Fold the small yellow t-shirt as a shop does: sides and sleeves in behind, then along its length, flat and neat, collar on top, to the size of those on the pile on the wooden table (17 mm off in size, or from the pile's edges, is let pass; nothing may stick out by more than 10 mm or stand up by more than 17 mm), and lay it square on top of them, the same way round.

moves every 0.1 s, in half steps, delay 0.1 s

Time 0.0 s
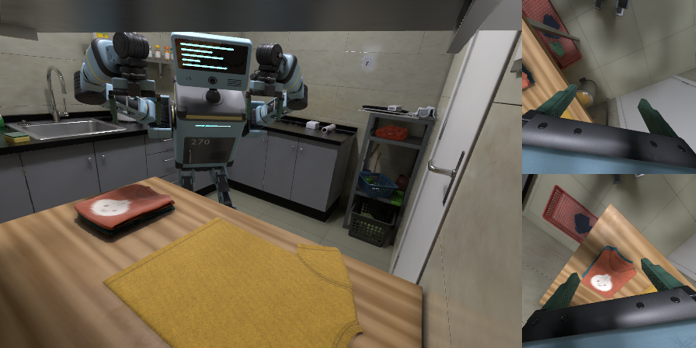C521 R405541448500600499593500537110e348522486 L503535485500600500593500536110e540516543

hold
R506502506500504500500 L503502503500504500500
R513506514500510500495 L510506509500508500495
R522508522500516500500 L513512514500510500500
R526508527500520500497 L516514516500512500497e523502518
R529510530500520500500 L518514517500516500500e524500521
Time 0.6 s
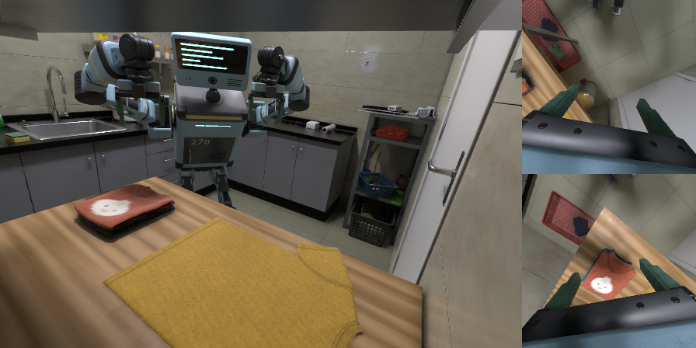C521 R409543451500600499596500528102e348522486 L505536488500600500595500530102e543517544

R532512531500522500497 L520512521500516500497
R532512533500524500500 L520514521500518500500
R535512535502524499496 L522516522500518500496
R536514537502526499500 L523518524500518500500
R539514540500528500496 L523518524501520502496e527510523
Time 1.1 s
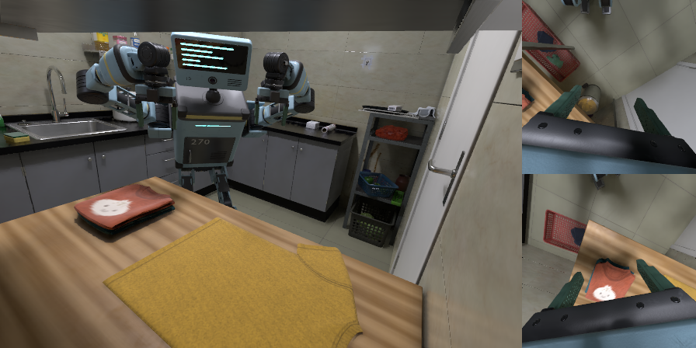C521 R417546460500600500600500507095e350521485 L511540493501600499599499514095e550519550

R541514541500530500500e517486501 L525518525501522502500e528510526
R542516543500530500495 L526518527500522500495e529510528
R543516545500530500500 L526520527502522499500
R544516544500532500496 L526520527502522499496
R544516544502534499500 L529522528500524500500
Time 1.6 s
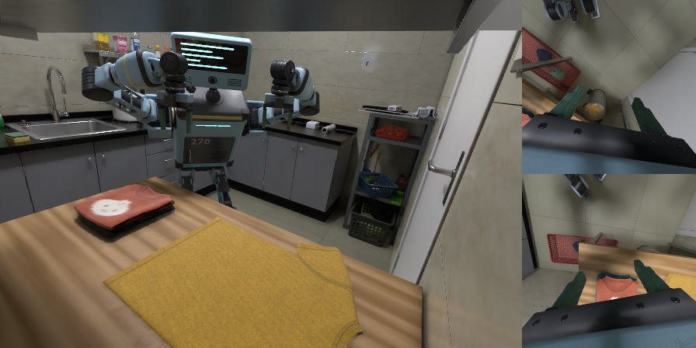C521 R429550471499600499598500479082e355518485 L518546500500600500600500494082e558522557

R545516546502534499495 L529522530500524500495
R548516547499534498500 L529522530500524500500e527516535
R548518549500534500496e535480505 L529520528500524500496e524504540
R546518548500534500500e540490499 L529520530500524500500e522504541
R548518547500534500495e544502494 L529520530500524500495e523512537
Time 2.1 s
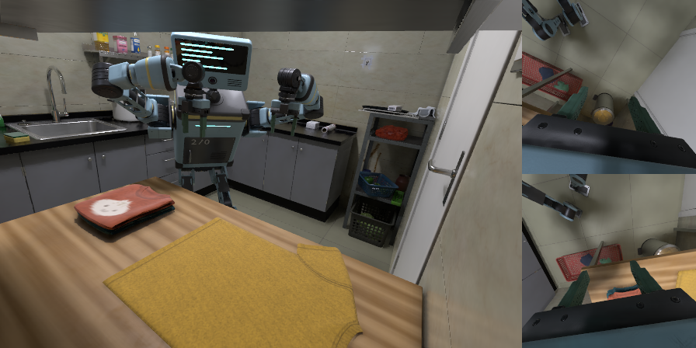C521 R442555484499600499586500449073e364514484 L526551508500600499596500471073e565527565

R548518547502534499500e547500495 L529522528500524500500e522520535
R548518547502534499496e548496499 L529522528502526499496e520520533
R548516549499534498500e549498500 L529522530502526499500
R546516548500534500495e553512495 L529522530500524500495
R545516546500534500500e554512497 L529522530500524500500
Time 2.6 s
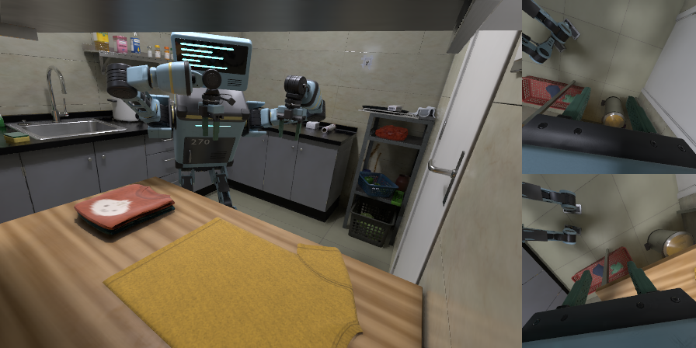C521 R455560497500600499565500424059e377514483 L534557516500600500586500450059e571531575

R545518546500532500496 L529520528500524500496
R545518546500532500500 L526520527500522500500
R544516544500532500496e551504506 L526520527500522500496
R541514541499530498500e550512504 L526520527500522500500
R539516540500530500497 L525518525500520500497
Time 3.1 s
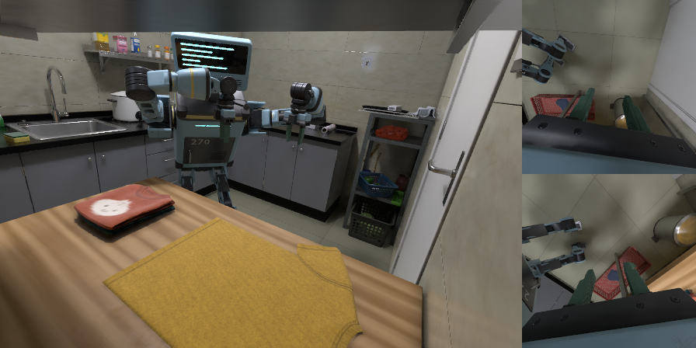C521 R467564509499600500540500408051e392515484 L541563523500600500573500432051e575537585

R539514540500528500500 L523518524500520500500
R538512538502526499497 L523516524500520500497
R536512537501526497500 L522516522502518499500
R532514533500524500497e541512509 L520516521502516499497
R532512531500522500500e543518509 L519514519500516500500
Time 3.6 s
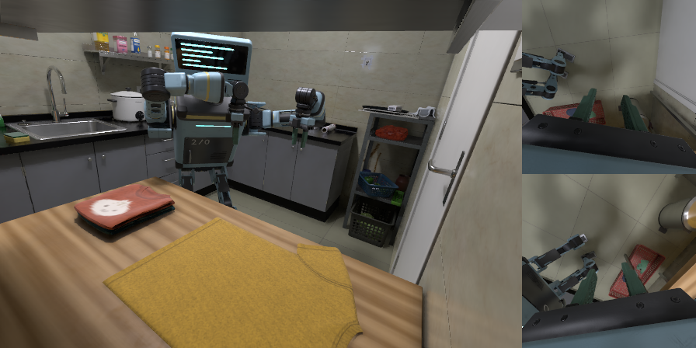C521 R478568520500600500513500401042e407515488 L548568530500600500559500419042e578542595

R530510528500520500500 L519514519500516500500
R526510527500520500500 L517512518500514500500
R523508524500518500500 L513510514500512500500
R516506516499512498500 L510508509500508500500
R506502506499504498497 L504504505500504500497
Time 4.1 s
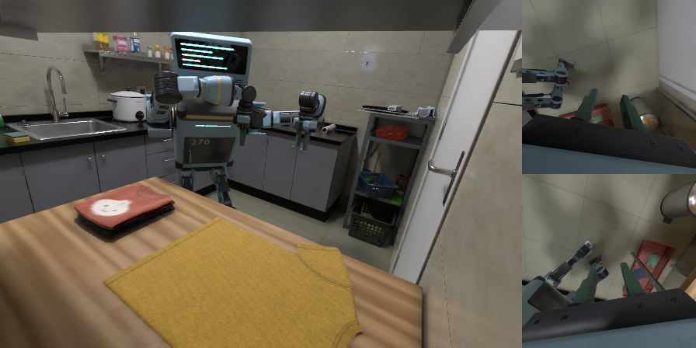C521 R484571526500600500497500400042e414516492 L552571534500600500549500413042e578544600

R501500502500500500497 L500500500500500500497
hold
L500500500
hold
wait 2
Re505524490
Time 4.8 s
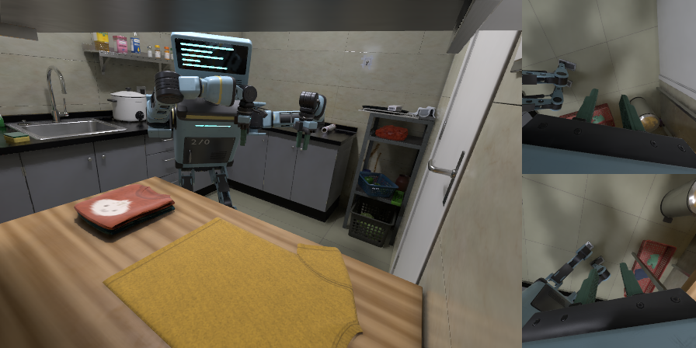C521 R485571526500600500496500400039e415516492 L552571534500600500549500413039e578545601

Re511546482
Re513554481
R500502500e514552485
R500502500e514542491
Re507522496
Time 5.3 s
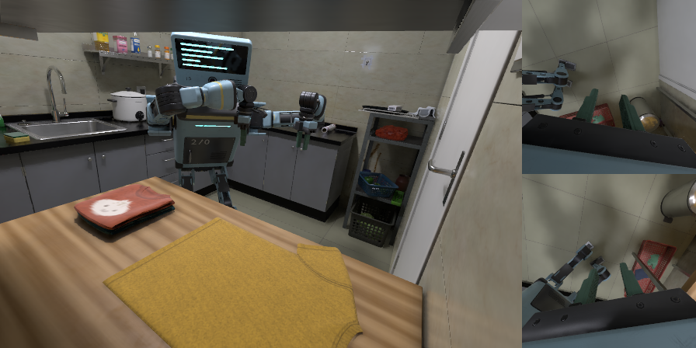C521 R485571526500600500496500400039e418526488 L552571534500600500549500413039e578545601

hold
hold
hold
hold
B501500499
B507503494
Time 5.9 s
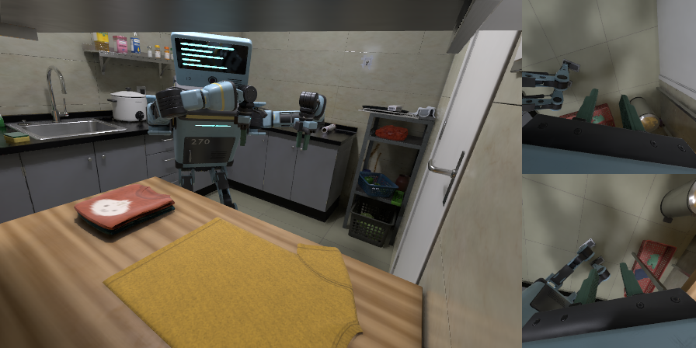C521 R485571526500600500496500400039e418529488 L552571534500600500549500413039e578544601

B516507485
B526511475
B536514466
B545518459
B552520453
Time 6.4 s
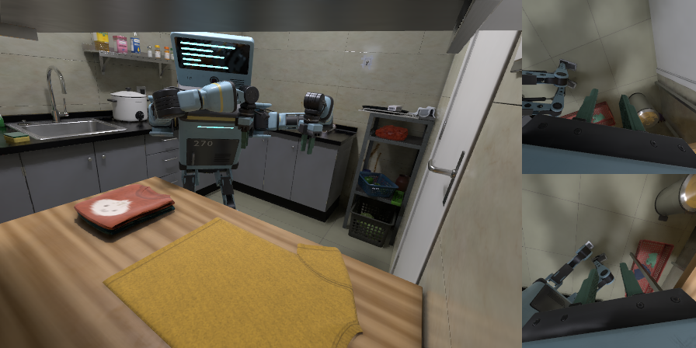C521 R487571512500600500488500401039e418529481 L555571514500600500541499409039e586544583

B557522448
B561523444
B563523441
B563523441
B561523443
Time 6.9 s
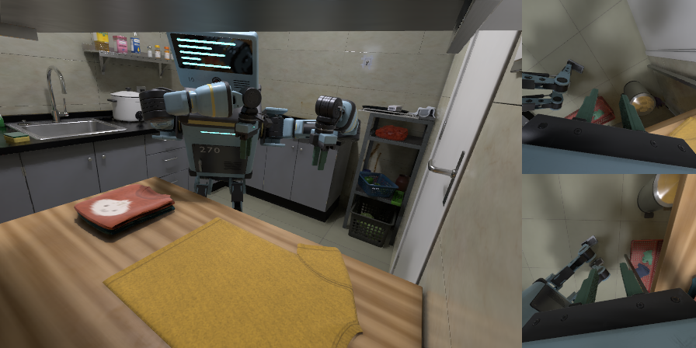C521 R490571475500600500468500405039e416529459 L557571463500600500521500402039e600544526

B558522446
B553520450
B547518456
B539515464
B530512472
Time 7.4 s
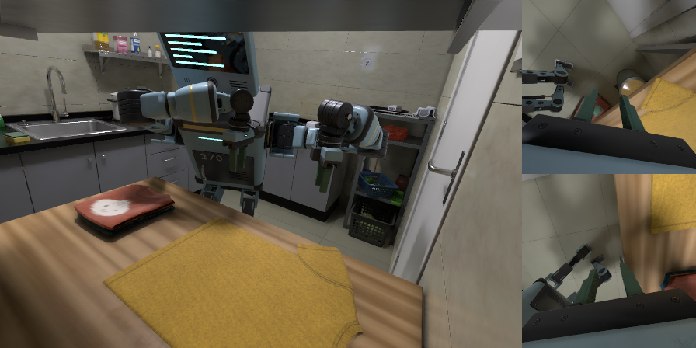C521 R485571441500600500451500413039e409529439 L548571417500600500503500400039e603544469

B520509481
B510505490
B503501497
B501499500
B503499500
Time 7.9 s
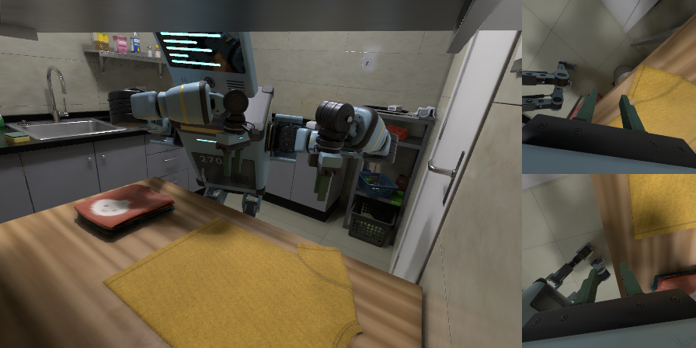C521 R482571433500600500446500416039e406529433 L545571406500600500498500400039e601544451

B505499500
B507499500
B508498500
B509498500
B509498500
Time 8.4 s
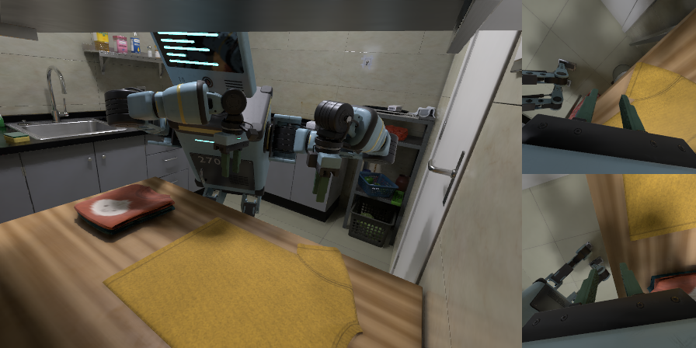C521 R481571430500600500447500416039e405529431 L543571403500600500498500400039e600544448

B510497500
B510497500
B510497500
B509498500
B509498500
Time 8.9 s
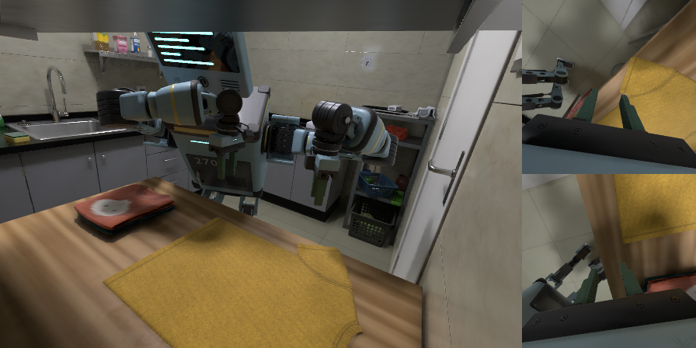C521 R479571425500600500447500415039e402529426 L541571398500600500498500400039e598544443

B509498500
B508498500
B506498500
B504498500
B503499500
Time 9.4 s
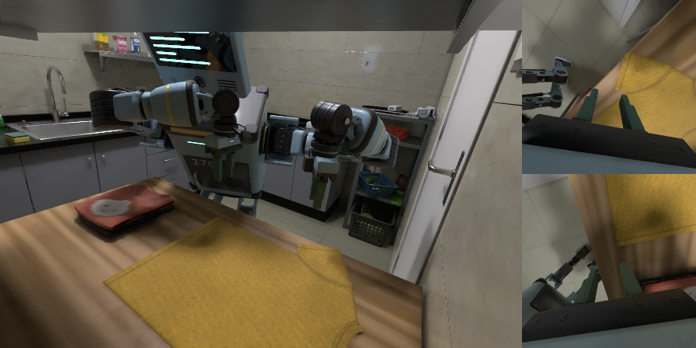C521 R477571421500600500447500416039e401529422 L539571394500600500498500400039e596544439

hold
hold
hold
hold
hold
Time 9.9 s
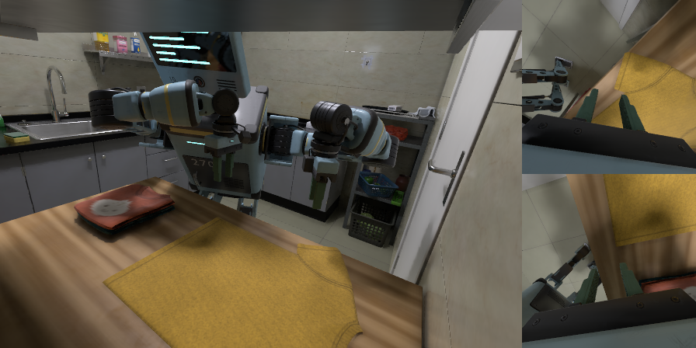C521 R477571421500600500447500416039e400529421 L539571394500600500498500400039e596544439

hold
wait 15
R498514488 L507514489
R497528473 L513526477
R496536463 L516536467
R495540461500502500500 L518540466500502500500
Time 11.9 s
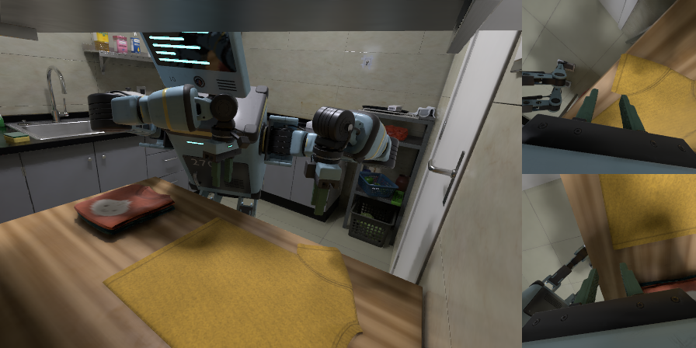C521 R476576416500600500447500415039e400532420 L541576389500600500498500400039e596546438

R496544463 L519542468
R497544465 L516544471
R497542473 L511544477500502500500
R499542484 L508540485
R501538489 L507536489
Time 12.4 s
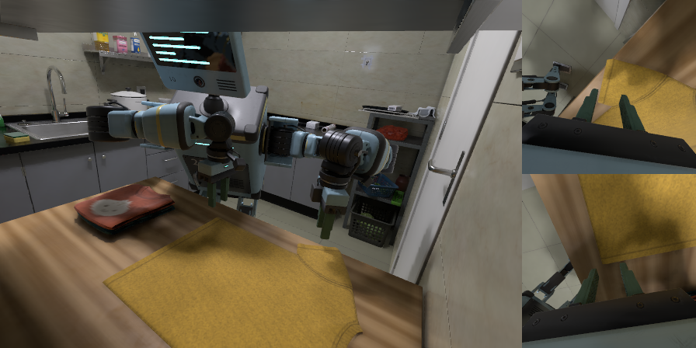C521 R475586409500600500446500416039e399538419 L544586383500600501496501400039e596549438

R501536491 L506534492
R500532494 L503532495
R499526496 L501528497
R499520498 L501522497
R500516500 L502516499
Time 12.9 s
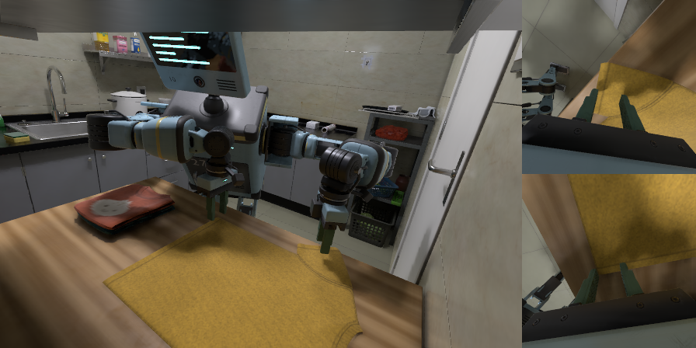C521 R475595407500600500446500416039e399543418 L545595381500600500496500400039e596551438

R500510500 L500510500
hold
R500500500
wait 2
R500506500 L499506498
R499510498 L499514498
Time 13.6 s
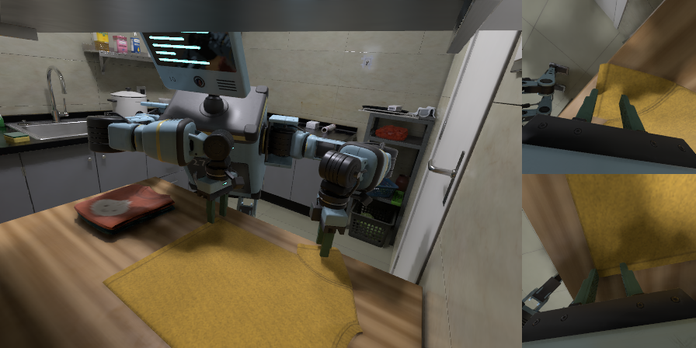C521 R475597407500600500446500416039e399544418 L545597381500600500496500400039e596552438

R499510498 L500516500
R499506498500502500500 L500514500
R500502500 L500512500
L500508500500500500497
R500504500 L500508500500500500509
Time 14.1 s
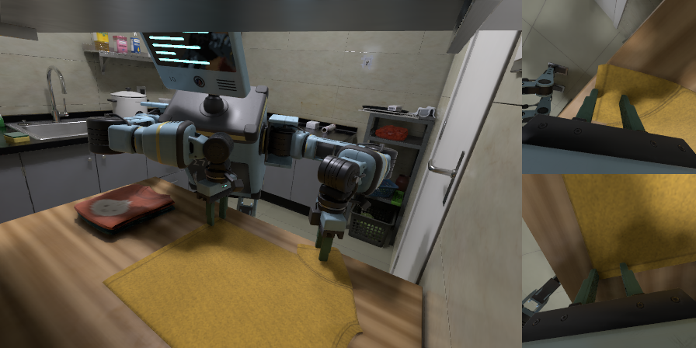C521 R475598407500600500445500416039e399545418 L545600380500600500496500400038e596553438

hold
hold
R502502499
R502504499 L500506500
hold
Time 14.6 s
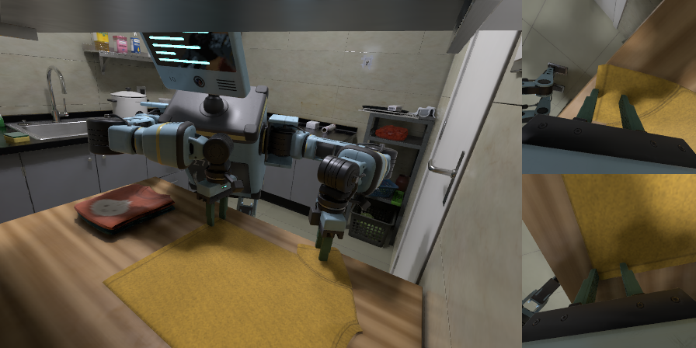C521 R475599407500600500445500416039e399546418 L545600380500600500496500400038e596553439

R500502500500500500497
R500500500500500500496
hold
R499500498500500500503
hold
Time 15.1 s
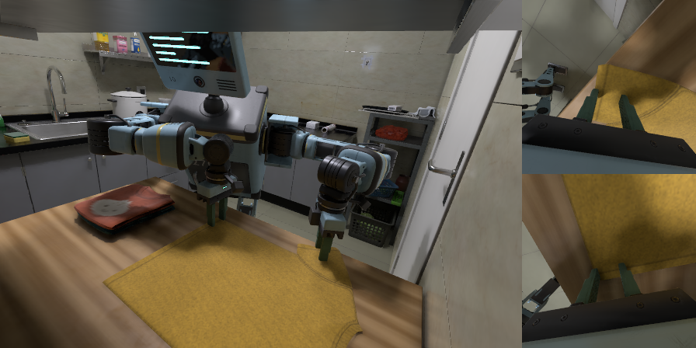C521 R475599407500600500445500416037e399546418 L545600380500600500496500400038e596553438

hold
hold
R500502500
R500504500
R500506500
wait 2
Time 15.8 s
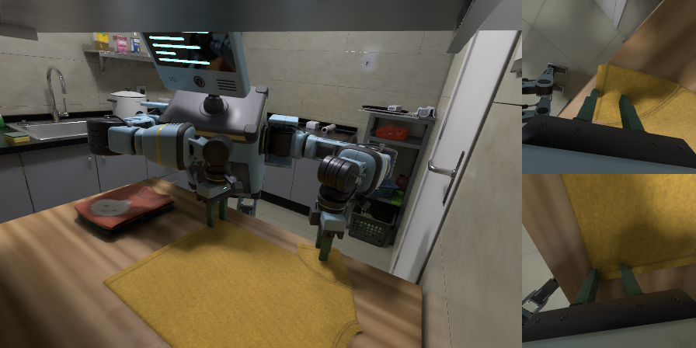C521 R475600407500600500445500416038e398546418 L545600380500600500496500400038e596553438

R500504500
hold
R500506500
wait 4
R500504500500500500495 L500506500500500500495
hold
hold
R500506500
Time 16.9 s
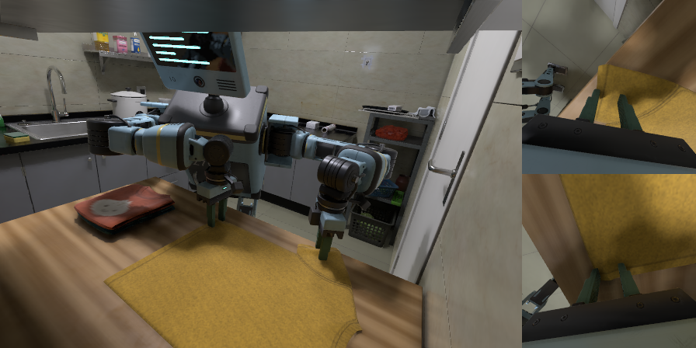C521 R475600407500600499445499416033e398546418 L545600380500600500496500400033e596553438

R500506500502500499496 L502506499500500500496
hold
hold
R502504499
R500504500500500500496 L500508500500500500496
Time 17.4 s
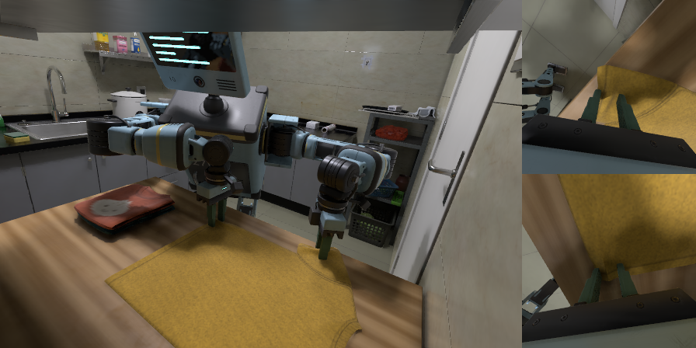C521 R475600407500600499445500416029e398546418 L545600380500600500496500400029e596553439

hold
R500506500 L500506500
hold
R500504500503500501496 L502506499502500499496
hold
R502506499
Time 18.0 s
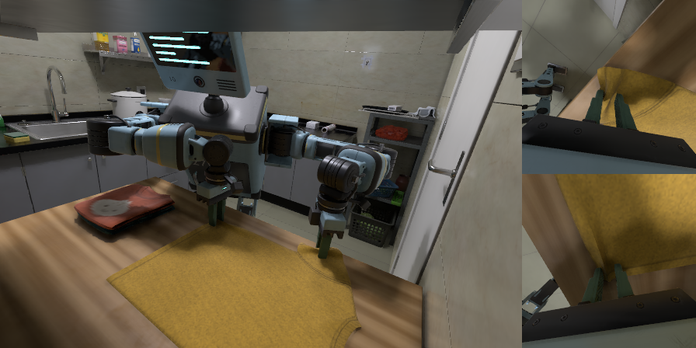C521 R475600407500600499445500416021e398546418 L545600380500600500496500400021e596553438

hold
R500504500500498500496 L500506500500500500496
hold
hold
R503506501 L500508500
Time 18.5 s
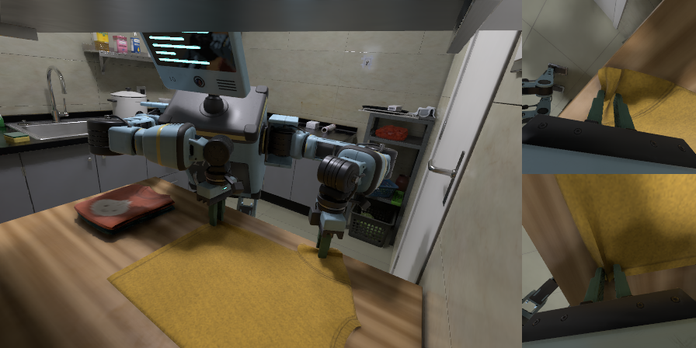C521 R475600407500600499446499416018e399546418 L545600380500600500496500400018e596553438

R502506499502500499495 L500506500500500500496
hold
R500506500
hold
R500504500500500500496 L502508499500500500495
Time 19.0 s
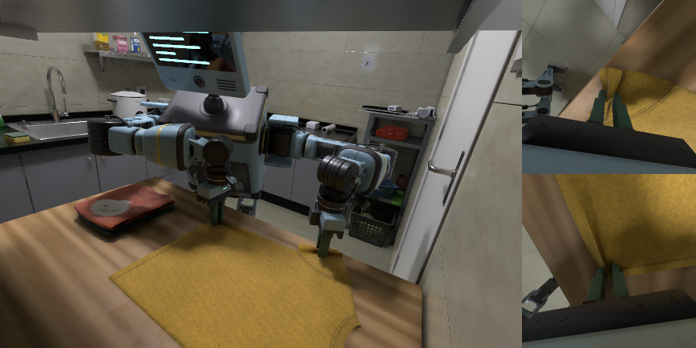C521 R475600407500600500446500416013e399546418 L545600380500600500496500400014e596553438

hold
L500506500
R500506500
R500506500500502500497 L500506500500500500497
hold
L502506499501500502503
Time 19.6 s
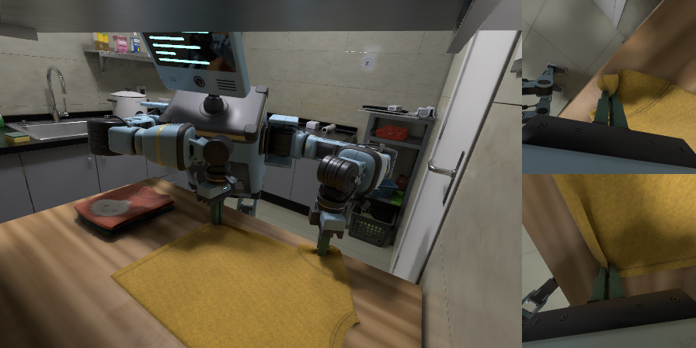C521 R475600407500600499445499416004e399546418 L545600381500600499496499400004e596553439

R500504500
L500508500502498499495
hold
L502506499
R500506500
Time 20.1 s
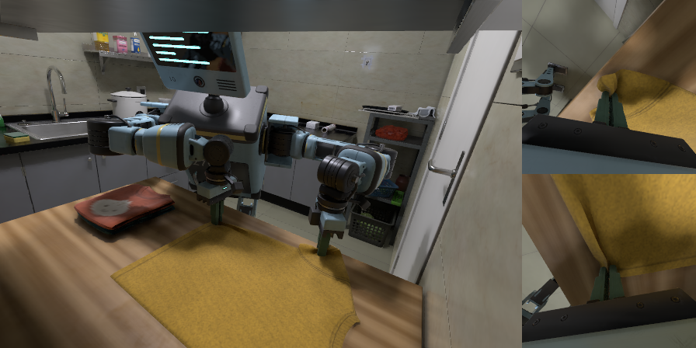C521 R475600407500600499445499416004e399546418 L545600381500600500497500400003e596553438

hold
L500506500500500500500
hold
hold
R500504500
L502508499
hold
R500506500 L500506500
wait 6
R500504500
hold
L502508499
R500506500
L500506500
hold
hold
hold
hold
hold
R500504500
hold
hold
R500506500
hold
hold
L502508499
hold
L500506500
hold
hold
hold
hold
R500504500
L502508499
hold
R502506499 L500506500
hold
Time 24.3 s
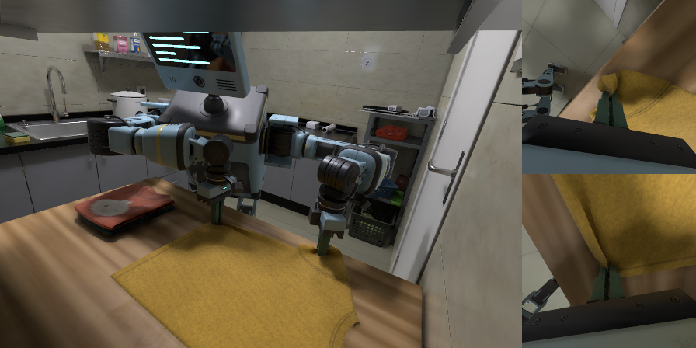C521 R475600407500600499445499416004e399546418 L545600380500600500496500400003e596553439

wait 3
L502508499
R500504500
hold
L500506500
R499506498
hold
hold
R499504498502498499500 L499500498
R499500498 L499492496
R499498498 L498484494
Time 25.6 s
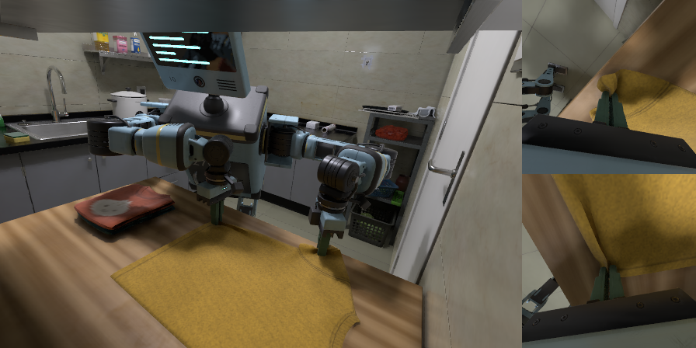C521 R475600407500600500446500416004e398546418 L545599380500600500496500400003e596553438

R499496498 L498480494
R499494498 L496478495
R499492498 L496478493
R499492496 L495478491
R499492496 L492478490
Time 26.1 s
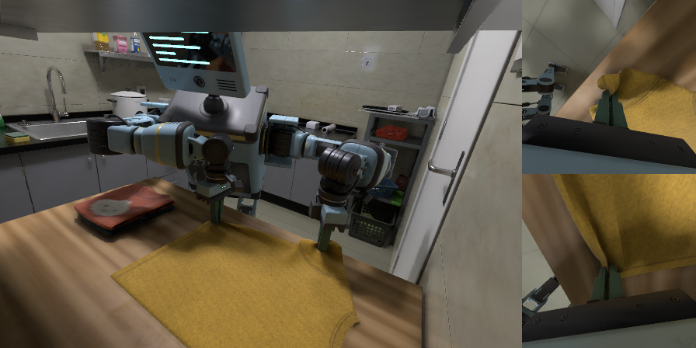C521 R475598406500600500446500416004e398546418 L544594379500600500496500400003e595552436

R497494497 L492478488500502500500
R497494497 L492478488500504500500
R497492497 L490478484500506500500
R499492496 L490478482500508500500
R498492494 L487478481500510500500
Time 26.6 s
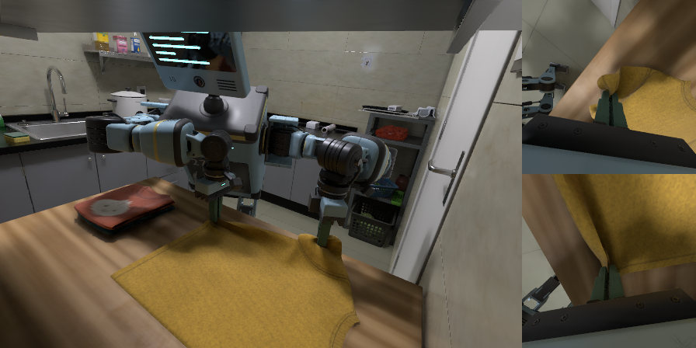C521 R474596405500600500446500416004e398545418 L542588375500600500493500400003e592550433

R496492495502500499500 L487480481500512500500
R496492495504500499500 L488480483500514500500
R496492495505500496500 L490478482500516500500
R497492497507500496500 L487476481500520500500
R496494495507500496500 L487478481501522497500
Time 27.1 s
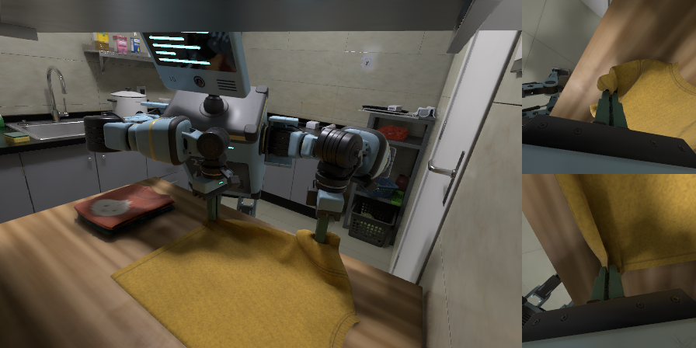C521 R473594404502600504446505416004e396545418 L538581370500600501478500403003e587548426

R498494494509500495500 L487480479501524496500
R496494493510500492500 L483480476503524495500e471482472
R496494493512500492500 L483482474504526494500e470472472
R496494493512500492500 L482484472506528492500e465468472
R496496493512500492500e496502499 L482488472505528490500e461468471
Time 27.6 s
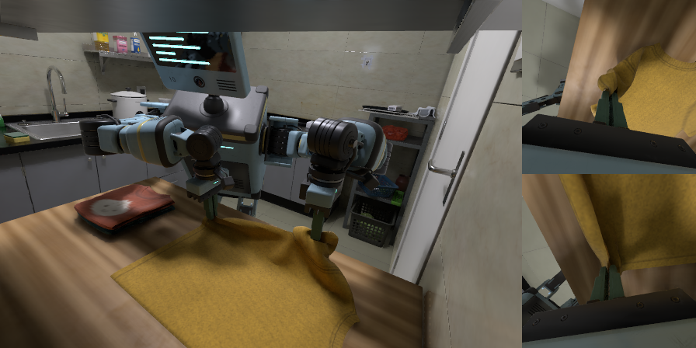C521 R472592402508599513447515417004e394547418 L534576364505600503458505409003e581544420

R496496493514500491500e491516499 L480492471507528489500e456468470
R493498492516502490500 L480498471509528489500e452468470
R495498491516500490500 L481500468511528488500e448468471
R495500491516500490500 L482502470511528488500e447470474
R496502493516500490500 L482508472511526488500e444478472
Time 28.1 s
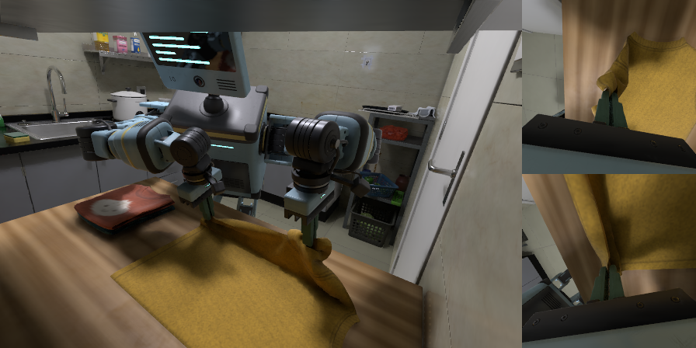C521 R471592400516595525448530420004e392550418 L529575356517598509437517424003e568536412

R495502491516500490500 L482510472513526487500e442488473
R496502493516500490500 L482512472513524487500e438488472
R496504493516500490500 L483516474513522487500e439492476
R496504493514500491500 L483516476513522487500e437498475
R496506495514500491500 L484520478513520487500e438502479
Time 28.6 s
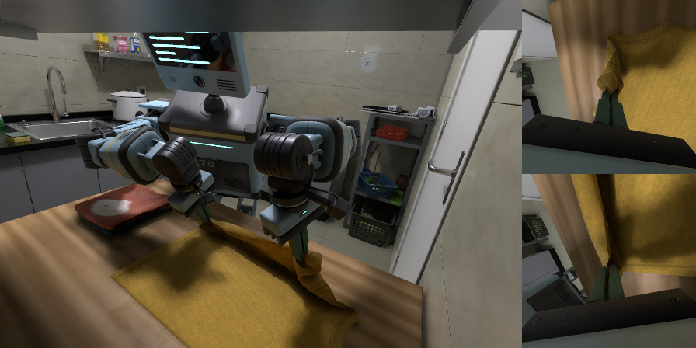C521 R470592398525589539452546426004e391555418 L524578349530594515425533443003e552531406

R496506495514500491500 L487520479513518487500e439504483
R496506495512500492500 L487520481511516490500e444510483
R496506495510500492500 L487522481511512490500e442518486
R499504496510500492500 L490522482509510490500
R499506496511500494500 L490522484509508490500
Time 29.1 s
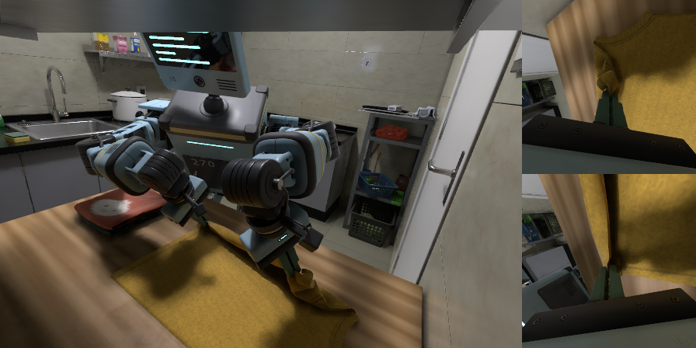C521 R469594397532581549456559432004e392560418 L520584343543588521422548459003e533535400

R499506496509500495500 L492522488508506491500
R497506497507500496500 L492524490506506492500
R497508497505500496500 L494524489504504492500
R499508498506500498500 L495524491503502495500
R500506500506500498500 L496522493503500495500
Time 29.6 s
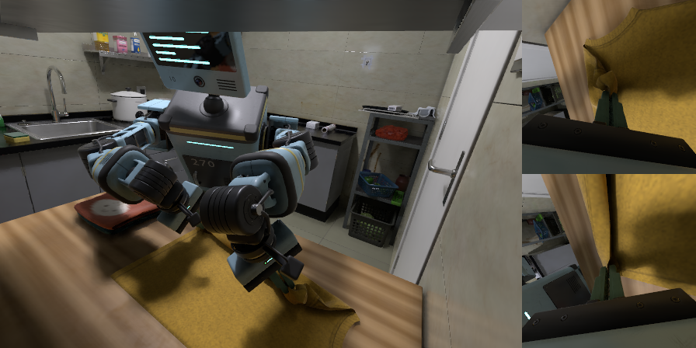C521 R468595396535576554459565436004e392563418 L518590341550584523424555465003e523541399

R499504498 L498520494
R497504499501500497500 L497520497501500497500
R500506500 L499520498501500497500
R500506500502500499500 L497518499
L497516499
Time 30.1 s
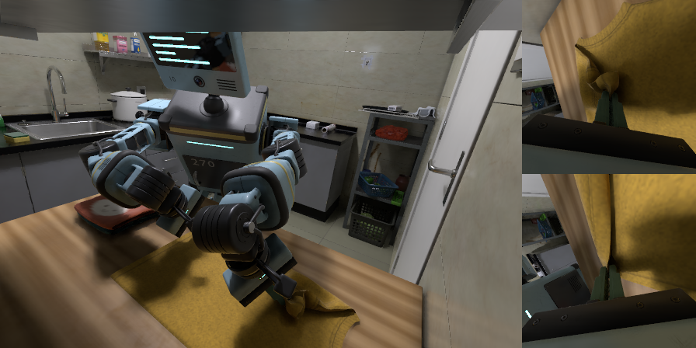C521 R468597396536575556460567437004e393564418 L517595340552582524426557465003e517547398

R500502500
R500502500 L500504500
hold
hold
hold
R499500498 L499502496
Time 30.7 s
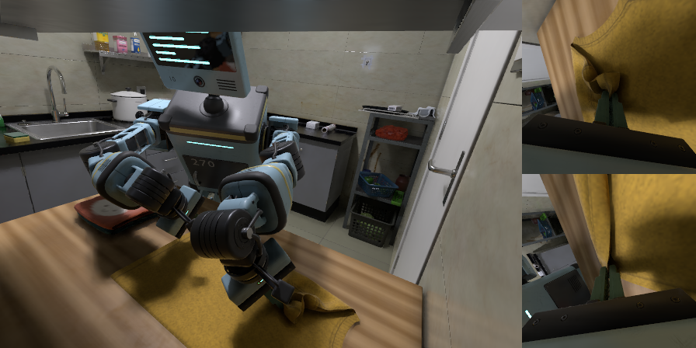C521 R468597396536574556460567438004e393565418 L517597339552582524426557465003e516548398

R499500496 L495502491
R496500495498500501500 L490502491
R496500495496500501508 L491500492499502503515e450524508
R497498497496500501500 L494500496497502503509e485508501
R499498496497500503511 L496498495497500503508e512490498
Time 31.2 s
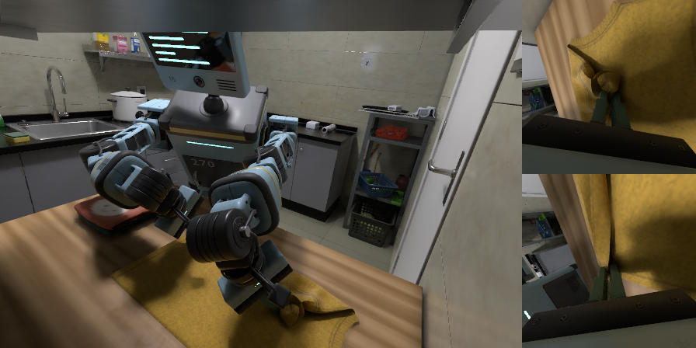C521 R467597395536575555460566437012e393564418 L516597338551583524425556465012e506553400

R498500494495500504500 L496500495497500505500e513492496
R496502493491500505500 L494500496497500505503e499500498
R492502490488500508500 L493500492496500508500e490502501
R492502488486500509500 L490502489495500510500e492498503
R491502486482500510500 L489502485492500515500e508492499
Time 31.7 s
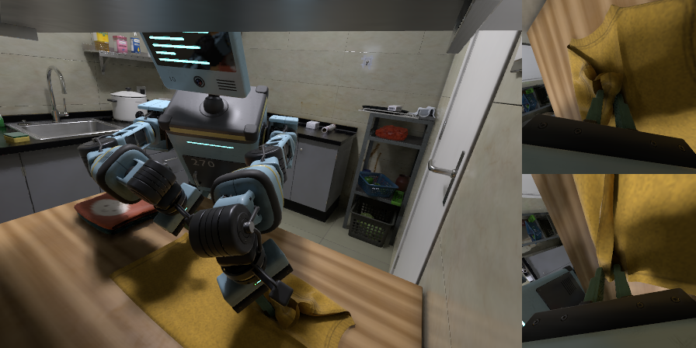C521 R466597393532581550456559432018e392562418 L514597336546586522422551464020e506552400

R489502480481500513503 L488502483491500518500e521488495
R489504479479500513500 L485502482491500518500
R486504477477500514500 L485502480491500518500
R483504474475500515497 L489500487494500513500
R483502476477500514500
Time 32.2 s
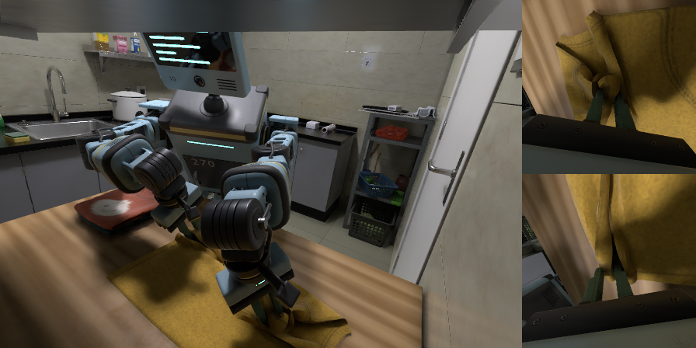C521 R463597388521592533450539423019e391556418 L510597332532594515415535461020e509550399

R490500484486500509500
hold
hold
hold
R500500500500500500503
hold
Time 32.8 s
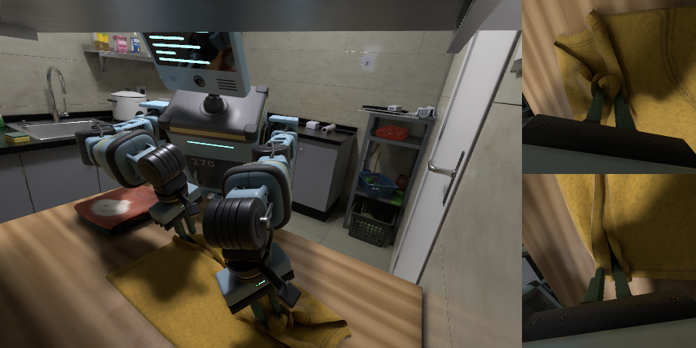C521 R461597385516595525448530420018e391553418 L510597332531594515415534461020e509550399

hold
R500500500500500500497
hold
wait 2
R500502500 L500502500
R501504502 L503506501
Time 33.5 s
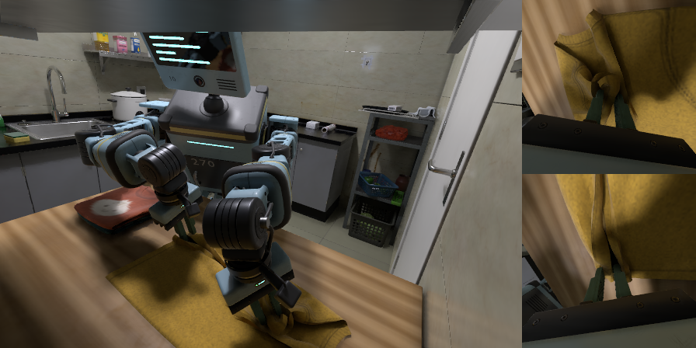C521 R461597385516595525448530420018e391553418 L510597332531594515415534461020e509550399

R501504504500500500503 L503508503
R503504501 L503508503
R502502499500500500497
R500502500 L500506500
hold
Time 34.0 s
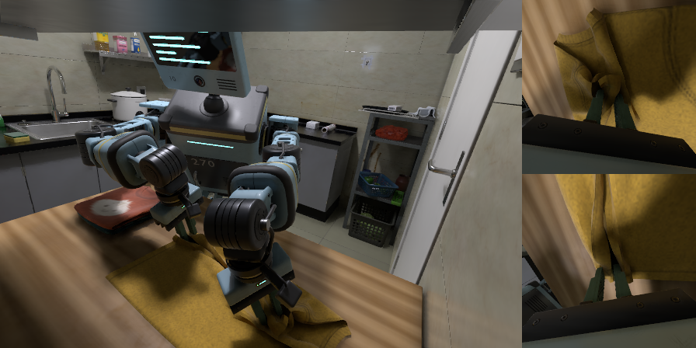C521 R461598385516596525448530420018e391554418 L511598332531594514415534461020e515549398

R500502500
L501504502
hold
R500502500500500500503
hold
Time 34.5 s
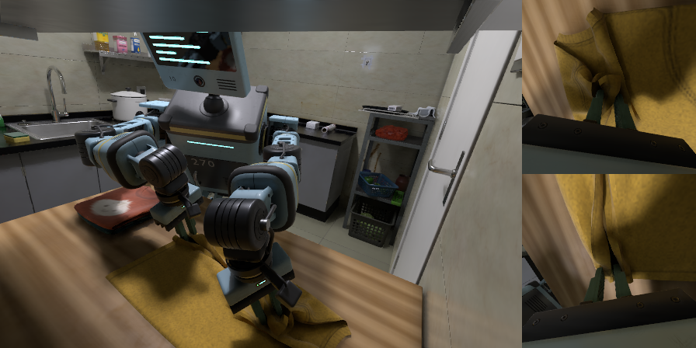C521 R461598385516596525448530420018e391554418 L510598332531594514415534461020e516549398

R500502500500500500497
hold
hold
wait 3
R503502503500500500503 L503506503
R504502507 L504506507
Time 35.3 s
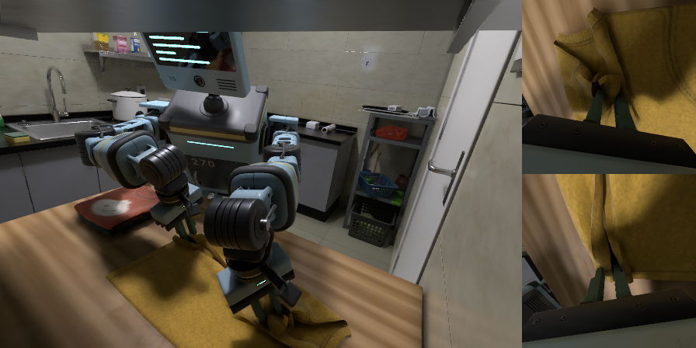C521 R461598385516596525448529420017e391554418 L510598332531594514415534461020e516549398

R507502508 L505504509
R508500510 L508504510
R508500512 L508504510
R508500512 L508502512
R509500514 L508502512
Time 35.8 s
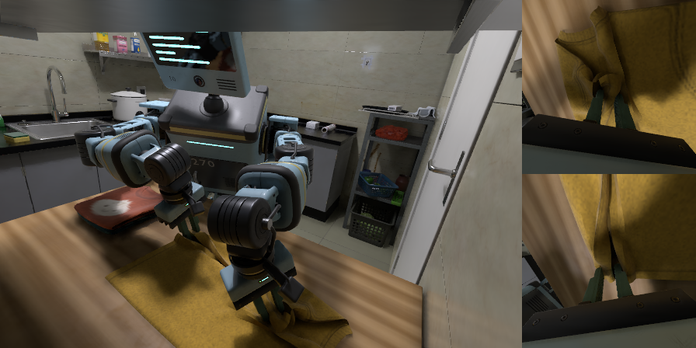C521 R463598388516596525448529420020e391554418 L512598334531594514415534461020e524548398

R509498514 L508502512
R509498514 L507500515
R511498513 L507500515
R511500513 L508500512
R510500516 L508500512
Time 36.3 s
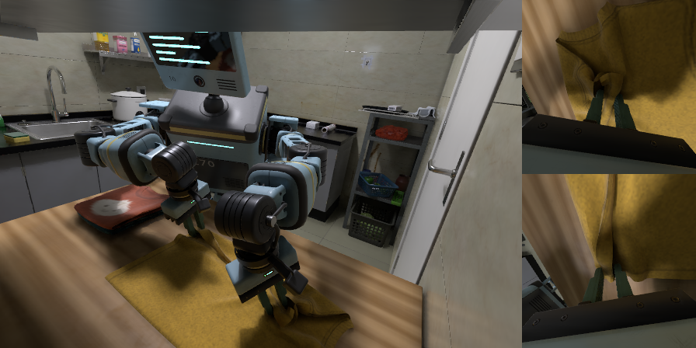C521 R466598392516596525448529420020e391554418 L514597338531594514415534461020e533548398

R510498516 L508500512
R509498514 L508500512
R508498512 L506500513
R508500512 L506500513
R508500512 L506500511
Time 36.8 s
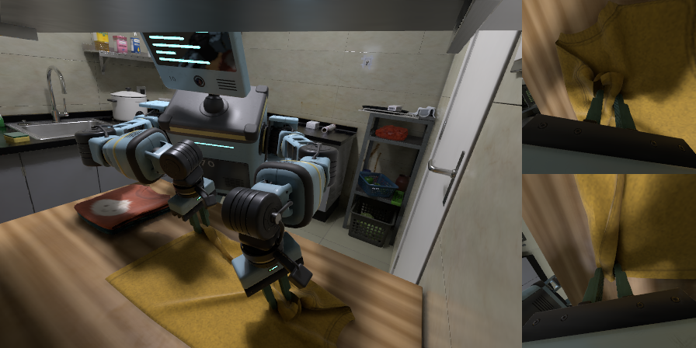C521 R468597395516596525448529420020e391554418 L516597341531594514415534461020e538548399

R506500511 L507502508
R505500509 L506504506
R504500507 L504504507
hold
hold
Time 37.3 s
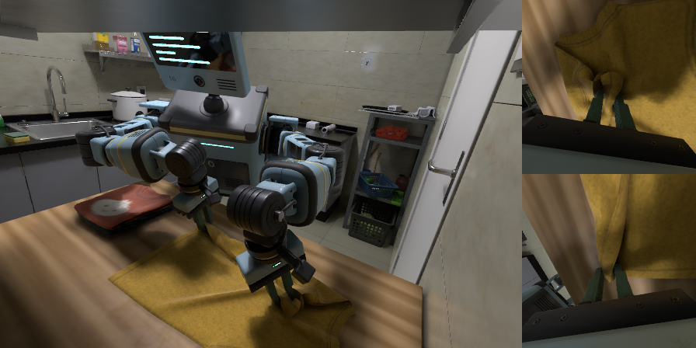C521 R470597398516596525448529420020e391554418 L517598343531594514415534461020e542548400

hold
hold
R500496500 L500500500
R499492498 L499496498
R499488498 L499490496
R497484499 L499484496
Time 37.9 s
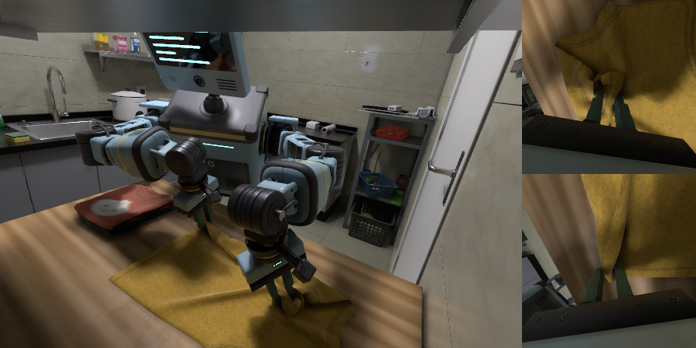C521 R470596398516596525448530420020e391553418 L517597343531594514415534461020e542547400

R497480497 L499478496
R499476496 L499476498
R499472496 L499474498e494476502
R498470494498500501504 L499470498499498503504e496470501
R497468491492500507500 L497464499493494511500e517474507
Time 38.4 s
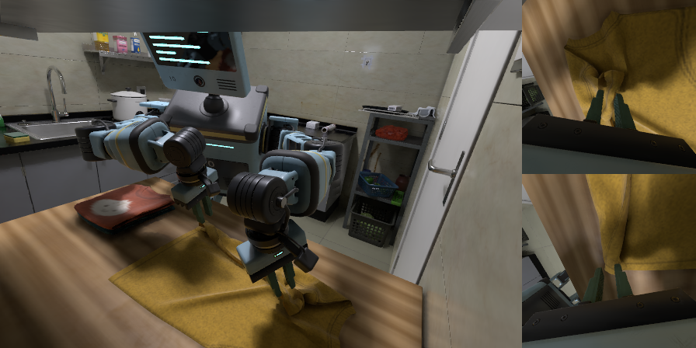C521 R469590397516596525448529420022e392550418 L517591342531594514415534460020e541544400

R498466488485502511500 L496464501490492520504
R499460484481502513500 L499462503487490523500
R498458482481500513504 L500460500487488523500
R498460482483500512500 L501458502489490523500
R500462481484500510500 L501460502490492520503
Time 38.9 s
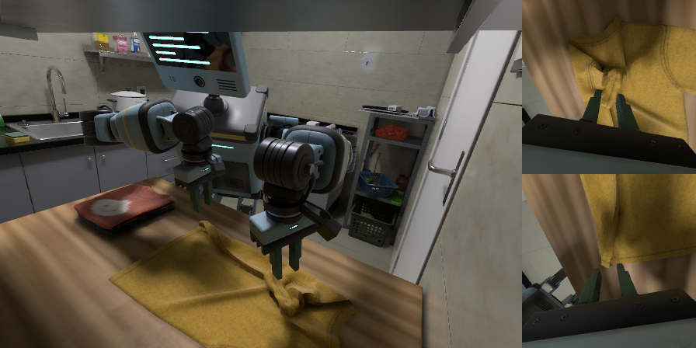C521 R468580393506599510446512417028e395541418 L517580342512599507414514451027e550539403

R499464484486500509500 L501462502491492518500
R499468485488500508500 L501468502492492513500
R499482492493500504500 L503482501496496508500
hold
L500502500500500500500
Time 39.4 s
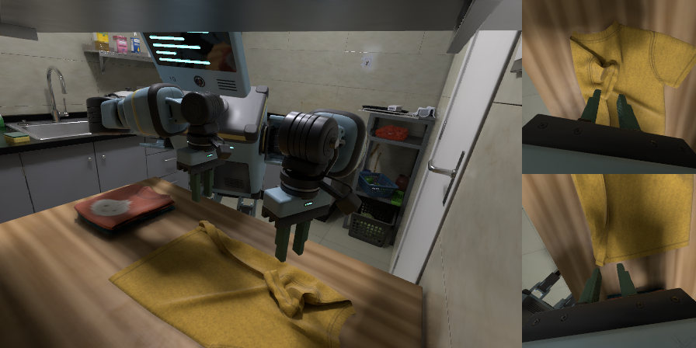C521 R468572390500600501445500416028e399533420 L517573343500600501416500446030e557537406

hold
hold
L515510506500498500495
L528520514499498503488
L537528517499496503500e546512523
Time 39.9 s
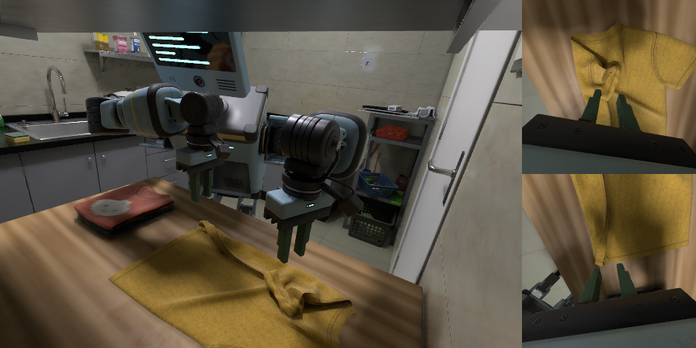C521 R468572390500600501445501416028e399533420 L520575344499600500417500445018e561539408

L542530518499496503492e549512526
L542532519499496503500
L540534518497496503490
L532534514497494505500
L525536513499494504500
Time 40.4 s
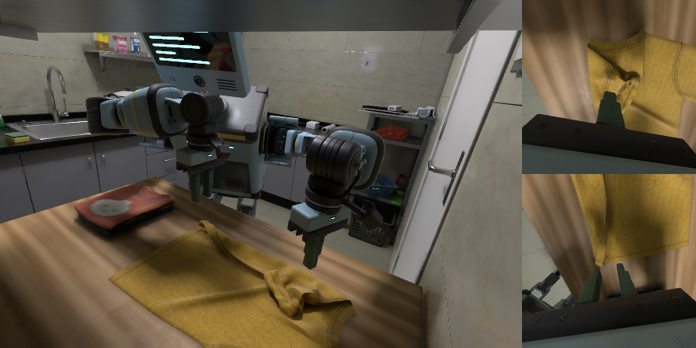C521 R468572390500600501445501416028e399533420 L530583348497600498419496442000e571542413

L518536509
L513534506
L508532504
L505530503
L505526503
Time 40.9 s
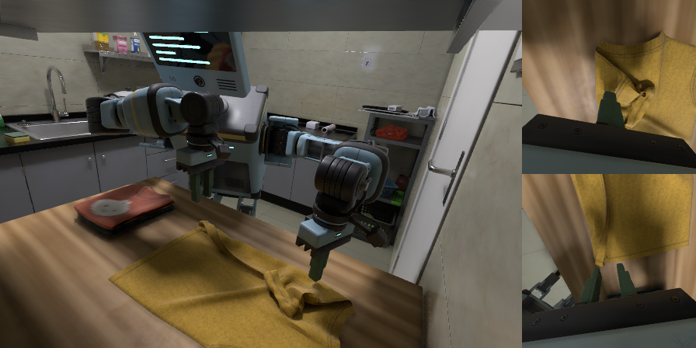C521 R468572390500600501445501416028e399533420 L533592350496600498420495440000e577547416

L505524503
L503520501
L501516502
hold
hold
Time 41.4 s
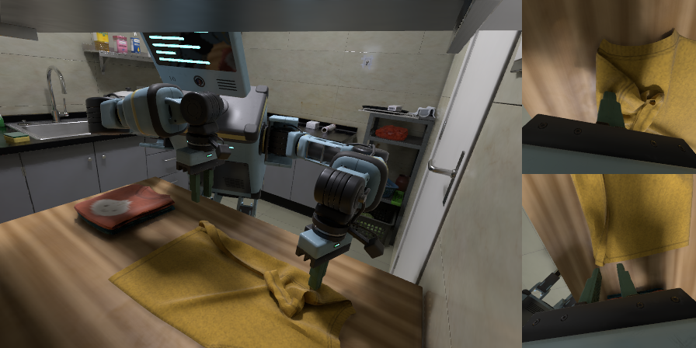C521 R468572390500600501445501416028e399533420 L534597351496600498420495440000e578549417

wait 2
L499502498
L499506498
L500510500
L500508500
L500506500
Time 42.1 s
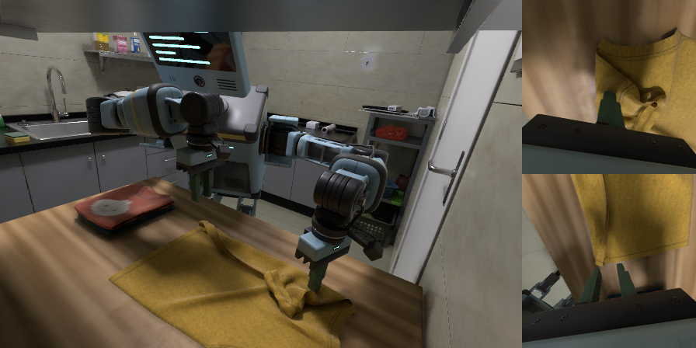C521 R468572390500600501445501416028e399533420 L534599350496600498420495440000e578550417

L500506500
L500506500
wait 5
L499506498500500500514
L497506497500500500508
L495506497500500500509
L495506497
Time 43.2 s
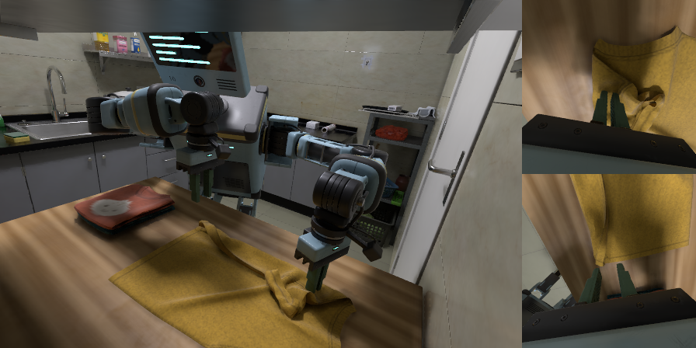C521 R468572390500600501445500416028e399533420 L534599350496600497420495440007e577550417

L497506497500500500506
L494506496
L494506496500500500507
L494506496
L497506497500500500506
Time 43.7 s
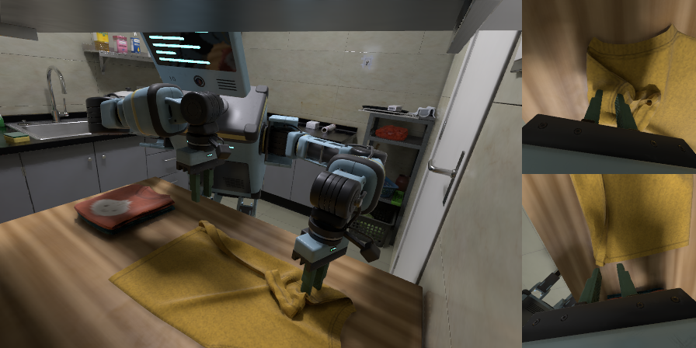C521 R468572390500600501445500416028e399533420 L532599349496600497420495440024e576550416

L494506496
L494506496502500499506
L494506496
L494506496500500500506
L494506496
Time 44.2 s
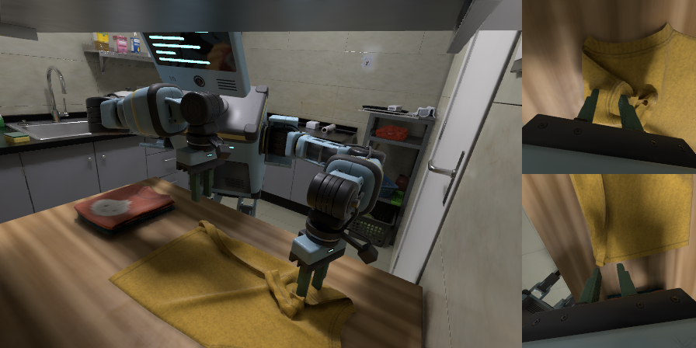C521 R468572390500600501445500416028e399533420 L531599348496600498420496440036e574550415

L494506496501500502506
L494506496
L494506496500500500506
L494506496
L494506496500500500506
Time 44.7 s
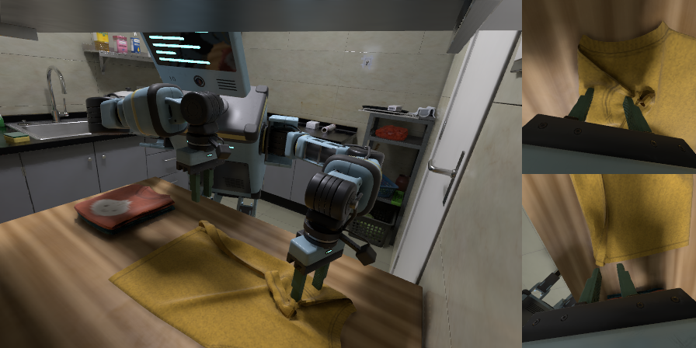C521 R468572390500600501445500416028e399533420 L529599347496600497420495440053e573550413

L494504496
L497506497
hold
L497506499
hold
hold
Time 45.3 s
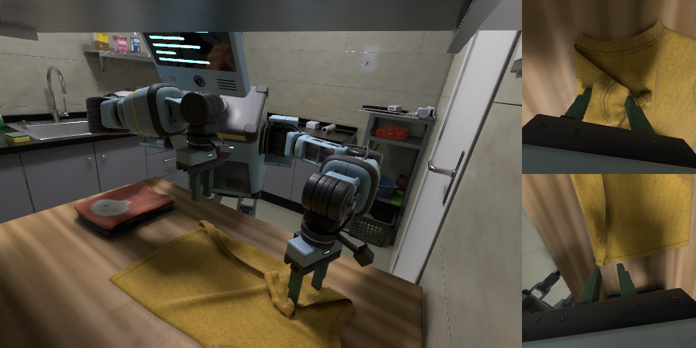C521 R468572390500600501445500416028e399533420 L529598346496600497420496440059e572550413

hold
L497506499501500502506
L495506497
L494506496498500501511
L494506496
L497506497500500500506
L494506496
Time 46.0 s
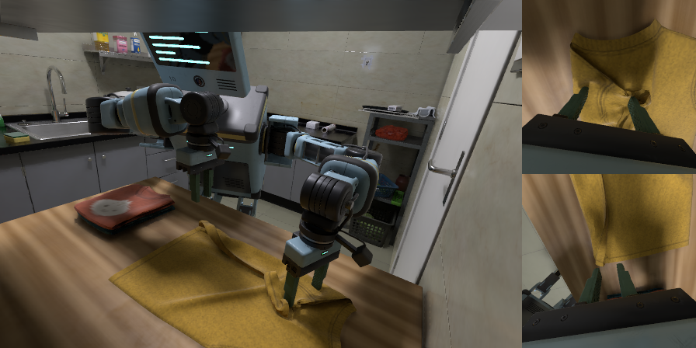C521 R468572390500600501445500416028e399533420 L528598346496600497420495440071e571550412

L497506497501500502505
L494506496
L496506495500500500506
L494506496
L495506497499500503505
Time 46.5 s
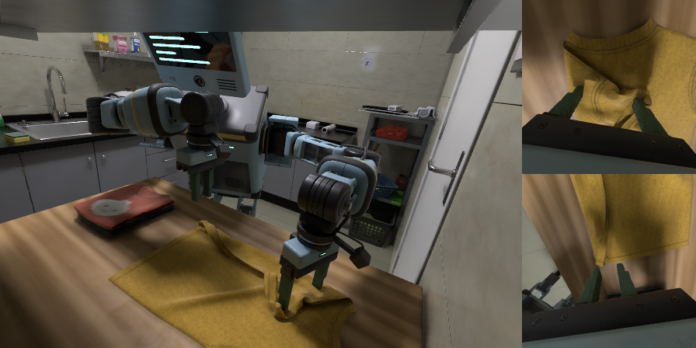C521 R468572390500600501445500416028e399533420 L526598345496600498420496440088e570550411

L494504496499500503500
L496506495501500502506
L494506496
L494506496498500501505
L494506496
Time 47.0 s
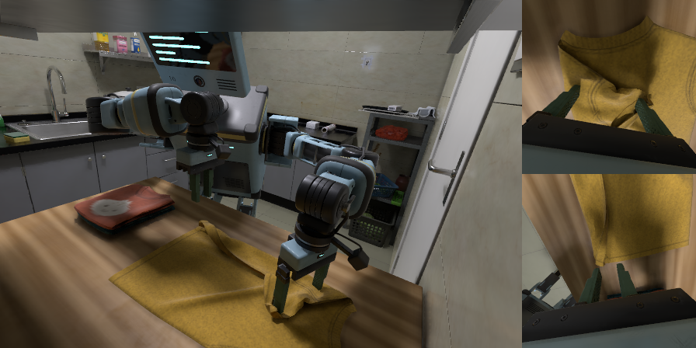C521 R468572390500600501445500416028e399533420 L525598344496600498420496440104e568550410

L494506496499500503506
L494506496
L497506497
L497506497
hold
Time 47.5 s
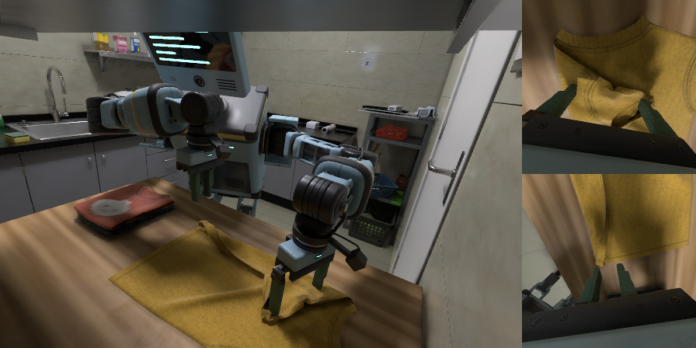C521 R468572390500600501445500416028e399533420 L524598343496600498420496440110e567550410

hold
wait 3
L497500499
L497496499498500501493
L497492497
L494488496501500502490
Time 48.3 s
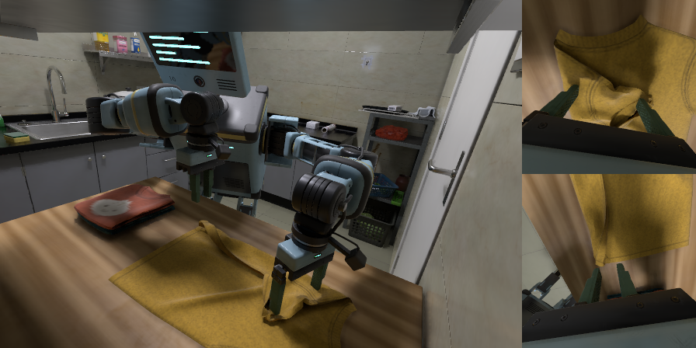C521 R468572390500600501445501416028e399533420 L524598343496600497420496440103e567550409

L492488494501500502500
L491492492500500500489
L491496492
L489498493500500500488
L489500491
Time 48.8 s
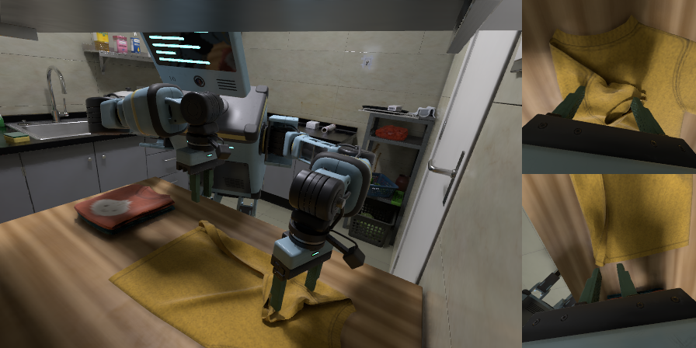C521 R468572390500600501445500416028e399533420 L522596341496600498420495440075e564549408

L489500491500500500490
L491500492
L491500492498500501495
L494502494
L494504496500500500500
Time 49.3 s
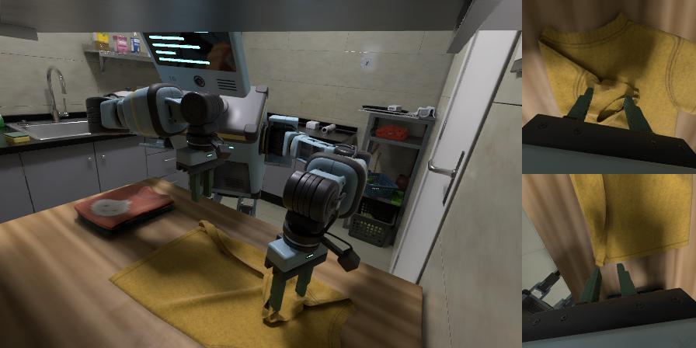C521 R468572390500600501445500416028e399533420 L519595339495600497420495440055e561549406

L497506499
L500510500
L500508500
hold
hold
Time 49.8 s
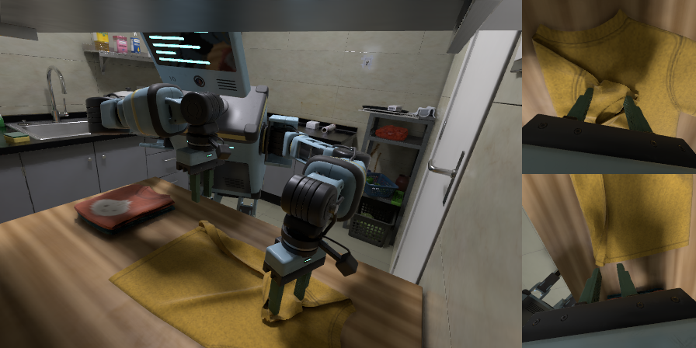C521 R468572390500600501445501416028e399533420 L518597339496600497420495440055e561550406

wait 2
L500502500
L500506500
L500508500
L500508500
L500508500
hold
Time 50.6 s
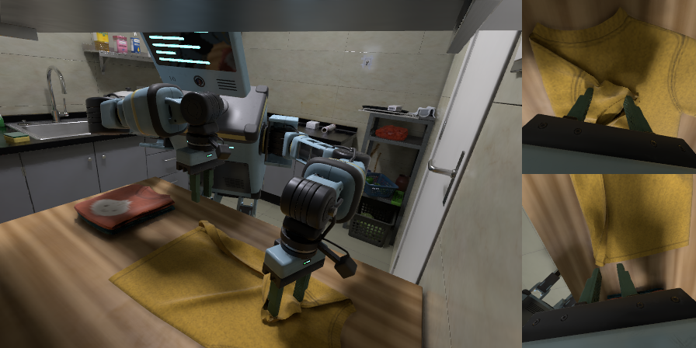C521 R468572390500600501445501416028e399533420 L518598339496600497420495440055e561550406

L500506500
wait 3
L497506499500500500507
L497506497
L494506496500500500510
L494506494
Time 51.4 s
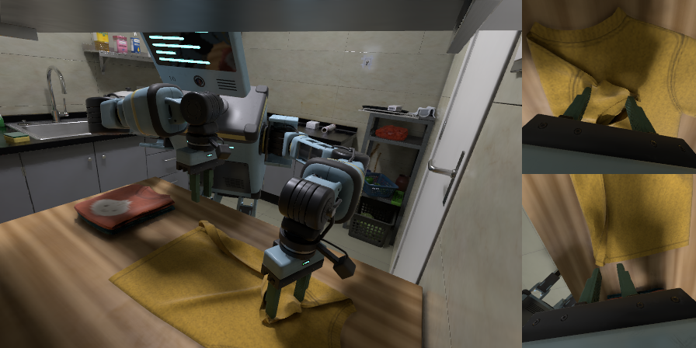C521 R468572390500600501445500416028e399533420 L518598338496600497420495440069e559551406

L494506494501500502507
L494506494
L494506496500500500507
L492506496
L494506496499500503506
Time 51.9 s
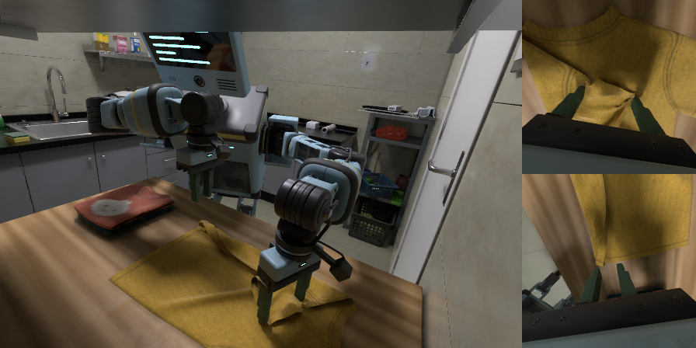C521 R468572390500600501445500416028e399533420 L516598337497600498420496440083e557550405

L494506494
L494506494501500502507
L492506494
L494506494498500501507
L494506494
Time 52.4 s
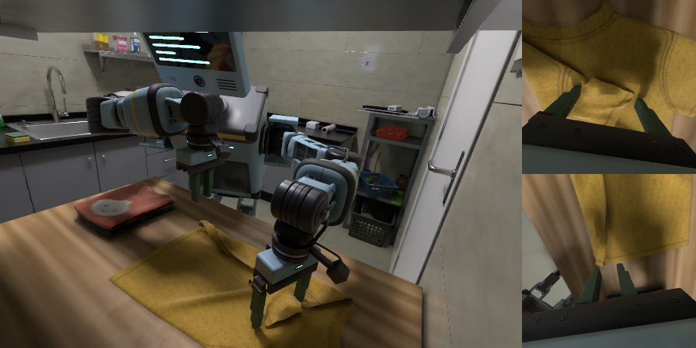C521 R468572390500600501445500416028e399533420 L514598336496600498420496440102e555550404

L494506496499500503507
L494506494
L494506496
hold
hold
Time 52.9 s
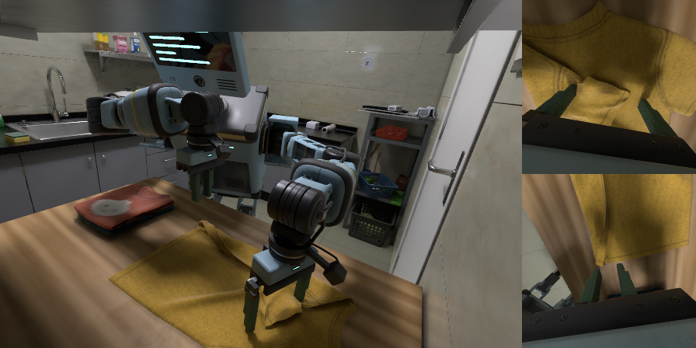C521 R468572390500600501445500416028e399533420 L513598335496600498420496440110e553550403

hold
R492500501 L499502498
R484500501 L499496498
R478500503 L497490499
R476502504 L500486500500500500496
R474500505498500501500 L500484500
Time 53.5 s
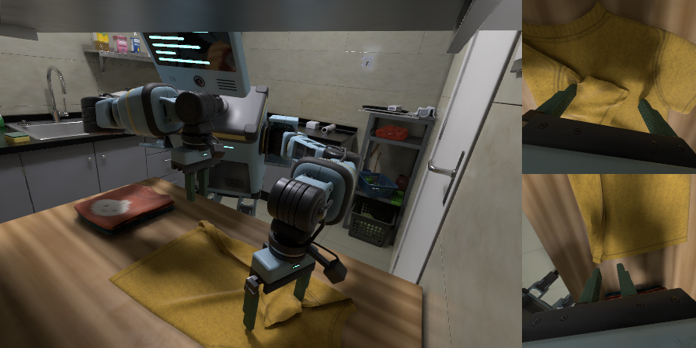C521 R465572390500600501445500416028e396533420 L513597334496600497420495440110e553550403

R472500505 L500482500500500500495
R470500506 L500482500
R468502506 L500482500
R466500505 L500484500
R465500503 L500484500500500500494
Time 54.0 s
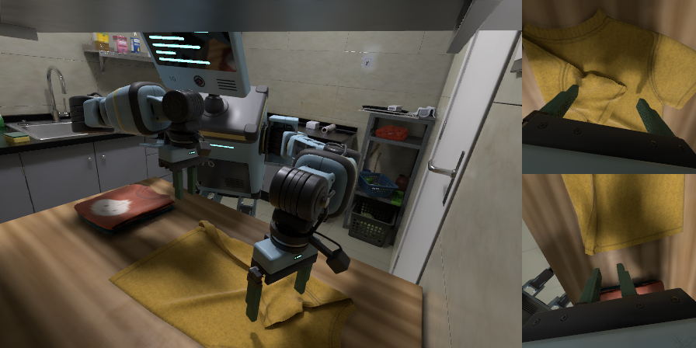C521 R457572392500600500445499416028e387534421 L513592335496600497420495440104e553548403

R464500506 L500484500
R462500506 L498484501500502500486
R458500506 L494482513500506500500
R455500505e456490515 L488482527498508501486
R453500505e457486517 L481484544498510501500
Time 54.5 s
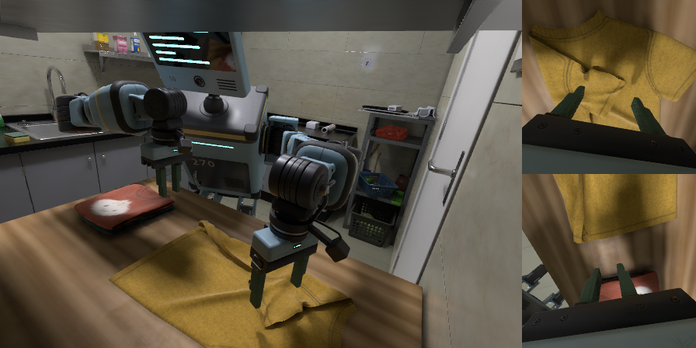C521 R446573393500600500445500416028e378535423 L512588336496600497418495443077e553546403

R452498508 L474484560501510502485
R451500506 L466484573501512502500e535492518
R453500505 L463486578500512500484
R459500503 L464490580500512500500
R466500501 L463494578503510501489
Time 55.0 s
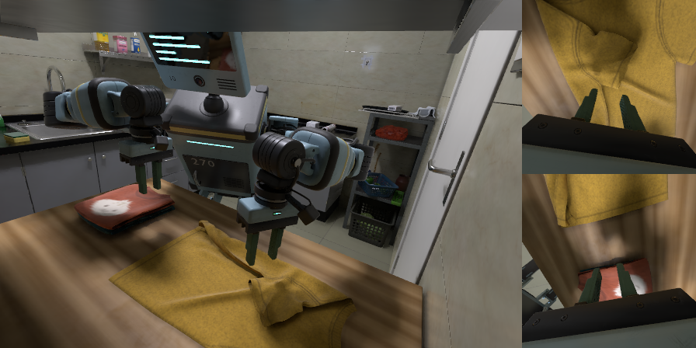C521 R433572395500600499445499416028e366534427 L504584354495600496413494451040e562545407

R473500501 L462500574503512501500
R477500499 L461506572502512499490
R480500498 L455512574500512500500e500500500
R482500498 L453516575501512502490e500498500
R485500499 L456520570503510501500
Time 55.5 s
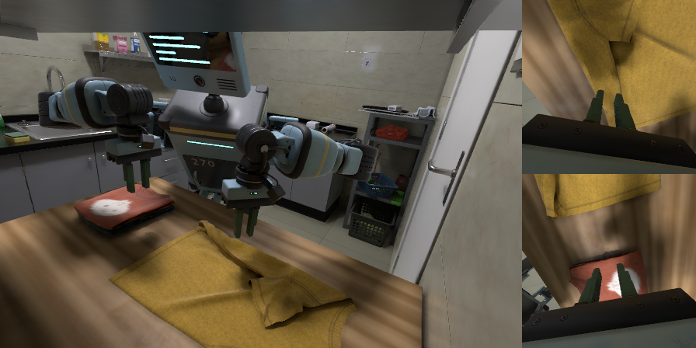C521 R426572395500600500445500416028e359535430 L493585377495600497408494462010e565545409

R487500500 L460522562502510499490
R491500499 L465522548500512500500
R493500498 L473520532501512502500
L484516516
L491514505
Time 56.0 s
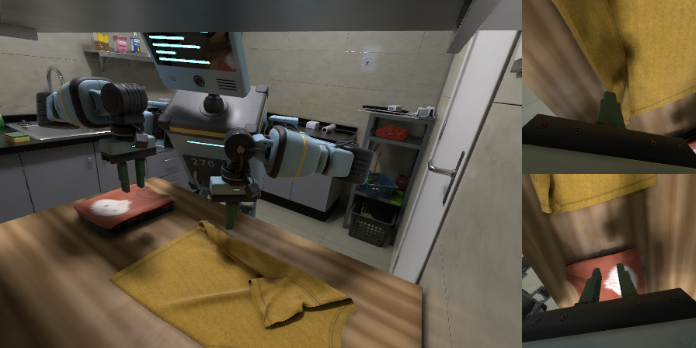C521 R424572395500600500445500416028e358535431 L485591388494600498405494470000e563548407

L494514500
L494516500500502500500
L496514499
L496512499
L496510499
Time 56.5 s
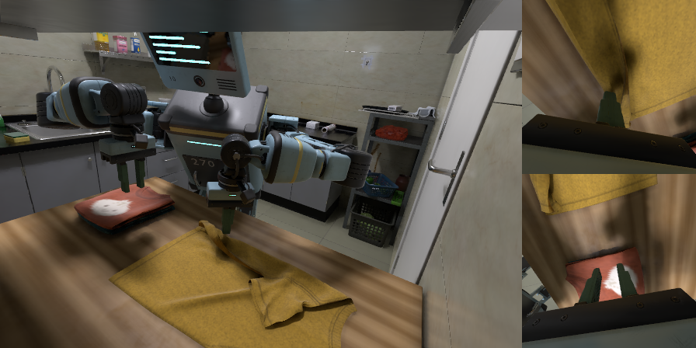C521 R424572395500600500445500416028e358535431 L483594388494600498404494471000e562549407

L497512499
L498512501
L498510501
L500508500
L500506500
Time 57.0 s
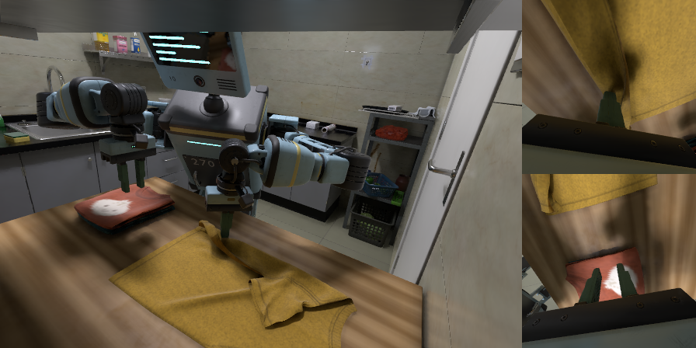C521 R424572395500600500445500416028e358535431 L483597388494600498404494471000e561551406

L500504500
hold
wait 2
L500502500
L500506500
L500508500
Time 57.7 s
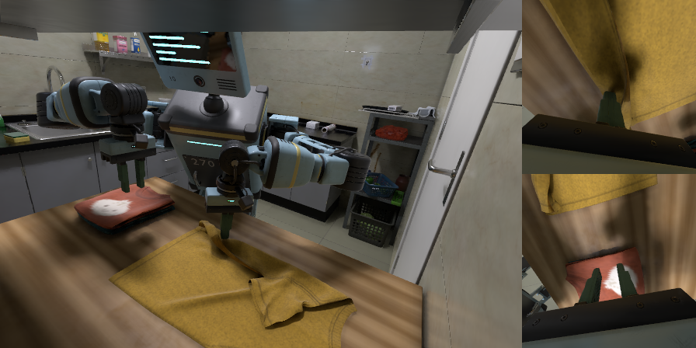C521 R424572395500600500445500416028e358535431 L483598388494600498404494471000e561551406

L500508500
L500508500
hold
hold
hold
hold
L500506500
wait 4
L498506501502500499514
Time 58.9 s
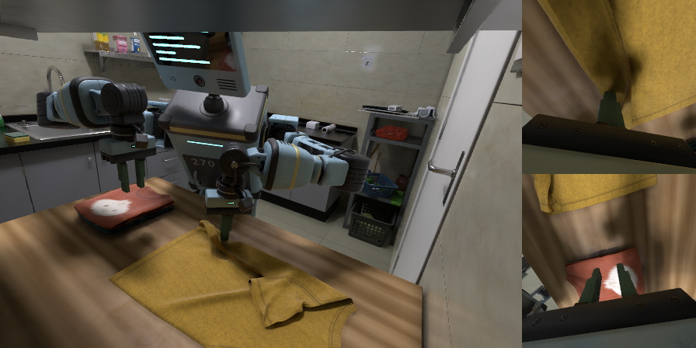C521 R424572395500600500445500416028e358535431 L483599388494600497404493471000e561552406

L496504499502504499508
L493504498502506499509
L491504497500506500500
L491504499500506500511
L491504499500506500500
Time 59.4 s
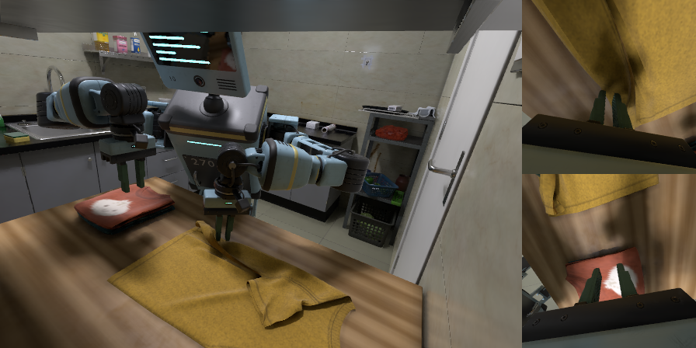C521 R424572395500600500445500416028e358535431 L481599387494600498404494474013e560552406

L493504498500506500507
L491502499502506499500
L491502499502506499506
L491502499500506500500
L492502501500506500507
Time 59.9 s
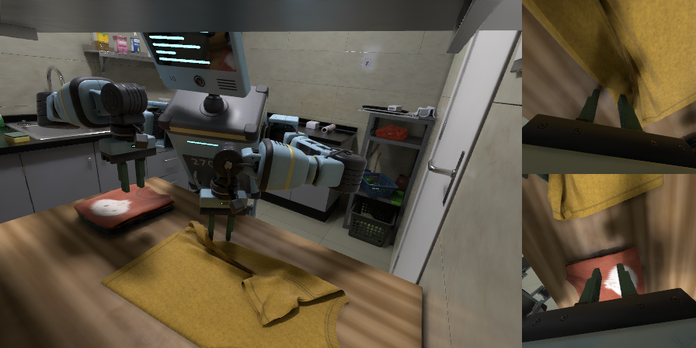C521 R424572395500600500445500416028e358535431 L479599387494600499402494480034e558552405

L492502501500506500500
L491502499500506500507
L491502499500506500500
L492500501500506500507
L492500501500508500500
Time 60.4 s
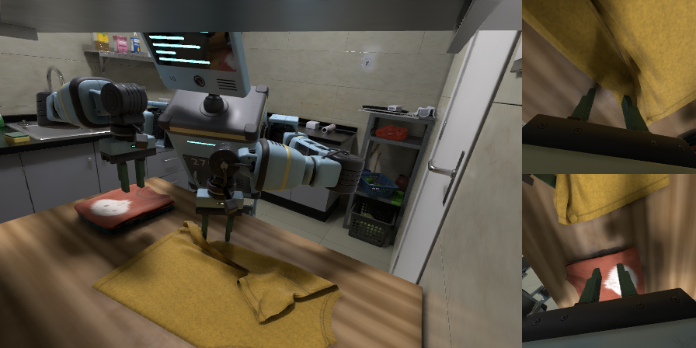C521 R424572395500600500445500416028e358535431 L477599387494600499401494485047e556552404

L492500501500508500507
L492500501500506500500
L492500501500506500507
L492500501500506500500
L492500501500504500507
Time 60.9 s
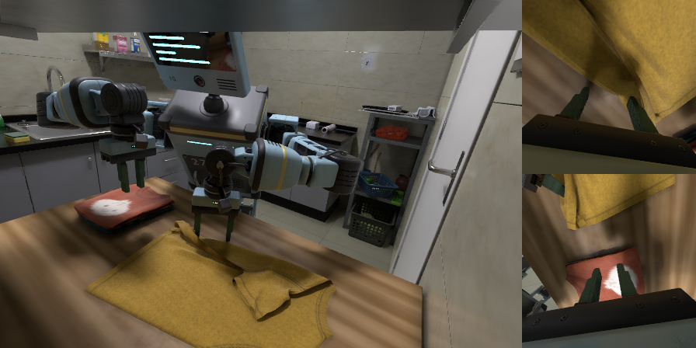C521 R424572395500600500445500416028e358535431 L475599387494600499401494491068e554552403

L491500499
L491500499500500500507
L493500498
L494500500500500500507
L492500501
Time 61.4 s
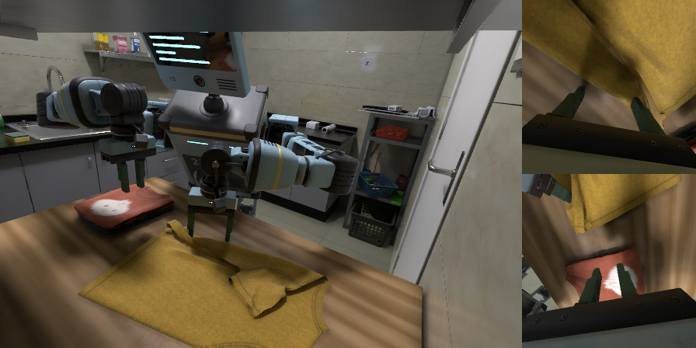C521 R424572395500600500445500416028e358535431 L473599387494600499400494493082e552552402

L491500499500500500507
L491500499
L494500500500500500507
L494500500
L491500499500500500507
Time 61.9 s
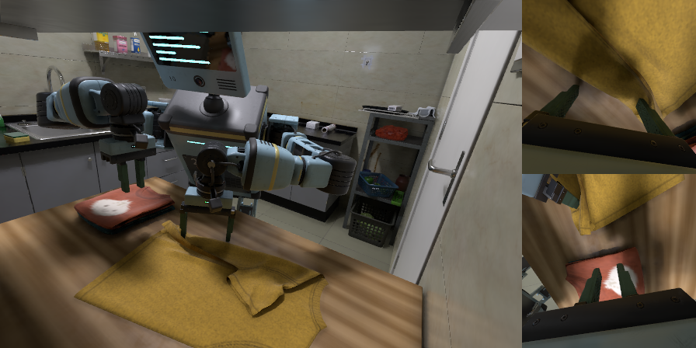C521 R424572395500600500445500416028e358535431 L471599387494600499400494493103e550552402

L491500499
L494500500
hold
hold
hold
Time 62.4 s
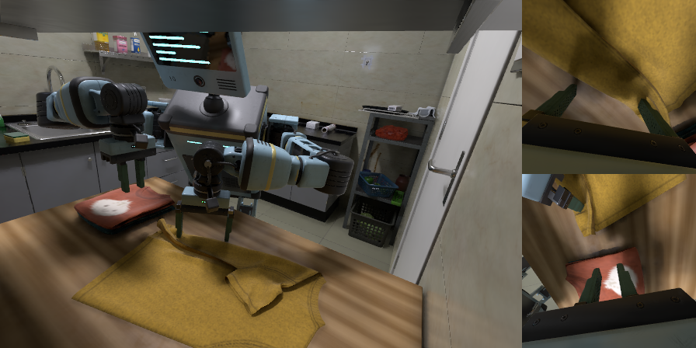C521 R424572395500600500445500416028e358535431 L469599387494600499400494493110e548552401

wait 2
L500498500
L500496500
L500492500
L500488500
L500484500500500500497
L499482498
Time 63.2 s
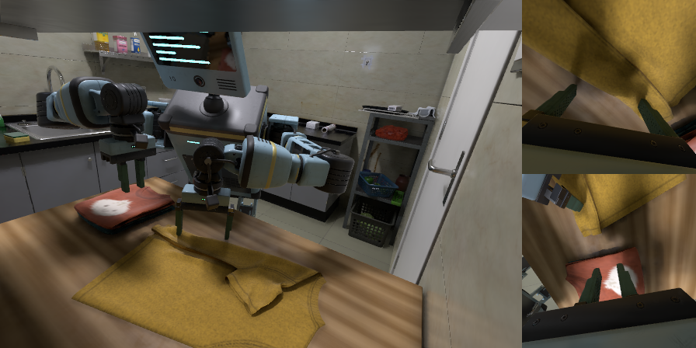C521 R424572395500600500445500416028e358535431 L469597387494600499400494493107e548551401

L499480498
L500478500
L500476500500500500496
L502474499502496499500
L506470498502492499490
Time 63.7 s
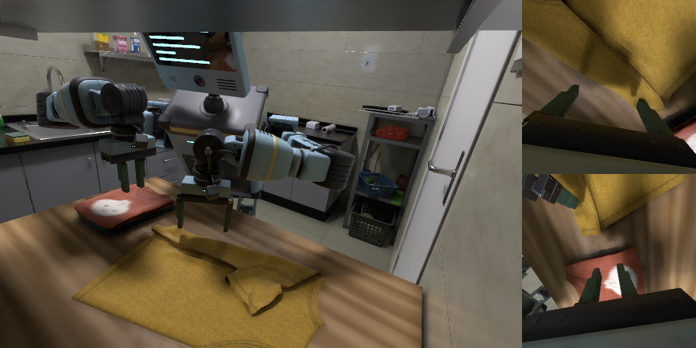C521 R424572395500600500445500416028e358535431 L469590387494600500401494492103e548549401

L519464494501484497500
L539460489501476496490
L557456483501470496500e535470516
L569454481503468495490
L575456479503470495500
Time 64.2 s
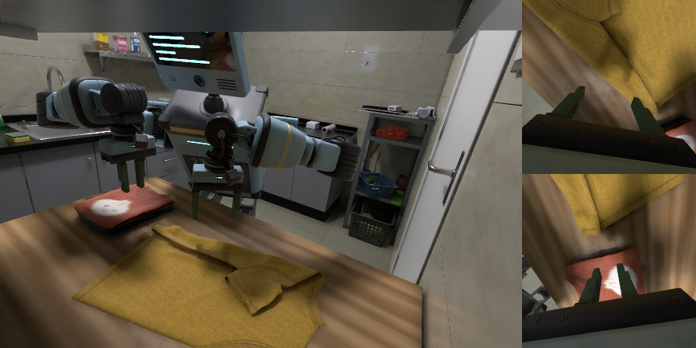C521 R424572395500600500445500416028e358535431 L479580384497600499404497473076e552544403

L573462479503470495491
Re502500499 L563468481501470496500e537474523
L554476484501470497492e531466523
L546480487499470498500e531474523
L544482487500470500494
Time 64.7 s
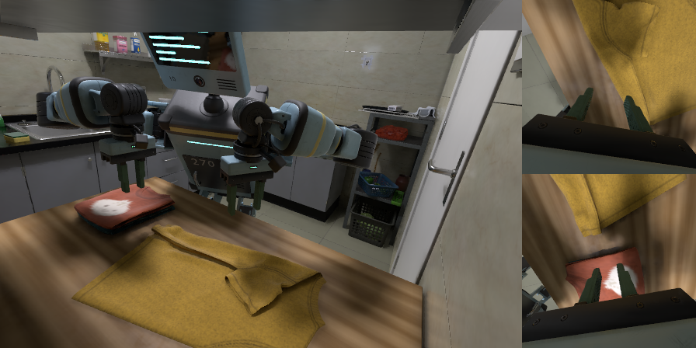C521 R424572395500600500445500416028e358535431 L496572379500600501415500447056e563537409

L540484488500472500500
R500500500 L537486490500474500494
L530490490499476498500
L528492490499478498496
L525494492500482500500
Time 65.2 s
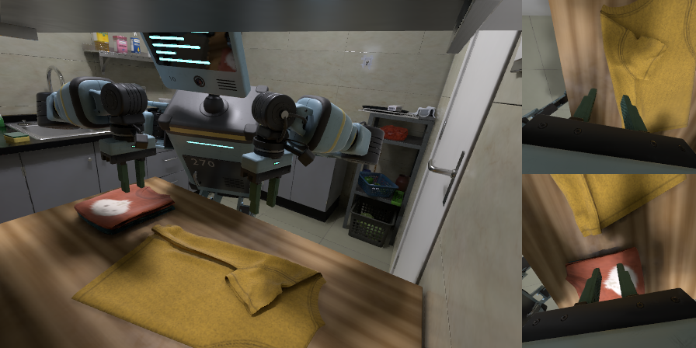C521 R424572395500600500445500416028e358535431 L506568376500600500431500428040e569535413

L521496495500484500500
L512498498
hold
hold
R516504497500498500503 L514508491500496500500
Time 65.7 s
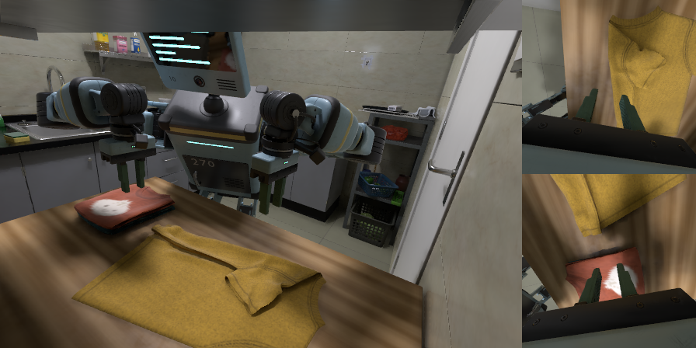C521 R424572395500600500445500416028e358535431 L509567375500600500438500422040e572536415

R532508495498494501500 L528514482500492500497
R542512494498492501500 L538520475498490501500
R547514495498492501500 L542522473498488501500
R549516494498492501500 L544524473498486501500e520506514
R549518494498492501500 L544528473498486501500e516508511
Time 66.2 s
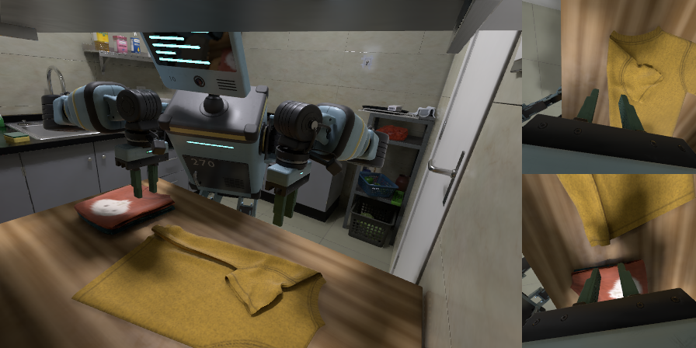C521 R433575393499600499450498413031e364536427 L518572369500600499445499416037e575538416

R544522494498492501503 L540530474496486501500
R538524494498490501500 L533534478498484501497
R528526497498490501500 L526532483498486501500
R518528498498492501500 L520534489498488501500
R512530498498492501500 L515534493498490501500
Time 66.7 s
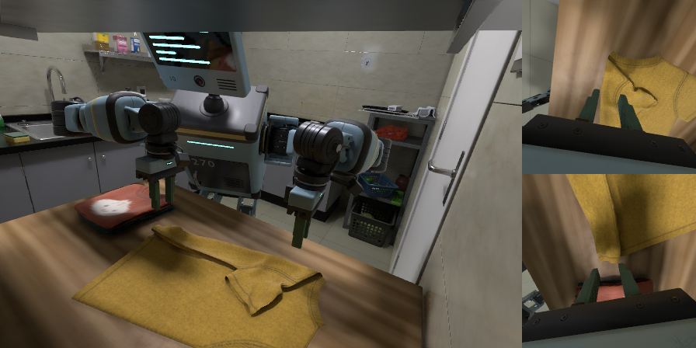C521 R443581392498600497457497410034e373538423 L526580363499600497457497410034e579542419

R510530499498492501500 L513534494498492501500
R508532499498494501500 L508534493498494501500
R506532500498494501500 L507534496498494501500
R504530501498494501500 L505532496498494501500
R503528501500494500500 L506528498500494500500
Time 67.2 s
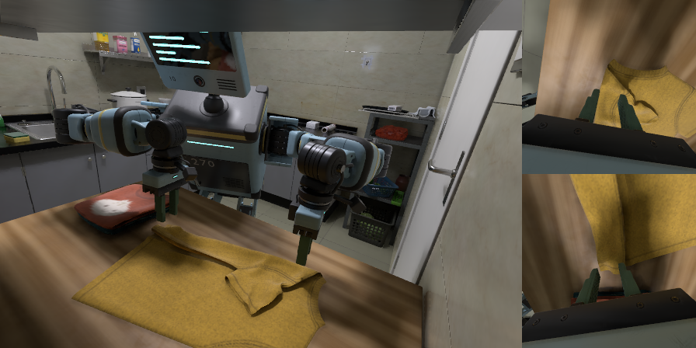C521 R446590391498600495463495407034e375542422 L529589361498600496463495407034e581546420

R502526499500496500500 L502526499500494500500
R501522497500496500500 L502520499
R500512500 L500512500
R500504500
hold
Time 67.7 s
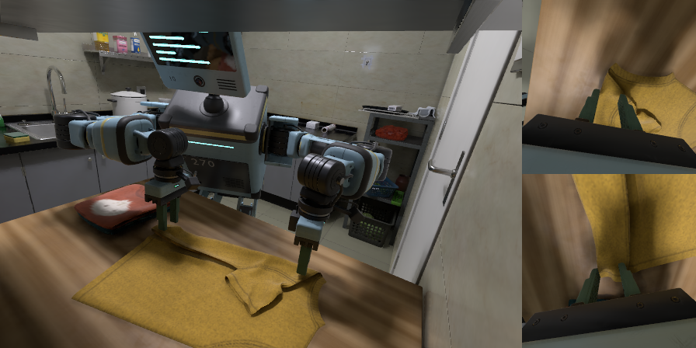C521 R446595391498600495467495406034e375545422 L530595361498600496466495406034e582548421

R500500500
L500500500
R500504500 L498504501e500496500
R500508500 L496508499e501492502
R500512500 L494510500e497498497
R501514502 L494512500
R501514502 L494512500
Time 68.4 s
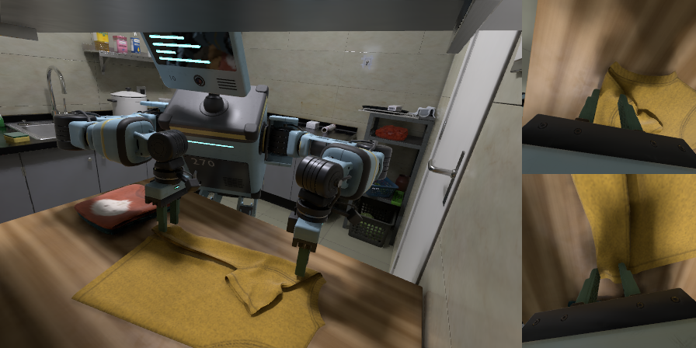C521 R446597391498600495467495406034e375547421 L529596361498600496466495406034e581548421

R502508499500500500497 L496508499
R500506500500500500496 L498506501
hold
R500502500500500500503
L500500500
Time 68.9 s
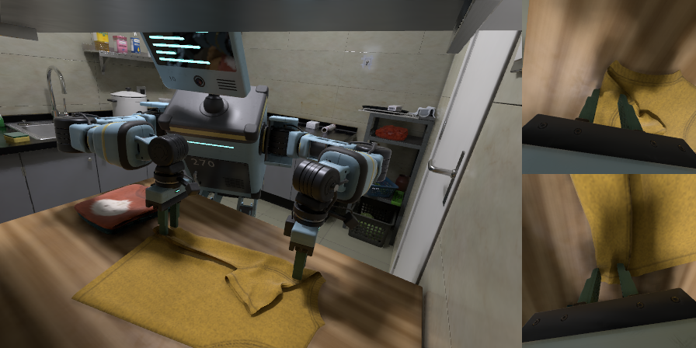C521 R446599392498600495467495406030e375547421 L528598361498600496466495406034e581549420

hold
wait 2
R500502500 L500502500
R500504500 L500506500
R500506500 L500508500
L499508498
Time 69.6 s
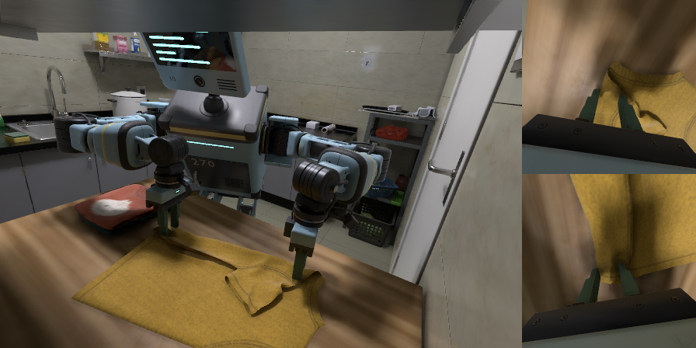C521 R446599392498600495467494406033e375547421 L528599361498600496466495406034e581549420

R500504500 L499508498
L500510500
R500506500 L500508500
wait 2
R499506498
L500508500500500500500
hold
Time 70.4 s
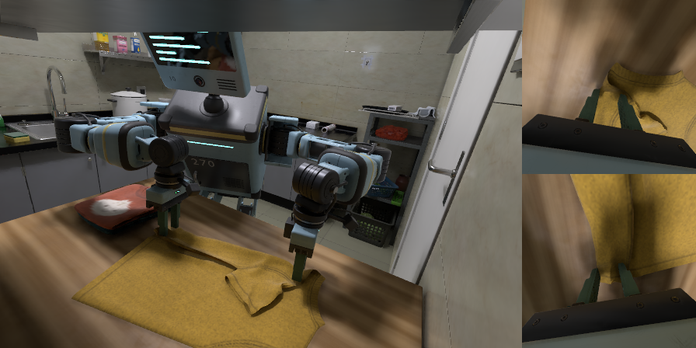C521 R446599392498600495467494406033e375548421 L528599361498600495466495406034e581549420

hold
hold
R500506500500500500493 L499508498502500499493
hold
L500508500500500500500
R500504500
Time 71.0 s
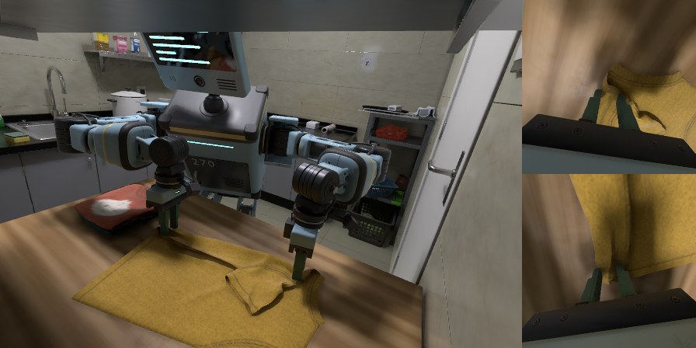C521 R446599391498600494467494406027e375548421 L528599361498600495466495406027e581549420

R500504500502500499494 L500506500500500500493
R500506500 L500506500502500499500
hold
hold
R500506500502500499494 L500508500500500500494
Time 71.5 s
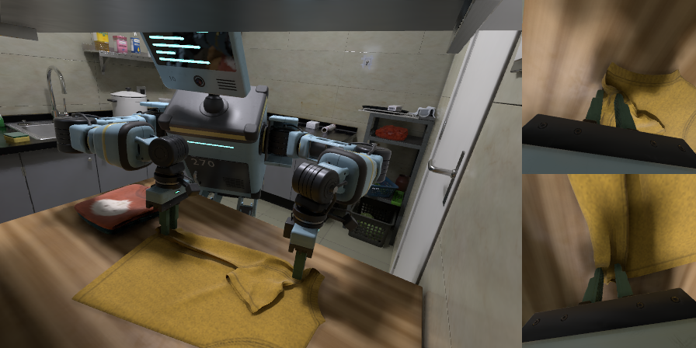C521 R446599391498600494467494406021e375548421 L528599361498600495467495406021e581549420

hold
L503508501502500499500
hold
R501504502500500500492 L500508500502500499492
R501506502500500500492 L500508500502500499492
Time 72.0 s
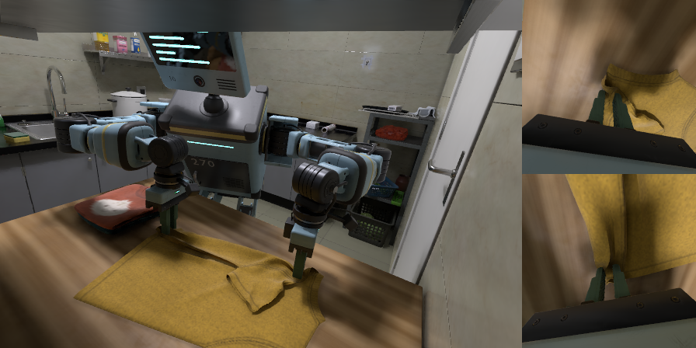C521 R446599391498600494467494406009e375548421 L528599361498600495467494406008e581549420

hold
R500506500
hold
R500506500502500499495
L502506499
hold
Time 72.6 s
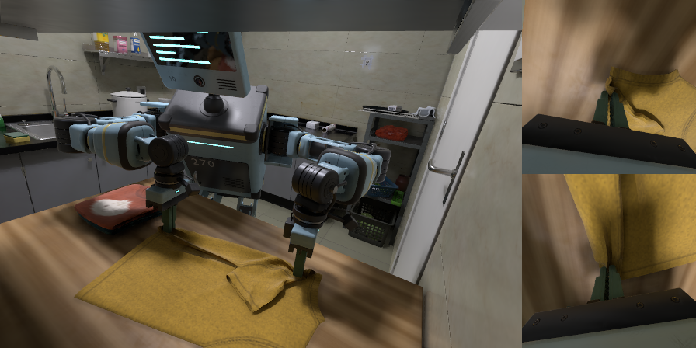C521 R446599391498600494467494406003e375548421 L528599361498600495467495406005e581549420

L502508499
R500504500
hold
R500506500
hold
hold
hold
hold
hold
hold
hold
hold
L500506500
hold
L502508499
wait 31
R501500502 L501500502
R501494504 L501494502
R501488504 L503488503500500500495
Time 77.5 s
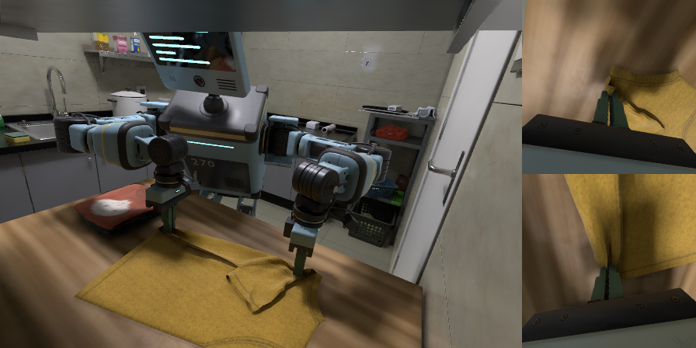C521 R446599392498600495467494406003e375548421 L528599361498600495467495406005e581549420

R501482504 L503482503
R502478506 L502478506
R502476506 L500476506
R503474508 L503476508
R503474508 L503474508
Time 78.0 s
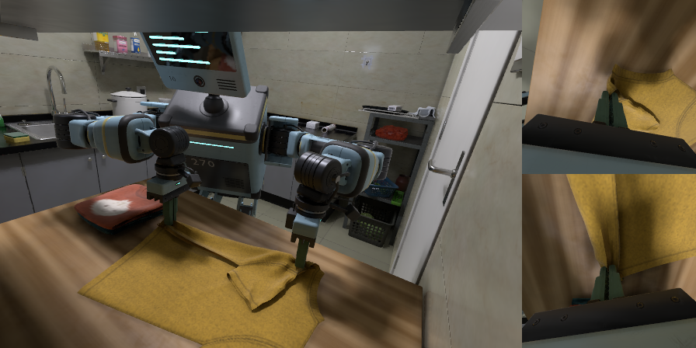C521 R447593393498600495467494406003e375545422 L528593363498600495467495406003e582548421

R505474509 L503472509
R505472509503500501500 L503472509
R504470511 L504472511
R504470513 L506470513
R505468515 L507466515502500499500
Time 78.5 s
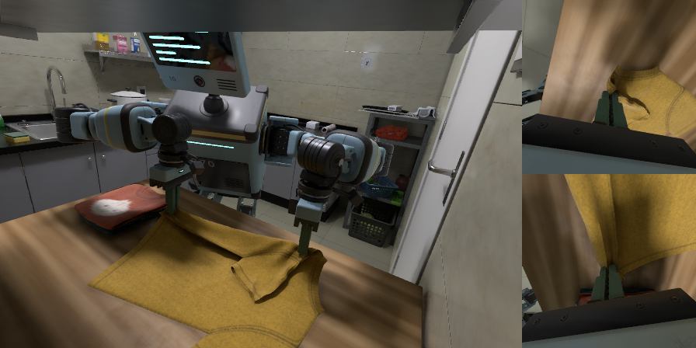C521 R448585396498600496467495406003e376540422 L530585366498600495467495406003e584545423

R505466515502502499500 L505466515504502499500
R506464517504502499500 L506466517
R506464519504502499500 L506464519504500499500e503482508
R509464520504500499500 L507464521504500499500e503480508
R510468522504500499500 L507466521504502499500
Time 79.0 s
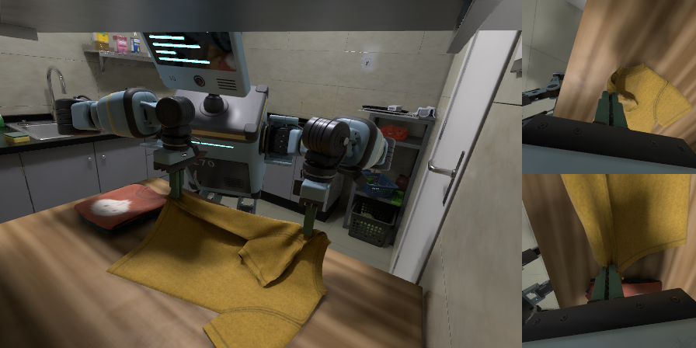C521 R450576400499600498466498406003e377536422 L531576370499600498466498406003e584542424

R507472521e504468507 L508472523504502499500
R507472521502502499500e502454512 L508472523504500499500
R508476523e501464510 L508478523
R508480523 L507482521
R507484521502500499500 L507484521
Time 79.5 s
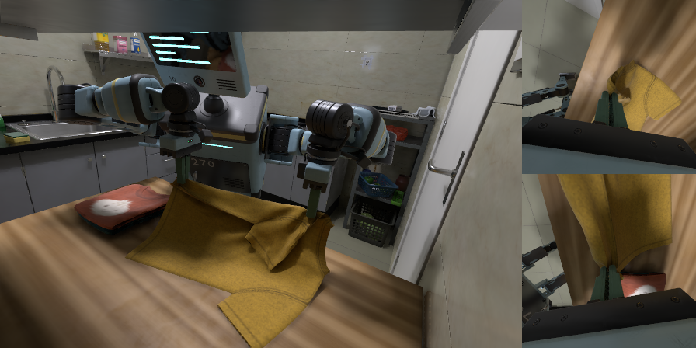C521 R452569406500600500465500406003e378528424 L533569376500600500465500406003e586539427

R507486521 L509484520
R507486521 L509486520
R507486521 L507488521
R508490518 L507490521
R508492518 L506490519502502499500
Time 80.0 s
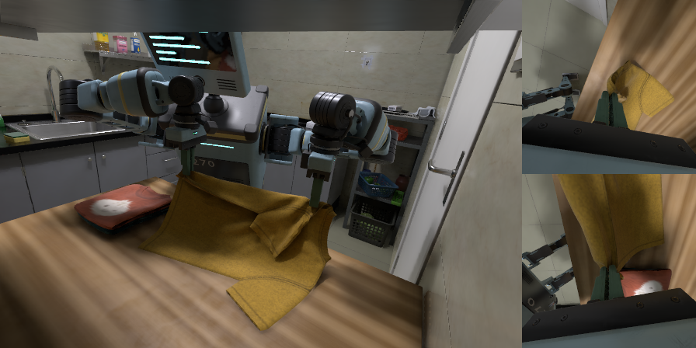C521 R454565412500600500465500406003e379526425 L535565382500600500465500406003e589539430

R506492519 L506492517
R506494517 L506494517
R505496515 L505496515
R504496513 L504498513
R503498508
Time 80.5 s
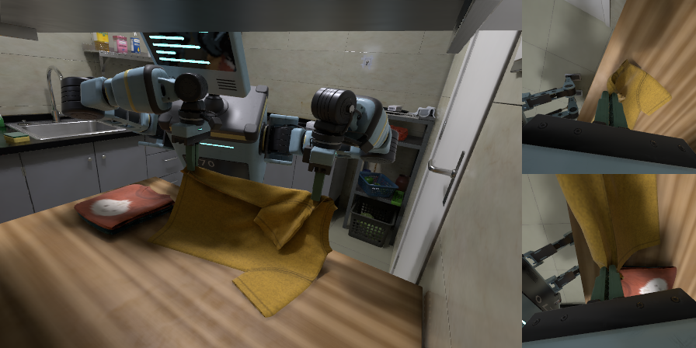C521 R456564417500600501465500406003e380524425 L537564386500600500465501406003e591539433

L501500502
hold
hold
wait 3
R503500503502500499500 L504500505
R505500509504500499500 L506500511502500499500
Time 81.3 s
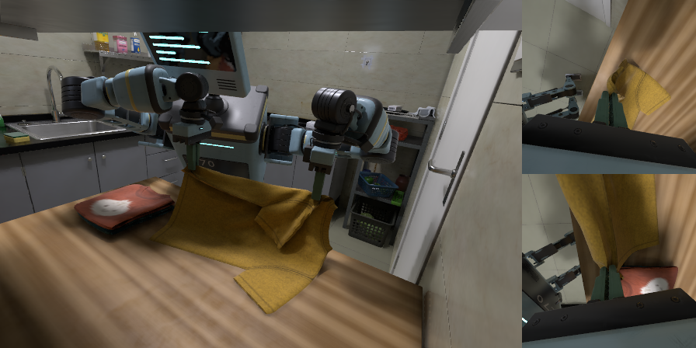C521 R456564417500600501465501406003e381524425 L537564387500600501465501407003e591539433

R507500515504502499500 L507500515504500499500
R508502516506502498500 L507500515504500499500
R510502516508500497500 L510502518504502499500
R510502516508500497500 L511502520506502498500
R510502518508502497500 L511502520506502498500
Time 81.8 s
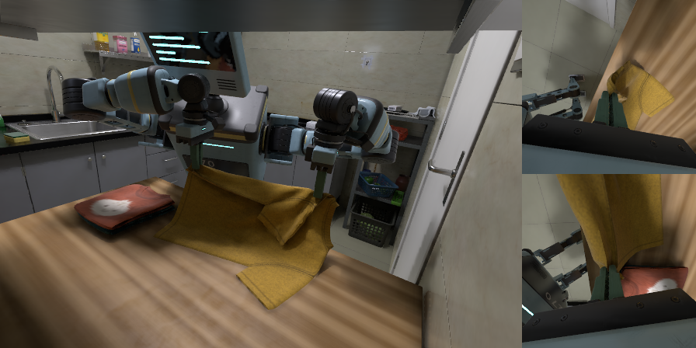C521 R458564421502600506465506407003e381525425 L540564391501600503464504407003e593540435

R511502520508502497500 L509500520506500498500
R511502520509502497500 L511500521508500497500e506496511
R511502520509502497500 L511502521508502497500e506494513
R511502520507500496500 L509502520506502498500e507492515
R511500520507500496500 L509502520506500498500e508490516
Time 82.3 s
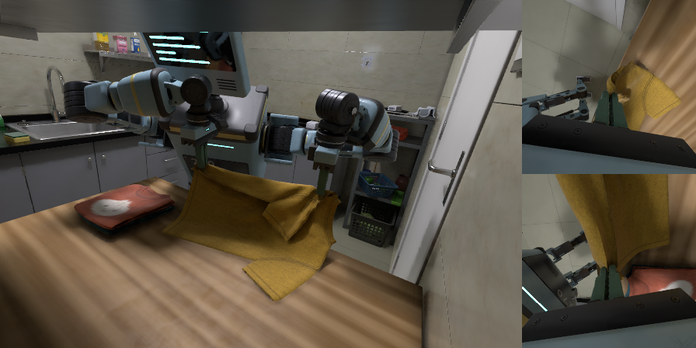C521 R461564426505599513463514408003e383526424 L543564396504600509463510408003e594540438

R508500516508502497500 L510500518504500499500e508492516
R507500515508502497500 L510502516504502499500e507494515
R506502513506500498500 L507502515504502499500e503494509
R506502511506500498500 L506500513504500499500e503496508
R504500507 Le502496506
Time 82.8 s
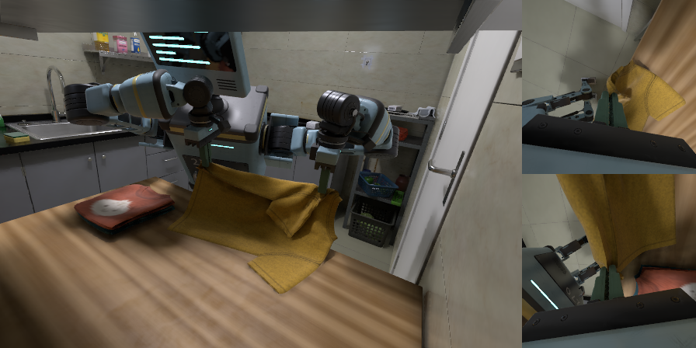C521 R463565430507598519463520409003e384528423 L545565401505599512462513408003e596538442

L501500502
R500500500
hold
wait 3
R496498495 L498498494
R494496489498500501500 L496496489
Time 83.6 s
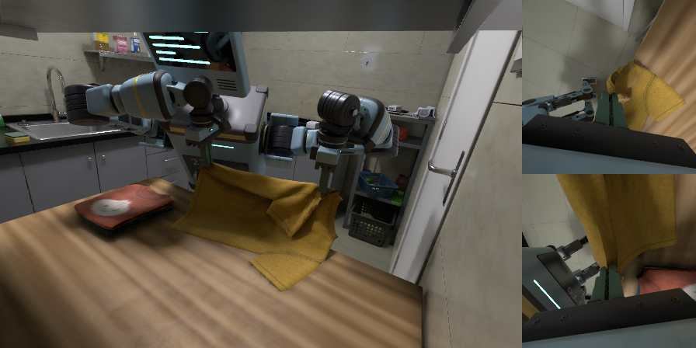C521 R464565431508598520463521409003e384528423 L545565401505599513463514408003e596537442

R494496487 L496494487
R494496487 L495494485499502498500
R493494485 L495496485
R492494484 L494496483
R492496484502500499500 L494494481502500499500
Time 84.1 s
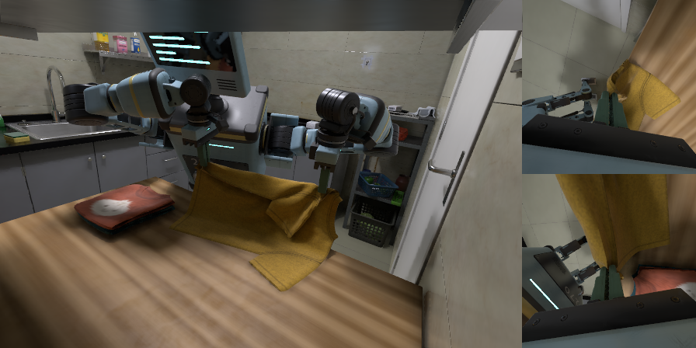C521 R462564427507598519463520409003e383528423 L544564398506599513462514408003e595536440

R492496484 L492494482
R492496482502500499500 L492496482502500499500
R491496480504500499500 L493496479502500499500
R491496480506500498500 L492496477504500499500
R490496478506500498500 L490496478504500499500
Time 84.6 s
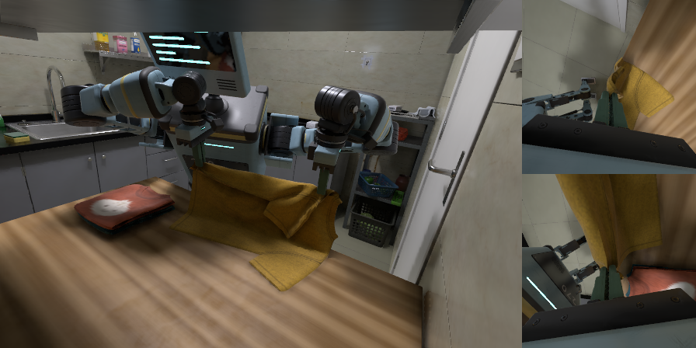C521 R460562422508597522464523410003e381530423 L542562392506599515463516409003e590533434

R490498478506500498500 L490496478504500499500e482482483
R490498478508500497500 L492496475505500496500e479478482
R490498476508500497500 L491496473505500496500e476480479
R490498476507500496500 L489498474508500497500e476484479
R492500475509502495500 L489498474508500497500e474480479
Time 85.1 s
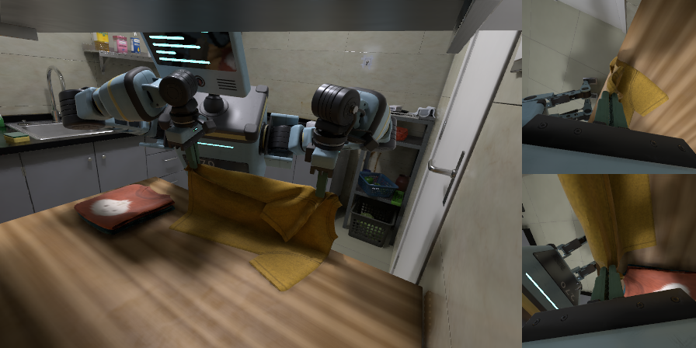C521 R457562416510596527464529411003e380531423 L539561386508598519463521409003e586529430

R491500473511502496500 L489498474507500496500e471480478
R489502474511500496500e498498501 L489500474507500496500e469480477
R489504474511500496500e497490503 L490502472509500497500e467482477
R489504474511500494500e498496501 L490502472509500497500e464482476
R489506474513500494500 L489504472509500495500e462484475
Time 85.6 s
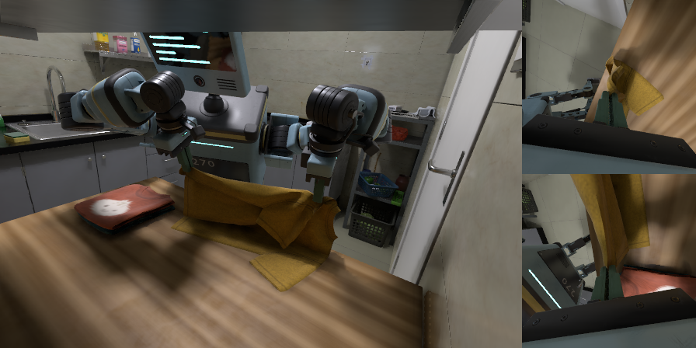C521 R454562409514592536465539415003e379532423 L536561379511596526464529411003e577524424

R489508472513500496500 L489506472508500493500e460484475
R491510473513500496500e508508497 L489508472508500493500e458486474
R491510473513500496500e506498500 L489508472508502493500e454484476
R489510474513500494500e508502497 L489510472508502493500e452486476
R489514474511500494500 L489512472508500491500e452490476
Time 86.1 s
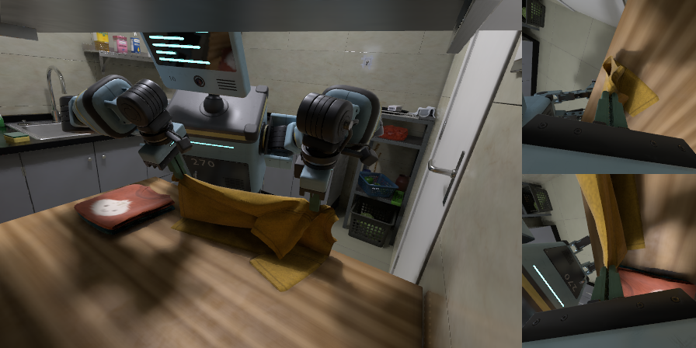C521 R452564402519586547467550420003e381534422 L533563371517593534465538414003e566520417

R490516476511500496500 L491514473506500492500e454494476
R490516478511500496500 L491516473506502492500e454500477
R492518477511500496500e515514495 L492518475506502492500e454504477
R490520478509500497500e516504497 L490520478503502491500e459506478
R491520480509500497500e514506497 L490520478503502491500e460508482
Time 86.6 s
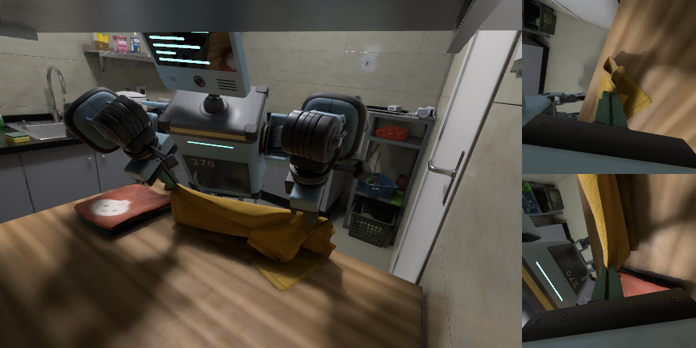C521 R448569395523579557470561427003e385538420 L530567364524588540468546417003e551520410

R494520481508500497500 L493522479501502491500
R494524481506500498500 L494522481501502491500
R494524483506500498500 L494524483499502492500
R493524485 L492524484497502492500
R493524485502500499500 L492526484498502494500
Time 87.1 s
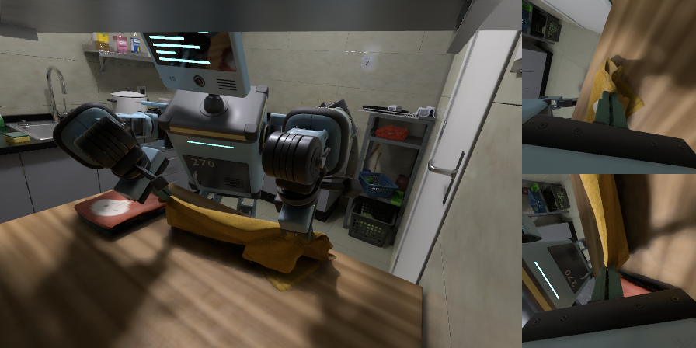C521 R447574391525575561471566431003e388542419 L528572359531586540470549418003e544523406

R492524484 L494524483498502494500
R495524485 L494524483496502495500
R496522487 L495524485
R494522487 L494524487497500497500
R494524487 L494524487497500497500
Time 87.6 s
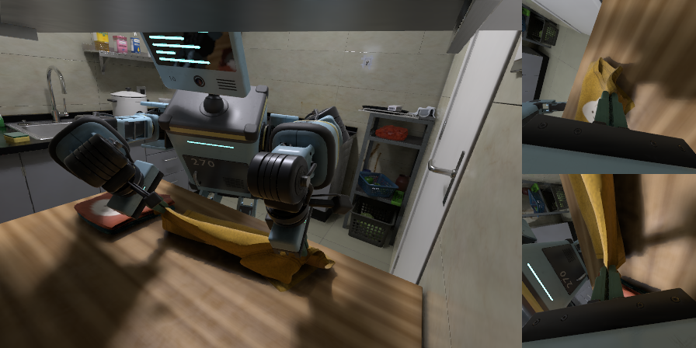C521 R445580387525575562472567431003e391545418 L526579354536586537471548417003e539527403

R494524487 L496524487497502497500
R496522487 L496524487
R496520489 L496520487
R496520489 L494520487499500498500
R496520489 L496520489
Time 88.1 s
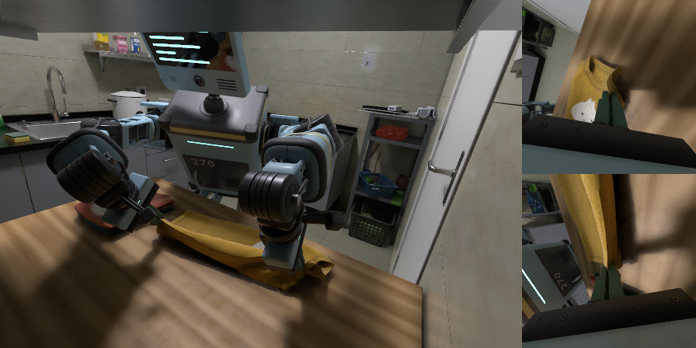C521 R443586383525575562472567431003e394548418 L525585351538586535471547417003e535531401

R496518489 L496520489e482512498
R494518489 L496520489e480512496
R495516491 L494518489
R497516491 L497516491
R497516491e525498500 L497516491
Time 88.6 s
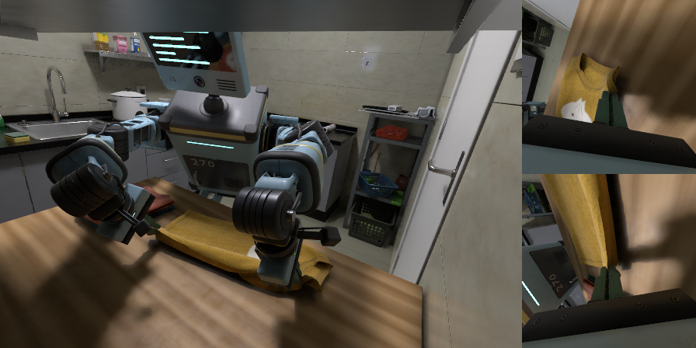C521 R442591380525575562472567431003e398551417 L523591348538585535472547416003e530536400

R497516491e528496501 L497516491
R497512491e528496501 L497514492
R497514492e530502501 L497512492
R496508493e528500501 L497510492
R498504494e520502504
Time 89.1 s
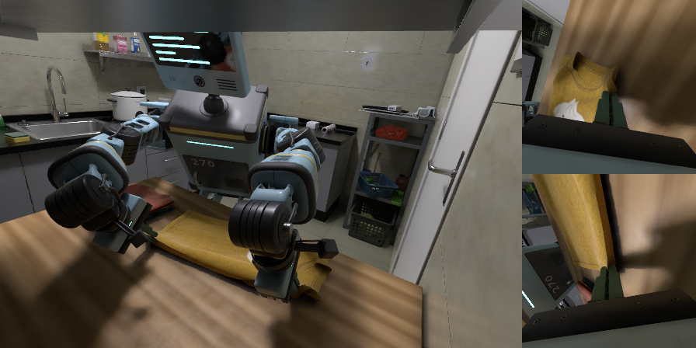C521 R441596378525575562472567431003e407551418 L522595345538586535472547416003e525541399

Re507502502 L499502498
R500500500e501502502
Re499498503
hold
hold
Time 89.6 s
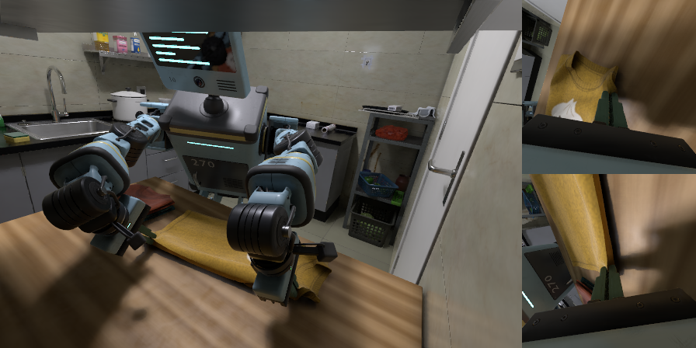C521 R441596377525575562472566431003e408551418 L522595345538586535472547416003e525541398

hold
R501492504 L501490504
R503482508498500501500 L503482509499500503500
R504474511496500499500 L504474513497500505500
R506472517494500502500 L505472515498498507500
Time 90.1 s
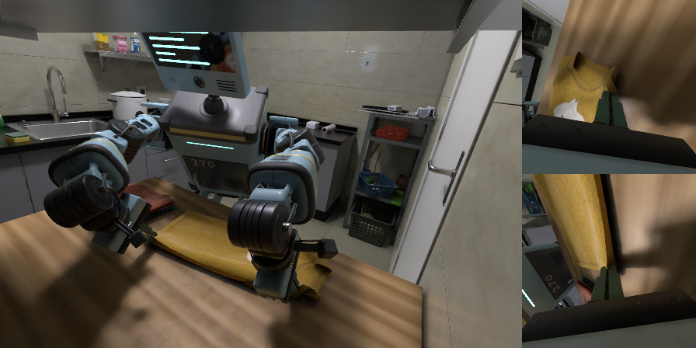C521 R441594378524575561471566431003e405548418 L522593346538586535471546416003e527539399

R506470519494500502500 L505470515
R508468518494500502500 L508470516499500504500
R509466520496500501500 L509468520498500507500
R510464522494500502500 L510464522498498507500
R510462524494500502500 L508462523498498507500e534462520
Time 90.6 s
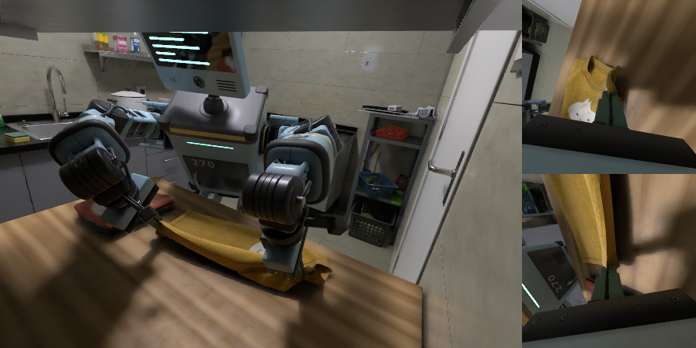C521 R443586383523579557470562427003e395536419 L524585350533588533469543415003e538531402

R511460526494500502500 L508462525498500507500
R510462528492500503500 L511464528497500505500
R512466530492500503500 L512466530497498505500
R513468533494500502500 L513466532498498507500
R515472537494500502500 L513468533498500507500
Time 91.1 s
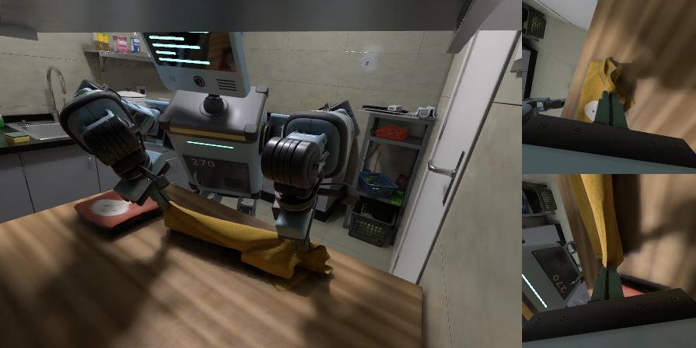C521 R446576390521583552469556423003e389525423 L527576357528591531468539414003e549522408

R515474539492500503500 L514472535498500507500
R516478541492500503500 L513472538496498506500
R516480541492500503500 L515476537496500506500e550494530
R516482541494502502500e483482512 L515480537497500505500e549502528
R518486540495500504500e482494508 L515484537497500505500
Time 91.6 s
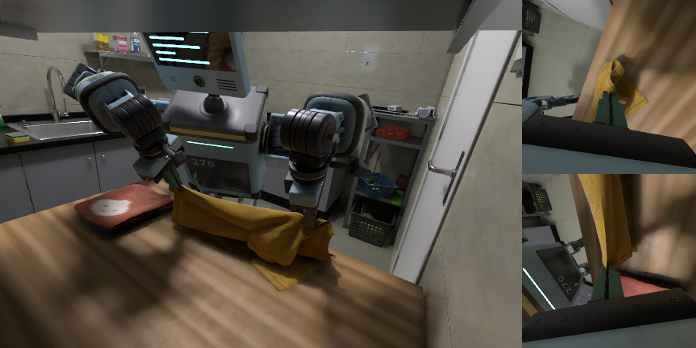C521 R451570401519587546468549419003e384515428 L531568367522593528466534412003e562518416

R515490539495500504500e484502503 L514486535497500505500e545508527
R515490537494500502500e486502503 L514488535497500505500e544516523
R513490533494500502500e489496506 L513492533497498505500
R513492532494500502500 L513494532497498505500
R512494530494500502500 L512494530497500503500
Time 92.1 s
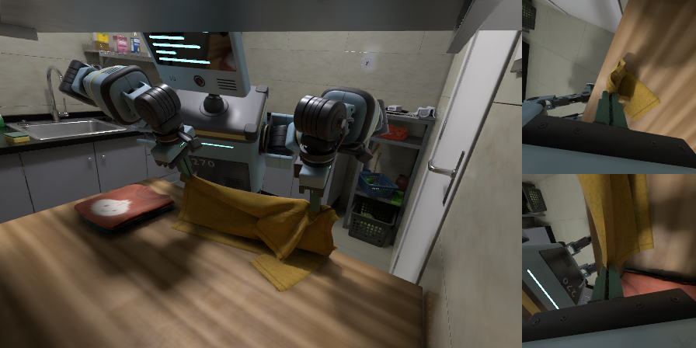C521 R455567411516590541466544417003e380514430 L535565376518595525465530411003e574520423

R511496528 L511496526497500503500
R508498523496500501500 L507498521
R502498506 L502500506e509512501
R497498491 L497500491e496512489
R494500481502500499500 L494502481
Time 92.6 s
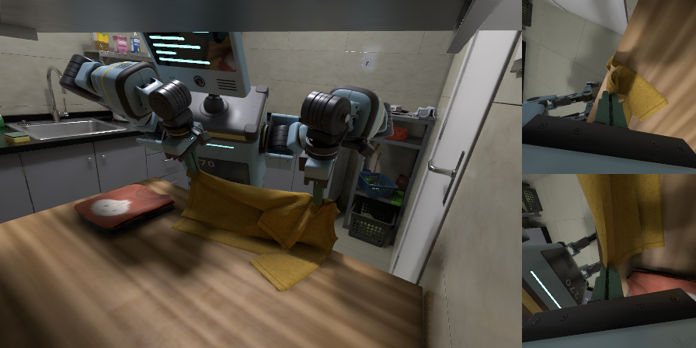C521 R457565417515591537466540415003e380511432 L537564382515596523464527411003e579522427

R491502480 L491500480
R490502478502500499500 L490500478501500497500
R490502478504500499500 L490500476
R490502476506500498500 L489502474503502497500
R489500474506500498500 L489502474504502494500
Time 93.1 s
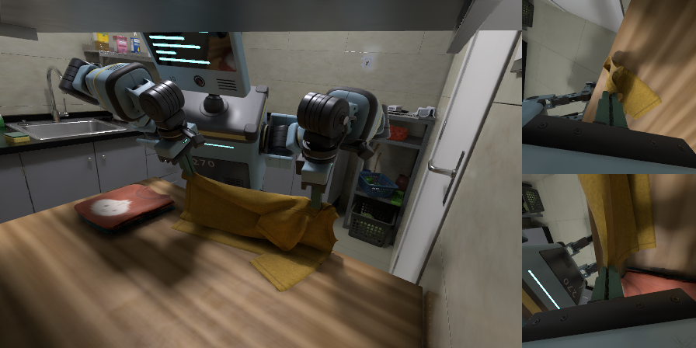C521 R455566411516590540466543416003e380514430 L535564377516596525465529411003e575522422

R491502473508500497500 L489504474504500492500
R489506474508500497500 L491506473504500492500e463488479
R489510472509500497500 L490510472504500492500e461490477
R489514472511500496500 L488514470504500492500e460498475
R489518474511500496500 L489520472506502492500
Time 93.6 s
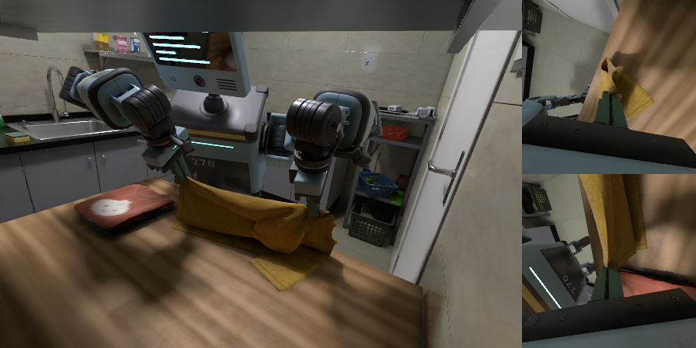C521 R452567403519586547467551420003e382521426 L532565369523593529467535413003e563521415

R491522473511500494500 L490520472505502490500
R492522475511500494500 L491522473505500490500
R490522476511500496500 L490524476505502490500
R490526478511500496500 L492528477503502491500
R491528480509500497500 L493528479503502491500
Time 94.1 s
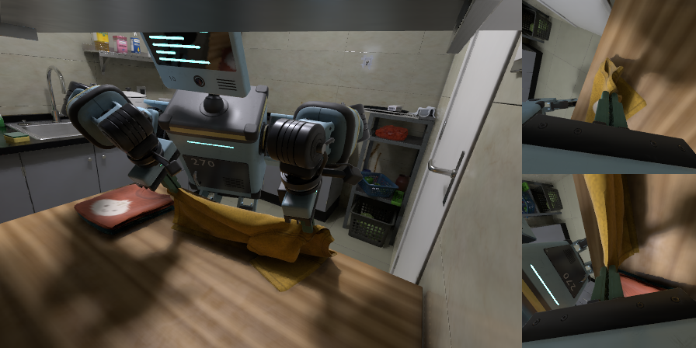C521 R449572397522580555470560426003e384527423 L529571362531589533469542415003e554524409

R493528479508500497500 L491528480503500491500
R493528479508500497500 L491530480501500491500
R492530482506500498500 L492530482
R492530484504500499500 L494530481501502497500
R492528484 L494530483
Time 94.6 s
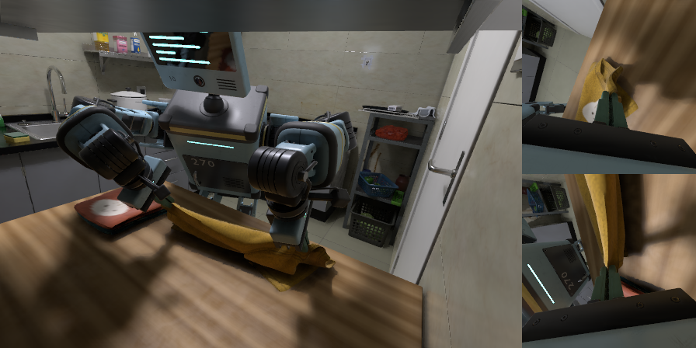C521 R447580392525575561472566430003e387536420 L527579357537586534472546416003e546529404

R492528484 L492528484501500497500
R495526485e513512496 L495528485e476512491
R495526485e514512497 L495528485
R495526485e512516498 L495526485
R493524485e513516496 L493524485
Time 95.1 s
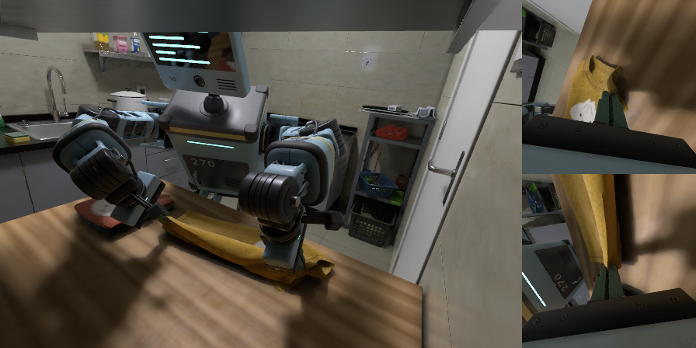C521 R445588387525575562472566431003e391542419 L525587352538585535472547416003e538534401

R494522487 L496524487
R496520487 L496522487
R496520489 L496520487
R496518489 L494518489
R497516491 L495516491
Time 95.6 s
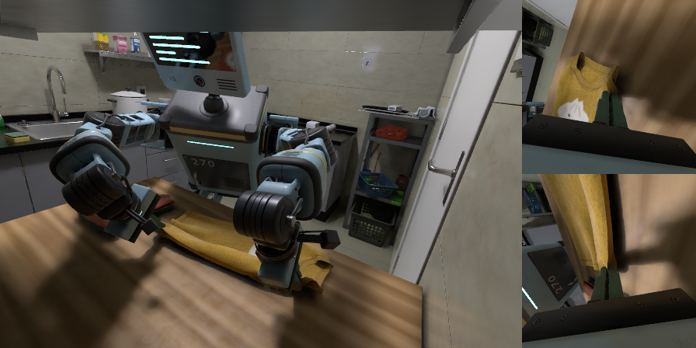C521 R444593384525575562472566431003e394545418 L524593348538585535472547416003e533539399

R497514491 L497514491
hold
hold
hold
hold
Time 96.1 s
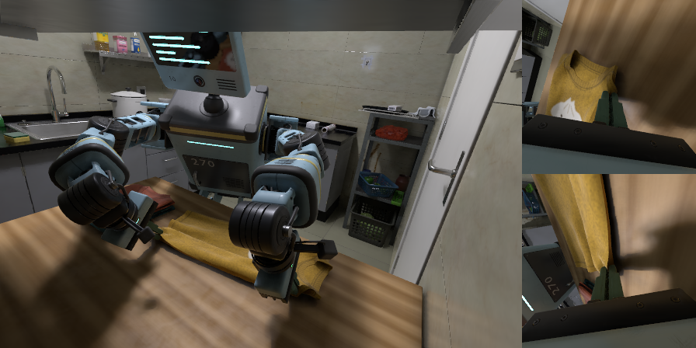C521 R443596382525575562472566431003e397547418 L523595347538585535472547416003e530541399

hold
R498500501502500499500
hold
hold
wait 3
R499502496
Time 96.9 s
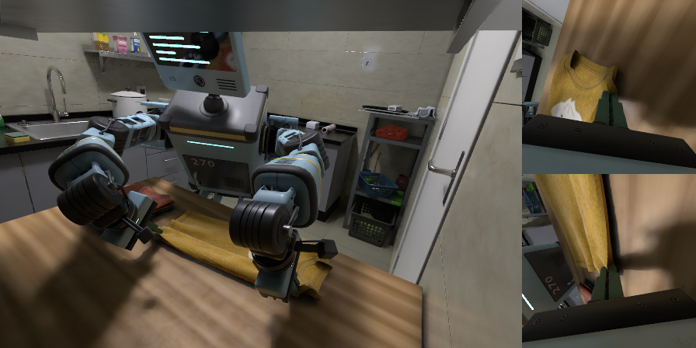C521 R443596382525574562472567431003e397548418 L523595347538585535472547416003e530541399

R497502492 L499502498
R497502492
R497502492 L497502499
R497502492
R497500492 L499502498
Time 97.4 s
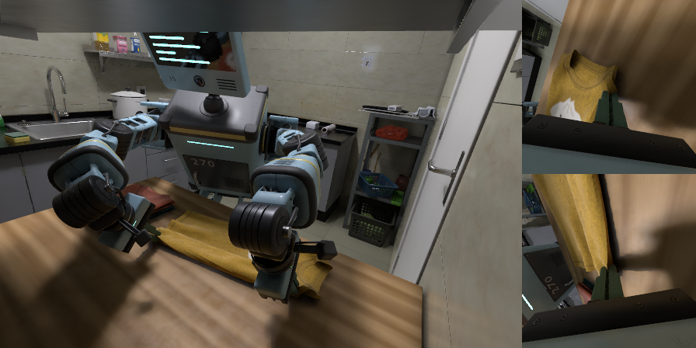C521 R442596380525574562472567431003e399549418 L522596346538585535472547416003e530542399

hold
R499500498
hold
hold
R499500498500500500515 L500498500500500500515
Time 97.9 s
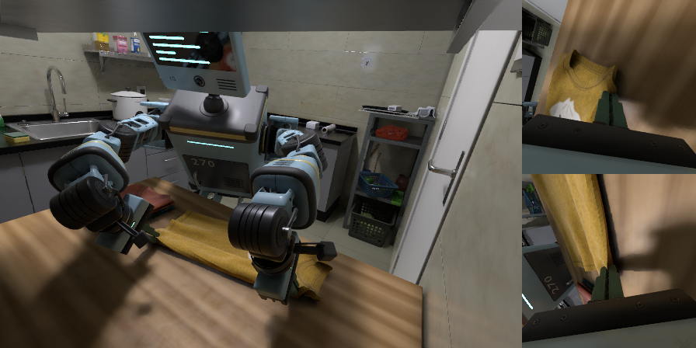C521 R442596379525574562472567431003e402550418 L522596346538585535472547416003e529542399

hold
hold
R498498501
R497494497496500501500 L499496496498500501500
R497490491492500503500 L497488492497500503500
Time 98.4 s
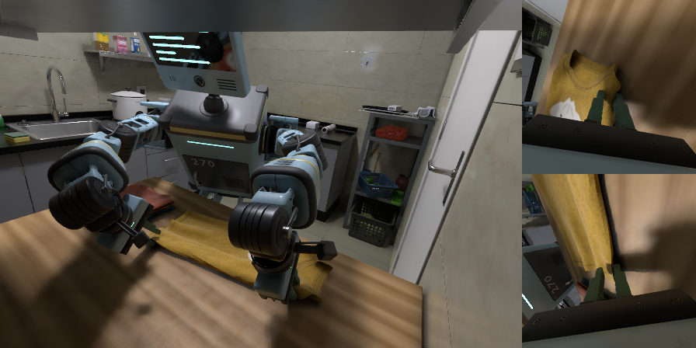C521 R442596379525575562472567431018e402550418 L523595346538585535472547416018e529542399

R496484487487500504500 L494480489494500506500
R494480483483500506503 L494478487491500510500
R492474482479500507500 L496474487487500513500
R491470480476500510503 L495470485484500516506
R491462480472500511500 L496464487483500518500
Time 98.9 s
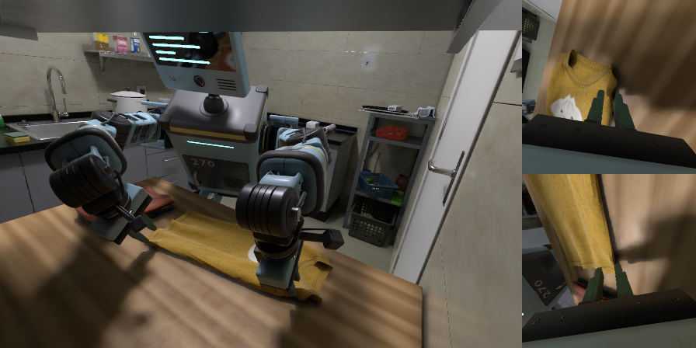C521 R440591375520584550469554422024e398543418 L521590343531591528468537413018e532539399

R494456481470500512506 L494456489482500521506
R494452483470500512500 L496452493482500521500
R495450485470500510506 L498450494482500521506e551462525
R497450491470500510500 L499452498481500519500
R496450495470500512504e483436525 L501454502484500516504
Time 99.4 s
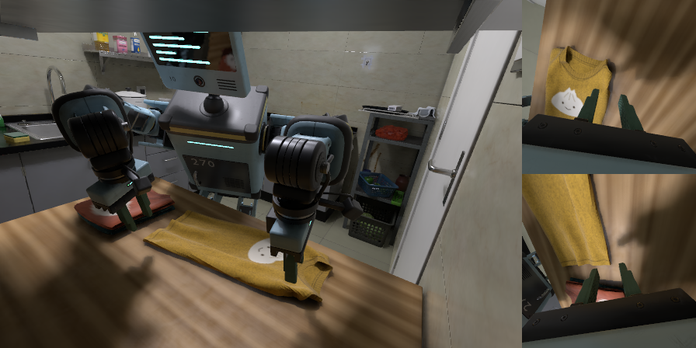C521 R438579370510596525464527411036e392528422 L520578341513598512463516408036e544530404

R499456498472500511500 L501460504488500515500
R500466500474500511500 L503468503489500512500
R500478500479500507500 L501480502491500510500
R500486500485500505500 L500486500494500506500
R499494498492500503500 L500494500497500505500
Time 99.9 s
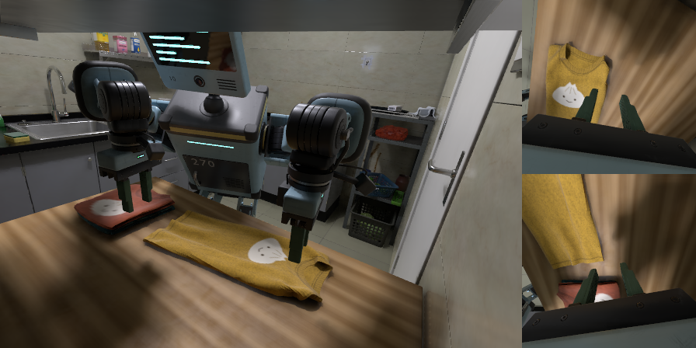C521 R438569370501600502463502407040e388515428 L520569342502600501462501408040e554525409

L500498500
hold
hold
R513508513500500500506 L510508509500500500508
R525516525500500500515 L517516520500500500518
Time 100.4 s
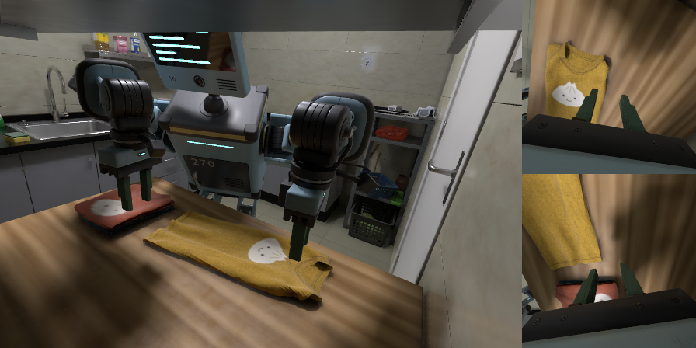C521 R439569371500600500463500407045e388513429 L521569342500600500462500408047e557525410

R534520533500502500500 L524522526
R537522536500502500511 L526524527500500500513
R540526537e504508494 L527526531
R542528537500500500512e504520488 L527528531500500500514
R539530535502502499500e506522487 L527530529
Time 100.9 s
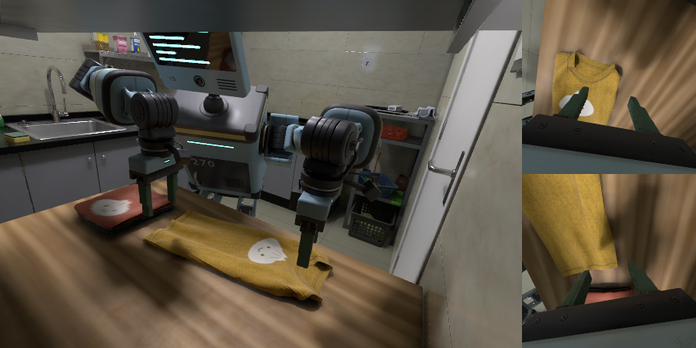C521 R448575379500600500462499408073e388513429 L527575349500600500462500408078e566527414

R539530533502502499512 L524532526502502499515
R536532530 L520534523e525506517
R532534525 L515534518e522508516
R527534518 L509532514
R523532513 L505534509
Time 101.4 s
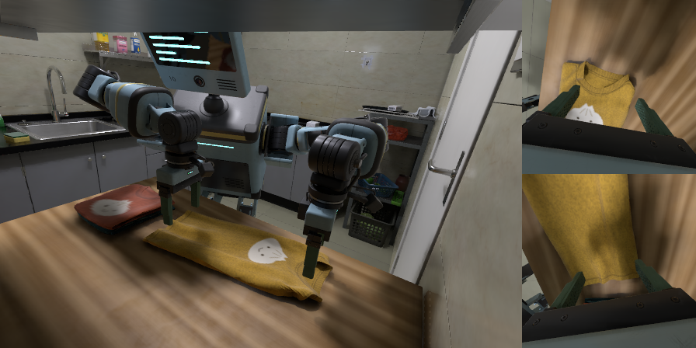C521 R458584387500600500461500408090e392517426 L533584355500600500461500408099e575530419

R521532512 L503532508
R519530513 L503530508
R518528511 L502528506
R515526508 L501526504
R510524505 L501524504
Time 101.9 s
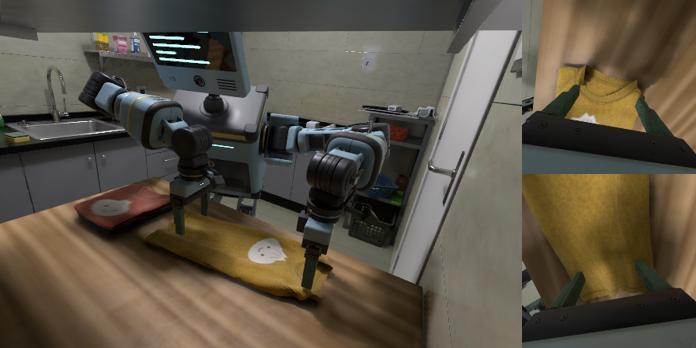C521 R463592390500600500461500408090e396520424 L533592357501600500461501408099e577534420

R506522504 L501522504
R503520503 L501520502
R503516501 L500516500
L500510500
hold
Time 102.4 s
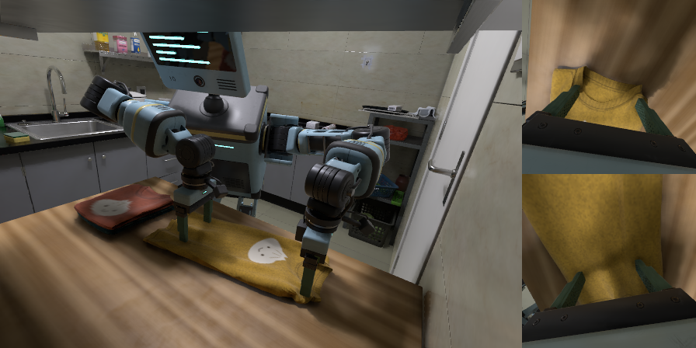C521 R465597391500600500461500408090e397523423 L534597357501600500461501408099e578536420

R500500500
hold
R500502500
R500504500 L500502500
R500504500 L500506500
L500508500
R500502500 L500508500
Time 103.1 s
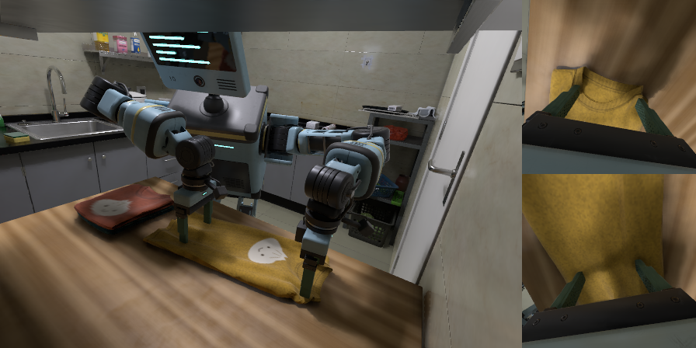C521 R465598391500600500461500408090e397523423 L534598357500600500461500408099e578537420

R500504500 L500506500
L500506500
R500502500 L500506500500500500500
R500502500
L500506500
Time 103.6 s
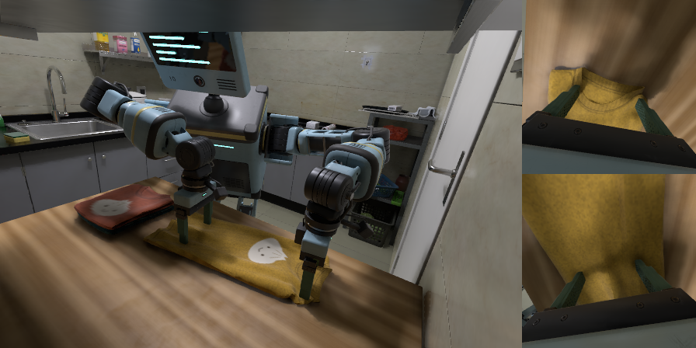C521 R465598391500600500461500408090e397523423 L534599357500600500461500408099e578537420

hold
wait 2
R500502500
R500504500
R500506500
hold
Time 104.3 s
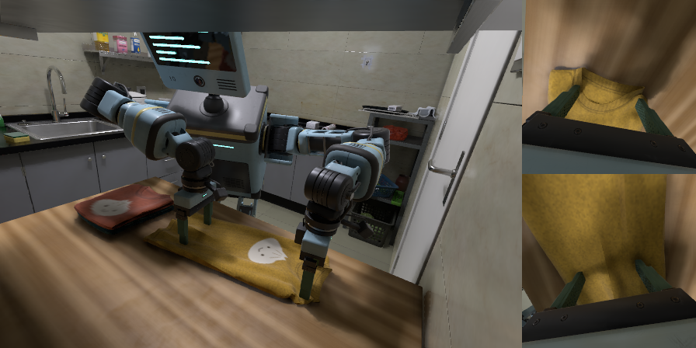C521 R464599391500600500461500408090e397524423 L534599357500600500461500408099e578537420

hold
R501502497
R501504497
R500504500
hold
hold
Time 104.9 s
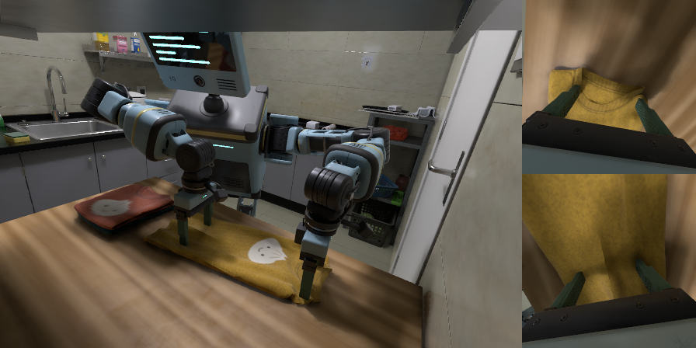C521 R465600391500600500461500408090e397524423 L534599357500600500461500408099e578537420

hold
R500504500
R500506500
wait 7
R499504496 L503506501500498500500
R496504489500496500500 L503506503502496499500
R494506483500492500500 L504506505502492499500
R494506481500492500500 L504508507502490499500
R491504480500490500500 L505508509500490500500
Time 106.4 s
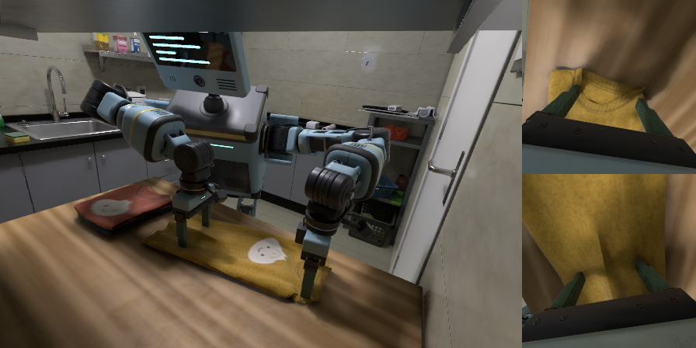C521 R464600389500600500464500407090e397525422 L534599358500600500465500406099e579537420

R491504480500488500500 L505506509502490499500
R490506478500488500500 L504506511502488499500
R490506476500488500500 L504508511502486499500
R490504476500488500500 L504508511502486499500
R489506474500486500500 L502508512502486499500
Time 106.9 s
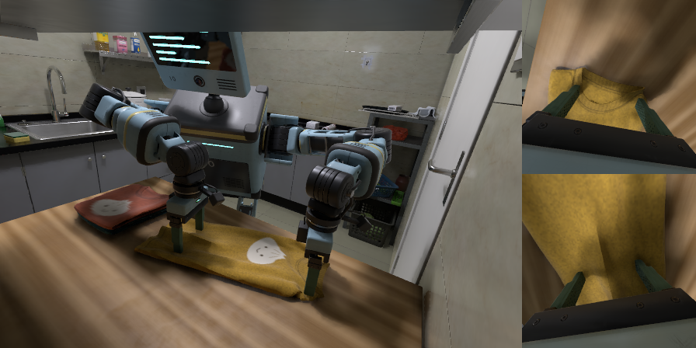C521 R462600383500600500474500403090e397527422 L535599360500600500475500403099e581537422

R489506472500486500500 L501506515502486499500
R489504472500486500500 L499506515502484499500
R487506473500484500500 L495508516502484499500
R485506473498484501500 L493508517502484499500
R480506473498484501500 L490506520502484499500
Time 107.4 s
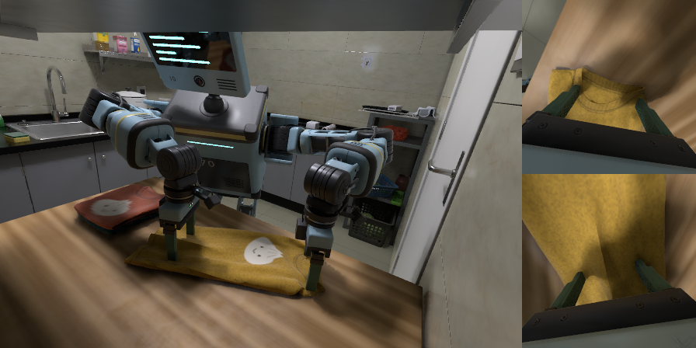C521 R458600376500600500489500401090e396531421 L534599364500600500490500401100e583538424

R480506473501484502500 L486506522502482499500
R478506474501482502500 L484508522502482499500
R478506474500482500500 L482508523502482499500
R478506474500482500500 L481506525502482499500
R478506474500482500500 L480506528502482499500
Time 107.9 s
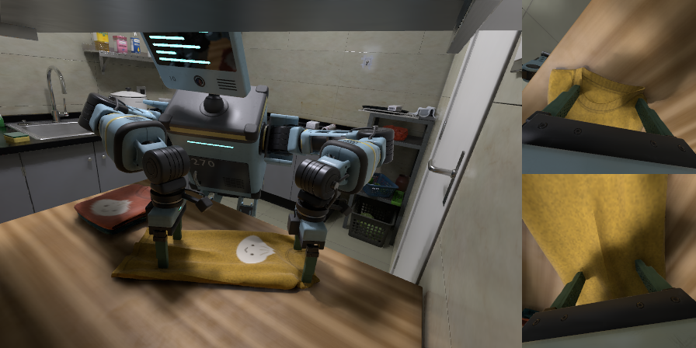C521 R454600371500600500504500400090e396533420 L530599370500600500504500400099e584537425

R479506475500482500500 L480506528502482499500
R479506475500482500500 L477506527502482499500
R480506477498482501500 L475506527503482501500
R480506477498482501500 L472506530501482502500
R478506480500482500500 L471506533500482500500
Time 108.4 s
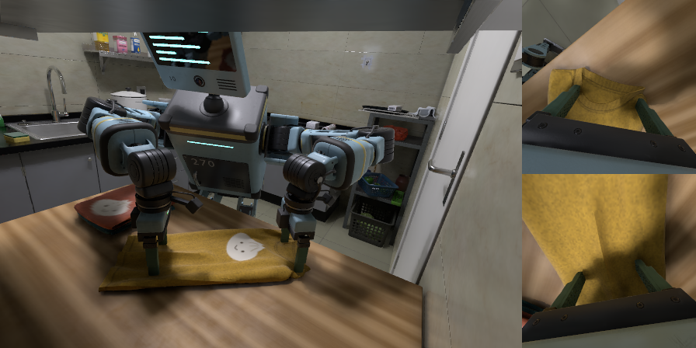C521 R449599365500600500521500402090e395535420 L525599377500600500521500402100e584537425

R478506480500482500500 L469506532502482499500
R478506480500482500500 L467506532502480499500
R480506484500480500500 L467506532502480499500
R480506486498482501500 L467506532503482501500
R482506485499482503500 L465506533503482501500
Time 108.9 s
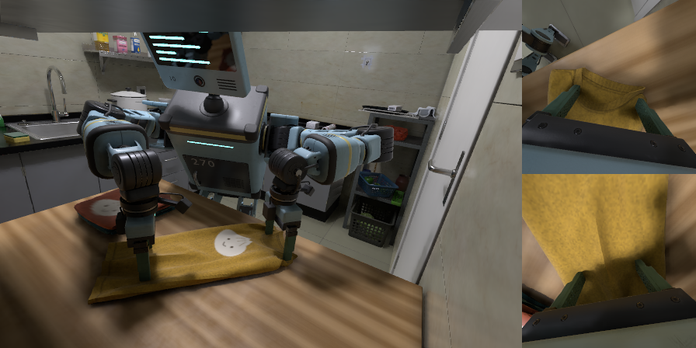C521 R444599361501600500537500407090e394537419 L517599385501600500538499407099e583536424

R484506484501482502500 L465506535502482499500
R487506486500482500500 L467506532502482499500
R487506487500482500500 L469506532502482499500
R487506487500482500500 L467506532503484501500
R490506489500484500500 L466506530501484502500
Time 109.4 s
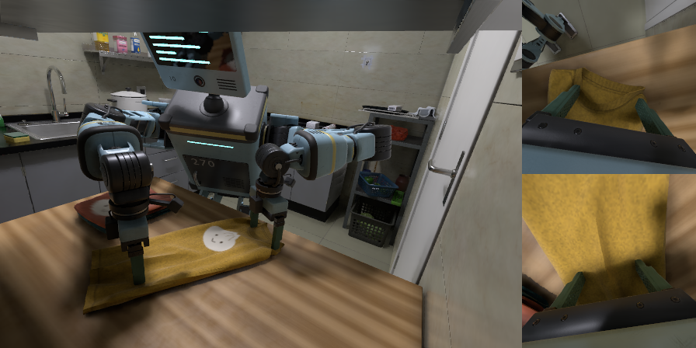C521 R440599357500600500552500414090e394539419 L508599394501600500552499415099e580535422

R490506489500484500500 L467506528500484500500
R490506491500484500500 L467506528502484499500
R490508491500484500500 L467506528503484501500
R491508492498484501500 L467506528503484501500
R493506492498486501500 L468506525502486499500
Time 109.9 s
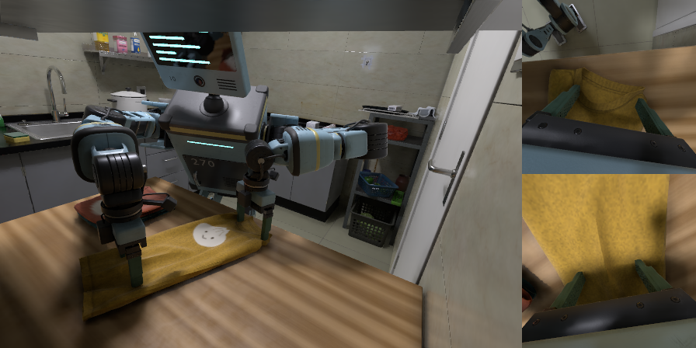C521 R438599355500600500564500423090e395540419 L500599401500600500564500424099e575533418

R493506492500486500500 L470506523502486499500
R494506494500486500500 L470506523503486501500
R494506494500486500500 L472506522503488501500
R494506494500488500500 L472506522502488499500
R496508495500488500500 L474506522502488499500
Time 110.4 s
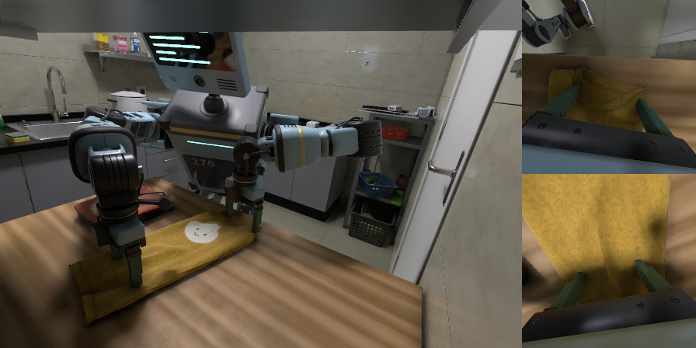C521 R437599354500600500573500432090e395541418 L492599407500600500573500432099e569531414

R497506497500490500500 L477506518501490502500
R497506497500490500500 L478506516501490502500
R497506497500490500500 L480506515502490499500
R497506499500492500500 L483506512502494499500
hold
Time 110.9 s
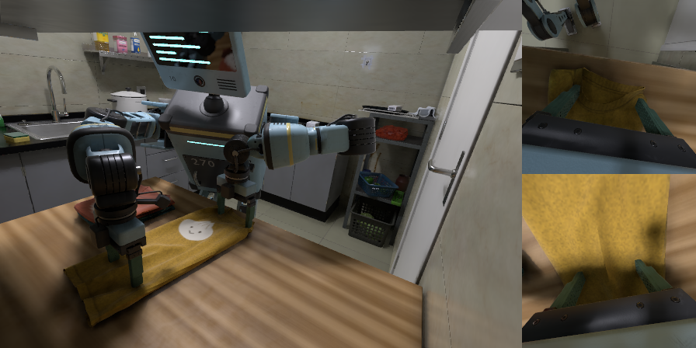C521 R436599353500600500579500439090e395541418 L487599412501600500579499439099e563530411

hold
hold
R499504498 L498502501
R499502498 L498500501
R499498498 L498498501
R497494499500500500497 L500494500
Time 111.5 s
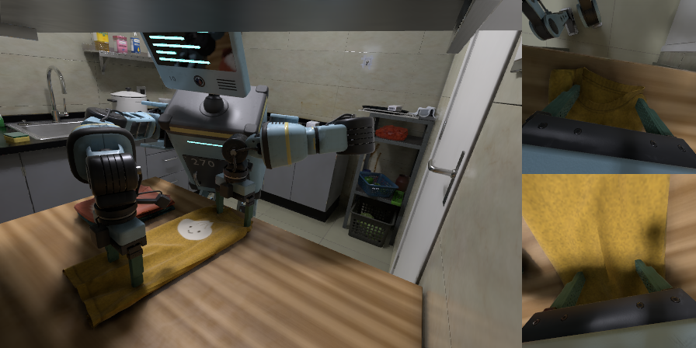C521 R437599353499600500579501439090e395541418 L486599412500600500580500440099e562529410

R498492501 L500492500
R500492500 L500492500
R500490500 L500490500
R500490500 L500490500
R500490500 L500490500
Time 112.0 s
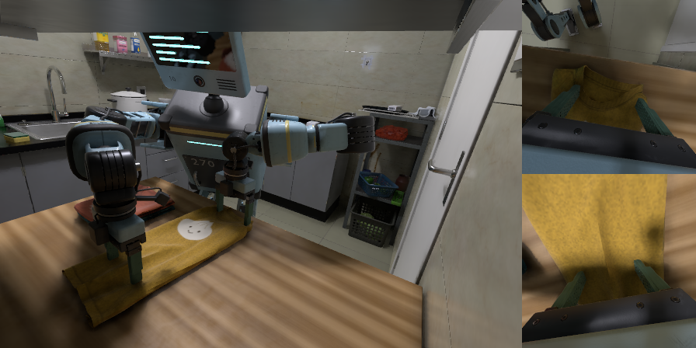C521 R436597353499600500579501439087e395540419 L486597412500600500580500439099e562529411

R500490500 L500488500
R500488500 L499488498
R500486500 L499488498
R500486500 L500488500
R500488500 L500486500
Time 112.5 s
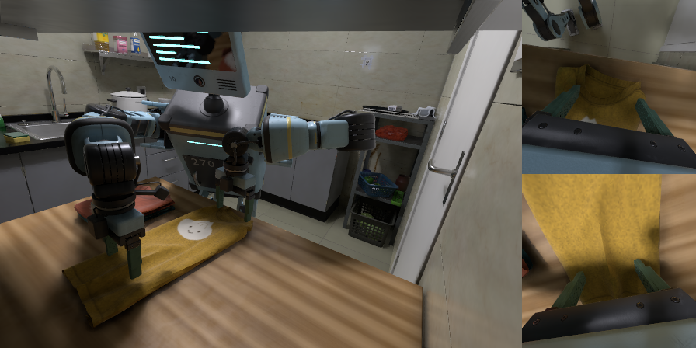C521 R436594353500600500579500439087e396539419 L486594412500600500580500439099e562527411

R500486500 L500486500
R500486500499502498500 L500486500500500500496
R500484500499508498500 L501486497500508500500
R499484503500516500495 L503484495500518500495
R498484511500526500500 L502484489500526500500e506494504
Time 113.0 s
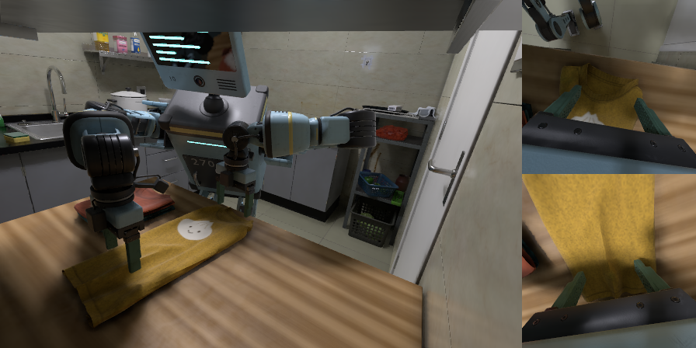C521 R436590353500600500578500437087e395537419 L486590412500600500578500438095e563526412

R494482519500532500495 L504482480501532502496e504496505
R490480527500534500500 L505480471500534500500
R490478533500534500497 L507480464500534500495
R490480539502534499500 L506480460500534500500
R489480542502534499496 L506482456500534500496
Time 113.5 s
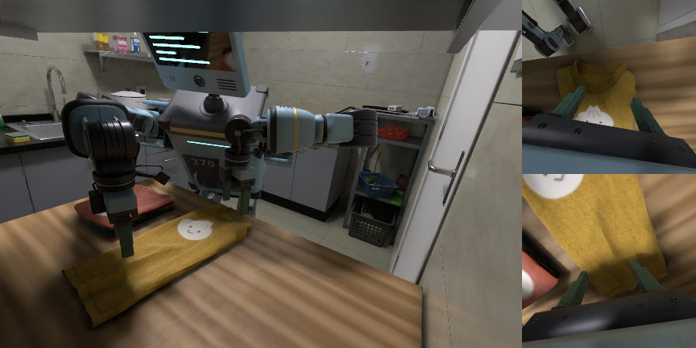C521 R435585359500600499557500418075e388532421 L487585406500600500557500418081e564526413

R489480542500534500500 L506482454500534500500
R491482541500534500496 L506484454500534500495
R491486541502534499500 L504488456500534500500
R491490537502534499497e474476517 L502492457498534501496e492500494
R495494529500534500500 L498494463498534501500
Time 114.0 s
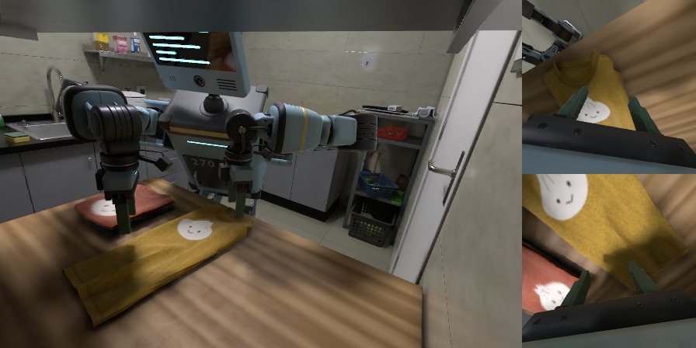C521 R432580370500600500528500404067e377525426 L488580394500600501528501404072e563528412

R499496528502534499497 L495496468499534503496
R501498523501532497500 L492500471501532502500
R503500520499532498497 L489500472501532502496
R505500521499530498500 L484502472499532503500
R510500522501530497497 L482502472499530504497
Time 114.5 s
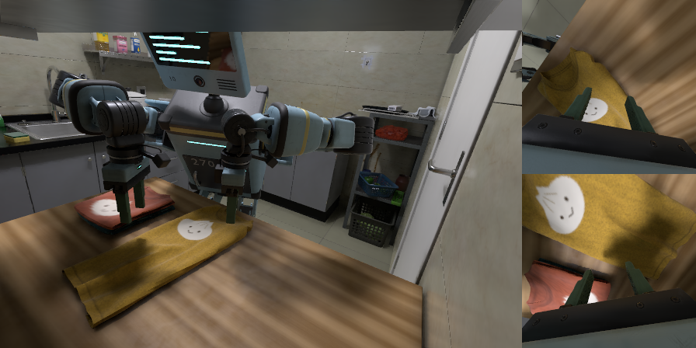C521 R432579377501600499497499400058e373521429 L487579385499600502497502400060e560530410

R511502521501530497500 L480502473501528504500
R511502520499528498497 L478502472501528502496e473498488
R510500518499528498500 L474500473499528503500
R512500517499526496500 L473500475499528503497
R514502516499526498500 L475502477501526502500
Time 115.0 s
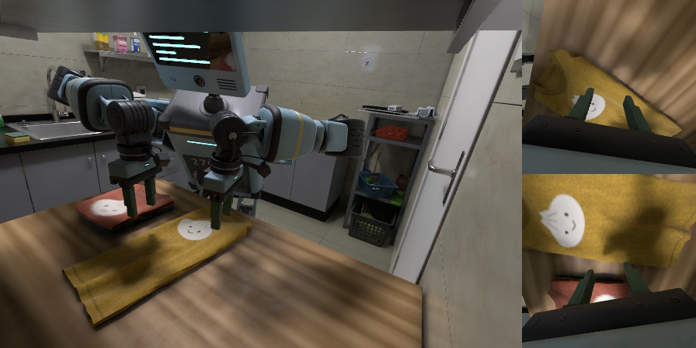C521 R435580383504600498468499405052e371518431 L480579377496600503468501405050e552531406

R516502516499524498496 L475504477501524502500
R516502516499522498500 L473502477499522504500
R515502512499522498500 L472502480499520504495
R515502512501520497500 L475502481499520503500
R512502511501518497496 L477502482500520500500
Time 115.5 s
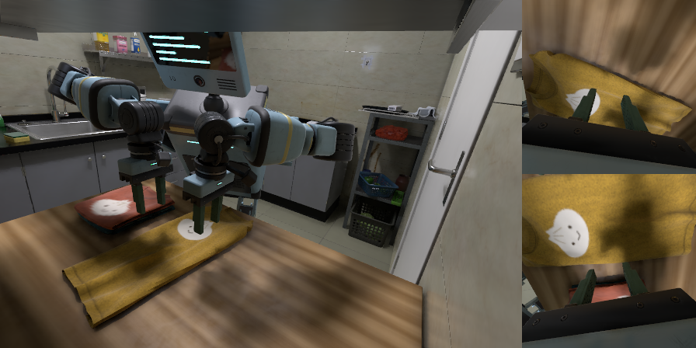C521 R438580387505600496449499414048e372516431 L473580372495600504450501414045e546533403

R511502509499518498500e503504497 L478502484501518502500
R511502509499516498500e501508496 L479504488501514502500
Re499504498 L489504491
L497500497498502501500
R500500500
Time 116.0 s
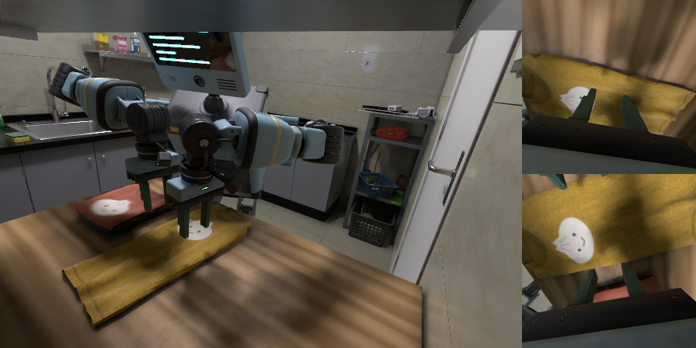C521 R441581389506600496438500422044e372517431 L468581368494600506438501422045e539534401

hold
L500500500500500500497
R499506498 L499506496
R501512496501500502497 L498512494
R500516494 L497516492499500498500
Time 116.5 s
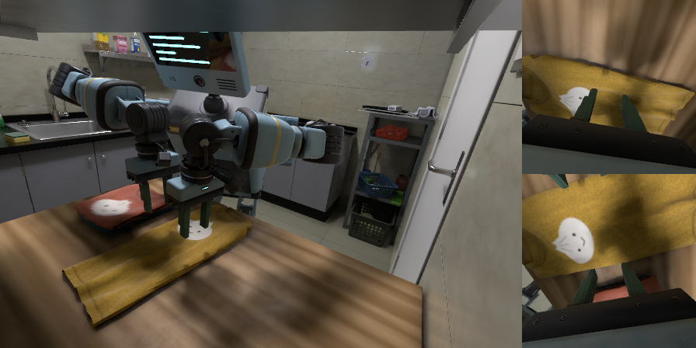C521 R441581389506600496438500422044e372517431 L468581368494600505438500422042e539535401

R500518494 L497518491499500498497
R498522494501500502500 L497522492
R498526494 L498526494497500499500
R499528496 L501526496e497504497
R499528498501502502497 L499526498e497502499
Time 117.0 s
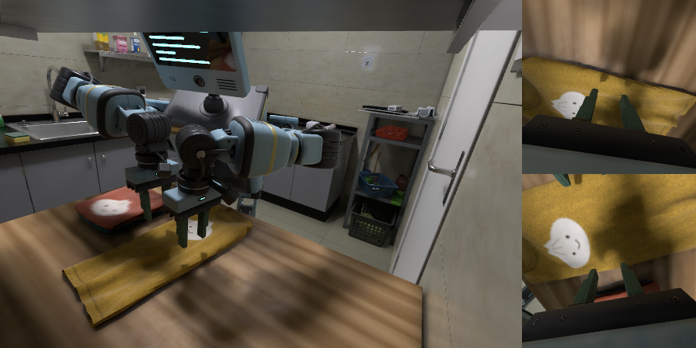C521 R441586387504600496438500422041e373520429 L467587366495600504438500422039e538537400

R500530500 L497526499
R500530500500500500500 L500530500
R500530500 L500528500
R500528500 L501526502
R501526502 L500522500
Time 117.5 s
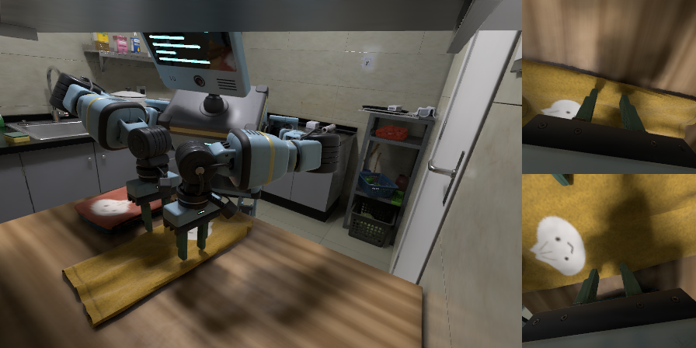C521 R441595387504600497437500422038e374524427 L467595365496600504438500422039e538541400

R500520500 L502520499
R500512500 L500512500500500500497
hold
hold
hold
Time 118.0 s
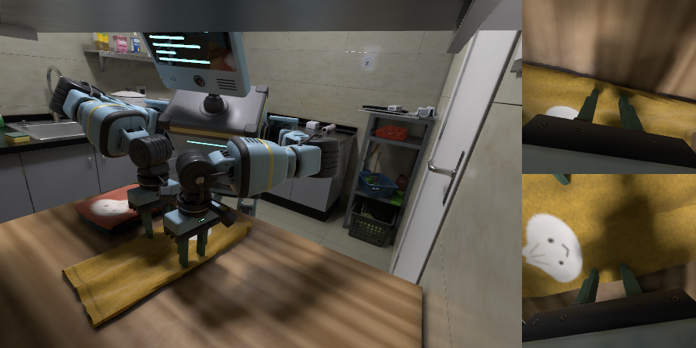C521 R441599387504600497437500422038e374525427 L467598365496600504438500422036e538542400

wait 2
R500502500 L500502500500500500503
R500504500 L500506500
R500504500 L500508500500500500497
R500504500 L500508500500500500490
R500504500 L500508500
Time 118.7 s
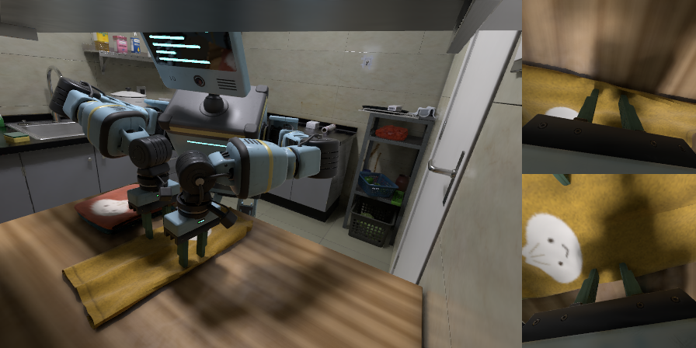C521 R441599387504600497437500422038e374525427 L467599365495600503438500422030e538542400

R500504500 L500508500500500500509
R500506500
hold
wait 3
R500504500500500500493 L500506500502500499492
hold
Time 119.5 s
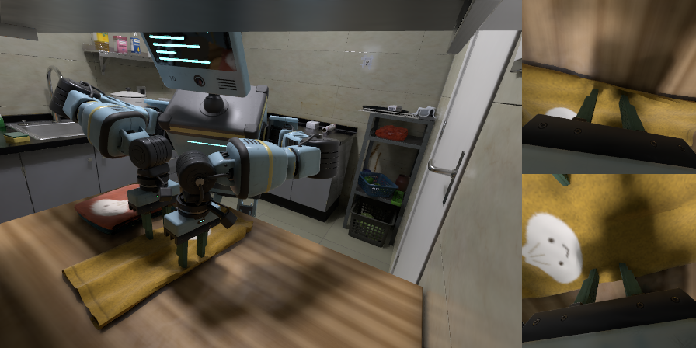C521 R441600387504600496437500422038e374526426 L467599365495600503438499422038e538543400

hold
R499506498 L503508501
R499506498500500500492 L503508501500500500493
hold
R500504500
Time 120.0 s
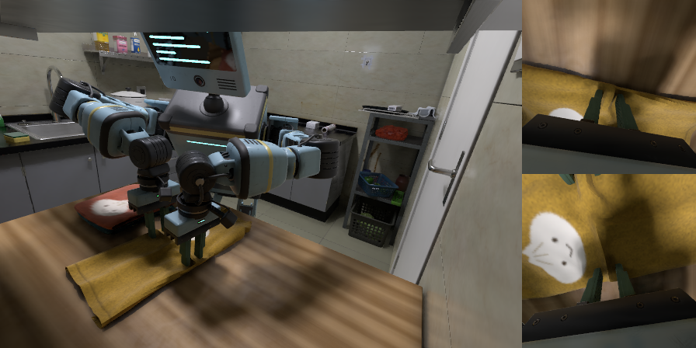C521 R441600387504600496437500422023e374526426 L467599366495600503438500422024e538543400

hold
R500506500500500500493 L500506500502502499492
hold
L500508500500500500500
hold
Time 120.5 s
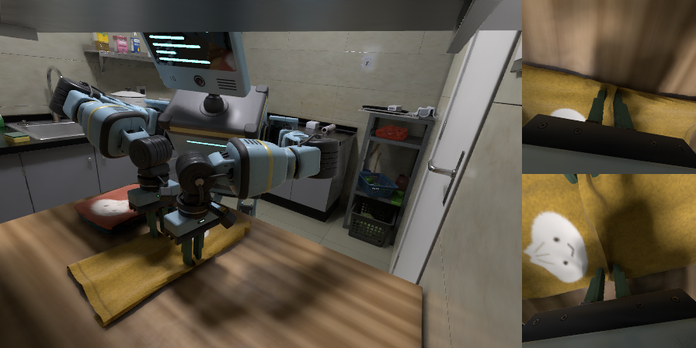C521 R441599387504600496437500422017e374526427 L467599366496600504437500422016e538543400

R499504498501500502492 L500508500500500500492
R499504498501500502492 L499508498500500500492
R499506498500500500495 L500506500502500499495
hold
L500508500
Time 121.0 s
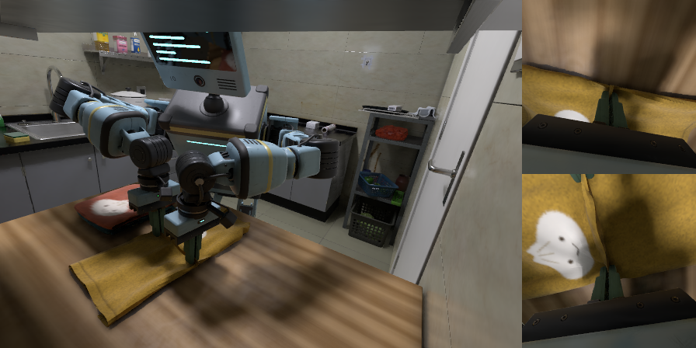C521 R441599387504600496437499422003e374526426 L467599366496600503437500422003e538543400

L500508500500500500500
hold
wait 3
R500498500503500501500 L500500500502502499500
R500490500503502501500 L500494500
R500484500502502499500 L500486500500502500500
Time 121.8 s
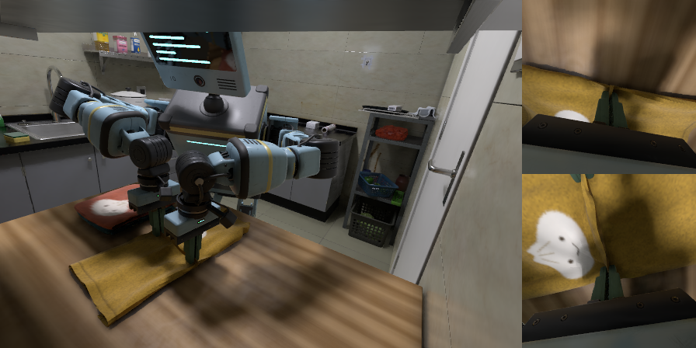C521 R441599387504600497437500422003e374526426 L467599366496600504437500422003e538543400

R500478500 L501478502
R500476500 L503474501
R500474500 L503474501
R500472500 L503474501
R501470502500498500500 L501472502
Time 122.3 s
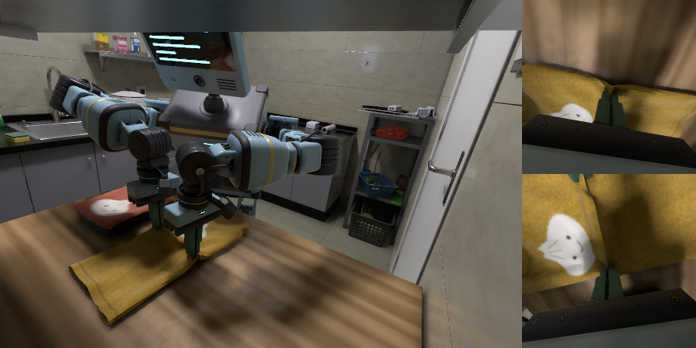C521 R441594387504600497437500423003e374523427 L468593366496600504436500423003e538540400

R501470504 L501470504500498500500
R503468503 L501468504
R504468505 L504468505
R504468507 L506468506e504480505
R505468509 L507466508e506478506
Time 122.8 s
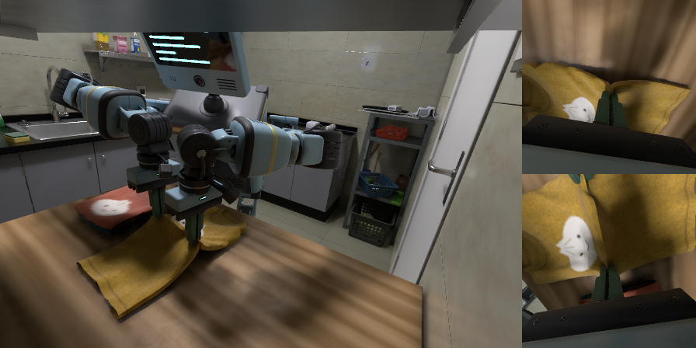C521 R442585388504600497437500422003e374520429 L468585367496600503437500422003e539537401

R505466509 L506466511e506480506
R508466510 L506466511
R508468510500498500500 L508468510502498499500
R508470510e498500501 L508468512
R506468511e499502498 L506468513
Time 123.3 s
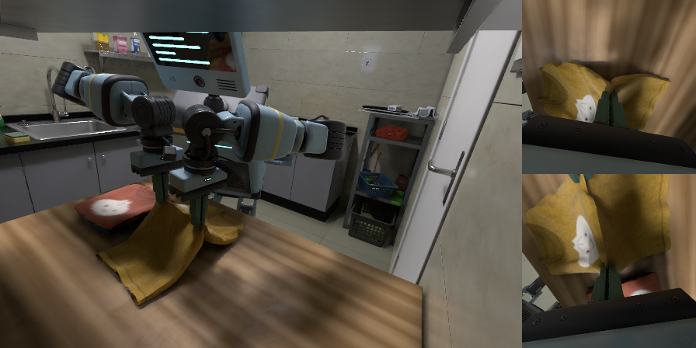C521 R443576391504600497438500422003e374516431 L470576369496600504437500422003e541532402

R506470511e501496502 L506470513
R506470513500498500500e502500499 L506472513500498500500
R506474513e501508496 L509474514
R506476513e501502497 L509474514
R506476513 L506474513
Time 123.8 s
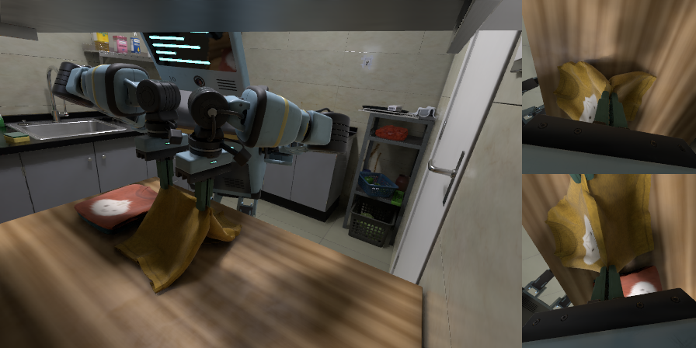C521 R445568394504600497439500421003e374516431 L472568373496600504438500421003e543528404

R506476513500498500500 L506476513500498500500
R506480511 L507480515
R506482511500498500500 L506482513
R506484511 L506484511
R505486509 L505486509
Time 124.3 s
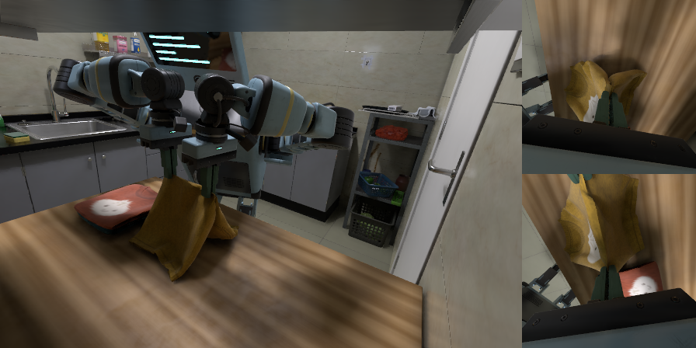C521 R447562397504600497439500420003e375514432 L474562377496600503439500421003e545525405

R502492506 L502492506
hold
hold
L500500500
hold
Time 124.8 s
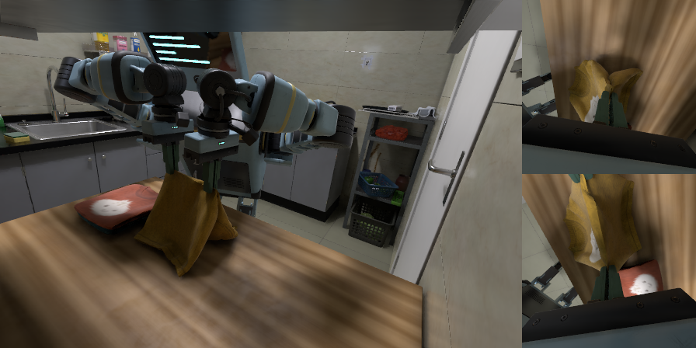C521 R448560398504600497439500420003e375513432 L475560378496600504439500421003e546524406

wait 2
R503492503 L501492504500498500500
R504482507500498500500e504502499 L504484507
R506476511e503506497 L506478511
R504476511502498499500e503504497 L506476513
R504474513502498499500e504496501 L505472515502498499500
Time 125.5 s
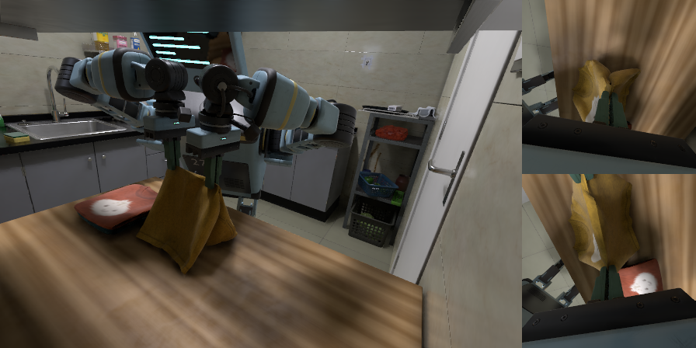C521 R448557400504600497440500420003e376513432 L475557379496600503440500420003e546523407

R505474515502498499500 L506472517
R503472516502496499500 L506472519502496499500
R504470518 L506470523e506476513
R503470520500494500500 L506470523502496499500e506478513
R503472520502494499500 L506470525502494499500
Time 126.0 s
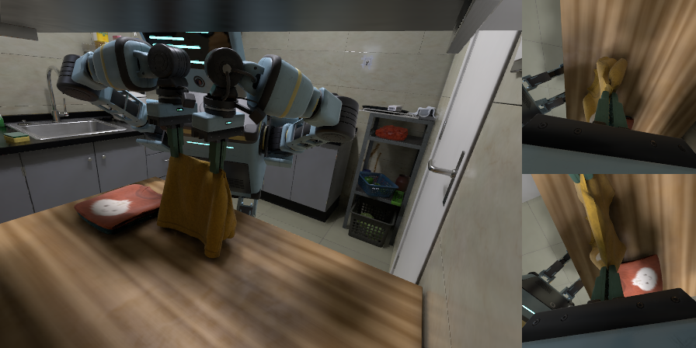C521 R449550404505600499442502419003e376511433 L477550384496600505442502419003e548519409

R501472521504492499500 L506472530501492497500
R499470523503490497500 L505470532503490497500
R496470527503490497500 L504470537503490497500
R494470527504488499500 L501470542506488498500
R493472528506484498500 L500472544506486498500
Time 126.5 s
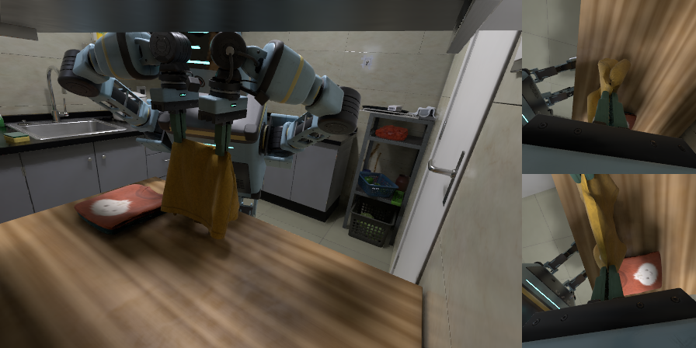C521 R449542410506600501449504414003e376508435 L479542392498600506448504415003e549514412

R493476528505484496500 L500476542506484498500
R488482527506484498500 L495480542506484498500e501476515
R488484527506484498500 L493484542506486498500
R486488526506486498500 L491488543506486498500
R485492524506486498500 L491490541506486498500
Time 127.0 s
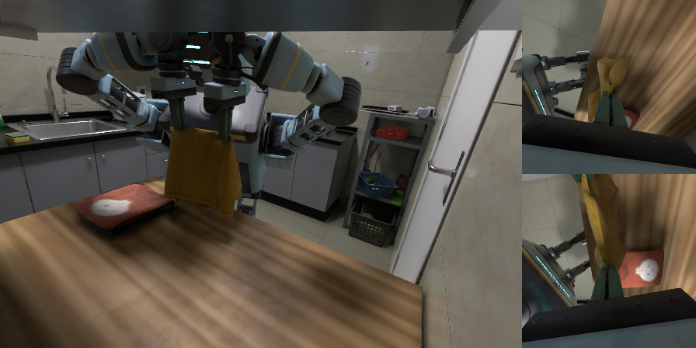C521 R447536417508599507462509408003e373507436 L478536404498599510460509409003e550509415

R482494523504486499500 L488492540506486498500e494494502
R480492523504486499500 L486494539504486499500e490502495
R480494523504486499500 L485494537504486499500e490502495
R482496521504486499500 L484494535504486499500e487502494
R481496519504486499500 L484496535504488499500e484506491
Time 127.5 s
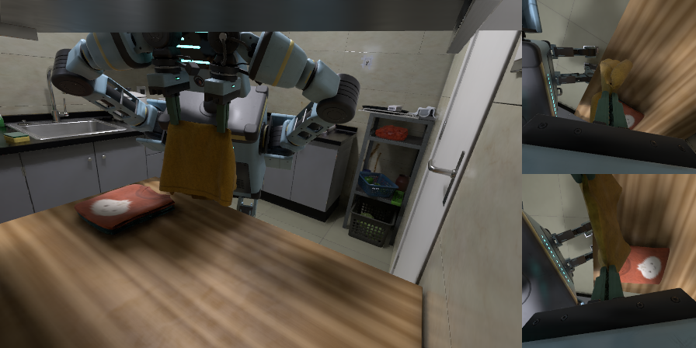C521 R442534424508599511474513404003e369509438 L475534415498599514473513405003e548508415

R480498517504488501500 L485498530504488499500e487504494
R484498514504490501500 L486498526504490499500e491500497
R487498513502490499500 L487498523504492499500e488500496
R492500509 L492500515
hold
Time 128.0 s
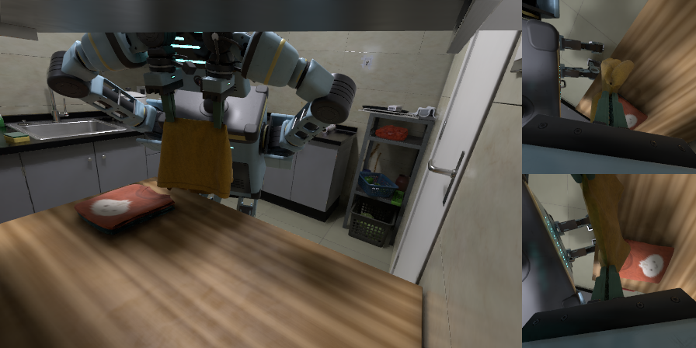C521 R438533428507599515485516402003e365510438 L471533423498599516483516403003e544508414

L500500500501498502500
hold
L500500500500500500500
hold
hold
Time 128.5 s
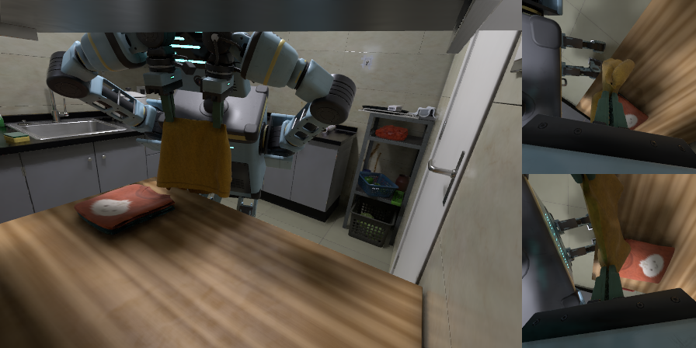C521 R438534429507599515485516402003e365510438 L471533424497599517484516403003e544509414

hold
hold
hold
hold
hold
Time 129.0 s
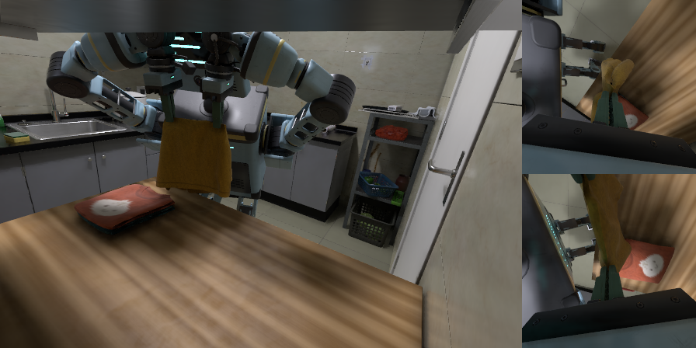C521 R438534429507599515485516402003e365510438 L471533424498599517483516403003e544508414

hold
hold
hold
hold
hold
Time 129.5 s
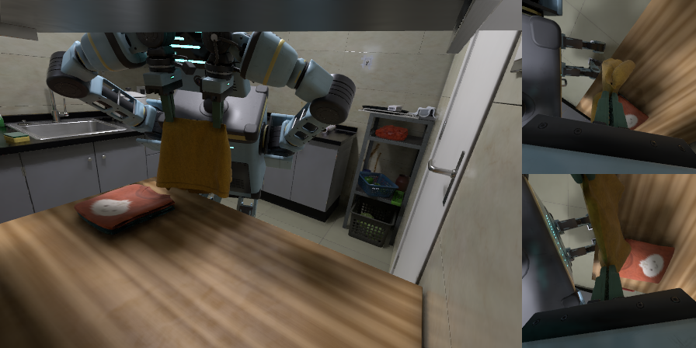C521 R438534429507599515485516402003e365510438 L471533424498599517483516403003e544508414

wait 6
B499502498
B497506495
B495511491
R503498501 B494515487
B492519484
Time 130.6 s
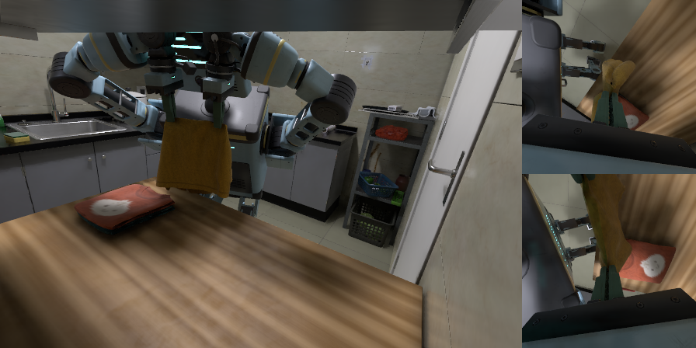C521 R439534430508599515484516403003e366510441 L472533424498599517482516403003e545508413

B490523481
B489526478
B488529475
L502500499 B487532473
B486535471
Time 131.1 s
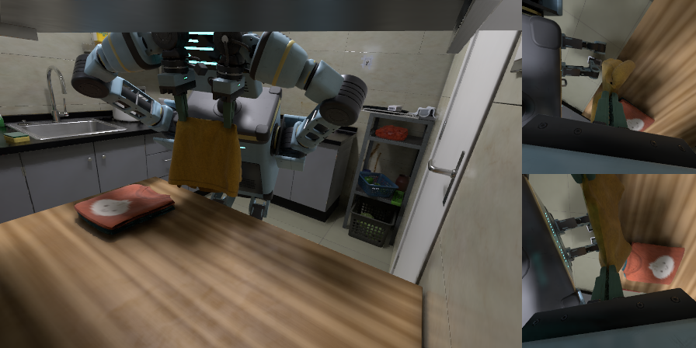C521 R446533435509599514477516404003e374510451 L479533427499599517475516405003e551508410

B485536470
B485538469
B484538468
B484539467
B485538467
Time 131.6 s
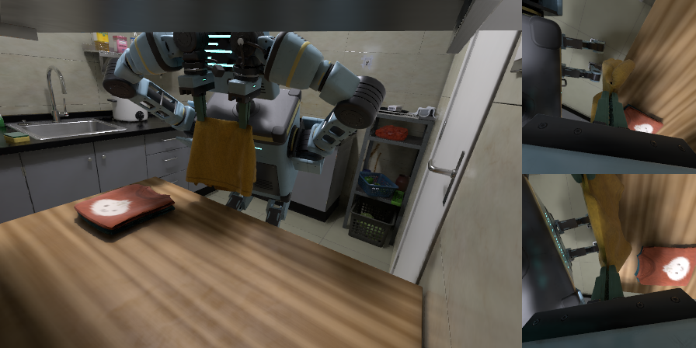C521 R458533442510599513466516407003e389510466 L490533430501599517464516408003e560508406

B485538468
B485536470
B486534471
B487532473
B488530475
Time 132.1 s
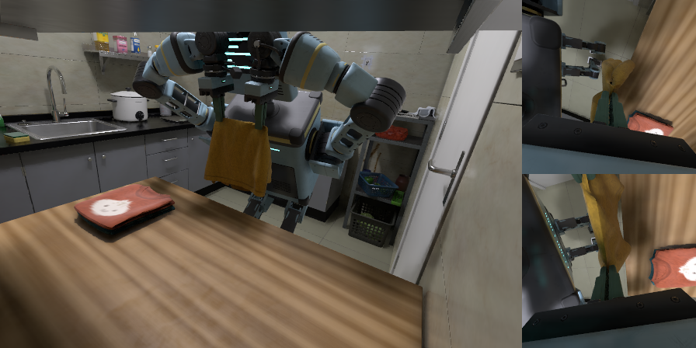C521 R471533448512599512455516412003e405510480 L501533432503599517454516413003e567508400

B489527478
B490523480
B491519483
B493515487
B495511491
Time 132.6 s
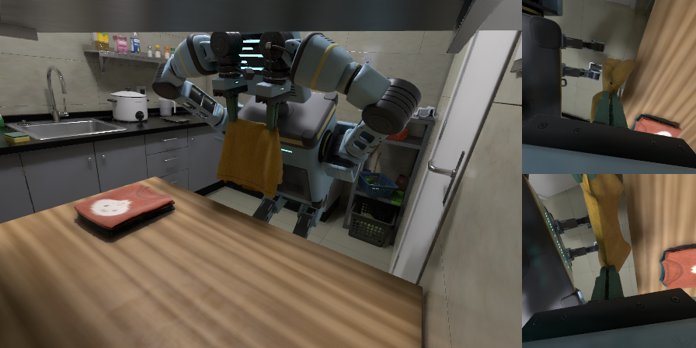C521 R480533451512599511448516416003e417510488 L509533433504599517447516417003e572508395

B498507495
hold
hold
hold
hold
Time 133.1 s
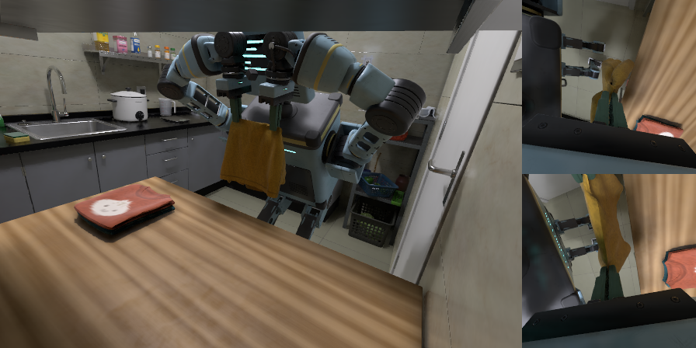C521 R482533451513599511447516417003e420510490 L511533433505599516445516418003e574508394

hold
hold
hold
hold
hold
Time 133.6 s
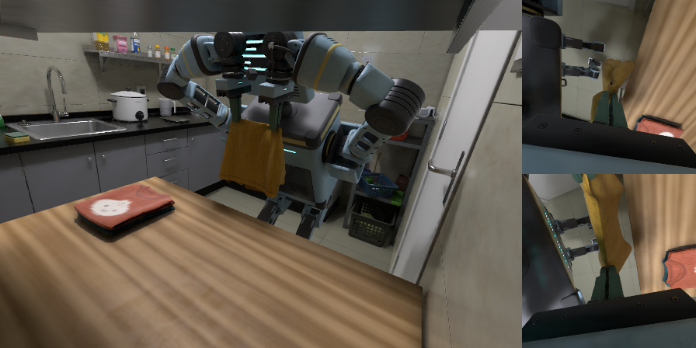C521 R482533451513599511447516417003e420510490 L511533433505599516445516418003e574508394

hold
hold
hold
hold
hold
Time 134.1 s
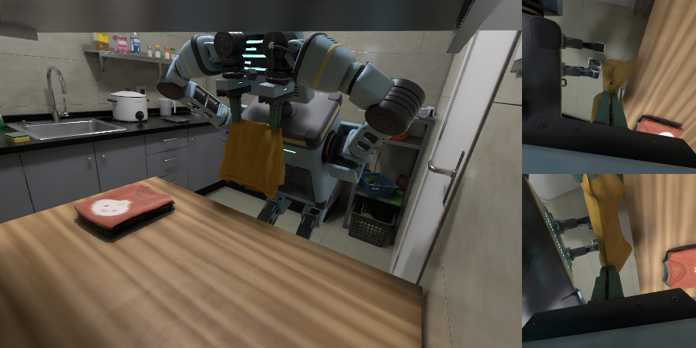C521 R482533451513599511447516417003e420510490 L511533433505599516445516418003e574508394

hold
hold
hold
hold
hold
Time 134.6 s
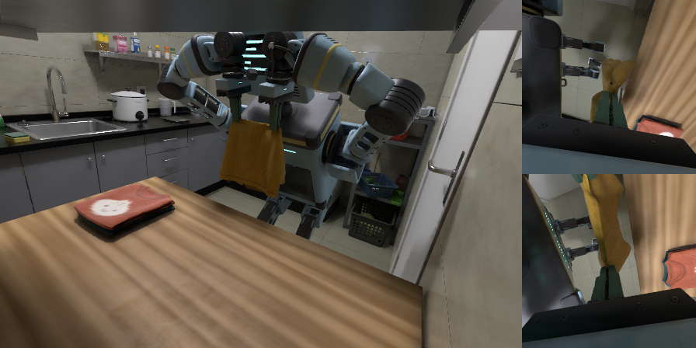C521 R482533451513599511447516417003e420510490 L511533433505599516445516418003e574508394

hold
hold
hold
hold
hold
hold
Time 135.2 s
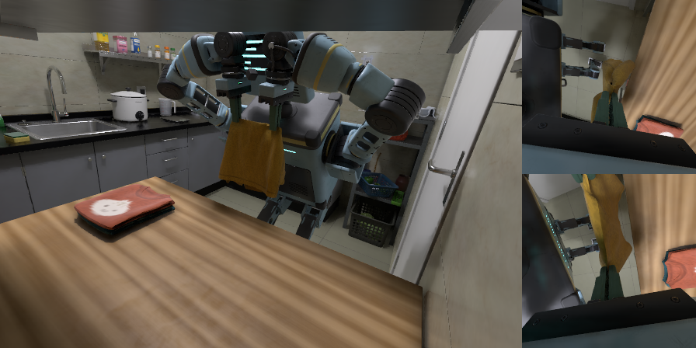C521 R482533451513599511447516417003e420510490 L511533433505599516445516418003e574508394

hold
hold
hold
R501508502 L500506500
R503516503500502500500 L501514502
R503520503 L503518501
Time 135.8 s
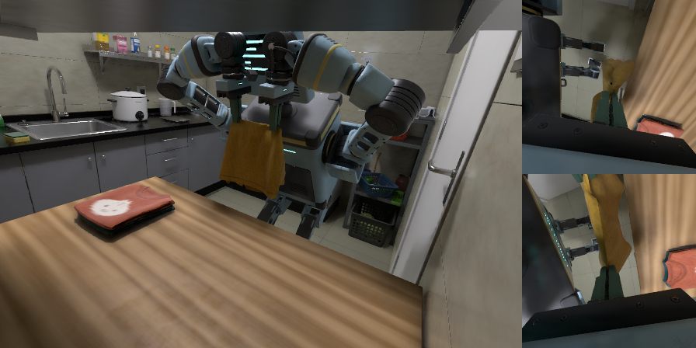C521 R483535451513599511447516417003e420511490 L511534433505599516445516418003e574509393

R503520503 L503520503500502500500
R503522503 L503522503
R503524503 L503524503
R503524501501500497500 L503524501
R503526503 L503526501502500499500
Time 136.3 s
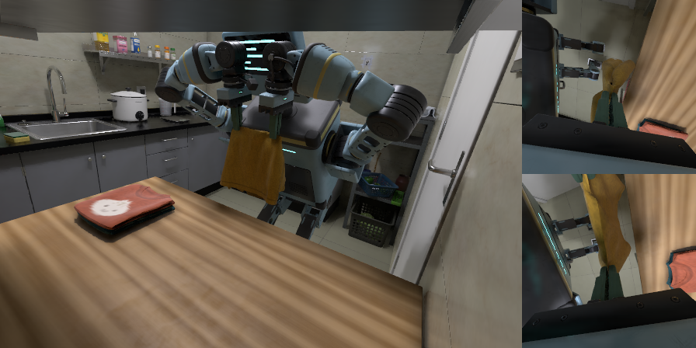C521 R483541452513599511446516417003e418513490 L512540433505599516445516418003e574511392

R503528503 L503528501
R503528501502502499500 L503530503
R503530501 L503530503502502499500e504510494
R503532503502500499500 L501530502e504510494
R503532501501500497500 L501532502502500499500e502514493
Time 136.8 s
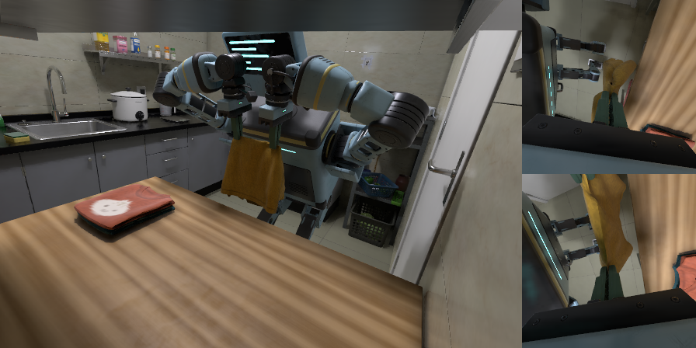C521 R484548453514598512446518418003e416517489 L512548434505598518444518419003e575515390

R501532502503500497500 L503534501503500497500e502514493
R501534502 L503534501e502514493
R501536502502500499500 L501534502504502499500e499518492
R500536500504500499500 L500536500e499522490
R500536500 L499536498504500499500
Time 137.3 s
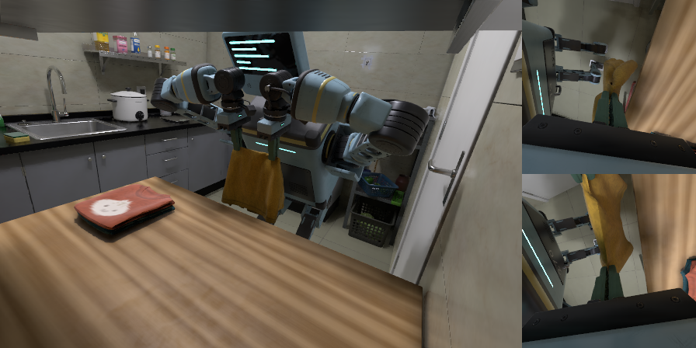C521 R484558453516598514446520418003e414522488 L513557434507598520444521420003e576519388

R499538498503500497500 L500538500503500497500
R499538498503500497500 L500538500503500497500
R499538498505500496500 L499538498503500497500
R499538498505500496500e495520497 L499538498506500498500
R499540498505500496500e494518500 L499540498506500498500
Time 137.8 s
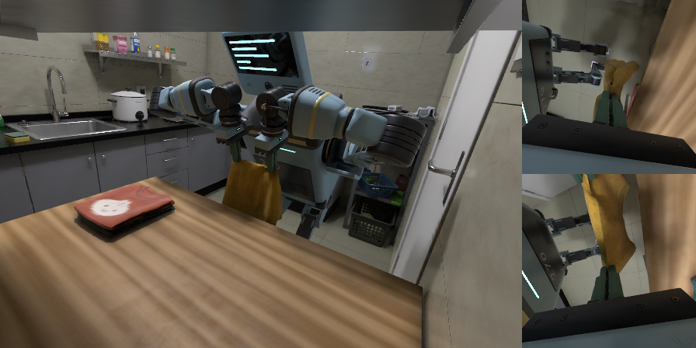C521 R484568453518597518447525419003e412529487 L512568434510597523445524420003e575525385

R497538497505500496500 L499540496505502496500
R497538497505500496500 L497538497505502496500
R496538495505500496500 L497538497507500496500e496520495
R496538495508500497500 L496538495507500496500
R495538491507500496500 L495538491507500496500
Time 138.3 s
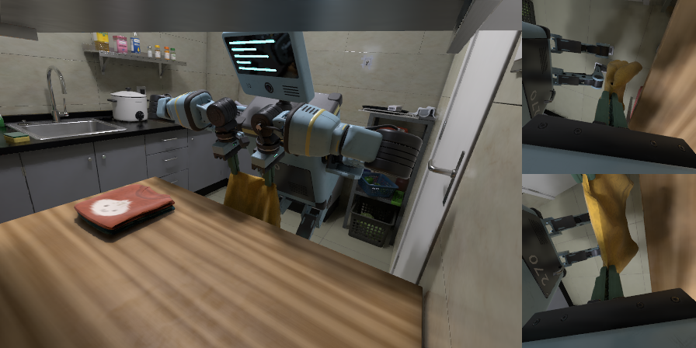C521 R484579452522595523448531420003e411535486 L512578433513595528446531422003e574532383

R494538487507500496500 L491538486507500496500
R489538485507500496500 L490538484507500496500
R487534481507498496500 L487534481507500496500
R487532479509500495500 L487532479509502495500
R487528479509500495500 L486528477509502495500
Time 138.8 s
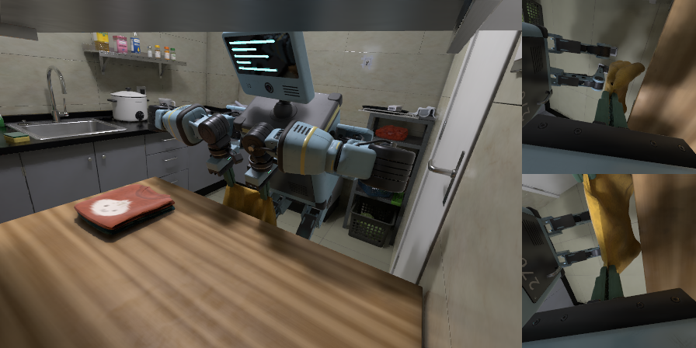C521 R481588448526592529450539422003e410543484 L509588429517592535447538424003e572540382

R484522478507500496500 L486522477507500496500e489516499
R483518474506500494500 L485516475507500496500e484512501
R482516472508500493500 L483516474508500493500e482512502
R482512470509498495500 L482514470508500493500
R482510470507498496500 L481510468507500496500
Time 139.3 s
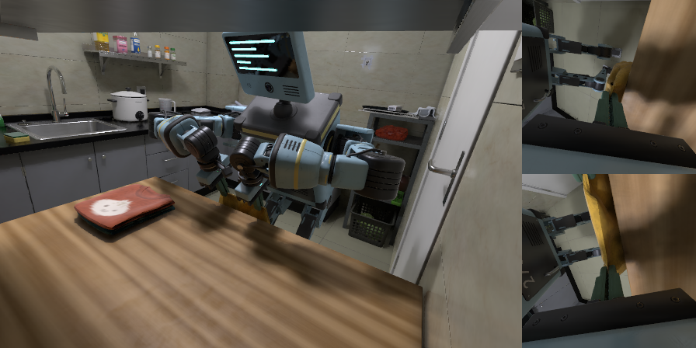C521 R476594441531588537453547426003e411549482 L505593422523588542449547428003e568545382

R482508472504500499490 L482508470
R482506472 L480506473
R482502472500500500500 L482502472500500500500
R482502472 L483502474
R483502474 L483502474
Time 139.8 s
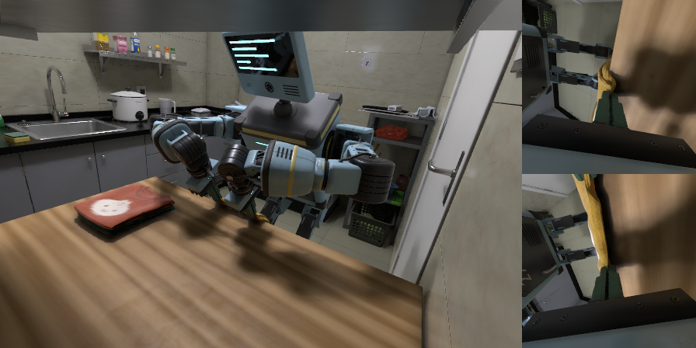C521 R471595433532586539454550427002e414551479 L499595414524587544450550429003e564547382

R483502476 L485502475
R483502476 L486502477
R484502478 L484502478e487492504
R487502479 L486502477e487492504
R487502479 L486500477
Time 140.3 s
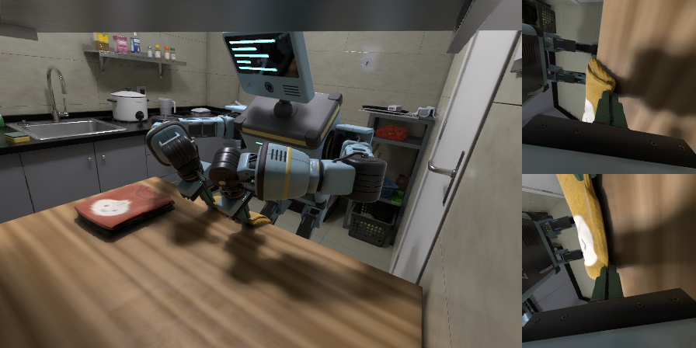C521 R467596427532586539454550427002e416551476 L495595408524586544450550429003e560548383

R487500479 L487502481
R487500481 L487502481
R490500482 L488500483
R491500486 L491500486
R493500492 L495500491
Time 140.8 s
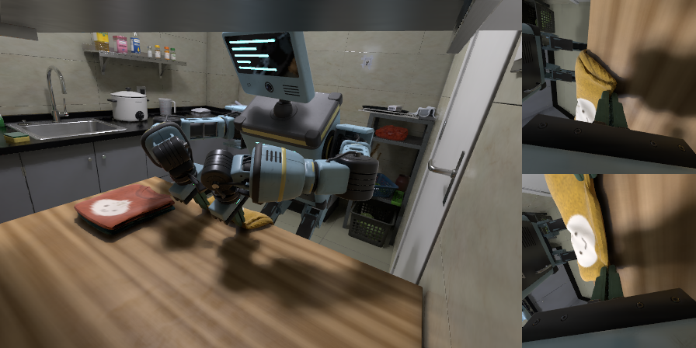C521 R464596422532586539454550427002e419551473 L492595403524586544450550429003e556548385

hold
hold
hold
hold
hold
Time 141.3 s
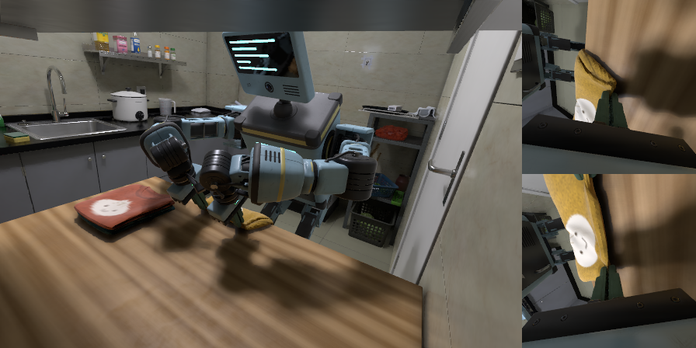C521 R463596421532587539454550426002e419551473 L491595402524587544450550429003e555548385

hold
hold
B503500500
B513500500
R499502498 B528500500
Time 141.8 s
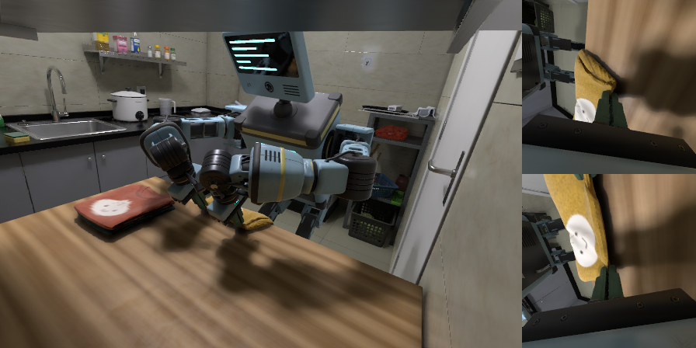C521 R463596421532587539454550426002e419551472 L491595402524587544450550429003e555548385

B543500501
B552500501
B555500501
B551500501
B542500500
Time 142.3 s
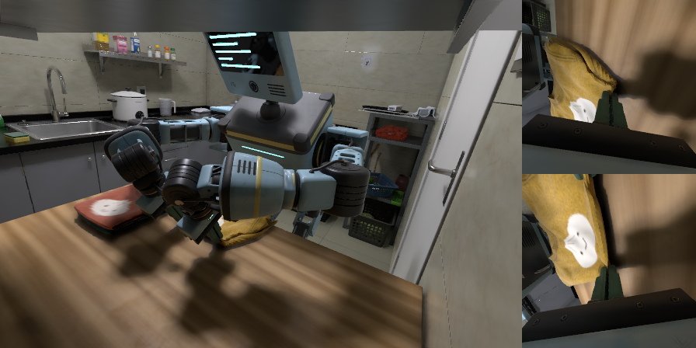C521 R448596397532586539454550426002e404551449 L476596378524587544450550429003e541548361

B528500500
B512500500
hold
hold
hold
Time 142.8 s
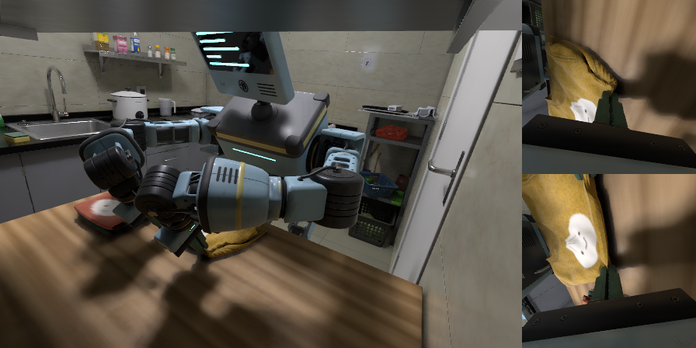C521 R444596391532587539454550426002e400551442 L472595373524587544450550429003e536548355

hold
hold
hold
hold
hold
R500500500500500500518 L500500500500500500517
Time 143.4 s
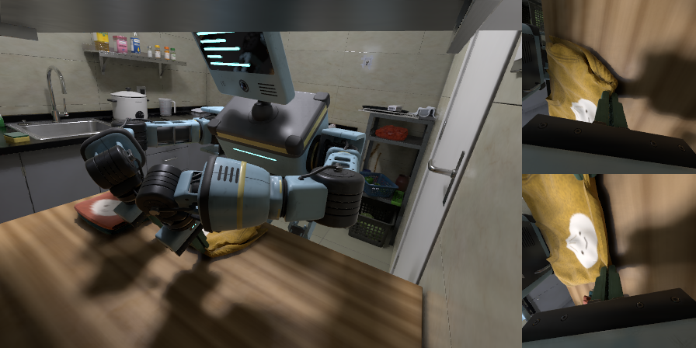C521 R444596391532587539454550426002e400551443 L472595372524587544450550429003e537548355

hold
hold
hold
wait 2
R499498498 L499500498
R496492493 L496494493
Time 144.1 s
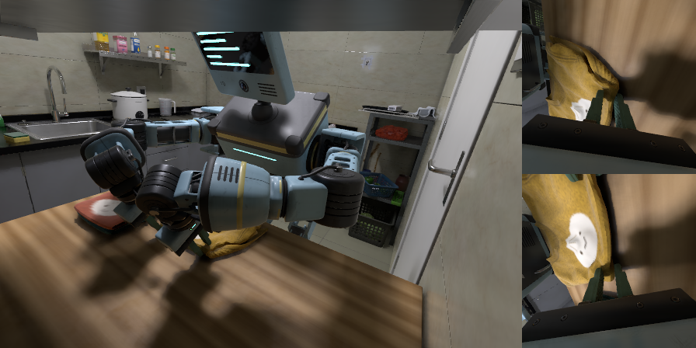C521 R444596391532587539454550426020e400551443 L472595372524587544450550429020e536548355

R492486488 L492486488500502500500
R491480486 L490480484
R491478486e509476495 L491476486
R492476490499502503500e506468498 L492474490498500501500
R496472493497502503500e504472499 L496472493496500501500
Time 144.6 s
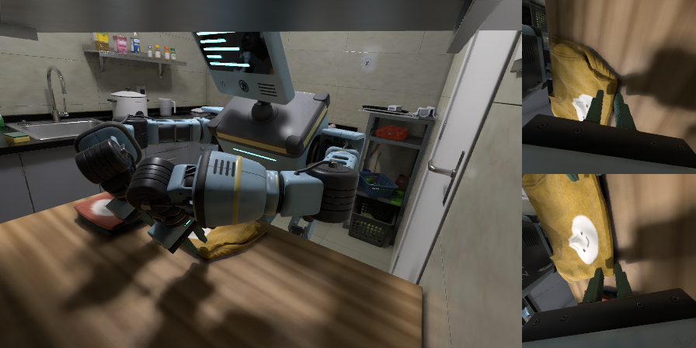C521 R442591388532587539454550426020e402548441 L470591369524587544449550429020e534546356

R499466498494500502500e498472507 L498468501495500504500
R504462505492500503503e493470511 L502462506494500506503
R510460509489500506500e487470519 L506460511490498508500
R513464514485502507504e482478521 L510464516489498510503
R515470518485502507500e480480523 L511470520489500510500
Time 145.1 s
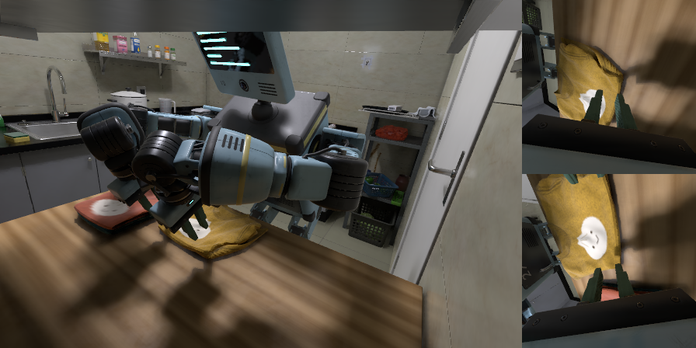C521 R443582389528590532452542423024e401540443 L471581370519591538448542426024e536540356

R515482520487502506500e480482523 L512482523491500510500
R519490525487500504500 L514490529491498510500
R523496530487500504504 L517496532491498510504
R527496535489502504500 L521494537491500510500
R530494538489504504500 L524494540492500509500e537486496
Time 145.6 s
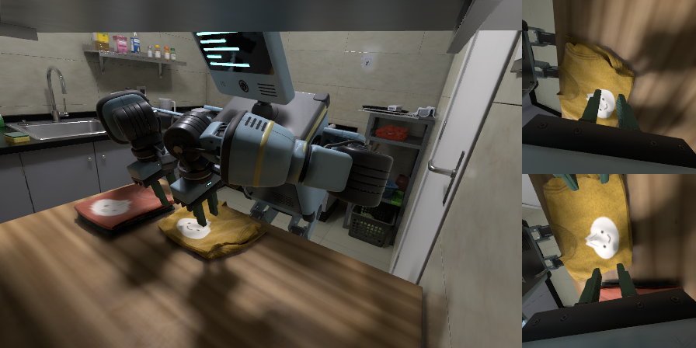C521 R449578397523596519448528419028e395535451 L475578379509596528444528422028e547536354

R531496540489502504500 L525496542492500509500e533486497
R533496542489502504500 L525496544492500509500e531488498
R531498540489502504500 L525498544492500509500e529490499
R531498540489502504500 L525498544492500509500
R528500539491502503500 L524500540494500508500
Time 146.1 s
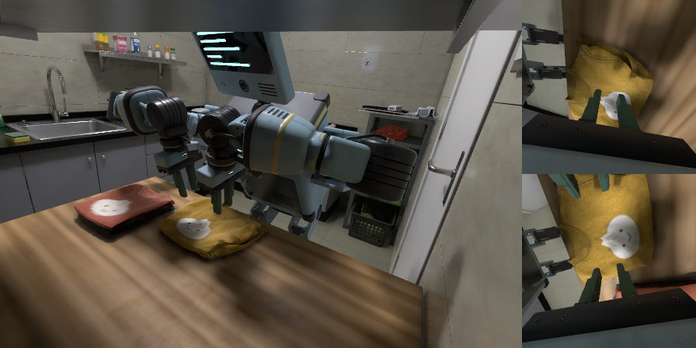C521 R457578407519598508446518418028e392532456 L482577389501598521443518420028e554533354

R527500535492502503500 L521500537494500508500
R526504533492502503500 L521504537496500506500
R526506533492502503500e501482508 L520506535496500506500
R526508533492502503500e500486506 L520508533496500506500
R524510532492502503500e501490504 L522508533496500506500
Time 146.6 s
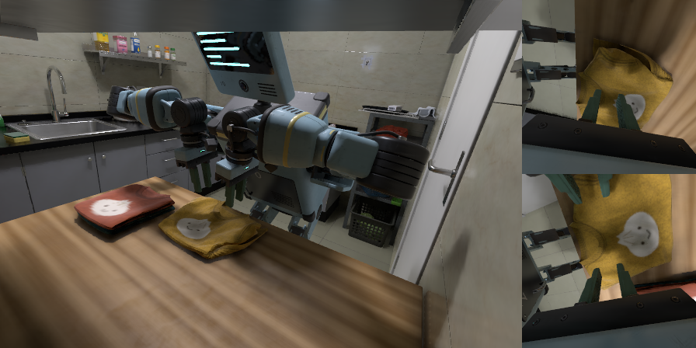C521 R464578416517599500444509418028e391529459 L488578399494599516442510419028e558531354

R522514528494502502500 L519512532495500504500
R522512526494502502500 L518512530495500504500
R520514527494502502500 L518512530497500503500
R519512525496502501500 L517512526497500505500
R518512523497500503500 L515512525497500503500e501492502
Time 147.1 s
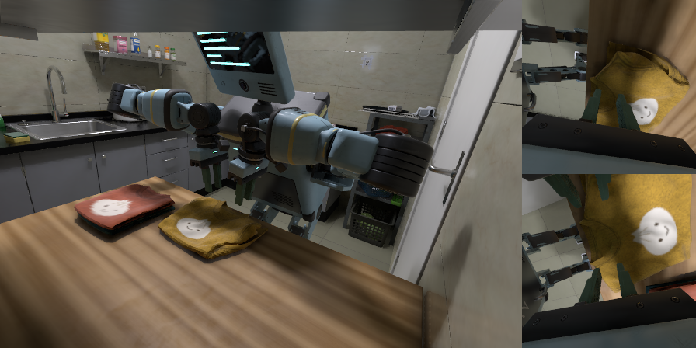C521 R470582424514599494442503419028e392527459 L493581408490599511442504419028e560530354

R518512521496500501500 L514512523497500503500e499492503
R515512520496502501500 L511512521e498494501
R510510516 L510510518499500503500
R505506509 L507506508
R503502503
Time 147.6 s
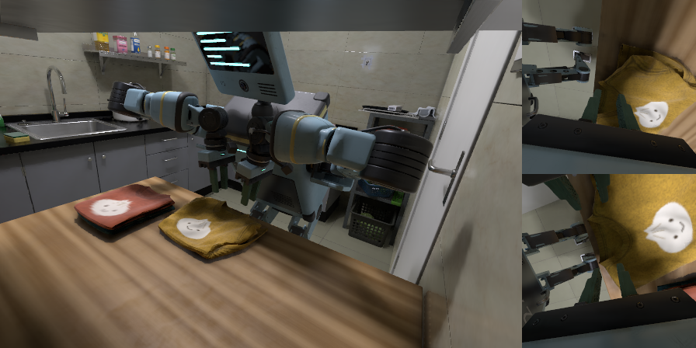C521 R474585429513599491441500419028e393526457 L497584413487599509442500419028e559529354

L500500500
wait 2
R500506500 L500506500
R500514500 L499514503
R501520502500498500500 L499520503
R499522503 L501522502
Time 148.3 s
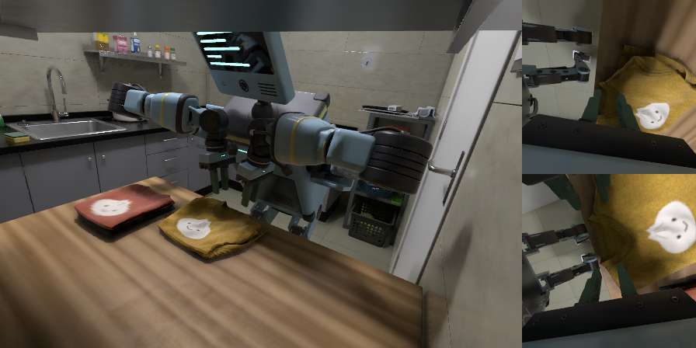C521 R474586429513599491441500419028e393527457 L497586413487599509442500419028e559529354

R498524501e499506498 L503524501
R501526502 L501526502
R501526502 L501526502
R501526502 L501526502500498500500
R500524500 L501524502
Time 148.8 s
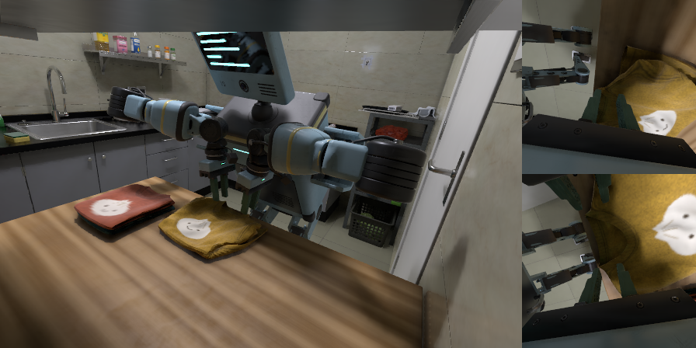C521 R474593430513599491442500419028e393530456 L497592413487599509442500419028e558533353

R500522500 L501522502
R500520500 L500520500
R500516500500500500497 L500516500
R500510500500500500496 L500510500
L502504499500500500497
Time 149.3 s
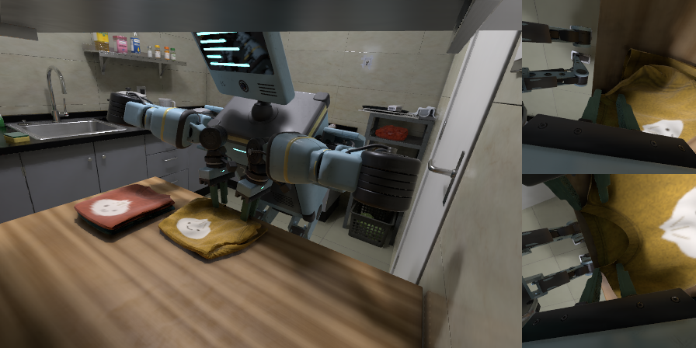C521 R474598430513599491442500419025e393533454 L497598414487599509442500418028e556537352

L502500499500500500508
L500500500
hold
R501502502500500500503
hold
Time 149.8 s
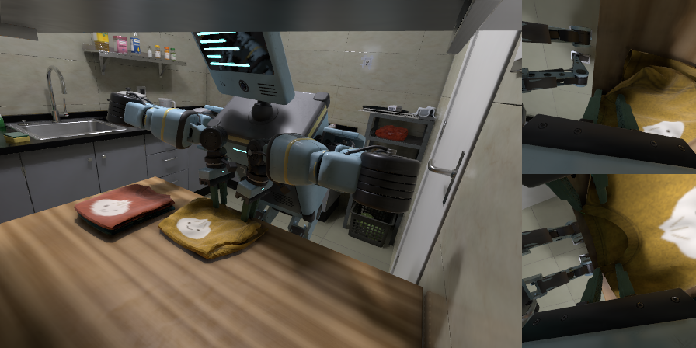C521 R474599429513599491442500419024e393533454 L497598414487599509442500418026e556537352

hold
R500504500502500499497
hold
hold
L500504500
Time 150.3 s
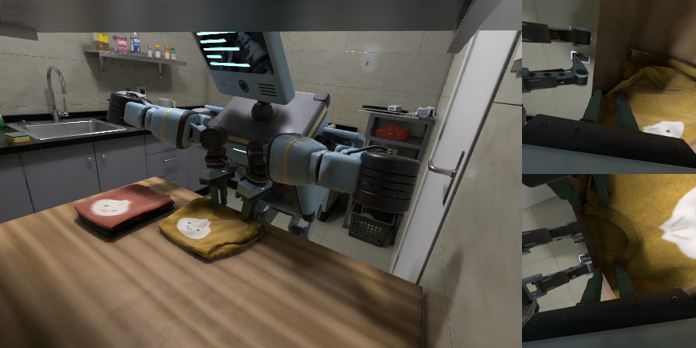C521 R474599430512599491442500419025e393533454 L497598414487599509442500418026e556537352

hold
R500502500 L500504500
R500502500499500498503 L498504501
hold
R500502500500500500497 L500502500
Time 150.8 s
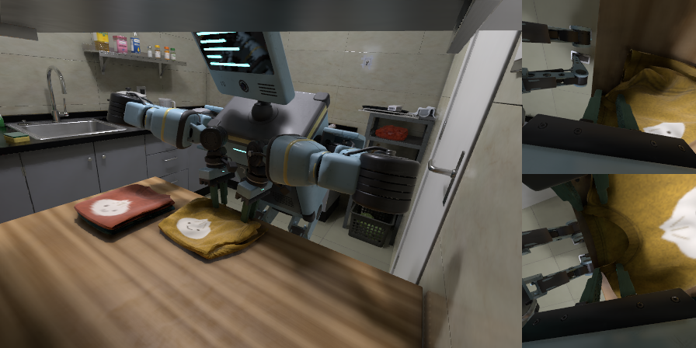C521 R474599430513599491442500419027e393533454 L497599414487599509442500418026e556538352

hold
hold
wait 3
R500502500502500499497 L500504500500500500495
hold
hold
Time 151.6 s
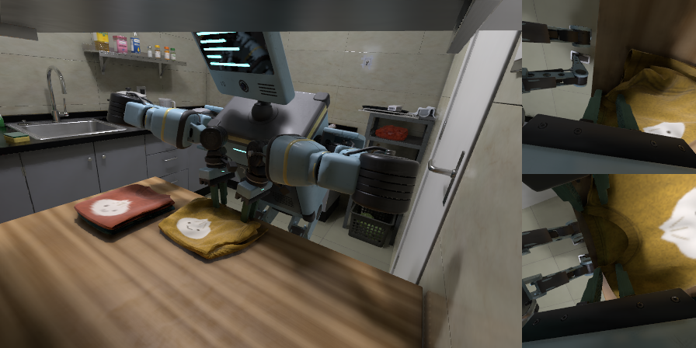C521 R474598430512599491442500419022e393533454 L497599414487599509442500418022e556538352

L501502502
R501502502500500500494 L501502502502500499495
hold
L500504500
hold
R500502500502500499495 L501502502499500498494
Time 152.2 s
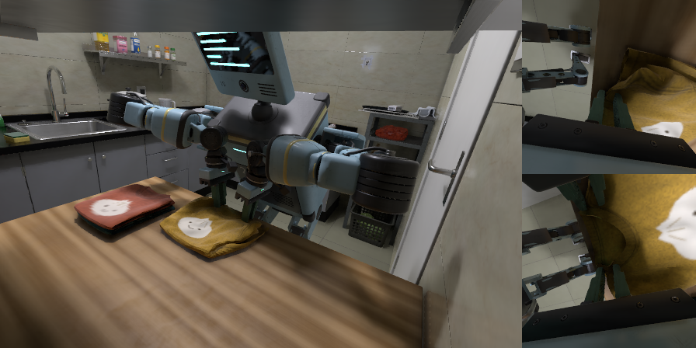C521 R474598430512599491442499419016e393533454 L496599414487599509442500418016e556538352

hold
L500504500
hold
R500502500499500498497 L502504499502500499497
hold
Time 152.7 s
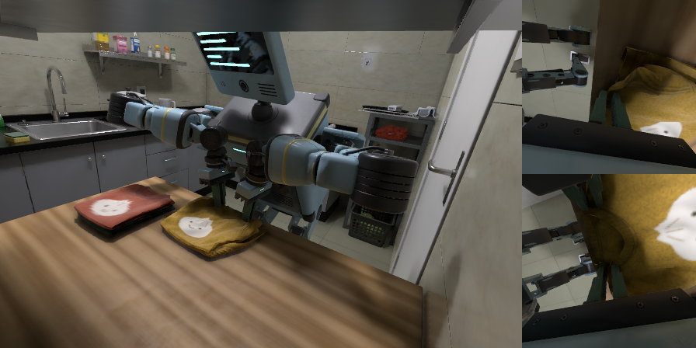C521 R474598430512599491442500419007e393534454 L496599414487599509442500418006e556538352

R500502500500500500500
hold
R500502500500500500497 L500502500500500500497
hold
R500502500500500500504 L500504500500500500504
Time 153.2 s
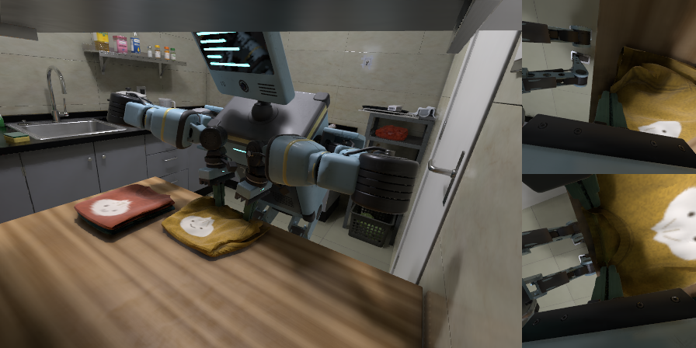C521 R474599430513599491442500419002e393534454 L497599414487599509442500418002e556538352

hold
R500502500500500500495 L502504499500500500495
hold
hold
hold
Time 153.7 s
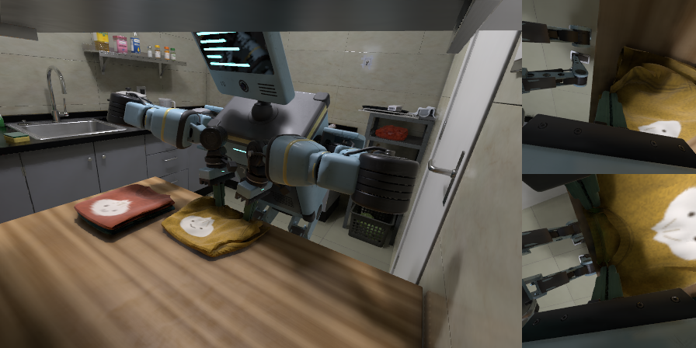C521 R474599430513599490442500419002e393533454 L497599414487599509442500418002e556538352

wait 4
R499496498502500499500 L502494499501500497500
R499490498 L502484499
R499484496 L499478498
R499480496 L497476497
R499476496 L496474495
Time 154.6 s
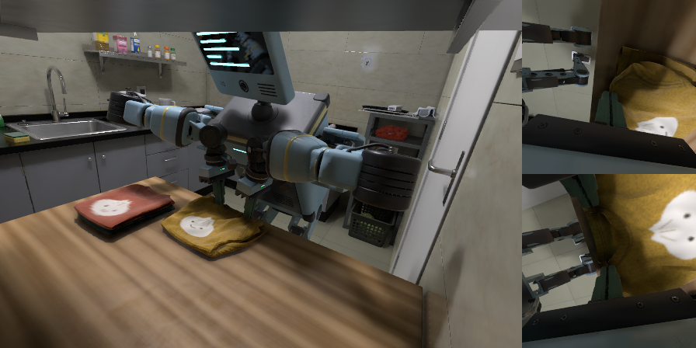C521 R474596429513599491442500419002e393533455 L497596414488599509442501418002e557536352

R497472497 L496472495
R496472495 L496472495
R496472493 L496474493
R494474489 L494474489
R492476488 L492476488
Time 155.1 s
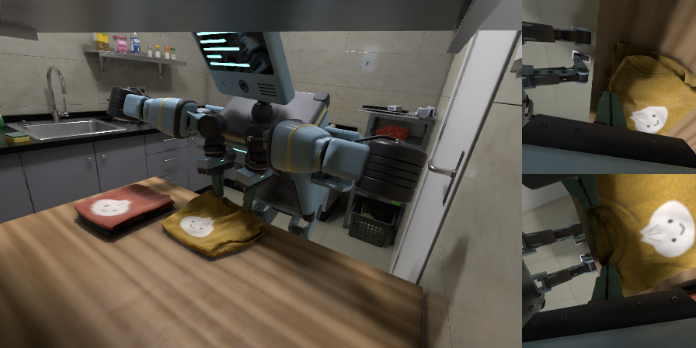C521 R473589428513599491442500419002e393529456 L496588412488599509442501418002e558533353

R492478490 L492478488
R492480490 L492480490e507486502
R494482489 L494482489
R494486489 L495486491
L496494495
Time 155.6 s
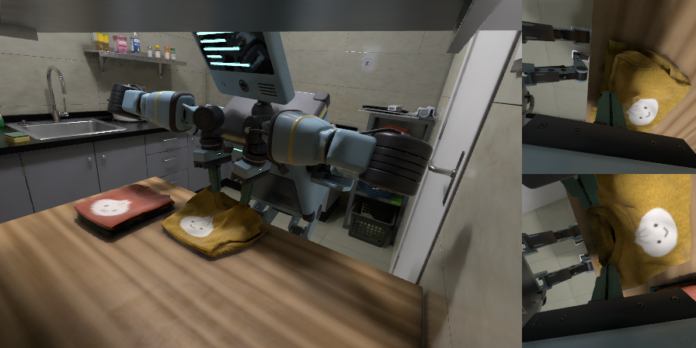C521 R471583425513599491442500419002e392527458 L494583409488599509442501418002e559530354

L499498498
R500500500
L500500500
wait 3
R497488497 L496490495
R493478492e501486508 L495478491
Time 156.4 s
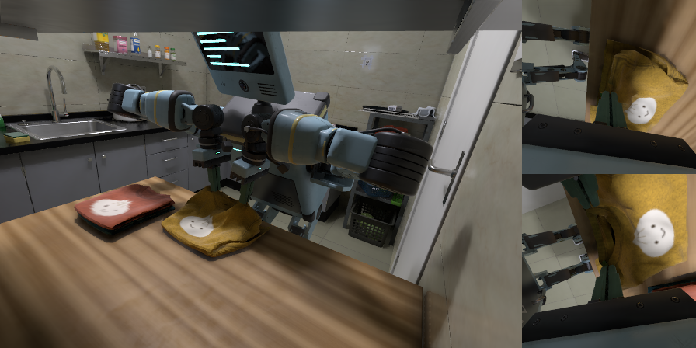C521 R471583424513599491442500419002e392527458 L493582409488599509442501418002e559530354

R492472488e503484508 L492470488
R491470486e503484508 L491468486
R488466483500498500500e499488509 L488468483
R487466481 L487468481
R487468479 L485468480
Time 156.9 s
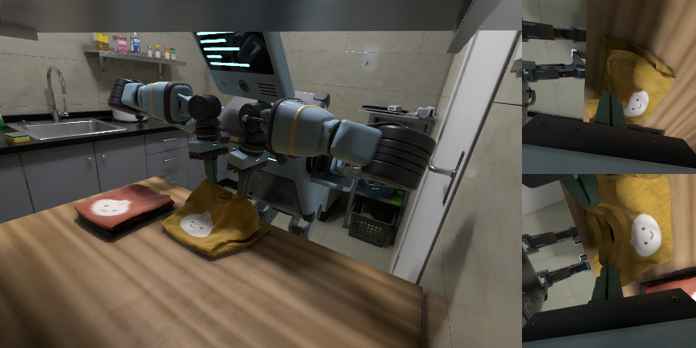C521 R469575421513599491442500418002e392524461 L491575405488599509442501418002e560527355

R485468475 L483468476
R483470474 L483470474
R480472473 L482472472
R477474470 L479474469
R478476465 L476476468500498500500e495488504
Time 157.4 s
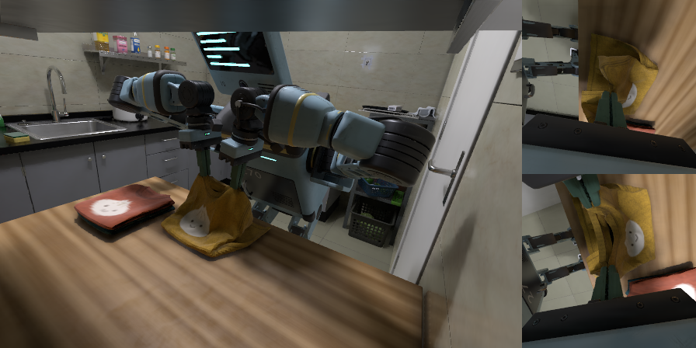C521 R464567415513599492443501418002e392522461 L487566399488599510442501418002e559525355

R475478462500498500500 L475478464
R472480461 L473480458
R471484457 L470484455
R469486453 L470488455
R469492453 L470494455498498501500
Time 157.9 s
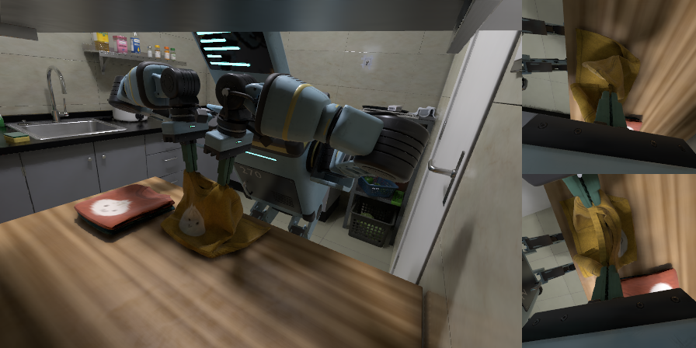C521 R457561404514599492443501418002e393523460 L479560389488599510443501418002e556524356

R470498455 L470498455
R471508457501498502500e507504489 L470506455e485504501
R473514456 L473514456e485504501
R473518456 L473518456
R473520456498500501500 L473520458
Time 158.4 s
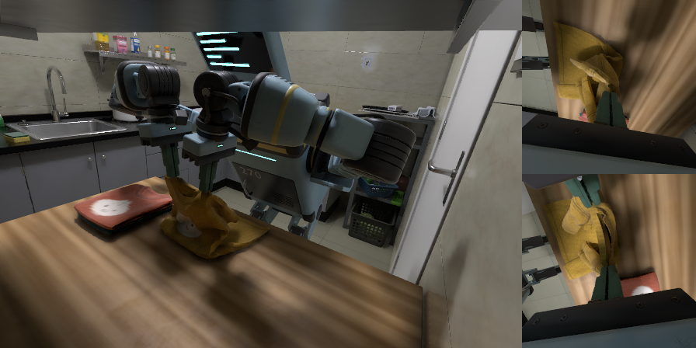C521 R449561392513599493444501417002e395524456 L471561377488599510443501418002e552525356

R471522459 L474524460500498500500
R474520460 L474520460
R476518462500500500500 L475520462
R475518464502500499500 L477518463500500500500
R476518466 L477518463502500499500
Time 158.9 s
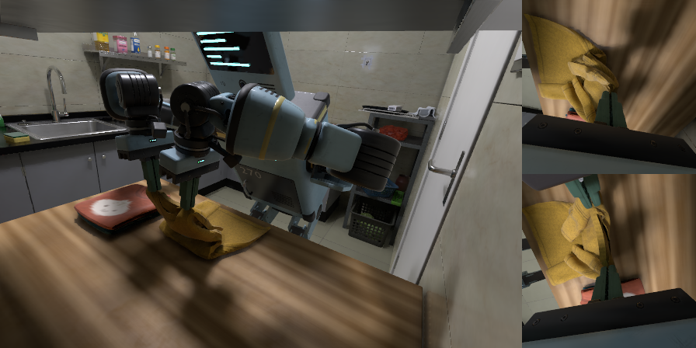C521 R442566381513599492444501417002e397528451 L464566366488599510444501417002e546530356

R478518465501498497500 L478518465502500499500
R479518469503498497500 L479518469501500497500e479506505
R482516470 L482516470503500497500e477506506
R482514472504500499500 L482514472503502497500e475508506
R483514474 L485514473504502499500e479508505
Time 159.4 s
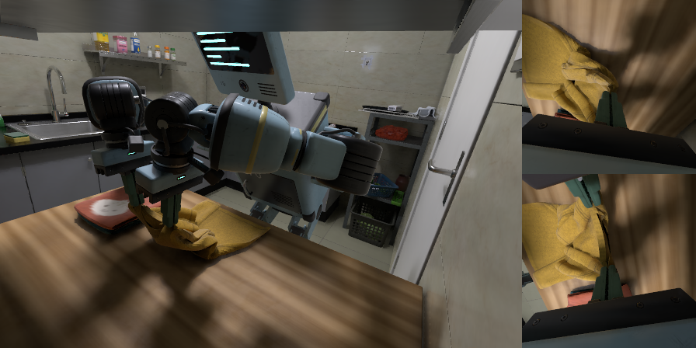C521 R436571373515599495445504417002e400532446 L458571358490599512444505417002e539533357

R484514478503500497500 L486514477
R488512483 L487512481501500497500
R492508490502500499500 L492508490501500497500
hold
hold
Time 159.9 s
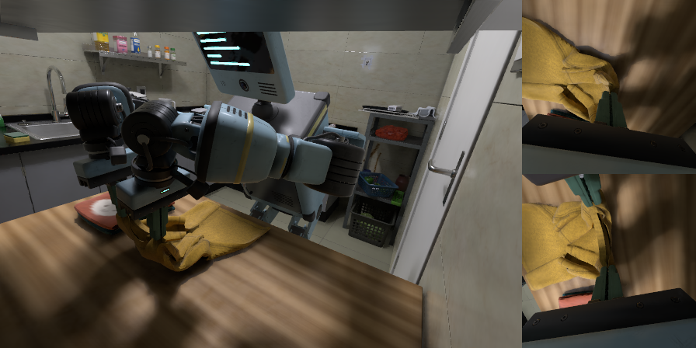C521 R432574367517599497445507417002e403534442 L455574352492599515443508418002e534534358

hold
L500500500
hold
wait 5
R496506493 L497502492
R491510486 L493504485498498501500
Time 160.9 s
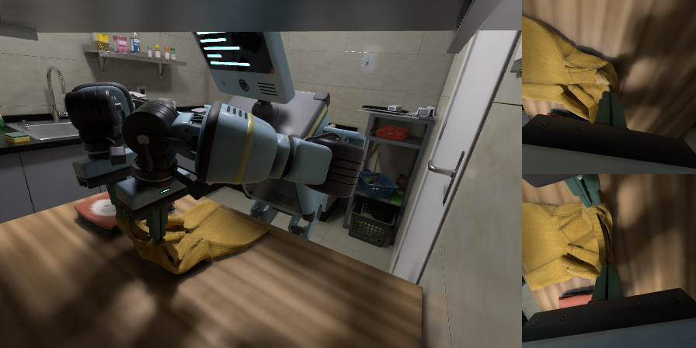C521 R432574367517599498445507417002e403534442 L455574352492599515443508418002e534535358

R487516479 L487510479
R486516477498500501500 L486514477499500503500
R485520475 L485518475499500503500
R483522474 L483520474496500501500
R480524473497500503500 L482524472496498501500
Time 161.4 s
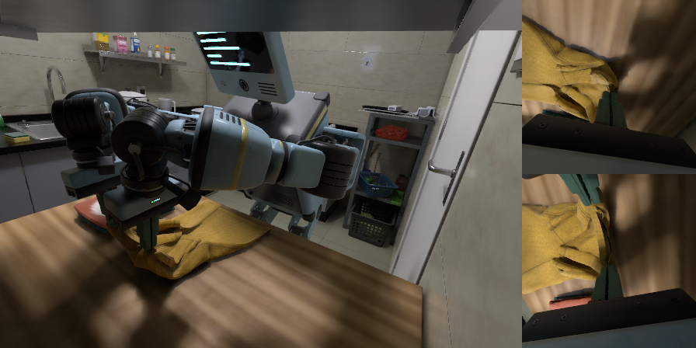C521 R429578362517599497445507417002e407536439 L451577347490598514444506418002e530536359

R482526472 L482526470496498501500
R482526472497500503500 L482528470496500501500
R482528470495502504500 L482528472495500504500
R480528471495502504500 L482528472495498504500
R483528474495500504500 L482528472493498504500
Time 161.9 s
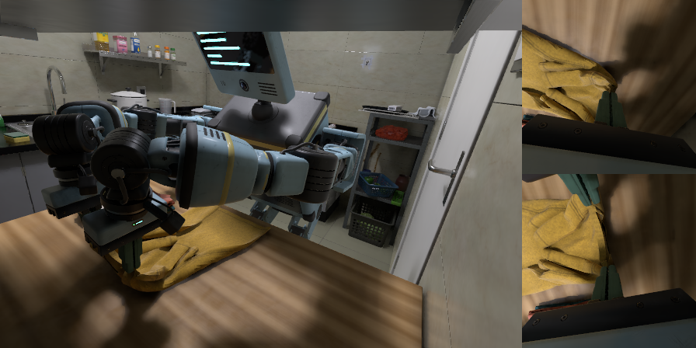C521 R424585355514599494445503417002e412540434 L446584340488599511444503417002e524541362

R483528476493500504500 L483530474493498504500
R486530477493502504500 L486530477493500504500
R488530483493502504500 L490528482493500504500
R491528486 L493528485494498502500
R492524490494500502500 L494524487496498501500
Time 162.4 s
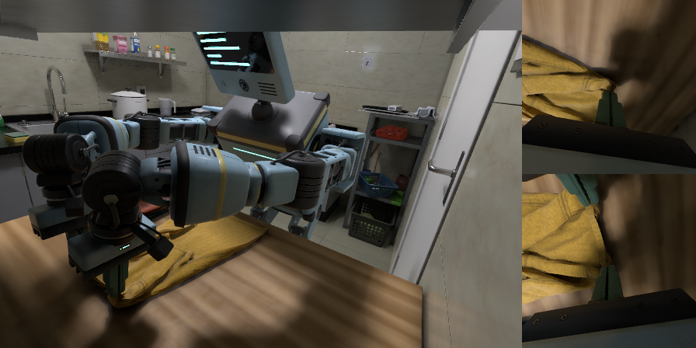C521 R420593348511599489444497417002e415544432 L442592333484599506445496417002e520545363

R495522491 L493520492496500501500
R494512496497500503500 L496512495496500501500
L499506498
R500500500
hold
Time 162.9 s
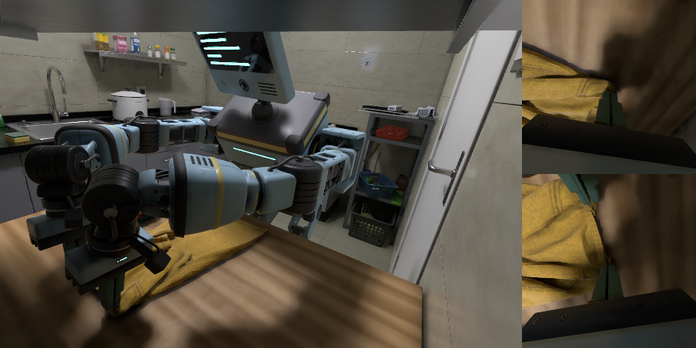C521 R418597347509599486444493417002e415547432 L441596331483599503445493417002e519547364

R499500498500500500514 L500500500500500500515
R497498497498502501510 L497498497499500503510
R496498493496502501509 L496498493497498503518
R495496491495500504500 L495496491495498504500e506490498
R495496491493500504516 L495496491493500504519
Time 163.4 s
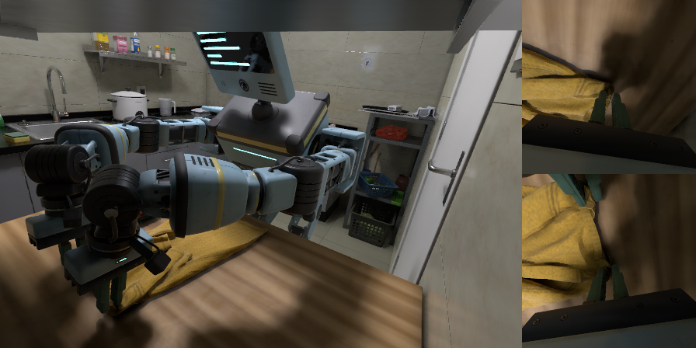C521 R417597346508598484443491418021e415546432 L440596331482598501446491416020e520546363

R495496491493502504500 L494496489491500505500
R492496490493502504500 L492496490493498504500
R495494491493500504500 L493494492495498504500
R495490491495500504500 L494490494495498504500
R495484491497502503500 L495482491494500502500
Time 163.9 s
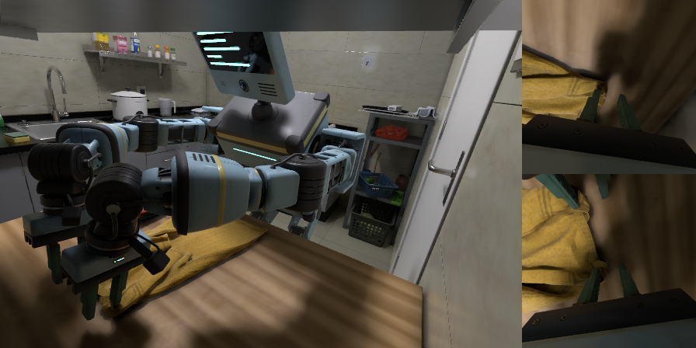C521 R416596343504598478443484419032e413546433 L439594328478597496447484416032e521545363

R496478493496502501503 L495476491496500501503
R495466497 L498466494
R496456501500500500500 L502458499
R501450510504498501500 L510452505501500497500
R505452520508498499500 L519452513504500492500
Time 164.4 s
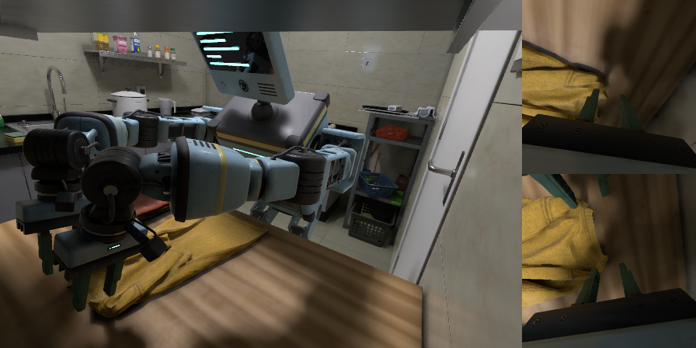C521 R415587343502597477443482420035e415541432 L438586327477597493448482417035e521541364

R510456528512498498500 L523454520507502489500
R512464534514498497500 L525464525509502489500
R513474532514500497500 L522476522508502491500
R510486524510500499500 L518486517506502492500
R504494513506498498500 L510494509504500494500
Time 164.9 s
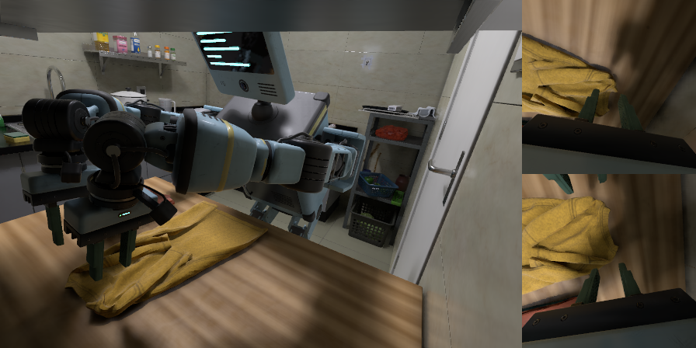C521 R417577350504599486444491418035e415536433 L444576332485599498446490417035e522536364

R499498504
L501500502
hold
hold
R511500509503504501500 L514498497502498499500e513492496
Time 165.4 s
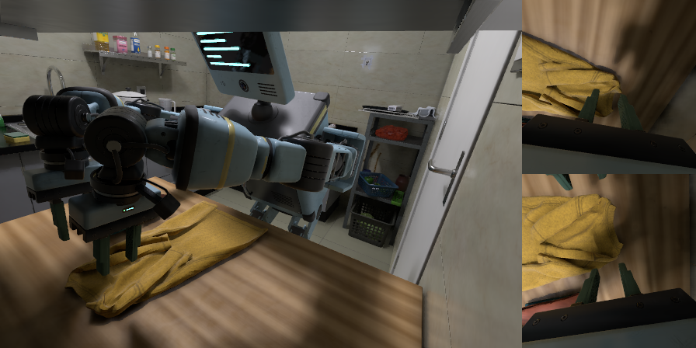C521 R418577351505599489444494417035e415536434 L445575333487599500445493416035e522536364

R525500517504508501500 L528496497501496497500
R535500522504512499500e484488514 L542494499504494499500
R538502525504514499500 L547496501506492498500
R541504528506514500500 L552498504505492496500
R544506530508514499500 L553498505505492496500
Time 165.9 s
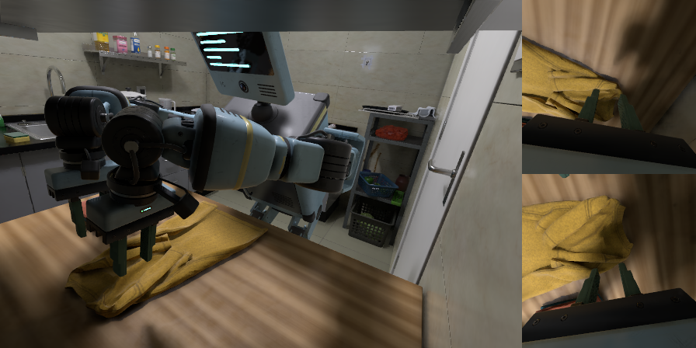C521 R425577355504600491438496422035e411534436 L453575333488599502449496414035e530534360

R544508530508516497500 L556498509506490498500
R544508531508518497500 L555498513508490497500
R546510531508518499500 L554500517507490496500
R544514530509518501500 L551502521505490496500e556496490
R541520528509516501500 L550504523505490496500e554494492
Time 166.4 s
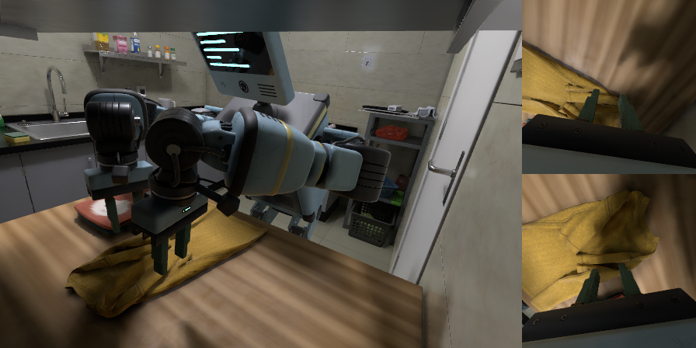C521 R438580364504600498425502434035e409533438 L469574336491599506458502409035e549534354

R539524527508516499500 L548504524504490494500
R534528525508516499500 L544508525504492494500
R529528522508514499500 L539508527503492497500
R525526519506512500500 L534508526503492497500
R520522516504510501500 L526506521503494497500
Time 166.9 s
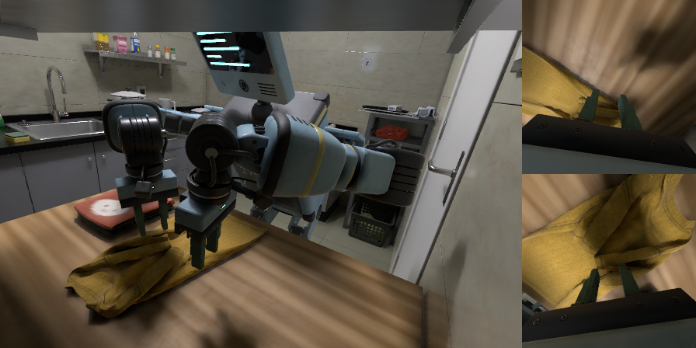C521 R446586370504600504417506444035e410534437 L481576342494599508465505406035e559534353

R511512509 L515504512
hold
hold
R500500500
R500502500
R502506499
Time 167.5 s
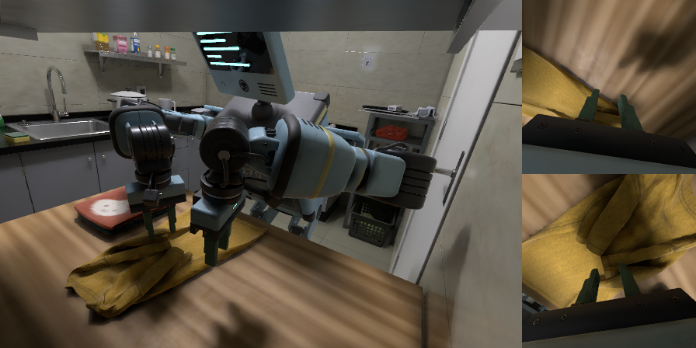C521 R449589372504600506415506448035e410535437 L484577344495599509468507406035e562535352

R501512497
R501518497
R502520499
R502522499
R500522500
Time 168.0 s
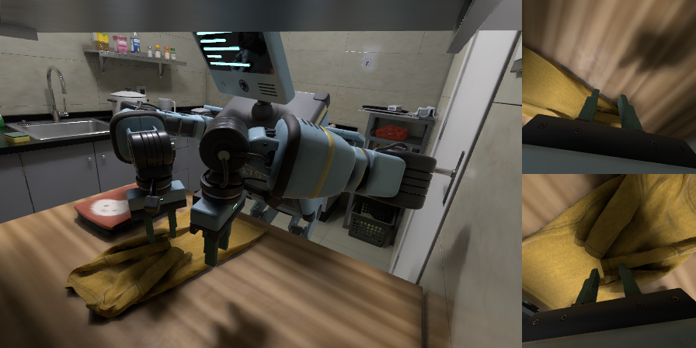C521 R450592372504600506415507448035e410537436 L484577344495599509468507406035e562535352

R500522500
R500520500
R500518500
R500514500
R500508500
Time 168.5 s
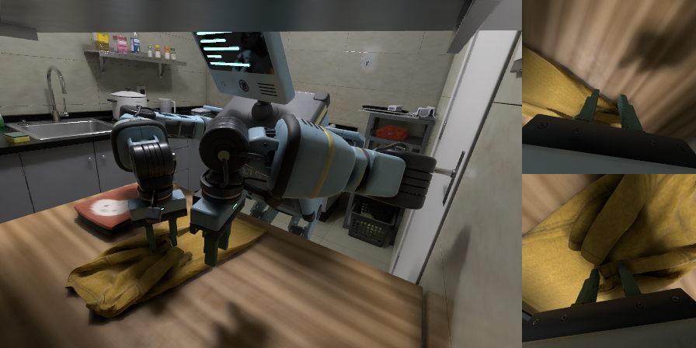C521 R450598372504600506415506448035e409540436 L484577344495599509468507406035e562535352

R500504500
hold
hold
R497502499502500499494
R495502497502500499490
R495502497 L500500500
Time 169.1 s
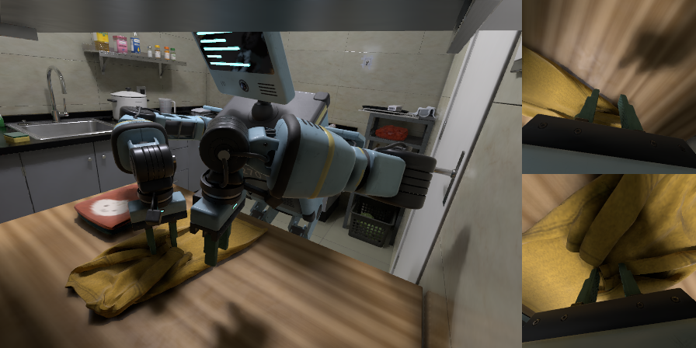C521 R450598372504600506415507448034e409541436 L484577344495599509468507406035e562535352

R497502497500500500490
R495502497500500500490
R495502497500500500496
R494502496
R494502496500500500496
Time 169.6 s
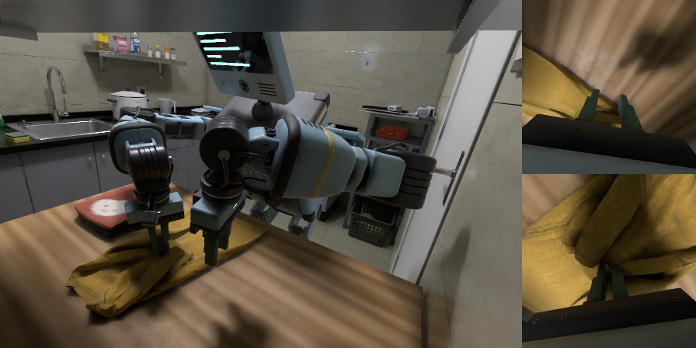C521 R448599371504600506415507448012e410541436 L484577345495599509468507406035e562535352

R495502497
R495502497
R494502496
R494502496
hold
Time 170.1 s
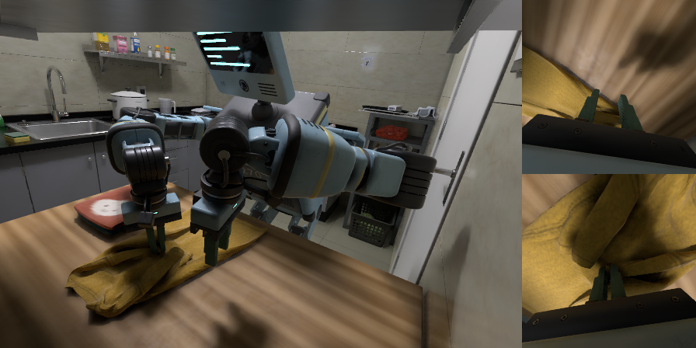C521 R447599370504600506415507448007e410541436 L484577345495599509468507406035e562535352

hold
hold
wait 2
R497488499500502500500
R496474499498504501500
R494464500499506503500
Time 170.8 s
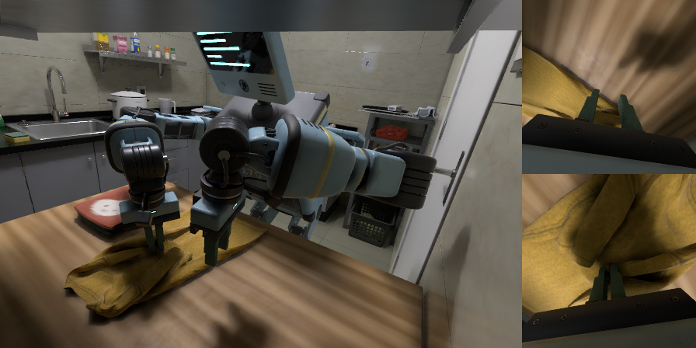C521 R446597370504600506414507449007e410541436 L484577344495599509468507406035e562535352

R492460501499508503500
R487460500499510503500
R483464499497514503500
R478464499497522503500
R475464500497528503500
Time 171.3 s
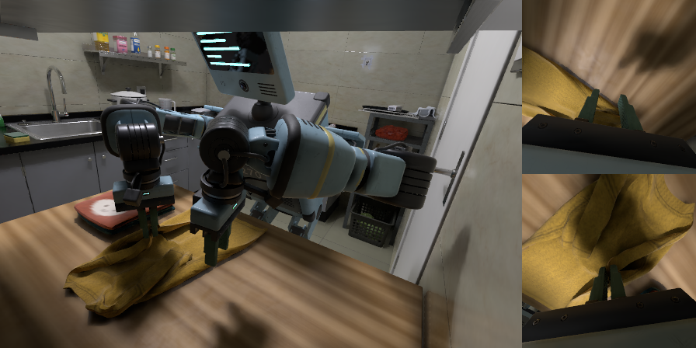C521 R442586370502600503408503461007e408534438 L484577344495599509468507406035e562535352

R468468500497532503500
R466472501497536503500
R465482503497536503500
R463488504499534503500
R463494504500534500500
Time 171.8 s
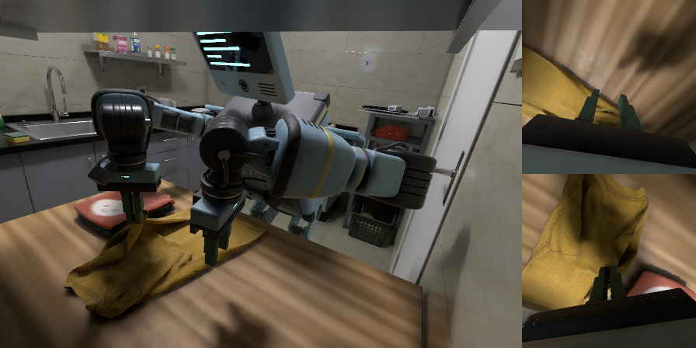C521 R434580370500600500401500489007e406531441 L484577344495599509468507406035e562535352

R464496506499534498500
R462498506499532498500
R462498506500530500500e487490517
R462498506500530500495
R465498508499528498500
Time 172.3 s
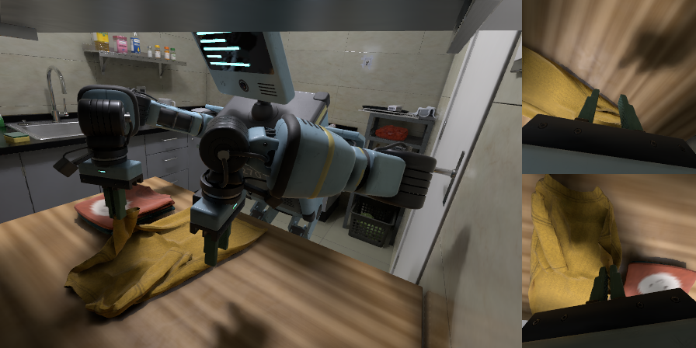C521 R424579372501600500402501519006e402530446 L484577344495599509468507406035e562535352

R465500510499526498500
R467500509499524498500
R471500508499522498500
R477500506499518498500
R486500503500512500500
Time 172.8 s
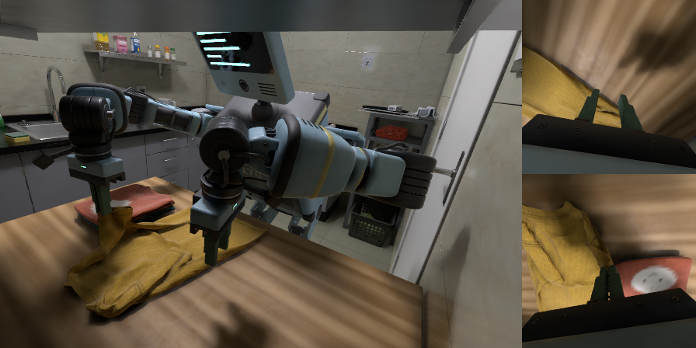C521 R416579374503600499409503541004e398529450 L484577345495599509468507406035e562535352

hold
hold
hold
hold
L487502511499500498500
L472504522499500496500
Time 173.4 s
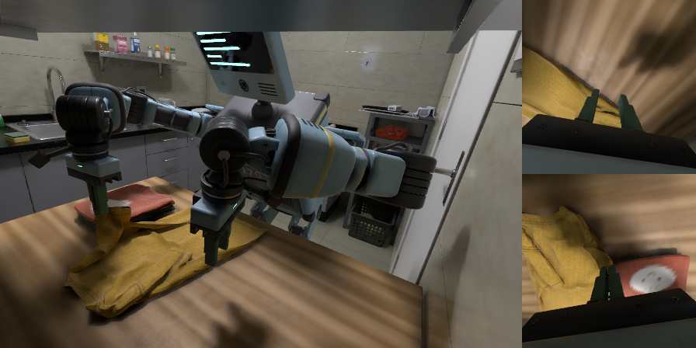C521 R414579375502600499410503544004e397529451 L484577344495599509468507406035e562535352

L460506531499500496500
L457508536501500496500e453492505
L454512539500500494500e450490508
L450514540498500494500
L448518541497500497500
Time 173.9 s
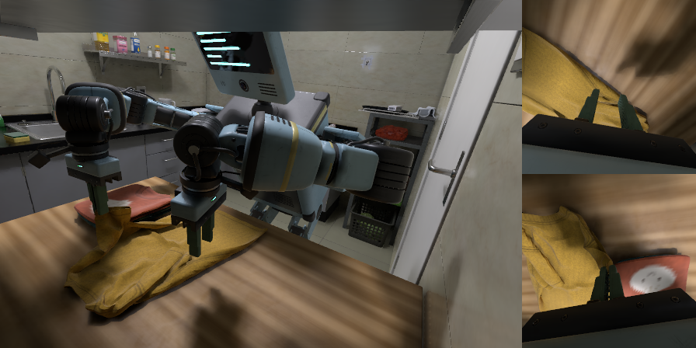C521 R415579374502600499410503544004e397529451 L474579353499600509468508406035e551534354

L448520541497500497500
L454524539
L457524536499500498500
L463524529499500498500e462502513
L470520523
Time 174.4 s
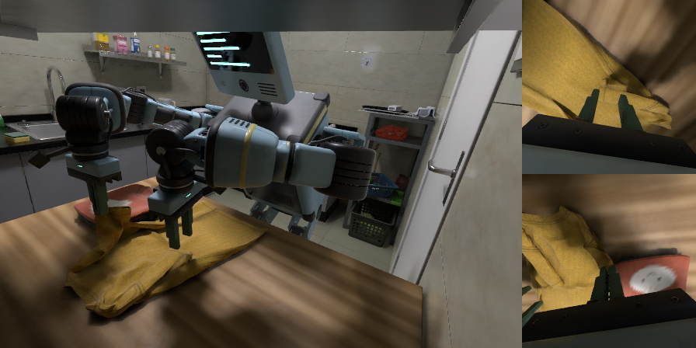C521 R414579375502600499410503544004e397529451 L462584363503600507468507405035e537535357

L485512511497500499500
L495504504
hold
hold
L501506502
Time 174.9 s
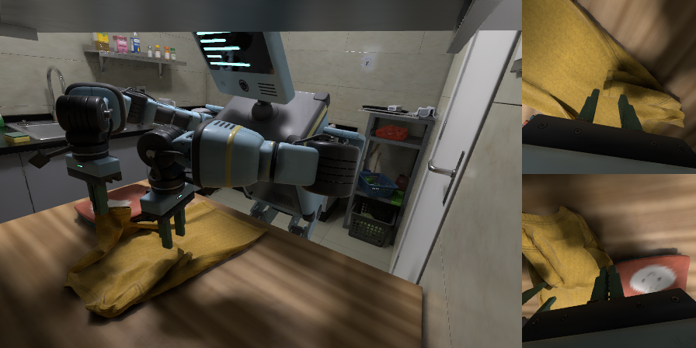C521 R415579374503600499410503544004e397529451 L458587367504600505468506405035e533535359

L501514502
L501518502500498500500
L498520501
L498522501500498500500
L500524500
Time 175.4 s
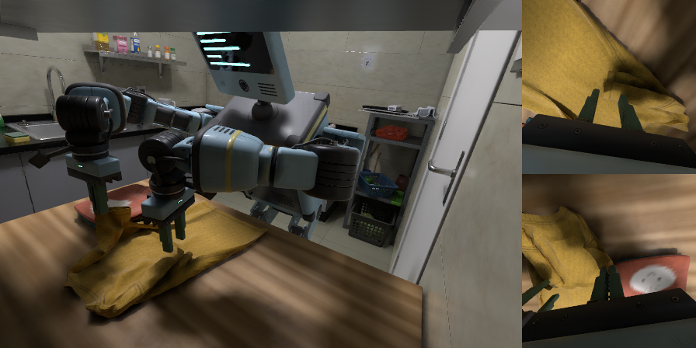C521 R415579374503600499410503544004e397529451 L457591367503600505469506405035e533537358

L500526500
L500524500
L501520502
L501516502
L500510500
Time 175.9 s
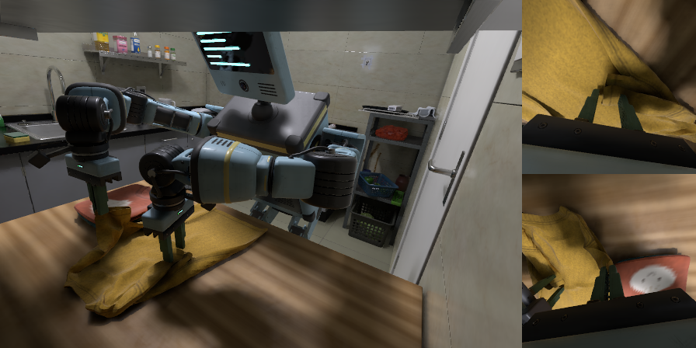C521 R414579374503600499410503544004e397529451 L457597367503600505470506405035e533541358

hold
hold
hold
L499502498500500500494
L499502496502500499490
L498502494
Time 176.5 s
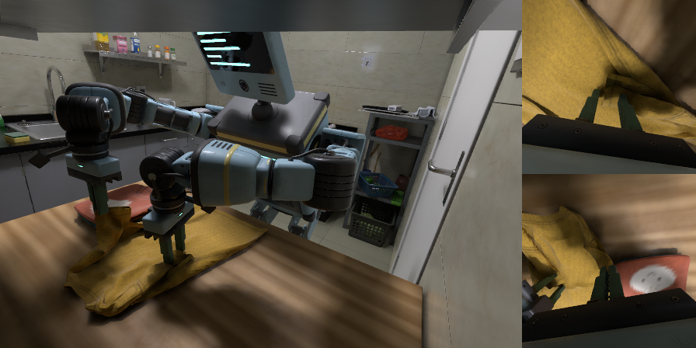C521 R415579375503600499410503544004e397529451 L457598367503600505470506405026e533541357

L498502494500500500491
L498502494
L498502494500500500495
L498502494
L498502494500500500496
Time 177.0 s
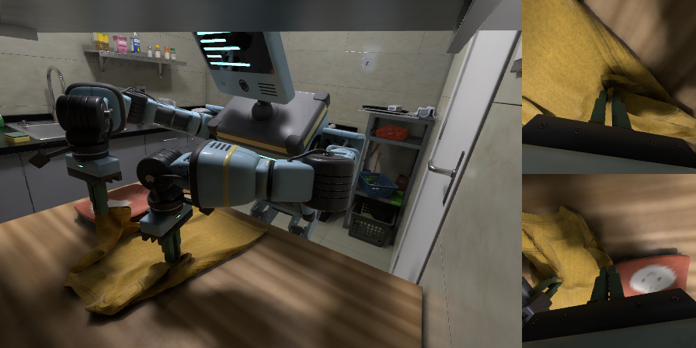C521 R415579375503600499410503544004e397529451 L457598365504600506470507405011e532542358

L498502494
L497502492500500500495
L497502492
L498502494
L499502496
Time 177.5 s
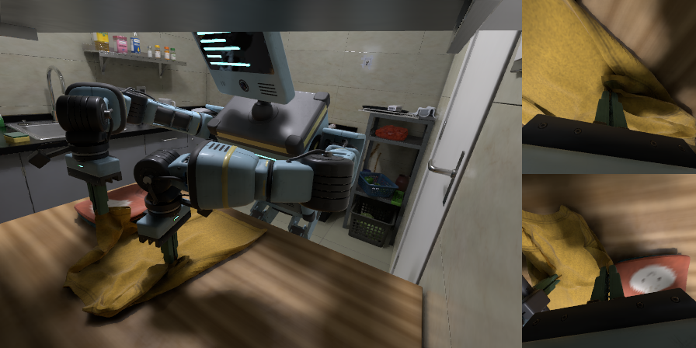C521 R415579375503600499410503544004e397529451 L456598364504600506470507405003e532542358

hold
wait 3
R496500501499502498500 L501490497
R494502502499504498500 L501476497498498501500e501480502
R494502500499504498500 L503468495498496501500
R494500500500504500500 L503466497498494501500
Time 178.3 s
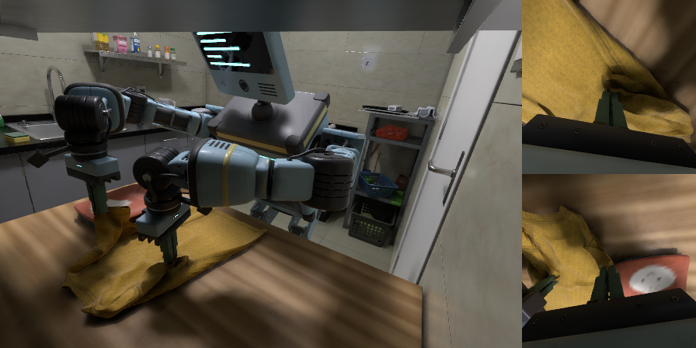C521 R414579375503600498411504545004e396530451 L456596363503600505470506405003e532540358

R492500501500506500500 L504466492498492501500
R490504501500506500500 L506468492498490501500
R488504502499508498500 L507468489498486501500
R488504502499508498500 L508468487496480501500
R490502501499506498500 L511470484496474501500
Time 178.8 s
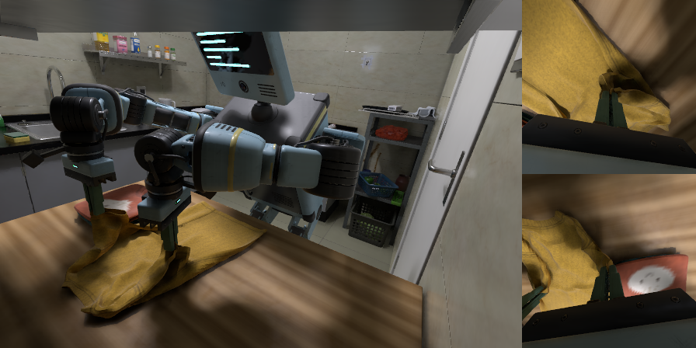C521 R412579375504600498413504549004e396530452 L458587361502600504478504402003e534536358

R490504501500506500500 L514470480496470501500
R490504501500508500500 L516474478496466501500e521478499
R488504502500510500500 L518478477496464501500e523480499
R488504502499510498500 L518486477498464501500e518486498
R488506502499508498500 L519494475500464500500
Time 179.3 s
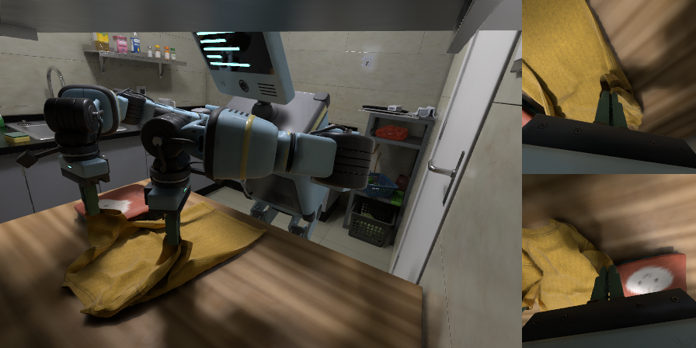C521 R409580375504600497417505555004e394531453 L461579356500600500507500400003e538531358

R488506502500508500500 L518498473500464500500
R488506502500508500500 L520500472500464500500
R488506502502508499500 L522502471501462502500
R488506502502510499500 L522504471501462502500
R491506503500510500500 L522504471503462501500
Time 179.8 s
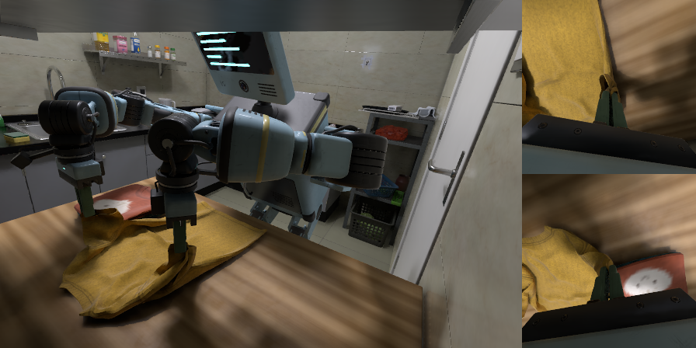C521 R405582376505600497421506562004e393532454 L467579348499600500543501410003e545531356

R489506504499508498500 L521504470503462501500
R488508502499506498500 L522506471503464501500e520500495
R490508501500508500500 L520508472501468502500e520496497
R490508501500508500500 L521506474501470502500
R488506502499506498500 L521508476503470501500
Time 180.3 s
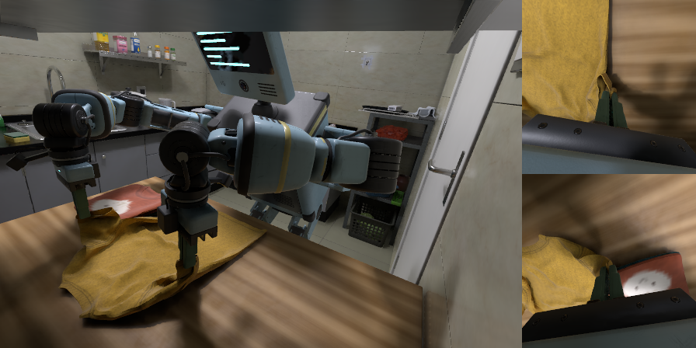C521 R402584377506600497426507567004e392533456 L472580341497600502568503427003e549531355

R488506502499506498500 L520512477503472501500
R491506503500506500500 L518516477503476501500
R492508503500506500500 L516516480503478503500
R492506501 L517518482503478503500
R492506501499504498500 L518520483503480501500
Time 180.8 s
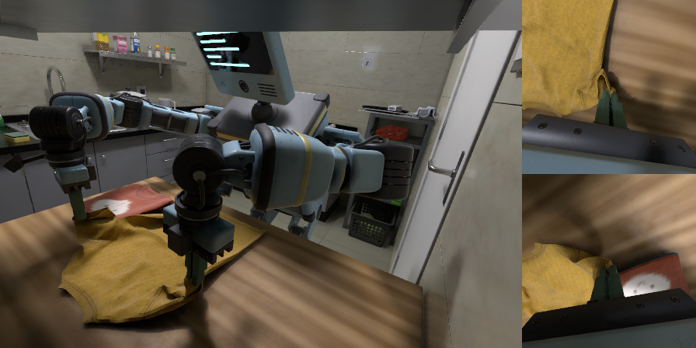C521 R400585377506600496429507571004e391534457 L477583334495600503584506445003e554533353

R494506502 L516518484503484501500
R494506502500504500500 L513516487503486501500
R494504502500504500500 L511514488503488501500
hold
L503502497500496500500
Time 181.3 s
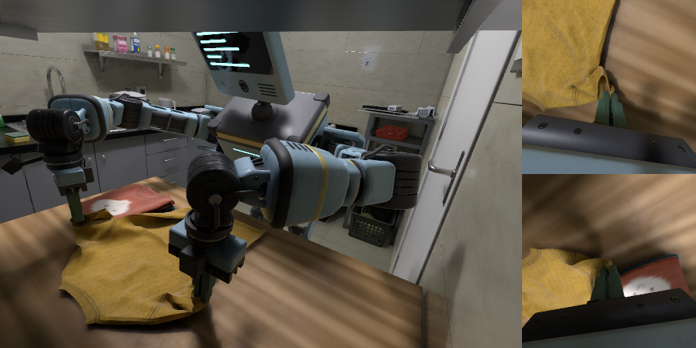C521 R398587378507600495432508572004e390535458 L481588330493600505591508459003e558536352

L500500500
hold
hold
R507492496
R512482492501498502500
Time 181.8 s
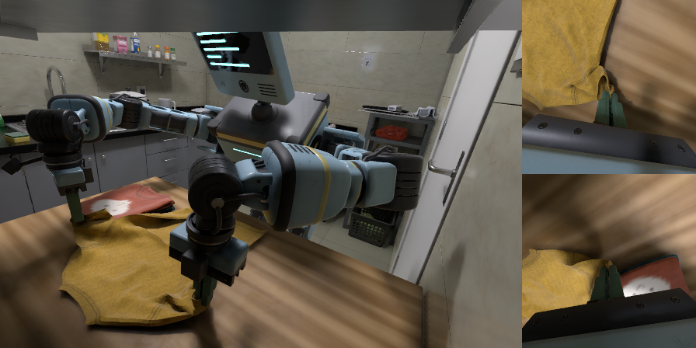C521 R398587378507600495432508573004e390535458 L481588330493600505591508460003e558536352

R518474490501494502500
R520472489501494502500
R523474488500494500500
R525476485500492500500
R528480484501490502500
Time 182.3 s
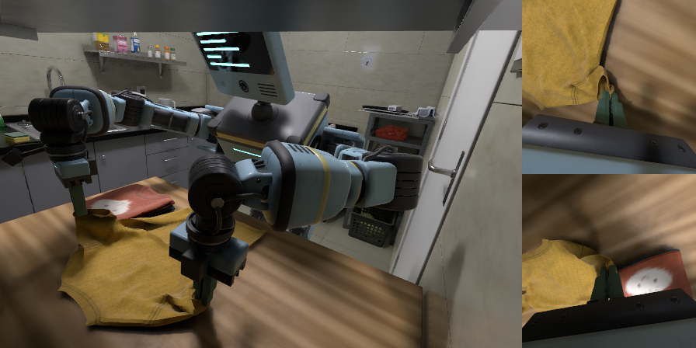C521 R403580375507600496428507569004e393532454 L481588330493600505591508460003e558536352

R532486481501490502500
R535490480501488502500
R537490479501488502500
R541492478501486502500
R542494475499484503500
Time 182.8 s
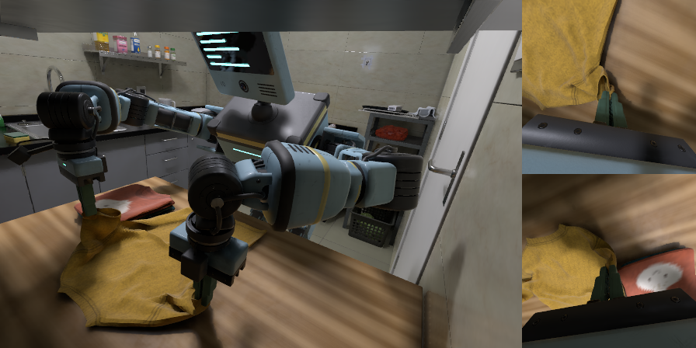C521 R412577369505600497421506561004e399530448 L481588330493600505591508460003e558536352

R542496475499484503500
R542498475500486500500
R542504475500486500500e533496474
R540512476498484501500
R538516476498484501500
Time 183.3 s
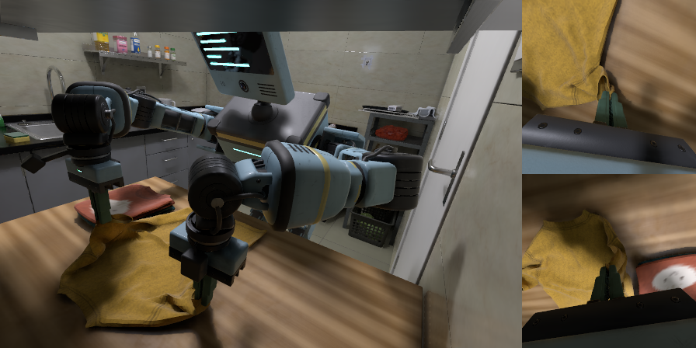C521 R424577363504600498413505549004e408530440 L481588330493600505591508460003e558536352

R539520478500484500500
R537522479500484500500
R535524480498486501500
R532524481498486501500
R528524482498488501500
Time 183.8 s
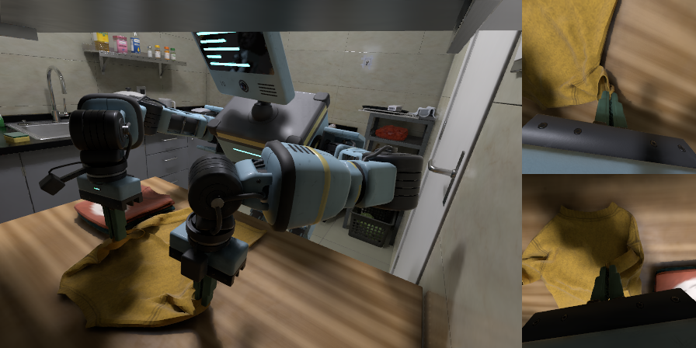C521 R434582357504600498407505536004e415533434 L481588330493600505591508460003e558536352

R527524485497490499500
R523526486497490499500
R521526487499490498500
R520526489499492498500
R518524490498492501500
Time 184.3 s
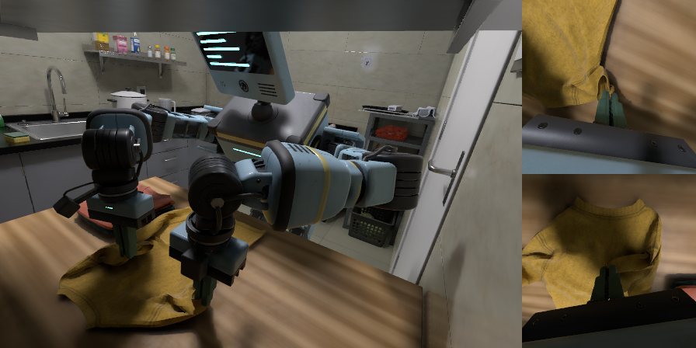C521 R440589353506600497404506527004e420537430 L481588330493600505591508460003e558536352

R515520493498494501500
R507512496
R502504499
hold
hold
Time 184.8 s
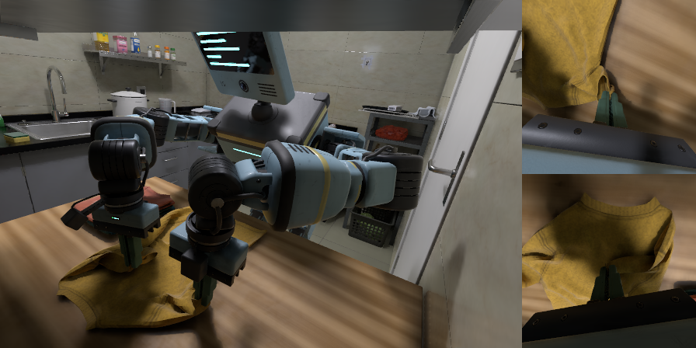C521 R443593351506600496403506524004e422539429 L481588330493600505591508460003e558536352

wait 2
R506502498499498498500
R509504497499496496500
R513506496497494497500
R515508495497494497500
R516510497497494497500
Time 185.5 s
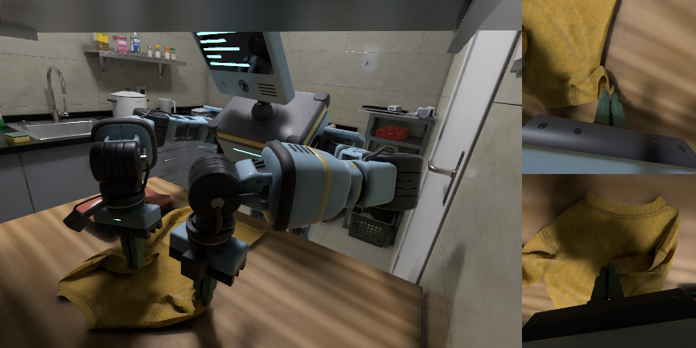C521 R444593351507600495403508522004e422540429 L481588330493600505591508460003e558536352

R516510497497494497500
R513510496
R509510497499496498500
R506506498499496498500
hold
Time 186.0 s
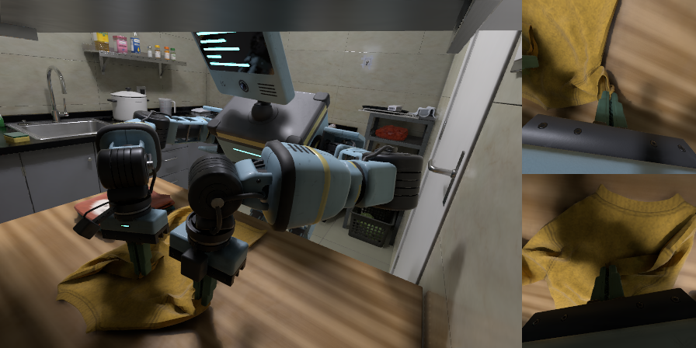C521 R448596350510599494402511517004e422542428 L481588330493600505591508460003e558536352

hold
hold
R504498499500500500514
R508498499500500500518
R510498499499500498500
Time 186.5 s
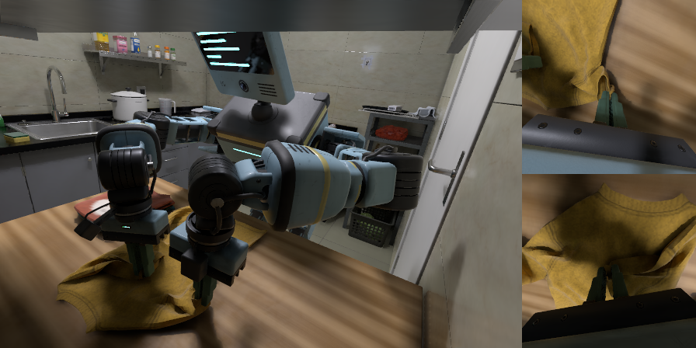C521 R449596350510599494402511517022e423542428 L481588330493600505591508460003e558536352

R510498499497500497506
R510496499497500497500
R508494499499500496500
R508490499499500496500
R508486497497500497500
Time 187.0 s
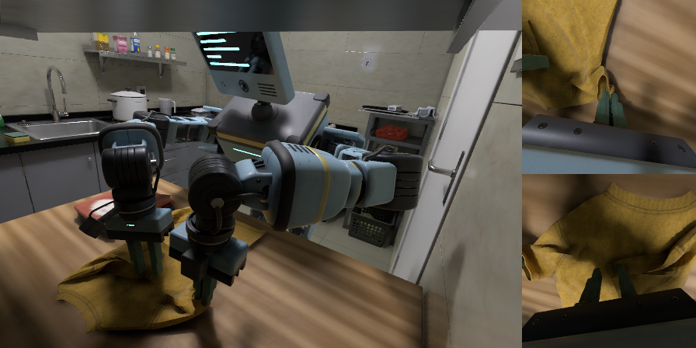C521 R451595349513599492402514517028e422542428 L481588330493600505591508460003e558536352

R506476498
R502468499499500498503
R496460501503500501500
R490456501503500503503
R484456501504500507500
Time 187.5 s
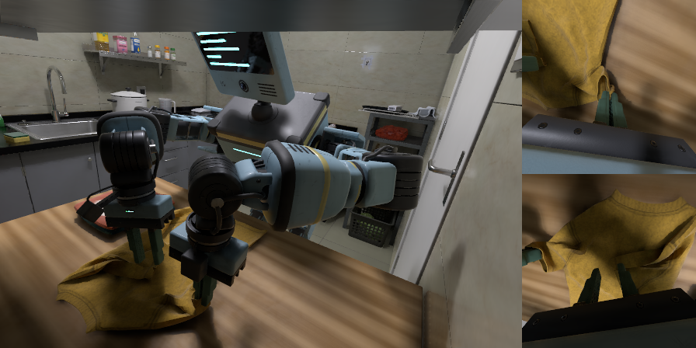C521 R452587349514599492402515517032e423539428 L481588330493600505591508460003e558536352

R476462504506500511500
R474470505506500511500
R474480505505500509500
R482490502504500505500
R494496500503500501503
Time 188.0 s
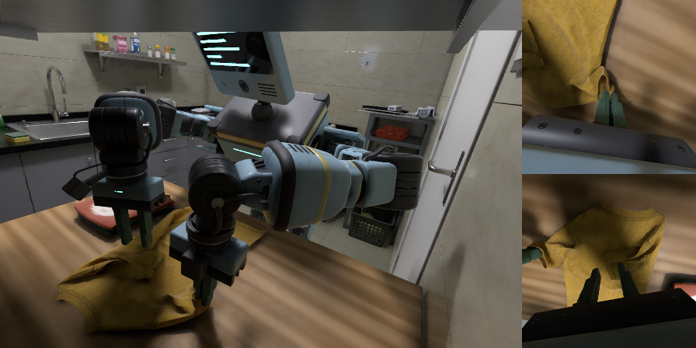C521 R445579350506600496402507517032e427534428 L481588330493600505591508460003e558536352

hold
hold
hold
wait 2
R499502503498492501500
R497502503498484501500
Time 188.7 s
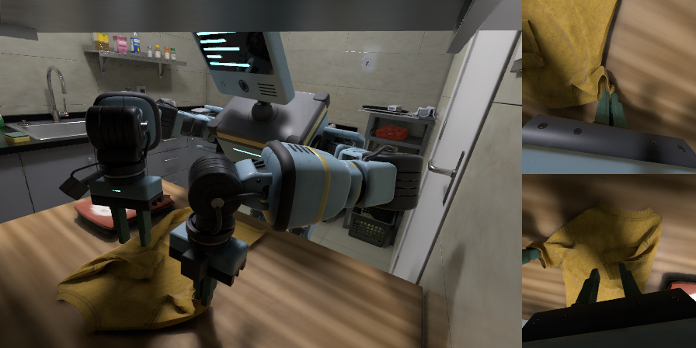C521 R445578350506600497402506517035e428533427 L481588330493600505591508460003e558536352

R495502504500480500500
R493502504501480502500
R494504506499478503500
R494504506499476503500
R494504506498474501500
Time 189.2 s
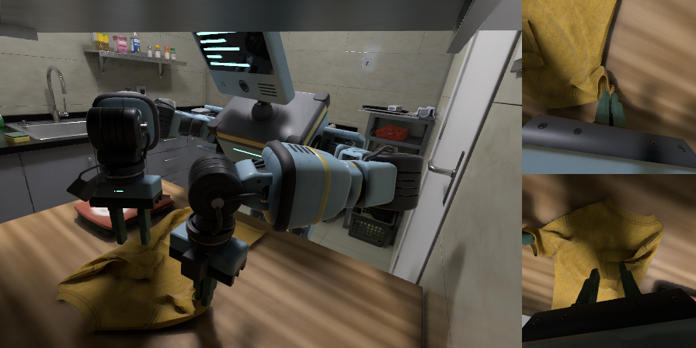C521 R444579352505600497400505497035e425534428 L481588330493600505591508460003e558536352

R496504506500472500500
R494504506501472502500
R494506506499470503500
R494506506499470503500
R494506506501468502500
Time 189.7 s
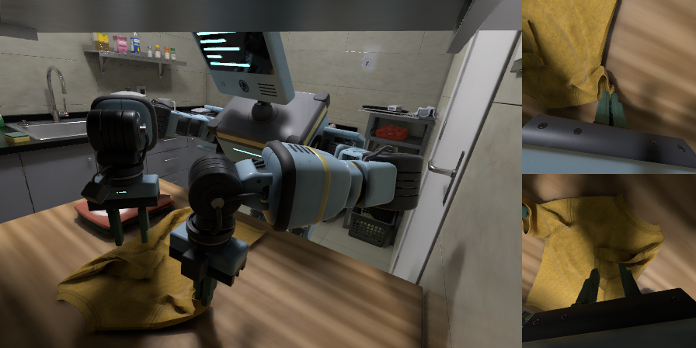C521 R442581353504600498404503471035e423534429 L481588330493600505591508460003e558536352

R494508506500468500500
R494508506498468501500
R493508504499468503500
R495510504501468502500
R495510504501466502500
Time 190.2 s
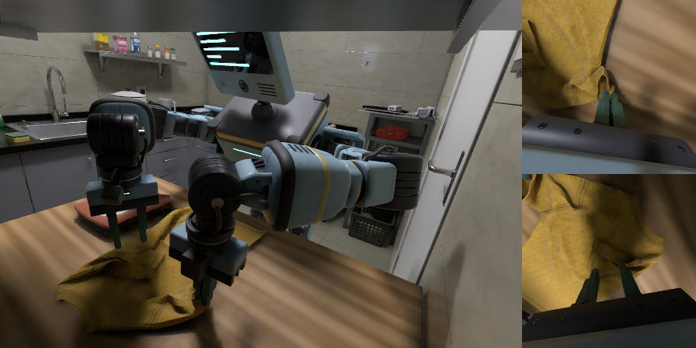C521 R440583355503600498417501444035e420535430 L481588330493600505591508460003e558536352

R495510504501466502500
R493510504501464502500
R493512504501464502500
R495512504501464502500
R495512504501466502500
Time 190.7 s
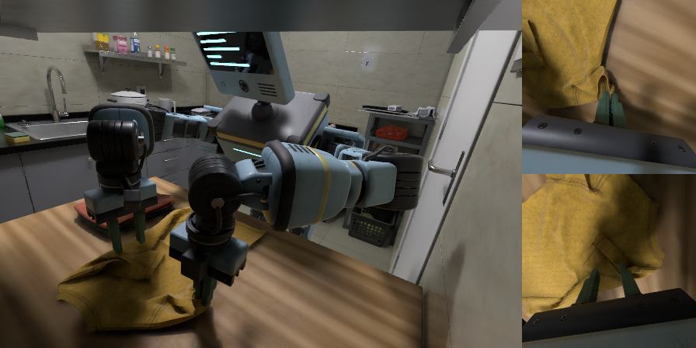C521 R439586356502600500441501420035e419537431 L481588330493600505591508460003e558536352

R495514504501468502500
R494516502501472502500
R498516501500478500500
R499514503500482500500
R499516503500486500500
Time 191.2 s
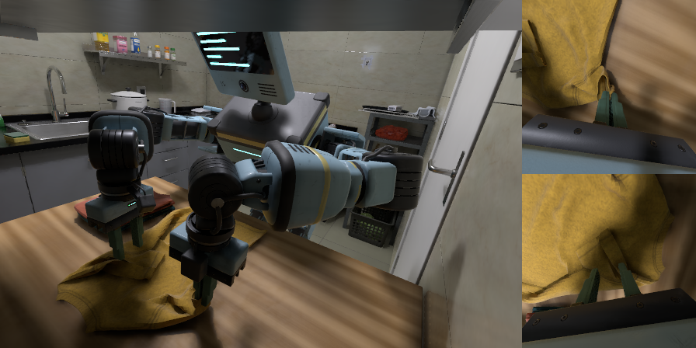C521 R438590357500600500465501406035e417540431 L481588330493600505591508460003e558536352

R500518500500490500500
R500520500500492500500e498504501
R500522500500494500500e498504501
R500522500500496500500
R500522500500496500500
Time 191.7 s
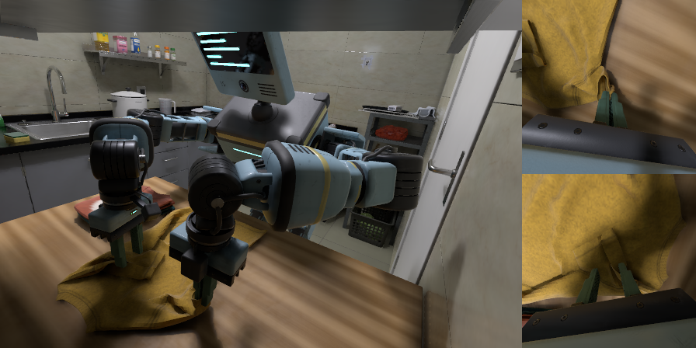C521 R438595357500600501471501404035e417541431 L481588330493600505591508460003e558536352

R500520500
R500516500
R500510500
hold
hold
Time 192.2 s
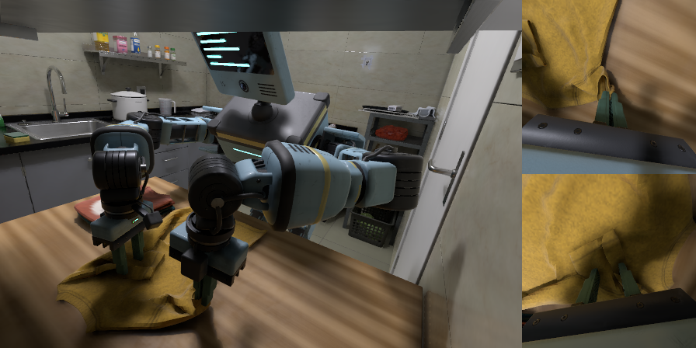C521 R438599357500600500473500404035e416543431 L481588330493600505591508460003e558536352

hold
R500502500
R500506500
hold
hold
R500502500
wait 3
R500504500496500501500
R500504500492500503500
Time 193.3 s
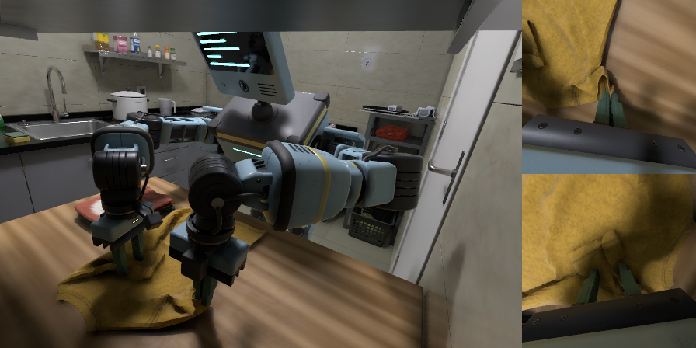C521 R438599357500600500473500404035e416543431 L481588330493600505591508460003e558536352

R501504502492500503500
R500504500494500502500
hold
hold
R500502500500500500507
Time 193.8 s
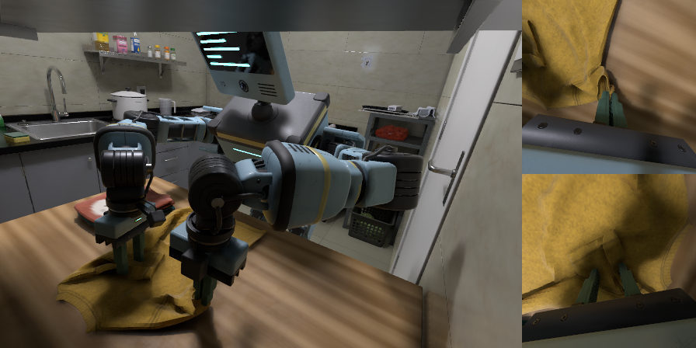C521 R438599357498600495473494404035e414543433 L481588330493600505591508460003e558536352

R499502498
R499504496500500500508
R498504494
R498502494500500500506
R498502494
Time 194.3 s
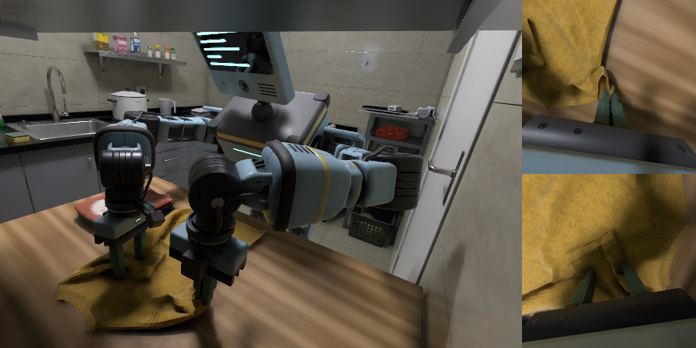C521 R438599356498600495473494404047e414543432 L481588330493600505591508460003e558536352

R498502494500500500506
R498504494
R501504496500500500506
R500502494
R500502494498498501505
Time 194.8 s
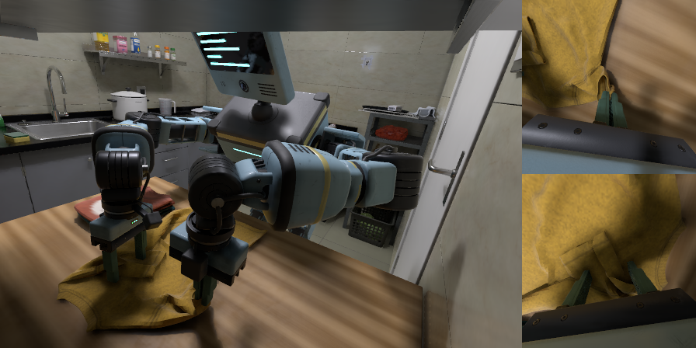C521 R437599355499600495472495404065e415543431 L481588330493600505591508460003e558536352

R498502494
R498502494
hold
hold
hold
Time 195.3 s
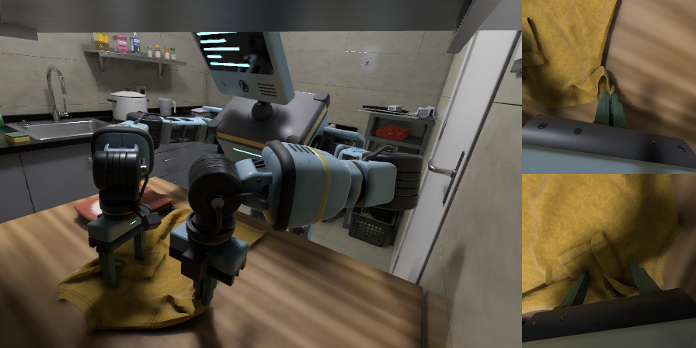C521 R437599353498600495473494404070e416544431 L481588330493600505591508460003e558536352

R500498500
R499492498500502500500
R499486498
R500482500
R500482500
R501484502500500500491
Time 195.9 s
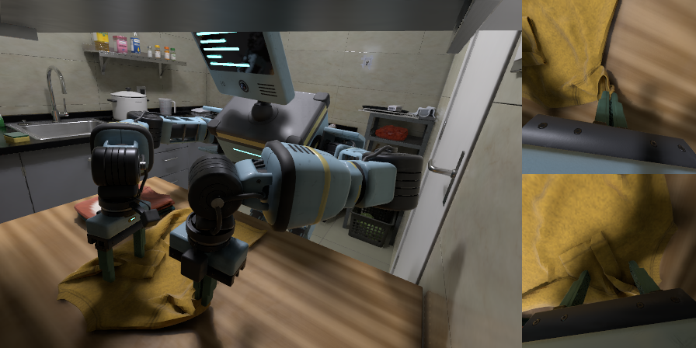C521 R437596353498600495472494404070e417542431 L481588330493600505591508460003e558536352

R504486505
R504486511502500499481
R504488518
R506492523502500499482
R506498523504500499500
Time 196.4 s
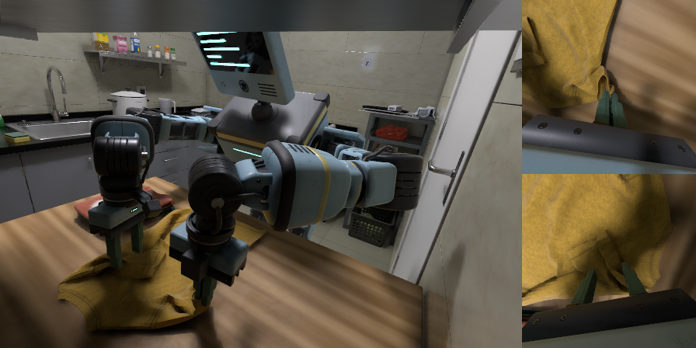C521 R438592356499600495472495404045e415540432 L481588330493600505591508460003e558536352

R505504521504500499484
R504510518
R505512515502500499500
R503514509
R501516504502500499500
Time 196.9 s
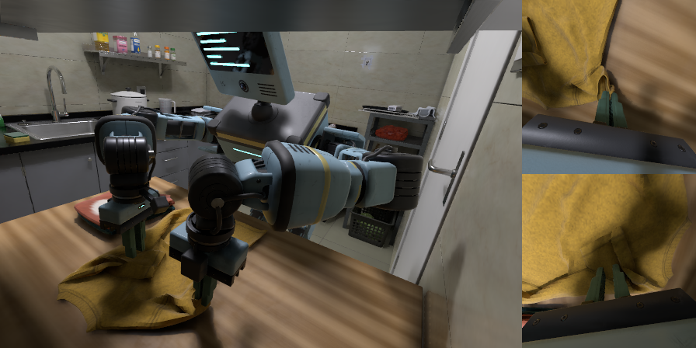C521 R439594361499600497472497404015e411540435 L481588330493600505591508460003e558536352

R500518500
R500518500
R500516500
R500514500
R500508500500500500497
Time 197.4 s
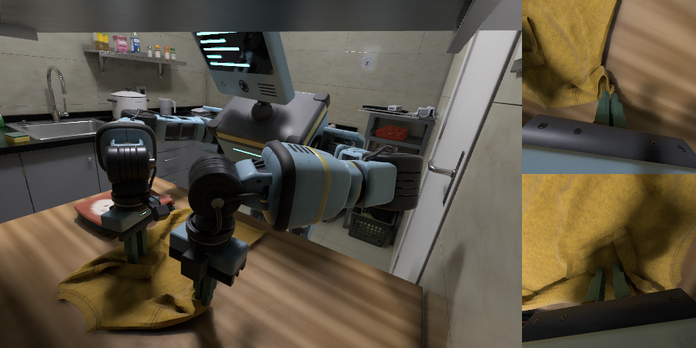C521 R439598362500600498472498404015e411542435 L481588330493600505591508460003e558536352

R500502500500500500509
hold
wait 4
R500502500
R500506500
hold
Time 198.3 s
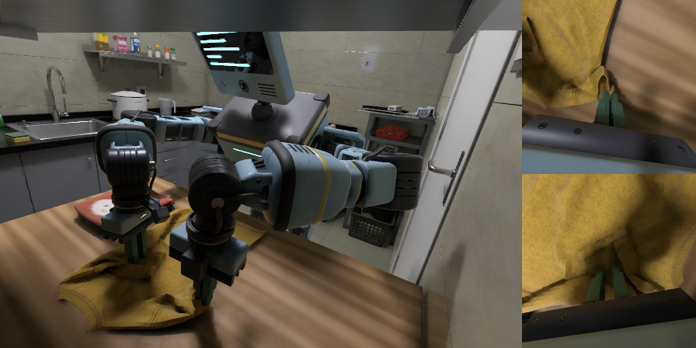C521 R439599361500600498472498404014e411543434 L481588330493600505591508460003e558536352

hold
hold
R500502500
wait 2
R500502500500500500506
R499504498
R498504494500500500507
R500502494
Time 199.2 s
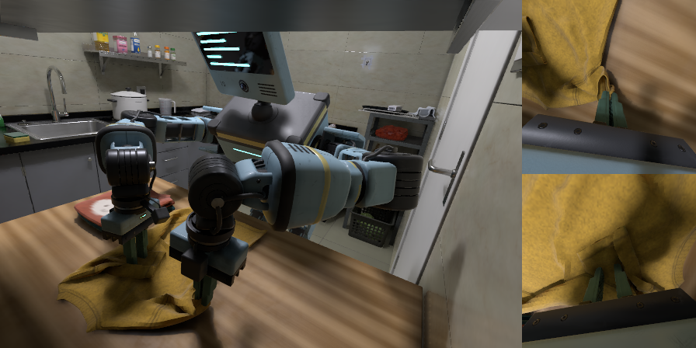C521 R439599361500600498472498404025e411543434 L481588330493600505591508460003e558536352

R500502494500500500506
R497504492
R498504494500500500506
R498502494
R498504494500500500506
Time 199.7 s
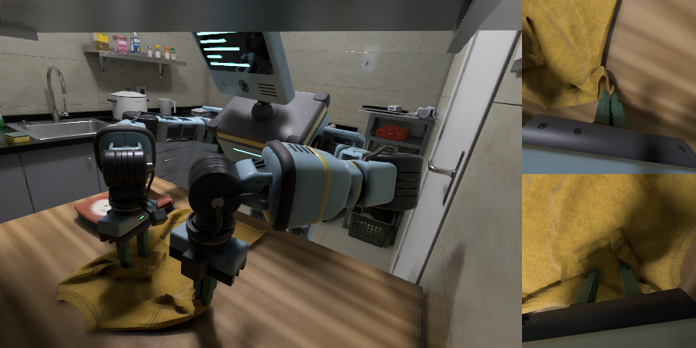C521 R439599360500600498472498404038e412543433 L481588330493600505591508460003e558536352

R497504492
R498502494500500500506
R498502494
R498504494500500500506
R497504492
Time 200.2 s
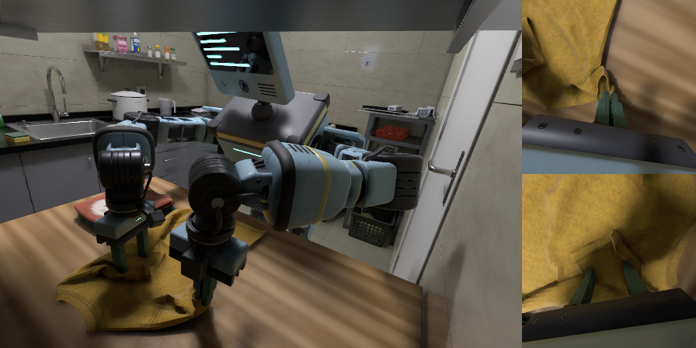C521 R438599358500600498472498404055e414544432 L481588330493600505591508460003e558536352

R497502492500500500506
R497502492
R500504494500500500506
R500504494
R498502494501500502506
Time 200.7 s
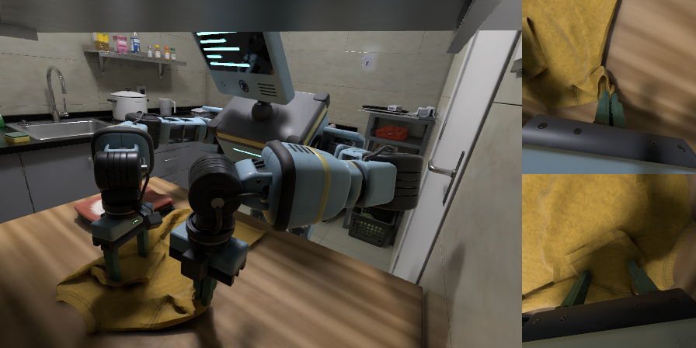C521 R438599356500600498472498404067e415544431 L481588330493600505591508460003e558536352

R498502494
R498504494500500500506
R497504492
R497502492500500500506
R497502492
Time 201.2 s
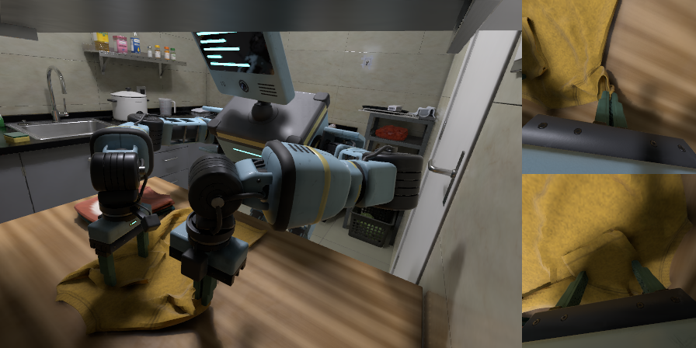C521 R437599355500600499472499404084e417544430 L481588330493600505591508460003e558536352

R498502494
R499502496
hold
hold
R499488498498500501500
R500472500
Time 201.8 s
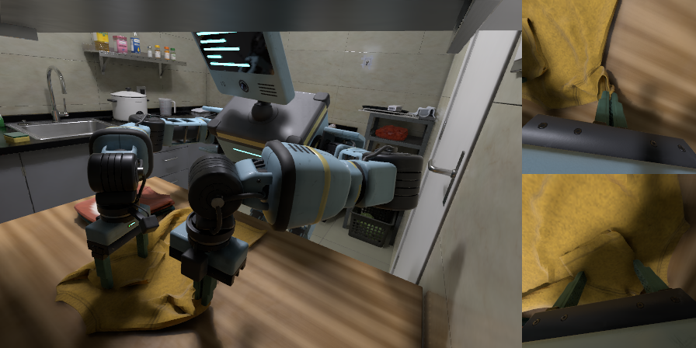C521 R437599354499600499472499404085e419545430 L481588330493600505591508460003e558536352

R500462500
R499460504500500500495
R500458513500502500500
R502458525500504500492
R504460537502508499500
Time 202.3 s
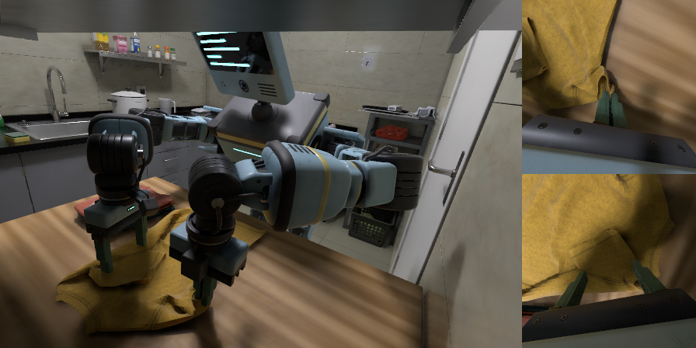C521 R437590355499600498472498404080e418540431 L481588330493600505591508460003e558536352

R507466546502510499492
R508474550502510499500
R511482551502510499492
R513488552502510499500
R517490556501510497493
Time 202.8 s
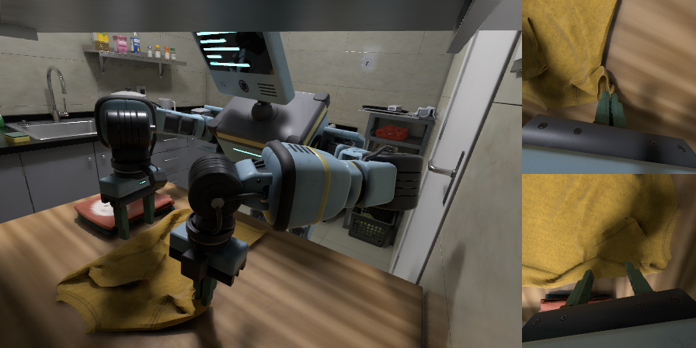C521 R439582367499600499464499407056e409534438 L481588330493600505591508460003e558536352

R520490559501510497500
R520494561500510500495
R522496560500510500500e476482529
R521498556502510499497e481484525
R520500554502510499500
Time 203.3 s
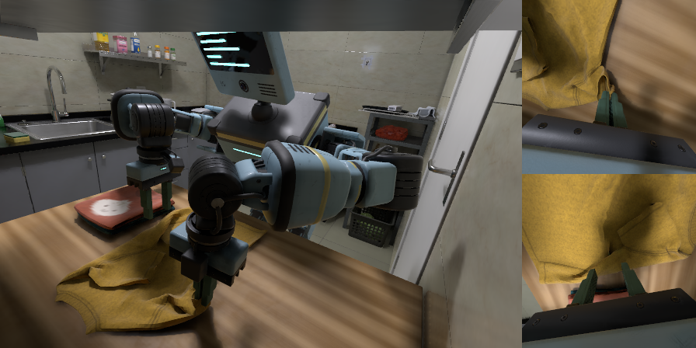C521 R444580383500600499455499411044e400531447 L481588330493600505591508460003e558536352

R520502552502508499500
R519500549500508500500
R520502546500508500496
R519504542502506499500
R517506537502506499500
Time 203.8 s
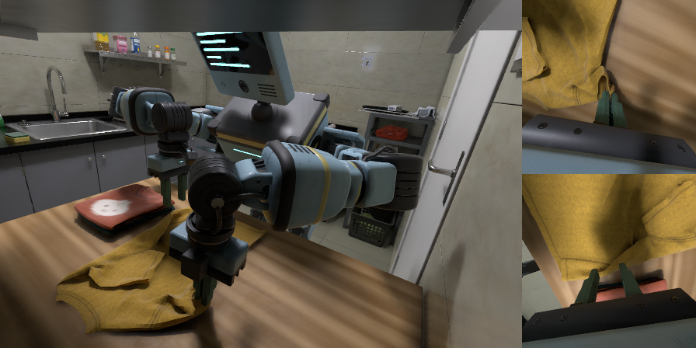C521 R450580396500600499448499415037e396529452 L481588330493600505591508460003e558536352

R515506533
R514504529500504500500
R508502516
hold
hold
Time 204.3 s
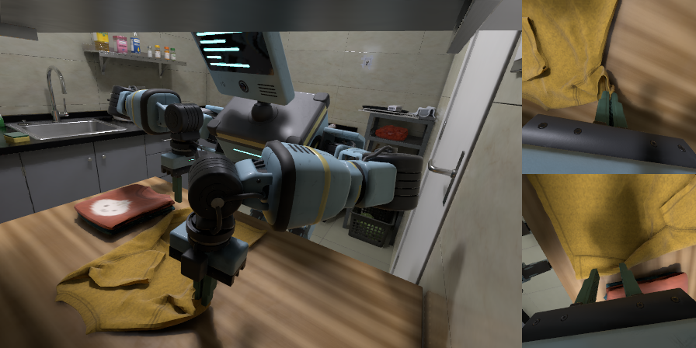C521 R454581404500600499444499417037e394529455 L481588330493600505591508460003e558536352

R500500500500492500500
R501502502500482500497
R501504504500476500500
R499506504500472500500
R499506504500470500500e498504501
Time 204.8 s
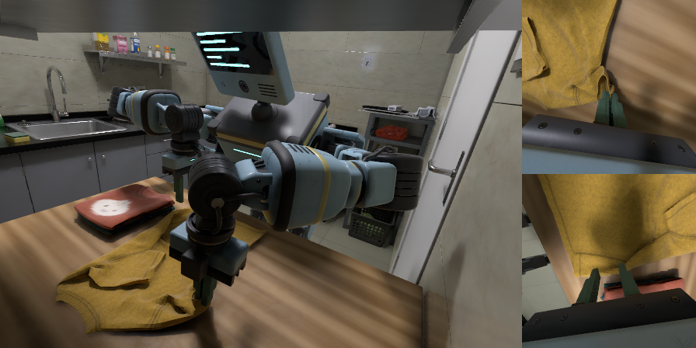C521 R454582405500600499454499411034e394530454 L481588330493600505591508460003e558536352

R501506504500470500500
R503506503500468500500
R502508506500466500497
R502508506500466500500
R501510504500464500500
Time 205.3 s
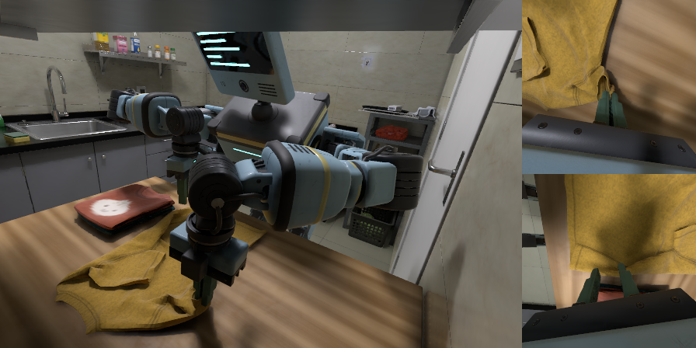C521 R454583406500600499482499402031e393532454 L481588330493600505591508460003e558536352

R501510504500464500500
R501512504500466500500
R502512506500466500500e500502500
R502512506500466500500e500502500
R501512504500464500500
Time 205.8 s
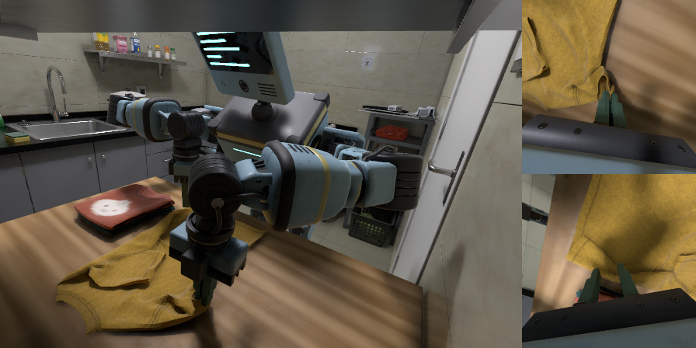C521 R455586407500600499515499401031e393534454 L481588330493600505591508460003e558536352

R501514504500464500500
R501514504500466500500
R503516503500468500500
R503516503500472500500
R501518502500480500500
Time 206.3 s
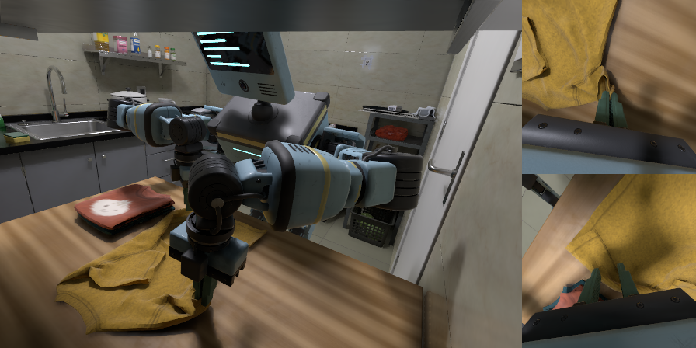C521 R455590408500600499545499411031e392538454 L481588330493600505591508460003e558536352

R501520502500488500500
R500520500500492500500
R500522500
R500524500500498500500
R500524500
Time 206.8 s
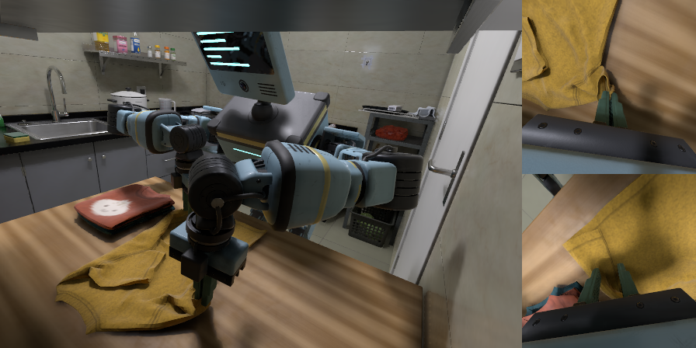C521 R455596408500600499556499417031e392542453 L481588330493600505591508460003e558536352

R500520500
R501512502
R500504500
hold
hold
hold
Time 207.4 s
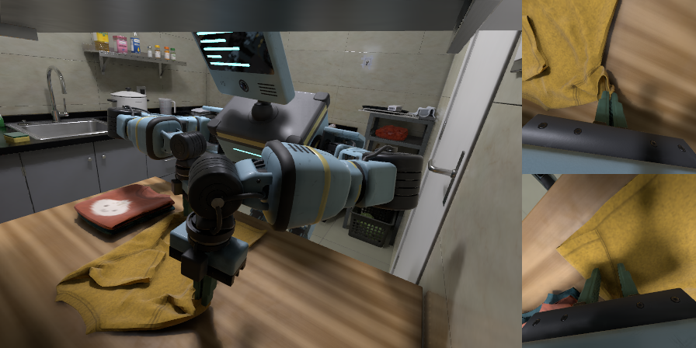C521 R455600408500600499556499417031e392544453 L481588330493600505591508460003e558536352

R500504500
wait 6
R499502503500500500495
R497502503500500500490
R497502503
R499502503500500500496
R497502503
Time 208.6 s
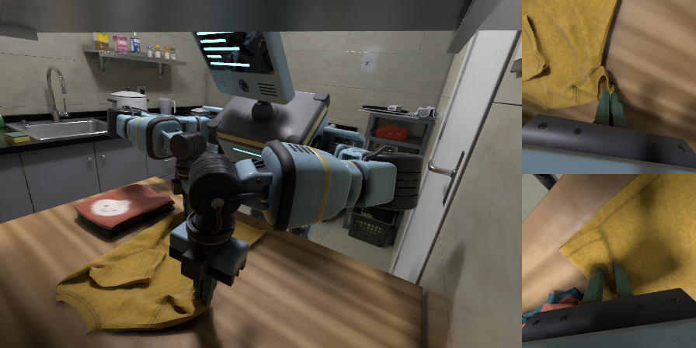C521 R455600409500600499556500417017e391544453 L481588330493600505591508460003e558536352

R497502503500500500496
R497502503
R497502503500500500496
R496502506
R497502505500500500497
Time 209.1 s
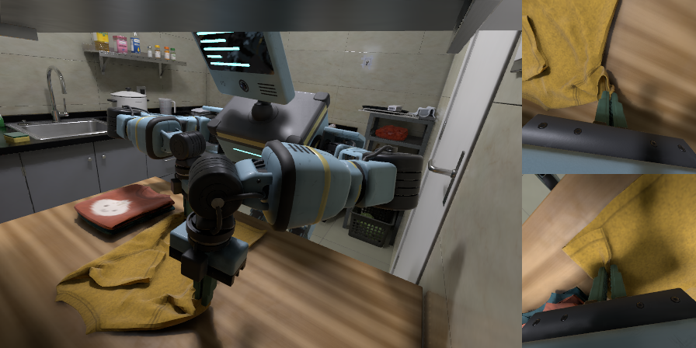C521 R454600410500600499556500417008e390544455 L481588330493600505591508460003e558536352

R497502503
R497502503
R497504505
R497504505
hold
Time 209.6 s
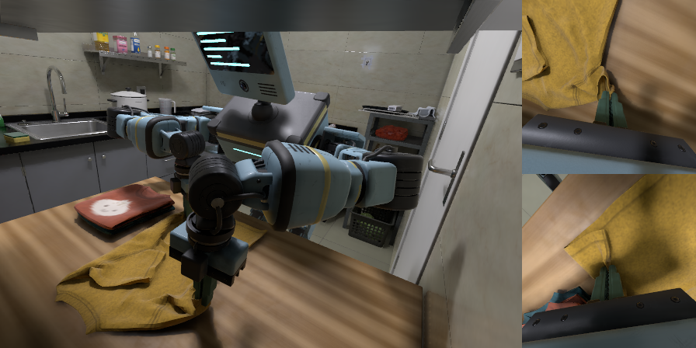C521 R453600411500600499556500417003e390544455 L481588330493600505591508460003e558536352

hold
R498502501
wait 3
R500496500
R502490499500498500500
R502484499502496499500
R504480499502494499500
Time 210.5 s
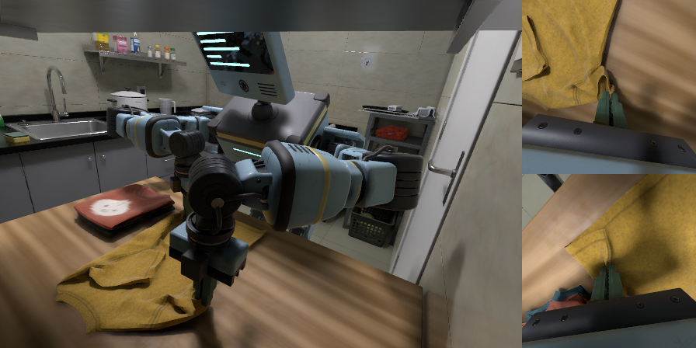C521 R454598411500600499557500418003e390543455 L481588330493600505591508460003e558536352

R505480496500492500500
R505482496500490500500
R508484497500488500500
R508486497500486500500
R508490497500486500500
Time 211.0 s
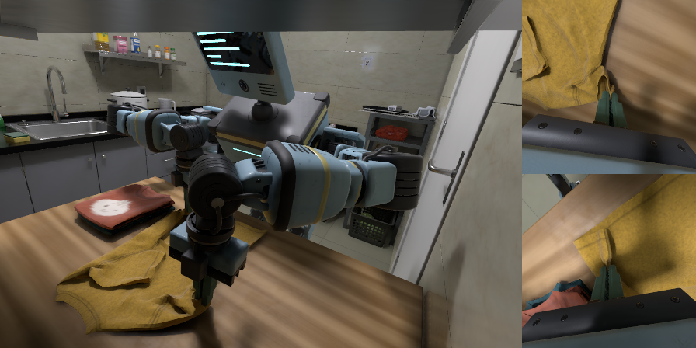C521 R455594410500600500563500423003e391541454 L481588330493600505591508460003e558536352

R506492498500488500500
hold
hold
hold
hold
R504500501500494500500
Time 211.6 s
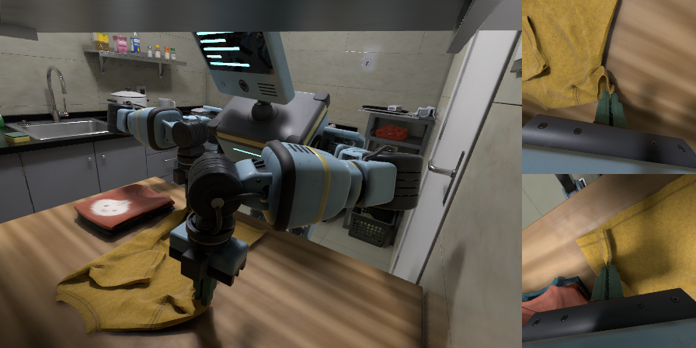C521 R456592410500600500569500428003e392541453 L481588330493600505591508460003e558536352

R508502499499486498500
R512504498500482500500
R512506498500482500500
R512508498500482500500
R512510498500484500500
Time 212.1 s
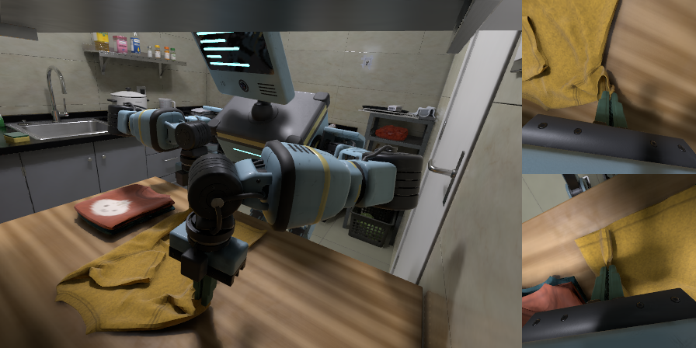C521 R458593410500600500577500436003e393541452 L481588330493600505591508460003e558536352

R512514498500486500500e506502492
R510516499500486500500
R508516499500488500500
R506514498500492500500
R502508499
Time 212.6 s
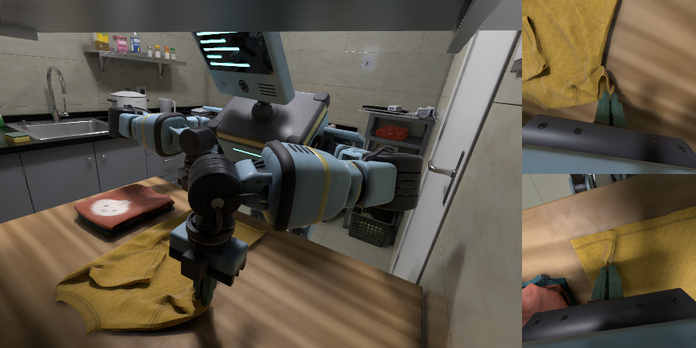C521 R461597409500600500585500448003e395543449 L481588330493600505591508460003e558536352

hold
hold
R500500500
R502500499500500500509
R504500499
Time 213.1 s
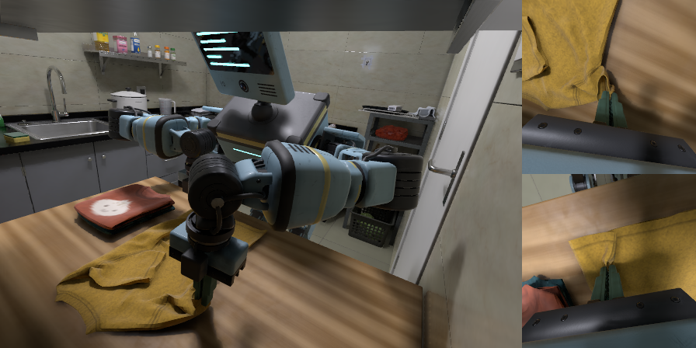C521 R461597409500600500586500449011e395544449 L481588330493600505591508460003e558536352

R507500496500500500511
R509500495
R511500494500500500510
R510500492
R510498492
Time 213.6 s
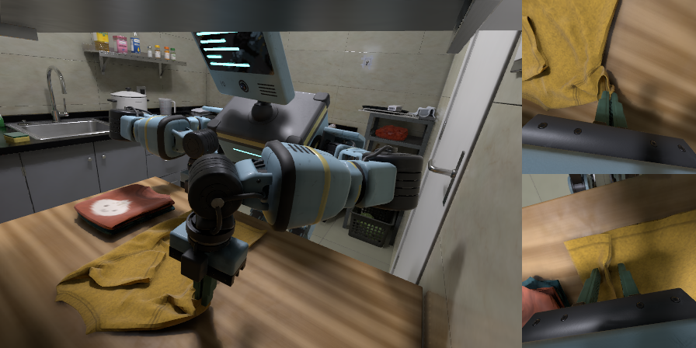C521 R464597408500600500586500449032e396544447 L481588330493600505591508460003e558536352

R509492495
R506484498
R503476497
R505472496
R509470497
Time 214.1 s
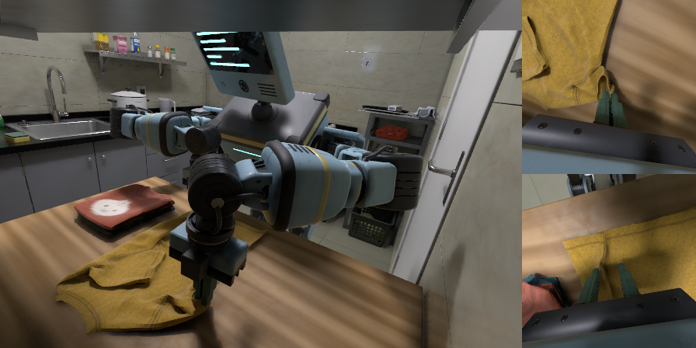C521 R465593407500600500586500449032e398542446 L481588330493600505591508460003e558536352

R515470495500502500500
R523470492
R528472490500502500500
R534480488500502500500
R540490487500502500500e534486476
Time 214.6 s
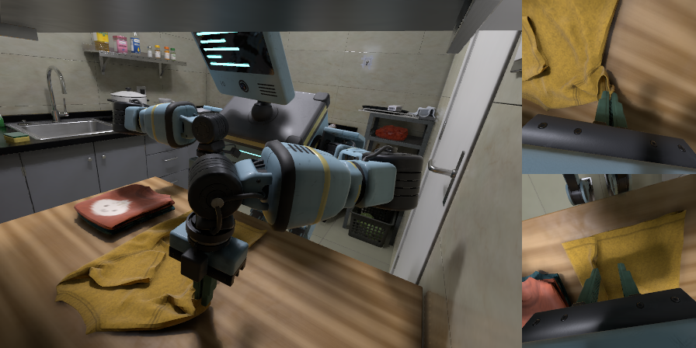C521 R471585405500600500585500447032e402538442 L481588330493600505591508460003e558536352

R547496484e539488472
R554496484500502500500e541490471
R556498483e549492469
R557498481
R555502481499502498500
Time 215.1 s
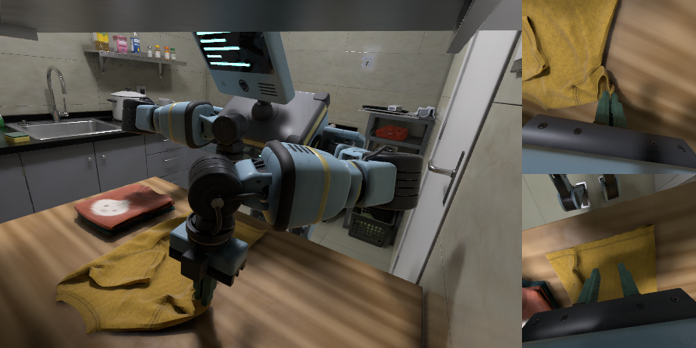C521 R484584400500600500584500446032e413534435 L481588330493600505591508460003e558536352

R553504482499502498503
R549508483500502500500
R545512485
R544514485
R540514487
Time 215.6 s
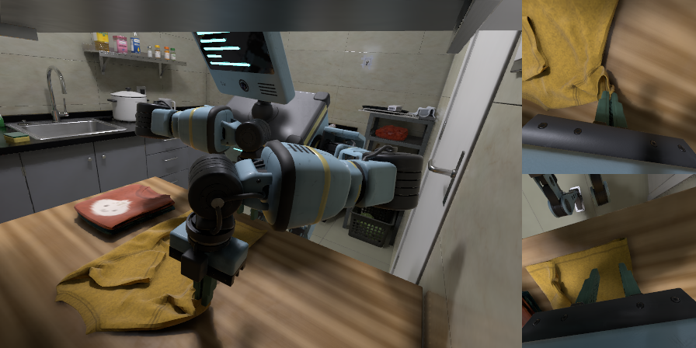C521 R498586396500600501583500445035e426535428 L481588330493600505591508460003e558536352

R534514488498502501500
R526512489
R515508493
R506504498499500498500
hold
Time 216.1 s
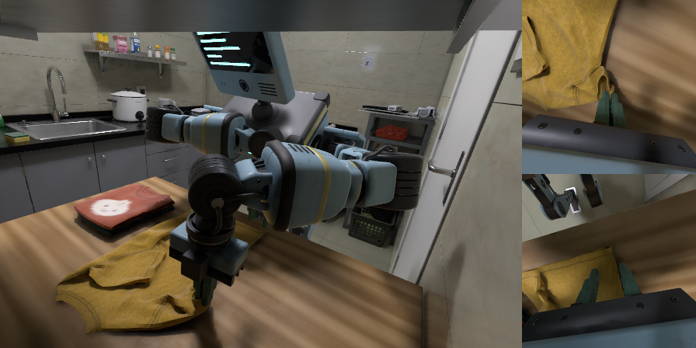C521 R505589393500600500583500444035e434536424 L481588330493600505591508460003e558536352

hold
R501504502
R503512503500500500497
R503518503
R505520503
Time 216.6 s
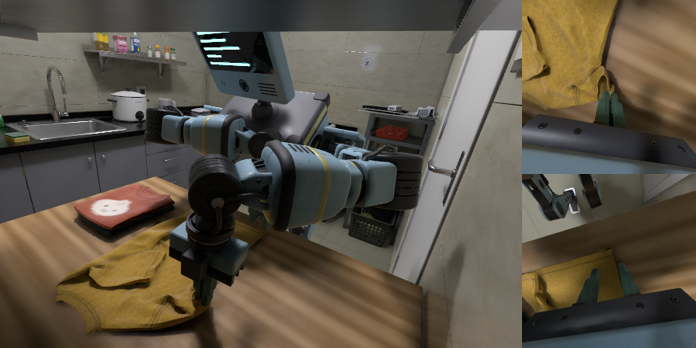C521 R505591394500600500583500444032e434537424 L481588330493600505591508460003e558536352

R505522503
R503522503
R503522503
R503522503
R503520501
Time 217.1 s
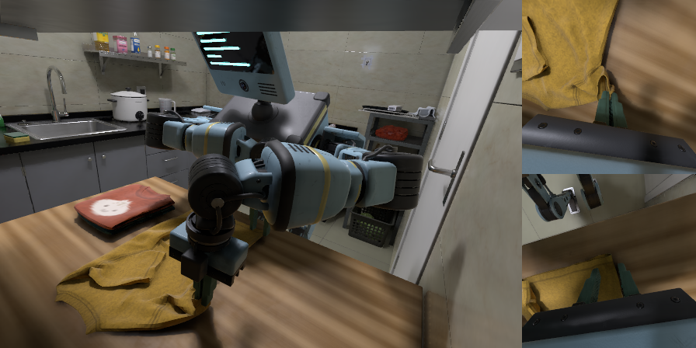C521 R506597394500600500583500444032e434540424 L481588330493600505591508460003e558536352

R501516502
hold
R500502500
hold
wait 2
R500504500
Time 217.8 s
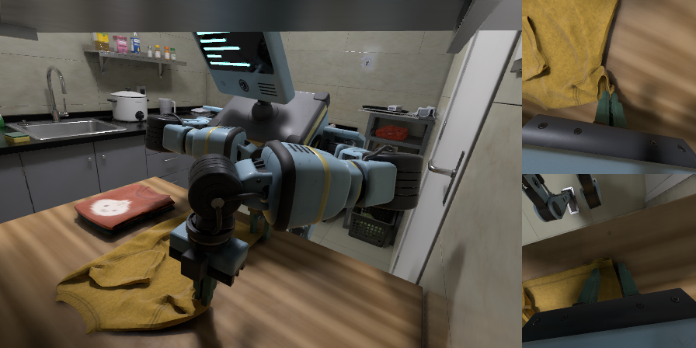C521 R507600395500600500583500444032e434542423 L481588330493600505591508460003e558536352

R500508500
R500508500
hold
hold
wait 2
R498504501500500500496
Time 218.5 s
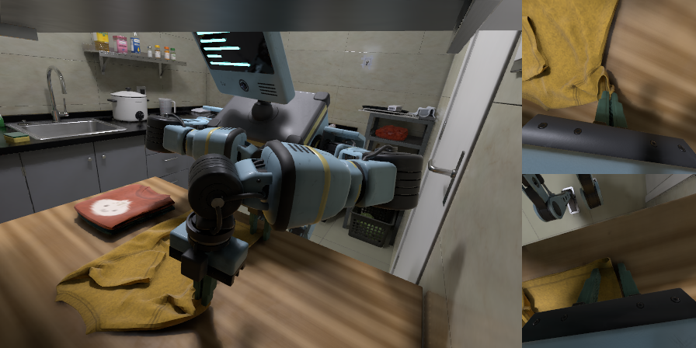C521 R507600395500600500583500444032e434542423 L481588330493600505591508460003e558536352

R496504501500500500491
R496504501
R497504503500500500494
R495504504
R495504504500500500496
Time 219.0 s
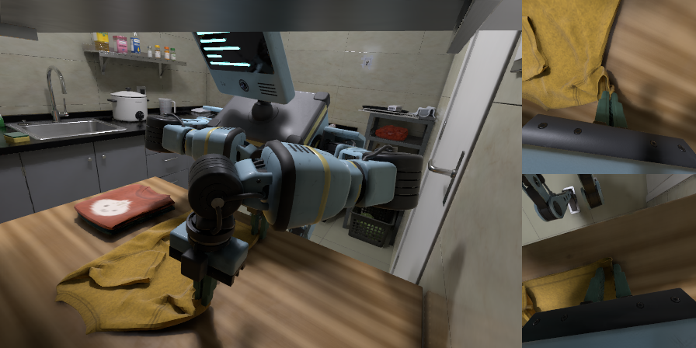C521 R506600395500600500583500444017e434542423 L481588330493600505591508460003e558536352

R494504502
R494504502499500498496
R494504502
R495504504500500500497
R495504504
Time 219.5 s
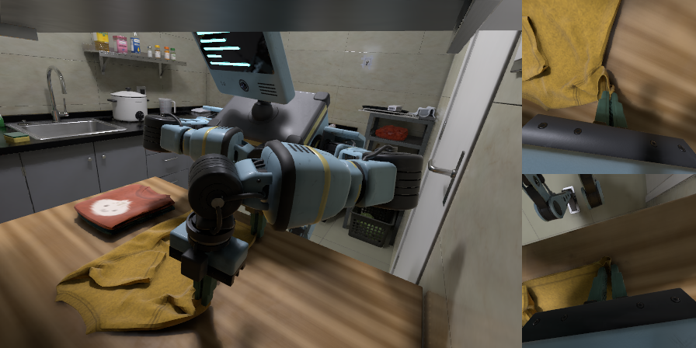C521 R505600396500600499583499444004e432542424 L481588330493600505591508460003e558536352

R495504504502500499495
hold
R494504502
hold
hold
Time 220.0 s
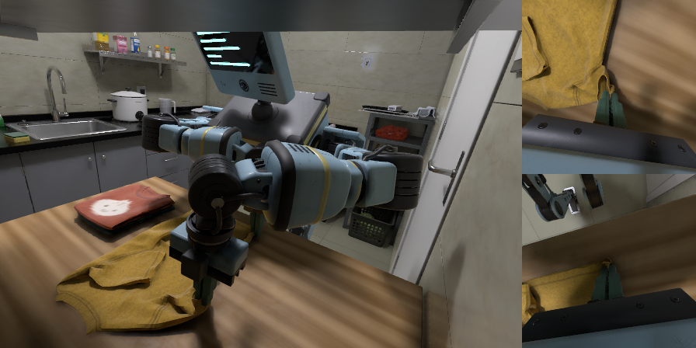C521 R504600396501600500583499444002e431542424 L481588330493600505591508460003e558536352

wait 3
R499500503501500502500 L494492502500502500500
R499494503 L489482504
R496488501 L482474504497502499500
R496486501 L480474505497504497500
R494484502 L479474505
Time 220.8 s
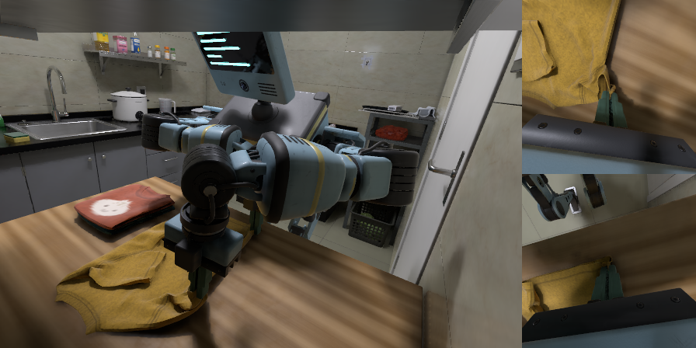C521 R503598397500600500583500444002e431541425 L478584331494600504590507458003e555534353

R494484502 L477472508499504498500e473478509
R495484504501500502500 L475474508499506498500
R494486506 L472478510497508499500
R493488504 L468482513497508499500
R491488505 L467482515497508499500
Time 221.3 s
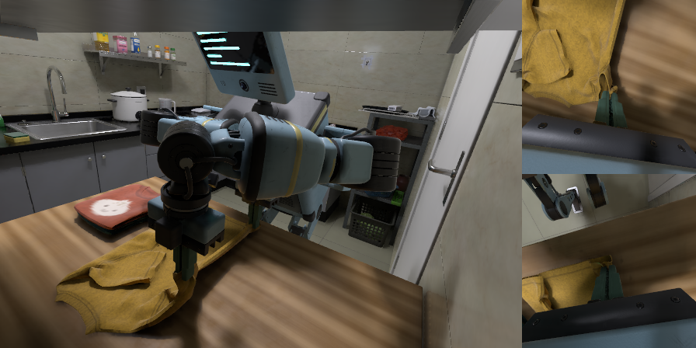C521 R502594398499600500583501444002e430539425 L472578333496600503588505453003e548530355

R487488506 L463484517499508498500
R485488507500498500500 L460486518500508500500
R484488510 L458490520498510501500
R483488512500498500500 L458492520497512499500
R480490511500496500500 L459494522499512498500
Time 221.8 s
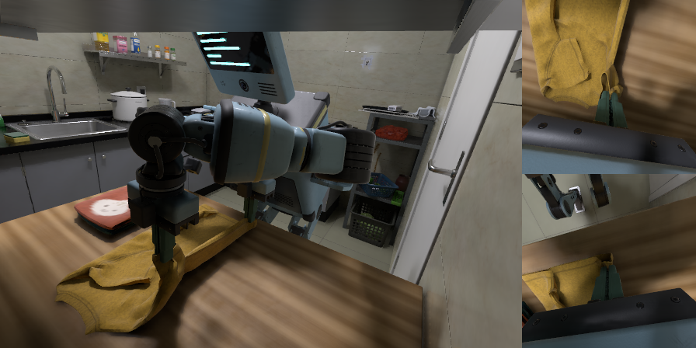C521 R498591400500600500583500445002e426538427 L462574338497600502584504445003e538529358

R480494511 L459498522500512500500
R480496511500498500500 L458504520499512503500e465498516
R482498510500498500500 L460510520499512503500
R482502510500496500500 L461514522501514502500
R482504510 L461518522501514502500
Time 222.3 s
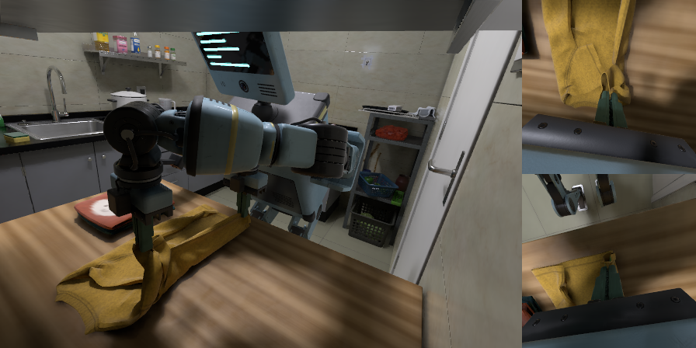C521 R493590403500600500585500447002e421537429 L451575344497600502577504436003e528529363

R482506510501498502500 L463522521501512502500
R484508510501498502500 L467522520501512502500
R484510510500496500500 L470522517501512502500
R486510509 L470522517499512503500
R486510509502498499500 L472524516499510503500
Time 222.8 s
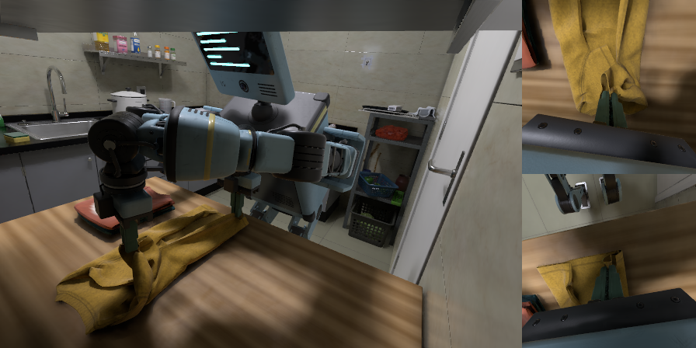C521 R489592405499600500586500450002e417539432 L442581350496600503569506428003e519533366

R487510506 L475524515501510504500
R489512506500498500500 L479526511501508504500
R491512505 L480526511501508504500
R493512504500498500500 L480524511501508504500
R493510504 L484524510501508504500e489510504
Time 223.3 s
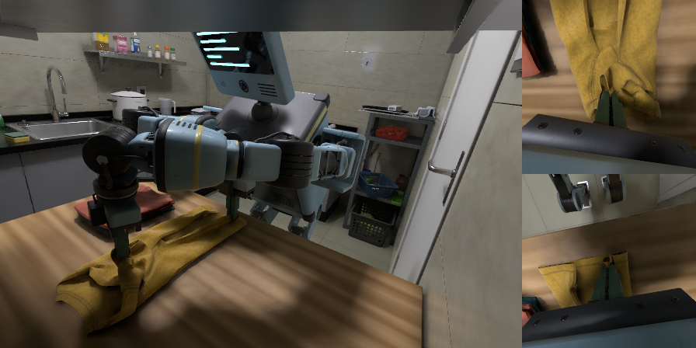C521 R486595407500600500587500451002e413541433 L435587353493600504563508422003e515538368

R495510504 L486522509501506504500e491506503
R496510501500498500500 L490518508501506502500
R496506501 L493512504
hold
R500500500
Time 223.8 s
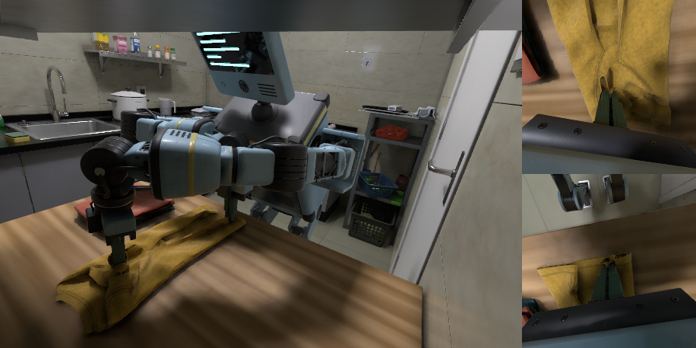C521 R484597408500600500588500452002e412542434 L432592355492599506559509420003e512540369

hold
hold
R500502500e503490501 L503504501
R500504500e502492499 L506510504
Re502498499 L506512504
R498504501501500502514 L506514504502500499515
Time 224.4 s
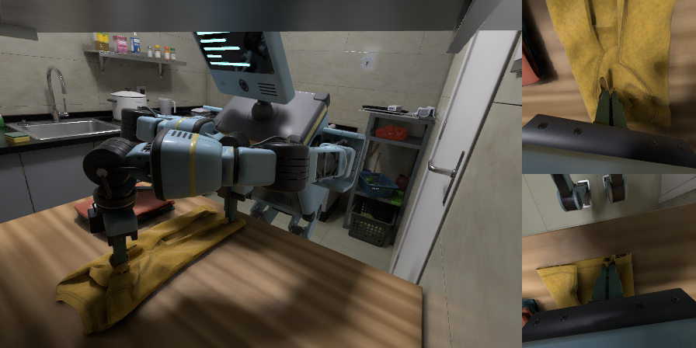C521 R485598408500600500588500452002e412541434 L433594356492600505559509420003e513540369

R496498501500500500510 L499500504501500502509
R496504506500500500516 L497506509500500500516
R491500505 L494498508501500502500
R489500506500500500513 L492498509503500503517
R489500506 L494498508
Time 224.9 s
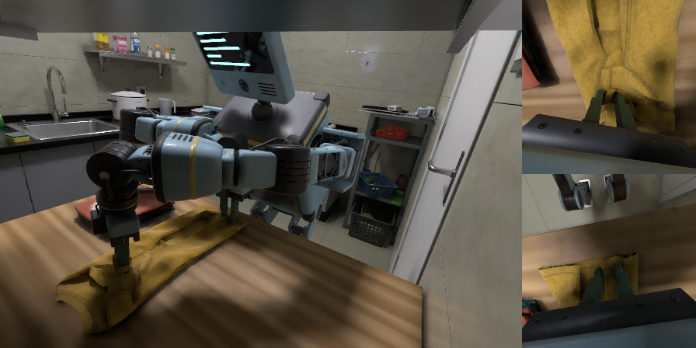C521 R483598409499600500587501451028e411541435 L433594358490599506559511420029e514541368

R489500506 L492498509
R489498506 L492496509501500502500
R489496506 L492492509501500504500
R489492506 L494486508501500504500
R489486506 L494480508501500504500
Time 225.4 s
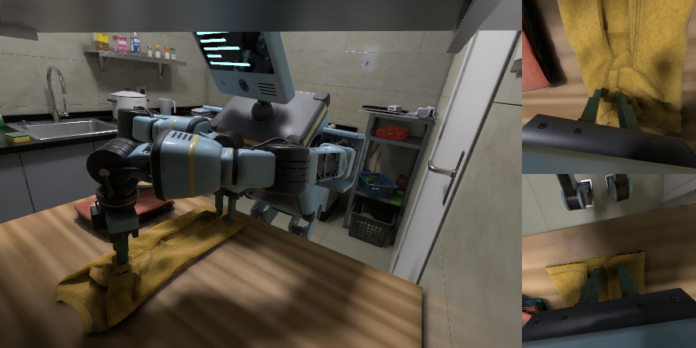C521 R480597410499600500588501452029e408541437 L431592360488599508558513420030e514540368

R491474505 L497472505
R493464504 L500464500
R494456502 L506458492499500498500
R492452503 L510456486499500496500
R492452503 L514456480498500494500
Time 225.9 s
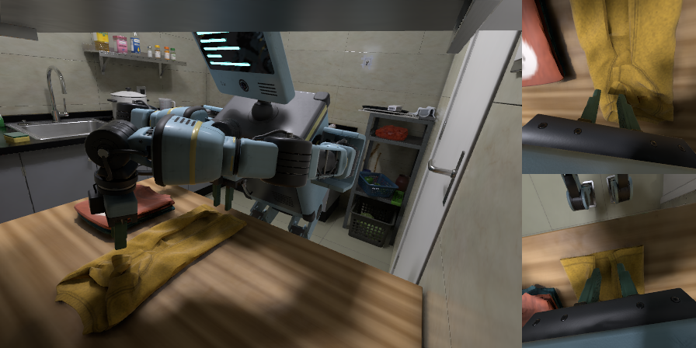C521 R478587411500600500588500452029e406536440 L431583359488599508558513420030e514536369

R491460505 L518460477496500493500
R491468505 L518470477495500491500
R493478504 L516480478496500493500
L510490486496500495500
R498498501
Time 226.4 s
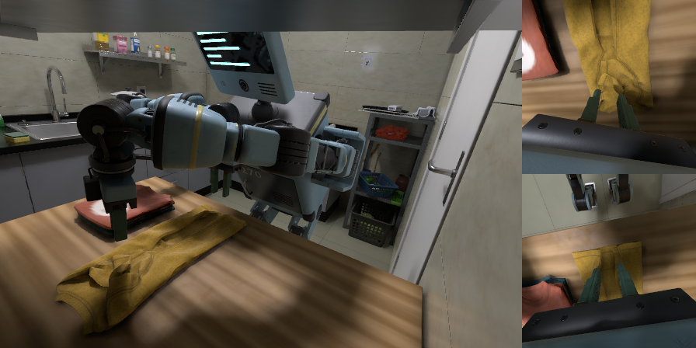C521 R476579413500600500587500452029e405533441 L435575354494600504559507420030e513533371

hold
R500500500
R500500500 L499500498500500500497
R489500499 L506502494500496500497
R477502501500500500496 L511506490500494500500
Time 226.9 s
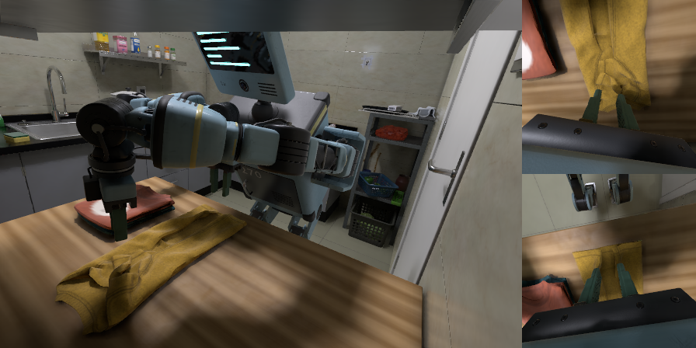C521 R476579413499600500588501452029e405532442 L436575353494600504559506420027e512532371

R469504502 L516508484500492500500e515494489
R466506501500500500496 L518510483499490498496
R465508501 L519512481499488498500
R465512501500502500497 L519516481499488498497
R465516501e477504525 L517520482499490498500
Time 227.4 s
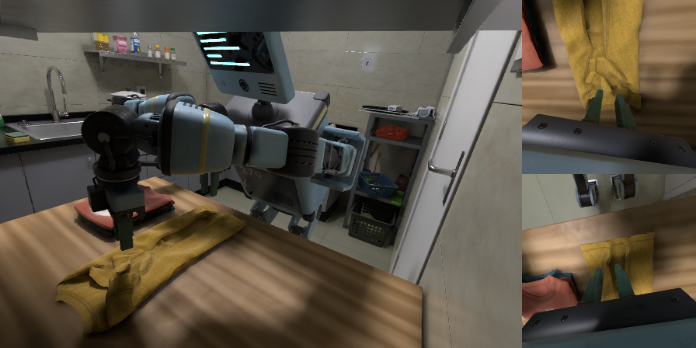C521 R466581413500600500587500451020e398535448 L441579349495600503567505426020e517533368

R466518501500502500497e478508522 L516522484499490496497
R468518500 L514524485499490496500
R470520499500502500500 L513524487499490496500
R473528501500502500500 L513530487499492496500
R477532499500502500497 L511534488499492496497
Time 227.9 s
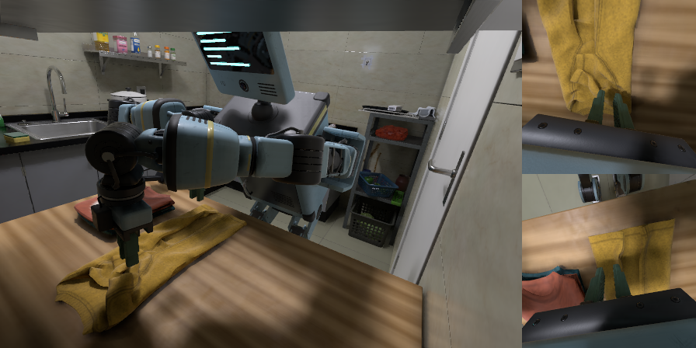C521 R458586413500600500586500450017e393538453 L444584345498600501573503432017e519535366

R485534499500502500500 L506536492499494498500
R491534499 L503534497
R496534499 L502534499
R498532501 L500532500
R500528500 L500528500
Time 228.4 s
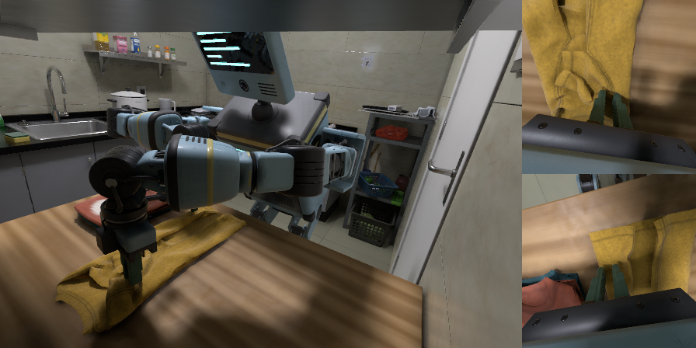C521 R455595413500600500586500449014e390544455 L445594343499600501575501434014e520540364

R501522502 L500524500
R501512502 L500514500
R500504500 L500504500
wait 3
R500502500 L500502500
R500504500 L500504500
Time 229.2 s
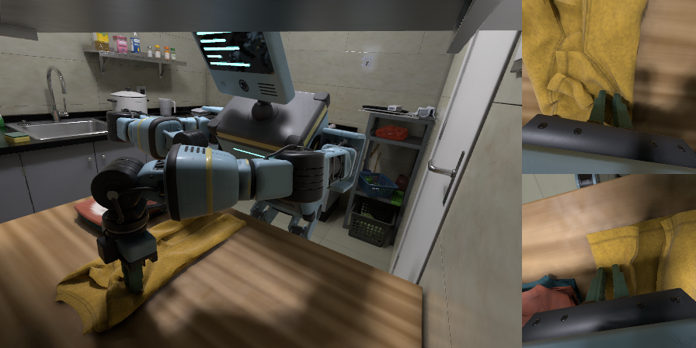C521 R455599413500600500586500449014e390547455 L445598343499600501575501434014e520542364

hold
L500504500
R500502500
R500504500
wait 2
R500502500500500500504 L500504500499498498507
R502502499 L496502501
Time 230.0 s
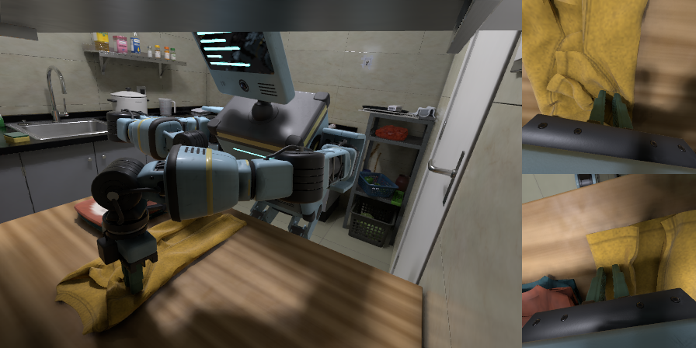C521 R455600413500600500586500449016e390547455 L445598343499600501576501435014e520542364

R504504499500500500505 L495502504500500500514
R503502497 L494504506
R503502497500500500503 L494504506500500500507
R503504497 L492502507
R503502497500500500504 L492502507500500500508
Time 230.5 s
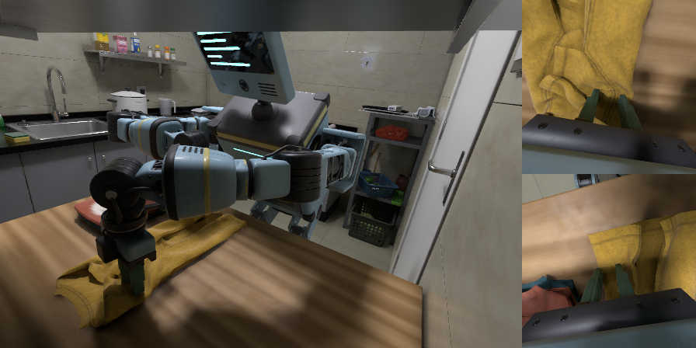C521 R456600413500600500586500449024e391547454 L444598345499600501576501435034e519543364

L493504504
R504504499500500500504 L493504504500500500507
R504504499 L494504506
R503502497500500500503 L494502506500500500507
R503502497 L494502506
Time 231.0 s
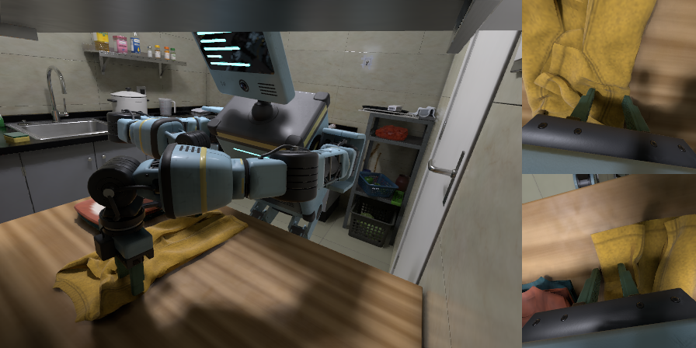C521 R457600412500600499586500449035e391547453 L442598346499600501576501435056e518543365

R503502497500502500504 L493504504500502500507
L491504505
R503504497500500500503 L491502505499500498507
R503504497 L494504506
R503502497500500500504 L496504506500500500507
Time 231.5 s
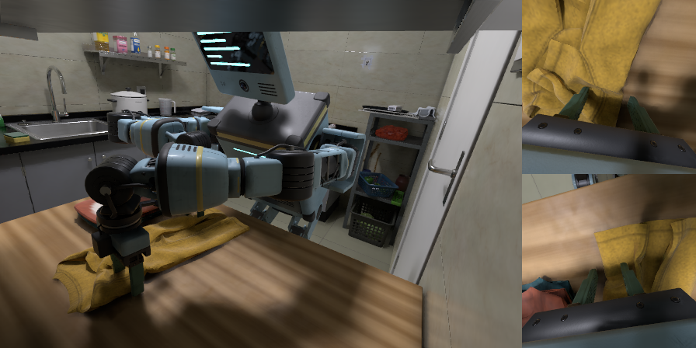C521 R458600412500600499586500449041e392547453 L440598347499600501576501435070e516543366

R503502497 L495504504500500500500
R503502497500500500504 L493504504500500500507
R503504497 L494504506
R503502497500500500503 L494504506499500498508
R504502499 L493504504
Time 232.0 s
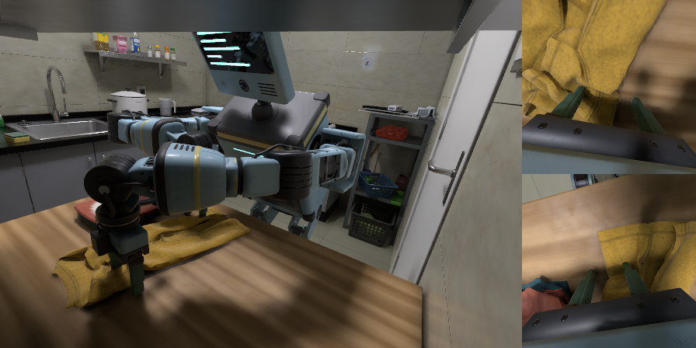C521 R459600411500600499586500449052e392547452 L439598349499600501576502435090e515543367

R504504499500500500504 L493504504499500498507
R503502497 L493504504
R503502497 L494504506
hold
hold
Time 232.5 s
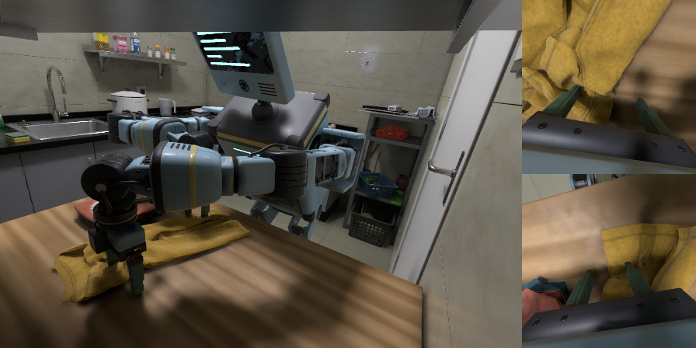C521 R459600411500600499586499449056e393547451 L438598350499600501576501435098e513544369

hold
L501504497
R498502501 L505504496
R496504501502500499497 L508504493
R496504501 L509504490
R494502502501500502497 L511504490
R492502503 L513504487
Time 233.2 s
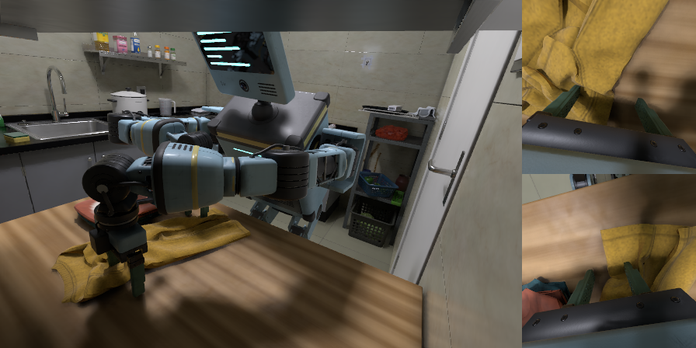C521 R459600411501600499586499449053e392547451 L439598349499600501576501435098e514544368

R492504503 L514504487
R492504503 L514504487
R492502503500500500496 L516504486
R491502503 L516504486
R492504503 L516504484
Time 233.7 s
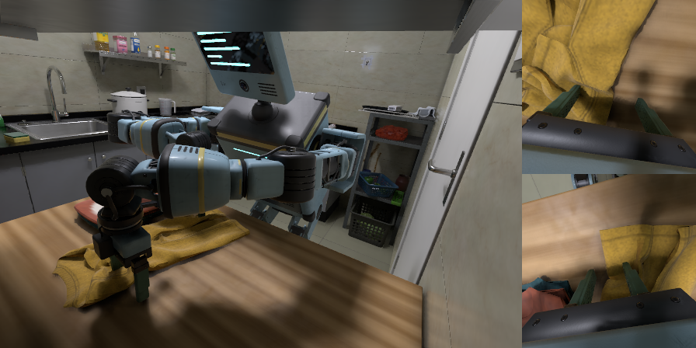C521 R458600412500600499586499449048e391547453 L442598346499600501576502435098e517544365

R493504504 L518504483
R491502505503500501495 L518504483
R491502503 L518504485
R492504503 L516504486
R492504503 L516504484
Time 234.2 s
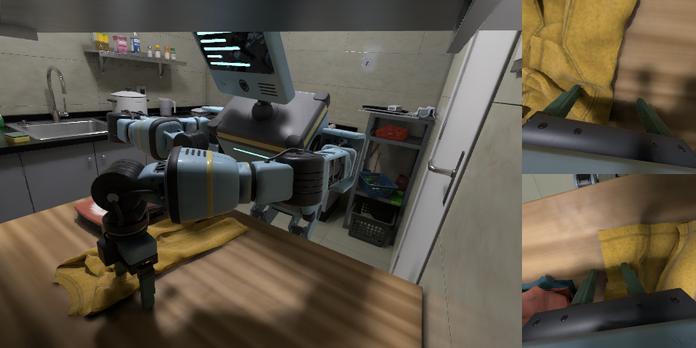C521 R456600413500600500586499449043e390548454 L446598343499600501576502435098e521544363

R493502504500500500496 L516504486
R491502505 L516504486
R492504503 L516504486
R492504503501500502500 L514504487
R492502503501500502497 L514504487
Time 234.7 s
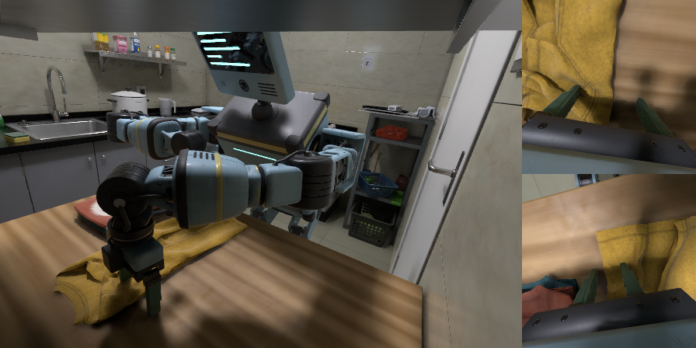C521 R454600413501600499586499449040e389548456 L450598339499600501576502435098e524544361

R492502503 L513504487
R494504502 L511504488
R494504502 L509504490
L508504493
hold
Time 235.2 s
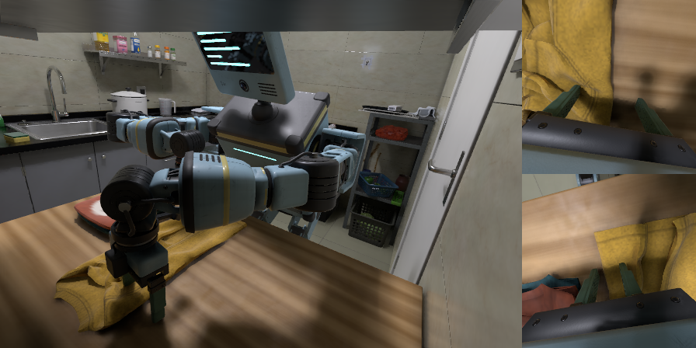C521 R453600414500600499586499449037e388548457 L452598337499600501576502435098e526544360

L503504497
hold
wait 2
R498494501 L501496497
R498486501 L501490497
R499480498503502501500 L501484497497498499500
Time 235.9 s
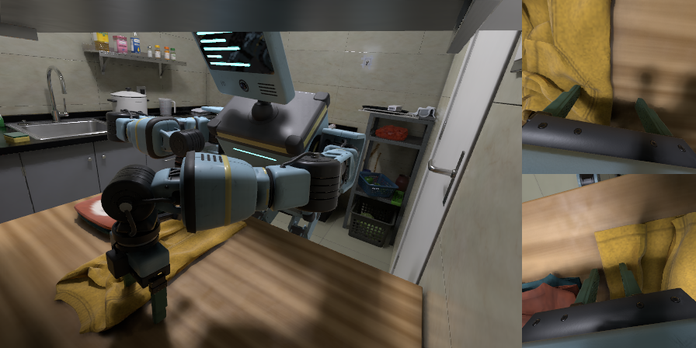C521 R453599414500600499586499449037e388548457 L453598336499600501576501435098e527544360

R501478497 L502480499497498499497
R502476499501504502500 L500478500497498499500
R502476499500504500500 L500480500499496498500
R502478499500504500500 L498482501499494498500
R502482499500506500500 L498486501500494500492
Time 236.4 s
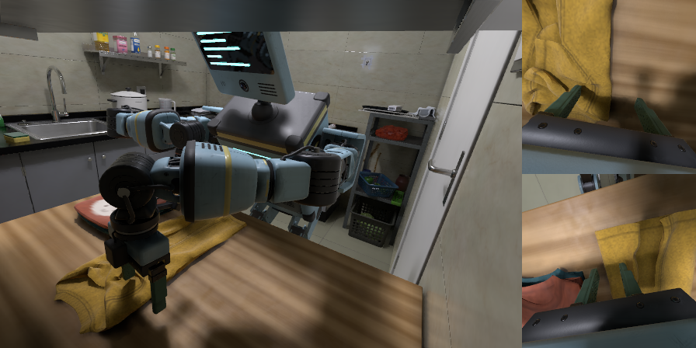C521 R453593414500600500584500446037e389544457 L453593336500600500578500437095e526541360

R502484499500510500500 L497488505500492500500
R503484501500512500500 L496488508500488500492
R505484503500516500500 L492488513499486503500
R506486504500520500500 L491488516499484503490
R506486506499526498500 L491488518501482502500
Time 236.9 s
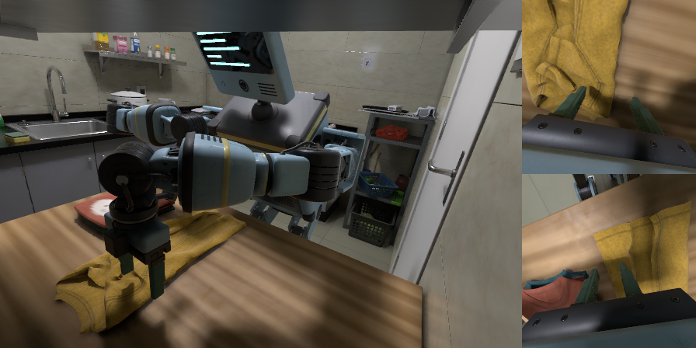C521 R454588414500600500578500437037e390542456 L452589339499600499584500445072e526539361

R509486508499530498500 L490490520501482502490
R509488508499532498500 L490492520501480502500
R510490509499534498500e501482504 L491492522501478502491e499488503
R510490509499536498500 L490494520501478502500e497490503
R510490509499536498500 L490498520501480502491e501496502
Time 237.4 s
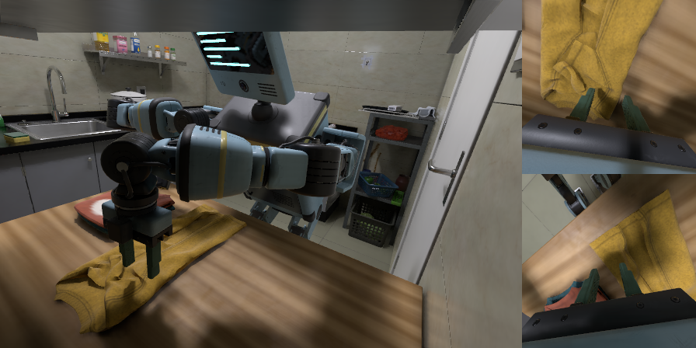C521 R456585416501600499556499417037e390538457 L449587344498600499593502462050e526537361

R510494509499536498500 L489500518501478504500e500496500
R510496509499536498500 L491502518501476504490
R507496508501534497500 L491502518501476502500
R506496506502534499500 L489504518501474502492
R506498506500532500500 L489506518501474502500
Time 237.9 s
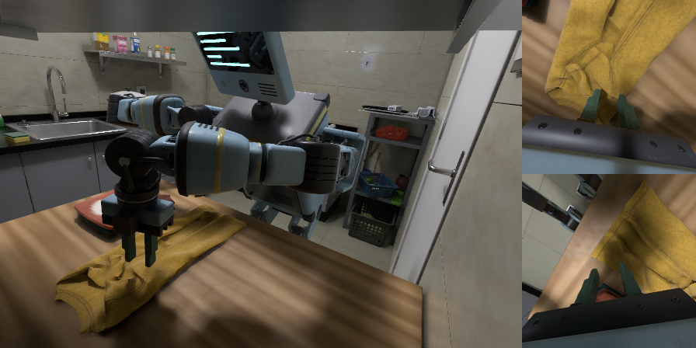C521 R459583419503600499526498403037e390535458 L447587349496600499598504483024e525536362

R506498506499532498500 L491508518501476504494
R506498506501532497500 L492508515501480504500
R506498506502532499500 L494508513501482502497
R506498506500532500500 L495510510501486502500
R504498507499530498500e502486506 L496512508501490502500
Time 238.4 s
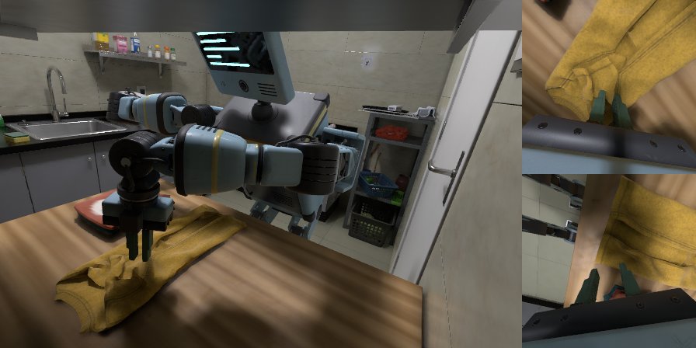C521 R461583420503600498495498400037e391533458 L444589353494600499600506503014e525537362

R504500505501528497500 L497512505500494500500
R504500505502528499500 L499514503
R504500505502526499500 L500516500
R504500505500524500500 L502520499
R503500503500522500500 L500522500e502504499
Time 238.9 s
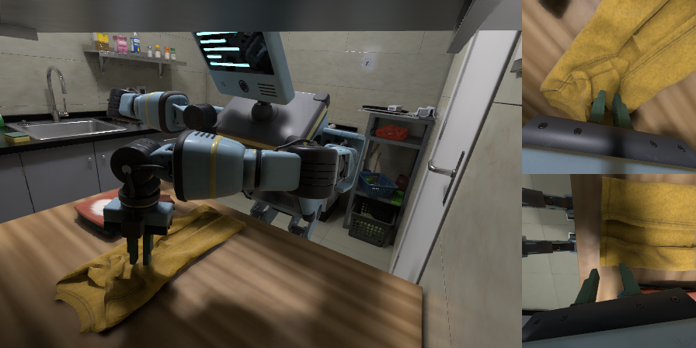C521 R462583422504600498470499405037e391531458 L444593354493600498600507507014e525539362

R503500503499518498500 L500520500
R503500501499512498500 L500510500
R500500500
hold
hold
L500504500
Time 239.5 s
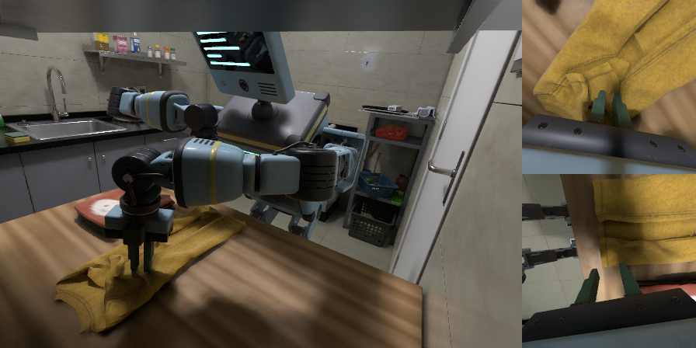C521 R462583422504600497459499409037e391530459 L444596354493600498600507507014e525540361

L500510500
L500512500
L500510500
L500508500
L500506500
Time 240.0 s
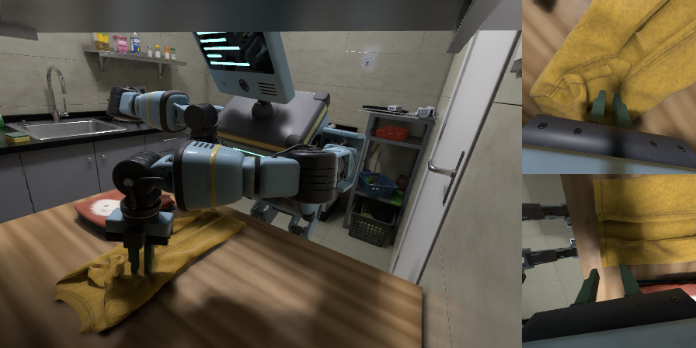C521 R462583422504600497459499409037e391530459 L444598354493600498600507507014e525541361

hold
hold
L500506500
L500508500
hold
L500506500
L500504500
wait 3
L497504499502500499505
L496504499
L496504499500500500506
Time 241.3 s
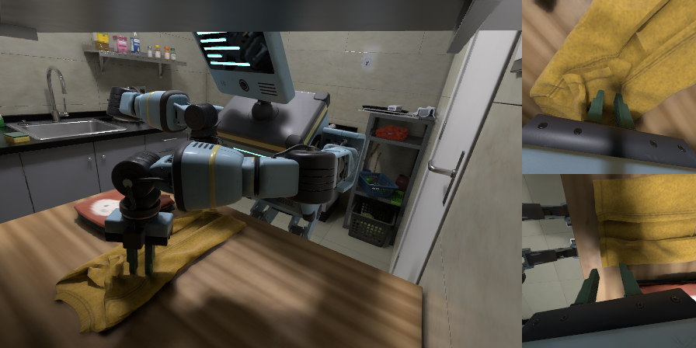C521 R462583422504600497459499409037e391530459 L444598354494600499600506507019e525541361

L494504500
L494504500500500500506
L494504500
L494504500500500500505
L494504500
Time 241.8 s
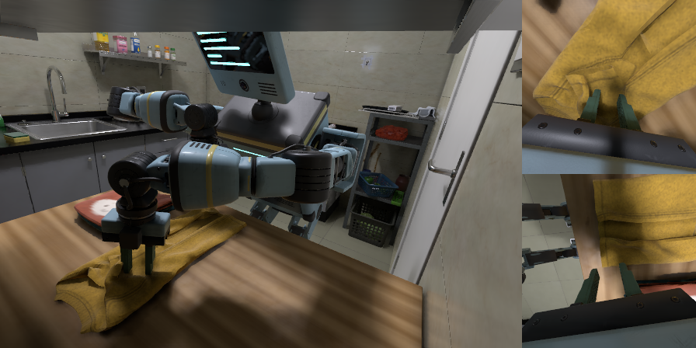C521 R462583422504600497459499409037e391530459 L442598354494600499600507507035e523541362

L496504499
hold
hold
L497504499500500500506
L496504499
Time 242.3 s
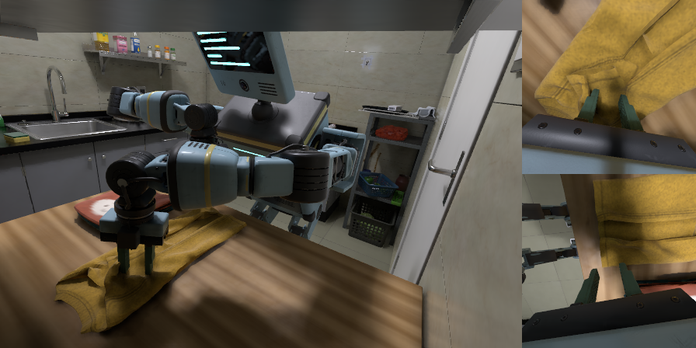C521 R462583422504600497459499409037e391530459 L442598354494600499600506507041e522541363

L494504500500500500505
L494502500
L494502500501500502506
L491504499
L493504498500500500505
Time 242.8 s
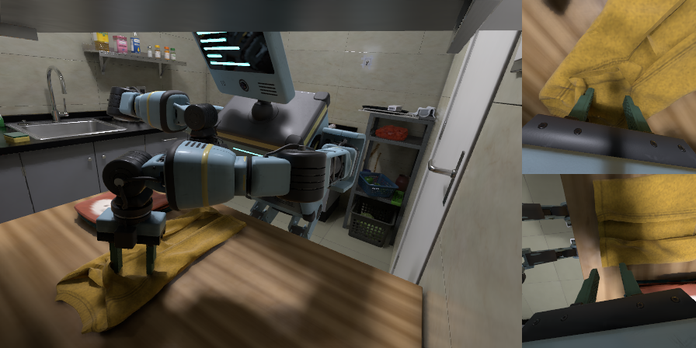C521 R462583422504600497459499409037e391530459 L440598354493600499600507507052e521542363

L494502500
L494504500
hold
hold
hold
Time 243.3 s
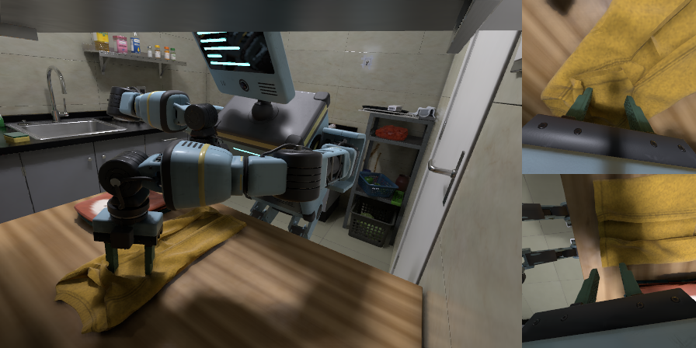C521 R462583422504600497459499409037e391530459 L439598354494600499600506507057e519542364

hold
L496502501499502503506
L494502500
L494504500500500500506
L494504500
L494502500500500500505
L491502499
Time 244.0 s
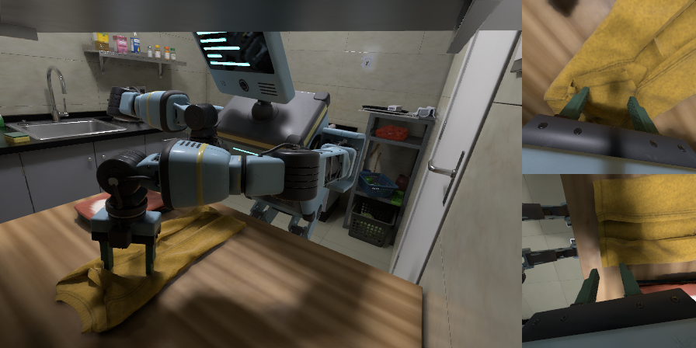C521 R462583422504600497459499409037e391530459 L438598354494600499600506507069e518542365

L491504499501500502506
L492504501
L494504500500500500505
L492502501
L492504501501500502505
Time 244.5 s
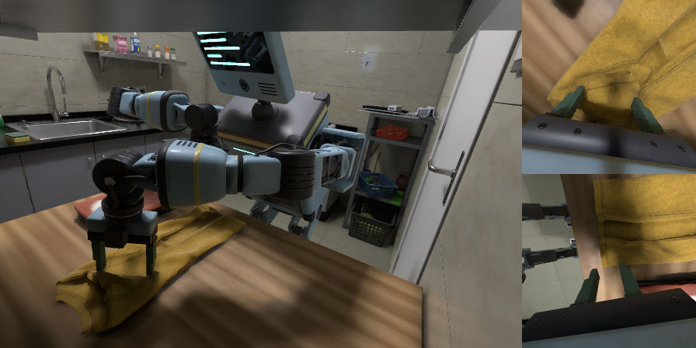C521 R462583422504600497459499409037e391530459 L436598353494600499600506507085e516543366

L492504501
hold
L496504499
hold
hold
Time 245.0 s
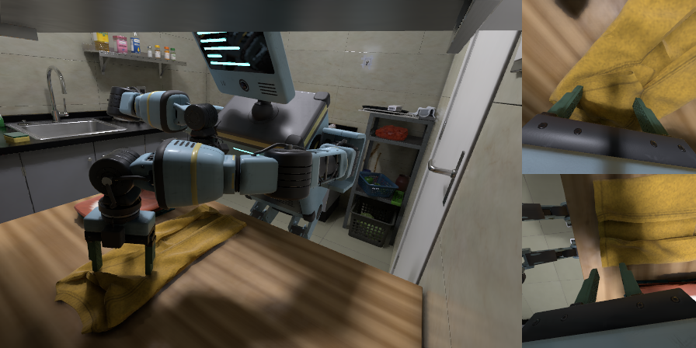C521 R462583422504600497459499409037e391530459 L435598353494600499600506507090e515543367

hold
L498492501
L498478501
L498470501
L500466500
L500466500499504498500
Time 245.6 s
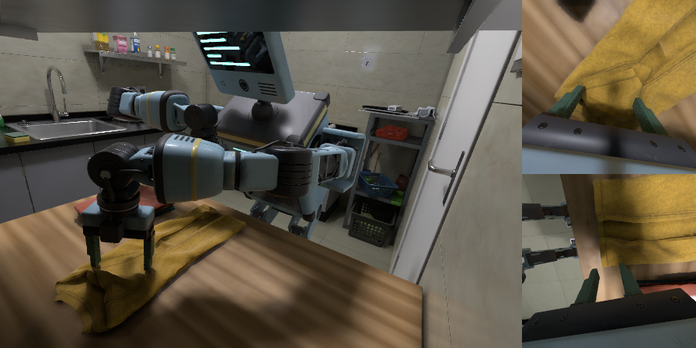C521 R462583422504600497459499409037e391530459 L435594353493600499600507507090e515541367

L503470501499506498500
L509472501499512498500
L512470498499520496497
L516470499500528494500
L517474501500532494500
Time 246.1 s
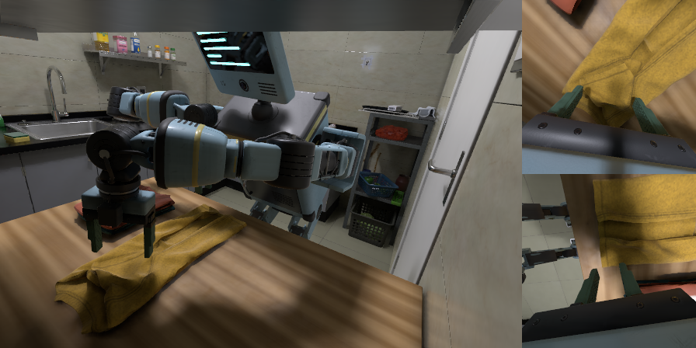C521 R462583422504600497459499409037e391530459 L437585353495600499600505498086e515537368

L521478499500534494500
L522482501501534496497
Re500502500 L520486502501534497500e518486492
L520488502499534498500
L520490502500532500500
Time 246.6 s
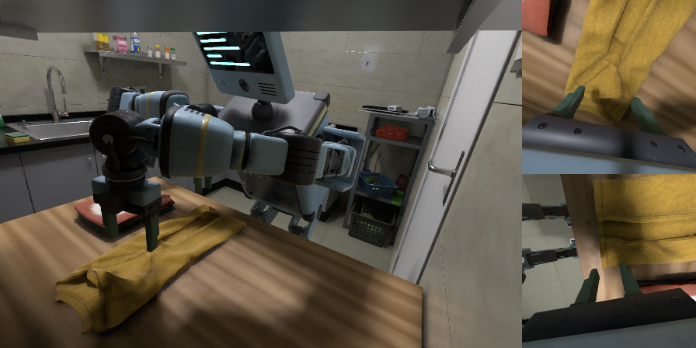C521 R462583422504600497459499409037e391530459 L442580354499600500594501467084e518534367

L520492504500532500495
L520494504500532500500
L518494504500532500500
L516496505500530500500
L516498503500528500496
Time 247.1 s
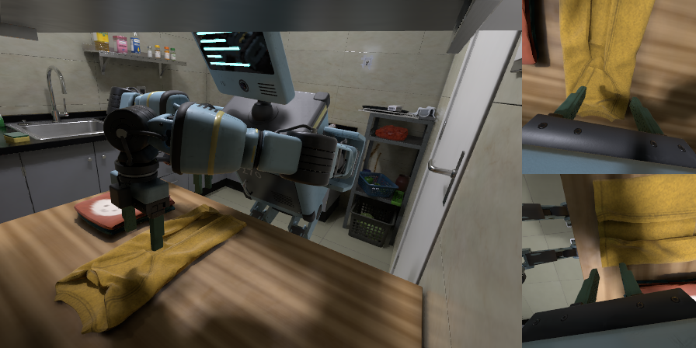C521 R462583422504600497459499409037e391530459 L447578354499600499580500440079e524533364

L514500504500526500500
L511500502502522499500
L507500502
L503500501500504500500
hold
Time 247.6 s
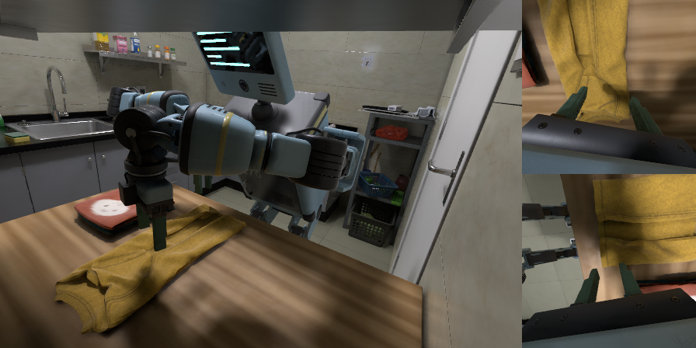C521 R462583422504600497459499409037e391530459 L450577355499600500566501425075e527534361

hold
L510500505500508500497
R500502500500502500500 L518500511500518500500e521490493
R501504502500504500500 L526500514501524502496e530494488
R501504502499504498500 L529498518501528502494
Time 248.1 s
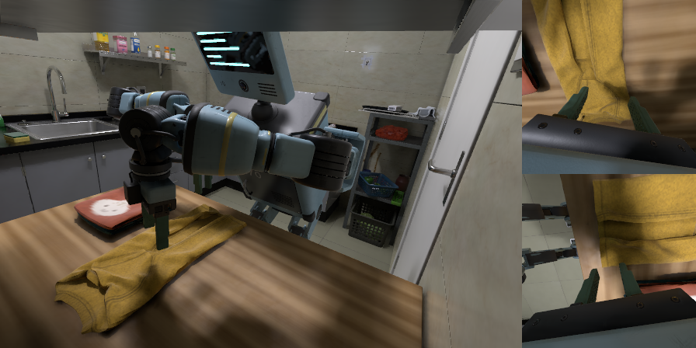C521 R462583422504600497458499409037e391530459 L453577356499600500560500420072e530533360

R500502500499504498500 L532500521503530501500
R500502500499504498500 L534500525503532501496
R503504501499504498500 L537500528501534502500
R503506501499504498500 L537500530501536502496
R501504502499504498500 L534500533501536502500
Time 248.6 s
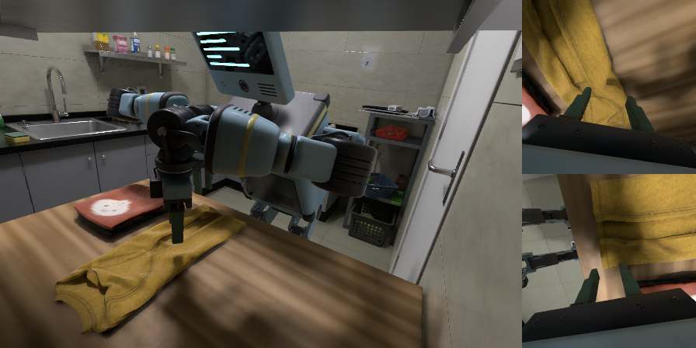C521 R462584423506600496455499411037e390531460 L461577362497600501535502406062e539534356

R500504500499504498500 L533500535501536502496e535498492
R500504500499504498500 L534500539501536504500
R502506499500504500500 L534500544501536504497
R502506499500504500500 L531502547501536504500
R502506499499506498500 L529502549501536504496
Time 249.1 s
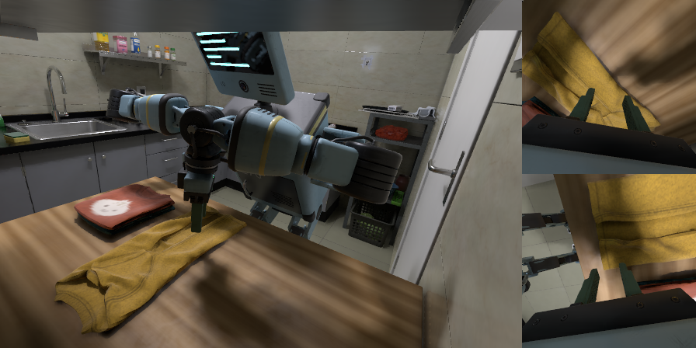C521 R463585423507600495451499413037e390532460 L471577372495600502501502400051e549535354

R501504502 L528504552501536502500
R501504502499504498500 L528506552501534502497
R502506499499504498500 L526510552501532504500e516504497
R502506499499504498500 L526510552499528504497e510502499
R502504499499504498500 L525510550499526504500e510500499
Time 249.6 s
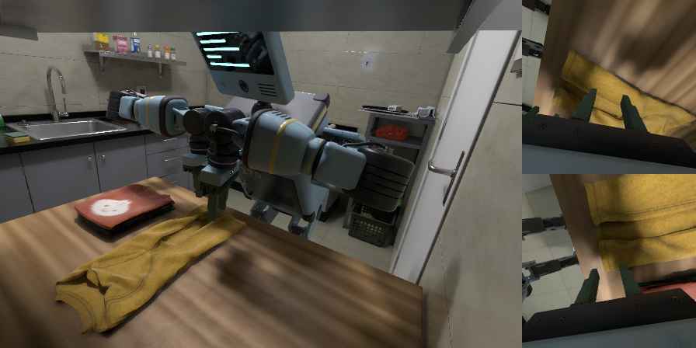C521 R463586423508600495448500415037e389533460 L479579386493600504469502405044e553536353

R502504499 L523510549501524504500
R502504499500502500500 L522514545501520502500
R502504499500504500500 L520518542501516502496
R502504499 L520520540501512502500
R502504499499502498500 L518524536501510502500
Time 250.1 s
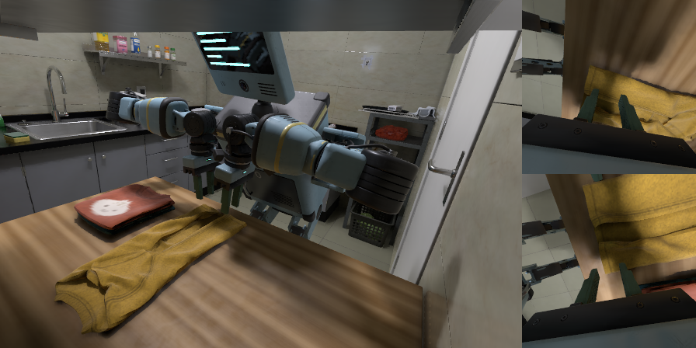C521 R464588423509599494445500417037e389533460 L485583398490599506450500413037e555538352

R502504499 L515526533501510502500
L511522528501508502500
R500502500 L508514516
hold
L500500500
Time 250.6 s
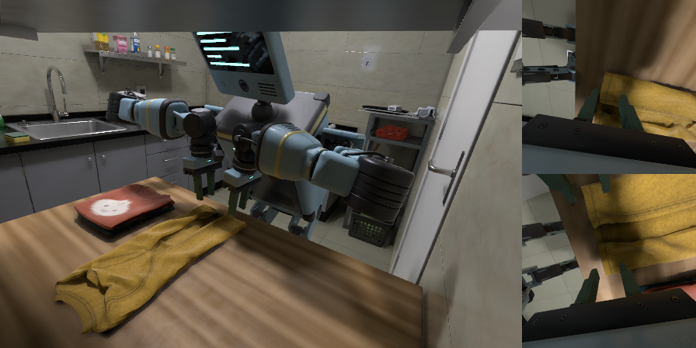C521 R464588422510599494444500417037e389534460 L489588406489599507444499417037e554541352

hold
R500502500500502500497 L500500500500500500497
R500506500 L499506498
R499512498500500500500 L499514498
R499518498 L497518497
R499522498e499506498 L497520499
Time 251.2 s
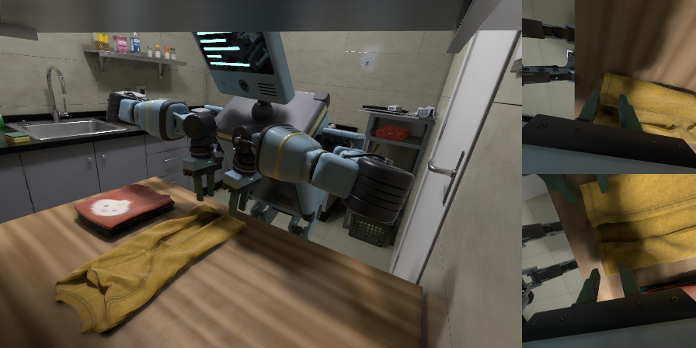C521 R464590422509599494444500417034e389535460 L489590406489599507444499417034e554542352

R497524499 L499524498
R497524499500500500497 L500524500500500500497
R499524498 L499524498
R499522498 L500522500
R499518498 L500520500
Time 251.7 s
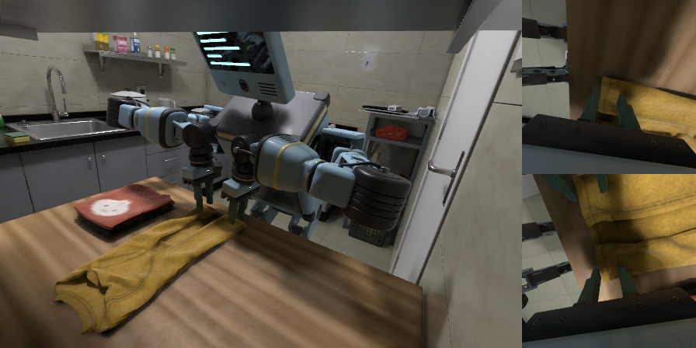C521 R463596422510599494444500417031e389538459 L488596405489599507444500417031e553545351

R500516500 L500516500
hold
hold
L500502500
hold
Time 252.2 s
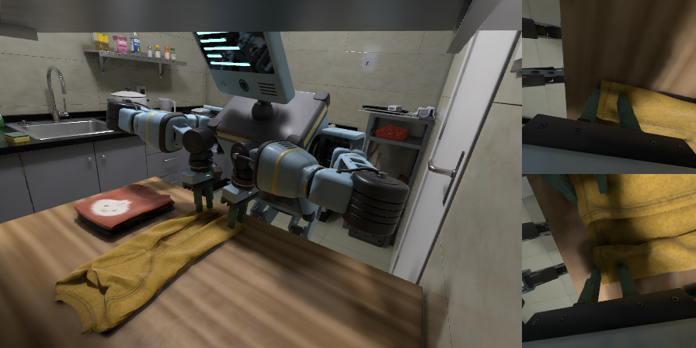C521 R463599422510599494444500417031e388540459 L488599405489599507444499417031e553547351

hold
R500504500 L500504500
hold
L500504500
R500504500
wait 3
R500504500500500500494 L500506500500500500494
hold
L500504500
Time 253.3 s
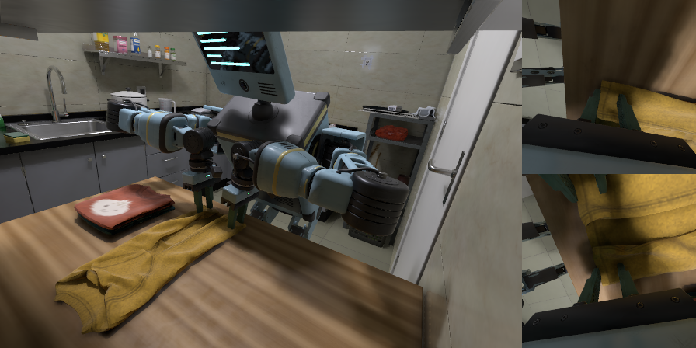C521 R463599422510599494444500417025e388540459 L488599405489599506444499417025e553547351

hold
R500502500500500500495 L500504500500500500495
R500504500
hold
hold
R499504498500500500495 L500506500499500498495
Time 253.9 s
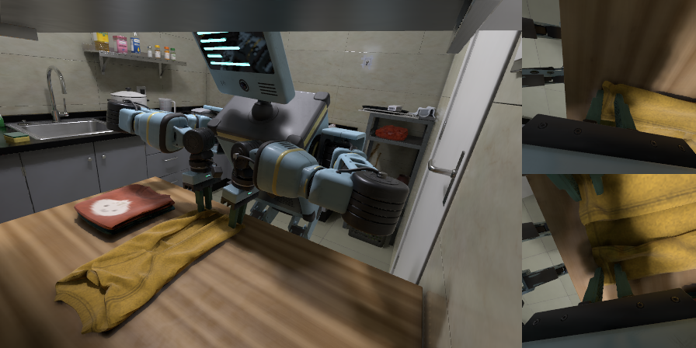C521 R464599422509599493444500417020e388540459 L488599405489599506444499417020e553547351

hold
L500504500
hold
R500504500500500500494 L500504500502500499495
hold
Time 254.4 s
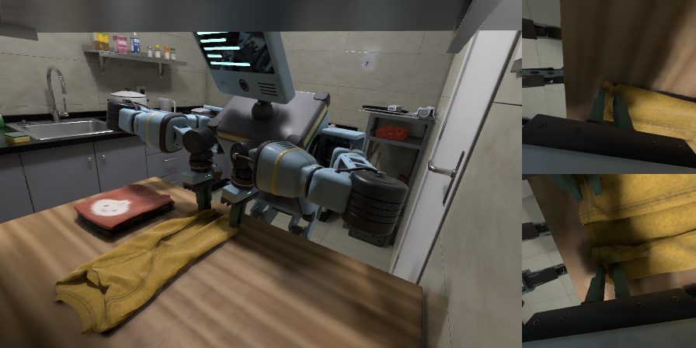C521 R464599422509599493444500417015e388540459 L488599405490599506444499417015e553547351

hold
hold
R498504501500500500497 L500506500500500500497
L499506498500500500497
R500504500500500500504 L500504500
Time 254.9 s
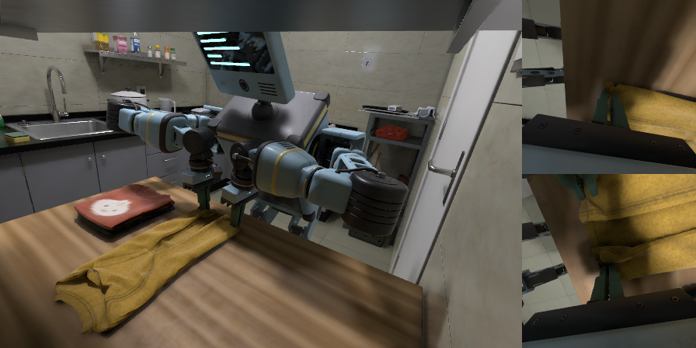C521 R463599422509599493444500417004e388540459 L488599405490599506444500417006e553547351

hold
R500504500502500499495 L500504500500500500495
hold
hold
hold
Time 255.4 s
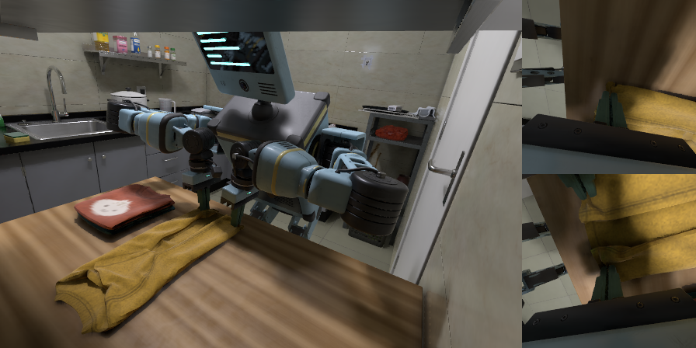C521 R463599422510599494444500417002e388540459 L488599405490599506444499417002e553547351

L500506500
hold
L500504500
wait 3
R500494500 L500496500
R500486500 L500486500
R499478498498498501500 L499478498
R499472496 L499472496
R497470497 L497468497
R496468495499500498500 L496468495502498499500
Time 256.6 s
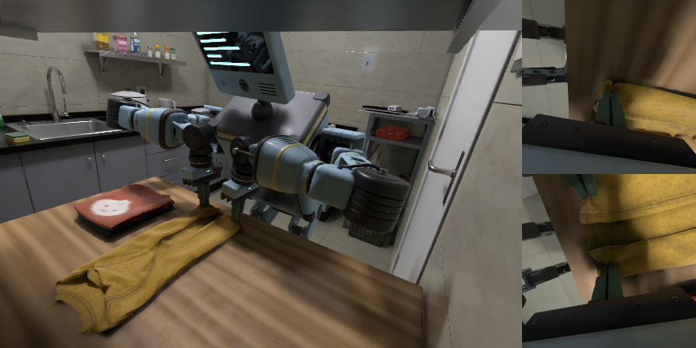C521 R463595421509599493444500417002e389538459 L488595405490599507444500417002e553545352

R496468493 L496468493
R495468491 L495468491
R494470489 L494470489
R494474487 L494474487
R494478489 L494478487
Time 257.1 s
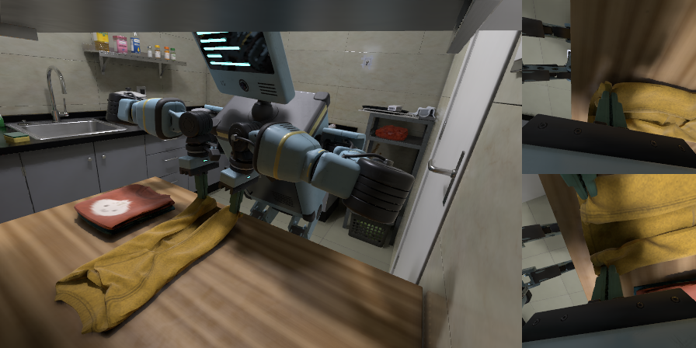C521 R462587419510599493444500417002e388534461 L487586403490599507445501417002e554541352

R495482491 L494482489
R498490494 L496488495498500501500
R499496498
hold
hold
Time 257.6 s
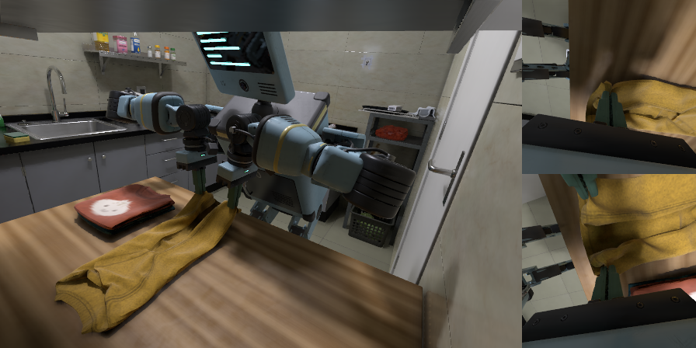C521 R461583417510599493445500417002e389533461 L486582401490599507445500417002e554539352

hold
R501508504 L503508503
R504516507 L504516507
R506522511 L506522511
R506524511e498504501 L506524511
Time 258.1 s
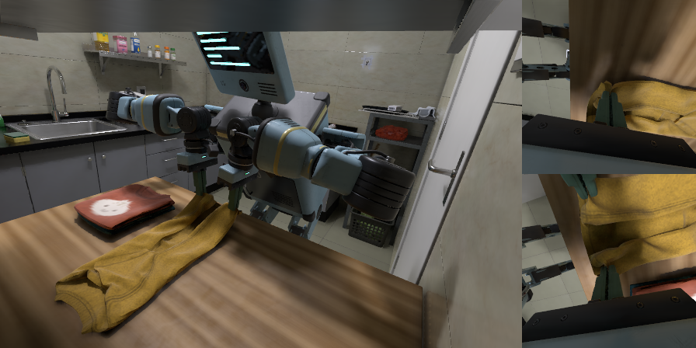C521 R462585418510599493444500417002e389533461 L486584402490599507445500417002e554540352

R506528511 L506528511e501510497
R506530511 L506530511e503508497
R505530509 L505530509
R504530505 L504530507
R504530505 L504530505
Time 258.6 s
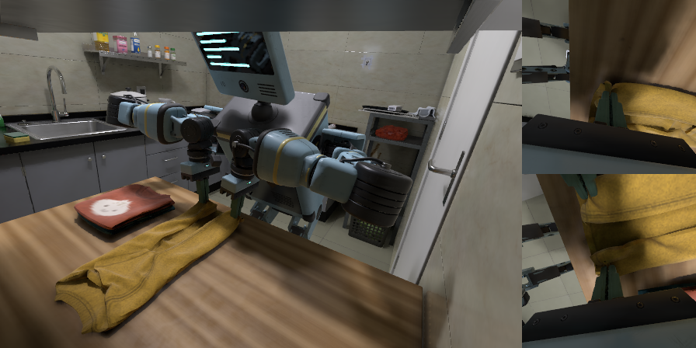C521 R463593421510599493444500417002e388537460 L488593405490599507445500417002e553544352

R504530505 L503528503
R503524501 L501524502
R500520500 L501520502
R501512502 L501512502
hold
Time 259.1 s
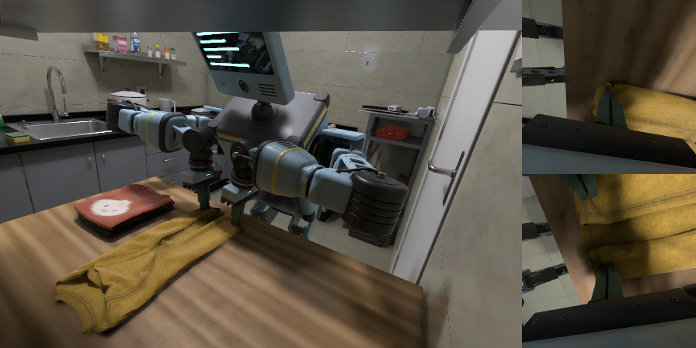C521 R464599422510599493444500417002e388541459 L488599405490599507445500417002e553548351

R500500500
hold
hold
R500502500 L500502500
R500504500 L500504500
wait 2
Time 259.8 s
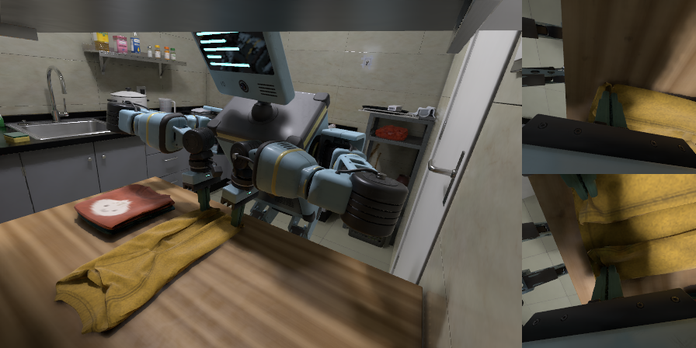C521 R464599422510599493444500417002e388541459 L488599405490599507445500417002e553548351

hold
L500504500
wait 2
R501502504500500500514 L501502504502502499514
R505500509503500501518 L505502509502502499518
R505500509 L508504510
R505502509500500500508 L507502508500500500511
R505502509 L505502509
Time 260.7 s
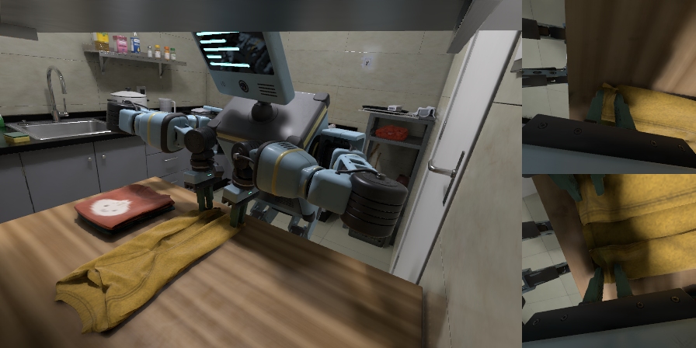C521 R464599423510599494444500417026e388540458 L489599407490599507444500417026e553548351

R504502507500500500508 L504502507500500500508
R506502506 L505502509
R507502508500500500503 L504502507500500500503
R504502507 L504502507
R501500504
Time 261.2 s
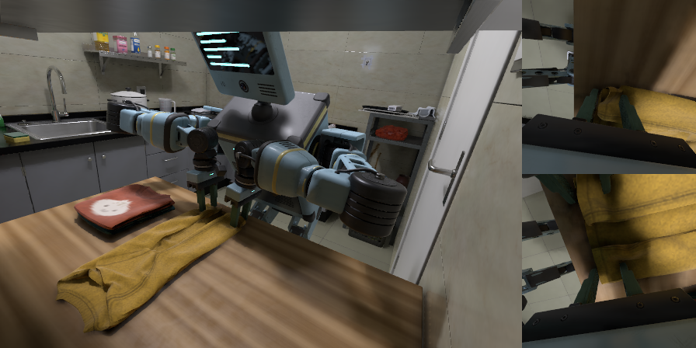C521 R466599425510599493444500417039e389540458 L491599408490599507444500417038e552548351

R501500502
hold
hold
R500502500497500503500 L500502500497500503500
R500502500491502505500 L500504500493498504500
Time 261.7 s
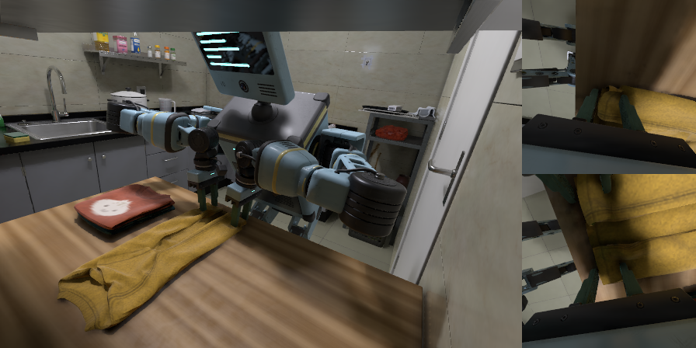C521 R466599425510599493444499417038e389540458 L491599409489599507444499417038e552548351

L501504502495498504500
hold
R502502499500500500500 L500502500500500500500
hold
hold
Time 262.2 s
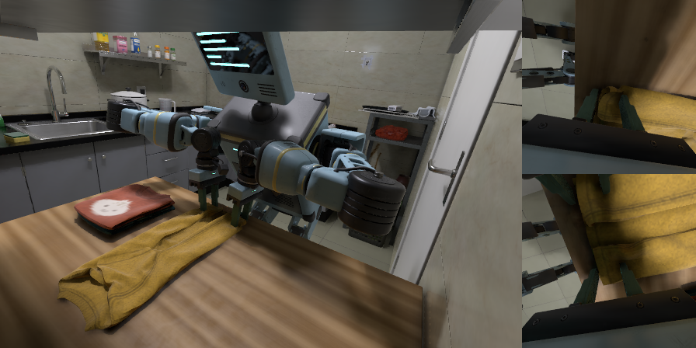C521 R466600425507599489444495417038e389539457 L491599409487599503444495417038e552547351

hold
R500502500498500501500 L500502500498500501500
R500502500495500504500 L500502500496500501500
L500502500496500501500
hold
hold
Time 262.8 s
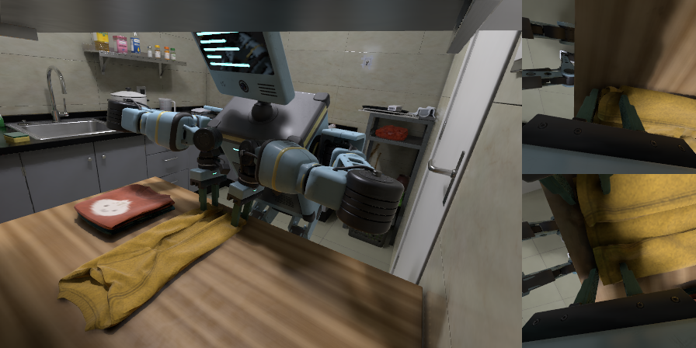C521 R466600426505599487444492418038e390539457 L491600409486599500445492417038e551547352

R500504500 L500502500
R500504500500500500494 L500504500500500500495
R497504499 L499504498
R496504495498500501490 L498504494499500503493
R496504493 L496504495
R496504495497500503496 L496502495498500501493
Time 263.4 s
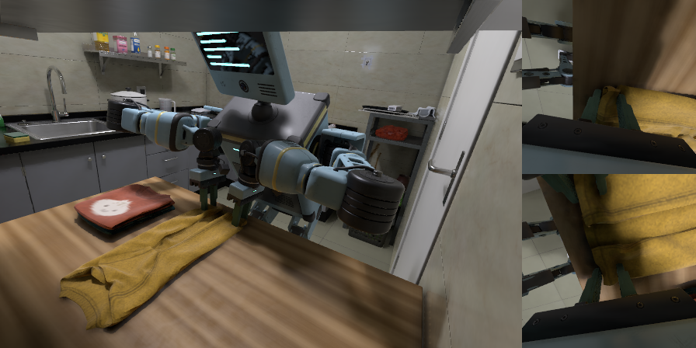C521 R466600425505599486444491418027e390539457 L491600409484599500445491417029e552547352

R496504493 L496504493498500501500
R496504493496500501494 L496504493496500501496
R496504493494500502500 L496502493497498503500
R496502495495500504495 L496504495497498503495
R496502495495502504500 L498504494495500504500
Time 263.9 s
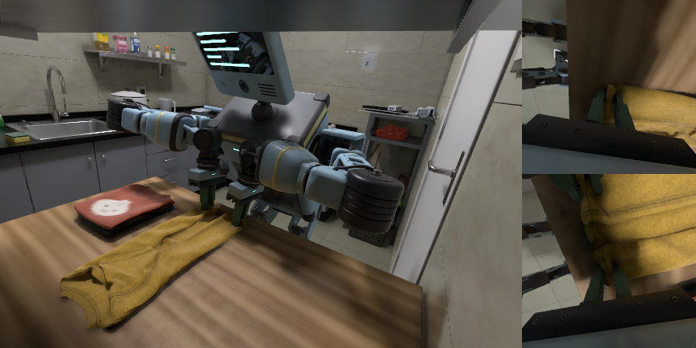C521 R465600424503598483444488418013e390539457 L490600407483598497445488417014e551547352

R496502495495502504496 L498502494495500504496
R496502493495500504500 L496502493496500501500
R496502493496500501496 L496504493496500501497
R496502493498500501500 L496502493
R496500495 L496502495
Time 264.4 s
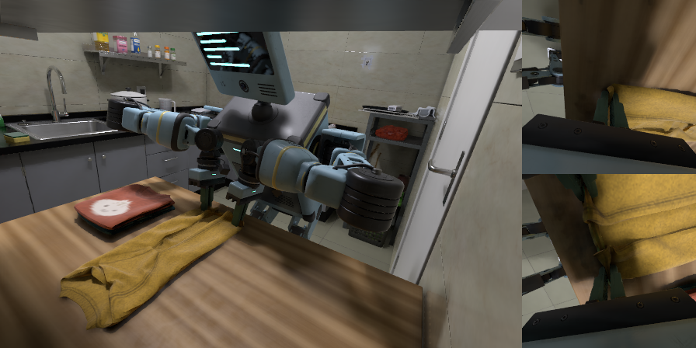C521 R464600423501598479444483419006e390538456 L489599406480598493446483418005e551546352

hold
R497502497
hold
L499504498
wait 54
R501494502e501488502 L499494498502500499500
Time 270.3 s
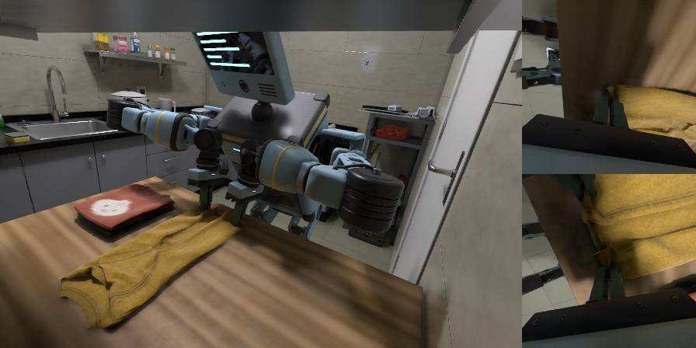C521 R464600422500598479444483419006e390538457 L489599406480598493446483418005e551546352

R501484502502500499500 L502486499
R503478503503500497500 L503480501503500497500
R503476503503500497500 L503476503
R503472503503500497500 L501472504503500497500
R504470505505500496500 L501470504505500496500
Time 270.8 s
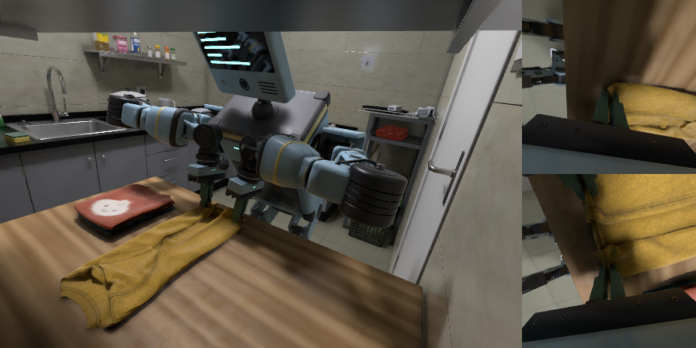C521 R464595423502598481444485419006e390534458 L489595406482598495445486417005e552543352

R504468505505500496500 L501468504505500496500
R504468505506498498500 L504466505505500496500
R504466507506498498500 L504466507505500496500
R507466508505500496500 L507466508505500496500
R508464510507500496500 L505464509505500496500
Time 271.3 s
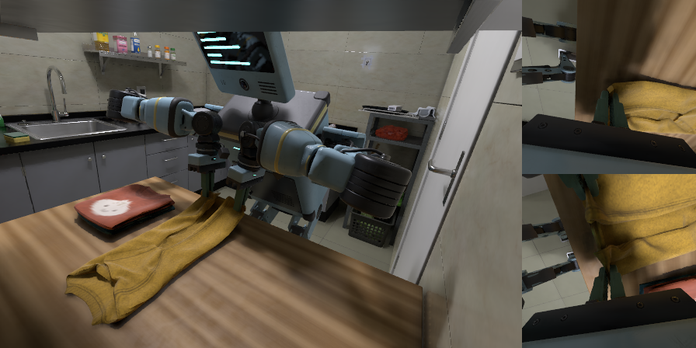C521 R465587424505599486444490418006e390531459 L490587407485599499445491417005e552539353

R506464511507500496500 L505464509507502496500
R504466507507500496500e501480510 L504464507507502496500e503478503
R504466505505500496500 L504466505507500496500
R503466501505500496500 L501466504505500496500
R500466500505498496500 L500466500505500496500
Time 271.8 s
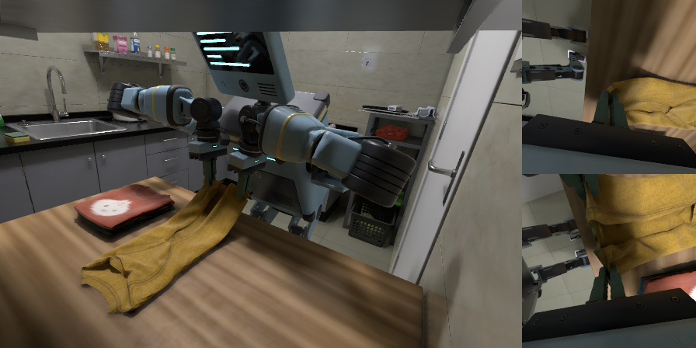C521 R467577426508599491444497417006e391527461 L491577409489599505444498417005e553534353

R497468497505498496500 L497468499505500496500
R497470497505500496500 L497470497506500498500
R496472495506500498500 L497472497506500498500
R498476494506498498500 L498474494
R498478494 L498478494503500497500
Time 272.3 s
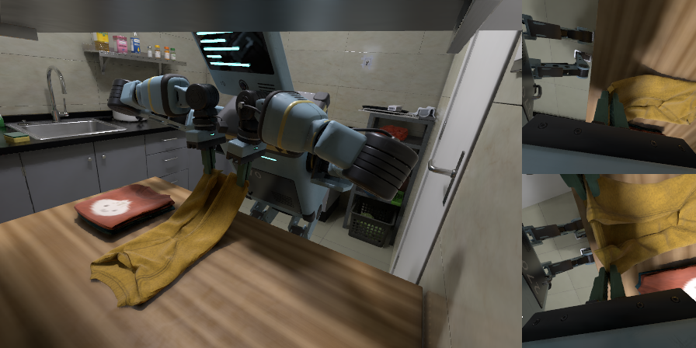C521 R466569426512599496444503417006e391525462 L491568409491599510444503417005e553531354

R496482495501500497500 L496482495
R497488497 L497490497
hold
hold
hold
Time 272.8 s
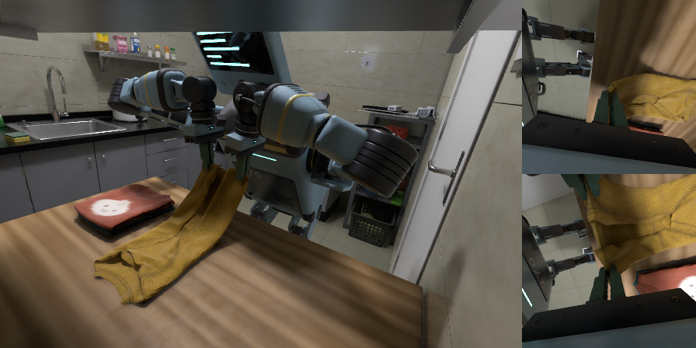C521 R466565425513599497445505417006e391524462 L490565408493599511444505417005e552530355

hold
R495498491 L495496491
R489494480 L490494482500498500500
R485492475 L485492475
R482492472 L482492472
R482492470500498500500 L482492470e498500501
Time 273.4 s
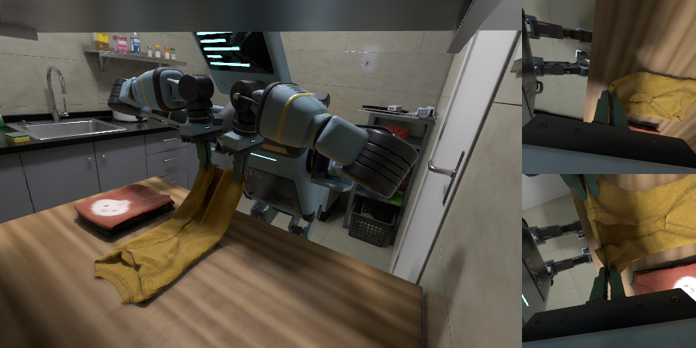C521 R464564421513599497445505417006e391524462 L488563405493599511445505417005e552530354

R481492468e503498497 L481492468e501494502
R480494467 L480494467e498498501
R477494463 L478496465
R476498462 L476498462500498500500
R476500460 L476500460
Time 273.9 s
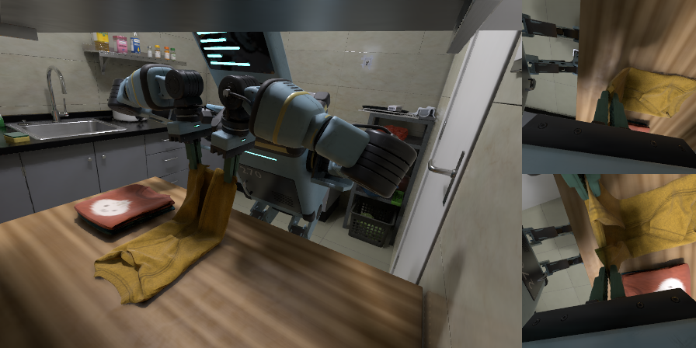C521 R458562413513599497446505416006e391525461 L483562396493599511445505417005e552530354

R475502458 L475502458
R473502456500498500500 L475502456500500500500
R472502455 L475502456
R472502455502500499500 L472502455502500499500
R472504455502500499500 L472504455
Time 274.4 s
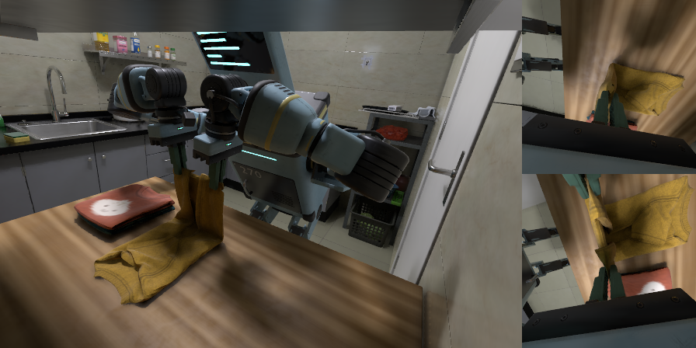C521 R451562401513599498447506416006e393527457 L476562385493599511446506416005e549533354

R472504455502500499500 L475506456502498499500e484500503
R475508456502498499500e511506484 L475508456501498497500
R475512458504498499500e513502483 L475510456501500497500
R475516458503500497500 L475516458504500499500
R475522458505500496500 L476524460506500498500
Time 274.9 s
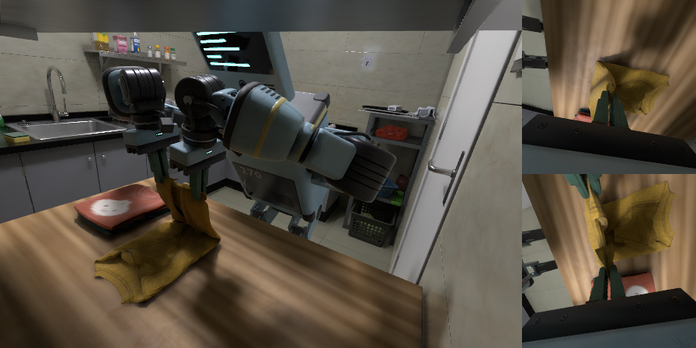C521 R444564389515599501448509415006e396529452 L468563373495599514446509416005e544534355

R475524458505500496500 L476526460505500496500
R476524460506498498500 L476526462505500496500
R478526465506498498500 L480526465505500496500
R480528467505500496500 L482526466505498496500
R480528467505500496500 L481528468505498496500
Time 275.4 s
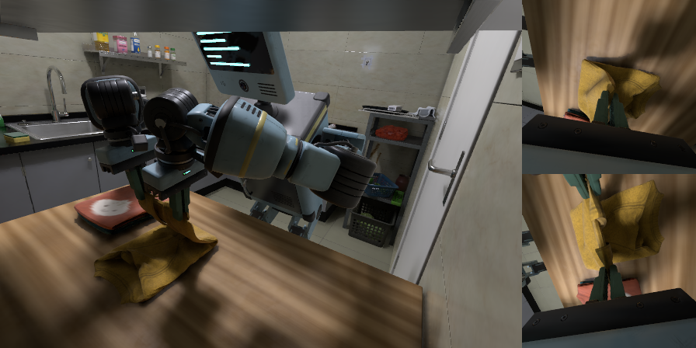C521 R437570378518598507449515416006e400534445 L462570362498598519447516417005e537538356

R481530468505498496500 L481530468506500498500
R482532470505498496500 L483532470506500498500
R485532473506500498500 L485532473505500496500
R486532477506500498500 L486532477505500496500
R487532479503498497500 L487532481
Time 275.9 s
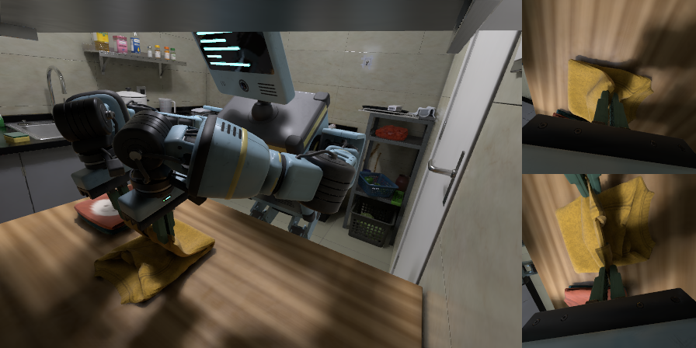C521 R432578370522597512450522416006e406539439 L457578354501597525448522418005e530542358

R489532480503498497500 L490532482504500499500
R492530484504500499500 L492530484503500497500
R491530486 L494528487503498497500
R492528488502498499500 L495528491
R495524491 L495528491
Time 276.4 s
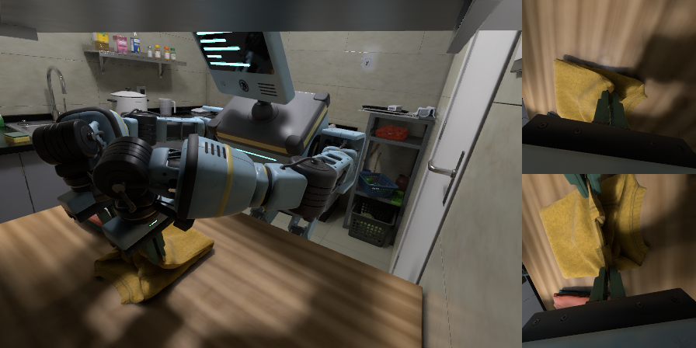C521 R429587365524596516451526417006e413544433 L454587349504596529449527418005e523547361

R497522492502498499500 L496524493502500499500
R497514497
R499506498 L499504498
R500500500
hold
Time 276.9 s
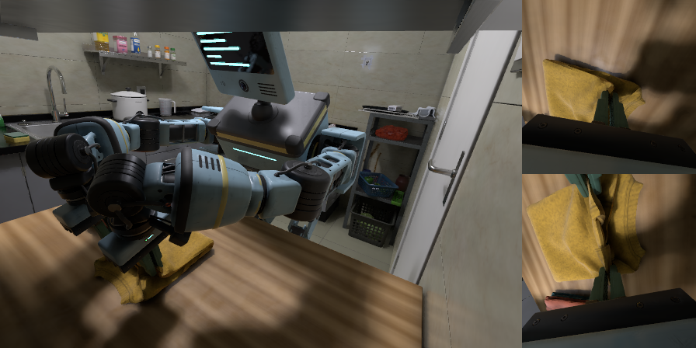C521 R428591364524596517452527416006e415546431 L454591348504595530449528418005e522549362

L500502500
R497508497500502500500 L499508496
R496514493 L496514493500502500500
R496518493 L495516491
R496514495 L496514493
R497508497 L497508497
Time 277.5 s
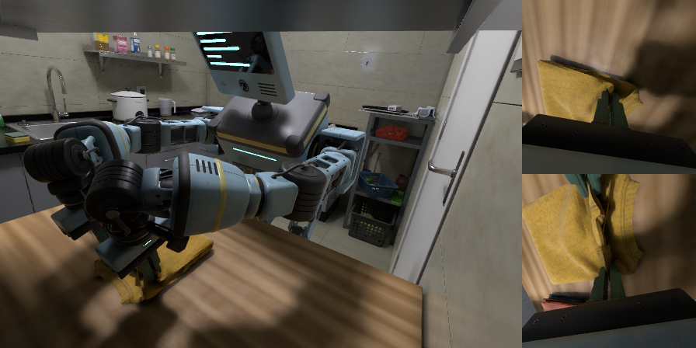C521 R427594363524596517452527417006e416547431 L453593347504595530448528419005e520550363

R499502498500500500507 L499502498500500500508
R499500496498500501500 L499500496498500501500
R496498493496500501517 L496498493496500501512
R495498491495502504500 L493498492495500504500e502488499
R495498491493502504526 L493496492493498504509
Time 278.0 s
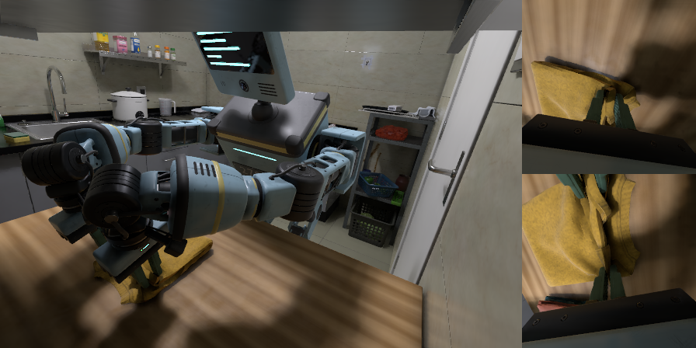C521 R427594362524596516451526417006e417547430 L452594346504596529448526419023e519550363

R495498491491500505500 L495496491491498505500
R492496490491500505520 L494498489491500505500
R492496490493500504500 L494498487491500505500
R492496488493500504500 L492496490491500505500
R492492488491500505500 L492492488493500504500
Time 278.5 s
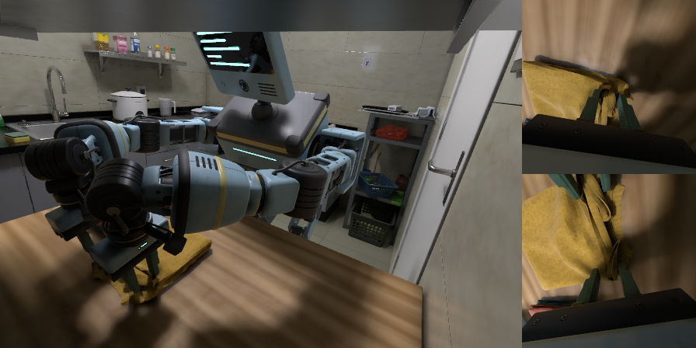C521 R425594359519598509450517415034e415546431 L450594343499598521448517416032e522548362

R491488486491502505500 L491488486493500504504
R492482488493502504500 L492482488491500505500
R494478489493500504508 L492476490491500505506
R495468491493500504500 L494470489493498504500
R496464493494500502510 L496464493496498501506
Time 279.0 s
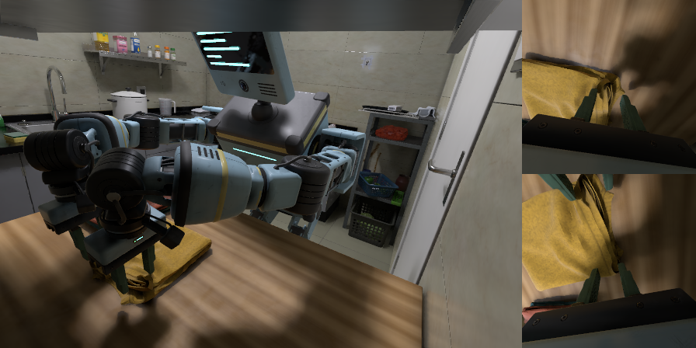C521 R423590356515599502448510415038e415544432 L448590340495599514447509416042e522546362

R497464497 L497464497498500501500
R499470498 L497468499
R500480500 L500482500
R502494499 L500494500
hold
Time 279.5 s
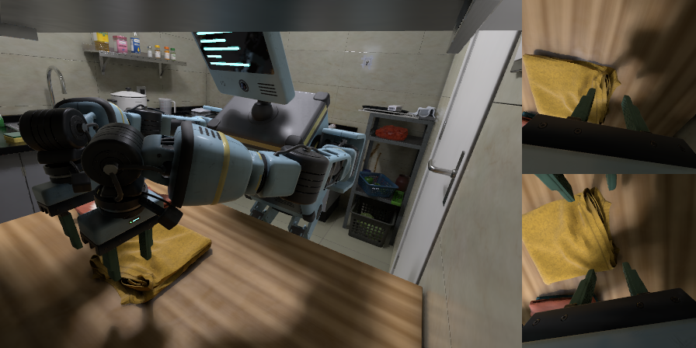C521 R422582355514599500448507415048e416539432 L447581339493599512448507415048e520542364

L500500500
L503500501500500500497
L504500507498500501500
L506502513498500501495
L510504518499500503500
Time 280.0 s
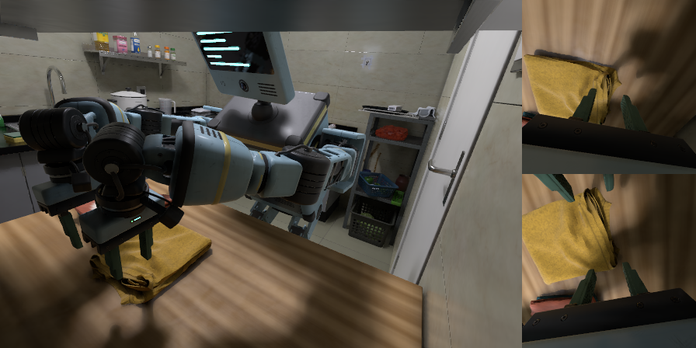C521 R422582355514599500448507415048e416539432 L448581340493599512448507415045e522542363

L511504520497500503495
L514504523
L515506525496502501495e535498486
L515508525497502503500
L515508527495500504494
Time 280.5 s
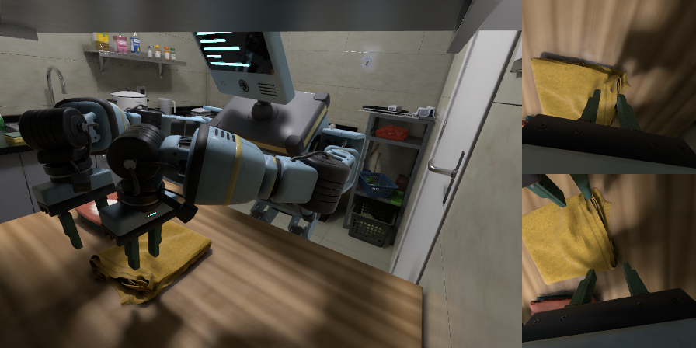C521 R422582355514599500448507415048e416540432 L451583345492599509447503415030e530543358

L516512528494500502500
L517512530494500502494
L517514530494500502500
L516516528494500502497
L515520525494500502500
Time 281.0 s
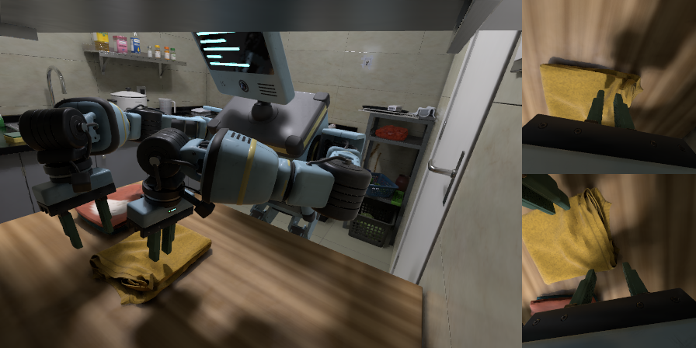C521 R422582355514599500448507415048e416540432 L456586353489599503447497415018e538544355

L510522518
L506524511
L504526505500500500500
L503528501e506508498
L501530502
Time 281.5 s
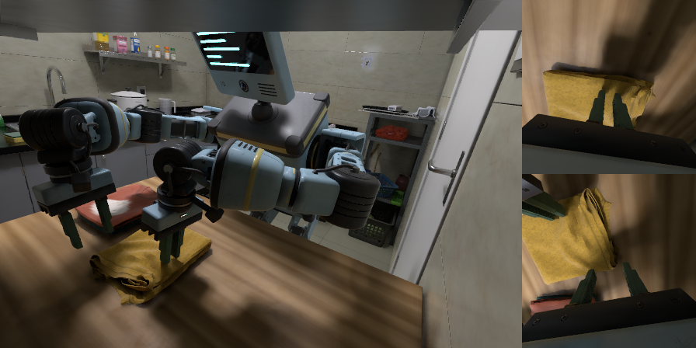C521 R422582355514599500448507415048e416540432 L458593357488599500447494415015e542547354

L501526502
L500520500
L500510500
L500506500
hold
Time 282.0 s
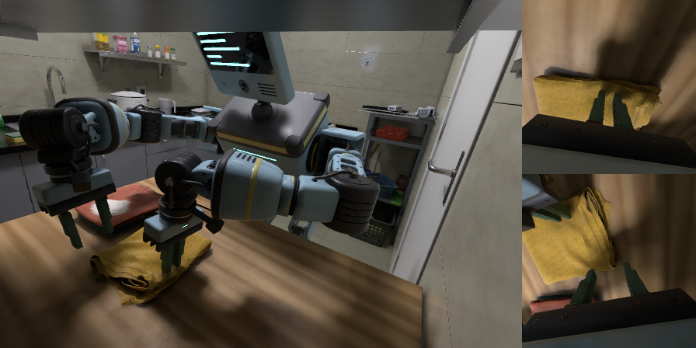C521 R422582355514599500448507415048e416539432 L458597357488599500447494415015e542549353

hold
hold
L500506500
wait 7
L499506498500500500506
L499504496
L496504495500500500506
L496504493
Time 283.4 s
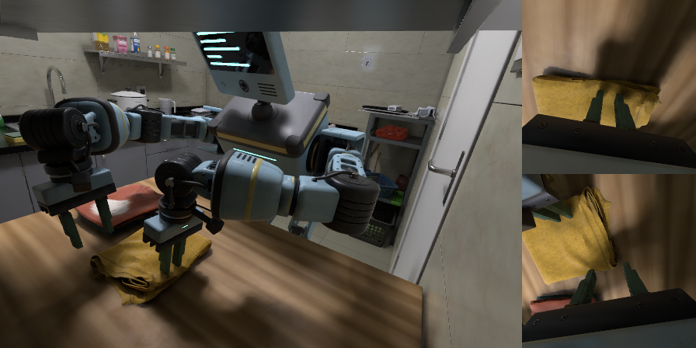C521 R422582355514599500448507415048e416540432 L458597357487599500447494415021e542549353

L496504495500500500507
L496504493
L496504495500500500506
L497504492
L496504495499500498506
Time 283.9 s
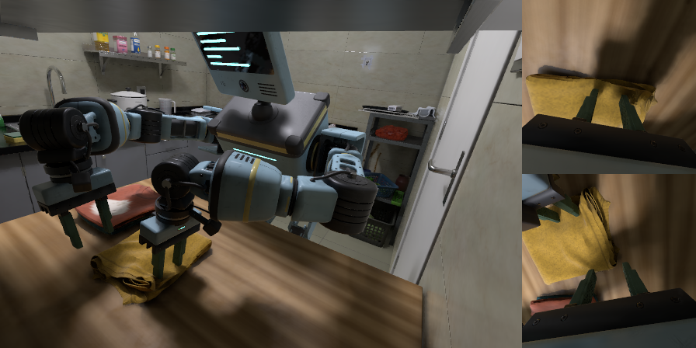C521 R422582355514599500448507415048e416540432 L457597355487599500448494415039e541549354

L496504493
hold
hold
L499504498
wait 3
L499504498498500501505
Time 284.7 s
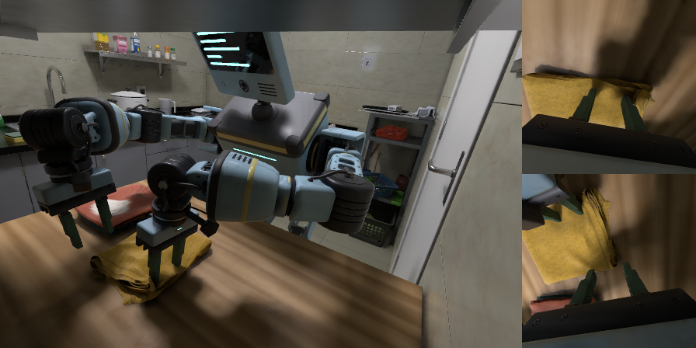C521 R422582355514599500448507415048e416540432 L456597354488599500448494415045e540549354

L496504495
L496504493500500500507
L496506495
L497506497500502500505
L498504494
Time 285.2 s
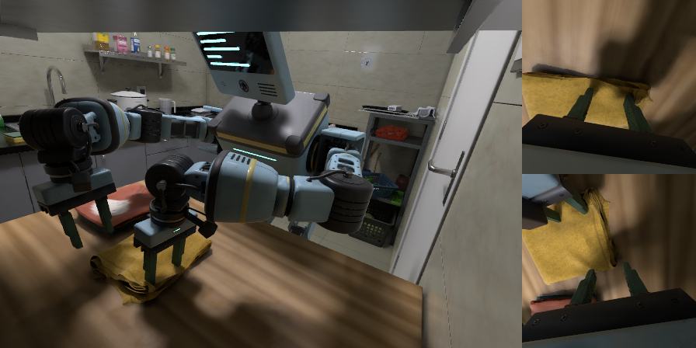C521 R422582355514599500448507415048e416540432 L456597353488599500448494415059e540549354

L498504494500500500506
L496504493
L496506495498500501505
L498506494
L499506496
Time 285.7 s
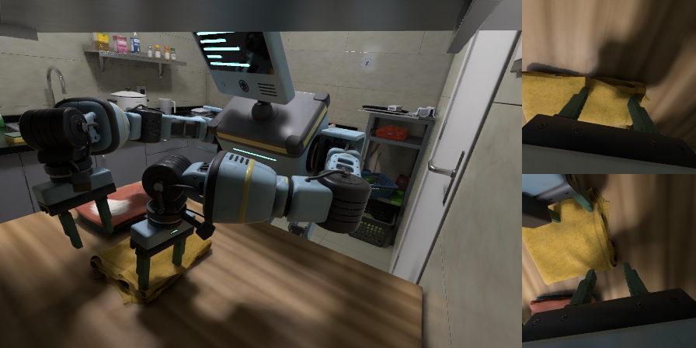C521 R422582355514599500448507415048e416540432 L455597352488599500448494415070e539550354

hold
hold
L499504496500500500505
L498504494
L496506495498500501506
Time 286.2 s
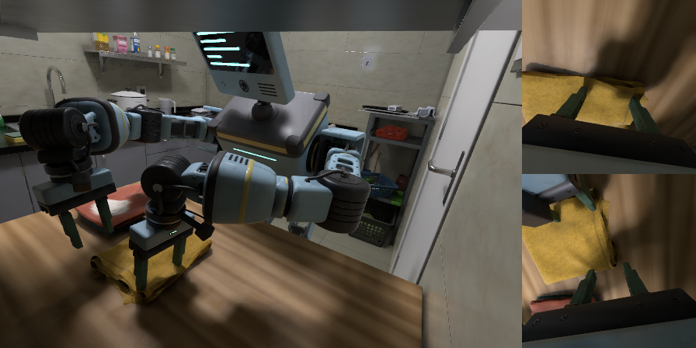C521 R422582355514599500448507415048e416540432 L455597351488599501448494415075e539550354

L496504495
L496504495497500499505
L496506493
L496506495500500500506
L497504492
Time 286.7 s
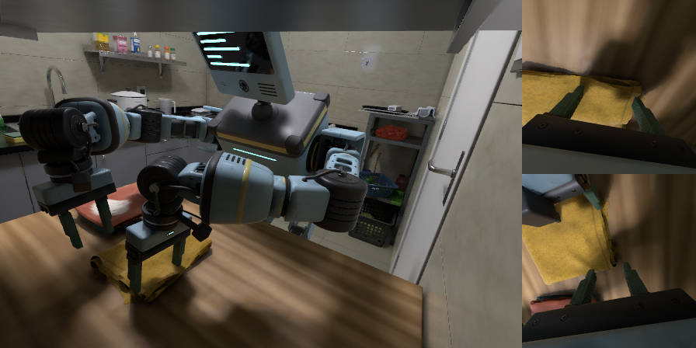C521 R422582355514599500448507415048e416540432 L454597350488599500448494415092e537549355

R500500500 L498506494498500501506
L496504493498500501500
L496504495
hold
L499506496
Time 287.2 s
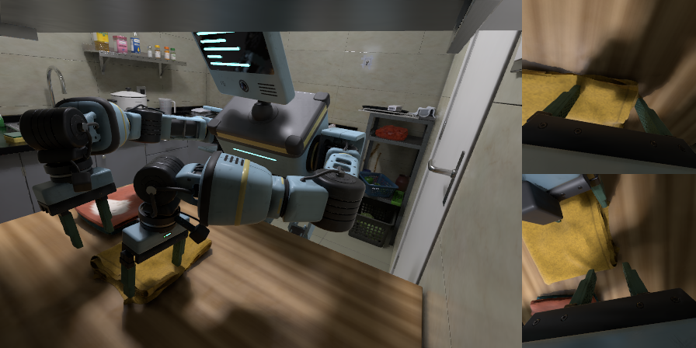C521 R422582355514599500448507415048e416539432 L453597349488599501448494415098e536550355

hold
hold
L499492498
L499480498
L499470498
L498466501501502502496
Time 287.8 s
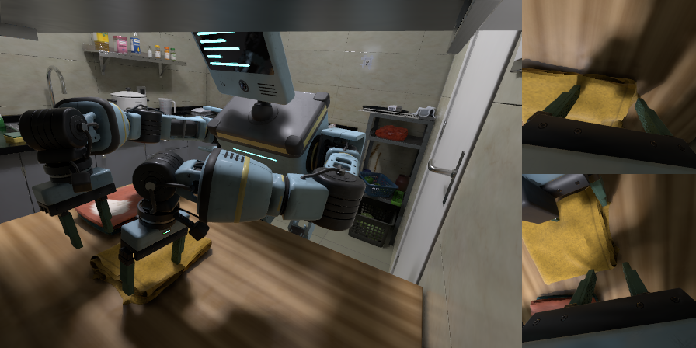C521 R422582355514599500448507415048e416539432 L453593348488599500448494415098e536548355

L497464497504502501500
L494466489506500498487
L489468480505500496500
L485472473507500496488
L485478473509500495500
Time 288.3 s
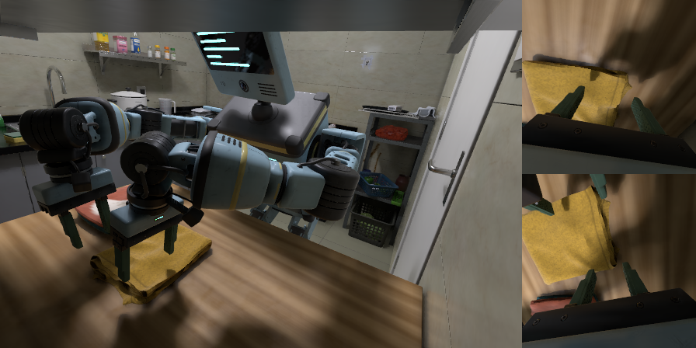C521 R422582355514599500448507415048e416539432 L451585345489599505447498415077e533545357

L487484475509500495488
L488488477507500496500
L489492480505500496500
hold
hold
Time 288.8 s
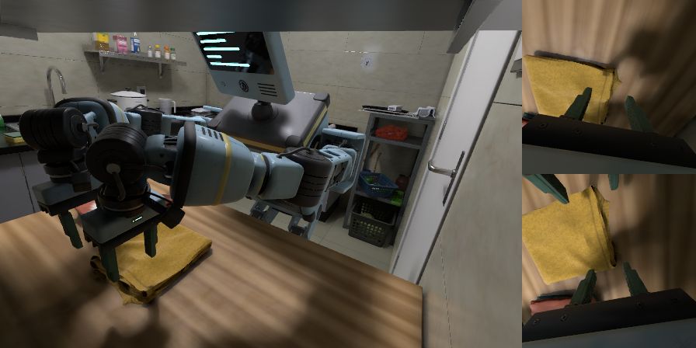C521 R422582355514599500448507415048e416539432 L448582340493599512447507415060e522542363

hold
hold
R499506503501500502503 L501506497499500498500
R499512504503500503504 L506512498499500496500
R499516504504500505500 L508516497498500494500
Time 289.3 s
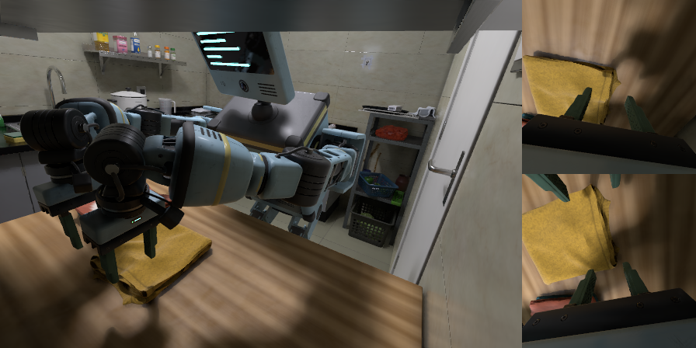C521 R422582355513599500448507415052e416540432 L448582339494599511447507415060e521542363

R499518504504500505500 L509518497498500494500
R497520505504500505500 L508522497498500494500
R497524505505500503503 L508526499498500494500
R499526504503500503500 L506528500
R501526504 L504528499499500498500e503504497
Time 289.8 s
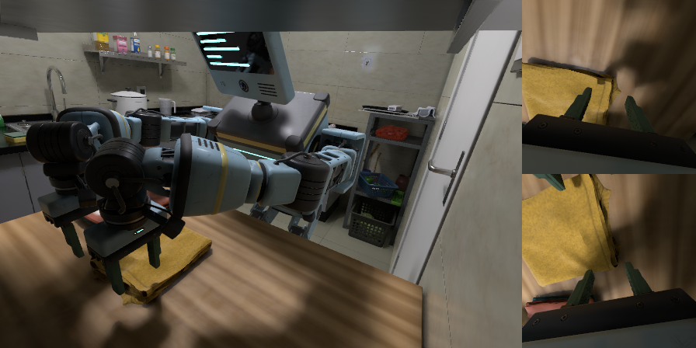C521 R422588357510599504448509415055e416542431 L450588339499600510447508415060e521545363

R501526502 L502526499e501506497
R500526500 L500526500
R500526500 L502528499
R500526500 L502526499
R500522500 L500522500
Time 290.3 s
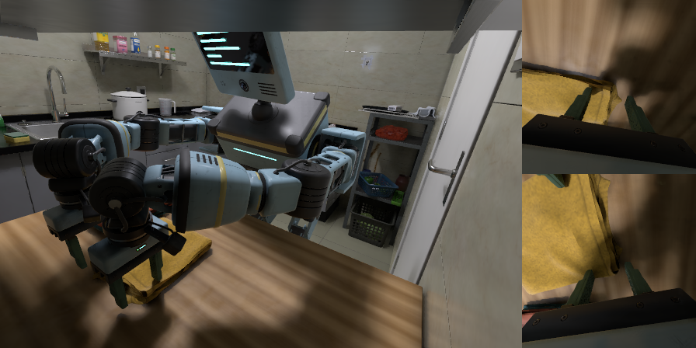C521 R422595357509600504448508415055e415545432 L451595339500600509448508415060e522548362

R500518500 L500518500
L500512500
hold
hold
hold
R500502500
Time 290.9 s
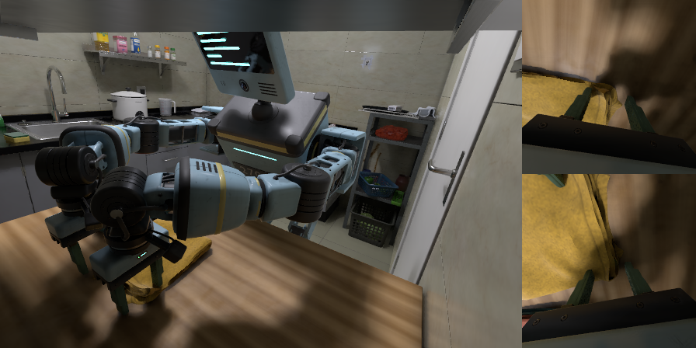C521 R422598357509600504448508415055e414547432 L451598339500600510448508415060e523550361

R500504500 L500504500
hold
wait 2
R500502500
R500504500
hold
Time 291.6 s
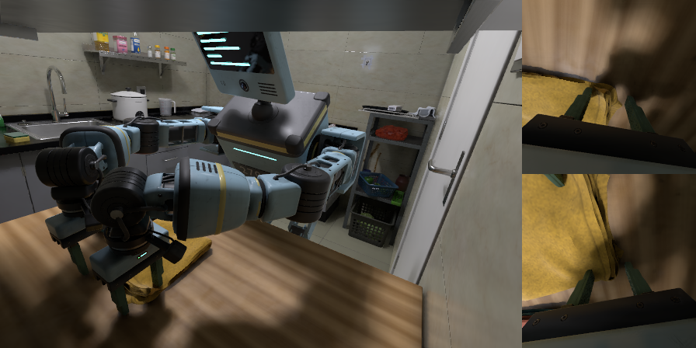C521 R422599357509600504448508415055e414547432 L451599339500600510448508415060e523550361

hold
hold
R499504498504498499500 L500506500501500497500
R499506498508498497500 L500508500505500496500
hold
R500502500502500499500
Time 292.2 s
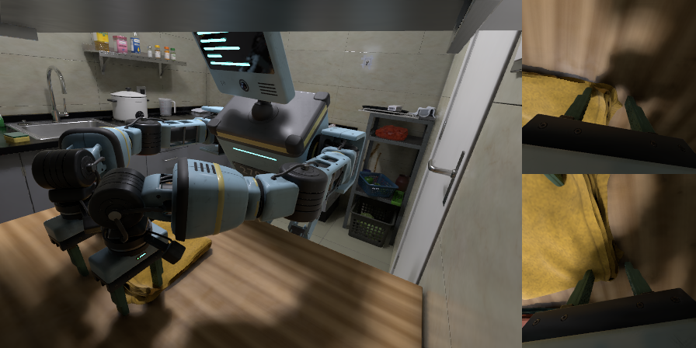C521 R422599357510599507449511415055e417548430 L451599339501599511448510415060e521550362

hold
hold
R499504498502500499500 L499508498504500499500
hold
R500504500502500499500
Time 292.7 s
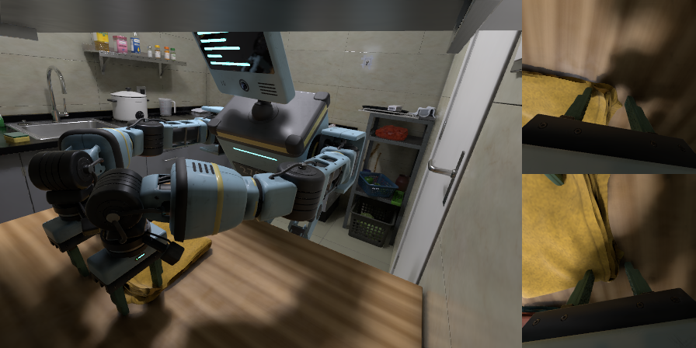C521 R422599357511599509449513415055e418548430 L451599339502599513448512416060e520550363

L500510500501500497500
hold
hold
L499508498499500503500
R500504500500500500496 L500508500497500503494
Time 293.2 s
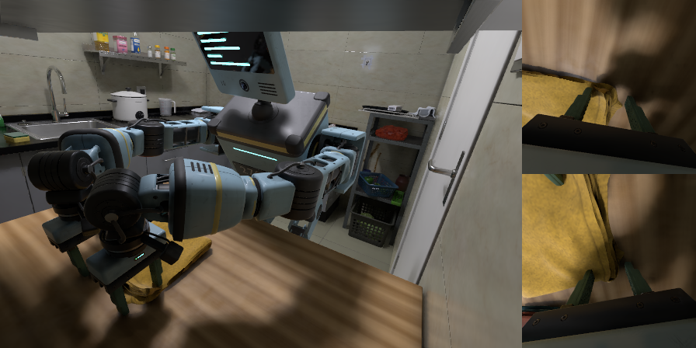C521 R422599357511599509449513415055e419548429 L451599339502599512448511415060e520550363

hold
R501502504501500497492 L501506504502500499490
R501502504 L503506503
R501502504502500499495 L503506503502500499496
R503502503504500499500 L504506505501500497500
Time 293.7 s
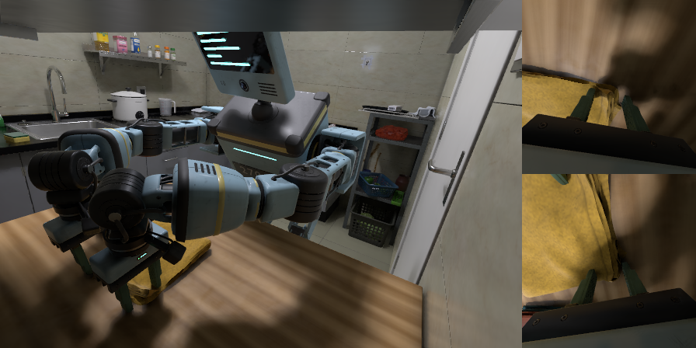C521 R422599358512599509449514415041e418548430 L451599339501599512448511415045e522550362

R503502503504500499496 L504506505501500497495
R503502503503500497500 L502506506
R501502504503500497495 L501506504502500499495
R501502504 L504506505504500499500
R501502504504500499496 L503506503503500497495
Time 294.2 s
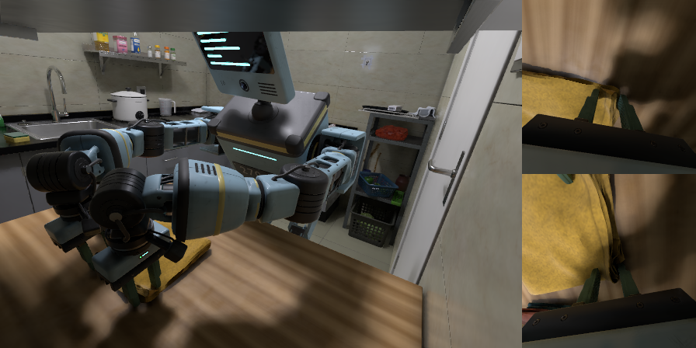C521 R423599359514598513449518416032e419548429 L452599341503599514448513416035e522551362

R503502503506500498500 L504506505503500497500
R503502503506500498495 L501506504503500497495
R503502503505498496500 L502506506506500498500
R501502504505500496496 L501506504506500498495
R501502504507500496500 L504506505505500496500
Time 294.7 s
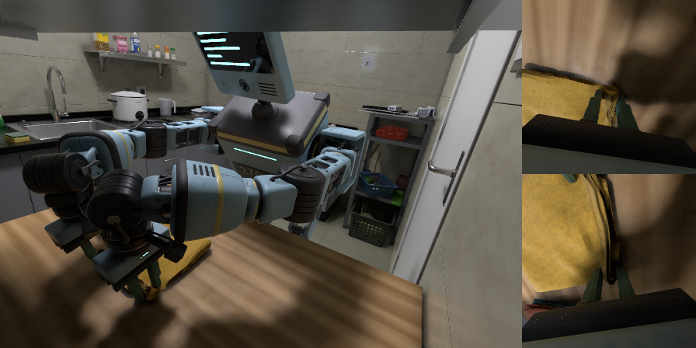C521 R424599360516597517450523416021e421549428 L453599342505598518448518416022e521551363

R501502504507500496495 L504506505507500496494
R501502504508500497500 L504506505509500495500
R501502504508500497495 L502506506508500493495
R503502503 L502506506508502493500
R504502505 L504506505509500495500
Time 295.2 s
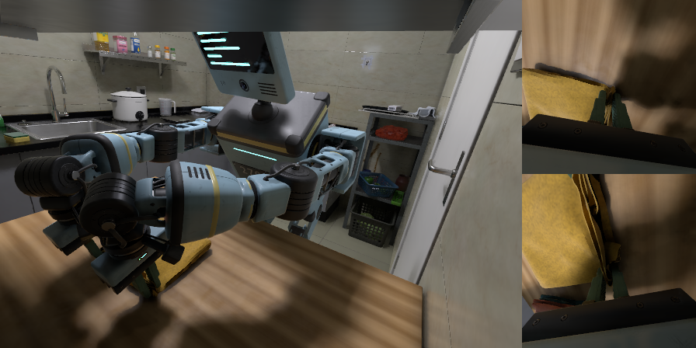C521 R425599361520595523451530418012e430550424 L453598343509596525449526418012e517551365

L501506504505500496500
R498502501502500499500
hold
R500502500500500500495 L502506499500500500495
L500506500
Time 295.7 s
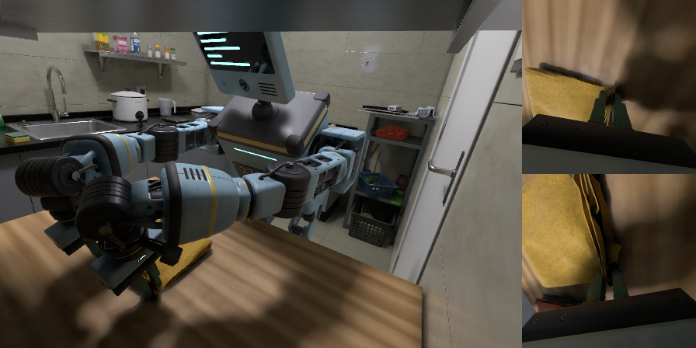C521 R425599362520595524451531418012e431550424 L454598344511595528450529419012e514551367

hold
hold
R499506498
hold
hold
hold
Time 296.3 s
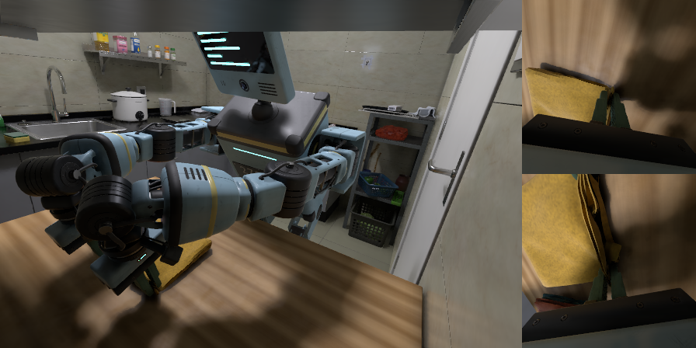C521 R425598362520595523451531418008e429549425 L454598344511595528450530419008e515551367

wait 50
R499496498499500503500 L500498500
R499486498497500503500 L501488502496500501500
R500478500493500504500 L501480502495500504500
R501474502493500504500 L501474502495500504500
R501470504493500504500 L502470506493500504500
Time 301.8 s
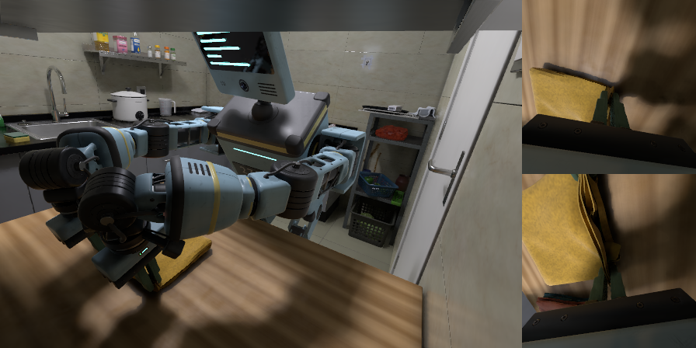C521 R425595362518596520451527417007e423548427 L454595344510596526449527418007e517550365

R504468505491500505500 L504468507493500504500
R505466509491500505500 L507466508493500504500
R506468511491500503500 L506466511491500505500e531476485
R506468513491500503500 L507466515491500505500
R510466516491502505500 L510466516491500505500
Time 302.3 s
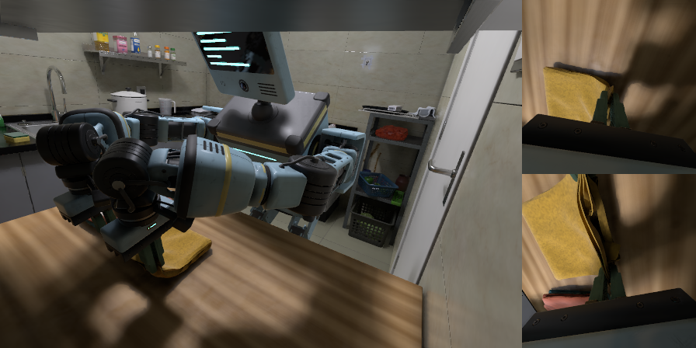C521 R426587364514598513450518415007e413542433 L455586346505598518448518416007e524546361

R510468518489502506500 L510468516491500505500
R510470518489500506500 L510470518491500505500
R510474518491500505500 L510472518491500505500
R512474517493500504500 L510474518492500507500
R510476518493500504500 L510478518492500507500
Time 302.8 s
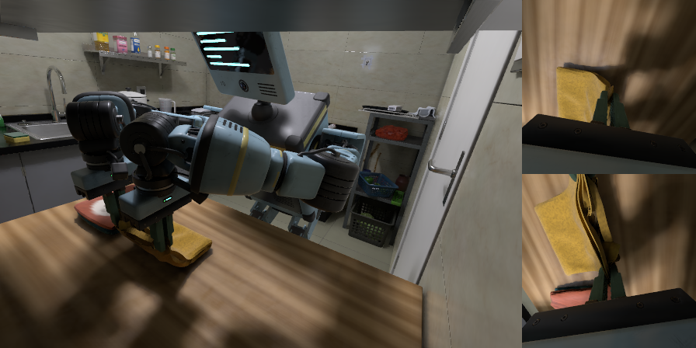C521 R429578369508600503448507415007e405538440 L458578351500600509448508415007e532541358

R510480518493500504500 L510480516493500504500
R508484516493500504500 L509482514494500502500
R508488512495500504500 L508486512494500502500
R504492507 L504492507
hold
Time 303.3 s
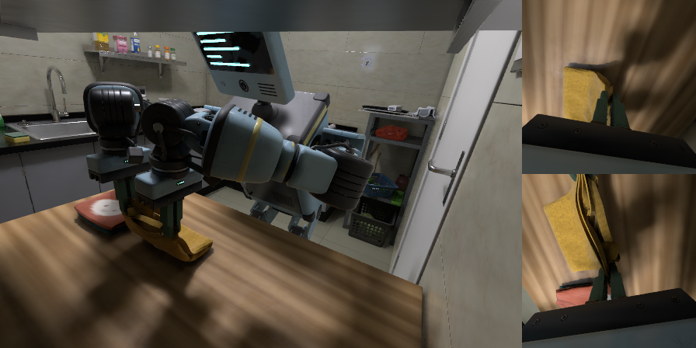C521 R432574373504600498448500414007e401534444 L461573355496600503448500415007e537539356

hold
L500502500
hold
R500500500498500501500 L503500501
R501494502494500502500 L503492501497500503500
R501486502493500504500 L501484504491500505500
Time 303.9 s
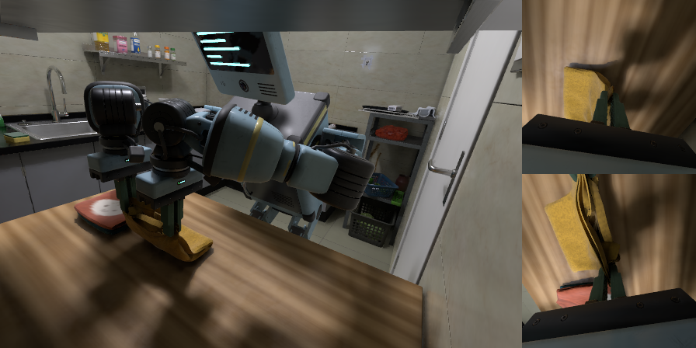C521 R432574373504600497448500414007e401534445 L461573355496600503448500415007e538539356

R503478503489500506500 L501478504487500506500
R503476503487500506500 L501476504488500508500
R501474504486500509500 L501474502486500509500
R501472502484500510500 L501474502486500509500e517478501
R501470502484502510500 L501470502484498510500
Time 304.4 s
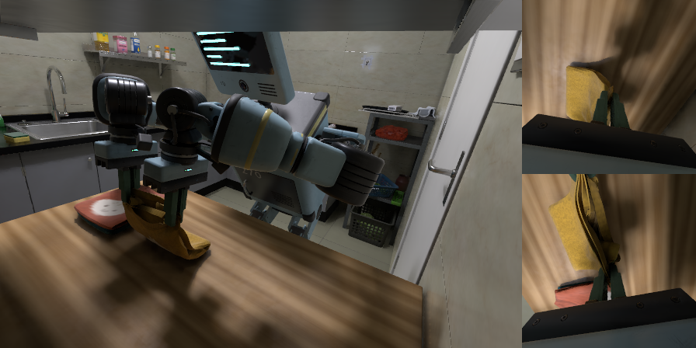C521 R432568373498599487449488415007e399531448 L461568356490599493448488415007e541536356

R500470500484502510500 L500468500482498510500
R499468498482500510500 L499468498482500510500
R497468497480500511500e494476519 L496468495482500510500
R494468496480500511500 L494466496482500510500
R494466494482500510500 L494466494482500510500
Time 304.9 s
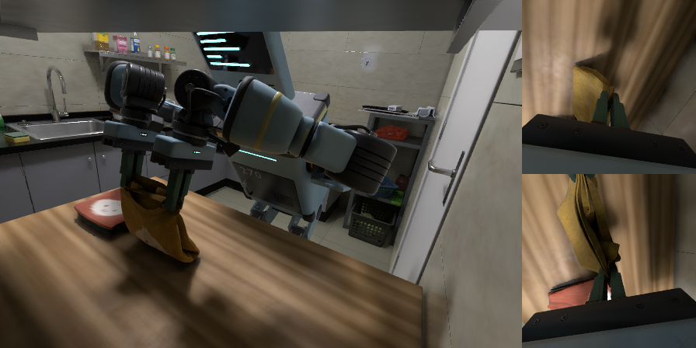C521 R432560373488595472450470419007e397526452 L461560356480595477451470418007e545530356

R493468492484500510500 L495468491482500510500
R495468491484500510500 L495468491484500510500
R495468491486502509500 L493468492486500509500
R493468492487502506500 L493470492488500508500
R492472490489500506500 L492472490490500508500
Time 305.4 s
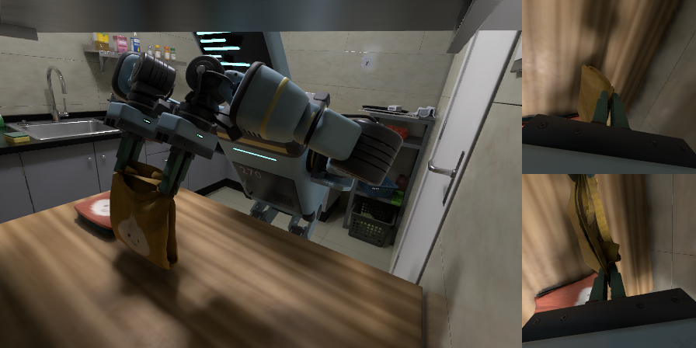C521 R430551371480588458453454425007e397521455 L459551354472589463454454424007e547526357

R492476490491500505500 L492474490491500505500
R495478491493500504500 L493478492493498504500
R496480493495500504500 L496482493495498504500
R496488495497500503500 L496490495496500501500
hold
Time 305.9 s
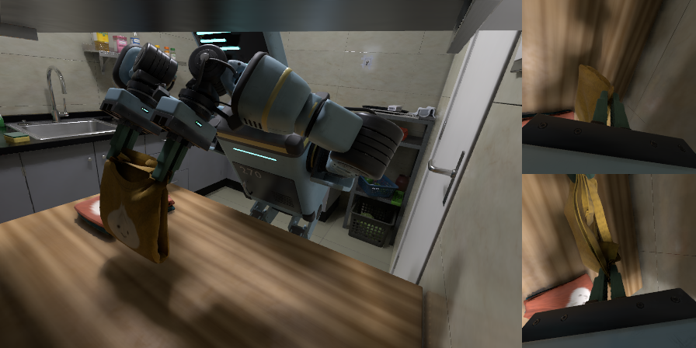C521 R429545369476584452455446429007e398519456 L458544351468584457458446427007e546524358

L500500500
hold
hold
hold
hold
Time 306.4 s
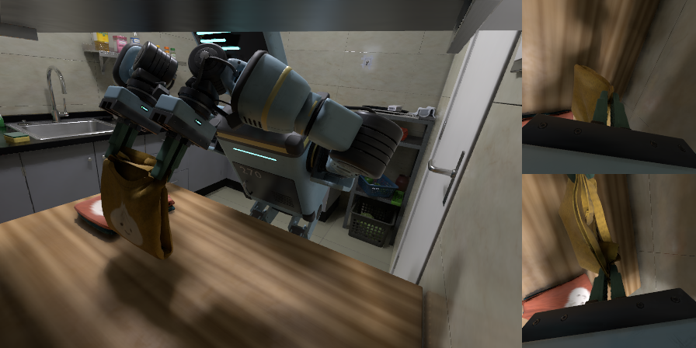C521 R428544369475584451456445429007e398519456 L457544351468584456457446428007e546523358

hold
hold
hold
hold
hold
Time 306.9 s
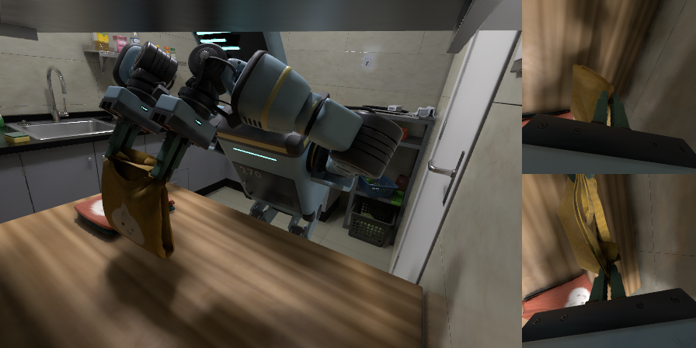C521 R428544369475584451456445429007e398519456 L457544351468584456457446428007e546523358

B499497500
B499492500
B499487500
B498482500
B498477500
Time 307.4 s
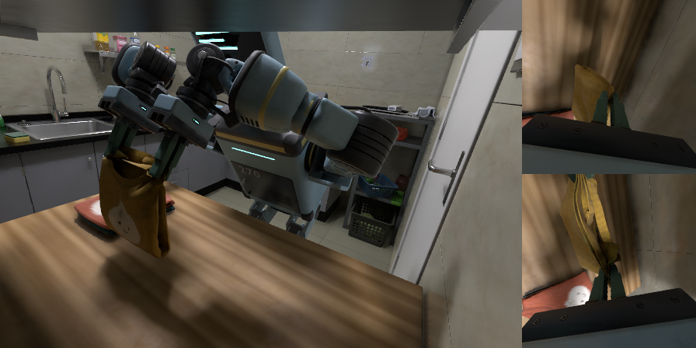C521 R425544371475584451456446429007e394519459 L454544354468584456457446428007e542523361

B498473500
B497470500
B496468500
B496466500
B497464500
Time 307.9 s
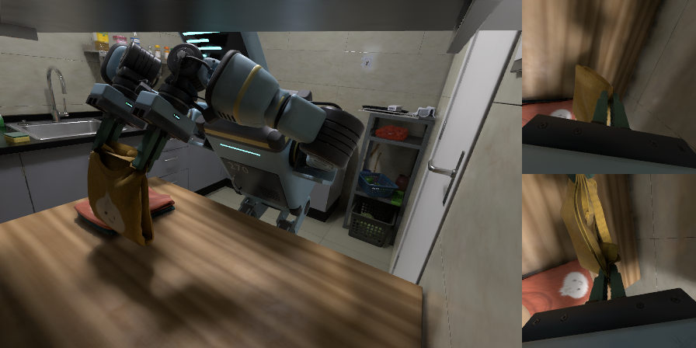C521 R415544380475584451456446429007e384519467 L444544362468584456457446428007e533523369

B497463500
B497463500
B496464500
B496465500
B497467500
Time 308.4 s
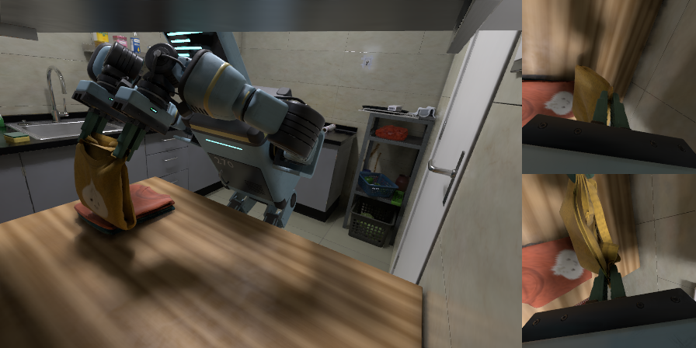C521 R399544392476584451456446429007e369519480 L428544375468584456457446428007e517523381

B498471500
B498475500
B498478500
B498482500
B498487500
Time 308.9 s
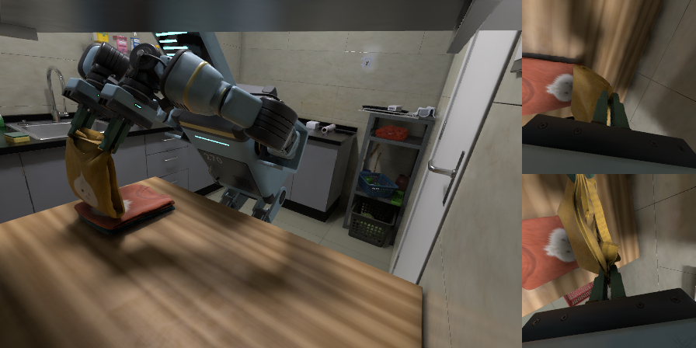C521 R387544402476584451456446429007e356519489 L416544384468584456457446428007e505523391

B499493500
hold
hold
hold
hold
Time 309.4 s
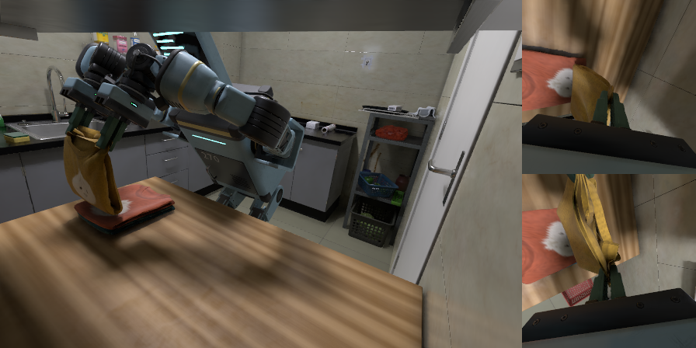C521 R384544404476584451456446429007e354519491 L413544386468584456457446428007e502523393

hold
hold
hold
hold
hold
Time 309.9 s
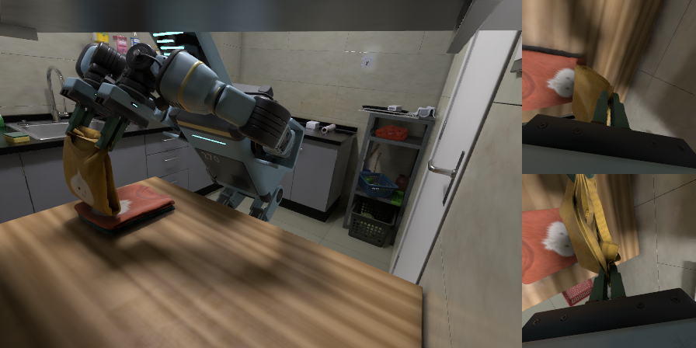C521 R384544404475584451456446429007e354519491 L413544386468584456457446428007e502523393

hold
hold
hold
hold
hold
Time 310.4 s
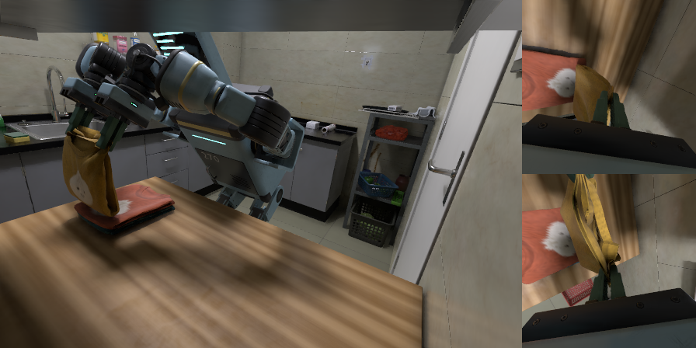C521 R384544404476584451456445429007e354519491 L413544386468584456457446428007e502523393

hold
hold
hold
hold
hold
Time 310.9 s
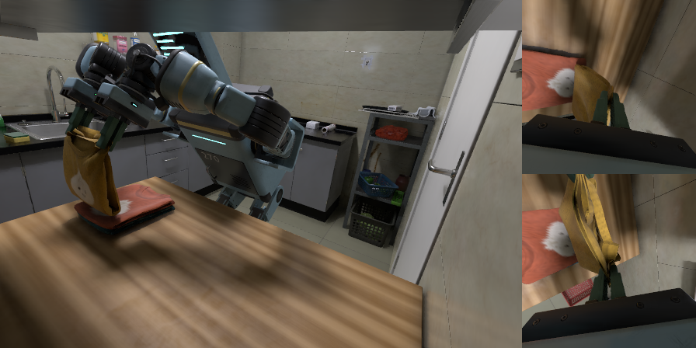C521 R384544404476584451456446429007e354519491 L413544386468584456457446428007e502523393

hold
R497500492 L499500492500498500500
R496502482500498500500 L499502484
R494506475499496498500 L497504478500496500500
R493506473 L496504476
R494510477498498501500 L495510479498496501500
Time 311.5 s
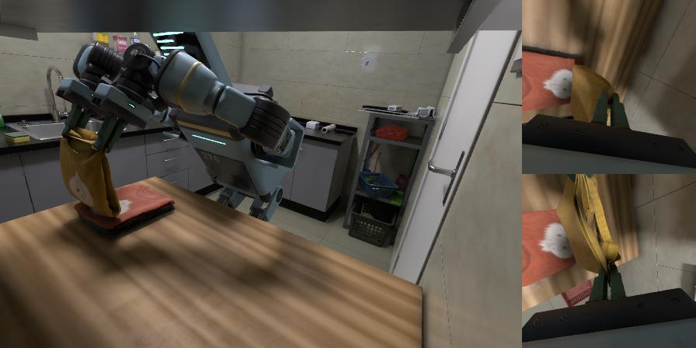C521 R383545401477584451456446428007e354520490 L413544383469584456459446427007e502524393

R495516479498498501500 L497516480
R494518483500496500500 L497518484
R496516487 L498516488500498500500
R497510492 L498510494
hold
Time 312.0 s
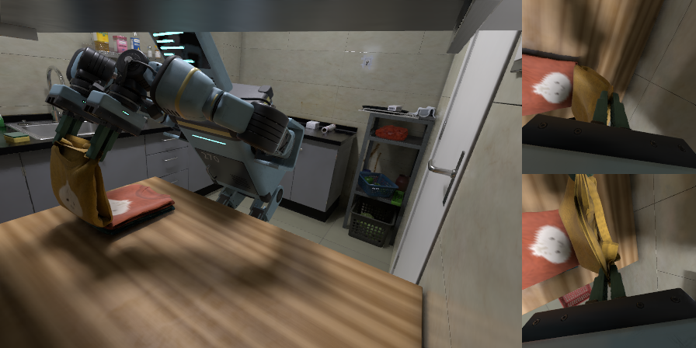C521 R382549395478584450458446427007e355522487 L412548379469584455460445426007e501526392

hold
hold
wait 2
R505506503 L505506503
R508512506 L508512506
R509514508 L511514509
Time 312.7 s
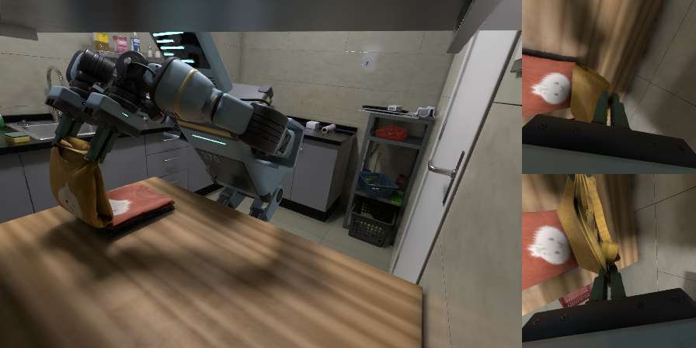C521 R382549395478584450458446427007e355523487 L412549379470584454460445426007e502527392

R510514511 L510514511
R511514515 L511514513
R510514518498500501500 L510514518
R510514522 L511512521499500503500
R510514524498500501500 L512512523
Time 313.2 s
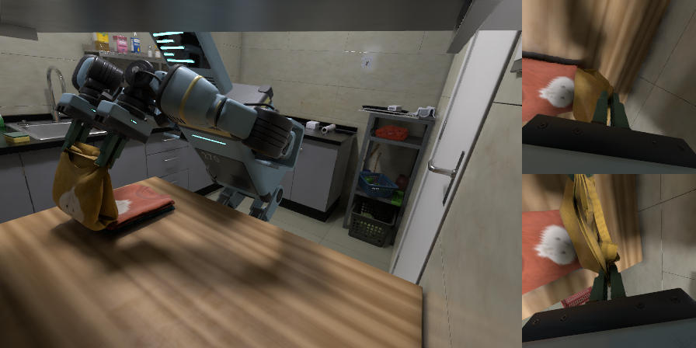C521 R385553398478583449458445428007e353524488 L415553382470584454460445426007e504529391

R512512523499500503500 L513514525498500501500
R513514525499500503500 L511514528498500501500e508498499
R513514525498500501500 L511514526498498501500e510498499
R511516526498500501500 L511514526498498501500e506502498
R511518526498500501500 L511518526498500501500e508504497
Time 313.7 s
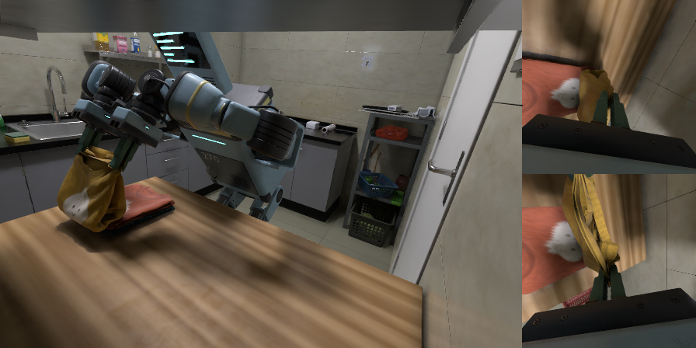C521 R389557406477582448459443429007e350525492 L418557389468582452462443427007e507529390

R512520523498500501500 L512520523498500501500
R511520521498500501500 L511520521
R510518522 L510518522498500501500
R510520522498498501500 L510520522
R511520520 L511520520
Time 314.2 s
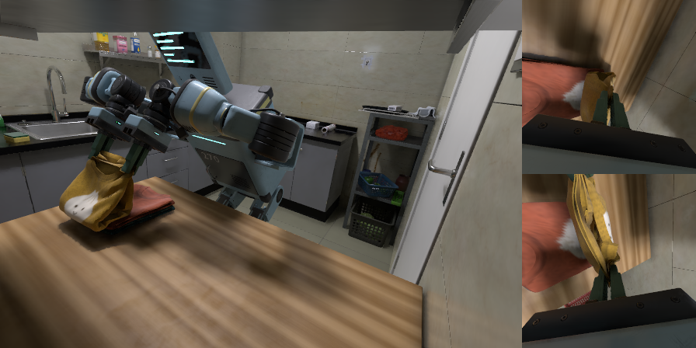C521 R391562411476581446459442430007e348527494 L421562395468581451462442428007e508531390

R508520518499500503500 L510520518498500501500
R508520516e497496505 L508520518
R507518515e497502503 L508518516
R507516515e495504504 L507516515
R506516513 L506516513498498501500
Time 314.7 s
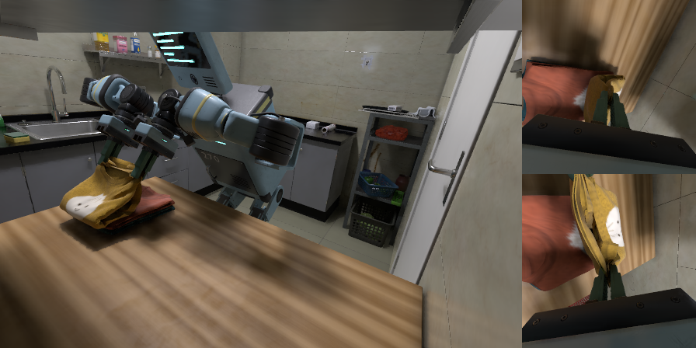C521 R394567416476580445460440430007e347528495 L424567400467580450463440429007e508533389

R505512509498500501500 L503512509
R502508506 L502508506500500500500
L501502502
hold
hold
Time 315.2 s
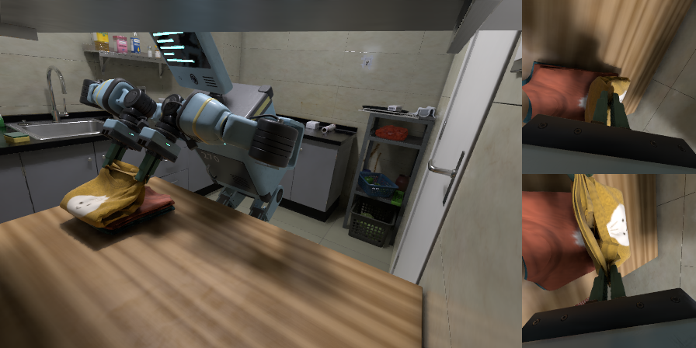C521 R394570418476580445460440431007e346529496 L425569402467580449463440429007e508533389

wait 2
R504500507 L504500507
R507502515 L507502515498500501500
R508504518498500501500 L510504518
R511506520 L511506520
R511508520498500501500 L511508520498500501500
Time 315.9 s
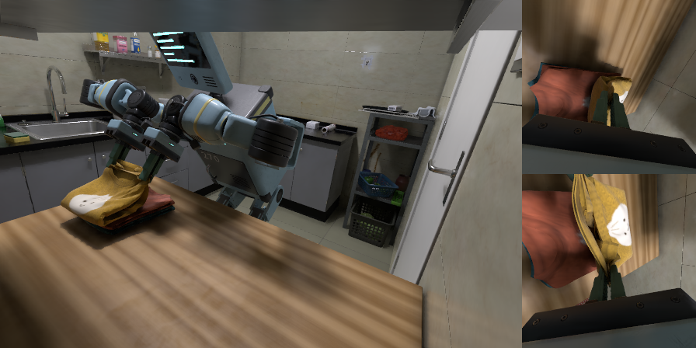C521 R396571421475579444461439431007e346529496 L426570405467579449463439429007e508533389

R511510520 L510512522
R510514522498500501500 L510514522
R509518520 L511516520499500503500
R508522518499500503500 L510522518
R510526516 L510528516
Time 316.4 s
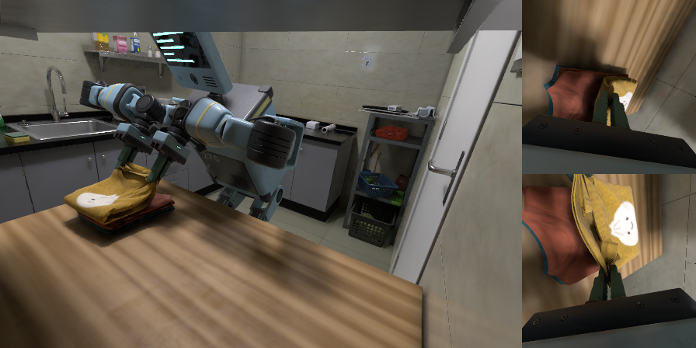C521 R399574427475578443461438432007e345530496 L429574410466578448464438430007e507534389

R510528516 L507528515e494506500
R507528515498500501500e497506499 L505528515498500501500
R504528513 L504526513
R503524509 L504526511498500501500
R503526508498500501500 L504526507
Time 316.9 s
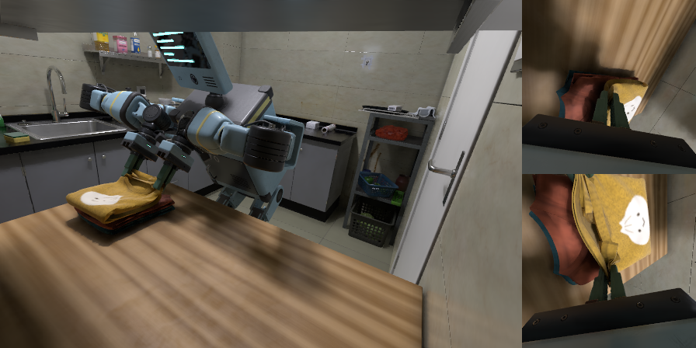C521 R401582430474577442462437433007e345532495 L431581414466577447465437431007e505537389

R502522506 L502522506498500501500
R502520506 L502520506
R501516504 L501516504
R501510502 L501510502
hold
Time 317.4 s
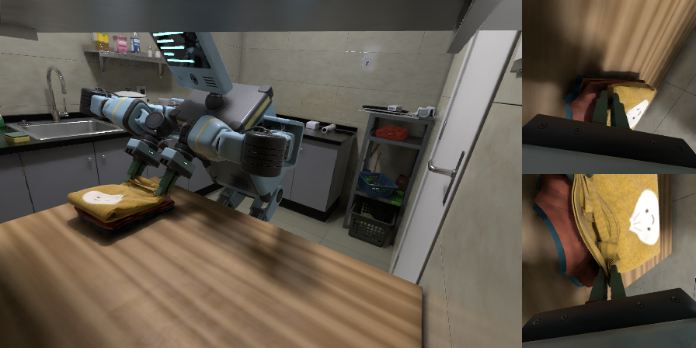C521 R401587432474577441462436433007e345536494 L431586416465577446465436432007e503540388

hold
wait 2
R498500501 L500498500
R499496503 L499496504500498500500
R497494505500498500500 L500496506
R497496505 L501496508500498500500
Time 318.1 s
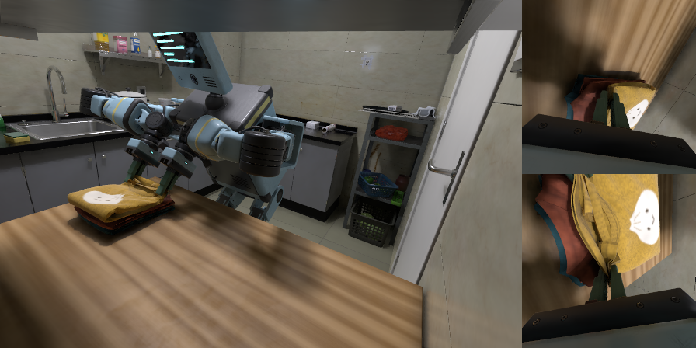C521 R401586432474577441462436433007e344535495 L431586416466577446466436431007e502540389

R498498507500498500500 L499496511500498500500e487484506
R499498509 L499498511500498500500e485476507
R499500509500498500500 L499500509500498500500e488480508
R498500507 L501502508500498500500e491486505
Le495490504
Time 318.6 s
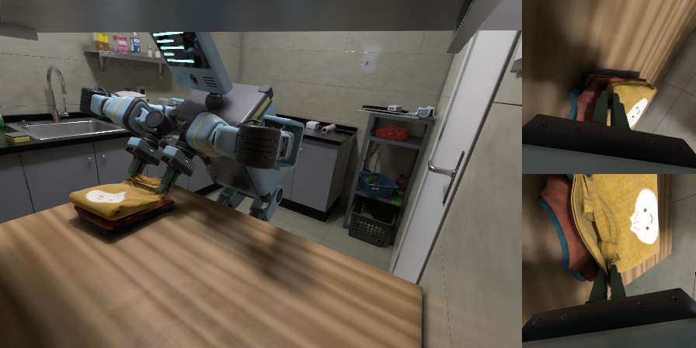C521 R401586434475577441464436432007e344535497 L431586419466576445467436431007e500536390

hold
L500500500
R500500500
hold
R500500500500498500507 L500500500500500500507
hold
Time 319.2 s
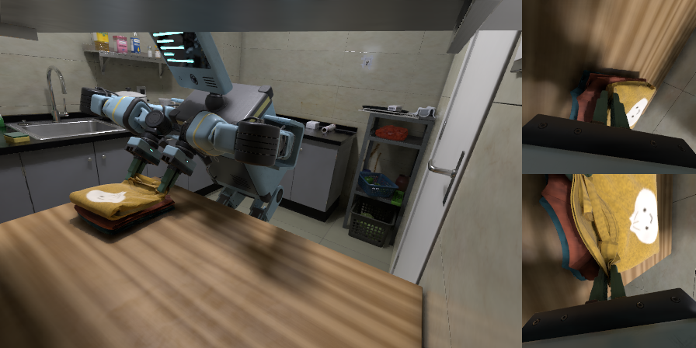C521 R401586434475577441464436432009e343535497 L431585419466576445467436431007e499535390

R500498500500500500504 L500498500500500500505
L500498500502500499500
R500498500504500499512 L500498500505500496512
R500496500511500494500 L499496498511500494500
R499494498518500492517 L497496499518500492517
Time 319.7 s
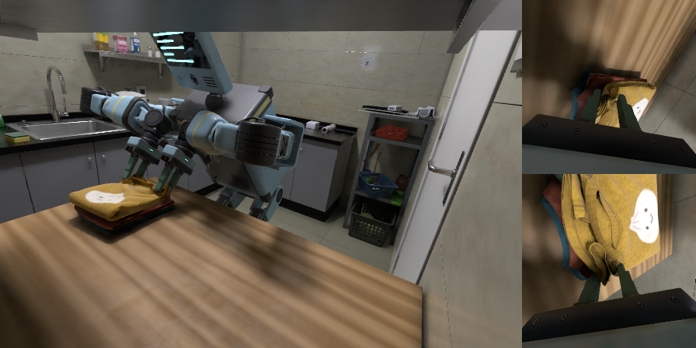C521 R401586435476578442463438431030e343535497 L431585419468578447466438429030e499535390

R499496496525500487500 L499498496525500487500
R497498497531498485519 L498498494531500485519
R496500495533498485500 L496498495531500485500
R498500494529500486500e504494494 L495498497529502486500
R499500496518500490500 L497500497518502492500
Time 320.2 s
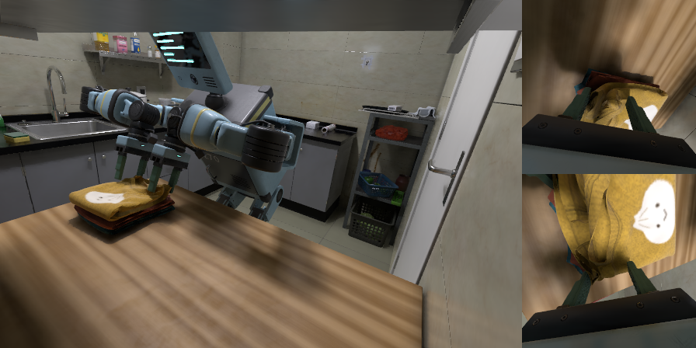C521 R400585433487592464458462418063e343535498 L431584418479592468459462417063e504537389

L499500498
hold
hold
hold
R501500502500500500503 L499498498502500499507
R503498503502502499508 L497496497504502499515
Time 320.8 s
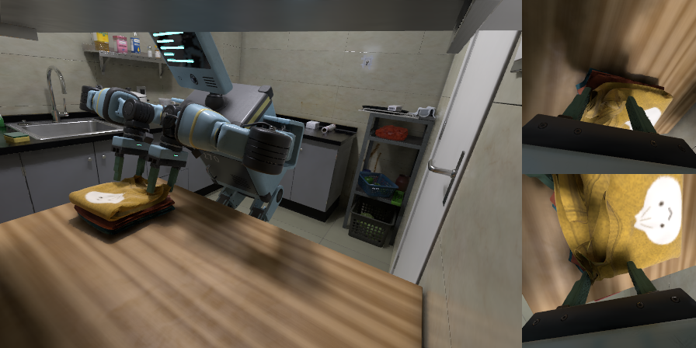C521 R400585433490594469456468416063e343534497 L430584418481594474458468415063e505538388

R504496505503502497500 L497496497506504498500
R504498505505502496506 L495498497506504500507
R504498505504502494500 L493498498508502499500
R504498505504502494506 L494500502508502499507
R504500505506502492500 L494500506509504501500
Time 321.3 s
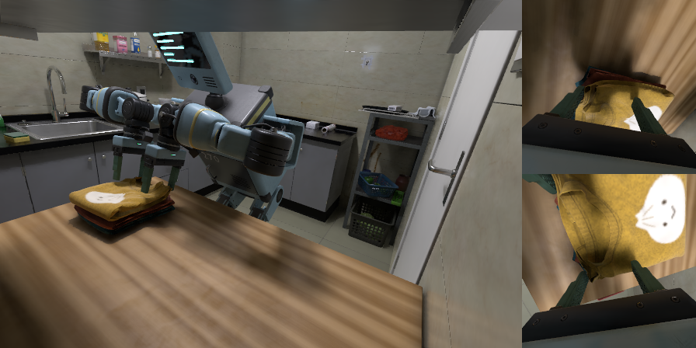C521 R401584435493596472454472416083e343534497 L429583417481596480455474414092e505539388

R504502505505500490506 L492502507509504503503
R504502507503500491500 L491504505509502501500
R504500507504500492505 L492504507506502500500
R507502508 L495506510e496496501
R507504508 L500510513501500502500
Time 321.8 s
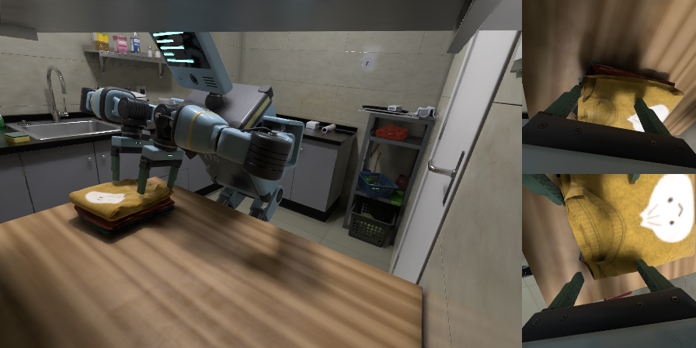C521 R402584436500597476452479415094e342536499 L427584419480597487453479414095e505541388

R508506510 L504508513
R508506510 L507506515
R508504510 L506502513
R506502511 L506502513
R505500509 L506500511
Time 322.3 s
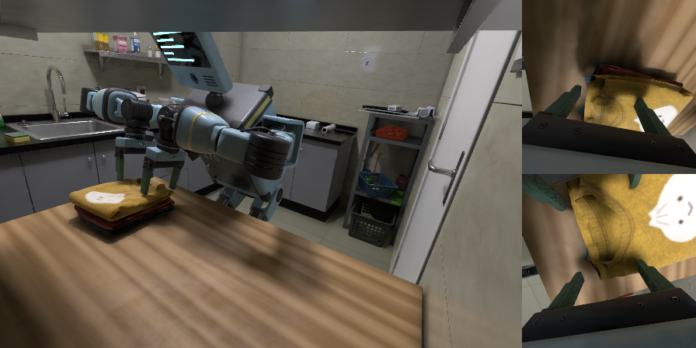C521 R404586439500597476452479415094e342536499 L428586422479597487454479414095e505541388

R504500507 L505500509
hold
hold
hold
R503500501501500502500 L505500503499498498500
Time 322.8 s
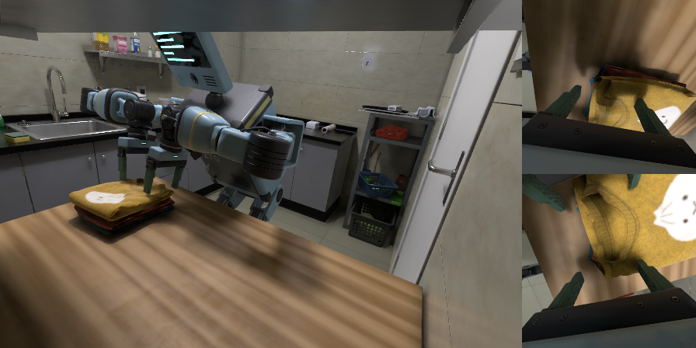C521 R405586440500597476452479415094e342536499 L429586424479597487454479414095e505541388

R504500505501500504500 L509500503499498496500
R506502504504498505500 L512500504499498496500
R506504504504498505500 L512500504498498494500
R505504503 L514500504498498494500
R503504503501500504500 L512500504497498497500
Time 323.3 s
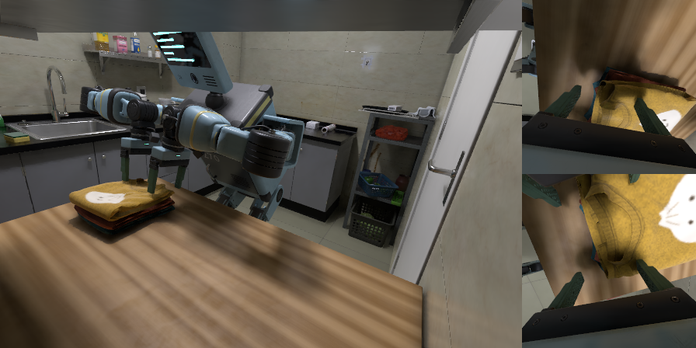C521 R406586441497598478453479414094e343535497 L432586425483598486454479413095e504540388

R503508503501500504500 L512504504497498497500
R503510501 L510508505499500496500
R503510501501500502500 L508512504
R501508502 L505512503
R500506500
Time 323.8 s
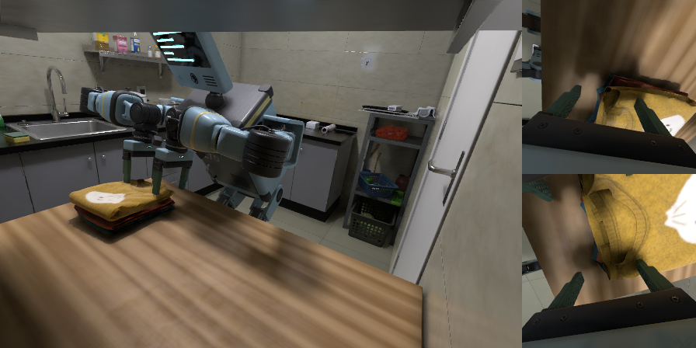C521 R407588442495598479454479414094e344535495 L435588426485598484454479413095e504540388

L502502499
hold
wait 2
R500502500 L500502500
R500504500 L500504500
R501504502 L500506500
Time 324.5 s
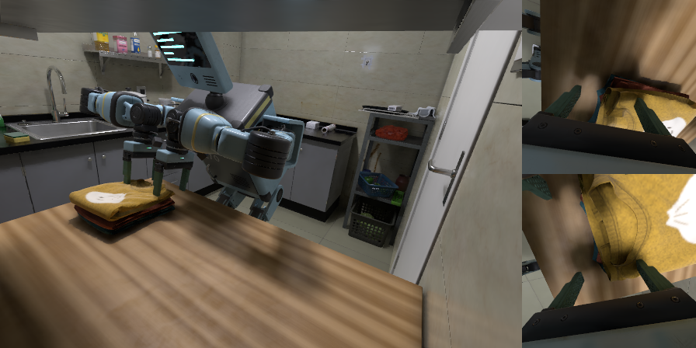C521 R407589441495598479454479414094e344535495 L435588426485598484455479413095e505540388

R501504502 L501504502
R503504503 L501502504
R504502505 L504502507
R504500507 L505500509
R505500509 L504500507
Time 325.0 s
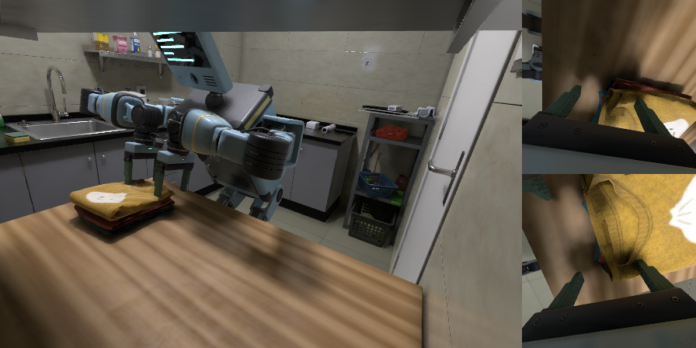C521 R407590442495598479454479414094e344536495 L436589427485598484455479413095e504541388

hold
L501500502
hold
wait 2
R503500503 L503502503
R504500507 L504502507
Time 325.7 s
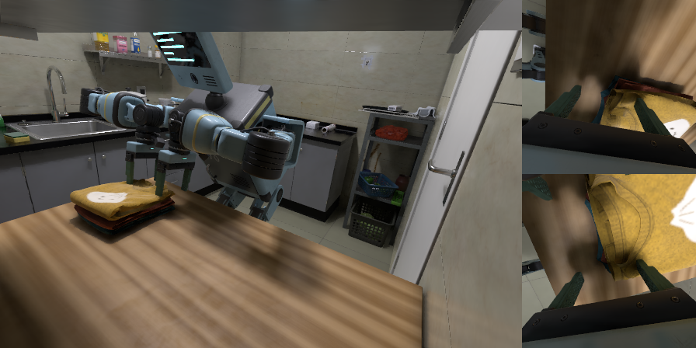C521 R408590443495598479454479414094e344536495 L436589428485598484455479413095e504541388

R505500509 L504502507
R505500509 L505500509
R504500507 L505500509
R504500507 L504500507
L503500503
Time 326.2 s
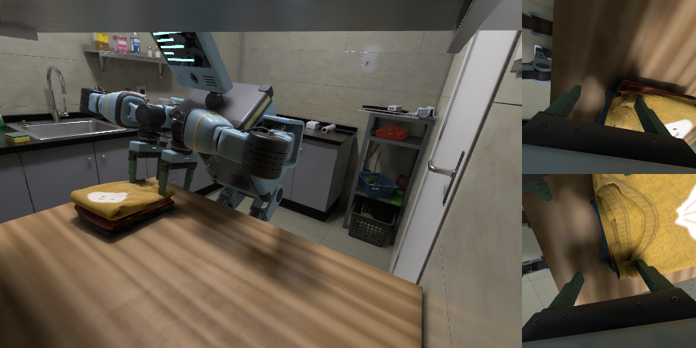C521 R409590445495598479454479414094e345535495 L437589430485598484455479413095e504541388

hold
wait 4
R500502500 L500502500
R500504500 L500504500
R501506502 L501506502
L501506502
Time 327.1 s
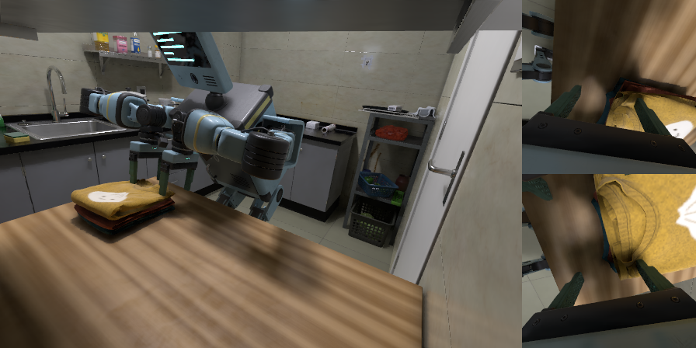C521 R409590446495598479454479414094e345536495 L438590430485598484455479413095e504541388

R503502503 L501504504
R504502505 L504502505
R504502507 L504500507
R504502507 L504500507
L504502505
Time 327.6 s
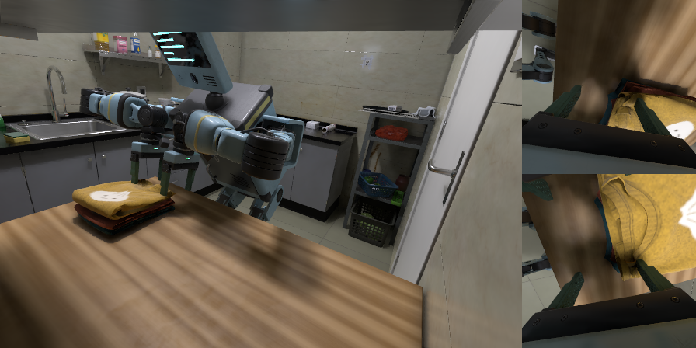C521 R410591447495597478454478414094e345536495 L438590431485598484455479414095e504541388

R501500502
hold
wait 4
R501502502 L501500504
R503502503 L504500505
R504502505 L504500505
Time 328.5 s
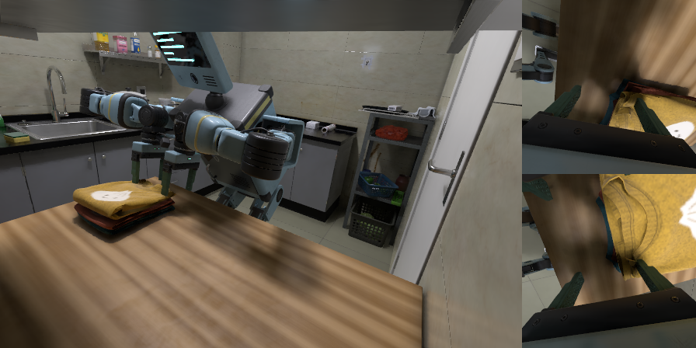C521 R411591447495598478454479414094e345536495 L439590432485598484455479413095e504541388

R504500505 L504502505
R504500505 L504502505
L504500505e499490503
Re501494502 L501500504e499490503
R501500502 Le498500501
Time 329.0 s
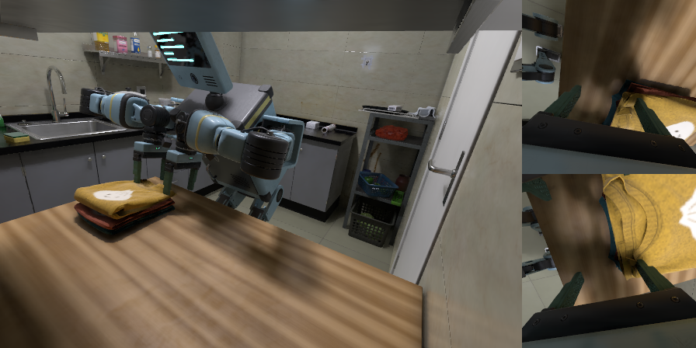C521 R411591448495598479454479414094e345535494 L440590433485598484455479414095e503540388

hold
hold
R500492500 L500492500
R500482500 L500482500
R500476500 L500478500498500501500
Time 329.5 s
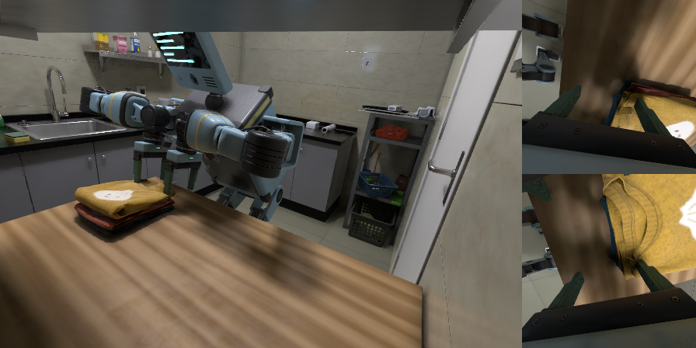C521 R411590448495598479454479414094e345534495 L440590433485598484455479413095e503540388

R500478500498500501500 L500478500
R499482496497500503500 L499482498496500501500
R498488494495500504500 L500486494494500502500
R496492487491500505500 L499492485491500505500
R493494479487500506500 L497494478487500506500
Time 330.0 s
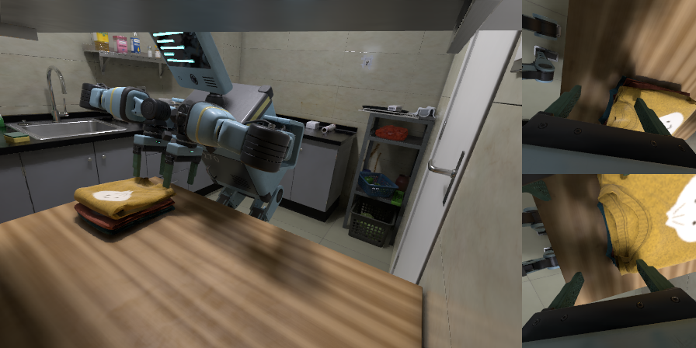C521 R411585447493597476454475415094e346531495 L440584433484597481455475414095e504536389

R491498473487502506500 L495496472487500506500
R488500470489502504500 L492496471489498506500
R487500473494500502500 L489498472
R485500475 L485500475498500501500
R486504477 L486504477
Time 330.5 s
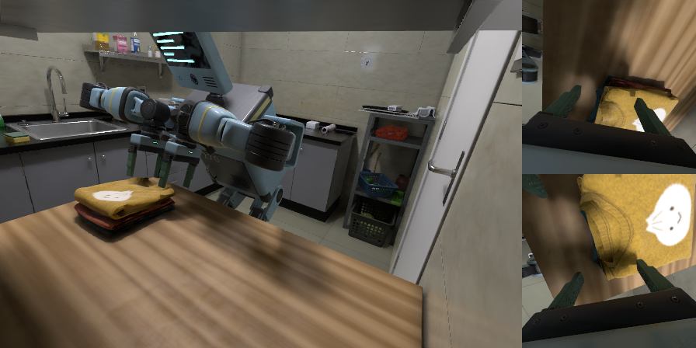C521 R408584441489594468455466417094e346532495 L438583426480594472457466416095e506536389

R486506477498500501500 L486506477
R487504481 L487506481
R489504485 L490506484
R493504492 L495504491
hold
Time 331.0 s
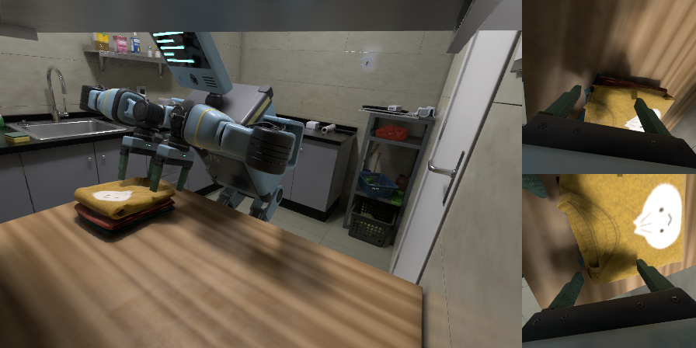C521 R405585436488594467455465418094e345533495 L434585421480594473457466416095e506538388

hold
R500500500
R499500498
R499498496 L496498495
R496498495 L492498490e500494500
R496498493 L492498488e501492502
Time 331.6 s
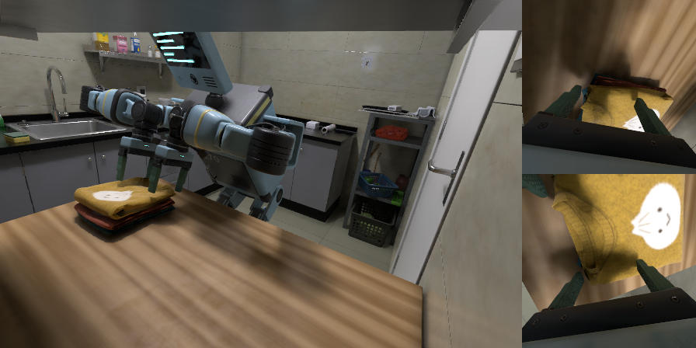C521 R404585435488594467455465418094e345534495 L434585420480594472457466416095e507538388

R495498491 L492498490
R496500493 L494500489
R496500495 L495500491
R497500497 L495500491
R499500496 L496500493
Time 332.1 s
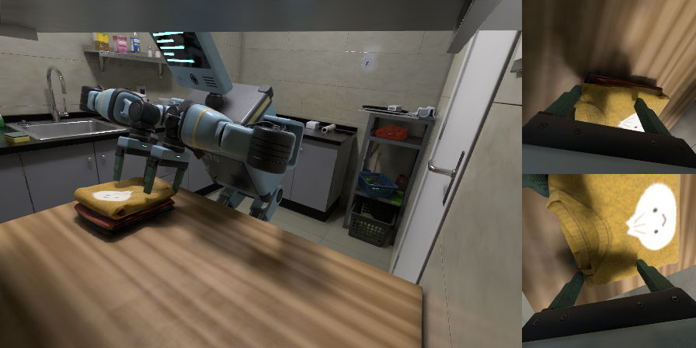C521 R403585433488594467455465418094e345534495 L432584417480594473457466416095e507537388

R499500496 L496500493
R499500496 L496500495
L497500497
hold
hold
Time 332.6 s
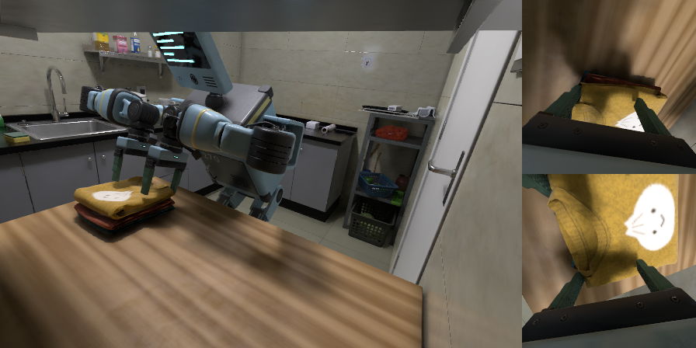C521 R403585432488594467455465418094e345534494 L431584416480594473457466416095e507538388

hold
R502494506502500499500 L504496507
R506488511504500499500e503484503 L508490512502500499500
R505482509506500498500 L508484510506500498500
R503480501509500495493 L504480505507500496493
R499476498513500494500 L497476499511500494500
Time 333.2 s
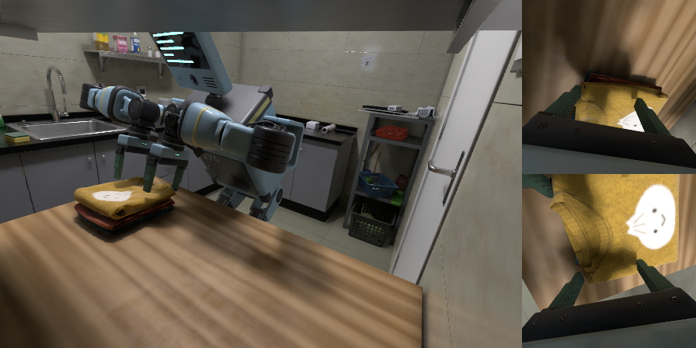C521 R404583434489595469455468417094e346532495 L432582417480595474456468416095e507537388

R497476497515500493488 L494474496515502493492
R496480495513500494500 L496478493513500494500
R495486491511500494487 L494486489511500494487
R490492484507500496500 L490492482509500495500
R485494475505500496483 L487494475507502496482
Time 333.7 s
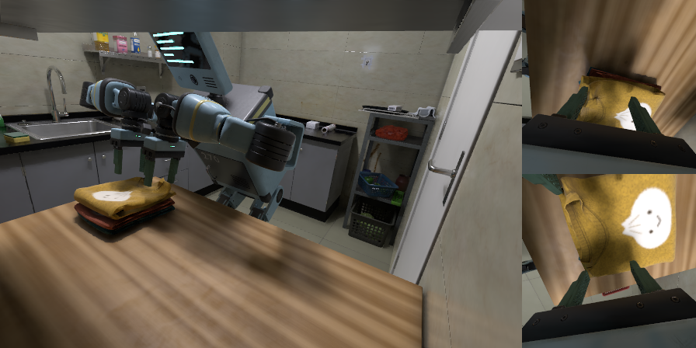C521 R403577433495598480453480414067e347530494 L431577416486598485454480413067e506536389

R479496469506500498500 L483494468505502496500
R475496464506502498480 L479496463506502498479
R471498459505502496500 L475498458e488500502
R471498457503502497485 L475498456504500499485e487496504
R471498457504500499500 L476498455503500497500
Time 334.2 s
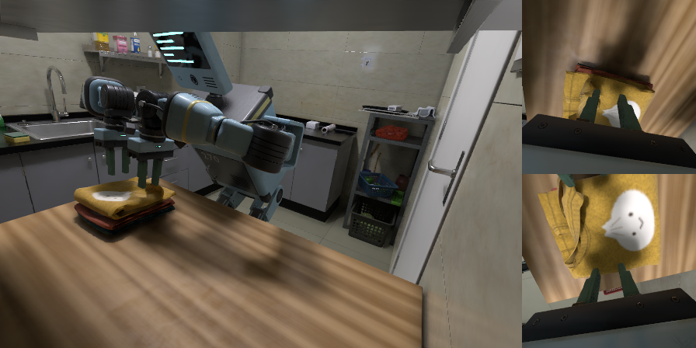C521 R397576424498599486452487413032e348532491 L426575407489599490453486413032e504537389

R473500458504500499493 L477500457503502497493
R473498458504500499500 L475500458506502498500
R474502460506500498495 L475502458506500498496
R474504460505500496500 L475504458506500498500
R474506460505500496500 L476506460505500496500
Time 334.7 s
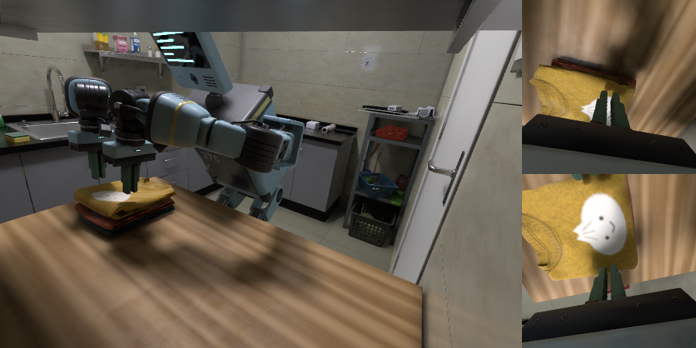C521 R389576413500600490452492413007e352533485 L419575396492600496452492413008e499538390

R476506466506500498500 L480508465
R483508474504500499500 L482510472502500499500
R490512482 L490512482502500499500
R495516491500500500503 L495514491502500499503
R496522495500500500503 L497520497500500500503
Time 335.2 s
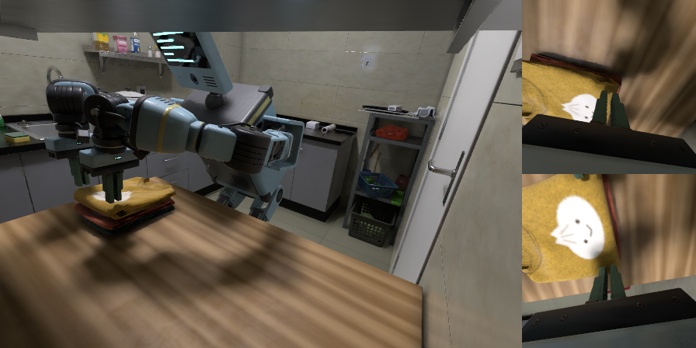C521 R384578405503600495451497413007e356536480 L414578387494600500451497413008e493540391

R499528496 L499528498500500500496
R499530498500500500497 L499530498e508508497
R500528500e496510501 L499528498
R501516502e497500503 L500516500
hold
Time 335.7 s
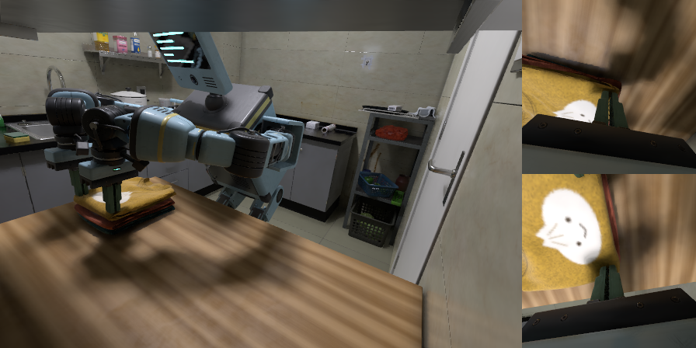C521 R384585404503600495452497413004e356539480 L413584387494600500451497413004e493542391

hold
hold
R499504498 L500504500
R499508498 L500508500
R500512500 L500510500
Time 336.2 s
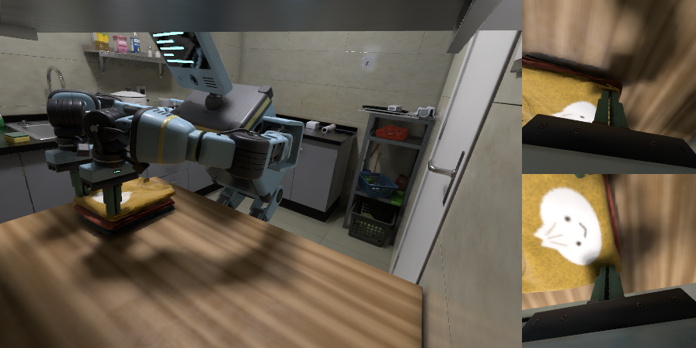C521 R384586404503600494451497413004e356539480 L414585387494600500451497413004e493543391

R500512500 L500510500
R500508500 L500508500
R500506500 L500506500
hold
hold
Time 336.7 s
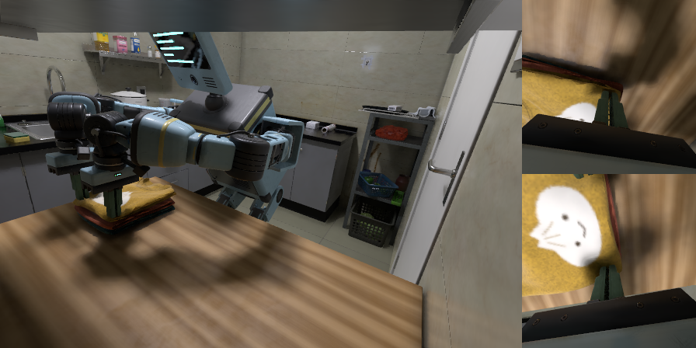C521 R384588404503600494451497413004e355540480 L414587387494600500451497413004e493544390

hold
L500504500
R500506500 L499506498
hold
L500506500
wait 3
L500506500
hold
R500506500
L499508498
hold
hold
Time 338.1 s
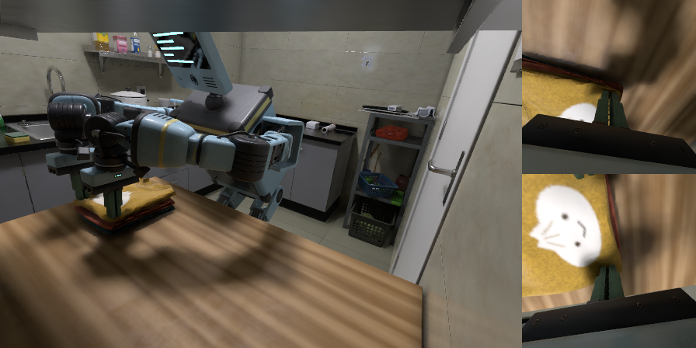C521 R384588404503600494451496413004e355540480 L414587387494600500451497413004e494544390

L500506500
R500504500
R500498500 L500498500
R500490500 L500488500
R502480499 L499478498
R503472501 L500470500498498501500
R503468501 L499466503
R503468501 L497466505500500500500
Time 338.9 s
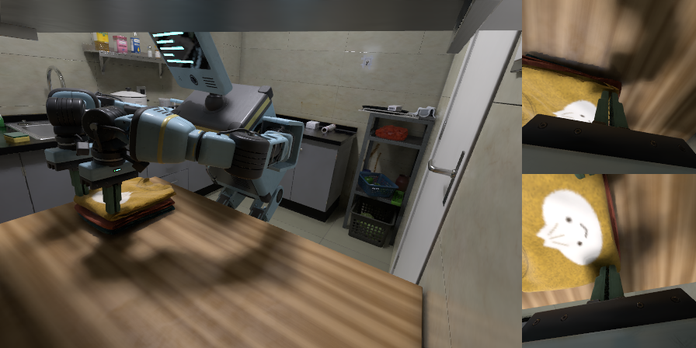C521 R384584404503600494452497413004e356538480 L414583387494600499452496412004e493542391

R506470500 L494470506
R506474500499500498500 L492474509501500504500
R506480500496500495500 L491482510504500507500
R506488498496500493500 L490490508504500507500
R504494499498500494500 L493496504
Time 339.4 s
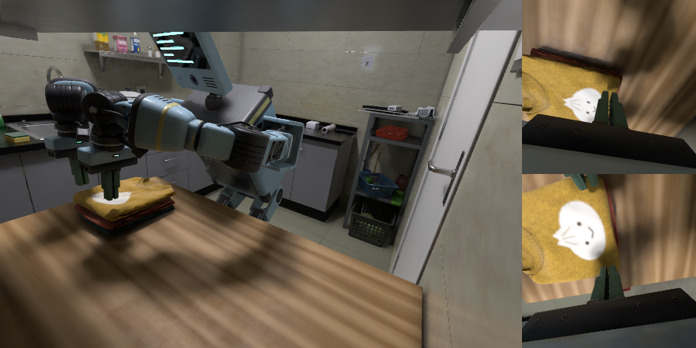C521 R385576404505600493451496413004e357535480 L412576389491600501452496412004e492539392

L496498501501500502500
hold
hold
R501502497501500502500 L514496497496500499507e516492497
R504502492501500504500 L525490494494500500517e530484494
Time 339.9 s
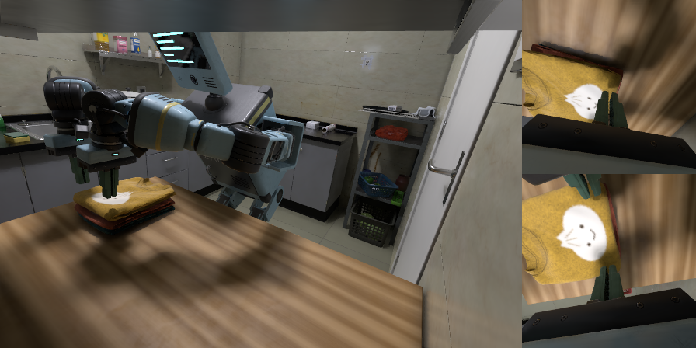C521 R386575404507599492451497413004e357535480 L411575389489599501452496412005e493539391

R506500492502500506500 L535484490492500501500e537486492
R508502491504500507500 L541484490490500501513
R507504489504500507500 L547484490490500501500
R509502489503500508500 L552482491491498499513
R511506488502500506500 L554480492493498498500
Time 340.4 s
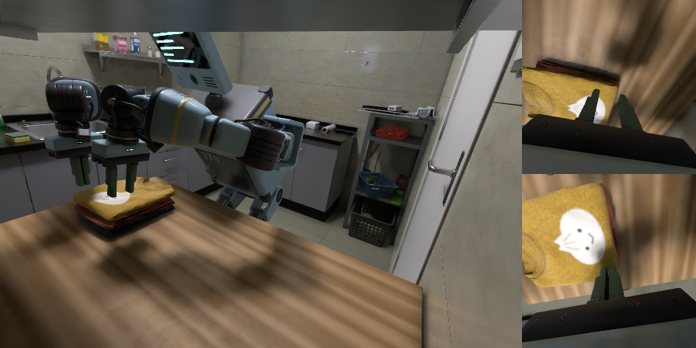C521 R387576402502600495451497413004e360534477 L421571387488599493452488413034e502536389

R513510487501500504500 L558480495493500498513
R511514490501500504500 L562482496
R508514491501500504500 L565484497497500497513
R504516494 L565484499497500497500e558488502
R502518499 L564484502497500497511
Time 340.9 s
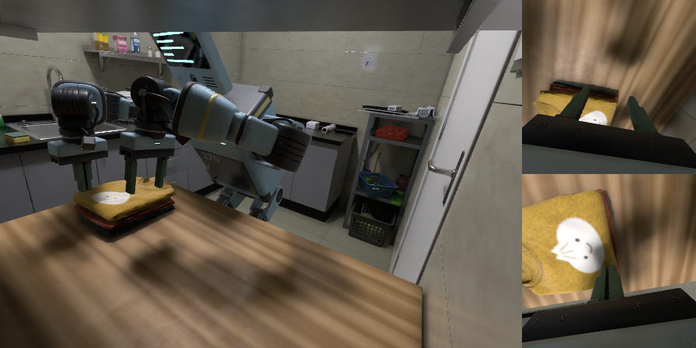C521 R390579399498600497452496413004e365534473 L437566385489599488453484413073e516535388

R502520499 L563484504497500499500
R502520499 L561488505497500499509
R502520499 L557488506
R500518500 L553490507499500498507
R500516500 L547492507
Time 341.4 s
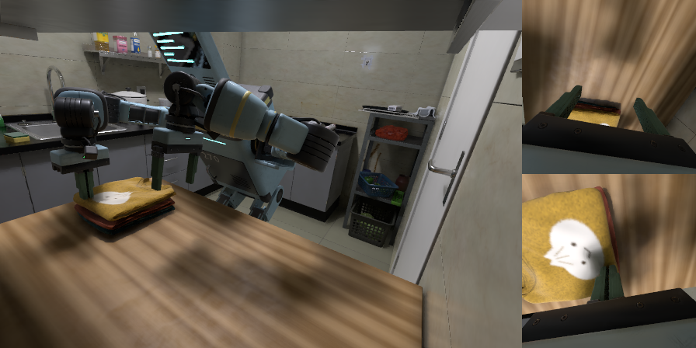C521 R390584399498600497452496412004e364537473 L453563386491598485452482414093e532534389

R500516500 L538494506
L522496503499500498500
hold
hold
hold
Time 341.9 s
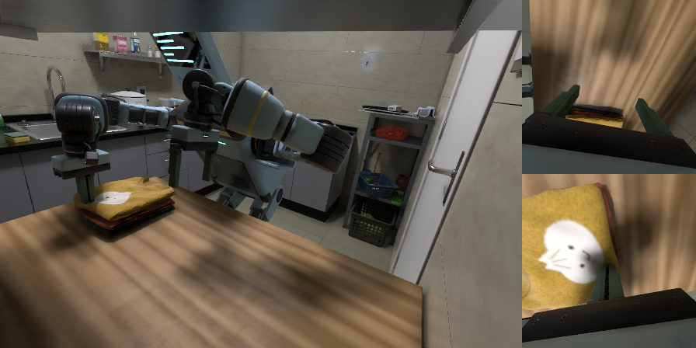C521 R390587399498600497452496413004e364538473 L462561387492598484452482414100e539534390

R500506500
R500512500
R500514500
R500512500
R500512500
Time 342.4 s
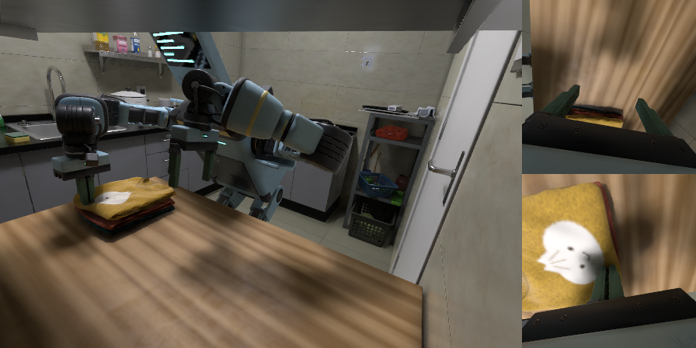C521 R390588399498600497452496413003e364539473 L461561387492598484452482414100e538534390

hold
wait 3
R500496500502500499500
R500482500501500497500
R507468496
R514458491
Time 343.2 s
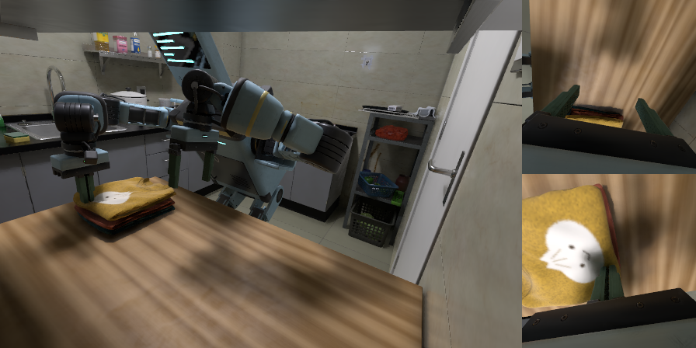C521 R391584398499600497451497413004e365537472 L461561387492598484452482414100e538534390

R527470485
R532488483
R528508484
R520522489
R511534494
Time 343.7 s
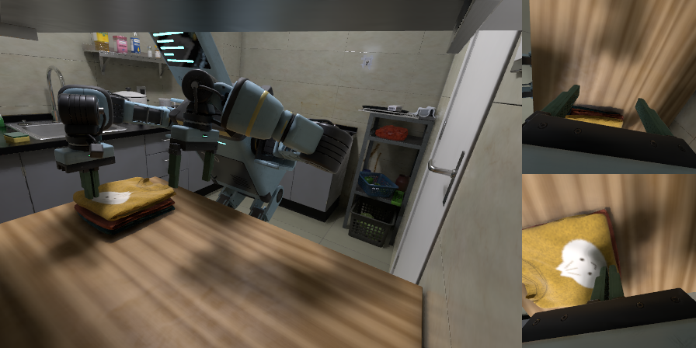C521 R397581395499600497452497413004e370536469 L461561387492598484452482414100e538534390

R504538499
R500532500
R500522500
R500512500
hold
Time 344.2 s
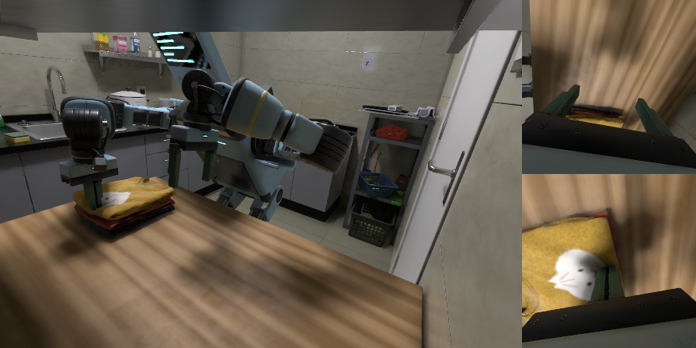C521 R398588394499600497451497413004e370540468 L461561387492598484452482414100e538534390

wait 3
R500506500
R500492500
R500478500
R507464496
R514458491
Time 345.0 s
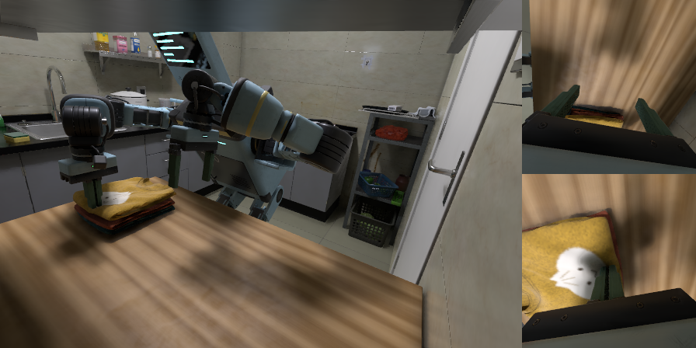C521 R398586394499600497451497413004e371539468 L461561387492598484452482414100e538534390

R525470487
R533488485
R531508485
R521522489
R509534495
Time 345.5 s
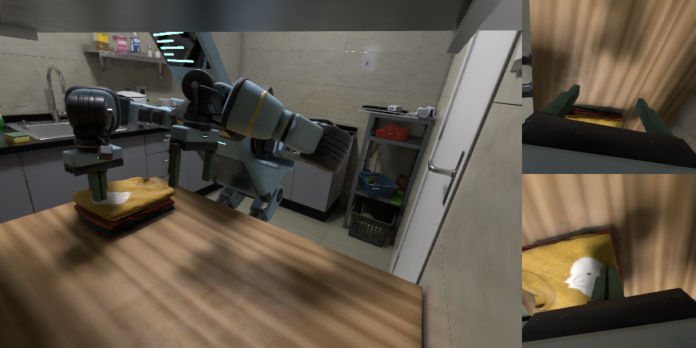C521 R405581391499600497452497413004e378536464 L461561387492598484452482414100e538534390

R504538499
R500532500
R500520500
R500512500
hold
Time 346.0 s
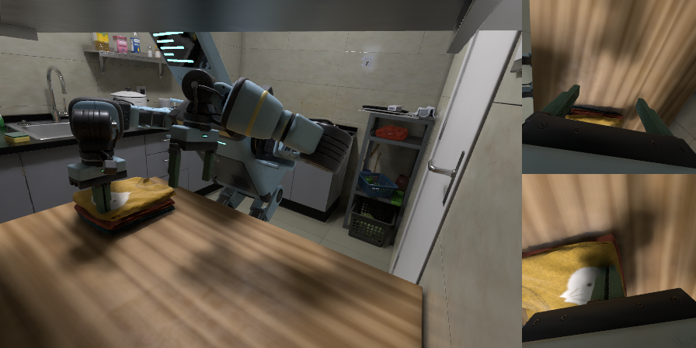C521 R406588390499600497451497413004e378540464 L461561387492598484452482414100e538534390

hold
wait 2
R499494498
R499478498501500502505
R499462503
R497452509498500501517
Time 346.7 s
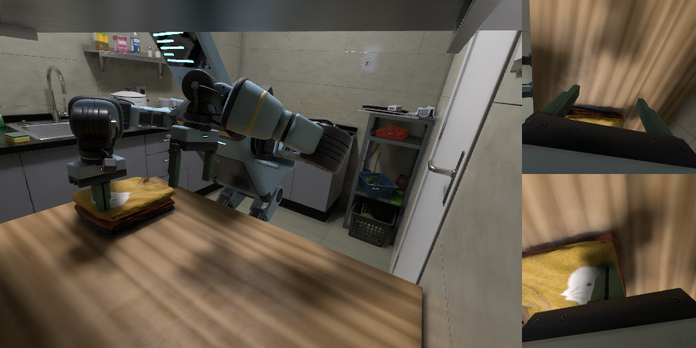C521 R406586390498600497451497413007e379539464 L461561387492598484452482414100e538534390

R493450523494500502500e474464522
R489454535493500504520
R485460543493500504500
R481466544495500504519
R479474543495500504500
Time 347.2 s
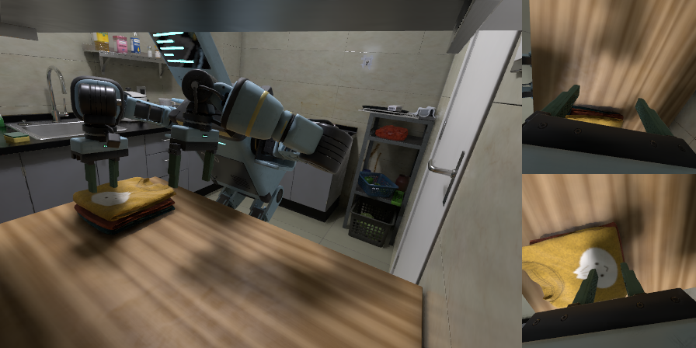C521 R403573399495600492452491413048e369529472 L461561387492598484452482414100e538534390

R479480543496500501514
R479484539496500501500
R481490532
R489496518
R496500506500500500500
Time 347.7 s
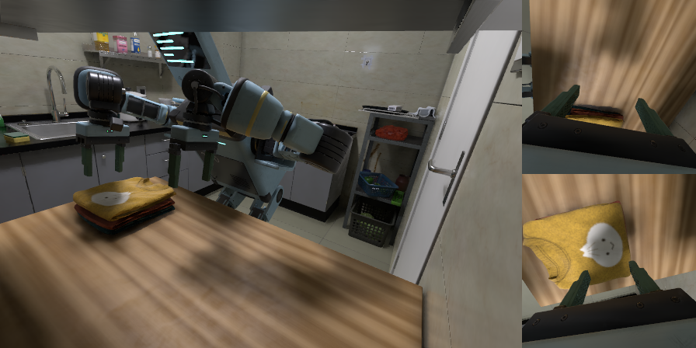C521 R398569408493599488452486413070e361527479 L461561387492598484452482414100e538534390

hold
hold
R503498516500500500508
R505496534498500501520
R506494549
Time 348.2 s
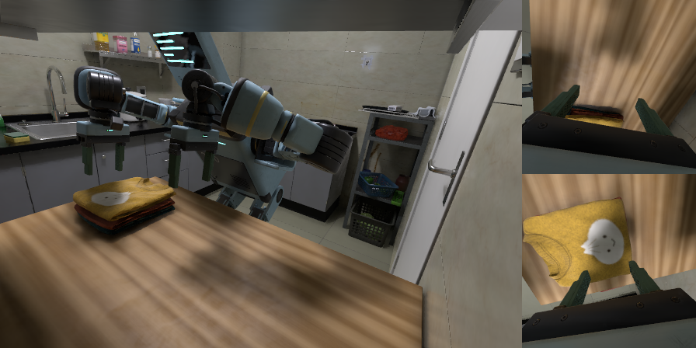C521 R398568411493599488452486413082e358527482 L461561387492598484452482414100e538534390

R508492554498500501512
R508492556498500501500
R508492554499500503509
R508494548
R507496540500500500500e487488523
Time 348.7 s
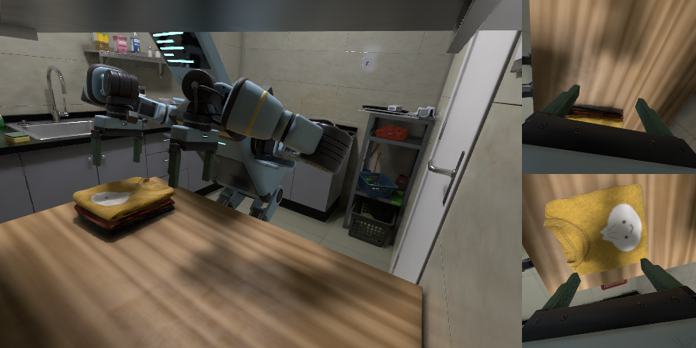C521 R400567424492599486452483414110e353525488 L461561387492598484452482414100e538534390

R503498522
R501500508500500500500
hold
hold
R503500484502500499483
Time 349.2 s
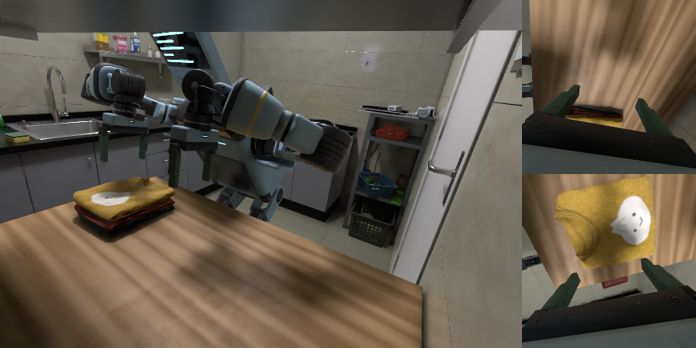C521 R401566429491599485452483414110e351523492 L461561387492598484452482414100e538534390

R508502468504500499461
R510506454506500498500
R510508448505500496460
R511510444505500496471
R512514441505500496466
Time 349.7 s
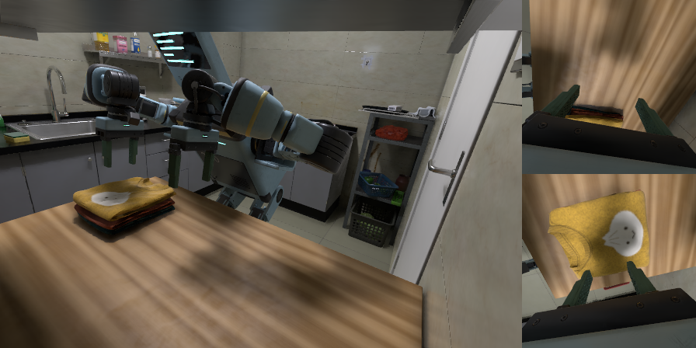C521 R403567419494599489452488413055e356525485 L461561387492598484452482414100e538534390

R513518439504500499500
R514518436504500499481
R514520436505500496500
R512524435505500496493
R512528435503500497500
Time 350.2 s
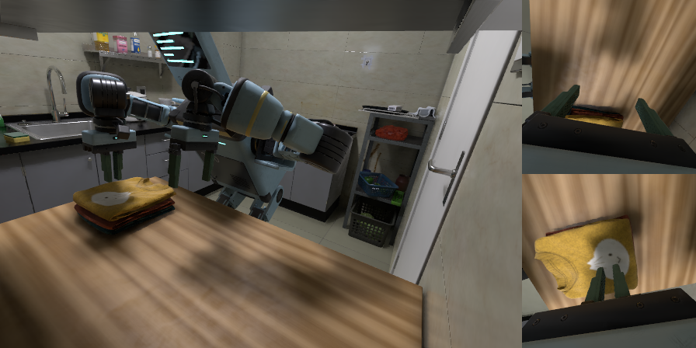C521 R406572402497600495451494413008e368529472 L461561387492598484452482414100e538534390

R512530437502500499500
R509534453502500499500
R506538473
R502540487
R503540495498500501504
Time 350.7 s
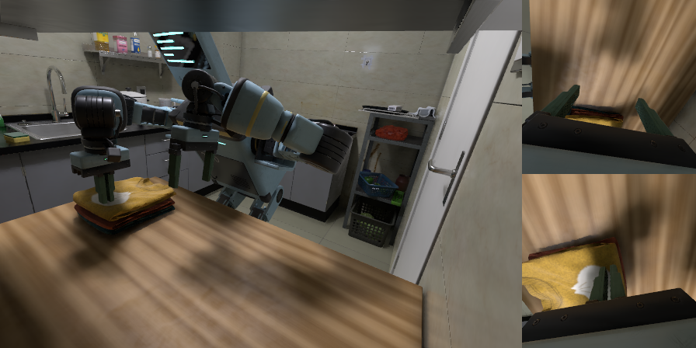C521 R409581390498600498451497413006e381535463 L461561387492598484452482414100e538534390

R501526497498500501504
R500508500500500500497
hold
R500500500500500500497
hold
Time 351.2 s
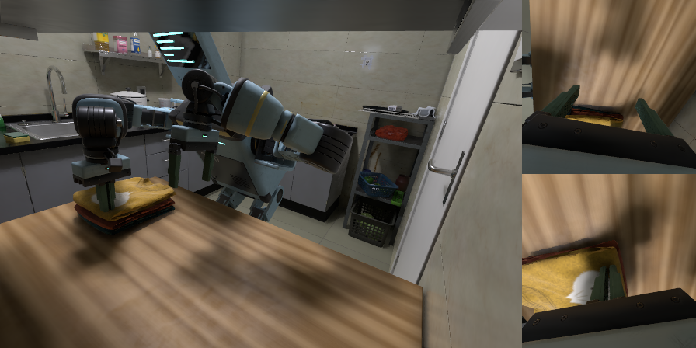C521 R409586390498600497451497413000e381538463 L461561387492598484452482414100e538534390

R500500500500500500507
hold
hold
hold
R500504500
R500510500
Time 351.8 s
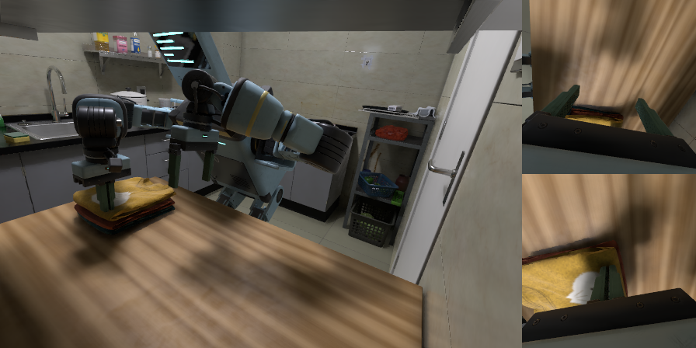C521 R409586390498600497451497413004e381538463 L461561387492598484452482414100e538534390

R500510500
R500506500
R500504500
hold
R499502498
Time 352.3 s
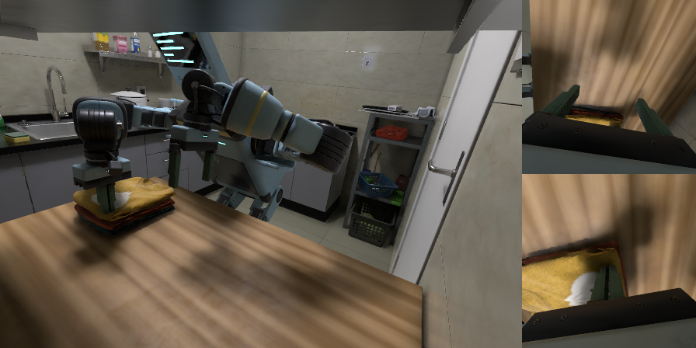C521 R409587390498600497451497413004e381539462 L461561387492598484452482414100e538534390

R501500496
R500500494
R499502492
R499502492
R500502494
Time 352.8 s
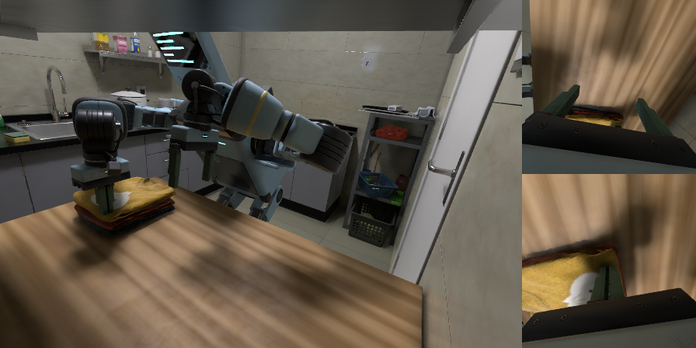C521 R409587388498600498451497413004e382539462 L461561387492598484452482414100e538534390

R498500494
R498500494
hold
R499502498
hold
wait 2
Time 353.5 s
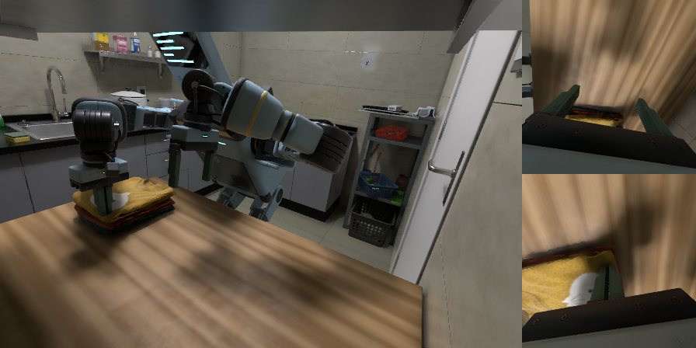C521 R409587387498600497451497413004e384539461 L461561387492598484452482414100e538534390

R500502500
R500504500
R499506498
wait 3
R499504498
R499504496
R498504494
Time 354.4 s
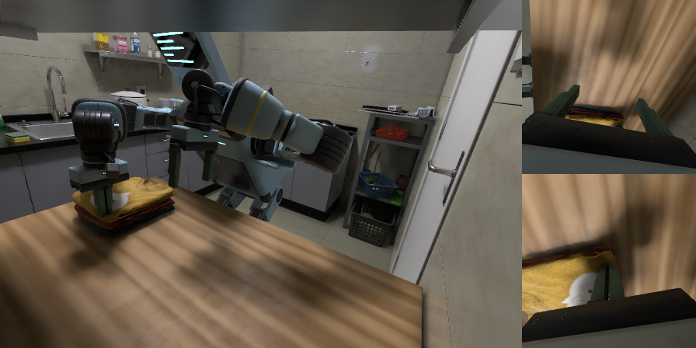C521 R409588387498600497451497413004e384539461 L461561387492598484452482414100e538534390

R497504492
hold
R500502494
hold
hold
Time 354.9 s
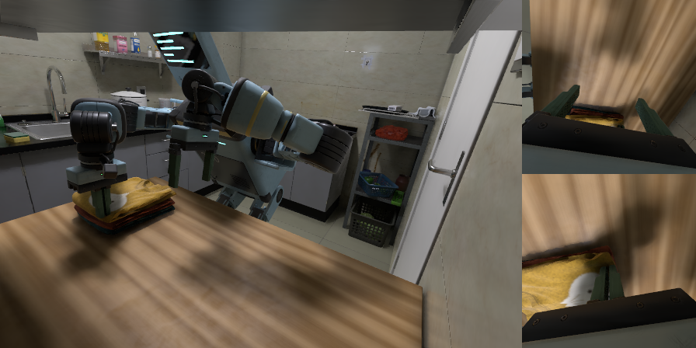C521 R408588386498600498451497413004e385540460 L461561387492598484452482414100e538534390

R499504498
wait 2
R501502502
R501502504
R501502504
R502500506
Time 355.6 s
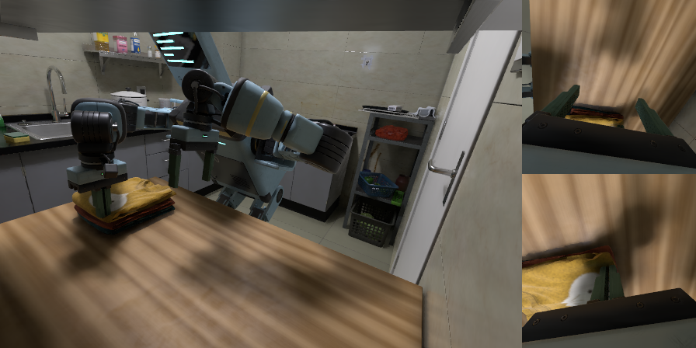C521 R408588386498600497451497413004e385540461 L461561387492598484452482414100e538534390

R502500506
R502500506
R503500508
R503500508
R502500506
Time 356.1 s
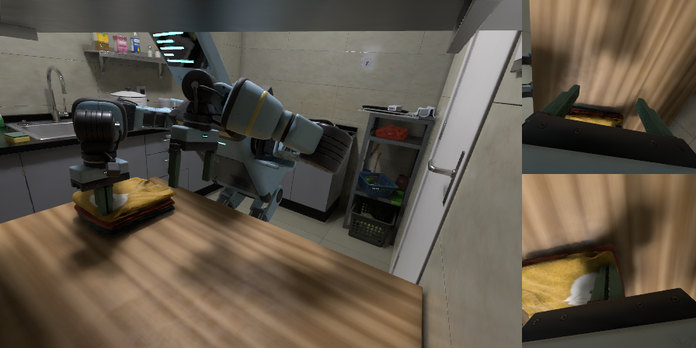C521 R409588388498600497451497413004e383539461 L461561387492598484452482414100e538534390

R502502506
R502502506
R500502506
R500500506
R502500506
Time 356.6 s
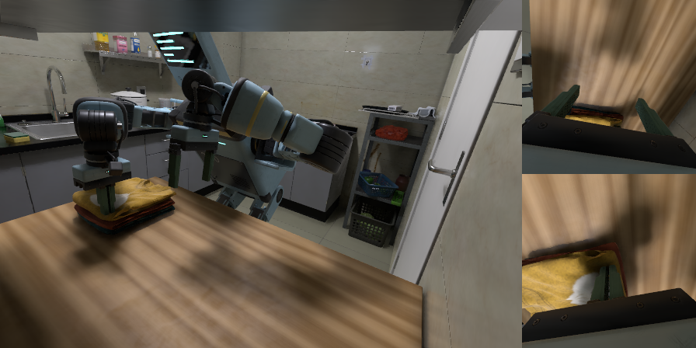C521 R409588389498600497451497413004e382539462 L461561387492598484452482414100e538534390

hold
R501502502
hold
hold
R500484500 L497504509500500500497
R500466500 L492506522501500502500
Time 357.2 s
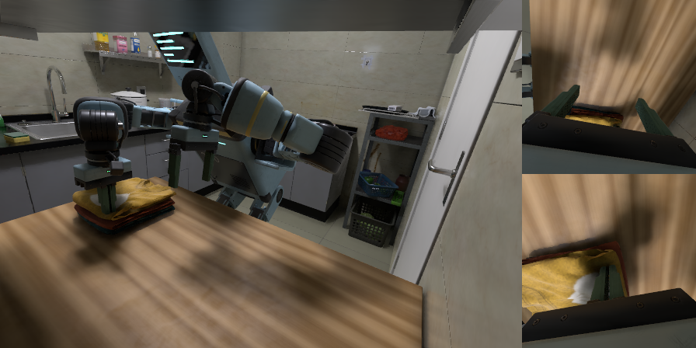C521 R409587390498600497451497413004e381539463 L461561387492598484452482414099e538534390

R500458500499498498500 L489508529
R499460504499498498508 L487510532e491494499
R491464518497500499500 L484514535501500502500e491494499
R486470532496500501522 L483514537
R479474551494500502500 L480514541501500502497
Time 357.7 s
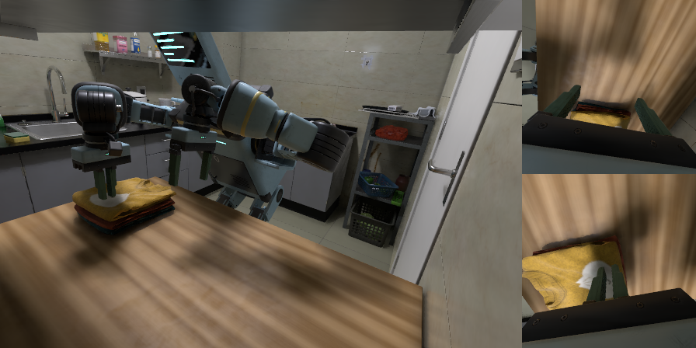C521 R408577393498600495452495412026e377533466 L458565397490598485453482414097e536534389

R476476565492500503516 L478514541499500503500
R478482571492500503500 L477516544499500503500
R484490571494500500518e438484553 L475516544501500504500
R492498570494500500500 L475518544
R496504571494500502519 L473518545501498502500
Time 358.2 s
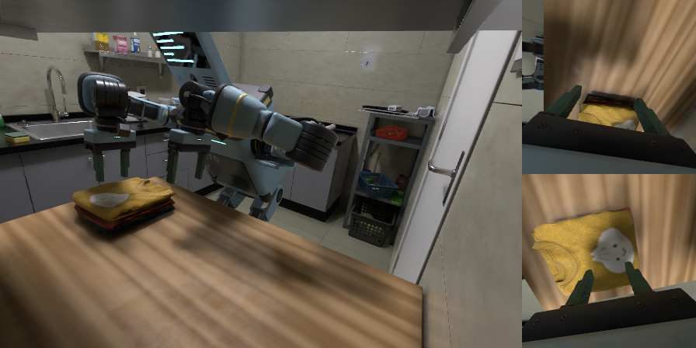C521 R403572410497599489452488413059e362529477 L452568407488598484453480414094e530534389

R503506571492500501500 L470518544501498502500e461492498
R507508571492498501515 L472520541e464490500
R511510570494498500500 L474520541501500502500e462494500
R512512566496498501506 L475520538e463502498
R512512559496500501500 L477522533501500502500
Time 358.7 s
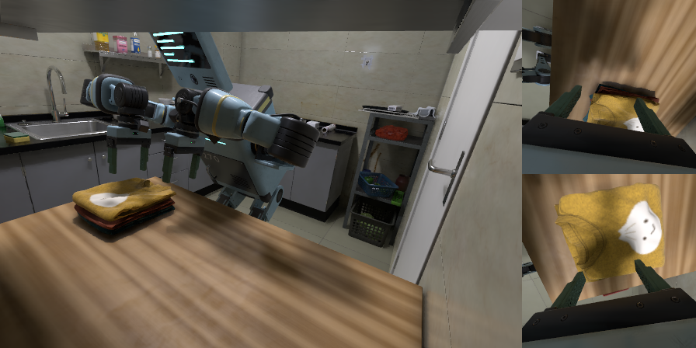C521 R405575431495598481454481414094e349528491 L444574420486598484454480413094e517532388

R513514552 L479522530
R513520544 L482524527
R510524537500498500500 L482526523
R508528529 L485524518
R508530523 L488520515
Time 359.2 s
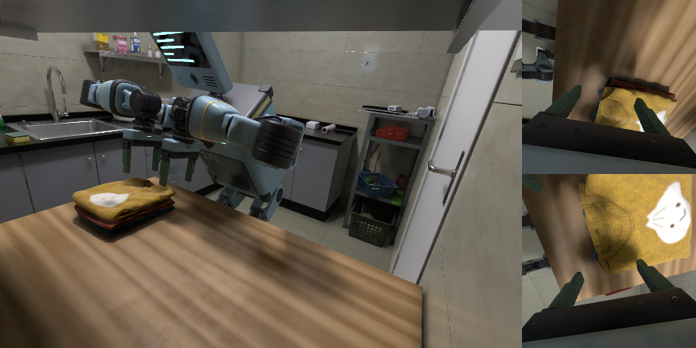C521 R408580441495598479454479414094e346529495 L440580426486598484455480413094e510534389

R504520513 L494512508
hold
L501500502
hold
R502502499 L500502500
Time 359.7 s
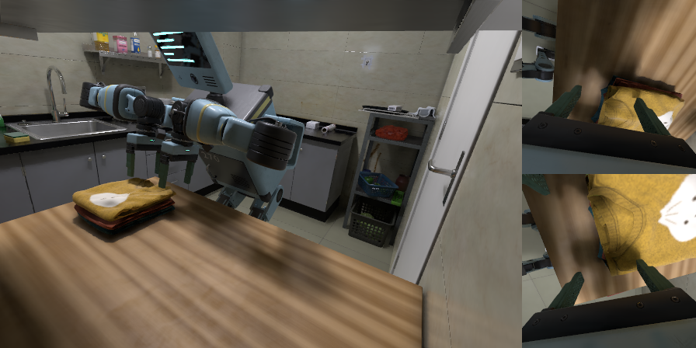C521 R409583444495598479454479414094e345531495 L439582428486598485455480413094e507535389

R503514497 L497514499
R503526495 L497526499
R503530495 L497530499
R503526497 L498526501
R504518499 L498520501
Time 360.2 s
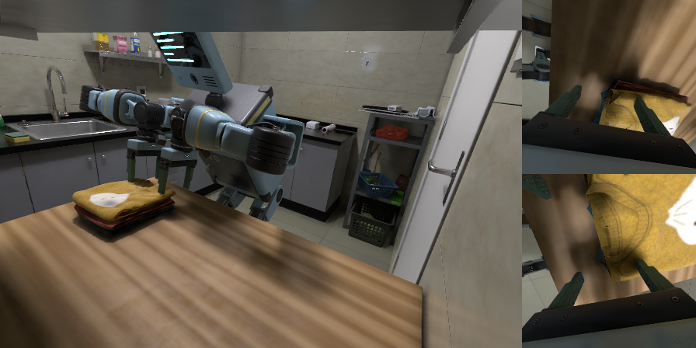C521 R410588443495598479454480414094e346533494 L438588428486598485454480413094e507538388

R502512499 L500514500
L500508500
hold
R501502504 L501500502
R502502506 L503500503
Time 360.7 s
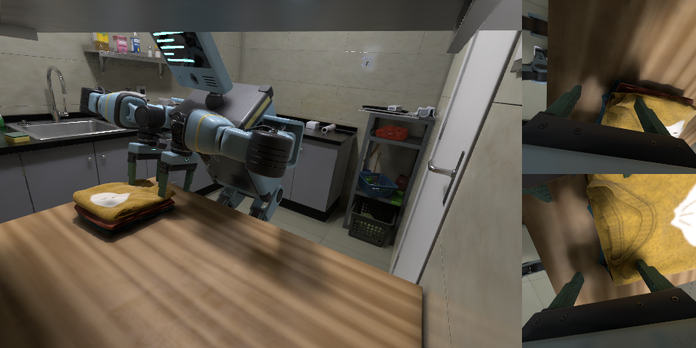C521 R410590443495598479454479414094e346535493 L438590428486598484455479413094e506540388

R501502508 L504502505
R501502510e497496505 L504502505
R501502510e499494504 L503502508e497492503
R501502510 L503500508e497488503
R501502510 L503500508e498498501
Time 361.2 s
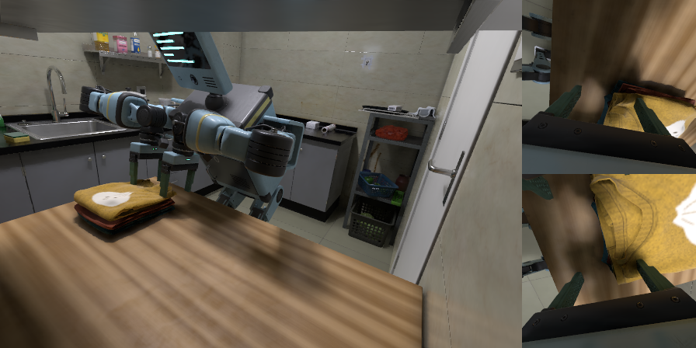C521 R410590445495598479454479414095e345534494 L439590429486598484455479413094e506539388

R501502508 L504500505e498504501
R502502506 L501500504
hold
hold
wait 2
R501492502 L500492500
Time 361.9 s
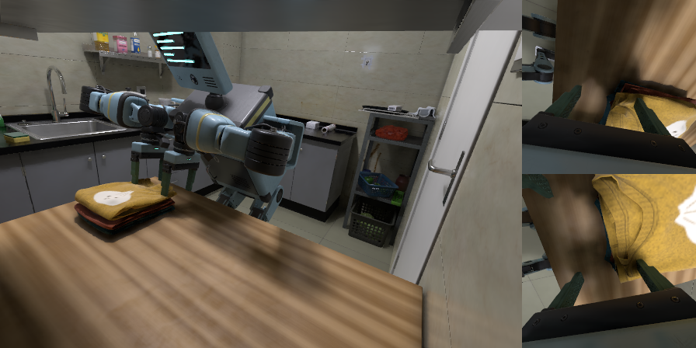C521 R411591446495598479454479414095e345534494 L439590430486598484455479413094e506539388

R501482502 L500482500
R500474500 L500474500
R499472498 L499472498
R496470495 L498470494
R493470492 L495470491
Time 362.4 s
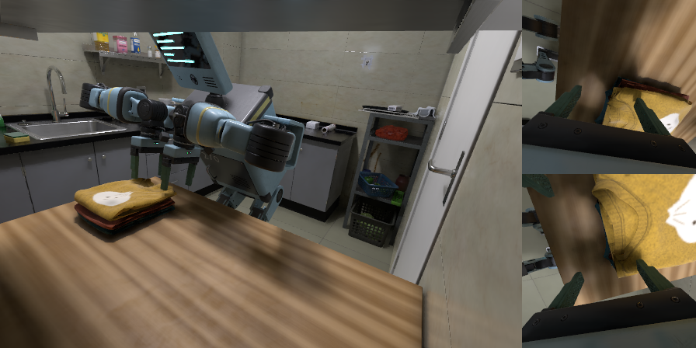C521 R411585446495598479454479414094e345532495 L439584430486598484454480413094e506536389

R492472488 L492470488
R490474484 L490474484
R490478482 L488480483
R490484484 L489484485
R495492491 L495490491
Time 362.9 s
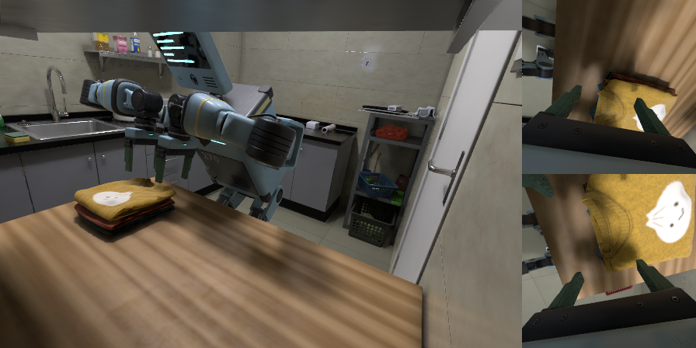C521 R408578442495598479454480414094e346529496 L437578426486598485455480413094e506533389

L499496496
R500500500
hold
R501502502 L501504502
R506516513 L510518511
R511532526e495506504 L520532521e506506498
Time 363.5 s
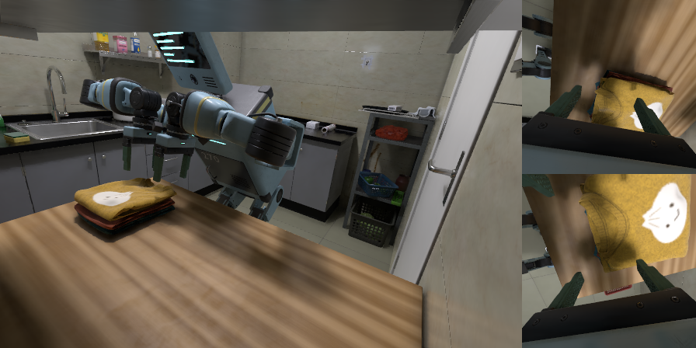C521 R408577442495598479454479414094e346529496 L436577426486598485454480413094e506533389

R511540526e496510501 L520538523
R509540520e496514499 L515540518
R504538511 L510538511
R502530506 L504532505
R503524501 L501524502
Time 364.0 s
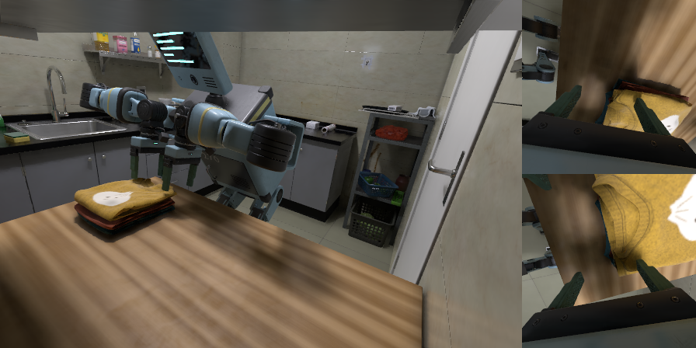C521 R410587447495598479454479414094e345532496 L440587430486598484454480413094e507537388

R500516500 L501516502
R500508500 L503508501
hold
R501502504
R500502506 L501502502
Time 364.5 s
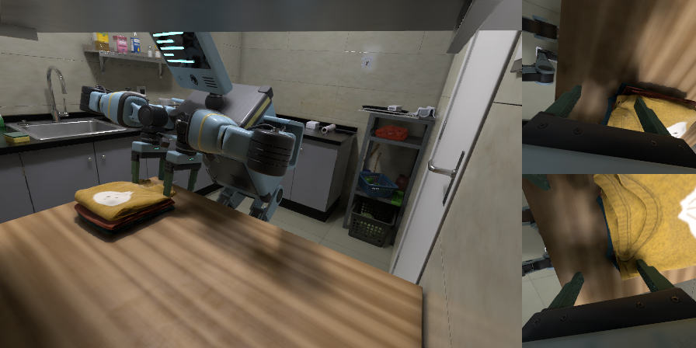C521 R410591447495598479454479414094e345534495 L441590431486598484455479413094e507539388

R501502508
R501502508 L501500504
R501502508 L503500503
R503502508
R502502506
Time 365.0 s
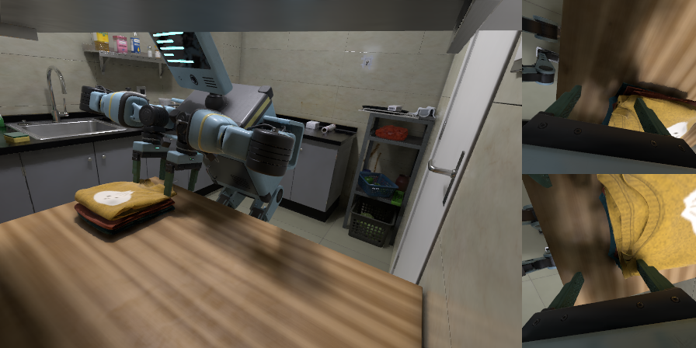C521 R410591449495598479454479414095e344534496 L441590431486598484454479413094e507539388

hold
hold
R501490502 L501490502
R501478502 L501480502
R500470500 L498472501
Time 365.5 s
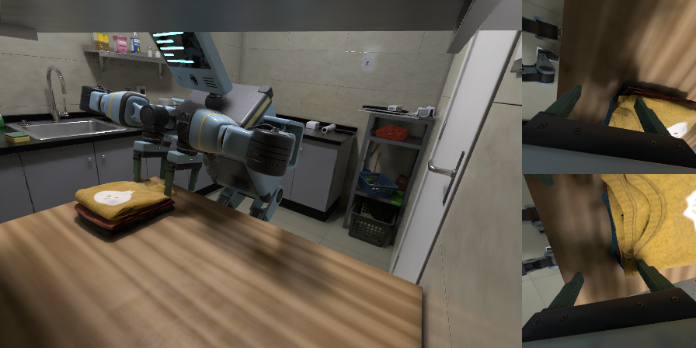C521 R411589450495598479454479414094e344533496 L441589431486598484454480413094e507538388

R499468496 L497468499
R496468489 L496468495
R492470484 L492470490
R489472474 L486472484
R487476468e508486497 L482476479
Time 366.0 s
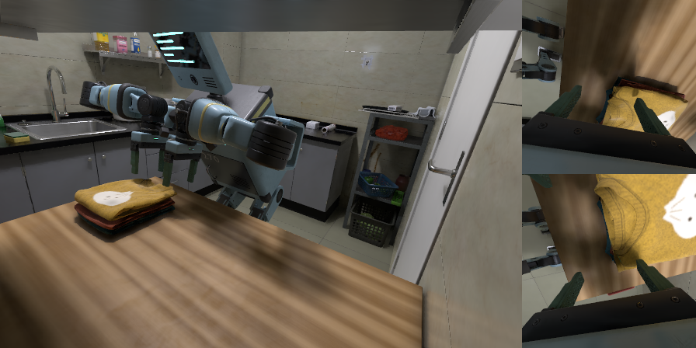C521 R410582448495598479454479414094e345530497 L440581430486598485455480413094e507534389

R487482468 L482480477
R490488472 L483486480
R494494483 L490492489
hold
hold
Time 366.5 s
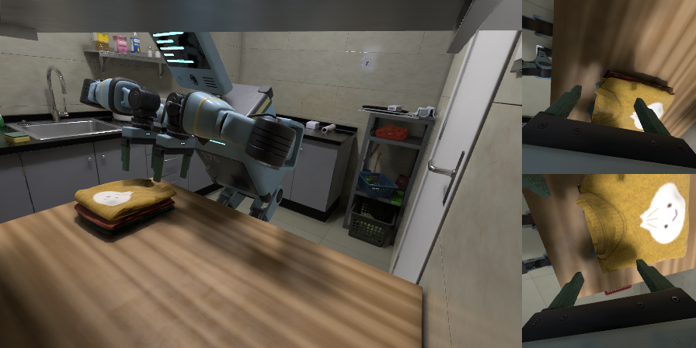C521 R407577441495598480454480414094e346528496 L436577426486598485454480413094e506533389

hold
R494494489502502499488 L509494497
R486490477504502499473 L521486493500500500503e523488501
R483488470504500499500 L530480490499502498500
R482490466506500498478 L534480488
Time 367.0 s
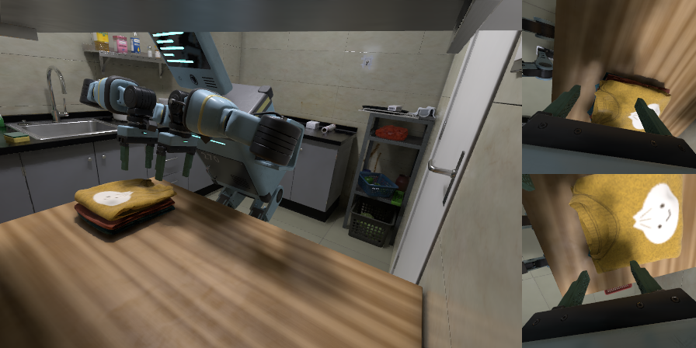C521 R405576437496598482453482413067e346528495 L440574424486598484454480414097e511531389

R478490461506502498500 L535478486501502497500
R478492459506502500482 L538476481501500497504
R475494458506500500500 L541476478501500497500
R474496454506500498486 L542476473
R471496453506502498500 L543476471501500497500
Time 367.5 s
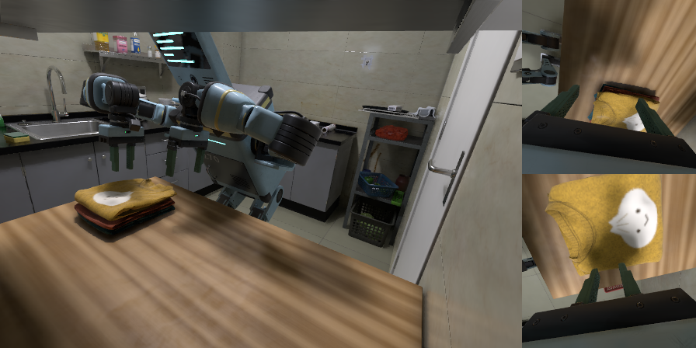C521 R399574427497599487453487413028e349529492 L449568420487598485453481414101e520531389

R471498451506502500491 L545476470501500496504
R468500450506500500500e521498474 L545476470e553496507
R468504448506500500495 L545476470
R467510446506500498500 L545478472499500498500
R468516448506500498500 L545480472499498498503
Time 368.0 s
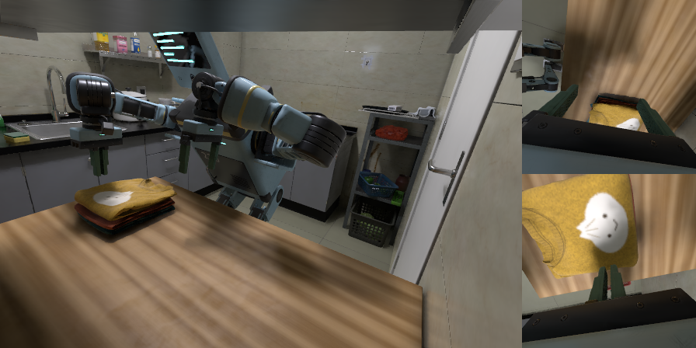C521 R390574413498600494452494413007e354530485 L461562411489598486452482414105e534531390

R471520457504500501500 L543480471499498498500
R479522469503500501500 L541482471499500498500
R487528481 L538484475
R495532491500500500503 L537486477499500498500
R499536496500500500503 L532490481
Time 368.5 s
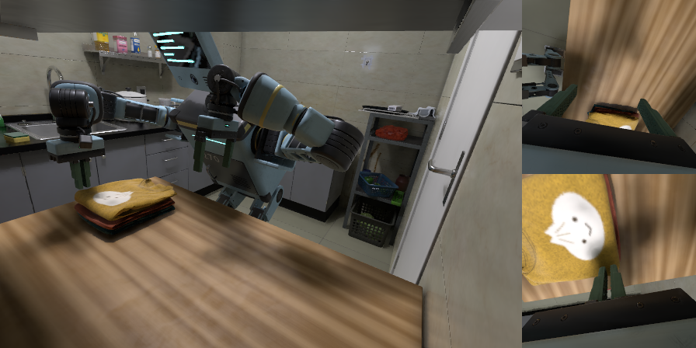C521 R385581405499600497452497412008e358535478 L473557403491598485452483414108e547533393

R499534498 L526492483499500498500
R500522500498500501496 L513496489
L505498496
hold
hold
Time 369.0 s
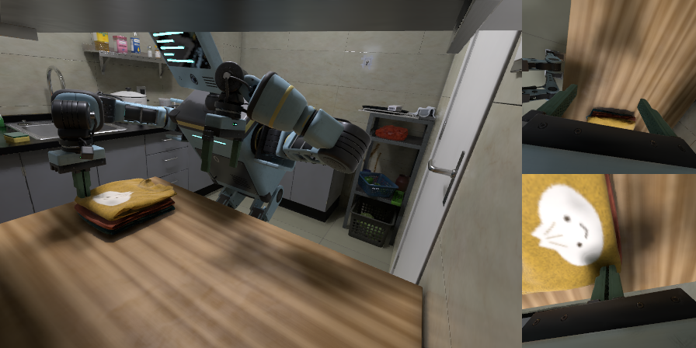C521 R384586404499600497452496412003e358538478 L477556401491599485452483414108e550534394

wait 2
R500506500
R500512500
R500512500
R500508500
R500506500
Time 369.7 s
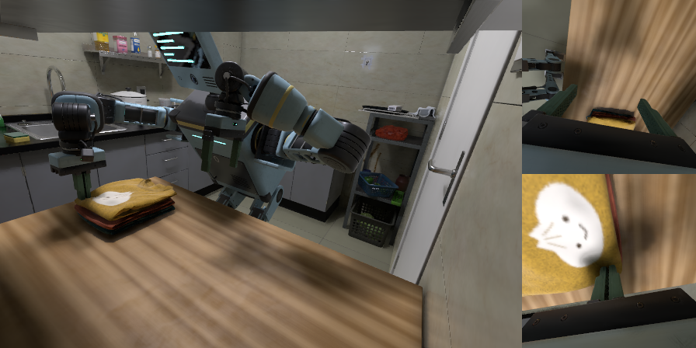C521 R385587404499600497452496412003e357538478 L477556401491598485452483414108e550534394

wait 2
R500502500
R500490500
R499476498
R504464494
R512460492
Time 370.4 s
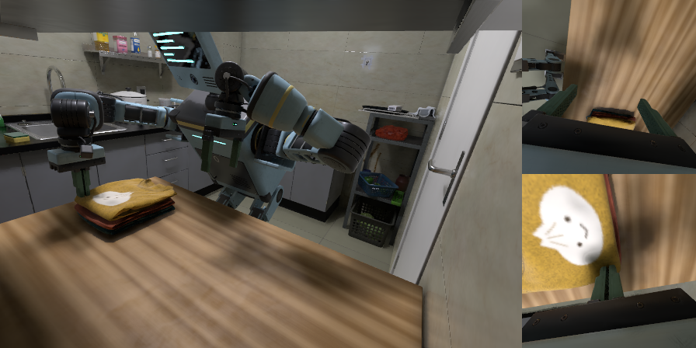C521 R384584404499600497452496413003e358537478 L477556401491599485452483414108e550534394

R522470484
R528488478
R525508479
R518522485
R510532492
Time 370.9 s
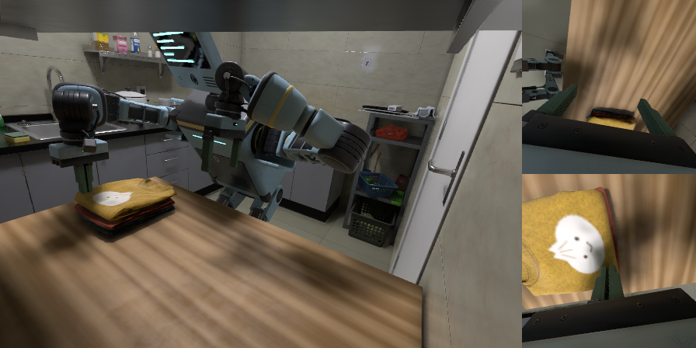C521 R390580400499600497452497412003e364535474 L477556401491598485452483414108e550534394

R503536497
R500532500
R501522502
R500510500
hold
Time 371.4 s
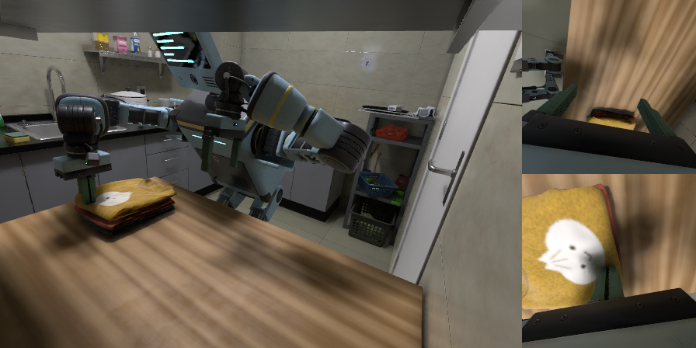C521 R391587399499600497452496412003e364539473 L477556401491598485452483414108e550534394

hold
R500502500
R500490500
R500476500
R505462496
R514458491
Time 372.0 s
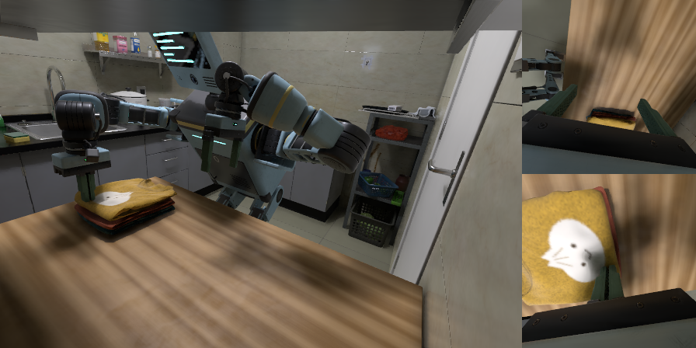C521 R391584399499600497452496412003e364538473 L477556401491599485452483414108e550534394

R527472485
R532490483
R528508484
R520520489
R511532494e506506492
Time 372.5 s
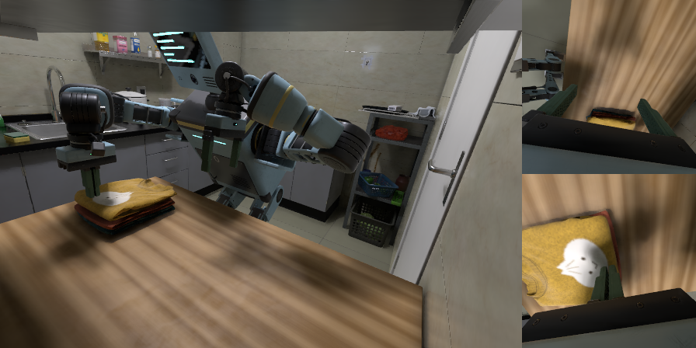C521 R398581395499600497452497412003e371536468 L477556401491598485452483414108e550534394

R504536499e497512499
R502530499e496514499
R500522500
R500512500
hold
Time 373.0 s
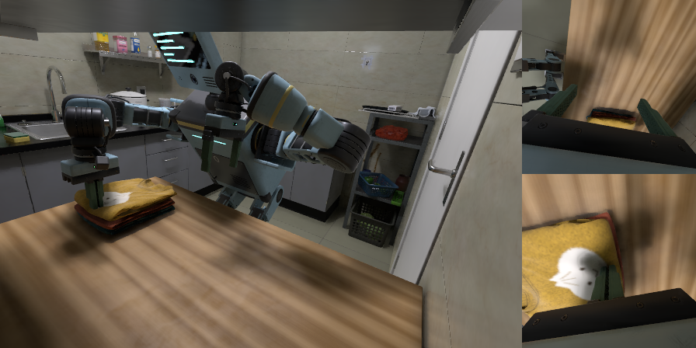C521 R399588395499600497452496412003e371538468 L477556401491598485452483414108e550534394

hold
R497500499
R497488499
R500474500
R509462503
R520460508
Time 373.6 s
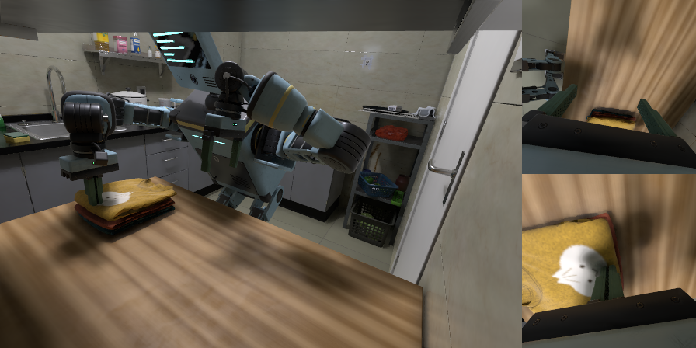C521 R399583395499600497452496413003e371536468 L477556401491599485452483414108e550534394

R533472516
R542488519
R539506516
R529520511
R515534506
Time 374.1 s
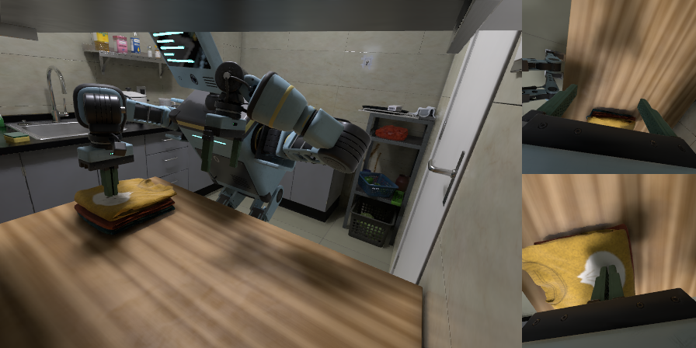C521 R408580398498600496452496412003e372534468 L477556401491598485452483414108e550534394

R505538503
R500530500
R500516500
R500508500
hold
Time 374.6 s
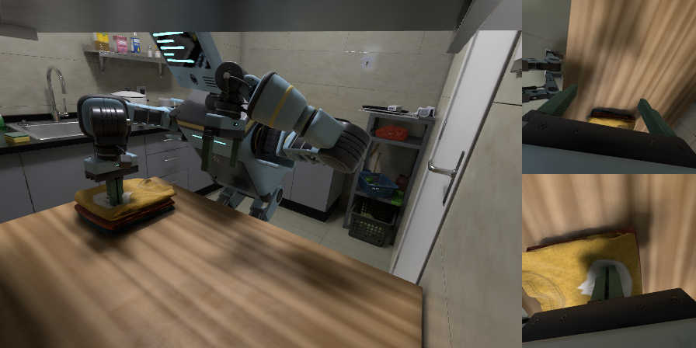C521 R409587399499600496452496412003e371537468 L477556401491598485452483414108e550534394

hold
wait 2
R498486501502500499500
R498468501503500501510
R495452504499500503500
R491446510496500501525
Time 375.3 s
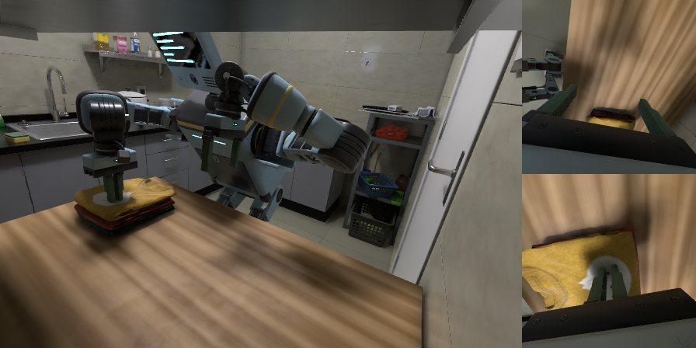C521 R409583399498600497452497412013e372536468 L477556401491599485452483414108e550534394

R479446518492502503500
R472452524491500505532
R470458531493500504500
R469464534495500504531
R470474531495500504500
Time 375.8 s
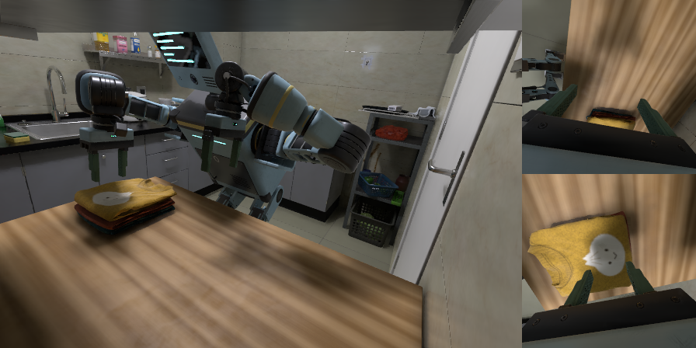C521 R403570405495599491452489413066e366529474 L477556401491598485452483414108e550534394

R474482528e472484530
R485492518498500501500 Le503494503
hold
R500500500
hold
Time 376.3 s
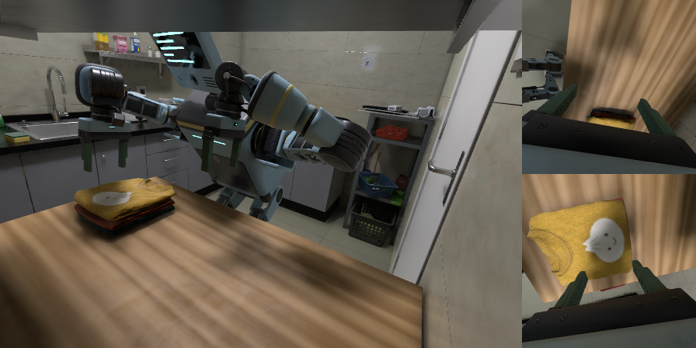C521 R398567410493599488452486413080e360526480 L477556401492599485452483414108e551533394

R501500502500500500506
R509498514
R515494527498500501510
R522490539
R525488544498500501509
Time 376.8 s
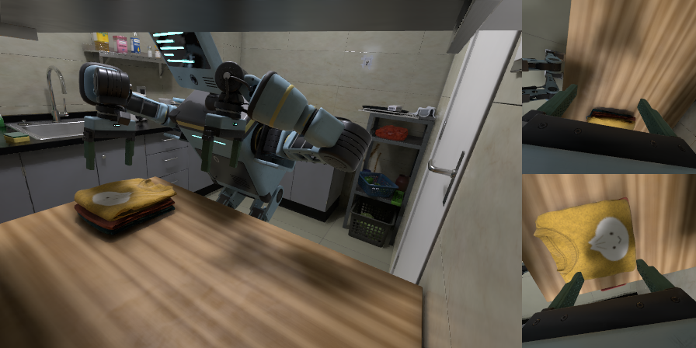C521 R401566414493599487452485414094e359525482 L477556401491599485452483414108e551533394

R529490547
R526490546499500503506
R522490541
R520492533498500501500
R511496520
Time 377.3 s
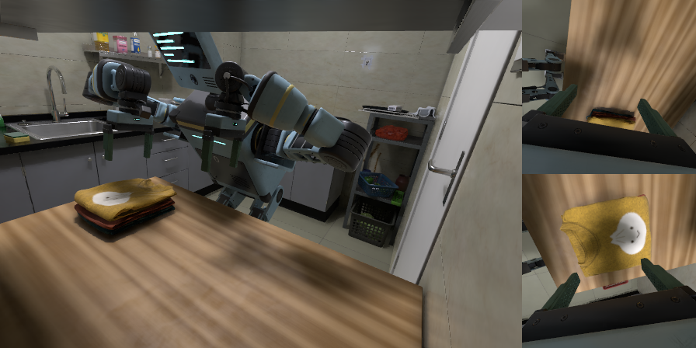C521 R408563426491599486452483414109e357522486 L477556401491598485452483414108e551533394

hold
hold
hold
hold
R499496517
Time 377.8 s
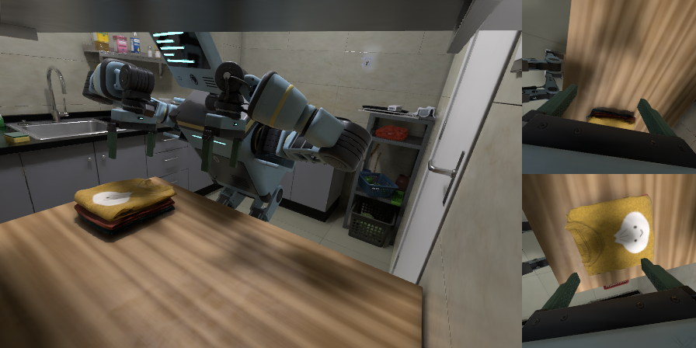C521 R408563427492599485452483414109e356521487 L477556401491599485452483414108e551533394

R497490535
R493486547e481486532
R491484554
R491484560
R491482562
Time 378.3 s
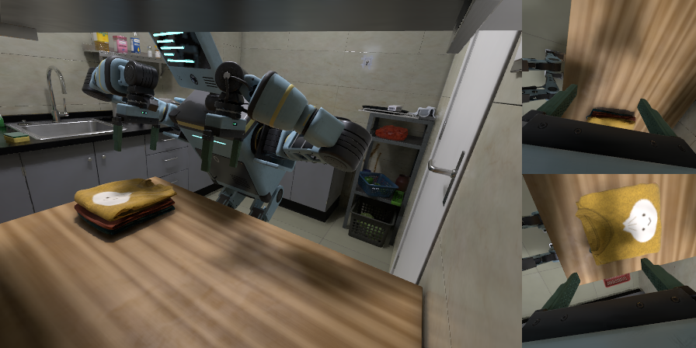C521 R407560438492598485452483414109e352519493 L477556401491598485452483414108e551533394

R491484562
R493484559
R494486551
R494488540
R497494522
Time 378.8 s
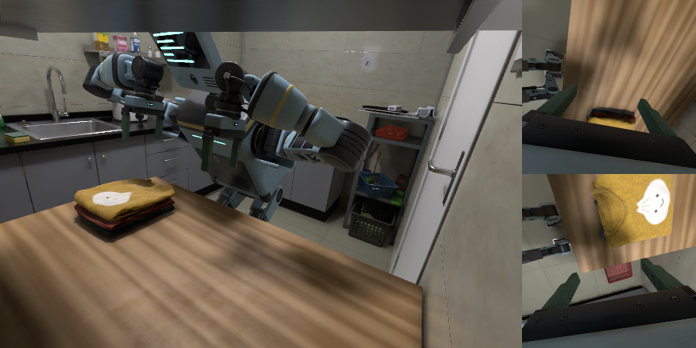C521 R405555454492598485452483414109e347517503 L477556401491598485452483414108e551533394

hold
hold
hold
hold
hold
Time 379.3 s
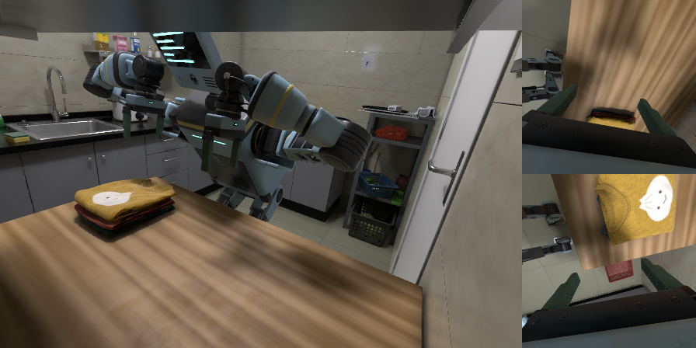C521 R405555455492599485452483414109e346517505 L477556401491599485452483414108e551533394

hold
hold
hold
hold
hold
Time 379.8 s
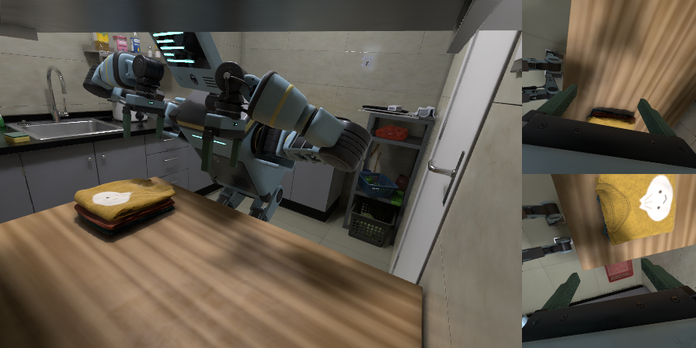C521 R405555455492599485452483414109e346517505 L477556401491598485452483414108e551533394

done
